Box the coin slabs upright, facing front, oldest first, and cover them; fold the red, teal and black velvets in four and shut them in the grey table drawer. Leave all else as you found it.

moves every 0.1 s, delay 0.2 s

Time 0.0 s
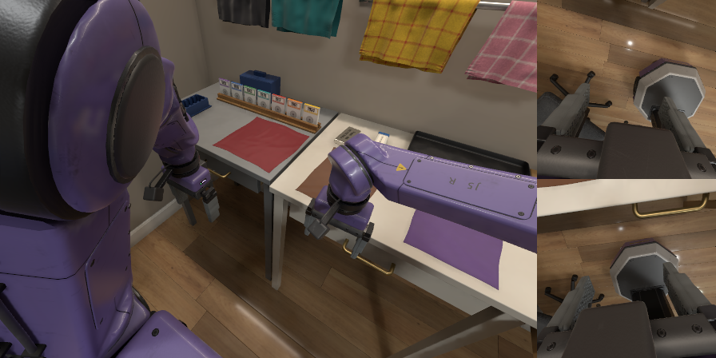C544 R531613319500600500585500447094e587544257 L454613341500600500585500447094e473510275 E532544

hold
E492499
E470496
E438492
E404487
E375483
E356481
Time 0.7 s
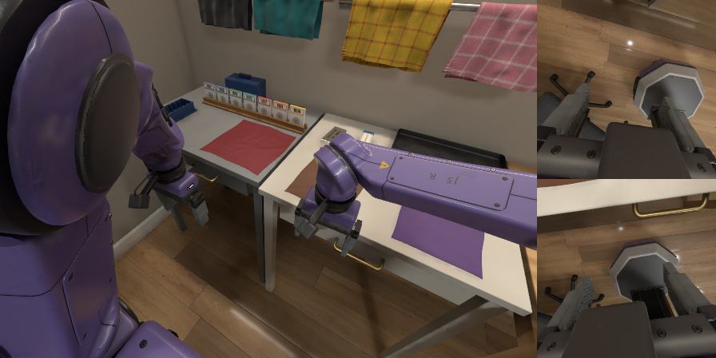C543 R523614322500600500589500455094e584544266 L444613337500600500589500455094e469510272 E526543

E349480
E355481
E372483
E401486
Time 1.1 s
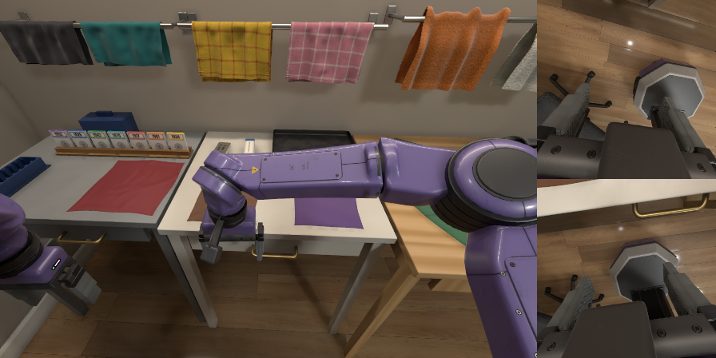C539 R472615321500600500600500509094e553546306 L397614293500600500600500509094e452512251 E495539

E436491
hold
hold
hold
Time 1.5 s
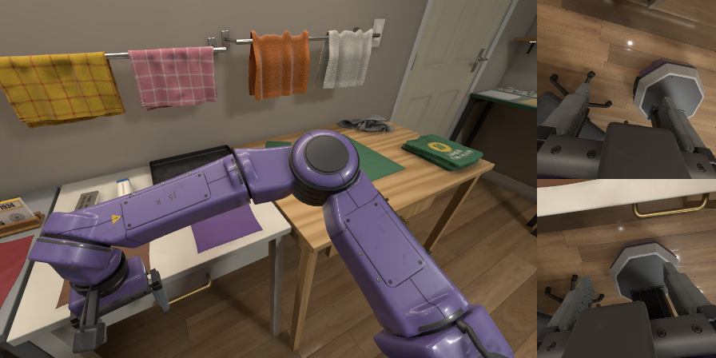C535 R433616300500600500585500553094e513547323 L379616240500600500585500553094e448513228 E468535

hold
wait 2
E501500
E513496
E538488
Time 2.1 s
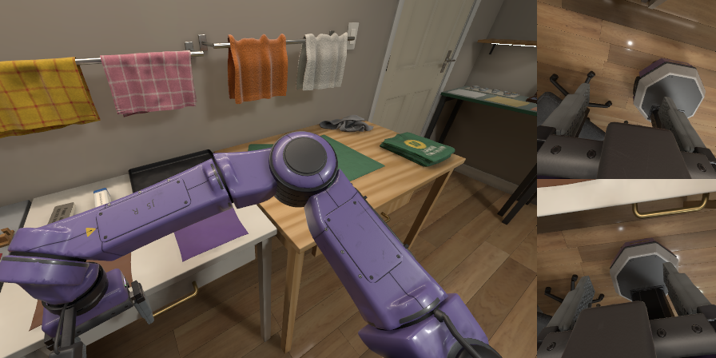C535 R430616297500600500582500557094e509547323 L379616235500600500582500557094e448513226 E465535

E571476
E605465
E630456
E644452
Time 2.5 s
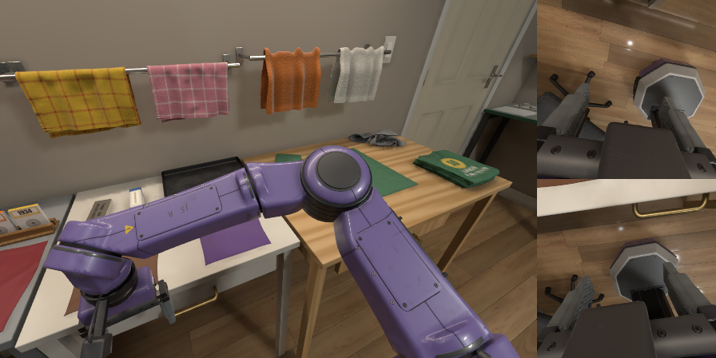C531 R443617307500600500591500542094e524548320 L382617254500600500591500542094e448514234 E475532

E643452
E629457
E602466
E566478
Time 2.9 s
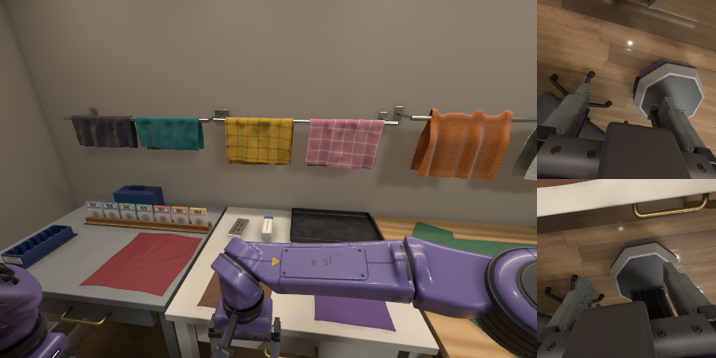C520 R493621323500600500599500485094e569552289 L414621313500600500599500485094e457518259 E508521

hold
hold
hold
hold
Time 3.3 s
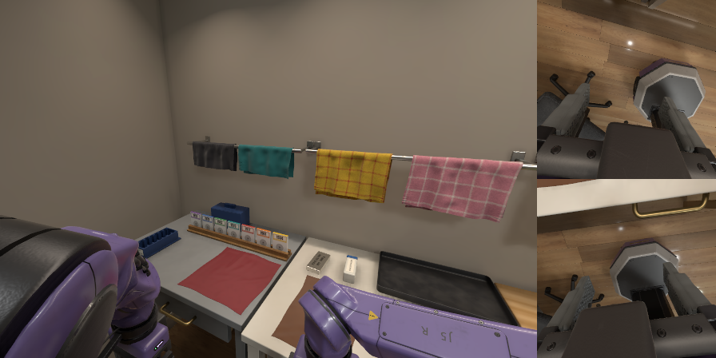C515 R520623320500600500591500458094e583554266 L441623333500600500591500458094e468520269 E525515

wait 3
R500498500 L500498500
R500493500e500493500 L500493500e500493500
R500486500e500486500 L500486500e500486500
R500478500e500478500 L500478500e500478500
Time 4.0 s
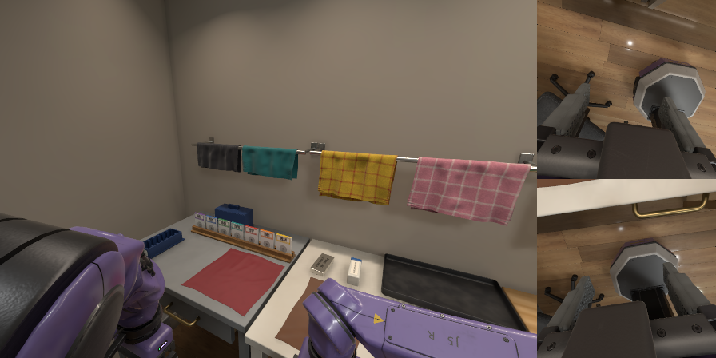C515 R521623320500600500590500457094e583554265 L442623333500600500590500457094e468520269 E525515

R500472499e500474499 L500472499e500475498
R500468500e500471499 L500468500e500473496
R500469500e500472499 L500469500e500473497
R500472500e500473500 L500472500e500473499
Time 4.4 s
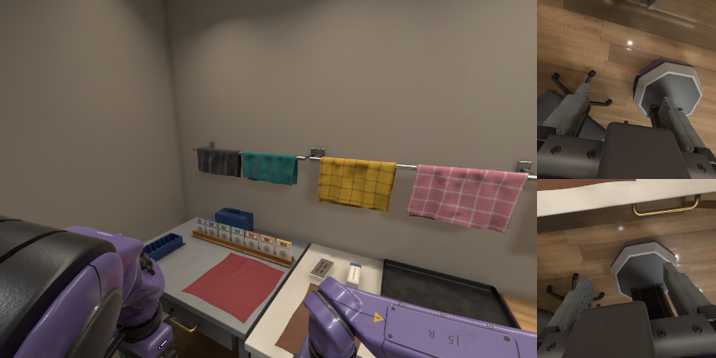C515 R521623320500600500590500457094e583555265 L442622333500600500590500457094e468521269 E525515

R500474500e500474500 L500474500e500473500
R500474500e500473500 L500474500e500473500
R500473500e500473500 L500473500e500473500
R500472500e500473500 L500472500e500473500
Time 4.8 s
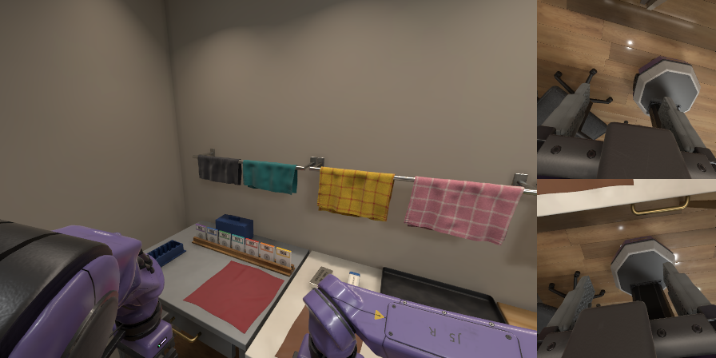C515 R521622320500600500590500457094e583555265 L442621333500600500590500457094e468521268 E525515

R500472499e500473500 L500472500e500473500
R500473500e500473500 L500473500e500473500
R500474500e500473500 L500474500e500473500
R500475500e500474500 L500475500e500473501
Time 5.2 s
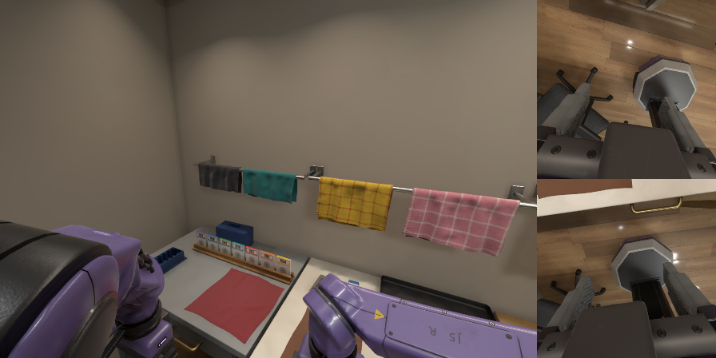C515 R521621320500600500590500457094e583555265 L442621333500600500590500457094e468521268 E525515

R500474500e500473500 L500474500e500473500
R500474500e500474500 L500474500e500473501
R500473500e500473500 L500473500e500473500
R500475499e500474501 L500475500e500473501
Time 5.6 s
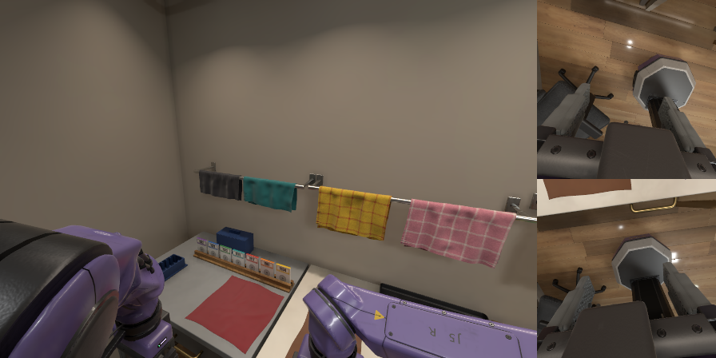C515 R521622320500600500590500457094e583555265 L442621333500600500590500457094e468521268 E525515

R500479499e501476501 L500479500e500474504
R500486500e501483501 L500486499e500480504
hold
hold
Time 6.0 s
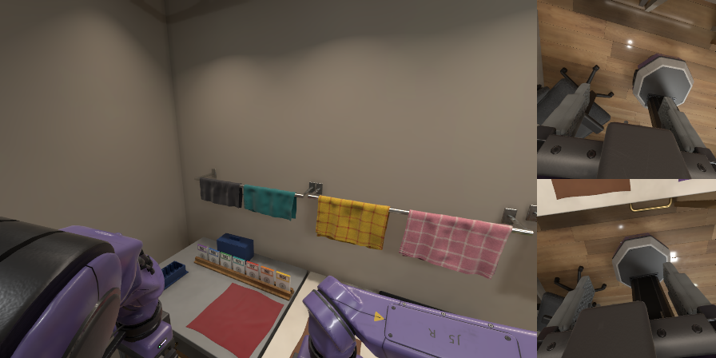C515 R521623320500600500590500457094e583555265 L442622334500600500590500457094e468521269 E525515

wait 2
L500499500
E511508
E537525
E572549
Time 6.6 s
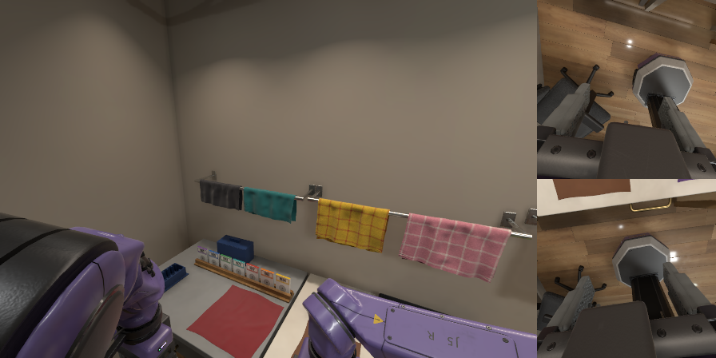C515 R521624320500600500590500457094e583554265 L442623333500600500590500457094e468520269 E525515

E605570
E625583
E628585
E612575
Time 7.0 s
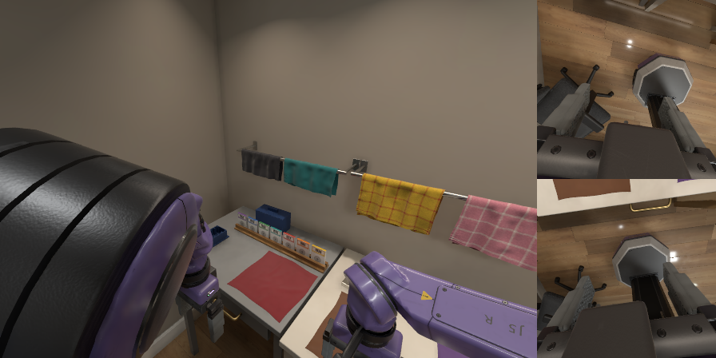C524 R541620312500600500578500438094e589551245 L467620343500600500578500438094e478517275 E538524

E580554
hold
hold
hold
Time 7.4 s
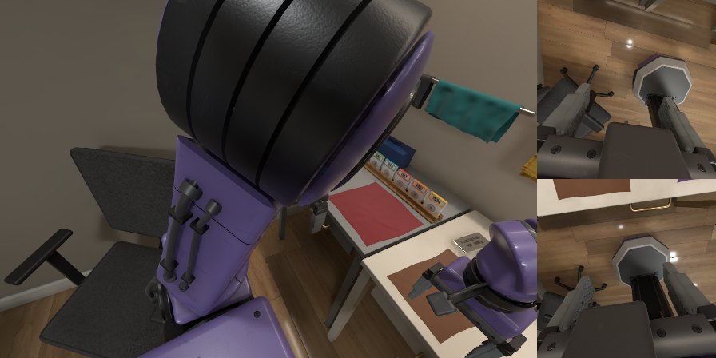C542 R574614284500600500540500408094e585545202 L523613346500600500540500408094e501511280 E566542

hold
hold
hold
hold
E493503
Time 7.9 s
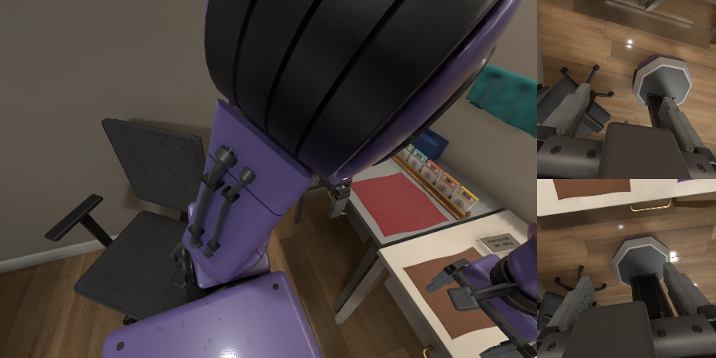C545 R578613279500600500533500406094e583544196 L531612344500600500533500406094e504510280 E570545

E471511
E439524
E405537
E377549
E359556
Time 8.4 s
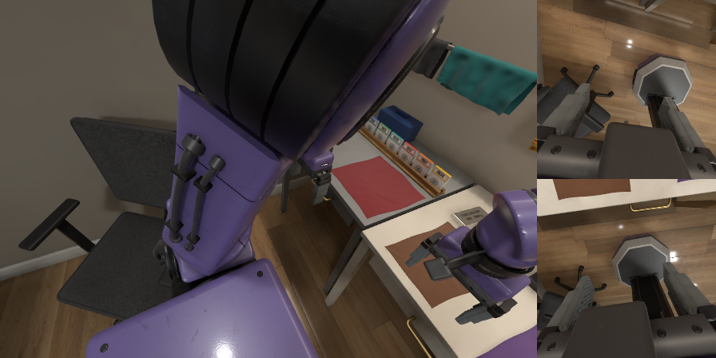C548 R570612290500600500546500411094e587543209 L515611348500600500546500411094e498509281 E562548

E355558
E365553
E389544
E423530
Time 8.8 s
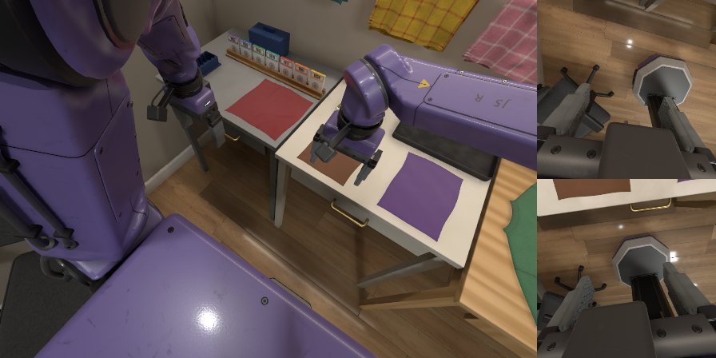C561 R528608324500600500587500450094e586539264 L450608343500600500587500450094e471505277 E529561

hold
hold
hold
hold
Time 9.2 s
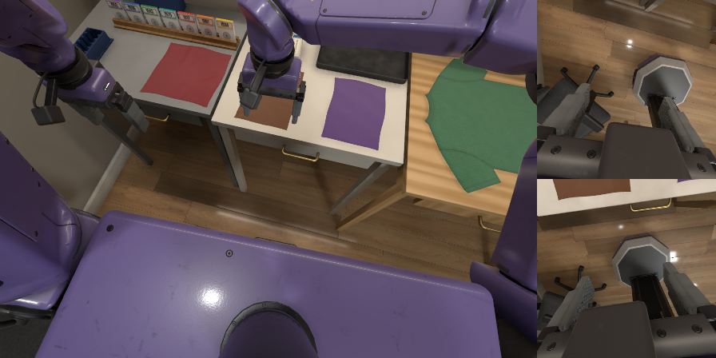C568 R498607331500600500598500481094e572538293 L418606324500600500598500481094e459503269 E511568

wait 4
R500500504502501501500
R501500510505502501500
R502499520509504503500
R502498529514506504500
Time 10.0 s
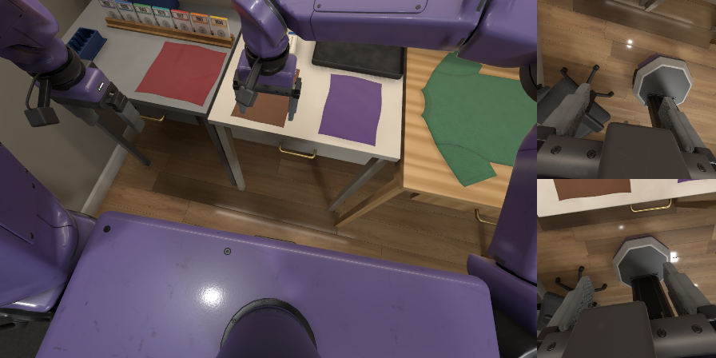C568 R497607332500600501598501481094e571538294 L417606324500600500598500482094e459503268 E510569

R503495538518508507500
R503492545522509509500
R503486552525509512500e515498495
R501480555528509515500e516497494
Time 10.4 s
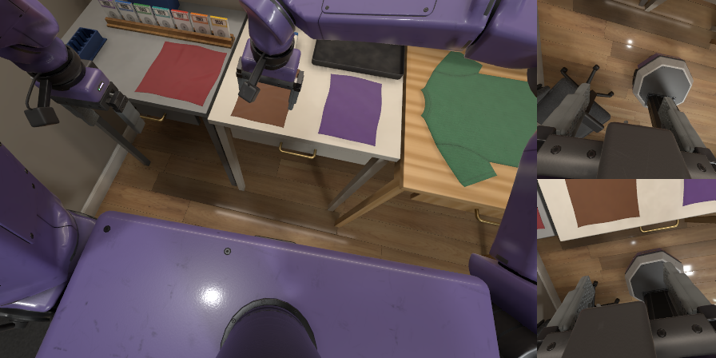C568 R498606342495598517596509475094e573538294 L417606324500600500598500482094e459503268 E510569

R500471558530509518500e519498493
R498462556532507522500e522499492
R497454552532504526500e524499490
R495446543531500529500e526499488
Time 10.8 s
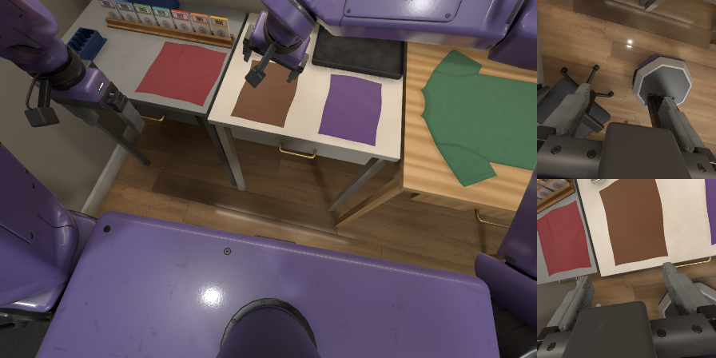C568 R498599361483586549590534472094e578537292 L417606324500600500598500482094e459503268 E510569

R492441531528495531500e528500487
R489439516525489532500e529501486
R488441500521483531500e530502485
R488447483516477529500e531504483
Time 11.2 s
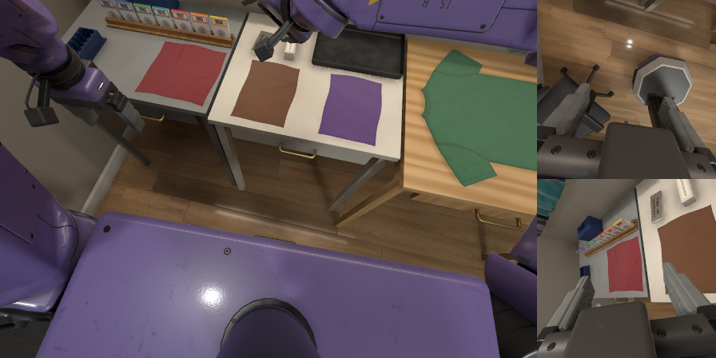C568 R496581375459554574572568490094e586537289 L417606324500600500598500482094e459503268 E510569

R489457467509472525500e531505482
R492472452503468518500e530506481
R498489440497466511500e529506480
R505507432492465502500e528507479
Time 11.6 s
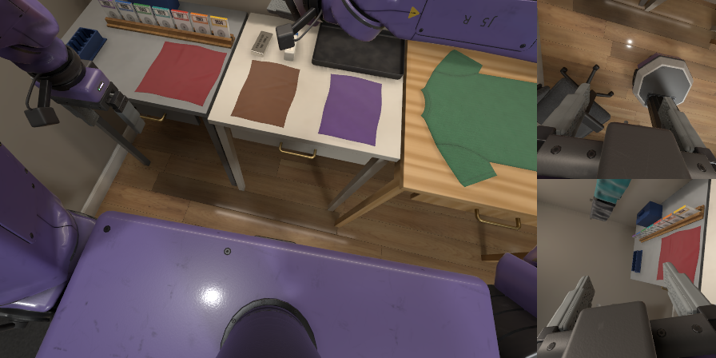C568 R492564369428523566545587519094e596538283 L417606324500600500598500482094e458503269 E510569

R515524429487466493500e527508478
R527539430483469485500e526509478
R539551434480475477500e524509478
R551559440480480471500e522509478
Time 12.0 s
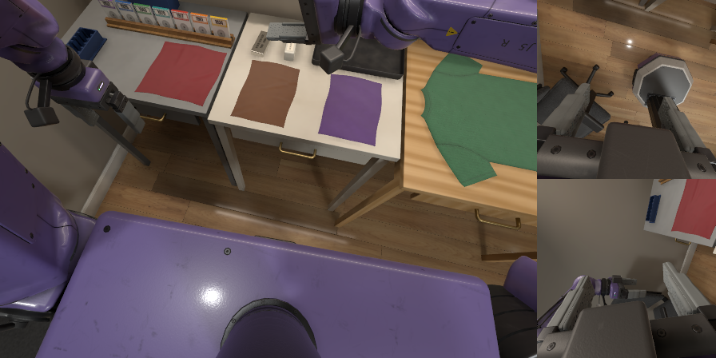C568 R494566347408525531534590526094e606540276 L417606324500600500598500482094e458503269 E510569

R561563448480487465500e520509478
R570563458482493462500e518509479
R576560468485499459500e516508480
R580554476488503459500e514508482
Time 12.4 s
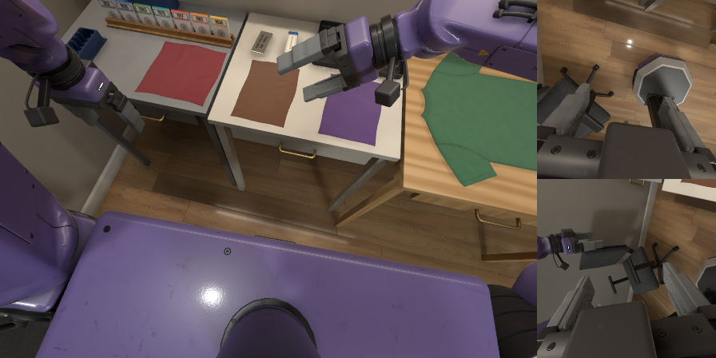C568 R511586327418558502557580515094e614543268 L417606324500600500598500482094e458503268 E510569

R581546483491507460500e512508483
R579537489494510462500e511507484
R575529494497511465500e509507486
R568521497499512468500e508507488
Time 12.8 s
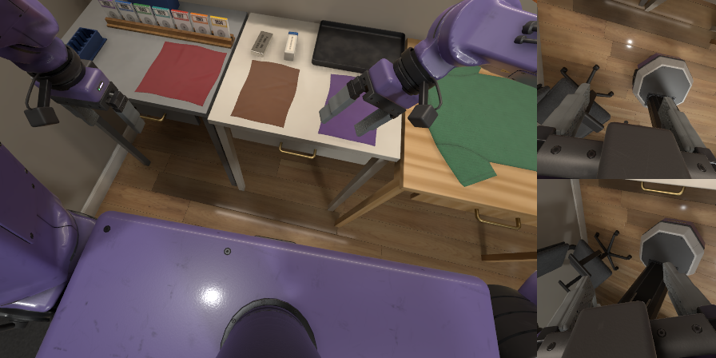C568 R537603319452587494587548503094e619547261 L417606324500600500598500482094e458503268 E510569

R560514499501511473500e506505489
R550509500502511477500e505505491
R540505501502509482500e503502493
R530503501502507486500e502502496
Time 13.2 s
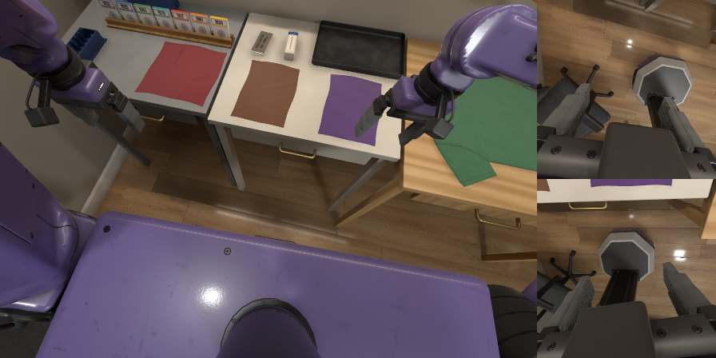C568 R560611318484599497598516489094e623549256 L417606324500600500598500482094e458503269 E510569

R519502501501504491500
hold
hold
hold
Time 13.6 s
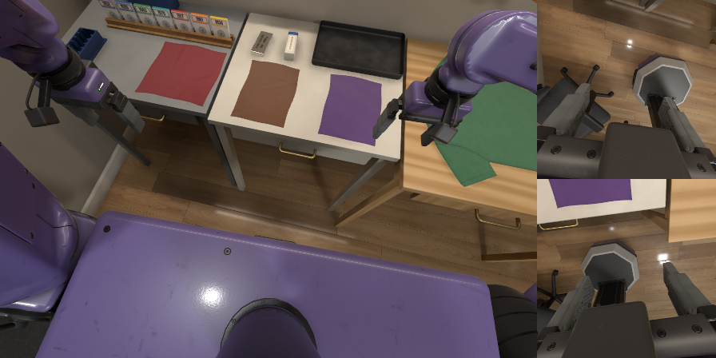C568 R569612318499600500598501482094e624550254 L417606324500600500598500482094e458503269 E510569

hold
L501500500
L503502499498501500500
L508506498495501499500e496500504
L515510496491503498500e491500508
L522514494488504498500e486499511
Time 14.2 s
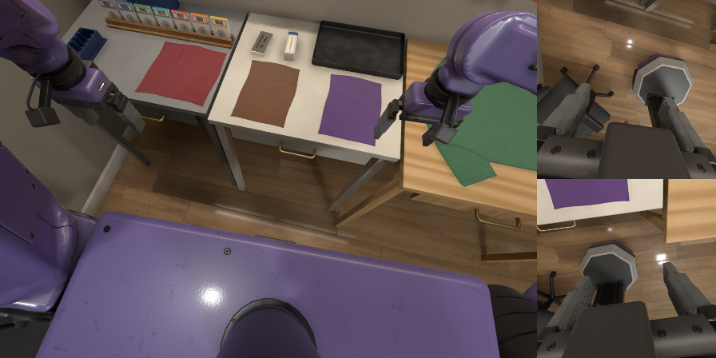C568 R570612318500600500598500482094e624550254 L417606324500600500598500482094e459503269 E510569

L528517492484505498500e483499515
L533519489482507499500e479500519
L538519488480508500500e475502522
L541516488479510501500e472503524
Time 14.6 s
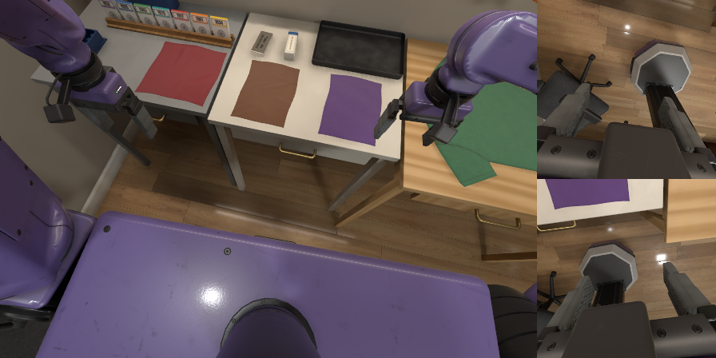C568 R570612318500600500598500482094e624550254 L423610322501599487597496478094e455503272 E510569

L544513489480511503500e469506527
L546508493483512505500e466508529
L548505497488510507500e463511530
L550502502493505507500e462515531
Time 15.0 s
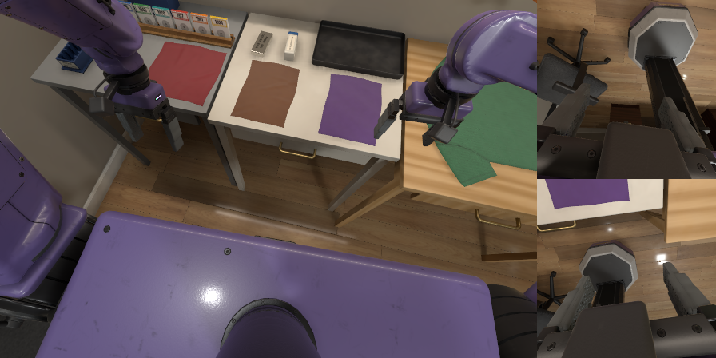C568 R570612318500600500598500482094e624550254 L437616318497593463595491469094e447504280 E510569

L552500505498499508500e463518532
L552497508502492507500e465521531
L552494510506487506500e466524530
L551489513509482504500e465526527
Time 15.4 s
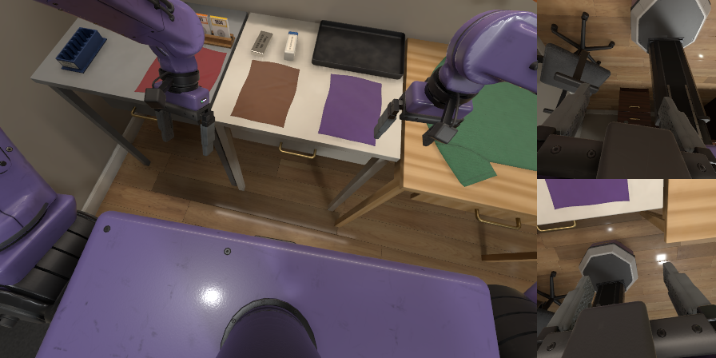C568 R570612318500600500598500482094e624550254 L453617317486588454592495462094e435509291 E510569

L548484517511478503500e465528525
L544478522512474501500e466530522
L538473526512471500500e466531519
L531469530512468498500e467531515
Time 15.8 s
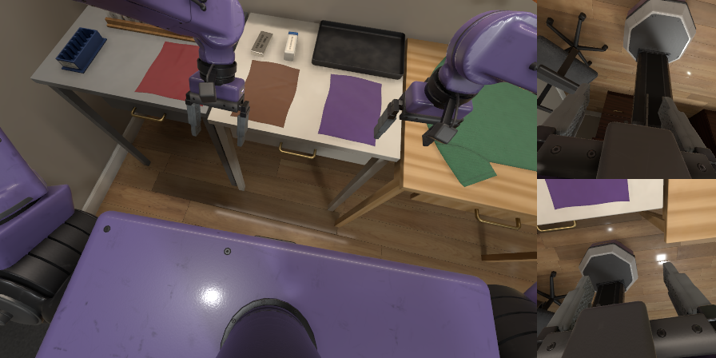C568 R570612318500600500598500482094e624550254 L471614321487590459598504479094e424517300 E510569

L524466533512466497500e468529512
L517464535511465495500e470528509
L510464536510465495500e472526506
L503466535508465494500e474525503
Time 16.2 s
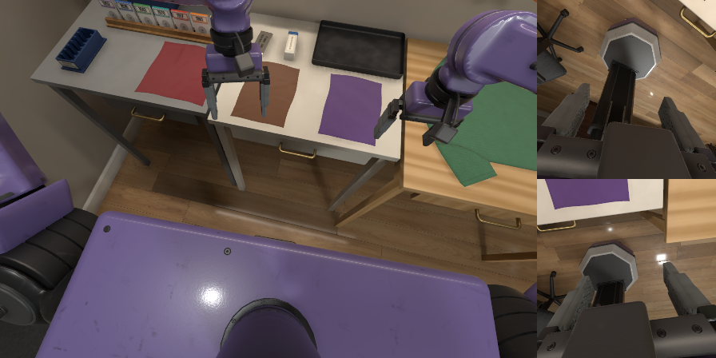C568 R570612318500600500598500482094e624550254 L483604331501596471599504514094e413527306 E510569

L497469533507467495500e477522501
L493472530505470495500e480519500
L492475526504474495500e483516499
L491480521503478496500e487513499
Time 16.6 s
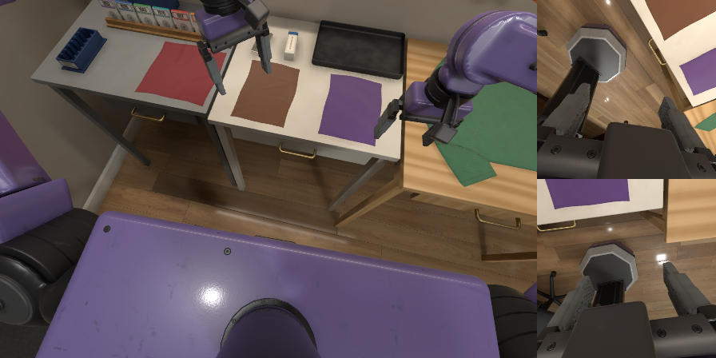C568 R570612318500600500598500482094e624550254 L485593343516597484585495552094e404536308 E510569

L493485516502483496500e490510499
L495491510501489498500e494506499
L497495505
hold
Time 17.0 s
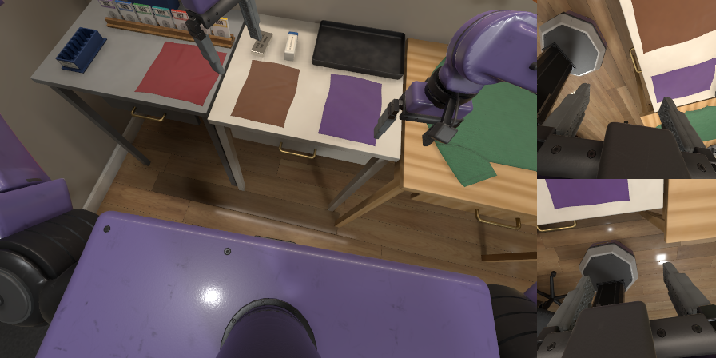C568 R570612318500600500598500482094e624550254 L482585351524597494567488573094e399540308 E510569

hold
L500500500
hold
hold
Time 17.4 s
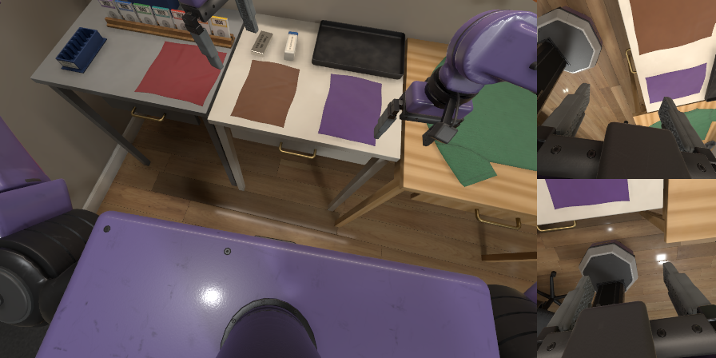C568 R570612318500600500598500482094e624550254 L481584352525597495563487576094e399541308 E510569

B500500501
B500500507
B500500516
B500500528
B500500537
L498500500 B500500547
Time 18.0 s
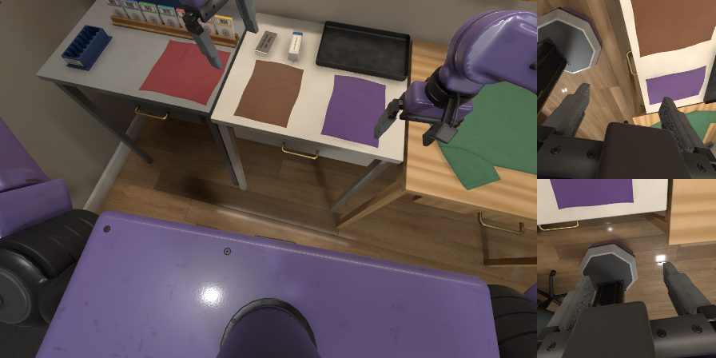C568 R570612318500600500598500482094e624550253 L481584352525597495563488576094e399541309 E510569

R499499500 B500500554
R499499500 B500500562
L499500500 B500500568
B500500574
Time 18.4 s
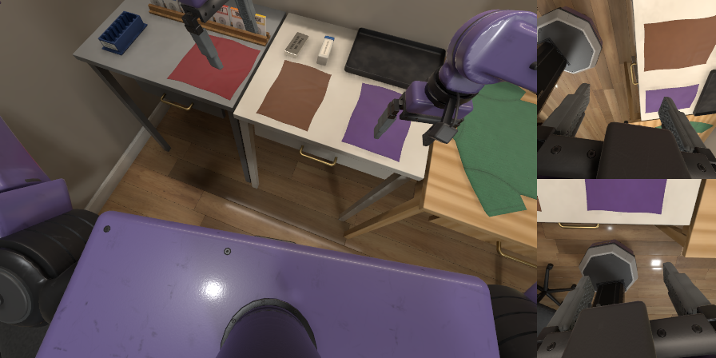C568 R570612318500600500598500482094e624550251 L481584352525597495563487576094e400541310 E510569

R499500501 B500500578
B500500582
R499500500 L499500499500499500500 B500500584
B500500585
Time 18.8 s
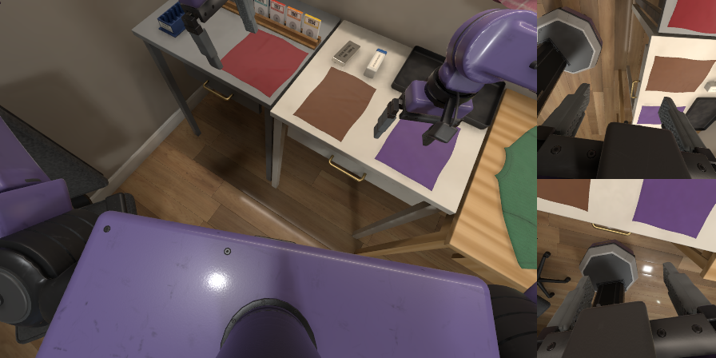C568 R570612318500600500598500482094e624550250 L481584352525597495563487576094e401541310 E510569

B500500585
B500500584
B500500581
B500500576
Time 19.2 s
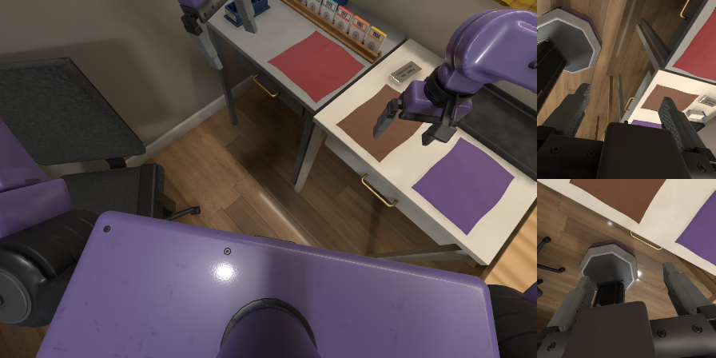C568 R569612318500600500598500482094e624550250 L481584352525597495563487577094e401541310 E510569

B500500571
B500500565
L501499500 B500500558
B500500550
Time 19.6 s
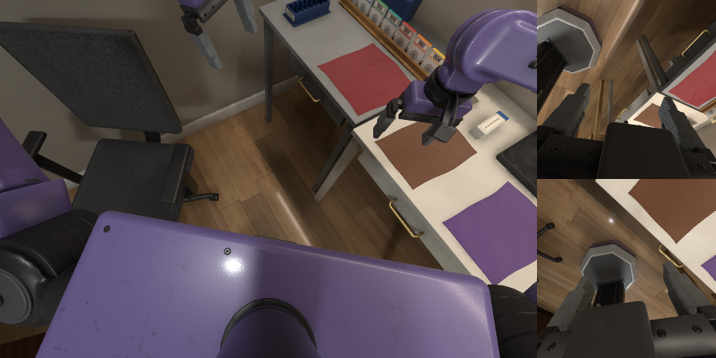C568 R569612318500600500598500482094e624550251 L481584352525597495563487577094e400541309 E510569

R501500499 B500500541
L501500500 B500500532
B500500522
B500500512
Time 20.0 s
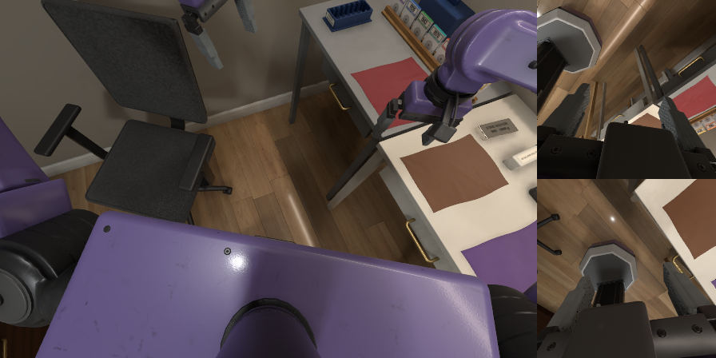C568 R569612318500600500598500482094e624550253 L481584352525597495563487577094e400541308 E510569

R502500499 L502500500500501500500
hold
hold
R500500500
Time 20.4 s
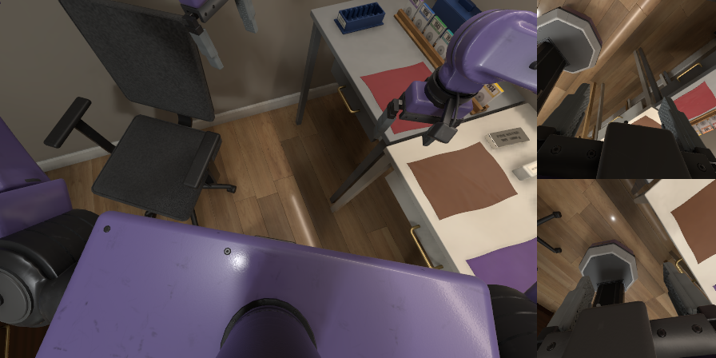C568 R570612318500600500598500482094e624550254 L481584352525597495563487577094e399541307 E510569

hold
hold
E508496
E529483
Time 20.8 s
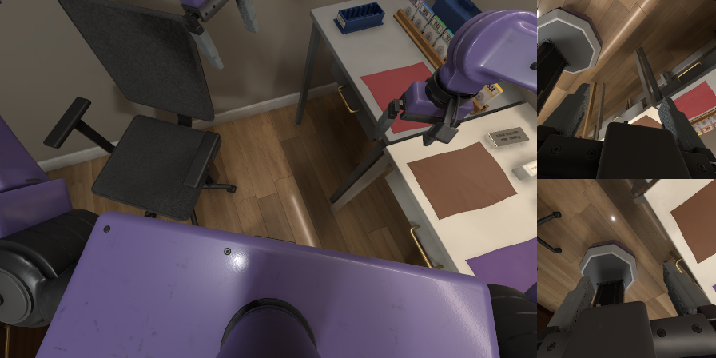C568 R570612318500600500598500482094e624550254 L482584352525597495563487576094e399541308 E510569

E552470
E562464
E550471
hold
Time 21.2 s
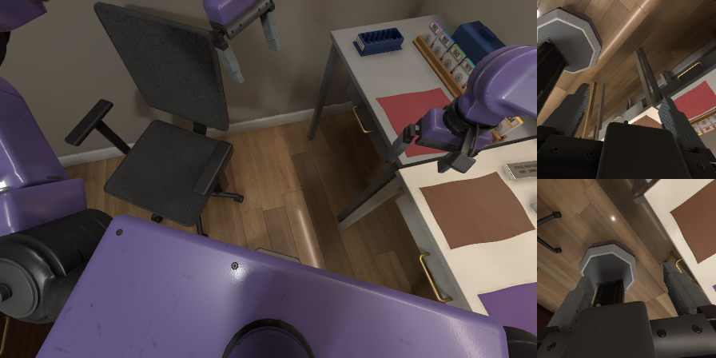C564 R579613307500600500595500470094e625551237 L496585352524597492572487568094e408542318 E517565

hold
hold
hold
hold
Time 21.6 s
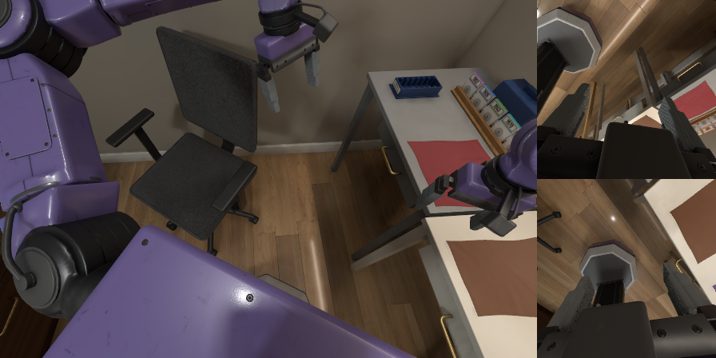C560 R588614294500600500590500457094e624552218 L511586350523597489581487557094e420543328 E525560

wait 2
B503500500
B510500500
B520500500
B530500500
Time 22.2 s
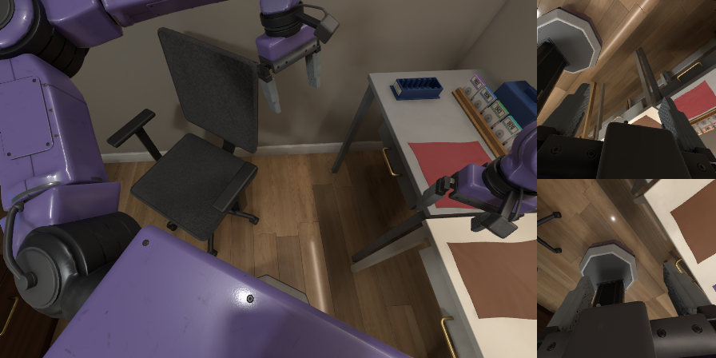C560 R588614294500600500590500457094e624552218 L512586350523597489581487557094e420543328 E525560

B538500500
B546500500
B553500500
B559500500
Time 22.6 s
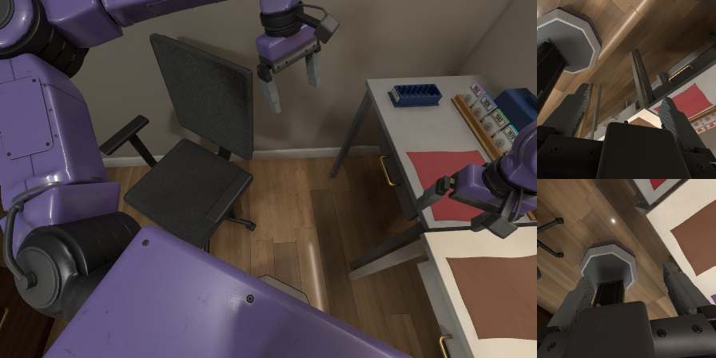C560 R588614294500600500590500457094e623552216 L512586350523597489581487557094e419543326 E525560

B564500500
B569500501
B572500501
B573500500
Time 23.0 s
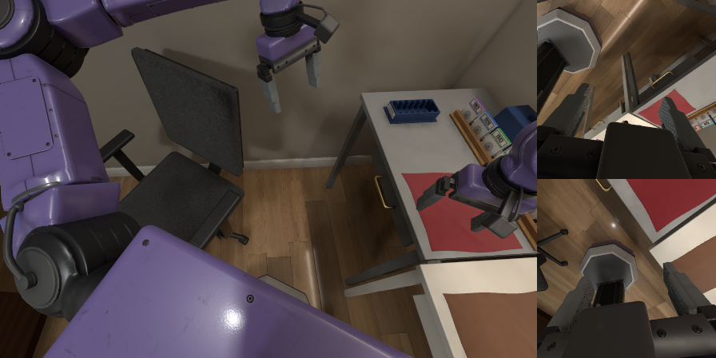C560 R588614294500600500590500457094e622552215 L512586350523597489581487557094e419543325 E525560

B573500500
B573500500
B571500500
B567500500
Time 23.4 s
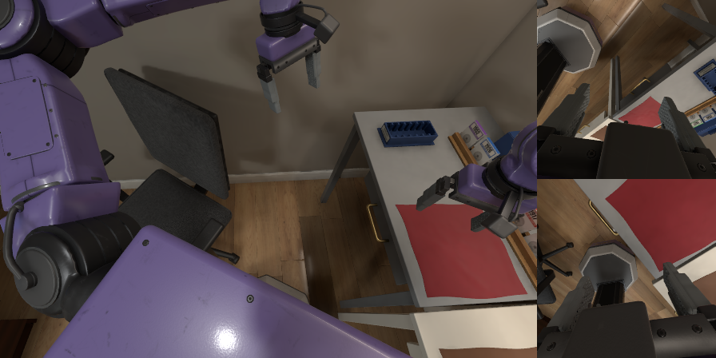C560 R588614294500600500590500457094e622552214 L512586350523597489581487557094e419543325 E525560

B563500500
B558500500
B552500500
B544500500
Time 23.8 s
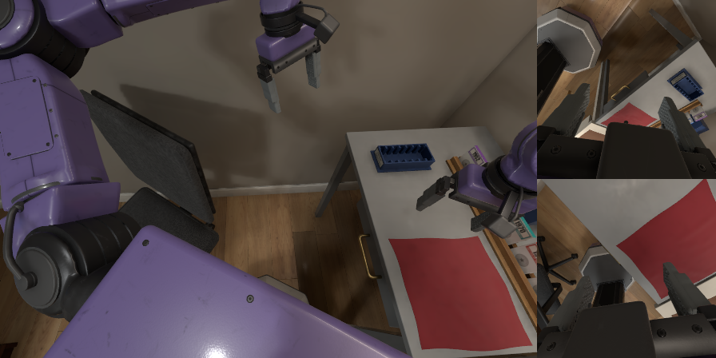C560 R588614294500600500590500457094e622552215 L512586350523597488581488557094e419543325 E525560

B536500500
B528500500
B519500500
B509500500
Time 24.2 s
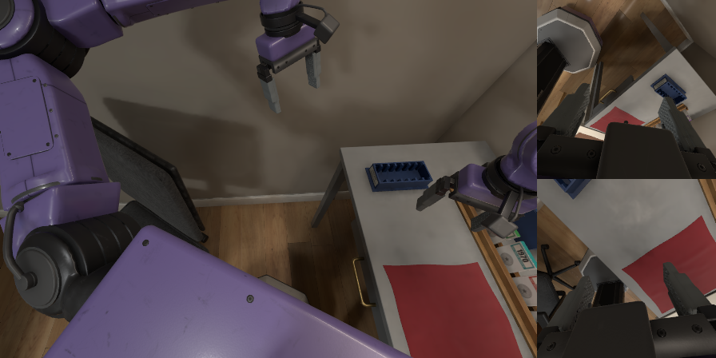C560 R588614294500600500590500457094e623552216 L512586350523597488581488557094e419543326 E525560

B502500498
B499500494
B499500489
B500500487
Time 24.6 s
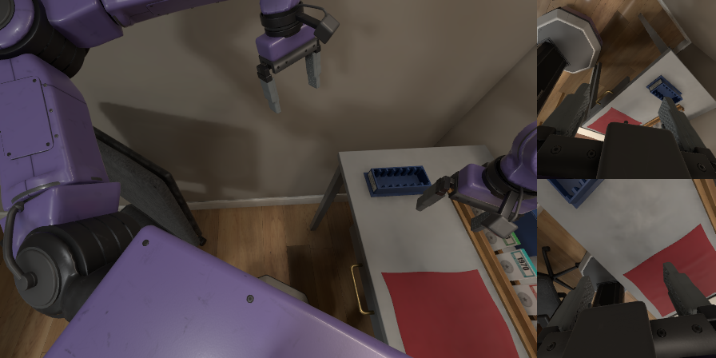C560 R588614294500600500590500457094e624552218 L512586350523597488581487557094e420543328 E525560

B501500488
hold
hold
R499499499
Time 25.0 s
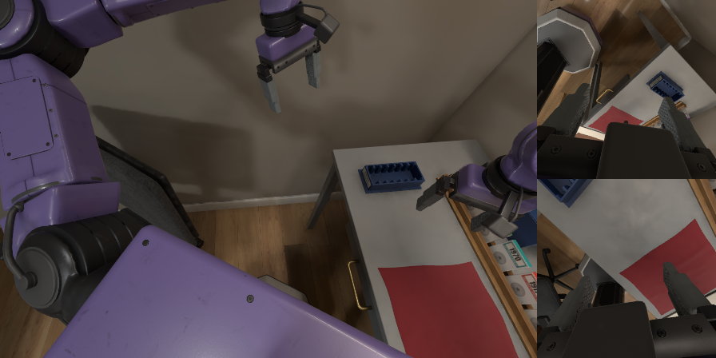C560 R588614294500600500590500457094e623552218 L512586350523597489581487557094e420543328 E525560

hold
hold
hold
hold
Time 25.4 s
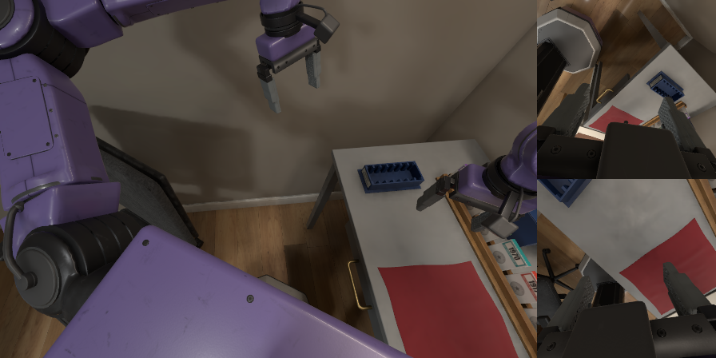C560 R588614294500600500590500457094e624552218 L512586350523597489581487557094e421543328 E525560

hold
hold
hold
hold
hold
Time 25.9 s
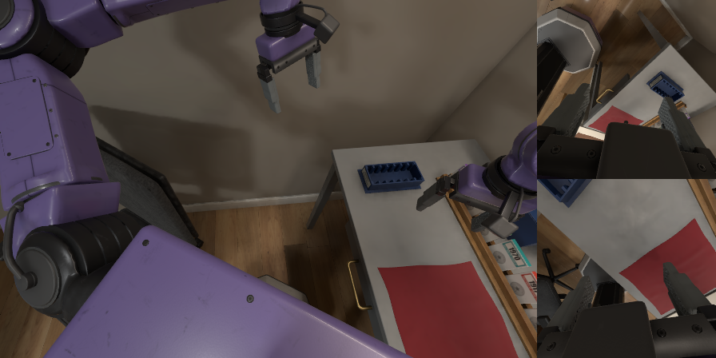C560 R588614294500600500590500457094e624552218 L512586350523597489581487557094e420543328 E525560

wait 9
E501496
E504477
E508451
E511431
E511432
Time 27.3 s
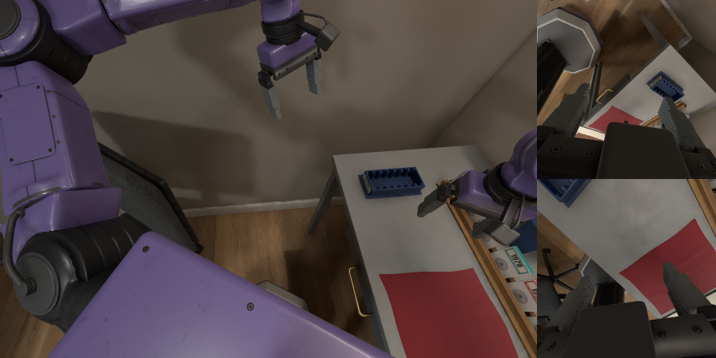C557 R589614292500600500590500456094e623553216 L513587349523597488581487557094e421544328 E525558

E508453
hold
hold
hold
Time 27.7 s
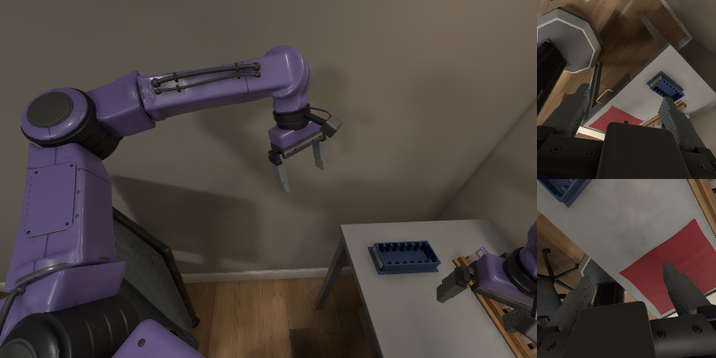C543 R591619286500600500588500453094e623557208 L517591345523597488584487553094e425548328 E528543

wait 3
E498500
E484505
E459512
E428522
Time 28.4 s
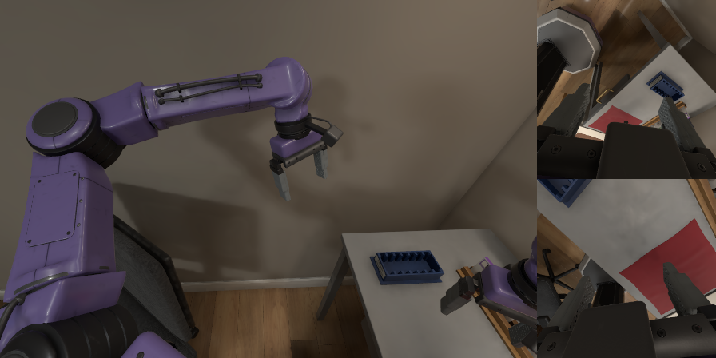C542 R591619285500600500588500452094e623557208 L517591345522597487584487553094e425548328 E528542

E396532
E369540
E348546
E336550
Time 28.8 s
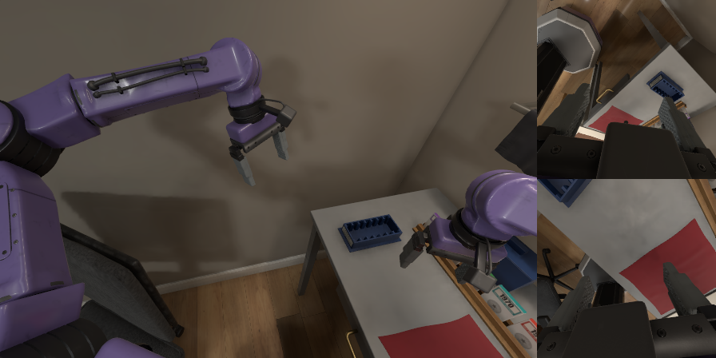C546 R576618307500600500597500474094e625556239 L490590348525597493569487571094e404547310 E514546

E334550
E341548
E356544
E380537
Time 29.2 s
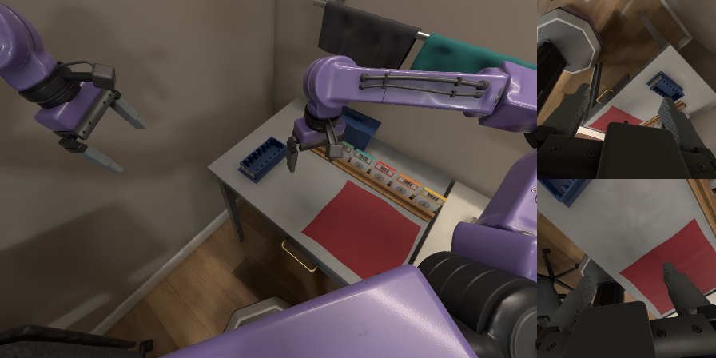C557 R514614342500600500592500538094e594553318 L421587322524597510511487599094e376544240 E477558

E410527
E445517
hold
hold
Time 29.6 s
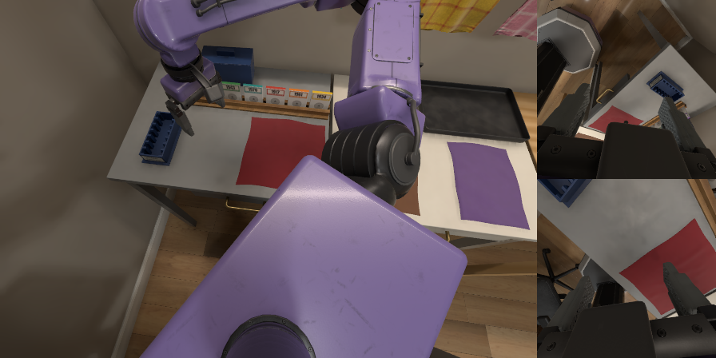C567 R455612338500600500559500581094e536550359 L386584273515597521458487590094e391541179 E445567

hold
hold
hold
hold
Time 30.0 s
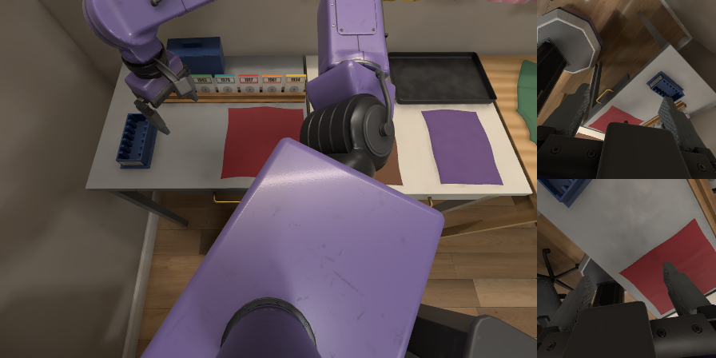C569 R446612334500600500551500586094e525550363 L384584263513597522450487586094e397541170 E440569

hold
B491500500
B477500500
B462500500
B457500500
B461500500
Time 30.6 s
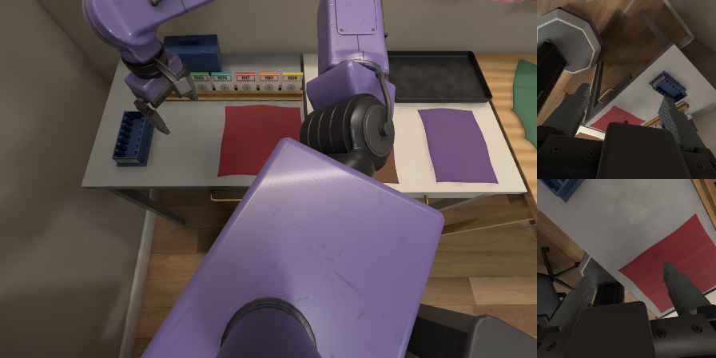C569 R447612334501600499551500586094e525550362 L384585262514597522450488586094e397541170 E440569

B476500500
B491500499
B500500493
B502500485
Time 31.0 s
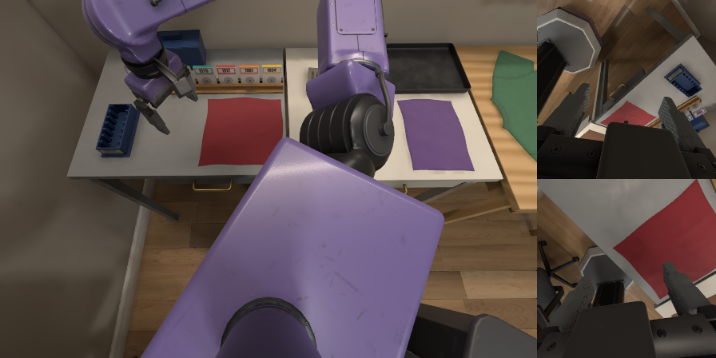C568 R445611334499600500551500586094e522550364 L383583263512597523450487586094e395541171 E440569

B501500475
B500500467
R503499500 L503498500 B500500459
L500500502 B500500452
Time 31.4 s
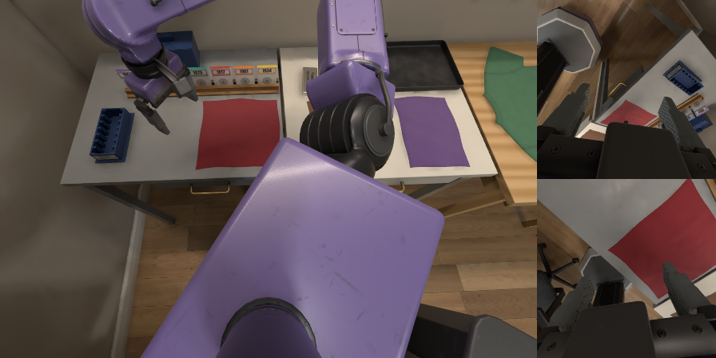C569 R446612334500600500551500586094e523550363 L384584263514597522450487586094e398541169 E440569

B500500445
R500500501 B500500439
B500500434
B500500428
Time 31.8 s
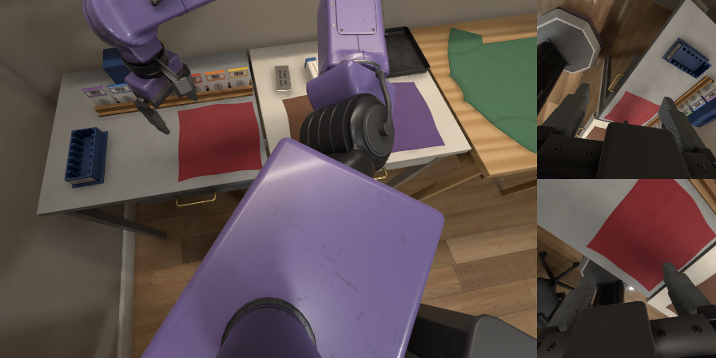C569 R446612334500600500551500586094e522550363 L384584263514597522450487586094e399541168 E440569

R501500500 B500500424
L500500501 B500500420
B500500417
R501500500 B500500414
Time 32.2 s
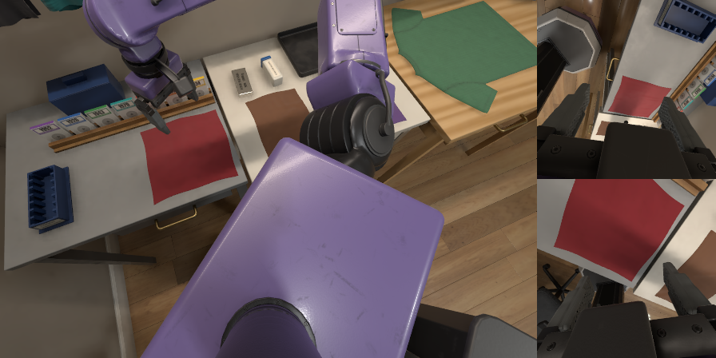C569 R446612334500600500551500586094e521550363 L384584263513597522450487586094e399541167 E440569

B500500413
B500500413
B500500413
B500500414
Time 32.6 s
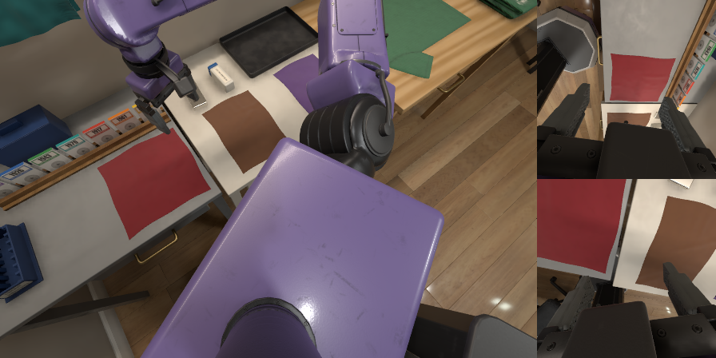C569 R446612334500600500551500586094e521550363 L384584263513597522450487586094e399541167 E440569

B500500416
B500500418
B500500422
B500500426
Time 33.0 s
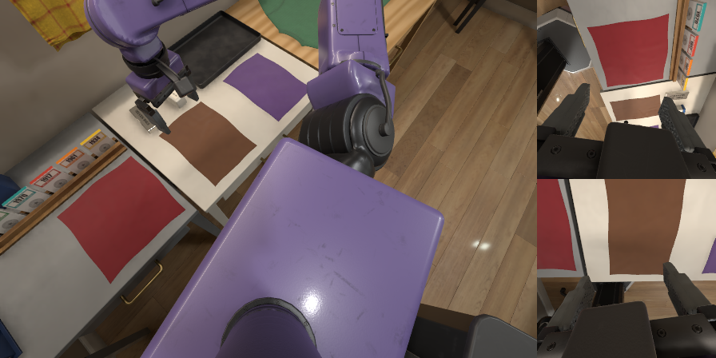C569 R446612334500600500551500586094e521550363 L384584263513597522450487586094e399541167 E440569

L500500499 B500500432
B500500437
B500500444
L500500499 B500500451
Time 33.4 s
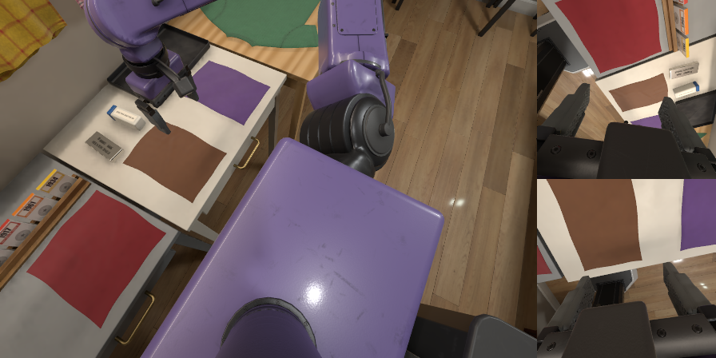C569 R446612334500600500551500586094e522550363 L384584263513597522450487586094e398541168 E440569

B500500458
R499499499 B500500465
B500500473
L500500499 B500500482
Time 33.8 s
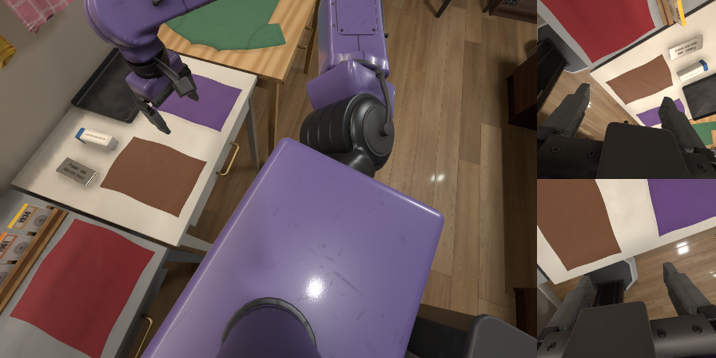C569 R446612334500600500551500586094e523550363 L384584263513597522450487586094e398541169 E440569

R499500499 L499500498 B500500491
hold
hold
hold
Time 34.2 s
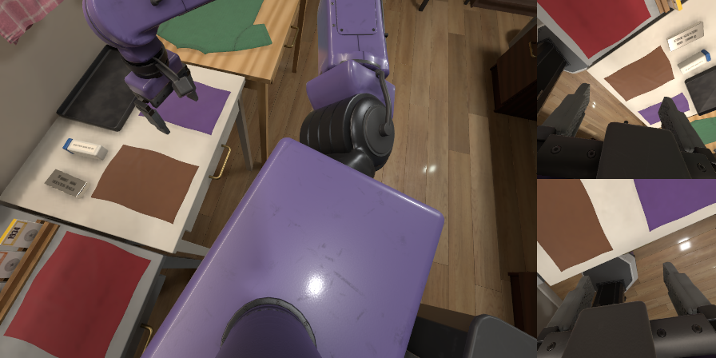C569 R446612334500600500551500586094e525550362 L384584263513597522450487586094e397541170 E440569

hold
hold
E506498
E523493
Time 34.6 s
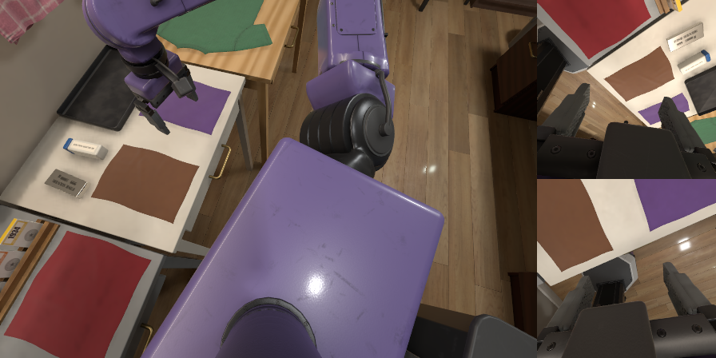C569 R446612334500600500551500586094e525550363 L383584263513597522450487586094e397541170 E440569

E549486
E579478
E608470
E633462
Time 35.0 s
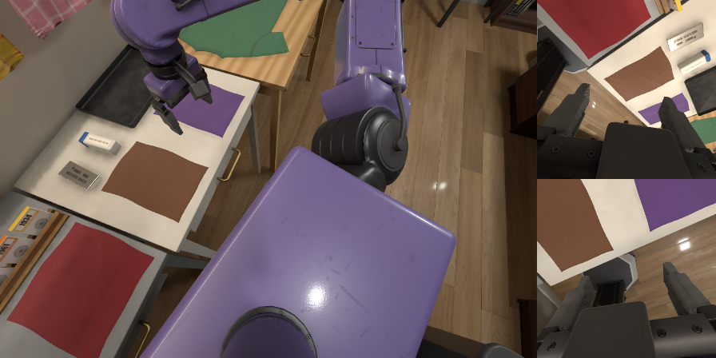C567 R457612338500600500560500580094e538550358 L387584275516597520460487591094e390541181 E446567

E653456
E667453
E672452
E670452
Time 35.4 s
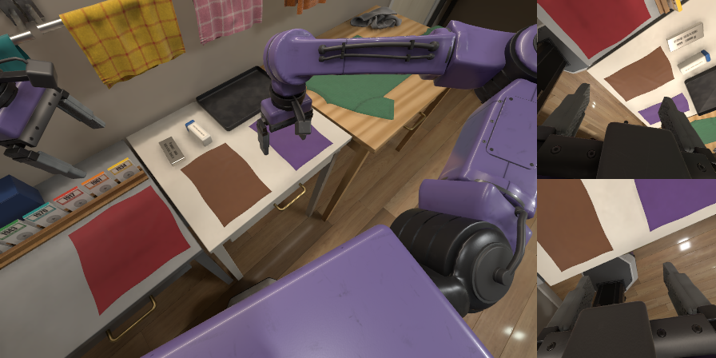C558 R516614342500600500593500537094e596553316 L423587324524597509513487598094e376543242 E478558

E661455
E644459
E621466
E593474
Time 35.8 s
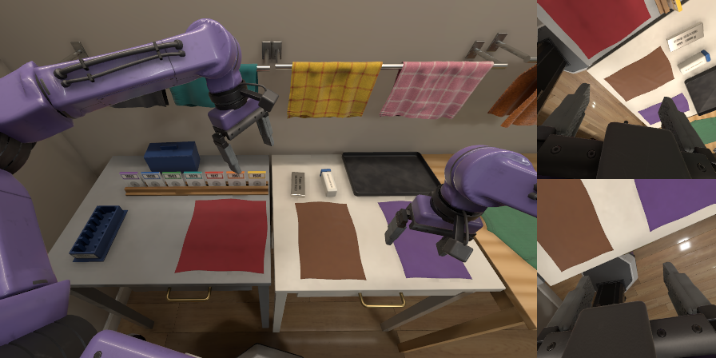C546 R581618301500600500595500468094e625556230 L498590348524597491574487566094e410547316 E518547

E560483
hold
hold
hold
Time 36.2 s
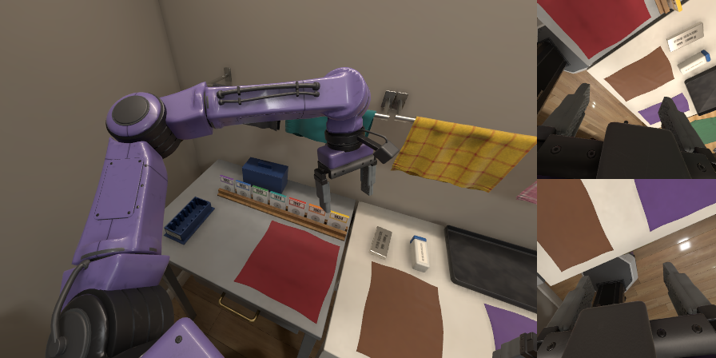C540 R600620263500600500576500435094e614558181 L542592338519597483593487534094e448549341 E540540

hold
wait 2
L499502502500499500490
L494511514501493503500
L488522528503487505488
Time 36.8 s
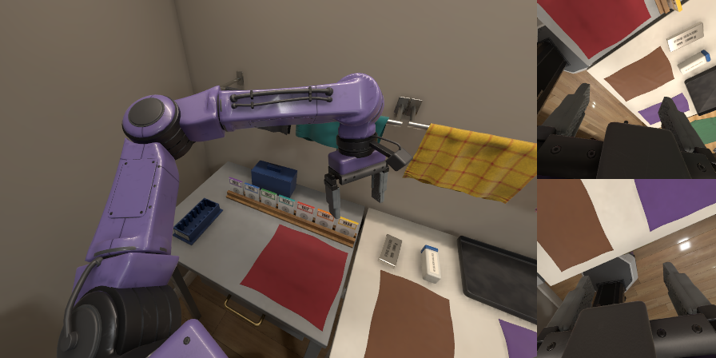C540 R601620261500600500574500433094e613558178 L544592336519597482594487531094e451549342 E542540

L483529539504482507500
L480532542504480508490e493509503
L480533543504479508500
L480534542504479509490
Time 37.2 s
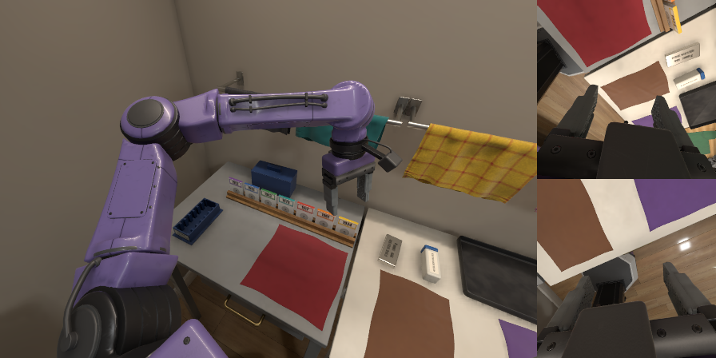C540 R601620261500600500574500433094e613558178 L541598344516598487590491542074e449550343 E542540

L481533542504479508500
L481533541504480508491e502508504
L484532539504482507500e504509504
L486531537503484506496e506510504
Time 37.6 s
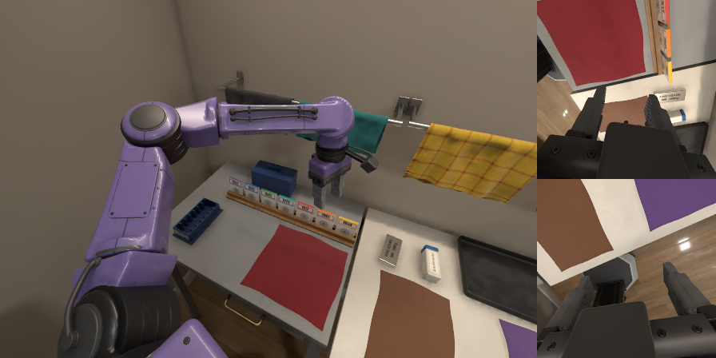C540 R601620261500600500574500433094e613558178 L535609358509599494578497562054e448552344 E542540

L490530534503486505500e508510504
L493528531502487504496
L496528527502489502500
L498528525501491501497
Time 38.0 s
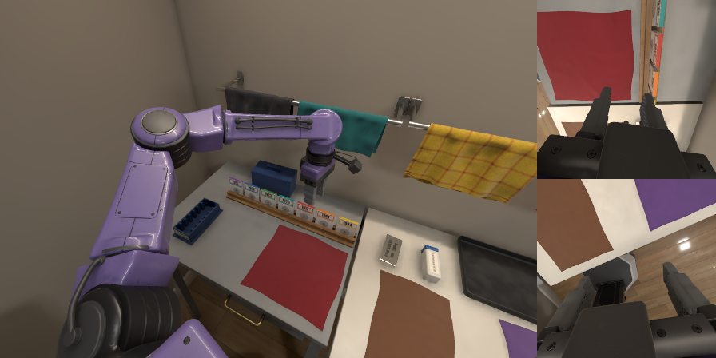C540 R601620261500600500574500433094e613558178 L530620371502600499564500577041e450556345 E542540

L500527523501493500500
L501527523500493500496
L502526523500493500500
L502525522501493500500e512516503
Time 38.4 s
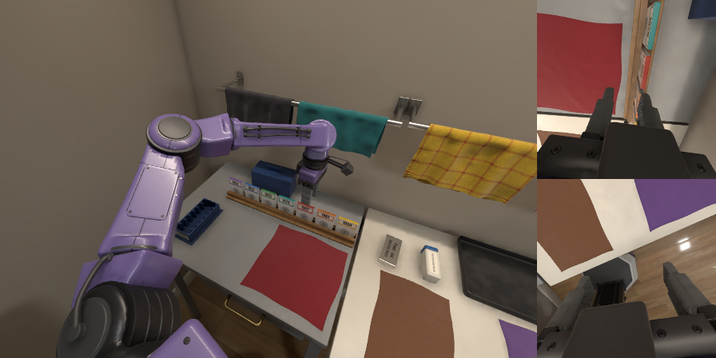C540 R601620261500600500574500433094e613558178 L529630380500600500555500584034e454559346 E542540

L501518515e507512502
hold
L500502502500499499500
hold
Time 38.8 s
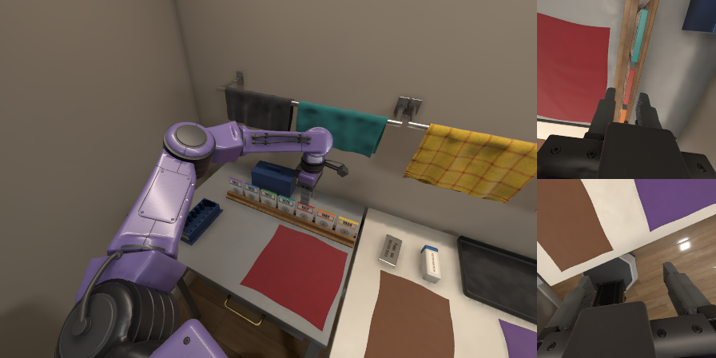C540 R601620261500600500574500433094e613558178 L530638387499600500548500588030e458564347 E542540

hold
hold
L500507500500500500497
L500513500
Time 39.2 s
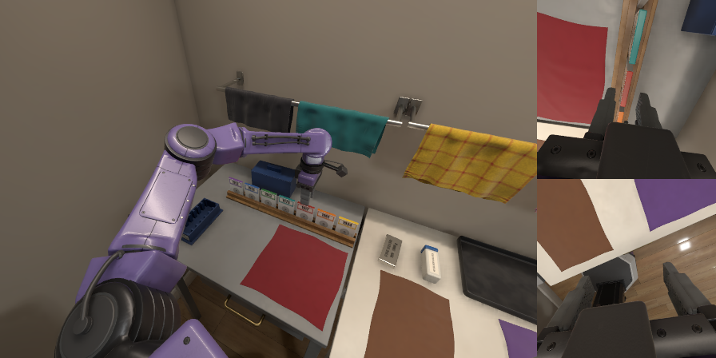C540 R601620261500600500574500433094e613558178 L530639388500600500547500588030e459565348 E542540

L500519499
L500520499500500500497
L500521499
L500519499
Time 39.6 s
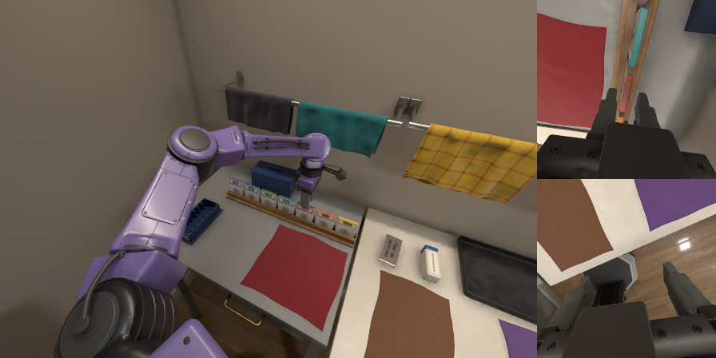C540 R601620261500600500574500433094e613558178 L530643388500600500547500588024e459566348 E542540

L499514500
hold
hold
hold
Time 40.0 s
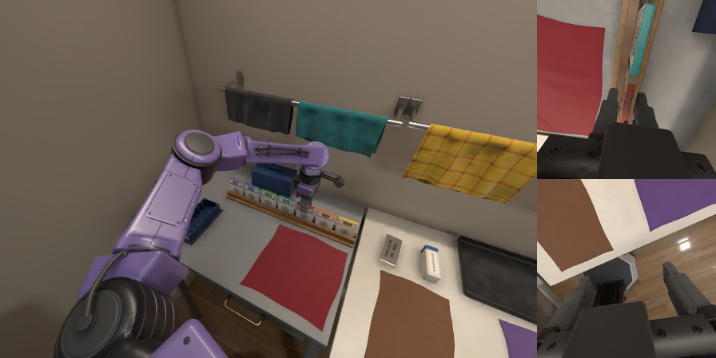C540 R601620261500600500574500433094e613558178 L530649388500600500547500588024e460568348 E542540

L500499499500500500495
hold
L500500500500500500495
L500500500
L500500500500500500496
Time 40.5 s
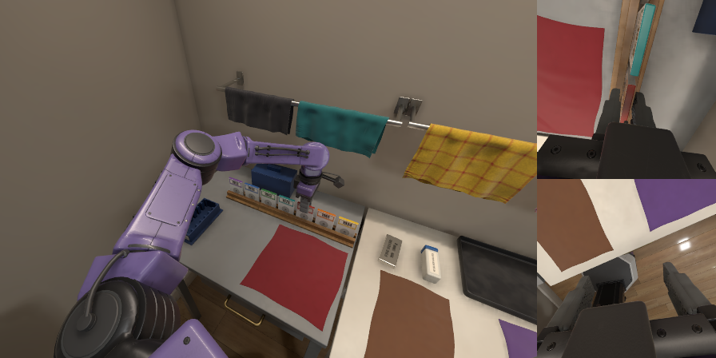C540 R601620261500600500574500433094e613558178 L530649388500600500547500588019e460568348 E542540

hold
L500500500500500500497
hold
hold
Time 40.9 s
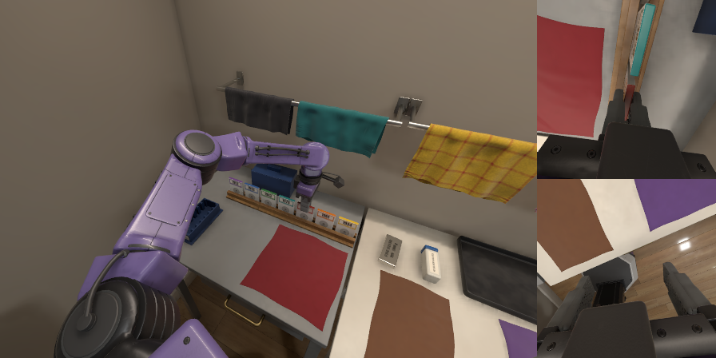C540 R601620261500600500574500433094e613558178 L530649388500600500547500588010e460568348 E542540

hold
L500491500500500500497
L500483500e495495499
L498476498e492492499
L494476494
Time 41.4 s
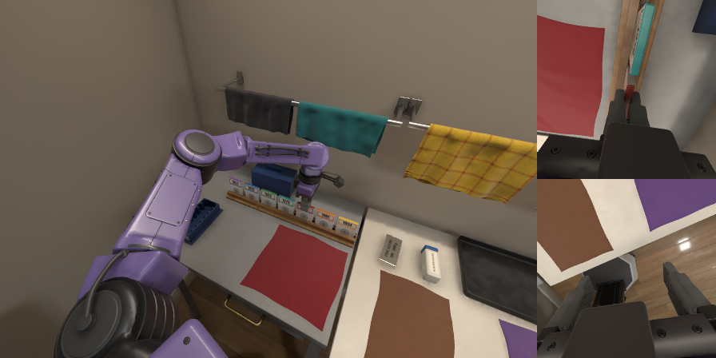C540 R601620261500600500574500433094e613558178 L530648388500600500547500588008e460568348 E542540

L487480488
L480485483
L471490481
L464494481e456497495
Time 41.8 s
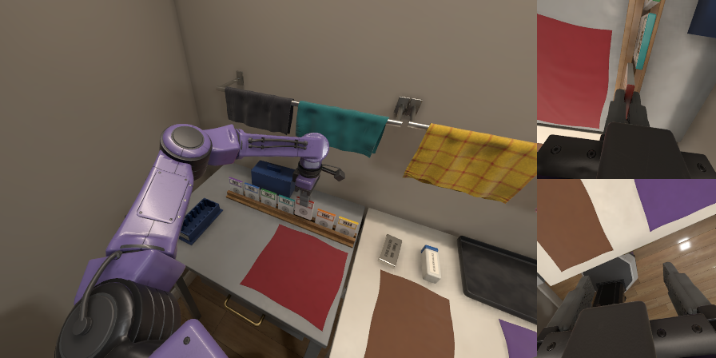C540 R601620261500600500574500433094e613558178 L527640385500600500547500588008e456565348 E542540

L458496484e454502494
L454497486e450506491
L451498490e449509488
L448499494e450513486
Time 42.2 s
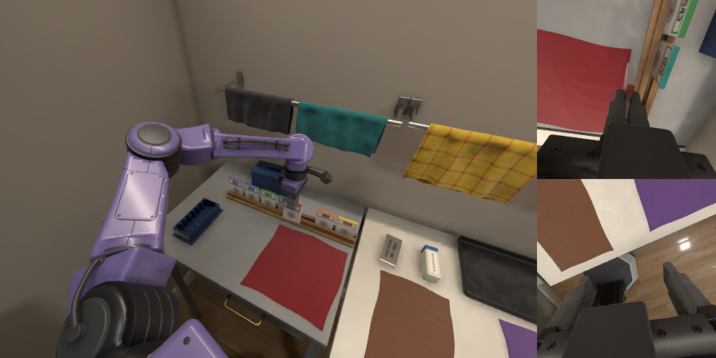C540 R601620261500600500574500433094e613558178 L515638379500600500547500588008e442563346 E542540

L447500496e450518483
L446500497
L445500497
L445499497
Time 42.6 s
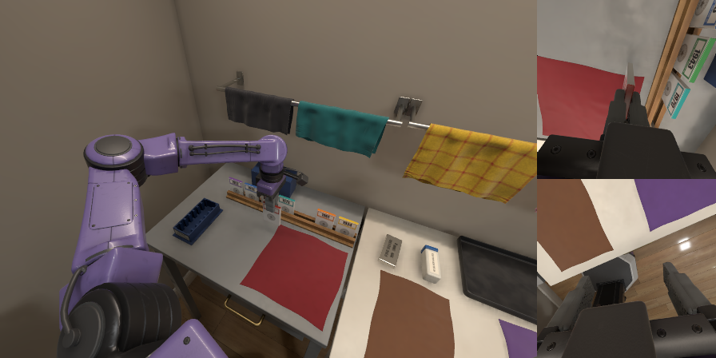C540 R601620261500600500574500433094e613558178 L498637377501600500547500588008e425567342 E542540

L445500497
L448500497500500501500
L463500498
hold
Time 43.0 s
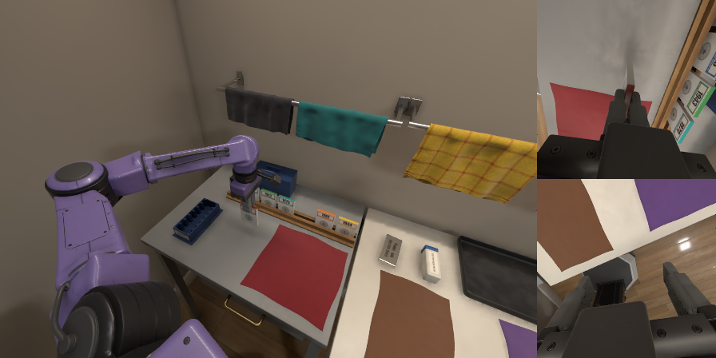C540 R601620261500600500574500433094e613558178 L480637376501600500547499588008e410576334 E542540

L494500500
hold
hold
hold
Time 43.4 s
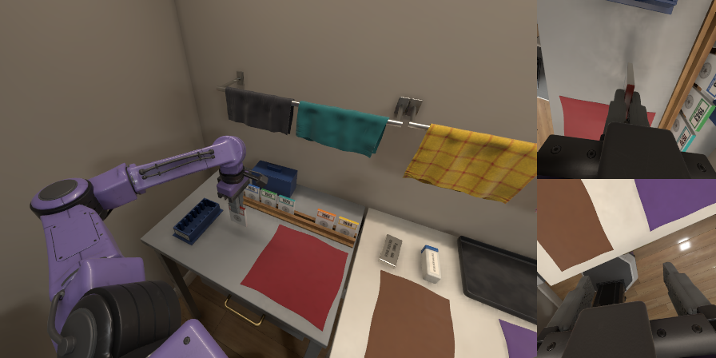C540 R601620261500600500574500433094e613558178 L473637376500600500547500588008e403582328 E542540

L482500498
L465500497
L451500495
L447500495
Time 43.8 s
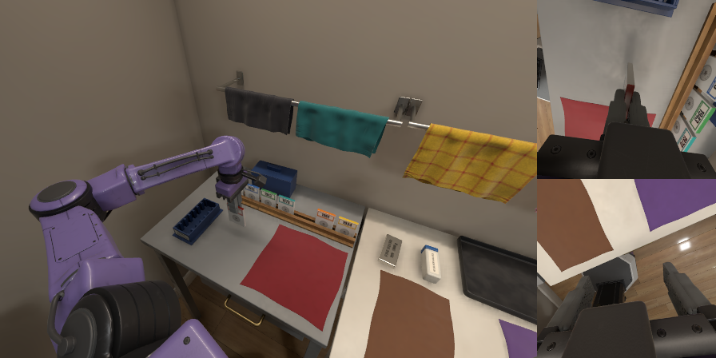C540 R601620261500600500574500433094e613558178 L470637376500600500547500588008e403583328 E542540

L446500494
L447500495
L449500495
L451500496
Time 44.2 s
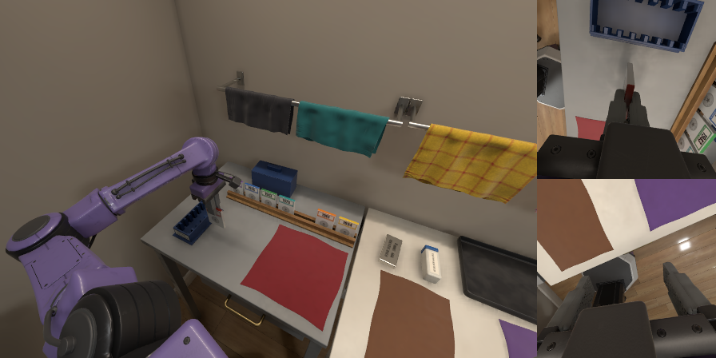C540 R601620261500600500574500433094e613558178 L453637375501600500547499588008e395594316 E542540

L455501498
L459501500
L463502501e497511484
L467502501e499511487
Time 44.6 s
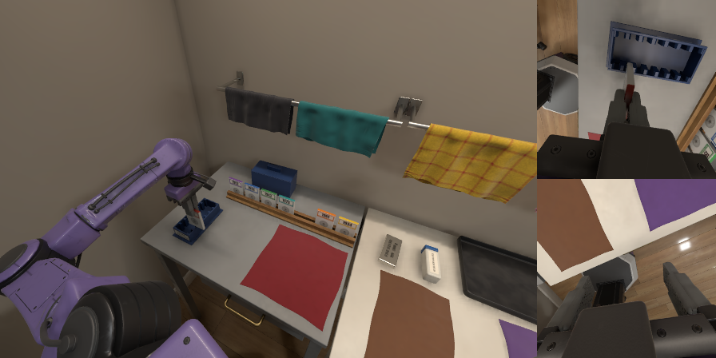C540 R601620261500600500574500433094e613558178 L437637374501600500547499588008e391600306 E542540

L478502501
hold
hold
L500499500
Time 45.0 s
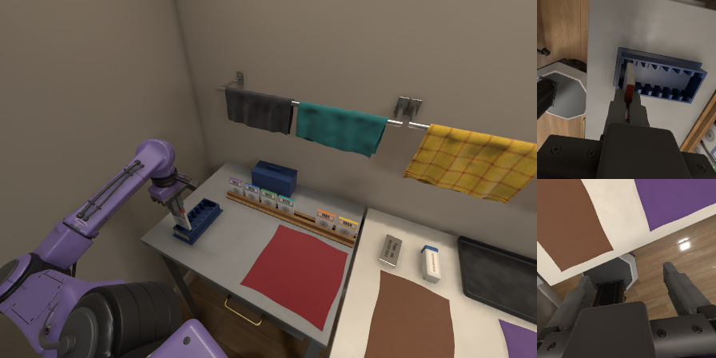C540 R601620261500600500574500433094e613558178 L426638374500600500547500588008e390604301 E542540

hold
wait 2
L500503499
L500506498
L500510498
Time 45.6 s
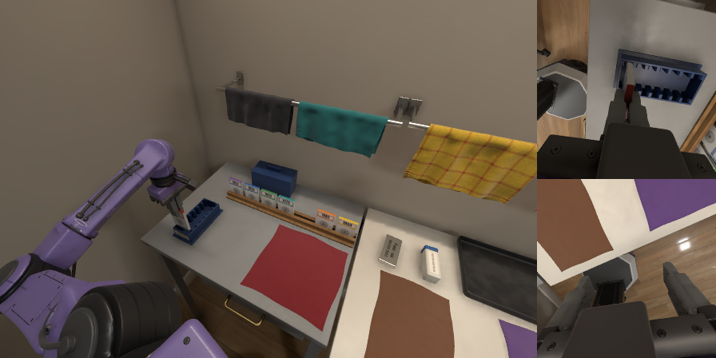C540 R601620261500600500574500433094e613558178 L426638374500600500547500588008e390604301 E542540

L500513499
L500515500
L500517499
L499521500
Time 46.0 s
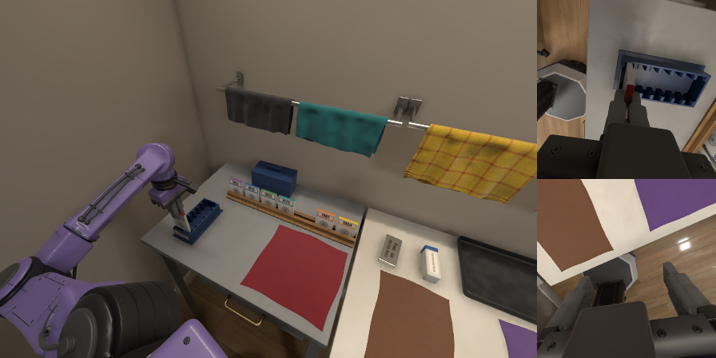C540 R601620261500600500574500433094e613558178 L426641374500600501547500588008e390605300 E542540

L498526501
L495529502498499499505e504514495
L494531503e505516495
hold
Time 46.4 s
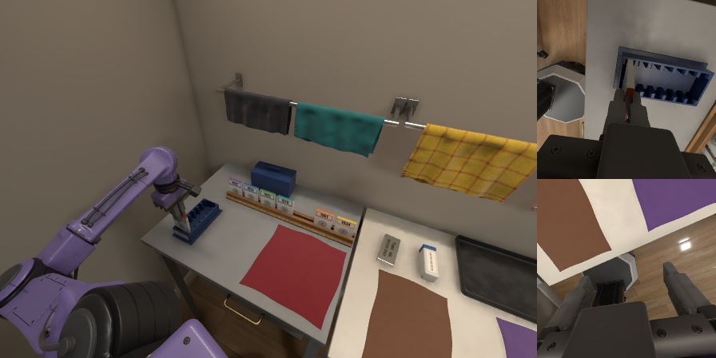C539 R601621261499600501574501433094e612558180 L426643375499600502547499588009e389606302 E542540

L496520501
L496518501
hold
hold
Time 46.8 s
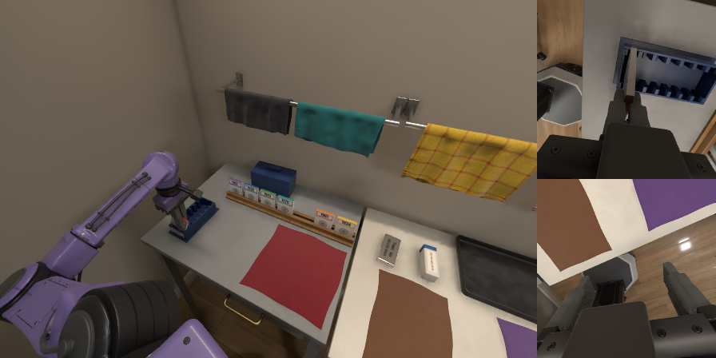C539 R601620261500600500574501433094e612558180 L426646375498600503547499588009e390608301 E542540

hold
hold
hold
L494512502
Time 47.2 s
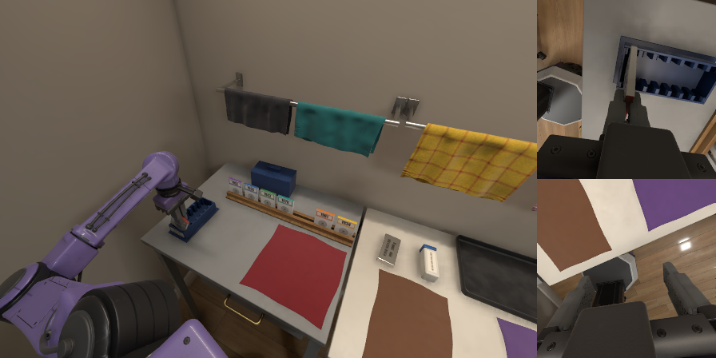C539 R601620261500600500574501433094e612558180 L426646375498600503547499588009e390608301 E542540

L494508502
L494504502
L496499501
L498495500
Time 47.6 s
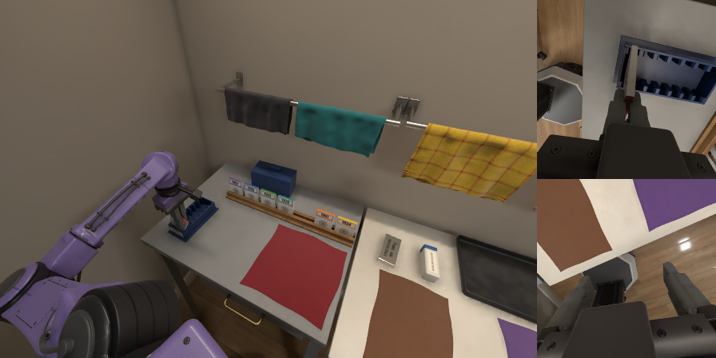C540 R601620261500600500574500433094e613558179 L426646374498600502547499588009e391608300 E542540

L499491500
L500492500
L501495500
L501498500
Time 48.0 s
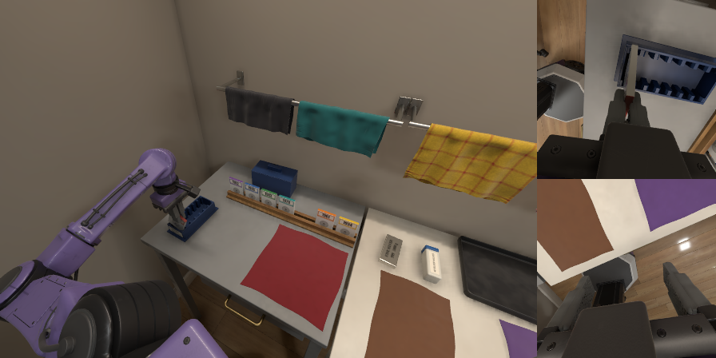C540 R601620261500600500574500433094e613558178 L426644373500600500547500588009e391607299 E542540

hold
hold
hold
L499499500498501496500
L497498500496502493500
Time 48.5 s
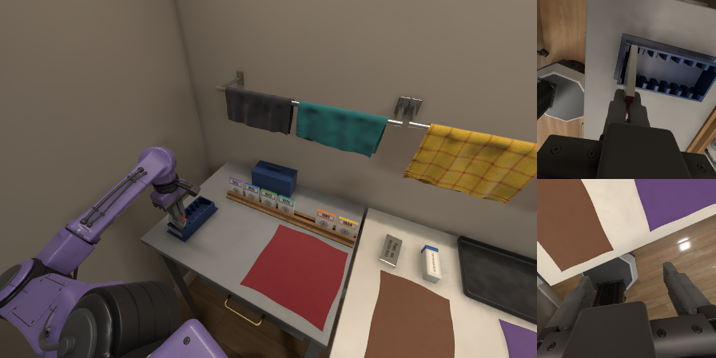C540 R601620261500600500574500433094e613558178 L426643374500600500547500588009e391606299 E542540

L496497501495503491500
L496496501495503490500e502502503
L497496502495502491500
L498497502495501491500
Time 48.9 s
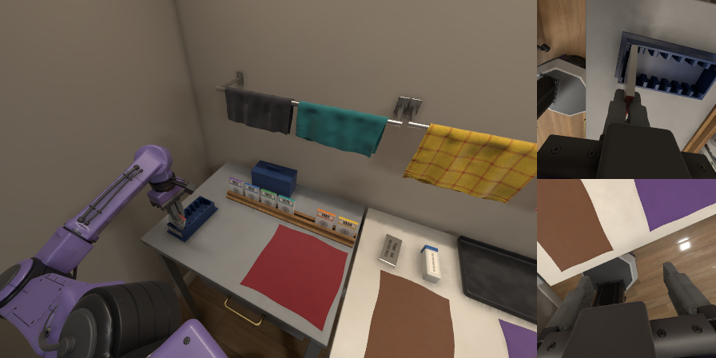C540 R601620261500600500574500433094e613558178 L426643374506600497548500588009e391606300 E542540

L497498501496500492500
L497498501496500492500
L497498501496500493500
L498498501496500494500
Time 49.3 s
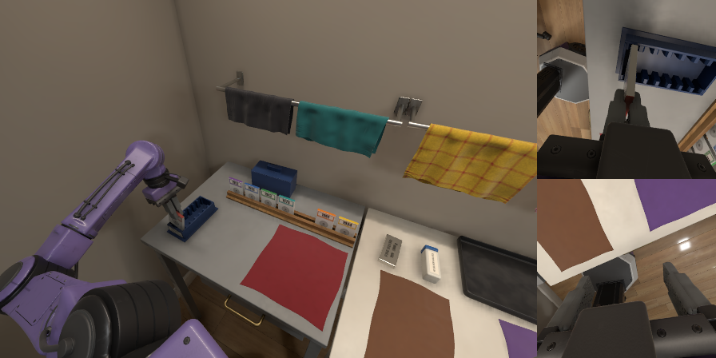C540 R601620261500600500574500433094e613558178 L425642374516598491550500587009e391606301 E542540

L499499501497500496500
hold
L500500500500500499500
hold
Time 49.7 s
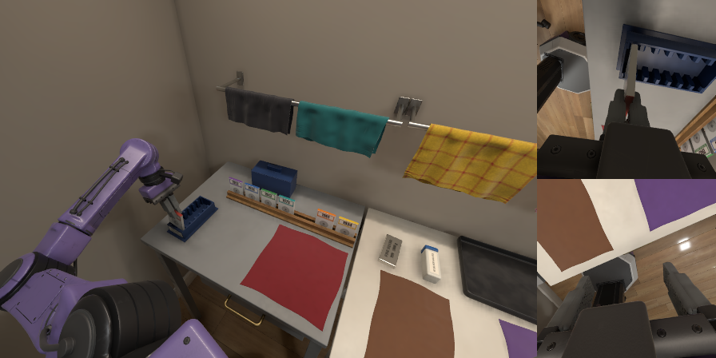C540 R601620261500600500574500433094e613558178 L424641375524596486550500587009e391604302 E542540

hold
L501500499500500500507
L502500498
L501501499498500497500
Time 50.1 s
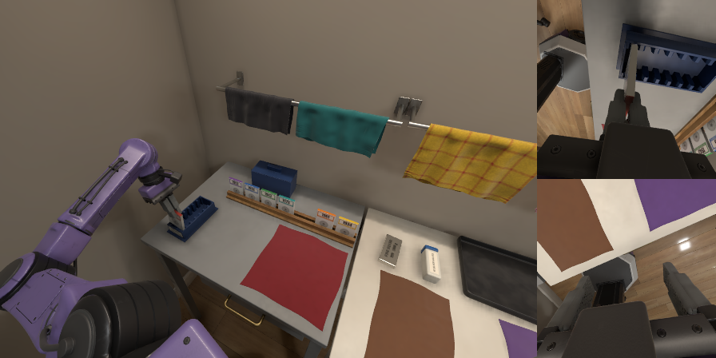C540 R601620261500600500574500433094e613558178 L424641375525596486550500587009e391604302 E542540

L499502500497500495500
L497502502496500493500
L496503503496500493500
L496503502497500494500
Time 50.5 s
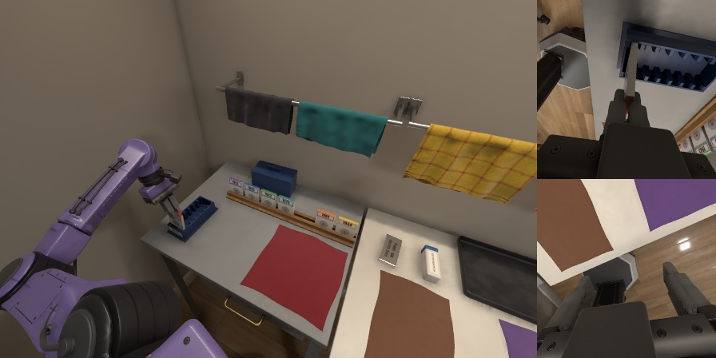C540 R601620261500600500574500433094e613558178 L424642375527595485550500587009e391604302 E542540

L497504502497500495500
L498504501498500496500e503504503
L498505501498500496500
L498505501498500497500
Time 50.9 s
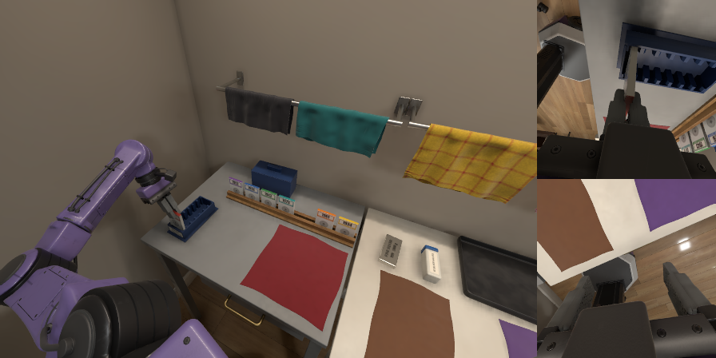C540 R601620261500600500574500433094e613558178 L423643375534592481550500587009e391604304 E542540

L497505501498500497500
hold
hold
hold
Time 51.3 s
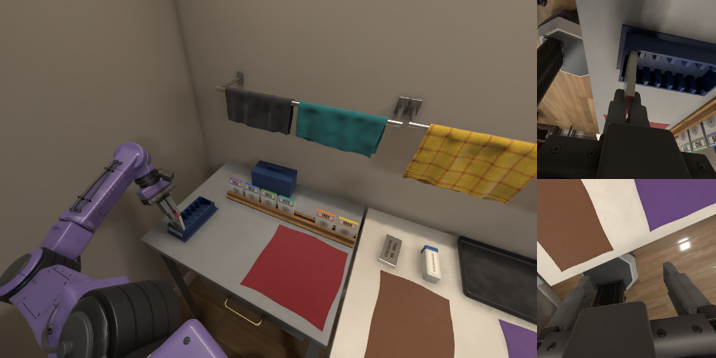C540 R601620261500600500574500433094e613558178 L422645376538590478550500587009e392605305 E542540

hold
L500504500
L500509500
L500513500
L500513500
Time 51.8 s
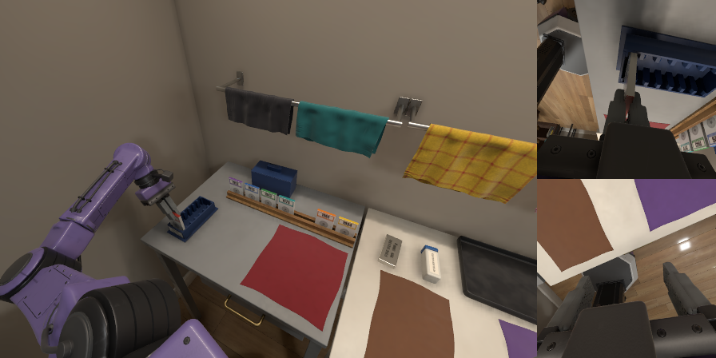C540 R601620261500600500574500433094e613558178 L422646376538590478550500587009e392605305 E542540

L500509500
hold
L500501500
hold
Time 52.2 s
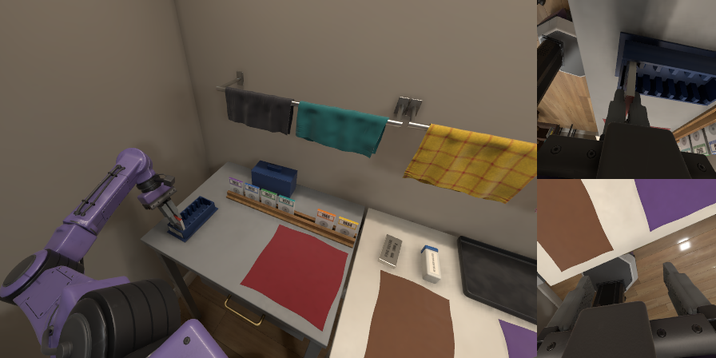C540 R601620261500600500574500433094e613558178 L422649376539590478550500587009e393606305 E542540

hold
L500501500500500500510
L500501500500500500508
hold
hold
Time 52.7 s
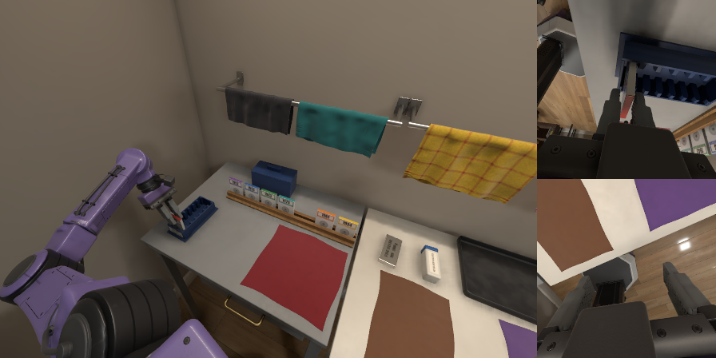C540 R601620261500600500574500433094e613558178 L422650376539590478550500587019e393606305 E542540

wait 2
L499492500
L499484500
L498478501e497491502
L498476501e498492503
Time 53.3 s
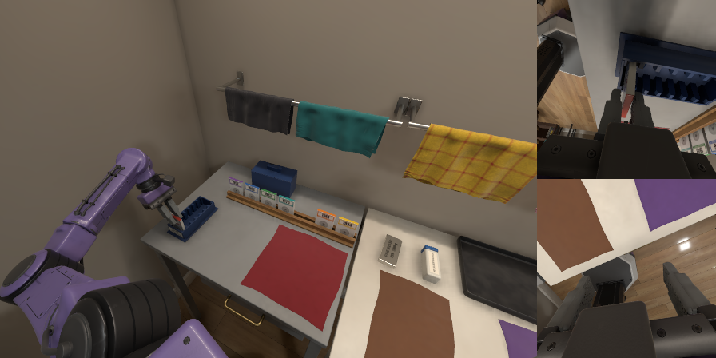C540 R601620261500600500574500433094e613558178 L422649376539590478550500587017e393606305 E542540

L498476501
L498478501
L499485500
L500492500
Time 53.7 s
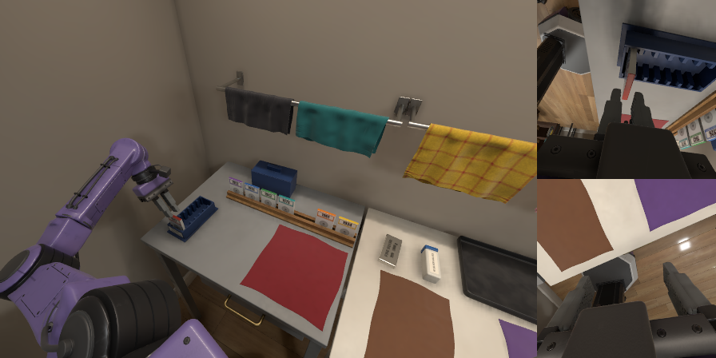C540 R601620261500600500574500433094e613558178 L421641376539590478550500587017e392603305 E542540

L500497500
hold
hold
hold
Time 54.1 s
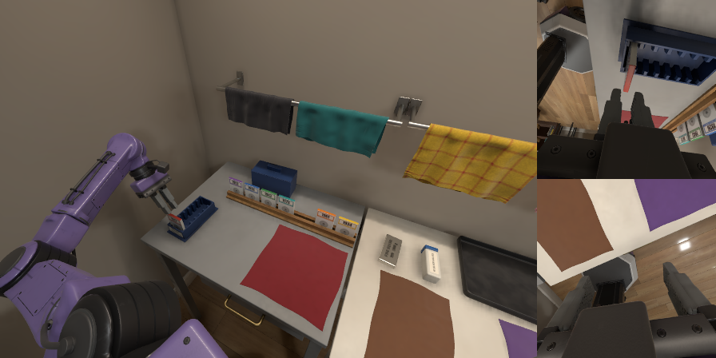C540 R601620261500600500574500433094e613558178 L421638376539590478550500587017e391601306 E542540

L518500509502500503503
L537500519504500507500
L552500527506499510500e512490529
L556500530506499511500e514485532
L556500530507499511500e516478535
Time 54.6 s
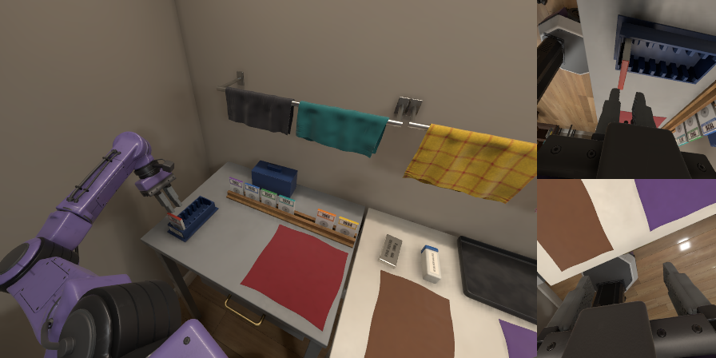C540 R601620261500600500574500433094e614558178 L426638379536591479550500587020e393600309 E542540

L556499530507499511503e519470537
L556499530507499511500
L556499530507499511500
L556499530507499511500
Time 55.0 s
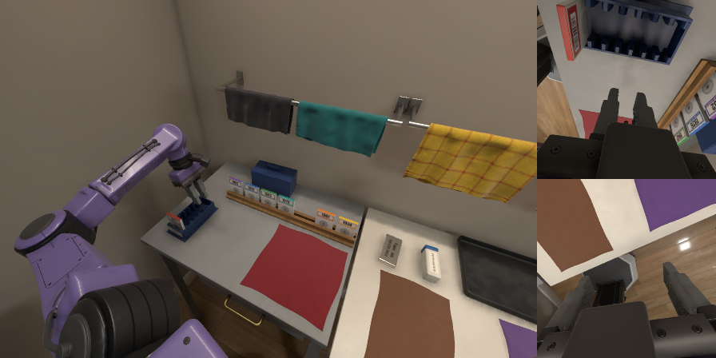C540 R601620261500600500574500433094e613558178 L444638389524596486549501587023e398593320 E542540

L555499530507499511503
L554499530507499510500
L552500530506499509500e560463531
L545503530505499507500
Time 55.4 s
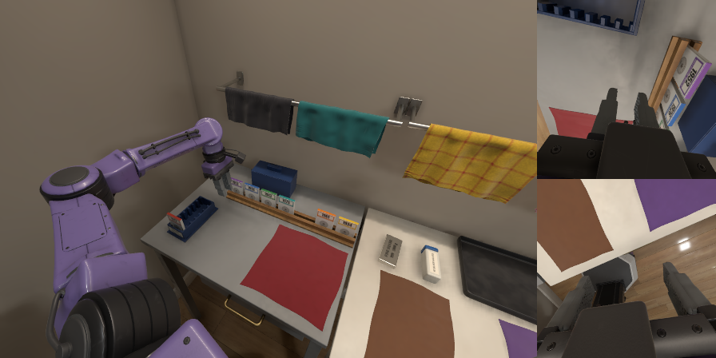C540 R601620261500600500574500433094e613558178 L463637399510599493548501587026e410575334 E542540

L537508529504499505500
L524512524
L514516517
L506517509
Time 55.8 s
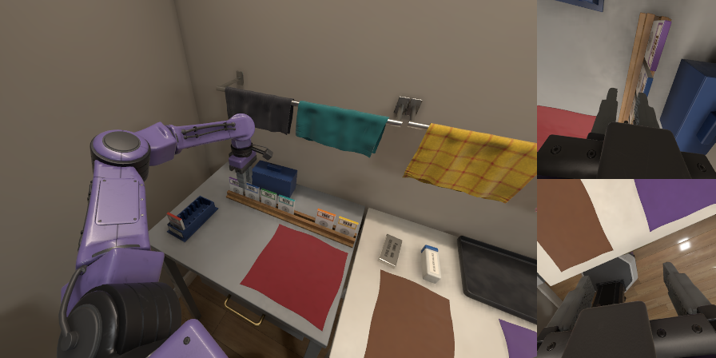C540 R601620261500600500574500433094e613558178 L479638408501600499547501588026e430564343 E542540

L502518504
L500518501
L500518500
L500513500
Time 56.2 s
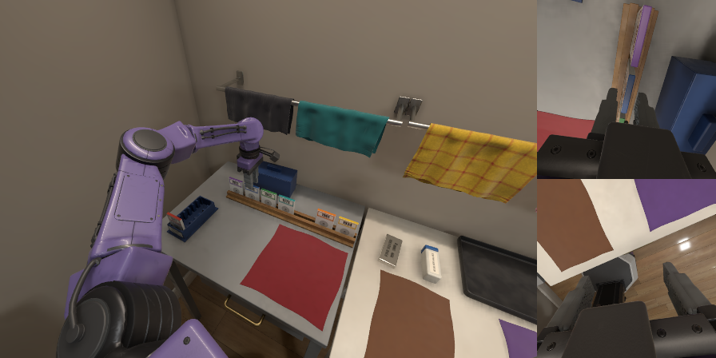C540 R601620261500600500574500433094e613558178 L482644413500600500547500588026e438565346 E542540

hold
hold
hold
L500500500500500500497
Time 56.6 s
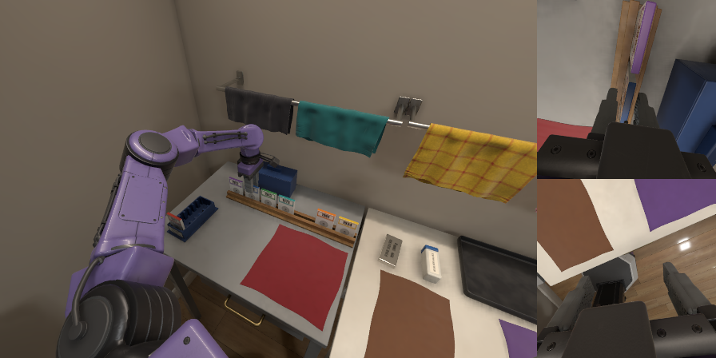C540 R601620261500600500574500433094e613558178 L482648413500600500547500588026e438567346 E542540

hold
L500500500500500500497
hold
L500499500500500500497
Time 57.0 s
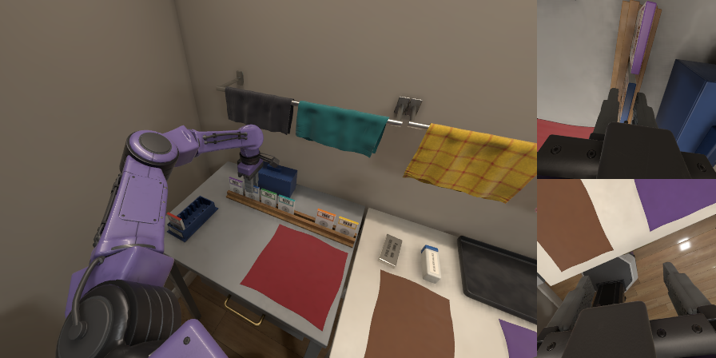C540 R601620261500600500574500433094e613558178 L482649413500600500547500588020e438567346 E542540

hold
L500500500500500500497
L500500500
L500500500500500500497
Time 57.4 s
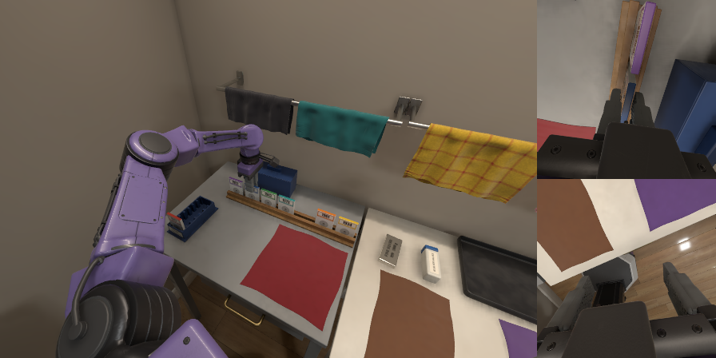C540 R601620261500600500574500433094e613558178 L482648413500600500547500588014e438567346 E542540

hold
L500500500500500500497
hold
hold
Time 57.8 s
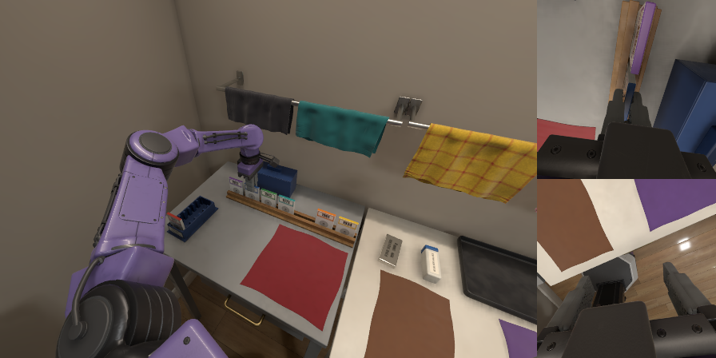C540 R601620261500600500574500433094e613558178 L482648413500600500547500588009e438567346 E542540

hold
L500490500500500500497
L500481499
L497474497e488494496
L492475493
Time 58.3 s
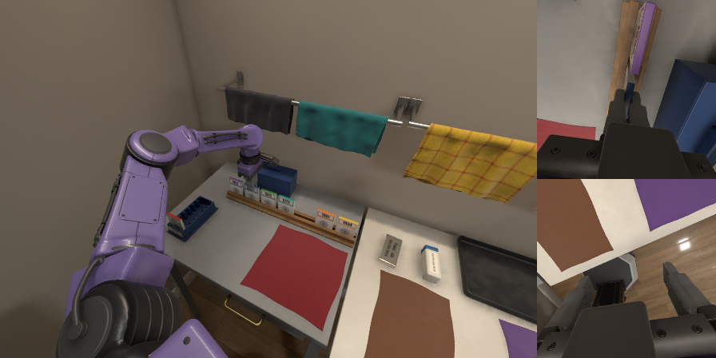C540 R601620261500600500574500433094e613558178 L482648413500600500547500588008e438567346 E542540

L482480485
L473485477500500501500
L464491469
L459494464501501502500
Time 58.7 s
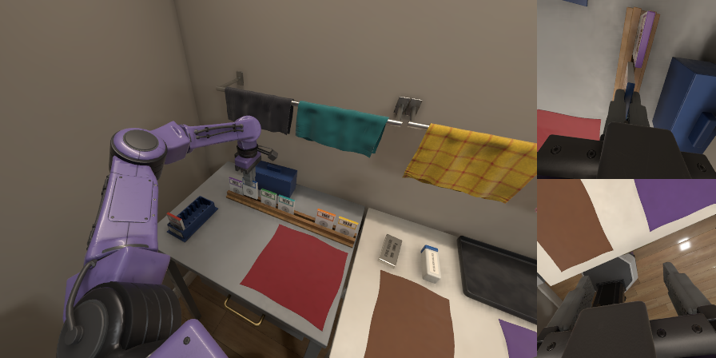C540 R601620261500600500574500433094e613558178 L480640411500600500547500588008e433565344 E542540

L455497460501501503500
L453498457502502504500
L452499455502502505500e451574457
L451500455502501505500e462575453
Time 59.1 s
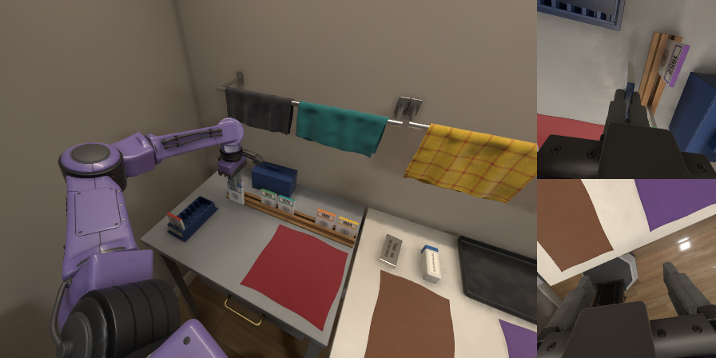C540 R601620261500600500574500433094e613558178 L467637400498600502548499588008e414570336 E542540

L449500458502501506500e472562452
L449500462502500505500e478548453
L452500471501500505500e484534459
L456500481500500504500e487519467
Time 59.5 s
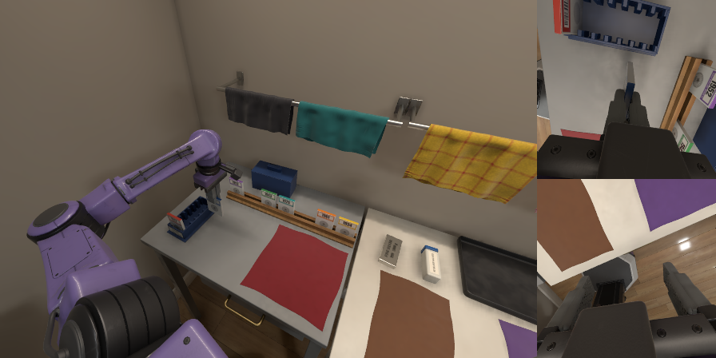C540 R601620261500600500574500433094e613558178 L451637385494600505549499587008e399595321 E542540

L461501493e490507477
L465502502e493502485
L467503507
L470502508
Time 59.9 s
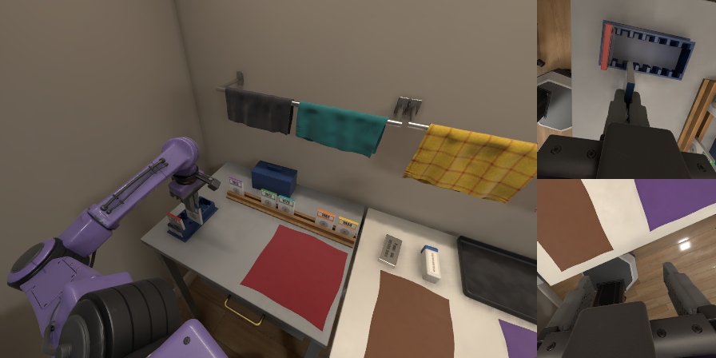C540 R601620261500600500574500433094e613558178 L436637378490599507550499587008e394604308 E542540

L478502506
hold
L497503501
L500506500
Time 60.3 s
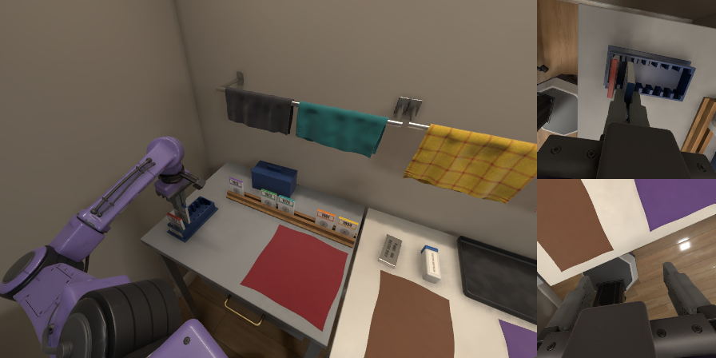C540 R601620261500600500574500433094e613558178 L425638380490599506550500587008e393605306 E542540

L501509500
L501509499
L502506499
L503503498
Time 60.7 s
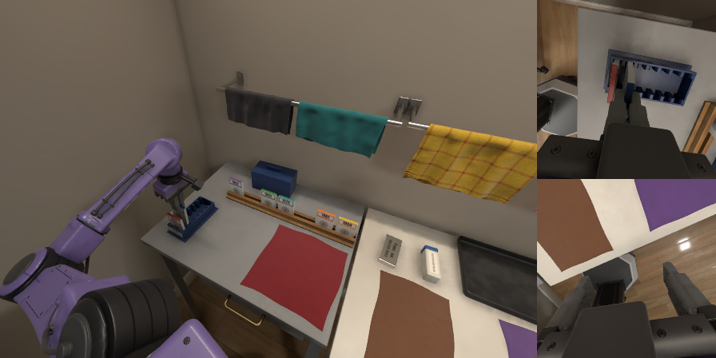C540 R601620261500600500574500433094e613558178 L425640381489599506550500587008e393606305 E542540

L501503499499500498500
L499503500498500496500
L497504502497500494500
L497504502497500493500
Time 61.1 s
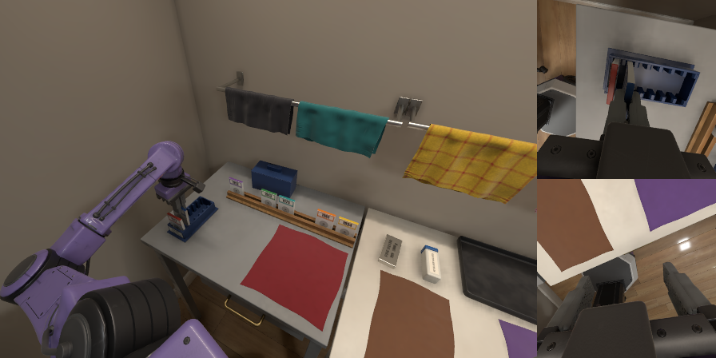C540 R601620261500600500574500433094e613558178 L425641380490599506550500587008e393607305 E542540

L497505502497500494500e503507500
L497505501498500496500
L498506501498500497500
L498505501499500498500
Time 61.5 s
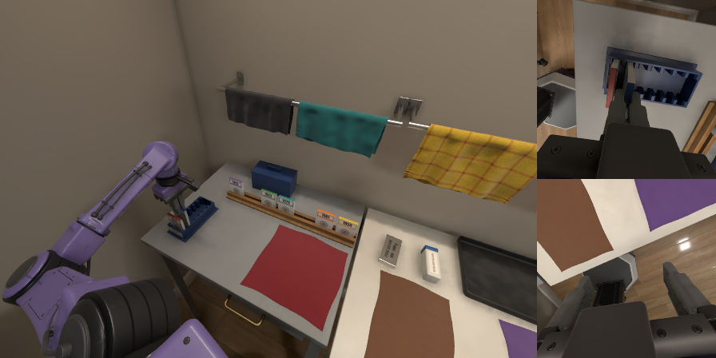C540 R601620261500600500574500433094e613558178 L424643381497600502550500587008e394608305 E542540

hold
L499501500
hold
hold
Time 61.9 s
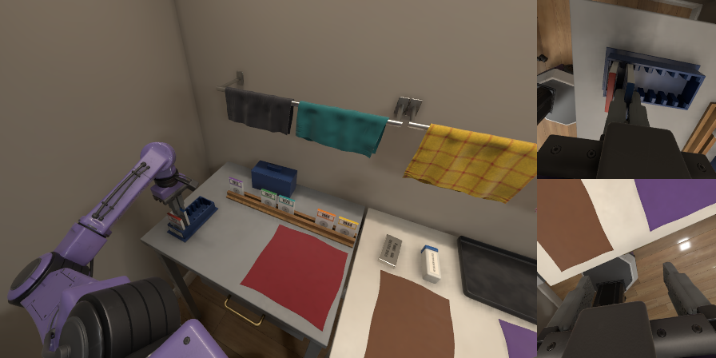C540 R601620261500600500574500433094e613558178 L424645381500600500550500587008e394609305 E542540

L500500500
hold
L500503500
L500507500
L500511500
L500513500
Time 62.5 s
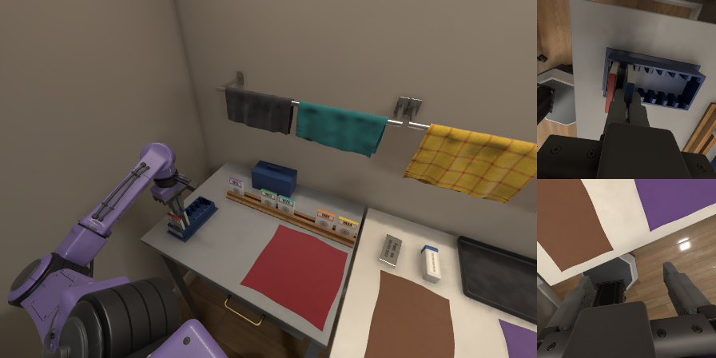C540 R601620261500600500574500433094e613558178 L423645381500600500550500587008e394609305 E542540

L500511500
L500507500
hold
hold
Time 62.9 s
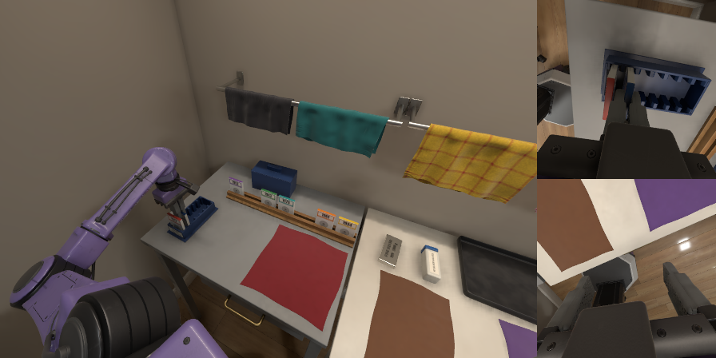C540 R601620261500600500574500433094e613558178 L423649381500600500550500587008e395611304 E542540

hold
L500501500500500500506
hold
hold
hold
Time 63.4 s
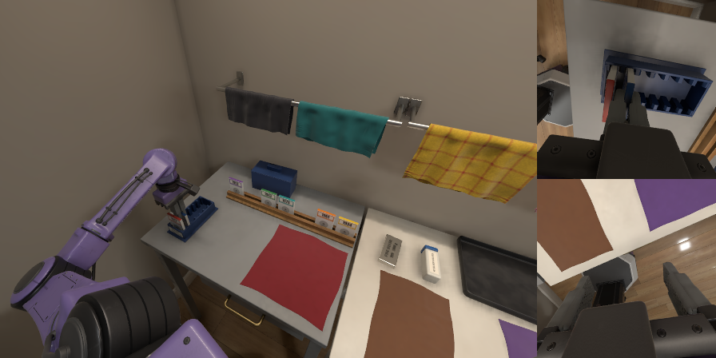C540 R601620261500600500574500433094e613558178 L423649381500600500550500587010e395611304 E542540

hold
hold
L500490500
L501481500e498492504
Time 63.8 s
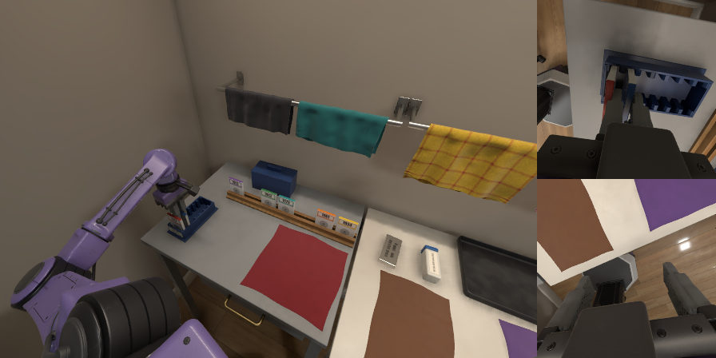C540 R601620261500600500574500433094e613558178 L423650381500600500550500587014e395611304 E542540

L503474499e497488506
L509474498e497487507
L524480497e498485511
L541487495e500484515
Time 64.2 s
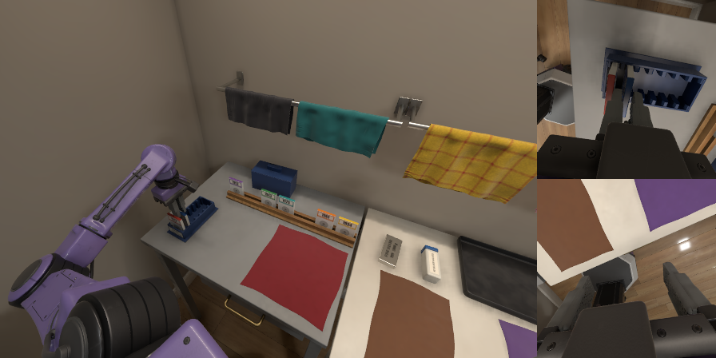C540 R601620261500600500574500433094e613558178 L424645381500600501550499587014e394609305 E542540

L556494493e503483520
L564497492499500500503e506481524
L567498492
L567498492
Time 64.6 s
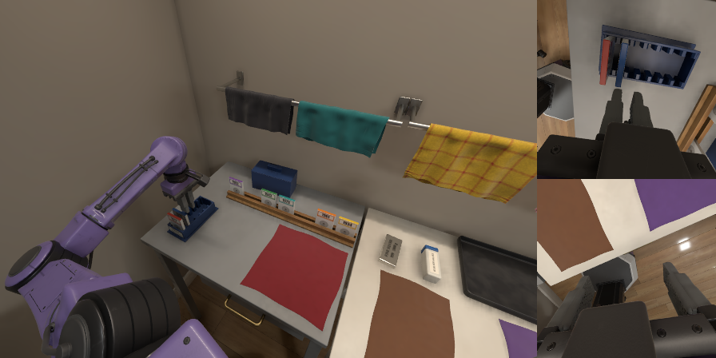C540 R601620261500600500574500433094e613558178 L435639380500600501550500587014e394604309 E542540

L567499491500499499500
L568499491
L568499491
L568498492500500499503
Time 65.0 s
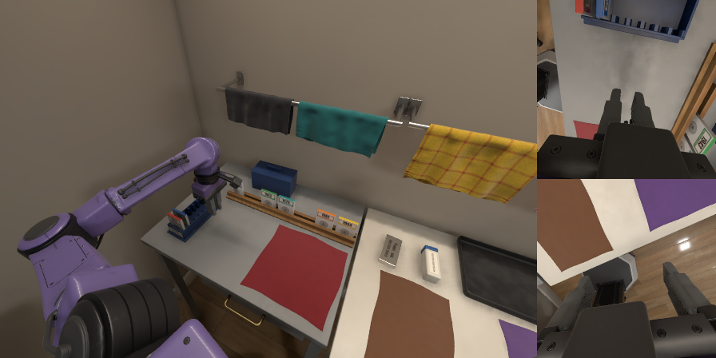C540 R601620261500600500574500433094e613558178 L458639377499600500549501587017e398594319 E542540

L568498492
L568498493500499499500
L568499493
L568499492
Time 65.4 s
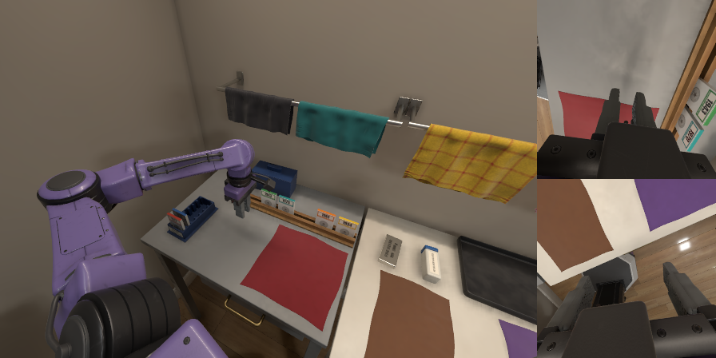C540 R601620261500600500574500433094e613558178 L480639374499600500549501587020e408576333 E542540

L568498492
L569498492501500499503e563476516
L569498492e563483512
L570499492e564490509
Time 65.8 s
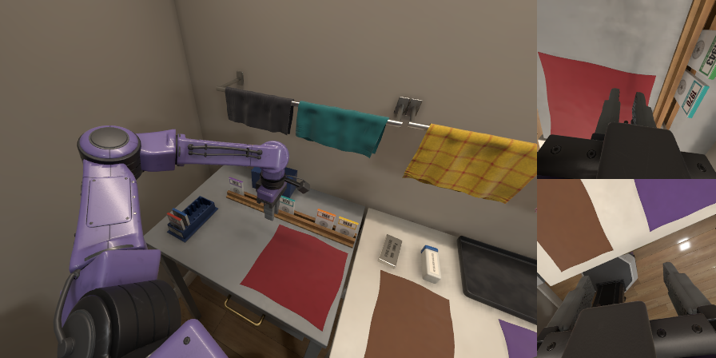C540 R601620261500600500574500433094e613558178 L503638371499600499548501588020e428560342 E542540

L569498492e564493505
L569498492e564497501
L569498492500499498500e563501497
L568498493500499498503e563504493
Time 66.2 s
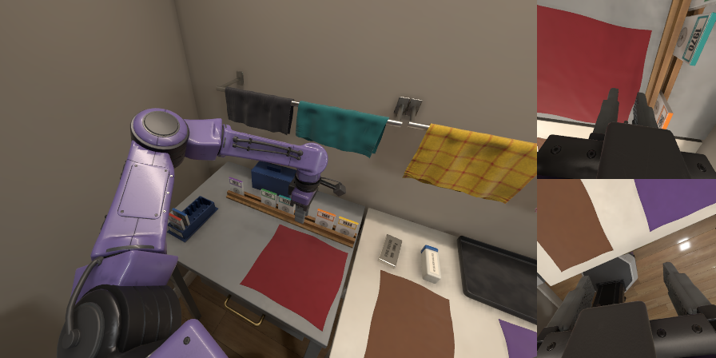C540 R601620261500600500574500433094e613558178 L526638368499600500548501588023e450555345 E542540

L564499496e559510491
L557501501501500499500e554513489
L544505509e544518491
L530508516
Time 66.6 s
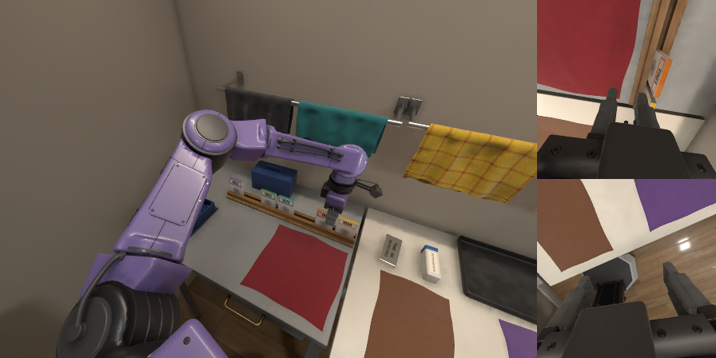C540 R601620261500600500574500433094e613558178 L548638365499600499547501588026e472556343 E542540

L517512517
L509514514
L504516508
L501517503
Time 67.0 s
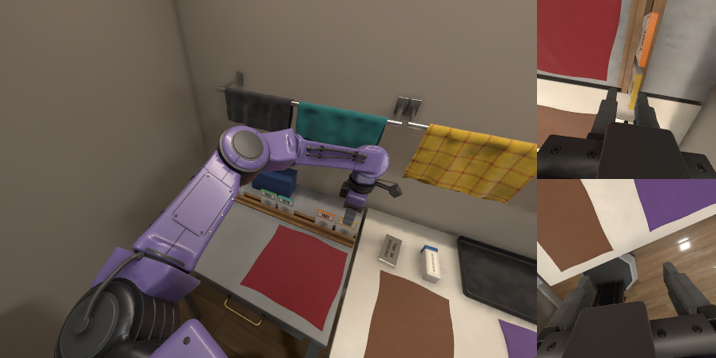C540 R601620261500600500574500433094e613558178 L560640369499600500547500588026e485563340 E542540

L500517501
L500516501
L500511501
L500506500
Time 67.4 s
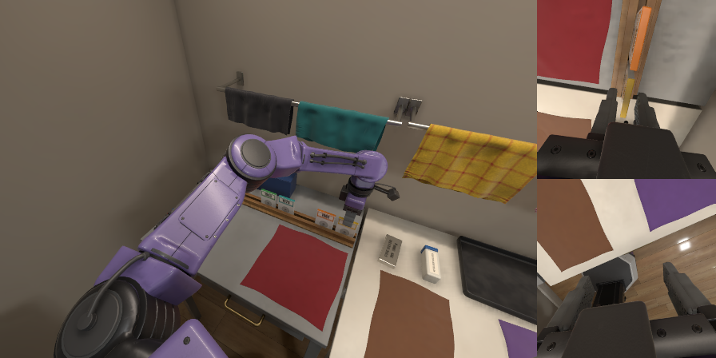C540 R601620261500600500574500433094e613558178 L561646371500600500547500588026e487566340 E542540

hold
hold
hold
hold
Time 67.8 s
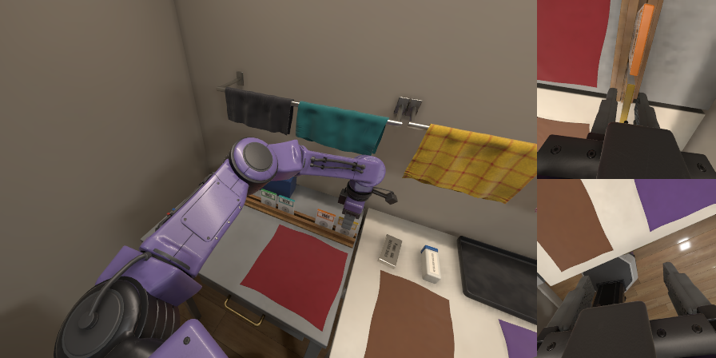C540 R601620261500600500574500433094e613558178 L561649371500600500547500588026e488567340 E542540

L500499501500500500497
hold
L500500500500500500497
hold
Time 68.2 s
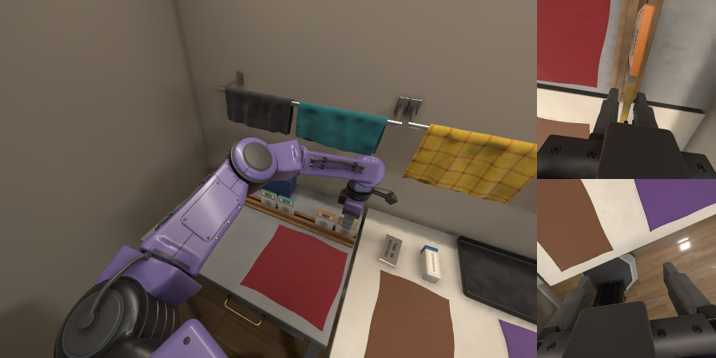C540 R601620261500600500574500433094e613558178 L561649371500600500547500588023e488567340 E542540

L500500500500500500497
L500500500
L500500500500500500497
hold
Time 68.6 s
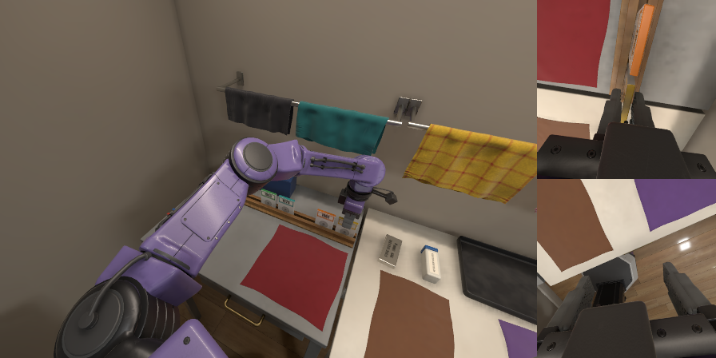C540 R601620261500600500574500433094e613558178 L561649371500600500547500588017e488567340 E542540

L500500500500500500497
hold
L500499500500500500497
hold
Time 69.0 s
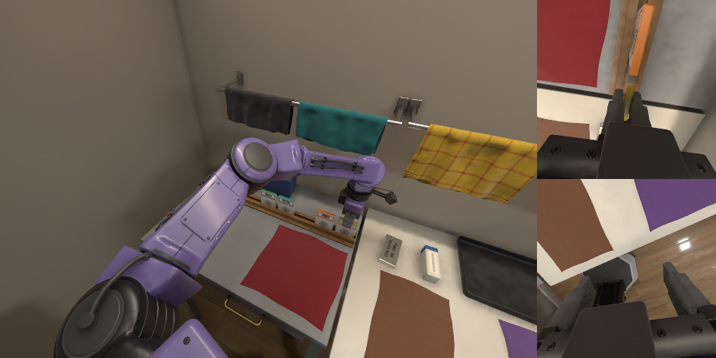C540 R601620261500600500574500433094e613558178 L561649371500600500547500588011e488567340 E542540

hold
hold
L500500500500500500497
L500500500500500500507
hold
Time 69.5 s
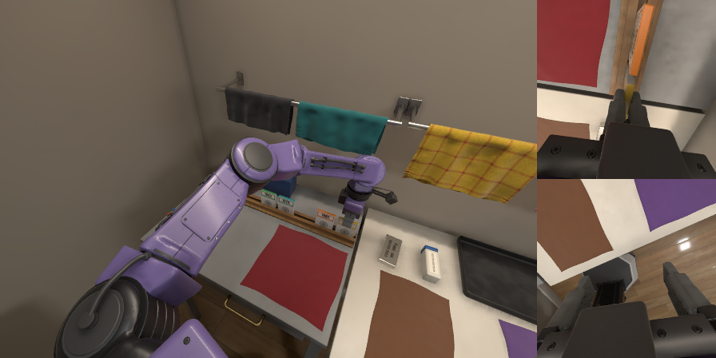C540 R601620261500600500574500433094e613558178 L561649371500600500547500588009e488567340 E542540

hold
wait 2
L500490500
L499481499e495492501
L496474497e490487502
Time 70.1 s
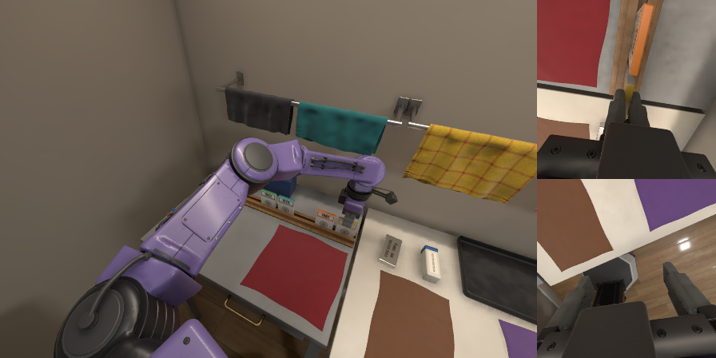C540 R601620261500600500574500433094e613558178 L561649371500600500547500588009e488567340 E542540

L491474494
L481480489
L471485485
L460491485
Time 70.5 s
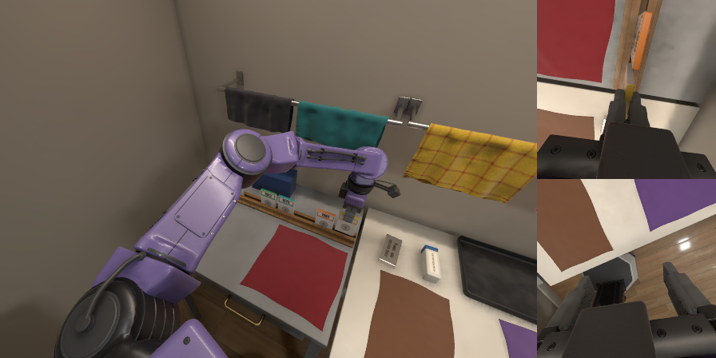C540 R601620261500600500574500433094e613558178 L560641370500600501547499588009e485563340 E542540

L452494488500500501500e459470502
L443497495500500502500e457470499
L438498502e453476499
L434499507500500503500e446487500
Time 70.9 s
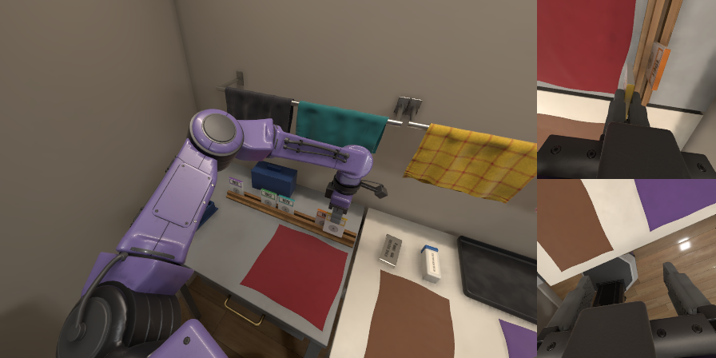C540 R601620261500600500574500433094e613558178 L547638365500600501547499588009e473555342 E542540

L432499510e442495500
L431500511501501503500e441500498
L431500511e440503495
L431500510501501503500e439509493
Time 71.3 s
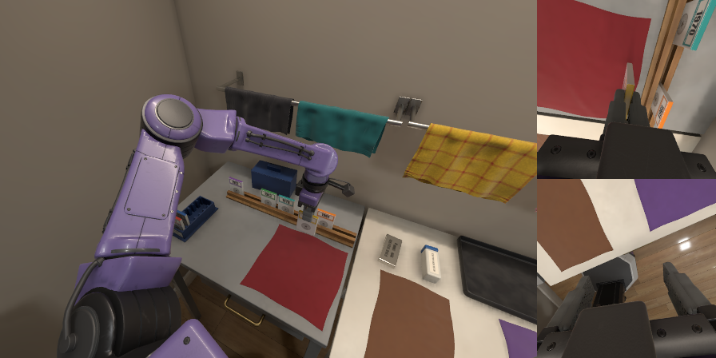C540 R601620261500600500574500433094e613558178 L525637368498600502547499588009e455549342 E542540

L432500510e439513489
L431500511501500503500e438521486
L431500511501500503500e438530483
L431500511e436548480
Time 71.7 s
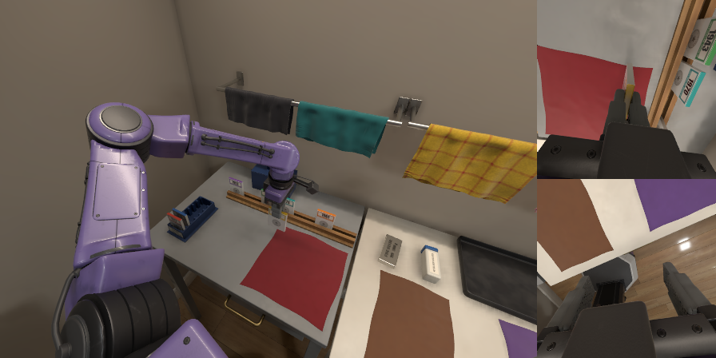C540 R601620261500600500574500433094e613558178 L502637371496600503548499588009e434551340 E542540

L432500510500501503500e438577477
L434501510500501503500e448601472
L433501510501501504500e462599467
L431501511e473573464
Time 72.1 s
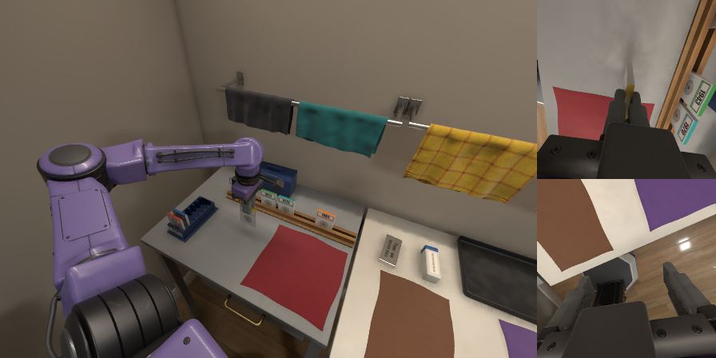C540 R601620261500600500574500433094e613558178 L479636375495600504549499587009e412566334 E542540

L428501511502500504500e478548463
L431500511501500504500e483533467
L435500510501500504500e486523471
L444501510e489513478
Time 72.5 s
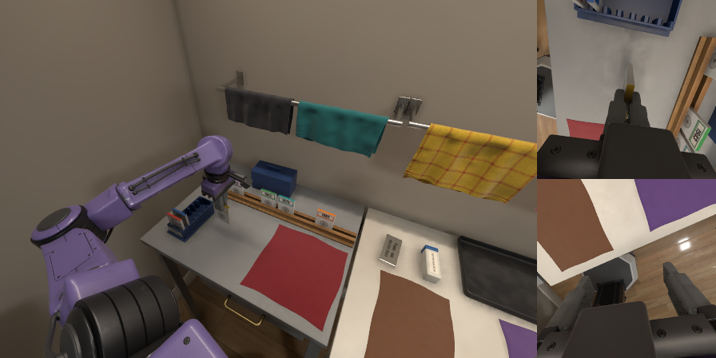C540 R601620261500600500574500433094e613558178 L457637379493600505550499587009e400595322 E542540

L451502510
L459502510
L464501509
L468502508
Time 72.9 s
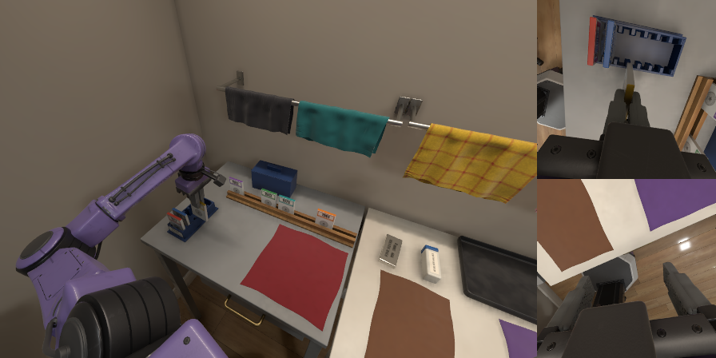C540 R601620261500600500574500433094e613558178 L439637382490599506550500587009e396601314 E542540

L472502508
L480502506
hold
L497503501e502506498
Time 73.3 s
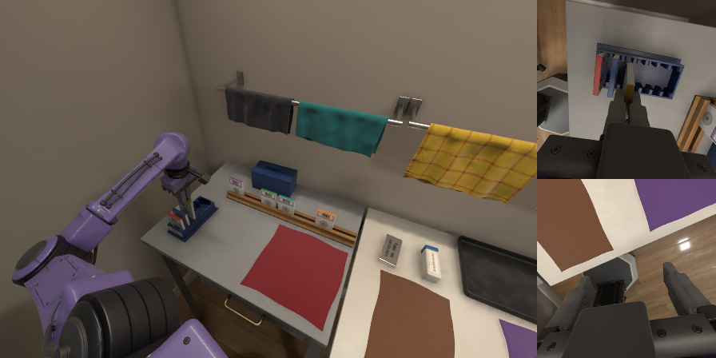C540 R601620261500600500574500433094e613558178 L428637385490599506550500587009e395604311 E542540

L500506500
L501508499
L501509499
L502506499
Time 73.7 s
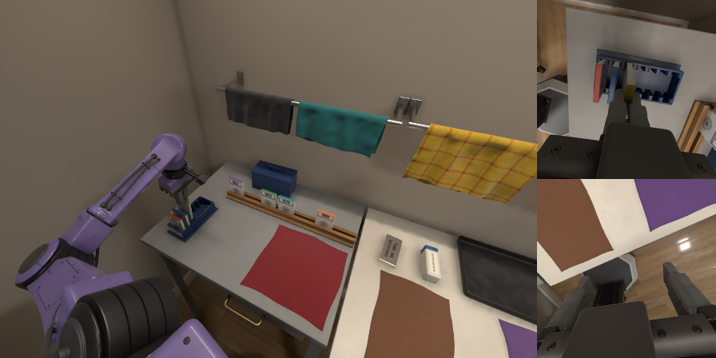C540 R601620261500600500574500433094e613558178 L426639386490599506550500587009e395606310 E542540

L502504499
L501503499499500498500
L499503500498500496500
L497504501497500494500
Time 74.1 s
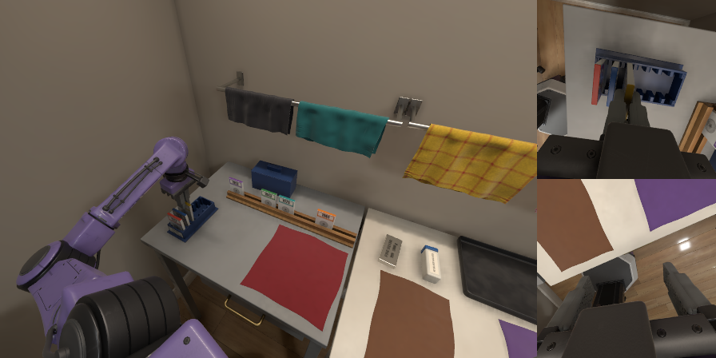C540 R601620261500600500574500433094e613558178 L427641386490599506550500587009e396607310 E542540

L497506502496500493500
L496509502
L496511502497500496500
L496513502498500497500
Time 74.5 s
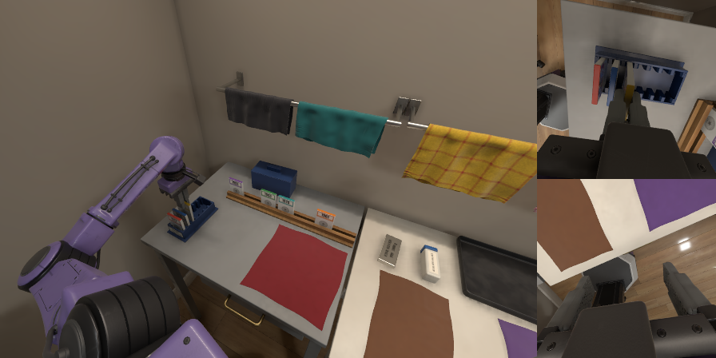C540 R601620261500600500574500433094e613558178 L426641386496600503550499587009e396607310 E542540

L496513502497499497500
L497511502498499497500
hold
hold
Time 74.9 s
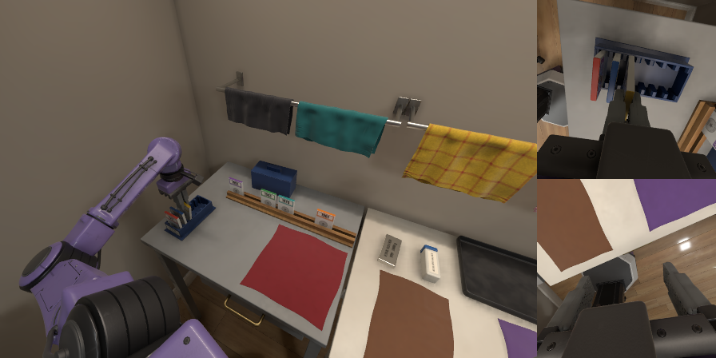C540 R601620261500600500574500433094e613558178 L426643387499600501550500587009e396608310 E542540

hold
hold
L499501500
L500498500
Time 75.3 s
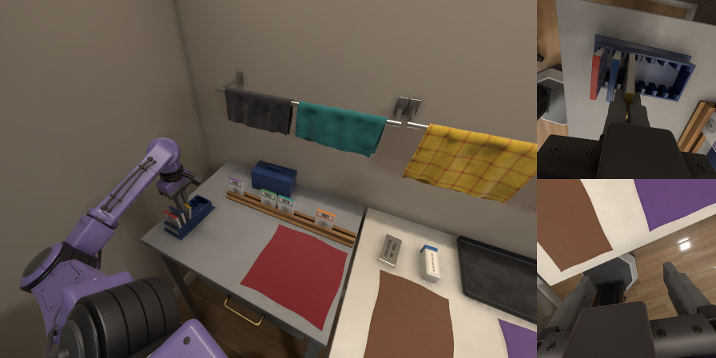C540 R601620261500600500574500433094e613558178 L426644387500600501549499587009e396608310 E542540

L500497500
hold
L500498499
hold
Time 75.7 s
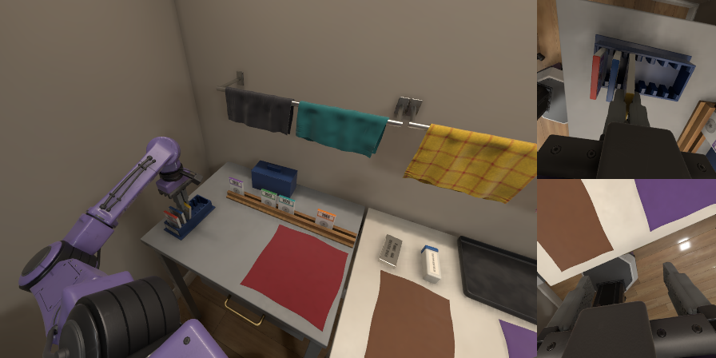C540 R601620261500600500574500433094e613558178 L426643386500600500549500587009e396607310 E542540

hold
hold
L500498500499501498500e501502501
L501495500498502496500e502501503
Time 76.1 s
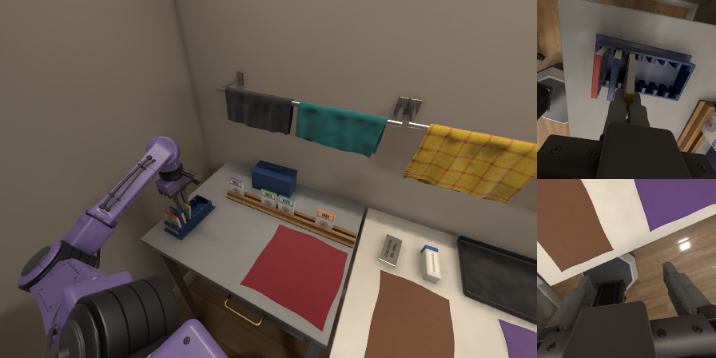C540 R601620261500600500574500433094e613558178 L426643386500600500549500587009e396607310 E542540

L501495500498502496500
L501497500498502497500
L499500500498501497500
L499501500498500496500
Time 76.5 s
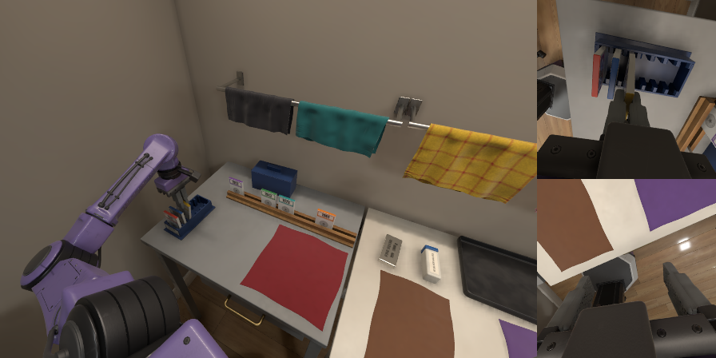C540 R601620261500600500574500433094e613558178 L426642386504600498551500586009e396607310 E542540

L498501501497500495500
L498501501497500495500
L497501501497500495500
L497502501497500495500
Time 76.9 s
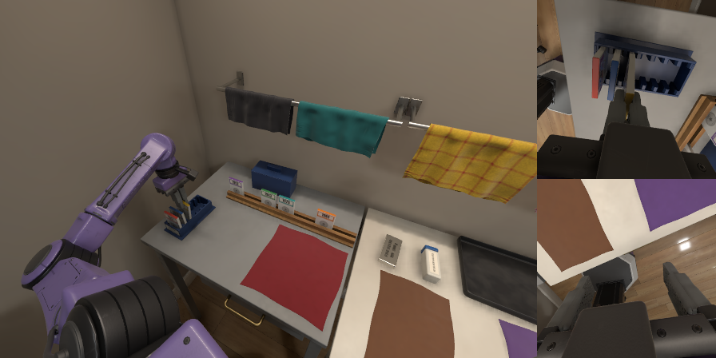C540 R601620261500600500574500433094e613558178 L426642386508600495551500586009e397607311 E542540

L497502501498500495500
L498502502498500496500
L498503502498500496500
L497503502497500496500
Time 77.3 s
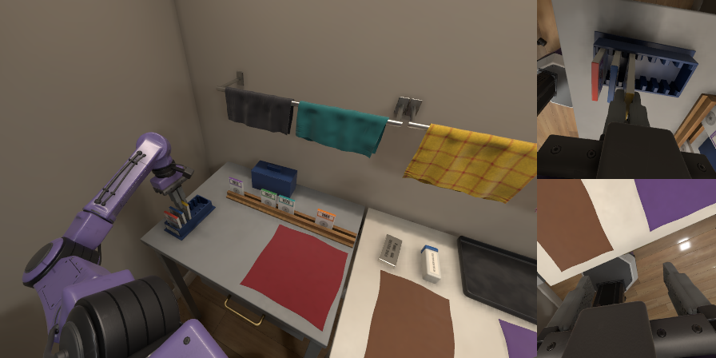C540 R601620261500600500574500433094e613558178 L425643387514599492551500586009e397606312 E542540

L497503501497500496500
L497503501497500496500
L497503501498500496500e499495502
L497503501498500496500
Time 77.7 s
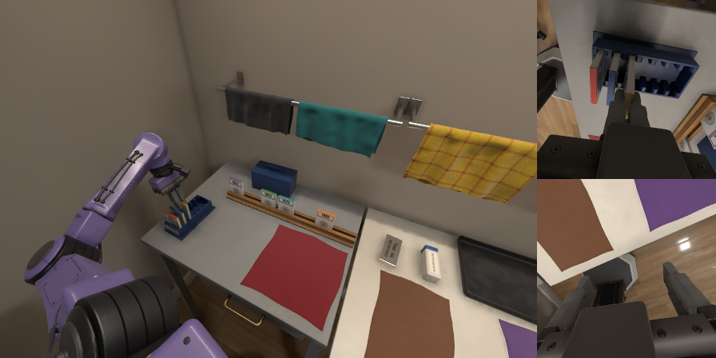C540 R601620261500600500574500433094e613558178 L424644387519598489551500586009e397606313 E542540

L498502501
hold
hold
hold
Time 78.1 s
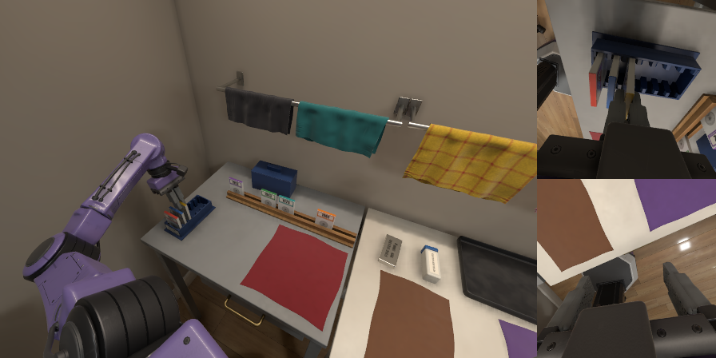C540 R601620261500600500574500433094e613558178 L423645388523596486551500586009e397605313 E542540

L500503500500500500504
L500507500
L500510500
L500510500
L500507500
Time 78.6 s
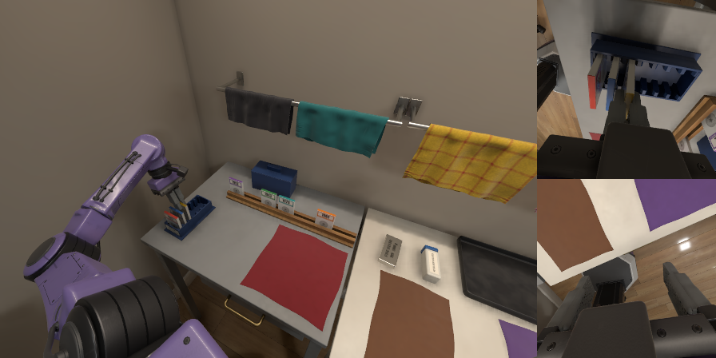C540 R601620261500600500574500433094e613558178 L423646388523596486551500586008e397605313 E542540

hold
L500501500
hold
hold
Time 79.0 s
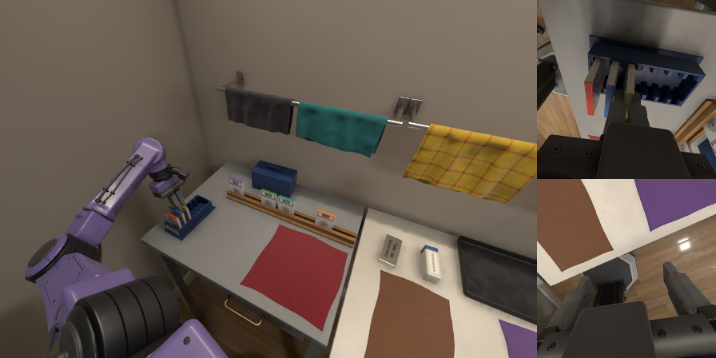C540 R601620261500600500574500433094e613558178 L423649388523596486551500586008e397606313 E542540

L503500498
L506500497500499500500
L508500496
L509499495
L509499495500499500500
L509499495
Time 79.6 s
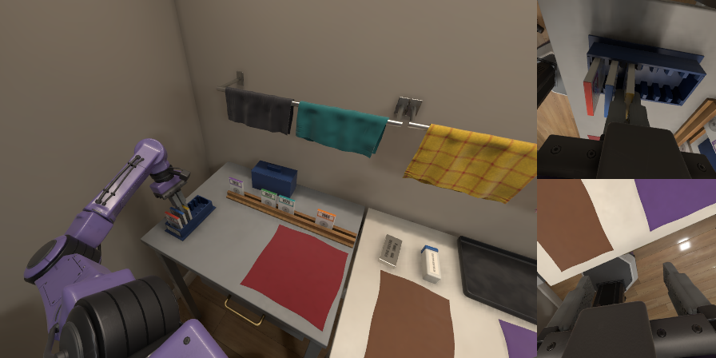C540 R601620261500600500574500433094e613558178 L425649387523596487551500586008e397606312 E542540

L509500495500499499500
L509500495500499499500
L509500495
L509500495499499500500
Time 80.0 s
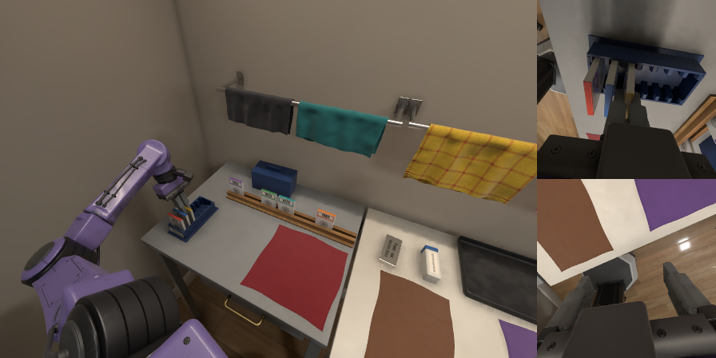C540 R601620261500600500574500433094e613558178 L427649386523596487550500587008e397606311 E542540

L509500495499499500500
L508499496
L506499497500499500500
hold
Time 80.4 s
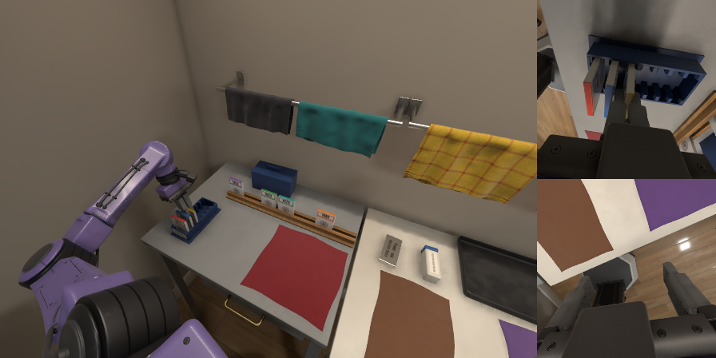C540 R601620261500600500574500433094e613558178 L430649384524596487549500587008e396606311 E542540

hold
hold
hold
hold
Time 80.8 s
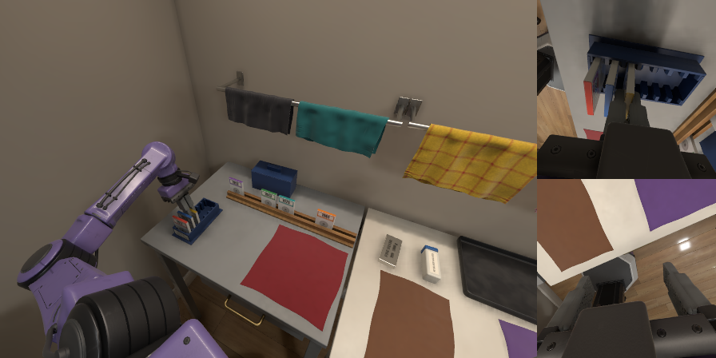C540 R601620261500600500574500433094e613558178 L432649383524596487548500588008e396606310 E542540

hold
L501500500
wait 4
L500501500
L500502500
hold
hold
hold
L500499500500500500510
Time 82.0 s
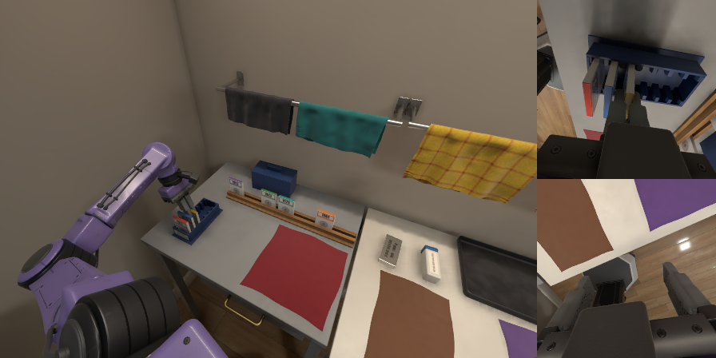C540 R601620261500600500574500433094e613558178 L432649383524596487548500588008e396607310 E542540

L500499500500500500506e501504499
hold
hold
hold
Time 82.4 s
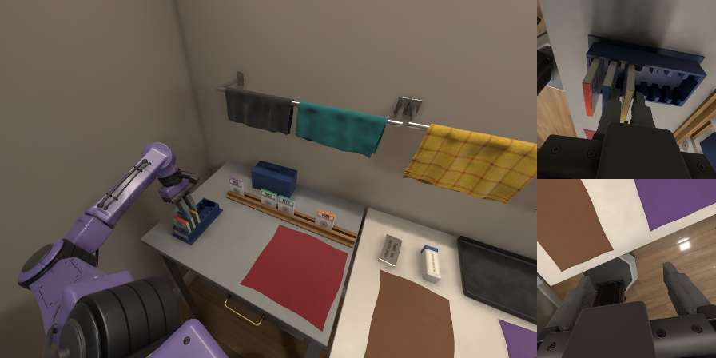C540 R601620261500600500574500433094e613558178 L432649383524596487548500588018e396607310 E542540

hold
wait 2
L500491500
L500481500
L503474500
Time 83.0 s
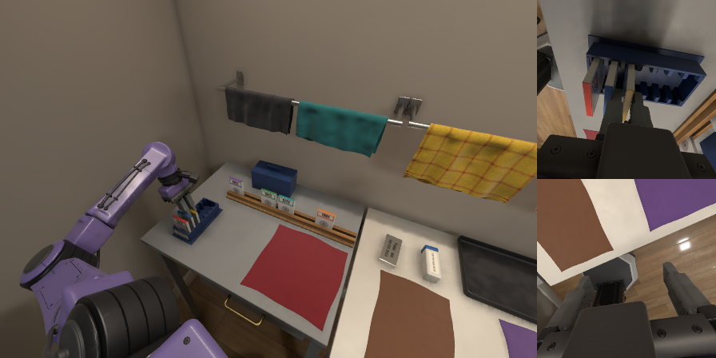C540 R601620261500600500574500433094e613558178 L432649383524596487548500588014e396607310 E542540

L509474501501500501500
L524480505502500503500
L540487510502500504504e507484520
L553493513503500506500
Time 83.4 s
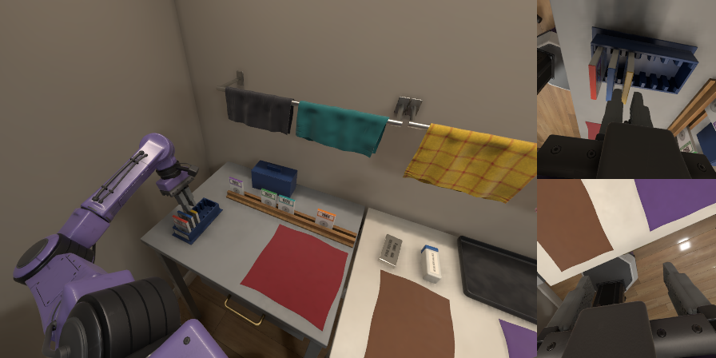C540 R601620261500600500574500433094e613558178 L433641384523596488548500588014e395603311 E542540

L561496515503500506500
L564497515504500507500
L565497515504500507504
L564497515505499507500
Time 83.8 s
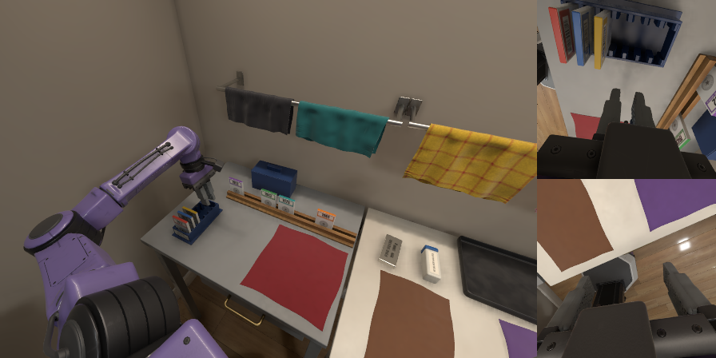C540 R601620261500600500574500433094e613558178 L451639388517598490548501588018e398596320 E542540

L563497516505499506500
L563498516505499506500
L564498516504500506504
L561499517504500506500
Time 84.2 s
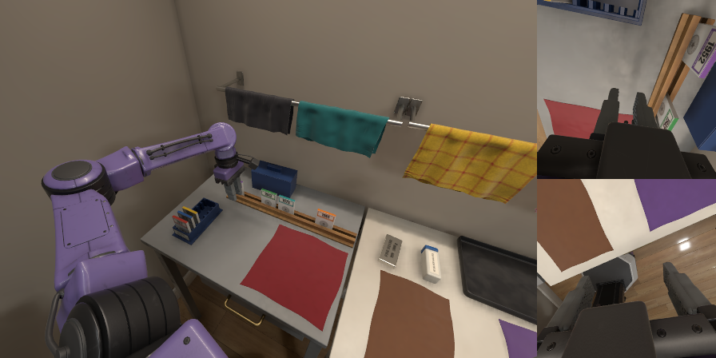C540 R601620261500600500574500433094e613558178 L472638393508600495547501588022e409575333 E542540

L555501519503500505500
L542505522503500503500
L530509523e542503512
L517513519
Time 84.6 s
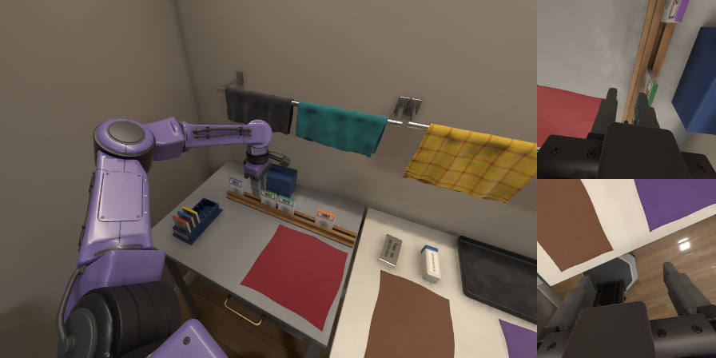C540 R601620261500600500574500433094e613558178 L492638398500600499547501588026e431559342 E542540

L509515513
L503516507
L501517503
L500517501
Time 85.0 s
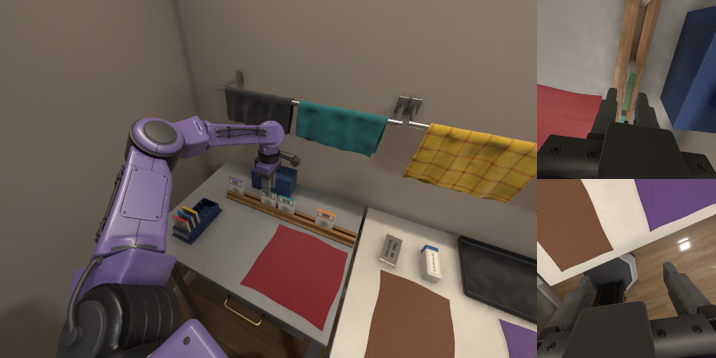C540 R601620261500600500574500433094e613558178 L498642404500600500547501588026e443560346 E542540

L500516500
L499511500
L499506500
hold
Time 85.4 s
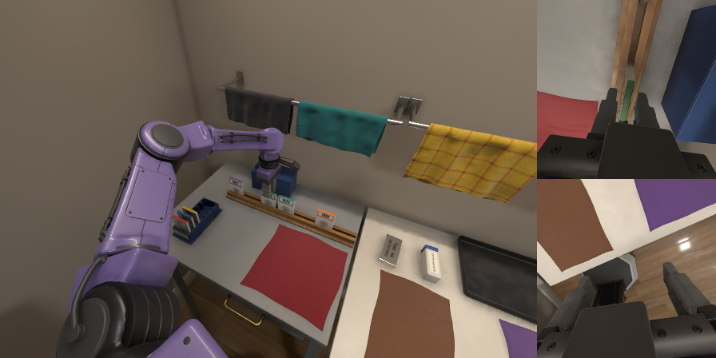C540 R601620261500600500574500433094e613558178 L498647405500600500547500588026e445563347 E542540

L500500500
hold
hold
L500500500500500500496
hold
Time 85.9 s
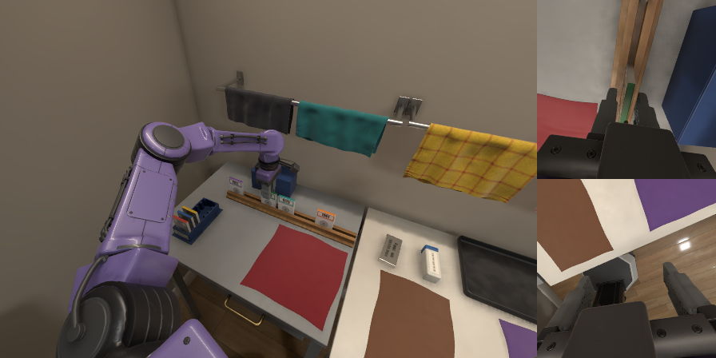C540 R601620261500600500574500433094e613558178 L498648405500600500547500588026e445563347 E542540

L500500500500500500496
hold
L500500500500500500496
hold
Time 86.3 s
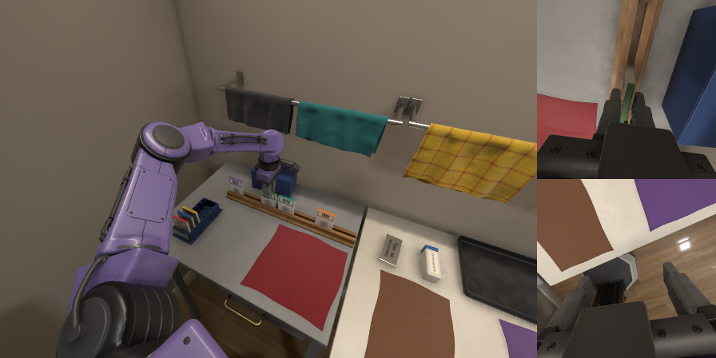C540 R601620261500600500574500433094e613558178 L498648405500600500547500588018e445563347 E542540

L500499500500500500496
hold
L500499500500500500497
hold
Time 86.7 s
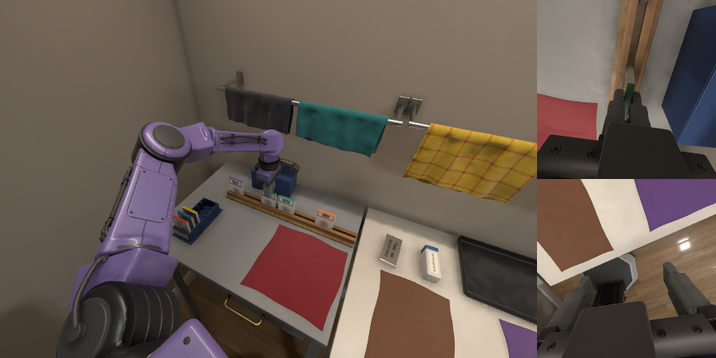C540 R601620261500600500574500433094e613558178 L498648405500600500547500588010e445563347 E542540

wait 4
L500490500
L499481499
L497474497
L492475493e483492495
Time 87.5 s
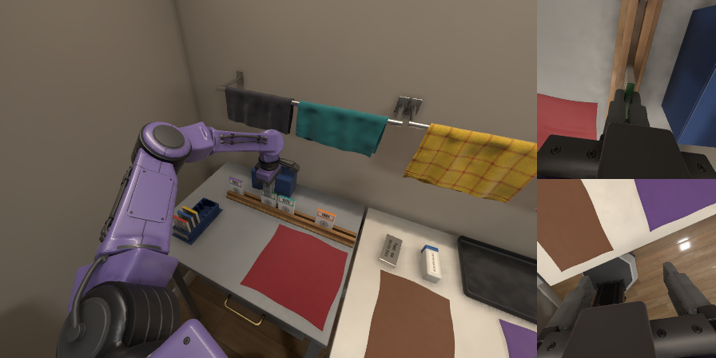C540 R601620261500600500574500433094e613558178 L498648405500600500547500588008e445563347 E542540

L482479487
L471485481500500501500
L460490476501500502500
L452494474502500504500e445508481
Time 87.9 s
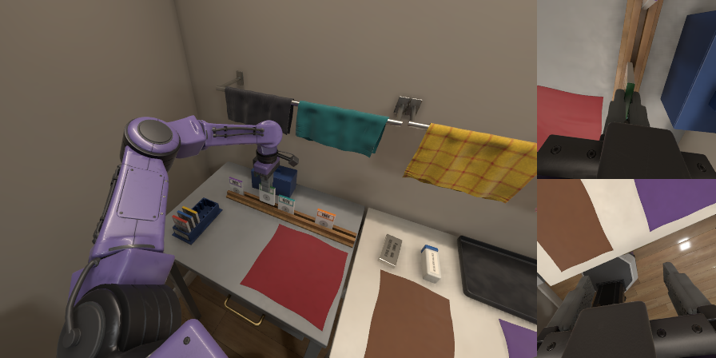C540 R601620261500600500574500433094e613558178 L496640403500600500547500588008e440560345 E542540

L446496472503500506500e441520478
L441497472503499508500e439536474
L439499472503500509500e440561471
L440500473504500509500e449580466
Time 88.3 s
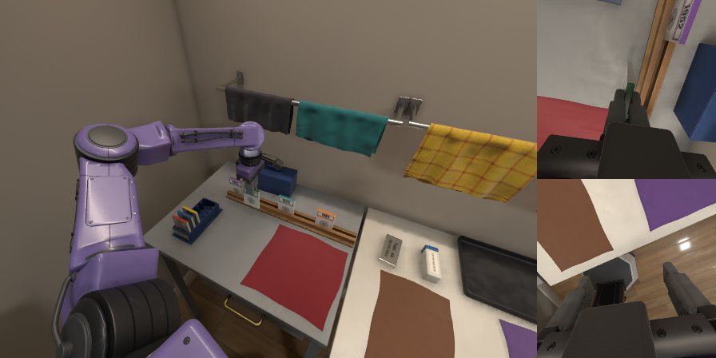C540 R601620261500600500574500433094e613558178 L481637395497600503547499588008e422562339 E542540

L442500477504500509500e462581464
L445499483504499508500
L452500490502499507500
L459501497501499505500e488523478
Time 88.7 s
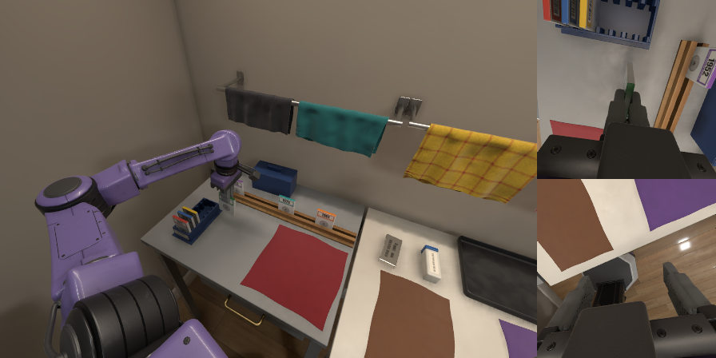C540 R601620261500600500574500433094e613558178 L461636386488599508547499588008e404585328 E542540

L465502503e492512485
L469502506
L472502507
L474502507
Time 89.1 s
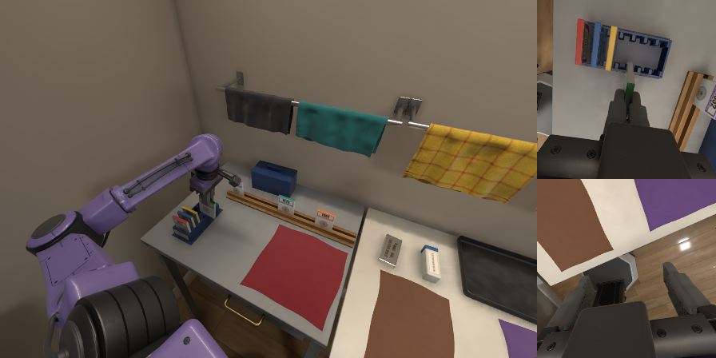C540 R601620261500600500574500433094e613558178 L446636384483598510547499588008e398597319 E542540

L482502505
L490501502
hold
hold
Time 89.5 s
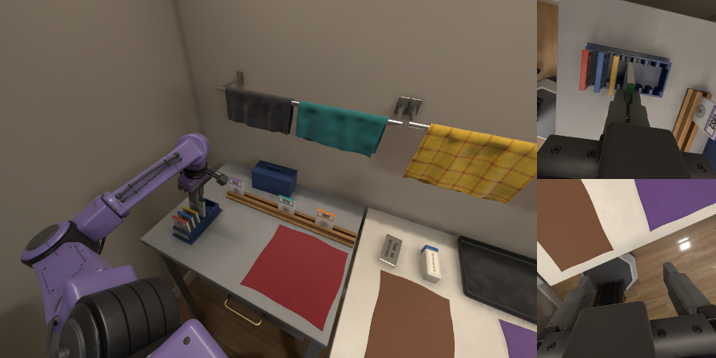C540 R601620261500600500574500433094e613558178 L438637386482598510546500589008e397600316 E542540

hold
L500502500
L500505500
L500508500
L500508500
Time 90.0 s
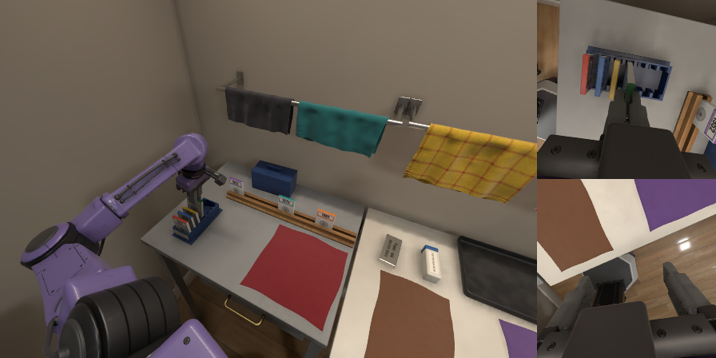C540 R601620261500600500574500433094e613558178 L437637387482598510547500589008e397600316 E542540

L501507500
L502504499
hold
hold
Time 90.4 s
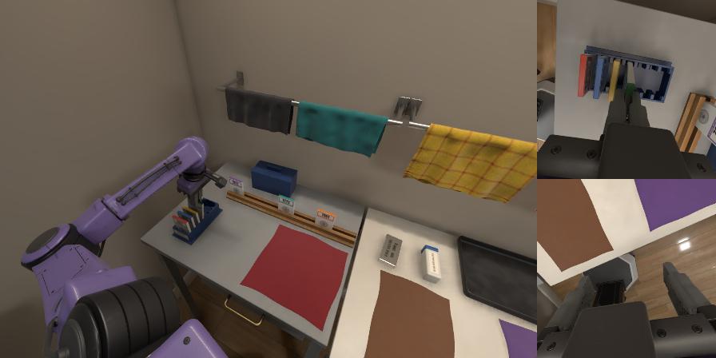C540 R601620261500600500574500433094e613558178 L437640387482598510546500589008e397601316 E542540

L500501500499500497500
L498502501498500494500
L496503502496500492500
L495503502496500492500
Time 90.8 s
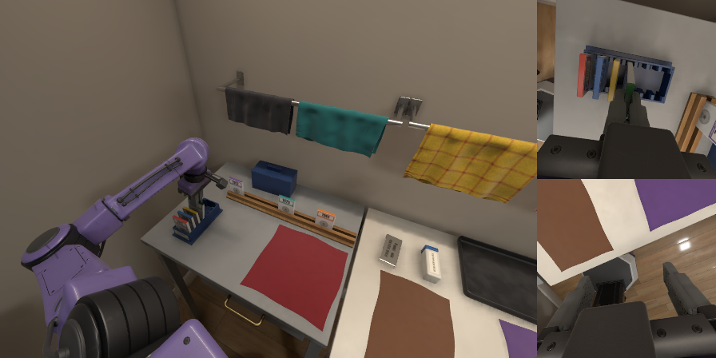C540 R601620261500600500574500433094e613558178 L437641386482598510547500589008e397601315 E542540

L495504502496500493500e502508498
L496505502497500494500
L497505502497500495500
L497505502497500495500
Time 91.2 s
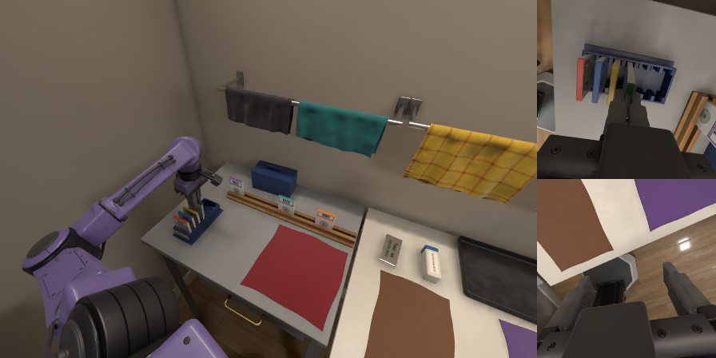C540 R601620261500600500574500433094e613558178 L436642387491599505547500589008e397603314 E542540

L496505502497500495500
L496505502498500495500
hold
hold
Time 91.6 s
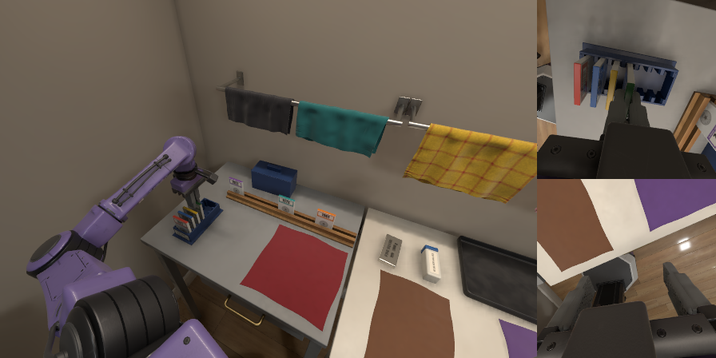C540 R601620261500600500574500433094e613558178 L435643388497600501547500588008e398605314 E542540

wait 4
L499500500
hold
hold
L499504500
L499509501
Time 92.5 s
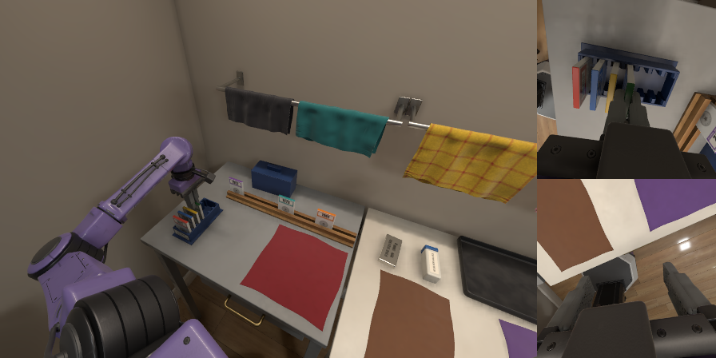C540 R601620261500600500574500433094e613558178 L434644388500600500547500589008e398606314 E542540

L499513501
L499513500
L500509500
hold
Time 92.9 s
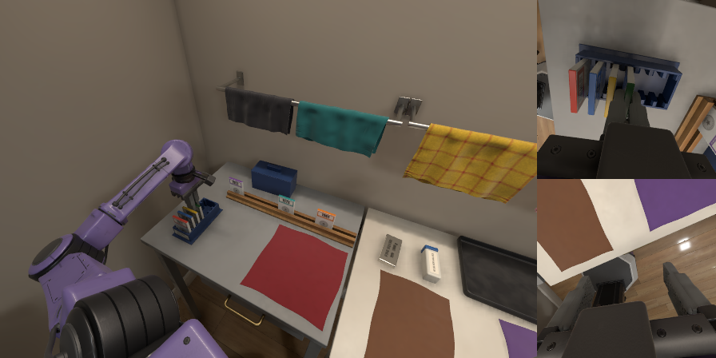C540 R601620261500600500574500433094e613558178 L434647388500600500547500589008e398607314 E542540

hold
hold
L500500500500500500505
hold
hold
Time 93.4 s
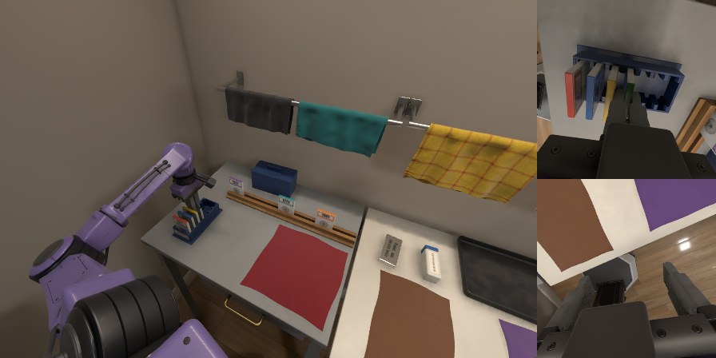C540 R601620261500600500574500433094e613558178 L434649388500600501547500589008e398607313 E542540

hold
hold
hold
L500490500e500498502
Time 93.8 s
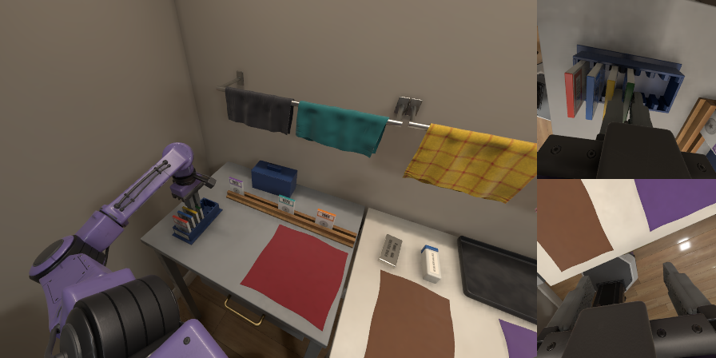C540 R601620261500600500574500433094e613558178 L434649388500600501547500588013e398607313 E542540

L500480500e500494504
L503473502e499489506
L506474505500500500504e500483511
L518480516e503467523
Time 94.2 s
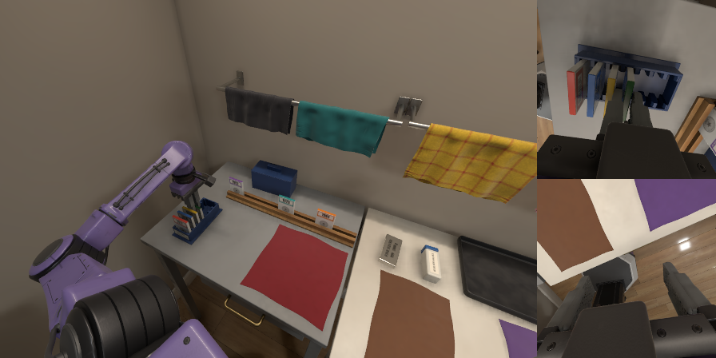C540 R601620261500600500574500433094e613558178 L434647388500600500547500588013e398607314 E542540

L531487528499500500507e509452533
L543492538499501500500
L547495542500500500504
L547495545
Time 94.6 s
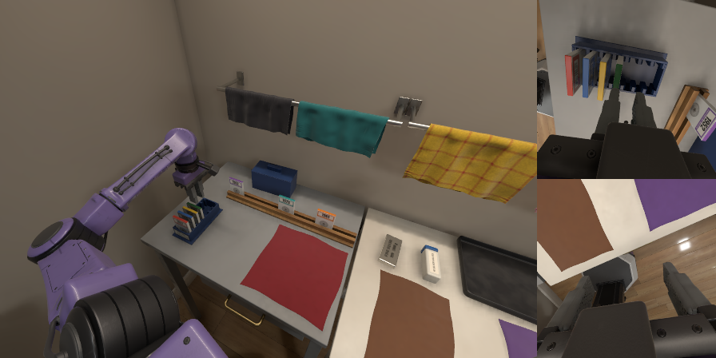C540 R601620261500600500574500433094e613558178 L439639393500600500547500588020e399597320 E542540

L546495546e562426542
L543497545
L539502541
L530509535501501499500
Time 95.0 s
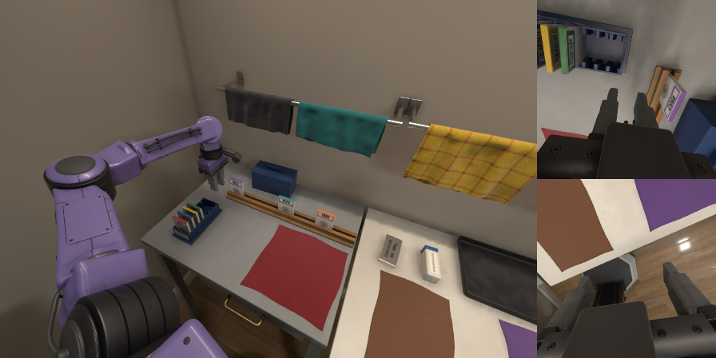C540 R601620261500600500574500433094e613558178 L454638407499600499547501588024e413569336 E542540

L520513528501501499503
L511517518
L504520510
L501522504
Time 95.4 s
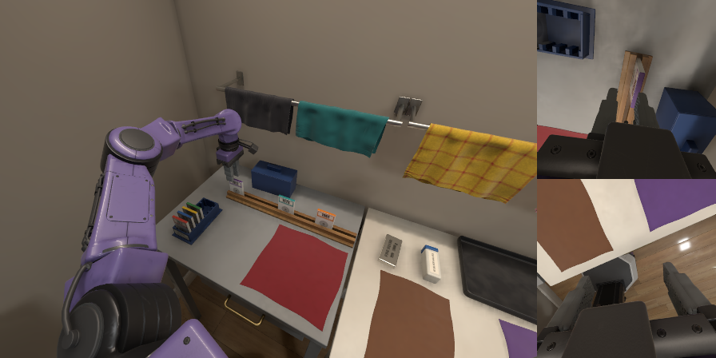C540 R601620261500600500574500433094e613558178 L465639419499600499547501588027e434564344 E542540

L499522501
L500516500
hold
L500502500
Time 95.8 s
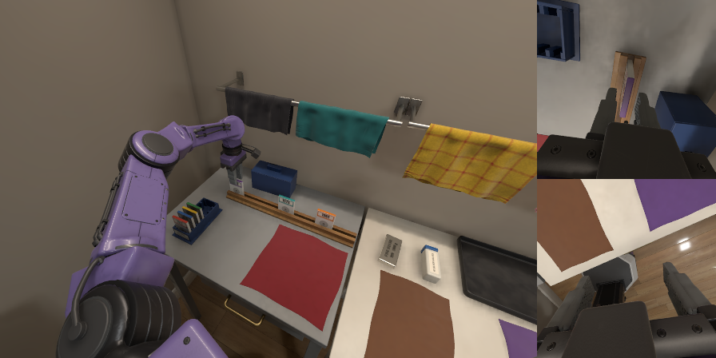C540 R601620261500600500574500433094e613558178 L467646422500600500547500588027e439568346 E542540

hold
hold
L499500500500500500496
L500500500
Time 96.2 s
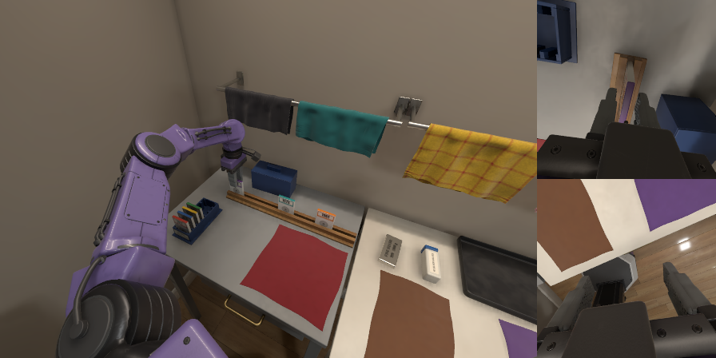C540 R601620261500600500574500433094e613558178 L467649422500600500547500588027e439568347 E542540

L500500500500500500496
hold
L500500500500500500496
hold
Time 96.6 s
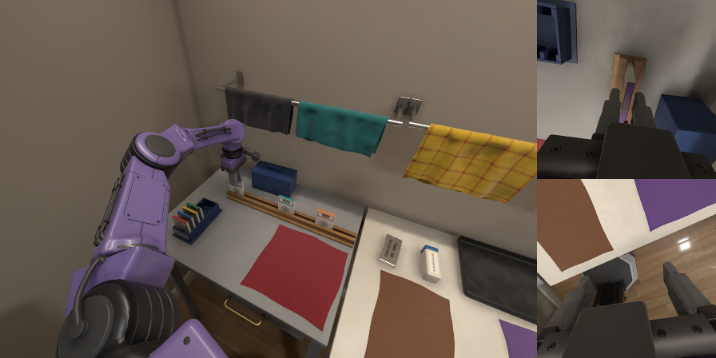C540 R601620261500600500574500433094e613558178 L467649422500600500547500588020e439568347 E542540

L500500500500500500496
hold
L500499499500500500497
hold
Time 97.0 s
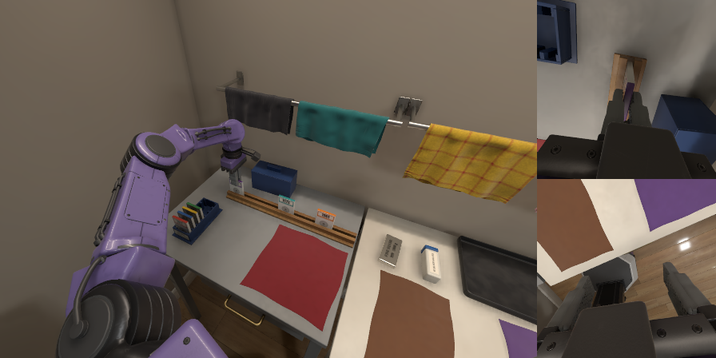C540 R601620261500600500574500433094e613558178 L467649422500600500547500588012e439568347 E542540

L500499500500500500497
L500500500
hold
hold
hold
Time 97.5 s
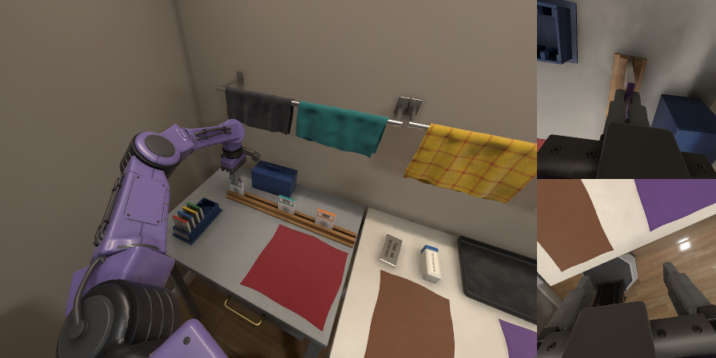C540 R601620261500600500574500433094e613558178 L467649422500600500547500588008e439568347 E542540

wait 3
L500490499
L500480499
L499474495e487490495
L496474490
L491479481
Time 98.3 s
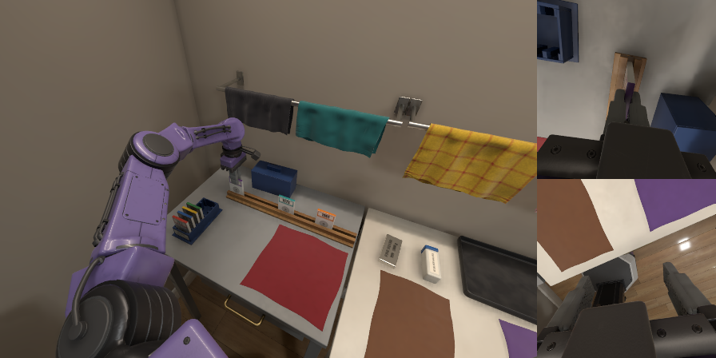C540 R601620261500600500574500433094e613558178 L467646421500600500547500588008e438567346 E542540

L485485473501500501500
L481490468501500502500
L478494467501500503500
L476497469502500504500e456519479
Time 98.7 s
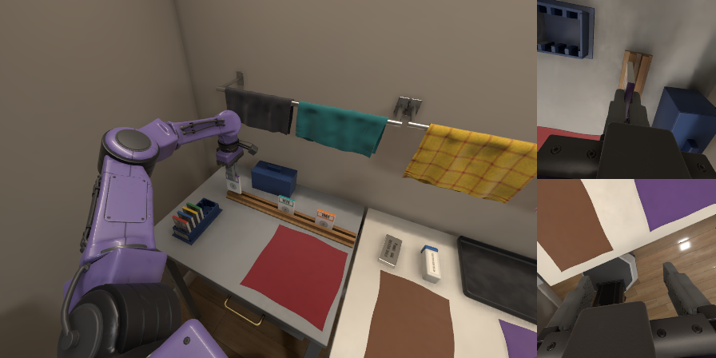C540 R601620261500600500574500433094e613558178 L464639416500600501547500588008e429564343 E542540

L474500471502500506500e458531478
L474501473502500507500e461545479
L474501474503500507500
L474501475503499507500
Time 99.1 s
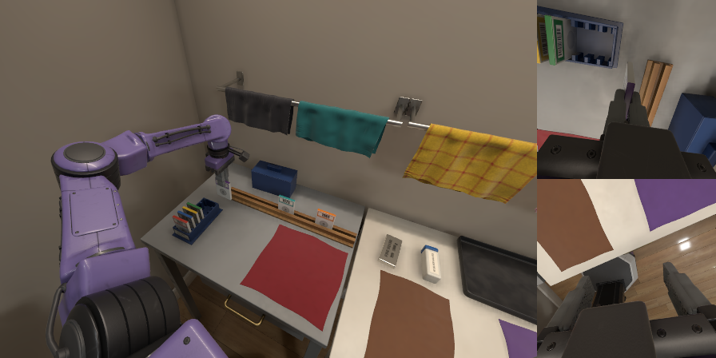C540 R601620261500600500574500433094e613558178 L456637406496600503547499588008e413568335 E542540

L473501475503499507500
L472500475503499507500e484544475
L472500476503499507500
L479500483
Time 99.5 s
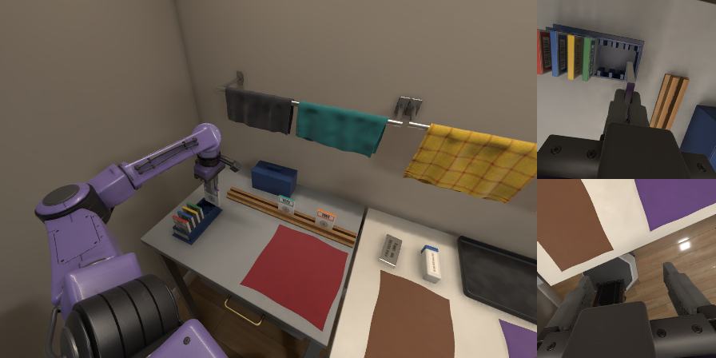C540 R601620261500600500574500433094e613558178 L448637397488599507547499588008e403587327 E542540

hold
L496500497500500502500
hold
hold
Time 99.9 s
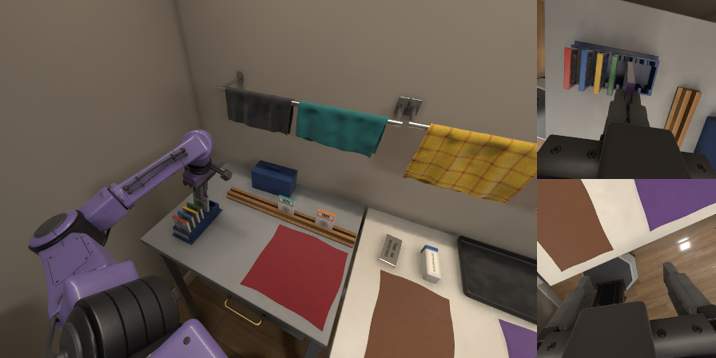C540 R601620261500600500574500433094e613558178 L441637392483598510547499588008e399597321 E542540

hold
L499503499
L498506500
L498508501
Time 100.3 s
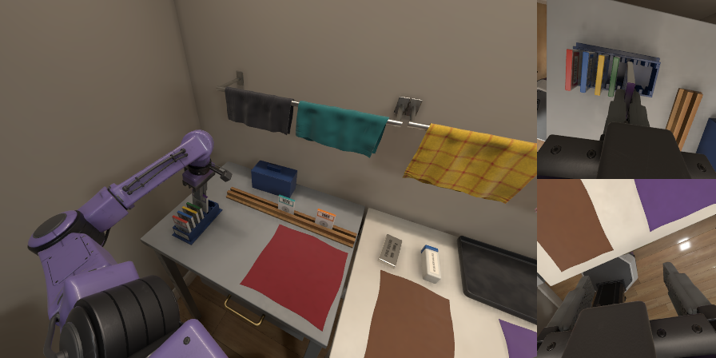C540 R601620261500600500574500433094e613558178 L440637391481598510547500588008e399597320 E542540

L498508501
L500506500
L501503499
L502501499
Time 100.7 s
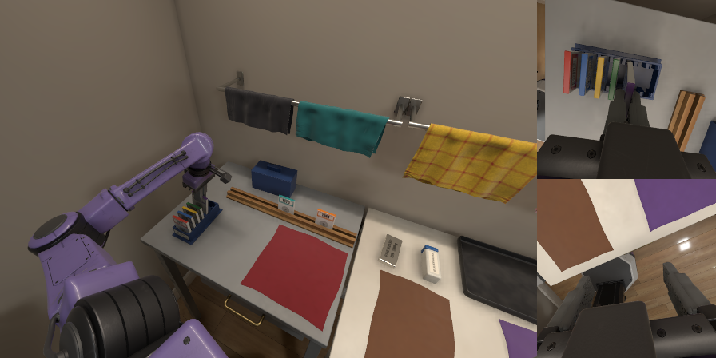C540 R601620261500600500574500433094e613558178 L440640391481598510547500588008e399597320 E542540

hold
L499502500498500497500
L497503501497500494500
L496504502496500492500
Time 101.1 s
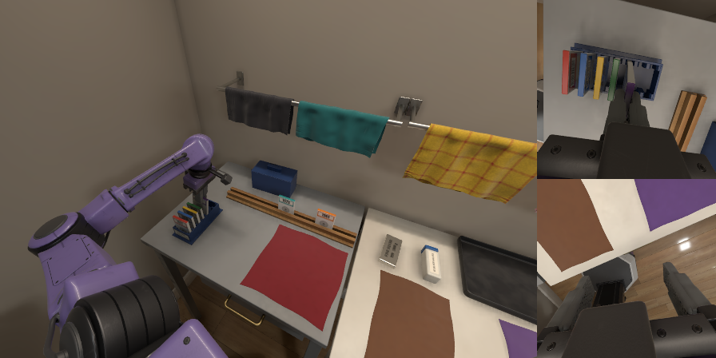C540 R601620261500600500574500433094e613558178 L440640391481598510547500588008e399598320 E542540

L496503502496500492500
L496503502496500493500
L496504502497500494500
L496505502497500495500
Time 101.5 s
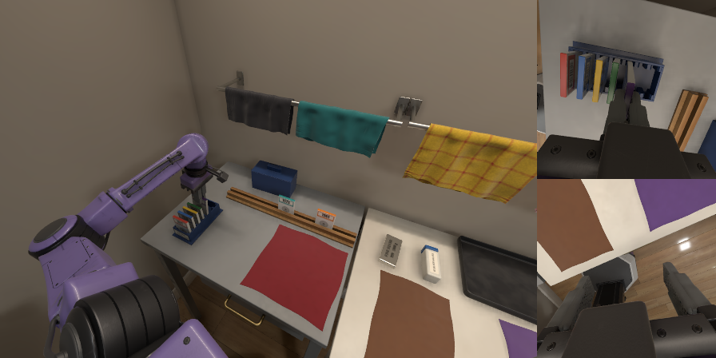C540 R601620261500600500574500433094e613558178 L439642392489599506547500588008e399599319 E542540

L496505502498500495500
L496505501497500495500
L497504501498500495500e499498500
L498503501
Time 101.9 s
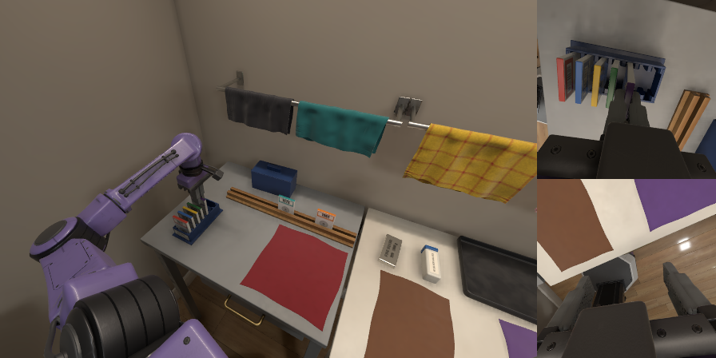C540 R601620261500600500574500433094e613558178 L437643393495600503547500588008e399600319 E542540

hold
hold
hold
L499504500
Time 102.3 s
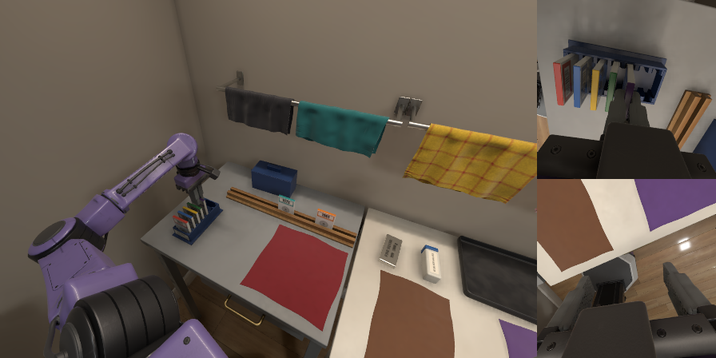C540 R601620261500600500574500433094e613558178 L437644393500600501547499588008e399600318 E542540

L499509500
L499513500
L499513500
L500509500
hold
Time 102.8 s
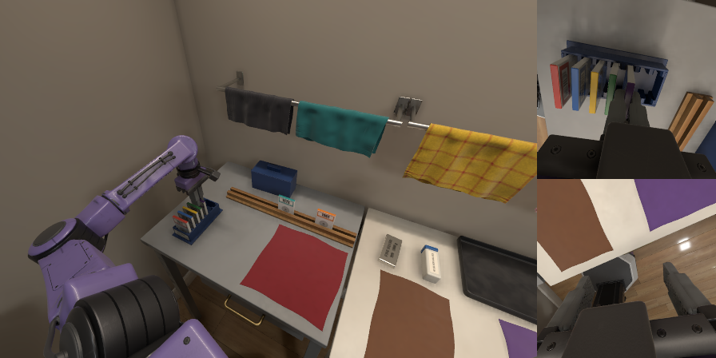C540 R601620261500600500574500433094e613558178 L437647393500600501547499588008e399600318 E542540

L500501500
hold
hold
L500500500499500500506
hold
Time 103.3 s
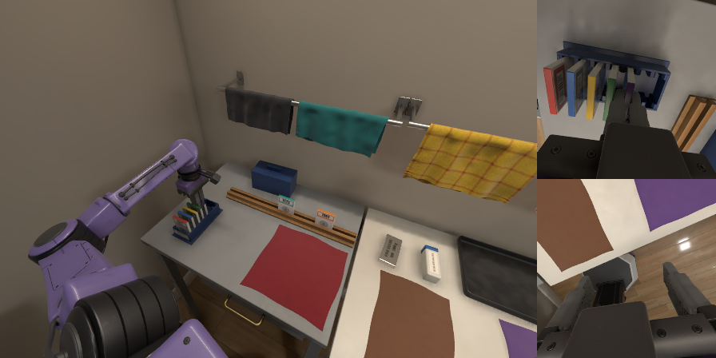C540 R601620261500600500574500433094e613558178 L437649393500600501547499588008e399601318 E542540

hold
hold
hold
hold
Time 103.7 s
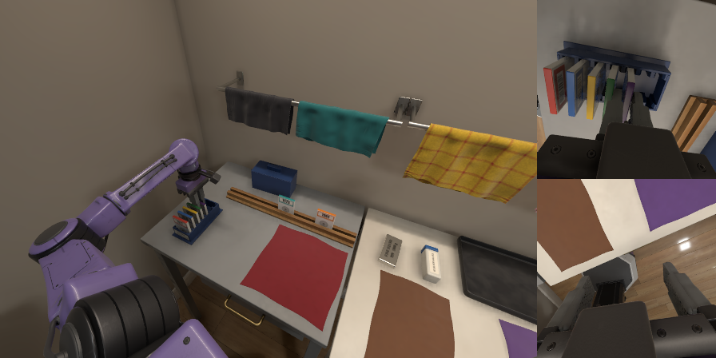C540 R601620261500600500574500433094e613558178 L437649393500600500547500588014e399600318 E542540

L500490500
L500481500
L503474499
L509474498
L524480495
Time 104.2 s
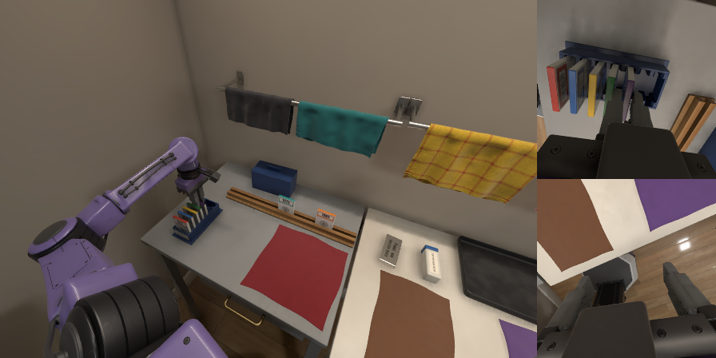C540 R601620261500600500574500433094e613558178 L437647393500600500547500588014e399599318 E542540

L541488492500500500503e505484512
L556494490e509478518
L563497488
L566498488
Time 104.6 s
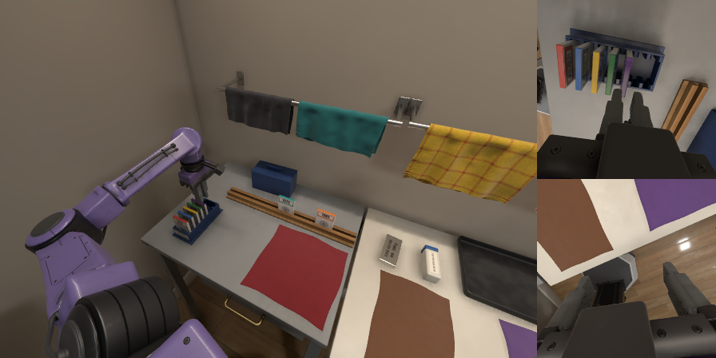C540 R601620261500600500574500433094e613558178 L443639392500600500547500588017e399595321 E542540

L566498487
L567498487
L567498487500500499503
L567498488
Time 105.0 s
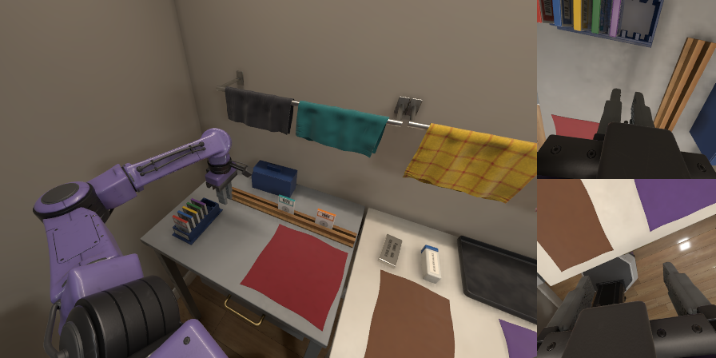C540 R601620261500600500574500433094e613558178 L465638388499600500547500588017e405582329 E542540

L567499488
L568499488
L568499487500500499503e555473517
L568499487e557479514
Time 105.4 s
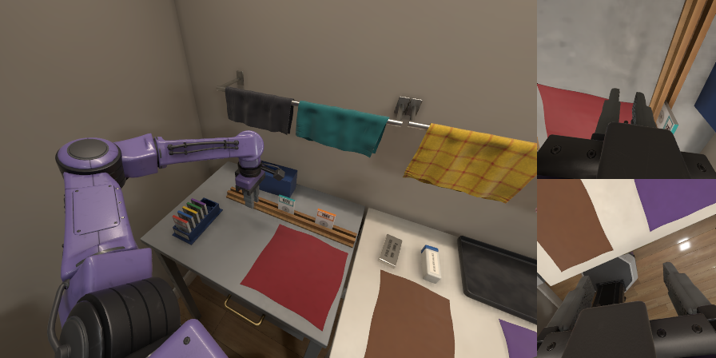C540 R601620261500600500574500433094e613558178 L487638383499600500547500588020e419564338 E542540

L568499487e557485511
L569499487e559489508
L569499487e559494505
L568498488500501499500e559498502
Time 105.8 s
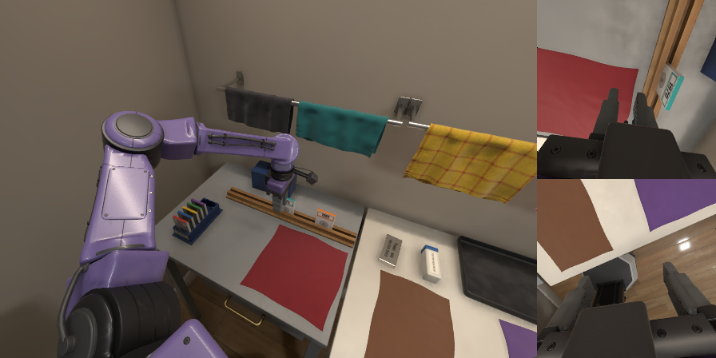C540 R601620261500600500574500433094e613558178 L509638379499600500547501588023e439555343 E542540

L566499489500501499503
L558501496
L547504504
L532509513
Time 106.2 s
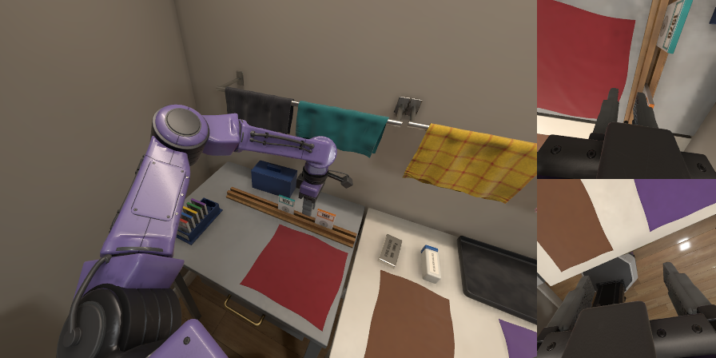C540 R601620261500600500574500433094e613558178 L532637375499600500547501588024e459554344 E542540

L520512517
L509517515
L504519509e506515502
L501521504501500499500
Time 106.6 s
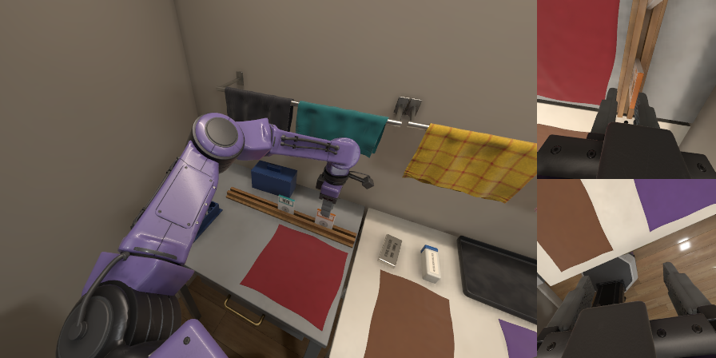C540 R601620261500600500574500433094e613558178 L545640377499600500547501588026e473558343 E542540

L500520501
L500515501
hold
hold
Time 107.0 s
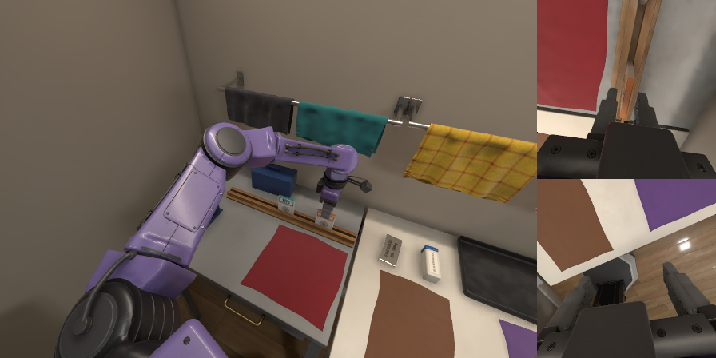C540 R601620261500600500574500433094e613558178 L546647379500600500547500588026e476562344 E542540

hold
hold
L499500500500500500496
hold
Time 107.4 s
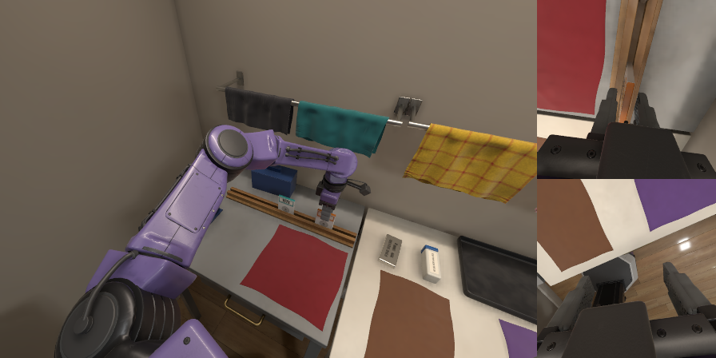C540 R601620261500600500574500433094e613558178 L546649379500600500547500588026e476563344 E542540

L500500500500500500496
hold
L500499499500500500496
hold
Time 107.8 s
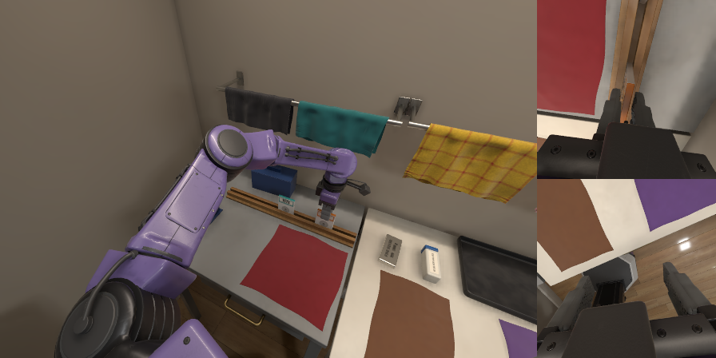C540 R601620261500600500574500433094e613558178 L546649379500600500547500588018e476563344 E542540

L500500500500500500496
L500500500
L500500500500500500497
hold
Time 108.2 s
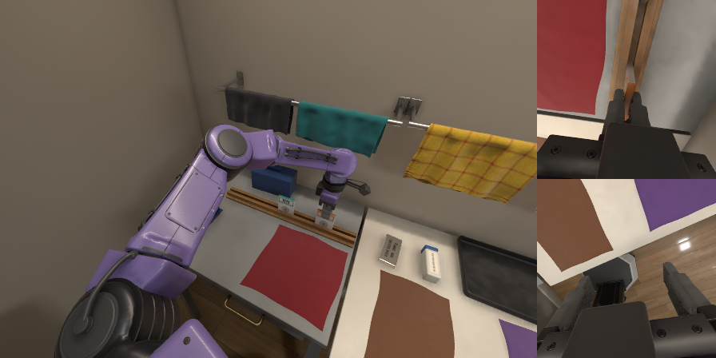C540 R601620261500600500574500433094e613558178 L546648379500600500547500588010e476563344 E542540

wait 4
L500490500
L499481500
L497474498
L492474494e485486500
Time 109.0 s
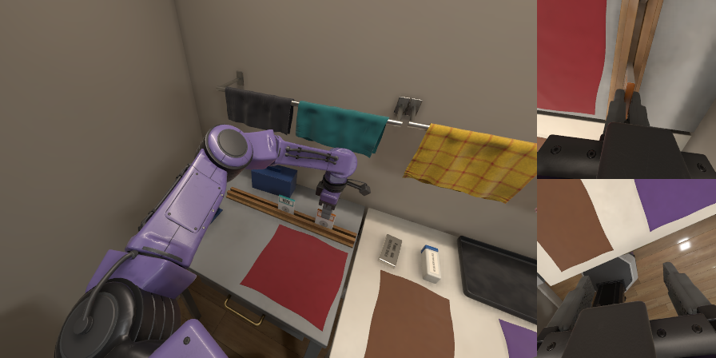C540 R601620261500600500574500433094e613558178 L546648379500600500547500588008e476563344 E542540

L482479488
L471485485
L460490486500500501500
L451494491501500502500
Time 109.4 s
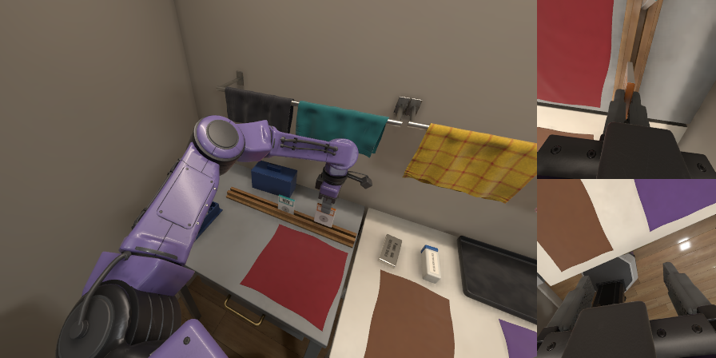C540 R601620261500600500574500433094e613558178 L543640378500600501547500588008e471558344 E542540

L444496499501500503500e451493500
L439498507501500504500e449498499
L435499513501500505500e448502497
L433500516502499505500e449505495
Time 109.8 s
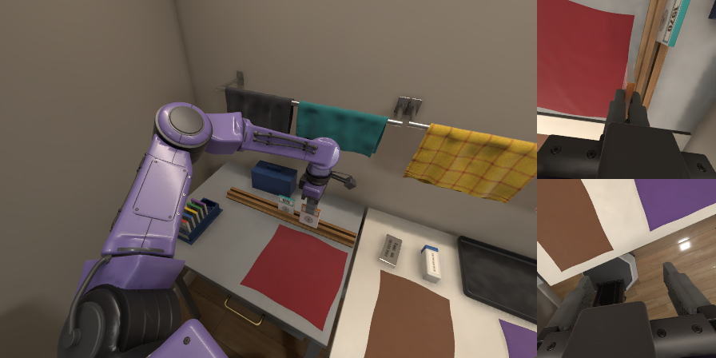C540 R601620261500600500574500433094e613558178 L528637374499600502547499588008e456552344 E542540

L432499516502499505500e449509493
L432499516502500505500e449512490
L432499517502500506500e450515488
L432500517502500506500e451520486
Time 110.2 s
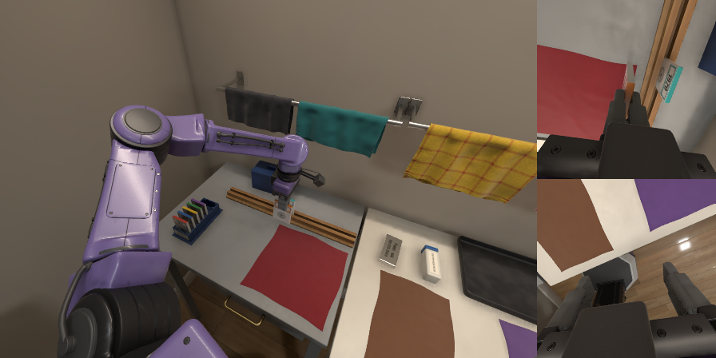C540 R601620261500600500574500433094e613558178 L507637379494600504547499588008e438554343 E542540

L432500517502500506500
L432500517502500505500
L432499517502500505500
L435500516502500505500
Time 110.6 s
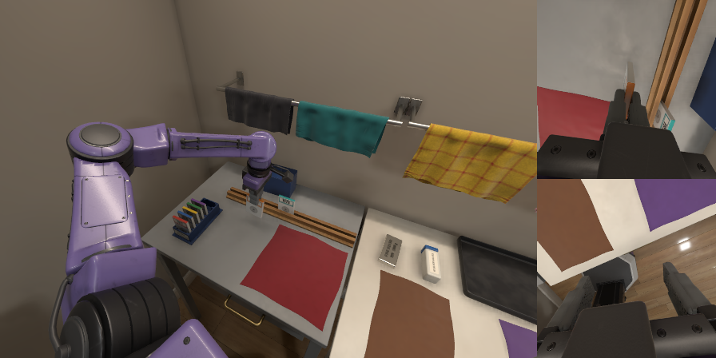C540 R601620261500600500574500433094e613558178 L484636385489599506547500588008e421560338 E542540

L440501515502500505500
L446502514e476553482
L453503512501499503500e484540484
L457503511e488529485
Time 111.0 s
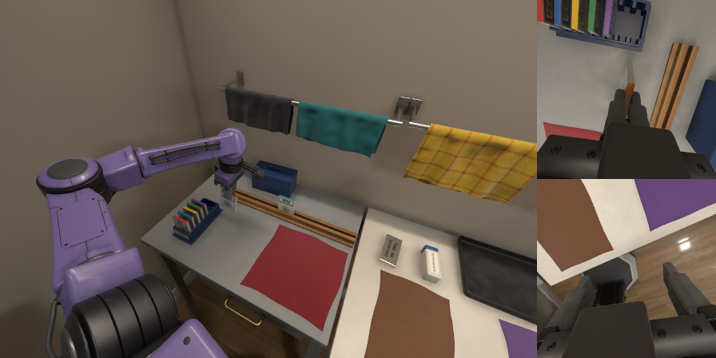C540 R601620261500600500574500433094e613558178 L462636391484598509547499588008e407576332 E542540

L461502510
L466502509
L476502506
hold
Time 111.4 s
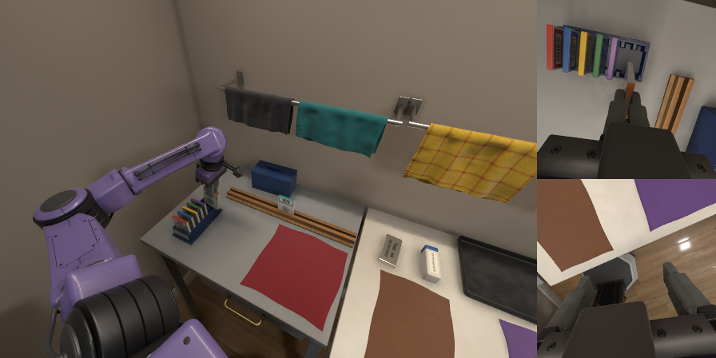C540 R601620261500600500574500433094e613558178 L448637395482598510547499589008e402589326 E542540

hold
hold
hold
hold
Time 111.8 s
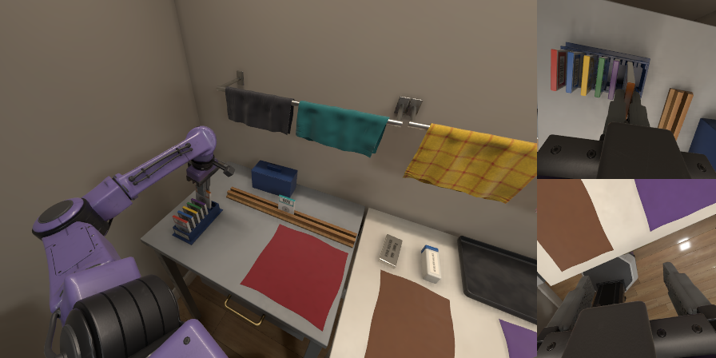C540 R601620261500600500574500433094e613558178 L442637396482598510546500589008e401592324 E542540

L500503500
L501506500
L501508500
L501508500
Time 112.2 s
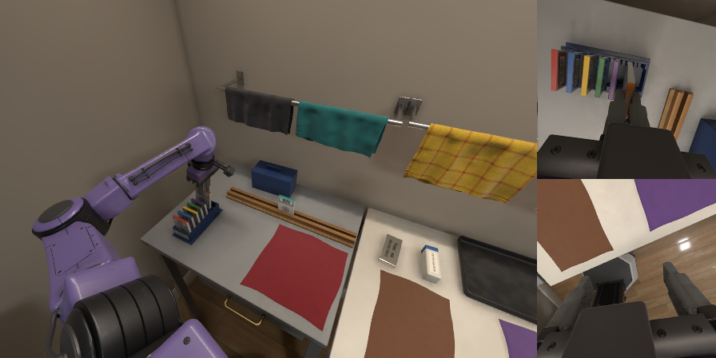C540 R601620261500600500574500433094e613558178 L442637396482598510546500589008e401592324 E542540

L501506499
L502503498
hold
L501500499
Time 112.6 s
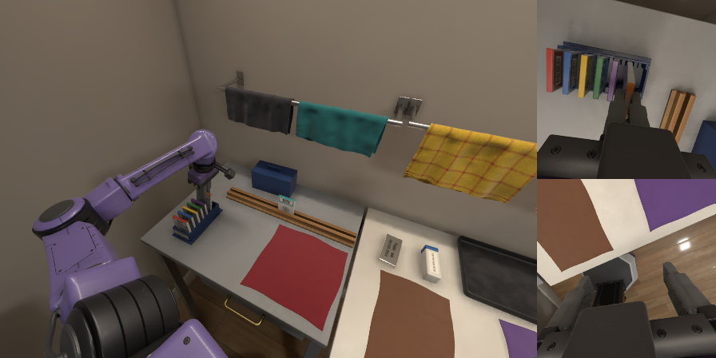C540 R601620261500600500574500433094e613558178 L442640396482598510546500589008e401592324 E542540

L499501500499500497500
L498503501497500495500
L496504502496500493500e498501497
L496503503496500492500e498499498
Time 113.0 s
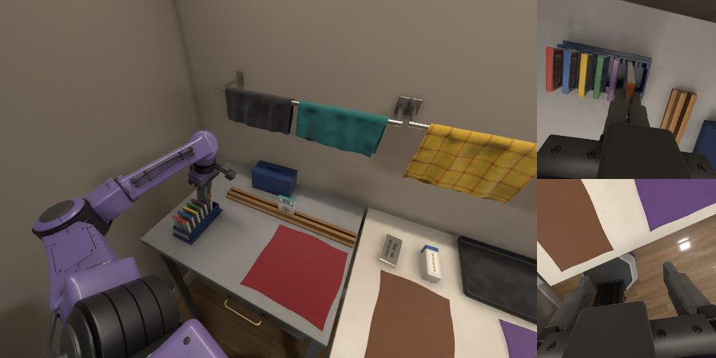C540 R601620261500600500574500433094e613558178 L442640396482598510546500589008e401592324 E542540

L496503502496500493500
L496504502497500494500
L496504502497500495500
L496505502497500495500
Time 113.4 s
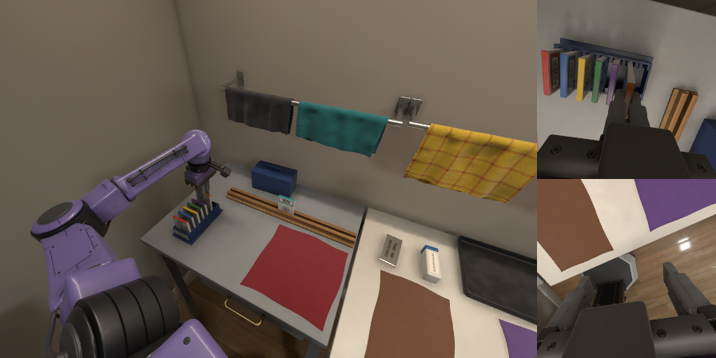C540 R601620261500600500574500433094e613558178 L441642397491599505546500589008e401592324 E542540

L496505502497500495500
L497505501498500495500
L498503501
hold
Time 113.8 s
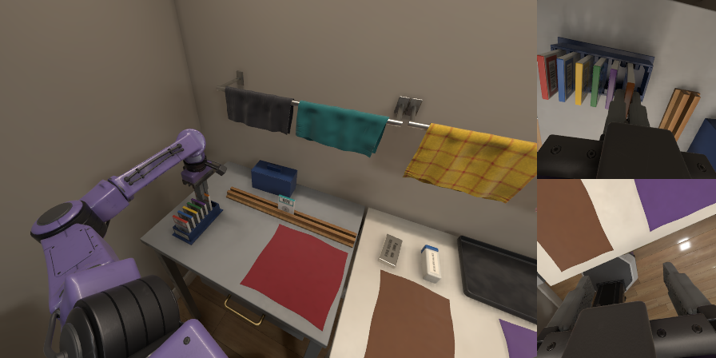C540 R601620261500600500574500433094e613558178 L440643398497600501546500589008e401593324 E542540

L499500500
hold
hold
hold
hold
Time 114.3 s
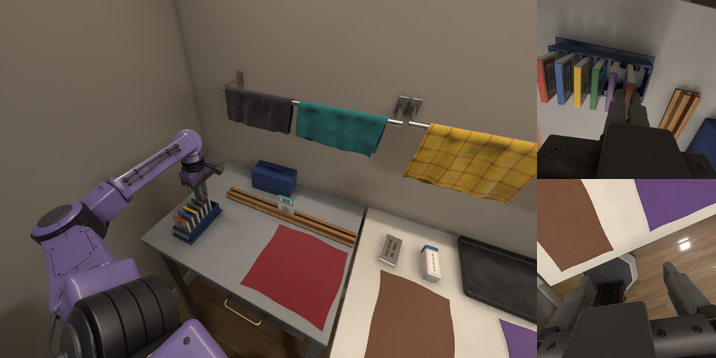C540 R601620261500600500574500433094e613558178 L439644398500600501546500589008e400594323 E542540

hold
hold
L499500501
hold
hold
L500500500
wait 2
L500504500
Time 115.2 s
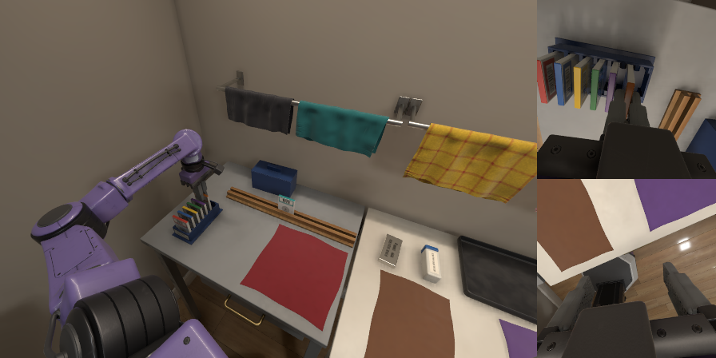C540 R601620261500600500574500433094e613558178 L439644398500600500546500589008e401593323 E542540

L500509500
L500513500
L499513500
L499509500
hold
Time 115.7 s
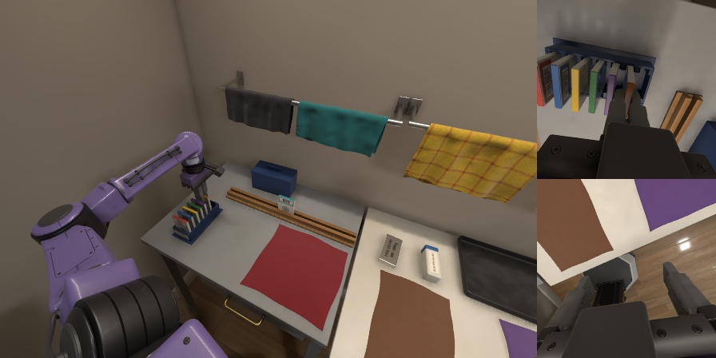C540 R601620261500600500574500433094e613558178 L439647398500600500546500589008e401594323 E542540

hold
hold
L500500500500500500505
hold
hold
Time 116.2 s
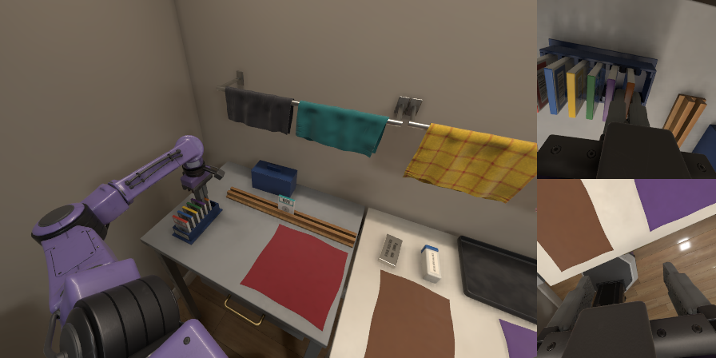C540 R601620261500600500574500433094e613558178 L439649398500600500546500589008e400594323 E542540

hold
hold
hold
hold
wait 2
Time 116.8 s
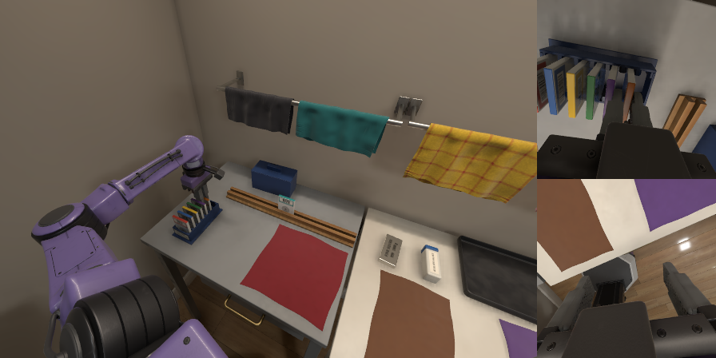C540 R601620261500600500574500433094e613558178 L439649398500600501546500589013e400594323 E542540

hold
L500490500
L501481500
L503474499
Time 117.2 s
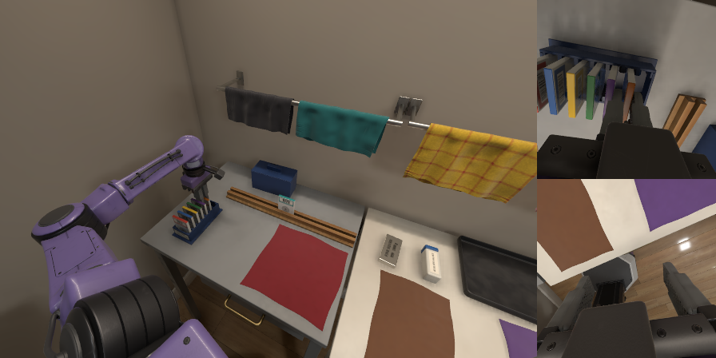C540 R601620261500600500574500433094e613558178 L439649398500600501546500589013e400594323 E542540

L509474498500500500503
L524480497
L542487496499501500504
L556493494
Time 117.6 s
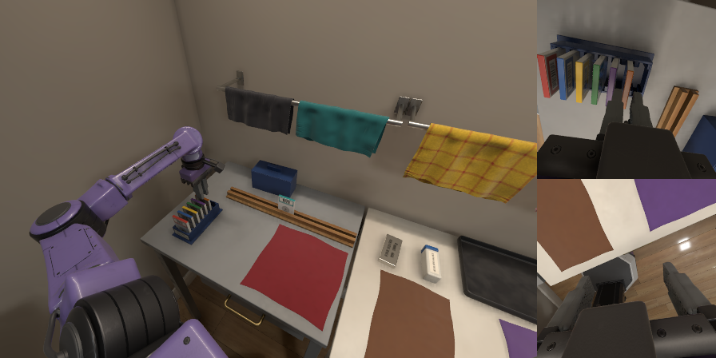C540 R601620261500600500574500433094e613558178 L441641398500600501546499589016e400592323 E542540

L564496493
L566497492
L567498492500500499504
L567498492
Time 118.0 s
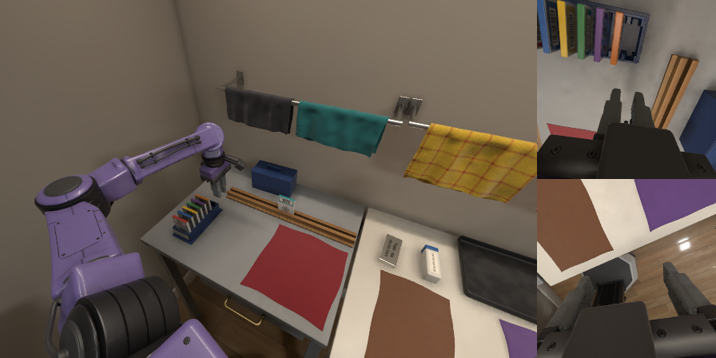C540 R601620261500600500574500433094e613558178 L459638396499600500547500588017e405581330 E542540

L568498492
L569498493
L569498493500500499504
L568499493
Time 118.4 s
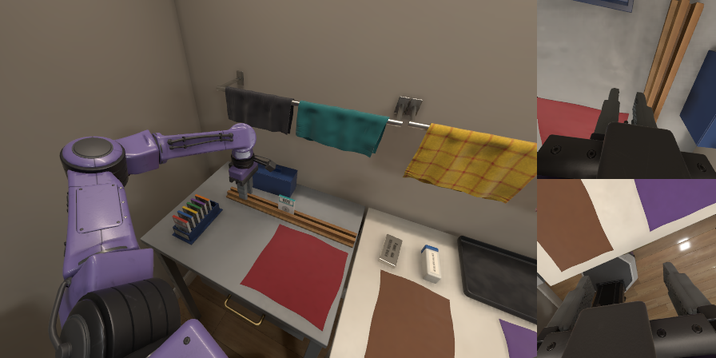C540 R601620261500600500574500433094e613558178 L481638393499600500547500588021e418565338 E542540

L565500495
L555502502
L543505509
L528510515e533508507
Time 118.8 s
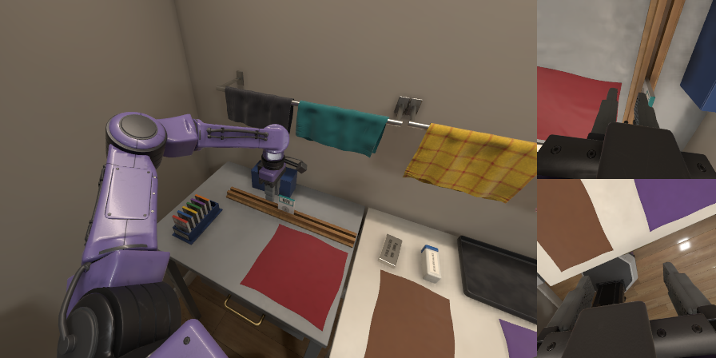C540 R601620261500600500574500433094e613558178 L503637391499600499547501588025e437557343 E542540

L517513517e524512506
L508517513e514513505
L503519508
L500520503
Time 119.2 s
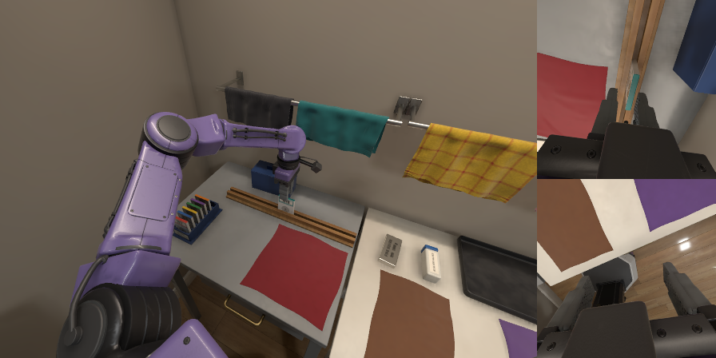C540 R601620261500600500574500433094e613558178 L513641395500600499547501588025e450558346 E542540

L500519501501500500500
L500513500
hold
L500502500
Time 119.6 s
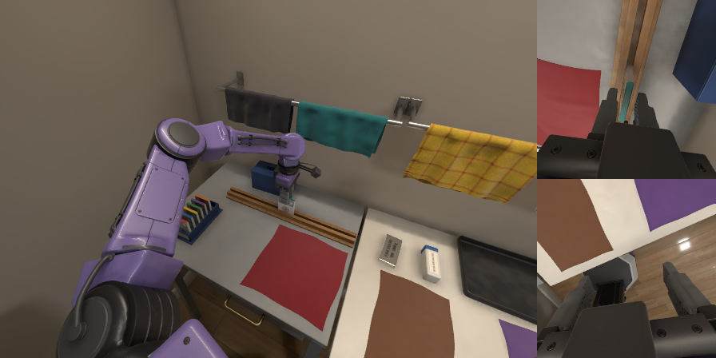C540 R601620261500600500574500433094e613558178 L514648397500600500547500588025e453561347 E542540

hold
hold
L500500500500500500496
hold
hold
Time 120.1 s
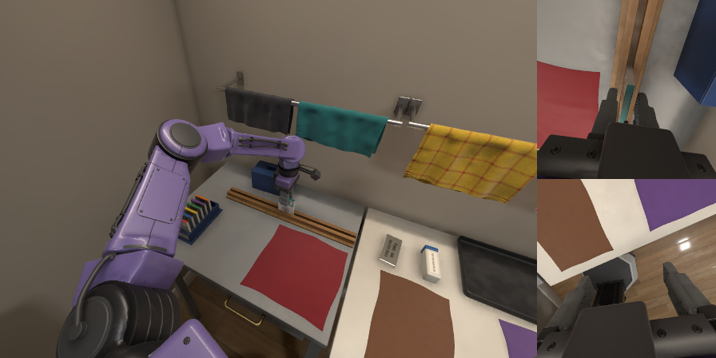C540 R601620261500600500574500433094e613558178 L514649397500600500547500588025e454562347 E542540

L500500499500500500496
hold
L500500500500500500496
hold
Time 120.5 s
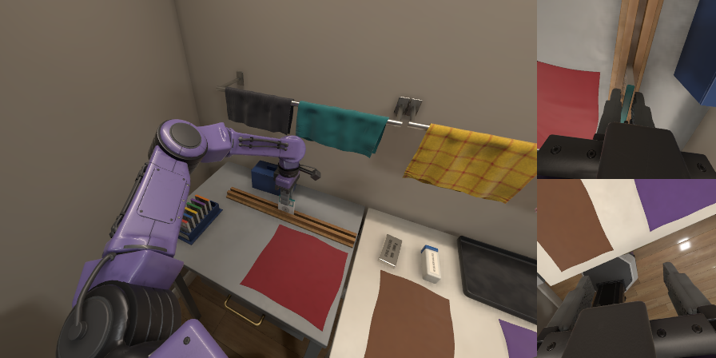C540 R601620261500600500574500433094e613558178 L514649396500600500547500588017e454562347 E542540

L500499500500500500497
hold
L500499500500500500497
L500500500
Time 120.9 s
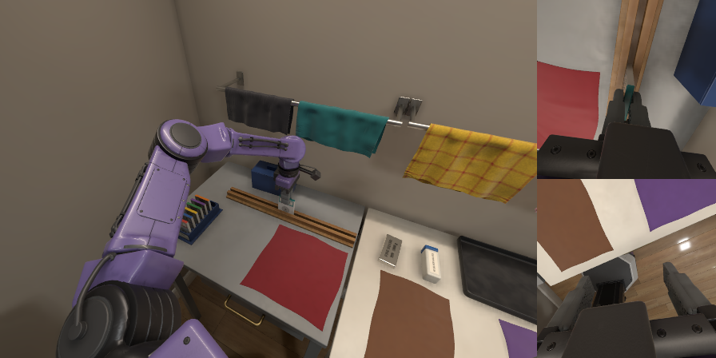C540 R601620261500600500574500433094e613558178 L514649396500600500547500588010e454562347 E542540

hold
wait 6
L500490499
L500481499
L497474497
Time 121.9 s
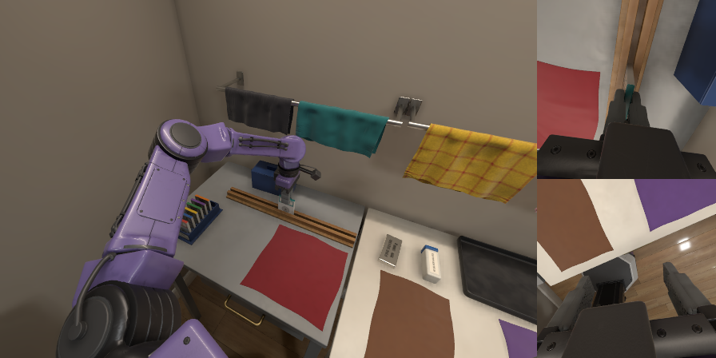C540 R601620261500600500574500433094e613558178 L514649396500600500547500588008e454562347 E542540

L492475494e484490496
L481479489e473491495
L470485485500500501500e462493493
L459490486501500502500e456495491
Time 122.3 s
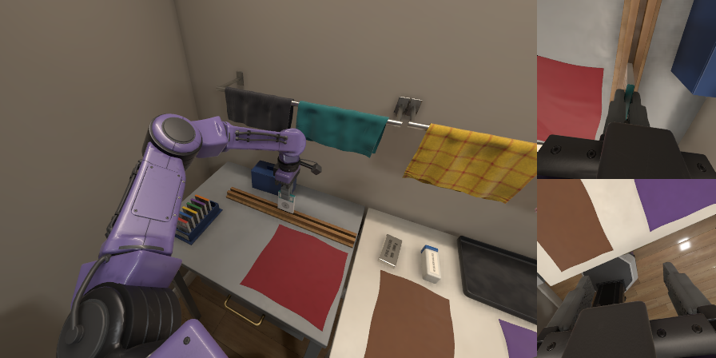C540 R601620261500600500574500433094e613558178 L513642396500600500547500588008e451558346 E542540

L451493489502500503500e454500490
L444496496502500505500e454504488
L438497503503500507500e455509487
L434498509503500508500e457514486
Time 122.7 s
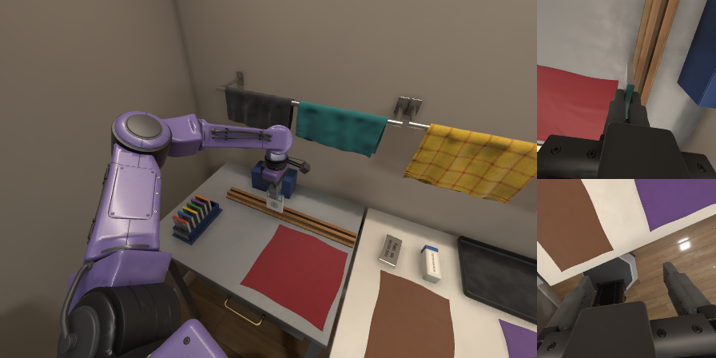C540 R601620261500600500574500433094e613558178 L501637391499600502547499588008e437557343 E542540

L431499511504500509500e458519485
L432499512504499509500e459523483
L434499512504499508500e461531483
L440500511503500507500
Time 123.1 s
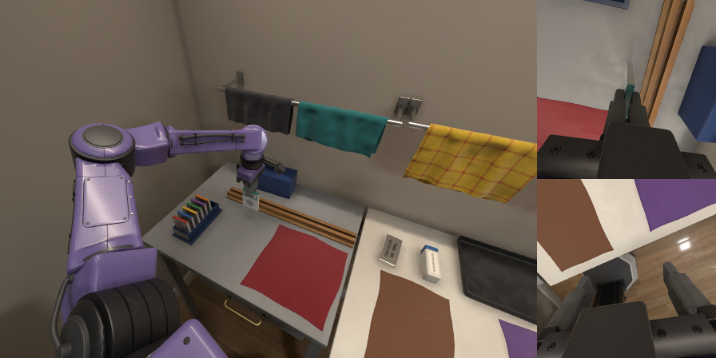C540 R601620261500600500574500433094e613558178 L480636393491599506547499588008e422561339 E542540

L447501511502500505500
L456502510501500504500
L462503510
L465503509
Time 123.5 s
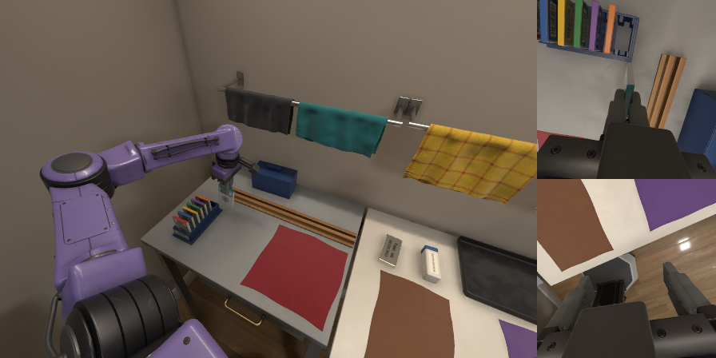C540 R601620261500600500574500433094e613558178 L459636397484598510547499588008e409572333 E542540

L468503508e490522492
L477502506
hold
hold
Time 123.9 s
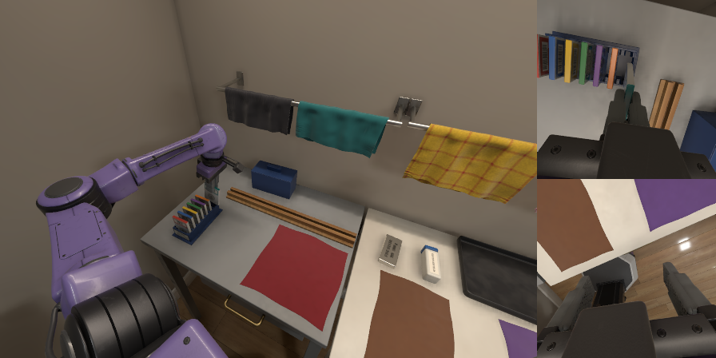C540 R601620261500600500574500433094e613558178 L447637401482598510547499588008e405583329 E542540

hold
hold
hold
L500502500
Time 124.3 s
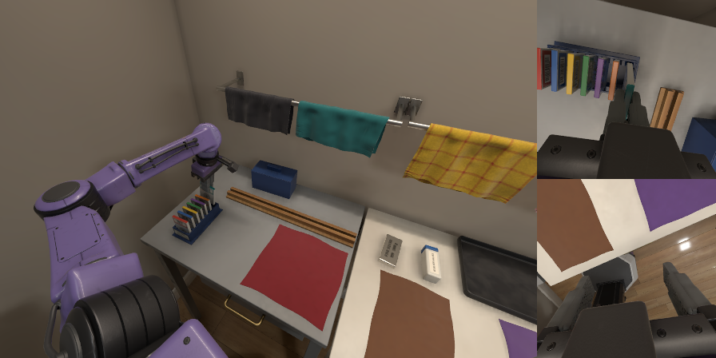C540 R601620261500600500574500433094e613558178 L444637401482598510547500588008e404584329 E542540

L500505500
L500508500
L501508500
L501506499
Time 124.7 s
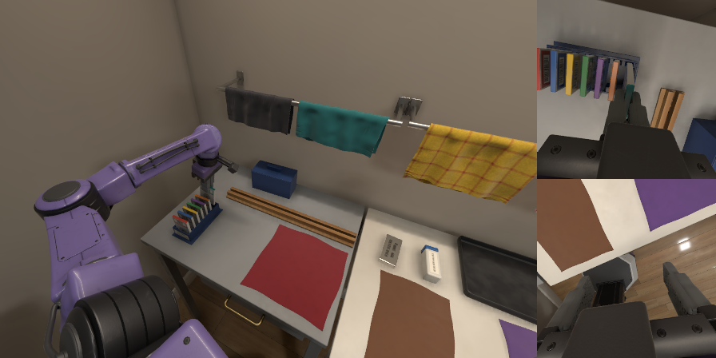C540 R601620261500600500574500433094e613558178 L444638402482598510547500588008e404583329 E542540

L502503498
L502501498
hold
L500501500499500497500
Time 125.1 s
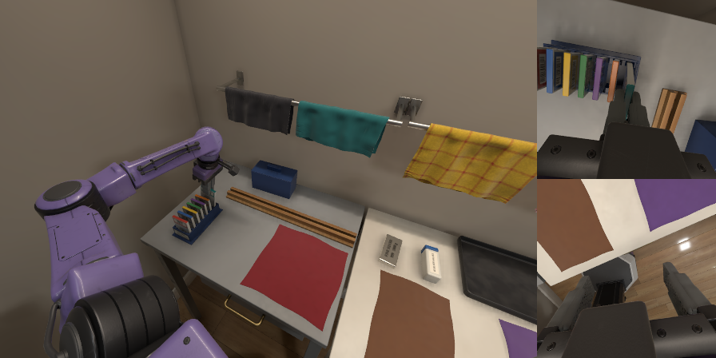C540 R601620261500600500574500433094e613558178 L444640401482598510547500588008e404583329 E542540

L498503502497500494500
L496504502496500492500
L495504503496500492500
L495504502496500493500
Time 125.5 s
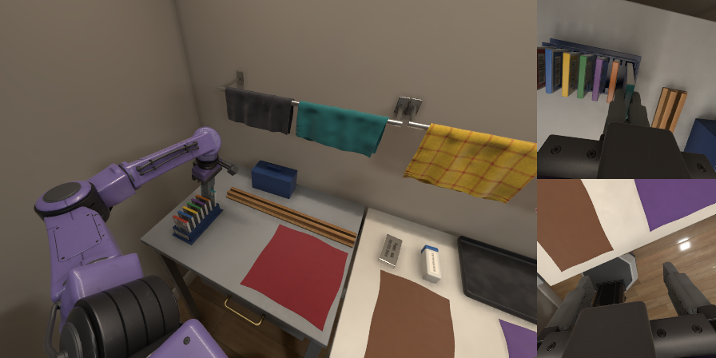C540 R601620261500600500574500433094e613558178 L444641402485599508547500589008e404584329 E542540

L496504502497500494500
L496505502497500495500
L497505502498500495500
L496505502497500495500
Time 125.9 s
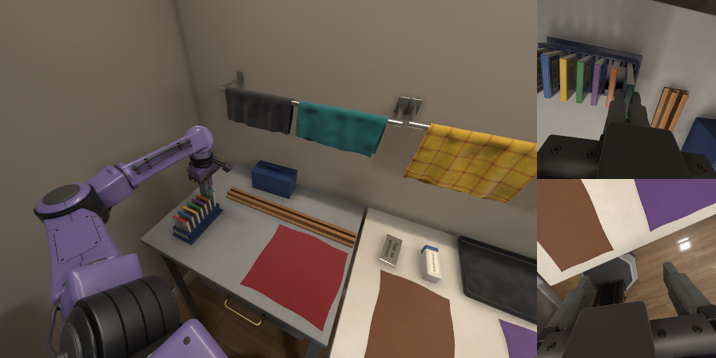C540 R601620261500600500574500433094e613558178 L443642402493600504547500588008e403585328 E542540

L496505501498500495500
L497503501
hold
hold
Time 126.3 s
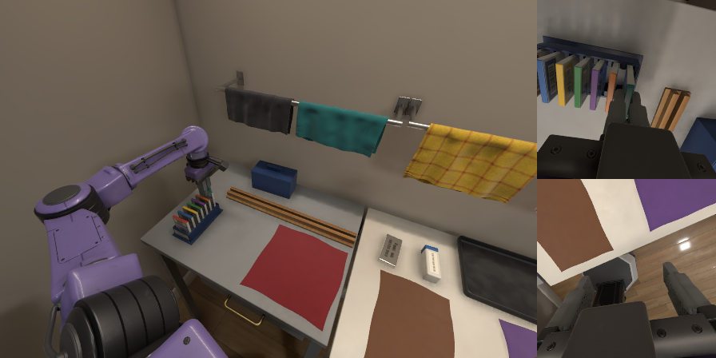C540 R601620261500600500574500433094e613558178 L441644403500600501547500588008e403585328 E542540

hold
L500504500
L500509500
L500513500
L499513500
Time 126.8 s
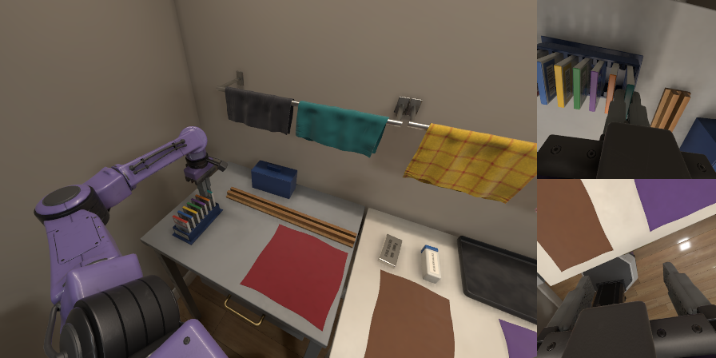C540 R601620261500600500574500433094e613558178 L441645403500600501547499588008e403586328 E542540

L499509500
hold
hold
hold
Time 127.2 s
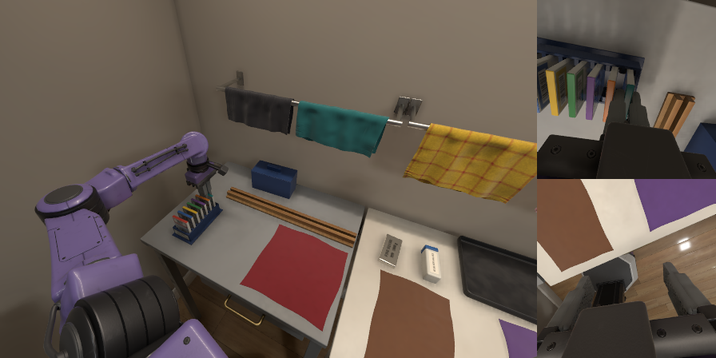C540 R601620261500600500574500433094e613558178 L441649403500600501547499588008e403585328 E542540

L500500500499500500505
hold
hold
hold
hold
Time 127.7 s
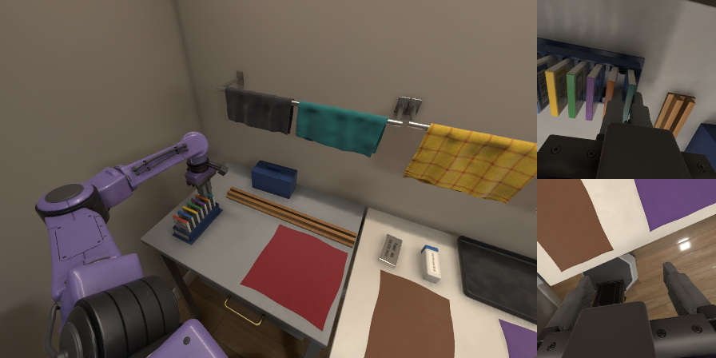C540 R601620261500600500574500433094e613558178 L441649403500600500547500588013e404585328 E542540

hold
L500490500
L500480500
L501472500
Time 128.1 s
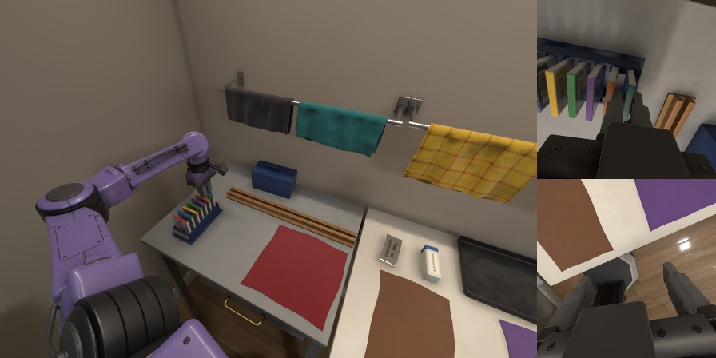C540 R601620261500600500574500433094e613558178 L441649403500600500547500588013e404585328 E542540

L502472499501501500505
L506476500502505502500
L512481501504510503507
L519486502505515505500
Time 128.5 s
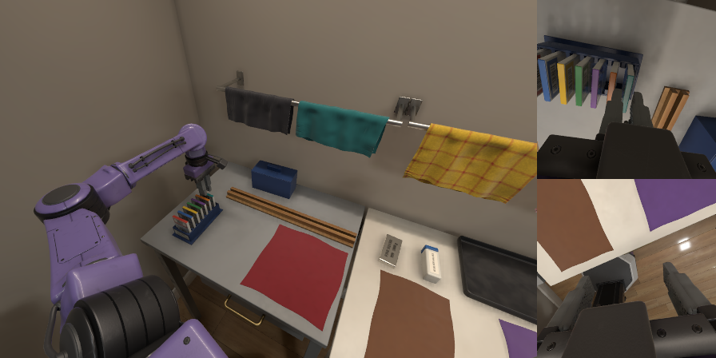C540 R601620261500600500574500433094e613558178 L441642403500600500547500588018e403585328 E542540

L523489502506518505507
L525491502506520506500
L525491502507521506507
L525492502507521506500
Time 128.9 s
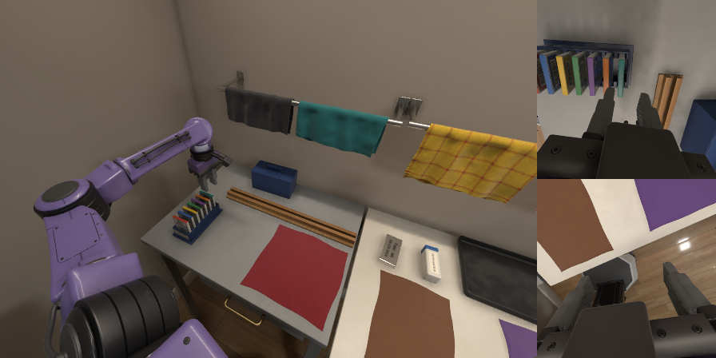C540 R601620261500600500574500433094e613558178 L447636403496600506559498581032e404583329 E542540

L526492502507521505507
L526491502507520505500
L526491502507520505507
L526491502507520505500
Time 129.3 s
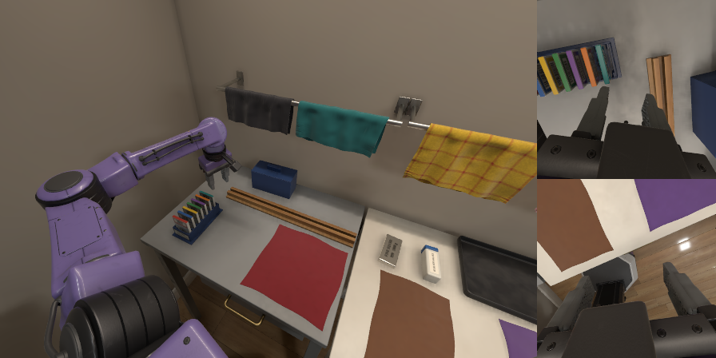C540 R601620261500600500574500433094e613558178 L455633404492598515577497563046e406578331 E542540

L526492503507521505507
L527493506508521505500
L527495509508520504504
L528497512509520503500
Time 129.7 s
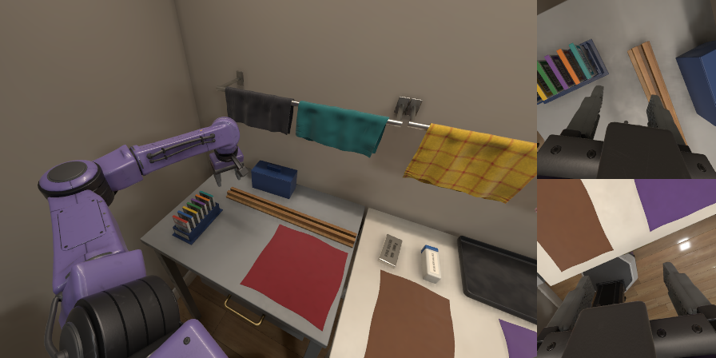C540 R601620261500600500574500433094e613558178 L464630405491596525590497543060e409574333 E542540

L528499515509520502503
L529501519509520501500
L529503522510520500504
L530504524510520499500
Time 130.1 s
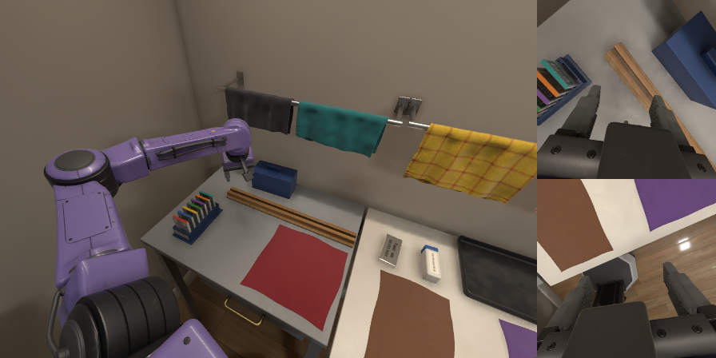C540 R601620261500600500574500433094e613558178 L473629408494593537598499520067e412569335 E542540

L530505525510520498503
L530505525510520498500
L529505525511519498504
L529505525511519499500
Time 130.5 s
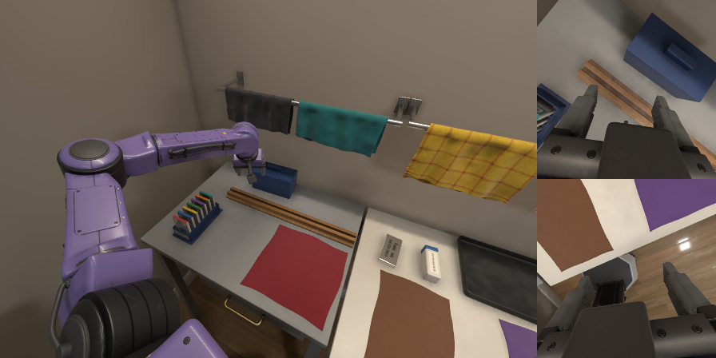C540 R601620261500600500574500433094e613558178 L484630416504588547600498496074e418566338 E542540

L530505524511519499504
L530505524510520499500
L528504523510519498500
L519503517507513498500
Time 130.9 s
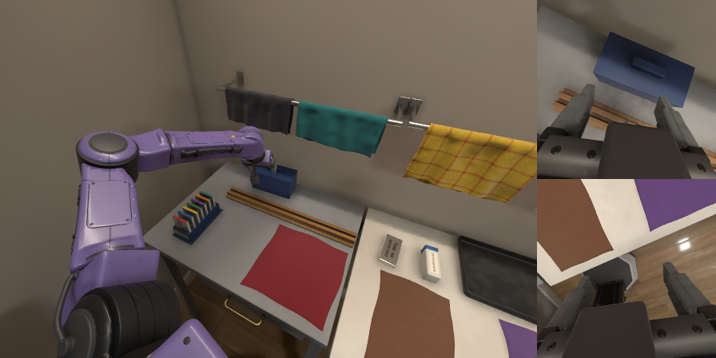C540 R601620261500600500574500433094e613558178 L494632424516582555596498474082e424564341 E542540

L510501509
hold
hold
hold
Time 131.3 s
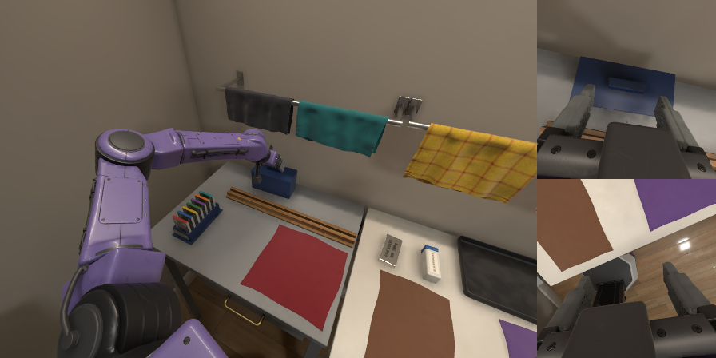C540 R601620261500600500574500433094e613558178 L501634430527577558591500457082e429565343 E542540

L500500500500500500500
L501502502500500500497
L502506506
L504510509
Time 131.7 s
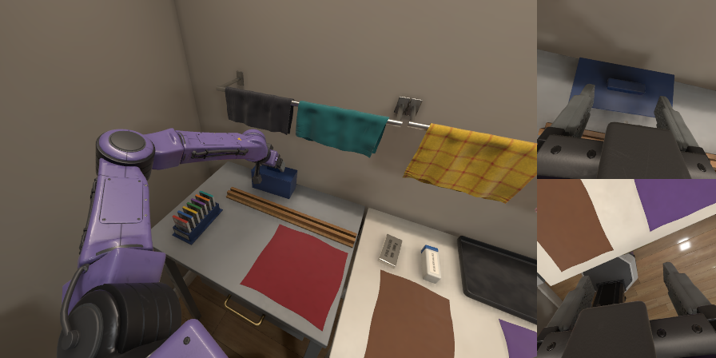C540 R601620261500600500574500433094e613558178 L502634430528576558590500457082e429565343 E542540

L505513511
L506514511500500500497
L505514511
L504510509
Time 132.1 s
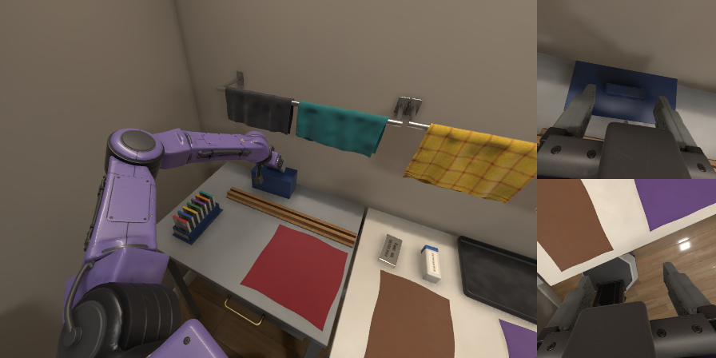C540 R601620261500600500574500433094e613558178 L503637433528577558590500457076e433565344 E542540

L502506505
L501502502
hold
hold
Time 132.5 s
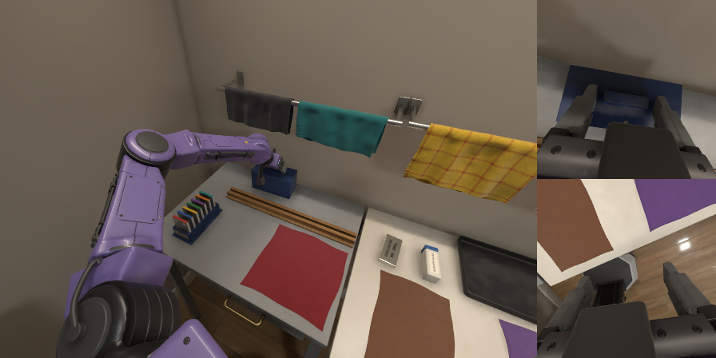C540 R601620261500600500574500433094e613558178 L504641436528577558590500457076e437566346 E542540

L500500500500500500494
hold
L500500500500500500494
hold
L500500500500500500494
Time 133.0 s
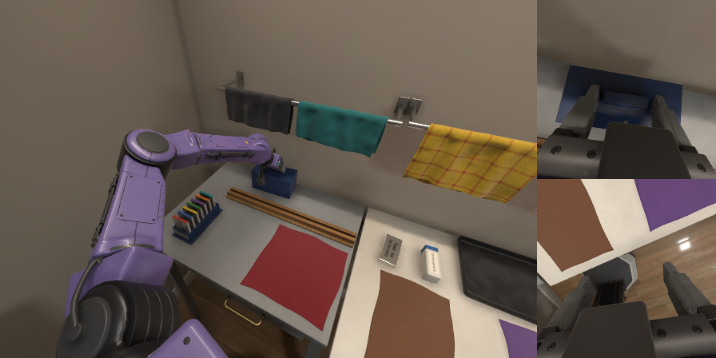C540 R601620261500600500574500433094e613558178 L504641436528577558590500457065e438566346 E542540

hold
L500500500500500500494
hold
L500500500500500500494
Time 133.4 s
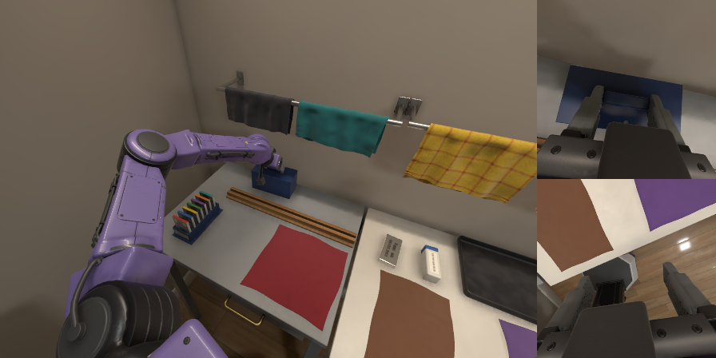C540 R601620261500600500574500433094e613558178 L504641436528577558590500457060e438566346 E542540

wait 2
L500491500
L500482500
L500474499
L499473497
L496477490e483496494
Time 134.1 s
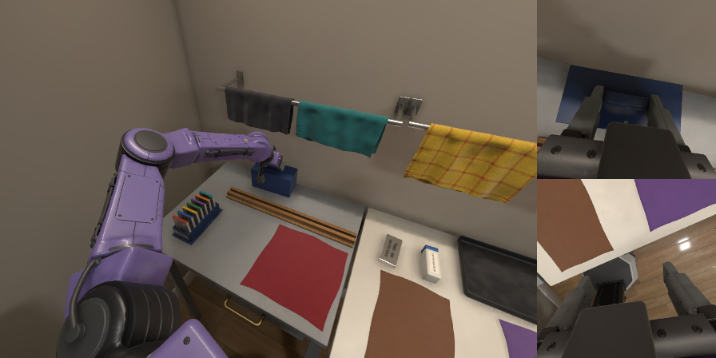C540 R601620260500600500574500433094e613558177 L504637436528577558590500457060e437566345 E542540

L492483482
L487489472
L484493466
L482495461500500500500
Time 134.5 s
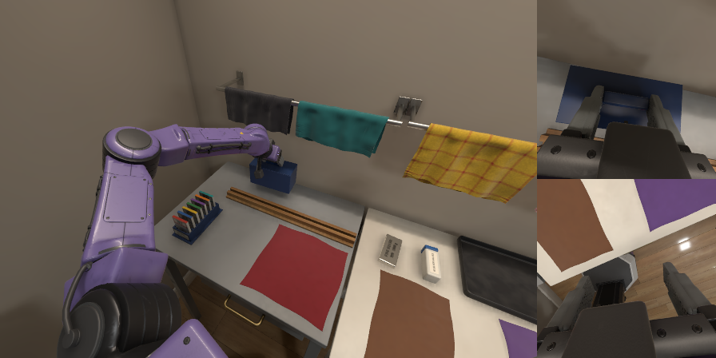C540 R601620261500600500574500433094e613558178 L502630432528577558590500457060e432564344 E542540

L482496460
L483495461500503500500
L484493463500506500500
L484491466500510500500
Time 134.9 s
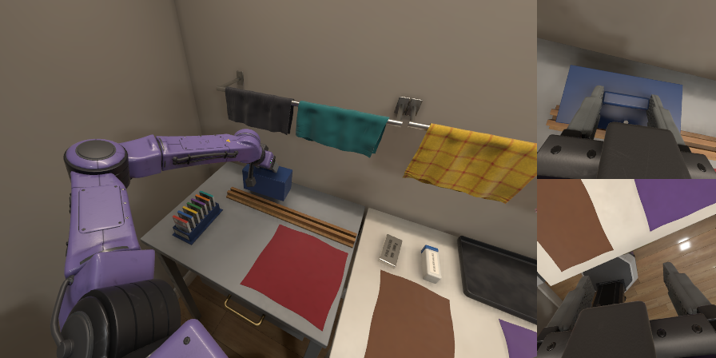C540 R601620261500600500574500433094e613558178 L496629420527576558590500457060e418567338 E542540

L484489468500514500500
L484487470500517500500
L484485472500519500500
L483485473500520500500
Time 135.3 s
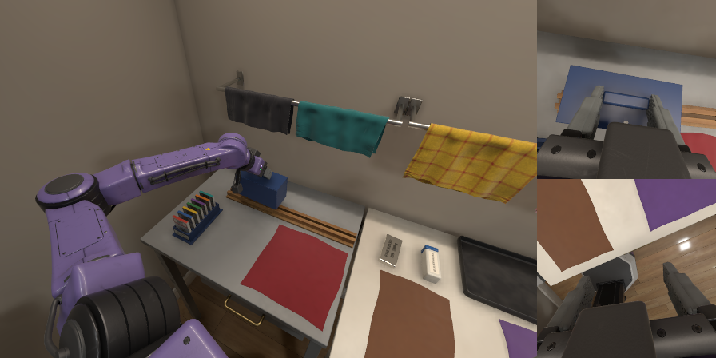C540 R601620261500600500574500433094e613558178 L491625408534576555585500447060e405580330 E542540

L483485473500520500500
L483485472500520500500
L483485473500520500500
L482486475500521500500
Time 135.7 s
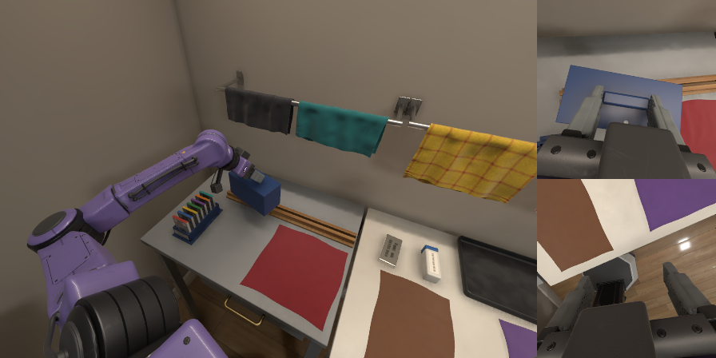C540 R601620261500600500574500433094e613558178 L485620399546576546570500429060e399596321 E542540

L480488479500521500500
L479491482500521500500
L477492485500520500500
L475494488500520500500
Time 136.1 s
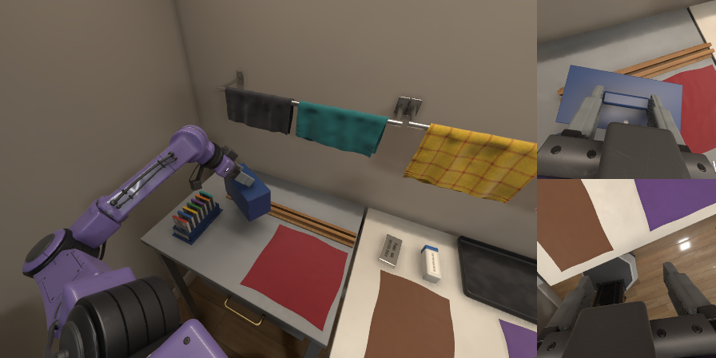C540 R601620261500600500574500433094e613558178 L479616391555576534552500414060e397603314 E542540

L473495491500520500500
L472497494500521500500
L472497495500521500500
L472497495500521500500
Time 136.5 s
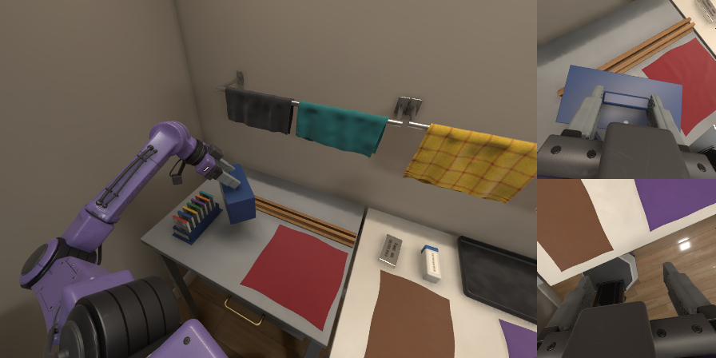C540 R601620261500600500574500433094e613558178 L470614387561576520530500405060e396606311 E542540

L472497495500520500500
L471497495500520500500
L471497495500520500500
L471498496500520500500
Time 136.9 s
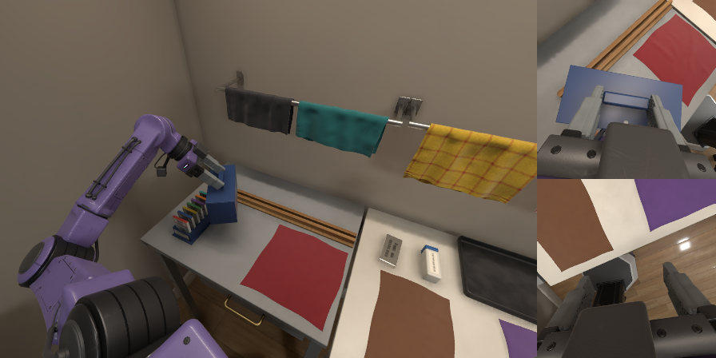C540 R601620261500600500574500433094e613558178 L461613386564576505507500400060e396604312 E542540

L471499498500519500500
L470501501500518500500
L470501503500517500500
L470502505500517500500
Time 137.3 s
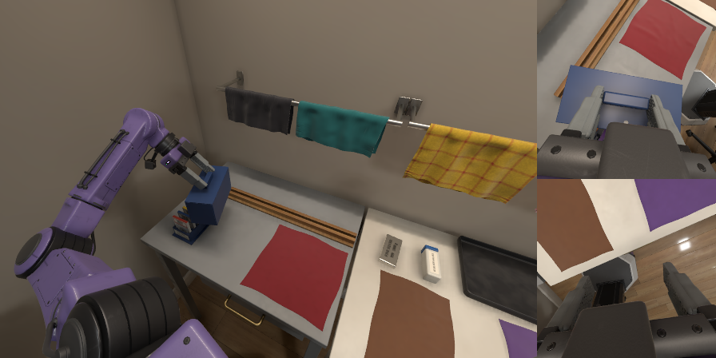C540 R601620261500600500574500433094e613558178 L451613385564576490484500401060e396600314 E542540

L470503506500516501500
L470504506500516501500
L472504506500515500500
L480503504500511500500
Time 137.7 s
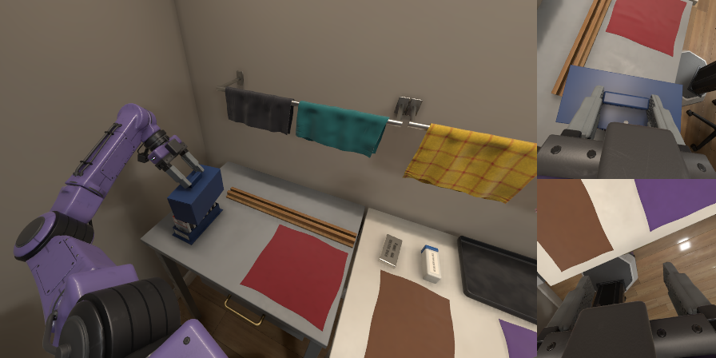C540 R601620261500600500574500433094e613558178 L441614386560576477464500407060e396594318 E542540

hold
hold
L500499500
hold
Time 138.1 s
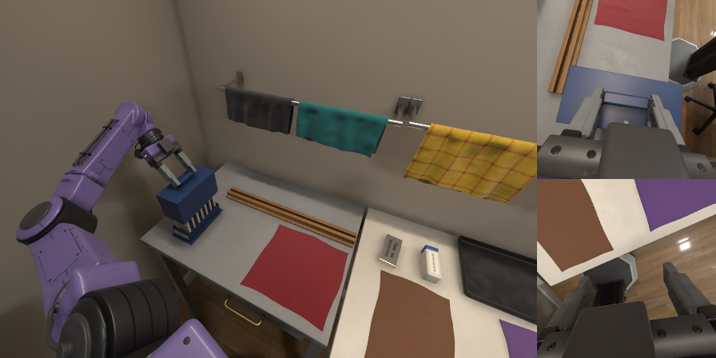C540 R601620261500600500574500433094e613558178 L434615388557576470454500411060e398589322 E542540

hold
L500506500
L500513500
L500518499
L500519500
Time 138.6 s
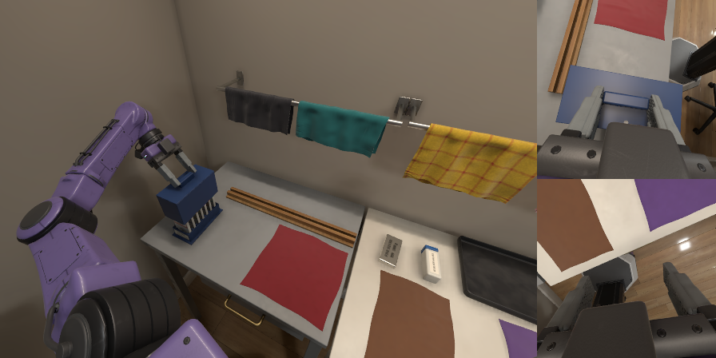C540 R601620261500600500574500433094e613558178 L434616388557577470454500411060e398589322 E542540

L500519500e501510498
L500519500
L500519499
L500518499
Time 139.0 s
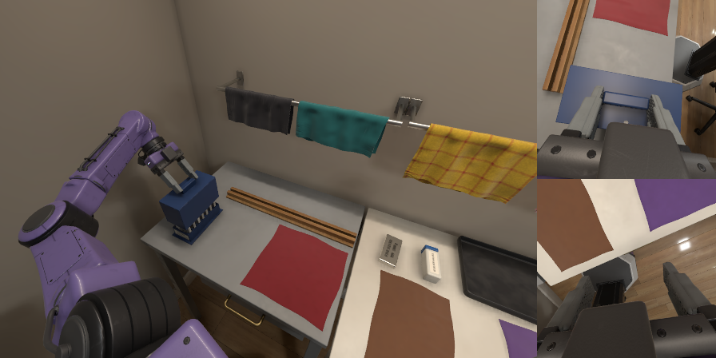C540 R601620261500600500574500433094e613558178 L434622388557576470454500411060e398591321 E542540

L500513500
hold
hold
hold
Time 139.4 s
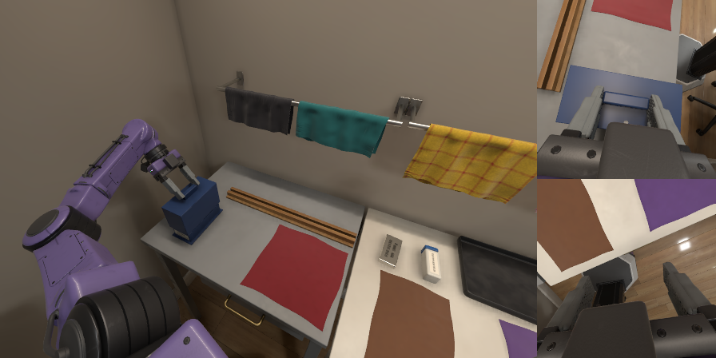C540 R601620261500600500574500433094e613558178 L434628388557576470454500411060e399594321 E542540

hold
L500501499
L500503499
L500504499
L500504500
L500504500
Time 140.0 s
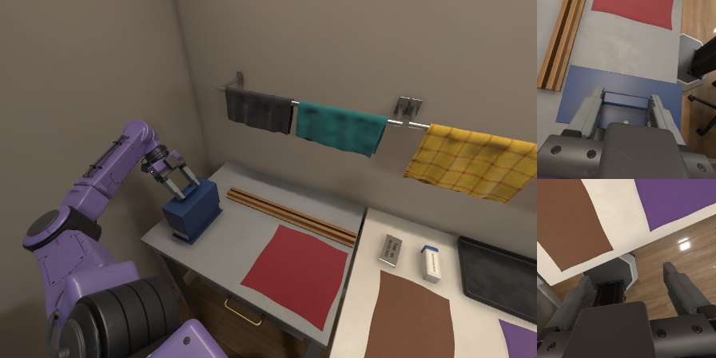C540 R601620261500600500574500433094e613558178 L434629388557577470454500411060e399594321 E542540

L500504500
L500504500
L500504500
L500503500
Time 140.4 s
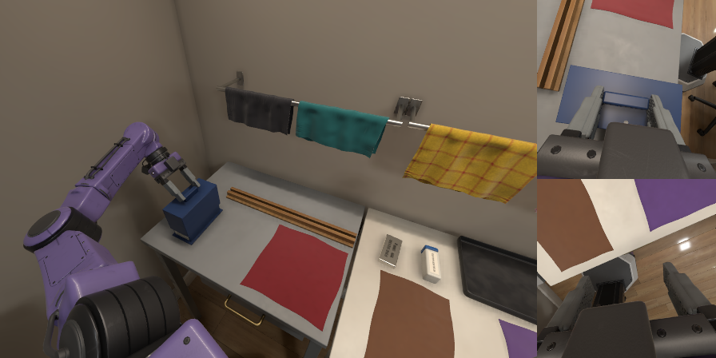C540 R601620261500600500574500433094e613558178 L434631388557576470454500411060e399594321 E542540

hold
hold
hold
L500503499
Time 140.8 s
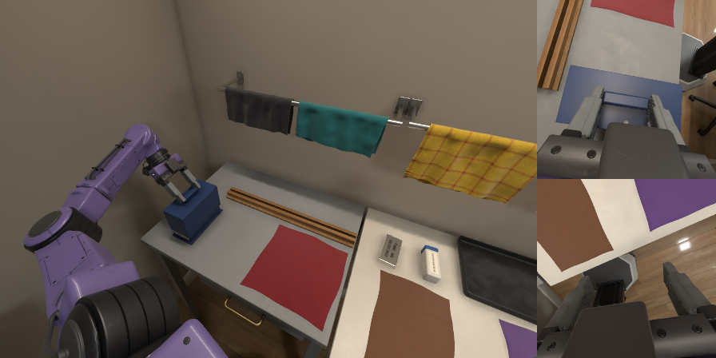C540 R601620261500600500574500433094e613558178 L434632388557577470454500411060e399595321 E542540

L500508499
L500511499
L500512500
L500512500
L500512500
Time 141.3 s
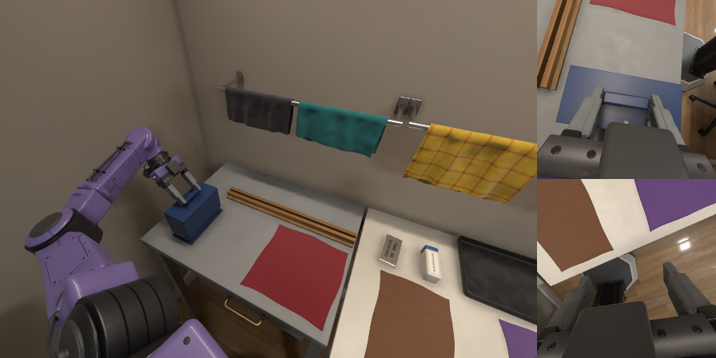C540 R601620261500600500574500433094e613558178 L434635388557576470454500411060e399595320 E542540

L500510500
L500507500
L500505500
L500504500
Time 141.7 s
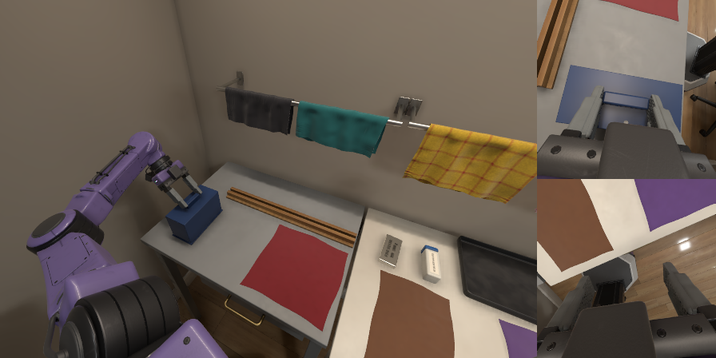C540 R601620261500600500574500433094e613558178 L434639388557576470454500411060e399596320 E542540

hold
hold
hold
L500501500501500500518
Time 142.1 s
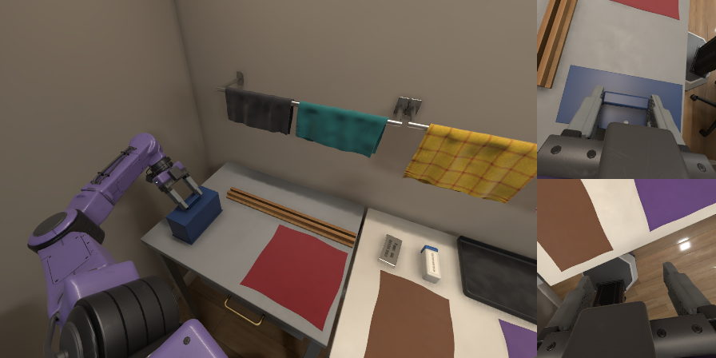C540 R601620261500600500574500433094e613558178 L434640388557576470454500411060e399596321 E542540

L499499500
L496489502
L492478503
L489471504
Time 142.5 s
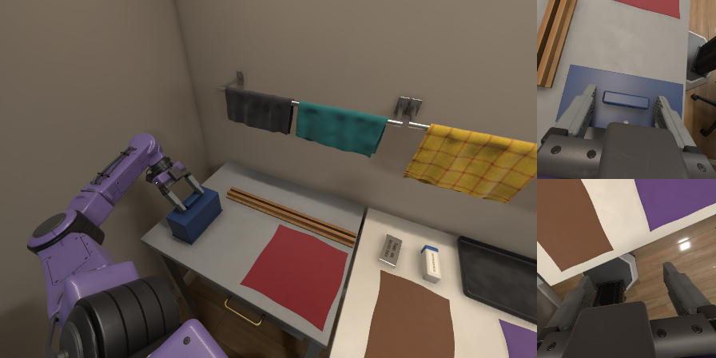C540 R601620261500600500574500433094e613558178 L434640388557577470453500411078e399597320 E542540

L489470503500500501500
L495473499501499504500
L501478493503499508495
L511485484505498512500
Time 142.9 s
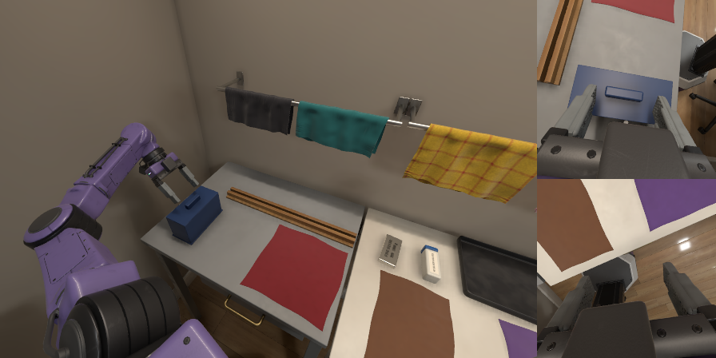C540 R601620261500600500574500433094e613558178 L431631389557577471454500411078e399593321 E542540

L517489477507497516497
L522492472508496518500e490519477
L523492471508496519497e492515480
L524493471508496519500
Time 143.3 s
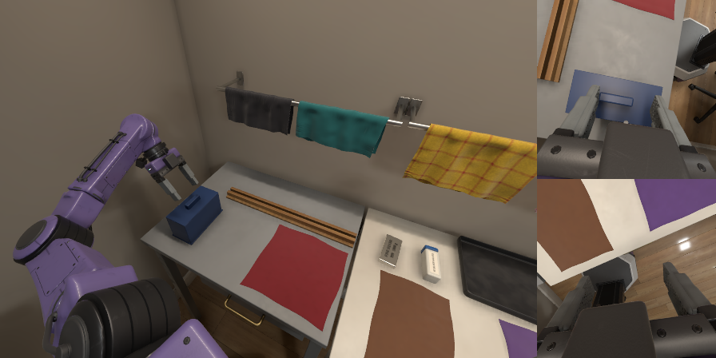C540 R601620261500600500574500433094e613558178 L434625384545586477456499410070e396596317 E542540

L524493471508496520497
L524493471508497520500
L524493470508497519496
L524492470508497519500
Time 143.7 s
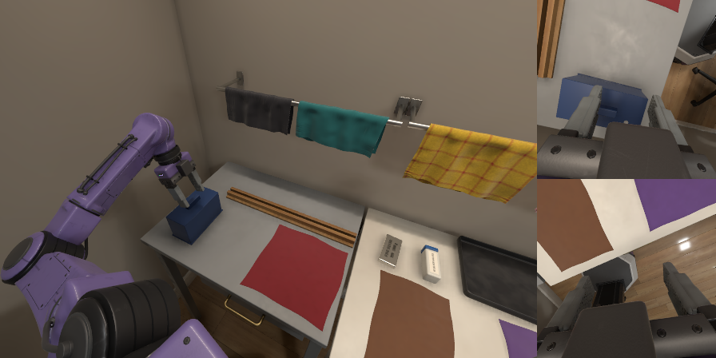C540 R601620261500600500574500433094e613558178 L442623374525596489461499408064e393600310 E542540

L523493472508496518500
L516495480505497513500
hold
L502499497
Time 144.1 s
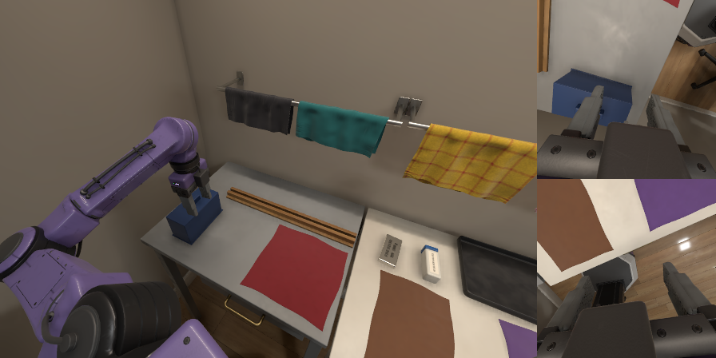C540 R601620261500600500574500433094e613558178 L450620364503600499465501406060e392595310 E542540

hold
hold
hold
L501499500
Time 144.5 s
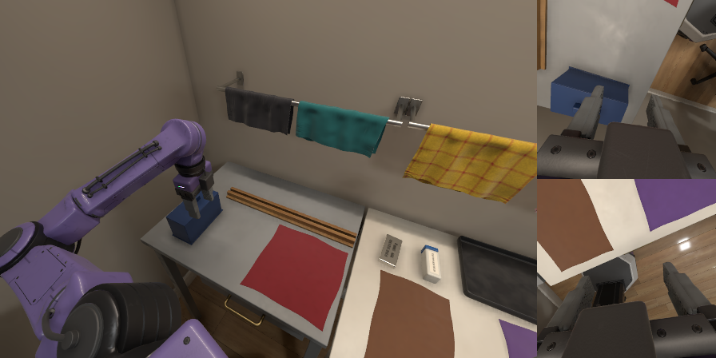C540 R601620261500600500574500433094e613558178 L451620363500600500466500406060e392593311 E542540

L502500500500501500500
L502500501 B500500501
R499500501 B500500503
R499500502 B500500505
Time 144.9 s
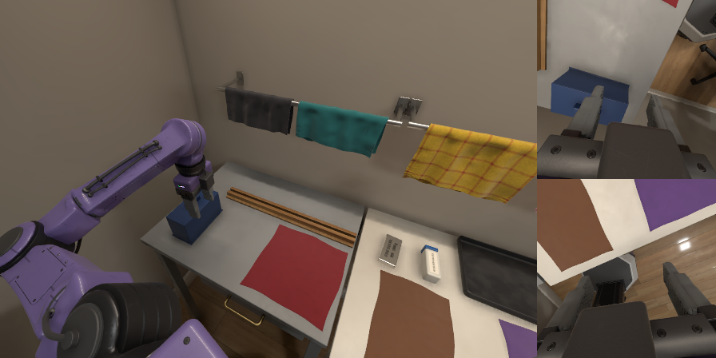C540 R601620261500600500574500433094e613558178 L451620363500600500465500406060e392593311 E542540

R499500503500499500500 L502500500 B500500506
R499500503 L503500501 B500500506
L505500501500501500500 B500500507
R500500502 L507500502 B500500508
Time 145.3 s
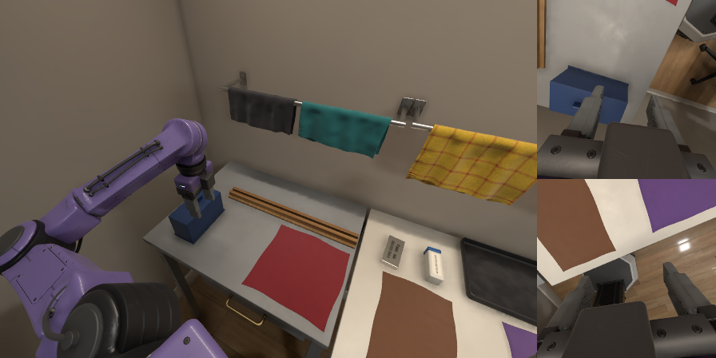C540 R601620261500600500574500433094e613558178 L452620363500600500465500406060e392593311 E542540

R500500502 L508499502500502500500 B500500509
R499500502500499500500 L509499502500502500500 B500500509
R499500502 L510500502500502500500 B500500510
R499500502 L511500502500502500500 B500500511
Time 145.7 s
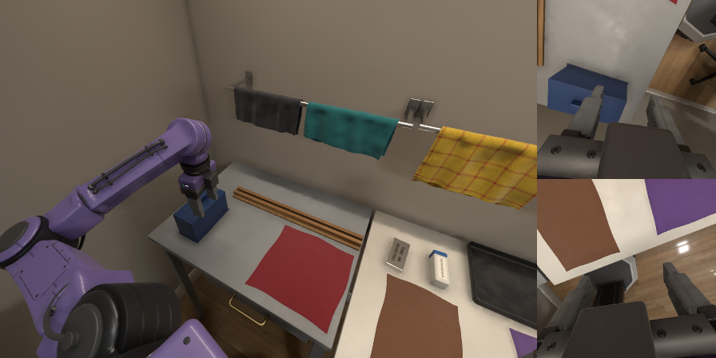C540 R601620262500600500575500433094e613558179 L454620364500600500464500407060e393592313 E542540

R499500502 L512500502500503500500 B500500512
R499500502 L512500503 B500500513
R499500502 L514500503500503499500 B500500514
R499500502500499500500 L514500503500503499500 B500500515
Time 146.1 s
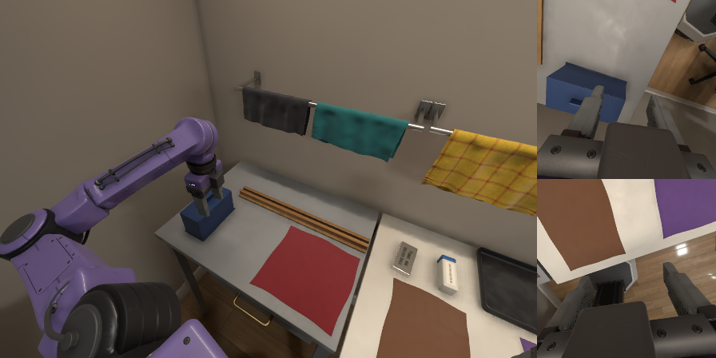C540 R600620263500600500575500434094e613557179 L458620364500600500461500408060e394590316 E542540

R499500502 L516500503500504500500 B500500516
R499500502 L517499503500504500500 B500500517
L519499503500503500500 B500500517
R500500502 L520500503500503500500 B500500518
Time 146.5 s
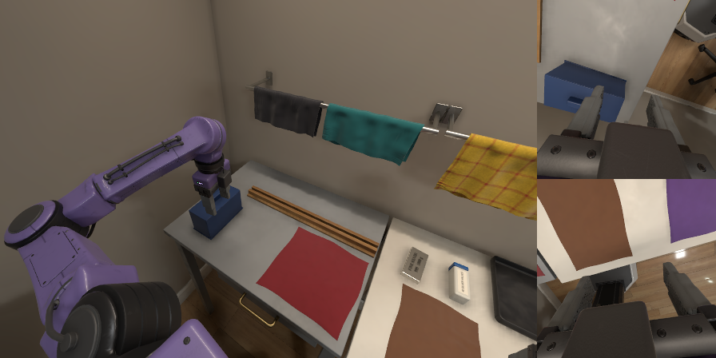C540 R600620263500600500576500435094e613557180 L463620365500600500458500409060e397588320 E542540

L521500503500504500500 B500500518
R499500502500499500500 L521500503500505500500 B500500520
L522500503500505500500 B500500520
L523500502501504499500 B500500521
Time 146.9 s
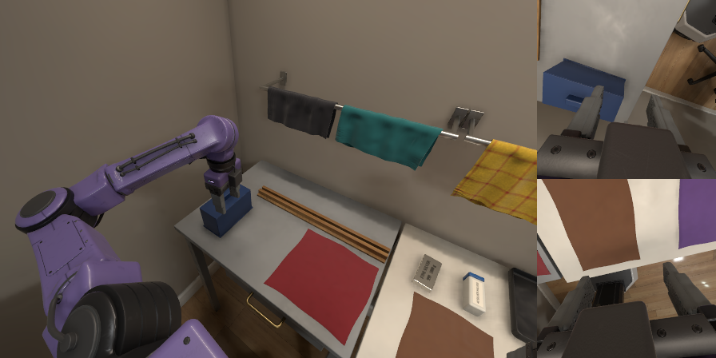C540 R600620264500600500576500435094e613557181 L470620366500600500454500411060e400584324 E542540

R500499501 L524500502501504499500 B500500521
R500500501 L525500501500505499500 B500500522
L526499501500505500500 B500500522
R499500502 L526499502500505500500 B500500523
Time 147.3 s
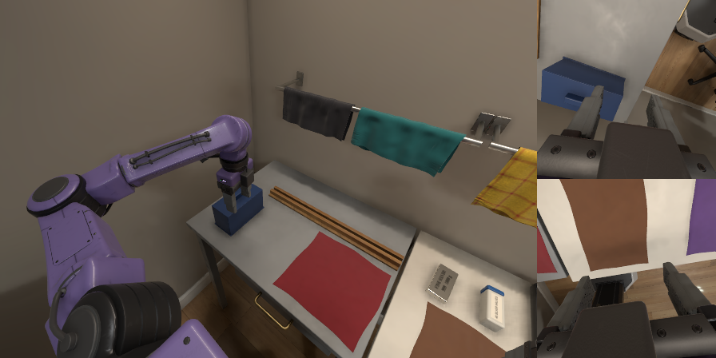C540 R600620264500600500576500435094e613556181 L478620367500600500449500414060e404580329 E542540

L527500501500506500500 B500500523
L527500501500506500500 B500500524
R499500501500499500500 L528500500500506500500 B500500524
L529500499500505499500 B500500525
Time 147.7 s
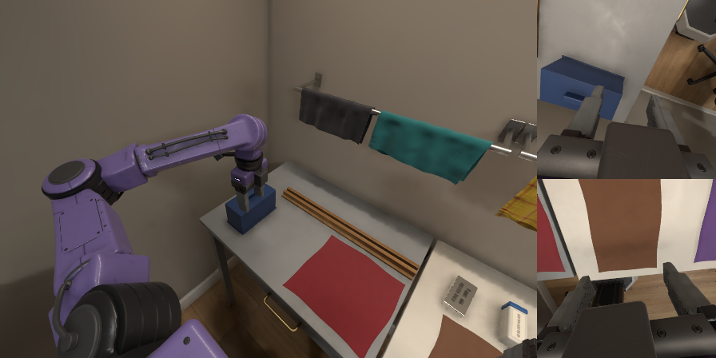C540 R600620265500600500576500435094e613556182 L487620368500600500444500417060e410575334 E542540

R500500501 L530500499500506499500 B500500525
R500500501 L530500498500506499500 B500500525
L531499498501506500500 B500500525
R500500501 L531499497501506500500 B500500526
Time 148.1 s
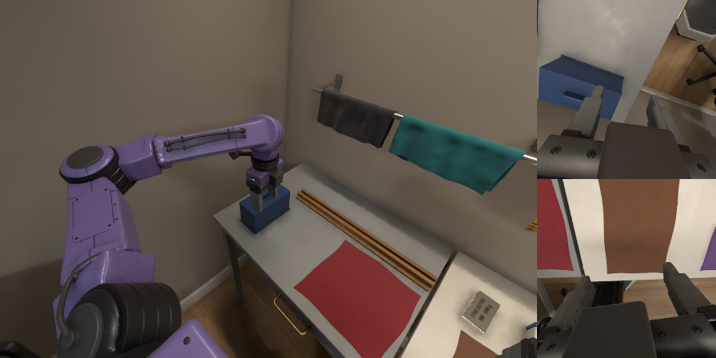C540 R599620265500600500577500436094e613556182 L496620367500600500438500421060e418570339 E542540

L531499497500506500500 B500500527
R500500501 L531500496500506499500 B500500527
L531500496500506499500 B500500526
L532500494500507499500 B500500526
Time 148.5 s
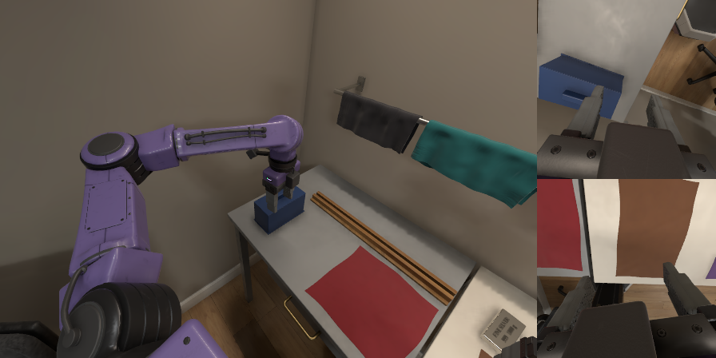C540 R599620266500600500577500436094e613556182 L507620366500600500433500426060e427565342 E542540

L532500494500507500500 B500500526
L532500493500507500500 B500500527
L532500493500506500500 B500500527
L532500492500506499500 B500500527
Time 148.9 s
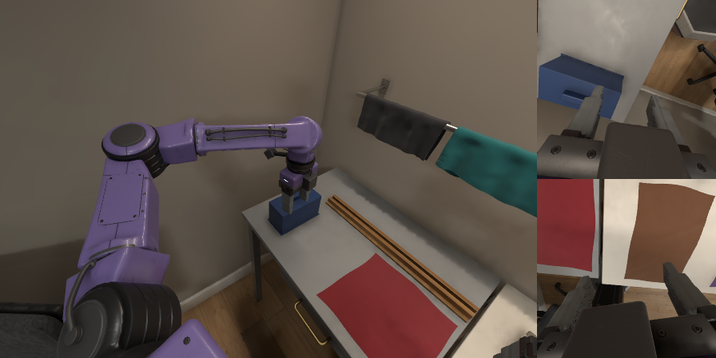C540 R599620266500600500577500436094e613556183 L518620365500600500427500432060e436562345 E542540

L532499492500506499500 B500500526
L532499491500506499500 B500500526
L532500490500507500500 B500500526
L531500489500507500500 B500500526
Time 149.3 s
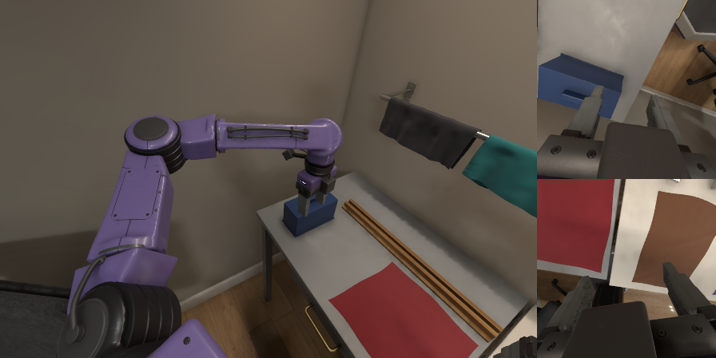C540 R599620266500600500577500436094e613556182 L529620362500600500422500437060e446559346 E542540

L530500489500507500500 B500500526
L530500489500506499500 B500500526
L529500489500506499500 B500500525
R500499499 L529500488500506500500e527502498 B500500525
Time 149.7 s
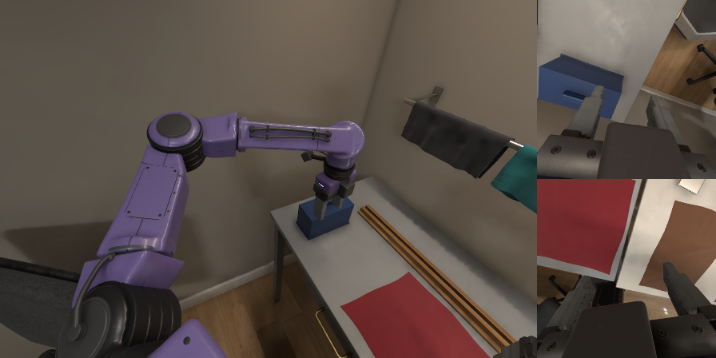C540 R599620266500600500577500436094e613556182 L539620358500600500418500443060e456557346 E542540

L529499487501506500500 B500500525
L529500487501506500500 B500500524
R500500499 L528500486500506499500 B500500523
R500500498 L527500486500506500500 B500500523
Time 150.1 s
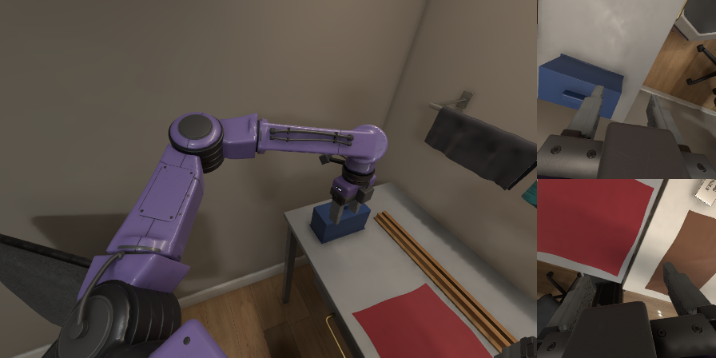C540 R599620266500600500577500436094e613556182 L549620354500600500414500449060e466557345 E542540

L526500486500506500500 B500500523
L525500486500506500500 B500500523
L525500486500506499500 B500500522
R500500499500501500500 L524500486500505499500e522503493 B500500521
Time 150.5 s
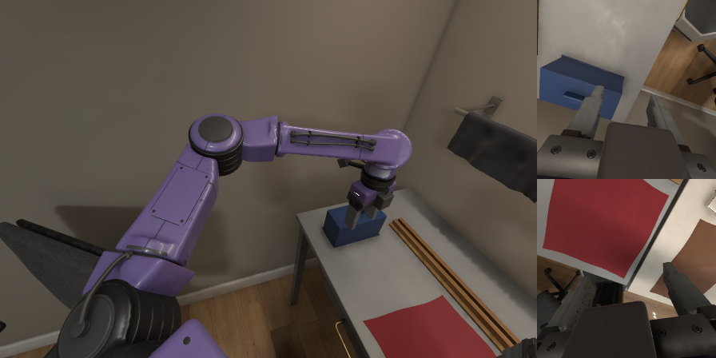C540 R600620265500600500577500436094e613556182 L558620349500600500410500456060e475557343 E542540

R501500499 L524500486500505499500e522505493 B500500520
R501500498 L523500486500505500500e522505492 B500500520
L521500486500505500500e521505492 B500500519
R500500498 L520499486500505500500 B500500519
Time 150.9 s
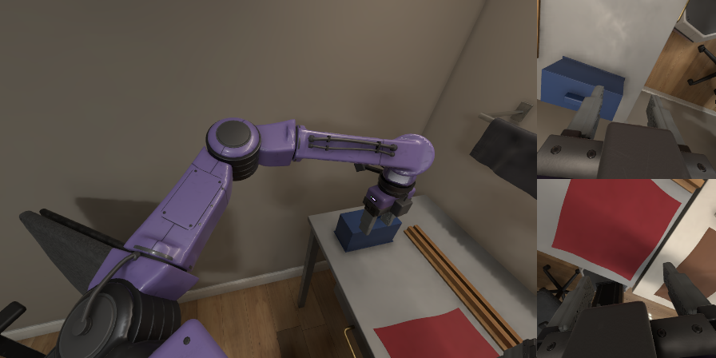C540 R600620265500600500576500435094e613556182 L567620345500600500408500461060e483558340 E542540

R500500498 L519500486500505500500 B500500518
L519500486500505500500 B500500517
R501500498500501500500 L518500486500505500500 B500500516
R501500498 L518500486500504499500 B500500515
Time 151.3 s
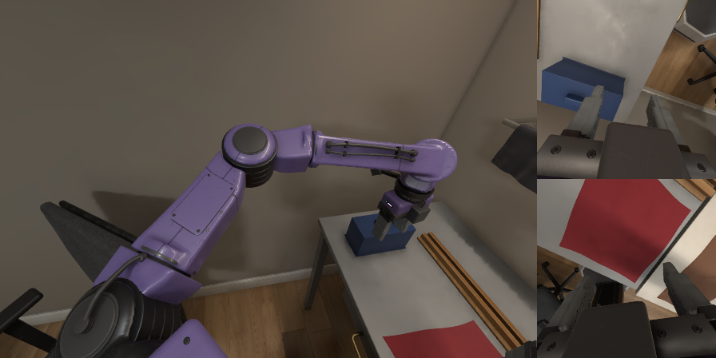C540 R600620264500600500576500435094e613556181 L573620340500600500406500467060e490559337 E542540

R501500498 L517500487500504499500 B500500515
R500500498 L516500488500503499500 B500500514
L514499488500504500500 B500500513
R501500498 L513499489500504500500 B500500512
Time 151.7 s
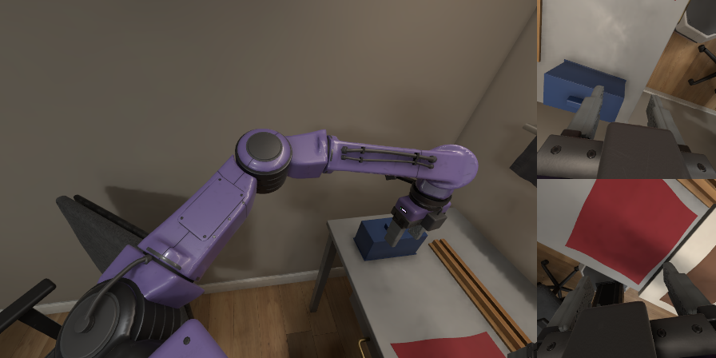C540 R600620264500600500576500435094e613556181 L579620335500600500404500472060e495560334 E542540

R501500498 L512500489 B500500511
R501500498500501500500 L512500490500503500500 B500500510
R500499498 L511500491 B500500509
R500499498 L510500491500503500500 B500500509
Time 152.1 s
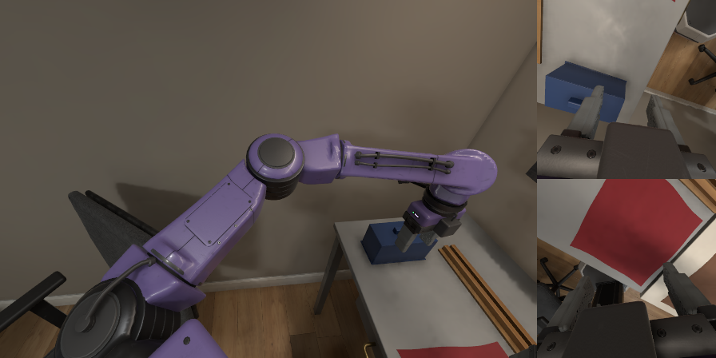C540 R600620263500600500576500435094e613557180 L584620331500600500403500476060e500560330 E542540

R501500498 L509500492 B500500508
R501500498 L508500492500503500500 B500500507
R501500498500501500500 L507500493 B500500505
R501500497 L506500493500502500500 B500500504
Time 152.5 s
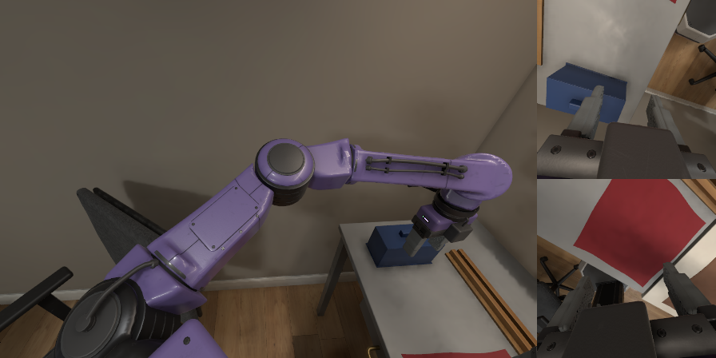C540 R601620262500600500575500434094e613557180 L587620329500600500402500478060e503561327 E542540

R501500497 L505500495e504504497 B500500503
L504500496e503505498 B500500503
R500500498 L504500497501501499500
R500500498 L503500497
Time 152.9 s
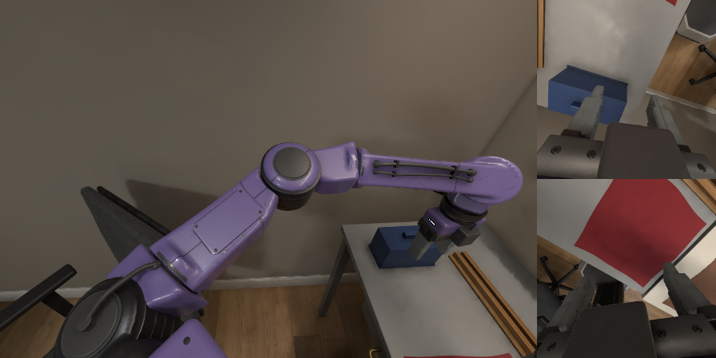C540 R601620262500600500574500433094e613557179 L589620326500600500402500481060e505562325 E542540

R501500498500501500500 L501500496500501500500 B502500500
R501499497 L499499494 B504500500
R501500499 L496500493 B507500500
L494500493 B509500500
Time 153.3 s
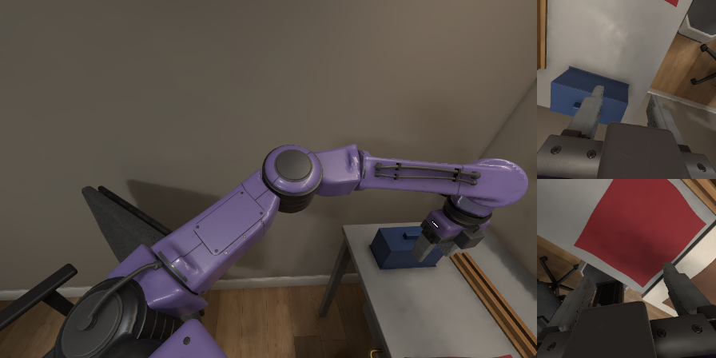C540 R601620261500600500574500433094e613557178 L590620325500600500402500482060e506563325 E542540

L491500491 B512500500
L489500489 B514500500
L488500487 B515500500
R500500500 L488500487 B515500500
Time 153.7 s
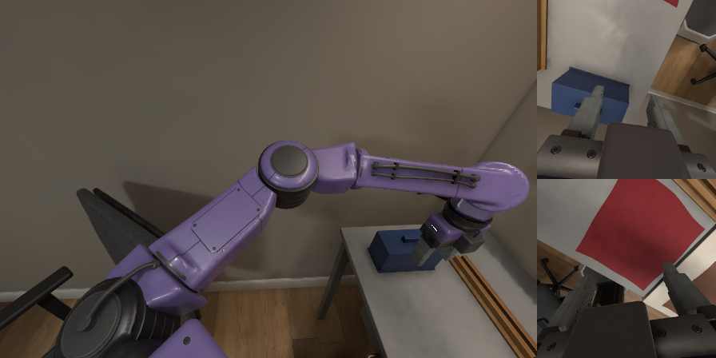C540 R601620261500600500574500433094e612557177 L588620322500600500402500482060e504561325 E542540

L488500486 B515500500
L487499487 B515500499
L488500487 B514500499
L489500489 B513500500
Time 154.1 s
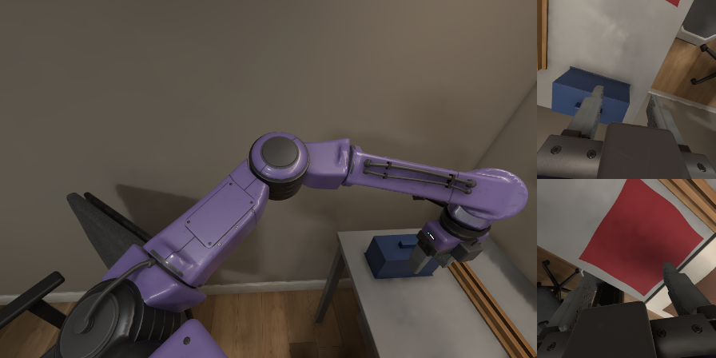C540 R601620261500600500574500433094e612557177 L584620318500600500402500482060e500559328 E542540

L491500490 B510500500
L493500492e495500504 B508500500
L495500494 B505500500
hold
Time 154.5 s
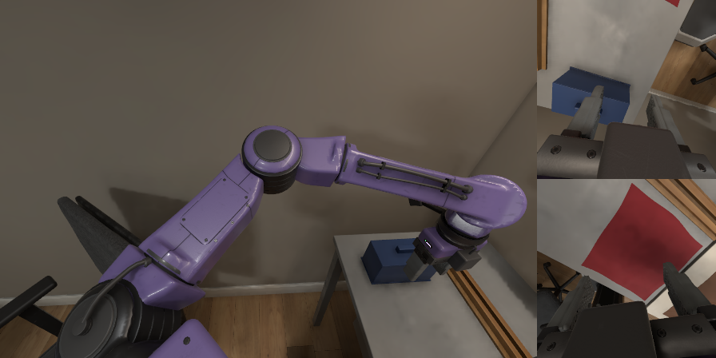C540 R601620261500600500574500433094e612557177 L580620314500600500402500482060e498556329 E542540

L498499500 B500500499
R500500499 L498499500 B500500498
R500500497 L498499501 B500500496
R501500497500501500500 L498500502 B500500493
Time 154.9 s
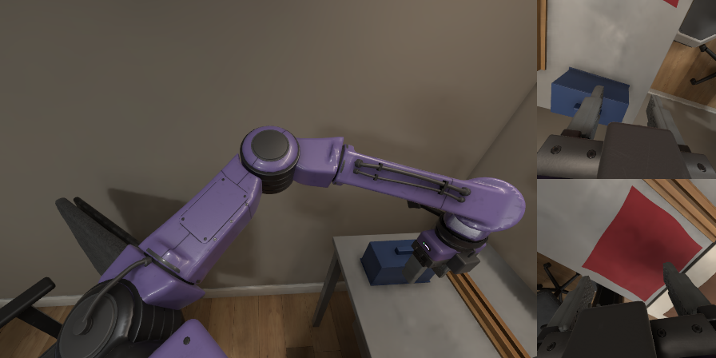C540 R601620261500600500574500433094e613558178 L579620313500600500402500482060e497557330 E542540

R502500496 L497500503500499500500 B500500491
R502499495500502500500 L496500503 B500500490
R501499495 L494500505500498500500 B500500488
R500499496 L493500507500498500500 B500500486
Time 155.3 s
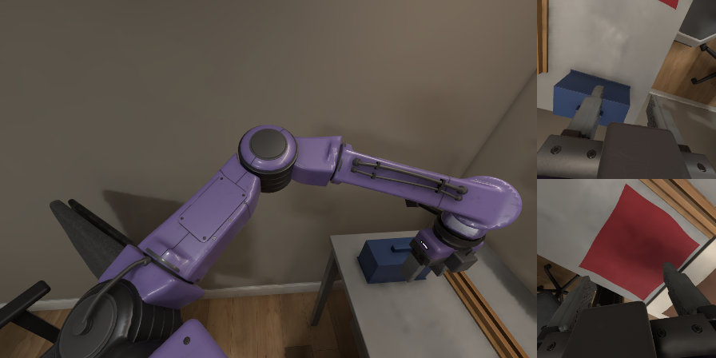C540 R602620260500600500573500432094e613558177 L579620314500600500402500481060e496557331 E542540

R501500496 L491500508500497500500 B500500485
R501500497500501500500 L490500509500497500500 B500500484
R501500497 L488500510500496500500 B500500482
R501500497 L487499511500496500500 B500500481
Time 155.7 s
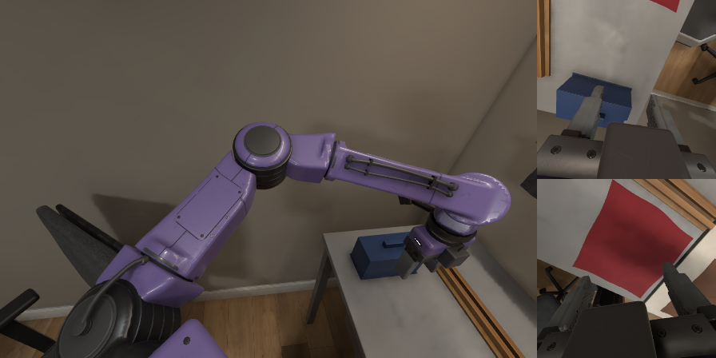C540 R602620258500600500573500431094e613558176 L576620316500600500402500479060e494556332 E542540

R501500496500501500500 L486500512500496500500 B500500480
R501500496 L485499513500496500500 B500500479
R501500497 L484500514500496500500e484501509 B500500477
R501500497 L483500514500495500500e483501509 B500500477
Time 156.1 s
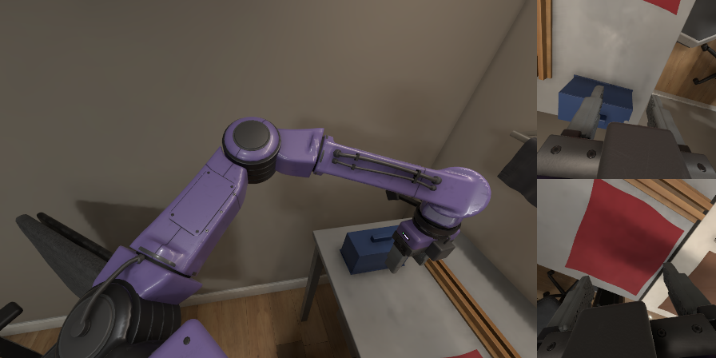C540 R602620257500600500572500430094e613559175 L572620320500600500403500474060e489555335 E542540

R501500498500501500500 L481500514500495500500e482500509 B500500476
R500500498 L480500515500494500500e480498509 B500500476
R500500498 L479500515500494500500e479497508 B500500475
L478500515500494501500e479499508 B500500475
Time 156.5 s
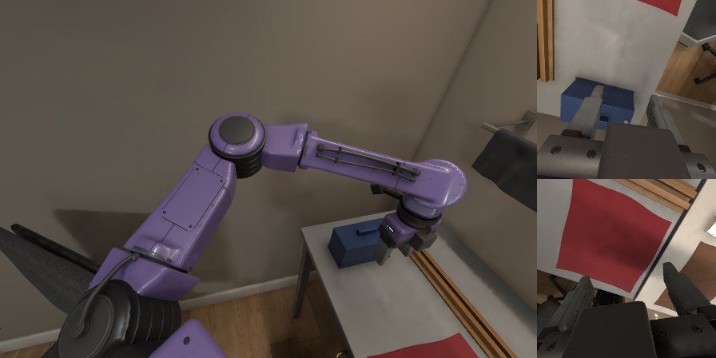C540 R603620256500600500571500430094e613559174 L566620325501600500405501469060e483555338 E542540

L478500514500494501500 B500500474
R500500499 L477500514500494501500 B500500474
L477500514500494500500 B500500474
L476500515500494500500 B500500475
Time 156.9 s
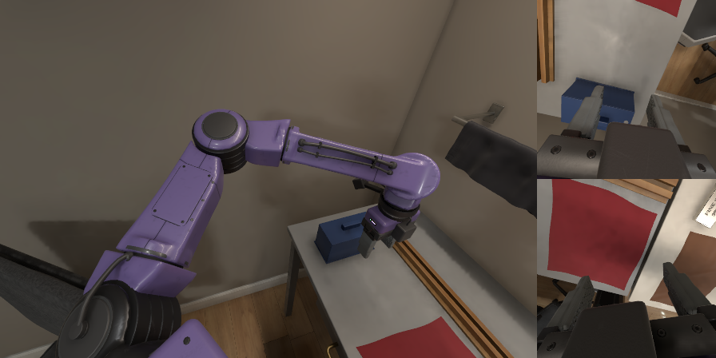C540 R603620256500600500571500430094e613560174 L559620330500600500408500462060e476554341 E542540

R500499500 L475499514500494500500 B500500475
L475500514500494500500 B500500475
R500499501 L475500513500494500500e475503505 B500500476
R499500501 L476500512500494500500 B500500477
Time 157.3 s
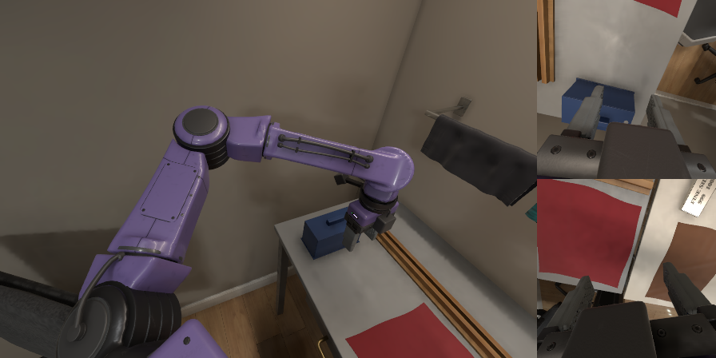C540 R603620255500600500571500430094e613560173 L551620335500600500410500455060e468554343 E542540

R499500502 L476500511500494501500 B500500478
R499500502 L476500510500494501500 B500500479
R499500502 L477500510500494501500 B500500480
R499500502500499500500 L478500509500495500500 B500500481
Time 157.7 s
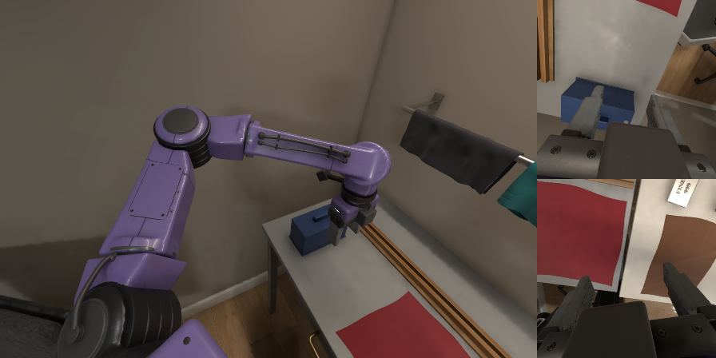C540 R603620256500600500571500430094e612560173 L543620339501600500414501449060e459554344 E542540

R499500502 L479500508500495500500 B500500482
R499500503 L480500507500496500500 B500500484
R499500503500499500500 L482499507500496500500 B500500485
R499500504 L483499507500496500500 B500500487
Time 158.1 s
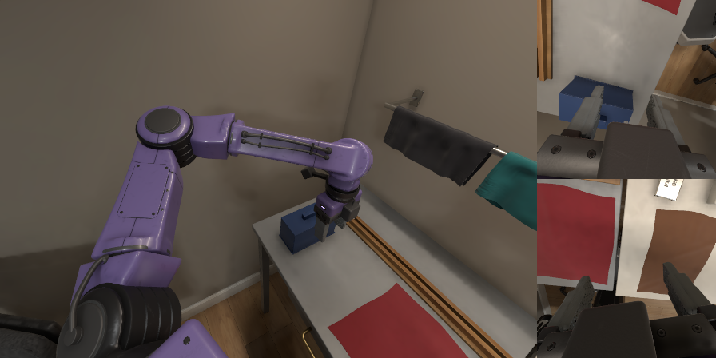C540 R602620257500600500571500430094e612559174 L535620342500600500417500444060e452554345 E542540

R499500503500499500500e502502504 L484500506500496500500e484504499 B500500489
R499500504 L485500505500496501500e486506500 B500500491
R499500504500499500500 L487500504500497501500e488505500 B500500492
R499500504 L489500503500498500500 B500500493
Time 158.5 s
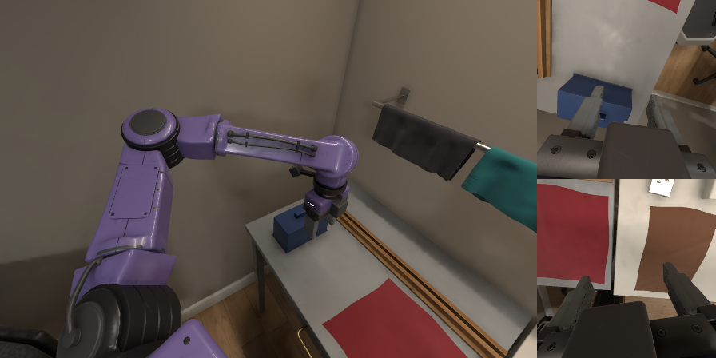C540 R602620258500600500572500431094e613559175 L529620344501600500420501440060e446555344 E542540

R499500504500499500500 L491500502500498500500 B500500495
R499499504 L492500502500498500500
R498499504500499500500 L493500502
R498500504500499500500 L495500502500499500500
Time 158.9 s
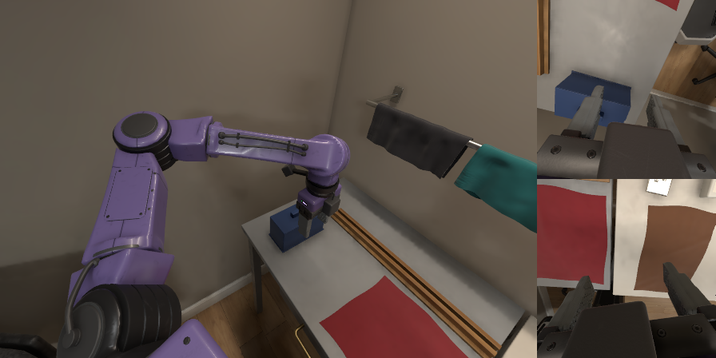C540 R602620259500600500573500431094e613559176 L526620345500600500422501438060e442557344 E542540

R498500504 L496500502500499500500
R499500502500499500500
L499500500
hold
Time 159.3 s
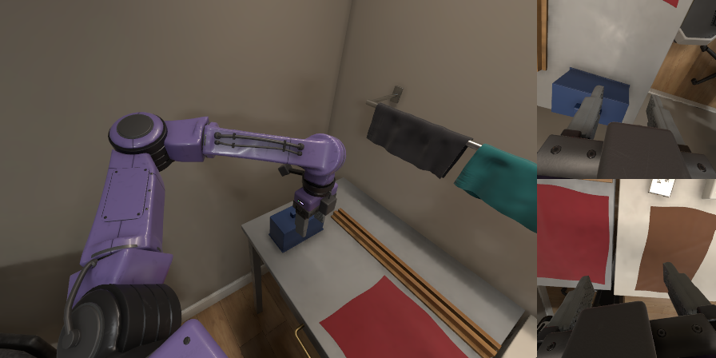C540 R601620260500600500573500432094e613558177 L524620346500600500423500437060e440557344 E542540

hold
E494502
E472508
E439517
E404526
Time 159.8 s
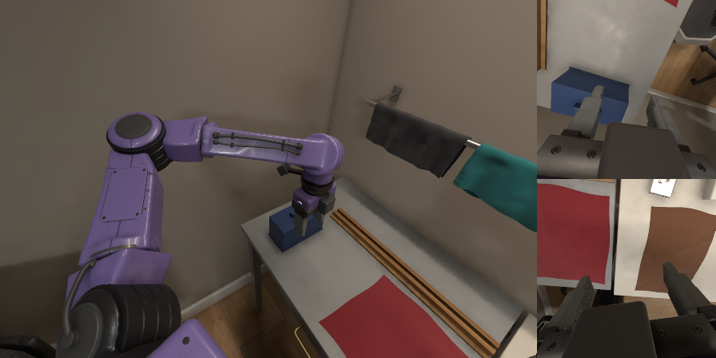C540 R601620262500600500575500433094e614558179 L523620346500600500424500436060e439557344 E541540

E380532
E373534
E384532
E413524
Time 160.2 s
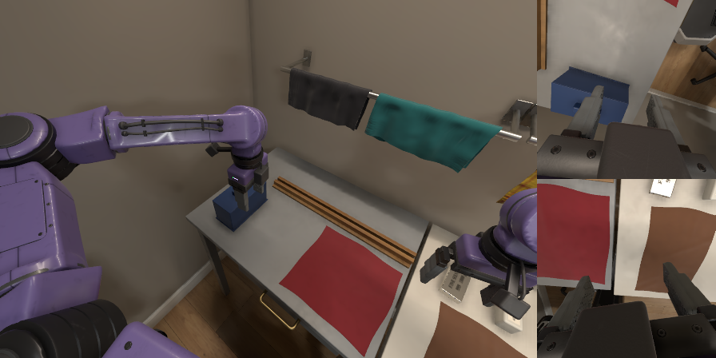C546 R582618299500600500594500466094e625556227 L478618349500600500453500412060e401555315 E519546

hold
hold
hold
hold
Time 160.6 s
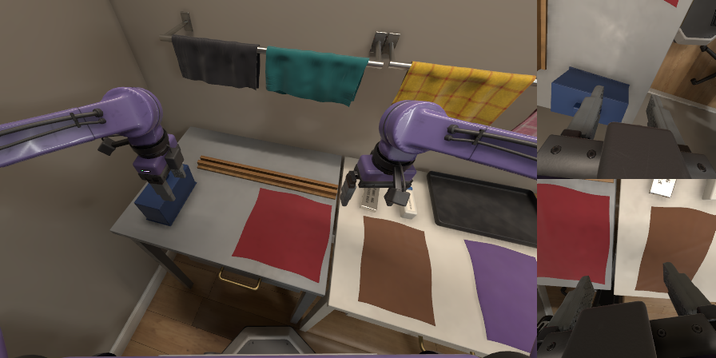C551 R553616326500600500600500501094e618554274 L438616336500600500487500401060e378553278 E499552

hold
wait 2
R497506503500493500494 L510506505500501500497
R495512506500485500488 L520512509500502500500
R493517509500480500500 L528517513500503500500
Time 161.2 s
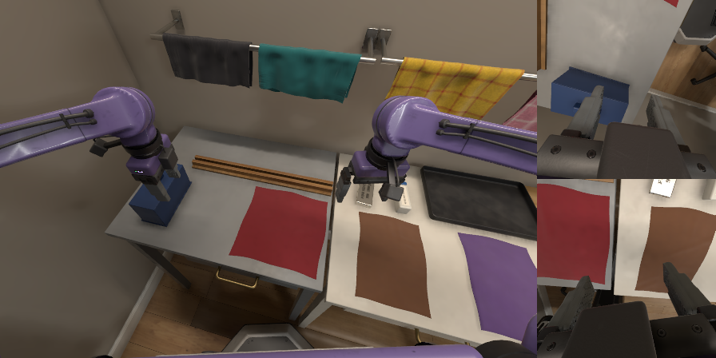C552 R552616327500600500600500502094e618554275 L437616335500600500488500401060e378553276 E498552

R493518510500478500494 L531518515500503500497
R493518510500478500500 L531518515500503500500
R492518509500477500494 L531517514500503500497
R492518509500477500500e494511513 L530517513501503500500e523507524
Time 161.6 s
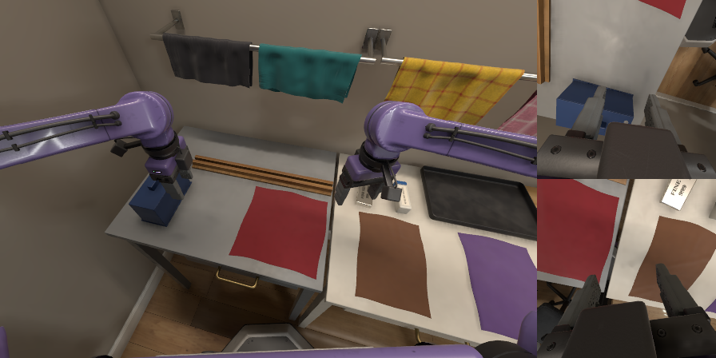C552 R550621329500600499598500522076e616555279 L444621339500600500486500401054e383553283 E498552

R492518509501477500495 L531518513501503499500
R493518510501478501500 L531518514501503499500
R493518510501478501494 L531518514500503499496
R492518509500478500500 L530518514500503500500
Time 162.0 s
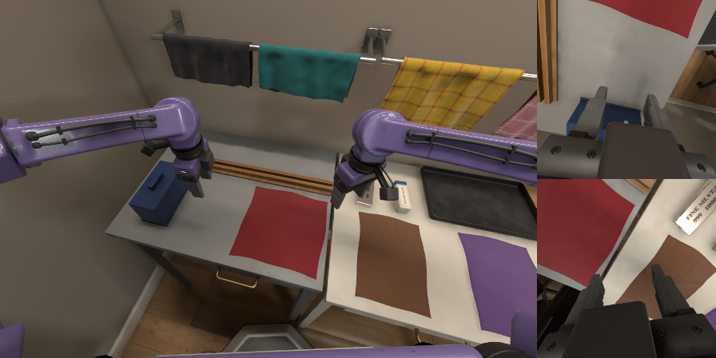C552 R547627333500600499588500547065e613558284 L455627343499600500482500402051e392554291 E498552

R492518509500478500494 L531518514500503500497
R492518509500478500500 L530518514
R492517510500478500494 L531518514501503500500e528514517
R493517509501477500500 L530517514501503500500
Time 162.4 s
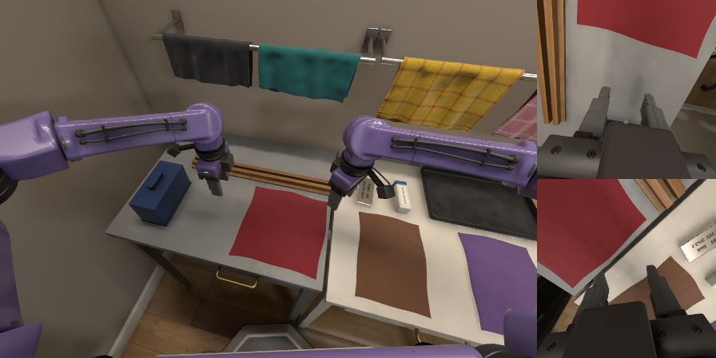C552 R545633336500600500573500568053e611561288 L465633348500600500479500402044e401557299 E498552

R492517510501478500494e493514510 L531517514501503500496
R493518509501478500500 L530518514500503499500
R493519510500479500497 L529519513500503499500
R494521510500482500500 L526520513
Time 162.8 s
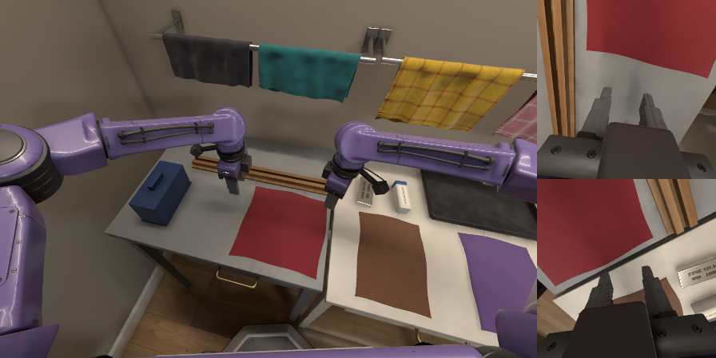C552 R542639339500600500552500585041e608564291 L476639353499600500475500403040e412561304 E498552

R494522511500486500500 L523522512501502500500
R495524511500491500500 L518524511
R496526511 L514526511
R497528512500498501500e491516508 L511528511e518523504
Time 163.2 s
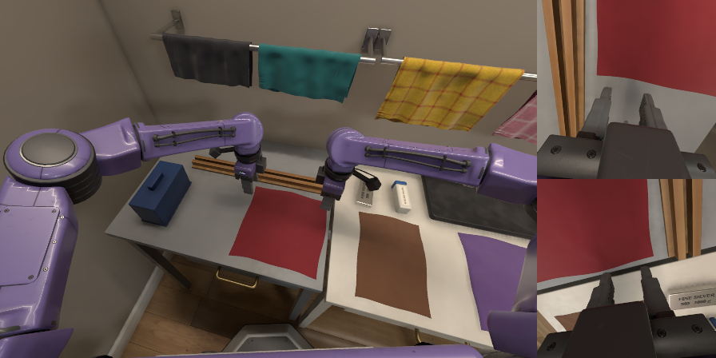C552 R540646343500600500532500595038e605569295 L485646357500600500473500404040e422566308 E498552

R497528512e492516507 L510528511
R498526511e492515507 L508526509
R498523509501500500500 L507523507
R499517505 L504517504
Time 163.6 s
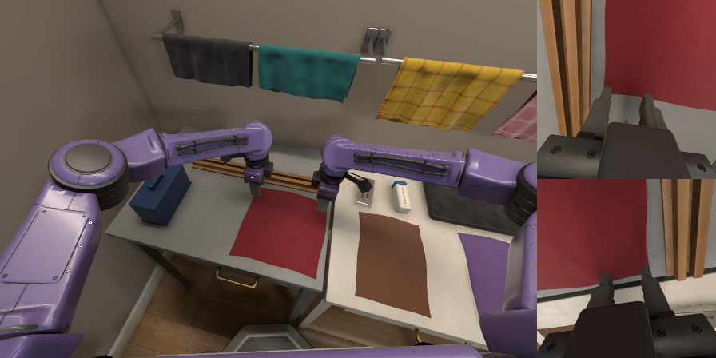C552 R539655347500600499528501596038e601574298 L490655361500600500472500404040e429574309 E498552

R499512502 L502513502
R500509500 L500509501
R500508500 L500508500
R500506500 L500505500
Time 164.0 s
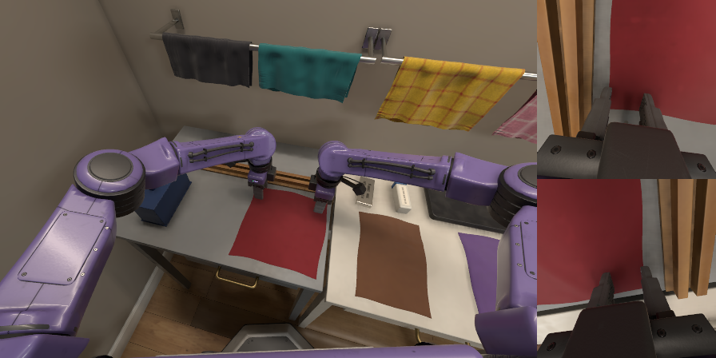C552 R538661349500600500528500596038e599576300 L491661363500600500472500404040e433578309 E498552

L500503500500500500497
hold
hold
hold
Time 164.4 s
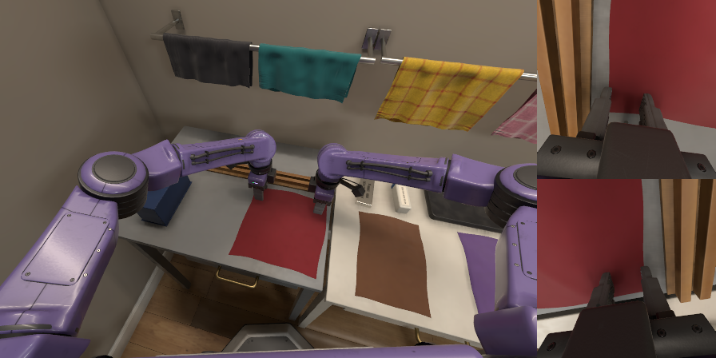C552 R538663350500600501528499596038e599577301 L491663363500600501472500404038e434579310 E498552

hold
R500502500500500500494 L500502501500500500494
hold
R500501500500500500494 L500501501500500500494
hold
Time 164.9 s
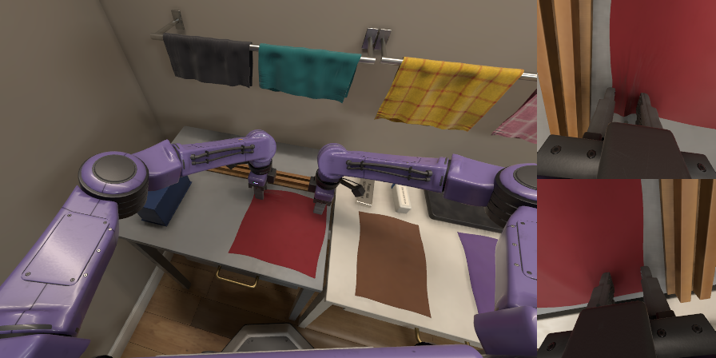C552 R538663350500600500528500596033e599577300 L491663363500600500472500404031e434579310 E498552

hold
R500501500499500500494 L500501500500500499495
hold
hold
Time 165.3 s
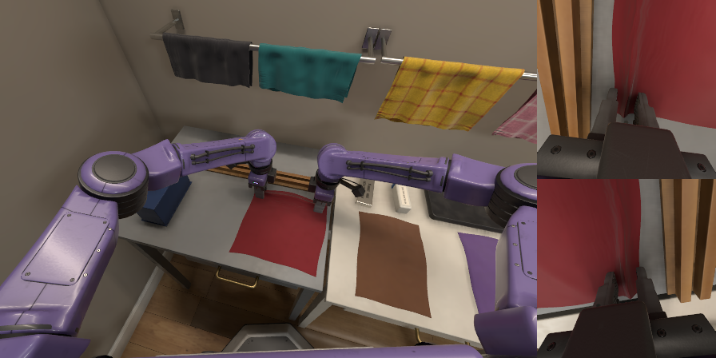C552 R538663349500600501528499596027e599577300 L491663363500600500472500404025e434579310 E498552

hold
R500501500500500500494 L500501500499500500494
hold
hold
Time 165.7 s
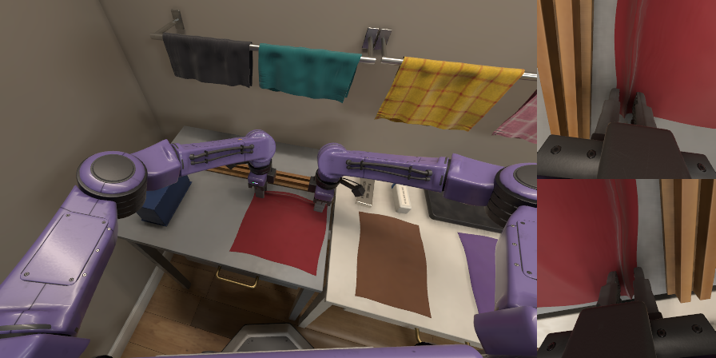C552 R538663349500600500528500596021e599577300 L492663363500600501472501404020e433579310 E498552

hold
R500501500500500500495 L500501500500500500495
hold
R500501500500500500497 L499501500500500500497
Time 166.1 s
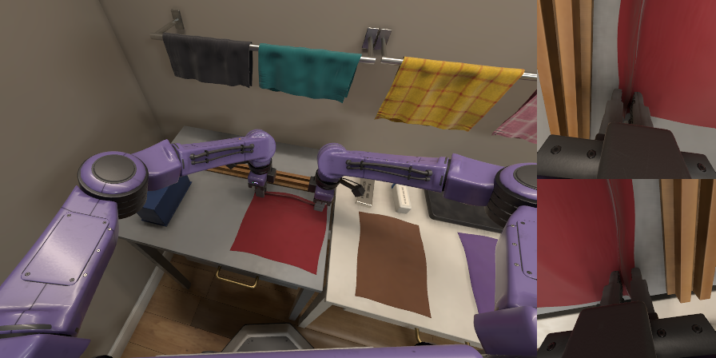C552 R538663349500600500528500596015e599577300 L491663363500600500472500404015e434579310 E498552

hold
R500501500500500500497 L499501501500500500497
hold
hold
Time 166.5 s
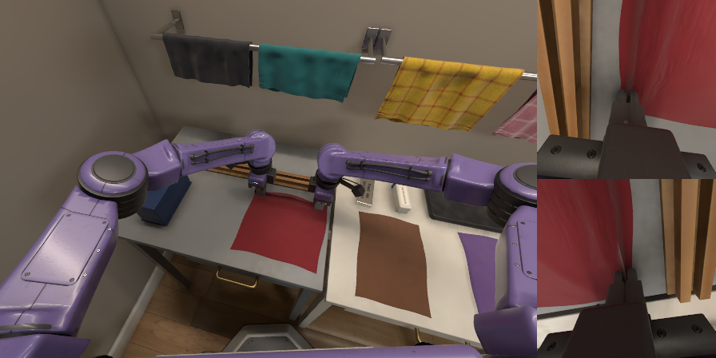C552 R538663349500600500528500596005e599577300 L491663363500600500472500404003e433579310 E498552

L500501500500499500504
hold
R500501500500500500504
L500501500500500500500
hold
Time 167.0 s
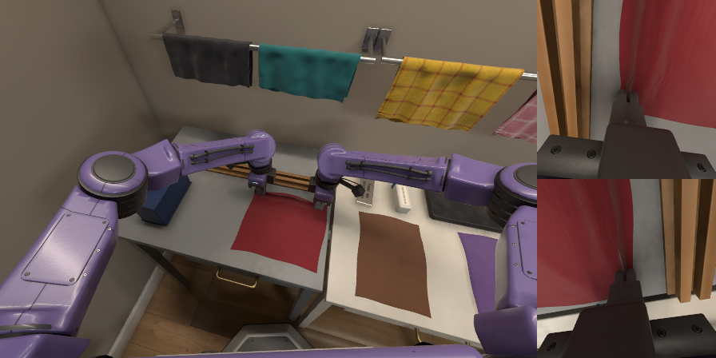C552 R538663349500600500528499596003e599577300 L491663363500600500472500404003e433579310 E498552

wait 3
R500497500501500500500 L500497500502500500500
R500492499503500499500 L499492499504500499500
R499487498505500499500e507494496 L499487498506500498500
R499484495507500498500e509495494 L498484496506500498500
R498482493507500498500e509492493 L498482493507500498500
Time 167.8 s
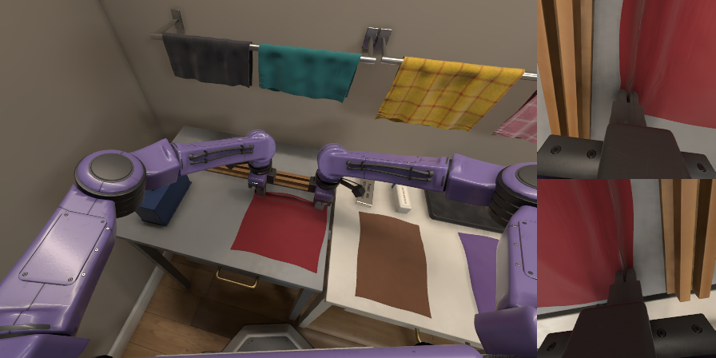C552 R538662349501600502528498596003e599576299 L491662363500600502472502404003e432578309 E498552

R498482492508500498500e508492494 L498482491507500498500
R497482489508500498500e507488494 L497482488508500498500
R496482486508500497500e507488494 L495481486508500497500
R495482481509500497500e508488493 L494482482509500497500
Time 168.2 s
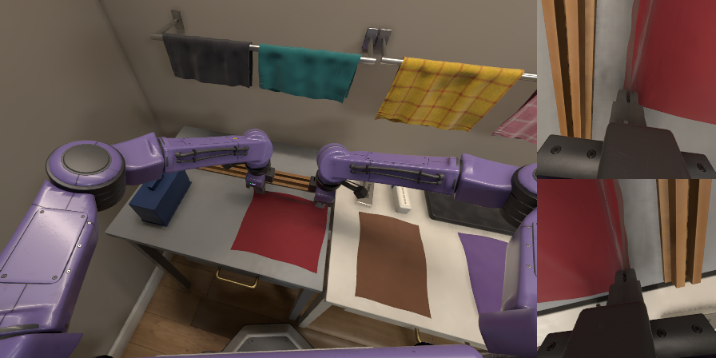C552 R538657347503599510528490596003e602574298 L491657361503599510472511405003e426572309 E498552

R493481478510500497500e506488494 L493481478510500497500
R492483473511500497500e505488495 L492483473510500497500
R492485470511500496500e502490497 L491485469511500497500e472481488
R491487467511500496500e500491499 L490488466511500497500e472484487
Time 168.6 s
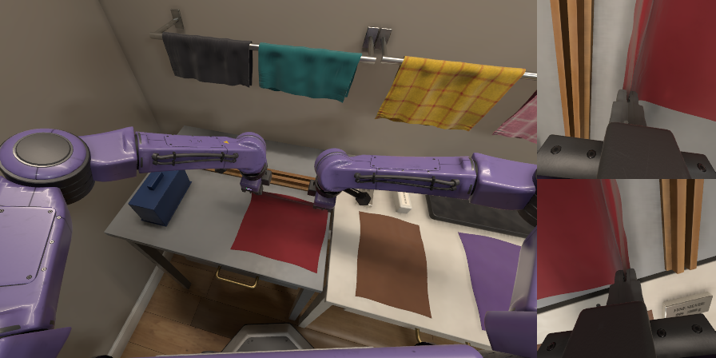C552 R536650342506598521527479594003e604570295 L489650355506598521473522406003e418564306 E498552

R490491464511500496500e496493502 L490491463512500497500e474488487
R489495463512500496500e490494507 L489494463512500497500
R489499463512500496500 L489499463512500496500
R490503464512500497500 L489504464511500497500
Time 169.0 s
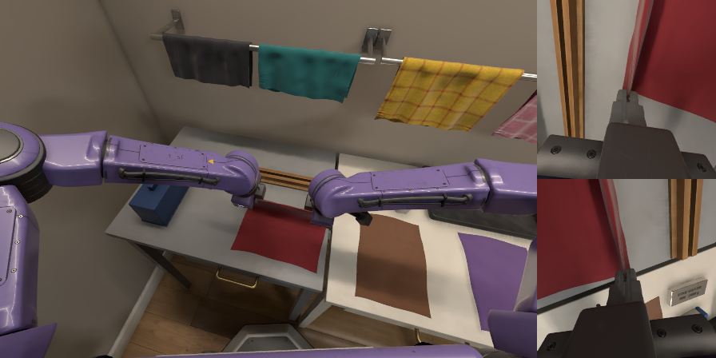C552 R533646331510594533526465590003e605567295 L486646344510594534474535410003e408558302 E498552

R490507466512500497500 L490507466511500497500
R491510470511500497500 L491510470511500497500
R492513473510500496500e465508521 L492513473511500497500
R493515477510501497500e465509521 L493515477510500497500
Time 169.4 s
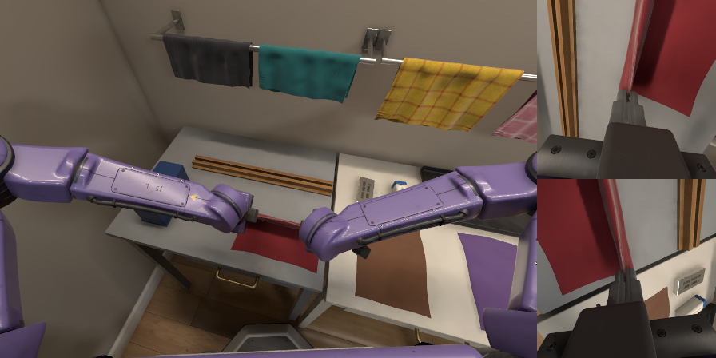C552 R529646319514588546524452584003e599566299 L482646332514588546476548416003e402557299 E498552

R494516481509500497500e464513518 L495516481510500497500
R496516485509500498500 L496516485509500497500
R497516488508500498500 L497516488508500498500
R498516491508500498500 L498516491508500498500
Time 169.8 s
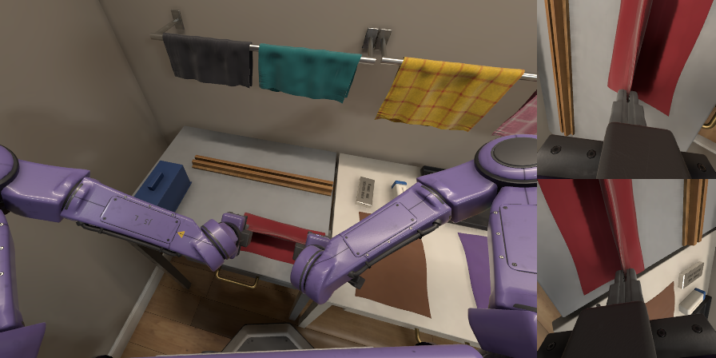C552 R527651311517581557522441578003e587568306 L480651324517581556478559422003e399563299 E498552

R498515494507500498500 L498515493507500498500e500523502
R499515496506500498500 L499515496507500498500e501523502
R499513498506500498500 L499513498506500498500e500520501
R500510498 L500510499e501515501
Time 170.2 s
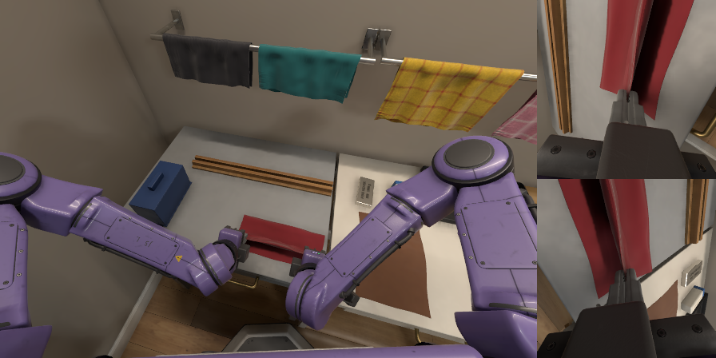C552 R526657307519575564520433572003e577573310 L479657320519575564479566428003e399570300 E498552

Le500507500
L500501500501500500500
hold
hold
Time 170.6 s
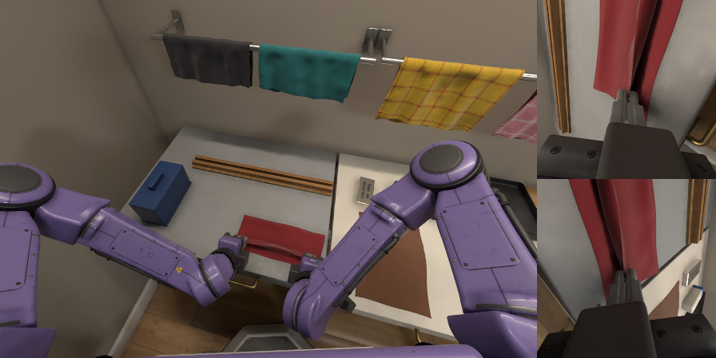C552 R526660306520571568519429568003e571576311 L479660320520571567481570432003e399575300 E498552

L500500500
R500499500500500500510 L500500499500500500510
R500498499500500500506 L499499498500500500506
R499497498500500500509 L499497498500500500503
R499496497 L499496497
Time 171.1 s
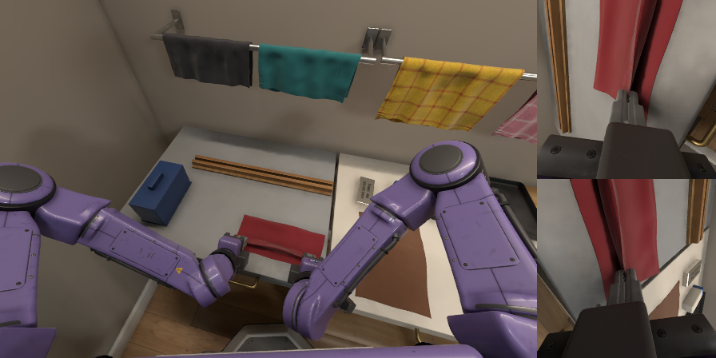C552 R526660306520571568519429568005e571576311 L479660320520571568480571432011e399575300 E498552

R499496497501500500513 L499496497500500500506
R499497497 L499497497
R500498498 L499497498
R500498499
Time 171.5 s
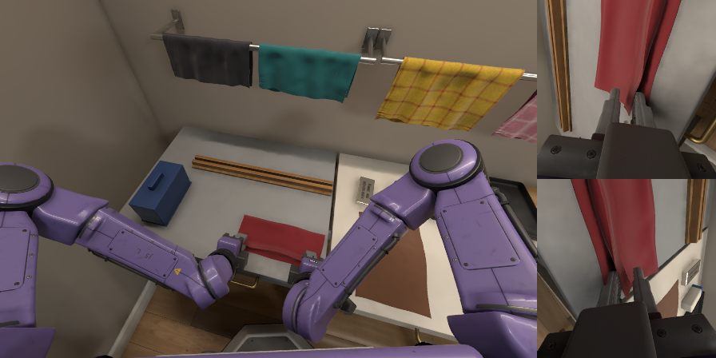C552 R525659306520571568519429568020e571575311 L478659319520571568480571432020e399575300 E498552

hold
hold
hold
R499500495497500501500 L499500495498500501500
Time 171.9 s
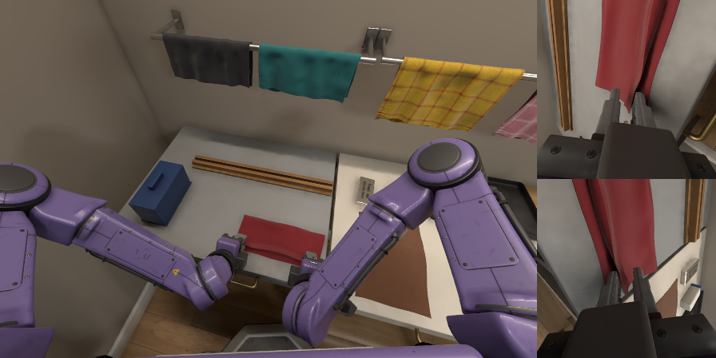C552 R525658305520570568519429568020e570575311 L478658318520571568480571432020e398574300 E498552

R497499490494500502500 L498499490495500502500
R496499487493500502500 L497498487493500502500
R496498486492500503500e510502499 L496498486492500503500
R496496487490501503500 L495496487490500503500
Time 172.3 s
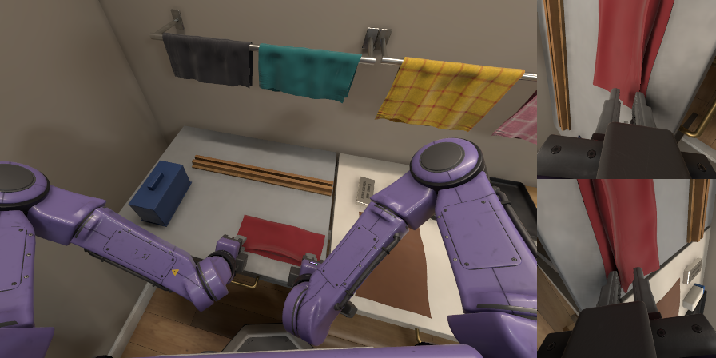C552 R525658303519573565520432570020e571575311 L477658316519573565480568430020e398574300 E498552

R496494489489502504500 L495492487487500504500
R497495493491502503500 L495487488484500505500
L495484488482500505500
R499499499 L496486492487500504500
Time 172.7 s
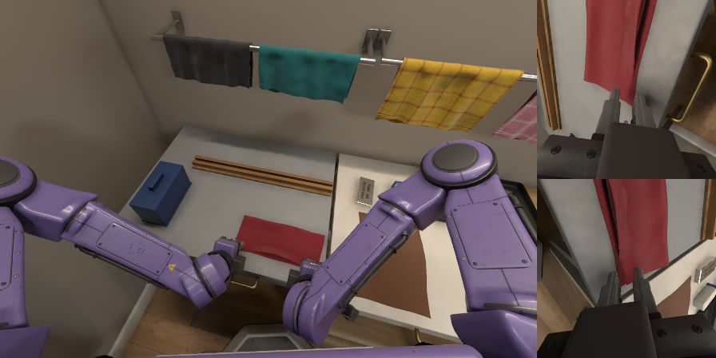C552 R523657299517581557524441577020e575575310 L476657312516581556477558422020e397570299 E498552

L498492495
hold
L500500500499500500500
hold
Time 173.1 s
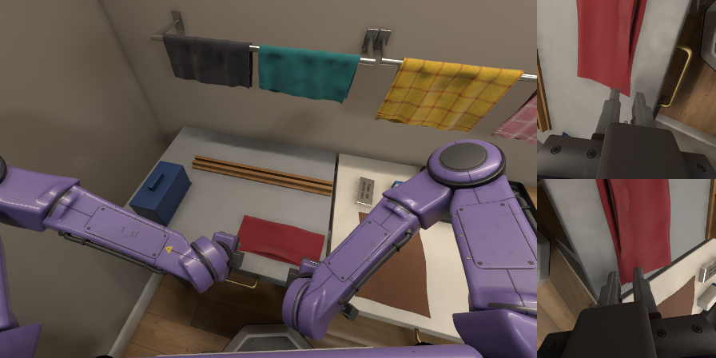C552 R523657299517582554525443579020e577574310 L475653309513589544475546415020e396561297 E498552

hold
hold
R500499507493500502500 L504501508495500501500e503499501
R500497515486499504496 L509502517490500503497e511496505
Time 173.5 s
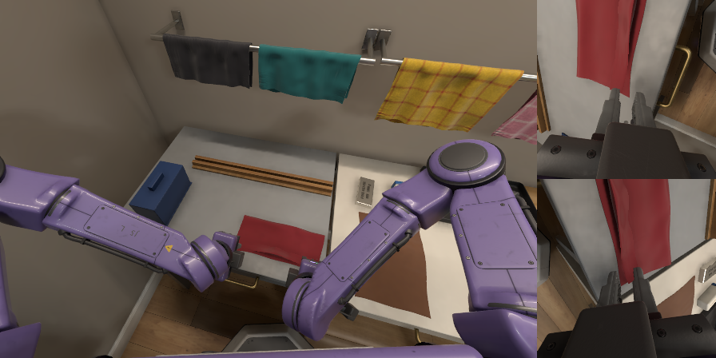C552 R523657299517582554525443579020e577574310 L475653309513589544475545415020e396561297 E498552

R500496522480499506500 L514502524486500504500e517494508
R501495524479498506500 L517501525485500504500e521494510
R500495523478499507500 L517501524485500504500e521497511
R499495522479499506500 L515502523485500504500
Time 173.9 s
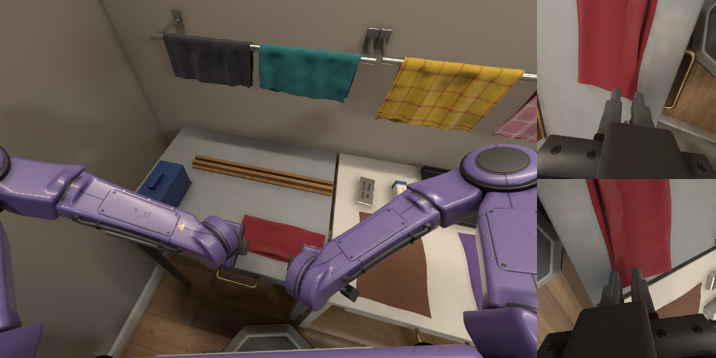C552 R523655303513591540526458587016e587573306 L477653315509594534474535410017e399560298 E498552

R499499521480499506500 L514505522485500504500
R501504519481499506500 L513508520485500504497
R502510518483499506500 L513511518484500504500
R502512516485500506500 L511512514485500504500
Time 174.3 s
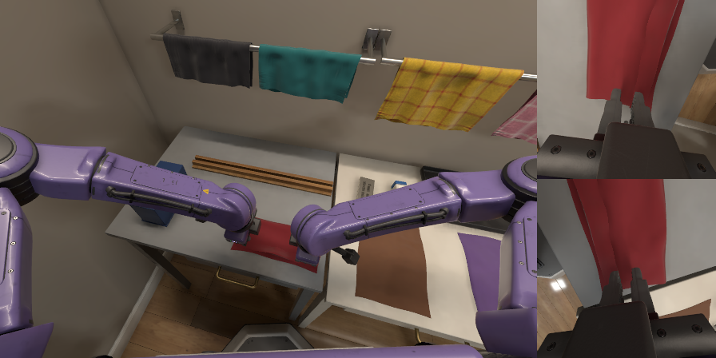C552 R523655311506598517528482594016e599573300 L483654323504599516472517405017e407559302 E498552

R501509511489500504500 L508509509489500502500
hold
R500501502 L501502501
hold
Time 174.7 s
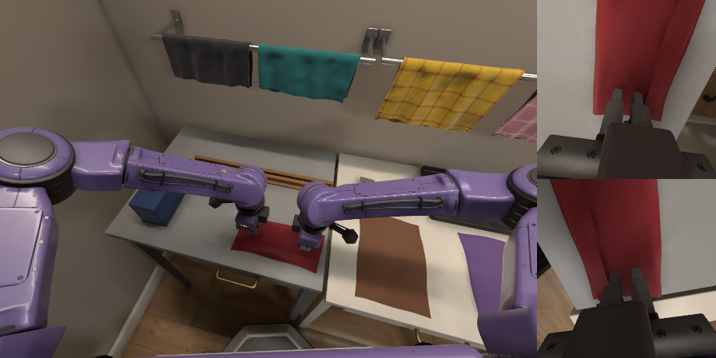C552 R523658316500600500528500596016e601576298 L486658327500600500472500404014e414563305 E498552

hold
hold
hold
R500500499
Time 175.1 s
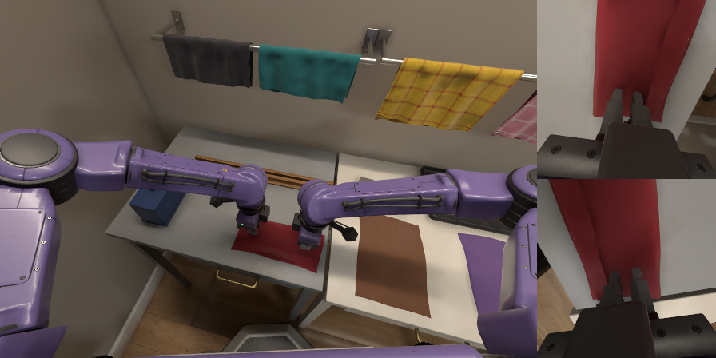C552 R523658316499600500528500596016e601576298 L486658327501600500472500404014e415564306 E498552

Re501504499
hold
hold
hold
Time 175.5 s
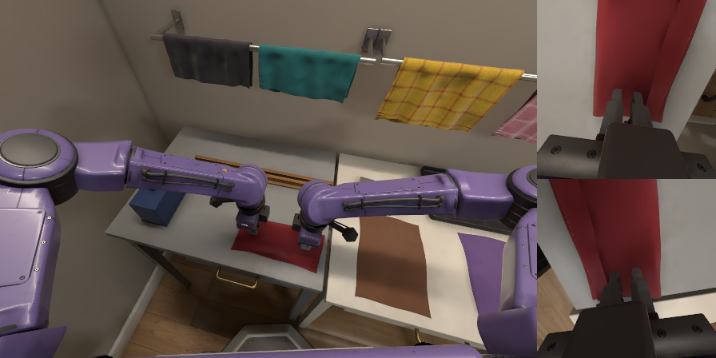C552 R523658316499600500528500596016e601576298 L486658327501600500472500404014e415564306 E498552

R500504498 L499504499
R499508496 L499508498
R499511495 L499511497
R498511494 L499511496
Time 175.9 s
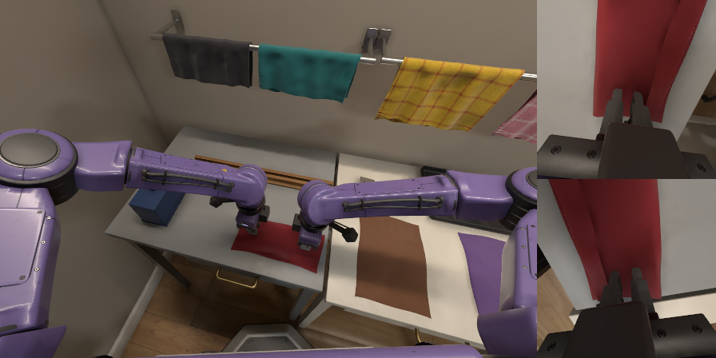C552 R523659316499600500528500596016e601577298 L486659327500600500472500404014e415564306 E498552

R497508491 L498508493
R496504487 L497505489e495503499
R496501485 L496501485e493501498
R496500484 L495500484
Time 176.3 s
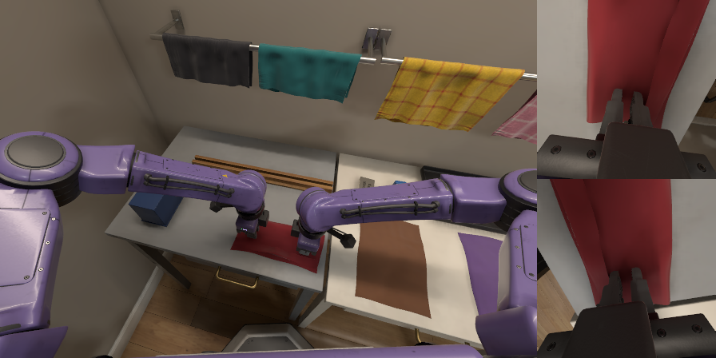C552 R523662313499600500528500596016e601578298 L486662325500600500472500404014e415566306 E498552

R496500484 L496500484
R496500485500500500497 L496500485
R496500485 L496500485
R496500485e498503501 L495500484
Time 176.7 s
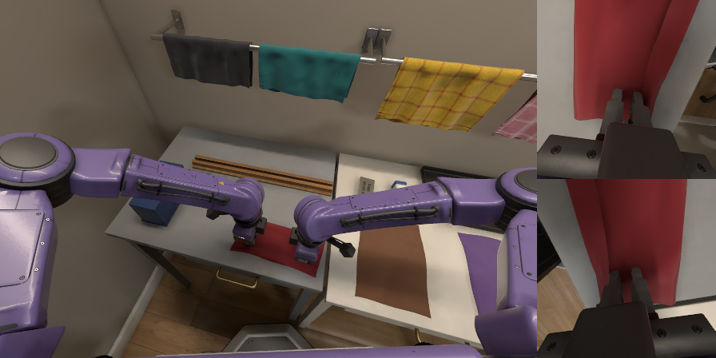C552 R521662308499600500528500596015e600579299 L484662320501600500472500404014e413566305 E498552

R495500484 L495500484
R495500485 L496500485
R497500489 L497500489
hold
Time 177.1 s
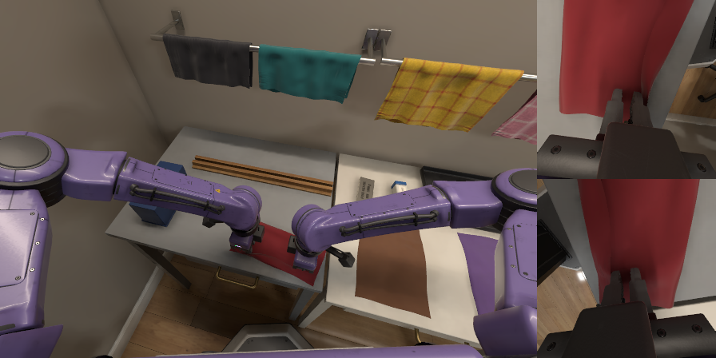C552 R520663303500600500528500596013e599579299 L483663315501600500472500404014e411564305 E498552

hold
hold
R500501500495500501500 L500501500495500502500
R499502500491500502500 L500502500491500503500e506509503
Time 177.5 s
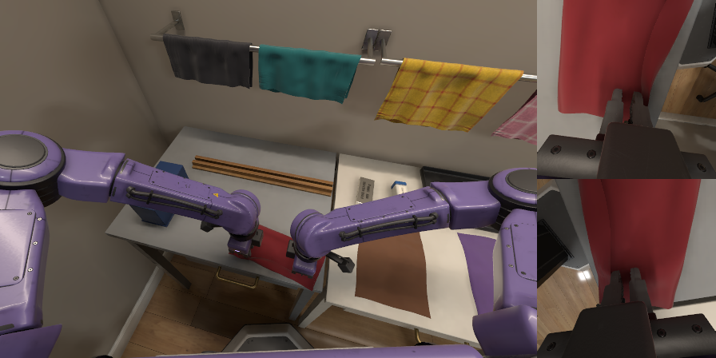C552 R519663301500600500528500596013e599580300 L482663313501600500472500404014e411564304 E498552

R499502500491500503500 L501502500491500503500
R500501501495500502508 L500501500494500502506
R501500501499500500500 L500500499499500500500
R501501502501500499509 L500500498501500499508
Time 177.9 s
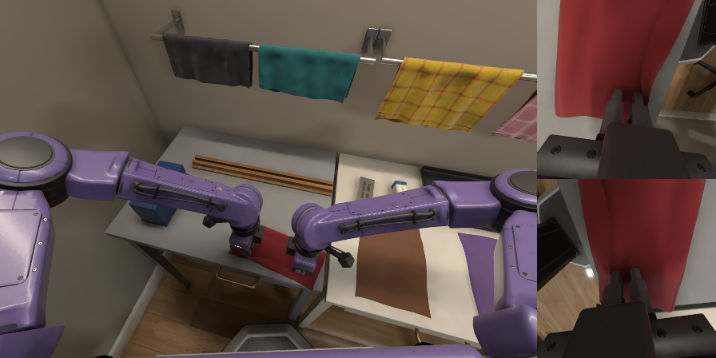C552 R519663301497600492528509596013e599580299 L482663313498600492472492404014e412565305 E498552

R501501503502500499500 L499501498502500499500
R501501504503500499507 L499501498502500499507
R501501504 L499501498502500500500
R501501503502500500507 L500501498502500500506
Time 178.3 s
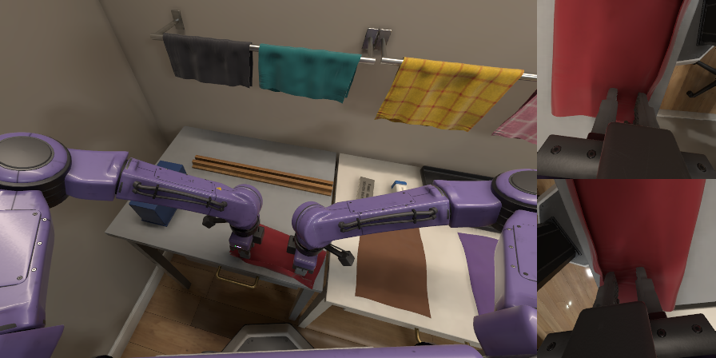C552 R519663302498600493528508596034e600580300 L482663313498600493472492404032e412565305 E498552

R501501504
R501501504501500500506 L499501498501500499506
R501501504501500499500
R501501504501500499507 L499501498501500500506
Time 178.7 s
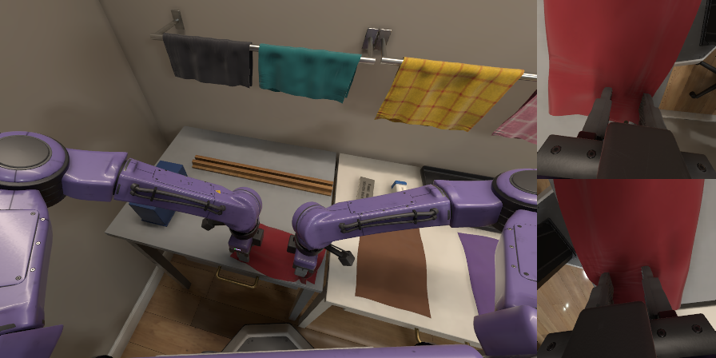C552 R520663303498600495528505596046e600579299 L482663312498600495472495404044e412564305 E498552

R501501503 L499501498501500500500
R501501503501500500506 L499501498501500500506
R501500503 L499500498
R501500504500500500507 L499500498500500500506
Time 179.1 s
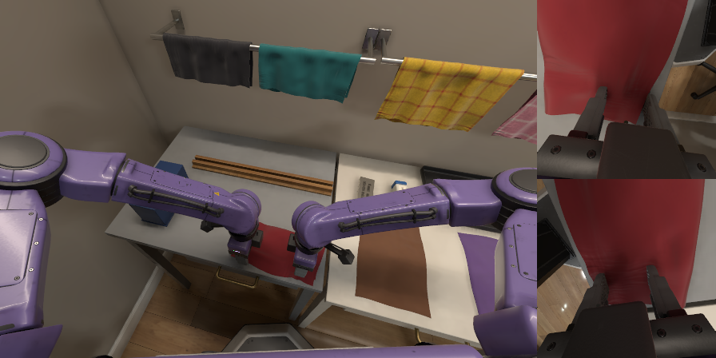C552 R520663304499600496528504596059e599579300 L482663311499600496472496404056e411564305 E498552

R501500504500500500500 L499500498
R501501504 L500501498
hold
hold
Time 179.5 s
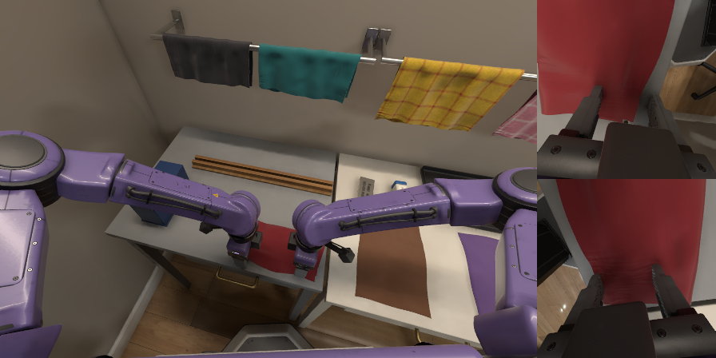C552 R520663305499600497528503596066e599579299 L481663311499600497472497404063e411564304 E498552

L500500499500500500500
hold
hold
hold
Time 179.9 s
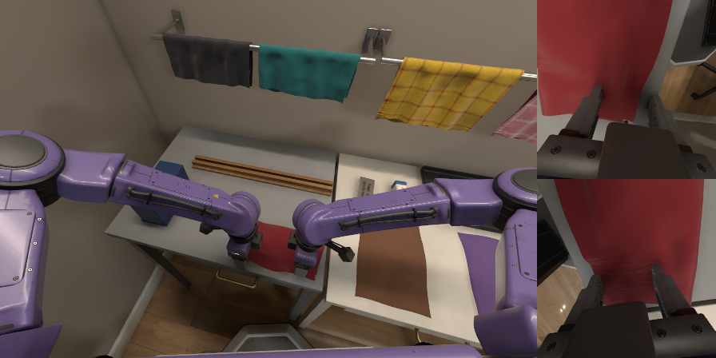C552 R520663305499600497528503596066e599579299 L481663310499600497472497404063e411564304 E498552

R500499500 L500499500
R500493500e501496499 L500494500e499494500
R500485500e501488499 L500486501e499486500
R500476500e501479499 L500476500e499477500
R500470500e500471500 L500469500e499471499
R500468500e500470500 L500468499e499470499
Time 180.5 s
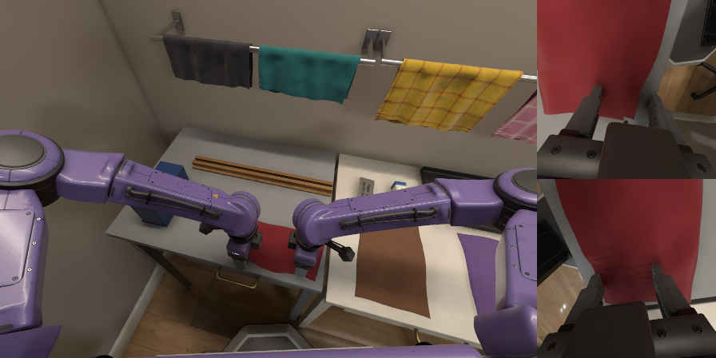C552 R520662305499600497528503596066e600579299 L481662310499600497472497404063e410564304 E498552

R500471500e500472500 L500471500e500472499
R500476500e500477500 L500476500e500476500
R500478500e500478500 L500478500e500477500
R500477500e500477500 L500477500e500477500
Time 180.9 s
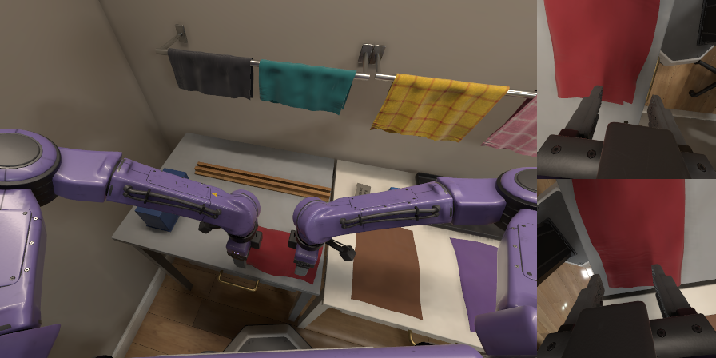C552 R520661306499600497528503596066e600578299 L481661310499600497472497404063e410563304 E498552

R500478500e500477500 L500478500e500478500
R500478499e500478500 L500478500e500478500
R500479499e500479500 L500479500e500479500
R500480500e500480500 L500480500e500479500
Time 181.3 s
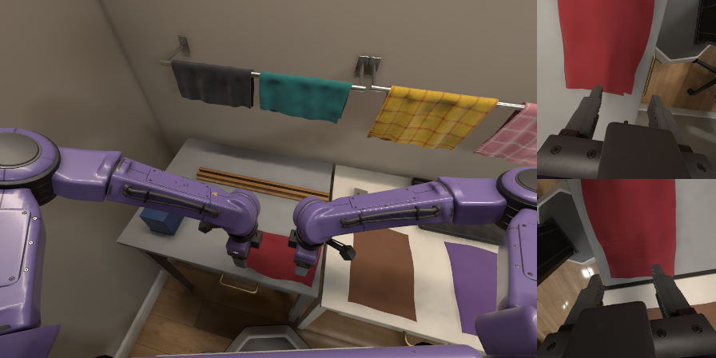C552 R520661305499600497528503596066e600578299 L481661310499600497472497404063e410562304 E498552

R500480500e500480500 L500480500e500480500
R500483500e499482500 L500483500e500482501
R500488500e499486500 L500488500e501486502
hold
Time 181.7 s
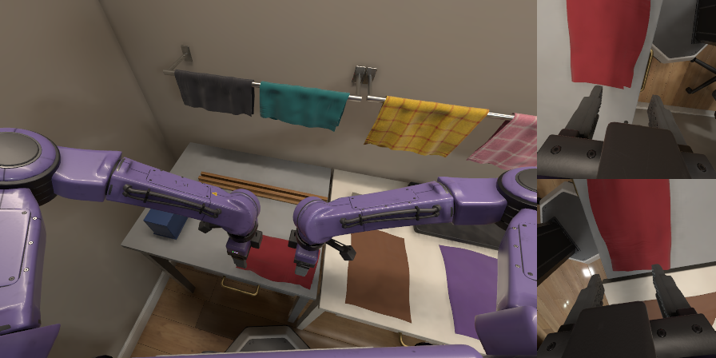C552 R521661305499600497528503596066e600578299 L481661310499600497472497404063e410562304 E498552

hold
R500500500
hold
hold
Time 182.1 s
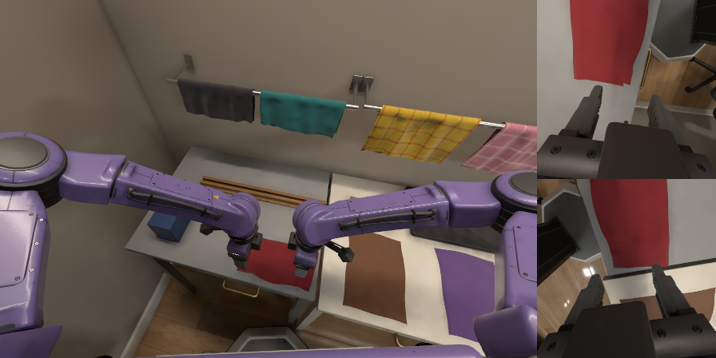C552 R521664305499600497528503596066e600580299 L481664310499600497472497404063e411565305 E498552

R498500501501507500500 L498503495503500499496
R497501503501514499496 L496506490505499498492
R495501504501520499500 L494509486507499498500
R495501504501522499495 L494509486508499498497
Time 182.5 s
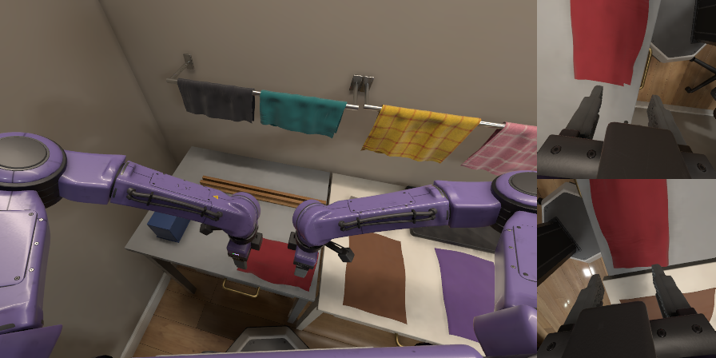C552 R520664305499600497529503596066e600580299 L481664310499600497472497404059e410565304 E498552

R494501504501523500500e494499504 L494510485508499498500
R495502504501523500500e495502503 L494510486508499498496
R494502504500522500500e493501504 L494513486508499498500
R494502505500522500496e492501504 L494514488509500498496
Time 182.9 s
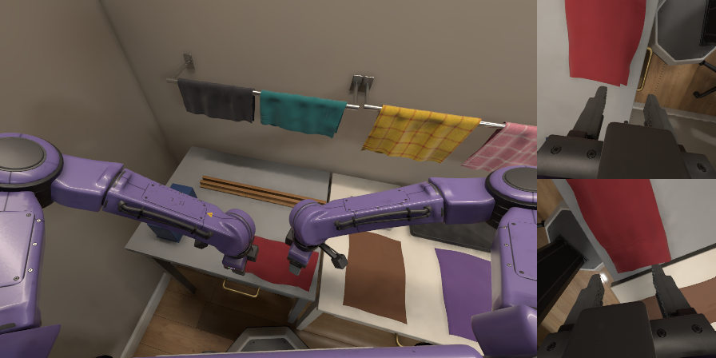C552 R519664307499600499552502586066e597579301 L479667306502600506473506404052e409564304 E498552

R492504505500522500500e491501505 L495518489509500498500
R492506505501522500500e491502505 L495520491509500498497
R491506506501522499500e490503506 L496523491509500498500
R492506506500522499497 L496523492509500497500
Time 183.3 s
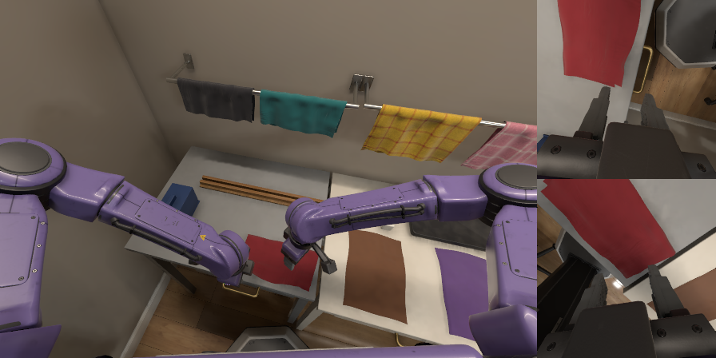C552 R517665308499600499572501569057e595579302 L477671301504599516474517405044e408567304 E498552

R491505505500522500500 L496521491509499497500
R492504505500522500500 L495518490509499497496
R492504505501522500500 L495517489509499498500
R493504505501522500500 L495517488509500498500
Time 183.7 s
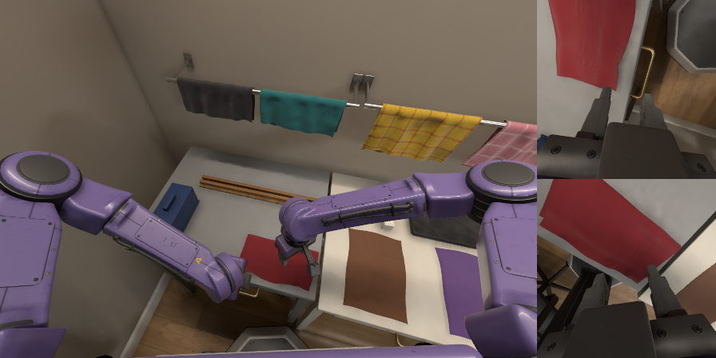C552 R514666310500600499588500548054e591580304 L476679298507596526475527407041e408575304 E498552

R493505505501522500500e490502504 L495519489509500498500
R492505505500522500496e490503504 L495521491509500498496
R491506506500522500500e489505504 L496525493509500498500
R489507506500521500500e488505504 L496528494509500498500e500534493
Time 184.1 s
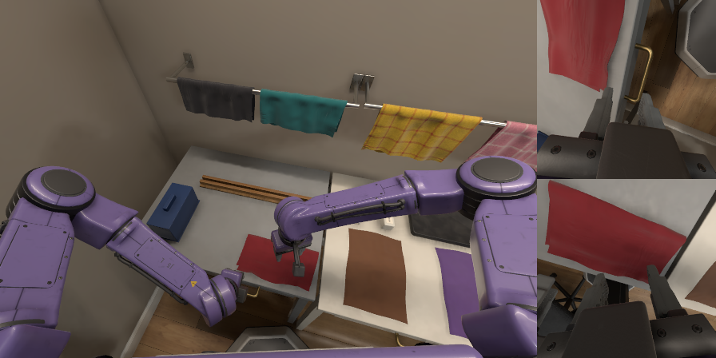C552 R511668312500600501597500524054e588579306 L474685295509593536477538410037e408583304 E498552

R489508506500521500500e489506504 L496529494509500497500
R489509506500521500500 L496529494509500497496
R489509506500522500500 L496529494510500497500
R490508506500521500497 L496528495509500498500
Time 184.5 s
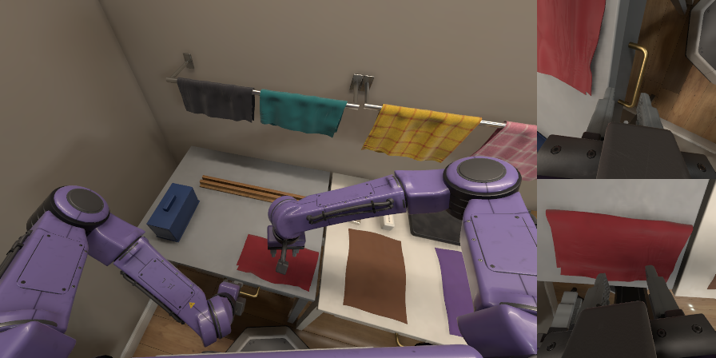C552 R508670314500600500600500498050e584581307 L473694293512588546478547415033e409595302 E498552

R493505504500514500500 L497520496507500498500
R496502502500507500497
hold
hold
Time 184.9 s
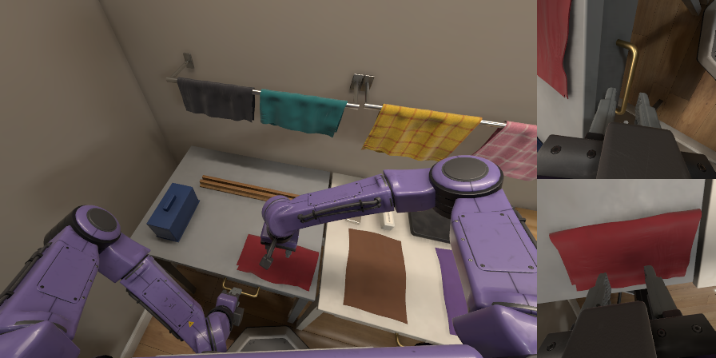C552 R505673316501600500597499475047e580582309 L471703291514582555479557420029e410605298 E498552

hold
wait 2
L502506505
L503513509
L504518513
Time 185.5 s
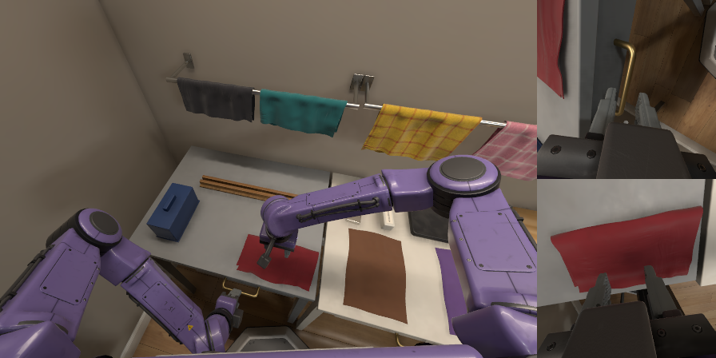C552 R504673316501600500596499473047e579582309 L471704291515582556480558421029e410606298 E498552

L503519514
L503519514
R500500500 L503518513
L503513509
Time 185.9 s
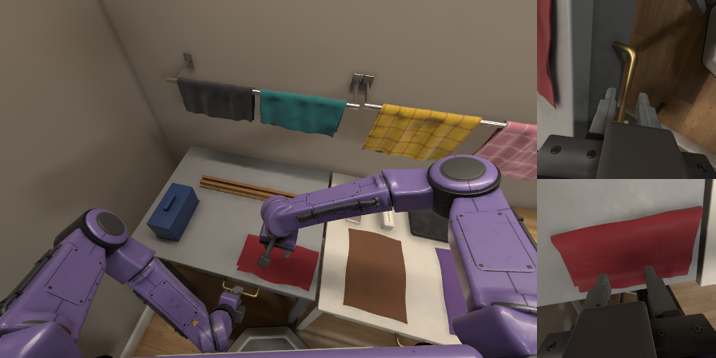C552 R504673316501600500596499473047e579582309 L472709294515582556480558421029e413607298 E498552

hold
hold
L500500500500500500472
L499500500
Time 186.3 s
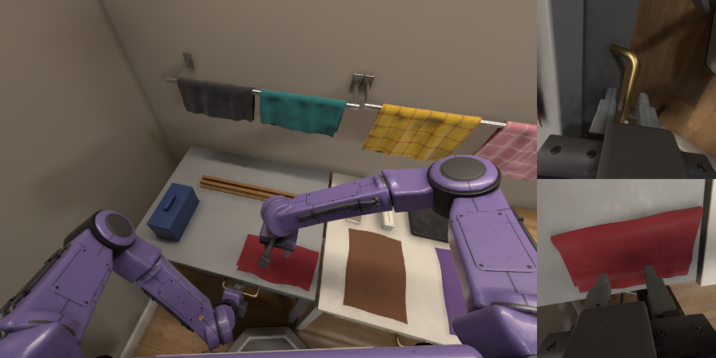C552 R504673316501600500596499473047e579582309 L473714298515582556480558421029e416609299 E498552

hold
hold
hold
hold
L499500499
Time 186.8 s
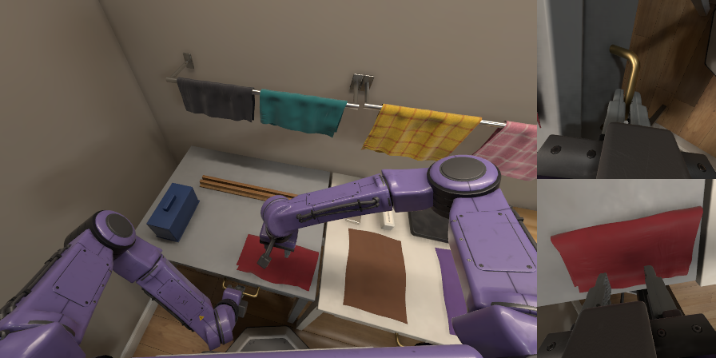C552 R504673316501600500596500473047e579582309 L473714298515582556480558421010e416609299 E498552

L498500497499500501500
L498500493
L497500490498500501500
L495500484496500501500
L494500478495500502500
L492500471494500502500
L491500466493500502500
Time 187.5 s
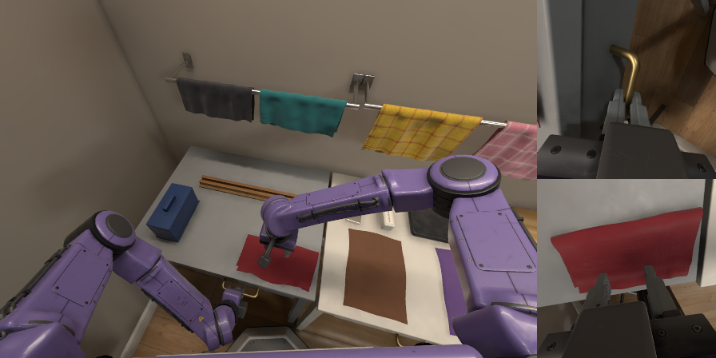C552 R504673316500600500596499473047e579582308 L473714297515582555480557421010e415609298 E498552

L490500463493500502500
L490501460492500502500
L489501457491500503500
L488501455490500503500e493507493
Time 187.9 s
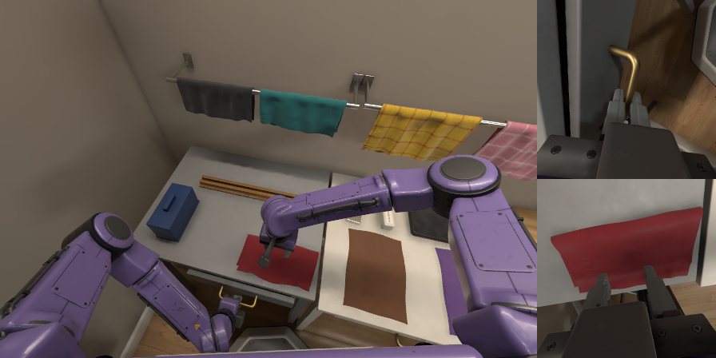C552 R504673316500600500596499473047e579582309 L471714289513585550479552417010e414610297 E498552

L488501453489500503500e493508492
L488501453489500503500
L488501454490500503500
L489501455490500502500
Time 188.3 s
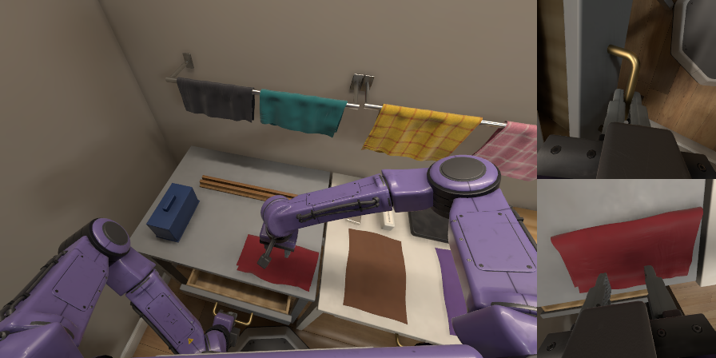C552 R504673316500600500596499473047e579582309 L467714276511590543478544413010e412612295 E498552

L490501459491500502500
L491501462491500502500
L492501467492500502500
L493501471493501502500
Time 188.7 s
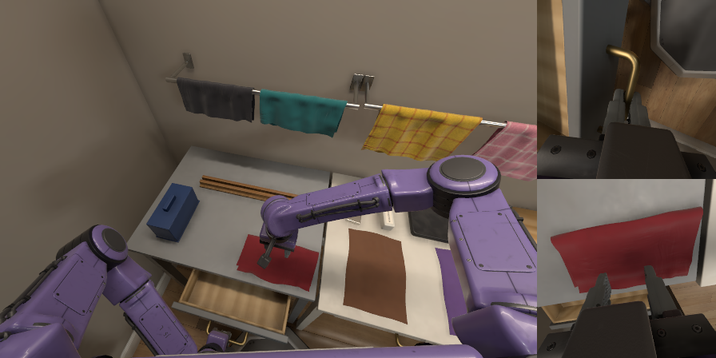C552 R504673316500600500596499473047e579582309 L464714263509593534477536409010e411615293 E498552

L494501476
L496501480495500501500
L497502484
L497502487
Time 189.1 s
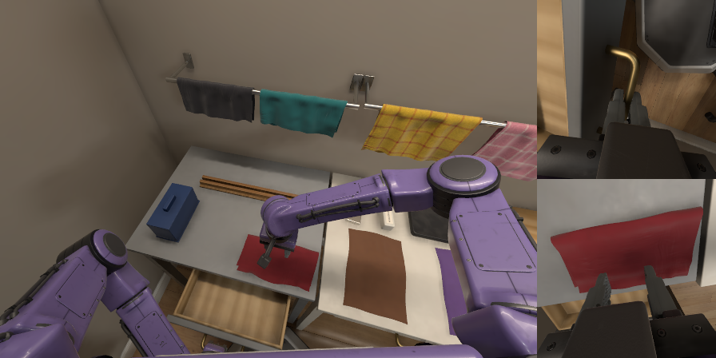C552 R504673316501600500596499473047e579582309 L462714255507595529476530408010e410616291 E498552

hold
hold
hold
hold
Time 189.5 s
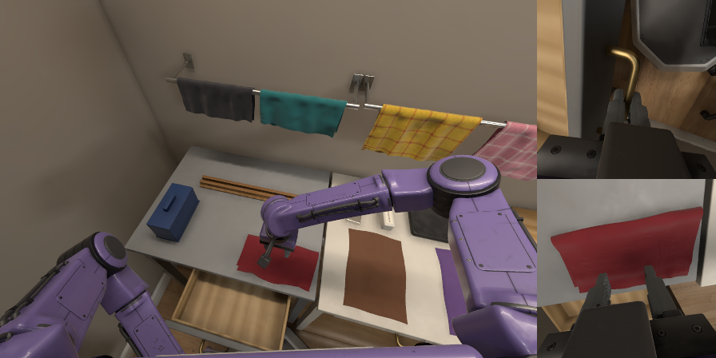C552 R504673316501600500596499473047e579582309 L461714252507596527476528407010e410617291 E498552

E503509
E512530
E522555
E528568
E524558
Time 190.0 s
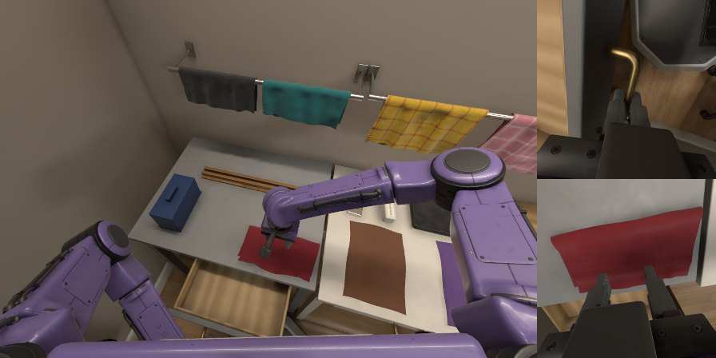C555 R506672317500600500596499471047e581581307 L461713254507596527474528408010e411616293 E499555

hold
hold
hold
hold
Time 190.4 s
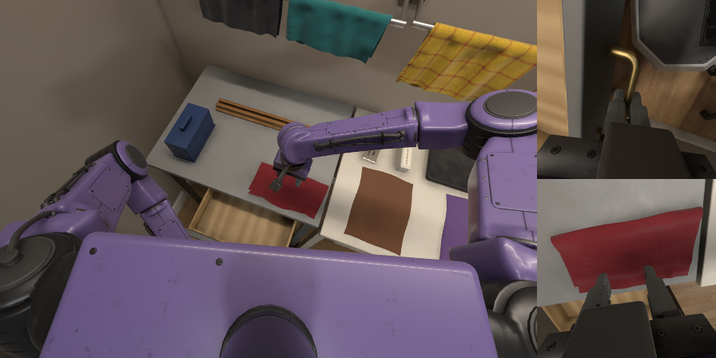C568 R514669319500600500593499462047e587578303 L464710260510596526466528410010e417613304 E505568

hold
hold
hold
L498502493
L497502491
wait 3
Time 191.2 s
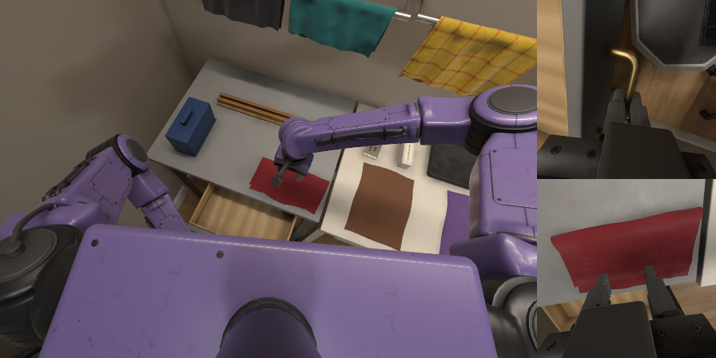C569 R514669319500600500592499462047e588577302 L463710260510596526465528410010e418613305 E505569

hold
L498502492
L497502490
L496502488
L496502487
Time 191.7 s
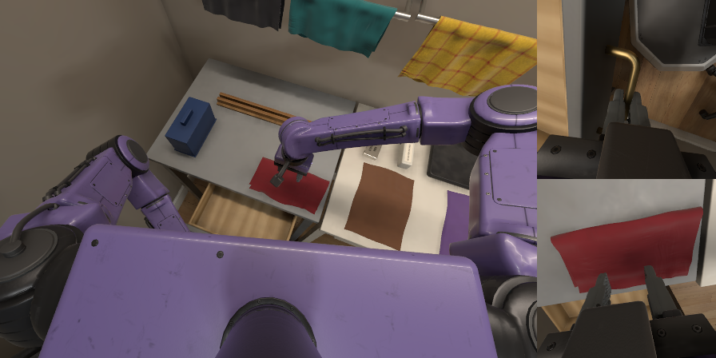C569 R514669319500600500592499462047e588577302 L463710259510596526465528410010e417613304 E505569

L496502487
L496502487
hold
hold
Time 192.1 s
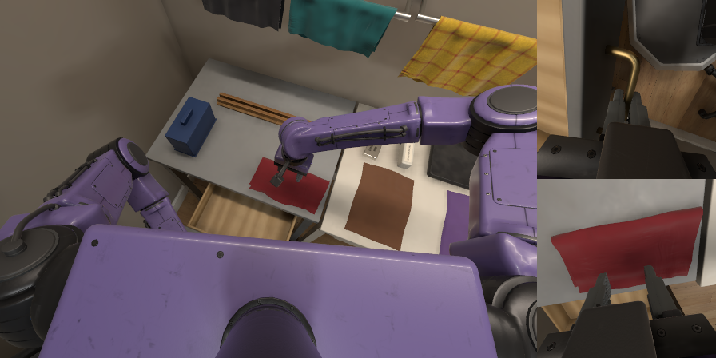C569 R514669319501600500592499462047e588577302 L462710257510596526465528410010e417615303 E505569

hold
hold
L498502492
L497502489
L496502487
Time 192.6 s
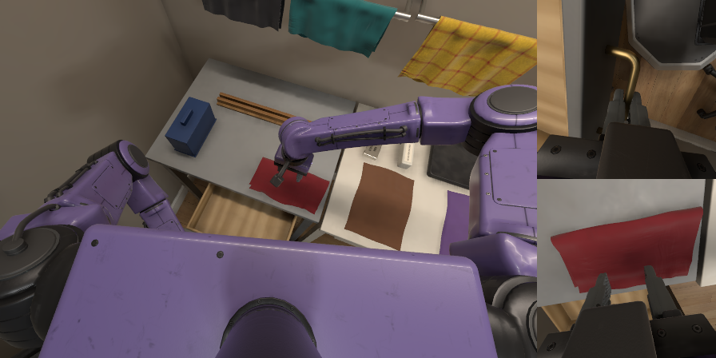C569 R514669319501600500592499462047e588577302 L462710256510596526465528410010e417615303 E505569

L496502487
hold
hold
hold
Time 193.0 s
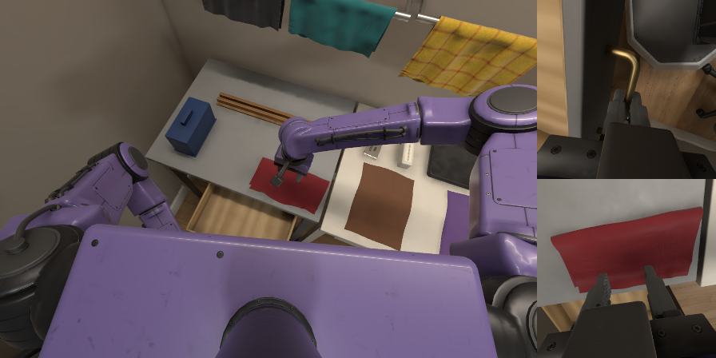C569 R514669319501600500592499462047e588577302 L461710254510596526465528410010e417616302 E505569

hold
L498502491
L497502489
L496502487
L496502487
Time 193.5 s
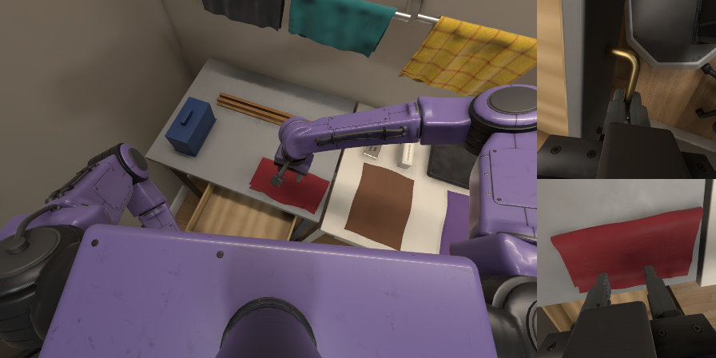C569 R514669319500600500592499462047e588577302 L461710253510596526465528410010e416617301 E505569

hold
hold
hold
hold
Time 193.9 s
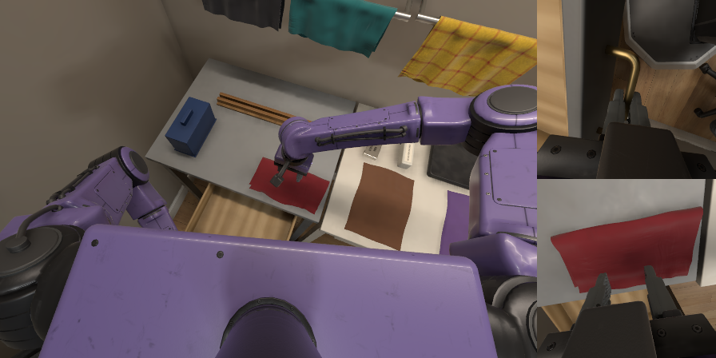C569 R514669319501600500592499462047e588577302 L460710251510596526465528410010e416618300 E505569

L500502496498501501518
L500499498
L500482499495500502500
L500464500493500502500e488478513
L501456508491500503500
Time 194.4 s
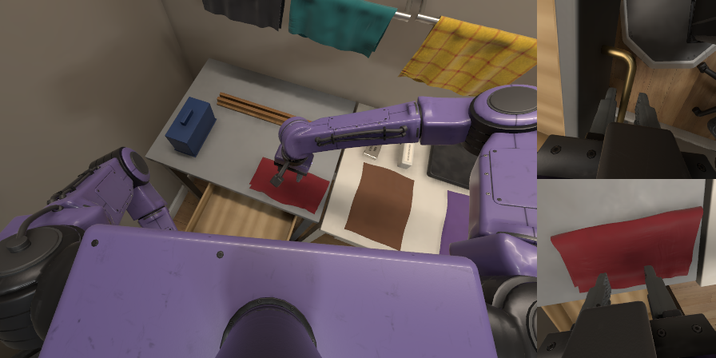C569 R514669319501600500592499462047e588577303 L460710250509596525465526410028e417618301 E505569

L503459520491500503505
L505465534492500503500
L507469545494500502504
L506472551e489442519
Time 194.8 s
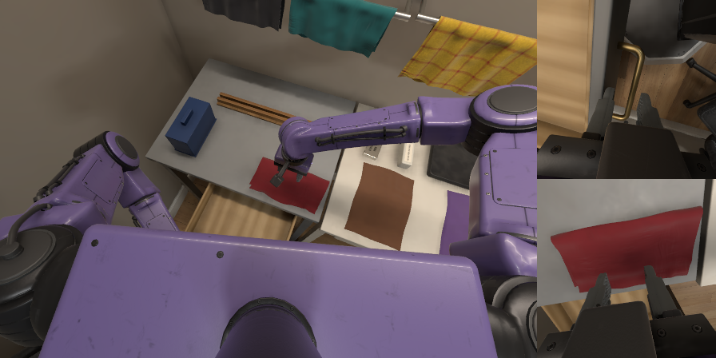C569 R514669319501600500592499462047e588578303 L460698252506599516464517408032e413609306 E505569

L504475554499500501504e486442514
L502476556501500500500e484445507
L501476557503500499500
L501475556504500499500
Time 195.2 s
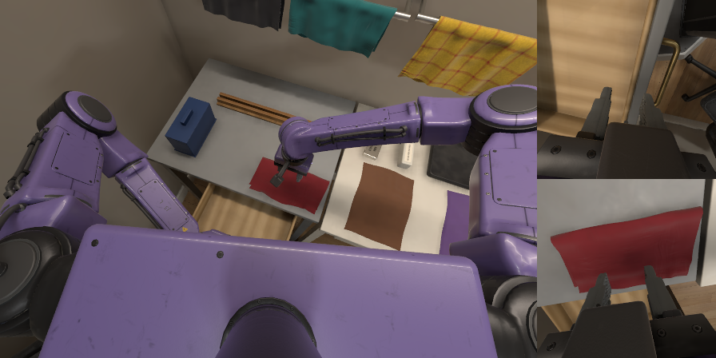C569 R514669319501600500592499462047e588577302 L462688268504599510464511407040e410589314 E505569

L501475555505500498500
L502474553505500498500
L502474552505500498500
L503472549e492461491
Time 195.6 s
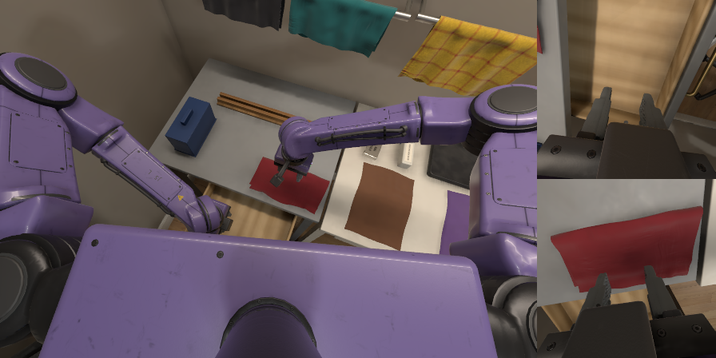C569 R514669319501600500592499462047e588577303 L462679287506599514464515408040e405571314 E505569

L503471547e494462490
L503472549e497465490
L503474553501500500500e500469491
L502476556503500499500
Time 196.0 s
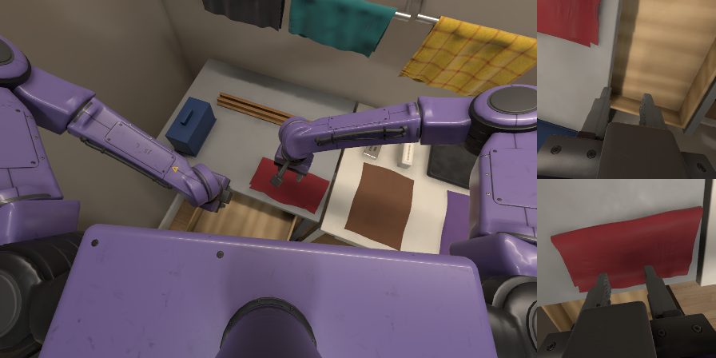C569 R514669319501600500592499462047e588578303 L463670304507598518464519409040e402558311 E505569

L501476557505500498500
L500476557506500498500
L499475556507499498500e496487492
R500500500 L500473554508500497500
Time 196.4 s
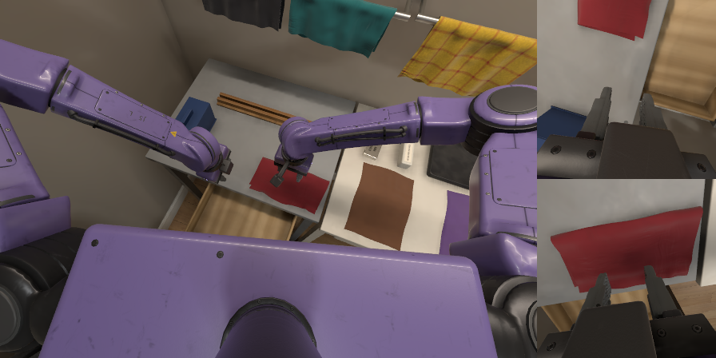C569 R514669319501600500592499462047e588578303 L464662323508598520464522409040e401548308 E505569

L502472551508500497500
L503471550508500497500
L504472548508500497500e499494497
L504471548508500497500e499496497
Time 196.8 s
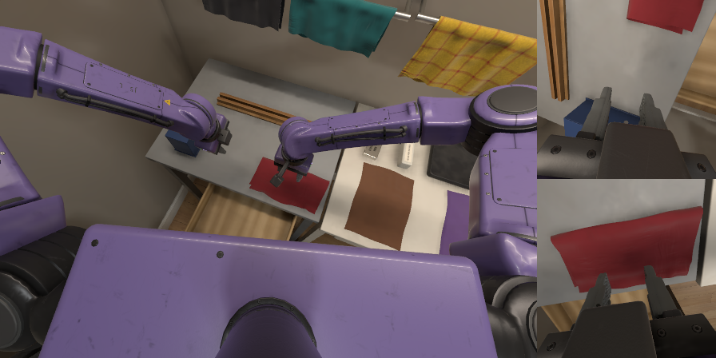C569 R514669319501600500592499462047e588578303 L465653341511595528465531411040e400544305 E505569

L504473545508500497500e499498498
L502480532
L501489517
hold
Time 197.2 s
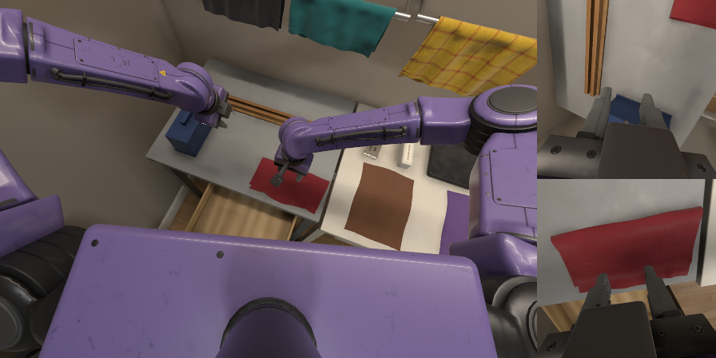C569 R514669319501600500592499462047e588578303 L466643357515592537466539415040e400542304 E505569

L500499501501500500500
hold
hold
hold
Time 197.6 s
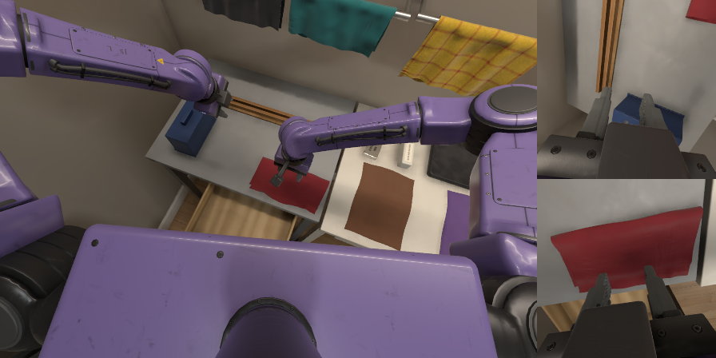C569 R514669319501600500592499462047e588577303 L466640362515591539467542416040e400541304 E505569

R500511500
R500522499501501500500e498515499
R501531499
R501533499500501500497
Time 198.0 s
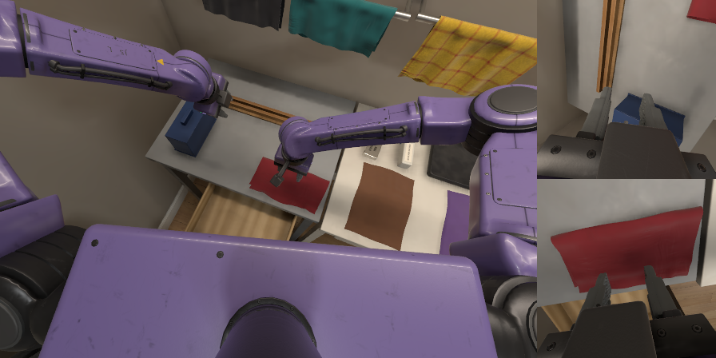C569 R514669319501600500592500462047e588578303 L466640362515591539467542416040e400541304 E505569

R501533500
R500532499500501501500e494520498
R500524499e495517498
R500516499e498512498
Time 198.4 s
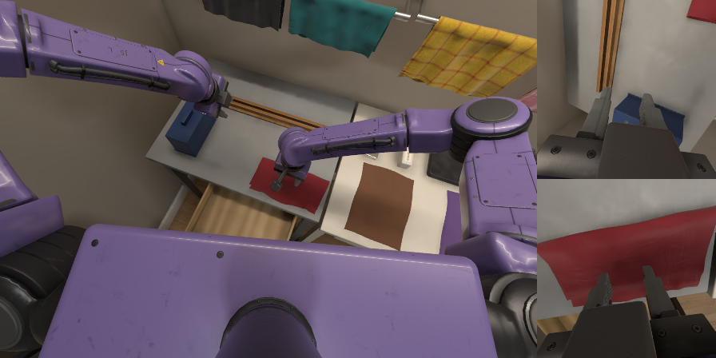C569 R514680319501600500592499461044e585584303 L466641362515591539467542416040e400541304 E505569

R500510500e498507499
R500507500e499505499
R500505500
hold
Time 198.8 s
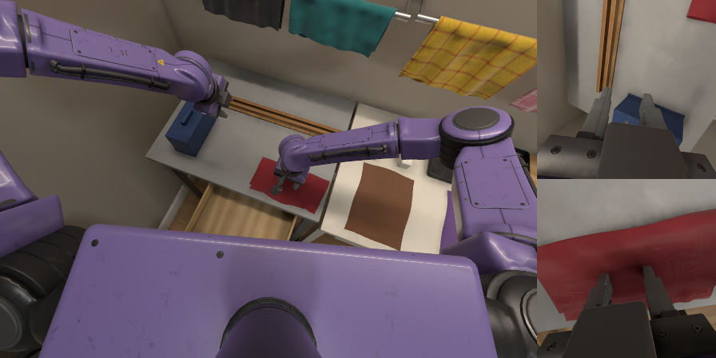C569 R514687319500600500592500460044e584589302 L466641362515591539467542416040e400541304 E505569

hold
hold
R500500500500500500494
R500501500
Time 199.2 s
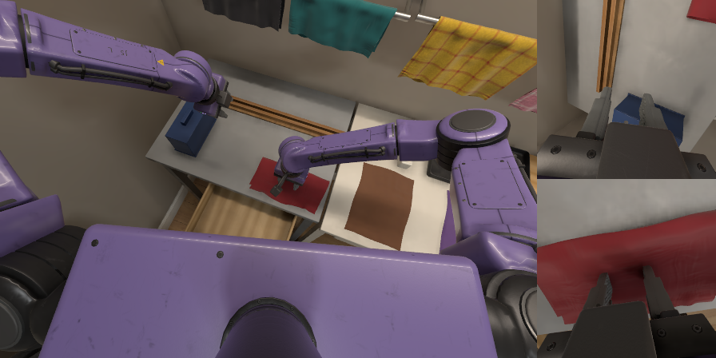C569 R514689319500600500592500460044e584590302 L466641362515591539467542416040e400541304 E505569

R500501500500500500494
hold
hold
R500501500500500500494
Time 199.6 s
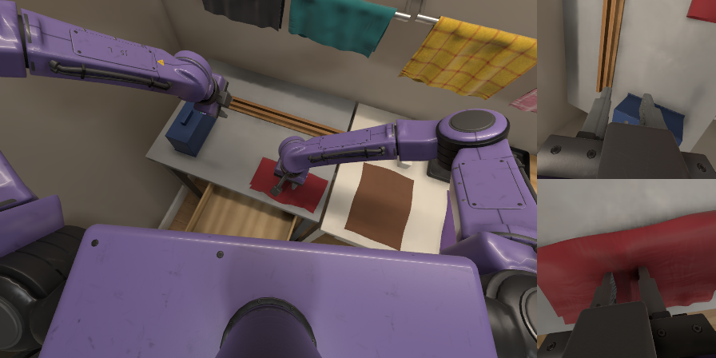C569 R514689319500600500592500460032e584590302 L466641362515591539467542416040e400541304 E505569

hold
R500501500500500500494
hold
R501501500500500500494
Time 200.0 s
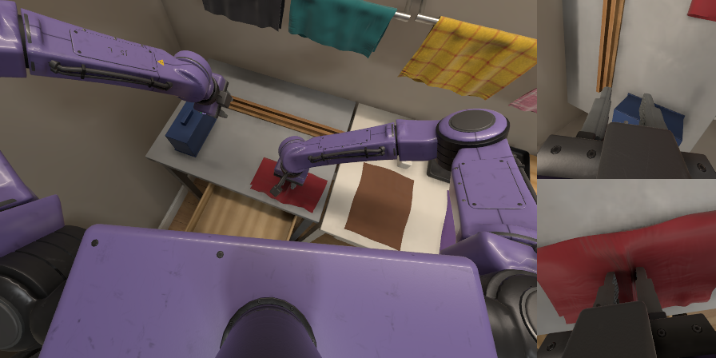C569 R514689319500600500592500460021e584590302 L466641362515591539467542416040e400541304 E505569

hold
R501501500500500500495
hold
R500501500500500499497
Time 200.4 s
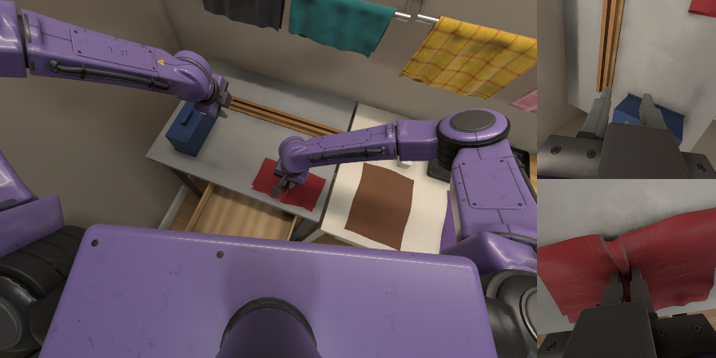C569 R514689319500600500592500460010e584590302 L466641362515591539467542416040e400541304 E505569

hold
R500501500500500500503
R501501500500500500500
R501501499500500500497
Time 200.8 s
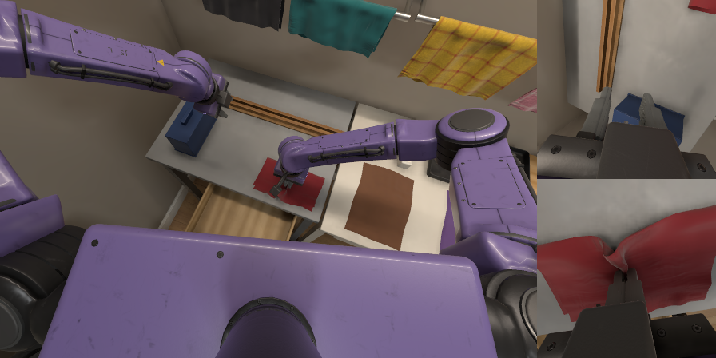C569 R514689319500600500592500460006e584590302 L466641362515591539467542416040e400541304 E505569

hold
hold
R500501500
hold
R500501500500500500504
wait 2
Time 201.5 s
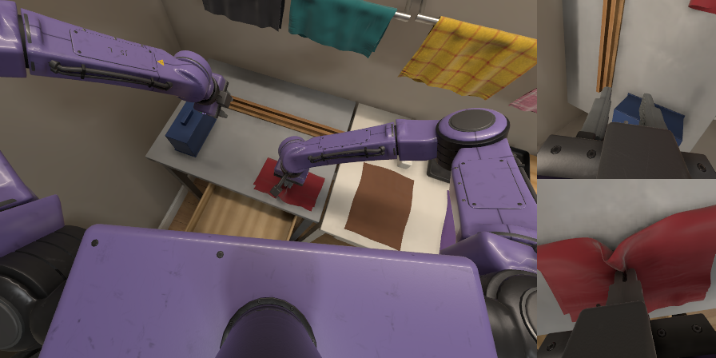C569 R514689319500600500592500460004e584590302 L466641362515591539467542416040e400541304 E505569

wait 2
R500492500
R500484500
R500476500
R500474500e506485501
R500474499e507487500
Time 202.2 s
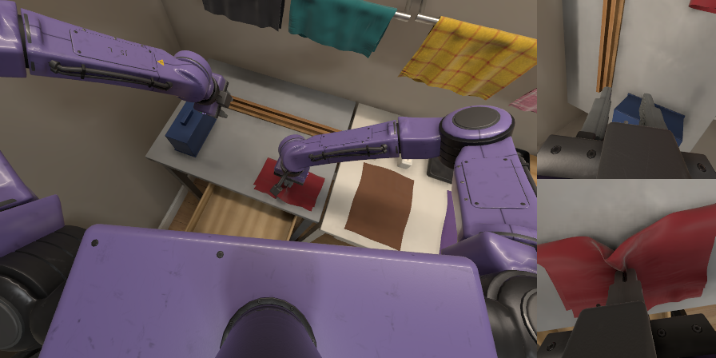C569 R514686319500600500592500460004e584588302 L466641362515591539467542416040e400541304 E505569

R500474499e506487500
R500475500e506486500
R500475500e505486500
R500475500
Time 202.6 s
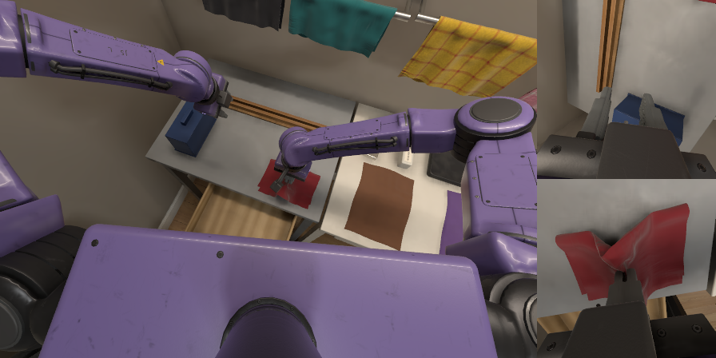C569 R514677319500600501592500460004e587583302 L466641362515591539467542416040e400541304 E505569

R500474500
R500474500
R500474500
R500475500e504485499
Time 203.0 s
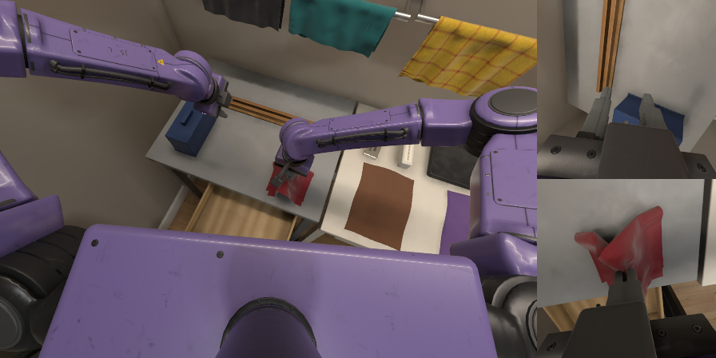C569 R514668319500600501592500460004e588578302 L466641362515591539467542416040e400541304 E505569

R500475500e503487499
R500475499e503487498
R500475500e504486498
R500483499e504491498
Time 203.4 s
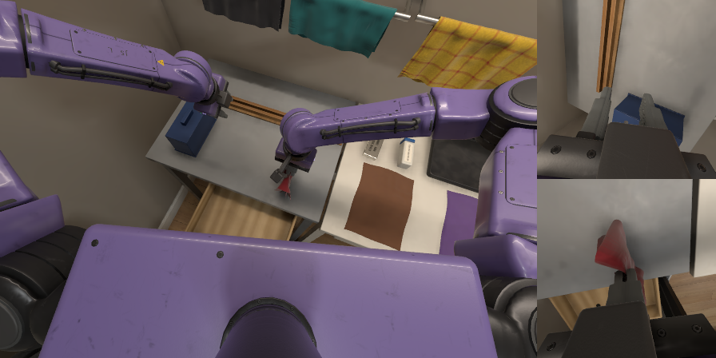C569 R514660319500600501592500460004e590573302 L466641362515591539467542416040e400541304 E505569

R500491500
hold
hold
hold
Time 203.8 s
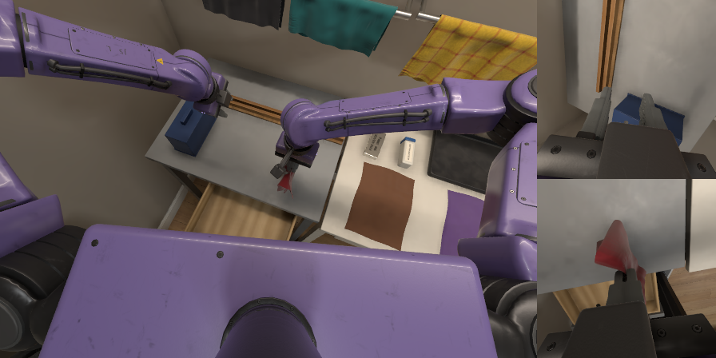C569 R514653319500600500592500460004e591568301 L466640362515591539467542416040e400541304 E505569

hold
hold
hold
hold
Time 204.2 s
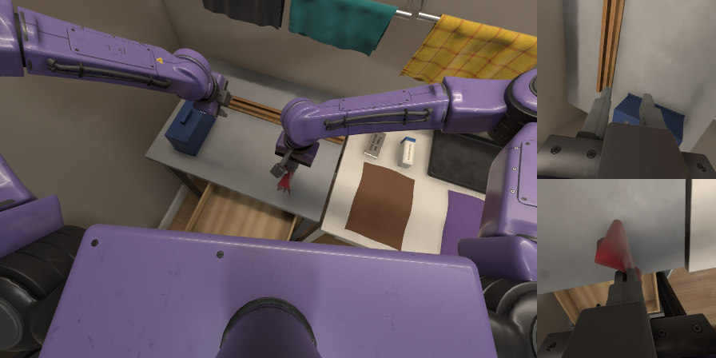C569 R514653319500600500592500460004e591568301 L466640362515591539467542416040e400541304 E505569

hold
R495500486
R490500472500499500500
R487500461e492497504
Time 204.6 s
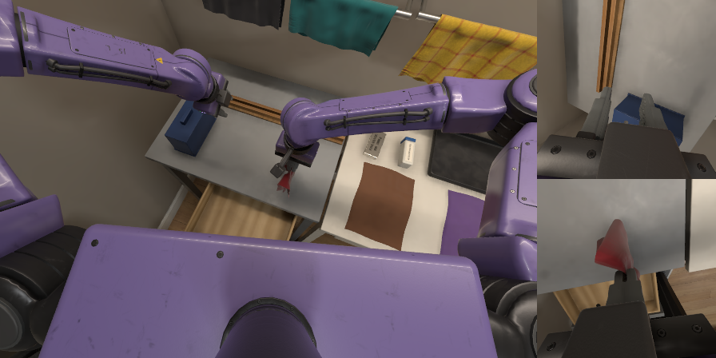C569 R514653319500600500592500460004e591568301 L466640362515591539467542416040e400541304 E505569

R486501458e489500505 L500500499
R486502458500499500500e487500506
R487504460e486503506
R489507465
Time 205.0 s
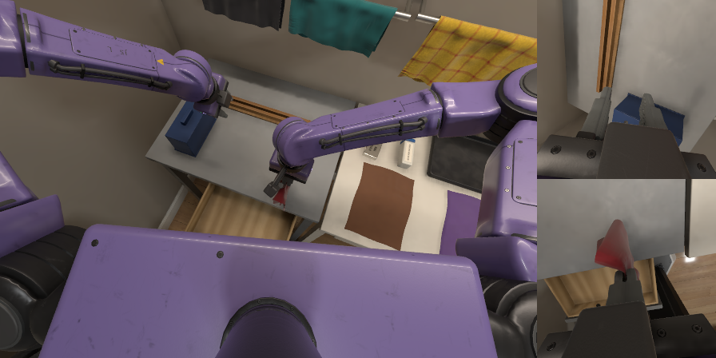C569 R510654306500600501592500461004e589568303 L466641362515591539467542416040e400541304 E505569

R490512469499499500500
R491514472
R491514472
R490513471500499501500e483510505
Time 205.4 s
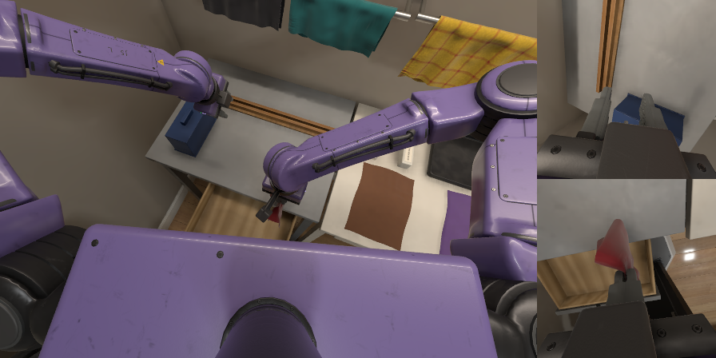C569 R506657295500600501592500462004e583569305 L466641362515591539467542416040e400541304 E505569

R489511469e480510505
R490512470e479513504
R491515473500499500500e481514504
R493521480e483519502
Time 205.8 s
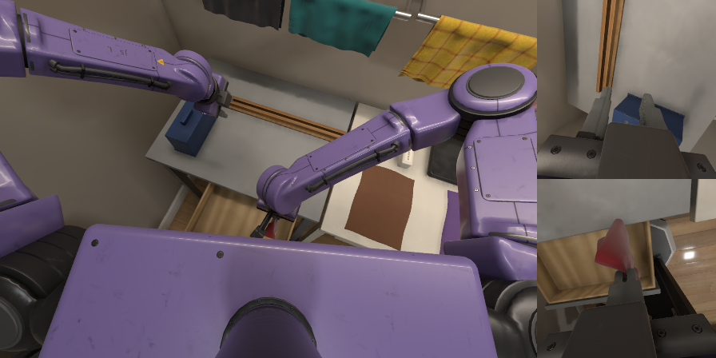C569 R502661285500600500593500463004e577572307 L466640362515591539467542416040e400541304 E505569

R495527486e487521501
R497532490e489524499
R498532492e491524498
R499523495
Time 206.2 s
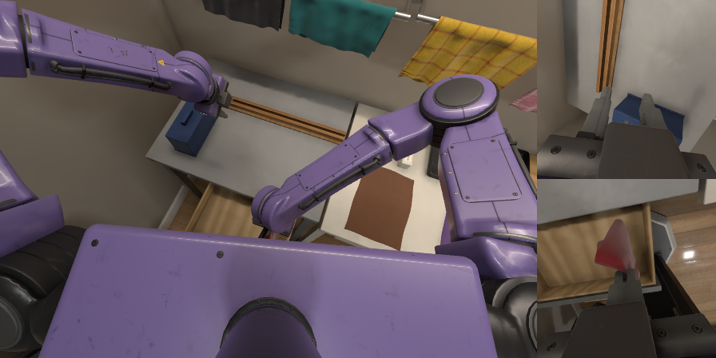C569 R500669278500600500593500464004e571578308 L466641362515591539467542416040e400541304 E505569

hold
R500503500
hold
hold
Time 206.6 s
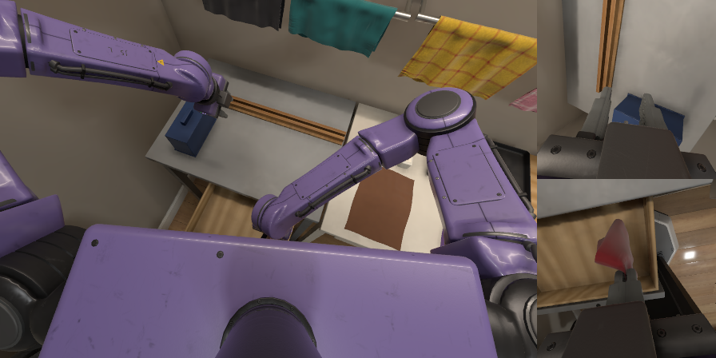C569 R500676277500600500593500464004e569584307 L466641362515591539467542416040e400541304 E505569

hold
hold
hold
hold
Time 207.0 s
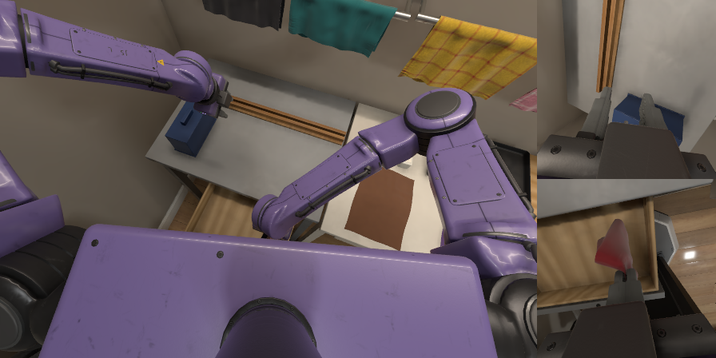C569 R500676277500600500593500464004e569584307 L466641362515591539467542416040e400541304 E505569

R485500505
R469500511e476505501
R457500515e466506501
R453500517e465508499
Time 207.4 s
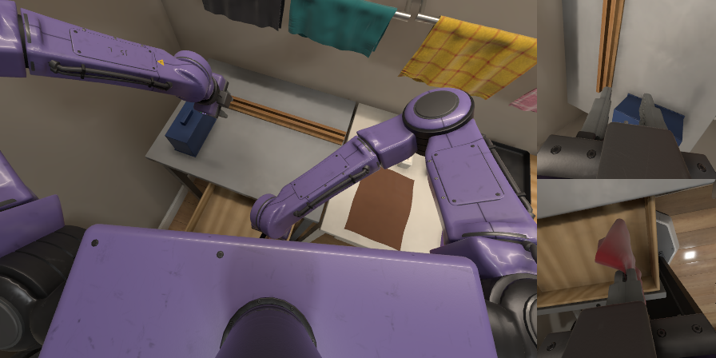C569 R497676277500600500593500464004e568584307 L466641362515591539467542416040e400541304 E505569

R453500517e465507498
R454500517e465508496
R454500517e466507495
R454500516e465508493
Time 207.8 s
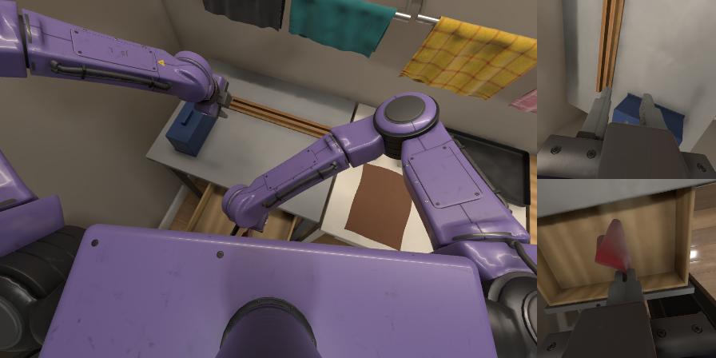C569 R482677283501600500593499464004e556587307 L466641362515591539467542416040e401541304 E505569

R454500516e465509491
R454500517e464509489
R454500517e464509487
R458501516e466508486
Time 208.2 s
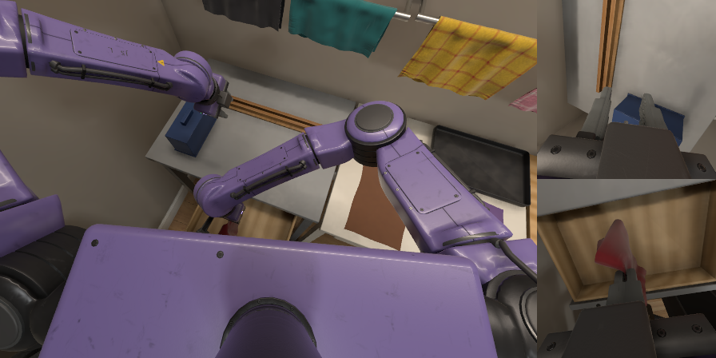C569 R467677289501600500593499464004e544589305 L466641362515591539467542416040e400541304 E505569

R476504508501500502500e482506492
R497508501501500503500e501505499
R514512495502500504500e514506504
R520513493
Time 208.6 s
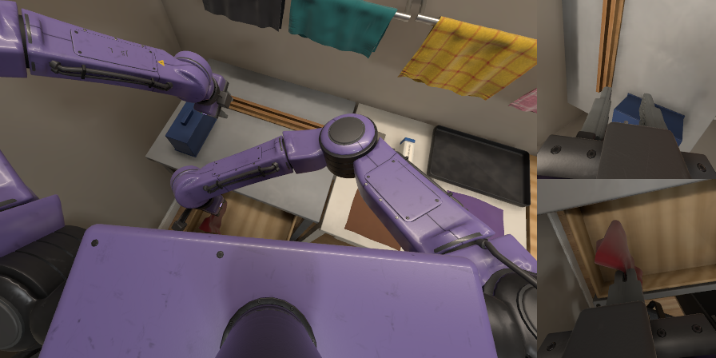C569 R455677293500600500593500464004e533592301 L467641362515591539467542416040e401541304 E505569

R521514492501500504500
R520514492501500504500
R519515492501500504500
R519515493502500504500
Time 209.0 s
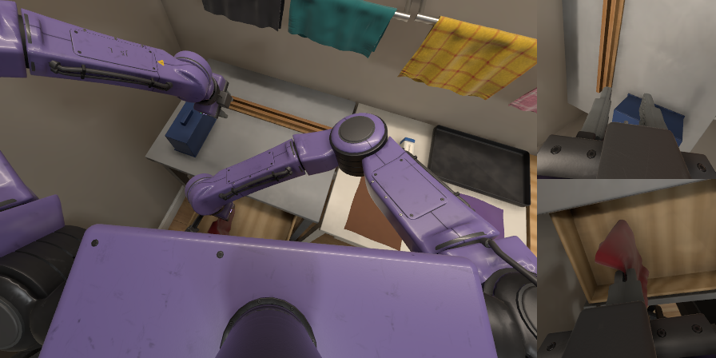C569 R460682291496600502593505464004e538594303 L466641362515591539467542416040e400541304 E505569

R519515493502500504500e521507502
R519515493502500504500e521509501
R519515493501500504500
R518515493501500504500
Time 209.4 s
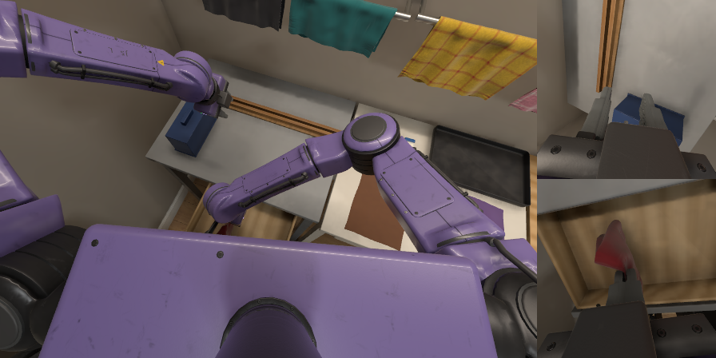C569 R467687289491599504593510464004e545595304 L466641362515591539467542416040e400541304 E505569

R518514493502500504500
R518514493502500504500
R519514493502500504500
R519515493501500504500
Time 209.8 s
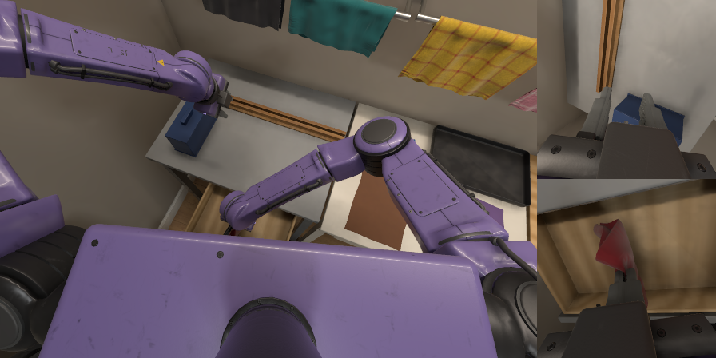C569 R473692286486599506592515464003e551598304 L466641362515591539467542416040e400541304 E505569

R519515492501500505500
R518515493502500505500
R518515493502500505500e522512494
R517514493502500505500e522512493
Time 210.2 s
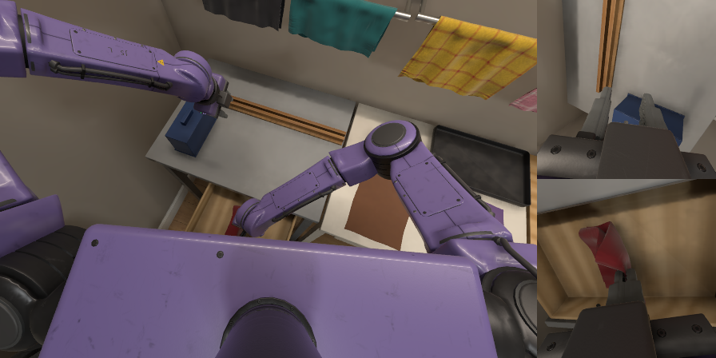C569 R479697284481598508591520464003e557600303 L466641362515591539467542416040e400541304 E505569

R518513493502500504500e523512492
R517512494502500504500e526515489
R517512494501500504500e530519485
R516512494501500504500e531521482
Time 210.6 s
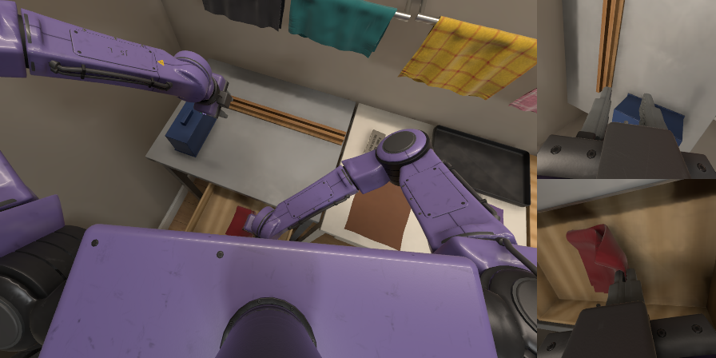C569 R485702282476597510590526465003e565604301 L466641362515591539467542416040e400541304 E505569

R511508496501500503500e523515486
R506504497501500502500
hold
hold
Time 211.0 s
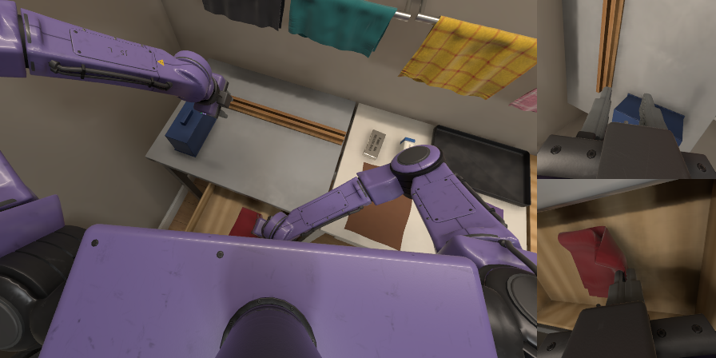C569 R490705280472595511589530465003e574610296 L466641362515591539467542416040e400541304 E505569

hold
hold
R504502499500500501500
R507504497501500502500e513506491
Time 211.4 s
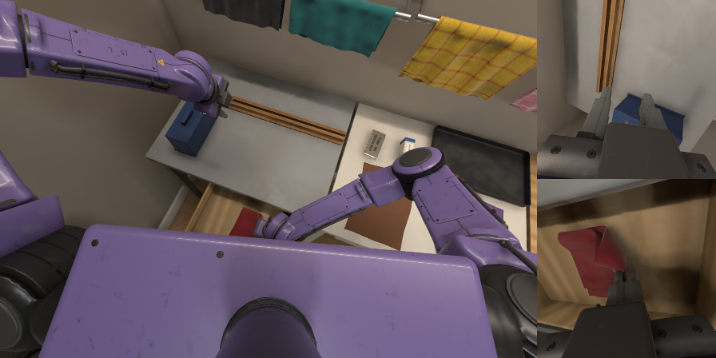C569 R490705279471595511589531465003e575611295 L466641362515591539467542416040e400541304 E505569

R510505496501500503500e519509487
R511505495501500503500e521511484
R512506496501500503500e520509485
R511506496502500503500e519509485
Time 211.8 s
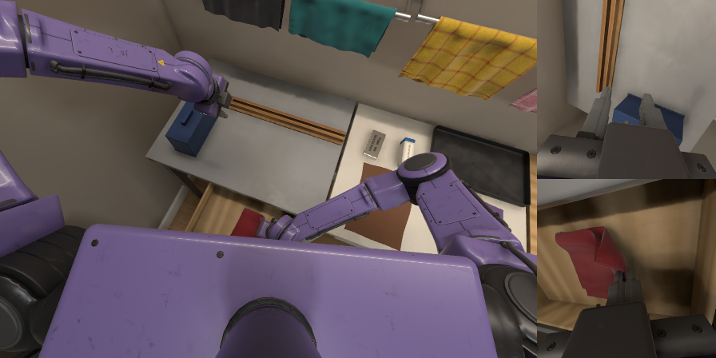C569 R493707279469594512588533466003e578612293 L466641362515591539467542416040e400541304 E505569

R511506496502500503500e518508485
R510505496501500503500e517507485
R508504497e512504489
Re506502494
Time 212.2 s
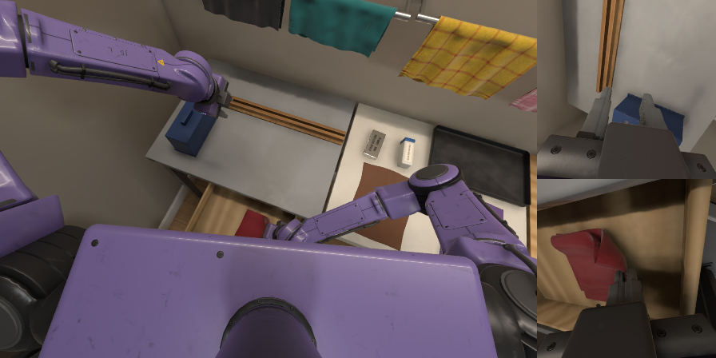C569 R496708277466593514587536466003e585615288 L466641362515591539467542416040e400541304 E505569

hold
hold
hold
R500500500500500500511
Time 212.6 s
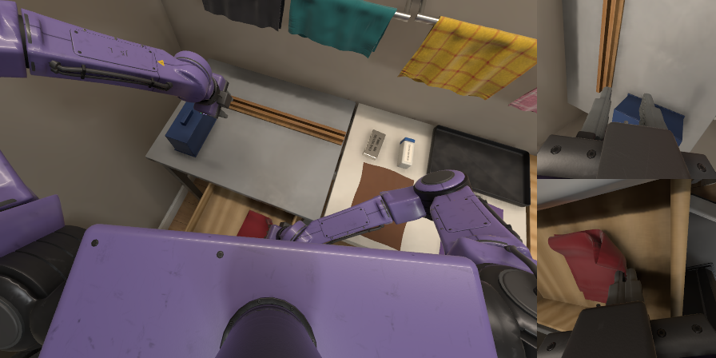C569 R498709277465593514586537466003e588616285 L466641362515591539467542416040e400541304 E505569

hold
hold
hold
hold
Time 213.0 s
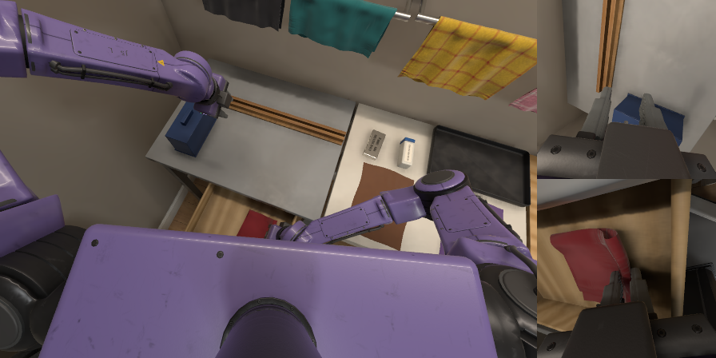C569 R498709277465593514586537466014e588616285 L466641362515591539467542416040e400541304 E505569

hold
R500499500
R500494500
R500487500
R501479501501498499500
R504475502501496498505
R506471503501494496500
R508470502501493495504
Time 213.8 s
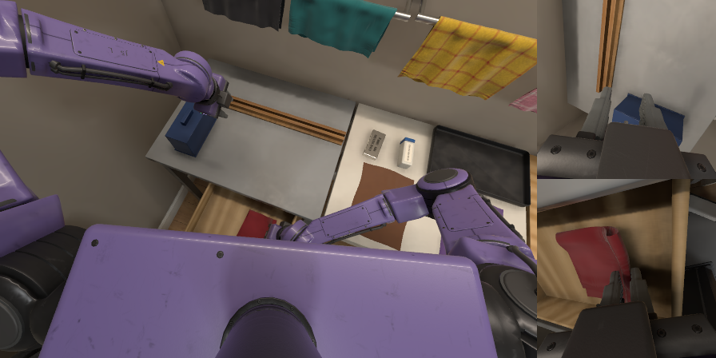C569 R498706277465593514587537467014e589615286 L466641362515591539467542416040e400541304 E505569

R508469502501492495500
R508470502501492496504
R508469503501492495500
R509468504501491495503
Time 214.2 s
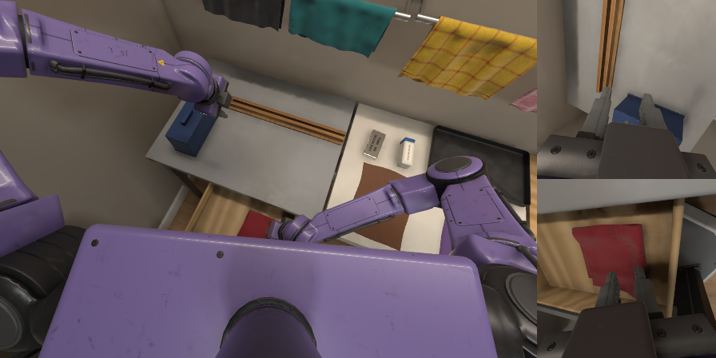C569 R500696278469594512591534474023e591608290 L466641362515591539467542416040e400541304 E505569

R510467504501490494500
R511467504501490494500
R508476503501493495500
hold
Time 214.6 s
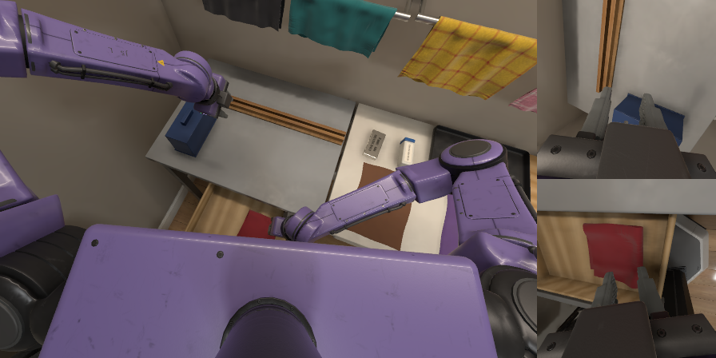C569 R503685279473596511594529484030e592600294 L466641362515591539467542416040e400541304 E505569

R501496500
hold
hold
hold
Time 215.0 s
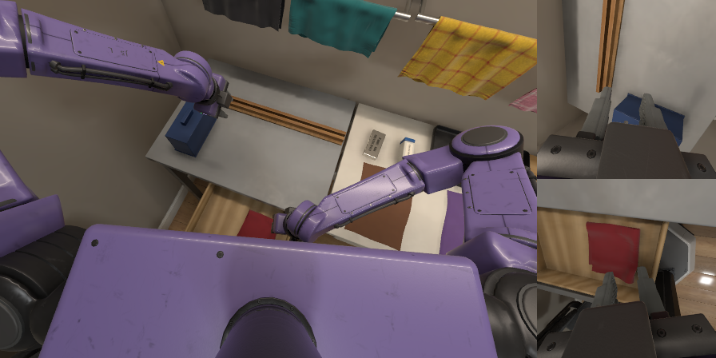C569 R505679279476597510596525490030e593594296 L466641362515591539467542416040e400541304 E505569

E497493
E490472
E480445
E473428
E474431
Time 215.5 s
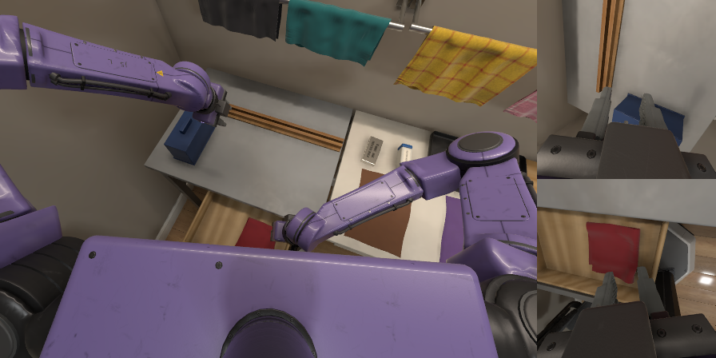C565 R504680279476597509597525492030e591595297 L464641360515591540468542415040e399542302 E504566

hold
hold
hold
hold
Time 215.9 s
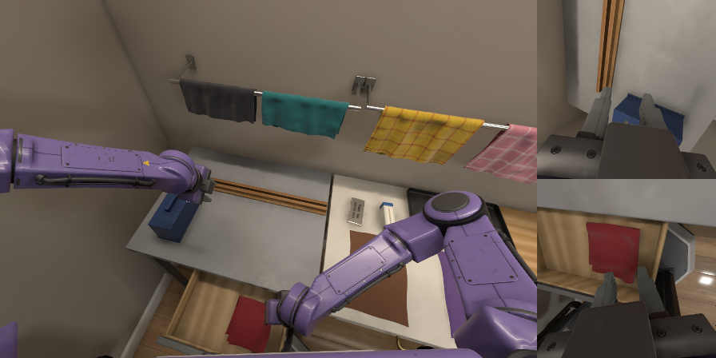C551 R500684276475597507597525501030e585599303 L452645353511591541477542412040e393546288 E498551

hold
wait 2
R507491512500493498500 L504495503
R514482525501486495503 L508490505501500500500
R520475536501480493500e515455505 L511486508
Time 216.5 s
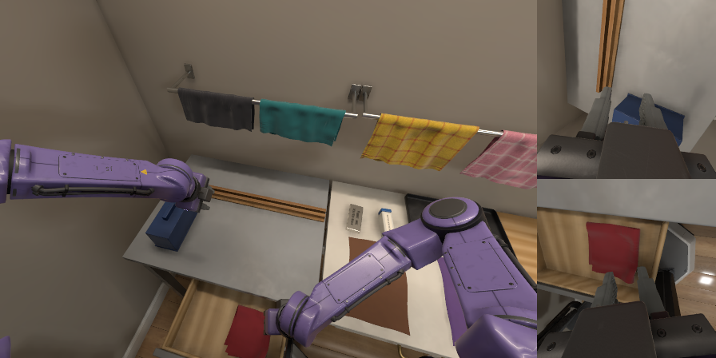C550 R500684276475597507597525502030e585599303 L451646352510591541477542412040e393546287 E498550

R522473538501479493500 L512485508502500499500
R522473538501479492500 L512485508
R522472538501479492504 L512484508502500499500
R521470538502480492500e510463495 L513483508
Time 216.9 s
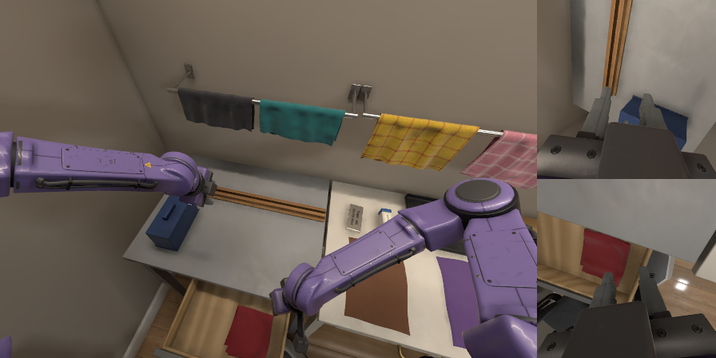C550 R507676287481598503596517523033e589587304 L455641355511590542478544413040e395544288 E498550

R520468540503481492500e511467494 L514481510502500500500e508494502
R518464540505482491500e508469494 L516478511502500500500
R518462541507483491503e506470493 L517475512502500500500
R516458541508484491500e506470492 L518473512502500499500
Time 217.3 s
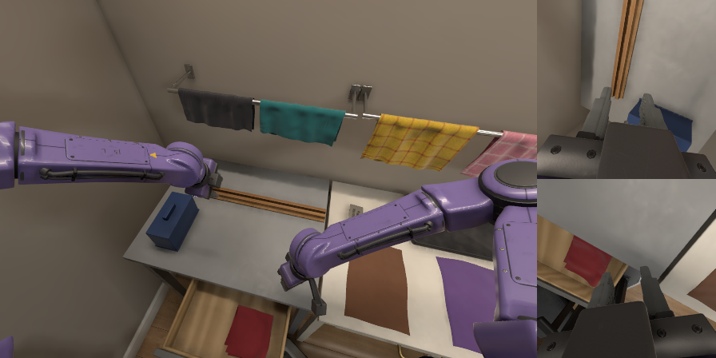C550 R514666300490599502589508545037e593573303 L459636358511589544478545414040e398542289 E498550

R516457542509485491500e506472491 L518473512503499499500
R514456541509486491500e503475492 L519472512
R513457541510486491500e503476492 L520472514503500500500
R512459541509488492500e503479492 L521473515502500499500
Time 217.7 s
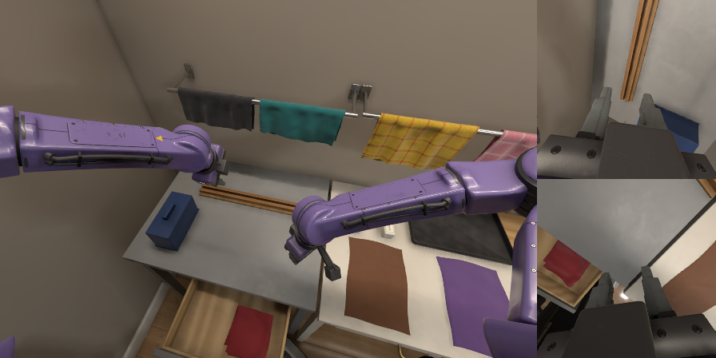C550 R519651314499599511579494561040e596563300 L465627362512588546479548415040e401540289 E498550

R512460540508488493500e503482492 L520475516502500499500
R513462540507488492500e504486493 L519476515502500499500
R515463540506486492500 L517478513502500500500
R516463540506485491500 L517478512502500500500
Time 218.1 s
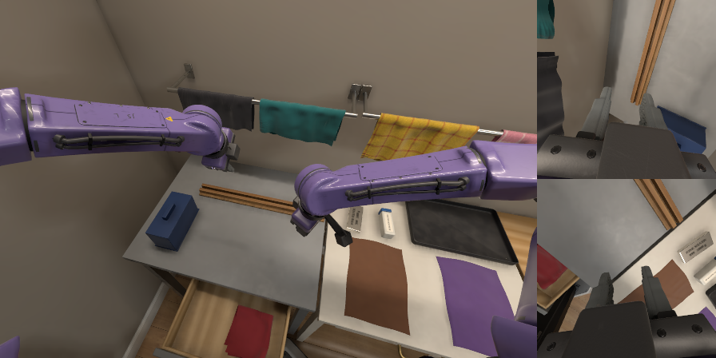C550 R524637328505598521568481571040e597556297 L472617367512587548479550416040e406537290 E498550

R516461541507484491500 L517477512502500499500
R515460541508485492500 L518475512503500499500
R514458541508486492500e503493495 L518474513
R513456542509487492500e502494496 L519472514503500500500
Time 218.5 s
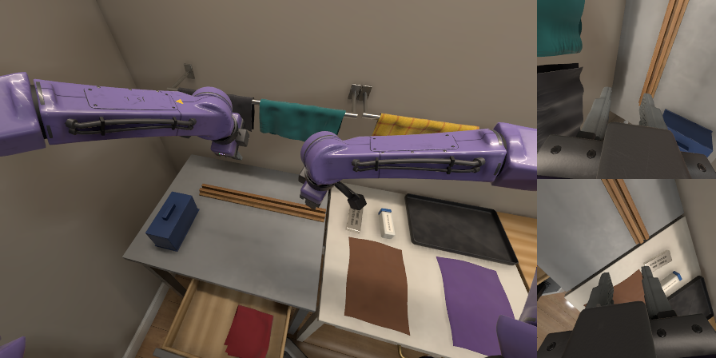C550 R529625341511595529552469580040e598552295 L478610371513585550479552417040e410535291 E498550

R512453542511488493500e501494496 L521470515503500499500
R511453542512488493500e500493496 L521470515
R510452541512489494500e500494497 L522470516502499499500
R509454540511489494500e498495499 L521471516502499500500
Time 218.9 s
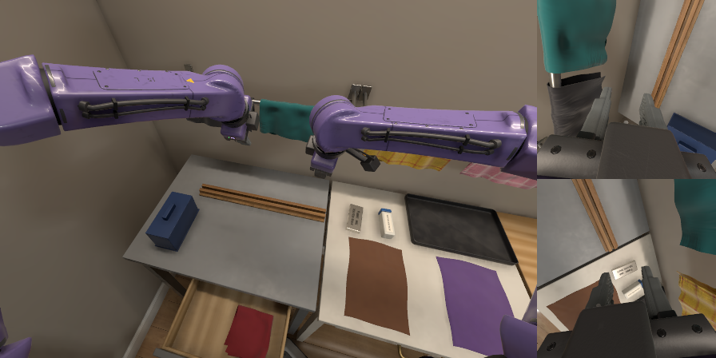C550 R534610356513590541536457583040e599550293 L485600376513584553480555419040e416534292 E498550

R508456539509491495500e496496501 L522473518503500500500
R506462538507493496500 L521476520
R504467536505496497500 L521479523502500499500
R503473534 L520482525
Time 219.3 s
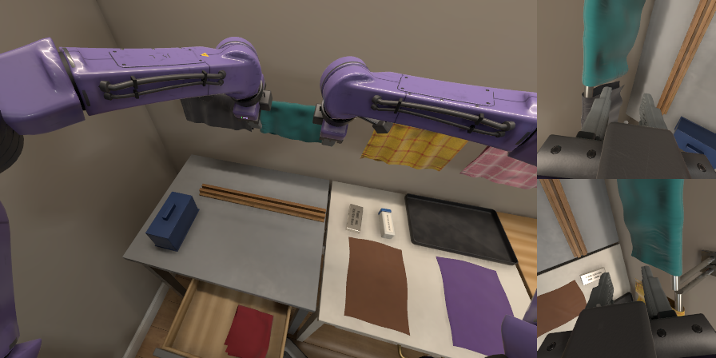C550 R537594369514584553523445581040e599548293 L492591382513583555480557420040e423534294 E498550

R502477530 L520485525
R501484521501499500500 L514489518
hold
hold
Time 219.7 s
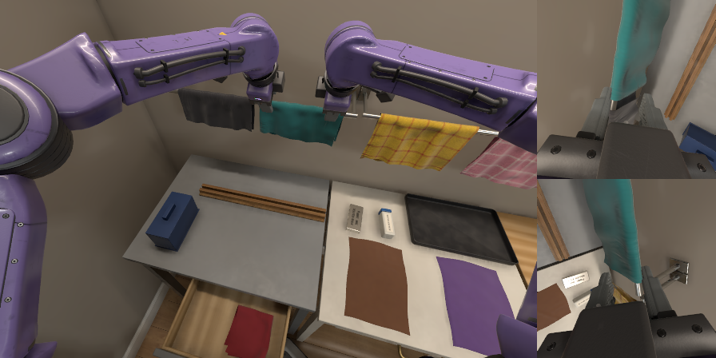C550 R538585380514582556519443580040e594546295 L499585390513582556481557420040e433537297 E498550

hold
hold
hold
hold
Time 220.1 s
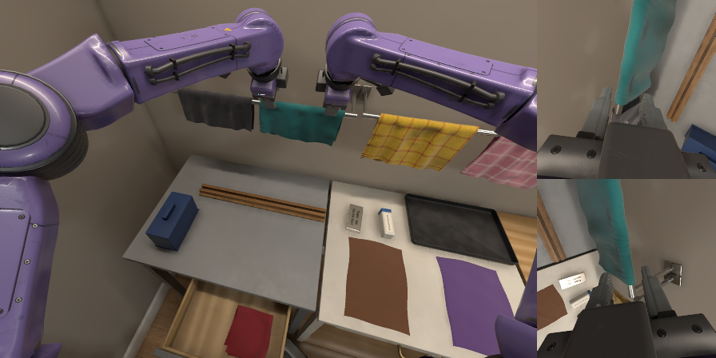C550 R538583382513582556519442579040e593546296 L500584391514582556481558420040e436538298 E498550

R502506504 L502506505
R503510507500501500500 L502511509
R503515510e498510506 L503517513
R503516511 L503518515500501500500
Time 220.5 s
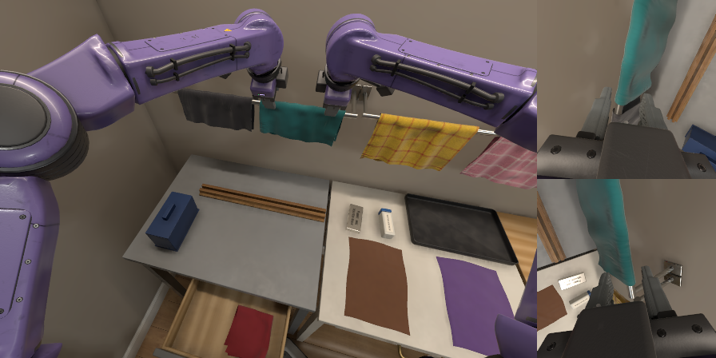C550 R538584383513582556519442579040e593546296 L500585392514582556481558421040e436538299 E498550

R503516512 L503519515
R503515511 L503517514500501500503
R503514511 L504517513
R503515510500501500500 L503517513
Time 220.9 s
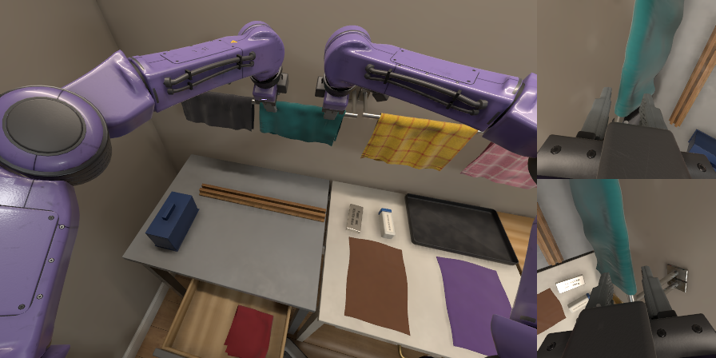C550 R539590386514582556519442579040e592549297 L501591396514582556480557420040e439543301 E498550

R503515511 L503517513
R503515511 L503516513
R502510508 L502512509
hold
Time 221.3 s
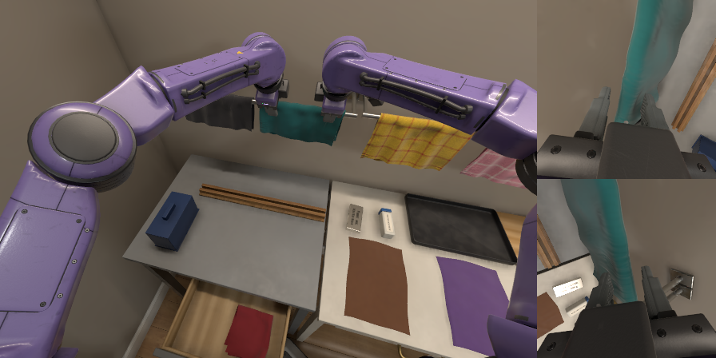C550 R540595390514582556520442579040e591551299 L502596401514582555480557420043e444549303 E498550

L500501501
hold
R500500499
hold
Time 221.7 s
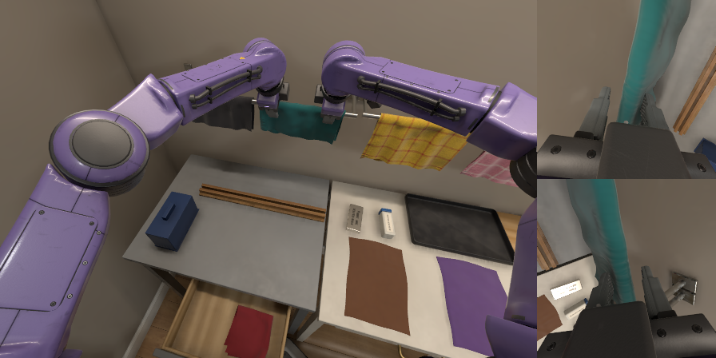C550 R541597392514582556520442579040e590552300 L503599403514582556480557421043e446552304 E498550

hold
hold
hold
hold
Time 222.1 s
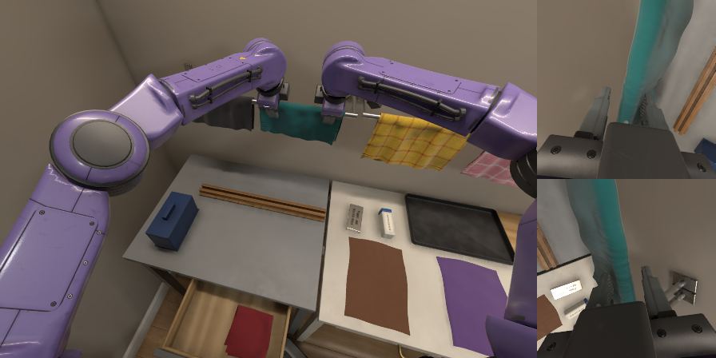C550 R541597392514582556520442579040e591552300 L503599403514582556480557421043e446552304 E498550

hold
R500500500
hold
hold
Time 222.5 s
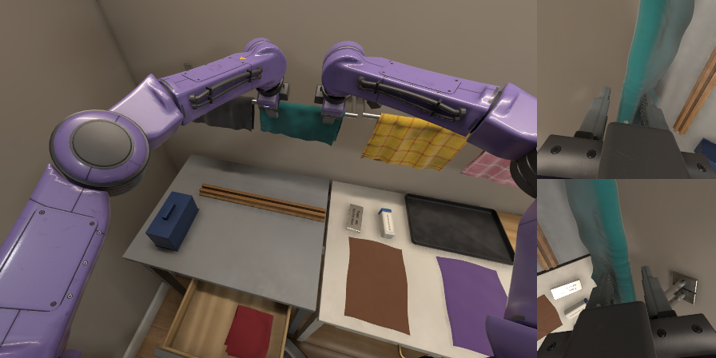C550 R541597392514582556520442579040e591552300 L503599403514582556480557421043e446552304 E498550

R500501498 L499501498
R499502496 L499503495
R499504494 L498504494
R498504494 L498504494
L499503495
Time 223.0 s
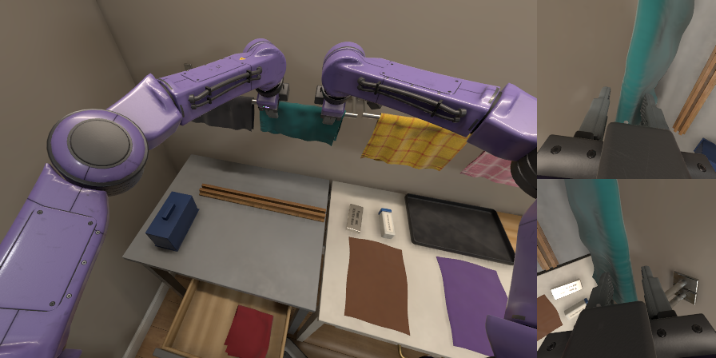C550 R541597391514582556520442579040e591552300 L503599402514582556480557421043e445552304 E498550

R499501498
R500500499 L500500498
R500499499 L500498498500500500497e496501501
L499496498
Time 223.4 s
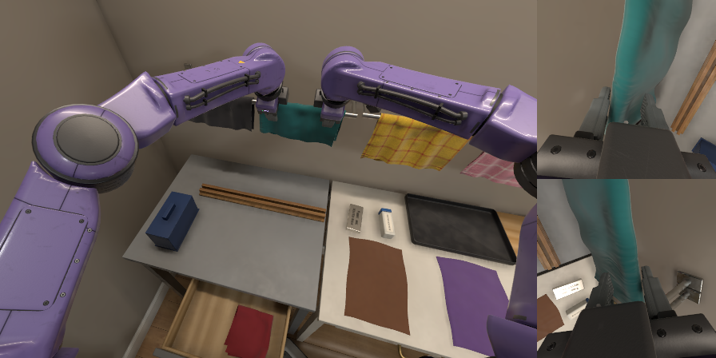C550 R540598390514582556520442579040e592552299 L502600401514582556480558421043e443550304 E498550

R499498498 L499495497
R499498498 L498496497
R499498498 L499495496
R500498498e502503500 L499495496
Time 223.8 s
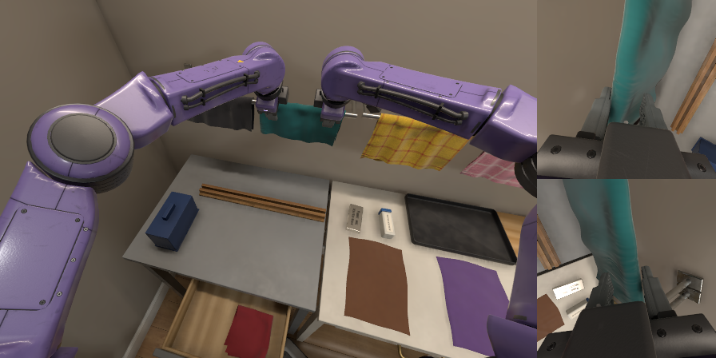C550 R540598389514582556520442579040e592552299 L502600400514582556480558421040e442550304 E498550

R500498498 L500495497
L500497498500500500503
L500498499
hold
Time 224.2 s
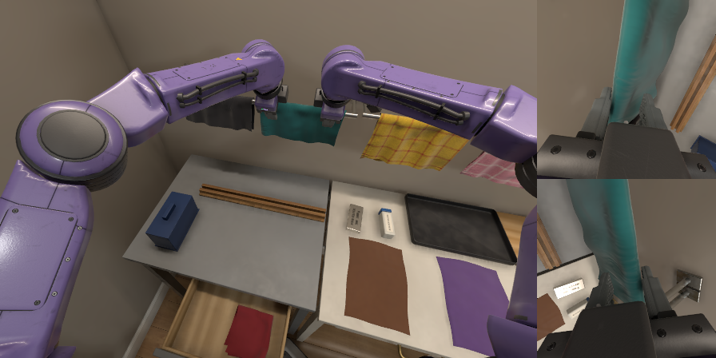C550 R540597389514582556520442579040e592552299 L502598399514582556480558421040e441549303 E498550

hold
hold
hold
hold
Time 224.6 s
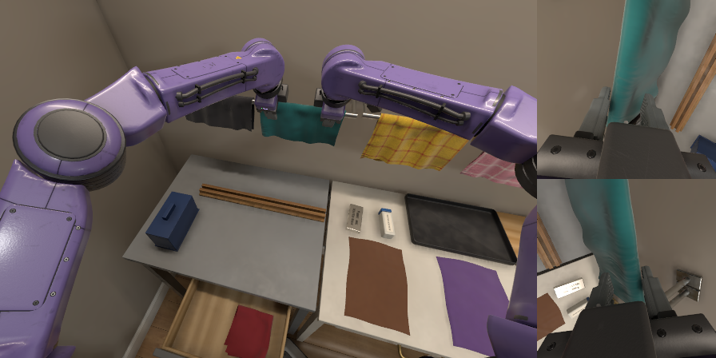C550 R540597389514582556520442579040e592552299 L502598399514582556480558421043e441548303 E498550

hold
R500499500
hold
R499499499
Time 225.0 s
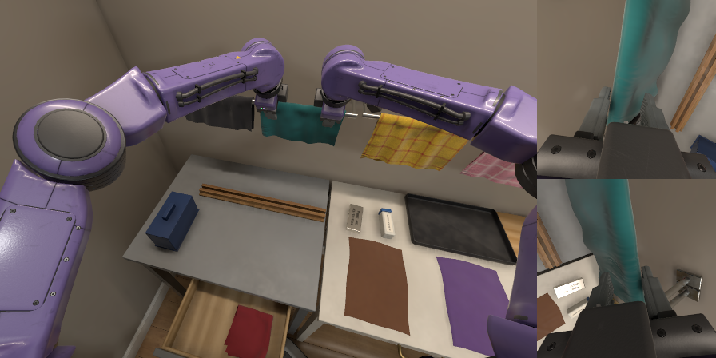C550 R540597389514582556520442579040e592552299 L502598399514582556480558421043e441548303 E498550

R499499499
hold
hold
hold
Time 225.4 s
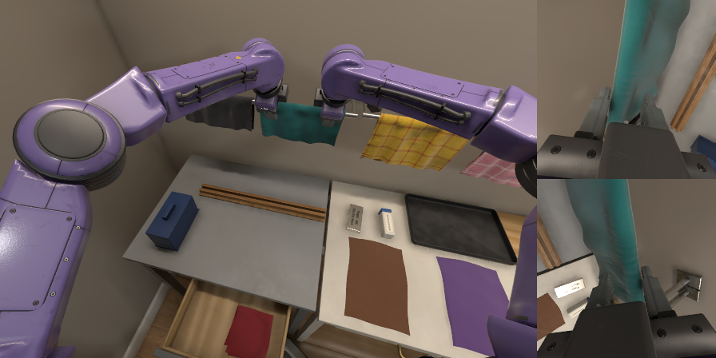C550 R540597389514582556520442579040e592552299 L502598399514582556480558421043e441548303 E498550

hold
hold
hold
R501499501500500500497 L500499500500500500497
R501499502 L500498502
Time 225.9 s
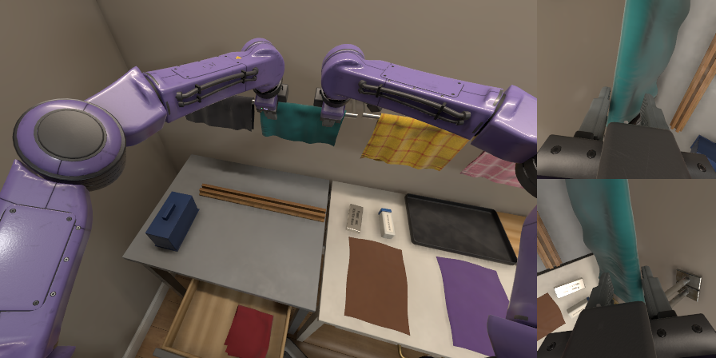C550 R540597389514582556520442579040e592552299 L502598399514582556480558421043e441548303 E498550

R501498503500500500497 L501498503
R500498503 L501498503500500500497
R500498503500500500497 L501498503
R500498503 L501497503500500500497
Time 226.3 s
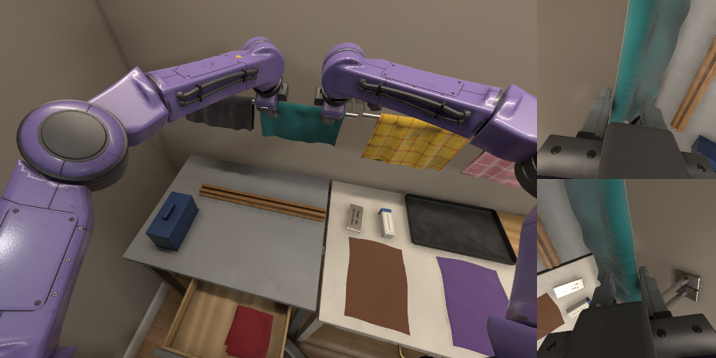C550 R540597389514582556520442579034e592552299 L502597399514582556480558421037e441549303 E498550

R501498503500500500497 L500497503
R501498503 L500497503500500500497
R501498502500500500497
L500499501500500500497
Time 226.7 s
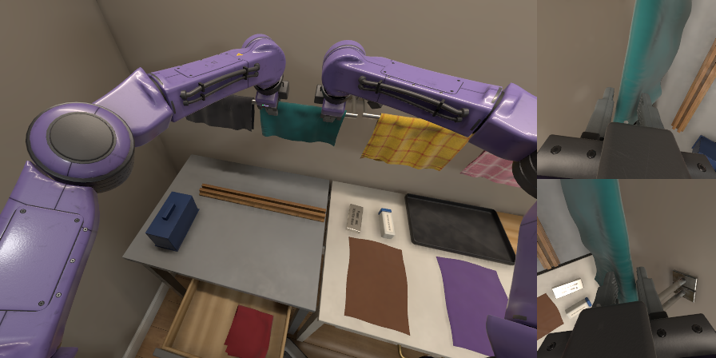C550 R541596390514582556520442579028e591552299 L502596400514582556480557421031e443550303 E498550

R500499500500500500497
L500500500500500500497
R500499500500500500497
R500500500 L500500500500500500497
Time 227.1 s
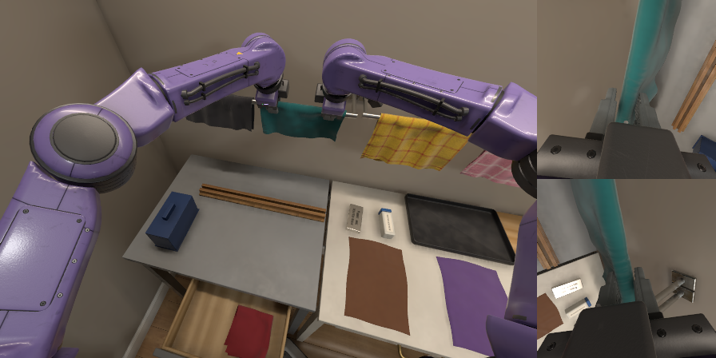C550 R541596391514582556520443579022e591552300 L502596401514582556480557421025e443550304 E498550

R500499501501500500497
L500500500500500500497
R500499501
L500500501500500500497
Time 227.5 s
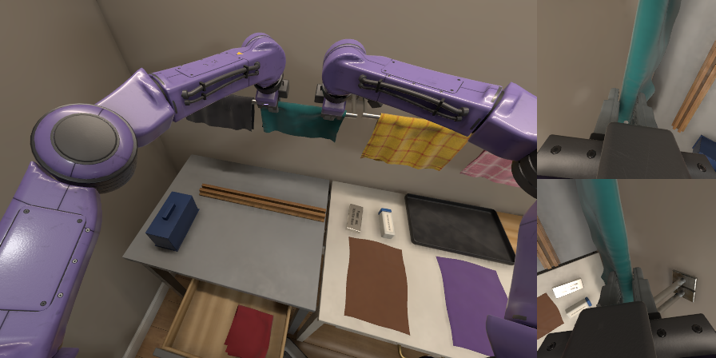C550 R541596391514582556520443579019e591552300 L502596401514582556480557421020e444550304 E498550

hold
hold
hold
R500499501 L500499501
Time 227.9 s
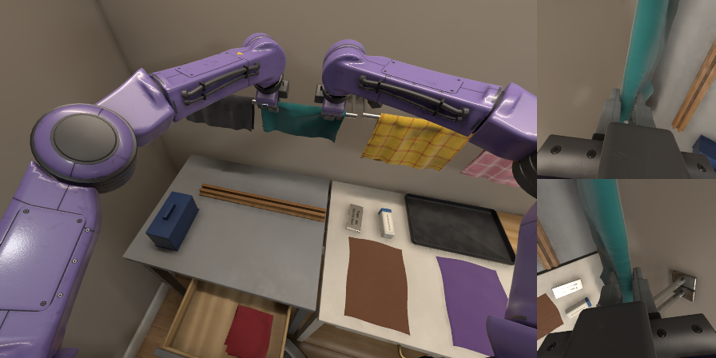C550 R541596391514582556520442579019e591552300 L502596401514582555480557421019e444550304 E498550

R500498500 L500498500
R500497499 L500497499
R500496499 L500496499
R500495499 L499495498
R500495498 L499495498
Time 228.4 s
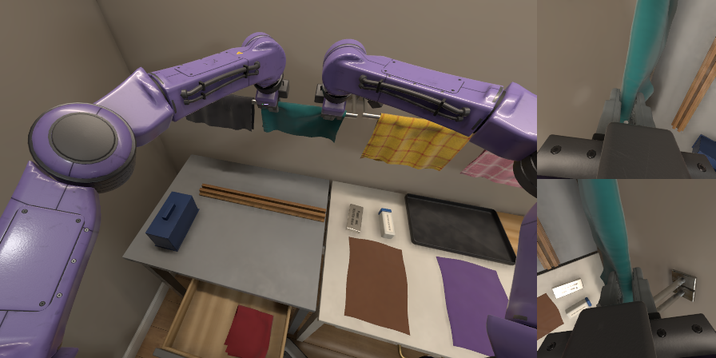C550 R541595390514582556520442579019e591552299 L502596400514582555480557420019e443550303 E498550

R500494498500500500497 L499494498
R500494498 L499495498
R500494498 L499494498
R499494498 L499494498
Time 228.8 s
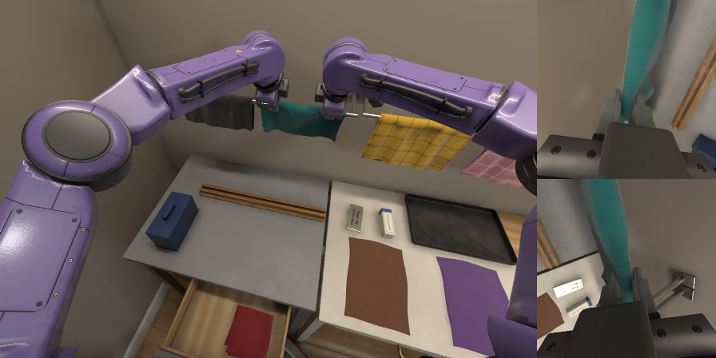C550 R540595389514582555521443579019e591551299 L502595400514582555480557420019e443549303 E498550

R499494498 L500495498
R500494498 L500495498
R500495498 L500496498
R501497499501500500497 L500497499501500500497
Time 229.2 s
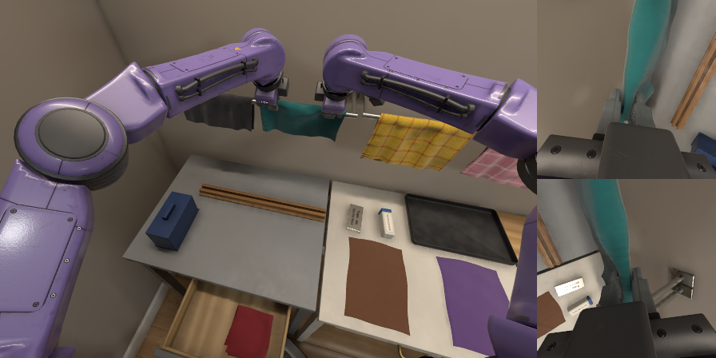C550 R540593389514582555520443580017e591551299 L502593399514582555480557420018e442548303 E498550

R500498499 L500499499
R500497499500500500497 L499497499500500500497
R499497498 L499497498
R499497498500500500497 L499497498500500500497
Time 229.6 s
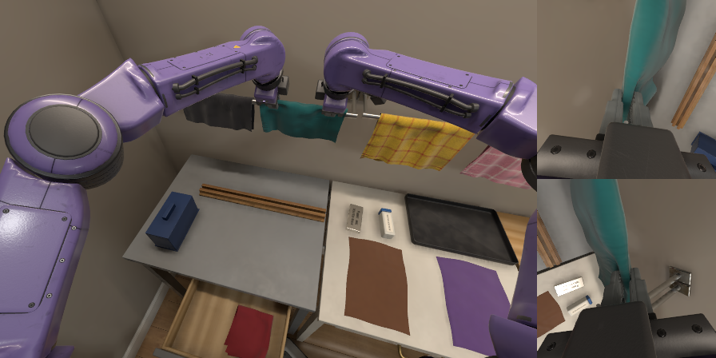C550 R540592388514582556520442579011e592550298 L502592398514582556480558421012e441546302 E498550

hold
L500499499
hold
hold
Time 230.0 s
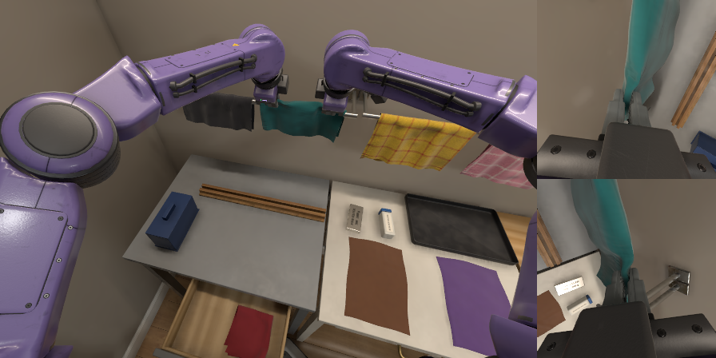C550 R540591388514582556520442579010e592549298 L502591398514582556480558421011e441546302 E498550

hold
hold
hold
hold
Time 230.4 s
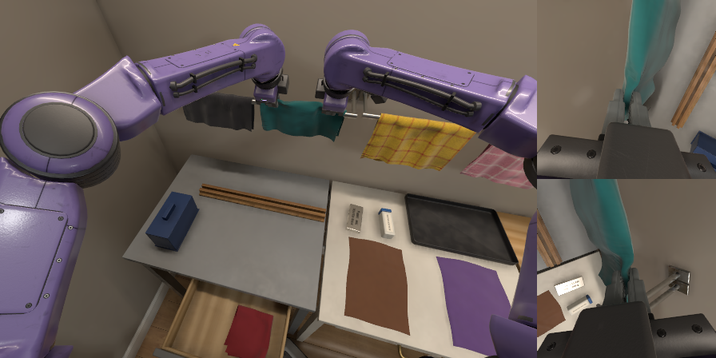C550 R540591388514582556520442579010e592549298 L502591398514582556480558421011e441546302 E498550

hold
hold
R500500500
hold
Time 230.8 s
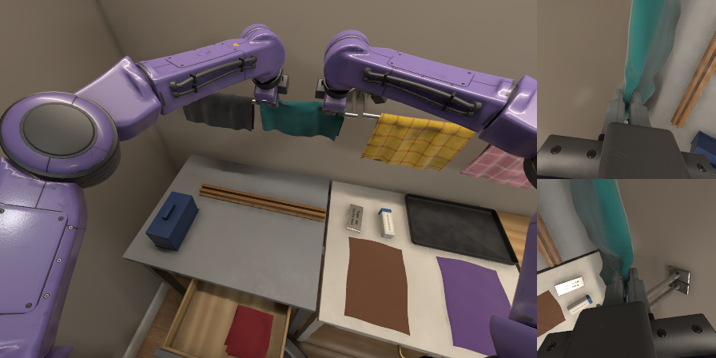C550 R540591388514582556520442579010e592549298 L502591398514582556480558421011e441546302 E498550

hold
hold
hold
hold
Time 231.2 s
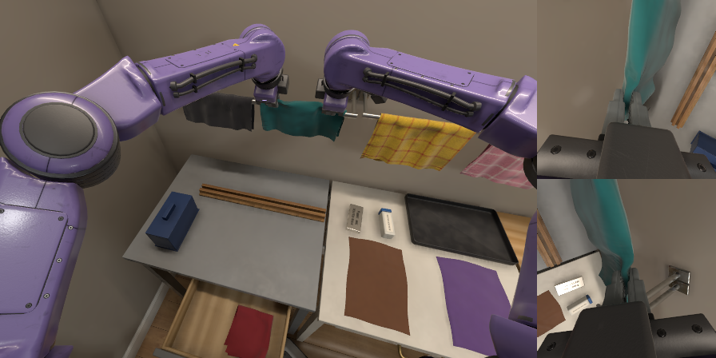C550 R540591388514582556520442579010e592549298 L502591398514582556480558421011e441546302 E498550

hold
hold
hold
hold
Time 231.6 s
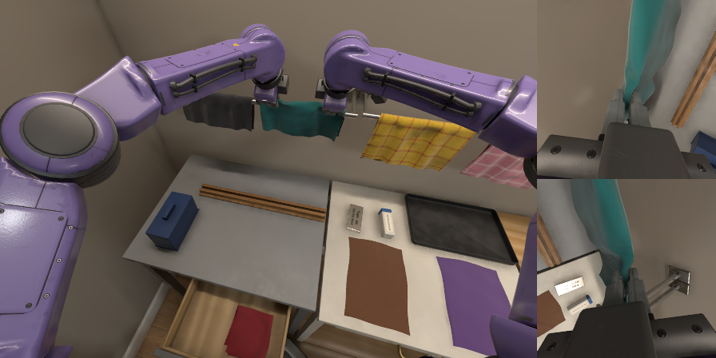C550 R540591388514582556520442579010e592549298 L502591398514582556480558421011e441546302 E498550

R500500500500500500497 L500500500500500500497
hold
R500500500500500500497 L500500500500500500497
R500500500500500500504
L500500500500500500497
hold
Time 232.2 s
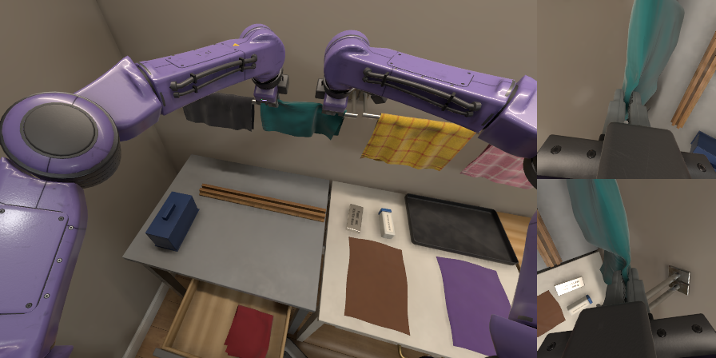C550 R540591388514582556520442579008e592549298 L502591398514582556480558421009e441546302 E498550

hold
hold
hold
hold
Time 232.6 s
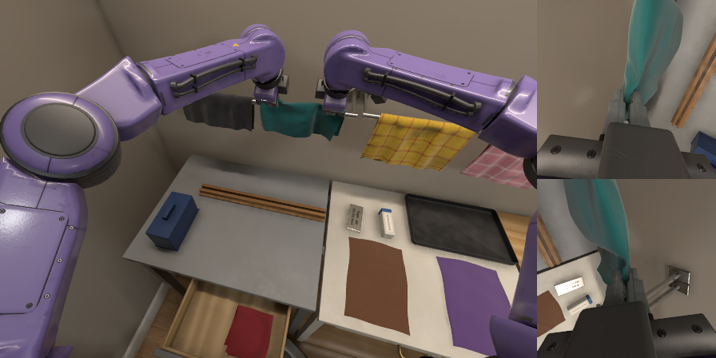C550 R540591388514582556520442579009e592549298 L502591398514582556480558421009e441546302 E498550

hold
hold
hold
R499492498 L499492498
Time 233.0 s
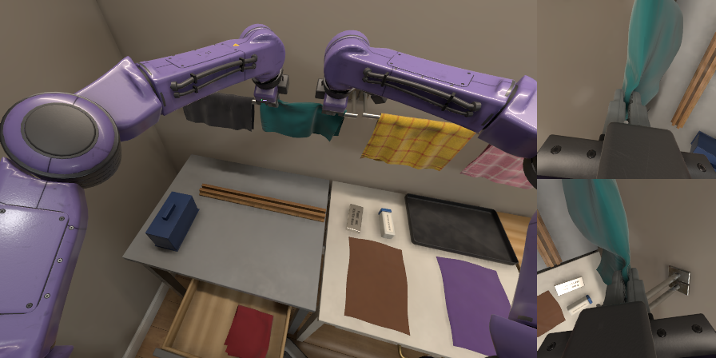C550 R540591388514582556520442579009e592549298 L502591398514582556480558421009e441546302 E498550

R499484496 L499484497
R499477495e499494498 L499478495
R499476495 L499476495
R499476495 L498476494
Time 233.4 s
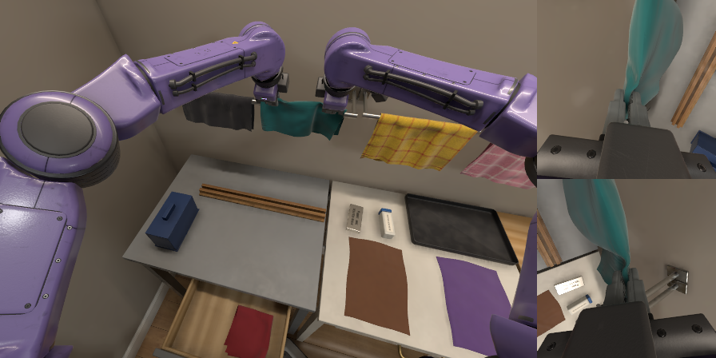C550 R540589387514582556520442579009e592548297 L502590397514582556480557421009e441545301 E498550

R499478495 L498477495
R497481491 L497481491499500500500
R496485487499500500500 L496486487
R493492483 L494492483
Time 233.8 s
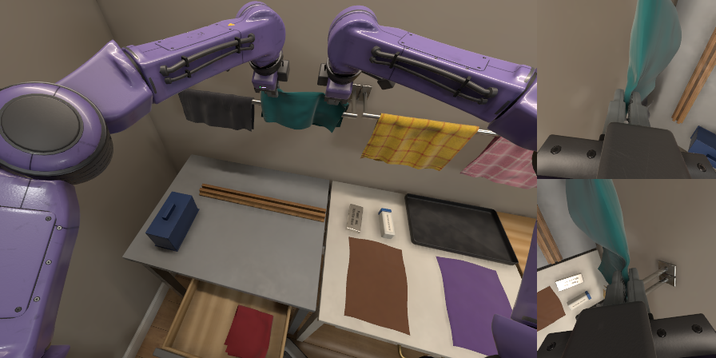C550 R539581386514582556520442579009e591546297 L501582396514582556480558421009e440542300 E498550

R492499482498500500500 L492498481498500500500e481490494
R490507482498500500500 L490506482e479493496
R490513484498500500500 L489514484498500501500
R489520485498500500500 L488520486498500501500
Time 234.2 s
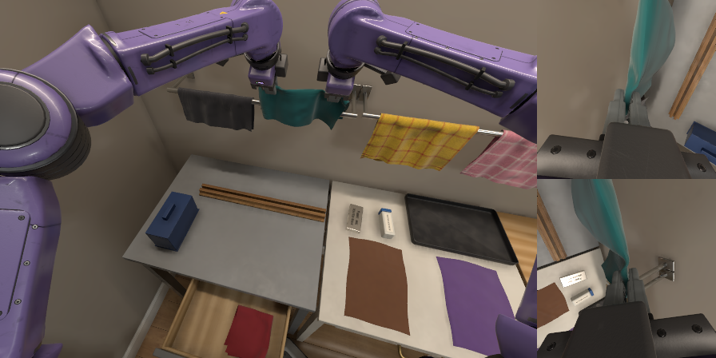C550 R537578381514582555520443580009e592543295 L499578391514582555480557420009e436537298 E498550

R488524486e502506503 L487524486
R487528486498500500500 L487528486498500500500
R487530487 L487531486
R486533488498500501500 L487533488498500500500
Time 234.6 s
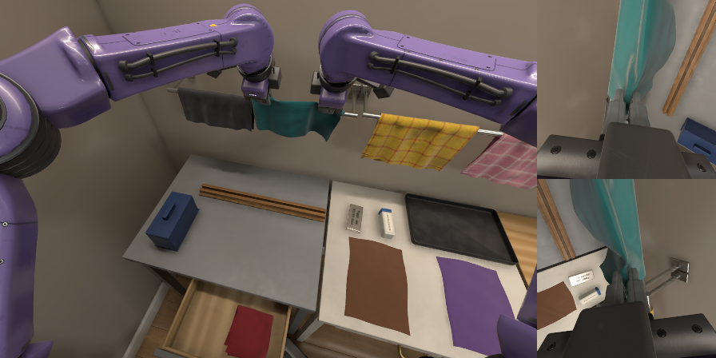C550 R534584376514583554520445581009e592543295 L496584386513583553479555419009e429536296 E498550

R486533488 L486532488
R488525488 L488524488498500501500
R491514488499500500500 L490514488e487501497
R492507488 L492507488
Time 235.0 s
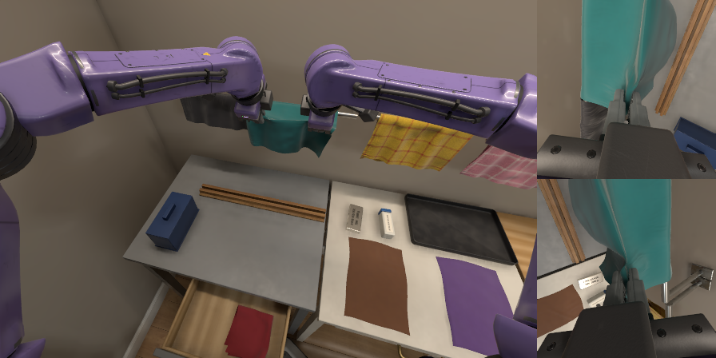C550 R529594372513584552521446582009e592546296 L491595382514584552479554418009e424536296 E498550

R491506487498500500500 L492507487499500500500
R490511486e498503503 L490511486498500500500
R489516485498500501500 L488517485
R488524483498500501500 L487524483498500501500
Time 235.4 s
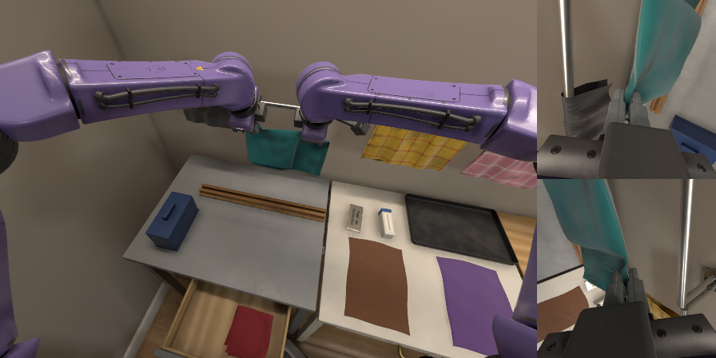C550 R526599367513585551521447582009e591546297 L488599378513585551479553418009e419535295 E498550

R486530483 L486530483498500501500
R485537484498500500500 L486536484
R485541487e489513511 L485541487498500500500e488510502
R484545490498500501500e488517513 L484545489e490513504
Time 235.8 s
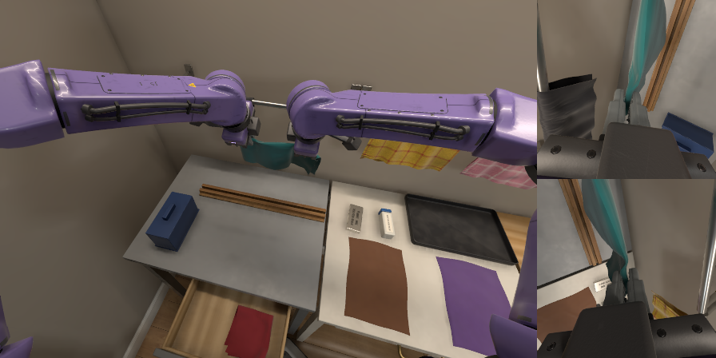C550 R522606362513586549521449583009e590547298 L484606372512586549479551417009e415535293 E498550

R484547491e487520513 L484547491498500500500e491515506
R484548492e485519513 L484548492e493514506
R484547491499499500500e484520513 L484548491e495515507
R485547491499499500500e483521513 L484548490499500501500e496515507
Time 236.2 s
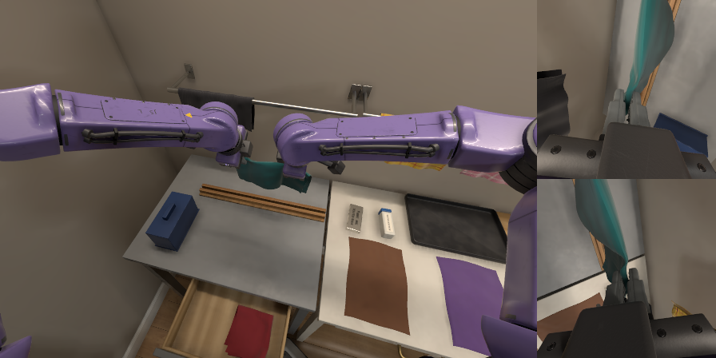C550 R517620358513587548522451584009e586552302 L478620368512587548479549416009e412538294 E498550

R484547491e482522512 L484547490e496517508
R484547491499500501500e482523511 L484547491498500501500
R485545491e481522510 L485545492
R490532494499500501500e488516506 L489532494
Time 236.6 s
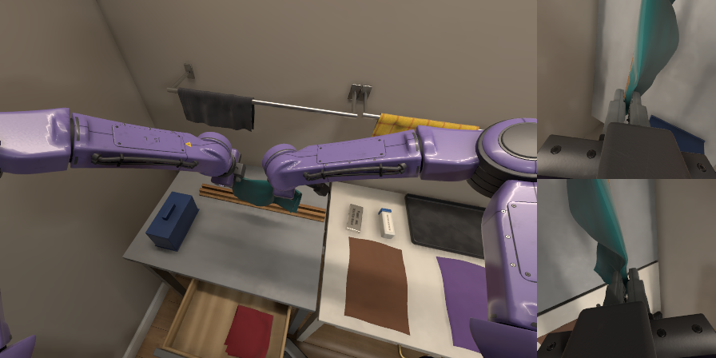C550 R511636356512587547521452585009e580559307 L473637365512588547478548415009e410544297 E498550

R495517496
R499505498 L499504498
hold
hold
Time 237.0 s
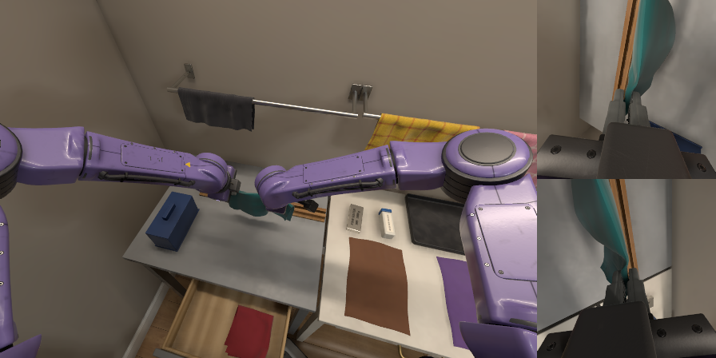C550 R508648353512588546522453585009e575565309 L469649363511588545478547414009e409549298 E498550

hold
hold
hold
hold
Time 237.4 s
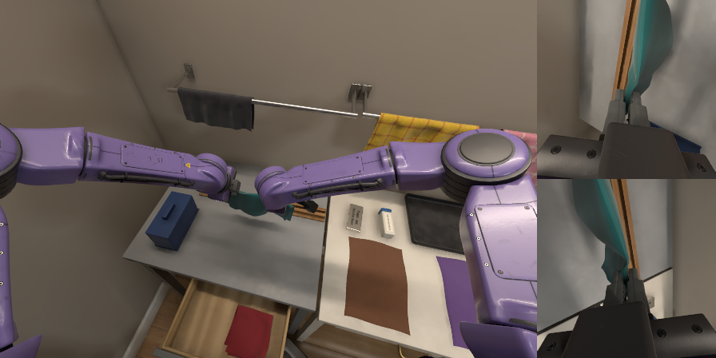C550 R507648353511588546522453585009e575565309 L469648363511588545478547414009e409549299 E498550

hold
L500500500
hold
hold
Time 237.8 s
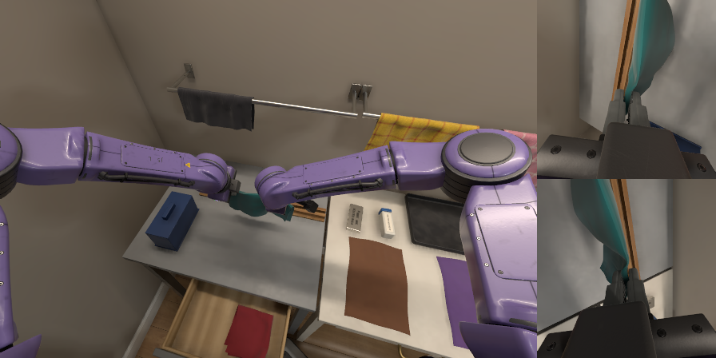C550 R507648353511588546522453585009e575565309 L469648363511588545478547414009e409549299 E498550

hold
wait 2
Le511489500
Le528475499
Le545465497
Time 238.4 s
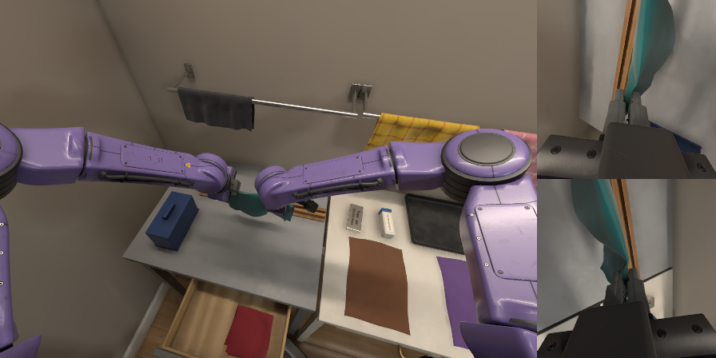C550 R507648353511588546522453585009e575565309 L469649363511588545478547414009e409549299 E498550

Le556463494
L500499500500500500500e562467491
Le563474489
Le558482488
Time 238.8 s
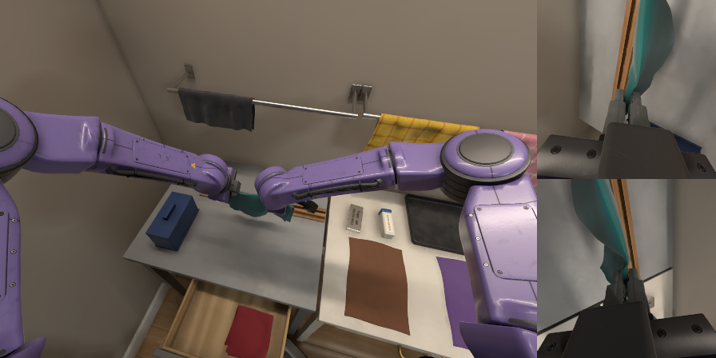C550 R507649353512588546522453585009e575565309 L469649363512588545478547414009e421540298 E498550

Le547489490
Le533494492
hold
Le515499497
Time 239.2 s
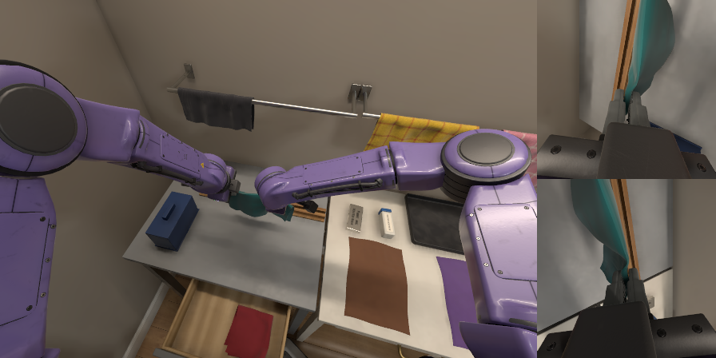C550 R507649353511588546522453585009e575565309 L469649363512588545478547414009e441532294 E498550

hold
hold
R500500500 Le507500498
hold
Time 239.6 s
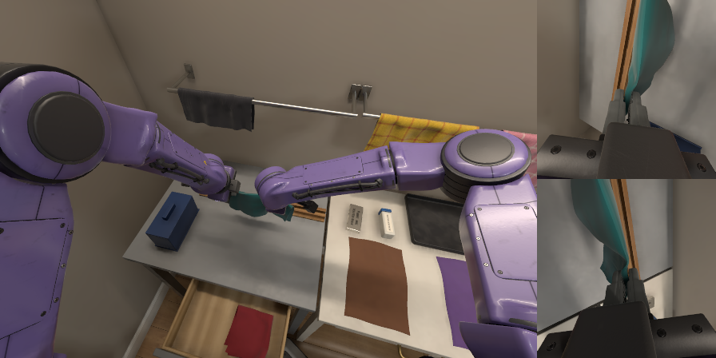C550 R507649353511588546522453585009e575565309 L469649363512588545478547414009e447532292 E498550

hold
hold
Le505500499
hold
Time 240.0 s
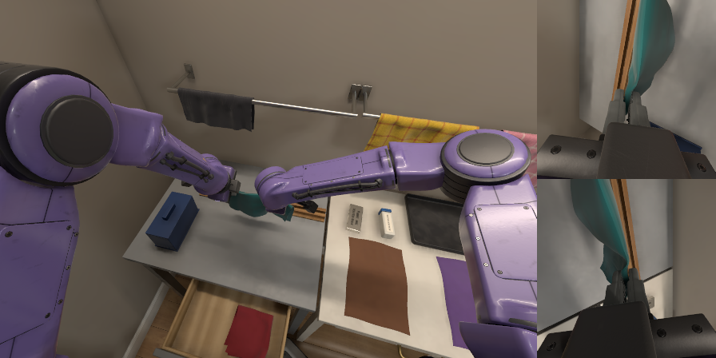C550 R507649353511588546522453585009e575565309 L469649363512588545478547414009e449532292 E498550

R500504500 L499504500
R498517500 L498517500
R496530500e492518504 L496530500
R495536498e489522505 L494537498e501524516
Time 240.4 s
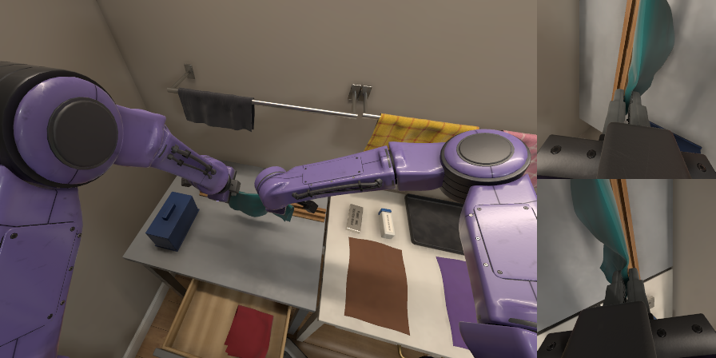C550 R507649353511588546522453585009e575565309 L469649363512588545478547415009e450532292 E498550

R495535495501500500500e489522504 L493535496501500500500
R495529490502500500500e489516503 L493528491502500500500
R495523485503500499500e491512502 L494522485503500499500
R495519482503500499500 L494518482503500499500
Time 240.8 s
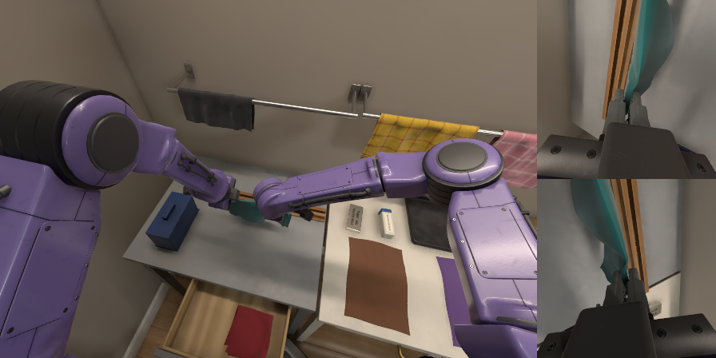C550 R506659353512588546522453585009e571571310 L467660363512588545478547414009e450539296 E498550

R495517481503500499500 L494517481503500499500
R495516482503500499500 L494516482503500499500
R495516482503500499500 L494516481504500499500
R495515481503500499500 L495515481
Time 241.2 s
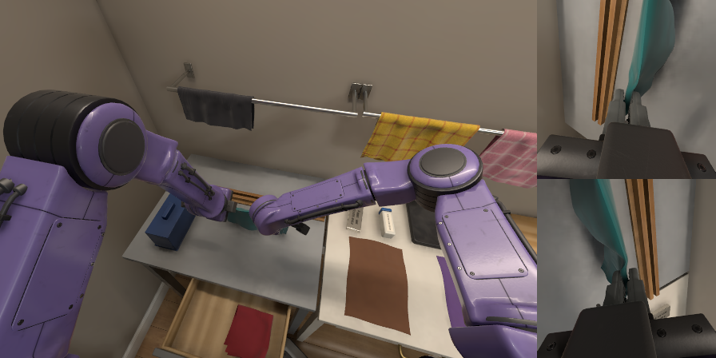C550 R504666348512586549521449584009e568574312 L465666358513587548479550416009e450541299 E498550

R495514480503500499500e490510501 L495514481504500500500e502505503
R496512481503500499500e491511500 L496512481503500500500e497508506
R496512482503500500500 L495513482503500499500e492509508
R495514484503500500500 L495514484503500499500e492511508
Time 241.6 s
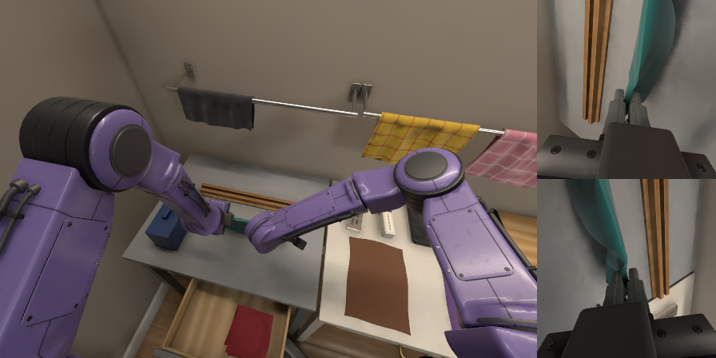C550 R502671341513584552521446582009e564577312 L463671351513585552479553418009e450544300 E498550

R495516485503500500500 L495517484503500499500
R495517484503500499500 L495517485503500499500
R496516484503500499500 L495516484503500499500
R495515482503500499500 L495515482503500499500e493516507
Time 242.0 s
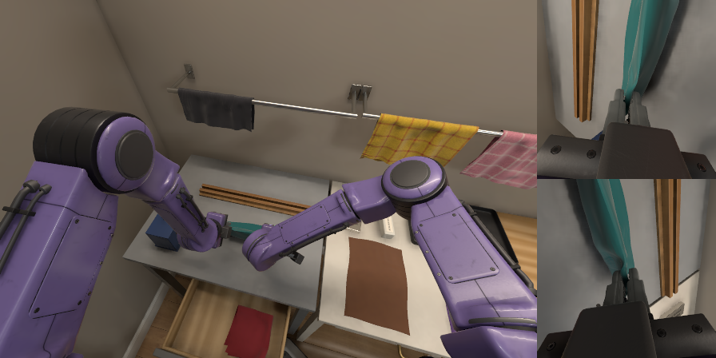C550 R501677336514582555520443580009e560581312 L462677346514582555479557420009e448549302 E498550

R495514481503500499500 L495514481503500500500e489516507
R495513480503500499500 L495513480503500500500
R496512480503500499500 L495512480503500499500
R496511481503500499500 L495511481504500499500
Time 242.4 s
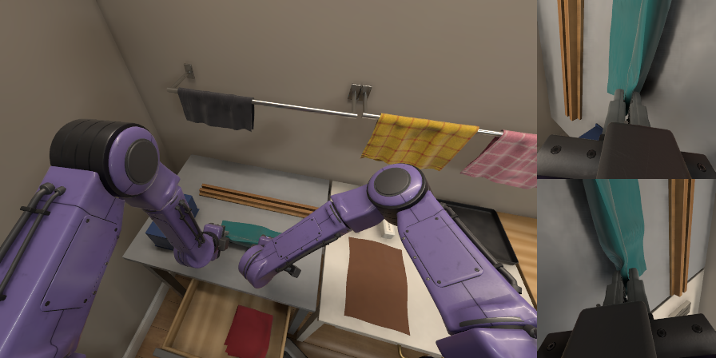C550 R499682330515580558520440578009e555586312 L460682340515580558480560422009e446554305 E498550

R496511482503500499500 L496511482504500499500
R496510483503500499500e489513496 L496510483
R496510484503500500500 L496509484503500499500
R496508485503500500500 L496508485e496515503
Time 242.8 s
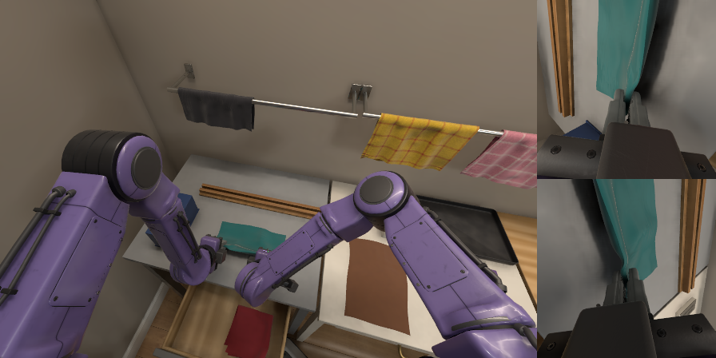C550 R498686323516578561519437575009e550589311 L458686334516578561480563425009e446560306 E498550

R496508486503500500500 L497508486503500499500e492515504
R497507486503500499500 L497507486e489516503
R497506487 L497506487502500500500e490513503
R498504491 L498504491
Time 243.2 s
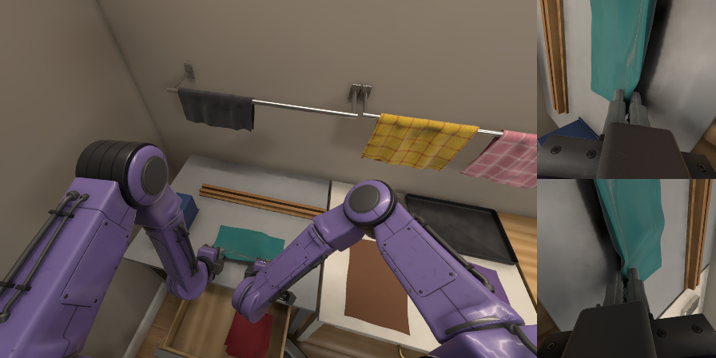C550 R496689318516575564519434573009e546594309 L457689328516576563481565427009e445565307 E498550

L499502496501500500500
hold
hold
hold
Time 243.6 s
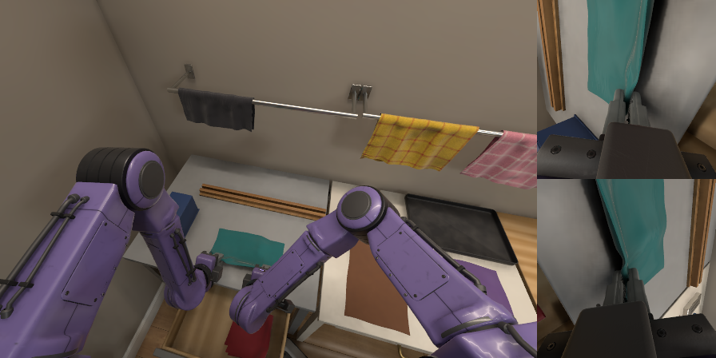C550 R495691315517574565518433572009e544596308 L456691325517574565481567428009e443568308 E498550

R500499500500500500513 L500499500500500500513
L500498500
R500499500
R500498500 L500499499
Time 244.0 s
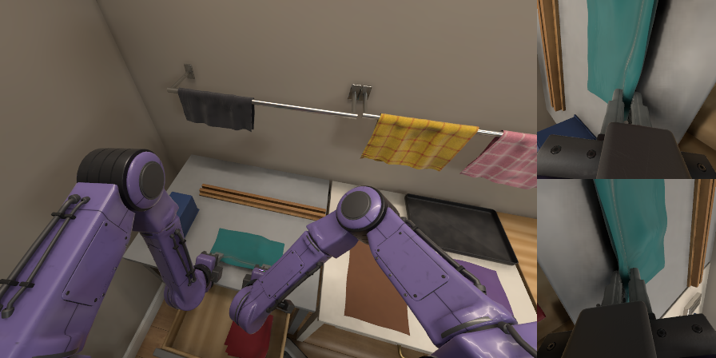C550 R495691315517574565518433572021e544596308 L456691325517574565481567428021e443568308 E498550

R499492497 L499493496
R500486494 L499486494499500500500
R504481495499500500503 L500482494496500501503
R511479498498500501508e516484507 L503483497492500502507
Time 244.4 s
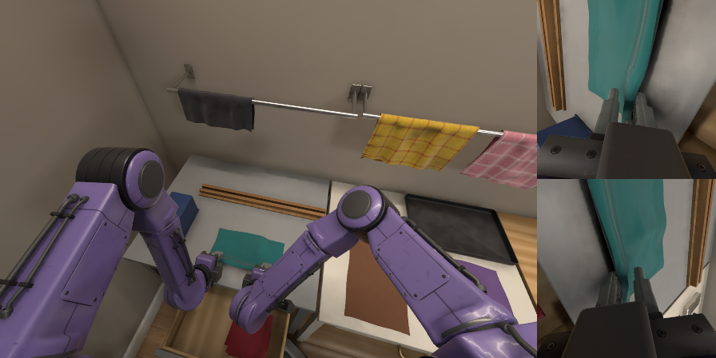C550 R495690315517574565518433572022e544596308 L456690325517574565481567428022e443568308 E498550

R518479504496500501500e526481508 L506486501488499503500
R523480508496499501505 L508488504486497503513
R523480511496499501500 L509489504486494501500
R522481510497499502505 L509491504487491500518
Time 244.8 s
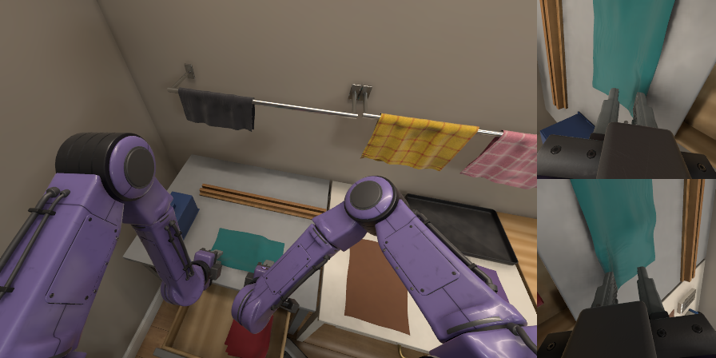C550 R498683314516576563519435573030e548590310 L457684324515579559480561423022e443559307 E498550

R520481510498499502500 L509493504489488498500
R519482510499499502500 L509494504490486498500
R518483511499499502500e528484499 L509496504492484497500
R518483511499498502500e529484499 L509496504492483497500
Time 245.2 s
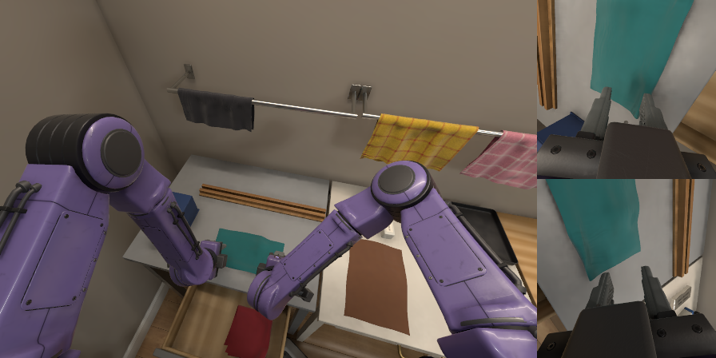C550 R505677317513578561519438576040e558582312 L459681325510587547487548413040e443550304 E498550

R517483511e530483496 L508497503493483497500
R517484511500498502500 L508497503493483497500
R516483511 L508497502494482497500
R516483510500499502500 L508497503495481497500e512495496
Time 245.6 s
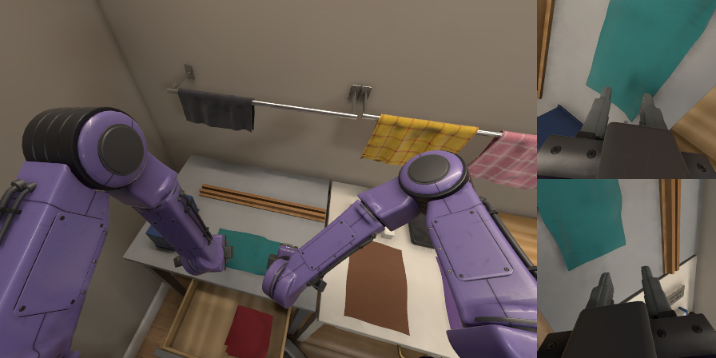C550 R512671321510580560519439577040e568576311 L462680326504591540506540409040e446547302 E498550

R516483510500499502500 L508497503494482497500e510495496
R516483510499499502500 L507496503493484497500e510494495
R517483509499498502500 L508494503491486497500e517492491
R517483509 L508494502491487497500e525492488
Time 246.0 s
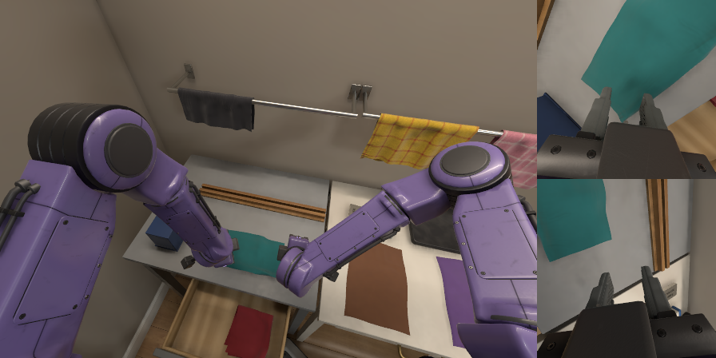C550 R517665324507580560519440578040e577570309 L465679327499594534527533410040e450545300 E498550

R512488506499499501500 L507495502e514495493
R507493503 L504497501497495499500e497498500
Le477502508
R500499501 L499500500499499500503e468504511
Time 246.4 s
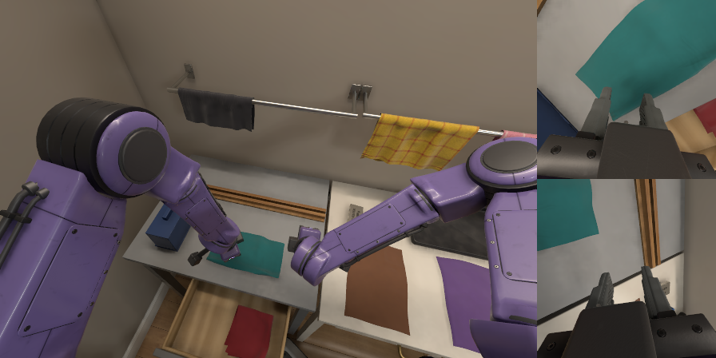C550 R523659327505580559519441578040e586565306 L468677328498597525541524412040e456543297 E498550

R504495504499500500500 L502499501497495499500e470505510
R511489507499499501500 L505498503495489498500e473506508
R516485510500499502500 L509497503494484497500e477507507
R518484510500498503500 L510498502494481497500e481508506
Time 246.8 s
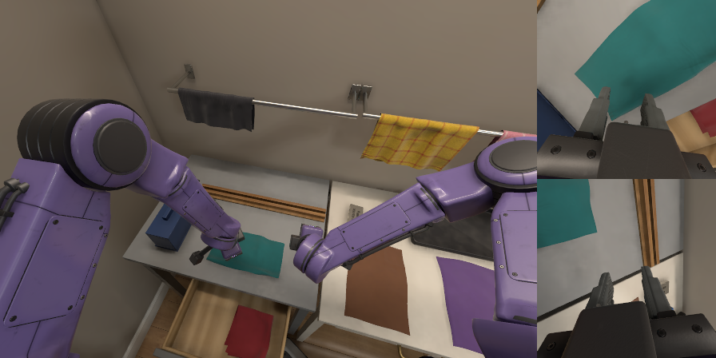C550 R524659328505581559519442579040e588564305 L468677328498597523544522413043e449544300 E498550

R516484511 L510498502494479497500e485508505
R515484511500498502500 L508499502495478497500
R514484511501498502500 L509499503495478497500
R514484510501498503500 L508499503495478497500
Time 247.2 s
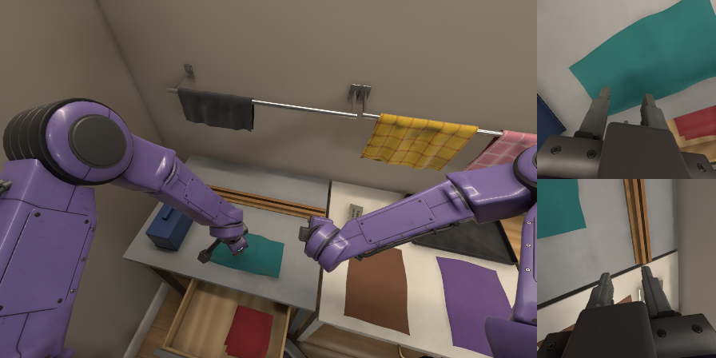C550 R529653331501581558519442580040e596561299 L471676329497599516562514423043e441546302 E498550

R515484510 L510499503495478497500
R515484510501499502500 L509498503496478497500
R515484511501499502500 L510499502496479497500
R514484511501498503500 L509499503496479497500
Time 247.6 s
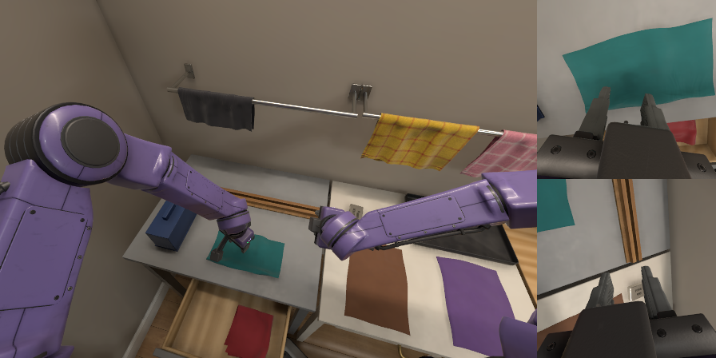C550 R534648335498581559519442580040e605558292 L474676330497600509580508441043e438549304 E498550

R515484511 L509499503495479497500
R515485510500498502500 L509499502495479497500e498505502
R511488507 L507499502497485498500e500503501
hold
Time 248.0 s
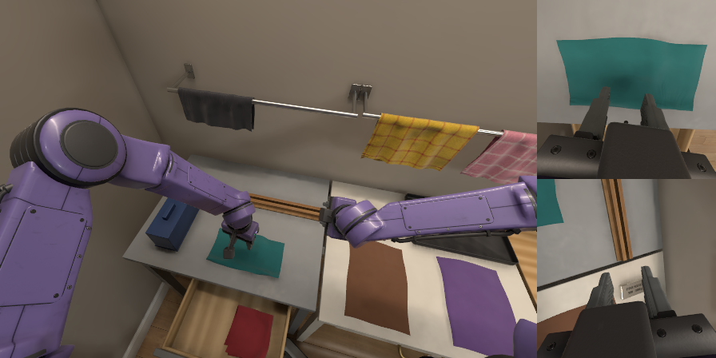C550 R539642338494580560519442579040e612557284 L477675331499600503593502462043e436552305 E498550

hold
L500500500500499500500
hold
hold
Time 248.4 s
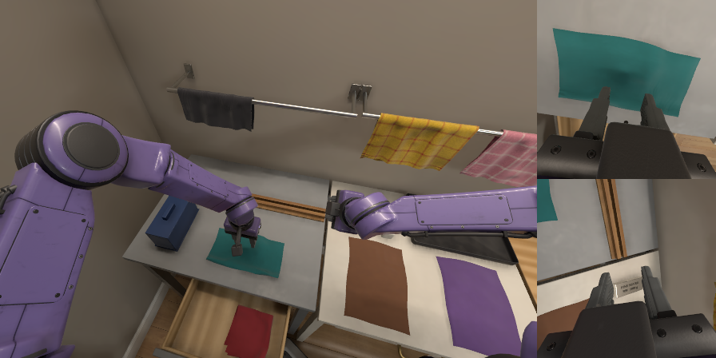C550 R542640340493580559519443580040e615557280 L479675331500600500597500475043e436553305 E498550

L500515499
R500500500 L499530499
L499543498
L499544499
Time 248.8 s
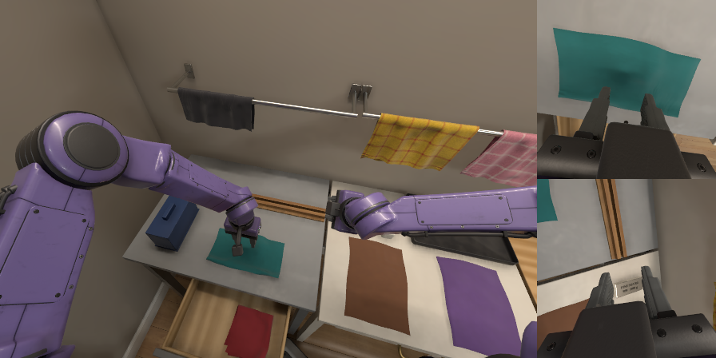C550 R542640340493580560519442580040e615557280 L479676331500600500597500476043e436553305 E498550

L499533499
L500520499e507514502
L500511500e505508501
L500507500e504504500
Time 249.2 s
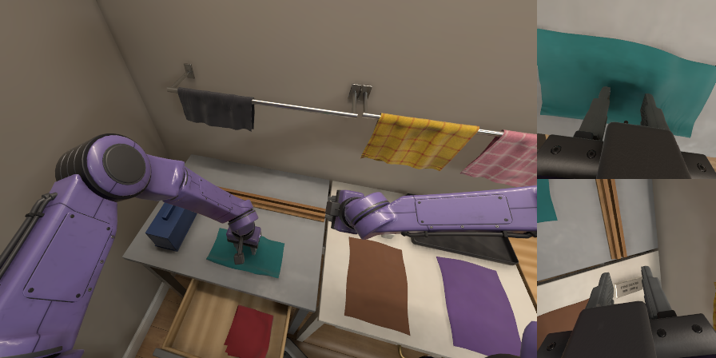C550 R542640340493580559519442580040e615557280 L479690331500600500597500475043e439564308 E498550

L500505500
hold
hold
hold
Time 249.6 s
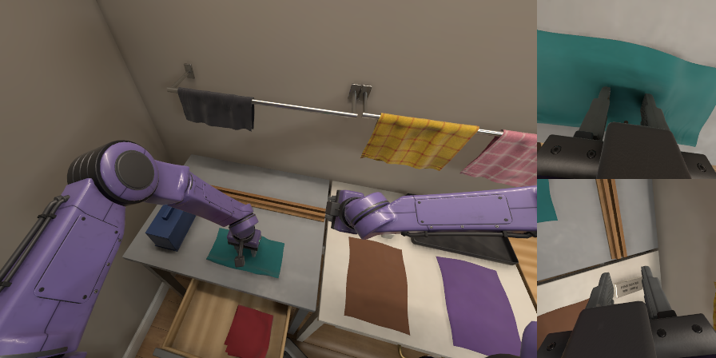C550 R542639340493580560519442580040e615557280 L479693331500600500597500475043e440567308 E498550

L500500500500500500494
L500501500
L500501500500500500494
hold
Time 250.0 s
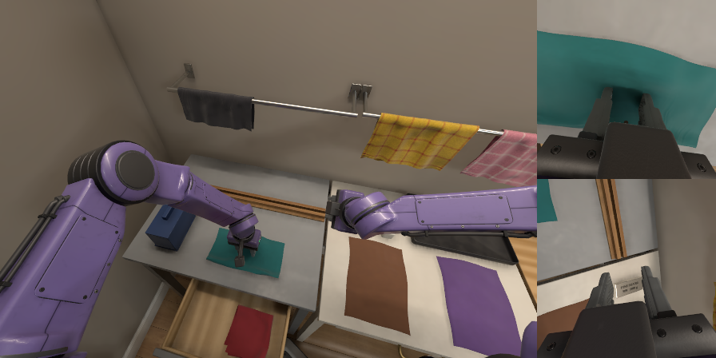C550 R542639340493580560519442580040e615557280 L479693331500600500597500475037e441567308 E498550

hold
L500501500500500500494
hold
L500501500500500500494
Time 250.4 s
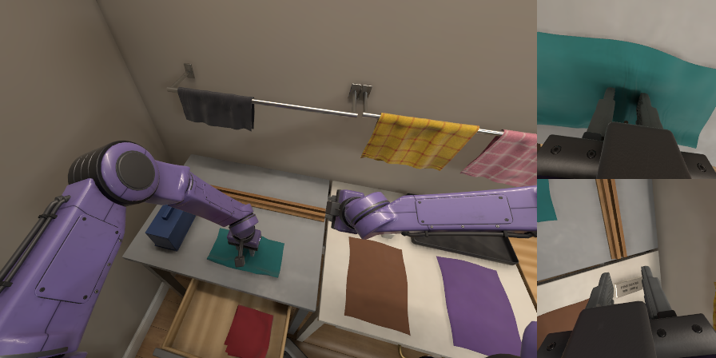C550 R542639340493580560519442580040e615557280 L479693331500600500597500475026e441567308 E498550

hold
L500501500500500500495
hold
L499501500500500500494
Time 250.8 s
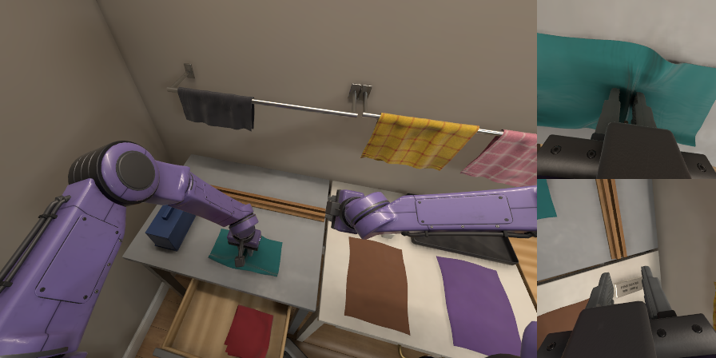C550 R542639340493580560519442580040e615557280 L479693331500600500597500475016e441567308 E498550

hold
L499501500500500500497
hold
L500501500500500500497
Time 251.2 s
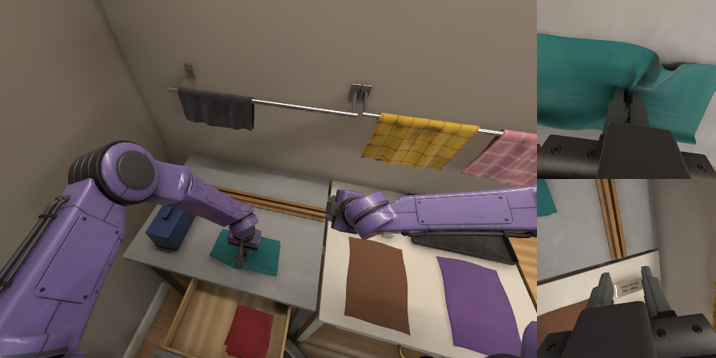C550 R542639340493580560519442580040e615557280 L479693331500600500597500475003e441567308 E498550

hold
hold
L499500500500500500504
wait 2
L500501500
hold
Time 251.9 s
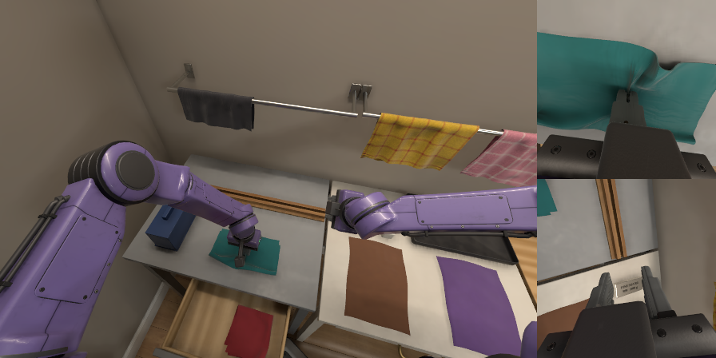C550 R542639340493580560519442580040e615557280 L479693331500600500597500475002e440567308 E498550

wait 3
L500496500
L500491500
L500488500
L500486499
L500486499
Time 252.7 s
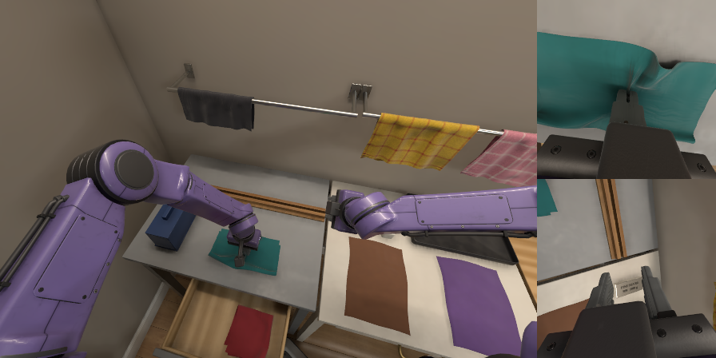C550 R542639340493580560519442580040e615557280 L479692331500600501597500475002e440566308 E498550

L500486500
L500487500
L500487501
L500491500
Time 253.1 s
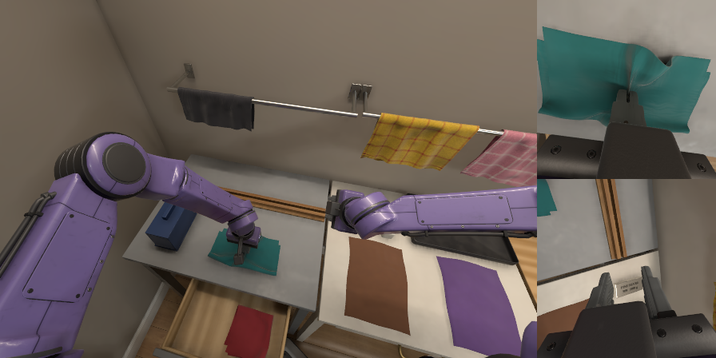C550 R542639340493580560519442580040e615557280 L479687331500600500597500475002e439562307 E498550

hold
hold
hold
L500504500
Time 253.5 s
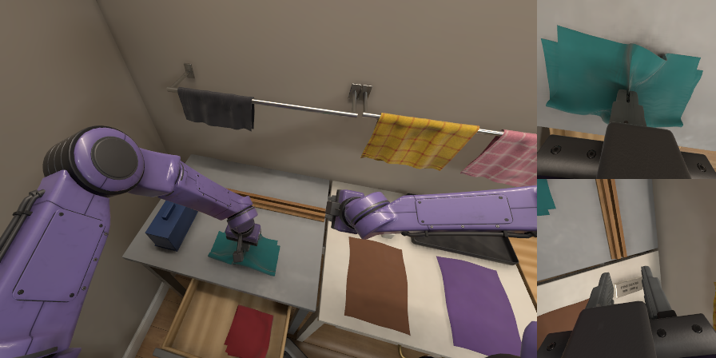C550 R542639340493580560519442580040e615557280 L479684331500600500597500475002e438560307 E498550

L500509500
L500512500
L500513500e506509502
Re502503500 L500513500
L500513500
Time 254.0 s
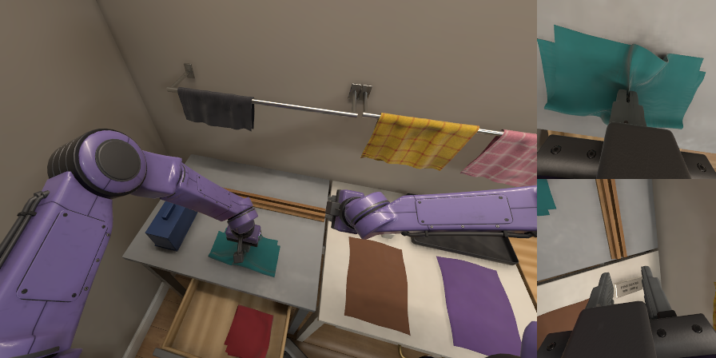C550 R542639340493580560519442580040e615557280 L479686331500600500597500475002e438562307 E498550

L500514500
L500513500
hold
hold
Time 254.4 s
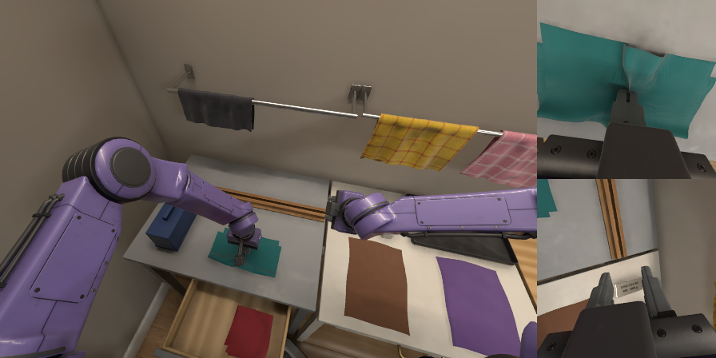C550 R542640340493580560519442580040e615558280 L479691331500600500597500475002e440566308 E498550

L500501500
hold
hold
L500500500500500500511
hold
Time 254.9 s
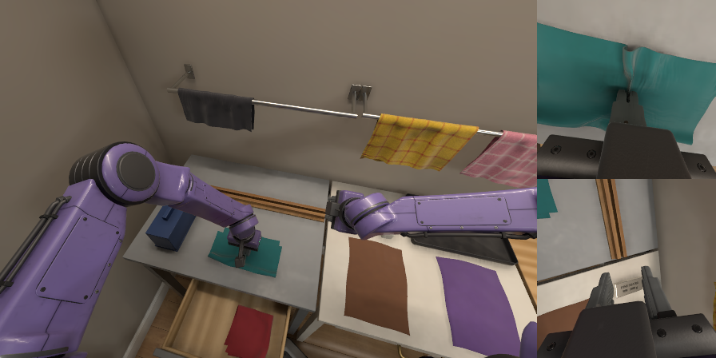C550 R542640340493580560519442580040e615558280 L479694331500600500597500475002e441567308 E498550

hold
hold
L499500500500500500507
hold
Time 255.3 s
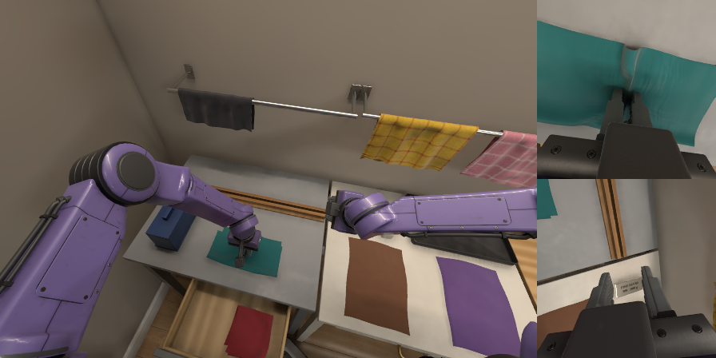C550 R542640340493580560519442580040e615558280 L479694331500600500597500475013e441567308 E498550

L499500500500500500507
L500500500
L500500500500500500507
hold
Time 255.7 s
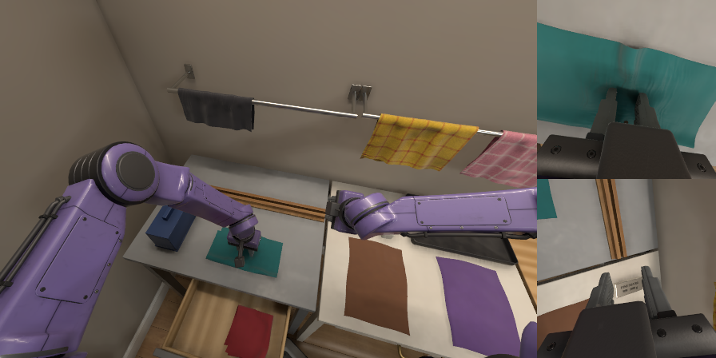C550 R542640340493580560519442580040e615558280 L479694331500600500597500475027e440567308 E498550

L500500500500500500507
hold
L500500500500500500507
hold
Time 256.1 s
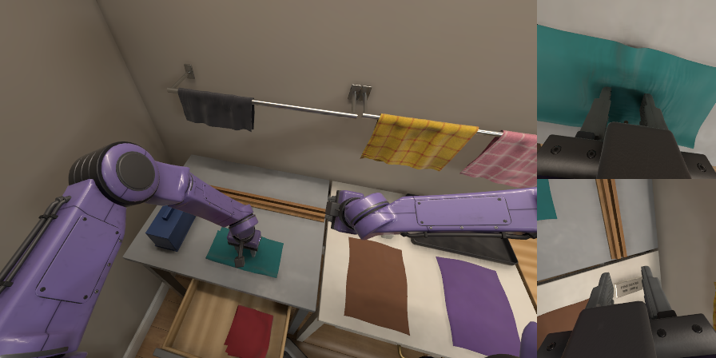C550 R542640340493580560519442580040e615558280 L479694331500600500597500475041e440567308 E498550

L500500500500500500506
hold
hold
hold
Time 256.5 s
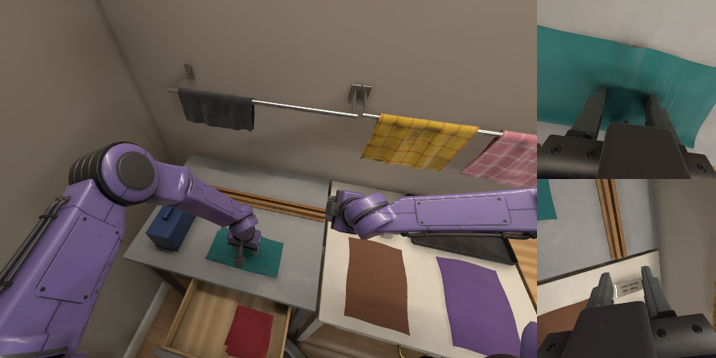C550 R542640340493580560519442580040e615558280 L479694331500600500597500475054e440567308 E498550

hold
hold
L500502500
L499503500
hold
L499502500500500500494
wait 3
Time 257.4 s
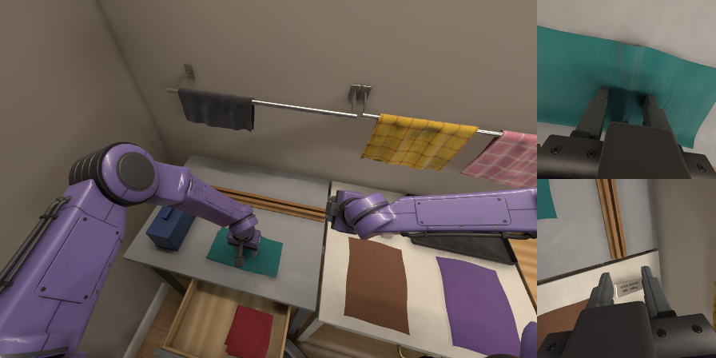C550 R542640340493580560519442580040e615558281 L479694331500600500597500475048e440568308 E498550

L500502500500500500494
hold
L500502500500500500496
hold
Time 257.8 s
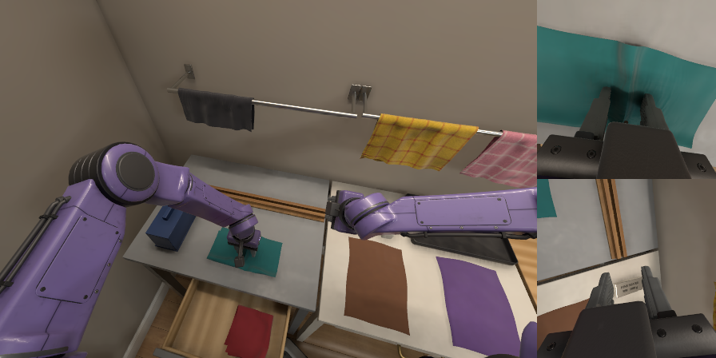C550 R542640340493580560519442580040e615558280 L479694331500600500597500475042e440568308 E498550

L499502500500500500494
hold
L499502499500500500495
hold
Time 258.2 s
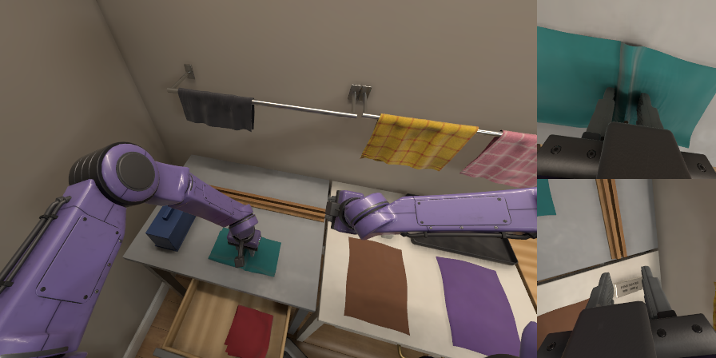C550 R542640340493580560519442580040e615558280 L479694331500600501597500475033e440568308 E498550

hold
hold
L500502500499500500494
hold
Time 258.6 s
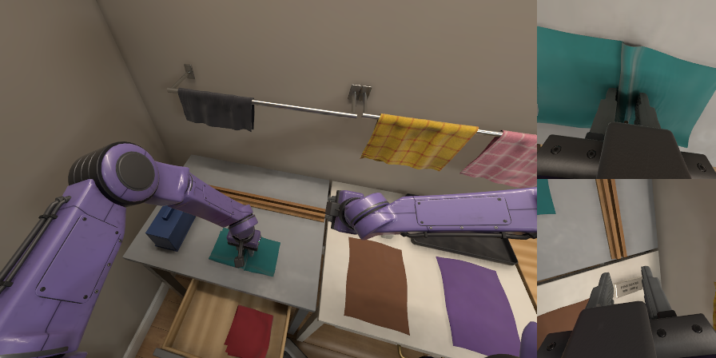C550 R542640340493580560519442580040e615558280 L479694331500600501597500475028e440567308 E498550

hold
hold
hold
L500502500500500500496
hold
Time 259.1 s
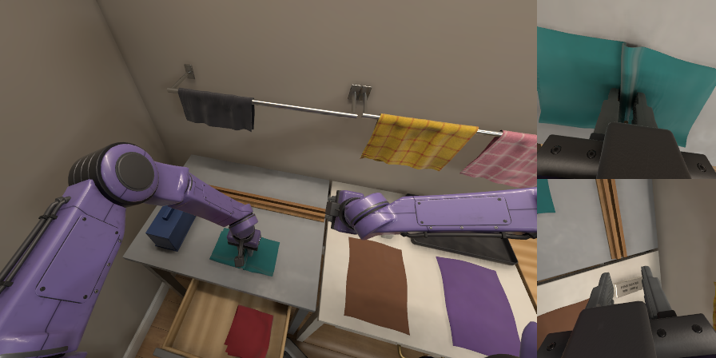C550 R542640340493580560519442580040e615558280 L479694331500600500597500475022e440568309 E498550

hold
hold
L500502499500500500494
hold
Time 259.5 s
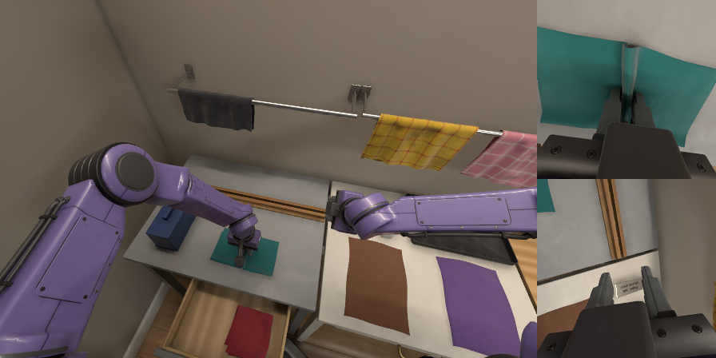C550 R542640340493580560519442580040e615558280 L479694331500600500597500475018e440568309 E498550

hold
hold
L499502500500500500495
hold
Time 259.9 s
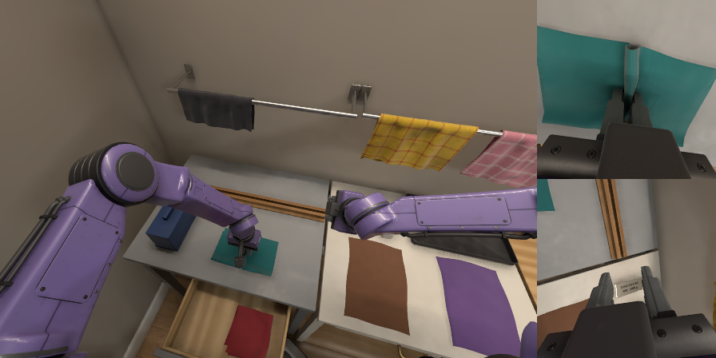C550 R542640340493580560519442580040e615558280 L479694331500600500597500475013e440568308 E498550

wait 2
L500502499500500500497
hold
L500502499500500500497
L499502500500500500497
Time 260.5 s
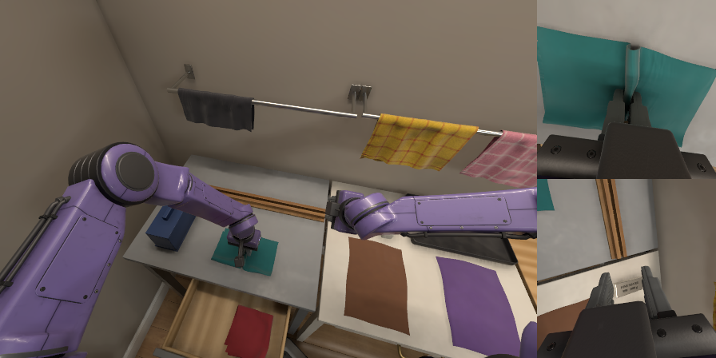C550 R542640340493580560519442580040e615558280 L479694331500600500597500475011e440568308 E498550

L499502500500500500497
hold
L500502499500500500497
L500502499500500500497
L500502500499500500497
L499502500499500500497
L499502500500500500497
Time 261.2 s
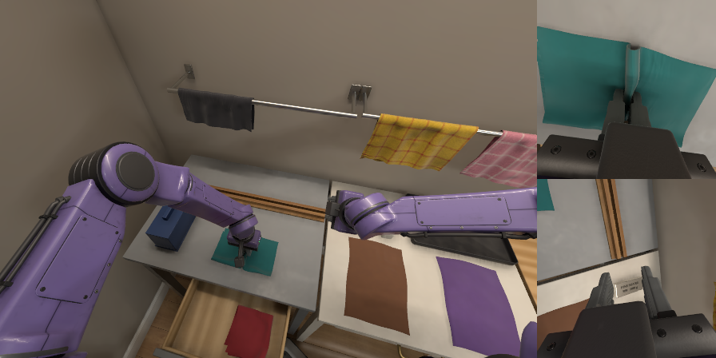C550 R542640340493580560519442580040e615558280 L479694331500600501597500475011e440568308 E498550

L500498499500500500497
L500490499500500500497
L500482500500500500497
L500475500500500500497
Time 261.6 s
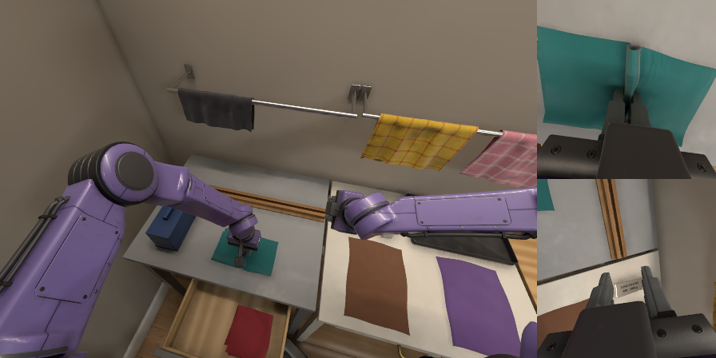C550 R542640340493580560519442580040e615558280 L479693331500600500597500475011e440568308 E498550

L500474499500500500497e496478496
L500474499500500500497e496477495
L500475500500500500497e496479495
L500475500500500500497e494481495
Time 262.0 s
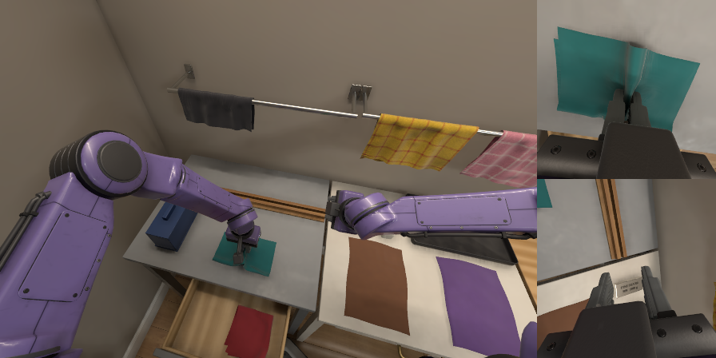C550 R542640340493580560519442580040e615558280 L479686331500600500597500475010e438562307 E498550

L500474500500500500497e493482495
L500474500500500500497e492482494
L500474500499500500497e493482494
L500475500499500500497e493484494
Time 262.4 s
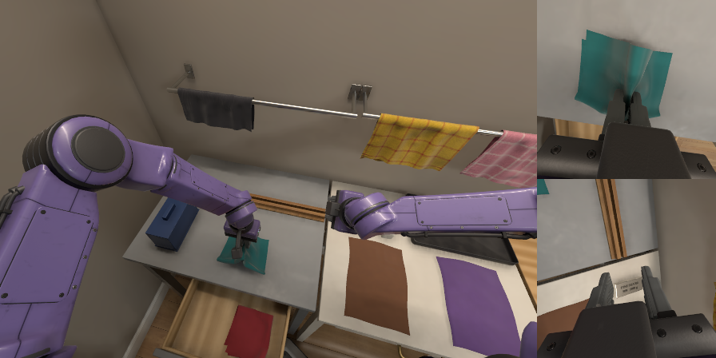C550 R542640340493580560519442580040e615558280 L479677331500600501597500475010e437555306 E498550

L500475500499500500497
L500475500500500500497
L500474500500500500497
L500474499500500500497
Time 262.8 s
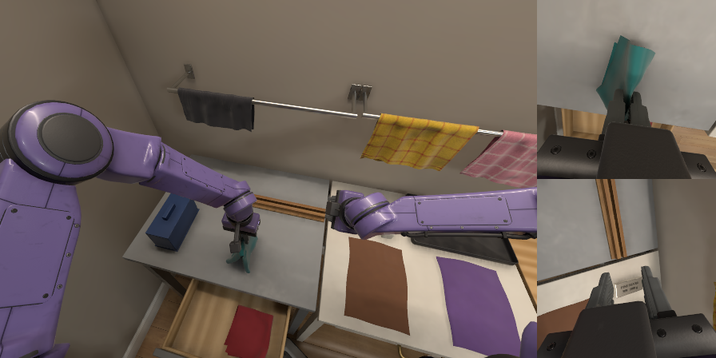C550 R542640340493580560519442580040e615558280 L479668331500600500597500475010e434548304 E498550

L500479499500499500497
L500487500500500500497
L500495500500500500497
L500499500500500500497
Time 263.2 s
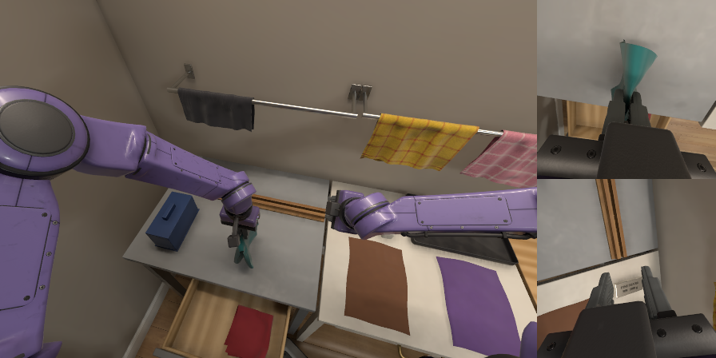C550 R542640340493580560519442580040e615558280 L479660331500600500597500476010e431543301 E498550

L500500500500500500497
L500500500500500500497
hold
hold
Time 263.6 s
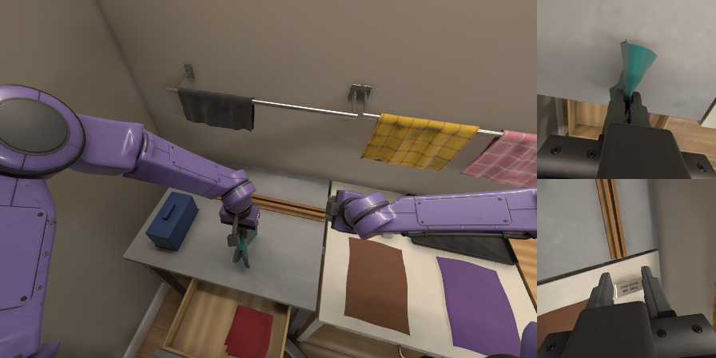C550 R542640340493580560519442580040e615558280 L479659331500600500597500476010e430542300 E498550

L500500500500500500497
L500500500500500500497
L500500500500500500497
hold
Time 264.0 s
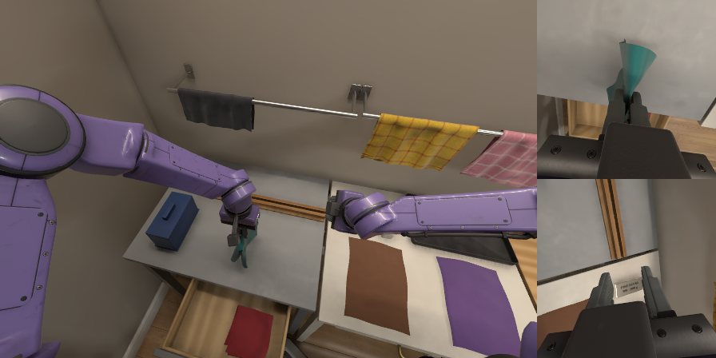C550 R542640340493580560519442580040e615558280 L479659331500600500597500476010e431542301 E498550

hold
hold
L500500500500500500497
hold
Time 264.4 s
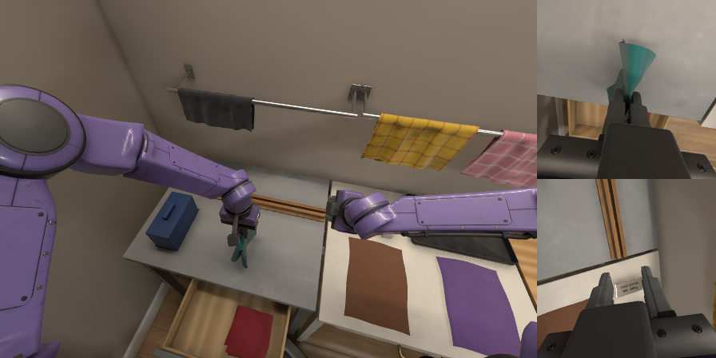C550 R542640340493580560519442580040e615558280 L479659331500600500597500476010e431542301 E498550

hold
hold
hold
L500500500500500500497
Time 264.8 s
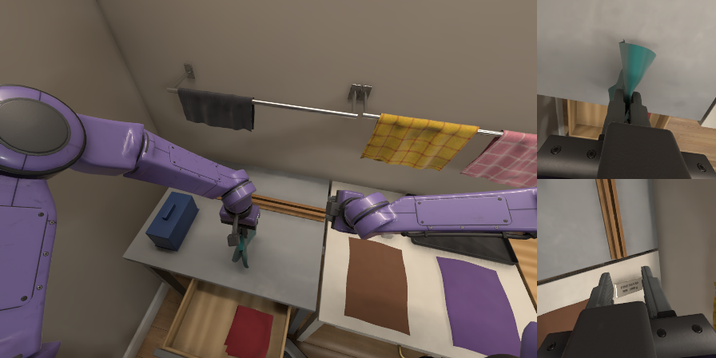C550 R542640340493580560519442580040e615558280 L479659331500600500597500476010e431542301 E498550

L500500500500500500497
hold
hold
hold
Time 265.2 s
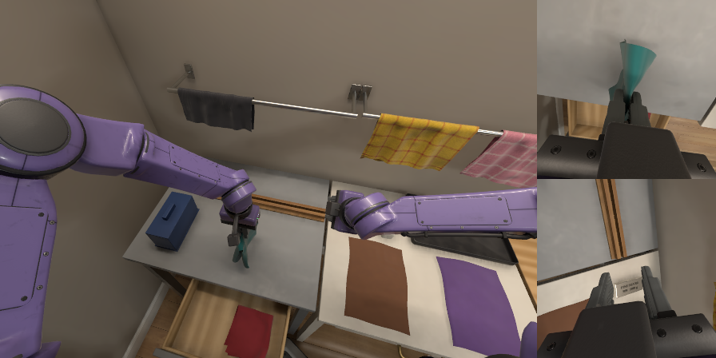C550 R542640340493580560519442580040e615558280 L479659331500600500597500476010e431542301 E498550

hold
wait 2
L503500486
L507501472e510489494
L510501460e515485492
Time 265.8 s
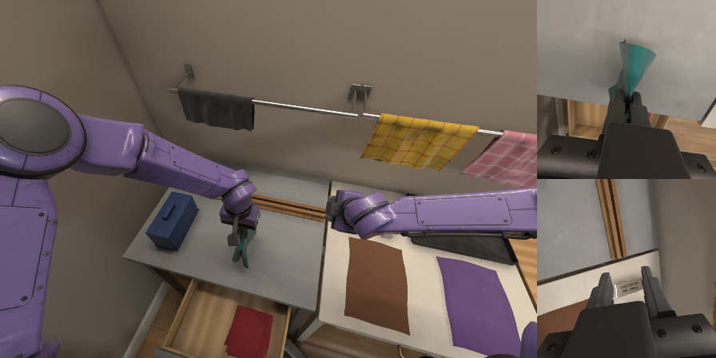C550 R542640340493580560519442580040e615558280 L479659331500600500597500476010e431542301 E498550

L510501456500500500497e518484491
L511501456499500500497
L510502457
L510504459
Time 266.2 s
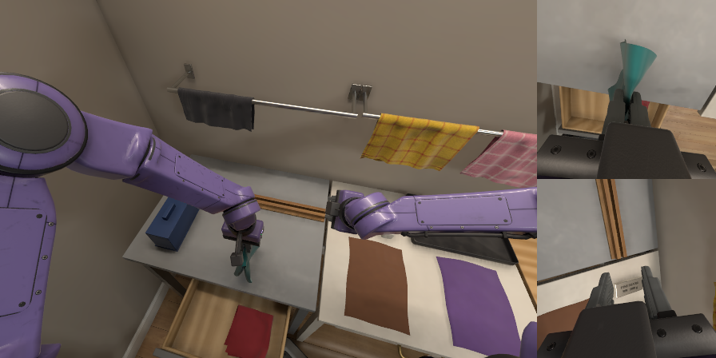C550 R542640340493580560519442580040e615558280 L482660318500600501597500476010e435538298 E498550

L509506460500500500497e526491491
L509510462500500500497e530494492
L508513465e533497492
L506516470500500500497e531501494
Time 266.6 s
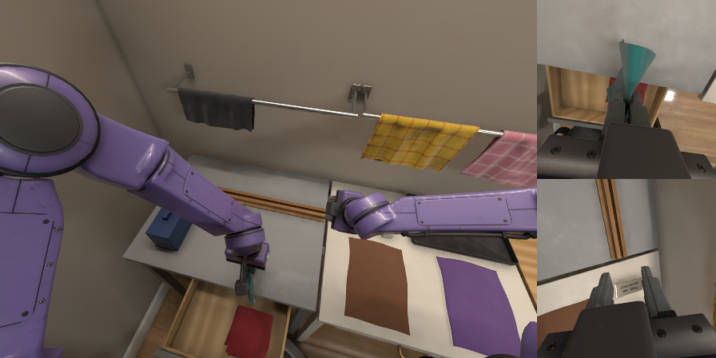C550 R542640340493580559519442580040e615558280 L485661304500600500597500476010e442535296 E498550

L504517475500500500497e526506497
L501518480500500500497e517510502
L499517483499500499500e511512505
L496516486499500499497e508511505
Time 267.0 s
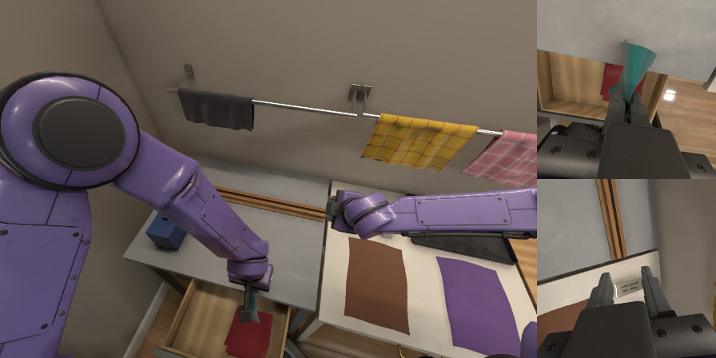C550 R542640340493580560519442580040e615558280 L487667294500600501597500476010e452534293 E498550

L494514489e506509504
L492513491500500499497e504508504
L490511493500500499497e501508504
L489511494500500498497e497508506
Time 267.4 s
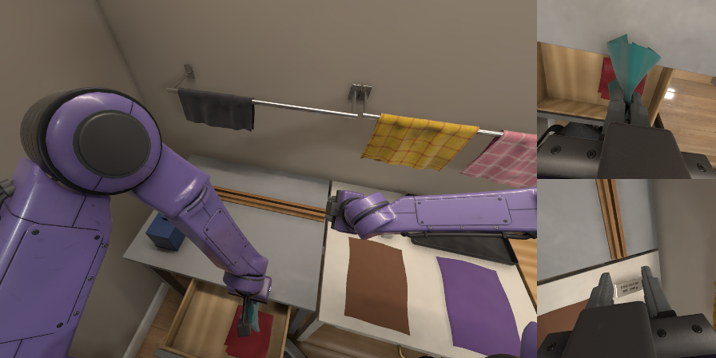C550 R542640340493580560519442580040e615558280 L486672290501600500597499476010e456538295 E498550

L489511495500500498497e493510508
L488511496500500498497e488511510
L489510496499500498497e485513511
L492510489499500499497e480516514
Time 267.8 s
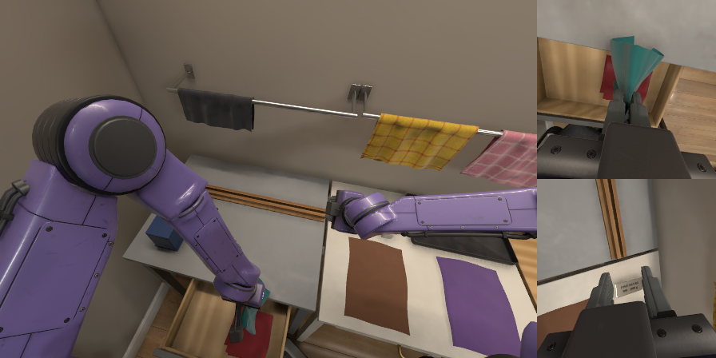C550 R542640340493580560519442580040e615558280 L482676288503600500597497476010e455541297 E498550

L497509482500500499497
L500510478
L501510478500500499497
L499512480
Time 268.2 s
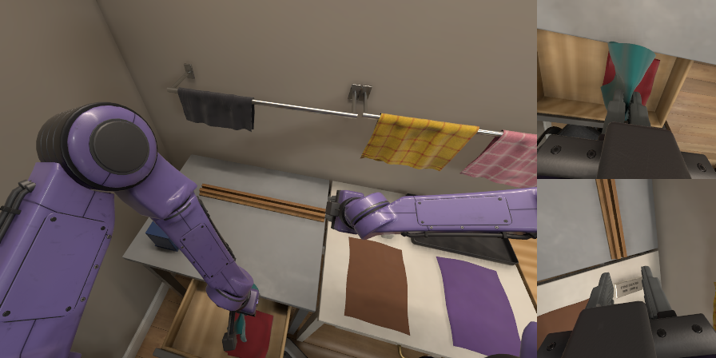C550 R542640340493580560519442580040e615558280 L480679284504600499597496475010e450546301 E498550

L498513482
L496515486500500499500
L494516489
L491516493500500498497
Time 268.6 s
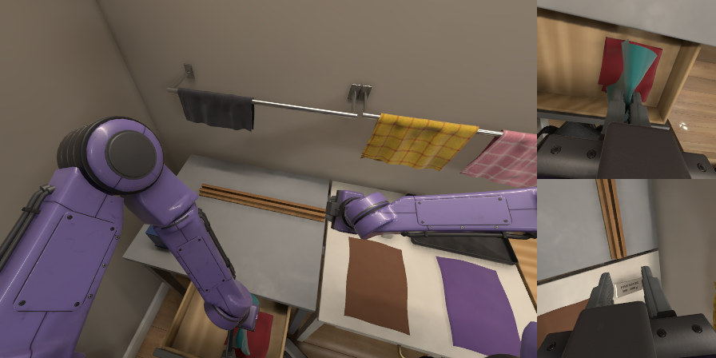C550 R542640340493580560519442580040e615558280 L479683277505600499597495476010e448553304 E498550

L490515496
L487514500
L485512502499500498500
L482509504
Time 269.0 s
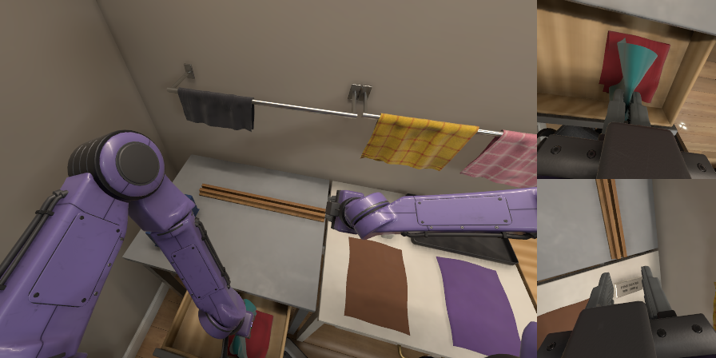C550 R542640340493580560519442580040e615558280 L477689275507600499597493475010e445560306 E498550

L481507505499500497500
L480505505
L480505504499500497497
L482505504
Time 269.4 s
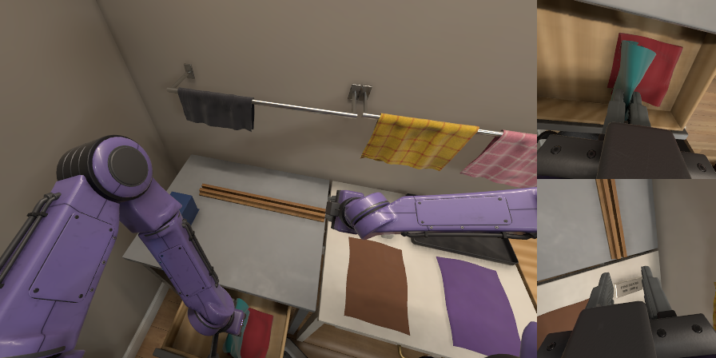C550 R542640340493580560519442580040e615558280 L471692276509600498597491475010e439564308 E498550

L482506504499500497500
L484507504500500497500
L485507504499500496500
L485508504
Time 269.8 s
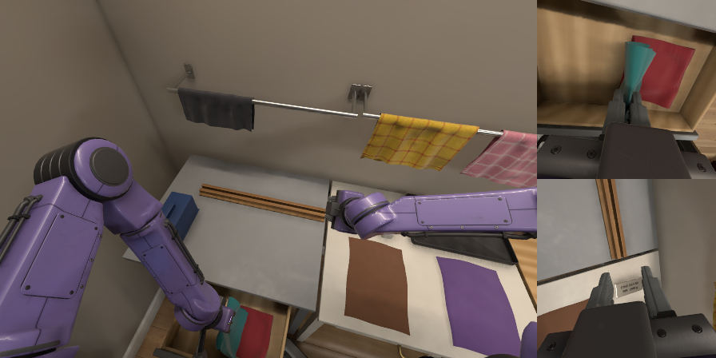C550 R542640340493580560519442580040e615558280 L465694278512599497596487476010e431565308 E498550

L486508503499500497500
L490506502
hold
hold
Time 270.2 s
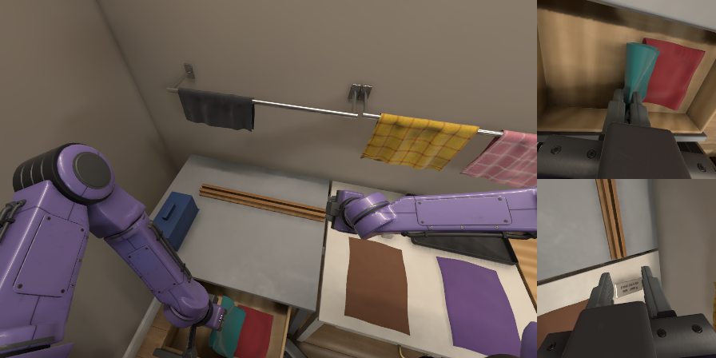C550 R542640340493580560519442580040e615558280 L460697279516599496596484476010e423568307 E498550

hold
E501502
E507518
E516543
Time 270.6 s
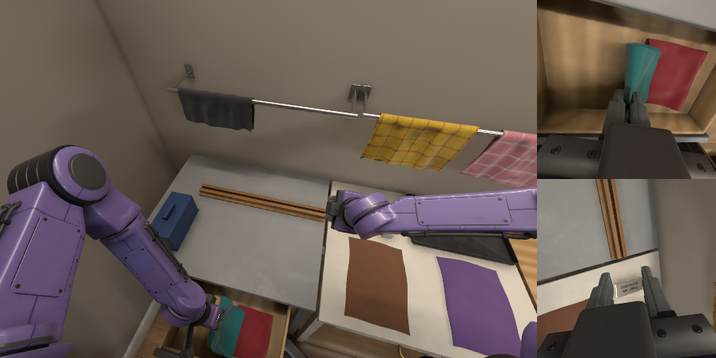C550 R542640340493580560519442580040e615558280 L459697279516599496595483476010e420569307 E498550

E525567
E527573
E521556
hold
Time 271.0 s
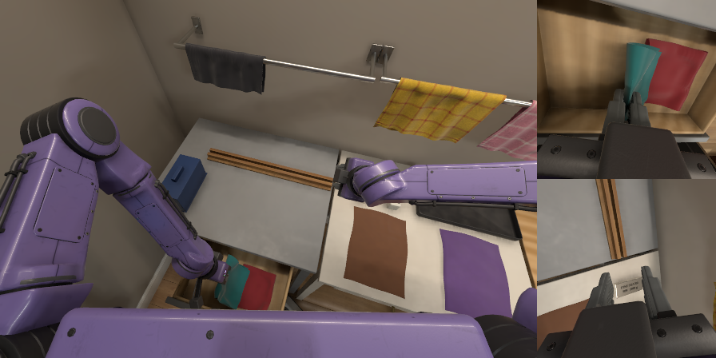C560 R549637339497580560524442578040e618555274 L462694284516599495594483469010e426566314 E502560

hold
hold
hold
hold
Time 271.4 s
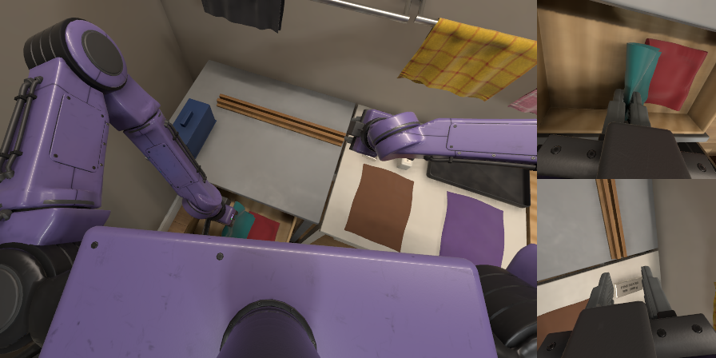C568 R554635338500580560528442577040e620553270 L465692288516599494592483464010e430564320 E505569

hold
L495503502500500499500
L490506504499500498500
L485509505499500497500
L483511506499500497500
L485511506499500497500
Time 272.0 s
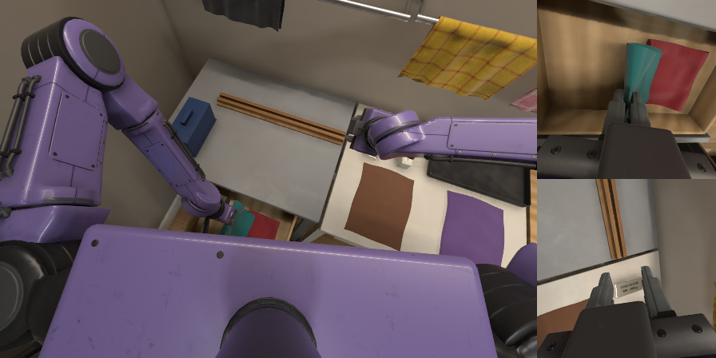C569 R554635338500580560528442577040e620553270 L464693289517598493592482464010e428564320 E505569

L486511506499500497500
L488510505
L489510504499500498500
L489510504499500498497
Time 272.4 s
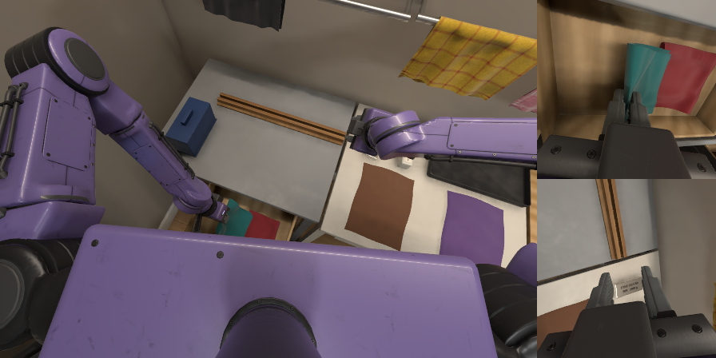C569 R555635338500580560528442577040e620553270 L459697291520598492591478464010e421567319 E505569

L488511504499500497500
L487511504499500497497
L488511504499500497497
L489510505500500498497
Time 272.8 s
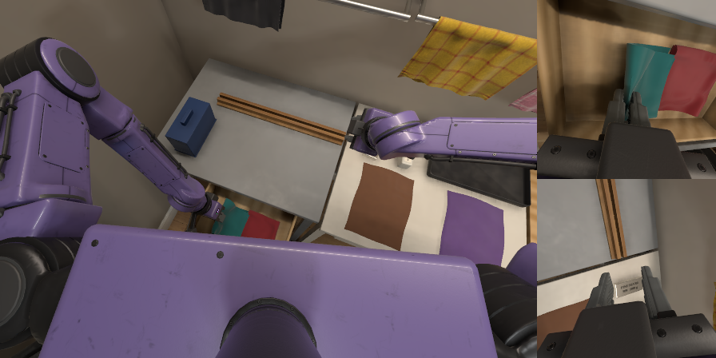C569 R554635338500580560528442577040e620553270 L455700292523597491590475465010e415570318 E505569

L490510504500500498497
L490510504500500498497
L491510503499500498497
L491511503499500498497
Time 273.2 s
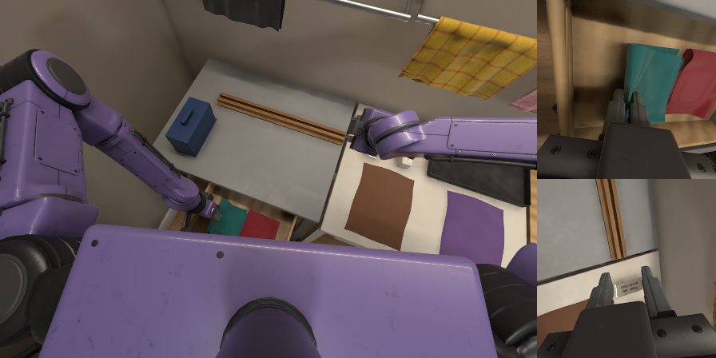C569 R555635338500580560528442577040e620553270 L451704294526596490589473464010e410573316 E505569

L492510503499500498497
L494507502499500499497
L496503501500500499497
L499501501500500500497
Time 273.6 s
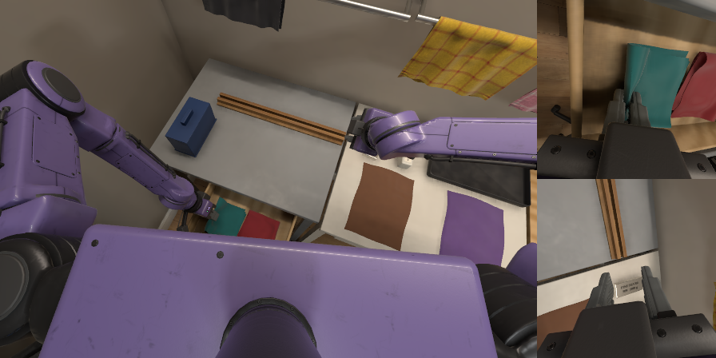C569 R555635338500580560528442577040e620553270 L448707295528595489589470465010e406577314 E505569

L500500500500499500497
L500500500500500500497
L500500500500500500497
L500500500500500500511
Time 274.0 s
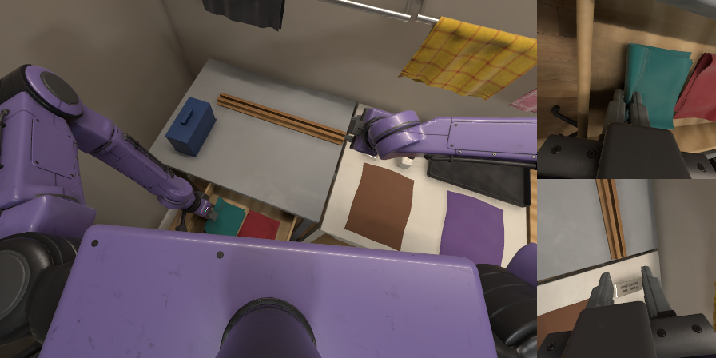C569 R555635338500580560528442577040e620553270 L447708295529595489588469465010e405577314 E505569

L501500500
hold
hold
hold
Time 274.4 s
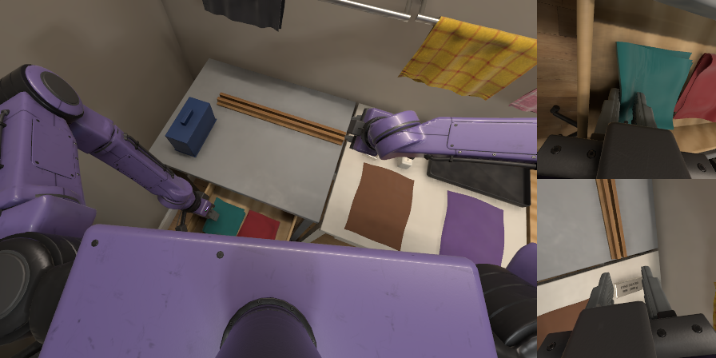C569 R555635338500580560528442577040e620553270 L447708295529595489589469465021e405577314 E505569

hold
L500496500
L499490500
L499482501501502500500
L499477503502504501500
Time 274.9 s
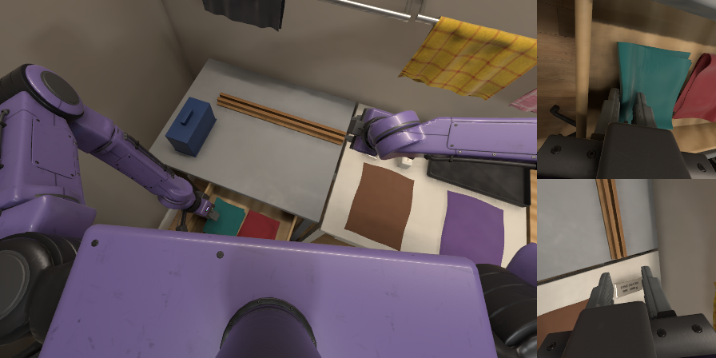C569 R555635338500580560528442577040e620553270 L448708295529595489589469465021e405577314 E505569

L500474506503508502505
L500472509504512503500
L500471510504514503504
L499471509504513503500
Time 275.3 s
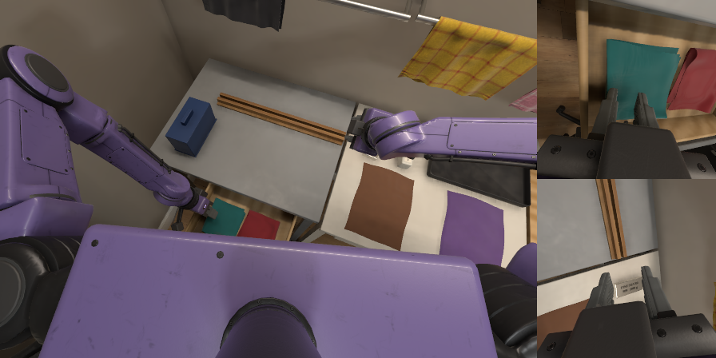C569 R555635338500580560528442577040e620553270 L447700296527596490587471460026e406570315 E505569

L499471509504513503504
L499470511505514503500
L499468513506516503503
L500467514506518504500
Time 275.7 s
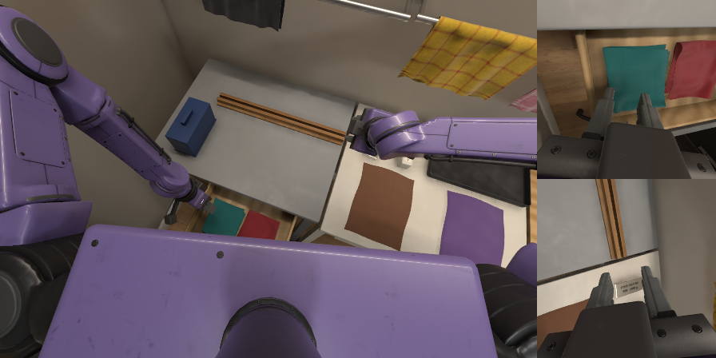C569 R554635338500580560528442577040e620553270 L447690300522597491580476445033e413558316 E505569

L500473511505515504500
L500483507503510503500
hold
hold
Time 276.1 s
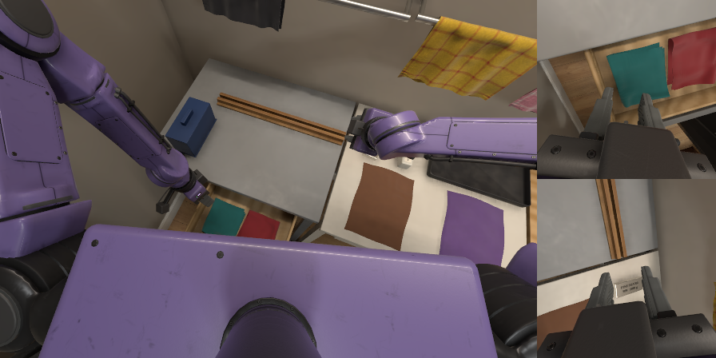C569 R554635338500580560528442577040e620553270 L447680304517598494569484429036e422544315 E505569

hold
hold
E500498
E503482
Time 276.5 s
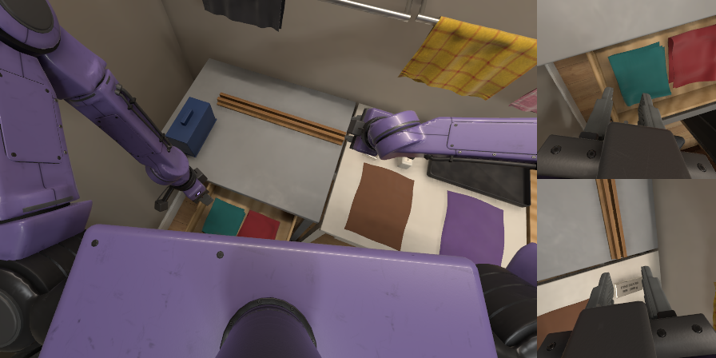C569 R555635338500580560528442577040e620553270 L447679304516599494568485428036e424542314 E505569

E507456
E511433
E512427
E509444
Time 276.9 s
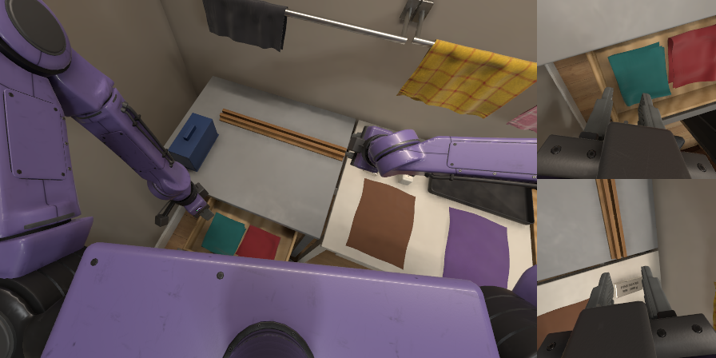C563 R556636336501580560530442576040e621554266 L448680304516599494567485427036e425543314 E506563

hold
hold
hold
hold
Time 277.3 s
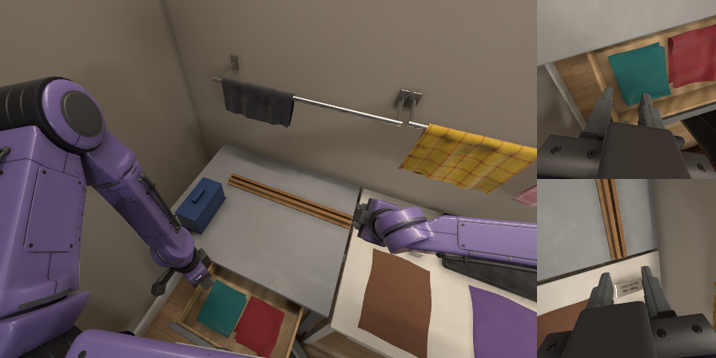C550 R560640331503580560532442575040e622558259 L450684302515599493564485425036e428547313 E508550

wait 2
R496496504501500500500 L503490513503506501500
R492493508 L507480527507513502503
R488490512 L510472538510518503500
R488489513501499501500 L510471541510520503500
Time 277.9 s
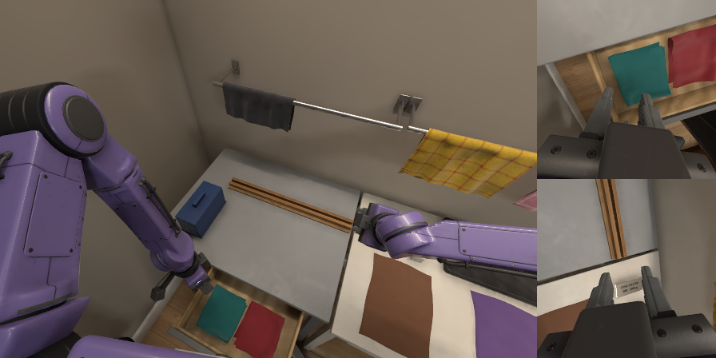C550 R559639331504580560532442575040e622558259 L451683303515599493563485424036e429546313 E508550

R487488513502499501500 L510470541510520503500
R486487513502499501503 L509470542510519503500
R483486514 L508468543511518503500
R481484517502499501500 L506466544512517503503
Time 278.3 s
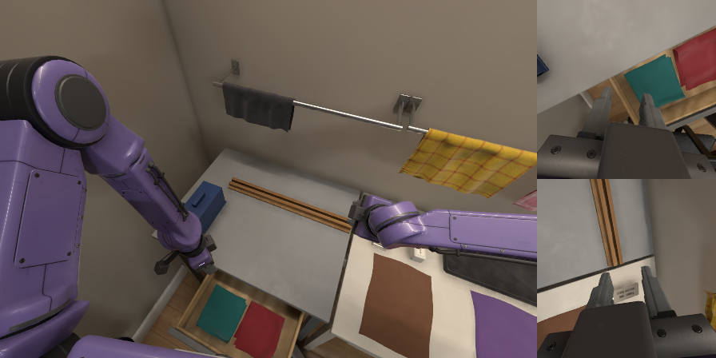C550 R555636335503579561532441574040e618555263 L454674316511599502545496411039e437536308 E508550

R478482519 L505464546512517503500
R477479521502499501500 L504462546512517503500
R475478522502499501500 L503461546512516502500
R474477524 L502460545512514502500
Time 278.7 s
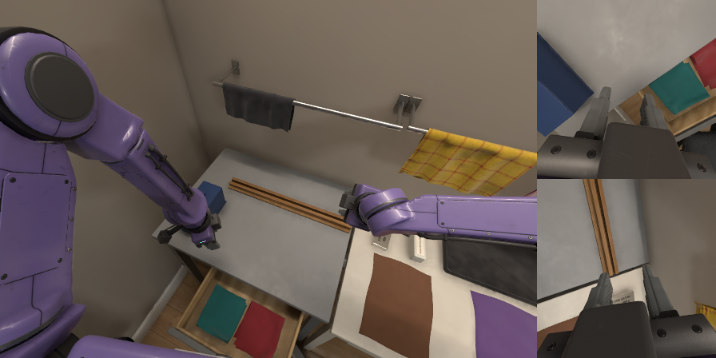C550 R549631340502578563532440573043e614551268 L456662331510599513525510404042e441528301 E508550

R473476525502499501500 L502459544511512501500
R474476526e477490517 L502458543511511501500
R475477527e478492516 L503460542510509501500e492489488
R477478527501500500500e478494515 L504462541509508501500e494492491
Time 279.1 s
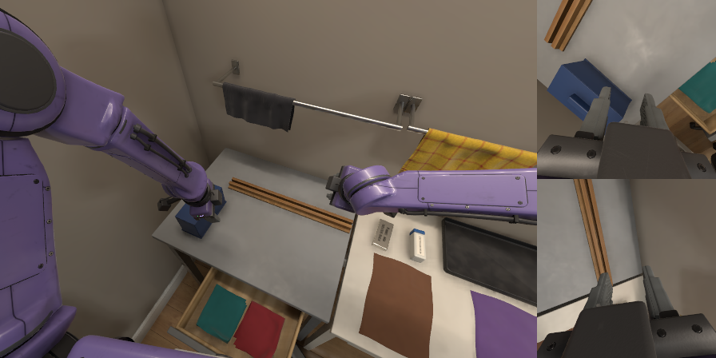C550 R541623348501577564532439573043e606546274 L458649346510596524508524403042e439522295 E508550

R479480526502499500500 L505466540509508501500e494496494
R481481525 L506466540509510501500e492498497
R480481524502499501500 L506466540509511501500
R480481522 L506464541509512502500
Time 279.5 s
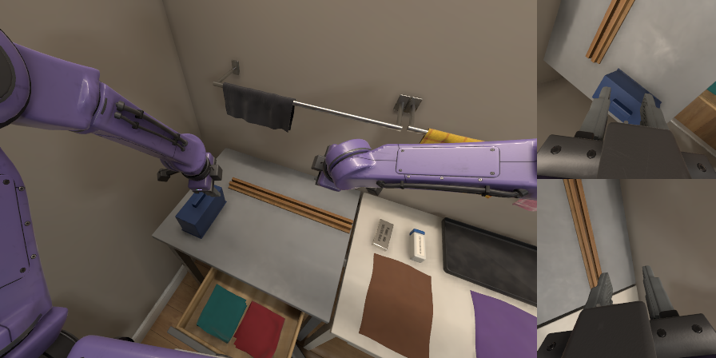C550 R533616358500576565532438572043e599544279 L459636360512593534497534406042e436519292 E508550

R478480522502499501500 L505463543510513502500
R477480523 L504462543511513502500
R476478525502499501500 L504461543511512501500
R474477526e475500512 L503460543511511500500
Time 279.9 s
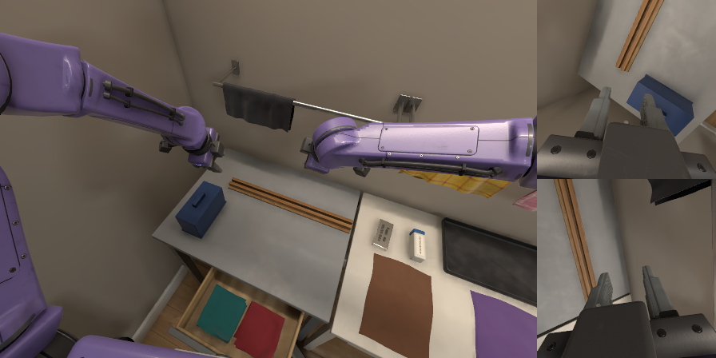C550 R526610365499575566532437571043e592542283 L461624374516590541484544411042e432519292 E508550

R473476527502500501500e474502512 L502459543510509500500
R473475528e472503513 L502458543510508500500
R474475529502499500500 L502458541509506499500
R475475530 L502459539508505499500
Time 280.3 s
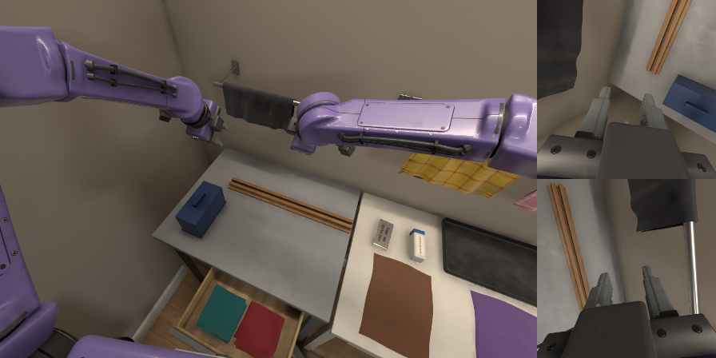C550 R518602374498574567532437570043e584541287 L462611389521584549472554421042e426521294 E508550

R476477531 L503461537507503498500
R479478532 L504465535506501498500
R484481533 L506472533
R489485532 L509479531
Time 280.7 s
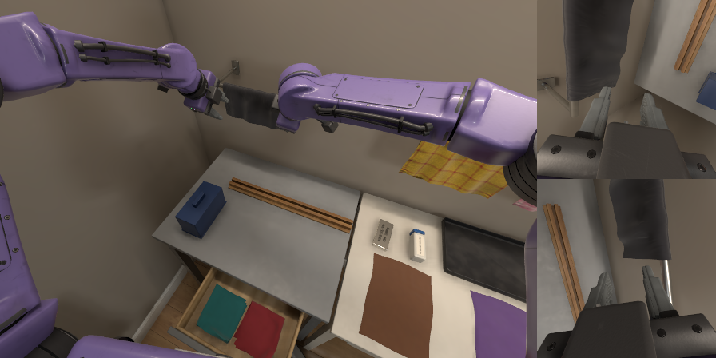C550 R509594385498573568531436570043e573543292 L463597402525579556467561428042e424525297 E508550

R495488532 L511486530
R498491530e474519509 L512490528501500500500
R500494522 L509494519
L505497510
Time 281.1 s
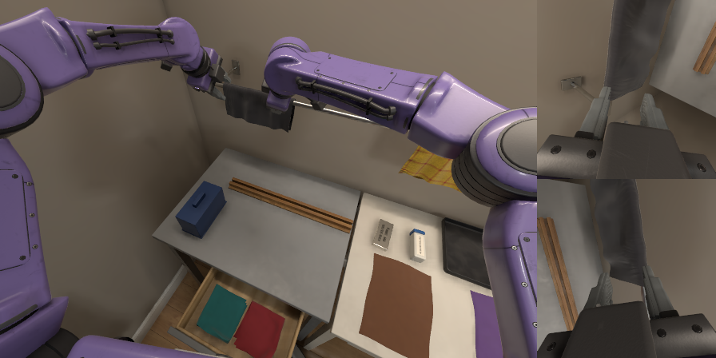C550 R505588396497573568531436570043e562547295 L466589413526577558468564430042e427530303 E508550

hold
hold
hold
hold
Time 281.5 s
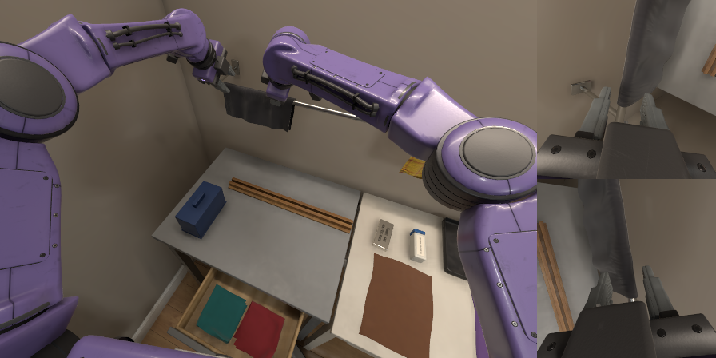C550 R505587401497573568531436570043e557551296 L468587418527577558468564430042e430534306 E508550

R502505504 L501505504
R503510508 L503510508
R504514511 L505513510
R505515512 L505514512
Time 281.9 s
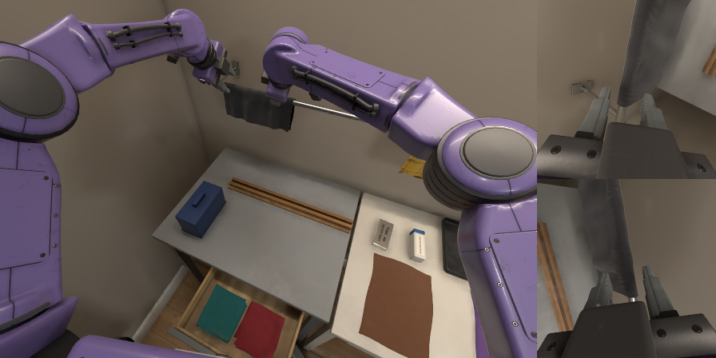C550 R505587401497573569531435570043e557551297 L468587419527577559468564430042e430535306 E508550

R505514512 L505514512
R506514512 L505514511
R506514511 L506514510
R505514511 L505514511
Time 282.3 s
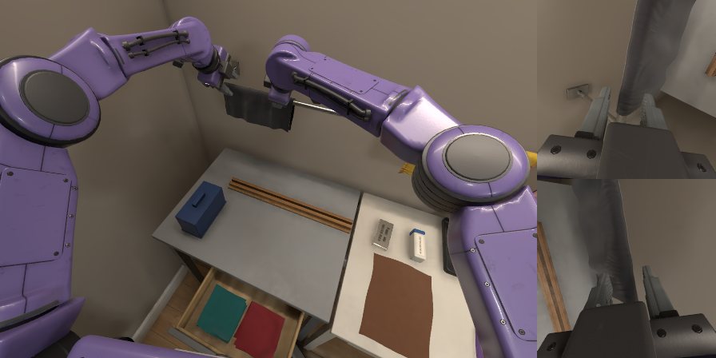C550 R506592405497573569531435570043e555554298 L469592422526577558468564430042e433540310 E508550

R505514511 L505514511
R505513511 L505513511
R503510508 L504509507
L502505504
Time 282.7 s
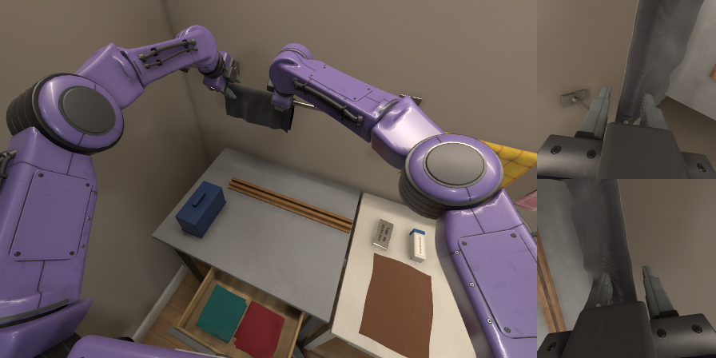C550 R508596409497573569531435570043e552559299 L471597426527577558468564430042e436546313 E508550

hold
hold
hold
hold
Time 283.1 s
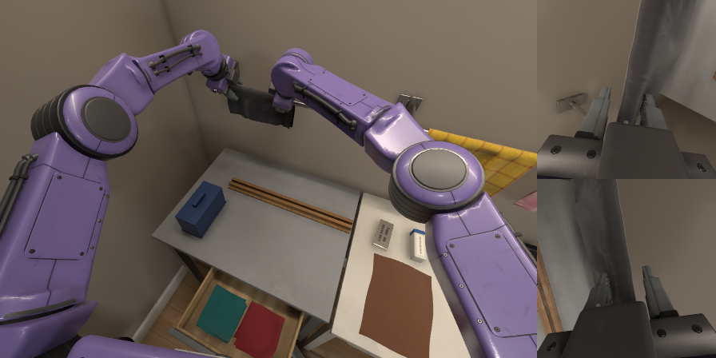C550 R509599411497573569531435570043e550561299 L472599428527577558468564430042e437550314 E508550

R499502498 L499502498
R498504495 L498504495
R498505494 L497505494
R498504494 L497504494
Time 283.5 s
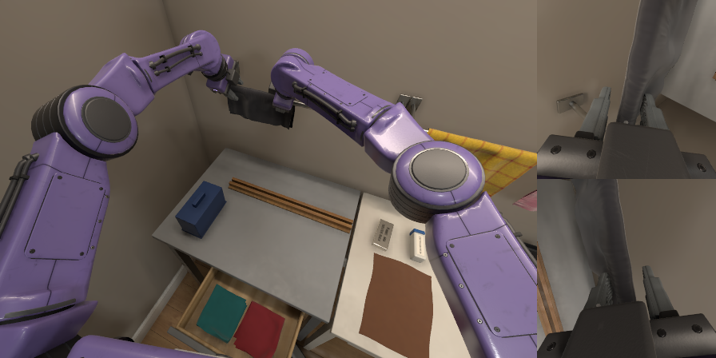C550 R509599411497573569531435570043e551561299 L472599428527577559468564430042e437549314 E508550

R499503496 L498502496
R499501498
R500499499 L500500498
R499497498500500500497 L499498498
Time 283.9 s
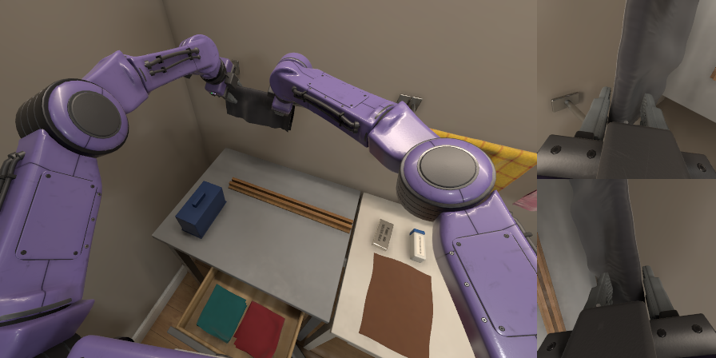C550 R508601409497573569531435570043e553560300 L471601426527576559468564430042e435547314 E508550

R499496497500500500496 L499496497
R498496496 L499496497
R498496496500500500503 L499495496
R498496496 L498495496
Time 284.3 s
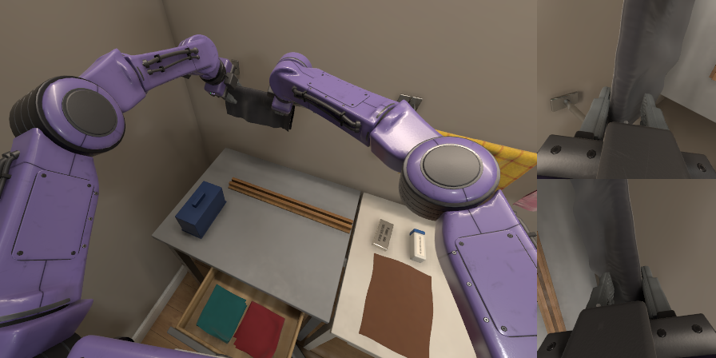C550 R508600409497573569531435570039e553559299 L471600425526577559468564430042e435546313 E508550

R499496496 L498495497
R499496497 L499496497
R499496497 L499496497
R499496497 L499496497
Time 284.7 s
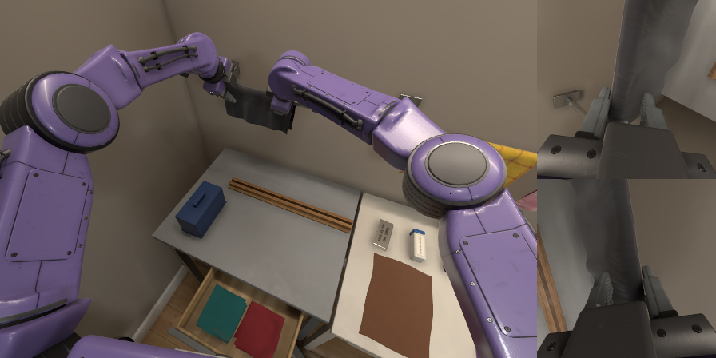C550 R508599408497573569531435570042e554558299 L471599424527577559468564430042e434544312 E508550

hold
hold
hold
hold
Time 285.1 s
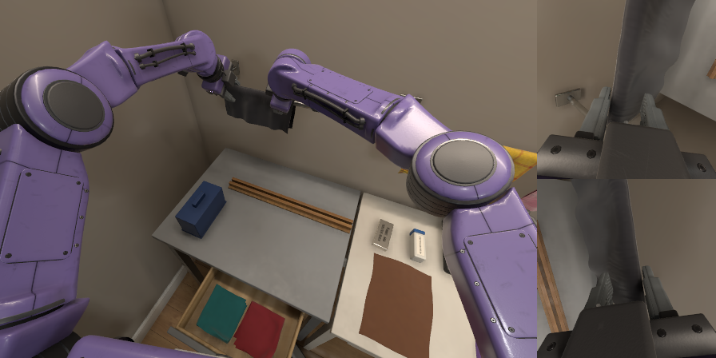C550 R507598407497573569531435570042e555557299 L470598424527577559468564430042e433543311 E508550

hold
hold
hold
hold
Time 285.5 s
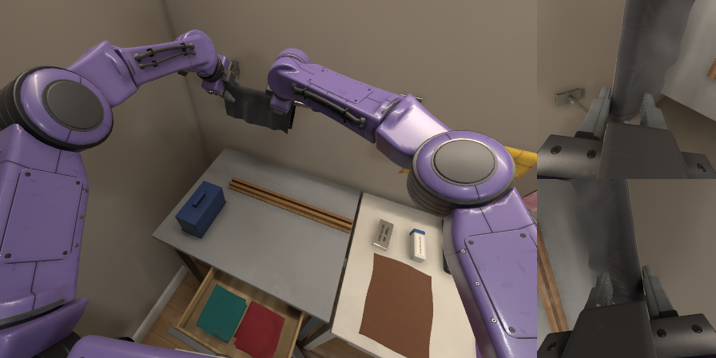C550 R507598407497573569531435570042e555557299 L470598424527577559468564430042e433543311 E508550

hold
hold
R501498502 L501498501
R502498504 L502498503
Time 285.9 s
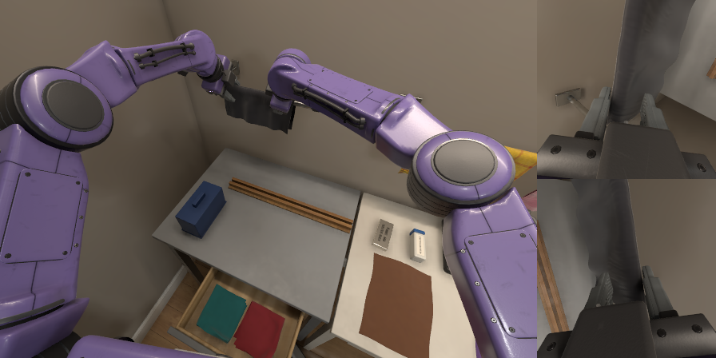C550 R507598407497573569531435570042e555557299 L470598424527577559468564430042e433543311 E508550

R503502507 L504502507
R504508508 L504509509
R503509506 L503511507
R501508502 L501508503
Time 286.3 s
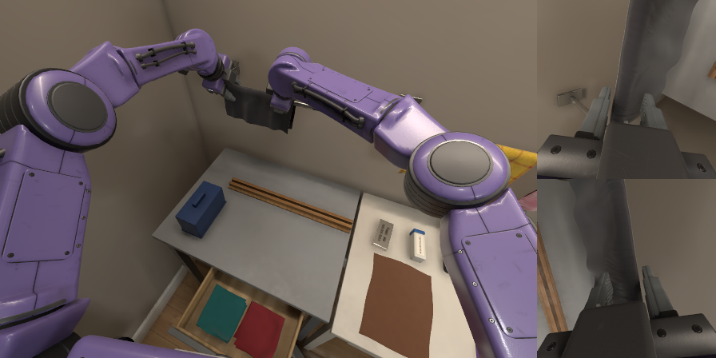C550 R508597408497573569531435570042e554558299 L471597425527577559468564430042e434544312 E508550

R499504498 L500504498
R498502496 L499502496
L499501496
L499500498
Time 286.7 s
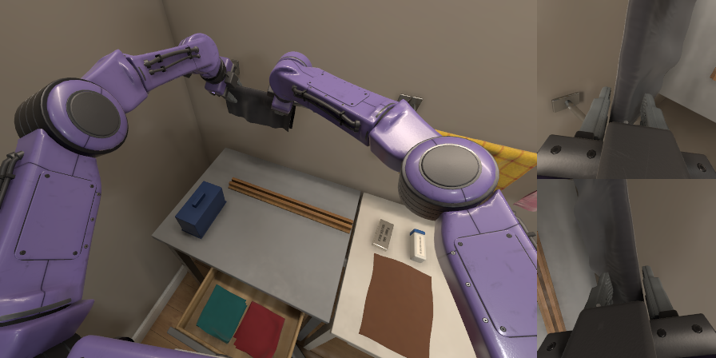C550 R508600409497573569531435570042e553559299 L471600426527577558468564430042e435547313 E508550

R499500499e502503501 L499500499
R499499498 L499499498
R499498497 L498498497
R498497496 L498497497
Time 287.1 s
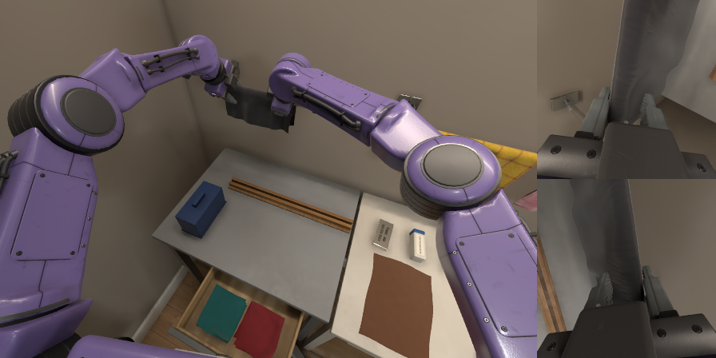C550 R508600408497573569531435570043e553559299 L471600425527576559468564430043e435546313 E508550

R498496496 L498496496
R498496496 L499496496
R499497497 L499496497
R499497497 L499496498
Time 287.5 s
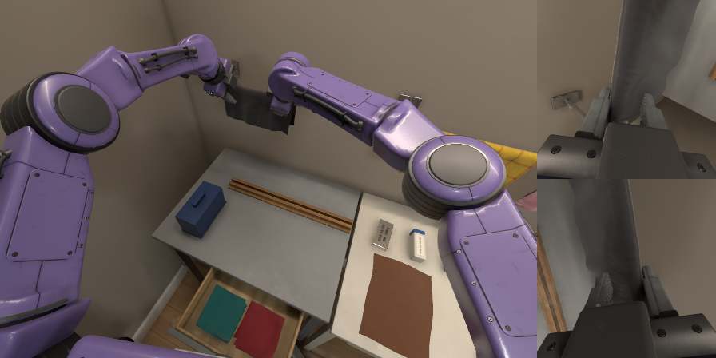C550 R507599407497573569531435570043e554559299 L471600425527577559468564430042e434544312 E508550

R499497497 L498496498
R499497498 L499497497
L499498497
R500498499
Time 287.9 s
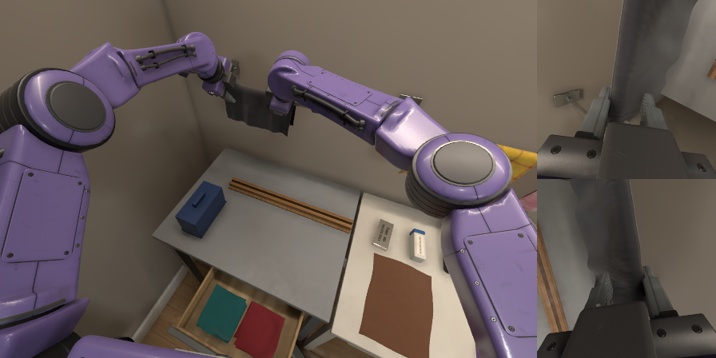C550 R507598407497573569531435570042e555558299 L470598424527577559468564430042e433543312 E508550

R500499499
hold
hold
hold
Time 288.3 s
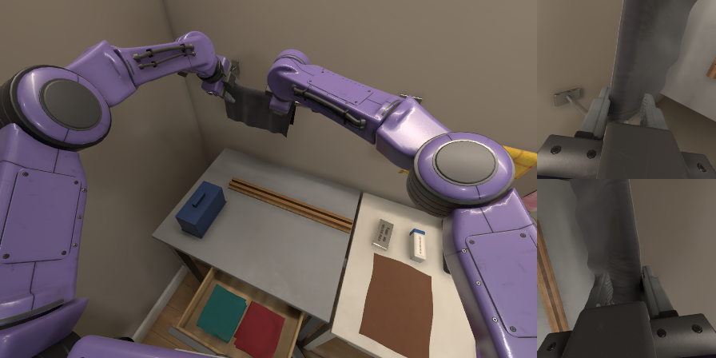C550 R507598406497573569531435570042e555557299 L470598423527577559468564430042e433542311 E508550

L500499500
hold
hold
hold
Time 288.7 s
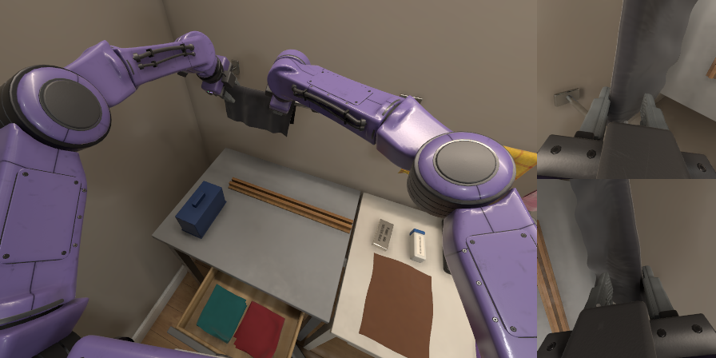C550 R507598406497573569531435570042e555557299 L470598423527577559468564430042e433542311 E508550

hold
R500499501500500501497 L500499501500500500497
R501498502 L501498502
R501498502500500500497 L501498502500500500497
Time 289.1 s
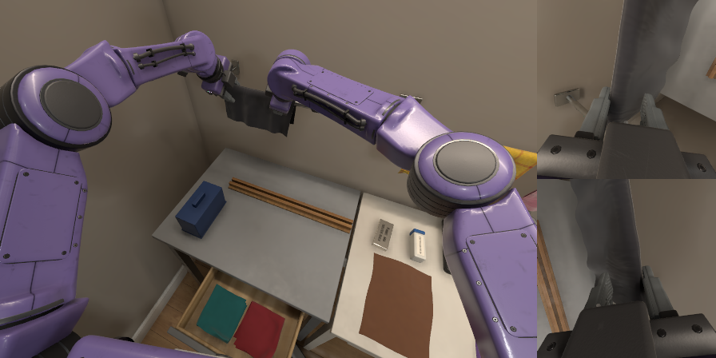C550 R507598406497573569531435570042e555557299 L470598423527577559468564430042e433542311 E508550

R501497502 L502497503
R501497502500500500497 L502497503500500500497
R501496503 L501497503
R502497503500500500497 L501497503500500500497
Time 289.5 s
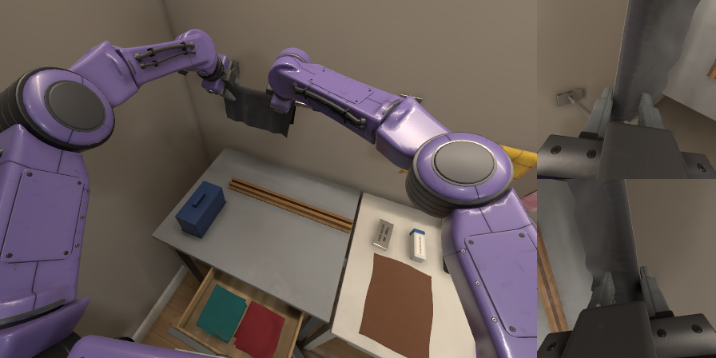C550 R507597407497573569531435570037e555558299 L470597424527577559468564430036e434543312 E508550

R501497503 L502497503
R501498502500500500497 L501497502500500500497
hold
R500499500500500500497 L500499500500500500497
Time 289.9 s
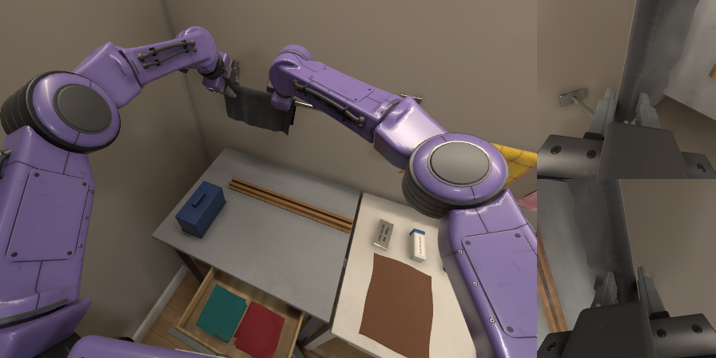C550 R508596408497573569531435570031e554558299 L471596425527577559468564430030e435544312 E508550

hold
R500500500500500500497 L500500500500500500497
hold
R501500500500500500497 L500500500500500500497
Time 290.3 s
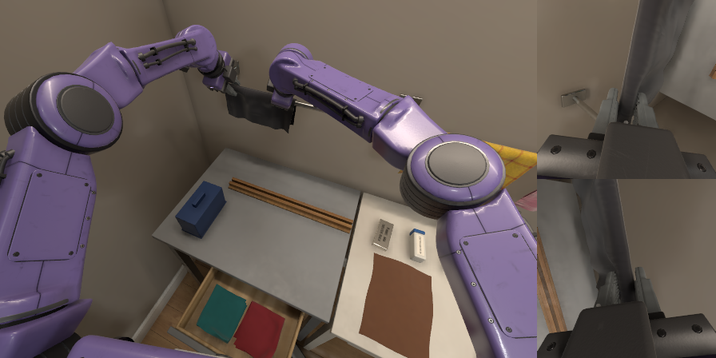C550 R508596408497573569531435570025e553558299 L471596425527577558468564430024e435545312 E508550

hold
R501500500500500500497 L501499500501500500497
hold
hold
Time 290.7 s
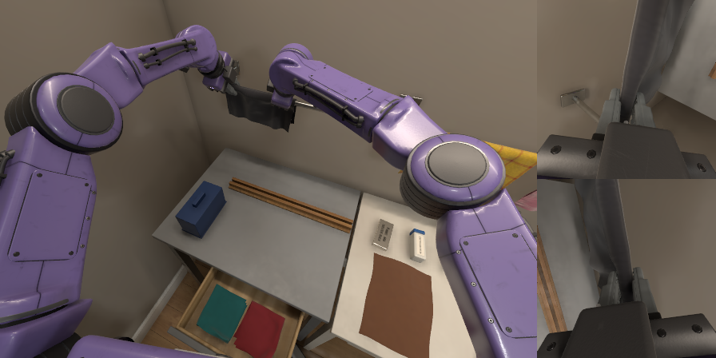C550 R508596408497573569531435570020e554558299 L471596425527577558468564430019e435545313 E508550

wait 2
R500499500 L500499500
R500498499 L500498499
R500497498 L500497498
R500496498 L500496498
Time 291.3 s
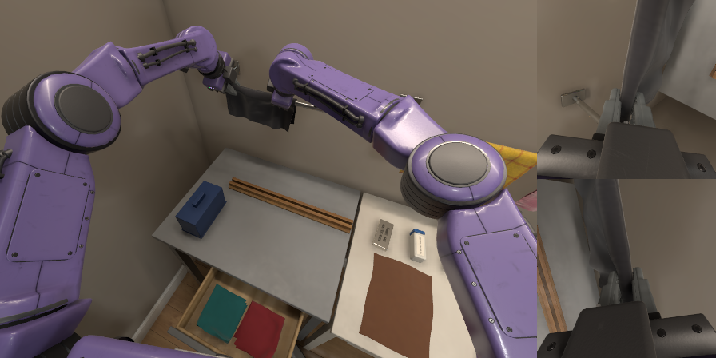C550 R508596408497573569531436570019e554558299 L471596425527576559468564431019e435544312 E508550

R500496498 L499495497
R500495497 L499494497
R499494496 L499494496
R499494496 L499494497
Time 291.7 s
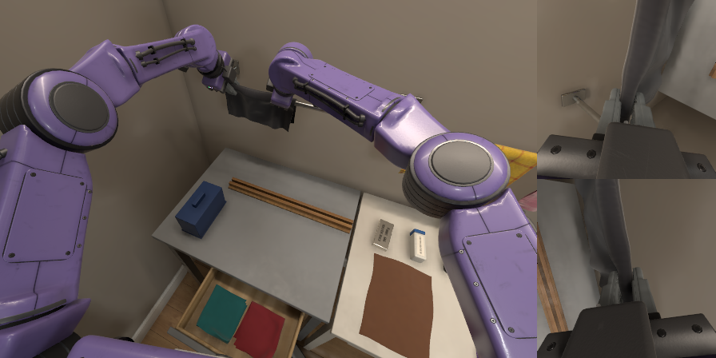C550 R507595407497573568532436570019e554557298 L471595424527577559468564430019e434543311 E508550

R499495497 L500495497
R500495497 L500495497
R500495497 L500495497
R500495497 L499493496
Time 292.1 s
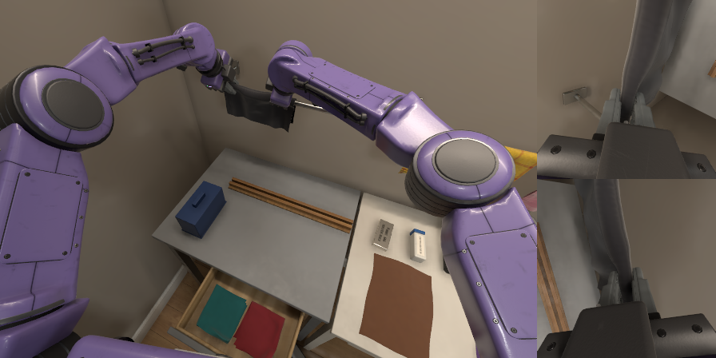C550 R507594407497573568532436570019e554556298 L470594424527577559468564430019e434542311 E508550

R500495497
R500495497 L499494497
R500496497 L500498498500500500497
R500498499500500500497 L500499498
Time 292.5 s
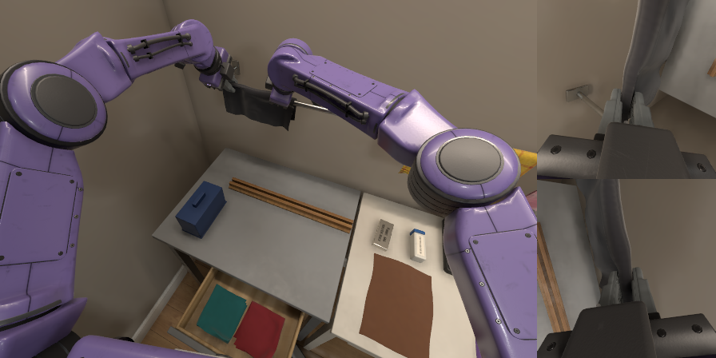C550 R507593406497573568532436570018e555556298 L470592423527576559468565431016e433541310 E508550

R499499499 L500500499499500500497
R499497499500500500497 L499499498
L500499499500500500497
R500499499500500500497 L500499499
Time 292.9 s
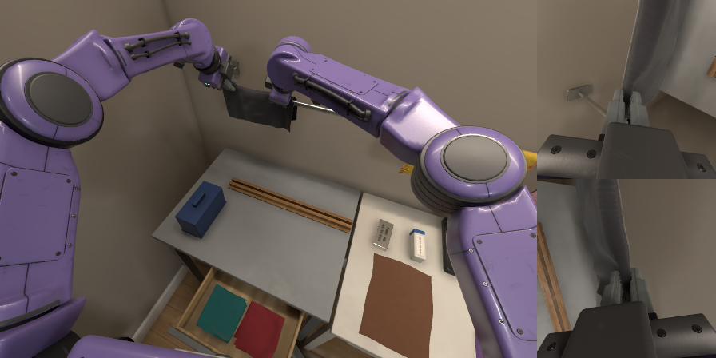C550 R506592405497573568532436570012e555555298 L470592422527577559468564430010e433540310 E508550

L500500500500500500497
hold
R500500500
hold
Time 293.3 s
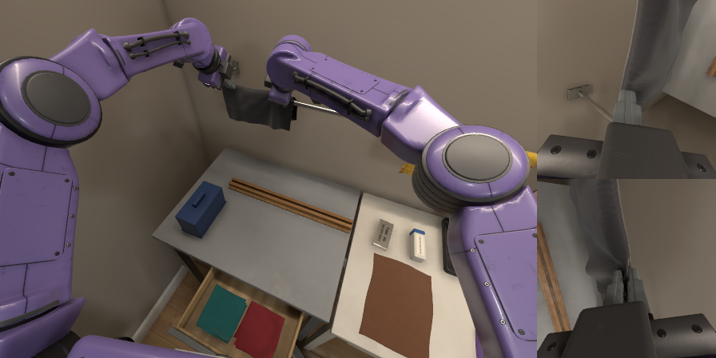C550 R506591405497573568532436570009e555554298 L469592422527576559468564430000e432539309 E508550

hold
hold
hold
hold
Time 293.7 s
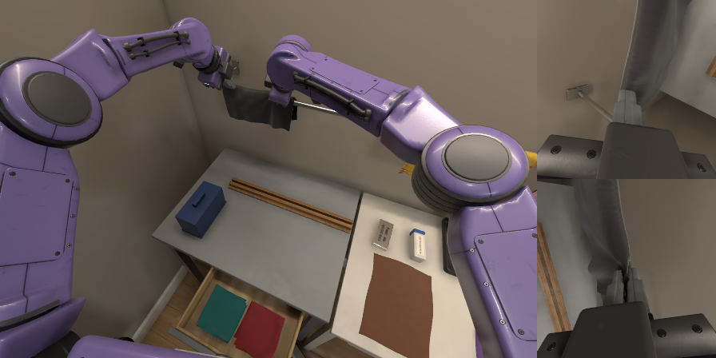C550 R506591405497573568532436570009e555554298 L469592422527577559468564430000e432539310 E508550

hold
hold
hold
hold
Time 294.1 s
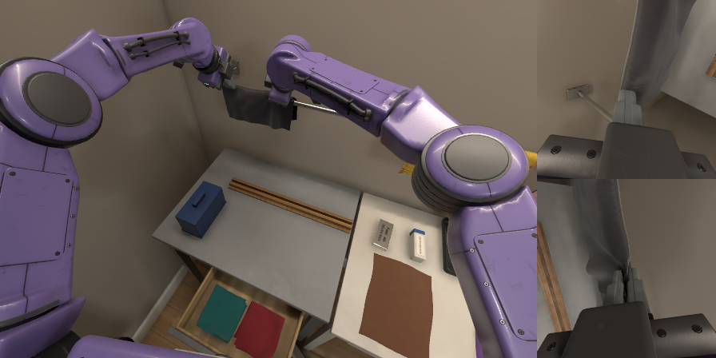C550 R506591405497573568532436570009e555554298 L469592422527577559468564430000e432540310 E508550

hold
hold
hold
hold
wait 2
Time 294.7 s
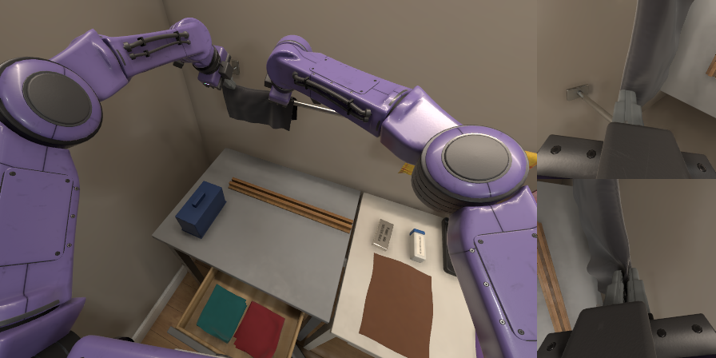C550 R506591405497573568532436570009e555554298 L469592422527577559468564430000e432539310 E508550

L500500499500500500538
L501501500
L502504502
L503508505
L504510508
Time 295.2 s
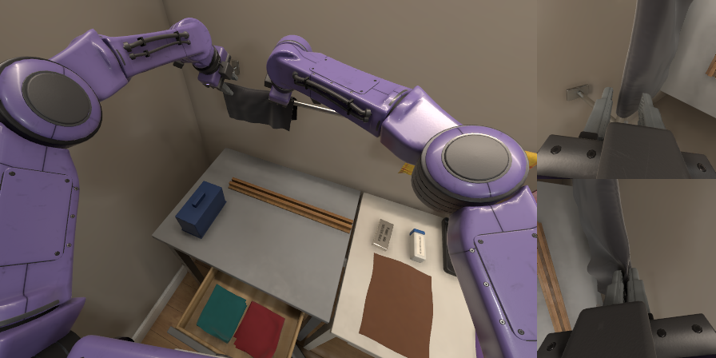C550 R506591405497573568532436570009e555554298 L470592422527577559468564430038e432539310 E508550

L504511509
L504512509
L504511508
L503507505
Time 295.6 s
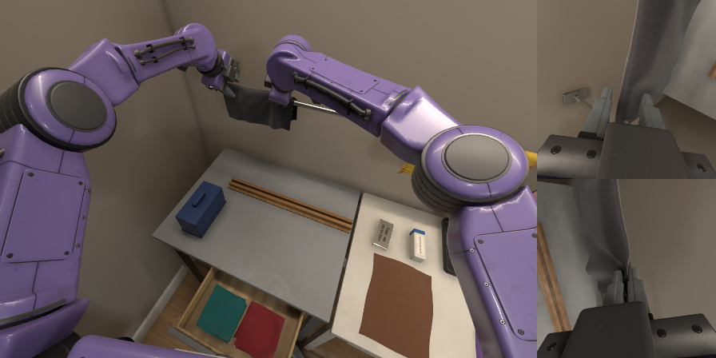C550 R506591405497573568532436570009e555554298 L471595425527577558468564430038e434543312 E508550

hold
L500500501
hold
hold
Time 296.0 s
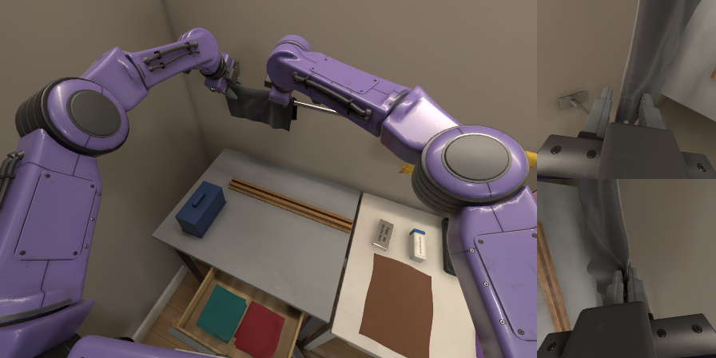C550 R506591405497573568532436570009e555554298 L472598426527577558468564430038e436547313 E508550

hold
L500500500500500500496
hold
L500500500500500500496
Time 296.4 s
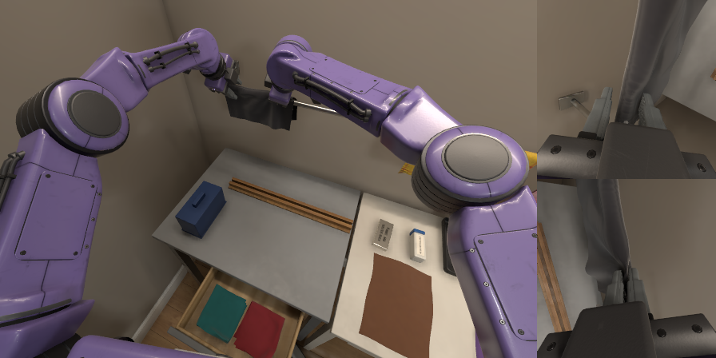C550 R506591405497573568532436570009e555554298 L472598426527577558468564430038e436547313 E508550

L500500500500500500497
L500500500500500500496
hold
L501500499500500500496
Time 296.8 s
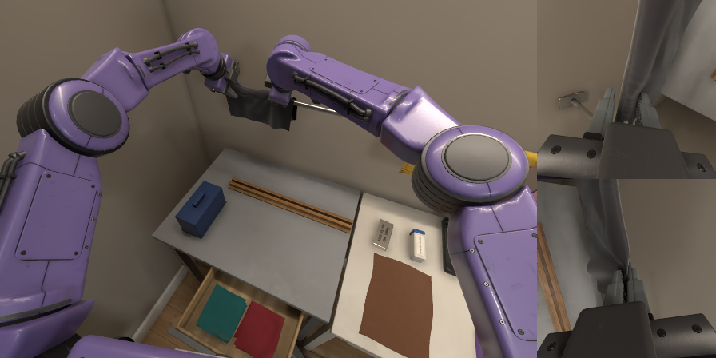C550 R506591405497573568532436570009e555554298 L472598427527577558468564430029e436547314 E508550

hold
L500500499500500500496
hold
L500499500500500500496
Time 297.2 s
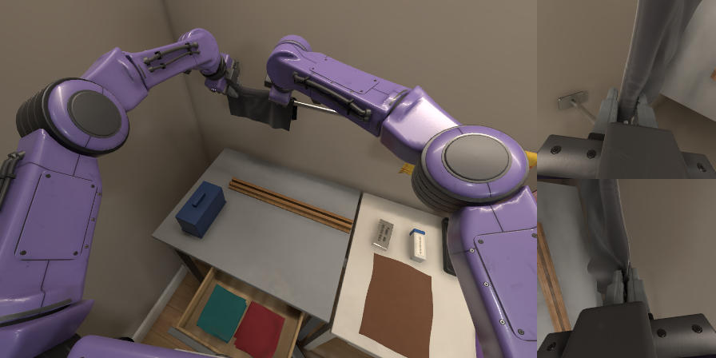C550 R506591405497573568532436570009e555554298 L472598426527577558468564430021e436547313 E508550

hold
L500499500500500500496
hold
hold
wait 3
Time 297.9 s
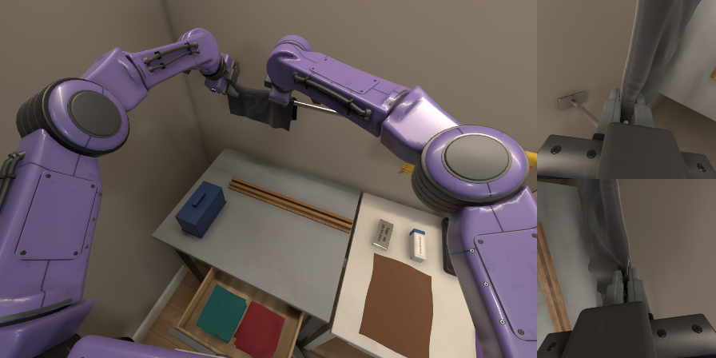C550 R506591405497573568532436570009e555554298 L472598426527577558468564430018e436547313 E508550

hold
L499498501
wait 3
L499497500
L499496499
L499495498
L498494497
L498493497
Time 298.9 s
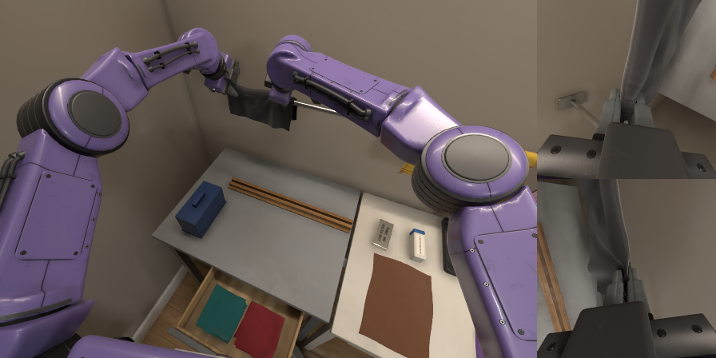C550 R506591405497573568532436570009e555554298 L472598426527577558468564430018e436547313 E508550

L498493496
L499493496
L499493496
L499494497
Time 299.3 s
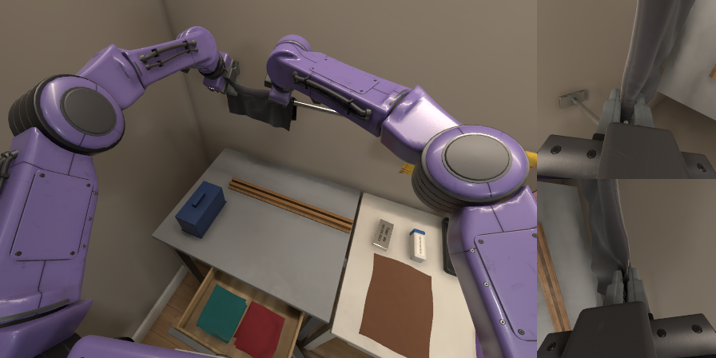C550 R506591405497573568532436570009e555554298 L471597425527577558468564430018e435545313 E508550

L499494497
L499494497
L499493496
L499493496
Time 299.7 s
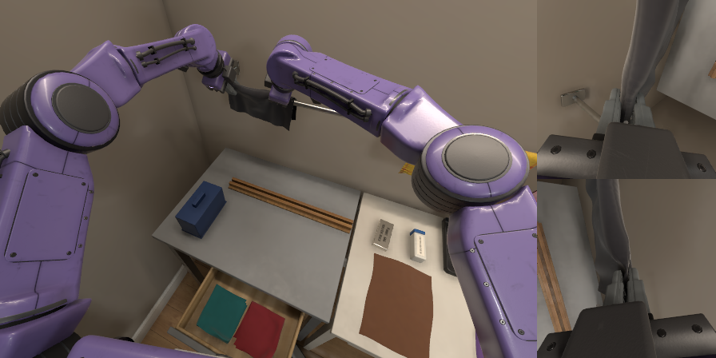C550 R506591405497573568532436570009e555554298 L471596425527577558468564430018e435544312 E508550

L499492496
L499492496
L499492496
L500493496
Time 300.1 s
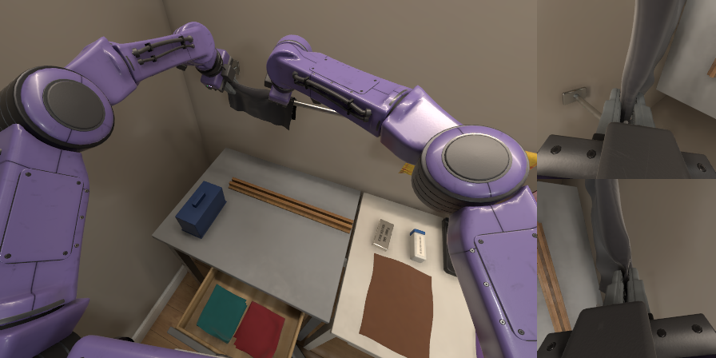C550 R506591405497573568532436570009e555554298 L470594424527577558468564430018e434542311 E508550

L500497498501500500496
L500500498500500500500
L499499498500500500497
L499498498
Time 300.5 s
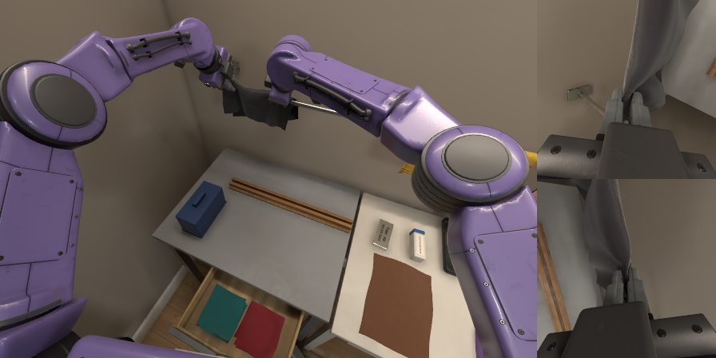C550 R506591405497573569532436570009e555554298 L470592423527576559468564430011e433540310 E508550

L500499499500500500497
hold
hold
hold
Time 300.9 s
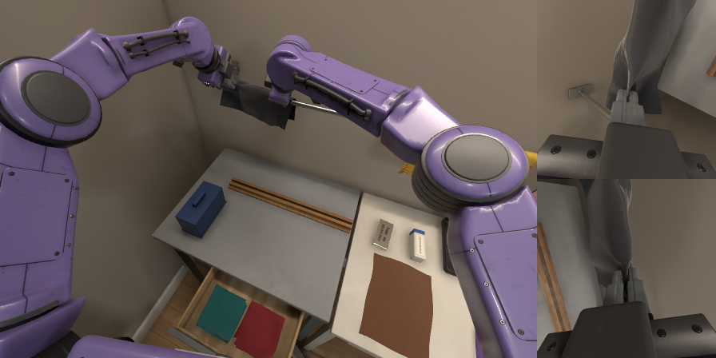C550 R506591405497573568532436570009e555554298 L470591422527576559468565431003e433539310 E508550

hold
L500501500500500500506
hold
hold
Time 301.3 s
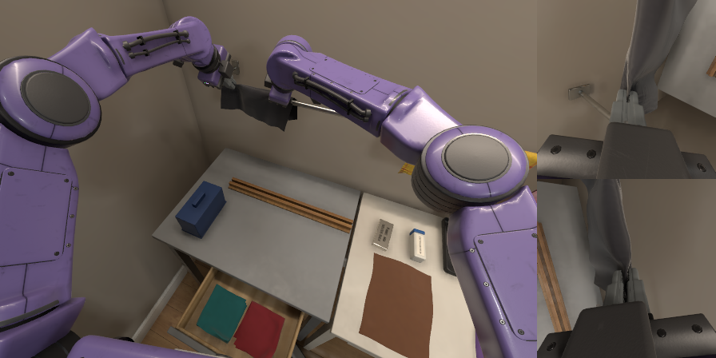C550 R506591405497573568532436570009e555554298 L470591422527576559468565431003e432539310 E508550

R500493498500500500497 L499493498499500500504
R499485496500500500504 L499486496
R498479494 L498479494
R498477493500500500504 L498477492
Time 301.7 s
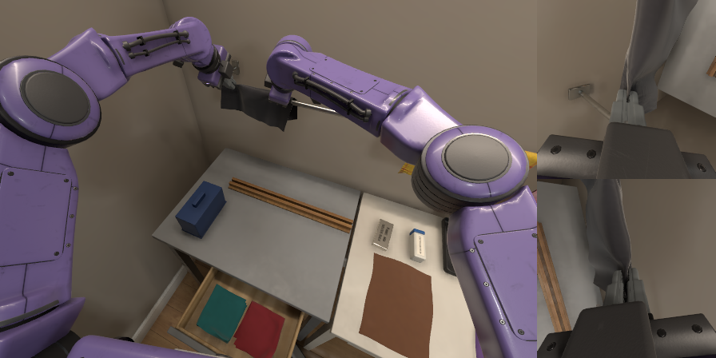C550 R506591405497573568532436570009e555554298 L469591422527576559468565430003e432539309 E508550

R498478492 L498478492
R498479491 L497480491
R497483488499500500500 L497483488499500501500
R497487484498500501500 L497487484
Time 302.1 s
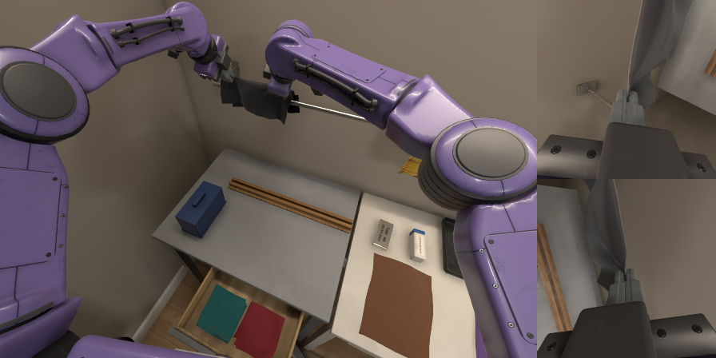C550 R506584403497573569532436570003e556550297 L469584420527577558468564430003e431536307 E508550

R498494480497500501500 L498495480498500501500
R499501477e518491496 L499501478497500501500
R502509477497500501500 L502509478497500501500
R504516478 L505516479497500501500
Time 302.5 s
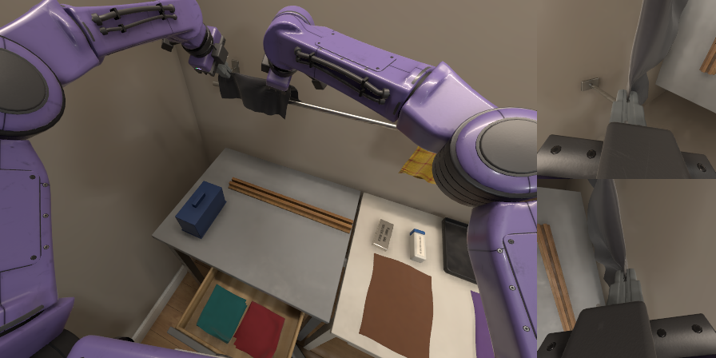C550 R505579398496574567532437571003e558546295 L468579415526577558468563430003e430530303 E508550

R506521480497500501500 L507522479497500501500
R508525480497500501500 L508526480497500501500
R509528480497500501500 L509528479498500501500
R509530479e523502497 L509531479498500501500
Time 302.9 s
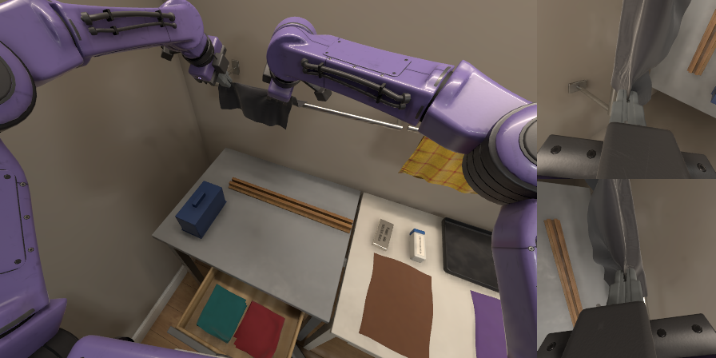C550 R505583391496575566533439572003e565543293 L469584408525579555467561428003e428526299 E508550

R511533479497500501500 L510533479498500501500
R511533480 L510533480497501501500
R509525481497500501500 L508525482
R505515482 L505515483498500501500
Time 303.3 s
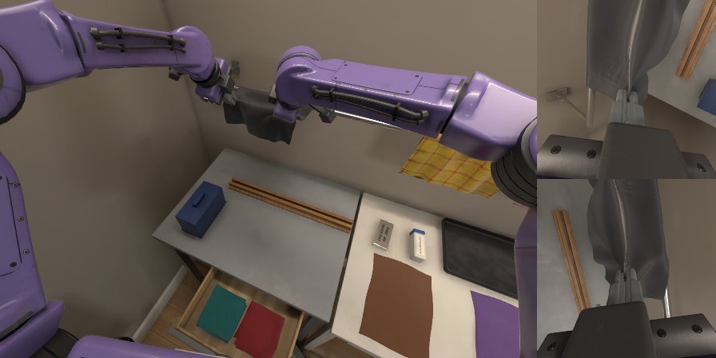C550 R509593384495577564533441574003e573544292 L472594401524581554467559426003e429524297 E508550

R503508482498500501500 L503509483498500501500
R502508481498500501500 L503508481498500501500
R504512480498500501500 L504513479497500501500
R505518479497500501500e512501496 L506518479497500501500
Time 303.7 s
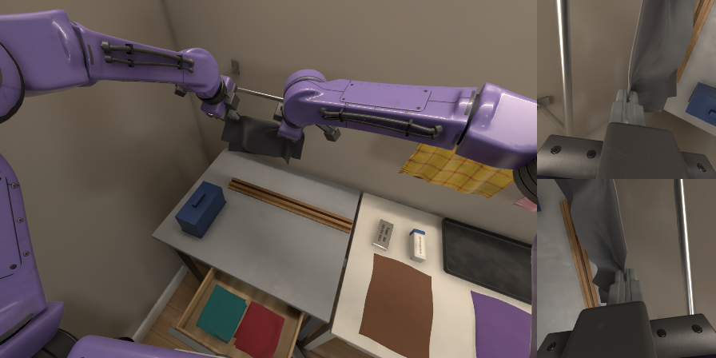C550 R511600377494578562534444575003e578543290 L474601395524582551466557425003e431522295 E508550

R507525478497500501500e514504497 L507525478497500502500
R509530477497500501500e515507498 L508531477497500502500
R511537478497500501500e515508498 L510537477
R513541479e515511499 L513542479498500501500
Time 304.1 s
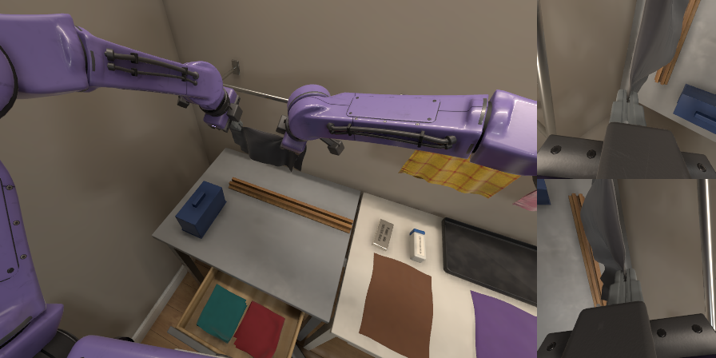C550 R512605370493580560535446577003e582543289 L476606388522584549465554423003e433520294 E508550

R514545480497500501500e514513500 L515546480498500501500
R515546481e514515501 L515547481497500501500
R515547481497500501500e513516501 L515547482
R515547481e514518501 L515547482498500501500
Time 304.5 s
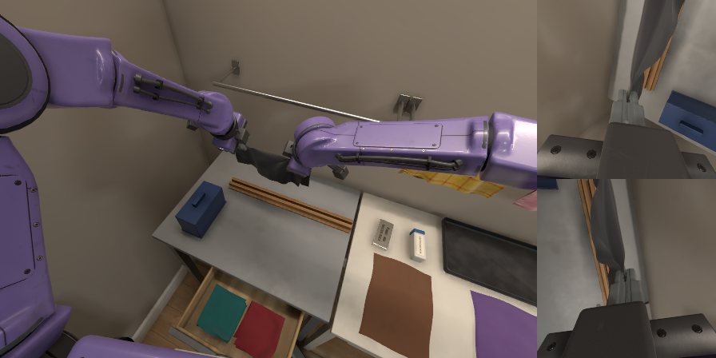C550 R516618363492581557535448578003e587546288 L480620381521586547464551422003e439521295 E508550

R515547481498500501500 L515547481498500501500
R515546481498500501500 L515546480
R515546481498500501500 L515546481498500501500
R515544482498500501500 L515544482
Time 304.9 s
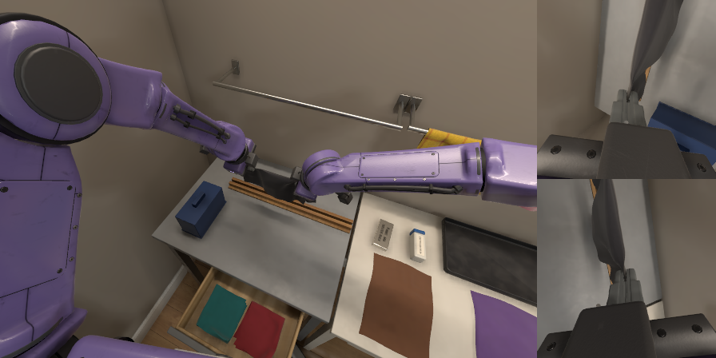C550 R521635357491583555536451579003e591552289 L485636374520587545464549421003e449526298 E508550

R510531487 L511531487
R505516493 L505516493499500500500
hold
hold
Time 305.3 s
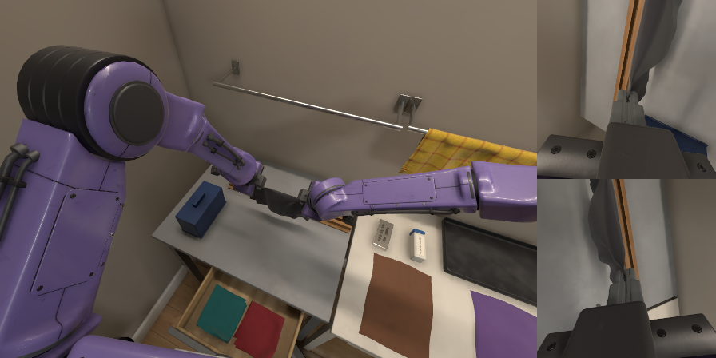C550 R526649351490584554536453580003e594558289 L489650368519588543463547420003e459533301 E508550

hold
hold
L501500500
L501500500
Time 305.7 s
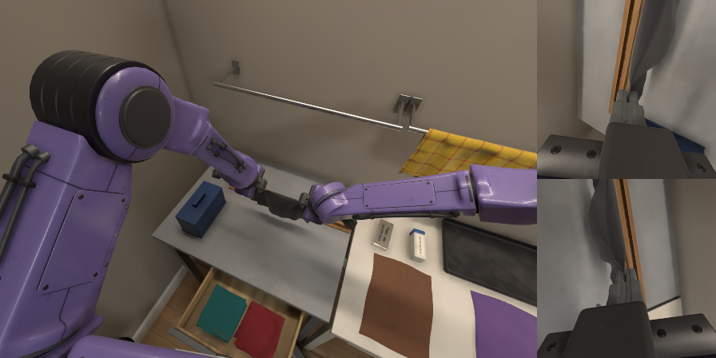C550 R526650350490584554536453580003e595559289 L490652368519588543463547419003e459534302 E508550

R501499501 L501501500
hold
hold
hold
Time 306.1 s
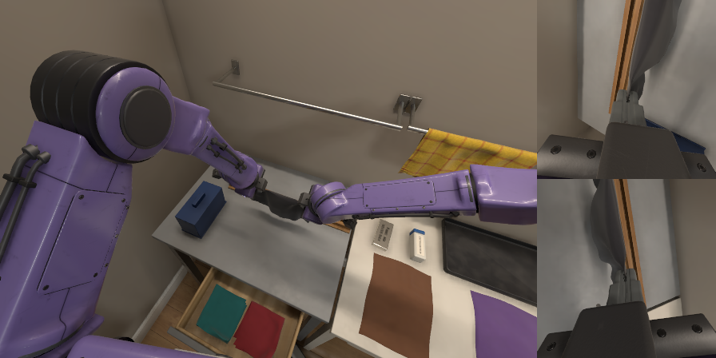C550 R526650350490584554536453580003e595559289 L490652368519588542463547419003e459534302 E508550

hold
hold
hold
hold
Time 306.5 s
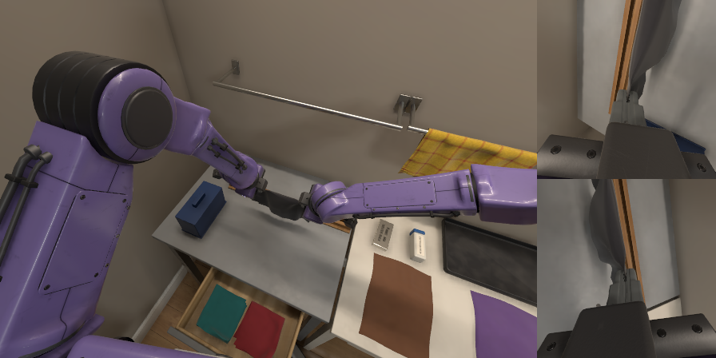C550 R527650351490584554536453580003e595559289 L490652368519588543463547419003e459534302 E508550

hold
hold
R502515499e502512502 L502514499
R503528498e500521505 L503528498
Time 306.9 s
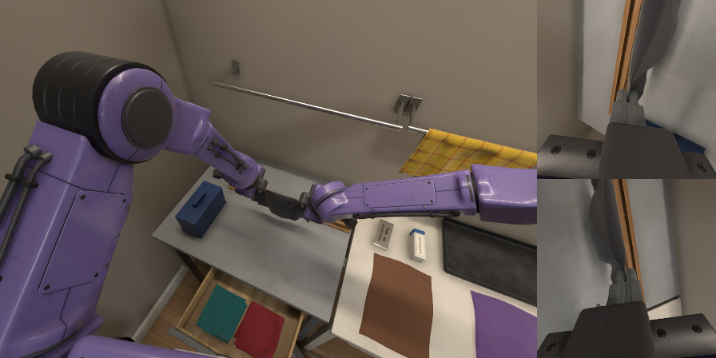C550 R527650351490584554536453580003e595559289 L490652368519588542463547419003e459534302 E508550

R504537495e499525506 L503536495501500500500
R503534492501500500500e498522505 L501534493
R500527487502500500500e500520503 L499527488502500499500
R498521483503500499500e501518502 L497521484502500499500
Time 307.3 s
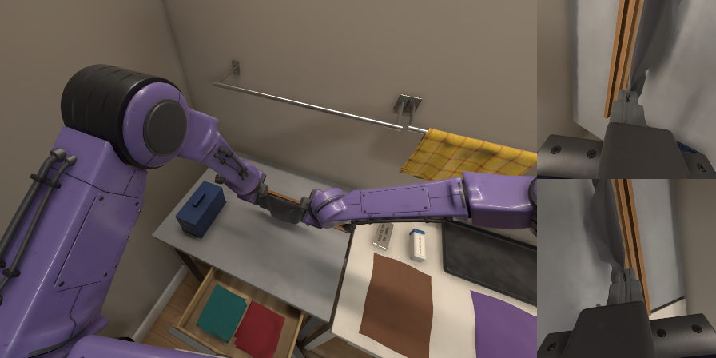C550 R527657350491584553536453580003e595564290 L491659368519588543463547420003e462539304 E508550

R496517481503500499500 L496517481503500499500
R496516480503500498500 L495516480503500499500e511508498
R495516480503500499500 L495516481503500499500e507507500
R495515481503500498500 L494515481503500498500e503507502
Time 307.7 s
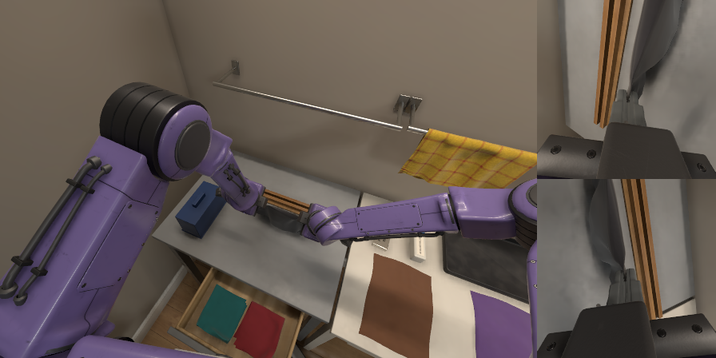C550 R527666345491583556536450579003e595570291 L490667363520587545464549421003e468544304 E508550

R494514481503500499500 L494514481503500498500e501507503
R494513481503500499500 L494513480503500498500e498508505
R494513482503500499500 L495512481503500499500e495507506
R494512482503500499500 L495512482503500499500e493509508
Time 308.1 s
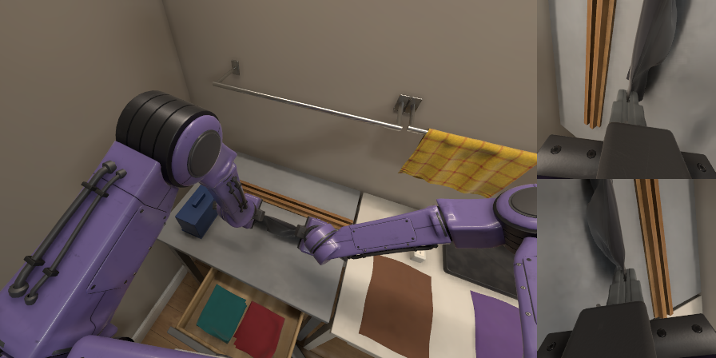C550 R525671339493581558535447577003e594575292 L488673356522585548465553423003e469546304 E508550

R495514483503500498500 L495513483503500499500e492510509
R496515484 L495514484503500499500e491512510
R496516484503500499500 L495515484503500499500e489514511
R496516483503500499500 L495516483503500499500e488516512
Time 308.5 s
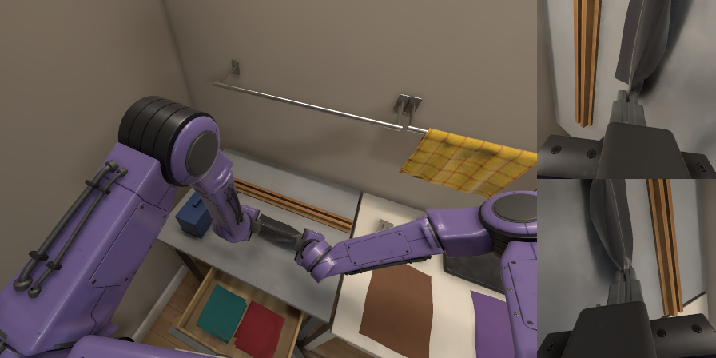C550 R523675333494579561534444575003e593580293 L486677350523583551466556425003e467549307 E508550

R495515481503500499500 L495515481503500499500e486517512
R495513481503500498500 L495513481503500498500e486516511
R494512481503500498500 L494512481503500498500e487517510
R494512481503500499500 L494512481503500498500e492517508
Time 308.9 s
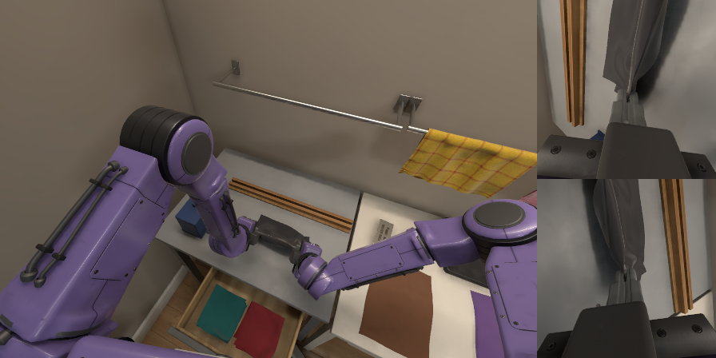C550 R522681327495577564533441574003e591587293 L485682345524581554466559427003e464554311 E508550

R493512481503500499500 L493511481503500499500e496517506
R494512482503500499500 L494511482503500499500
R495511483503500499500 L494510483503500499500e496516505
R495510484503500499500 L495509484e490518506
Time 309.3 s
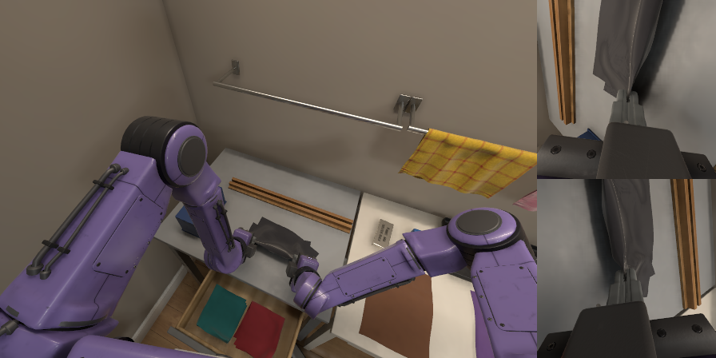C550 R520685321496575567533438571003e588593293 L483686338526578557468562429003e461560313 E508550

R495509485 L495508485502500499500
R495508485502500499500 L495507485502500499500
R495507486502500499500 L495507485502500499500
R496507487503500499500 L495506486502500499500
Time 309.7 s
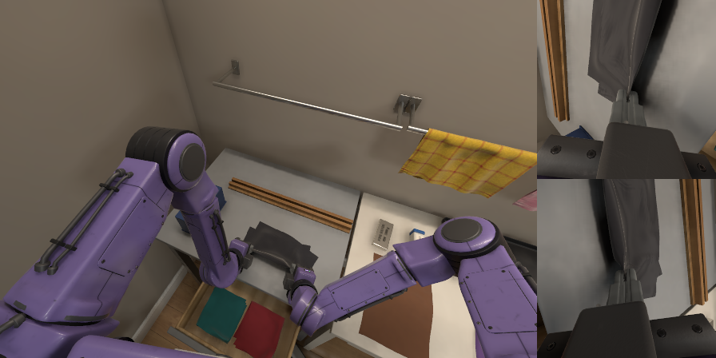C550 R518688315497572569532435569003e585599292 L481689333527576559468565431003e458565315 E508550

R497505491 L497505490502500499500
hold
hold
hold
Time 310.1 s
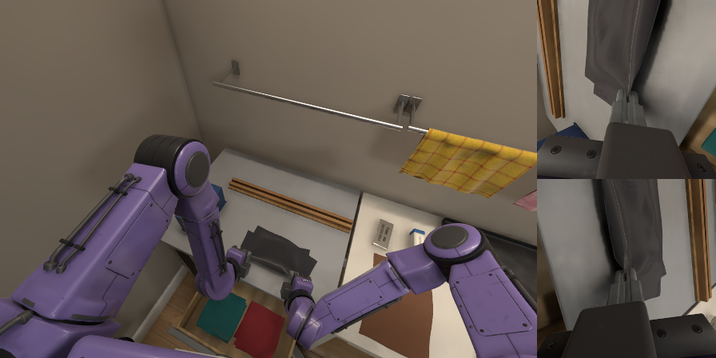C550 R516691311498571571531433568003e583603291 L479691328528575561469567432003e460569315 E508550

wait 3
L499500500
hold
hold
R500500499
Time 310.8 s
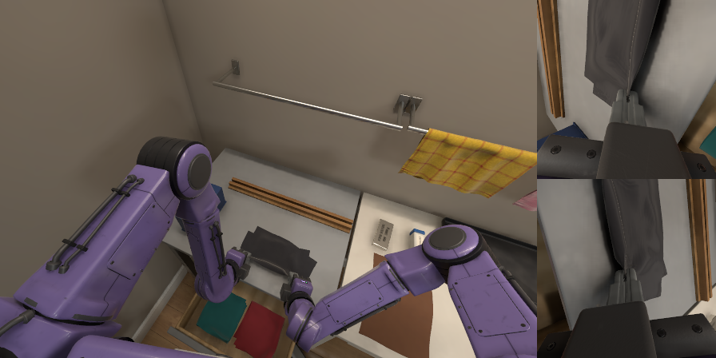C550 R516691310498570571531433567003e583604291 L479692328528574561469567432003e460570315 E508550

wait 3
R500499500500500499518 L499499500500500500518
R500498500
L499499499
R499501498499500501503 L499501498
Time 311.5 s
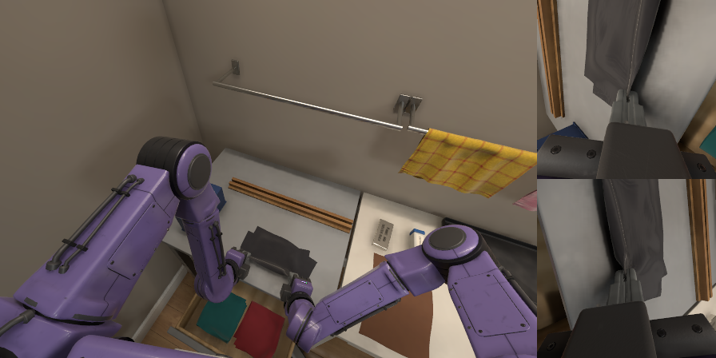C550 R516691310498570571531433567008e583604291 L479691328528574561470567433013e460570315 E508550

R499496495 L497495495
R499491491498500501503 L496489492499500501504
R502486491496501500500 L497483494496500502500
R505484494494502500503 L500482499494500503504
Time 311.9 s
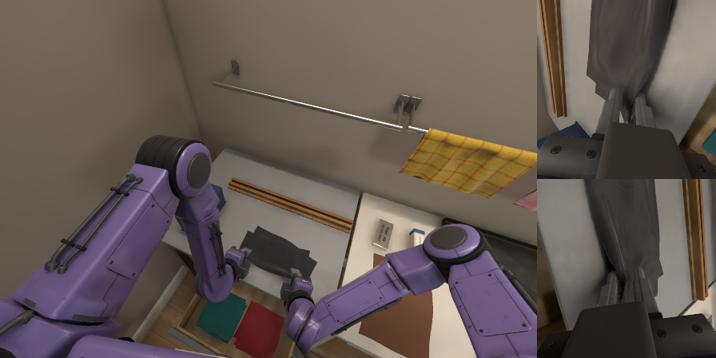C550 R516690310498570571531432567022e583603291 L478691327528574561469567433021e460569315 E508550

R508486499491503499500 L502484506490499504500e485467498
R510488503488503499503 L503487510487498505504
R510491505487503500500 L504489512486495504500
R509492504488503500504 L505491512487493503504
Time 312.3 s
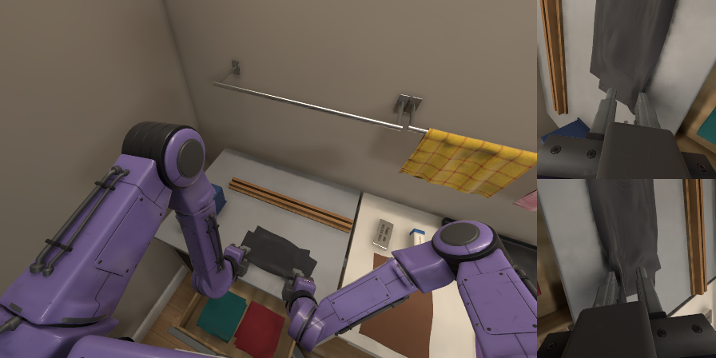C550 R518685308500574567532437571027e586600292 L478685327525578557468562429028e458560315 E508550

R508494503489503501500 L506493511489490501500
R507495503490503501500 L506495510490487500500
R507497504491503501500 L505496510491485499500
R507497504491503500500 L505497510492484499500
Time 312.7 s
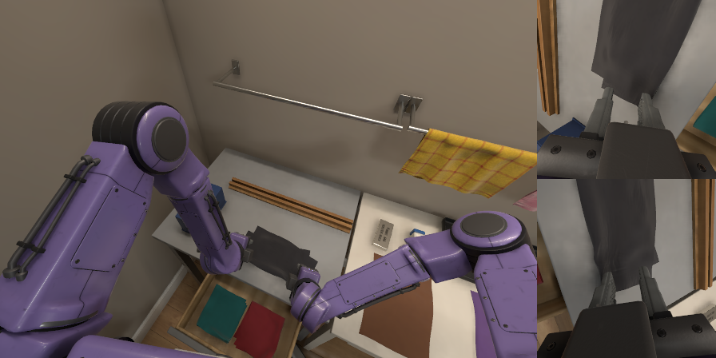C550 R521682309502583556534447578034e590592292 L480682331518587546471549418036e455552313 E508550

R506497504492503500500 L505497510492484499500
R506497503492502501500 L505497509493483498500
R506498503492502501500 L506497509493483498500
R506498502492502501500 L505498508494482498500
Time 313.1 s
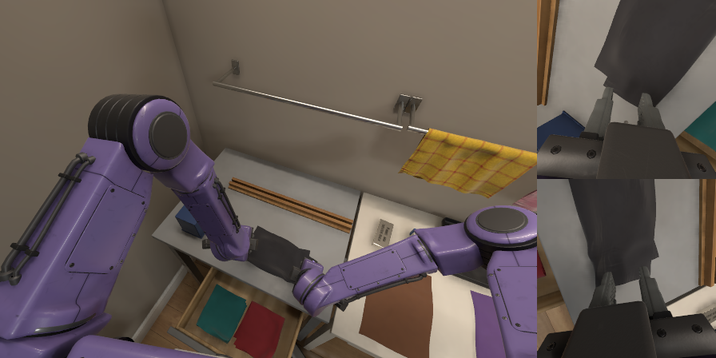C550 R523681311503589546538456582034e593588291 L481681334511591539487541410036e458548311 E508550

R505497502492503501500e507495497 L505497508493483498500e517495491
R505496502493503501500 L504496508493485499500e519495489
R505496502493502500500 L504495507493488499500e520495488
R504496501494502500500 L504496505494491500500e522496487
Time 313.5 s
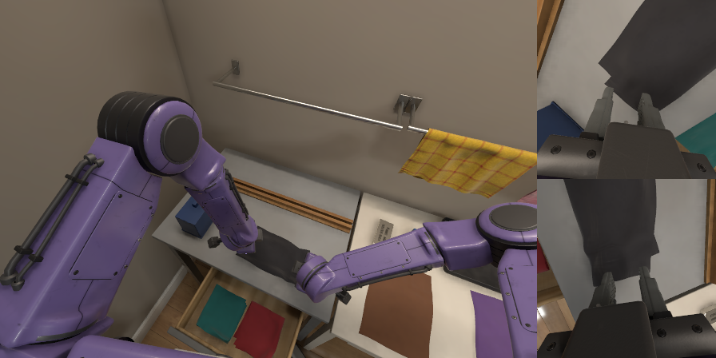C550 R525680311503592538540464584034e595585291 L483680337506594534507533406036e463547308 E508550

R504496501495501500500 L502496504495493500500e518497489
R504496501495502500500 L503496505495494499500e506498496
R505497502494502500500 L505497507494491499500e469503516
R505497503492502501500 L506497509492487498500e445509528
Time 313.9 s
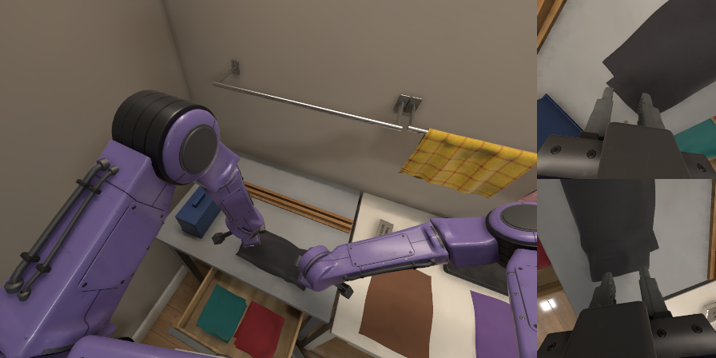C550 R527679312503595531542471586034e597583290 L484679339503596527519526405036e469545304 E508550

R504498504492502501500 L505498508491483499500e444513528
R504498504492502501500 L504498508492482498500e462513518
R504498503493503501500 L505499507493480498500e478512511
R505498502494503501500 L507499507494480498500e486512508
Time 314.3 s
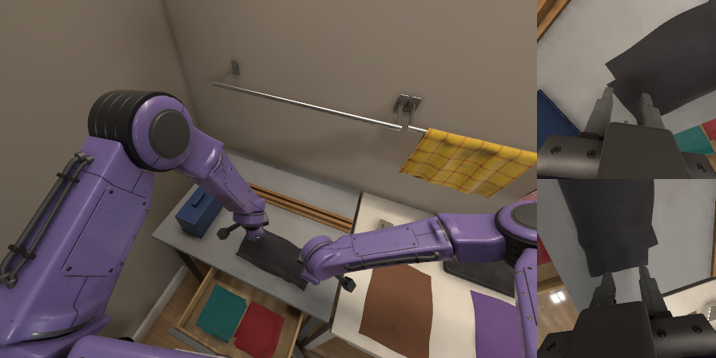C550 R528678313503597523544478587034e598581289 L486677342501598520532519407036e457547310 E508550

R505498502494503501500 L507499507495479498500
R504499503494502501500 L507499508495479499500
R504499503493502501500 L506500508495479498500
R504499503493502501500 L506499508495479498500
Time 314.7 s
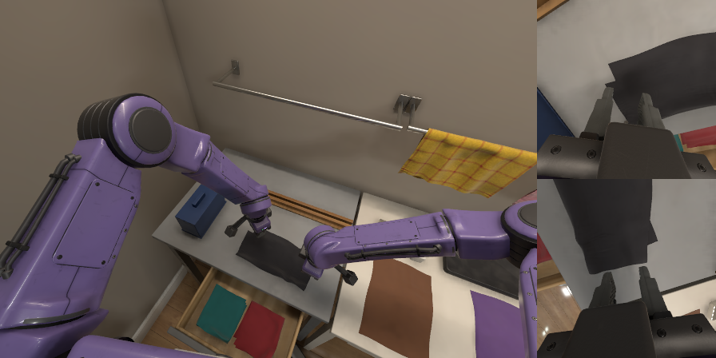C550 R530677314503599516548485587034e599580289 L488677344499599513553511416036e450551314 E508550

R505499502493502501500 L506499507495480498500
R504499502494503502500 L507499507495479498500
R504499502494503502500 L507500507495479498500
R504499502494503501500 L507500507495480498500
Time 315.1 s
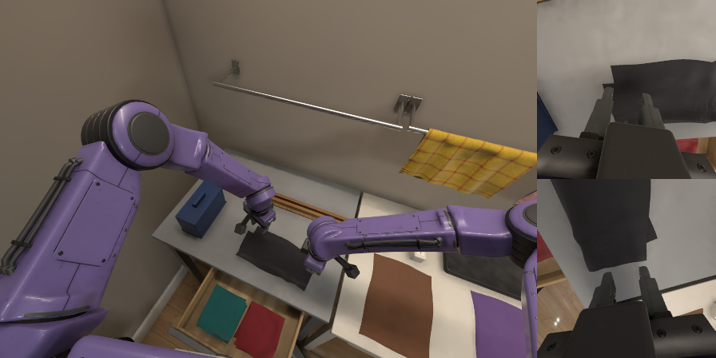C550 R531677315502600508550493586034e600580288 L490677347499600506572505431036e449555315 E508550

R503499502 L505500505496486499500
L502500503
R500500500499500500500
hold
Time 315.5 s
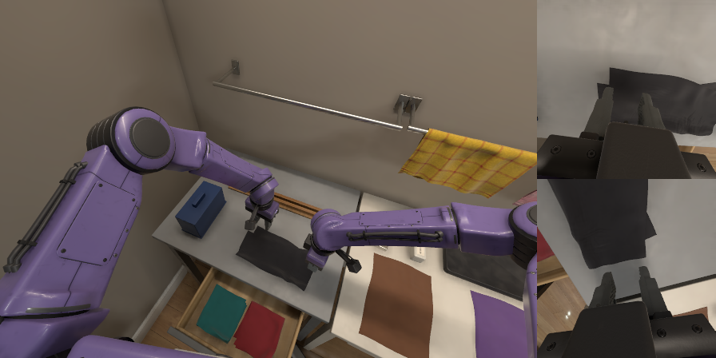C550 R533677315500600501553499585034e600580288 L493677349500600500586500449036e447559317 E508550

hold
hold
hold
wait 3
R501514500 L500513500500501500500e507509501
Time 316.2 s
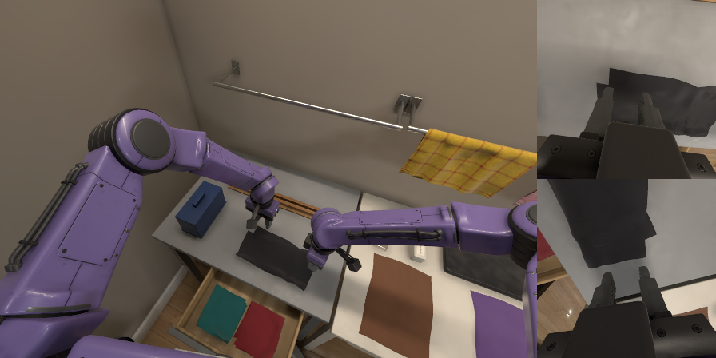C550 R533677316500600500553500585034e600580288 L493677349500600500587500451036e447559317 E508550

R501528501 L501528500500502500500
R502540502 L501540500500503500500
R502540503e491525502 L501541501501503500500
R501532502 L500531501
R500521500 L500520500
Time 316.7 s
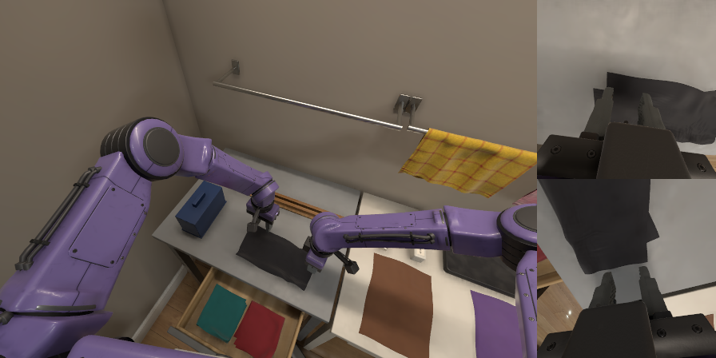C550 R533684316500600500553500585034e598584289 L493684350500600499586500449036e450565318 E508550

R500512500 L500511499
R500508499 L500509499500500500500
hold
R500503500
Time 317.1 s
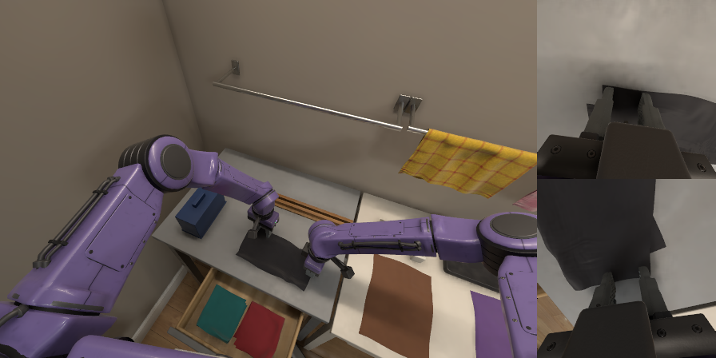C550 R533693316500600500553500585034e596590289 L493693349500600500585500448036e451572318 E508550

hold
hold
R500503500500500500494 L501502500500500500494
L502502499
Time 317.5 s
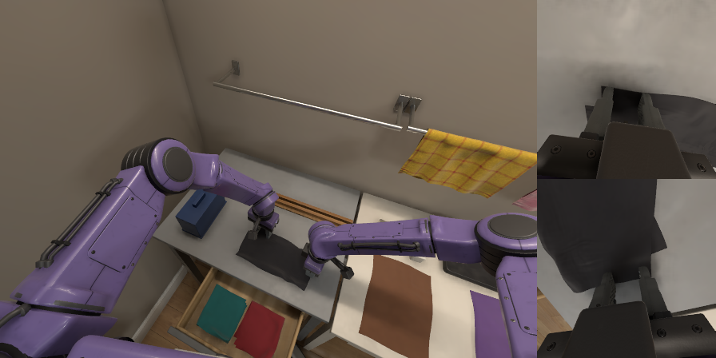C550 R533694317500600500552500585034e596590290 L493694350500600500585500448036e452573318 E508550

L503502499500500500494
R501503501500500499494 L503502498
L503502498500500500495
R501503501500500499494 L503502498
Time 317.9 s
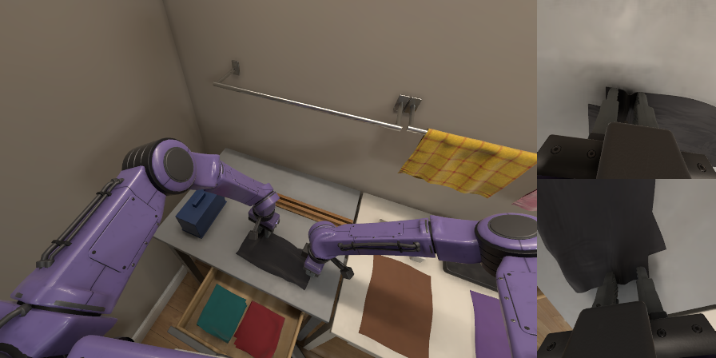C550 R533694317499600500552500585023e596590290 L494694350500600500585500448024e452573318 E508550

L503502498500500500495
R501503500500501500494 L504502498
L504502498499500500495
R502503501500500500496
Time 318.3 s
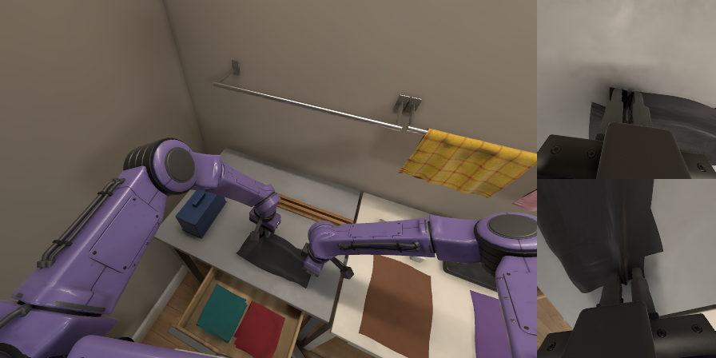C550 R533694317500600500552500585011e596590290 L495694349500600501585501448014e453573318 E508550

R502503501500500499500 L503502498499500500497
R502503501500500499497 L503502498
L503502498500500500497
L504502498
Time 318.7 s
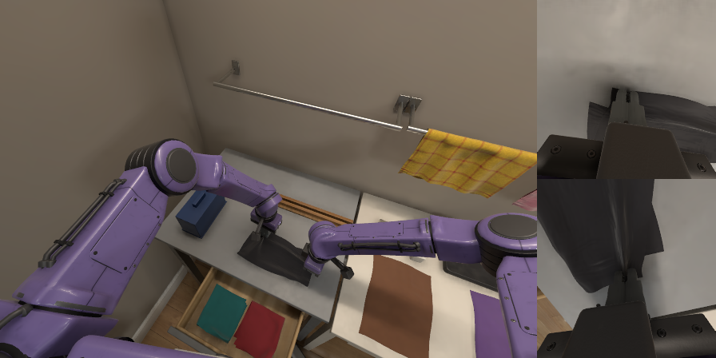C550 R533694317500600500552500585002e596590290 L496694348500600500585500448003e453573318 E508550

hold
L502502499500500500504
R501503500500500500504
hold
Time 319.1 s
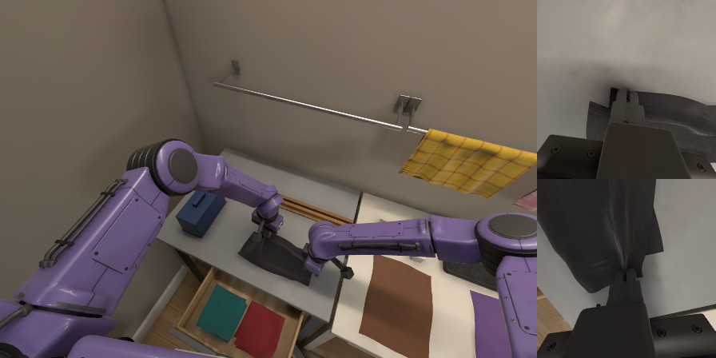C550 R533694317500600500552500585002e596590290 L496694348500600500585501448003e454573318 E508550

hold
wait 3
R501495501499499499500 L499494497499498499500
R500488502499497499500 L496486495499497499500
R499480503500496499500e504490500 L494478495500495500500e495475499
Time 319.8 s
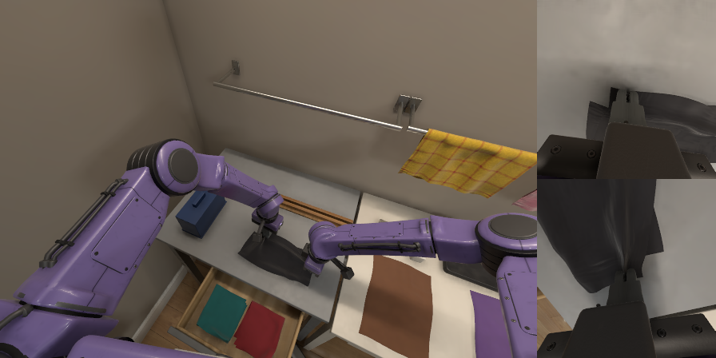C550 R533694317499600501552500585003e596590290 L496694348499600501585501448003e454573318 E508550

R498476503500495500500 L493475494500495500500e496471497
R499475503500495500500 L494473495500495500500
R499475505500495500500 L494472497500496500500
R499474507 L495471501500497500500
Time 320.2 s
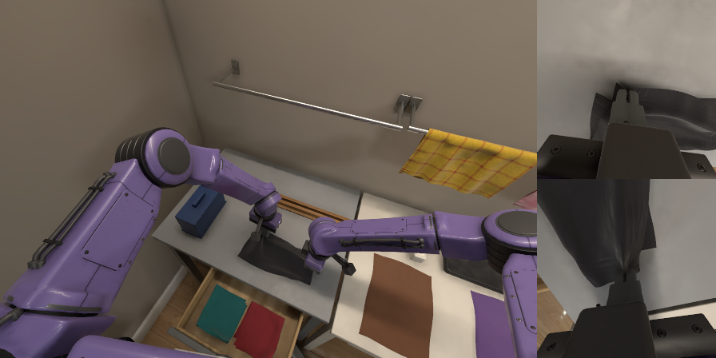C550 R533688317500600500549500587003e597587289 L495688346500600500588500452003e452566317 E508550

R499472509500497500500 L496470504499497500500
R500470511 L497469506
R500469511e503485499 L498468508
R501470513500499500500e503486498 L498468509500499501500e493481495
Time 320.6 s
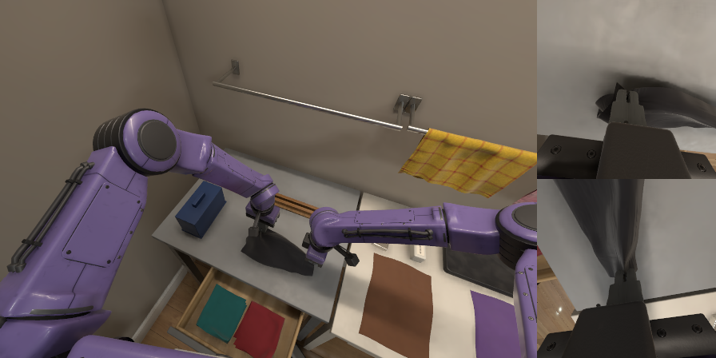C550 R533680319500600500545500589003e598582289 L493678346500600500589500455003e449558316 E508550

R501471513e503488498 L499469510500499501500e495481494
R502473513500499500500 L499471510500498500500
R502474513500498500500 L499473509
R501474511 L498473507500498500500
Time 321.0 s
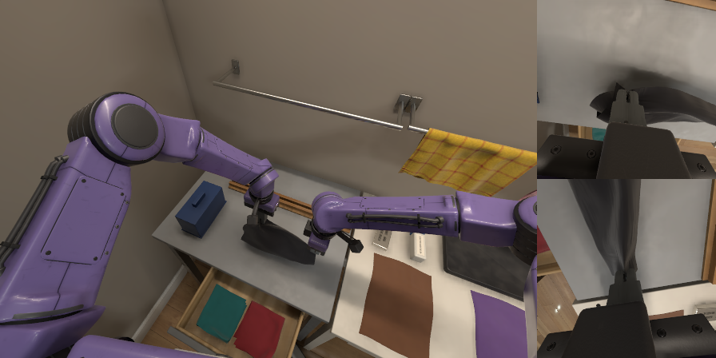C550 R533669323500600500543500590003e599576289 L492667349500600500590500457003e446551315 E508550

R500473511500498500500 L498471506500498500500
R500472510500498500500 L498470507
R500471512e500489499 L498469508500499500500
R501470513e499488499 L499468511
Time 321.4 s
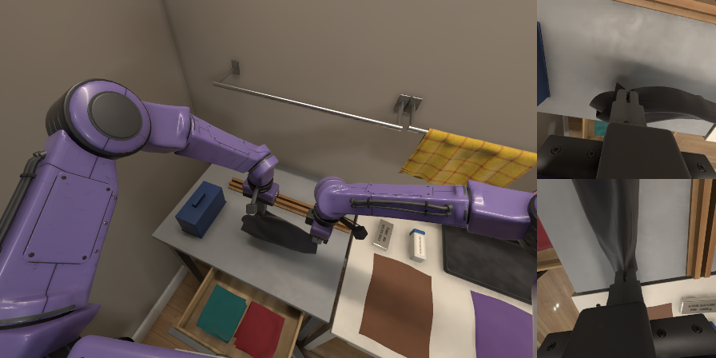C550 R533660327500600500542500591003e600572288 L492658351500600500591500459003e443546313 E508550

R501470515e498489500 L499468513e497487493
R502470516e497488500 L500468514
R502471516e497488500 L501470514
R503475517e496491501 L502473515
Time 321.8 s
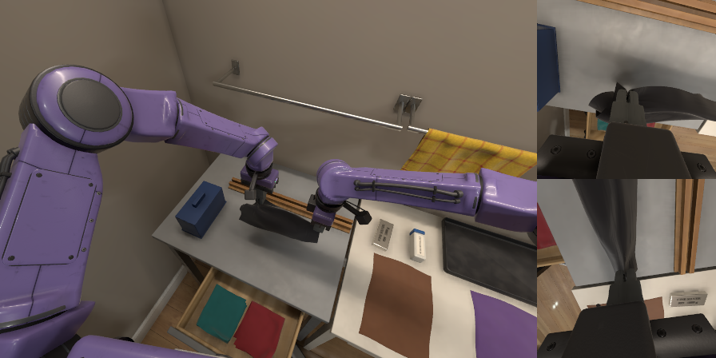C550 R534650332500600500540500591003e600567288 L491647355500600500591500459003e441542311 E508550

R504479518 L504478516e498502502
R506485519 L506484518e493513508
R506489518 L506489518e488522512
R505494513 L504495514e490520510
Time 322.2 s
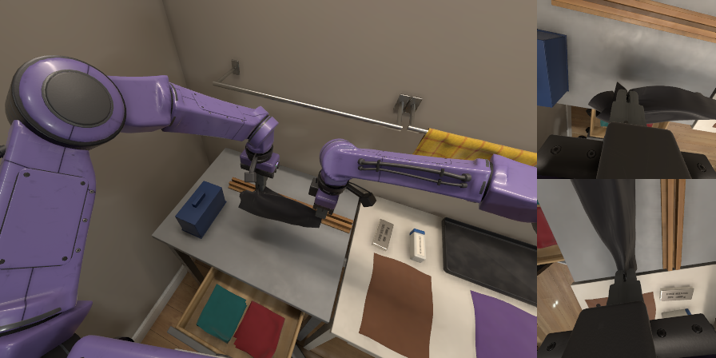C550 R535641337500600500540500591003e599564288 L492638360500600500591500459003e440539310 E508550

R502497507 L501498508500499500500e494512506
L500499502
hold
hold
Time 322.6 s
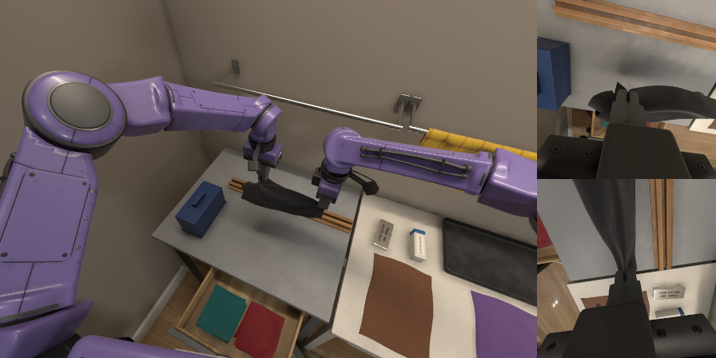C550 R536638342500600500540500591003e598563288 L494635364500600500591500460003e437545312 E508550

hold
hold
R498510491 L499511493500501500500
R495519482500501500500 L497522484500502500500
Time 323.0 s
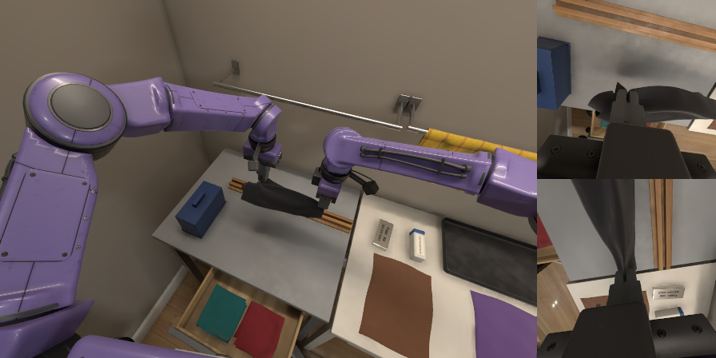C550 R536638342500600500540500592003e598563288 L494635365500600500592500460003e437546313 E508550

R493527474500502500500 L496530477
R493529472500503500500e504510499 L496532476500502500500
R493530471e504511499 L496532476500502500500
R493530472500502500500e503513500 L496533477500503500500
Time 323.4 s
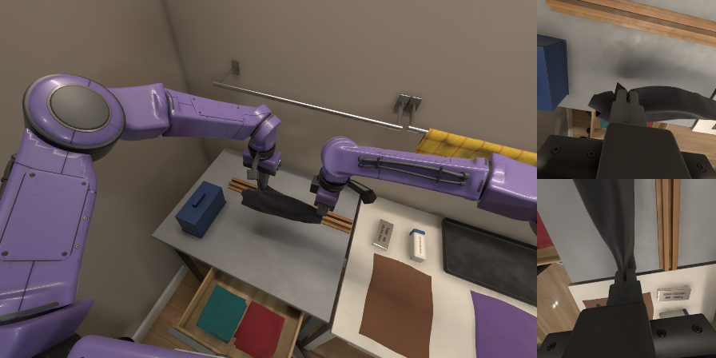C550 R535643338500600500541500591003e598564288 L493641361500600500591500459003e436546313 E508550

R493529473500502500500 L496532478500503500500
R493529475500502500500 L496531479
R494527480499502500500 L497529483500502500500
R496526485499502500500 L498528488
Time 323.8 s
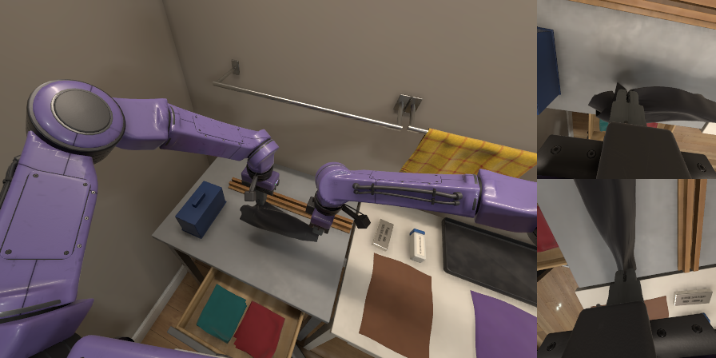C550 R533654328500600500544500590003e600568288 L492652353500600500590500456003e435549314 E508550

R498524490e497513503 L500526493
R499524493500501500500e500515501 L501525497500501500500
R500522496 L502523499
R500521496 L502522499500501500500
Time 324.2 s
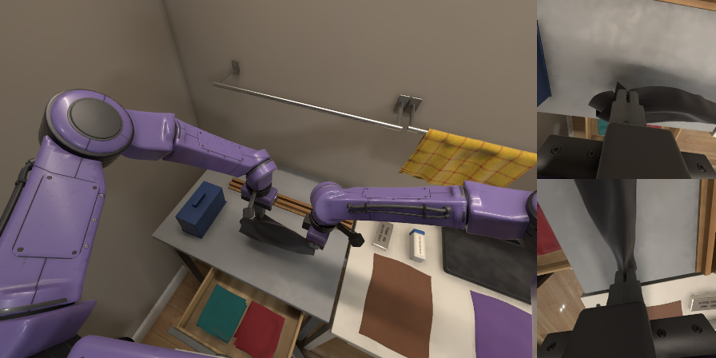C550 R531663323500600500546500589003e599572289 L491662348500600500589500454003e435553316 E508550

R499521493501501500500 L500522496500501500500e507511503
R497524488500502500500 L499525491500502500500e508511503
R496525485 L498527488
R496525485500502500500 L499527488501502499500
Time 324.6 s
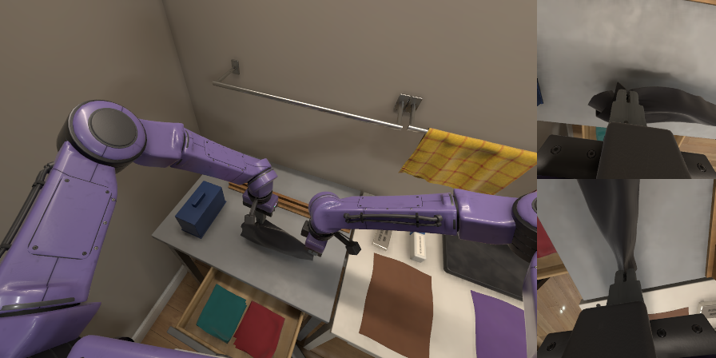C550 R531670321500600500547500588003e598576289 L491669348500600500588500453003e437557317 E508550

R497525487 L499527490
R498524490e496516501 L500526493500502500500
R499522495500501500500 L501524498
R501521500 L503521503
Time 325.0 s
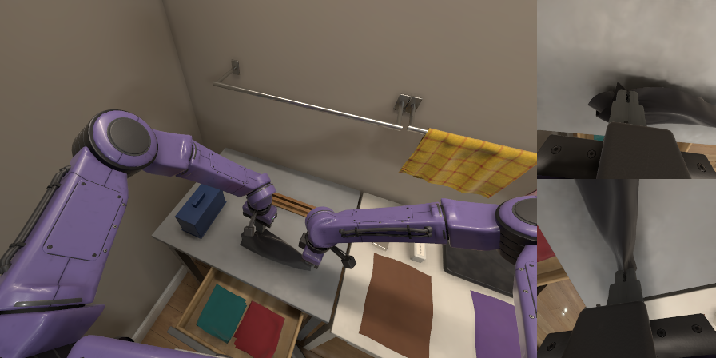C550 R530679316500600500549500587003e596580290 L491678344500600500587500452003e439562318 E508550

R503519504 L503519507
R503518507 L504518509
R504516509 L504516510
R504514509 L504514510
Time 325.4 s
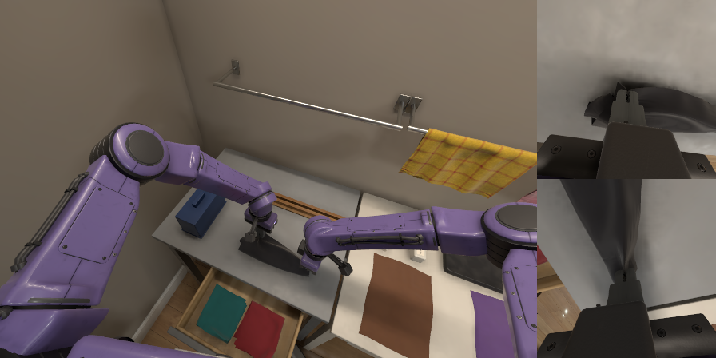C550 R530686315500600500549500587003e595585291 L491686344500600500587500450003e442568319 E508550

R504514509 L504513510
R504512509 L503512510
R502509506 L502509507
L501505504
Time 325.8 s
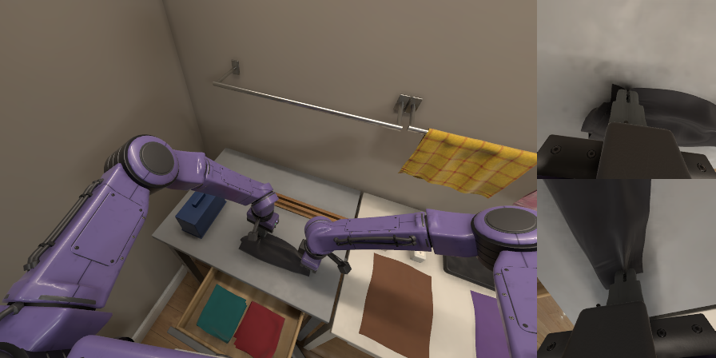C550 R531691318500600500549500587003e594588291 L493691347500600500587500450003e444574319 E508550

hold
hold
hold
hold
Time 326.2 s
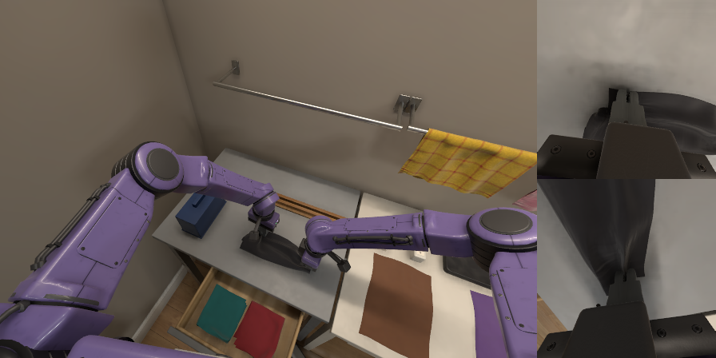C550 R532693320500600500549500587003e593589291 L494694349500600500587500450003e445577319 E508550

hold
L500500501
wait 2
R501503501500500500513 L499501502500500500513
R500503501500500500518 L497501503500500500518
L496501503
R500503499500500500505 L496501503500500500506
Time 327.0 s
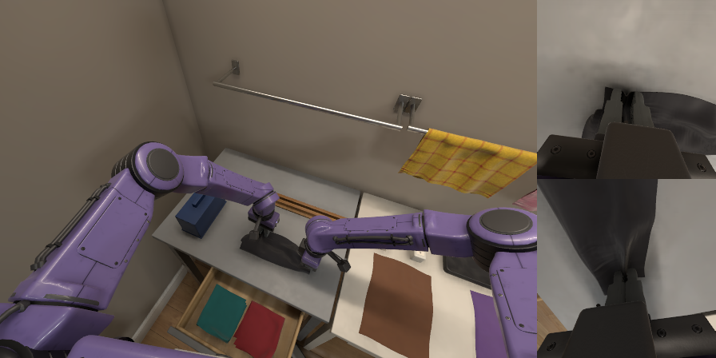C550 R532693320500600500549500587019e593589291 L493694350500600500587500450021e445577319 E508550

L496501502
R500503499500500500506 L495501503500500500506
L495501503
R500503499500500499505 L495501503500500500505
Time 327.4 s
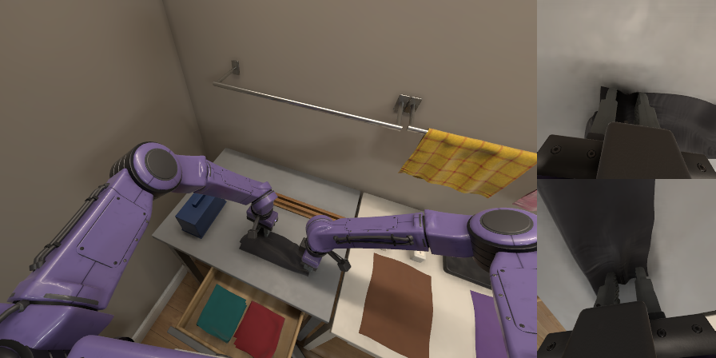C550 R532693320499600500549500587031e593589291 L492694351500600500587500451033e444578319 E508550

L495501503
L495501502
hold
R500502499e500505499 L498500501
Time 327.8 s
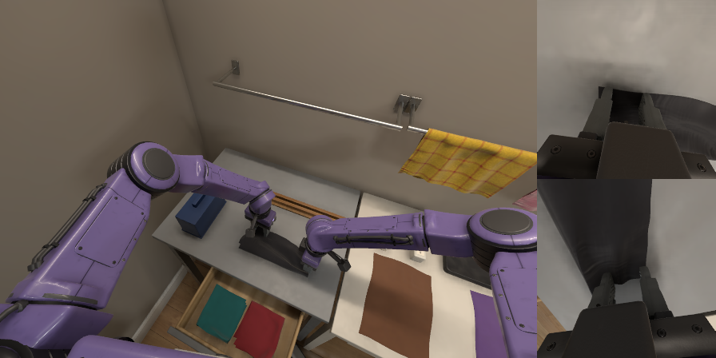C550 R532693321500600500550500587036e593589291 L490694352500600500587500450038e443578320 E508550

R500497499 L500495501
R500490499 L500489501
R500481499 L500479500e499481500
R500472499 L500472500
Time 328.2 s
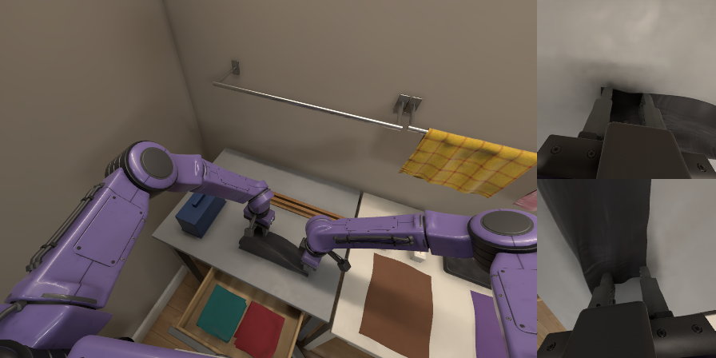C550 R532693320500600500549500587036e593590291 L490693352500600500587500451038e442577319 E508550

R500467499 L500467499
R500467500 L500468499
R500477500e505489498 L500477500
Re504496498
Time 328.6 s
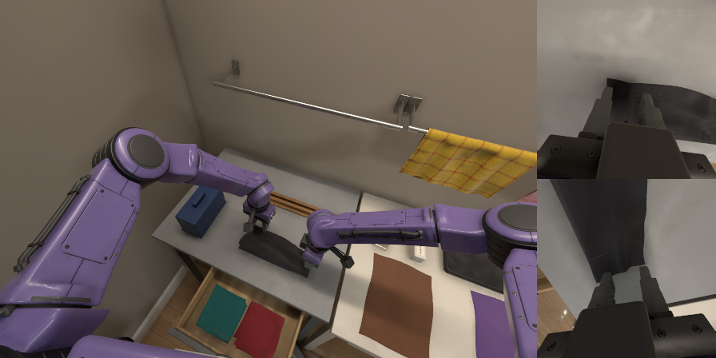C550 R532684320500600500549500587036e595584291 L490684352500600500587500450038e441570319 E508550

hold
hold
hold
hold
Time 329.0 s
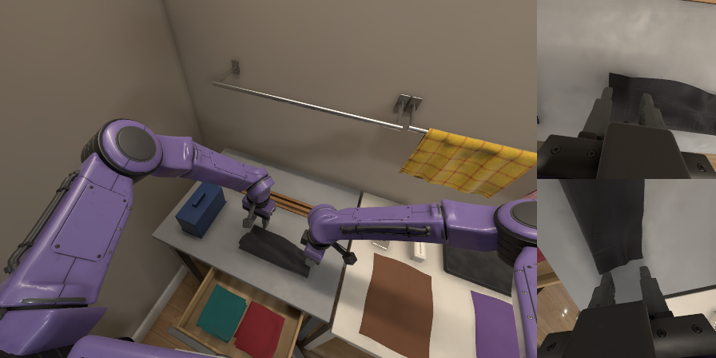C550 R532679320500600500549500587036e597581290 L490679352500600500587500451038e439566319 E508550

hold
hold
L500500499
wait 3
R500501502500507500500
R499502503500515500500 L500501500
R499502505500521500500 L500502501
R499502505500522500500 L500503501500499500500
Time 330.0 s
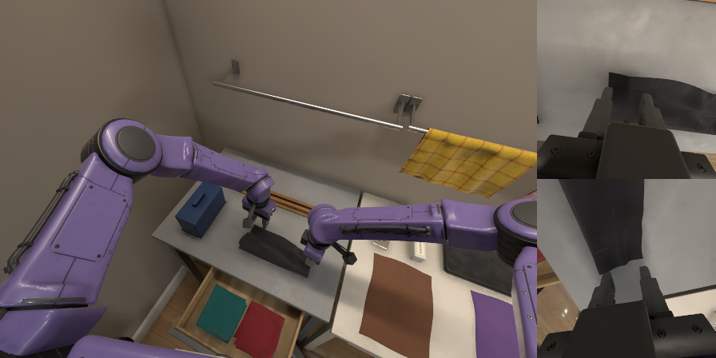C550 R532679320500600500551500586036e597581290 L490679351500600500587500450038e439566319 E508550

R499502505500522500500e498501501 L500503501
R499503505500522500500e498502501 L500503501
R499503504500523500500e498502501 L500503501
R499503504501523500500e498501501 L500503501
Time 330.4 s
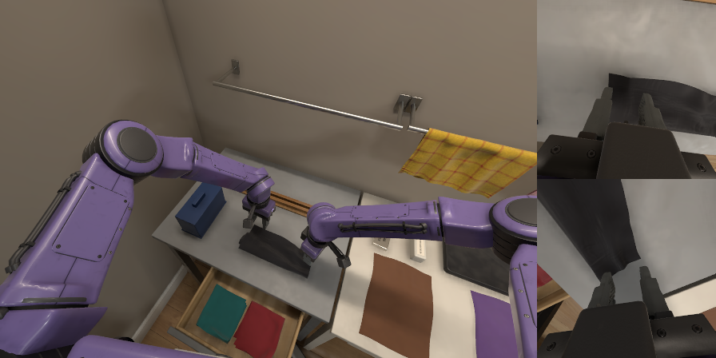C550 R531680322500600500570500571036e595581291 L490680352500600500587500451038e440566319 E508550

R499502504500523500500 L500503501
R499503505500522500500 L500503501500499500500
R499503505500522500500 L500503501
R499503505500522500500 L500503501
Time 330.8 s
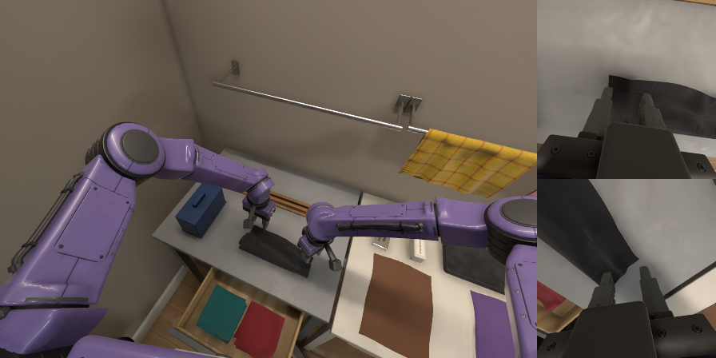C550 R531682323500600500587500550036e594582291 L490682352500600500587500451038e440568319 E508550

R500504504500521500500 L500503501
R500505504500521500500e496503502 L500504501
R499504504500521500500e498503501 L500504501
R499503504500521500500e498502501 L500504501
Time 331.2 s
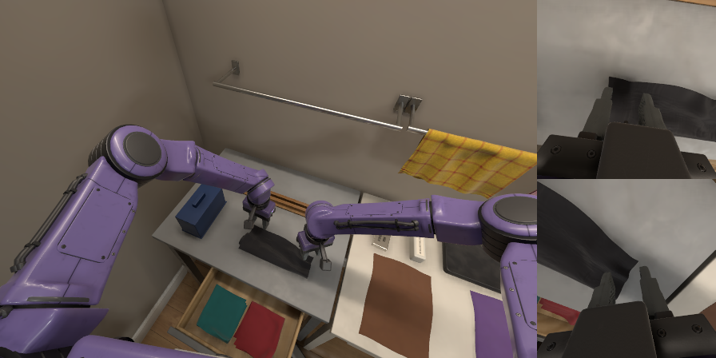C550 R531683325500600500597500526036e593581292 L490683352500600500588500452038e440569319 E508550

R499503505500521500500e496501502 L500503501500499500500
R499503505501522500500e496500502 L500503501
R499503504501522500500e496500502 L500503501
R499503504500522500500e497502501 L500504501
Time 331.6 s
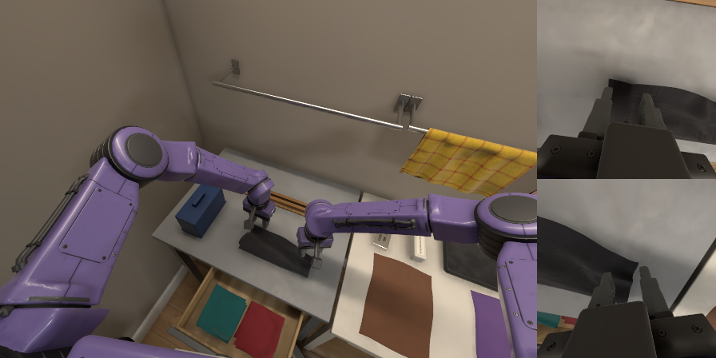C550 R531684326500600500600500501036e591582293 L490683353500600500588500452038e440570319 E508550

R500503504500521500500 L500503501
R499504505500521500500 L500504501
R499504504500521500500 L500504501
R499504505500521500500 L500504501500499500500
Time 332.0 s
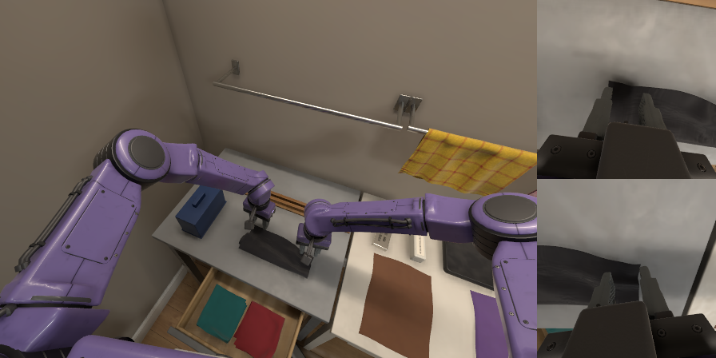C550 R530685328500600500597500475036e590583294 L490685353500600500588500453038e441571319 E508550

R499505504500520500500 L500505501
R499507503500518500500 L500507501
R500513502500513500500e496509501 L500513501
R500517501500508500500e495513501 L500517501
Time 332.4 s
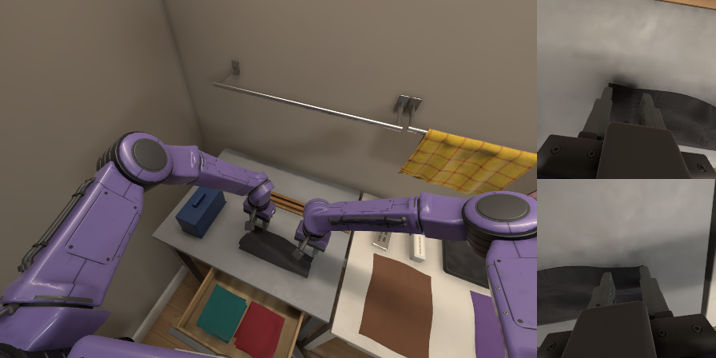C550 R530687329500600500588500452036e588583295 L490687354500600500589500454038e441573319 E508550

R500517501e498513499 L500516500
R500512501 L500512500
R500509500 L500509500
R500507500 L500507500
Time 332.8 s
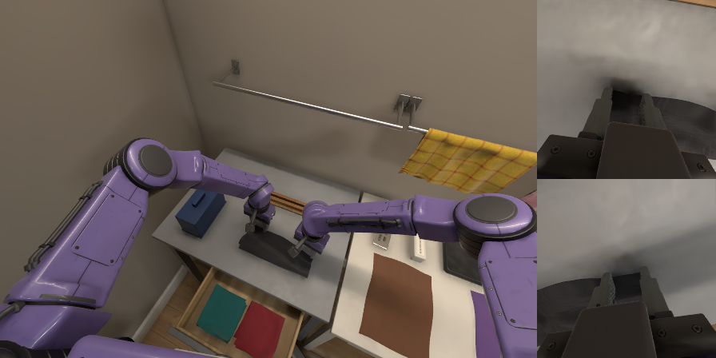C550 R530691330500600500581499442036e586585295 L490691354500600500589500454038e442576319 E508550

L500505499
R500502500500500500497
L500502500500500500497
R500502500500500500500
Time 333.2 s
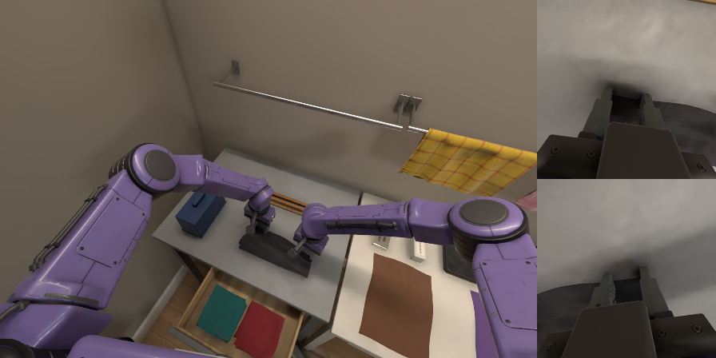C550 R530694330500600500581500442036e586587295 L490694354500600500589500454038e443579319 E508550

hold
hold
hold
hold
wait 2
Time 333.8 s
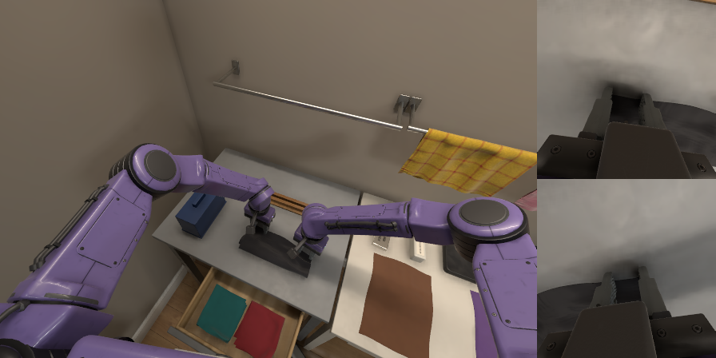C550 R530694330500600500581500442033e586587295 L490694354500600500589500454035e443579320 E508550

hold
R500502500500500500495 L500502500500500500494
R499503501 L501502499
R498503501500500500494 L502502499500500500495
R498503502 L503502499
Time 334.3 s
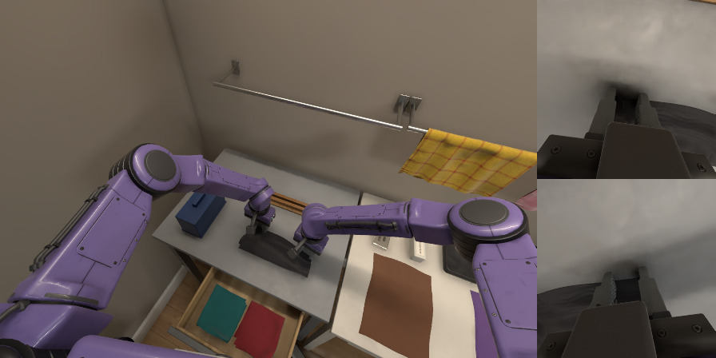C550 R530694330500600500581500442029e586587295 L490694354500600500589500454029e443579320 E508550

R498503502500500500496 L503502499500500500495
R497503502500500500494 L503502499
R497503502500500500494 L503502499500500500494
R497503502500500500494 L503502498
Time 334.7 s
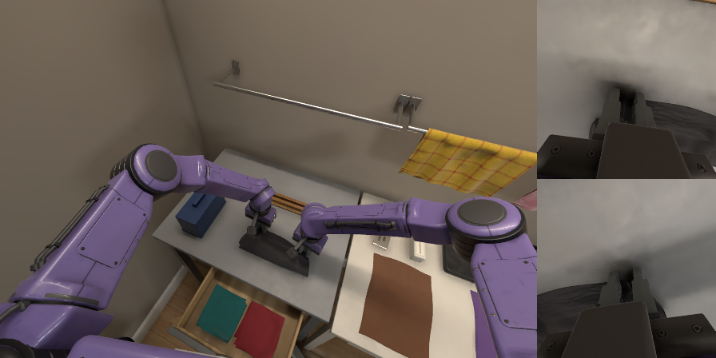C550 R529694331500600500581500442019e585587296 L491694354500600500589500454019e444579320 E508550

R498503502500500500497 L503502498500500500496
R498503502500500500497 L503502498
R497503502 L503502499500500500497
R497503502500500500497 L503502499
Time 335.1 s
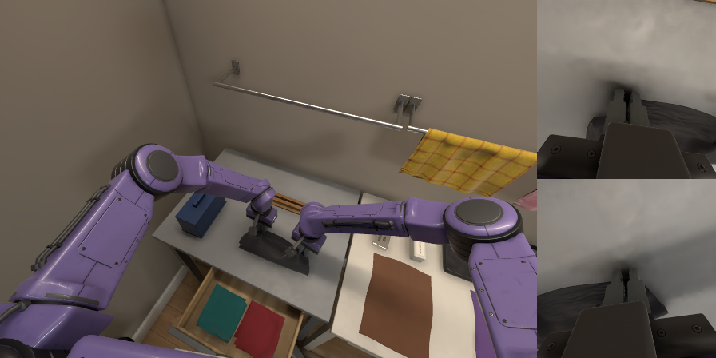C550 R528694332500600500581500442010e584588296 L492694353500600500589500454009e444579320 E508550

R497503502 L504502499500500500497
R497503502
R498503502 L503502499
L501502499500500500504
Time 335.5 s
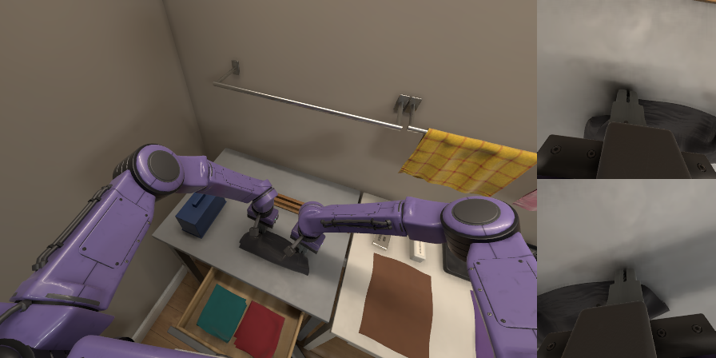C550 R527694332500600500581500442002e584588296 L493694353500600500589500454002e445579320 E508550

hold
hold
hold
hold
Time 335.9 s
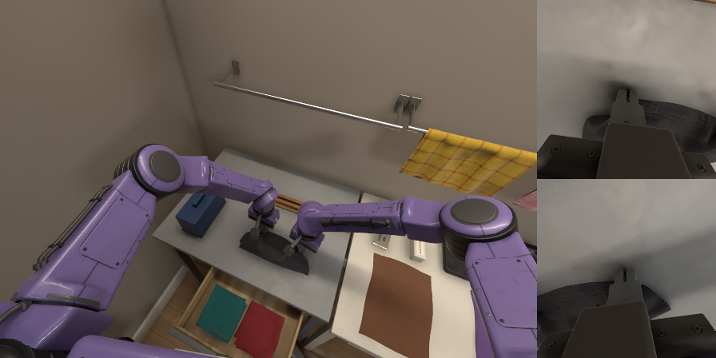C550 R527694332500600500581500442002e583588296 L493694353500600501589500454003e445579320 E508550

hold
R499495500500498500500 L499495498499499500500
R499488498500496500500 L498487496
R499481497500495500500 L497480495500498500500
R499477496500494500500e509487498 L497477494500498500500
R499476496500494500500 L497476493500497500500
R499476497500495500500 L497476494
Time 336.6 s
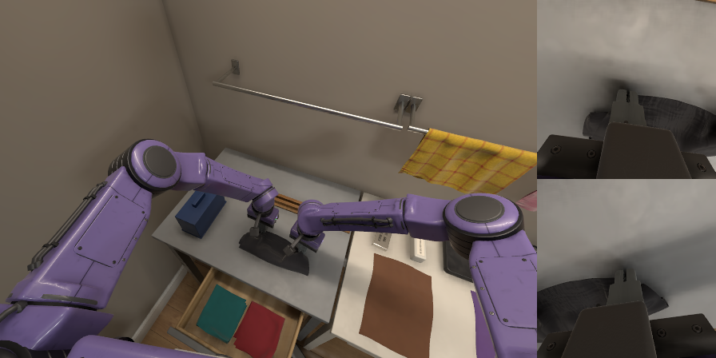C550 R527691331500600500583500444002e584585296 L493691351500600500589500455003e444575319 E508550

R500476498500496499500 L498476496500498500500e495478498
R500474500500497499500 L498475499e496477497
R500473501500497500500 L499473500500499500500
R501471502 L499471501
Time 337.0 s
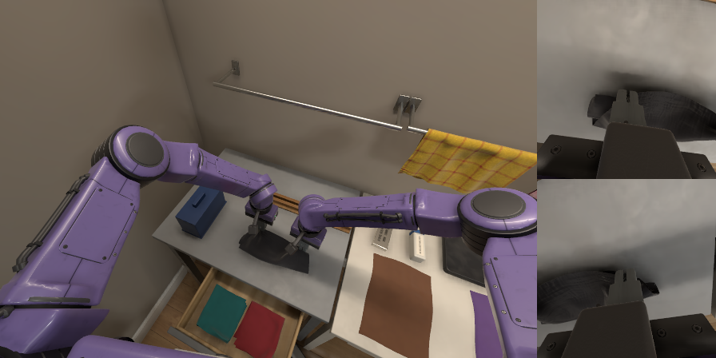C550 R526683331500600500586500450002e587581295 L492683349500600500590500457003e441568319 E508550

R502471503499498500500 L500471501
R502471504e506486497 L501471502
R501471504499498500500 L501471502499499500500
R501472503500498500500 L500471502
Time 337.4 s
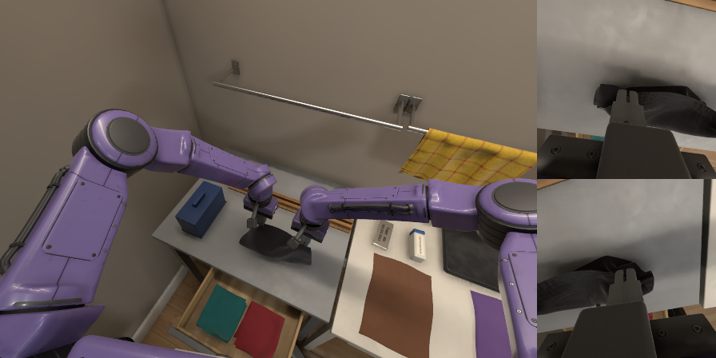C550 R527673331500600501588501452002e589574295 L492673350500600501591500458003e439560318 E508550

R501473501500497500500 L499472500
R501473501 L499473499500499501500
R500472501500497500500e504487496 L500473500
R501471502e503486496 L500472500500498500500
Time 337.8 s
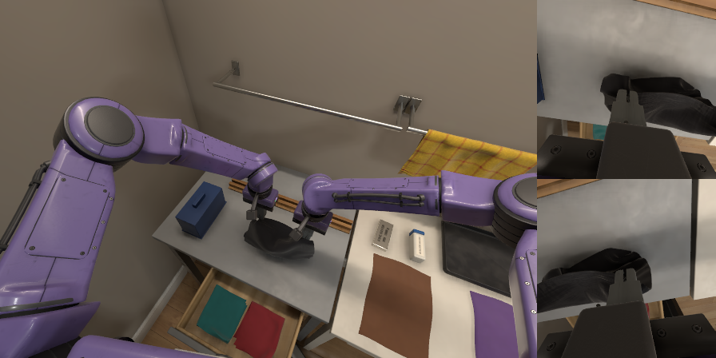C550 R527664332500600500589500454002e591570293 L492664350500600500591500458003e437555316 E508550

R501470504e505488495 L501471502500499500500
R502470505 L501469503
R502469505 L502469504
R502469506 L502468504
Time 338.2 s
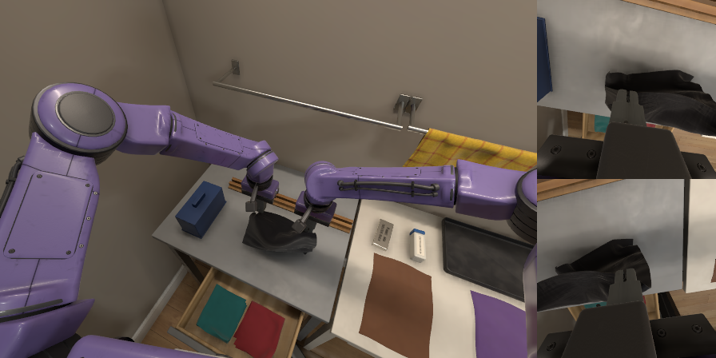C550 R527654333500600500590501456002e592564292 L492654350500600500592500460003e434549314 E508550

R503468506 L502468505e498484492
R503468506 L501468505
R503468506e502487495 L502469505
R502470506e501489496 L502470504
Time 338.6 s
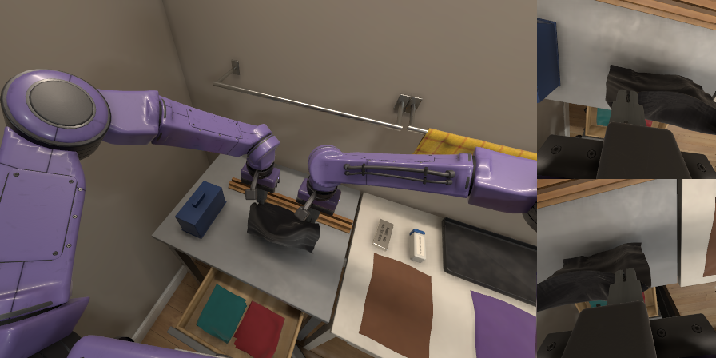C550 R528643335499600500590501456002e593559290 L492643352500600500592500460003e433544312 E508550

R501479504e500494498 L501479503
R500489502
L500497501
hold
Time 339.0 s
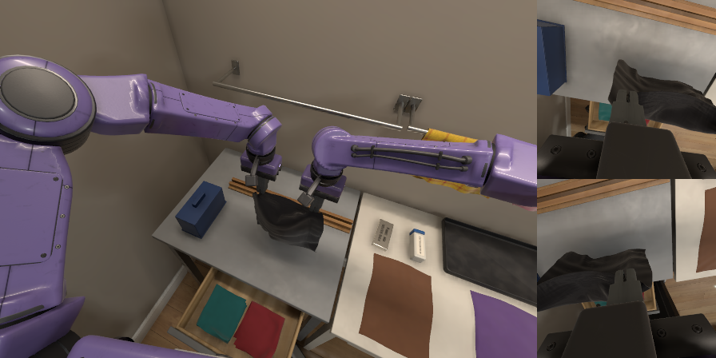C550 R529633337500600500590501456002e594555289 L493633353500600500592500460003e432539310 E508550

hold
hold
hold
hold
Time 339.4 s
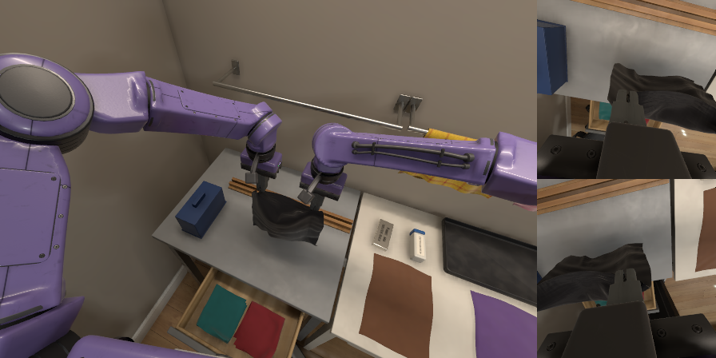C550 R529632337500600500590500456002e594555288 L493632353500600500592500460003e432539309 E508550

hold
hold
hold
hold
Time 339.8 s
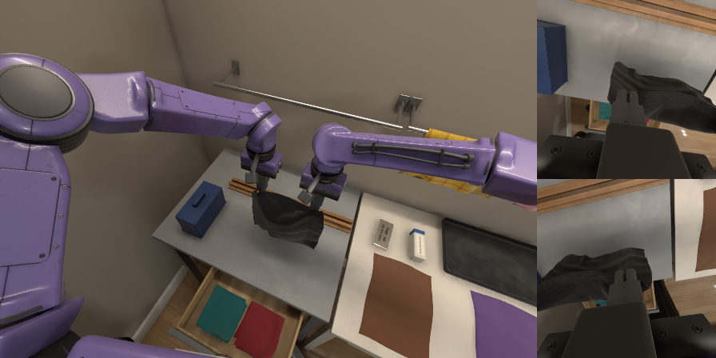C550 R529632337500600500590500456002e594555288 L493632353500600500592500460003e432539309 E508550

hold
hold
hold
hold
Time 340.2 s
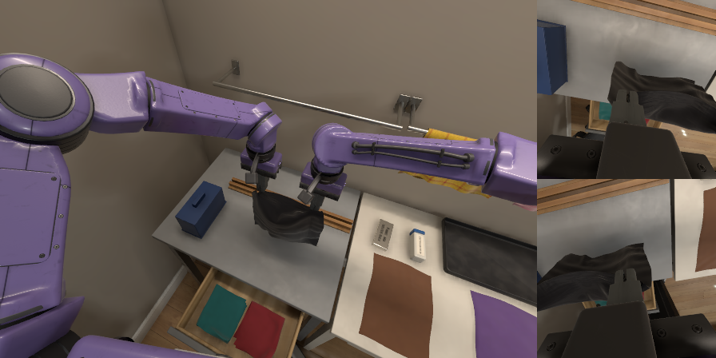C550 R529632337500600500590500456002e594555288 L493632353500600500592500460003e432539309 E508550

hold
hold
hold
hold
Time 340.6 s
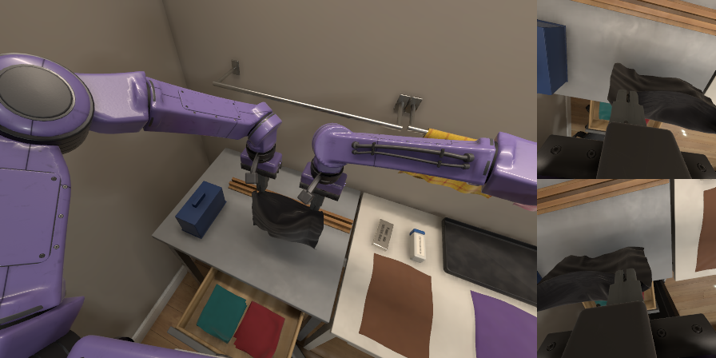C550 R529632337500600500590500456002e594555288 L493632353500600500592500460003e432539309 E508550

hold
hold
hold
hold
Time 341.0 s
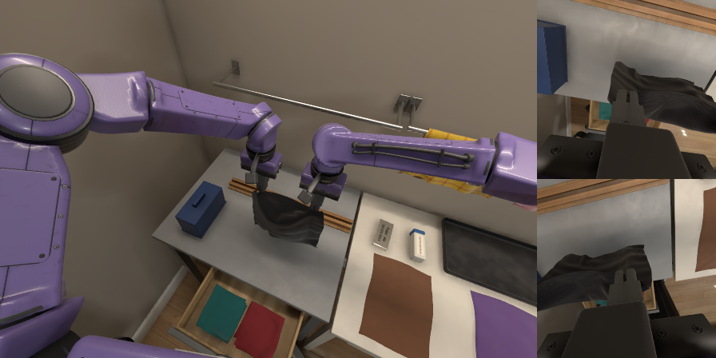C550 R529632337500600500590500456002e594555288 L493632353500600500592500460003e432539309 E508550

hold
hold
hold
hold
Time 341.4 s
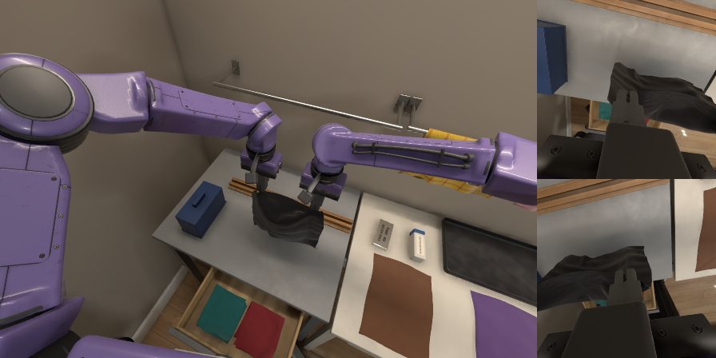C550 R529632337500600500590500456002e594555288 L493632353500600500592500460003e432539309 E508550

hold
hold
hold
hold
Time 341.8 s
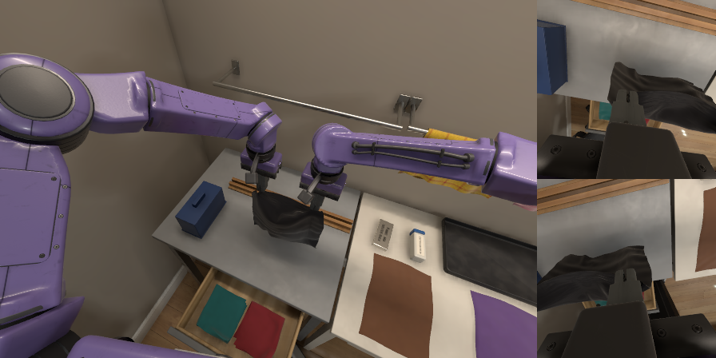C550 R529632337500600500590500456002e594555288 L493632353500600500592500460003e432539309 E508550

hold
hold
hold
R501500501 L500500501
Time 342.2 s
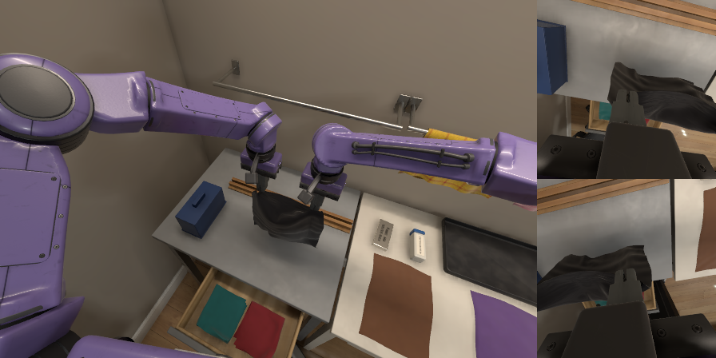C550 R529632337500600500590500456002e594555288 L493632353500600500592500460003e432539309 E508550

R503503508 L502502508
R506506513 L504505514
R504510511 L503509511
R501512503 L500513503
R497513492 L496514493
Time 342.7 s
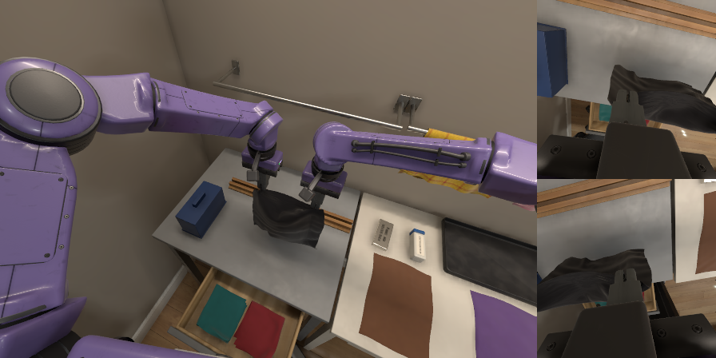C550 R530633340500600500590500456002e593556289 L494633356500600500592500460003e434540310 E508550

R494512485 L493514485
R493513480e502504500 L492513480
R492514479e502504500 L492513479
R492515479e501505501 L492514480
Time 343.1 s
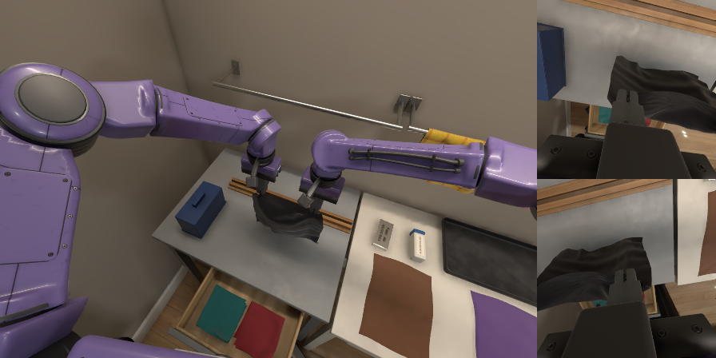C550 R529638337500600500590500456002e593557289 L492638354500600500592500460003e433542311 E508550

R493515480e500504501 L492515481
R493516481e499505502 L492516481
R493516481e499505502 L493516480
R493517481e499505502 L493517481
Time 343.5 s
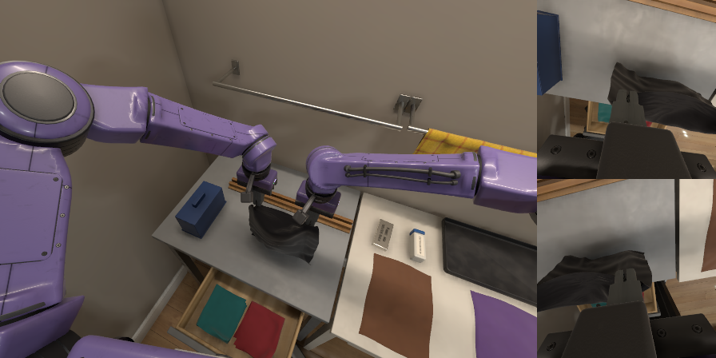C550 R526643331500600500590500456002e594558289 L490643347500600500592500460003e430541310 E508550

R493517481500499500500e497505503 L493517481
R494517483e497506503 L493517483
R494516484e497506503 L494515485
R494515484e497507503 L494515484
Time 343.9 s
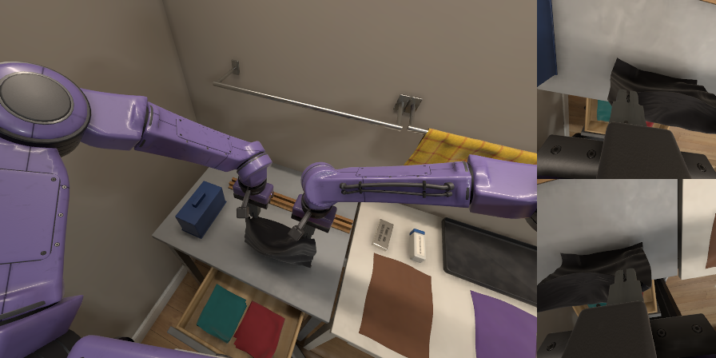C550 R524649324500600500590500457002e593560290 L487649341500600500592500460003e429542311 E508550

R493515481 L493515481
R492515480 L492516479e501498499
R492516479 L491516479
R492517480 L492516480
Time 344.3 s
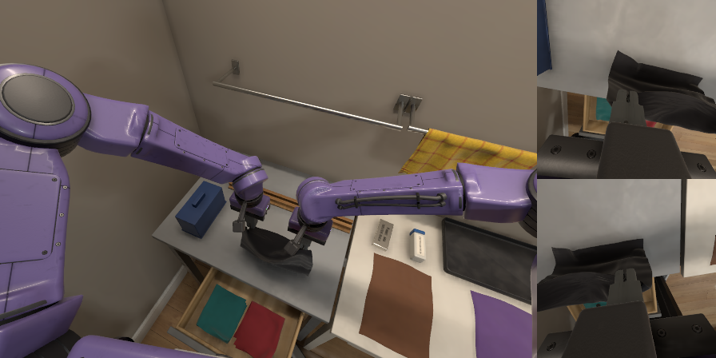C550 R522654319500600500590500457002e592562291 L485654335500600500592500460003e428542311 E508550

R492518480 L492518481
R493519482 L493519481
R493519482 L493519482
R493519482e493511505 L494519482
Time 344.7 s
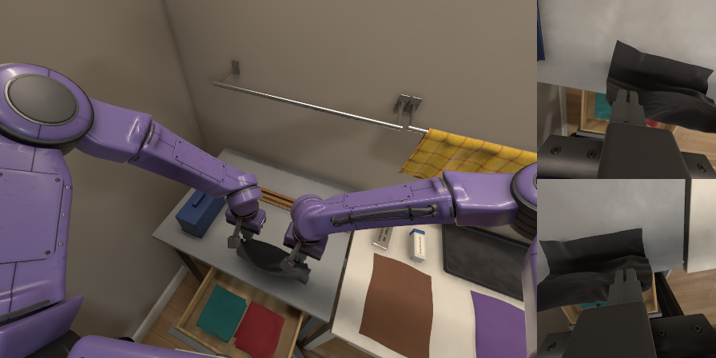C550 R519660312500600500590500457002e590563293 L482660328500600500592500460003e429542311 E508550

R493519482e493513505 L494519482
R493519483 L493519483
R494518484 L493518484
R496513488 L495513488
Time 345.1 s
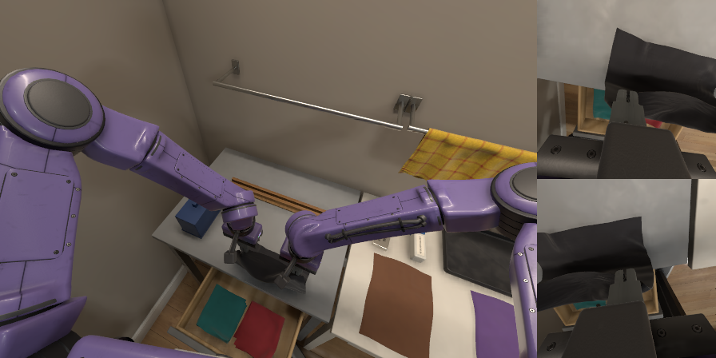C550 R517666306500600500590500457002e587567295 L480666322500600500592500460003e431544312 E508550

hold
hold
hold
hold
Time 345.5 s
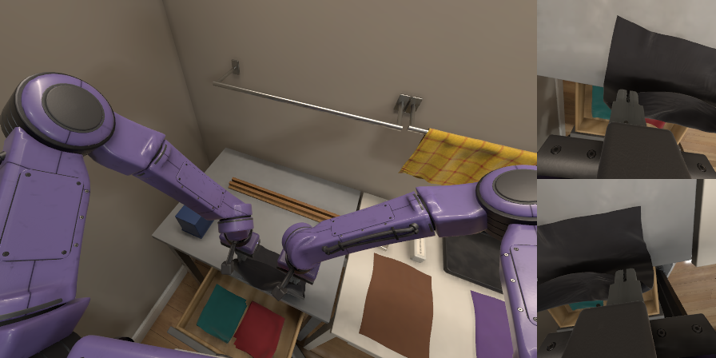C550 R515670302500600500590500457002e585569296 L478670319500600500592500460003e433545313 E508550

R503504506500501500500 L504504507500501500500
R506509512500502500500 L507509514500502500500
R508513516500503500500 L510512518500503500500
R508513516500503500500e503511499 L510513518e509516507
R508513514 L509513516500502500500e509514506
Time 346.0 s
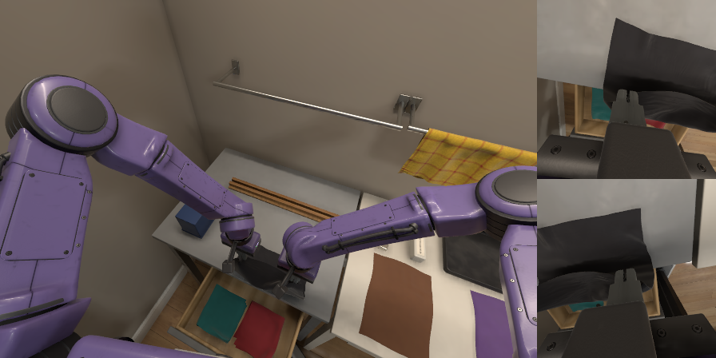C550 R516672304500600500590500456002e586570296 L479671320500600500591500459003e433547314 E508550

R507514512 L507514513e509513505
R506514511500501500500 L506514513
R505514511 L506514513500501500500
R505514512500501500500 L506514513
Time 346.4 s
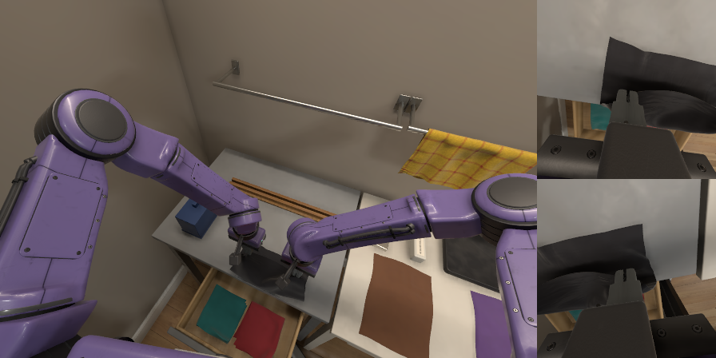C550 R519676309500600500589500454002e587574295 L482676326500600500590500457003e436552315 E508550

R505514511500501500500 L507514513501501500500
R505514510 L506514511
R505514509 L505514510
R505514508 L505514509
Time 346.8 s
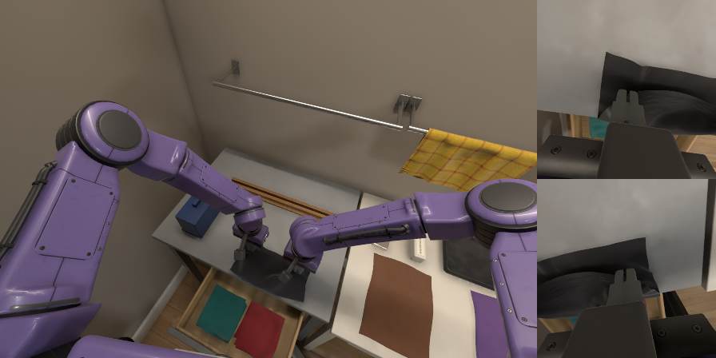C550 R520681312500600500588500453002e586577296 L485681330500600500590500456003e438557317 E508550

R504514508 L504514508
R503509506 L503509506
hold
L501501501
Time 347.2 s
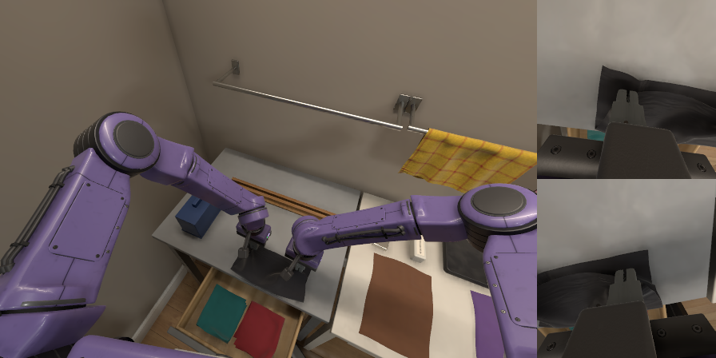C550 R522686316500600500588500452002e586580296 L486686333500600500590500455003e440563318 E508550

hold
hold
hold
R501505503e501507499 L501504503
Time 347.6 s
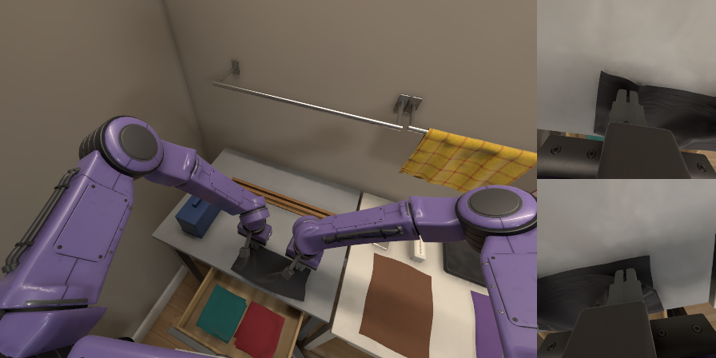C550 R522687316500600500588500452002e586581296 L487687334500600500590500456003e440564319 E508550

R502509506 L502508506
R504512508 L503512508
R504512509 L504512510
R504512509 L504513509
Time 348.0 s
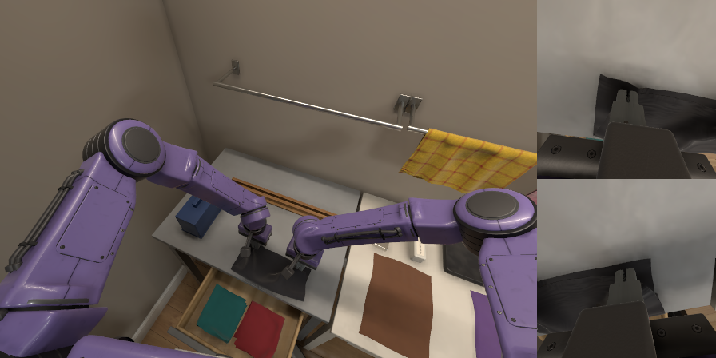C550 R523689318500600500588500452002e586582296 L487689336500600500590500456003e441565319 E508550

R503512509 L504512509
R503509506
L501504503
L500501501
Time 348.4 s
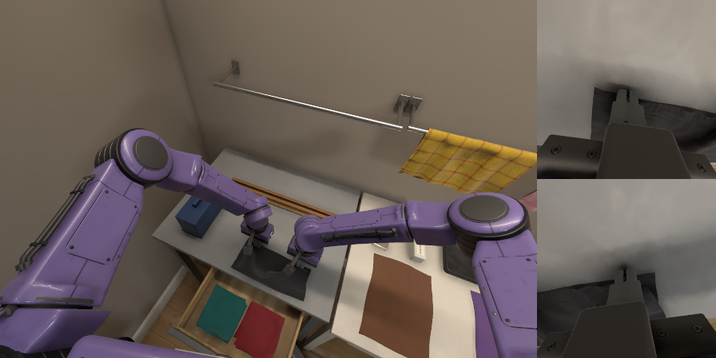C550 R524693320500600500588500452002e585585296 L489693339500600500590500455003e442570319 E508550

hold
hold
R502501499500500499513 L499501502500500500513
R503502499500500499518 L497501503500500500518
R504502498 L496501503
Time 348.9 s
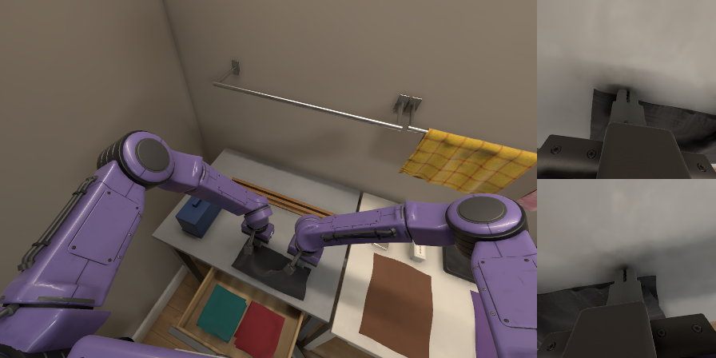C550 R524694321500600500588500452003e585586296 L489694339500600500590500455003e442571320 E508550

R504502498500500500505 L495501503500500500506
R505501497 L495501502
R505502497500500500505 L495501502500500500505
R506502497 L495501503
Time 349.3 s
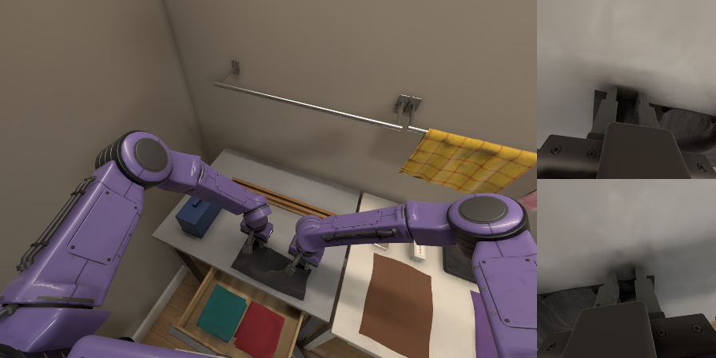C550 R525694321500600500588500452025e585585296 L488694340500600500590500455026e442572320 E508550

R505502498500500500505 L494501503500500500506
R506501498 L494501503
R505501498 L495501502
L496501502
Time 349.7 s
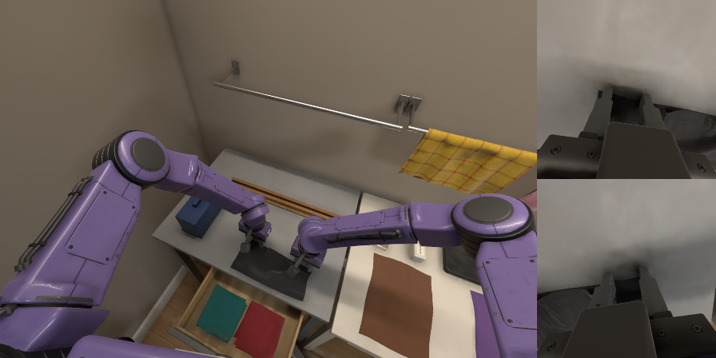C550 R527694320500600500588500452035e587585295 L486694341500600500589500455037e440572320 E508550

hold
R501496499 L498496501
R501489499e504494499 L499489501
R500479500e507489498 L500479500
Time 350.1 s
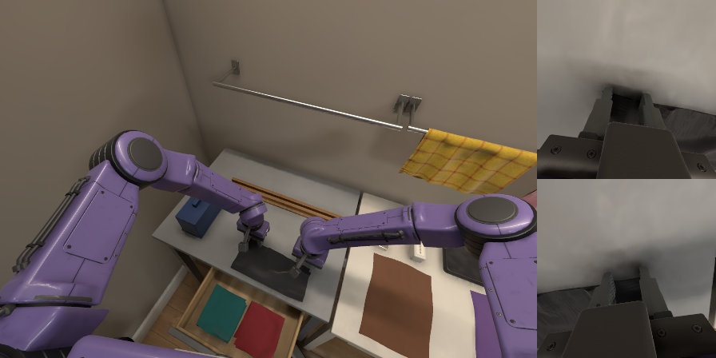C550 R528694319499600500588501452035e587585295 L485693341500600500589500455037e439572320 E508550

R500471500e507484498 L500471499
R500464500e508477498 L500463500
R500462499e509475497 L500462500e492472495
R500471500e507482497 L500472499e494478495
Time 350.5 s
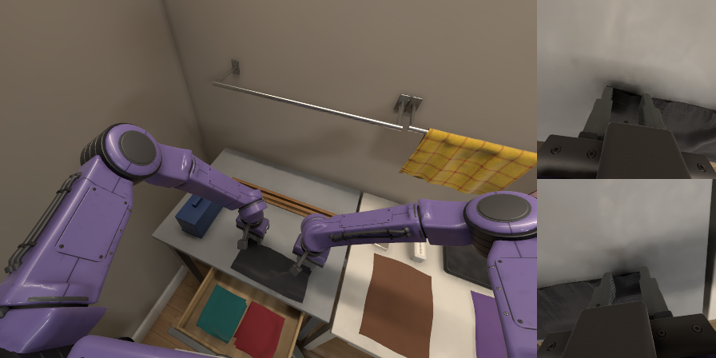C550 R528688319500600500588500452035e590581294 L485688341500600500589500455037e438567319 E508550

hold
L500496499
hold
hold
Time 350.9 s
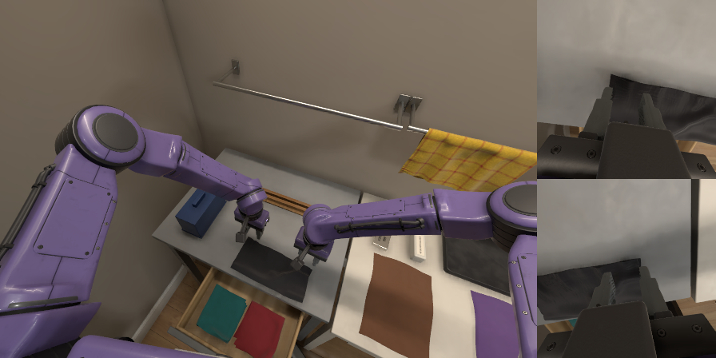C550 R528677319500600500588500452035e592575293 L485678341500600501589500455037e435559318 E508550

hold
R487500499500500500508 L492489506
R475501498500499500516 L483478513500500500503
R466502498500498500500e473506512 L477470518
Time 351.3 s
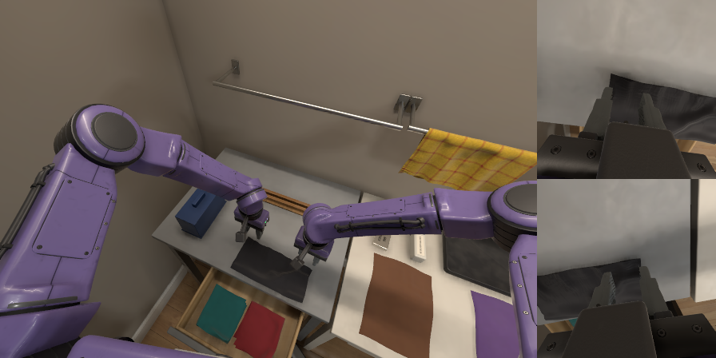C550 R528677319500600500588500452035e592574293 L485677341500600500589500455037e435559317 E508550

R466504498500498499503e473509511 L475468518
R469507498 L477468516
R474509498 L480467515
R475510498501499501500 L481467515
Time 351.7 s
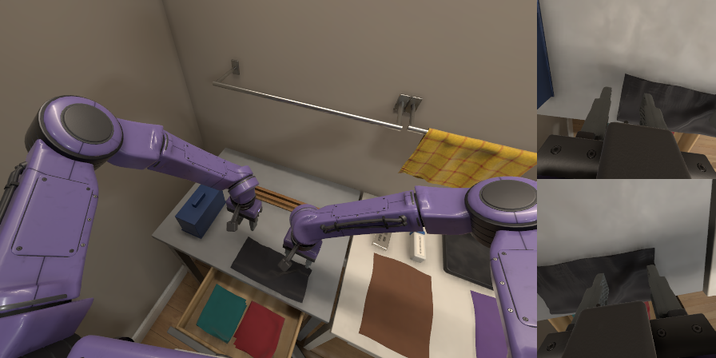C550 R519678319500600500589500454054e585576296 L479669346500600500590500455040e429554316 E508550

R473509497 L480467515
R474510498 L480467515
R476511498e478512504 L480468515
R479513498e482516502 L482467514
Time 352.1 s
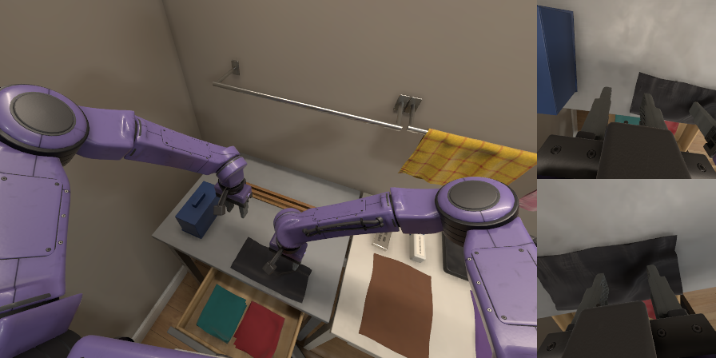C550 R509682318500600500589500455054e576579299 L472658351500600500589500455040e420549312 E508550

R481514498e482515502 L484469513e482495491
R487514499e486513501 L490478509e484500494
R493514499 L494489504e489504497
R498514500 L498497501
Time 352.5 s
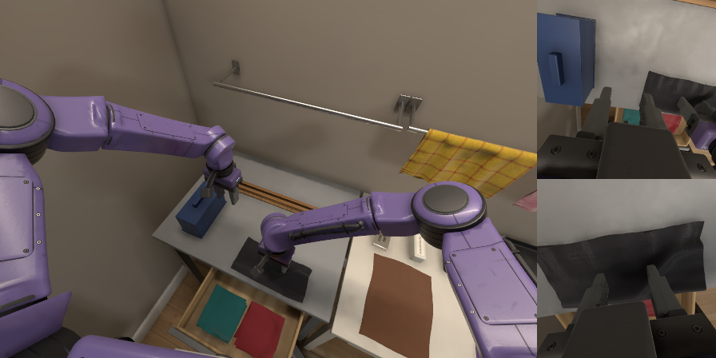C550 R502686317500600500589500455054e570584300 L466647356500600500589500455040e415544309 E508550

R500514500
R501514500
R501513500
R500509500
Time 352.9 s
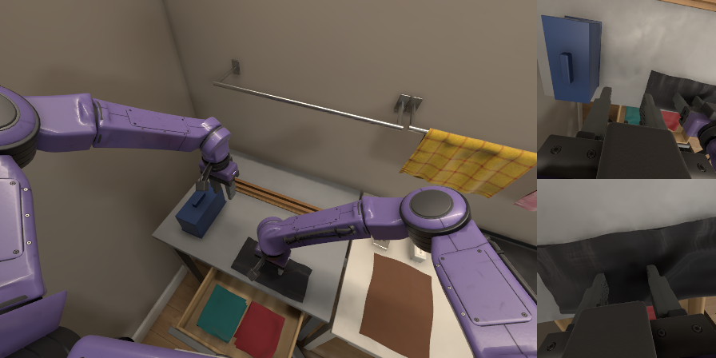C550 R500690317500600500589500455054e567587300 L464644357500600500590500455040e412545308 E508550

hold
hold
hold
R500503500
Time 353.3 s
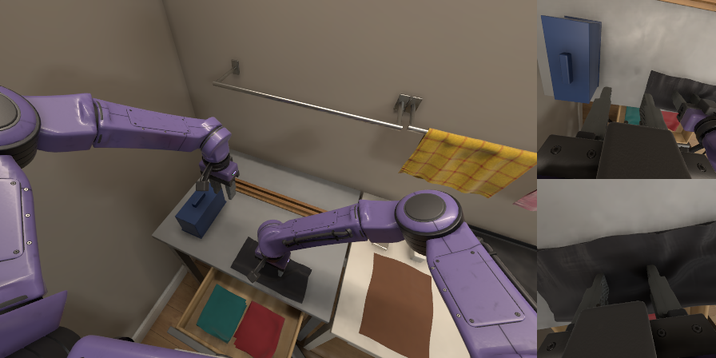C550 R500693318500600500589500455054e566589300 L464644357500600500589500455040e412545308 E508550

R500504500500500500494
hold
hold
hold
R500504500499500500494
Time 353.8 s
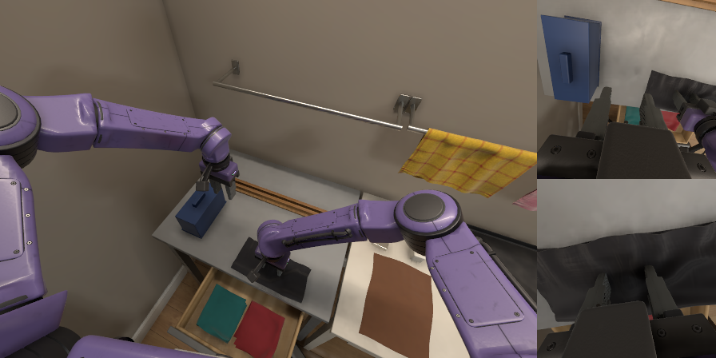C550 R500694318500600500589500455048e565589300 L464644357500600500589500455040e412545308 E508550

hold
R500504500500500500495
hold
R501504499500500500494
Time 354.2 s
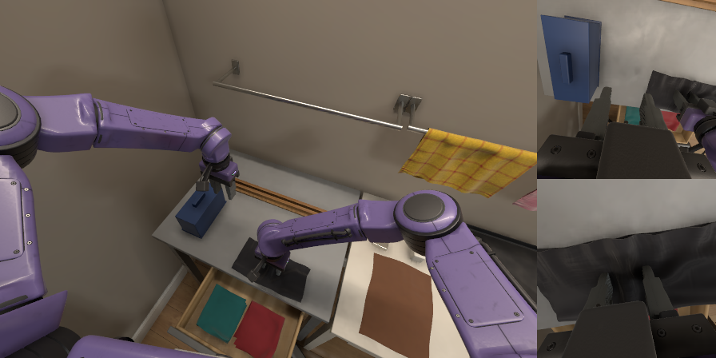C550 R500694318500600500589500455038e565589300 L464644357500600500589500455040e412545308 E508550

hold
R501504499500500500495
hold
R501504500500500500494
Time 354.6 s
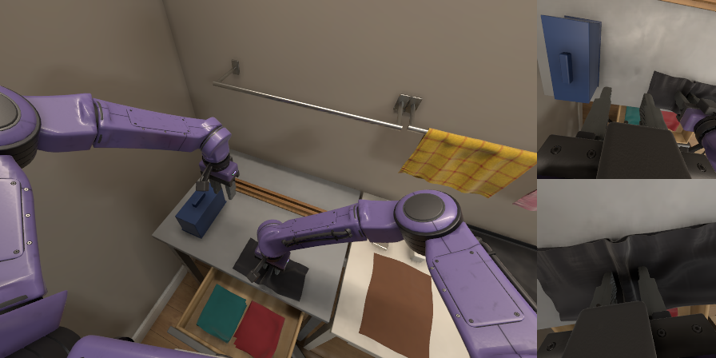C550 R500694318500600500589500455028e565589300 L464644357500600500589500455040e412545308 E508550

hold
R500504500499500500495
hold
R501504500500500500494
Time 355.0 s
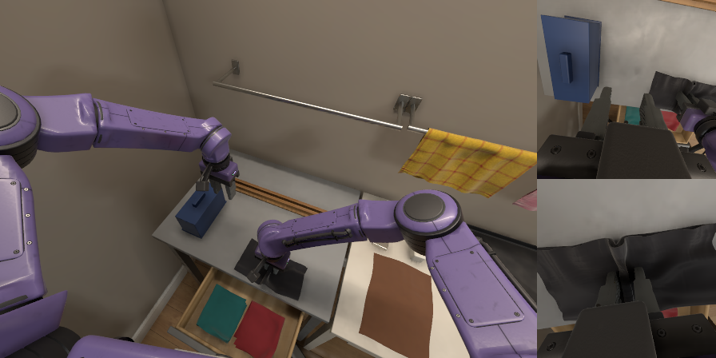C550 R500694318500600500589500455019e565589300 L464644357500600500589500455040e412545308 E508550

hold
R501504500500500500495
hold
R501504500500500500497
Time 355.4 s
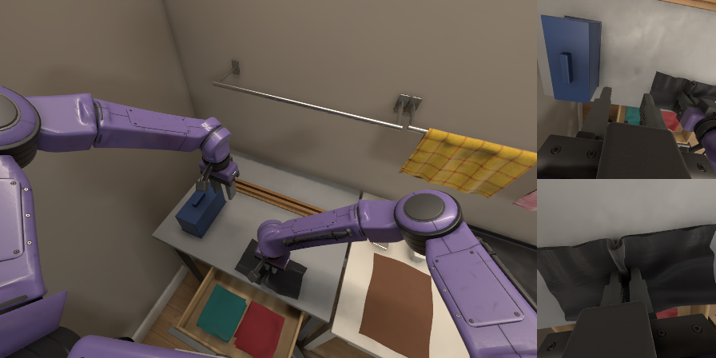C550 R500693318500600500589500455011e565589300 L464644357500600500589500455040e412545308 E508550

hold
R501504500500500500497
R501504500500500500497
R501504500500500500497
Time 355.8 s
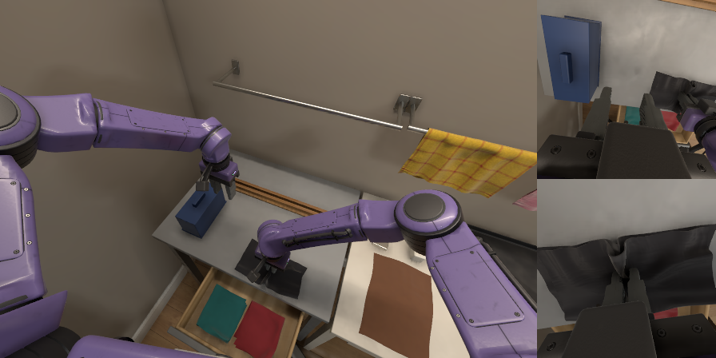C550 R500693318500600501589501455010e565589300 L464644357500600500589500455040e412545308 E508550

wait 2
R501495500
R501487500e504492501
R500478500499500500497e507488501
R500474500e508484501
R500473499e507483501
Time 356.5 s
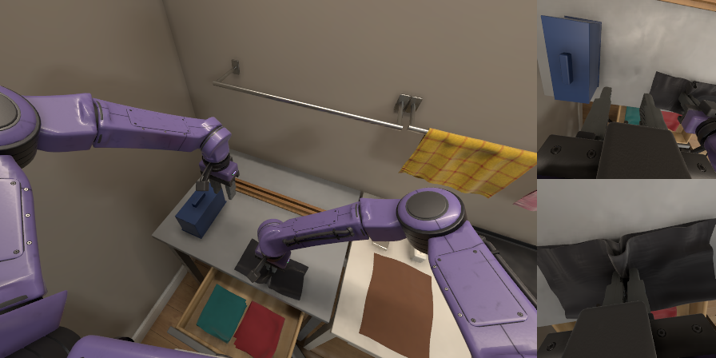C550 R500691317500600501589500455009e566587300 L464644357500600500589500455040e412545308 E508550

R500474499e505483501
R500474499500500499500e506485500
R500474500e506484500
R500474500
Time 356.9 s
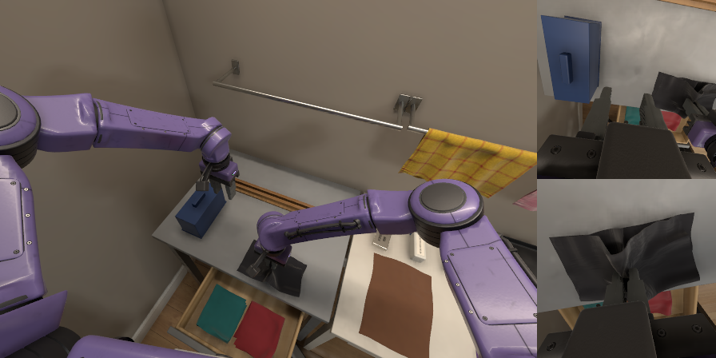C550 R500682317500600500589500455009e568582301 L464644357500600500589500455040e412545308 E508550

R500475500500500500500
R500474500
R500474500
R500474500
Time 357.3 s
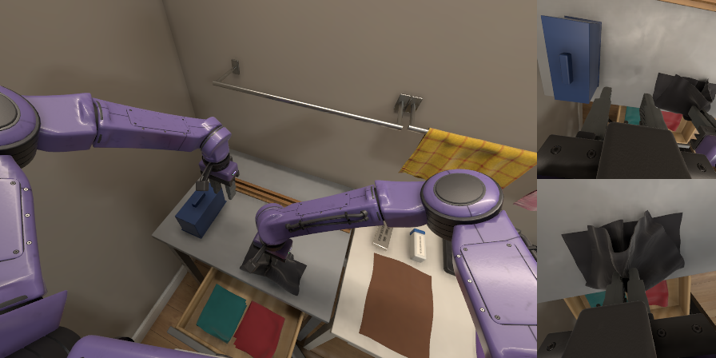C550 R500673317500600500589500455009e570576300 L464644357500600500589500455040e412545308 E508550

R500474500e506485498 L500500500
R500474500e505487498
R500476500e505488498
R500483500
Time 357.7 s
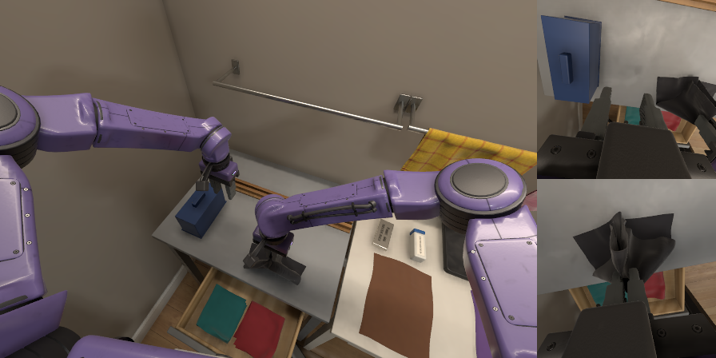C550 R500664317500600500589500455009e572570300 L464644357500600500589500455040e412545308 E508550

R500491500
hold
hold
hold
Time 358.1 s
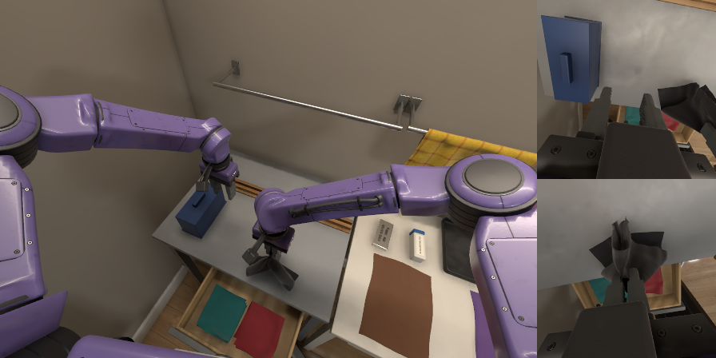C550 R500659317500600500589500455009e573567299 L464644357500600500589500455040e412545308 E508550

hold
hold
hold
R502490502
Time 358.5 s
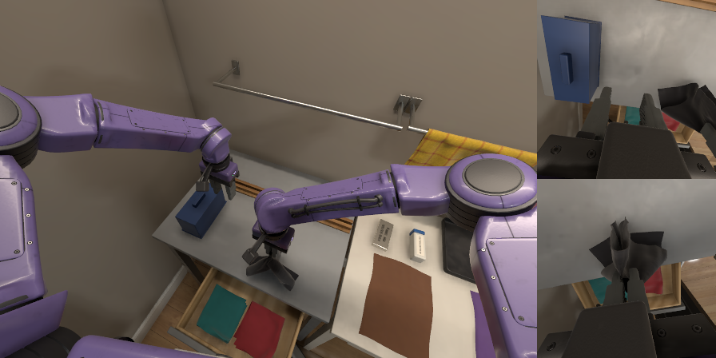C550 R500659317500600500589500455009e573567299 L464644357500600500589500455040e412545308 E508550

R504480505
R505471508e508486496
R505469508
R506470509
R506474511
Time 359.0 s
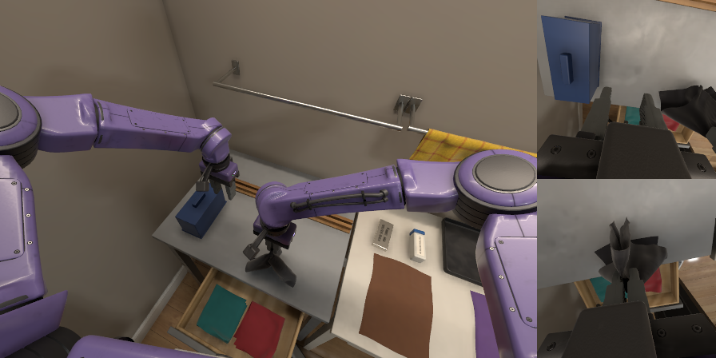C550 R501654319500600500589500455009e575564298 L464644357500600500589500455040e412545308 E508550

R507478514
R508483517e506496497
R510487519e506499498
R510489521e507501498
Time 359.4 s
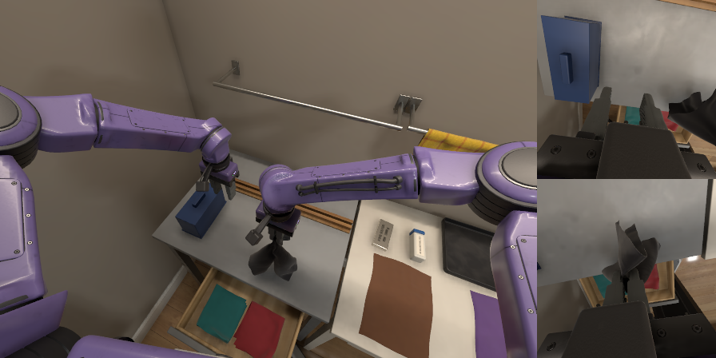C550 R503645322500600500589500455009e577559297 L464644357500600500589500455040e412545308 E508550

R510489521
R510487520
R509485518
R509484517
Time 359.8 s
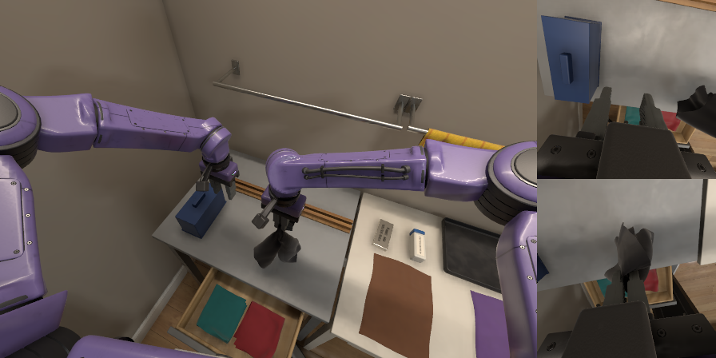C550 R506641329500600500589500455009e579559296 L464644357500600500589500455040e412545308 E508550

R509485518
R510488520e502502500
R511492523
R511496525
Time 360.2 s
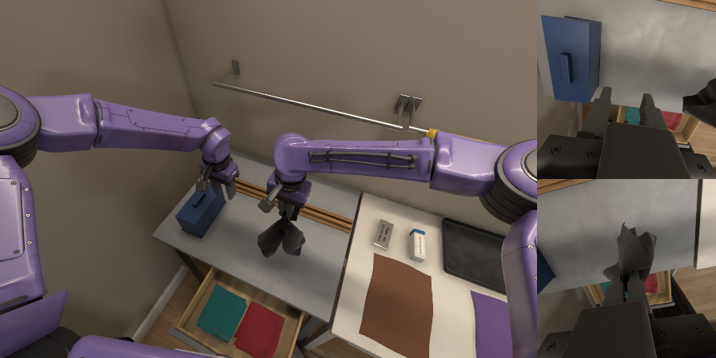C550 R510635335500600500589500455009e580557295 L464644357500600500589500455040e412545308 E508550

R512498526
R512499526
R512499526
R511499525e496508503
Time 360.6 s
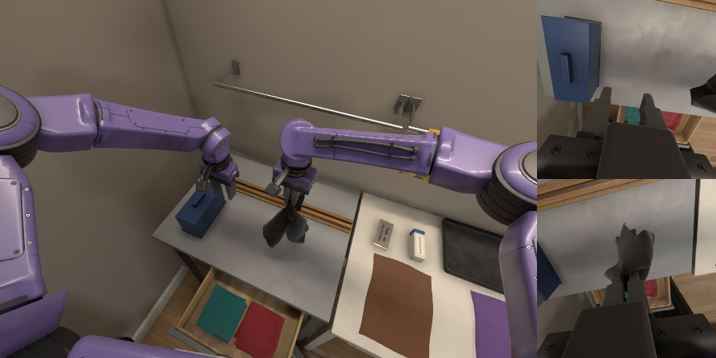C550 R513633343500600500589500455009e580559296 L464644357500600500589500455040e412545308 E508550

R508499518
hold
R502500503
hold
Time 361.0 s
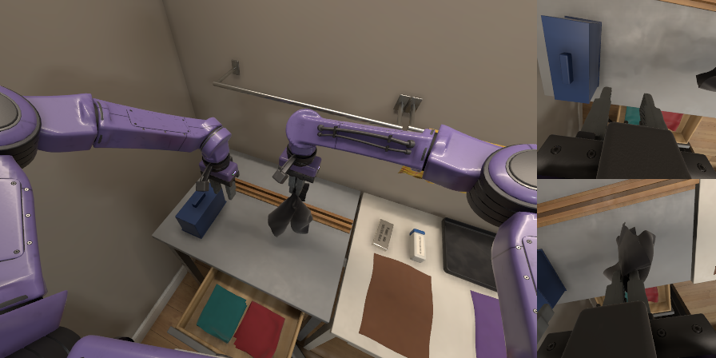C550 R517633352500600500589500455009e578561297 L464644357500600500589500455040e412545308 E508550

hold
hold
hold
hold
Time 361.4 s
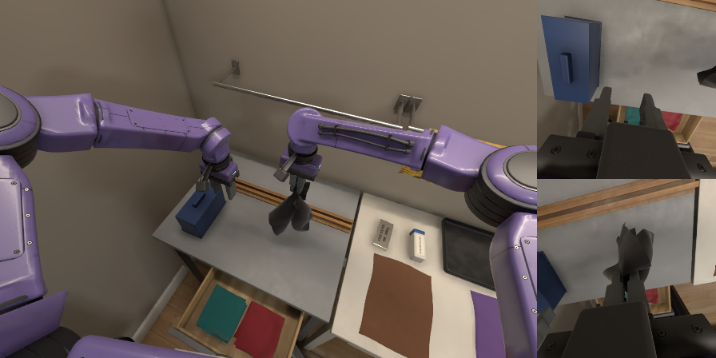C550 R518633352500600500589500455009e578561297 L464644357500600500589500455040e412545308 E508550

hold
hold
hold
hold
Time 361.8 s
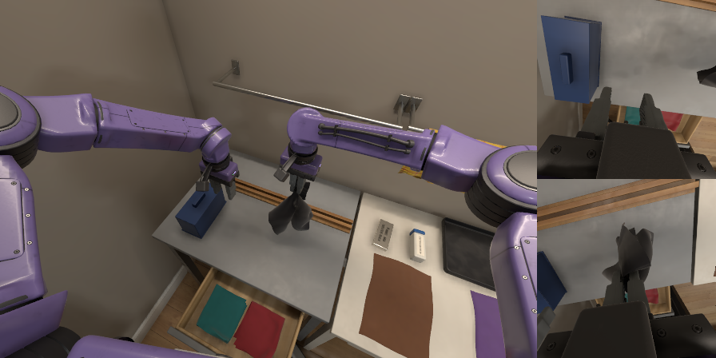C550 R518633352500600500589500455009e578561297 L464644357500600500589500455040e412545308 E508550

hold
hold
hold
hold
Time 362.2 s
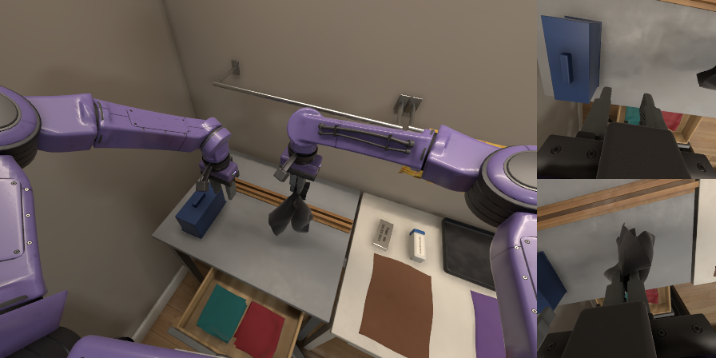C550 R518633352500600500589500455009e578561297 L464644357500600500589500455040e412545308 E508550

hold
R496503489
R492507479
R489509471e505497498
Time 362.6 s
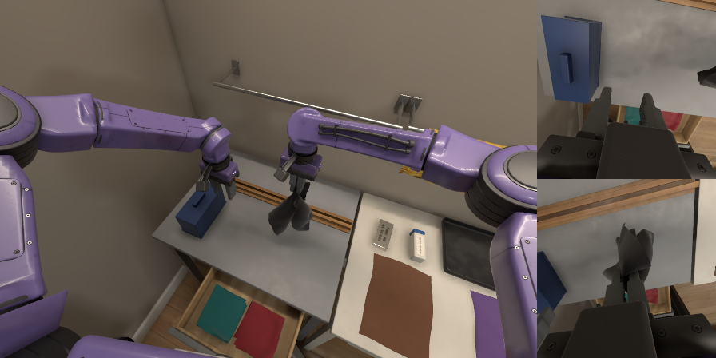C550 R518633352500600500589500455009e578561297 L464644357500600500589500455040e412545308 E508550

R488510468e505498498
R488510469e505499498
R489511472e503500499
R491513477
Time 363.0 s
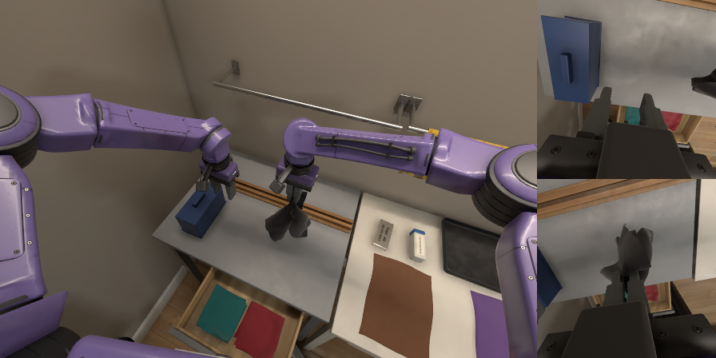C550 R514636345500600500589500455009e580560296 L464644357500600500589500455040e412545308 E508550

R494515483
R496517490
R499517495
R500517500
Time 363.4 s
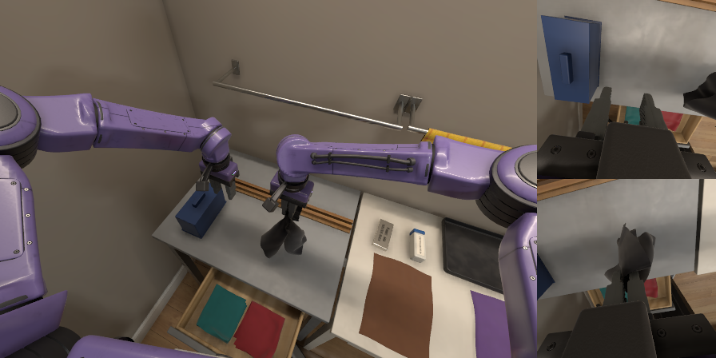C550 R511640336500600500589500455009e581560296 L464644357500600500589500455040e412545308 E508550

R502517504
R502518506
R503519506e498513503
R503519507e498515503
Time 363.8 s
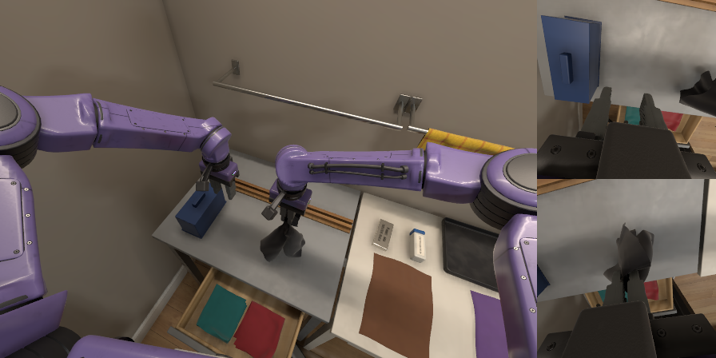C550 R511646336500600500589500455009e580563297 L464644357500600500589500455040e412545308 E508550

R503519508e498516503
R503520509
R503519508
R501519503
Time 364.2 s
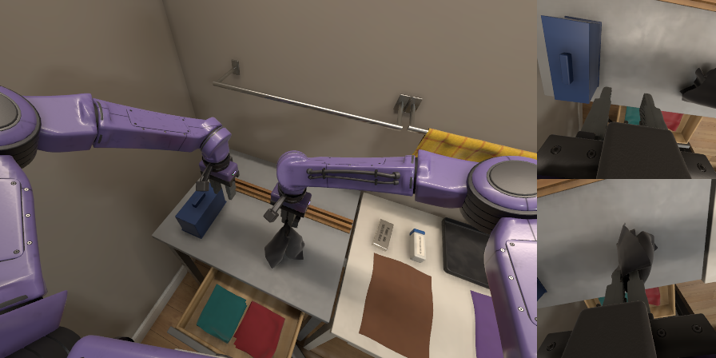C550 R512652338500600500589500455009e579567298 L464644357500600500589500455040e412545308 E508550

R499517497
R498516495
R499516496
R500517500e498511501
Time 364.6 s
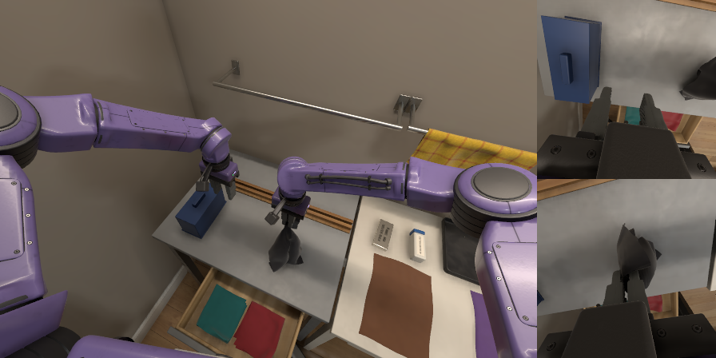C550 R512659339500600500589500455009e578571298 L464644357500600500589500455040e412545308 E508550

R502519503e499515501
R503519508
R505520511
R505519514
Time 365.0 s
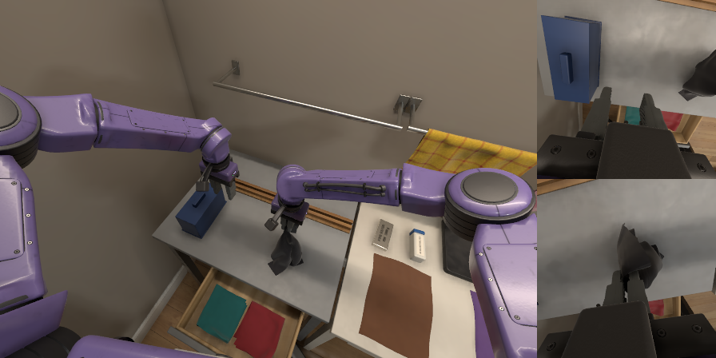C550 R512665339500600500589500455009e577575299 L464644357500600500589500455040e412545308 E508550

R506520514
R505520514
R505521513
R505521513
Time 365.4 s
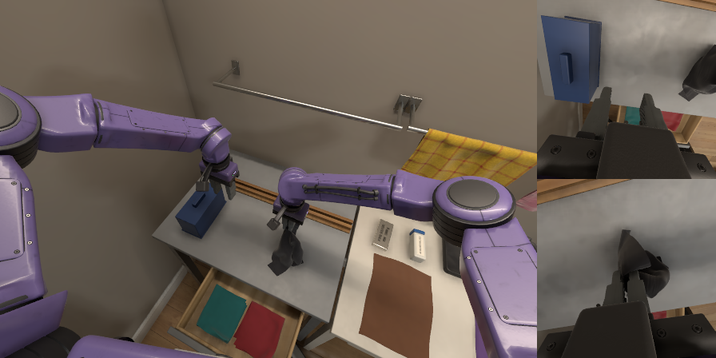C550 R514671343500600500589500455009e575580299 L464644357500600500589500455040e412545308 E508550

R505522512e492519500
R505522512e492518499
R505522511e493519498
R505522511e491518498
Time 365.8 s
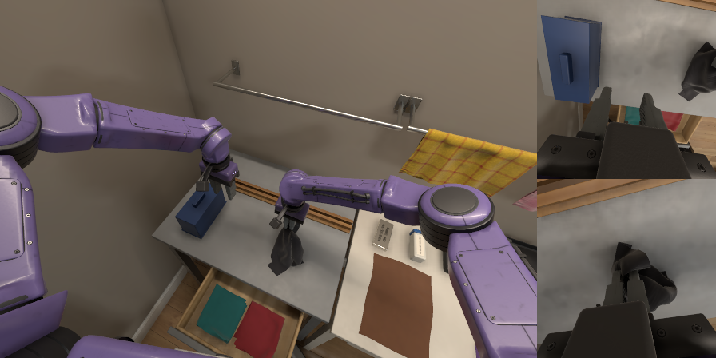C550 R516679347500600500589500455009e572585299 L464644357500600500589500455040e412545308 E508550

R504520511
R503514508
hold
hold
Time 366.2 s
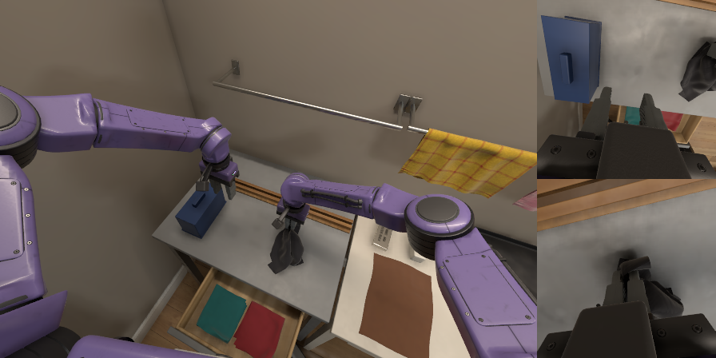C550 R517686351500600499589500455009e569591299 L464644357500600500589500455040e412545308 E508550

hold
hold
R500502500500500500506 L500500500500495500500
R500505500500500500521 L500500500500491500500
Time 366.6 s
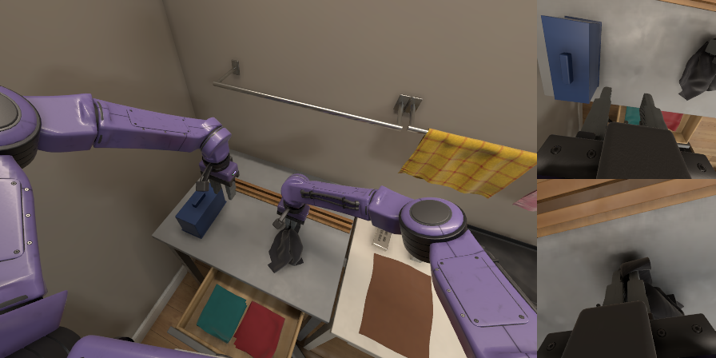C550 R518688352500600500589500455009e568593299 L464644357500600500589500455040e412545308 E508550

R500507500 L500500500500487500500
R500506500 L500500500500486500500
R500504500 L500500500500490500500
R500500500 L501501499
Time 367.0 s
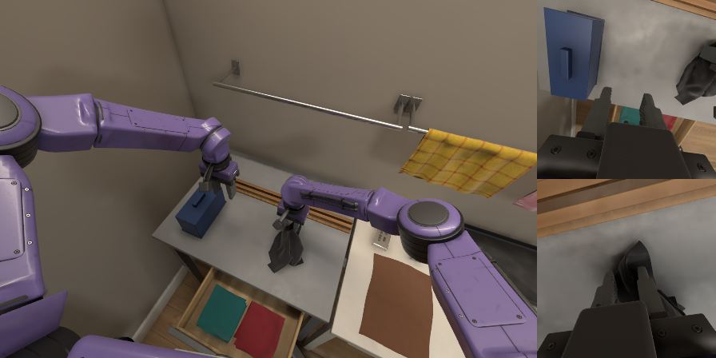C550 R518690352500600500589500455030e567593299 L464644357500600500594500465040e412545308 E508550

R502491500 L506507493
R503482500500500500503 L511515487
R505476500500499500500 L516520482
R507476498500498500500e516485500 L518522481500500500497
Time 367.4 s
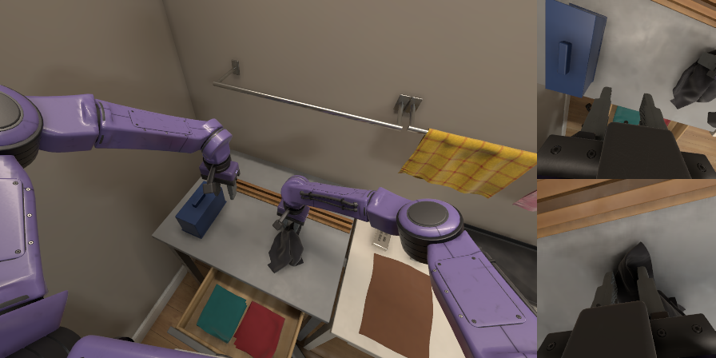C550 R518689352500600500589500455030e567594299 L465646356500600500596500471040e413545308 E508550

R510479493500494500500e520487499 L519521480
R513483488500491500500 L518520481500500500497
R517486483500487500500 L518519481
R519488480500485500500 L519518481
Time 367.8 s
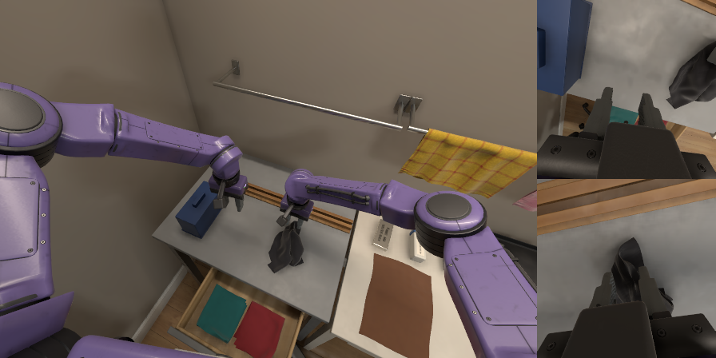C550 R520681351500600500591500459033e572588299 L471653350500600500596500471037e416547310 E508550

R519489479499485500500 L519517481
R518489481499486500503 L519518481
R517488482499487500500e525492491 L518518481
R517487483500487500500 L518519482
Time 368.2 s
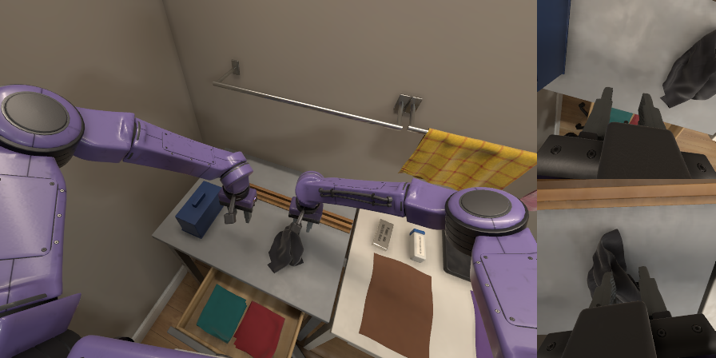C550 R526677345500600500597500474034e582583297 L477659343500600500596500471037e421549313 E508550

R519489480500485500500 L518518482e520507506
R522492477500482500500 L519517482
R524494474500481500500 L519516481
R524496473499480500500e529497482 L519516482
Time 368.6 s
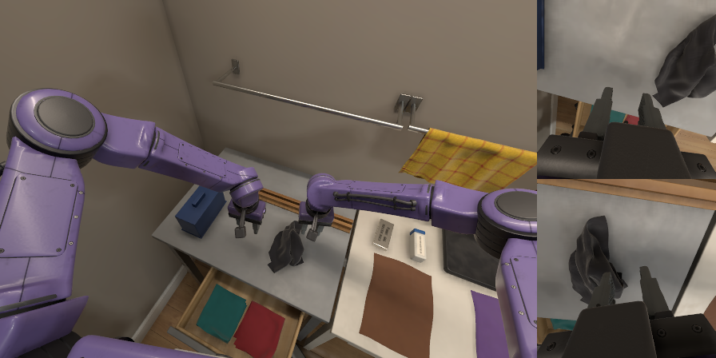C550 R532673339500600501600500491036e591580293 L483665337500600500596500471037e426552314 E508550

R524495473499480499500 L518516482
R522495475499481499500 L517515483
R515496482500487500500 L512511488
R508498490500493500500
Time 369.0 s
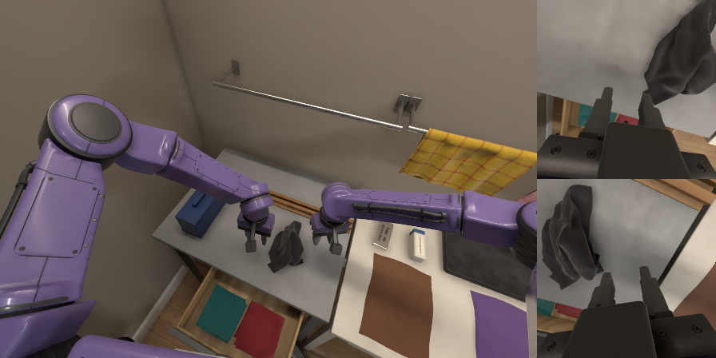C550 R540671329500600500599500514036e601578288 L489671331500600500596500471037e433554316 E508550

L502501498
hold
hold
hold
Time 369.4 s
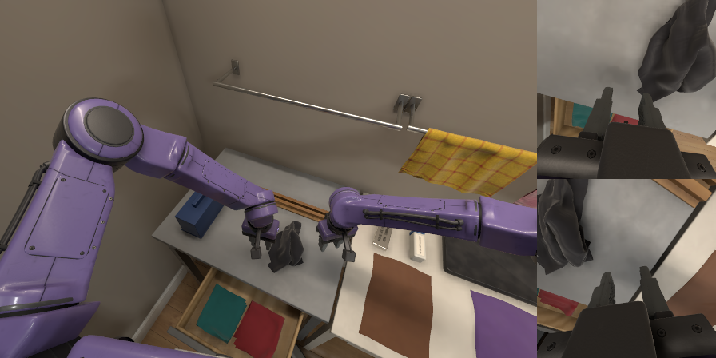C550 R543670326500600500597500523036e605577284 L492673329500600500596500471037e436556317 E508550

L501503497500507500497
L502505495500514500500
L502508493500520500500
L502508493500522500500
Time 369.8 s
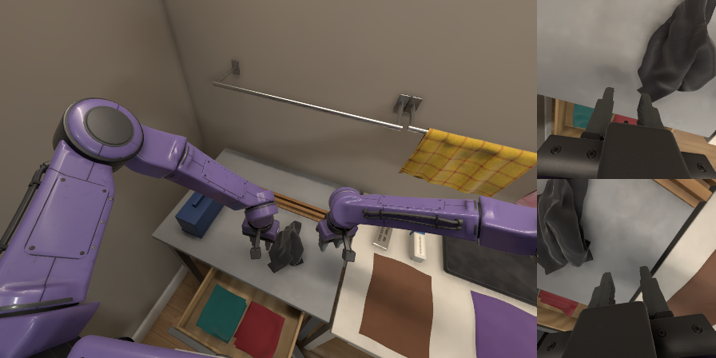C550 R543670326500600500597500523036e605577284 L492673328500600500595500468034e436556317 E508550

L502509493500523500500
L502509493500523500500
L502511493500522500500
L502513493500521500497
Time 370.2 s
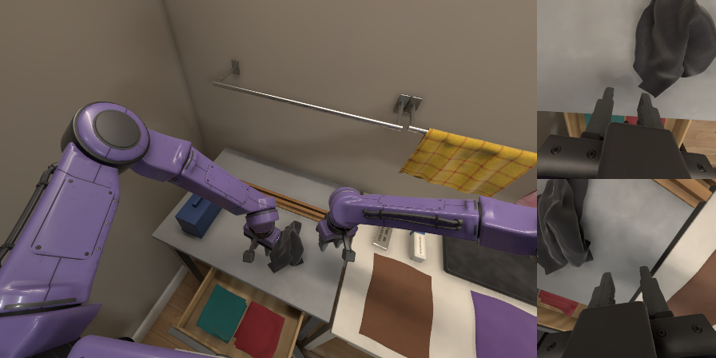C550 R543670326500600500597500523036e605577284 L493676326500600500583500445034e438558317 E508550

L502513493500521500497e510506501
L503512493500522500500
L503511493500522500500
L503511493500521500500
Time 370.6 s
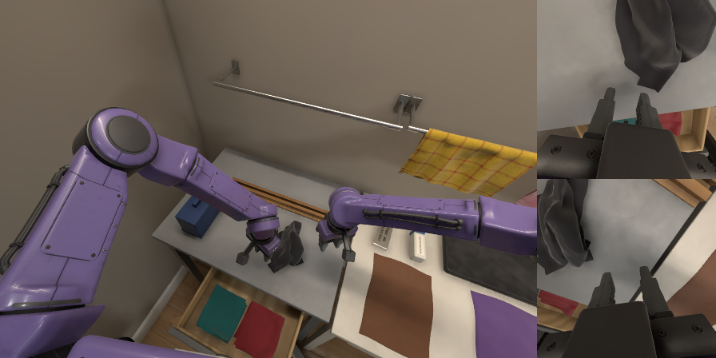C550 R543670326500600500597500523036e605577284 L493680324500600500567500425031e440560318 E508550

L502513493500521500500
L502516493500520500500
L502519492500520500500
L502520492500519500500
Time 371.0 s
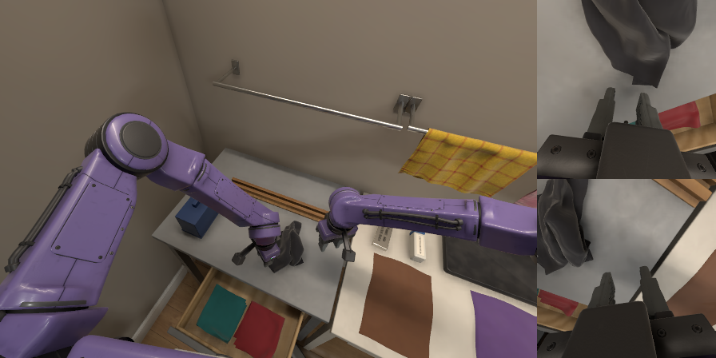C550 R543670326500600500597500523036e605577284 L494684321500600500546500411031e443562318 E508550

L502518494500513500500
L501514497
L501512500
L500511500
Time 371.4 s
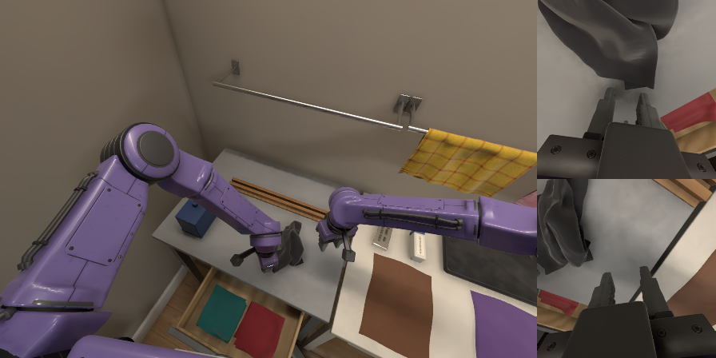C550 R543670326500600500597500523036e605577284 L495691319500600500527500404031e446567318 E508550

hold
L499504500
hold
L499502500500500500500
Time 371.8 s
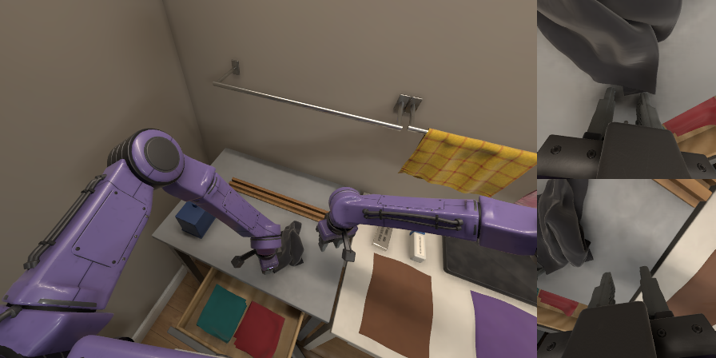C550 R543670326500600500597500523036e605577284 L495694319500600500527500404031e447570319 E508550

hold
hold
L499502500500500501494
L499503500
hold
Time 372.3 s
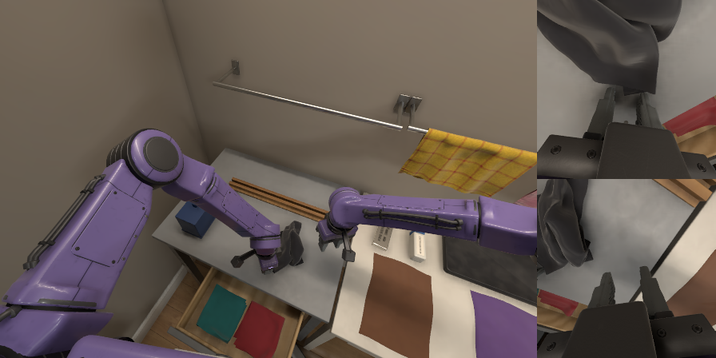C550 R543670326500600500597500523036e605577284 L495694319500600500526500404031e447570319 E508550

hold
L499503500500500500494
hold
hold
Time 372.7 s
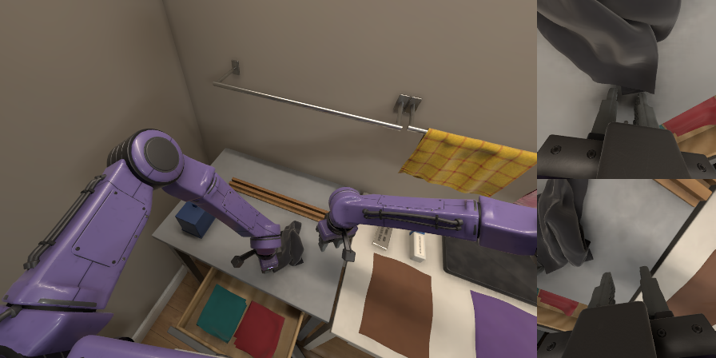C550 R543670326500600500597500523036e605577284 L495694319500600500526500404025e447570319 E508550

hold
hold
hold
L499503501
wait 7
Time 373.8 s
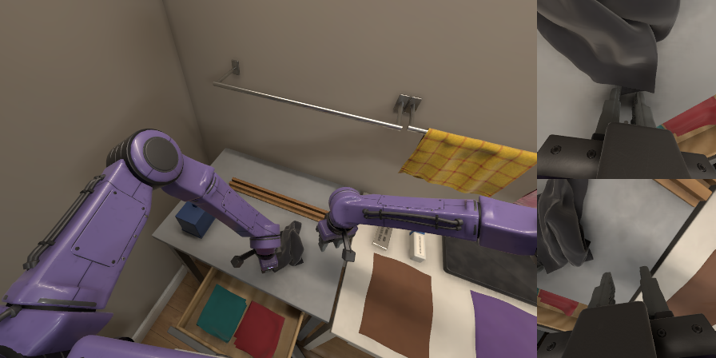C550 R543670326500600500597500523036e605577284 L495694319501600500526499403020e447570319 E508550

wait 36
L499503501501499501492
hold
hold
L499503501500500501500
L499503501500500501495
hold
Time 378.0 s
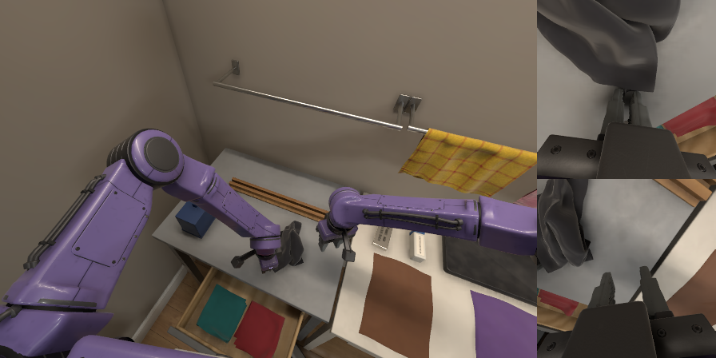C550 R543670326500600500597500523036e605577284 L495694319501600500527500404012e447570319 E508550

L499503500500500500503
hold
L499503500500500500497
hold
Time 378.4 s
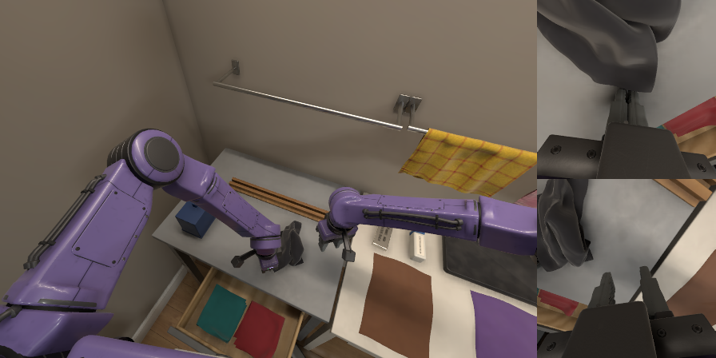C550 R543670326500600500597500523036e605577284 L495694319501600500526500403006e447570319 E508550

hold
hold
L499503500500499501497
hold
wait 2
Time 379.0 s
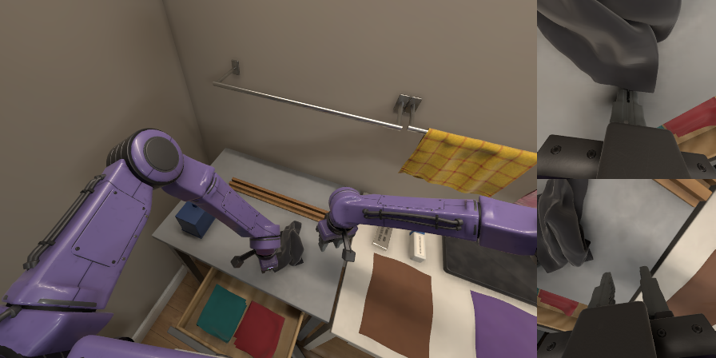C550 R543670326500600500597500523036e605577284 L495694319501600500526500404002e447570319 E508550

R496504498500494500500 L497502500498496499500
R492508496500487500500 L494500500497493497500
R489511494500482500500 L492499500496490495500
R488511494500481500497e493510505 L491497501496489494500
R488510493500481500500e494510504 L492496501496488494500
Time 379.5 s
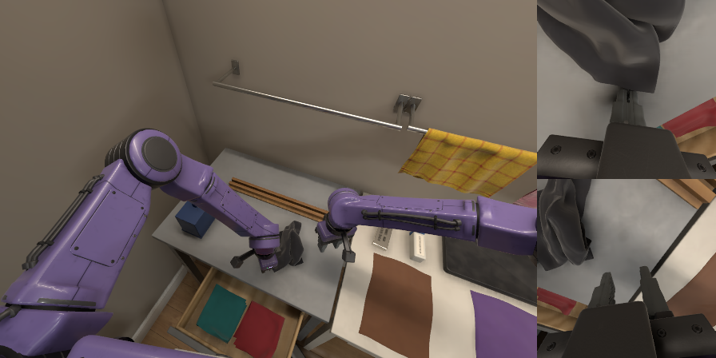C550 R542671325500600500596500528036e604577285 L494694319502600499530499405002e445570319 E508550

R488510493500481500500e494510504 L493495501496488494500
R488510493500481500500e494508504 L493495501496488494500
R488510494500481500500e492509505 L493495501496489494500
R488510493500481500500 L493495501496489494500
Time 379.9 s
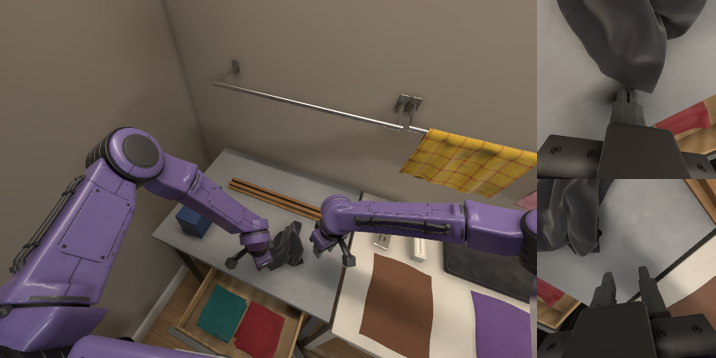C550 R539675323500600500587500549033e603581286 L492693319509599495542492409002e438570319 E508550

R488511493500481500500 L492495501496489494500
R488511493500481500500 L493496501496488494500
R489510494500482500500 L493496501496489495500
R492507496500487500500 L495497500497492496500
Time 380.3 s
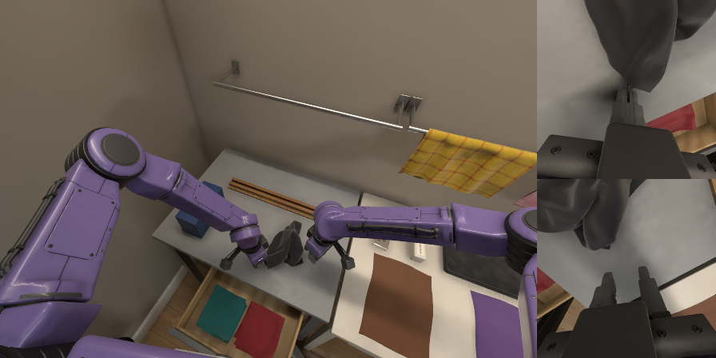C550 R534678321500600500574500567033e600583288 L490691320517598492552485416002e429570319 E508550

hold
R499501499
hold
hold
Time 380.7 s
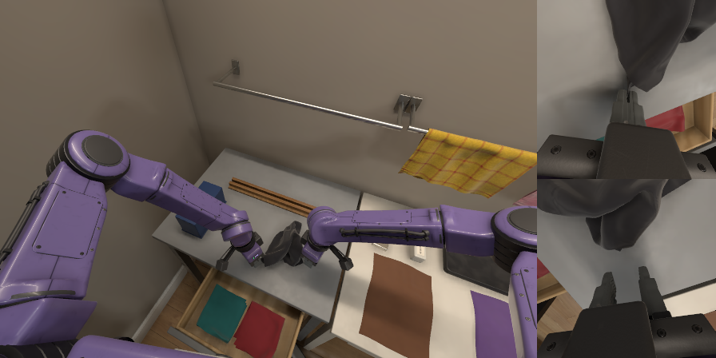C550 R531681319500600500561500579033e598585289 L488690320523597491560479423002e423571318 E508550

hold
R496509501500497500500e496509501
R493518503500494500500
R490525504500492500500
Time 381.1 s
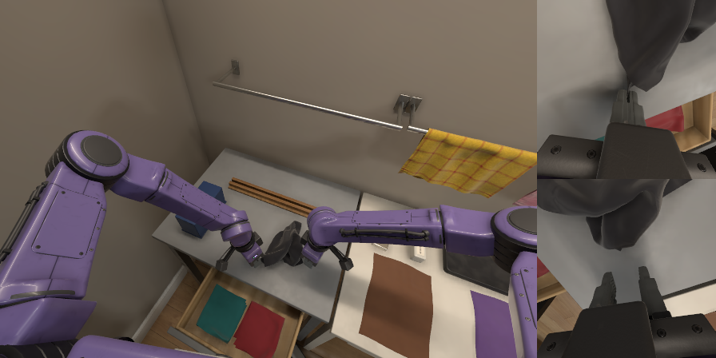C550 R531681319500600500561500579033e598585289 L487690320523597491560479423002e423571318 E508550

R490526505500492500500
R493522503500494500500
R496517502
R499512501
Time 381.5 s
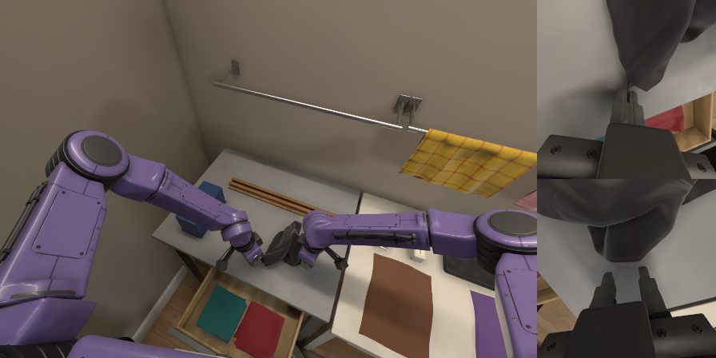C550 R529688320500600500555500584033e594590290 L487690320523597491560479423002e423571318 E508550

R500511500e499509498
hold
hold
R500501500
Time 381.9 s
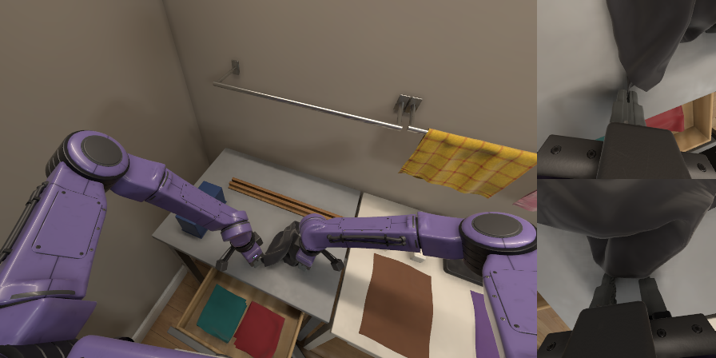C550 R528693321500600500552500585033e591593291 L488690320523597491560479423002e423571318 E508550

hold
hold
R500501500500500500494
hold
R500502500500500500494
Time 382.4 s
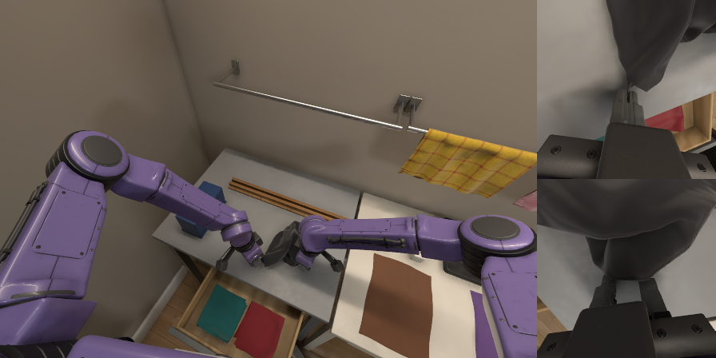C550 R528694321500600500553500585033e592594291 L488690320523597491560479423002e423571318 E508550

hold
R500502500500500500494
hold
hold
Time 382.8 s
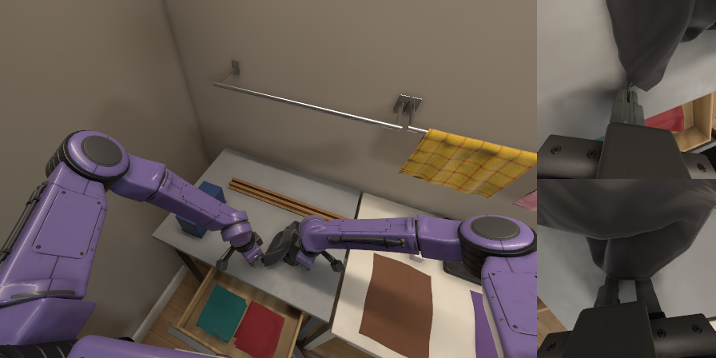C550 R528694321500600500552500585020e592594291 L488690320523597491560479423002e423571319 E508550

hold
R500502500500500500494
hold
R500502500500500500497
hold
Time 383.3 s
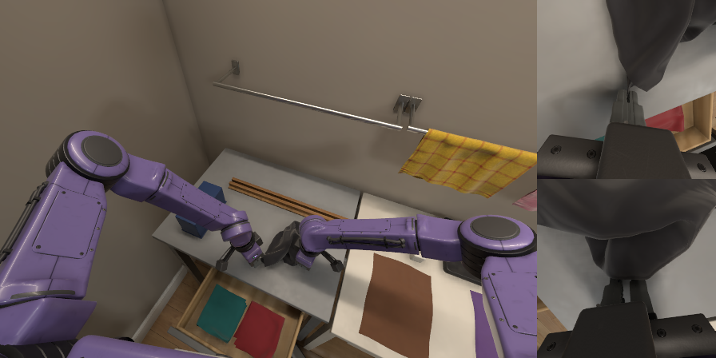C550 R528694321500600500552500585014e592594291 L488690320523597491560479423002e423571319 E508550

R500502500500500500497
hold
R500502500500500500497
hold
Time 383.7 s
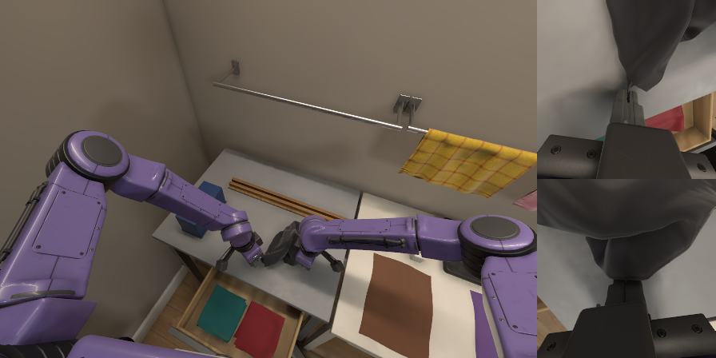C550 R528694321500600500552500585005e592594291 L488690320523597491560479423002e423571319 E508550

hold
hold
hold
R500502501500500500504
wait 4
R502493500500499500500 L499493505501495502500
R503485499500498500500 L498486509501490505500
R504477498 L497480512501486507500
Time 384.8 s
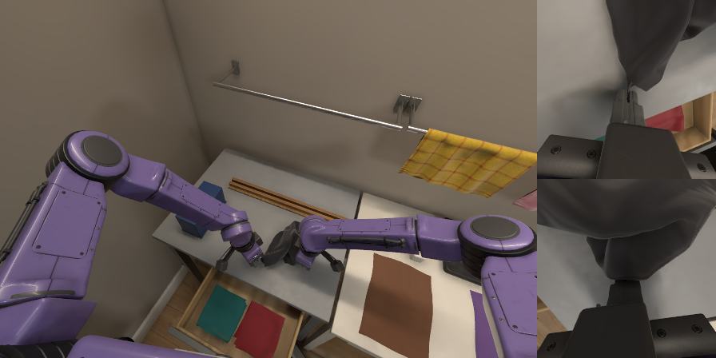C550 R528694321500600500552500585002e592594291 L488690320523597491560479423002e423571319 E508550

R505474497500498500500 L497479511500485508500
R505473496500498500500e512486496 L496479511501485507500
R505473497500497500500 L496479512501485507500e507479497
R505474499 L496478513501487506500e506478496
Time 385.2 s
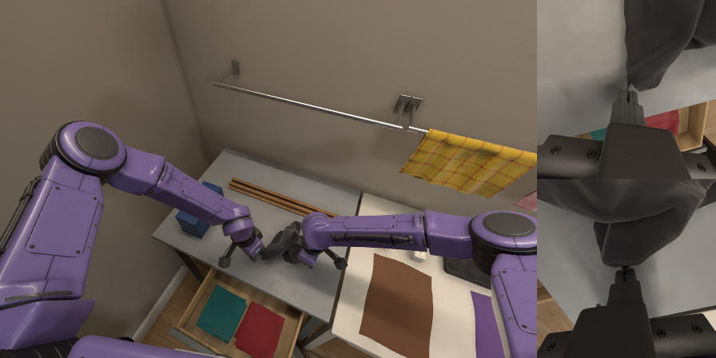C550 R529688320500600500551500586002e594590290 L487685323517598495571484431002e424566318 E508550

R505474500499498500500 L498477513500488506500e503480496
R505473501 L499475512500491504500e500483496
R505472502500499500500 L500474513500493503500
R505472503500499500500 L499474513500495503500
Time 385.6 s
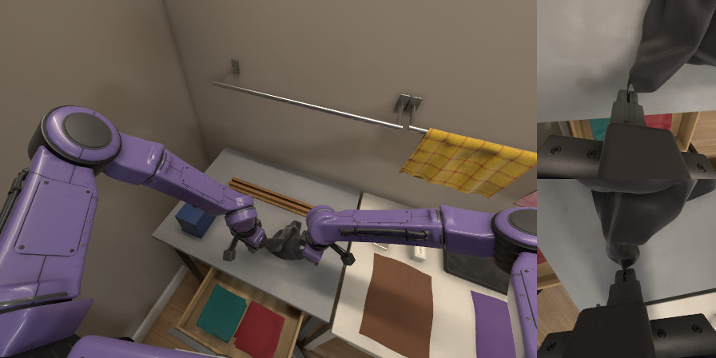C550 R531679320500600500548500587002e598585289 L485677327510599498582490443002e426558317 E508550

R505473504500499500500 L500474513500495502500
R505473503 L500474513500496502500
R506472504e507486496 L501473513500496502500
R506472503500499500500e507487494 L500474513500495503500e499491496
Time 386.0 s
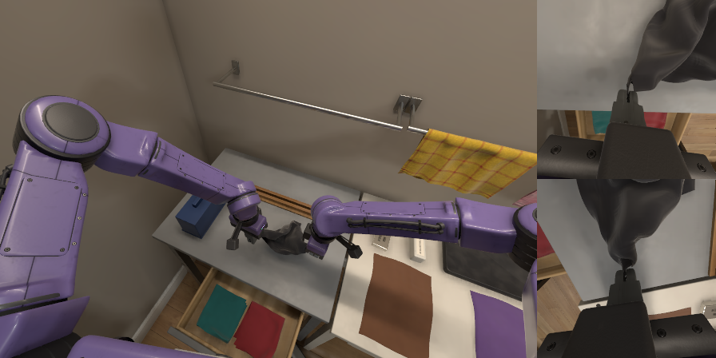C550 R532670321500600500547500588002e601579287 L485669332507600498586493449002e425554315 E508550

R505473502e507488494 L499474513501493503500e501486494
R505473501500498500500e505487495 L499476513501492504500
R505473501e506485494 L498475513501492504500
R505473502e506486494 L499475513500493503500
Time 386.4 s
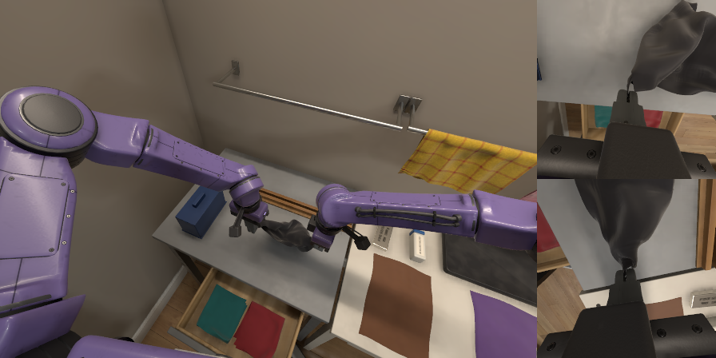C550 R534660322500600500547500588002e604574285 L485660336504600499589496455002e424550314 E508550

R506473504e505486494 L500474513500495502500
R505472505e505487494 L501473513
R505471505500499499500e505487494 L501472513500499501500
R505471505 L502471514
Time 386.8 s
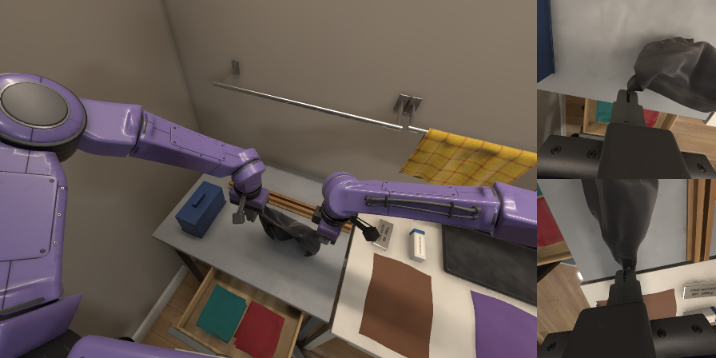C550 R536651322500600500546500589002e606569283 L485651341501600500593499462002e425545312 E508550

R506472505 L502471514
R506472506 L502472513
R506472507 L502472513
R506471507 L502472514
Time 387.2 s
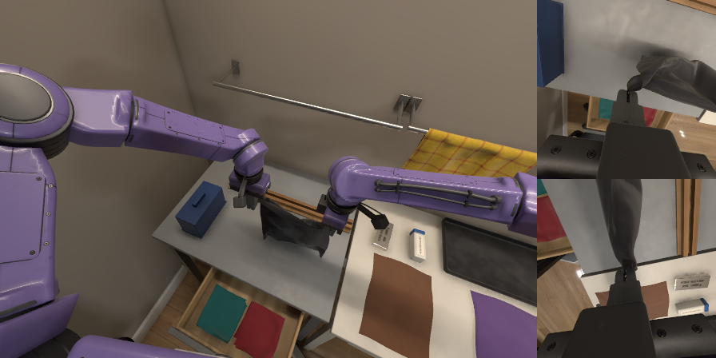C550 R538641324500600501545499589002e607565281 L486641345500600500593500463002e424541310 E508550

R505473506 L502473513
R504481504 L501481509
L500490505
hold
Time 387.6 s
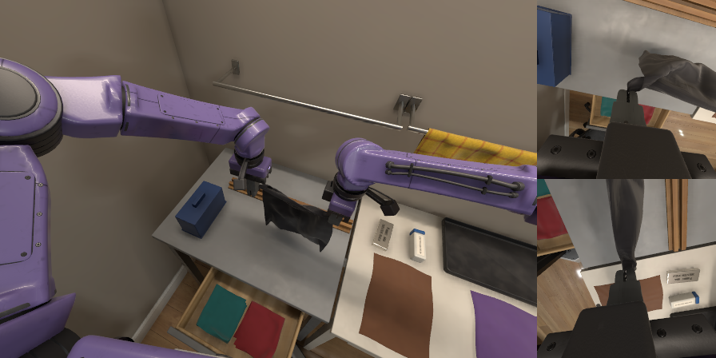C550 R540632326500600501545499589002e607560279 L487632350500600500593500463002e424539308 E508550

hold
hold
hold
hold
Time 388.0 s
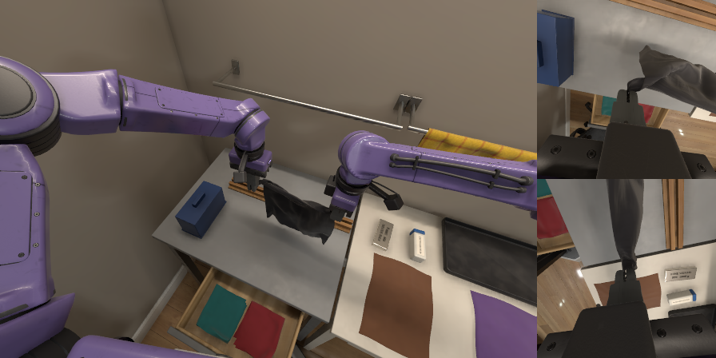C550 R540629327500600500545500589002e607559279 L487629351500600500593500463002e424538308 E508550

hold
hold
hold
hold
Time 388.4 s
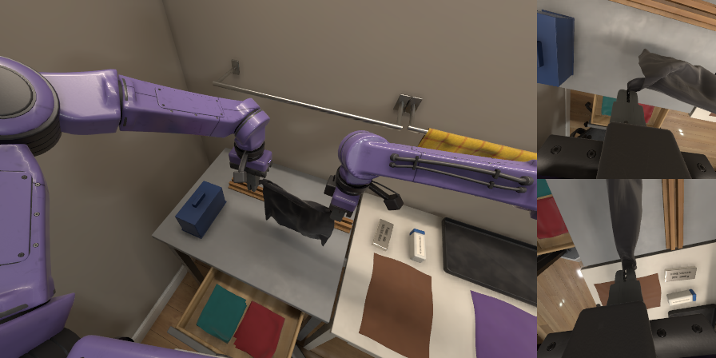C550 R540629327500600500545499589002e607558279 L487629351500600500593500463002e424538308 E508550

hold
hold
hold
hold
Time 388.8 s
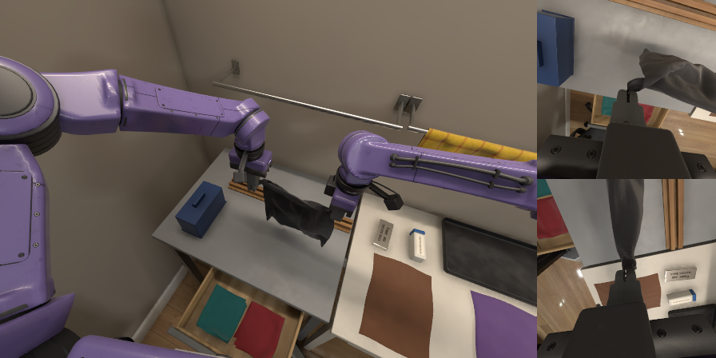C550 R540629327500600500545500589002e607558279 L487629351500600500593500463002e424538308 E508550

hold
hold
hold
hold
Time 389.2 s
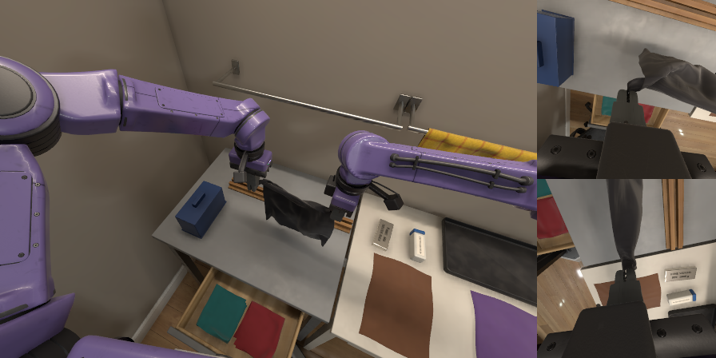C550 R540629327500600500545500589002e607558279 L487629351500600500593500463002e424538308 E508550

hold
hold
hold
hold
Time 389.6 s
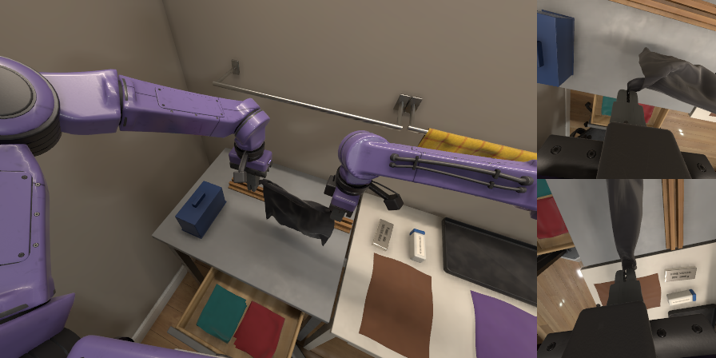C550 R540629327500600500545500589002e607558279 L487629351500600500593500463002e424538308 E508550

hold
hold
hold
hold
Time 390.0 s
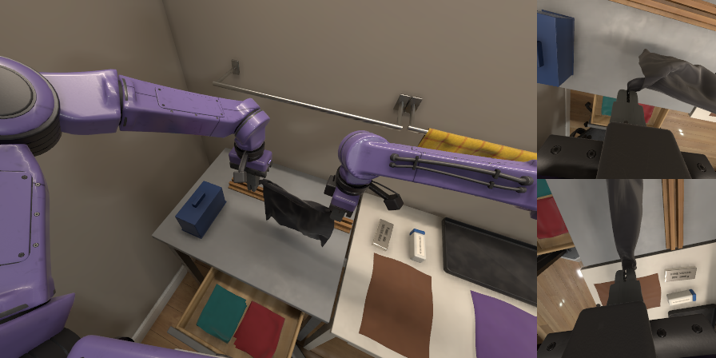C550 R540629327500600500545500589002e607558279 L487629351500600500593500463002e424538308 E508550

hold
hold
hold
hold
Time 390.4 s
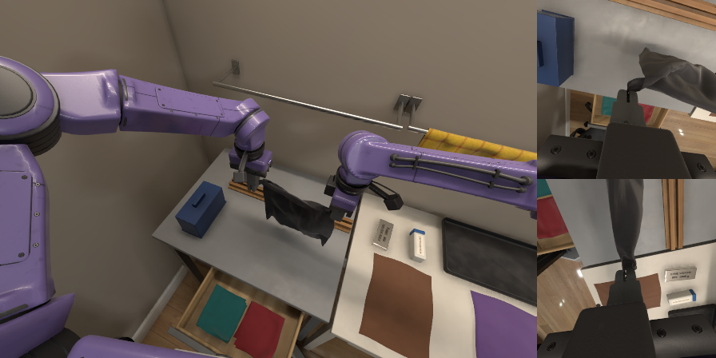C550 R540629327500600500545500589002e607558279 L487629351500600500593500463002e424538308 E508550

hold
R503508506e500509503 L501508504
R505516513 L503516509
R506523516 L504523511
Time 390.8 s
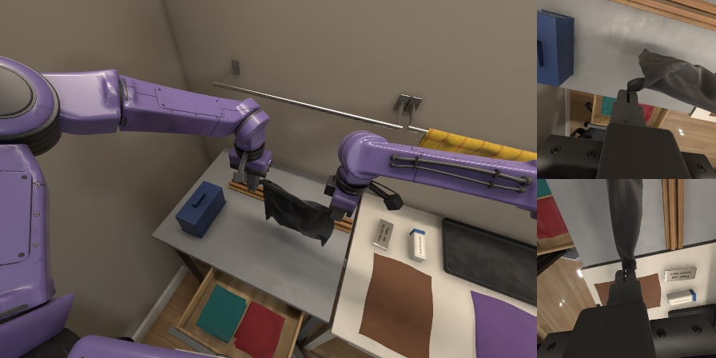C550 R540629327500600500545499589002e607558279 L487629351500600500593500463002e424538308 E508550

R506525515 L504525510
R503525508500500500500 L502525505
R500524501 L500524499
R498523494 L497522493
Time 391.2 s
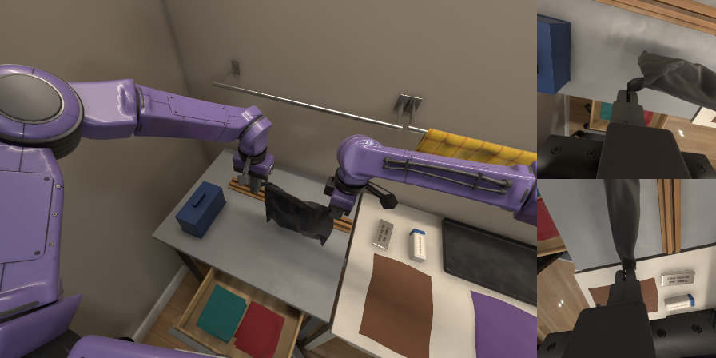C550 R542636332500600500545500589002e607563281 L488636354500600499593500463002e427542310 E508550

R497521490 L496521489
R495520487e502511500 L494520486e499502501
R494520486 L494520485
R494520484 L493520484
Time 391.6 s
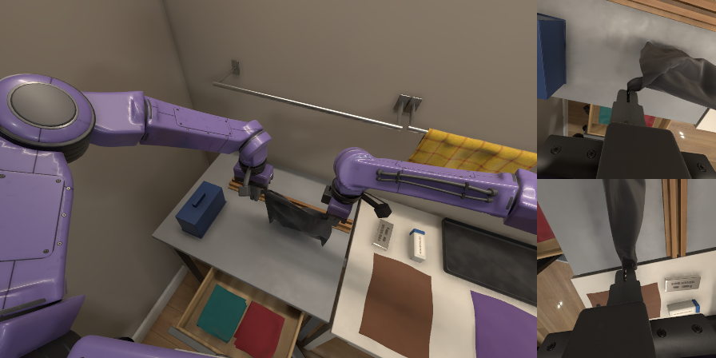C550 R542644331500600500545500589002e606566282 L488644352500600500593500463002e427546312 E508550

R494520483 L494519484
R494520483 L493520483
R494520483 L493520483
R494520484 L494521483
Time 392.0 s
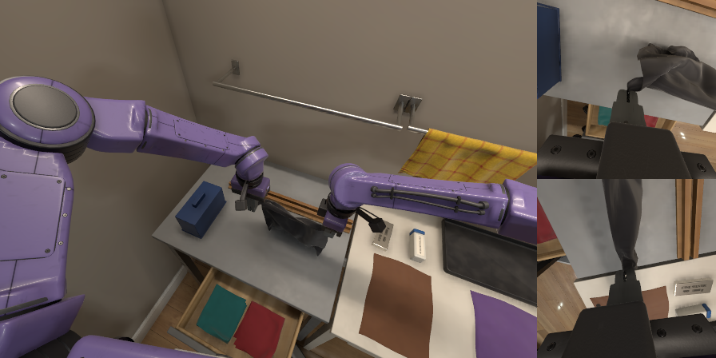C550 R539651325500600500545500589002e607569282 L485651347500600500593500463002e426546313 E508550

R494521484e500513501 L494521484
R494521486e499512502 L494521485
R495521488e497513503 L495520487
R496520490 L496520489
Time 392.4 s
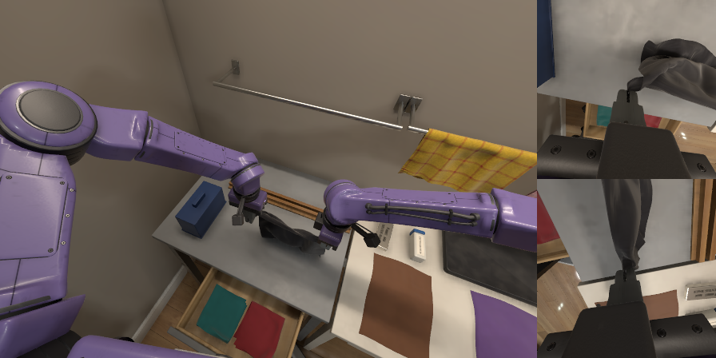C550 R537658320500600500545500589002e606572283 L483658341500600500593500463002e425548313 E508550

R496521489 L495522488
R495521487 L495521487
R494521485 L494520485
R493520483 L493519483
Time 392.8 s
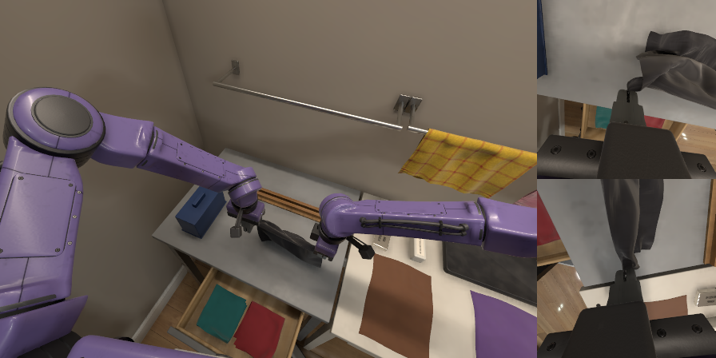C550 R536665316500600500545500589002e605576284 L481665337500600500593500463002e426551314 E508550

R493519481e498513501 L493519481
R493519481 L493519481
R493519481 L493520481
R493521482 L493521482
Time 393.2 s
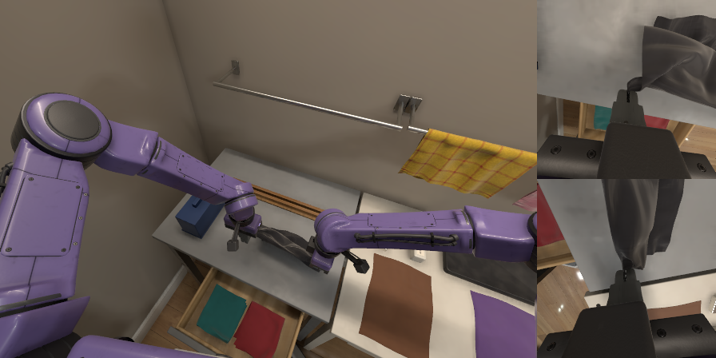C550 R533672311500600500545500589002e604579285 L479672332500600500593500463002e426553315 E508550

R493521483 L493521483e508508503
R494521483 L493521483e509508503
R494521483 L494521484
R494521483 L494521484
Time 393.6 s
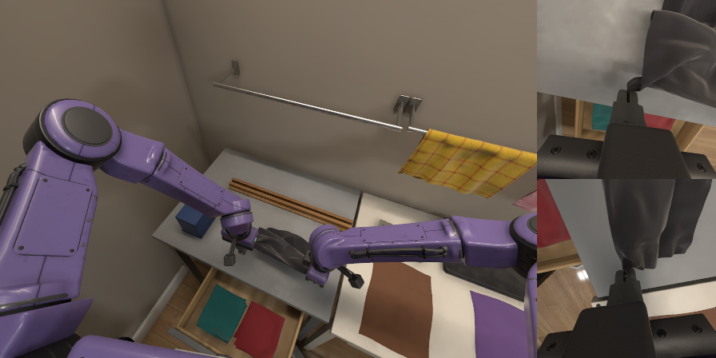C550 R531679305500600500545500589002e603584286 L477679325500600500593500463002e428556316 E508550

R494522484 L494521484
R493522484 L494522483
R494521485e494518500 L494520484
R496514489e497513499 L496515489
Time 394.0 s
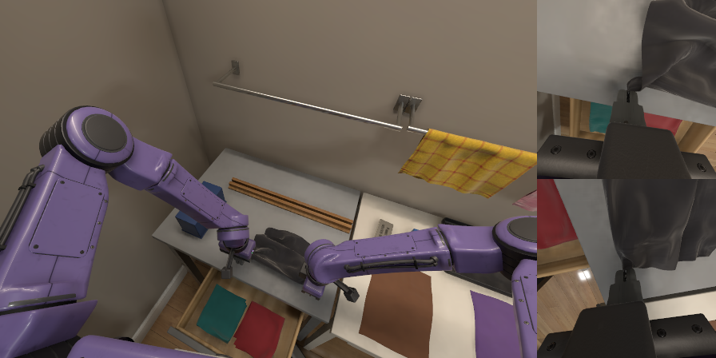C550 R529686299500600500545500589002e600588287 L475686320500600500593500463002e430559317 E508550

R498507494 L498507494
hold
hold
hold
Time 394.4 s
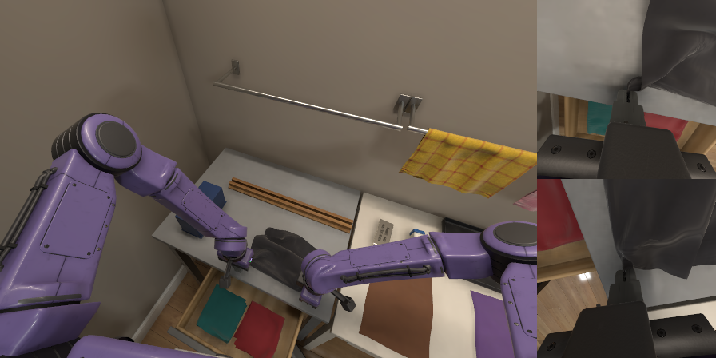C550 R527691296500600500545500589002e599592287 L474691317500600500593500463002e432563318 E508550

hold
R500500500500500500522 L500500501500499500522
hold
hold
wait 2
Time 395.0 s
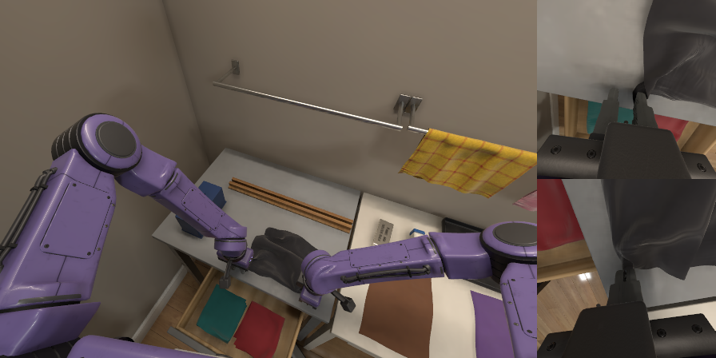C550 R527691296500600500545500589002e599593287 L474691317500600500593500463024e432563318 E508550

hold
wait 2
R500496500 L499496500
R502487499 L498487500
R503480499500501500503 L497480502500500500503
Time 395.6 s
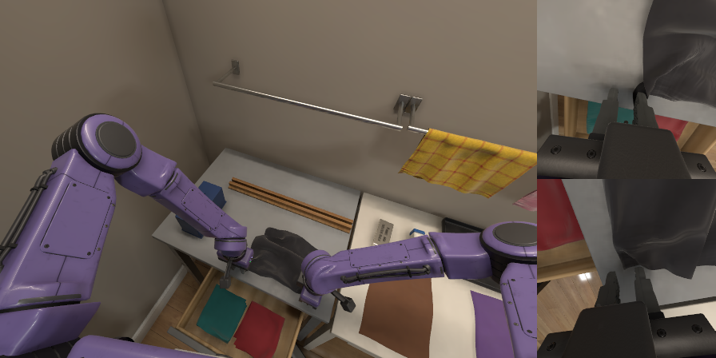C550 R527691296500600500545500589024e599593287 L474691317500600500593500464024e432563318 E508550

R505478501500504500500 L497478503500499500503
R505481504500507500500 L499481506500498500500
R505486508500512500500 L502486508500497500500
R504491510500515500500e506495497 L504491511500496500500
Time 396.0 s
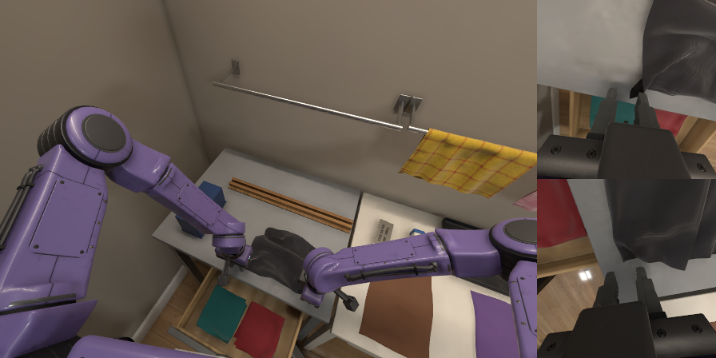C550 R528686295500600500546500589027e600589286 L473685317500600500593500464027e430558317 E508550

R505494513500518500500e504498497 L505494513500495500500
R505496513500518500500 L506495513500495500500
R504496514500519500500 L506496513500494500500
R504496514500519500500 L506497513500494500500
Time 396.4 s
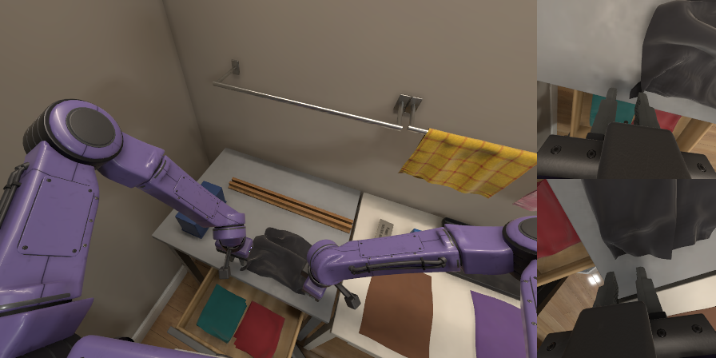C550 R530682298500600500560500580027e602586285 L474682320500600500595500468027e428556316 E508550

R504497515500520500500 L506497513500494500500
R504497514500520500500e502499499 L506497514500494500500
R505498515500520500500 L506497514500495500500
R505498514500520500500 L507498514500495500500
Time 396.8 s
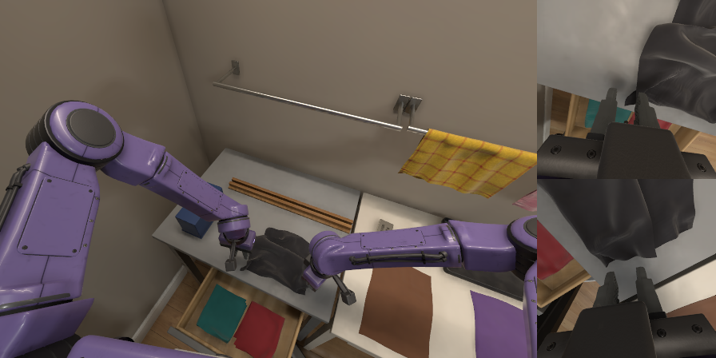C550 R531681303500600500576500565027e603585285 L476681325500600500597500474027e428557317 E508550

R505497515500520500500 L507498513500494500500
R504497514500520500500 L507497513500494500500
R504496514500520500500 L506496513500494500500
R504495513500519500500e500498500 L505495513500495500500
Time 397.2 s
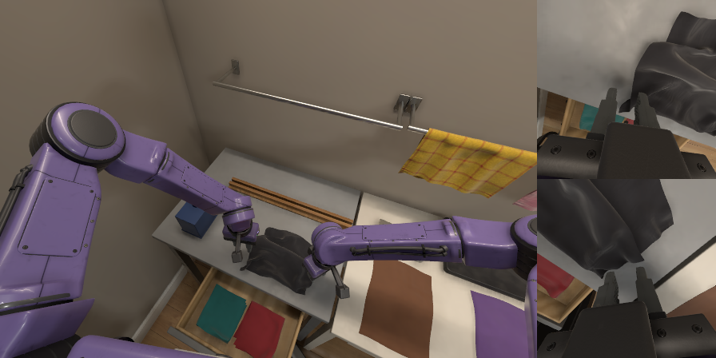C550 R533680308500600500589500545027e603584285 L478679330500600500598500481027e429558317 E508550

R505495513500519500500e503499498 L505495513500495500500
R505495513500519500500 L505495512500495500500
R505496513500520500500 L506496513500494500500
R504497514500520500500 L506497514500494500500
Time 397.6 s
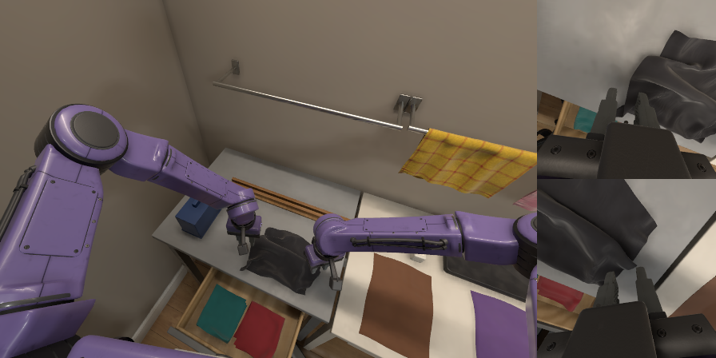C550 R534678313500600500597500524027e603583285 L480678334500600500599500487027e429559317 E508550

R504498515500520500500 L507498515501494500500
R504498515500521500500 L507498514500494500500
R505498515500521500500e500500500 L507498513500494500500
R505498515500521500500 L507498514500494500500
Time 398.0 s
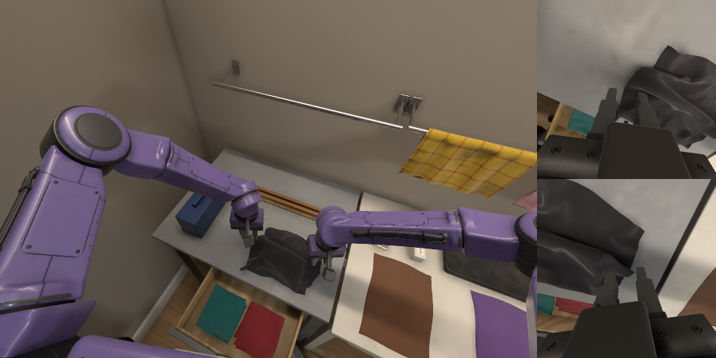C550 R536677318500600500600500500027e603582286 L482677339500600500600500494027e430560317 E508550

R505499515500521500500 L507498514500494500500
R504498515501521500500 L507499514500494500500
R504498515501521500500 L507499514500494500500
R504498515500521500500 L506499514501494500500
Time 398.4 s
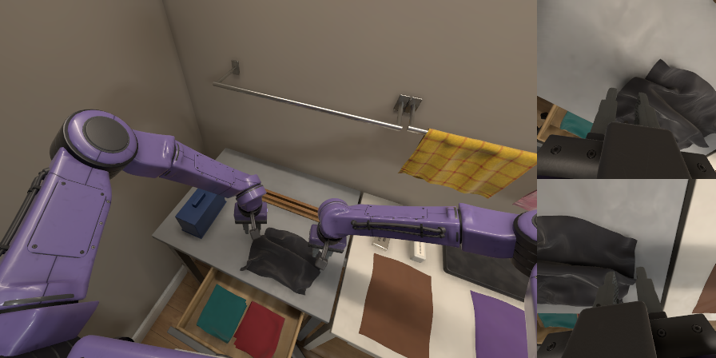C550 R538677323500600500597500475027e602582286 L485676343500600500600500501027e432561318 E508550

R505498515500521500500e496500503 L507498514501494500500
R505498515500521500500e497502502 L507498514500494500500
R504498515500521500500 L507498514500494500500
R504499513500518500500 L506498512500495500500
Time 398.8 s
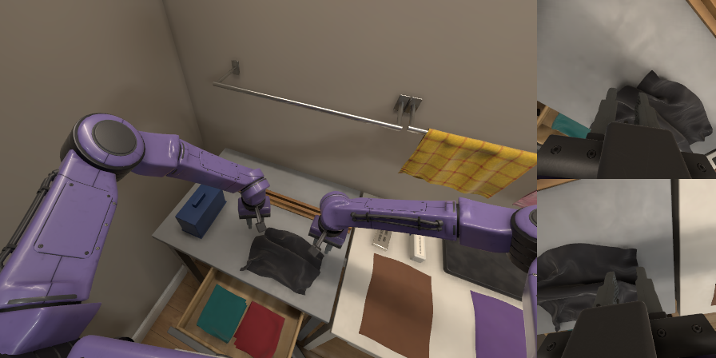C550 R539676328500600500588500452027e601581287 L487676348500600500600500508027e434563318 E508550

R502500508500512500500 L504499508
R501500504
hold
hold
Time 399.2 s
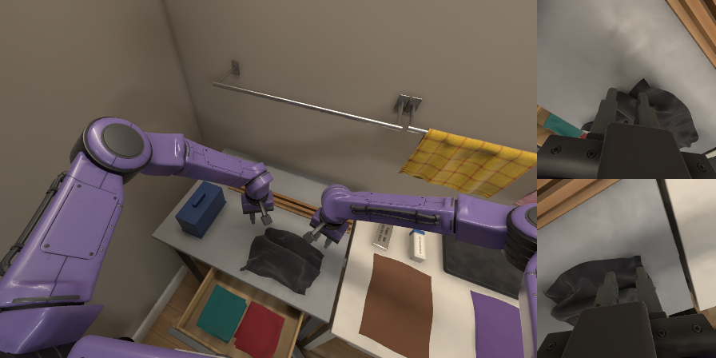C550 R541676332500600500575500434027e600581288 L489676352500600500599500514027e436565319 E508550

hold
R501500499500492500500 L501500497
R501501499500485500500 L502500495500499500500
R502502498500479500500 L503500493500498500500
R502502498500478500500e505505496 L503500492
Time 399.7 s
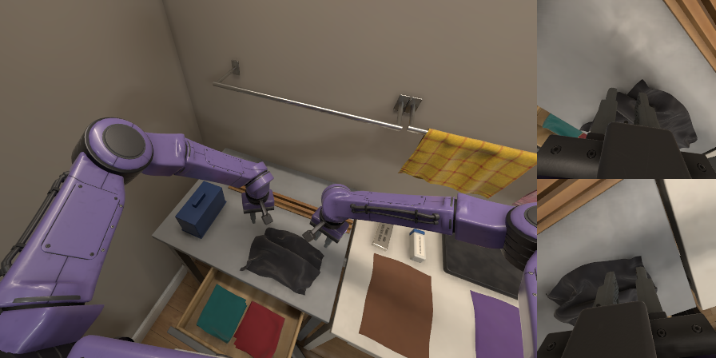C550 R541676333500600500576500435027e600581288 L489676352500600500599500515027e436565319 E508550

R502502498500477500500 L503500491500498500500e504495499
R502502498500478500500 L503500491500498500500
R502502498500478500500 L503499492
R502502498500478500500 L503500492500498500500
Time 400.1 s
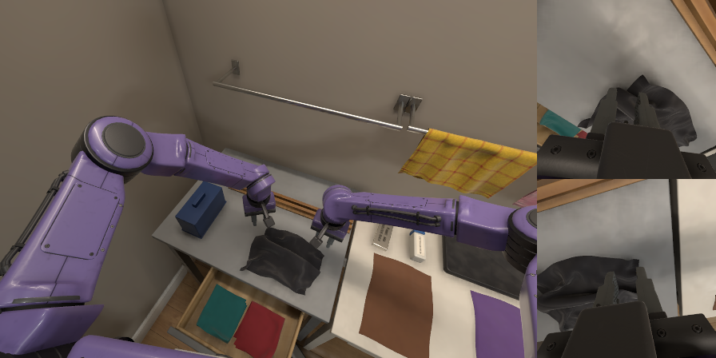C550 R541676332500600500589500455027e601582287 L490675350500600500599500516027e436564319 E508550

R502502498500477500500 L503500492
R502502499500477500500e502504498 L503500492500498500500
R502502499500478500500 L504499492
R502502498500478500500 L504500491500498500500
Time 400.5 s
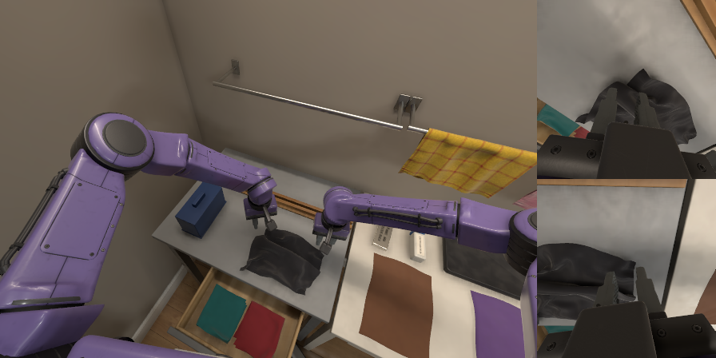C550 R542677331500600500598500480027e601583287 L491675347500600500598500519027e437563318 E508550

R503502498500478500500 L504500491
R502502498500478500500e503504497 L503500492500498500500
R502502498500478500500 L503499492
R502502498500478500500 L503500492500498500500
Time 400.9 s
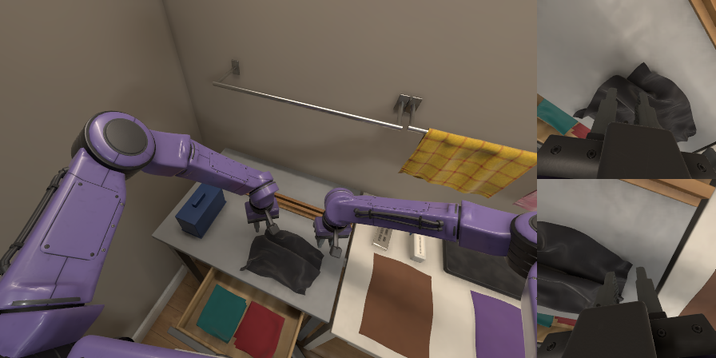C550 R543678331500600500600500507027e602584286 L492675344500600500598500521027e438562318 E508550

R502502498500478500500 L503500491500498500500
R502503498500478500500 L504500490500498500500
R502504498500479500500e501507498 L504500488500497500500
R502505499500480500500 L505500487
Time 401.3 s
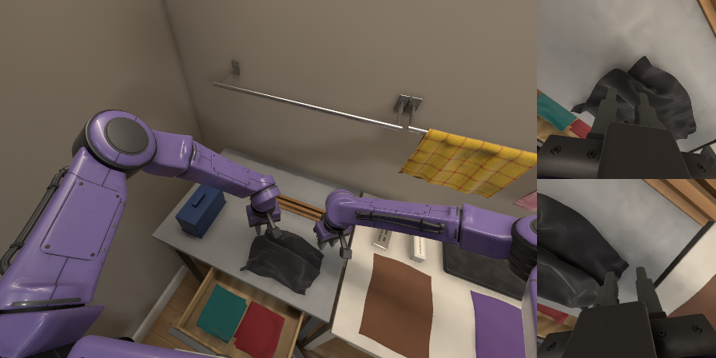C550 R543679330500600500595500532027e603585285 L494676341500600500597500523027e439561318 E508550

R502505499500482500500 L505501487500497500500
R502505499500482500500 L505501487500497500500
R501504498500481500500 L504500489
R502503498500480500500 L503500490500498499500
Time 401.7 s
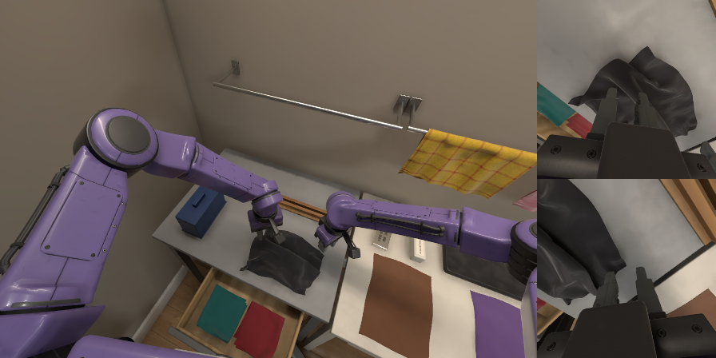C550 R544680330500600500584500554027e603587284 L495676337500600500597500525027e440560318 E508550

R502502498500480500500e502503498 L503500491500498499500
R502502498500480500500 L503500491500498500500
R502502499500479500500 L504500491500498500500
R502503499501479500500 L504500490500498500500
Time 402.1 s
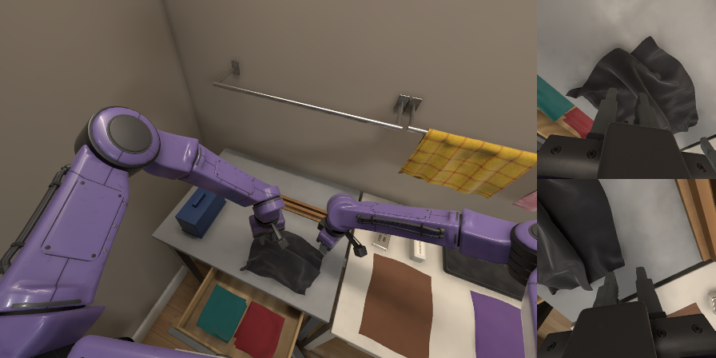C550 R545681329500600500570500572027e604587284 L496676334500600500596500528027e441560318 E508550

R502503498500480500500e502505497 L504500490500498500500
R502503498500480500500 L504500490500498500500
R502503498500480500500 L504500490500498500500
R502503499500480500500 L504500490500498500500
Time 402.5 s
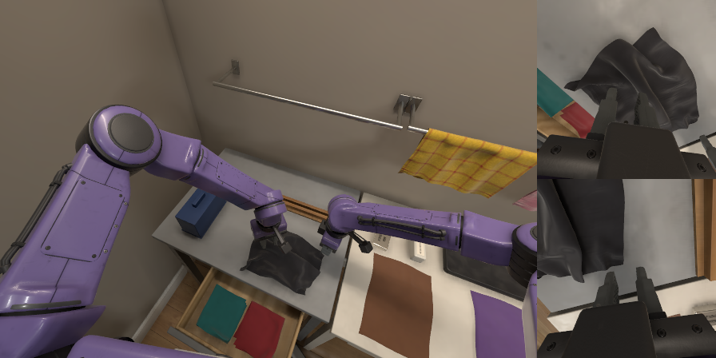C550 R545682329500600500550500587027e604588283 L497676331500600500595500531027e442559317 E508550

R502504499500481500500 L504500490500497500500
R501504499500482500500 L504500489
R501505498500483500500 L504500487500497500500
R501505498500484500500e501505498 L505500486500497500500
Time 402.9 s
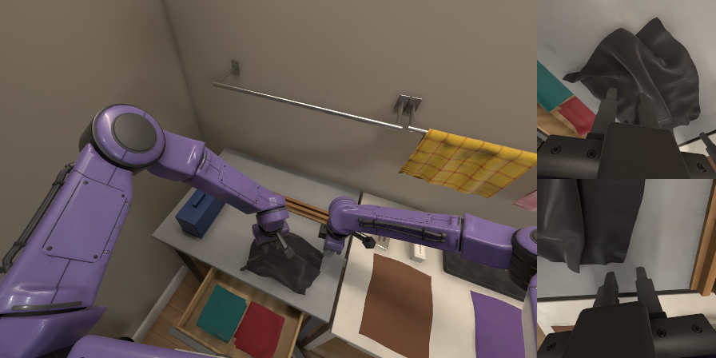C550 R546683328500600500529500596027e605589283 L499676327500600500594500533027e444558317 E508550

R501506498500486500500 L505500485500496500500e508497498
R501508499500488500500 L506501483500496500500e511496497
R501510500 L507501478499495500500e513496497
R501512500 L508502475499494500500
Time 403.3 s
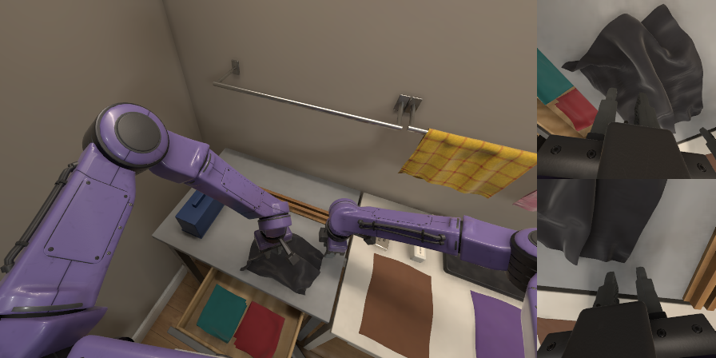C550 R546685328500600500510500600027e605591282 L500676323500600501593500537027e446557316 E508550

R500513500 L509502473500494500500
R500514499 L509502473500494500500
R500513500 L506501481
R500511500 L503500490500497500500
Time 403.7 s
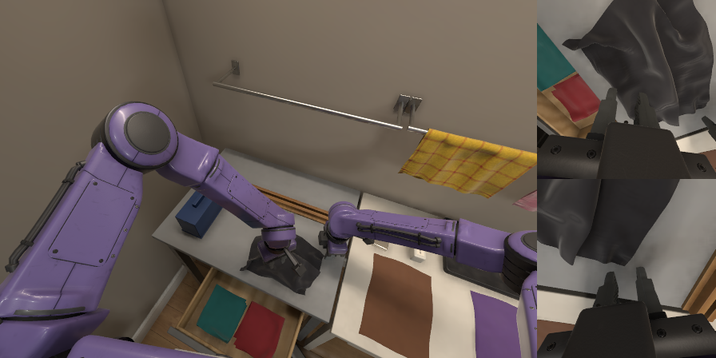C550 R547689328500600500503500600027e604593282 L503677315500600500591500542027e450556315 E508550

R500509500
R500508500
R499506500
hold
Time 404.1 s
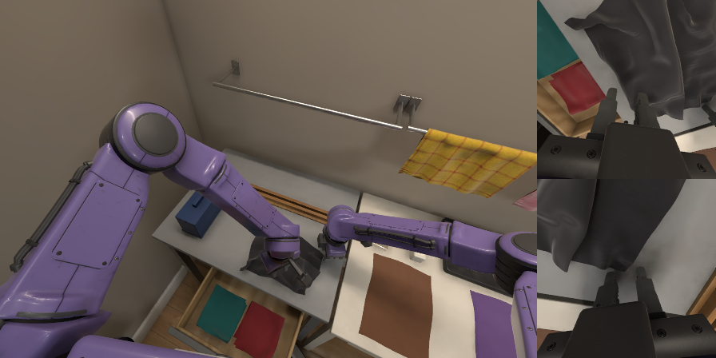C550 R547693328500600500503500600027e603595283 L504677310500600500589500546027e453556315 E508550

R500501500
hold
hold
hold
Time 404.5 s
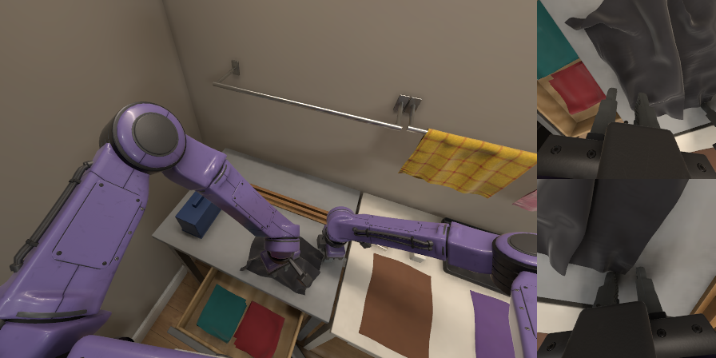C550 R547694328500600500503500600027e602595283 L504677310500600500589500546027e453556315 E508550

R500501500500499500494
hold
R500502500500500500493
R500502500500500500500
R500502500500500500495
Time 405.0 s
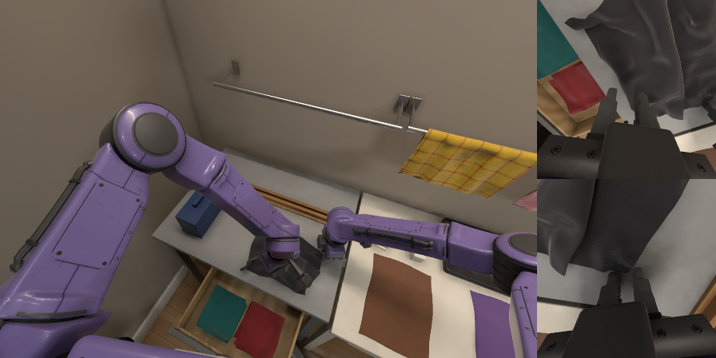C550 R547694328500600500503500600014e602595283 L504677310500600500589500546027e453556315 E508550

hold
R500502500500500500497
hold
R500502500500500500507
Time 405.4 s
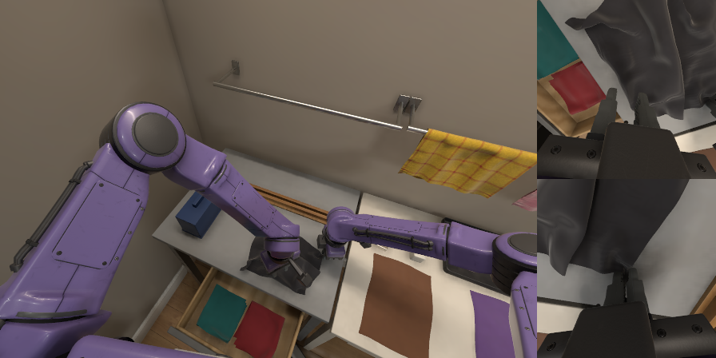C550 R547694328500600500503500600002e602595283 L504677310500600500589500546027e453556315 E508550

hold
hold
R500502500500500500497
hold
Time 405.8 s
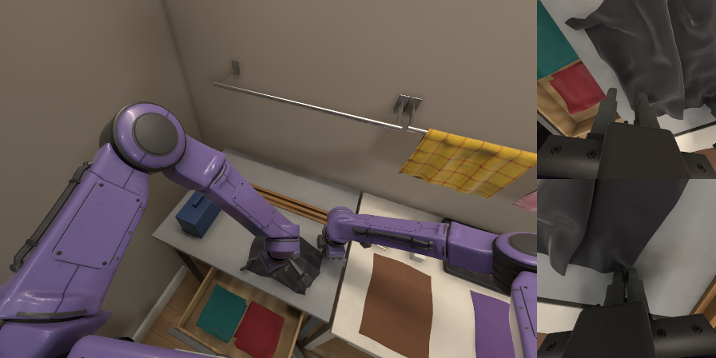C550 R547694328500600500503500600008e602595283 L504677310500600500589500546027e453556315 E508550

R500502500500500500507
hold
hold
R500502500500500500497
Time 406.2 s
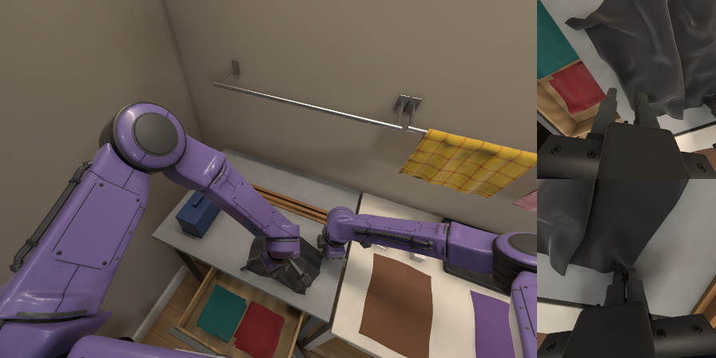C550 R547694328500600500503500600008e602595283 L504677310500600500589500546027e453556315 E508550

hold
R500502500500500500506
hold
hold
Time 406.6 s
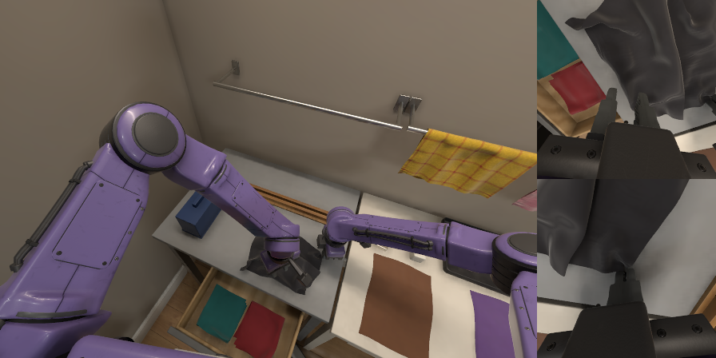C550 R547694328500600500503500600002e602595284 L505677310500600500589500546027e453556315 E508550

R501502499500500500497
hold
R501502500500500500506
hold
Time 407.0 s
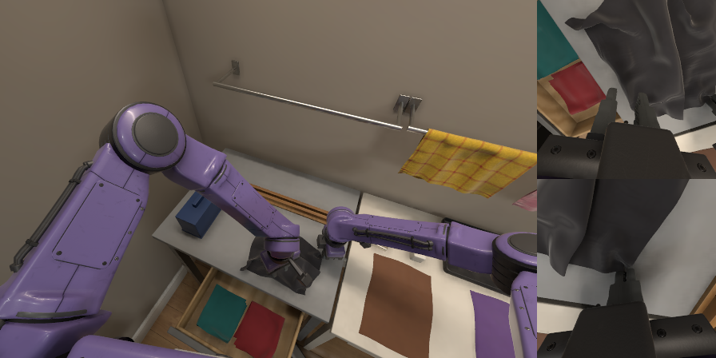C550 R547694328500600500503500600002e602595283 L505677310500600500589500546027e453556315 E508550

hold
R500502499500500500497
hold
R500502500
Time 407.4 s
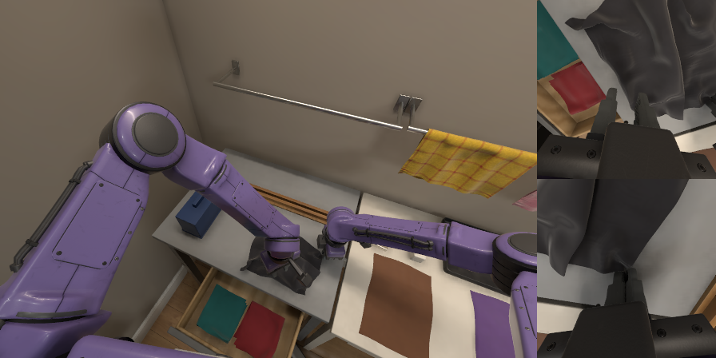C550 R547694328500600500503500600006e602595283 L505677310500600500589500546027e453556315 E508550

hold
R500502500500500500497
hold
hold
R500502500500500500504
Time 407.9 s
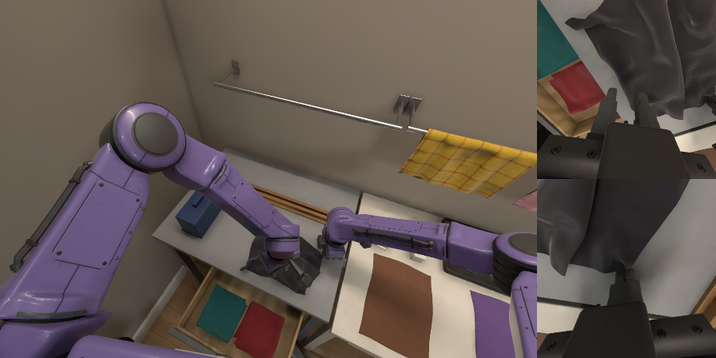C550 R547694328500600500503500600002e602595283 L504677310500600500589500546027e453556315 E508550

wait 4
R502500503e500504499 L508503494
R503498506 L517506489
R505496509 L524509484
R505494510 L526509484
R505494510 L525509483
R504494510 L524508483
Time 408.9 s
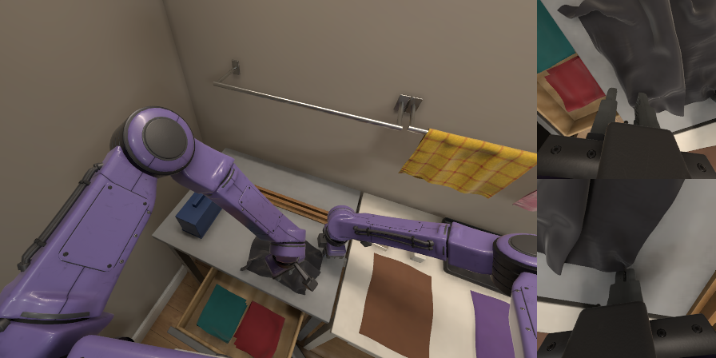C550 R547694329500600500503500600002e603595283 L509678307500600500589500546027e457557314 E508550

R503494509 L524508482
R504494509 L525508483
R504494509 L525509483e515520497
R504494509 L524508484e510523499
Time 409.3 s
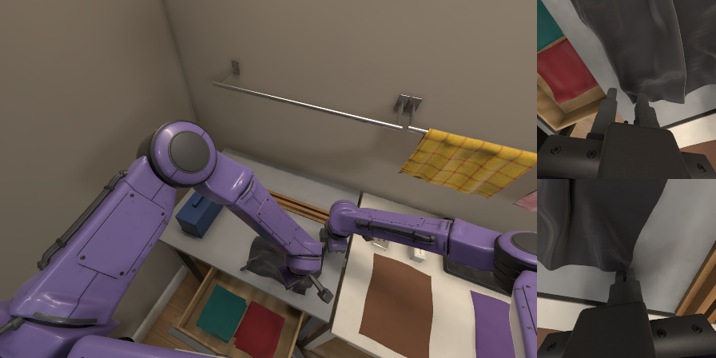C550 R549692332500600500503500600002e602594283 L517681302500600500589500546027e465562312 E508550

L516506488
R501498504 L508503494
hold
hold
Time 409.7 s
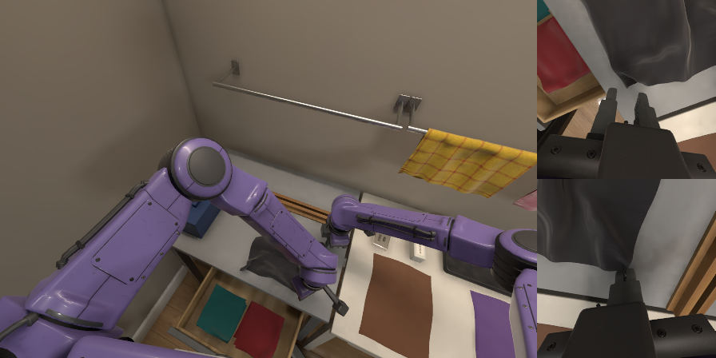C550 R550690335500600500503500600002e602593284 L525684296499600500589500546027e469568311 E508550

hold
R503494507
R507488514
R510483521
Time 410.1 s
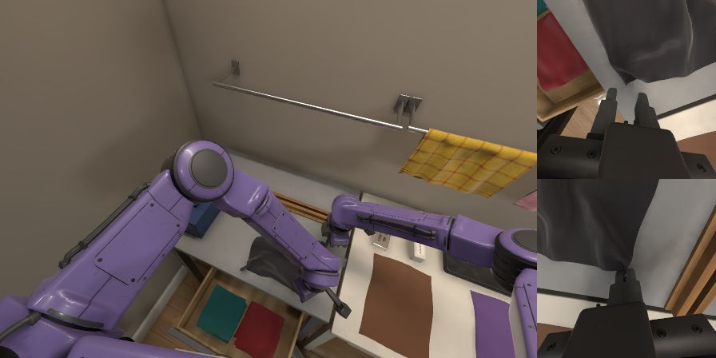C550 R550690336500600500503500600002e602593284 L525684296500600500589500546027e469569311 E508550

R511483522e498496503
R510483523e498497502
R510483523
R510482523
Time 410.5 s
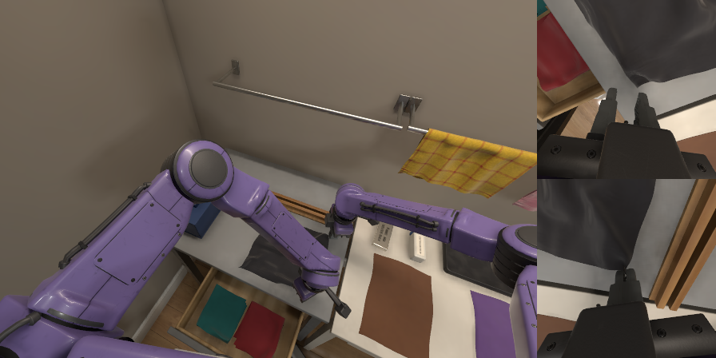C550 R554685342500600500503500600002e602591285 L525684296500600500589500546027e469569311 E508550

R510483521
R508488515
hold
hold
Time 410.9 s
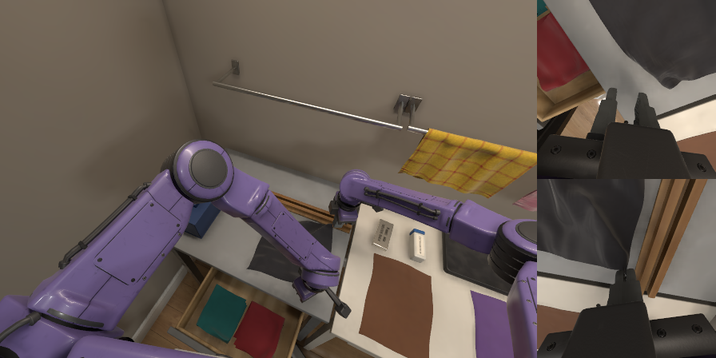C550 R557679350500600500503500600002e601590286 L525684296500600500589500546027e469569311 E508550

L500500500
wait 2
R500499503 L491495519500500500503
R501499505 L482490538
R501499507 L475487554
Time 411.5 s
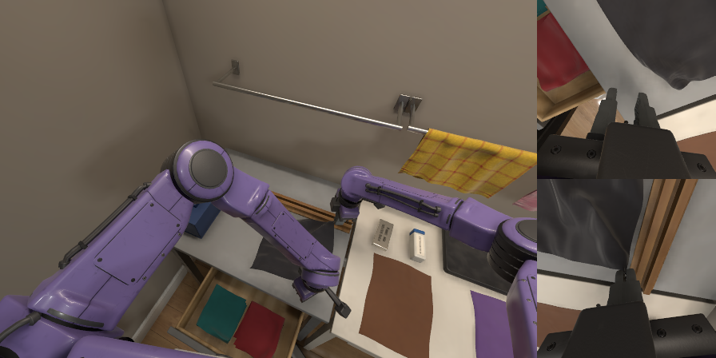C550 R558678351500600500503500600002e600589286 L525684296500600500589500546027e469569311 E508550

R501500508 L473487557
R501499508 L474489558
R502499507 L476491558
R503499506 L478493558
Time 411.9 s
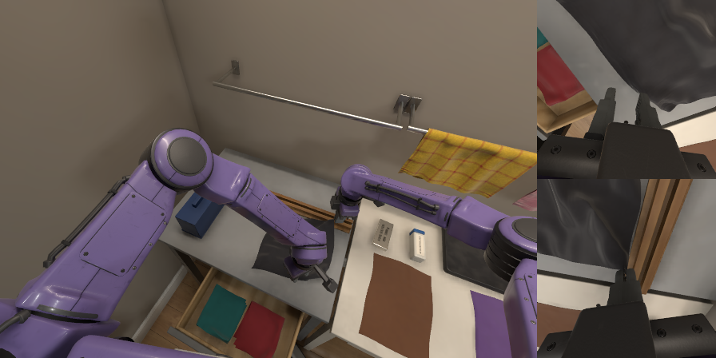C550 R558678353500600500503500600002e599589287 L519681310500600500589500546030e460566315 E508550

R502499506 L478494559
R502499507 L477494559
R501499507 L477494559
R501499507 L478496559
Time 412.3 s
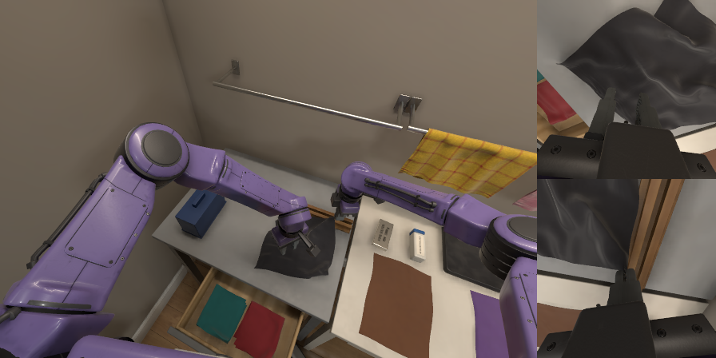C550 R559678355500600500503500600002e598590288 L511678330500600500589500546030e450567318 E508550

R502499507 L481498559
R502499506 L482500560
R502499506 L484501557
L488501540
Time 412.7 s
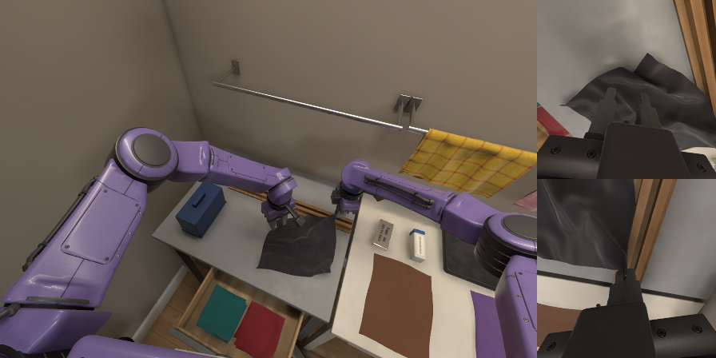C550 R560677357500600500503500600002e596590289 L504676350500600500589500546030e445571319 E508550

L494501521
hold
hold
hold
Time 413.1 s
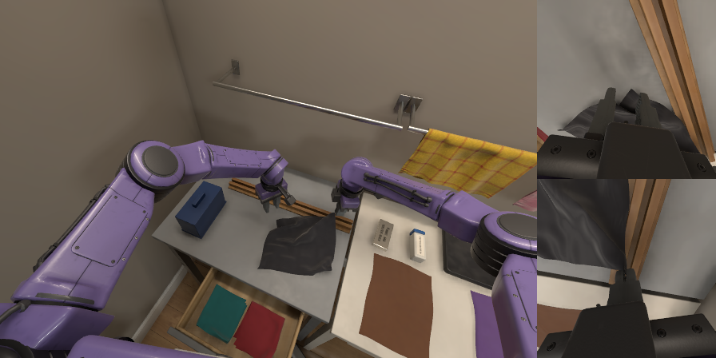C550 R560677359500600500503500600002e595590289 L500677365500600500589500546030e446577319 E508550

hold
R500500501 L503509498500493500500
L506517496500486500500
L508523494500482500500e514513497
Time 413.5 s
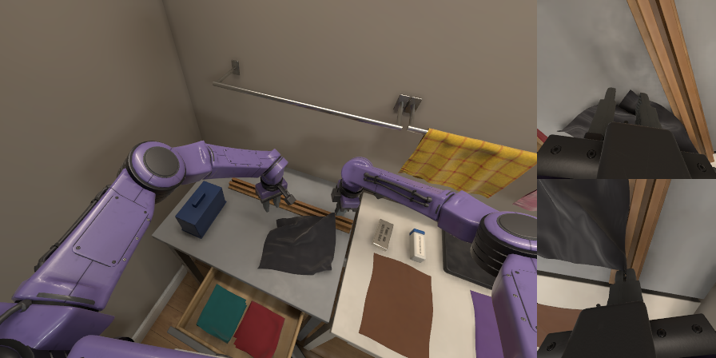C550 R560677359500600500503500600002e595590290 L500677366500600500589500546030e446577319 E508550

L508524494500483500500e513516497
L507522495500485500500e510515496
L506522495500487500500e509517496
L504520497500490500500
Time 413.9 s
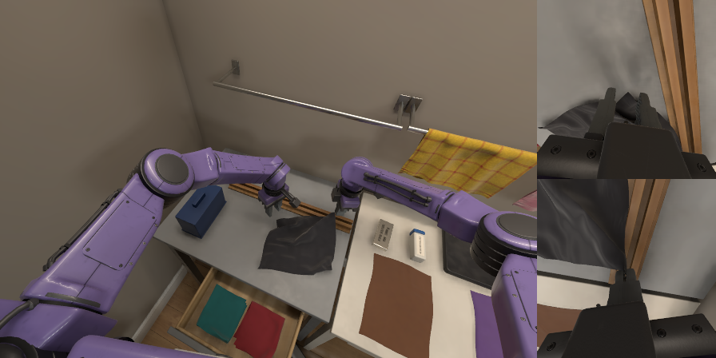C550 R560677359500600500503500600002e595590290 L502683364500600500580500561030e450581318 E508550

L503519497500492500500
L503517498
L502515499501497500500
L501511500
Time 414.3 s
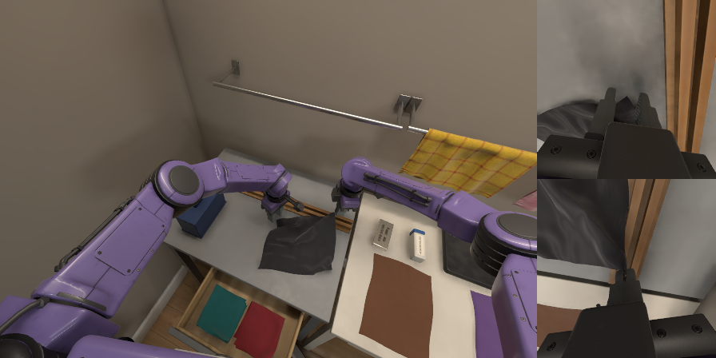C550 R560677359500600500503500600002e595590290 L504690363500600499571501571030e453587317 E508550

L500505500
hold
hold
L499501500500500500494
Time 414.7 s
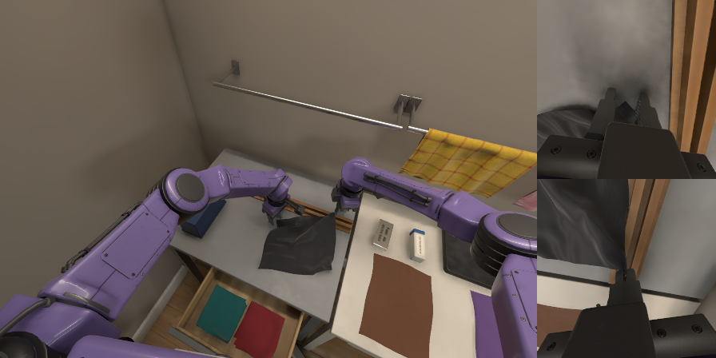C550 R560677359500600500503500600002e595590290 L504694363500600500569500572030e454591316 E508550

hold
hold
hold
hold
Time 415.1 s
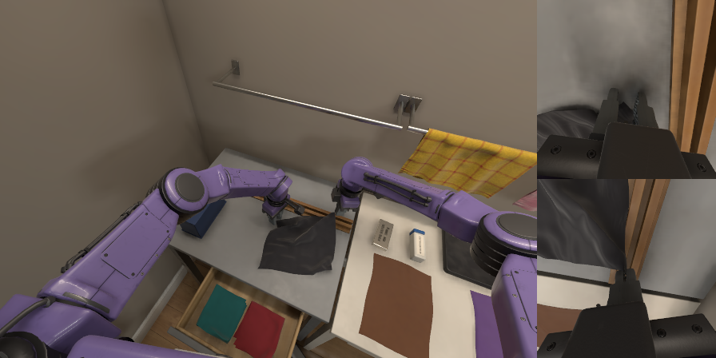C550 R560677359500600500503500600002e595590290 L504694363500600500569500572024e454591316 E508550

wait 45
L500501500500500500494
hold
hold
hold
L500501500500500500494
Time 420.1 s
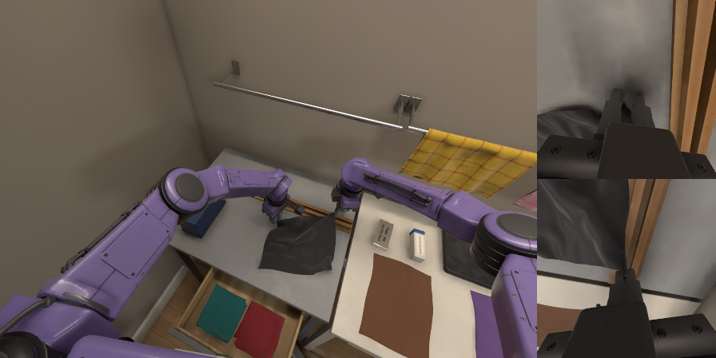C550 R560677359500600500503500600002e595590290 L504694363500600500569500573018e454591316 E508550

hold
L500501500500500500496
hold
L500501500500500500497
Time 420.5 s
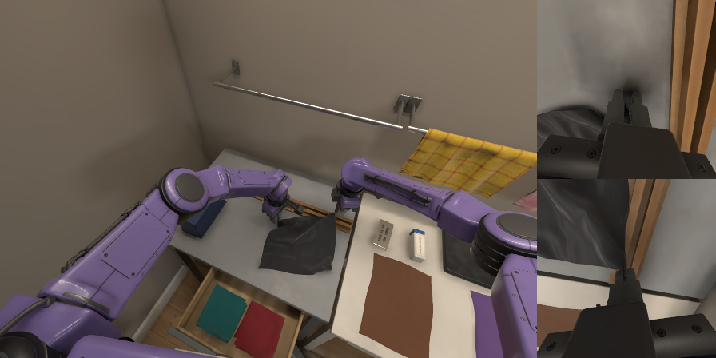C550 R560677359500600500503500600002e595590290 L504694363500600500569500573012e454591316 E508550

hold
hold
hold
L500501500500500500497
L500501500500500500504
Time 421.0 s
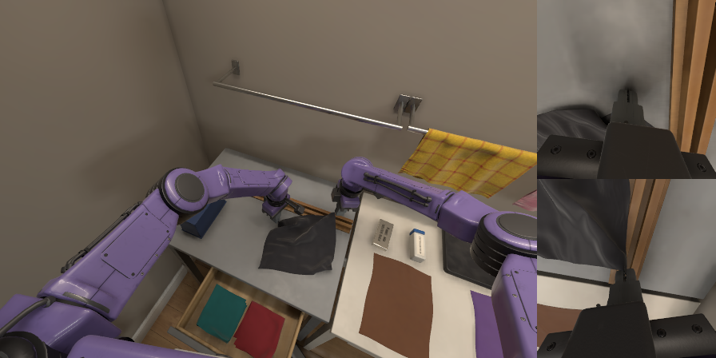C550 R560677359500600500503500600002e595590290 L504694363500600500569500573001e454591316 E508550

L500501500500500500490
hold
hold
hold
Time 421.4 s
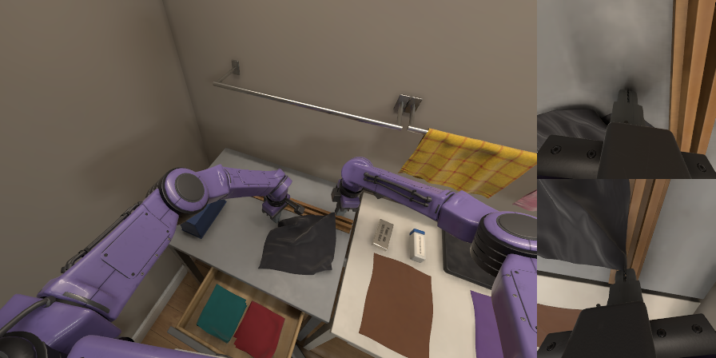C550 R560677359500600500503500600002e595590290 L504694363500600500569500573001e454591316 E508550

hold
R498498498 L499494501
R497496497 L499486501
R496495495 L498479502
R496494495e504499498 L498477501
R495494494e504500498 L497477501
R496494495 L498477501
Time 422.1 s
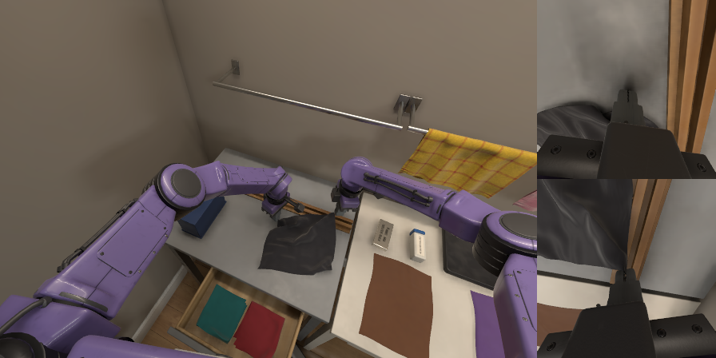C550 R559676358500600500503500600002e596589289 L504691363500600500569500573001e453588317 E508550

R495494495 L498478501
R496494495 L498479502
L499485501
hold
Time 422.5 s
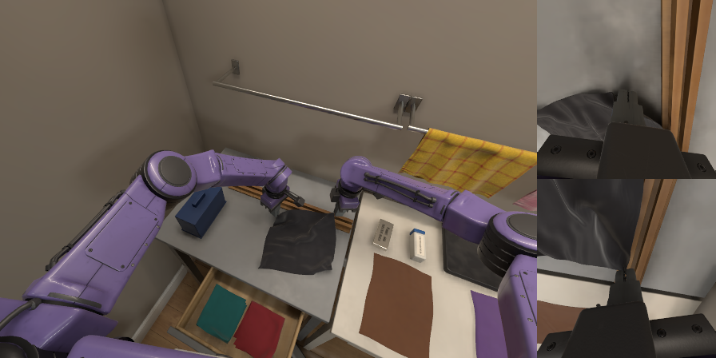C550 R558674357500600500503500600002e597588289 L503683364500600500569500573001e450581318 E508550

L500497500
hold
hold
hold
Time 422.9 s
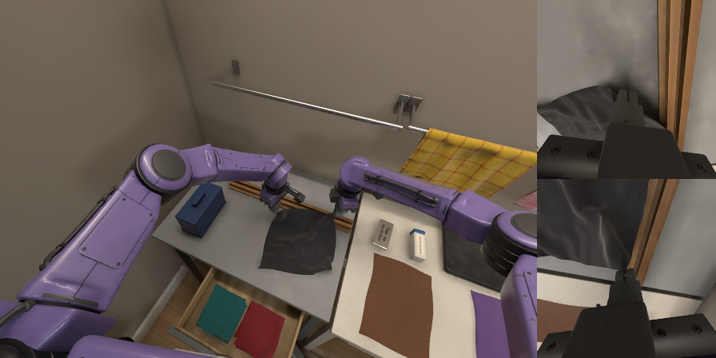C550 R557673356500600500503500600002e598588289 L503679364500600500569500573001e449578319 E508550

R496489492 L498486502
R493479485 L496472504
R491470480 L494460506
R491468479 L492457504e489469500
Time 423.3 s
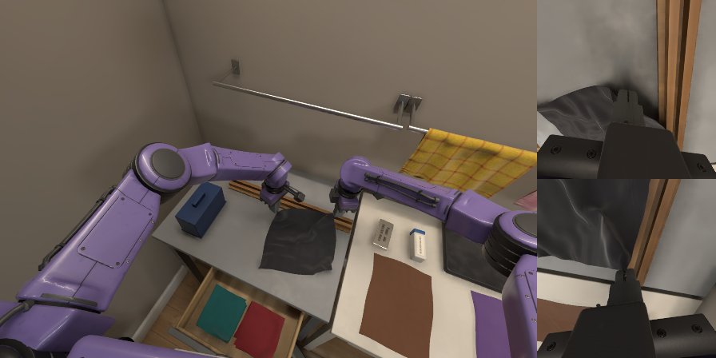C550 R556671354500600500503500600002e598587288 L502677364500600500569500573001e448578318 E508550

R491465481e512483493 L491457502
R491464483e510483494 L491457499
R491463485e509482494 L491458498
R491463485 L491457498
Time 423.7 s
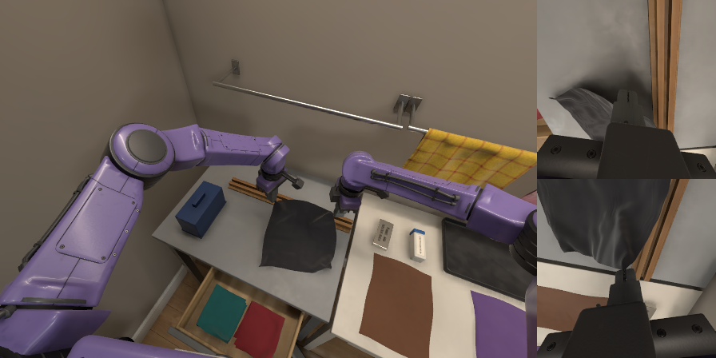C550 R553660348500600501503499600002e603580286 L500662366500600500569500573001e444568319 E508550

R491463484 L490458498
R491463484e506482494 L490459497
R492462486e505481494 L489459496
R493460488e503481495 L489458494
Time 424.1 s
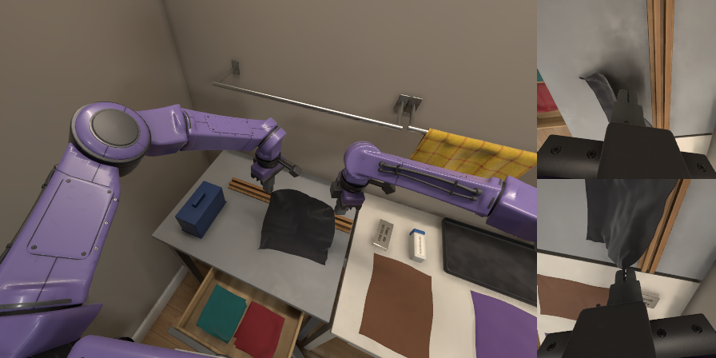C550 R550648343500600501503499600002e606574283 L497648365500600500569500573001e439558317 E508550

R493459490e501479496 L489458493
R492461490e501482496 L489461492
R494472493 L492472494
R497486496
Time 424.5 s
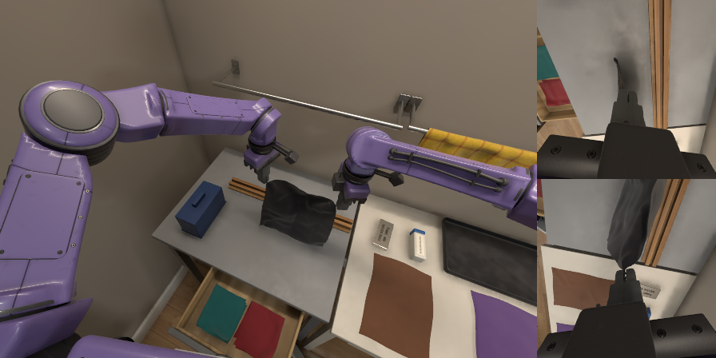C550 R548634339500600500503500600002e607567281 L493634363500600500569500573001e433549314 E508550

hold
hold
hold
hold
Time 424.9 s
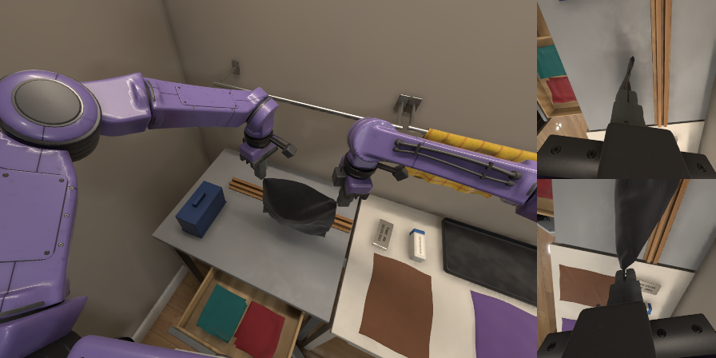C550 R547629337500600500503500600002e608564281 L492629362500600500569500573001e431545312 E508550

hold
hold
hold
hold
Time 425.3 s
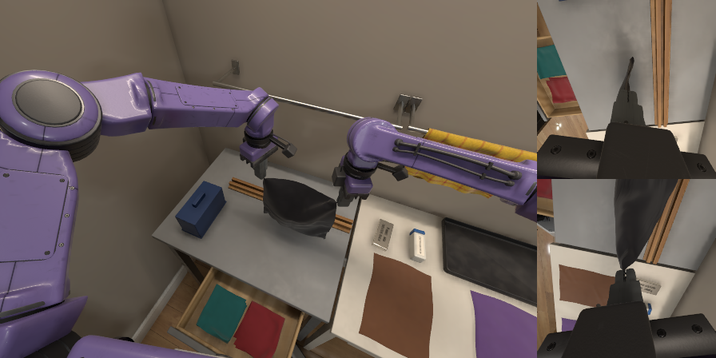C550 R547629337500600500503500600002e608564281 L492629362500600500569500573001e431545312 E508550

hold
hold
hold
hold
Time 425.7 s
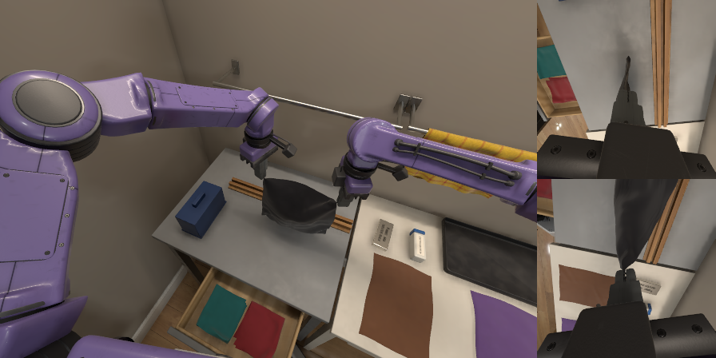C550 R547629337500600500503500600002e608564281 L492629362500600500569500573001e431545312 E508550

hold
hold
hold
hold
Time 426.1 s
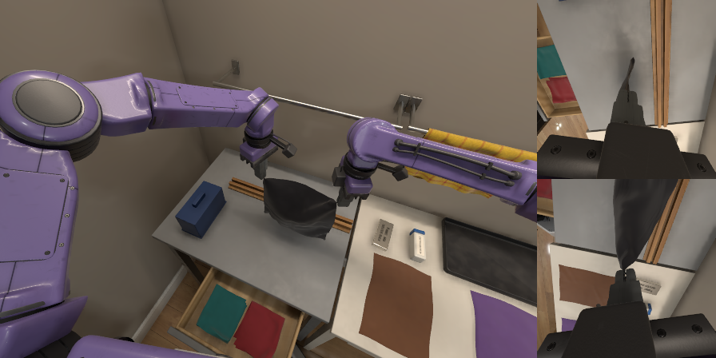C550 R547629337500600500503500600002e608564281 L492629362500600500569500573001e431545312 E508550

hold
hold
hold
hold
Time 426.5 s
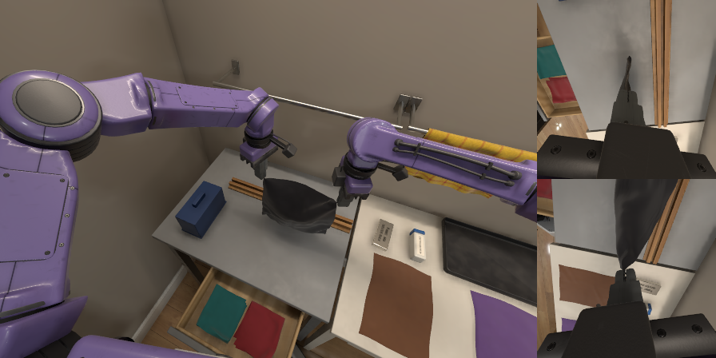C550 R547629337500600500503500600002e608564281 L492629362500600500569500573001e431545312 E508550

hold
hold
hold
hold
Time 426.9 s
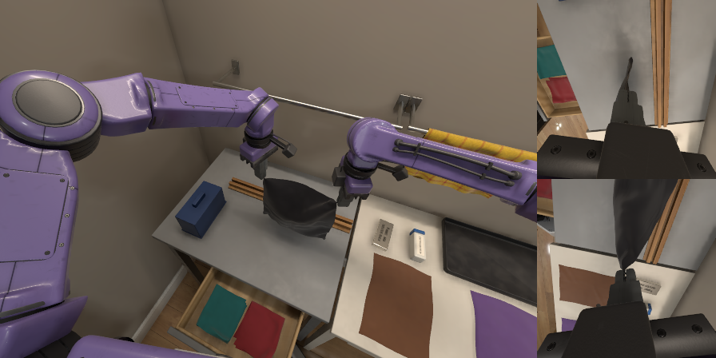C550 R547629337500600500503500600002e608564281 L492629362500600500569500573001e431545312 E508550

hold
hold
hold
hold
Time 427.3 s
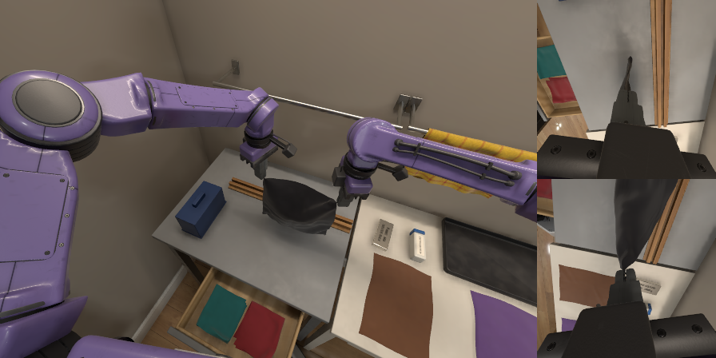C550 R547629337500600500503500600002e608564281 L492629362500600500569500573001e431545312 E508550

hold
hold
hold
hold
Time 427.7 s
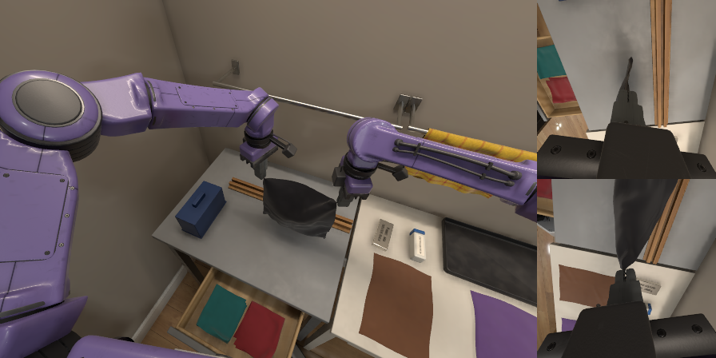C550 R547629337500600500503500600002e608564281 L492629362500600500569500573001e431545312 E508550

hold
hold
hold
hold
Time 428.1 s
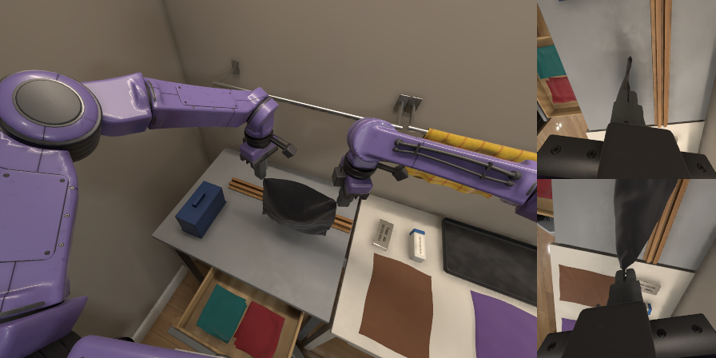C550 R547629337500600500503500600002e608564281 L492629362500600500569500573001e431545312 E508550

hold
hold
R500506498 L499506498
R499513496 L498513496
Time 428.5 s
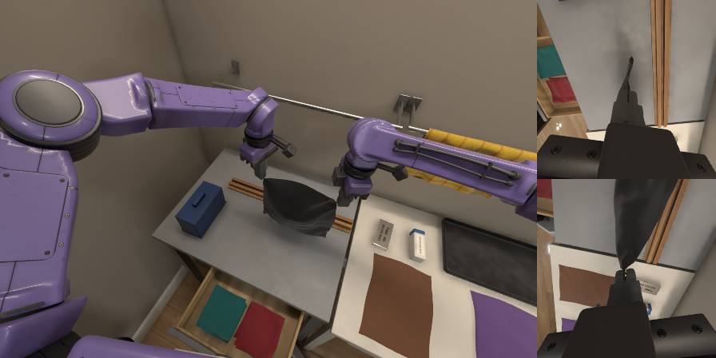C550 R547629337500600500503500600002e608564281 L492629362500600500569500573001e431545312 E508550

R498518492 L496518493
R497518488 L494518490
R495516484 L493517485
R493516480 L491516481
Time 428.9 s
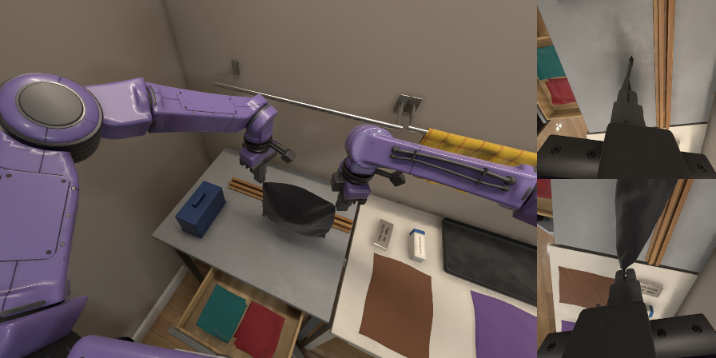C550 R546633336500600500503500600002e608566281 L491633361500600500569500573001e430546313 E508550

R492515478 L491515478
R492516476e504508497 L490516477
R491517476e503509498 L490517476
R491519476e502510499 L491519476
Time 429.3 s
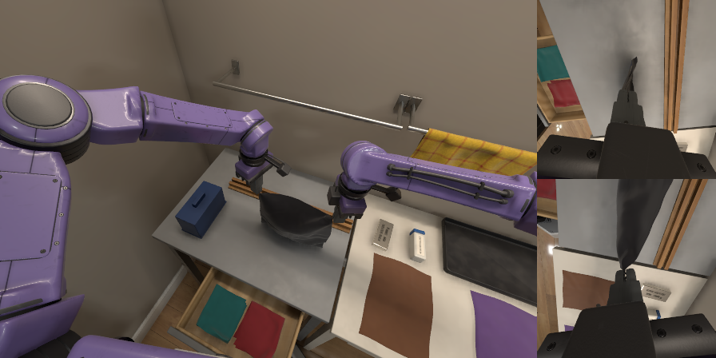C550 R544639330500600500503500600002e609567280 L488639355500600500569500573001e426546313 E508550

R491520477 L491520477
R492521477 L491521477
R492520478 L491520479
R493519479 L492519480e496500499
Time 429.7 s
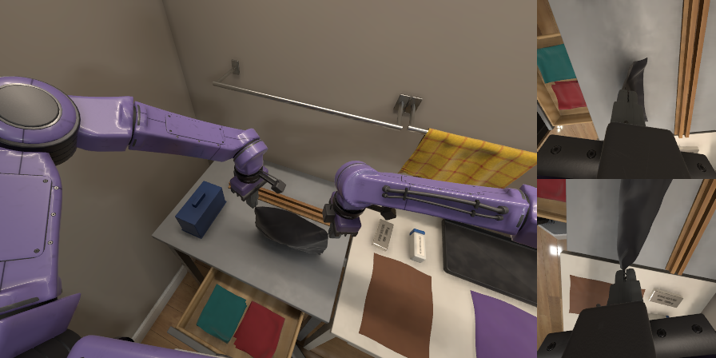C550 R541645321500600500503500600002e610570279 L485645347500600500569500573001e423546312 E508550

R492518478 L492518479
R492518477 L491518478
R491519476e500511501 L491518476
R491519476 L490519475
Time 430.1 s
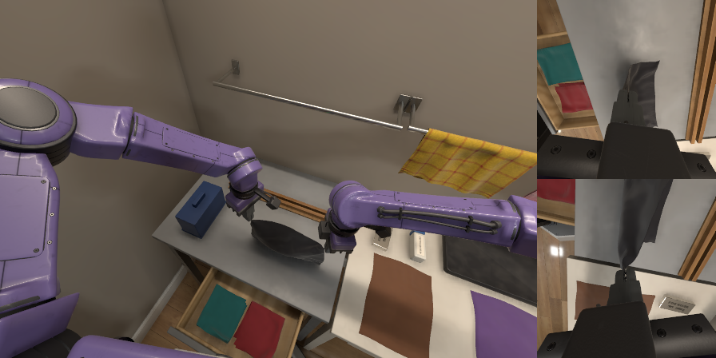C550 R538652314500600500503500600002e611572279 L482652340500600500569500573001e421547312 E508550

R490521476 L490520476
R491522477 L490522477
R491524477 L491524477
R492525478 L492525477
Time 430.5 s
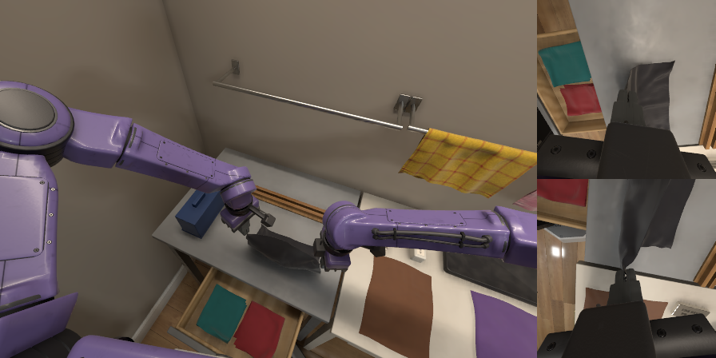C550 R535659306500600500503500600002e610576280 L478658332500600500569500573001e419547312 E508550

R492526477e494517504 L492526477
R492524479e496516503 L492524479
R494517485e496513502 L494517485
L497508492
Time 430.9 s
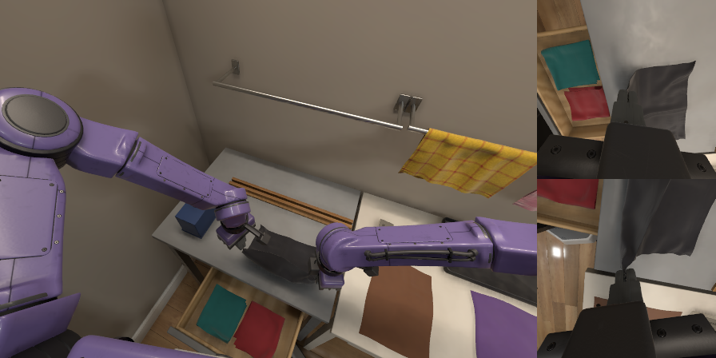C550 R532667298500600500503500600002e608580281 L476667324500600500569500573001e419550313 E508550

hold
R500500499
hold
L500500500
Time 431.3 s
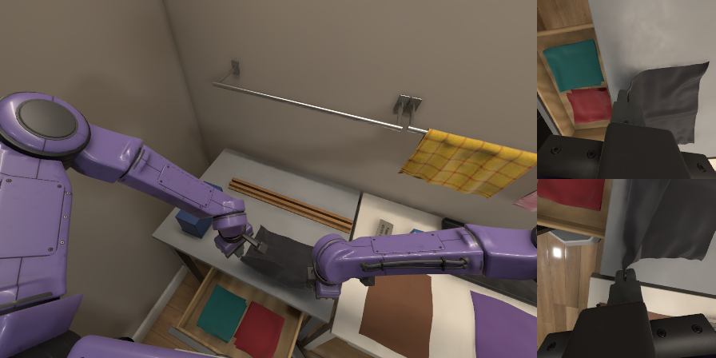C550 R531671296500600500503500600002e607584282 L474671321500600500569500573001e420552314 E508550

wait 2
R504502510500499500500 L503502509500502500500
R508504520500498500500 L506504518500503500500
R511507527500497500500 L509507526500503500500
R511508529500496500500e502504498 L509508527500503500500
R511509528500496500500 L510509527500504500500
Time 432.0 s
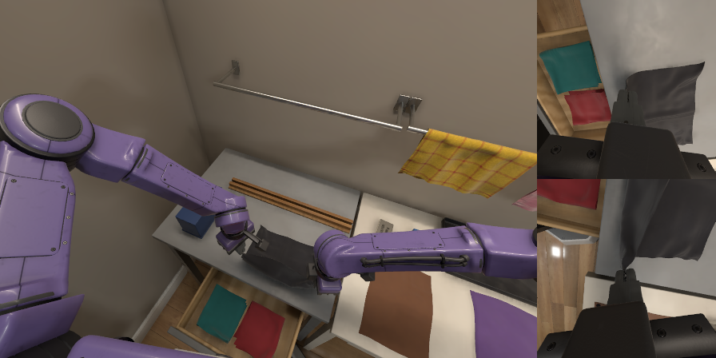C550 R533672300500600500501500600002e607583282 L476671325500600500570500571001e421553314 E508550

R511509527500496500500 L509509526500504500500
R510510525501496500500 L509510524500504500500
R509511524501496500500 L509511523500504500500
R508512522 L508512522501504499500
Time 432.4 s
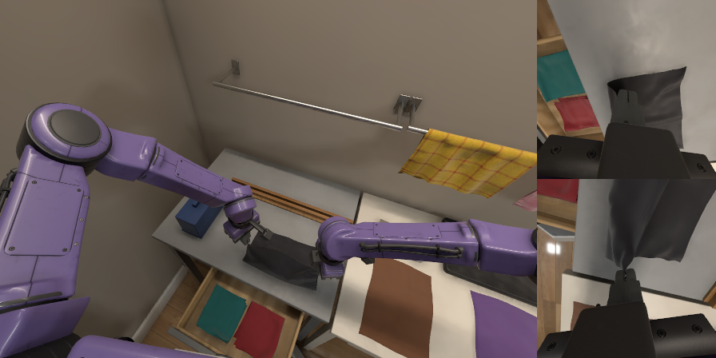C550 R536674309500600500497500600002e607584281 L479674333500600500573501568001e424558316 E508550

R508513520500497500500e497509501 L507513520501503500500
R507512518500497500500 L506512517501503500500
R506512516500497500500 L506512515500503500500
R506511517500497500500 L507511516500503500500
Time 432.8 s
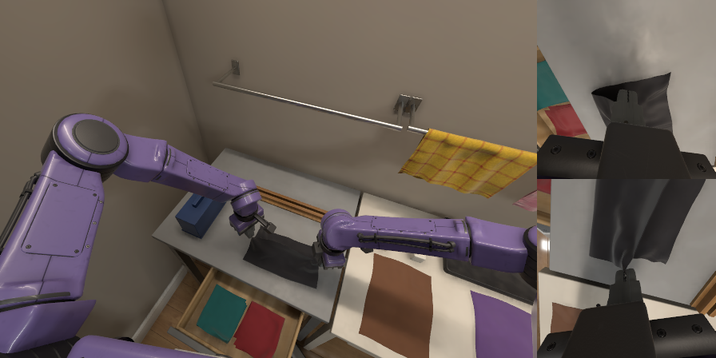C550 R539679316500600500493500600002e606586282 L482679341500600500576500565001e427563318 E508550

R507511520500497500500 L507511519500503500500
R508511522500497500500 L508511521500503500500
R508512522501497500500 L507512521500503499500
R508512520501497500500 L508512520501503499500
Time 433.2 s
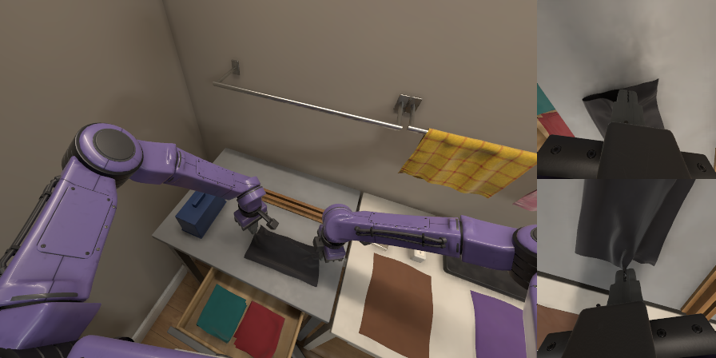C550 R541682322500600500489500599002e605589283 L484682347499600500578501562001e430568319 E508550

R507512518501497500500e494511502 L507512518501503500500
R506512516500497500500 L506513515501503500500
R505513513500497500500 L505513513500503500500
R504512511 L504513510
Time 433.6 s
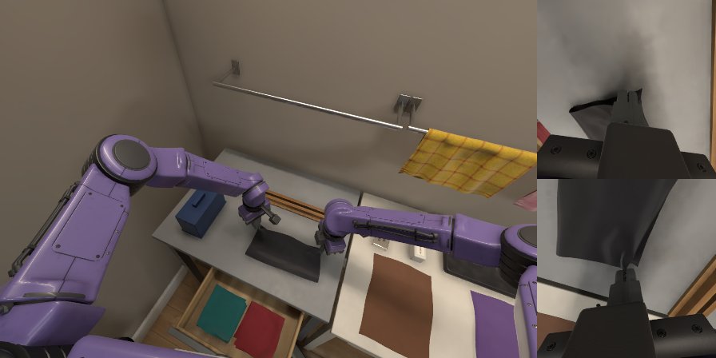C550 R544687329500600500486500599002e603591284 L487687353500600500580500559001e434574320 E508550

R502512508500498500500 L503512508500502500500
R502511505 L502510505
R501510503 L502509503
R500507501501499500500 L501506502501501500500
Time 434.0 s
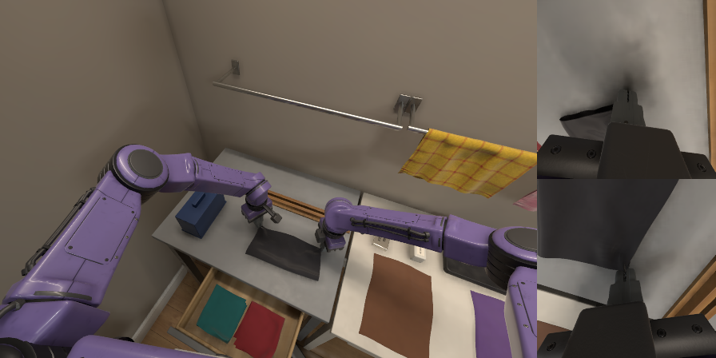C550 R545691333500600500483500599002e600594285 L488691356500600499582501557001e437580319 E508550

R500503501
hold
L500500500
hold
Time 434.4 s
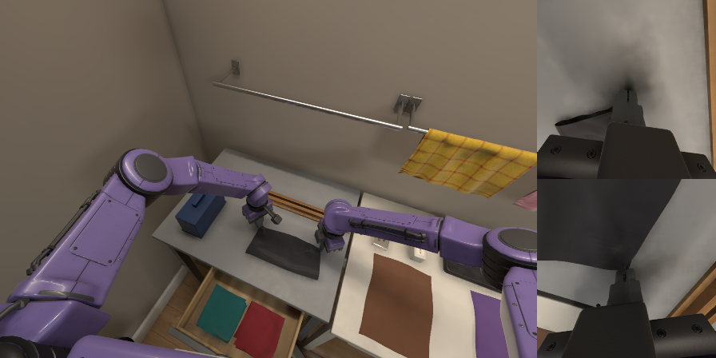C550 R546693334500600500482500598002e599595285 L488693357500600500583500556001e438582319 E508550

R500500500
R500500500499500500514 L500500500500500500515
hold
hold
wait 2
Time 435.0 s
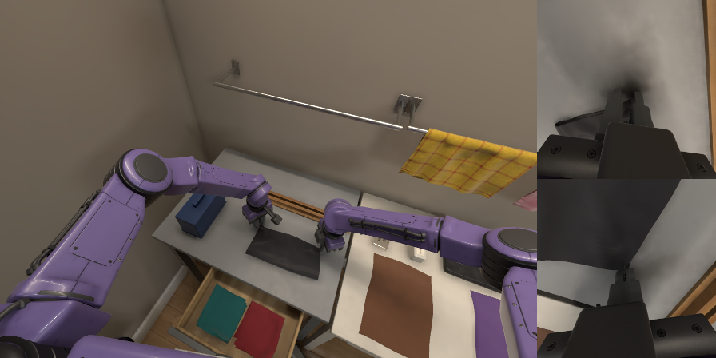C550 R546693334500600500482500598002e599595286 L488693357500600500583500556016e438582319 E508550

hold
hold
hold
R500495500 L500495500
R501487500 L499487501
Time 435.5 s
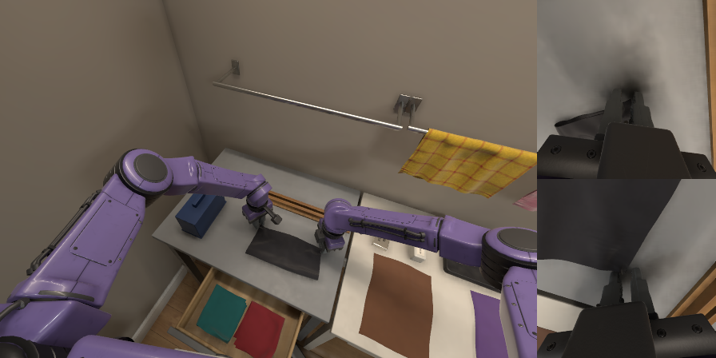C550 R546693334500600500482500598016e599595286 L488693357500600500583500556016e438582319 E508550

R502479500500500500503 L499479502500500500503
R503475500e510488496 L499474502
R502478500 L499478501
R502486500 L499486500
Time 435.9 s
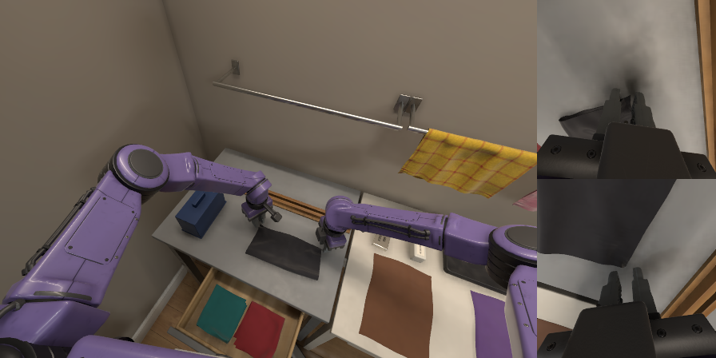C550 R546689334500600500482500598019e600593285 L488689358500600500583500556019e437579319 E508550

R500494500500500500500
hold
hold
hold
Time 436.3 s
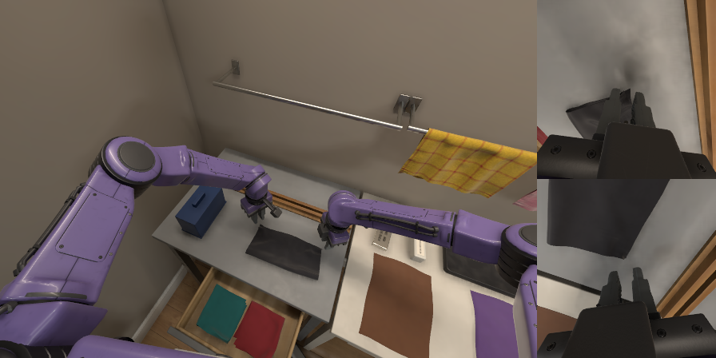C550 R546684334500600500482500598019e602590285 L488684358500600500583500556019e436575320 E508550

hold
R496498500500508500503 L496494499500502500500
R492496500500515500506 L492488499500504500500
R488494500500522500500 L488483498500505500500e489483499
R487493499500523500503 L487482497500506500500e488481498
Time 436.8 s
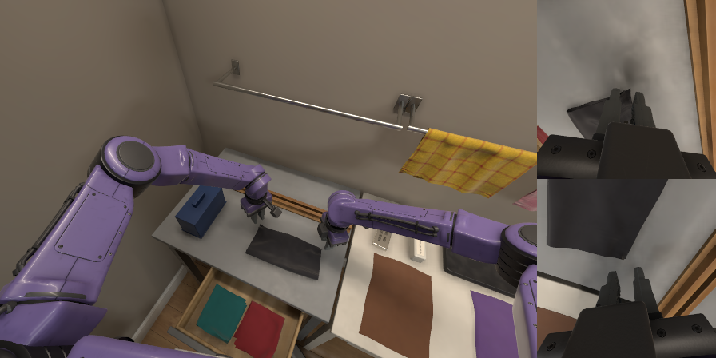C550 R546684334500600500486500599025e602590285 L487683358500600500583500555019e435575320 E508550

R487493499500524500500 L488482497500506500500
R488493498500523500503e495497504 L488483498500506500500
R488495499500523500500e494499504 L488485497499506500500
R488496499500523500504 L487487496499507500500
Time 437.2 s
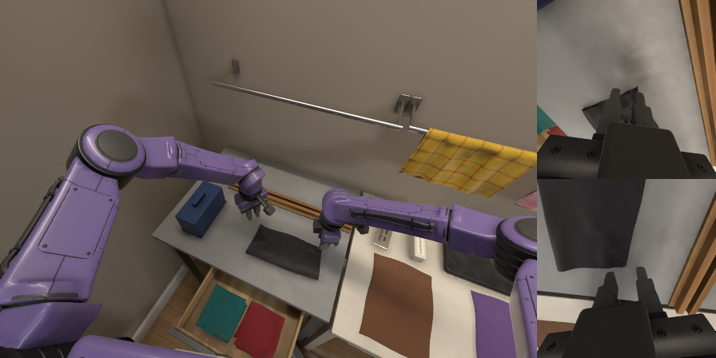C550 R542681334500600500513500599031e600588287 L483677357500600501587500550019e431569319 E508550

R487498499500523500500 L487488495500507500500
R487498499500523500500 L487489495500507500500
R487499499500523500500 L487490494500507500500
R487499500500523500504e492499505 L487491494500507500500
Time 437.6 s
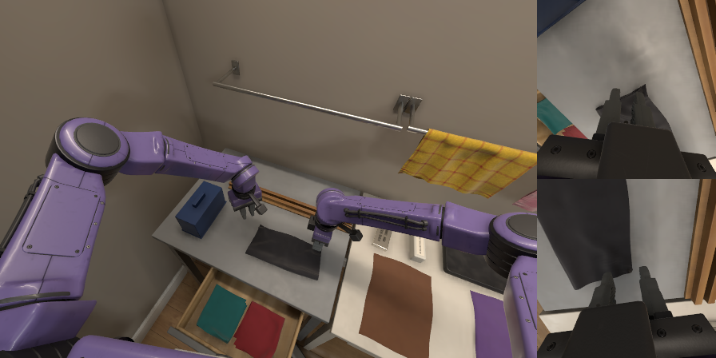C550 R538681333500600500539500592035e598588288 L479673356500600500590500543019e427565318 E508550

R487500499500522500500e493501504 L487492494500506500500
R487500499500522500500 L487492495500506500503
R488501499500522500500 L487492494499506500500
R487500499500523500504 L487492494499507500500
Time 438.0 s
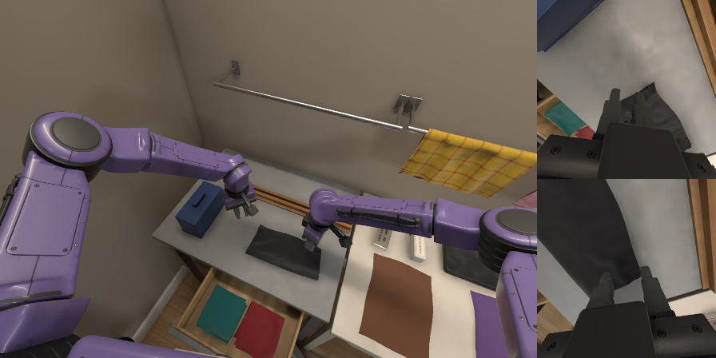C550 R533680333500600500562500578039e595587290 L474670354500600500593499535019e422561317 E508550

R488500499500523500500 L486491494500507501500
R487498499500523500500e491497505 L487489495500507501500
R488497499500522500500e492499504 L487488496500506500500
R487498499500522500504e493500503 L488489495500506500503
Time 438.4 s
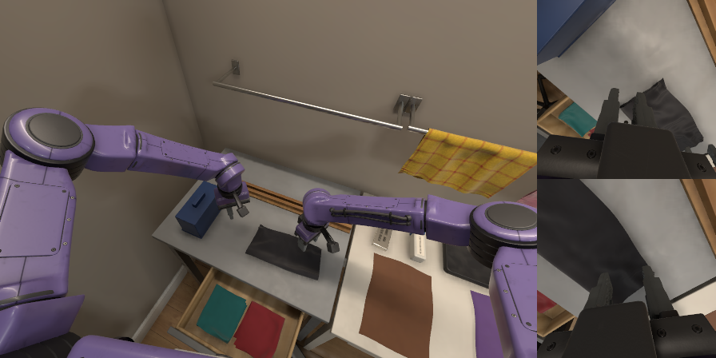C550 R529680333500600500581500559043e592586292 L470667352500600500596500528022e417559315 E508550

R487499499500522500500 L487490494500506500500
R487500499500522500500 L487491494500507500500
R487500499500522500500 L486492494500507500500
R487501499500522500504 L487493494500507500500
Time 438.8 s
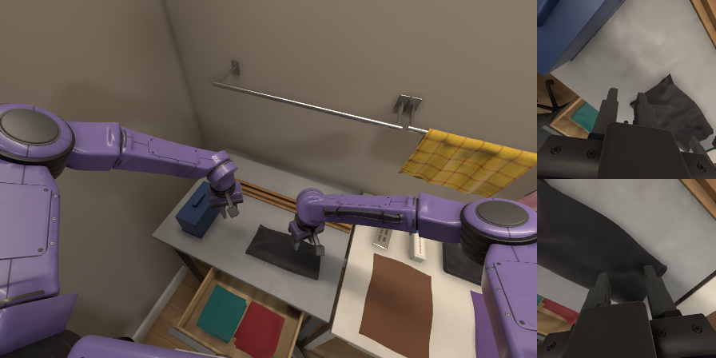C550 R525680333500600500593500536047e589586294 L466663351500600500598500521025e413556313 E508550

R487502499500523500500e490500504 L486494493500507500500
R487502499501522500500e491502503 L486494493499507500500
R488502499501522500500 L486494493499507501500
R487501499500522500504 L487494494500507501503
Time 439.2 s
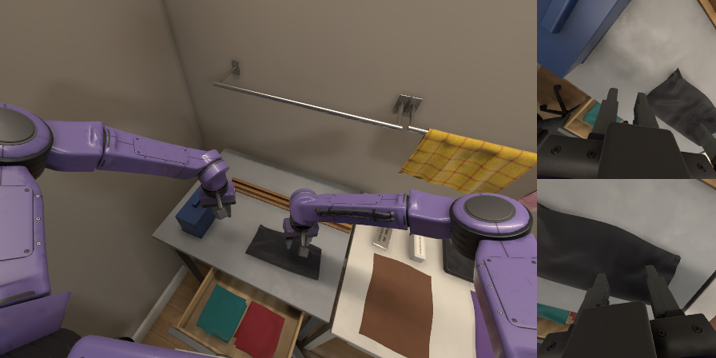C550 R520680332500600500600500510051e585585296 L461661348500600501599499512025e408553310 E508550

R488502499500522500500 L487494494500507500500
R487501499500522500500 L487494494500507500500
R487502499500522500500 L486493493500507500500
R487501499500521501500e490501503 L487494493500506500500
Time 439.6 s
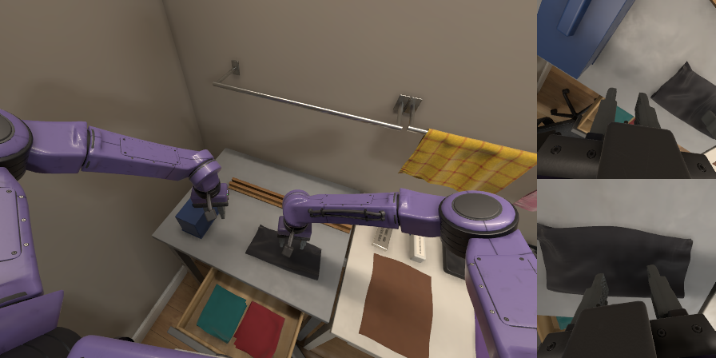C550 R516681332500600500599500484055e581586297 L456659346500600500600500504028e404552307 E508550

R492501499500515501500 L491496495500504500500
R496500499
hold
hold
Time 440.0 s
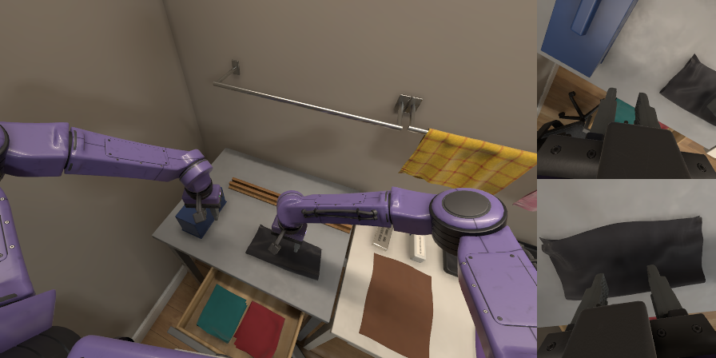C550 R512681332500600500593500462055e578585298 L453657344500600500600500498028e400550304 E508550

hold
hold
R499511500
R499521499
R499526499
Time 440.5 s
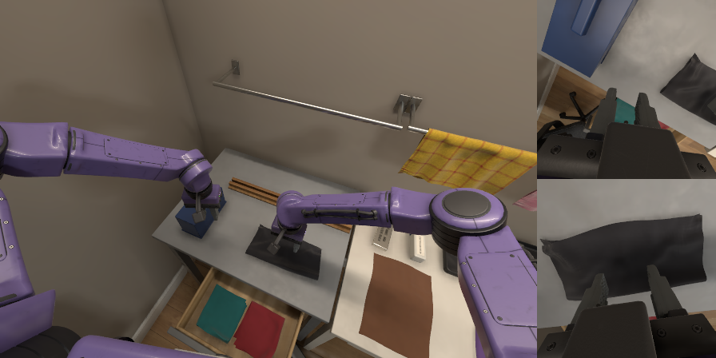C550 R512681332500600500592500462055e577585298 L452657344500600500600500497028e400550304 E508550

R500522499e494515499
R500519499e496515498
R500517499
R500515499
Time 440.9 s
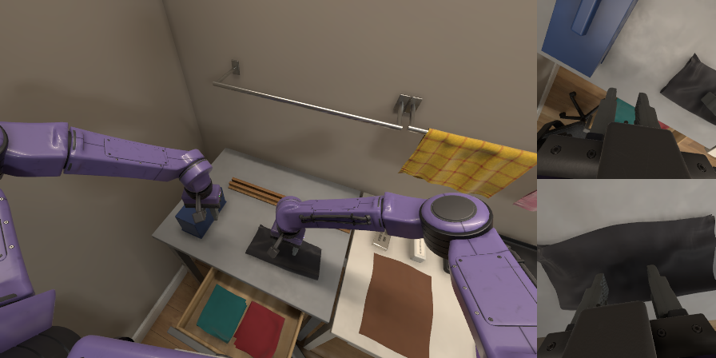C550 R512688332500600500592500462055e575589298 L452657344500600500600500497028e400550304 E508550

R500512500
hold
hold
R500504500
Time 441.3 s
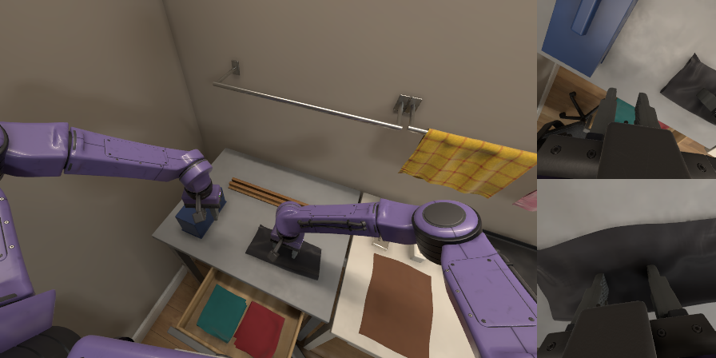C550 R512694331500600500592500462055e574593298 L452657344500600500600500497028e400550304 E508550

hold
hold
R500504500500500500492
hold
hold
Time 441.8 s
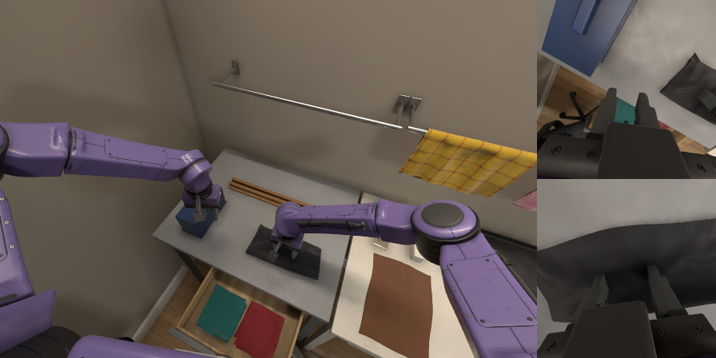C550 R512694332500600500592500462055e573593298 L452657345500600500600500497028e400550305 E508550

hold
R500504500500500500492
hold
R500504500500500500492
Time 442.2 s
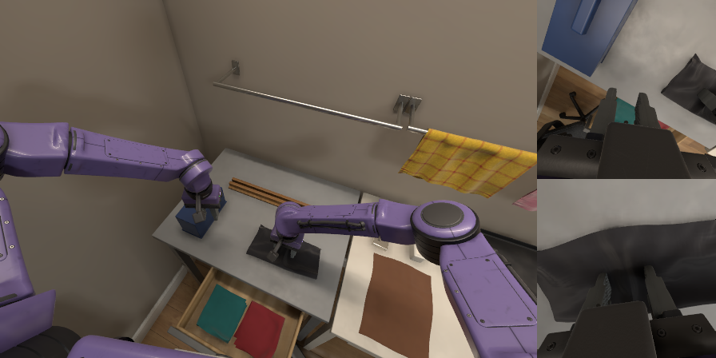C550 R512694332500600500592500462047e573593298 L452657345500600500600500497028e400550305 E508550

hold
R501504499500500500492
hold
R501504500500500500492
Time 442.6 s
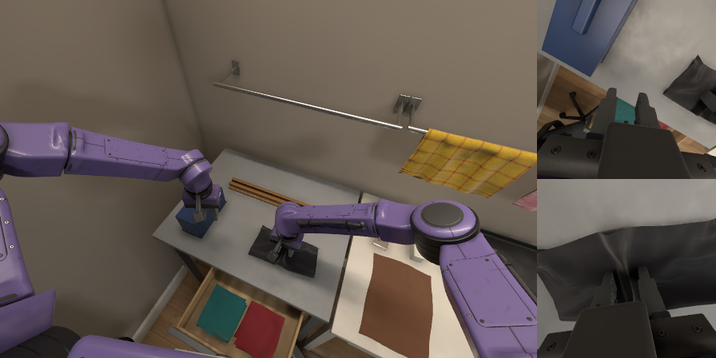C550 R512694332500600500592500462032e573593298 L452657345500600500600500497028e400550305 E508550

hold
R500504500500500500497
hold
R500504500499500500494
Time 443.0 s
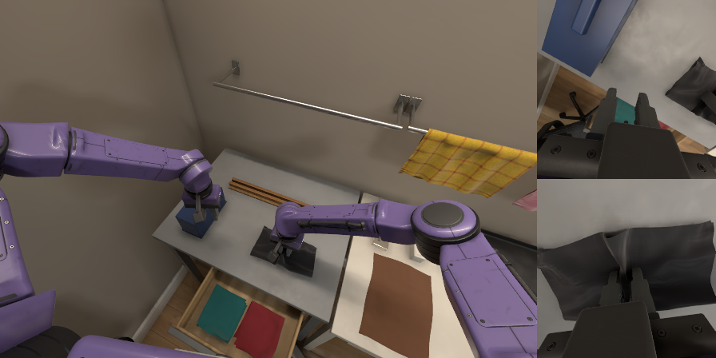C550 R512694332500600500592500462017e574593298 L452657345500600500600500497028e400550305 E508550

hold
R500504500500500500497
hold
R501504499500500500497
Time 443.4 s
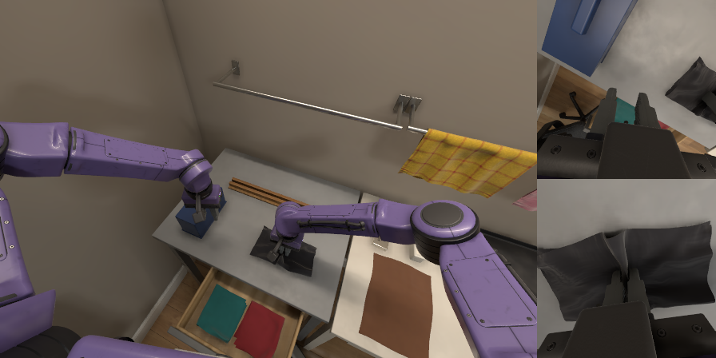C550 R512694332500600500592500462010e573593298 L452657345500600500600500497028e400550305 E508550

hold
hold
hold
hold
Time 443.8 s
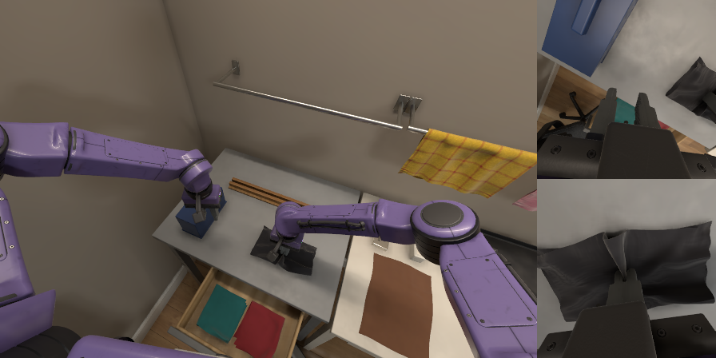C550 R512694332500600500592500462003e573593298 L452657345500600500600500497028e400550304 E508550

hold
R501499499
R501494499
R501489499
R500485500
R500484500e504493501
R500484500
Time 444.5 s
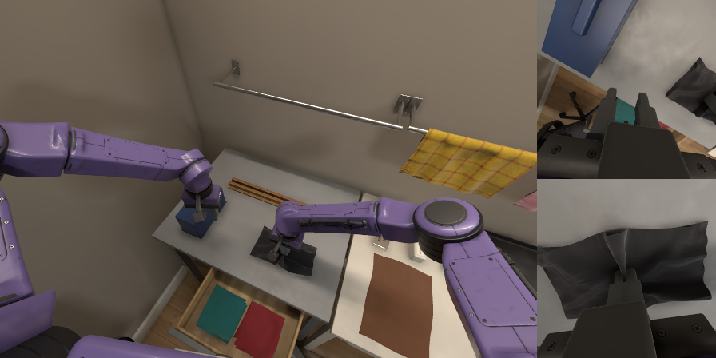C550 R512692331500600500592500462003e574592298 L452657344500600500600500497028e400550304 E508550

R500484500
R500485500 L500500500
R500490500
hold
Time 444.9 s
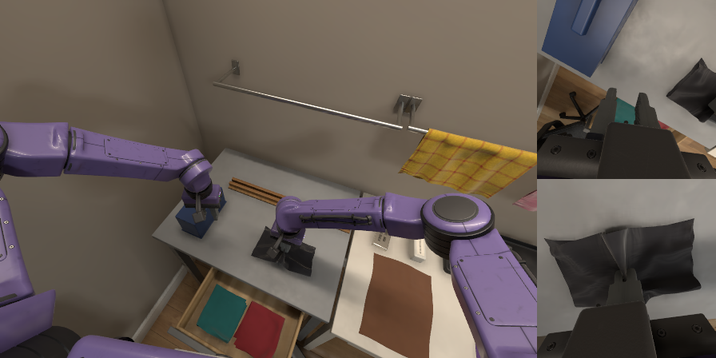C550 R512686332500600500592500462003e576589298 L452657344500600500600500497028e400550304 E508550

hold
hold
R500492500
R500484500
R500478500e506488500
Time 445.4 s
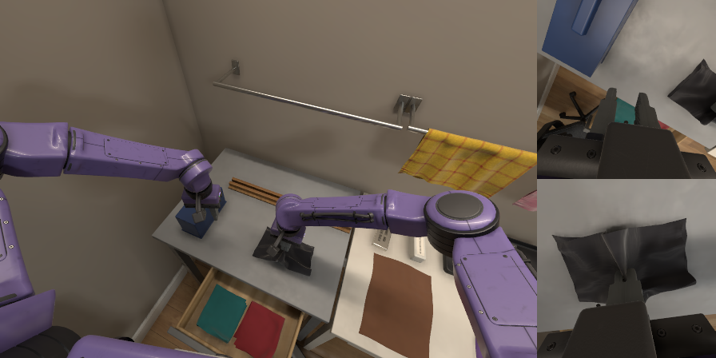C550 R512684331500600500592500462003e576587298 L452657344500600500600500497028e400550304 E508550

R500477499e506487500
R501477500e505488500
R500477500e504487500
R500477500e506488499
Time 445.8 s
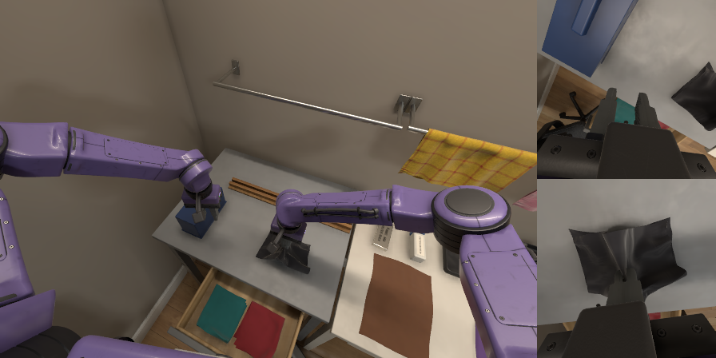C550 R512678332500600500592500461003e578583298 L452657344500600500600500497028e400550304 E508550

R500477499
R500476500
R500476500
R500477500
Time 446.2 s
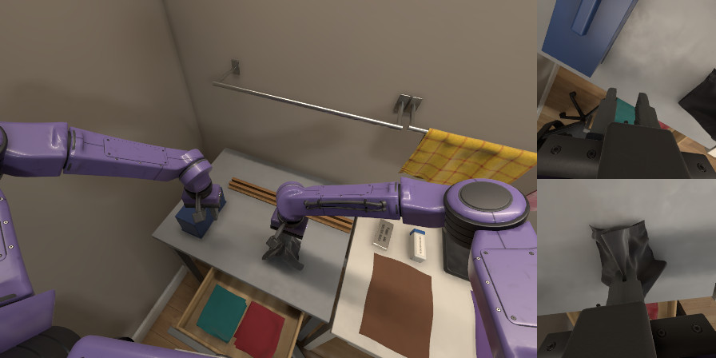C550 R512670331500600500592500461003e580578298 L452656344500600500600500497028e400550304 E508550

R500478500
R500485499
R500492500
hold
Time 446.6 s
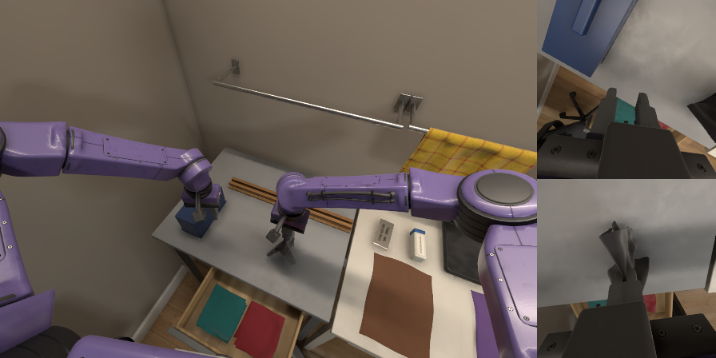C550 R512662331500600500592500462003e581573298 L452656344500600500600500497028e400550304 E508550

hold
hold
hold
hold
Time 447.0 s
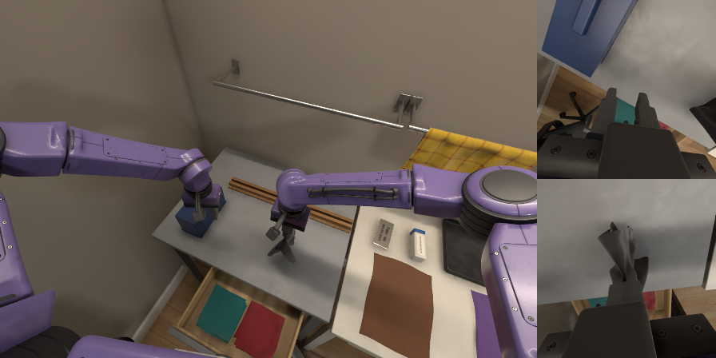C550 R512660331500600500592500462003e581572298 L452656344500600500600500497028e400550304 E508550

hold
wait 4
E496509
E487530
E476557
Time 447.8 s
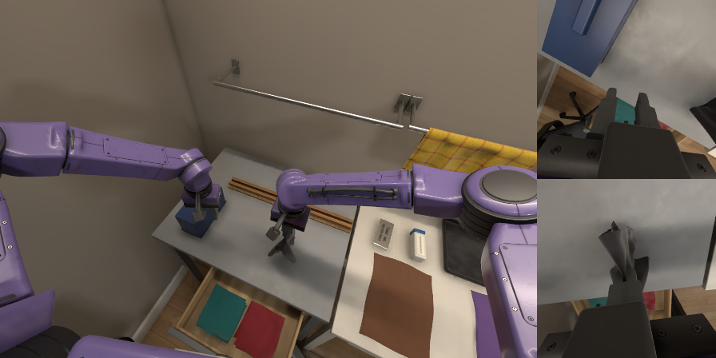C550 R512660331500600500592500462003e581572298 L452656344500600500600500497028e400550304 E508550

E469573
E471567
hold
hold
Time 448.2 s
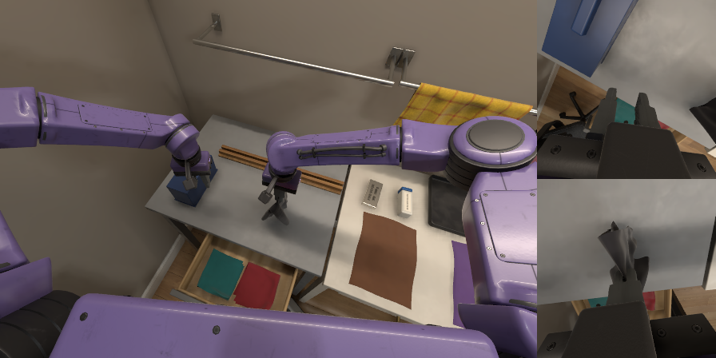C560 R504657335500600500595500469003e576569306 L444653343500600500600500505028e395547299 E504560

hold
hold
hold
hold
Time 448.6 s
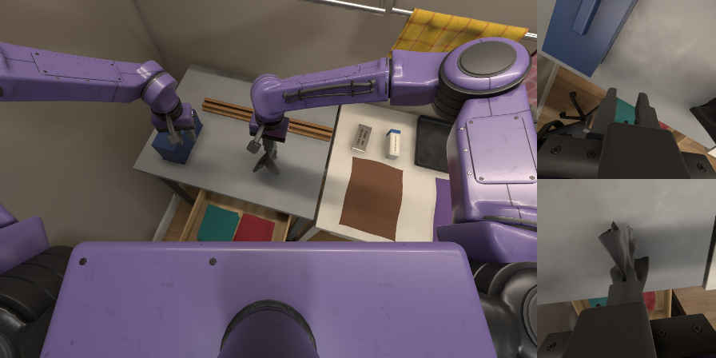C568 R498655337500600500597500475003e571567313 L437651342500600500599500511028e391545294 E500569

hold
R506499482500501497500e505497499
R512498464499501494500e507490498
R517497450498501492500e505486498
R519497446497501492500e502484498
R520498445497501491500e501484498
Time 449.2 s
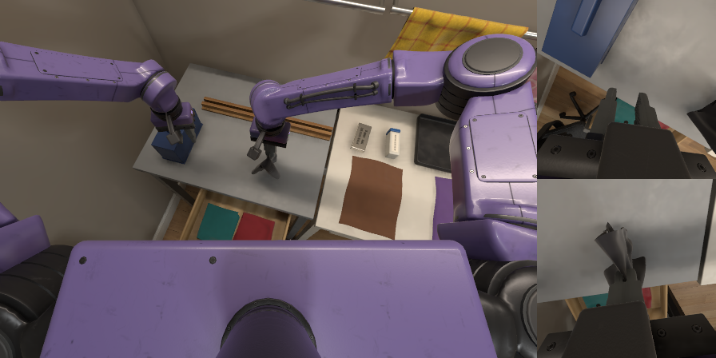C568 R500655330503600500597497474003e572566313 L437652342500600500599500511028e391545294 E500569

R521500446497501491500e499485498
R521502447497501491500e496489499
R520504449497501492500e495492500
R517509454498501493500e491497501
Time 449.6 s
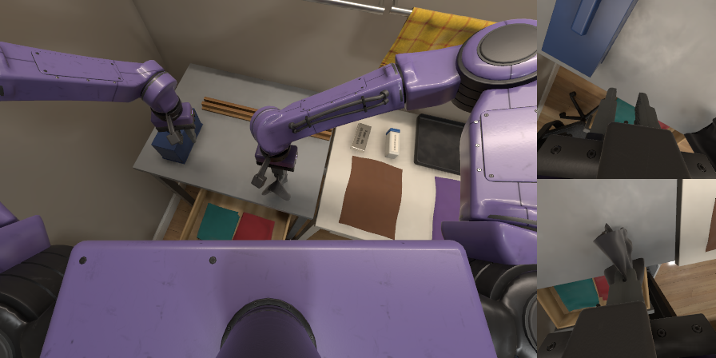C568 R506655312513599497595487473003e573561312 L437652342500600500599500511028e391545294 E500569

R516514459498500494500e489502502
R514515462498500494500e489504503
R514513463498500494500e487505503
R514511460498501494500e486504503
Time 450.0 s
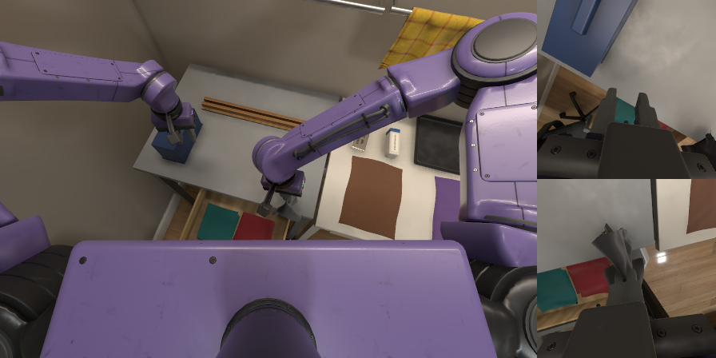C568 R512658297521598495594479473003e571559313 L437652342500600500599500511028e391545294 E500569

R516509457498501493500e484503503
R517509456498501494500e481504502
R517511458498500494500e479507502
R515515462498500494500e480513503
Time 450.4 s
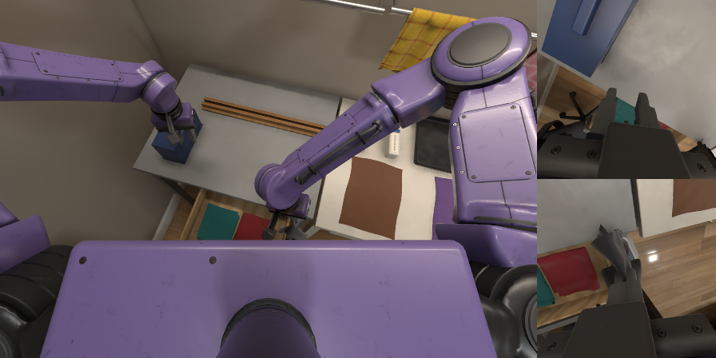C568 R517662283527596492592472473003e566561313 L437652342500600500599500511028e391545294 E500569

R513520467498500495500
R509525476
R506530484
R502533491500500499500e489527500
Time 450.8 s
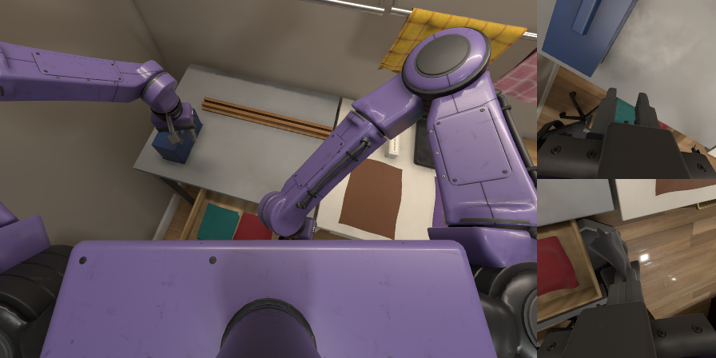C568 R522668271534594490590465474003e559565314 L437652342500600500599500511028e391545294 E500569

R501532496
R500522498
R500511500
hold
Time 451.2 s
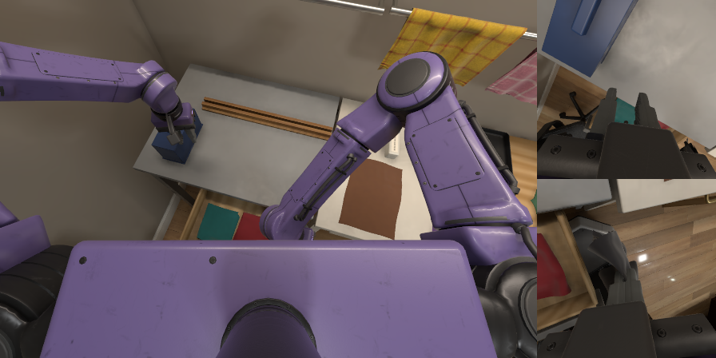C568 R523678267535593490589464474003e554574315 L437652342500600500599500511028e391545294 E500569

hold
R500500500
hold
hold
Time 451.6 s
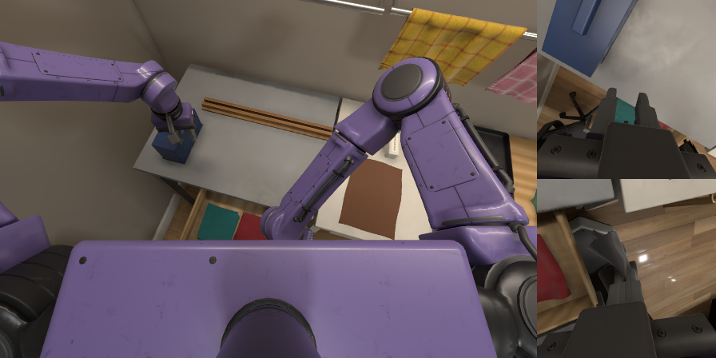C568 R523680267535593490590464474003e554576314 L437652342500600500599500511028e391545294 E500569

hold
hold
hold
hold
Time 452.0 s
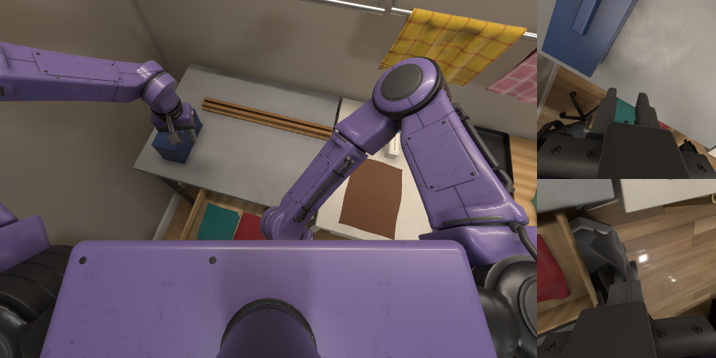C568 R523680267535593490590464474003e554576314 L437652342500600500599500511028e391545294 E500569

hold
R490501503
R480503506500500501500
R471505508e485508498
R469506508e484511497
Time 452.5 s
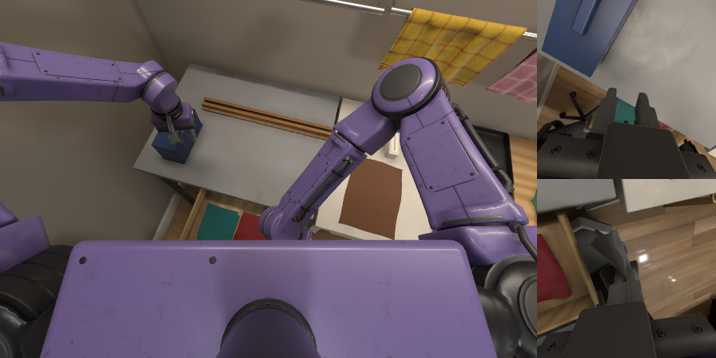C568 R521680268535593490590464474003e553576314 L437652342500600500599500511028e391545294 E500569

R470508508500500501500e486513497
R472509508501500502500
R474512507501500503500
R475513507
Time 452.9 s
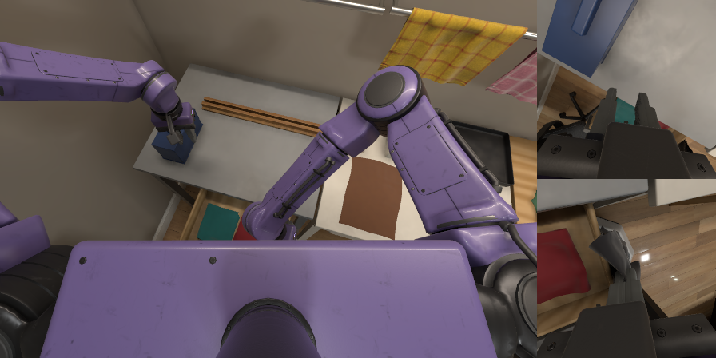C568 R511682271534594490590465474003e548579314 L437652342500600500599500511028e391545294 E500569

R475513507501500503500
R475512507e488513495
R475512507501500502500
R475512507500500502500
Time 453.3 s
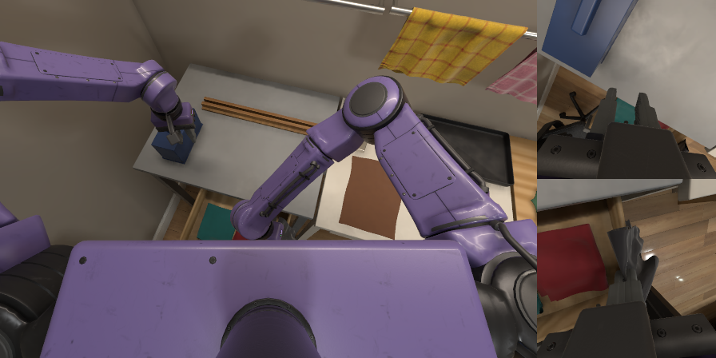C568 R502686273531595491591468473003e543582312 L437652342500600500599500511028e391545294 E500569

R476513507501500503500
R476514507
R478516506501500503500e491516493
R480517506501500503500
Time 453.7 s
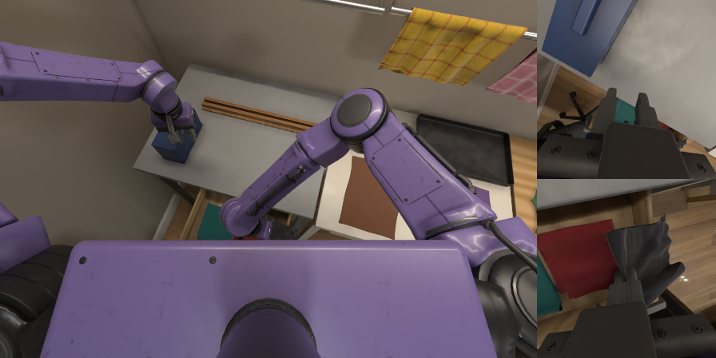C568 R494691276529595492592470473003e538587310 L437652342500600500599500511028e391545294 E500569

R483515505
R486512504501500502500
R491508503
R495504501
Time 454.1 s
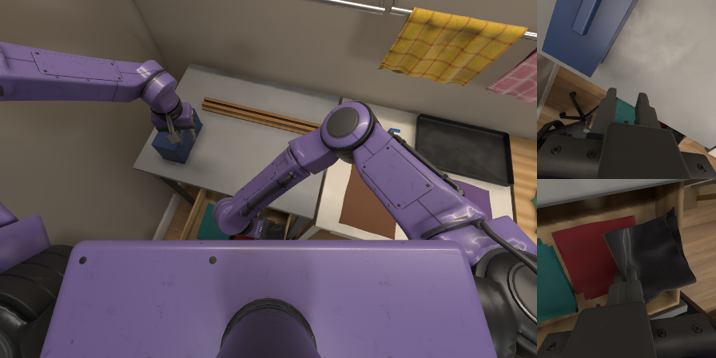C568 R487696278526596492592473473003e535592308 L437652342500600500599500511028e391545294 E500569

R499501500500500501500
R500500500
hold
hold
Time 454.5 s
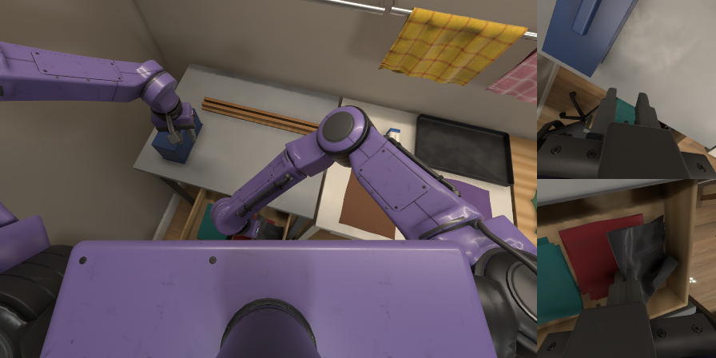C568 R486698278525597493593474473003e534593307 L437652342500600500599500511028e391545294 E500569

R494502502e502510497
R488504503e501517494
R485505504e498518492
R485505504e494514492
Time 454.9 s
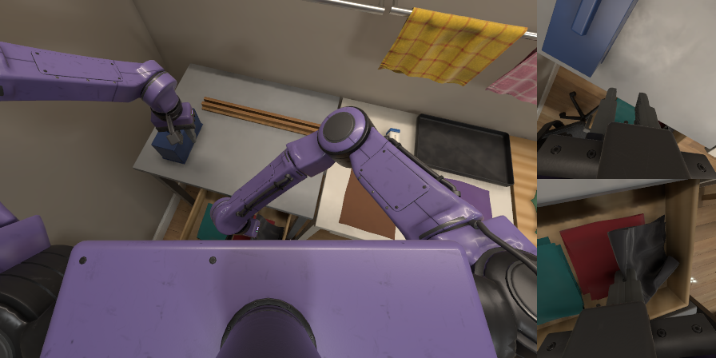C568 R485698279525597493593474473003e534594307 L437652342500600500599500511028e391545294 E500569

R486505504e493512492
R486505504e495512492
R487505504e496513492
R489505503e497511493
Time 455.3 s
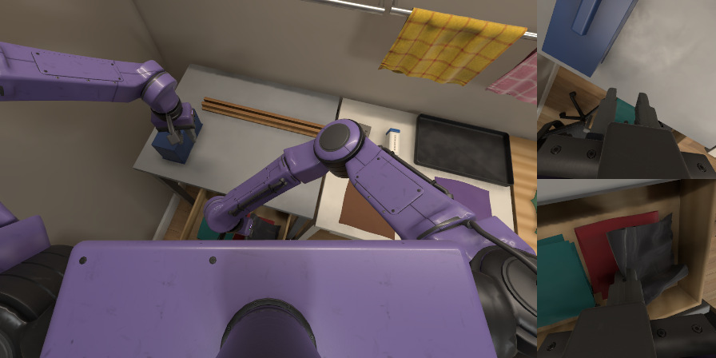C568 R480700280525597493593474473003e533600304 L437652342500600500599500511028e391545294 E500569

R492503502e498509495
hold
hold
hold
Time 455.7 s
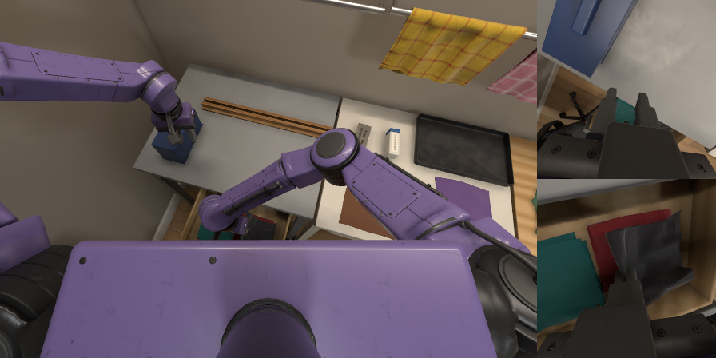C568 R476701281525597493593474473003e532603302 L437652342500600500599500511028e391545294 E500569

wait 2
R499503500
R497506501e500509494
R495508501e500513492
R495508501e501514491
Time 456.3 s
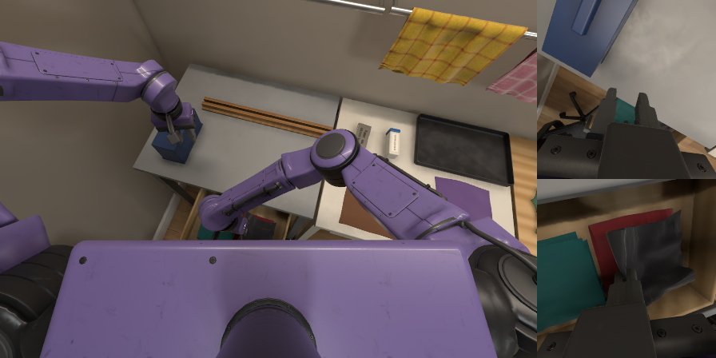C568 R476702281525597493593474473003e532604301 L437652342500600500599500511028e391545294 E500569

R495508502e499510493
R496508501e497508493
R496506501
R498503500
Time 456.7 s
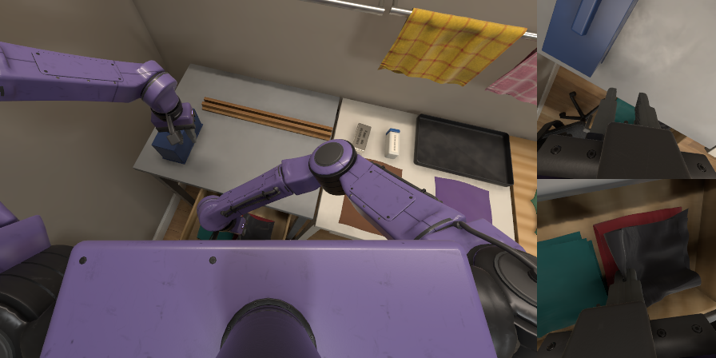C568 R474705282525597493593474473003e531608299 L437652342500600500599500511028e391545294 E500569

hold
hold
R500500500500500500519
R500500500
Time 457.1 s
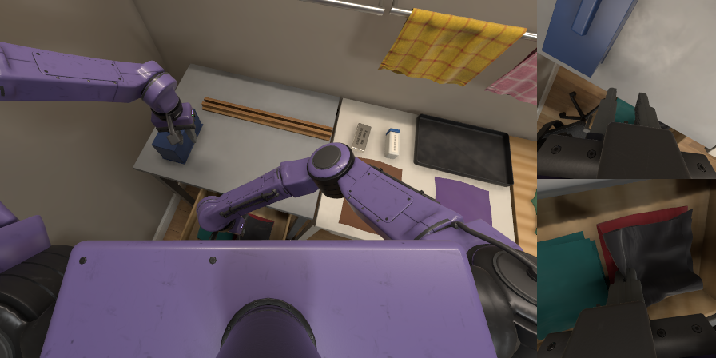C568 R473706282525597493593474473003e531610297 L437652342500600500599500511028e391545294 E500569

hold
hold
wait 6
R499492501
R497484501500500501500
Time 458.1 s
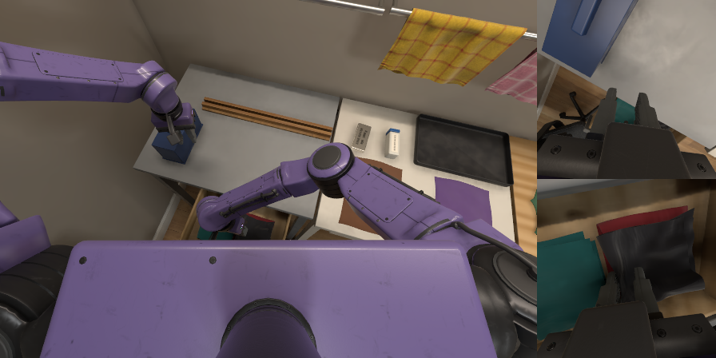C568 R473706282525597493593474473022e531610297 L437652342500600500599500511028e391545294 E500569

R497477501501500502500
R498474500501500503500e508486513
R499473500501500504500e511486513
R500472500501500504500e512486513
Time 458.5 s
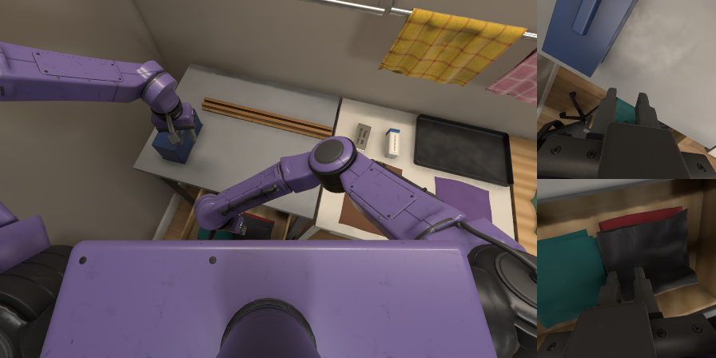C568 R473701282523597493593476473022e531607299 L437652342500600500599500511028e391545294 E500569

R501471500501500504500e511483513
R502471499501500504500e512483513
R502469499501500505500e513482513
R502471499501500505500e513484511
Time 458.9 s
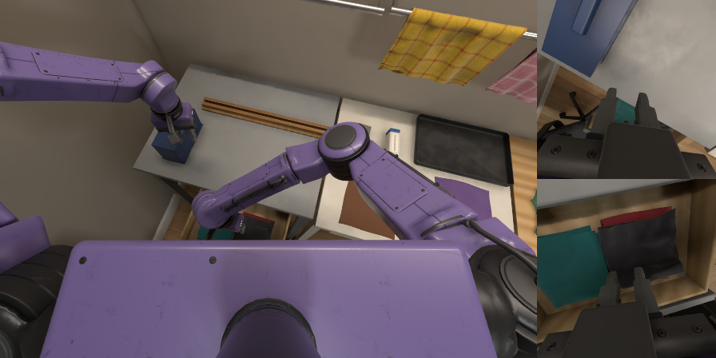C568 R472691282519598495594481472022e535602304 L437652342500600500599500511028e391545294 E500569

R502479500
R501489500
hold
hold
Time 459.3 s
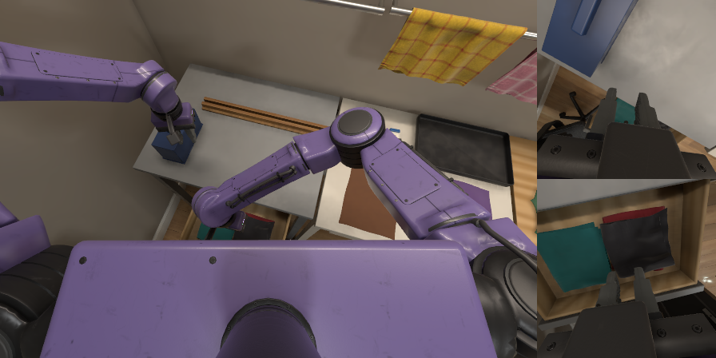C568 R473682282513599496595486472022e539596308 L437652342500600500599500511028e391545294 E500569

hold
hold
L495506487500508500500
L489512474500515500500
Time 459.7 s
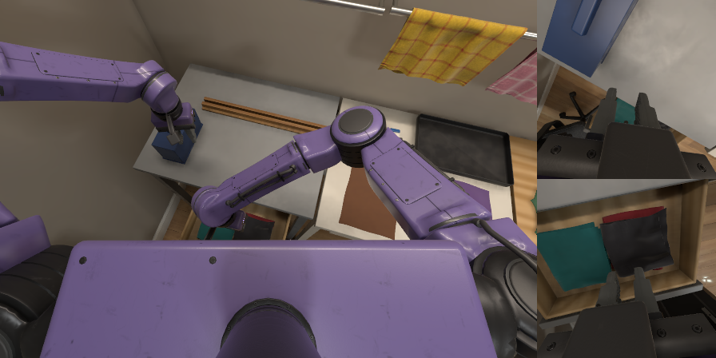C568 R473682282514599496595486472022e540595308 L437652342500600500599500511028e391545294 E500569

L484518464500521500500
L483519461500522500500
L484519461500522500500
L487519462500522501500
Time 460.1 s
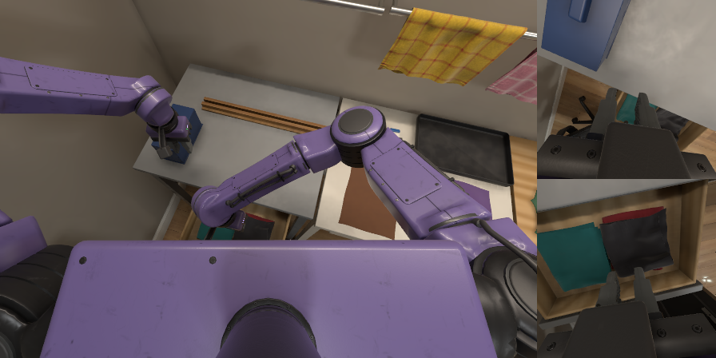C568 R473682282514599496595486472022e539595308 L433656334500600500600500495028e387545291 E500569

L490520463501522501500
L493522464502522501500
L496522464503522501500
L498522464503522501500
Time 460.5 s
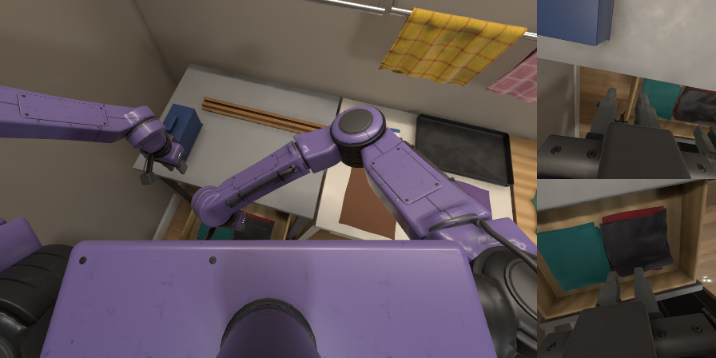C568 R473682282514599496595486472022e539595308 L429663321500600501595501469028e383546287 E500569

L500521465503522501500
L502520466503521501500
L502519466503521501500
L501518465503521501500
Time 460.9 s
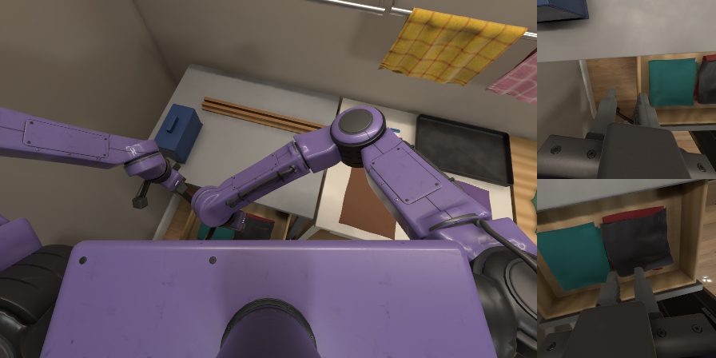C568 R473682282514599496595486472022e540595308 L428670309499600505584503446028e382548287 E500569

L499518464503521501500e494516500
L497519464502521501500e492519498
L497520464502521501500
L499521465503522501500
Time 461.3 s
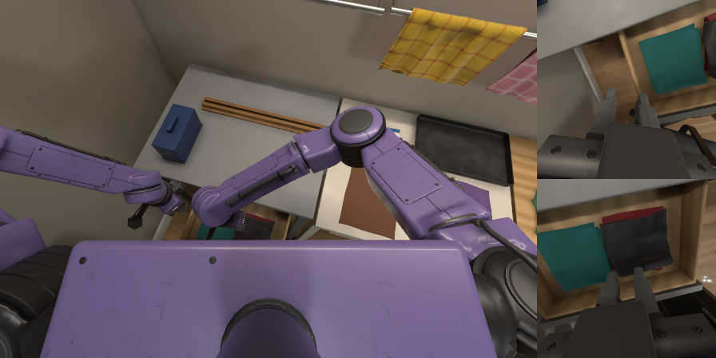C568 R473682282514599496595486472022e539595308 L428677297500600509568506427028e381552288 E500569

L502521466504522500500
L505521466504522500500
L507520467504521500500e498534501
L508518467505520501500e499534503
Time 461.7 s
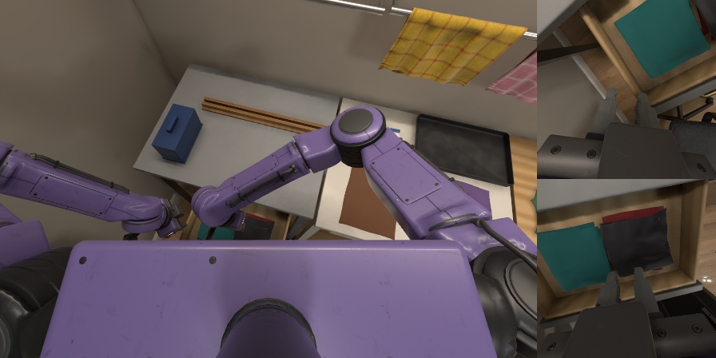C568 R473682282514599496595486472022e539595308 L428684285502599512547510412028e379560288 E500569

L511515467505519501500e502534504
L513512467505519501500e508534508
L516509467504518501500e511534510
L516507469504517502500e514534511
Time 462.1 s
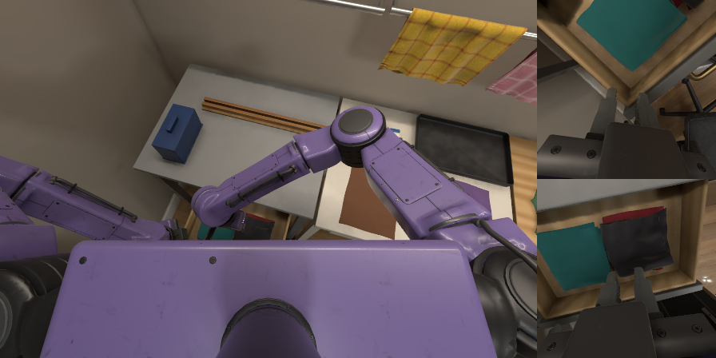C568 R473682282514599496595486472022e540595308 L430690274504599516525515404028e379571289 E500569

L512505478503512501500
L507502488
hold
hold
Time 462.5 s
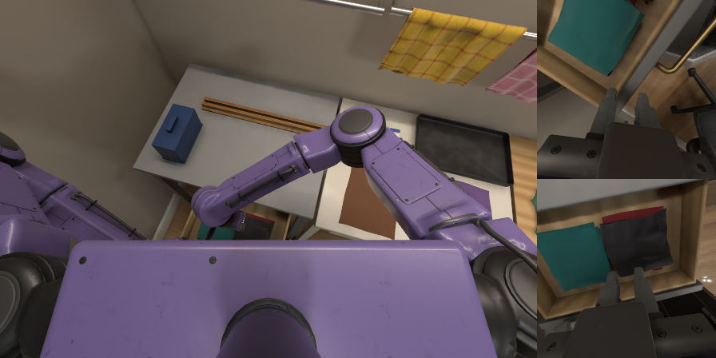C568 R473682282514599496595486472022e539595308 L435692264506598520507519402028e383582292 E500569

L500500500
hold
R505502497501499501503
R513505492501496503500
R522507488501493505500
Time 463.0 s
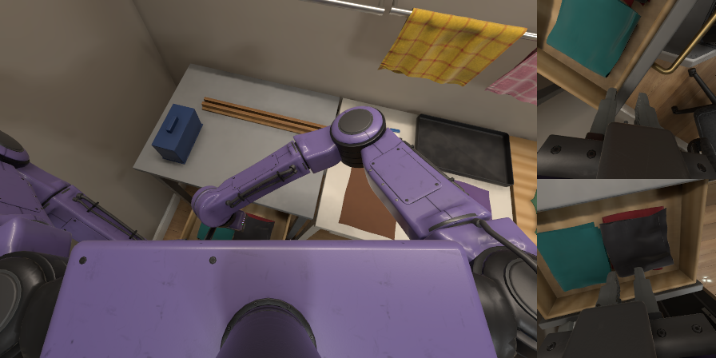C568 R473682282514599496595486472022e539595308 L435692264506598520506520402028e383583292 E500569

R526508486501491506500e526505504
R527509485501490506503
R527509484501490506500
R527509484501490505500
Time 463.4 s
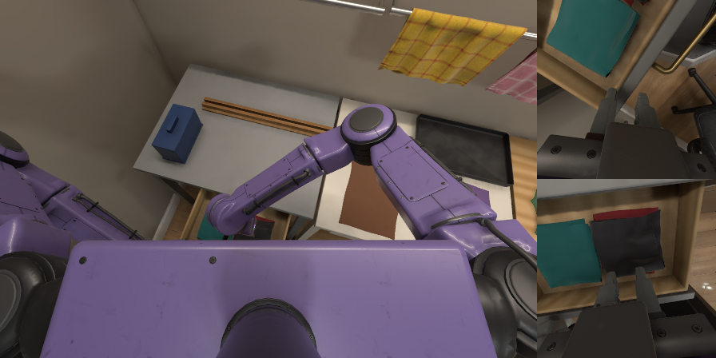C568 R480684278508600498598492480028e545596309 L435692264506598520506520402028e383583292 E500569

R527509484501491505500
R522507486500493504500e522505500
R513504491500495503500
R506502496500498501503
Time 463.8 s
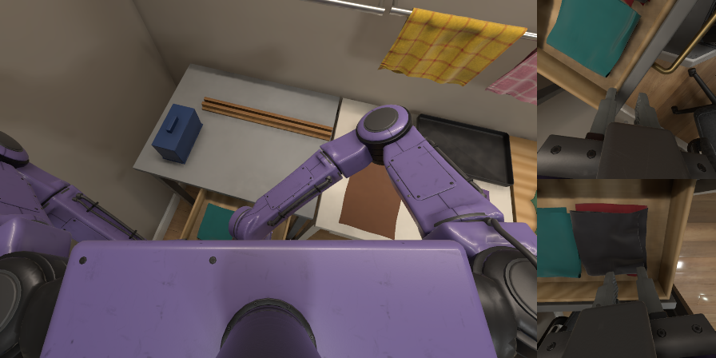C568 R489687273502600500600498491028e553597310 L435692264506598520507520402028e383583292 E500569

hold
R500500500500500500500
hold
hold
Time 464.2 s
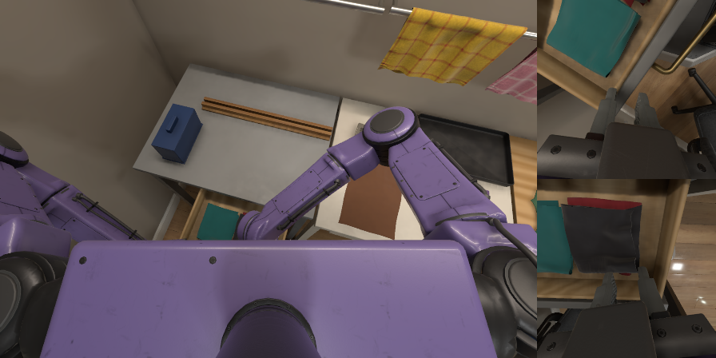C568 R491688271500600500600500494031e557598310 L435692264506598520507520402028e383583292 E500569

hold
R496508493500501500486
R493516486500502500476
R491522482
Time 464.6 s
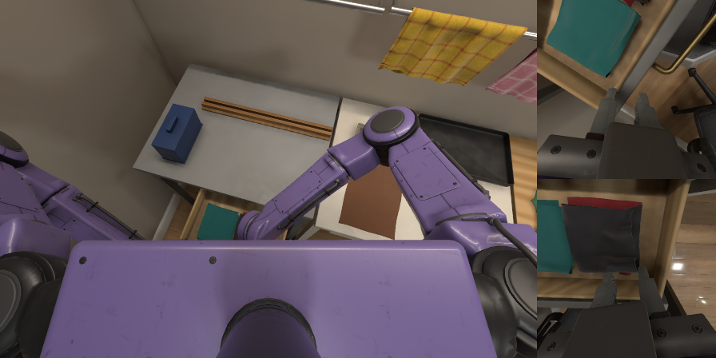C568 R491688271500600500600500494031e557598310 L435692264506598520507520402028e383583292 E500569

R493523483500502500495
R495521488e492518490
R497520491
R500517494
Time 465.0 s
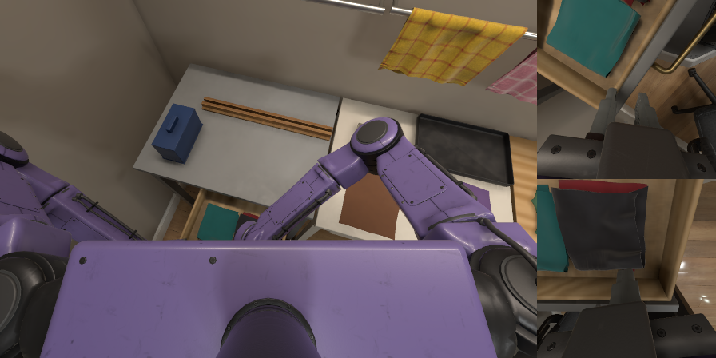C568 R489695266500600500600500491000e552603307 L435692264506598520507520402028e383583292 E500569

R502515495
R503511496
R504510496
R503512495500501500500
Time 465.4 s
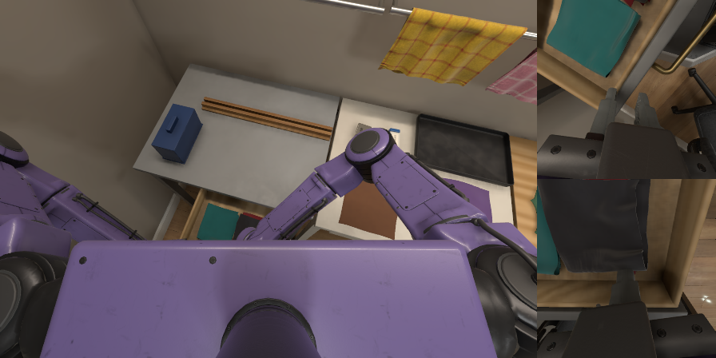C568 R488701264500600500600500491000e551608304 L435692264506598520507520402028e383583292 E500569

R501514494
R501515494
R502514495
R504512497
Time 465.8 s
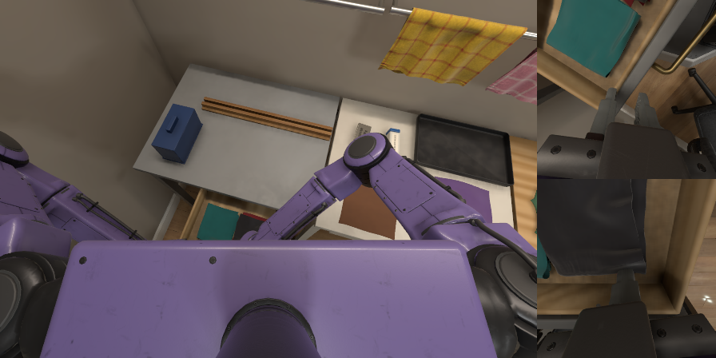C568 R489705262500600500600500490000e550610303 L435692264506598520506520402028e383583292 E500569

R505509498
R507506498
R509504497e508503499
R510503497e509503499
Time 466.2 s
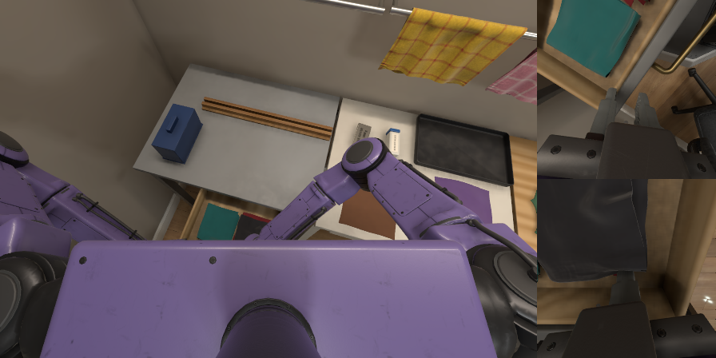C568 R490709261500600500600500490000e550612302 L435692264506598520506520402028e383583292 E500569

R510502497
hold
hold
R501500500
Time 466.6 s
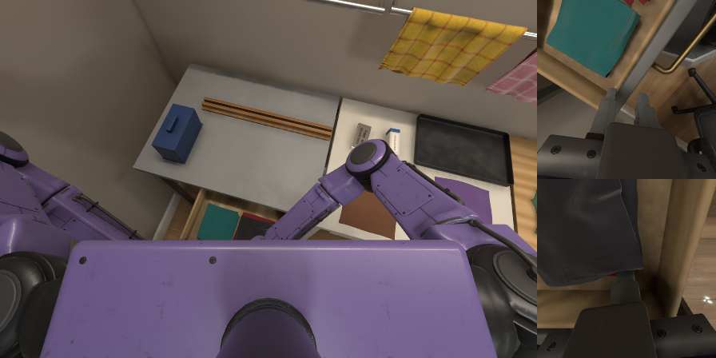C568 R493710260500600500600500490000e553613301 L435692264506598520506520402028e383583292 E500569

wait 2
R500492501
R501485502
R500479505
R499478507
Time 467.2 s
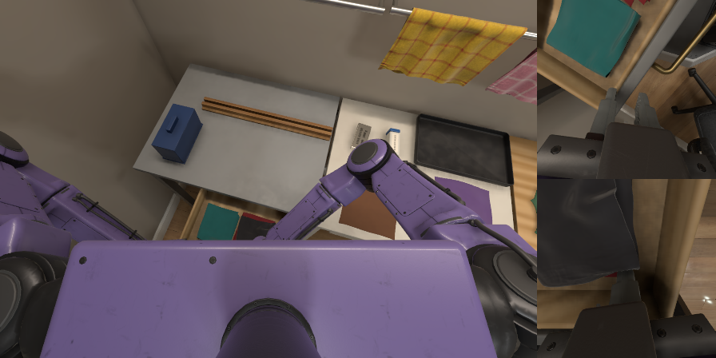C568 R494710260500600500600500490000e553613301 L435692264506598520507520402028e383583292 E500569

R498478509
R498478509
R498478510e505487507
R497478511e505487507
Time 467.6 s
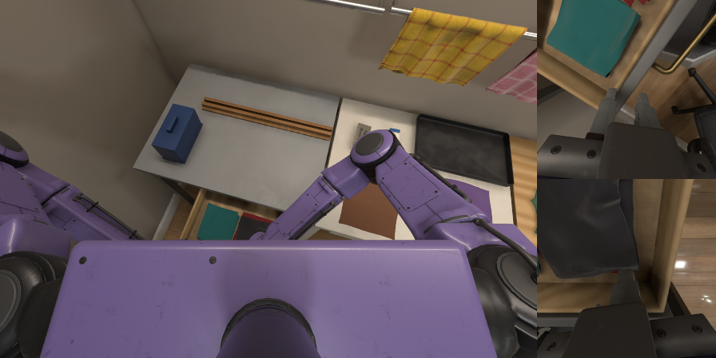C568 R494703262500600500600500490000e554608305 L435692264506598520507520402028e383583292 E500569

R497478512
R496480512
R497486508
hold
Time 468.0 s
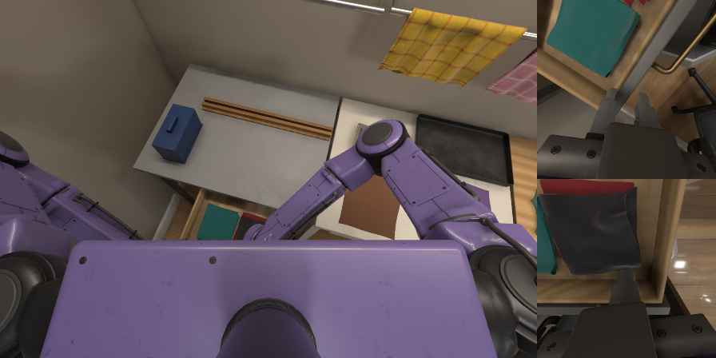C568 R493695265500600500600500490000e556603307 L435692264506598520507520402028e383583292 E500569

R500498501
hold
hold
R509495501500497500510 L509502489502506501500
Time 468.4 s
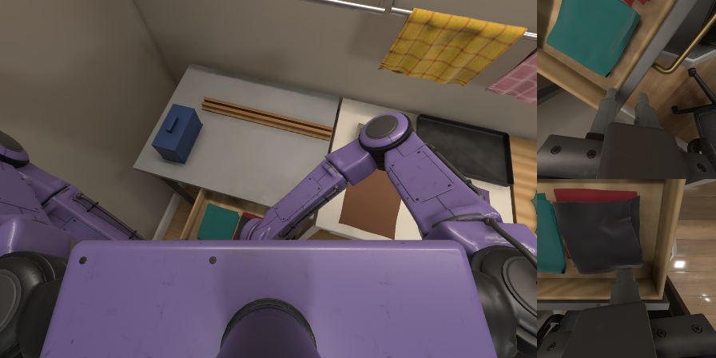C568 R492691267500600500600500490000e556601308 L435692264506598520506520402028e383583292 E500569

R517491502500494500515 L517504479504511502500e529532518
R522488502500492500500 L525506473504514503500e546543526
R523489501500491500505 L528506474504513503500e555543527
R522489501500491500500 L529507476503512502500e560540522
R521489501500492500505 L528507477502511502500e562536517
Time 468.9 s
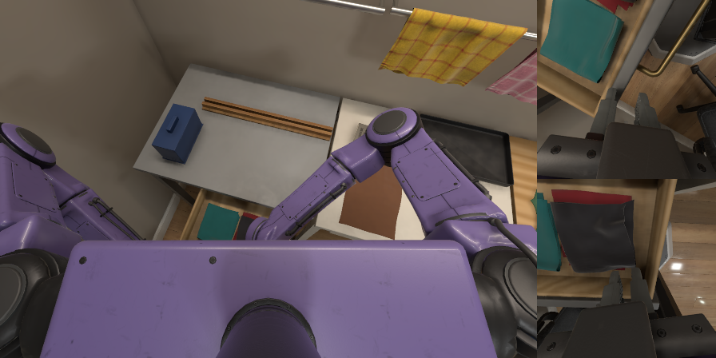C568 R497689268500600500600500495015e560598310 L440694259506597522497523403028e391591297 E500569

R519490501500492500500 L528508479502511502500e562532512
R519491501500492500505 L528509480501510502500e561528507
R519491501500492500500 L527509482501509502500e559523503
R517492501500493499500 L526509483500507502500e554518500
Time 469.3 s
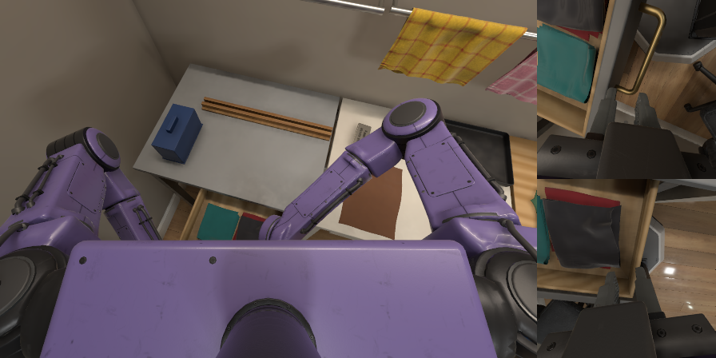C568 R504685268500600500600500506025e566593311 L449696251507597525483525405028e411604303 E500569

R512494500500495499500 L519506489500505501500e538511499
L510503494e520505499
Le506501500
L500500500500500500500
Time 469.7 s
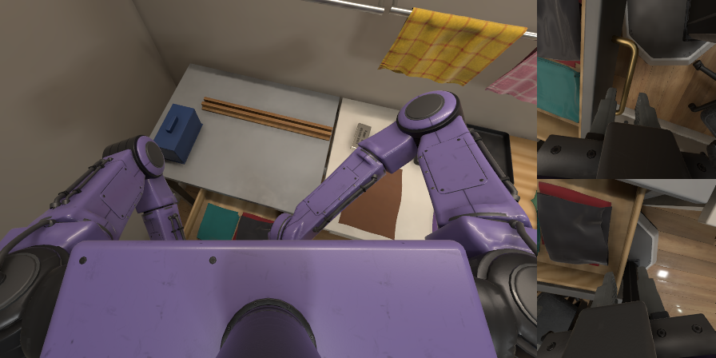C568 R509683268500600500599500514030e570589311 L457699245507597525474526407028e429611304 E500569

hold
hold
R515489510500496500508 L500506502
R529478520500492500516e540469497 L500512503
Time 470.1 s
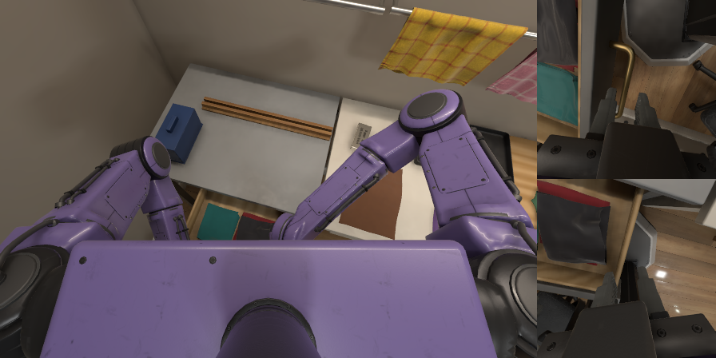C568 R510682268500600500599500515030e571589311 L458699245507597525473526407028e431611304 E500569

R539470528500489500500e555458492 L501516504
R541470530500488500505 L501515504
R540472530500489500500 L502513503
R539473530500489500504 L501512503
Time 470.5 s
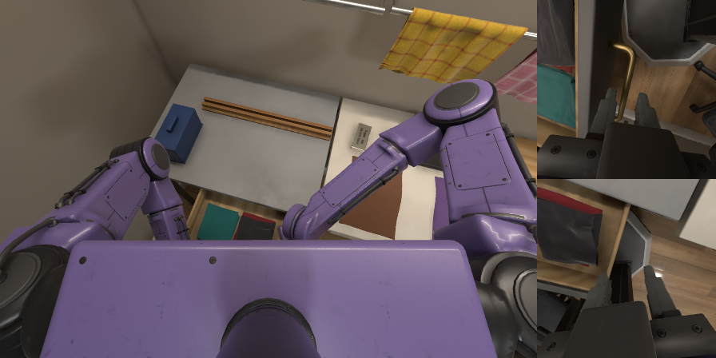C568 R517677273500600500598500522046e581581310 L458702246507597525473526407028e431612303 E500569

R537474530500490500500 L501512503
R536476530500490499505 L500511503
R536477530499491499500e542474462 L501510503e495503496
R534479528500491499500e538481461 L500509502
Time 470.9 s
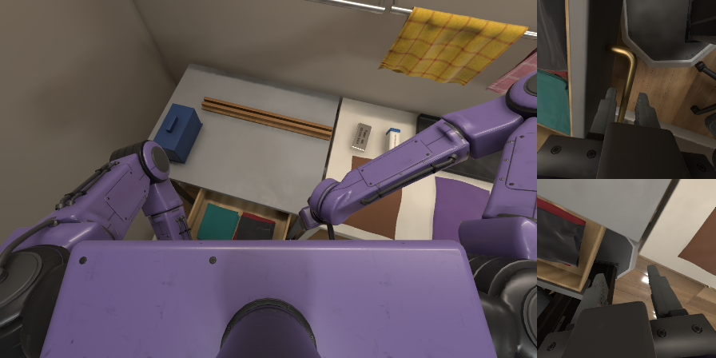C568 R531667284499600500594500534055e599567302 L459706247507597525473526407028e430613302 E500569

R524485520 L500507501
hold
R504498503500499499500 L500501500
hold
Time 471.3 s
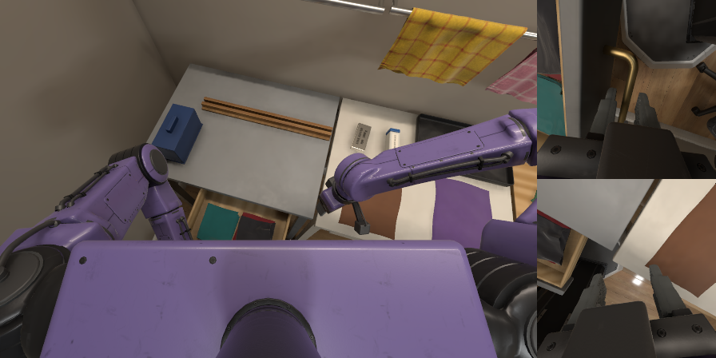C568 R541660293499600500590500544060e612560289 L459710248507597525473526407028e428614301 E500569

R500500501
hold
L500500500500500500472
hold
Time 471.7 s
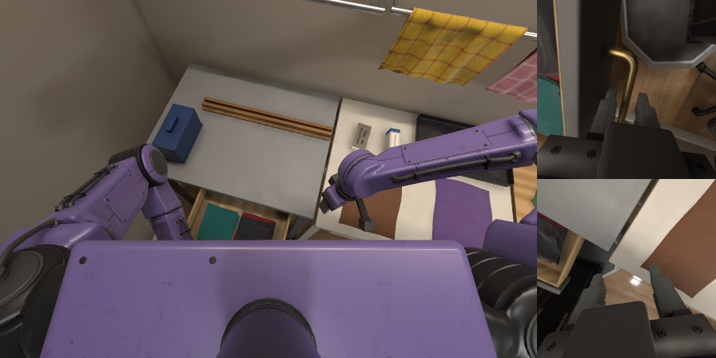C568 R543659293500600500590500544060e613559288 L459710247507597525473526407028e429614301 E500569

hold
L499500499
hold
hold
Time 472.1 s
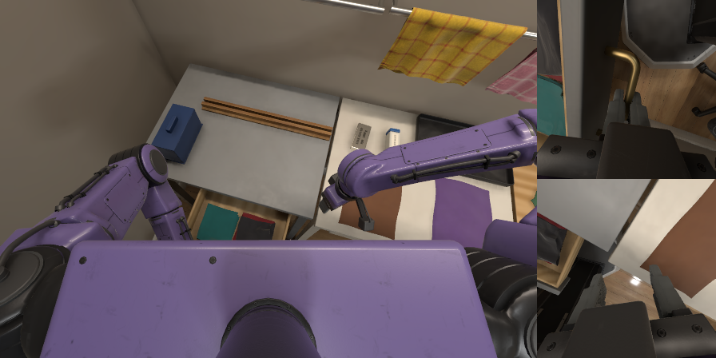C568 R543660294500600500590500544060e613559288 L459710248507597525473526407010e428614301 E500569

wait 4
L500500501
L500500502
L501500504501500500500
L502500507
L503500511502500500500
L504500515503500499500
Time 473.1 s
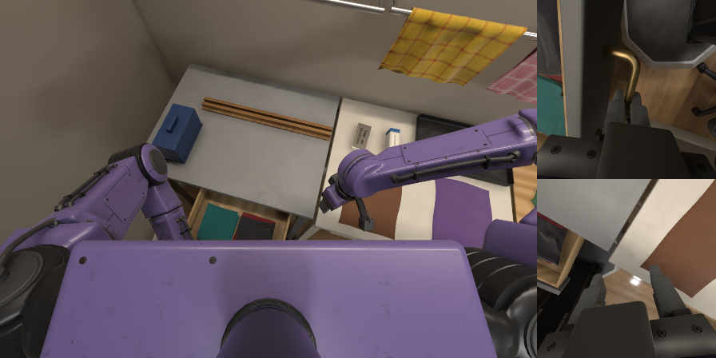C568 R543659294500600500590500544060e613559288 L459710248507597525473526407010e429614302 E500569

L505500518504500499500
L506500521505500499500
L507500524505500499500
L507500527505500499500e498491505
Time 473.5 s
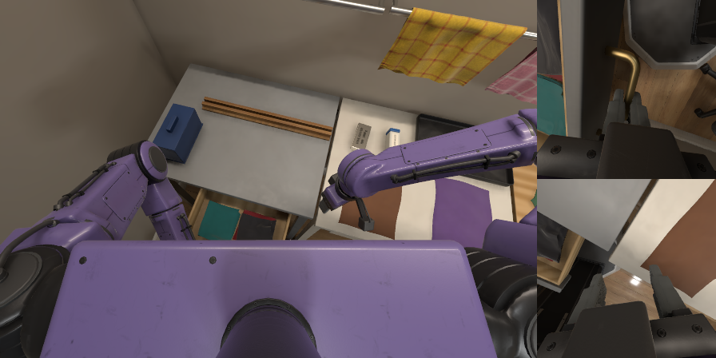C568 R543659294500600500590500544060e613559289 L460710251508596526473528408010e429613303 E500569

L508500531506500498500e497491505
L509500534507500498500e498490506
L510500537508500498500e500489507
L510500539508500498500e500489507
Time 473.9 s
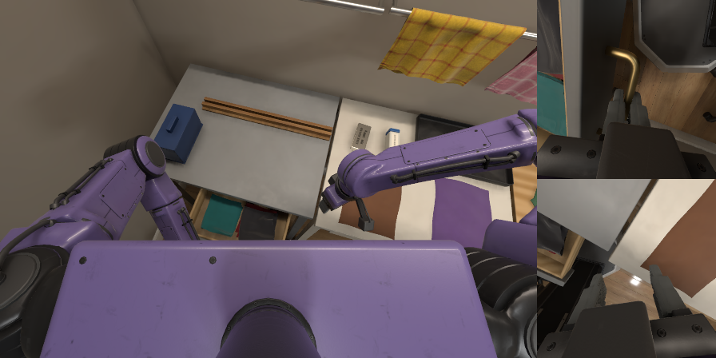C568 R543660294500600500590500544060e613559289 L462710259509595531474532409010e428610304 E500569

L511500541508500498500e500489507
L511500542508500498500e500489507
L511500543508500498500e500489506
L511500543509500498500e501490505
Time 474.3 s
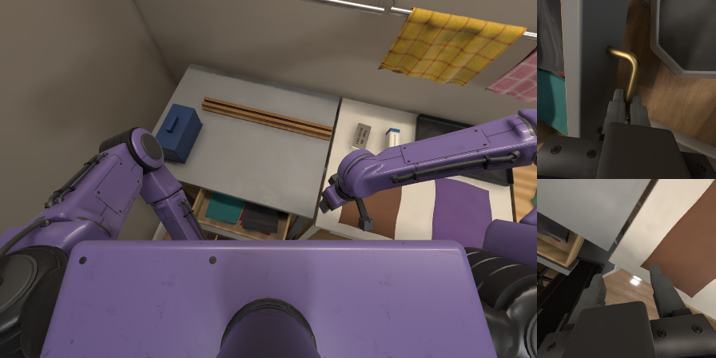C568 R543659294500600500590500544060e613559289 L465710270511592537474539411010e428607306 E500569

L511500542509500498500e501491504
L511500542509500498500e501492504
L510500540508500498500
L510500538507500498500
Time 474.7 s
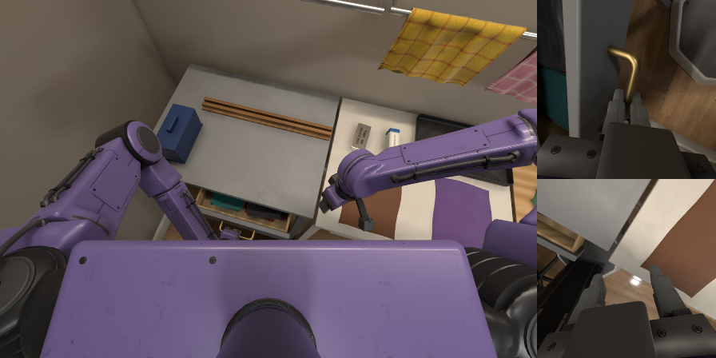C568 R543660294500600500590500544060e613559289 L469710282513589544475546415010e428604308 E500569

L509500535507500498500
L508500532506500498500
L507500528506500498500
L506500526e499498501
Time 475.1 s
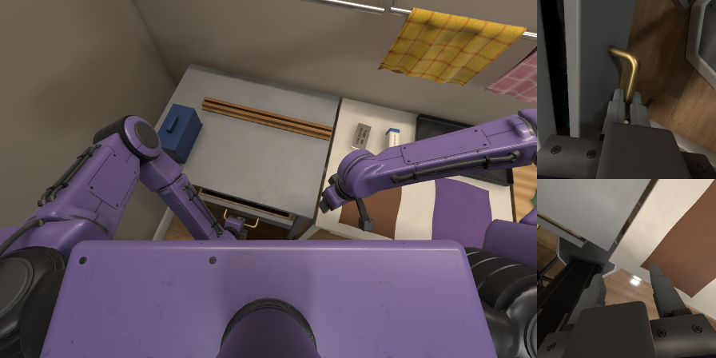C568 R543660294500600500590500544060e613559289 L472710292514585550476552418010e429601309 E500569

L505500523504500499500e498498501
L504500520504500499500e498498501
L503500517e499499500
L503500515
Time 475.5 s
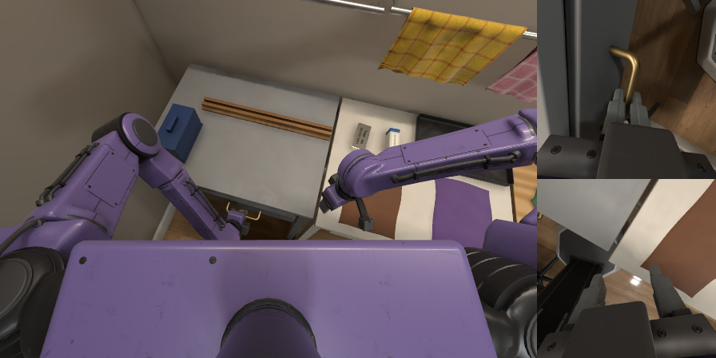C568 R543659294500600500590500544060e613559289 L474710299516583553477555420010e429600310 E500569

L502500513
L502500511
hold
L500500506
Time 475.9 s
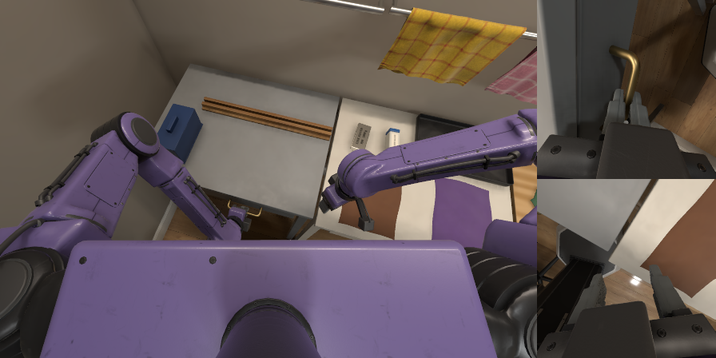C568 R543660294500600500590500544060e613559289 L475710302516582554477557421010e428600310 E500569

L500500505501500500500
hold
hold
L499500503
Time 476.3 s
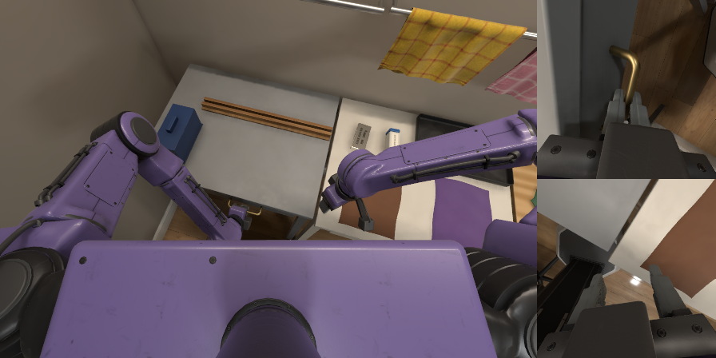C568 R543660294500600500590500544060e613559288 L475710303516582554477557421010e428600310 E500569

L499500504
L500500506
L500500507
hold
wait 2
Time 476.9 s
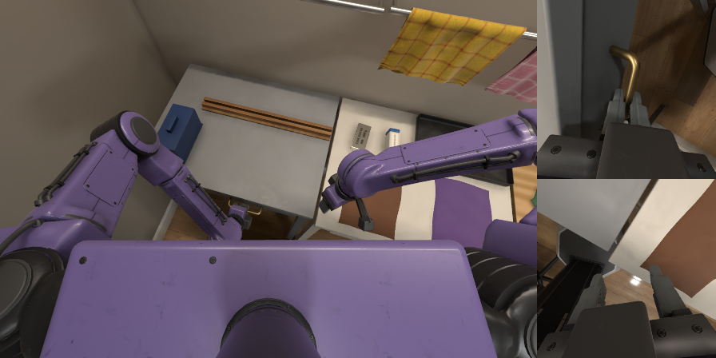C568 R543660294500600500590500544060e613559289 L476710303516582554477557421010e428599310 E500569

L499500504
L499500503
L499500501
L498500500501500500518
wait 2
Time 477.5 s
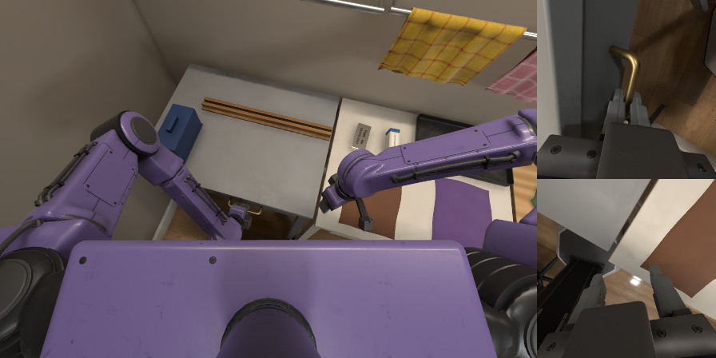C568 R543660294500600500590500544060e613559288 L475710303516582554477557421010e428599310 E500569

hold
hold
hold
L500498499
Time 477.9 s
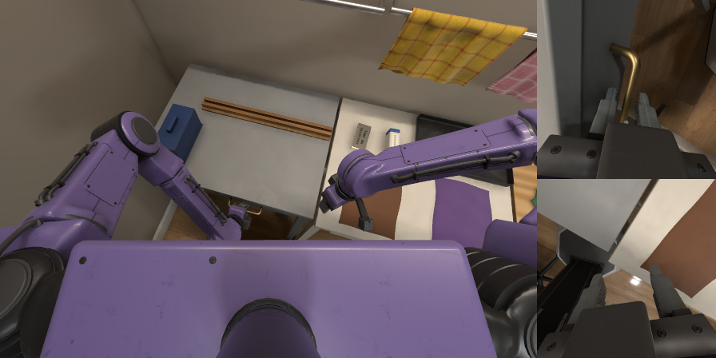C568 R543660294500600500590500544060e613559288 L475710303516582555477557421028e429599310 E500569

L499492494
L497484489e506489505
L495479483499500500500e512482508
L494477480498500501506
L494478478
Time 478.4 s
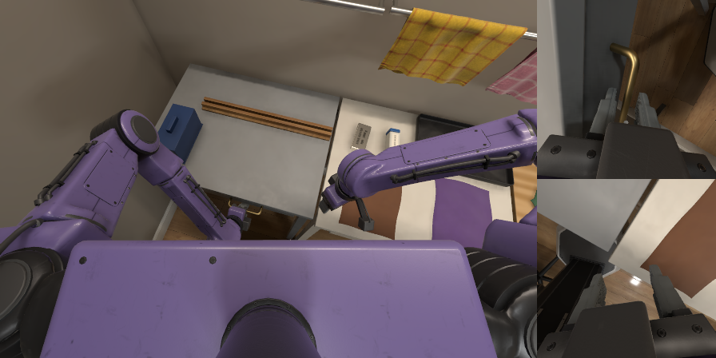C568 R543660294500600500590500544060e613559288 L475708301516582555477557421028e429598310 E500569

L493478477497500501506
L493478476497500501500
L493478475496500501505e499491502
L493479474496500501500
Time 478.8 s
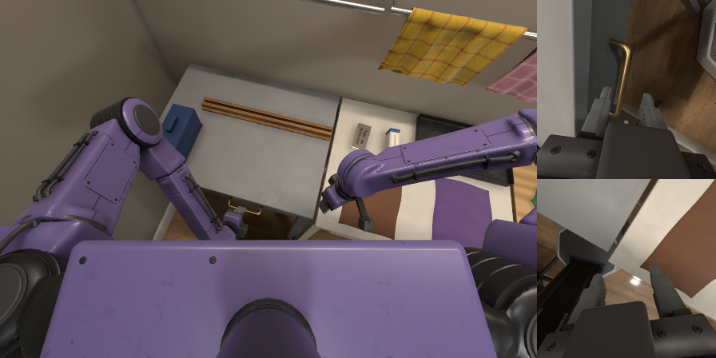C568 R543660294500600500590500544060e613559288 L473700294516583553477555420040e432592312 E500569

L493480475496500501500
L495486482497500501500
hold
L499498497
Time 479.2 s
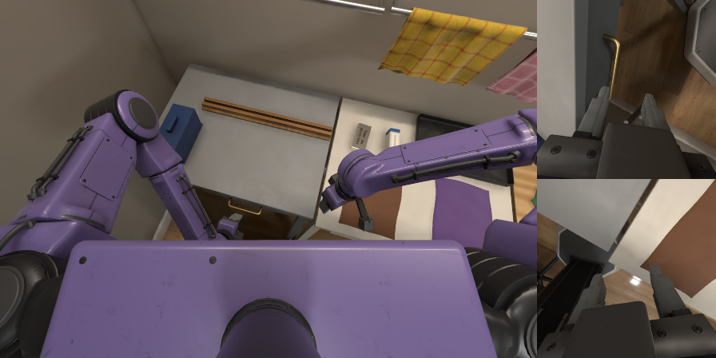C568 R543659294500600500590500544060e613559288 L470692286515586549476551418045e432589313 E500569

hold
hold
hold
hold
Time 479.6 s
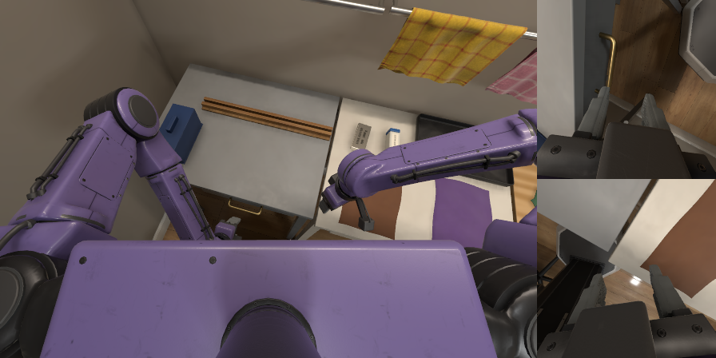C568 R543659294500600500590500544060e613559288 L469691283514587548476550417045e433588314 E500569

hold
hold
hold
hold
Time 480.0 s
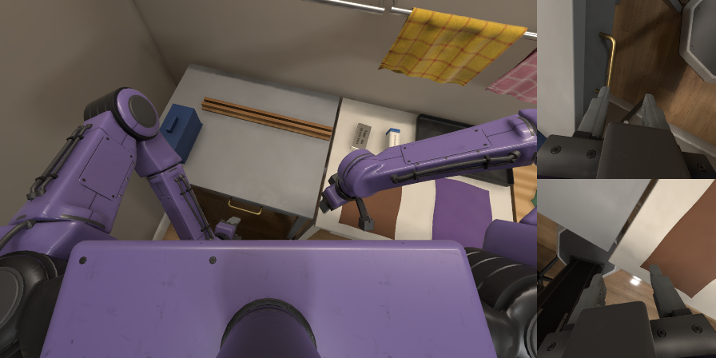C568 R543659294500600500590500544060e613559288 L469691283514587548476550417045e433588314 E500569

hold
hold
hold
hold
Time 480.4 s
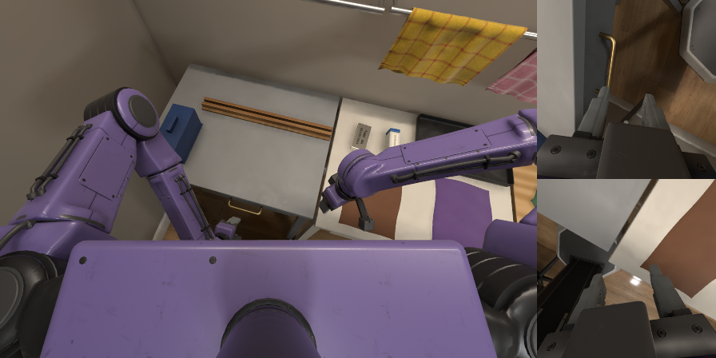C568 R543659294500600500590500544060e613559288 L469691283514587548476550417045e433588314 E500569

done
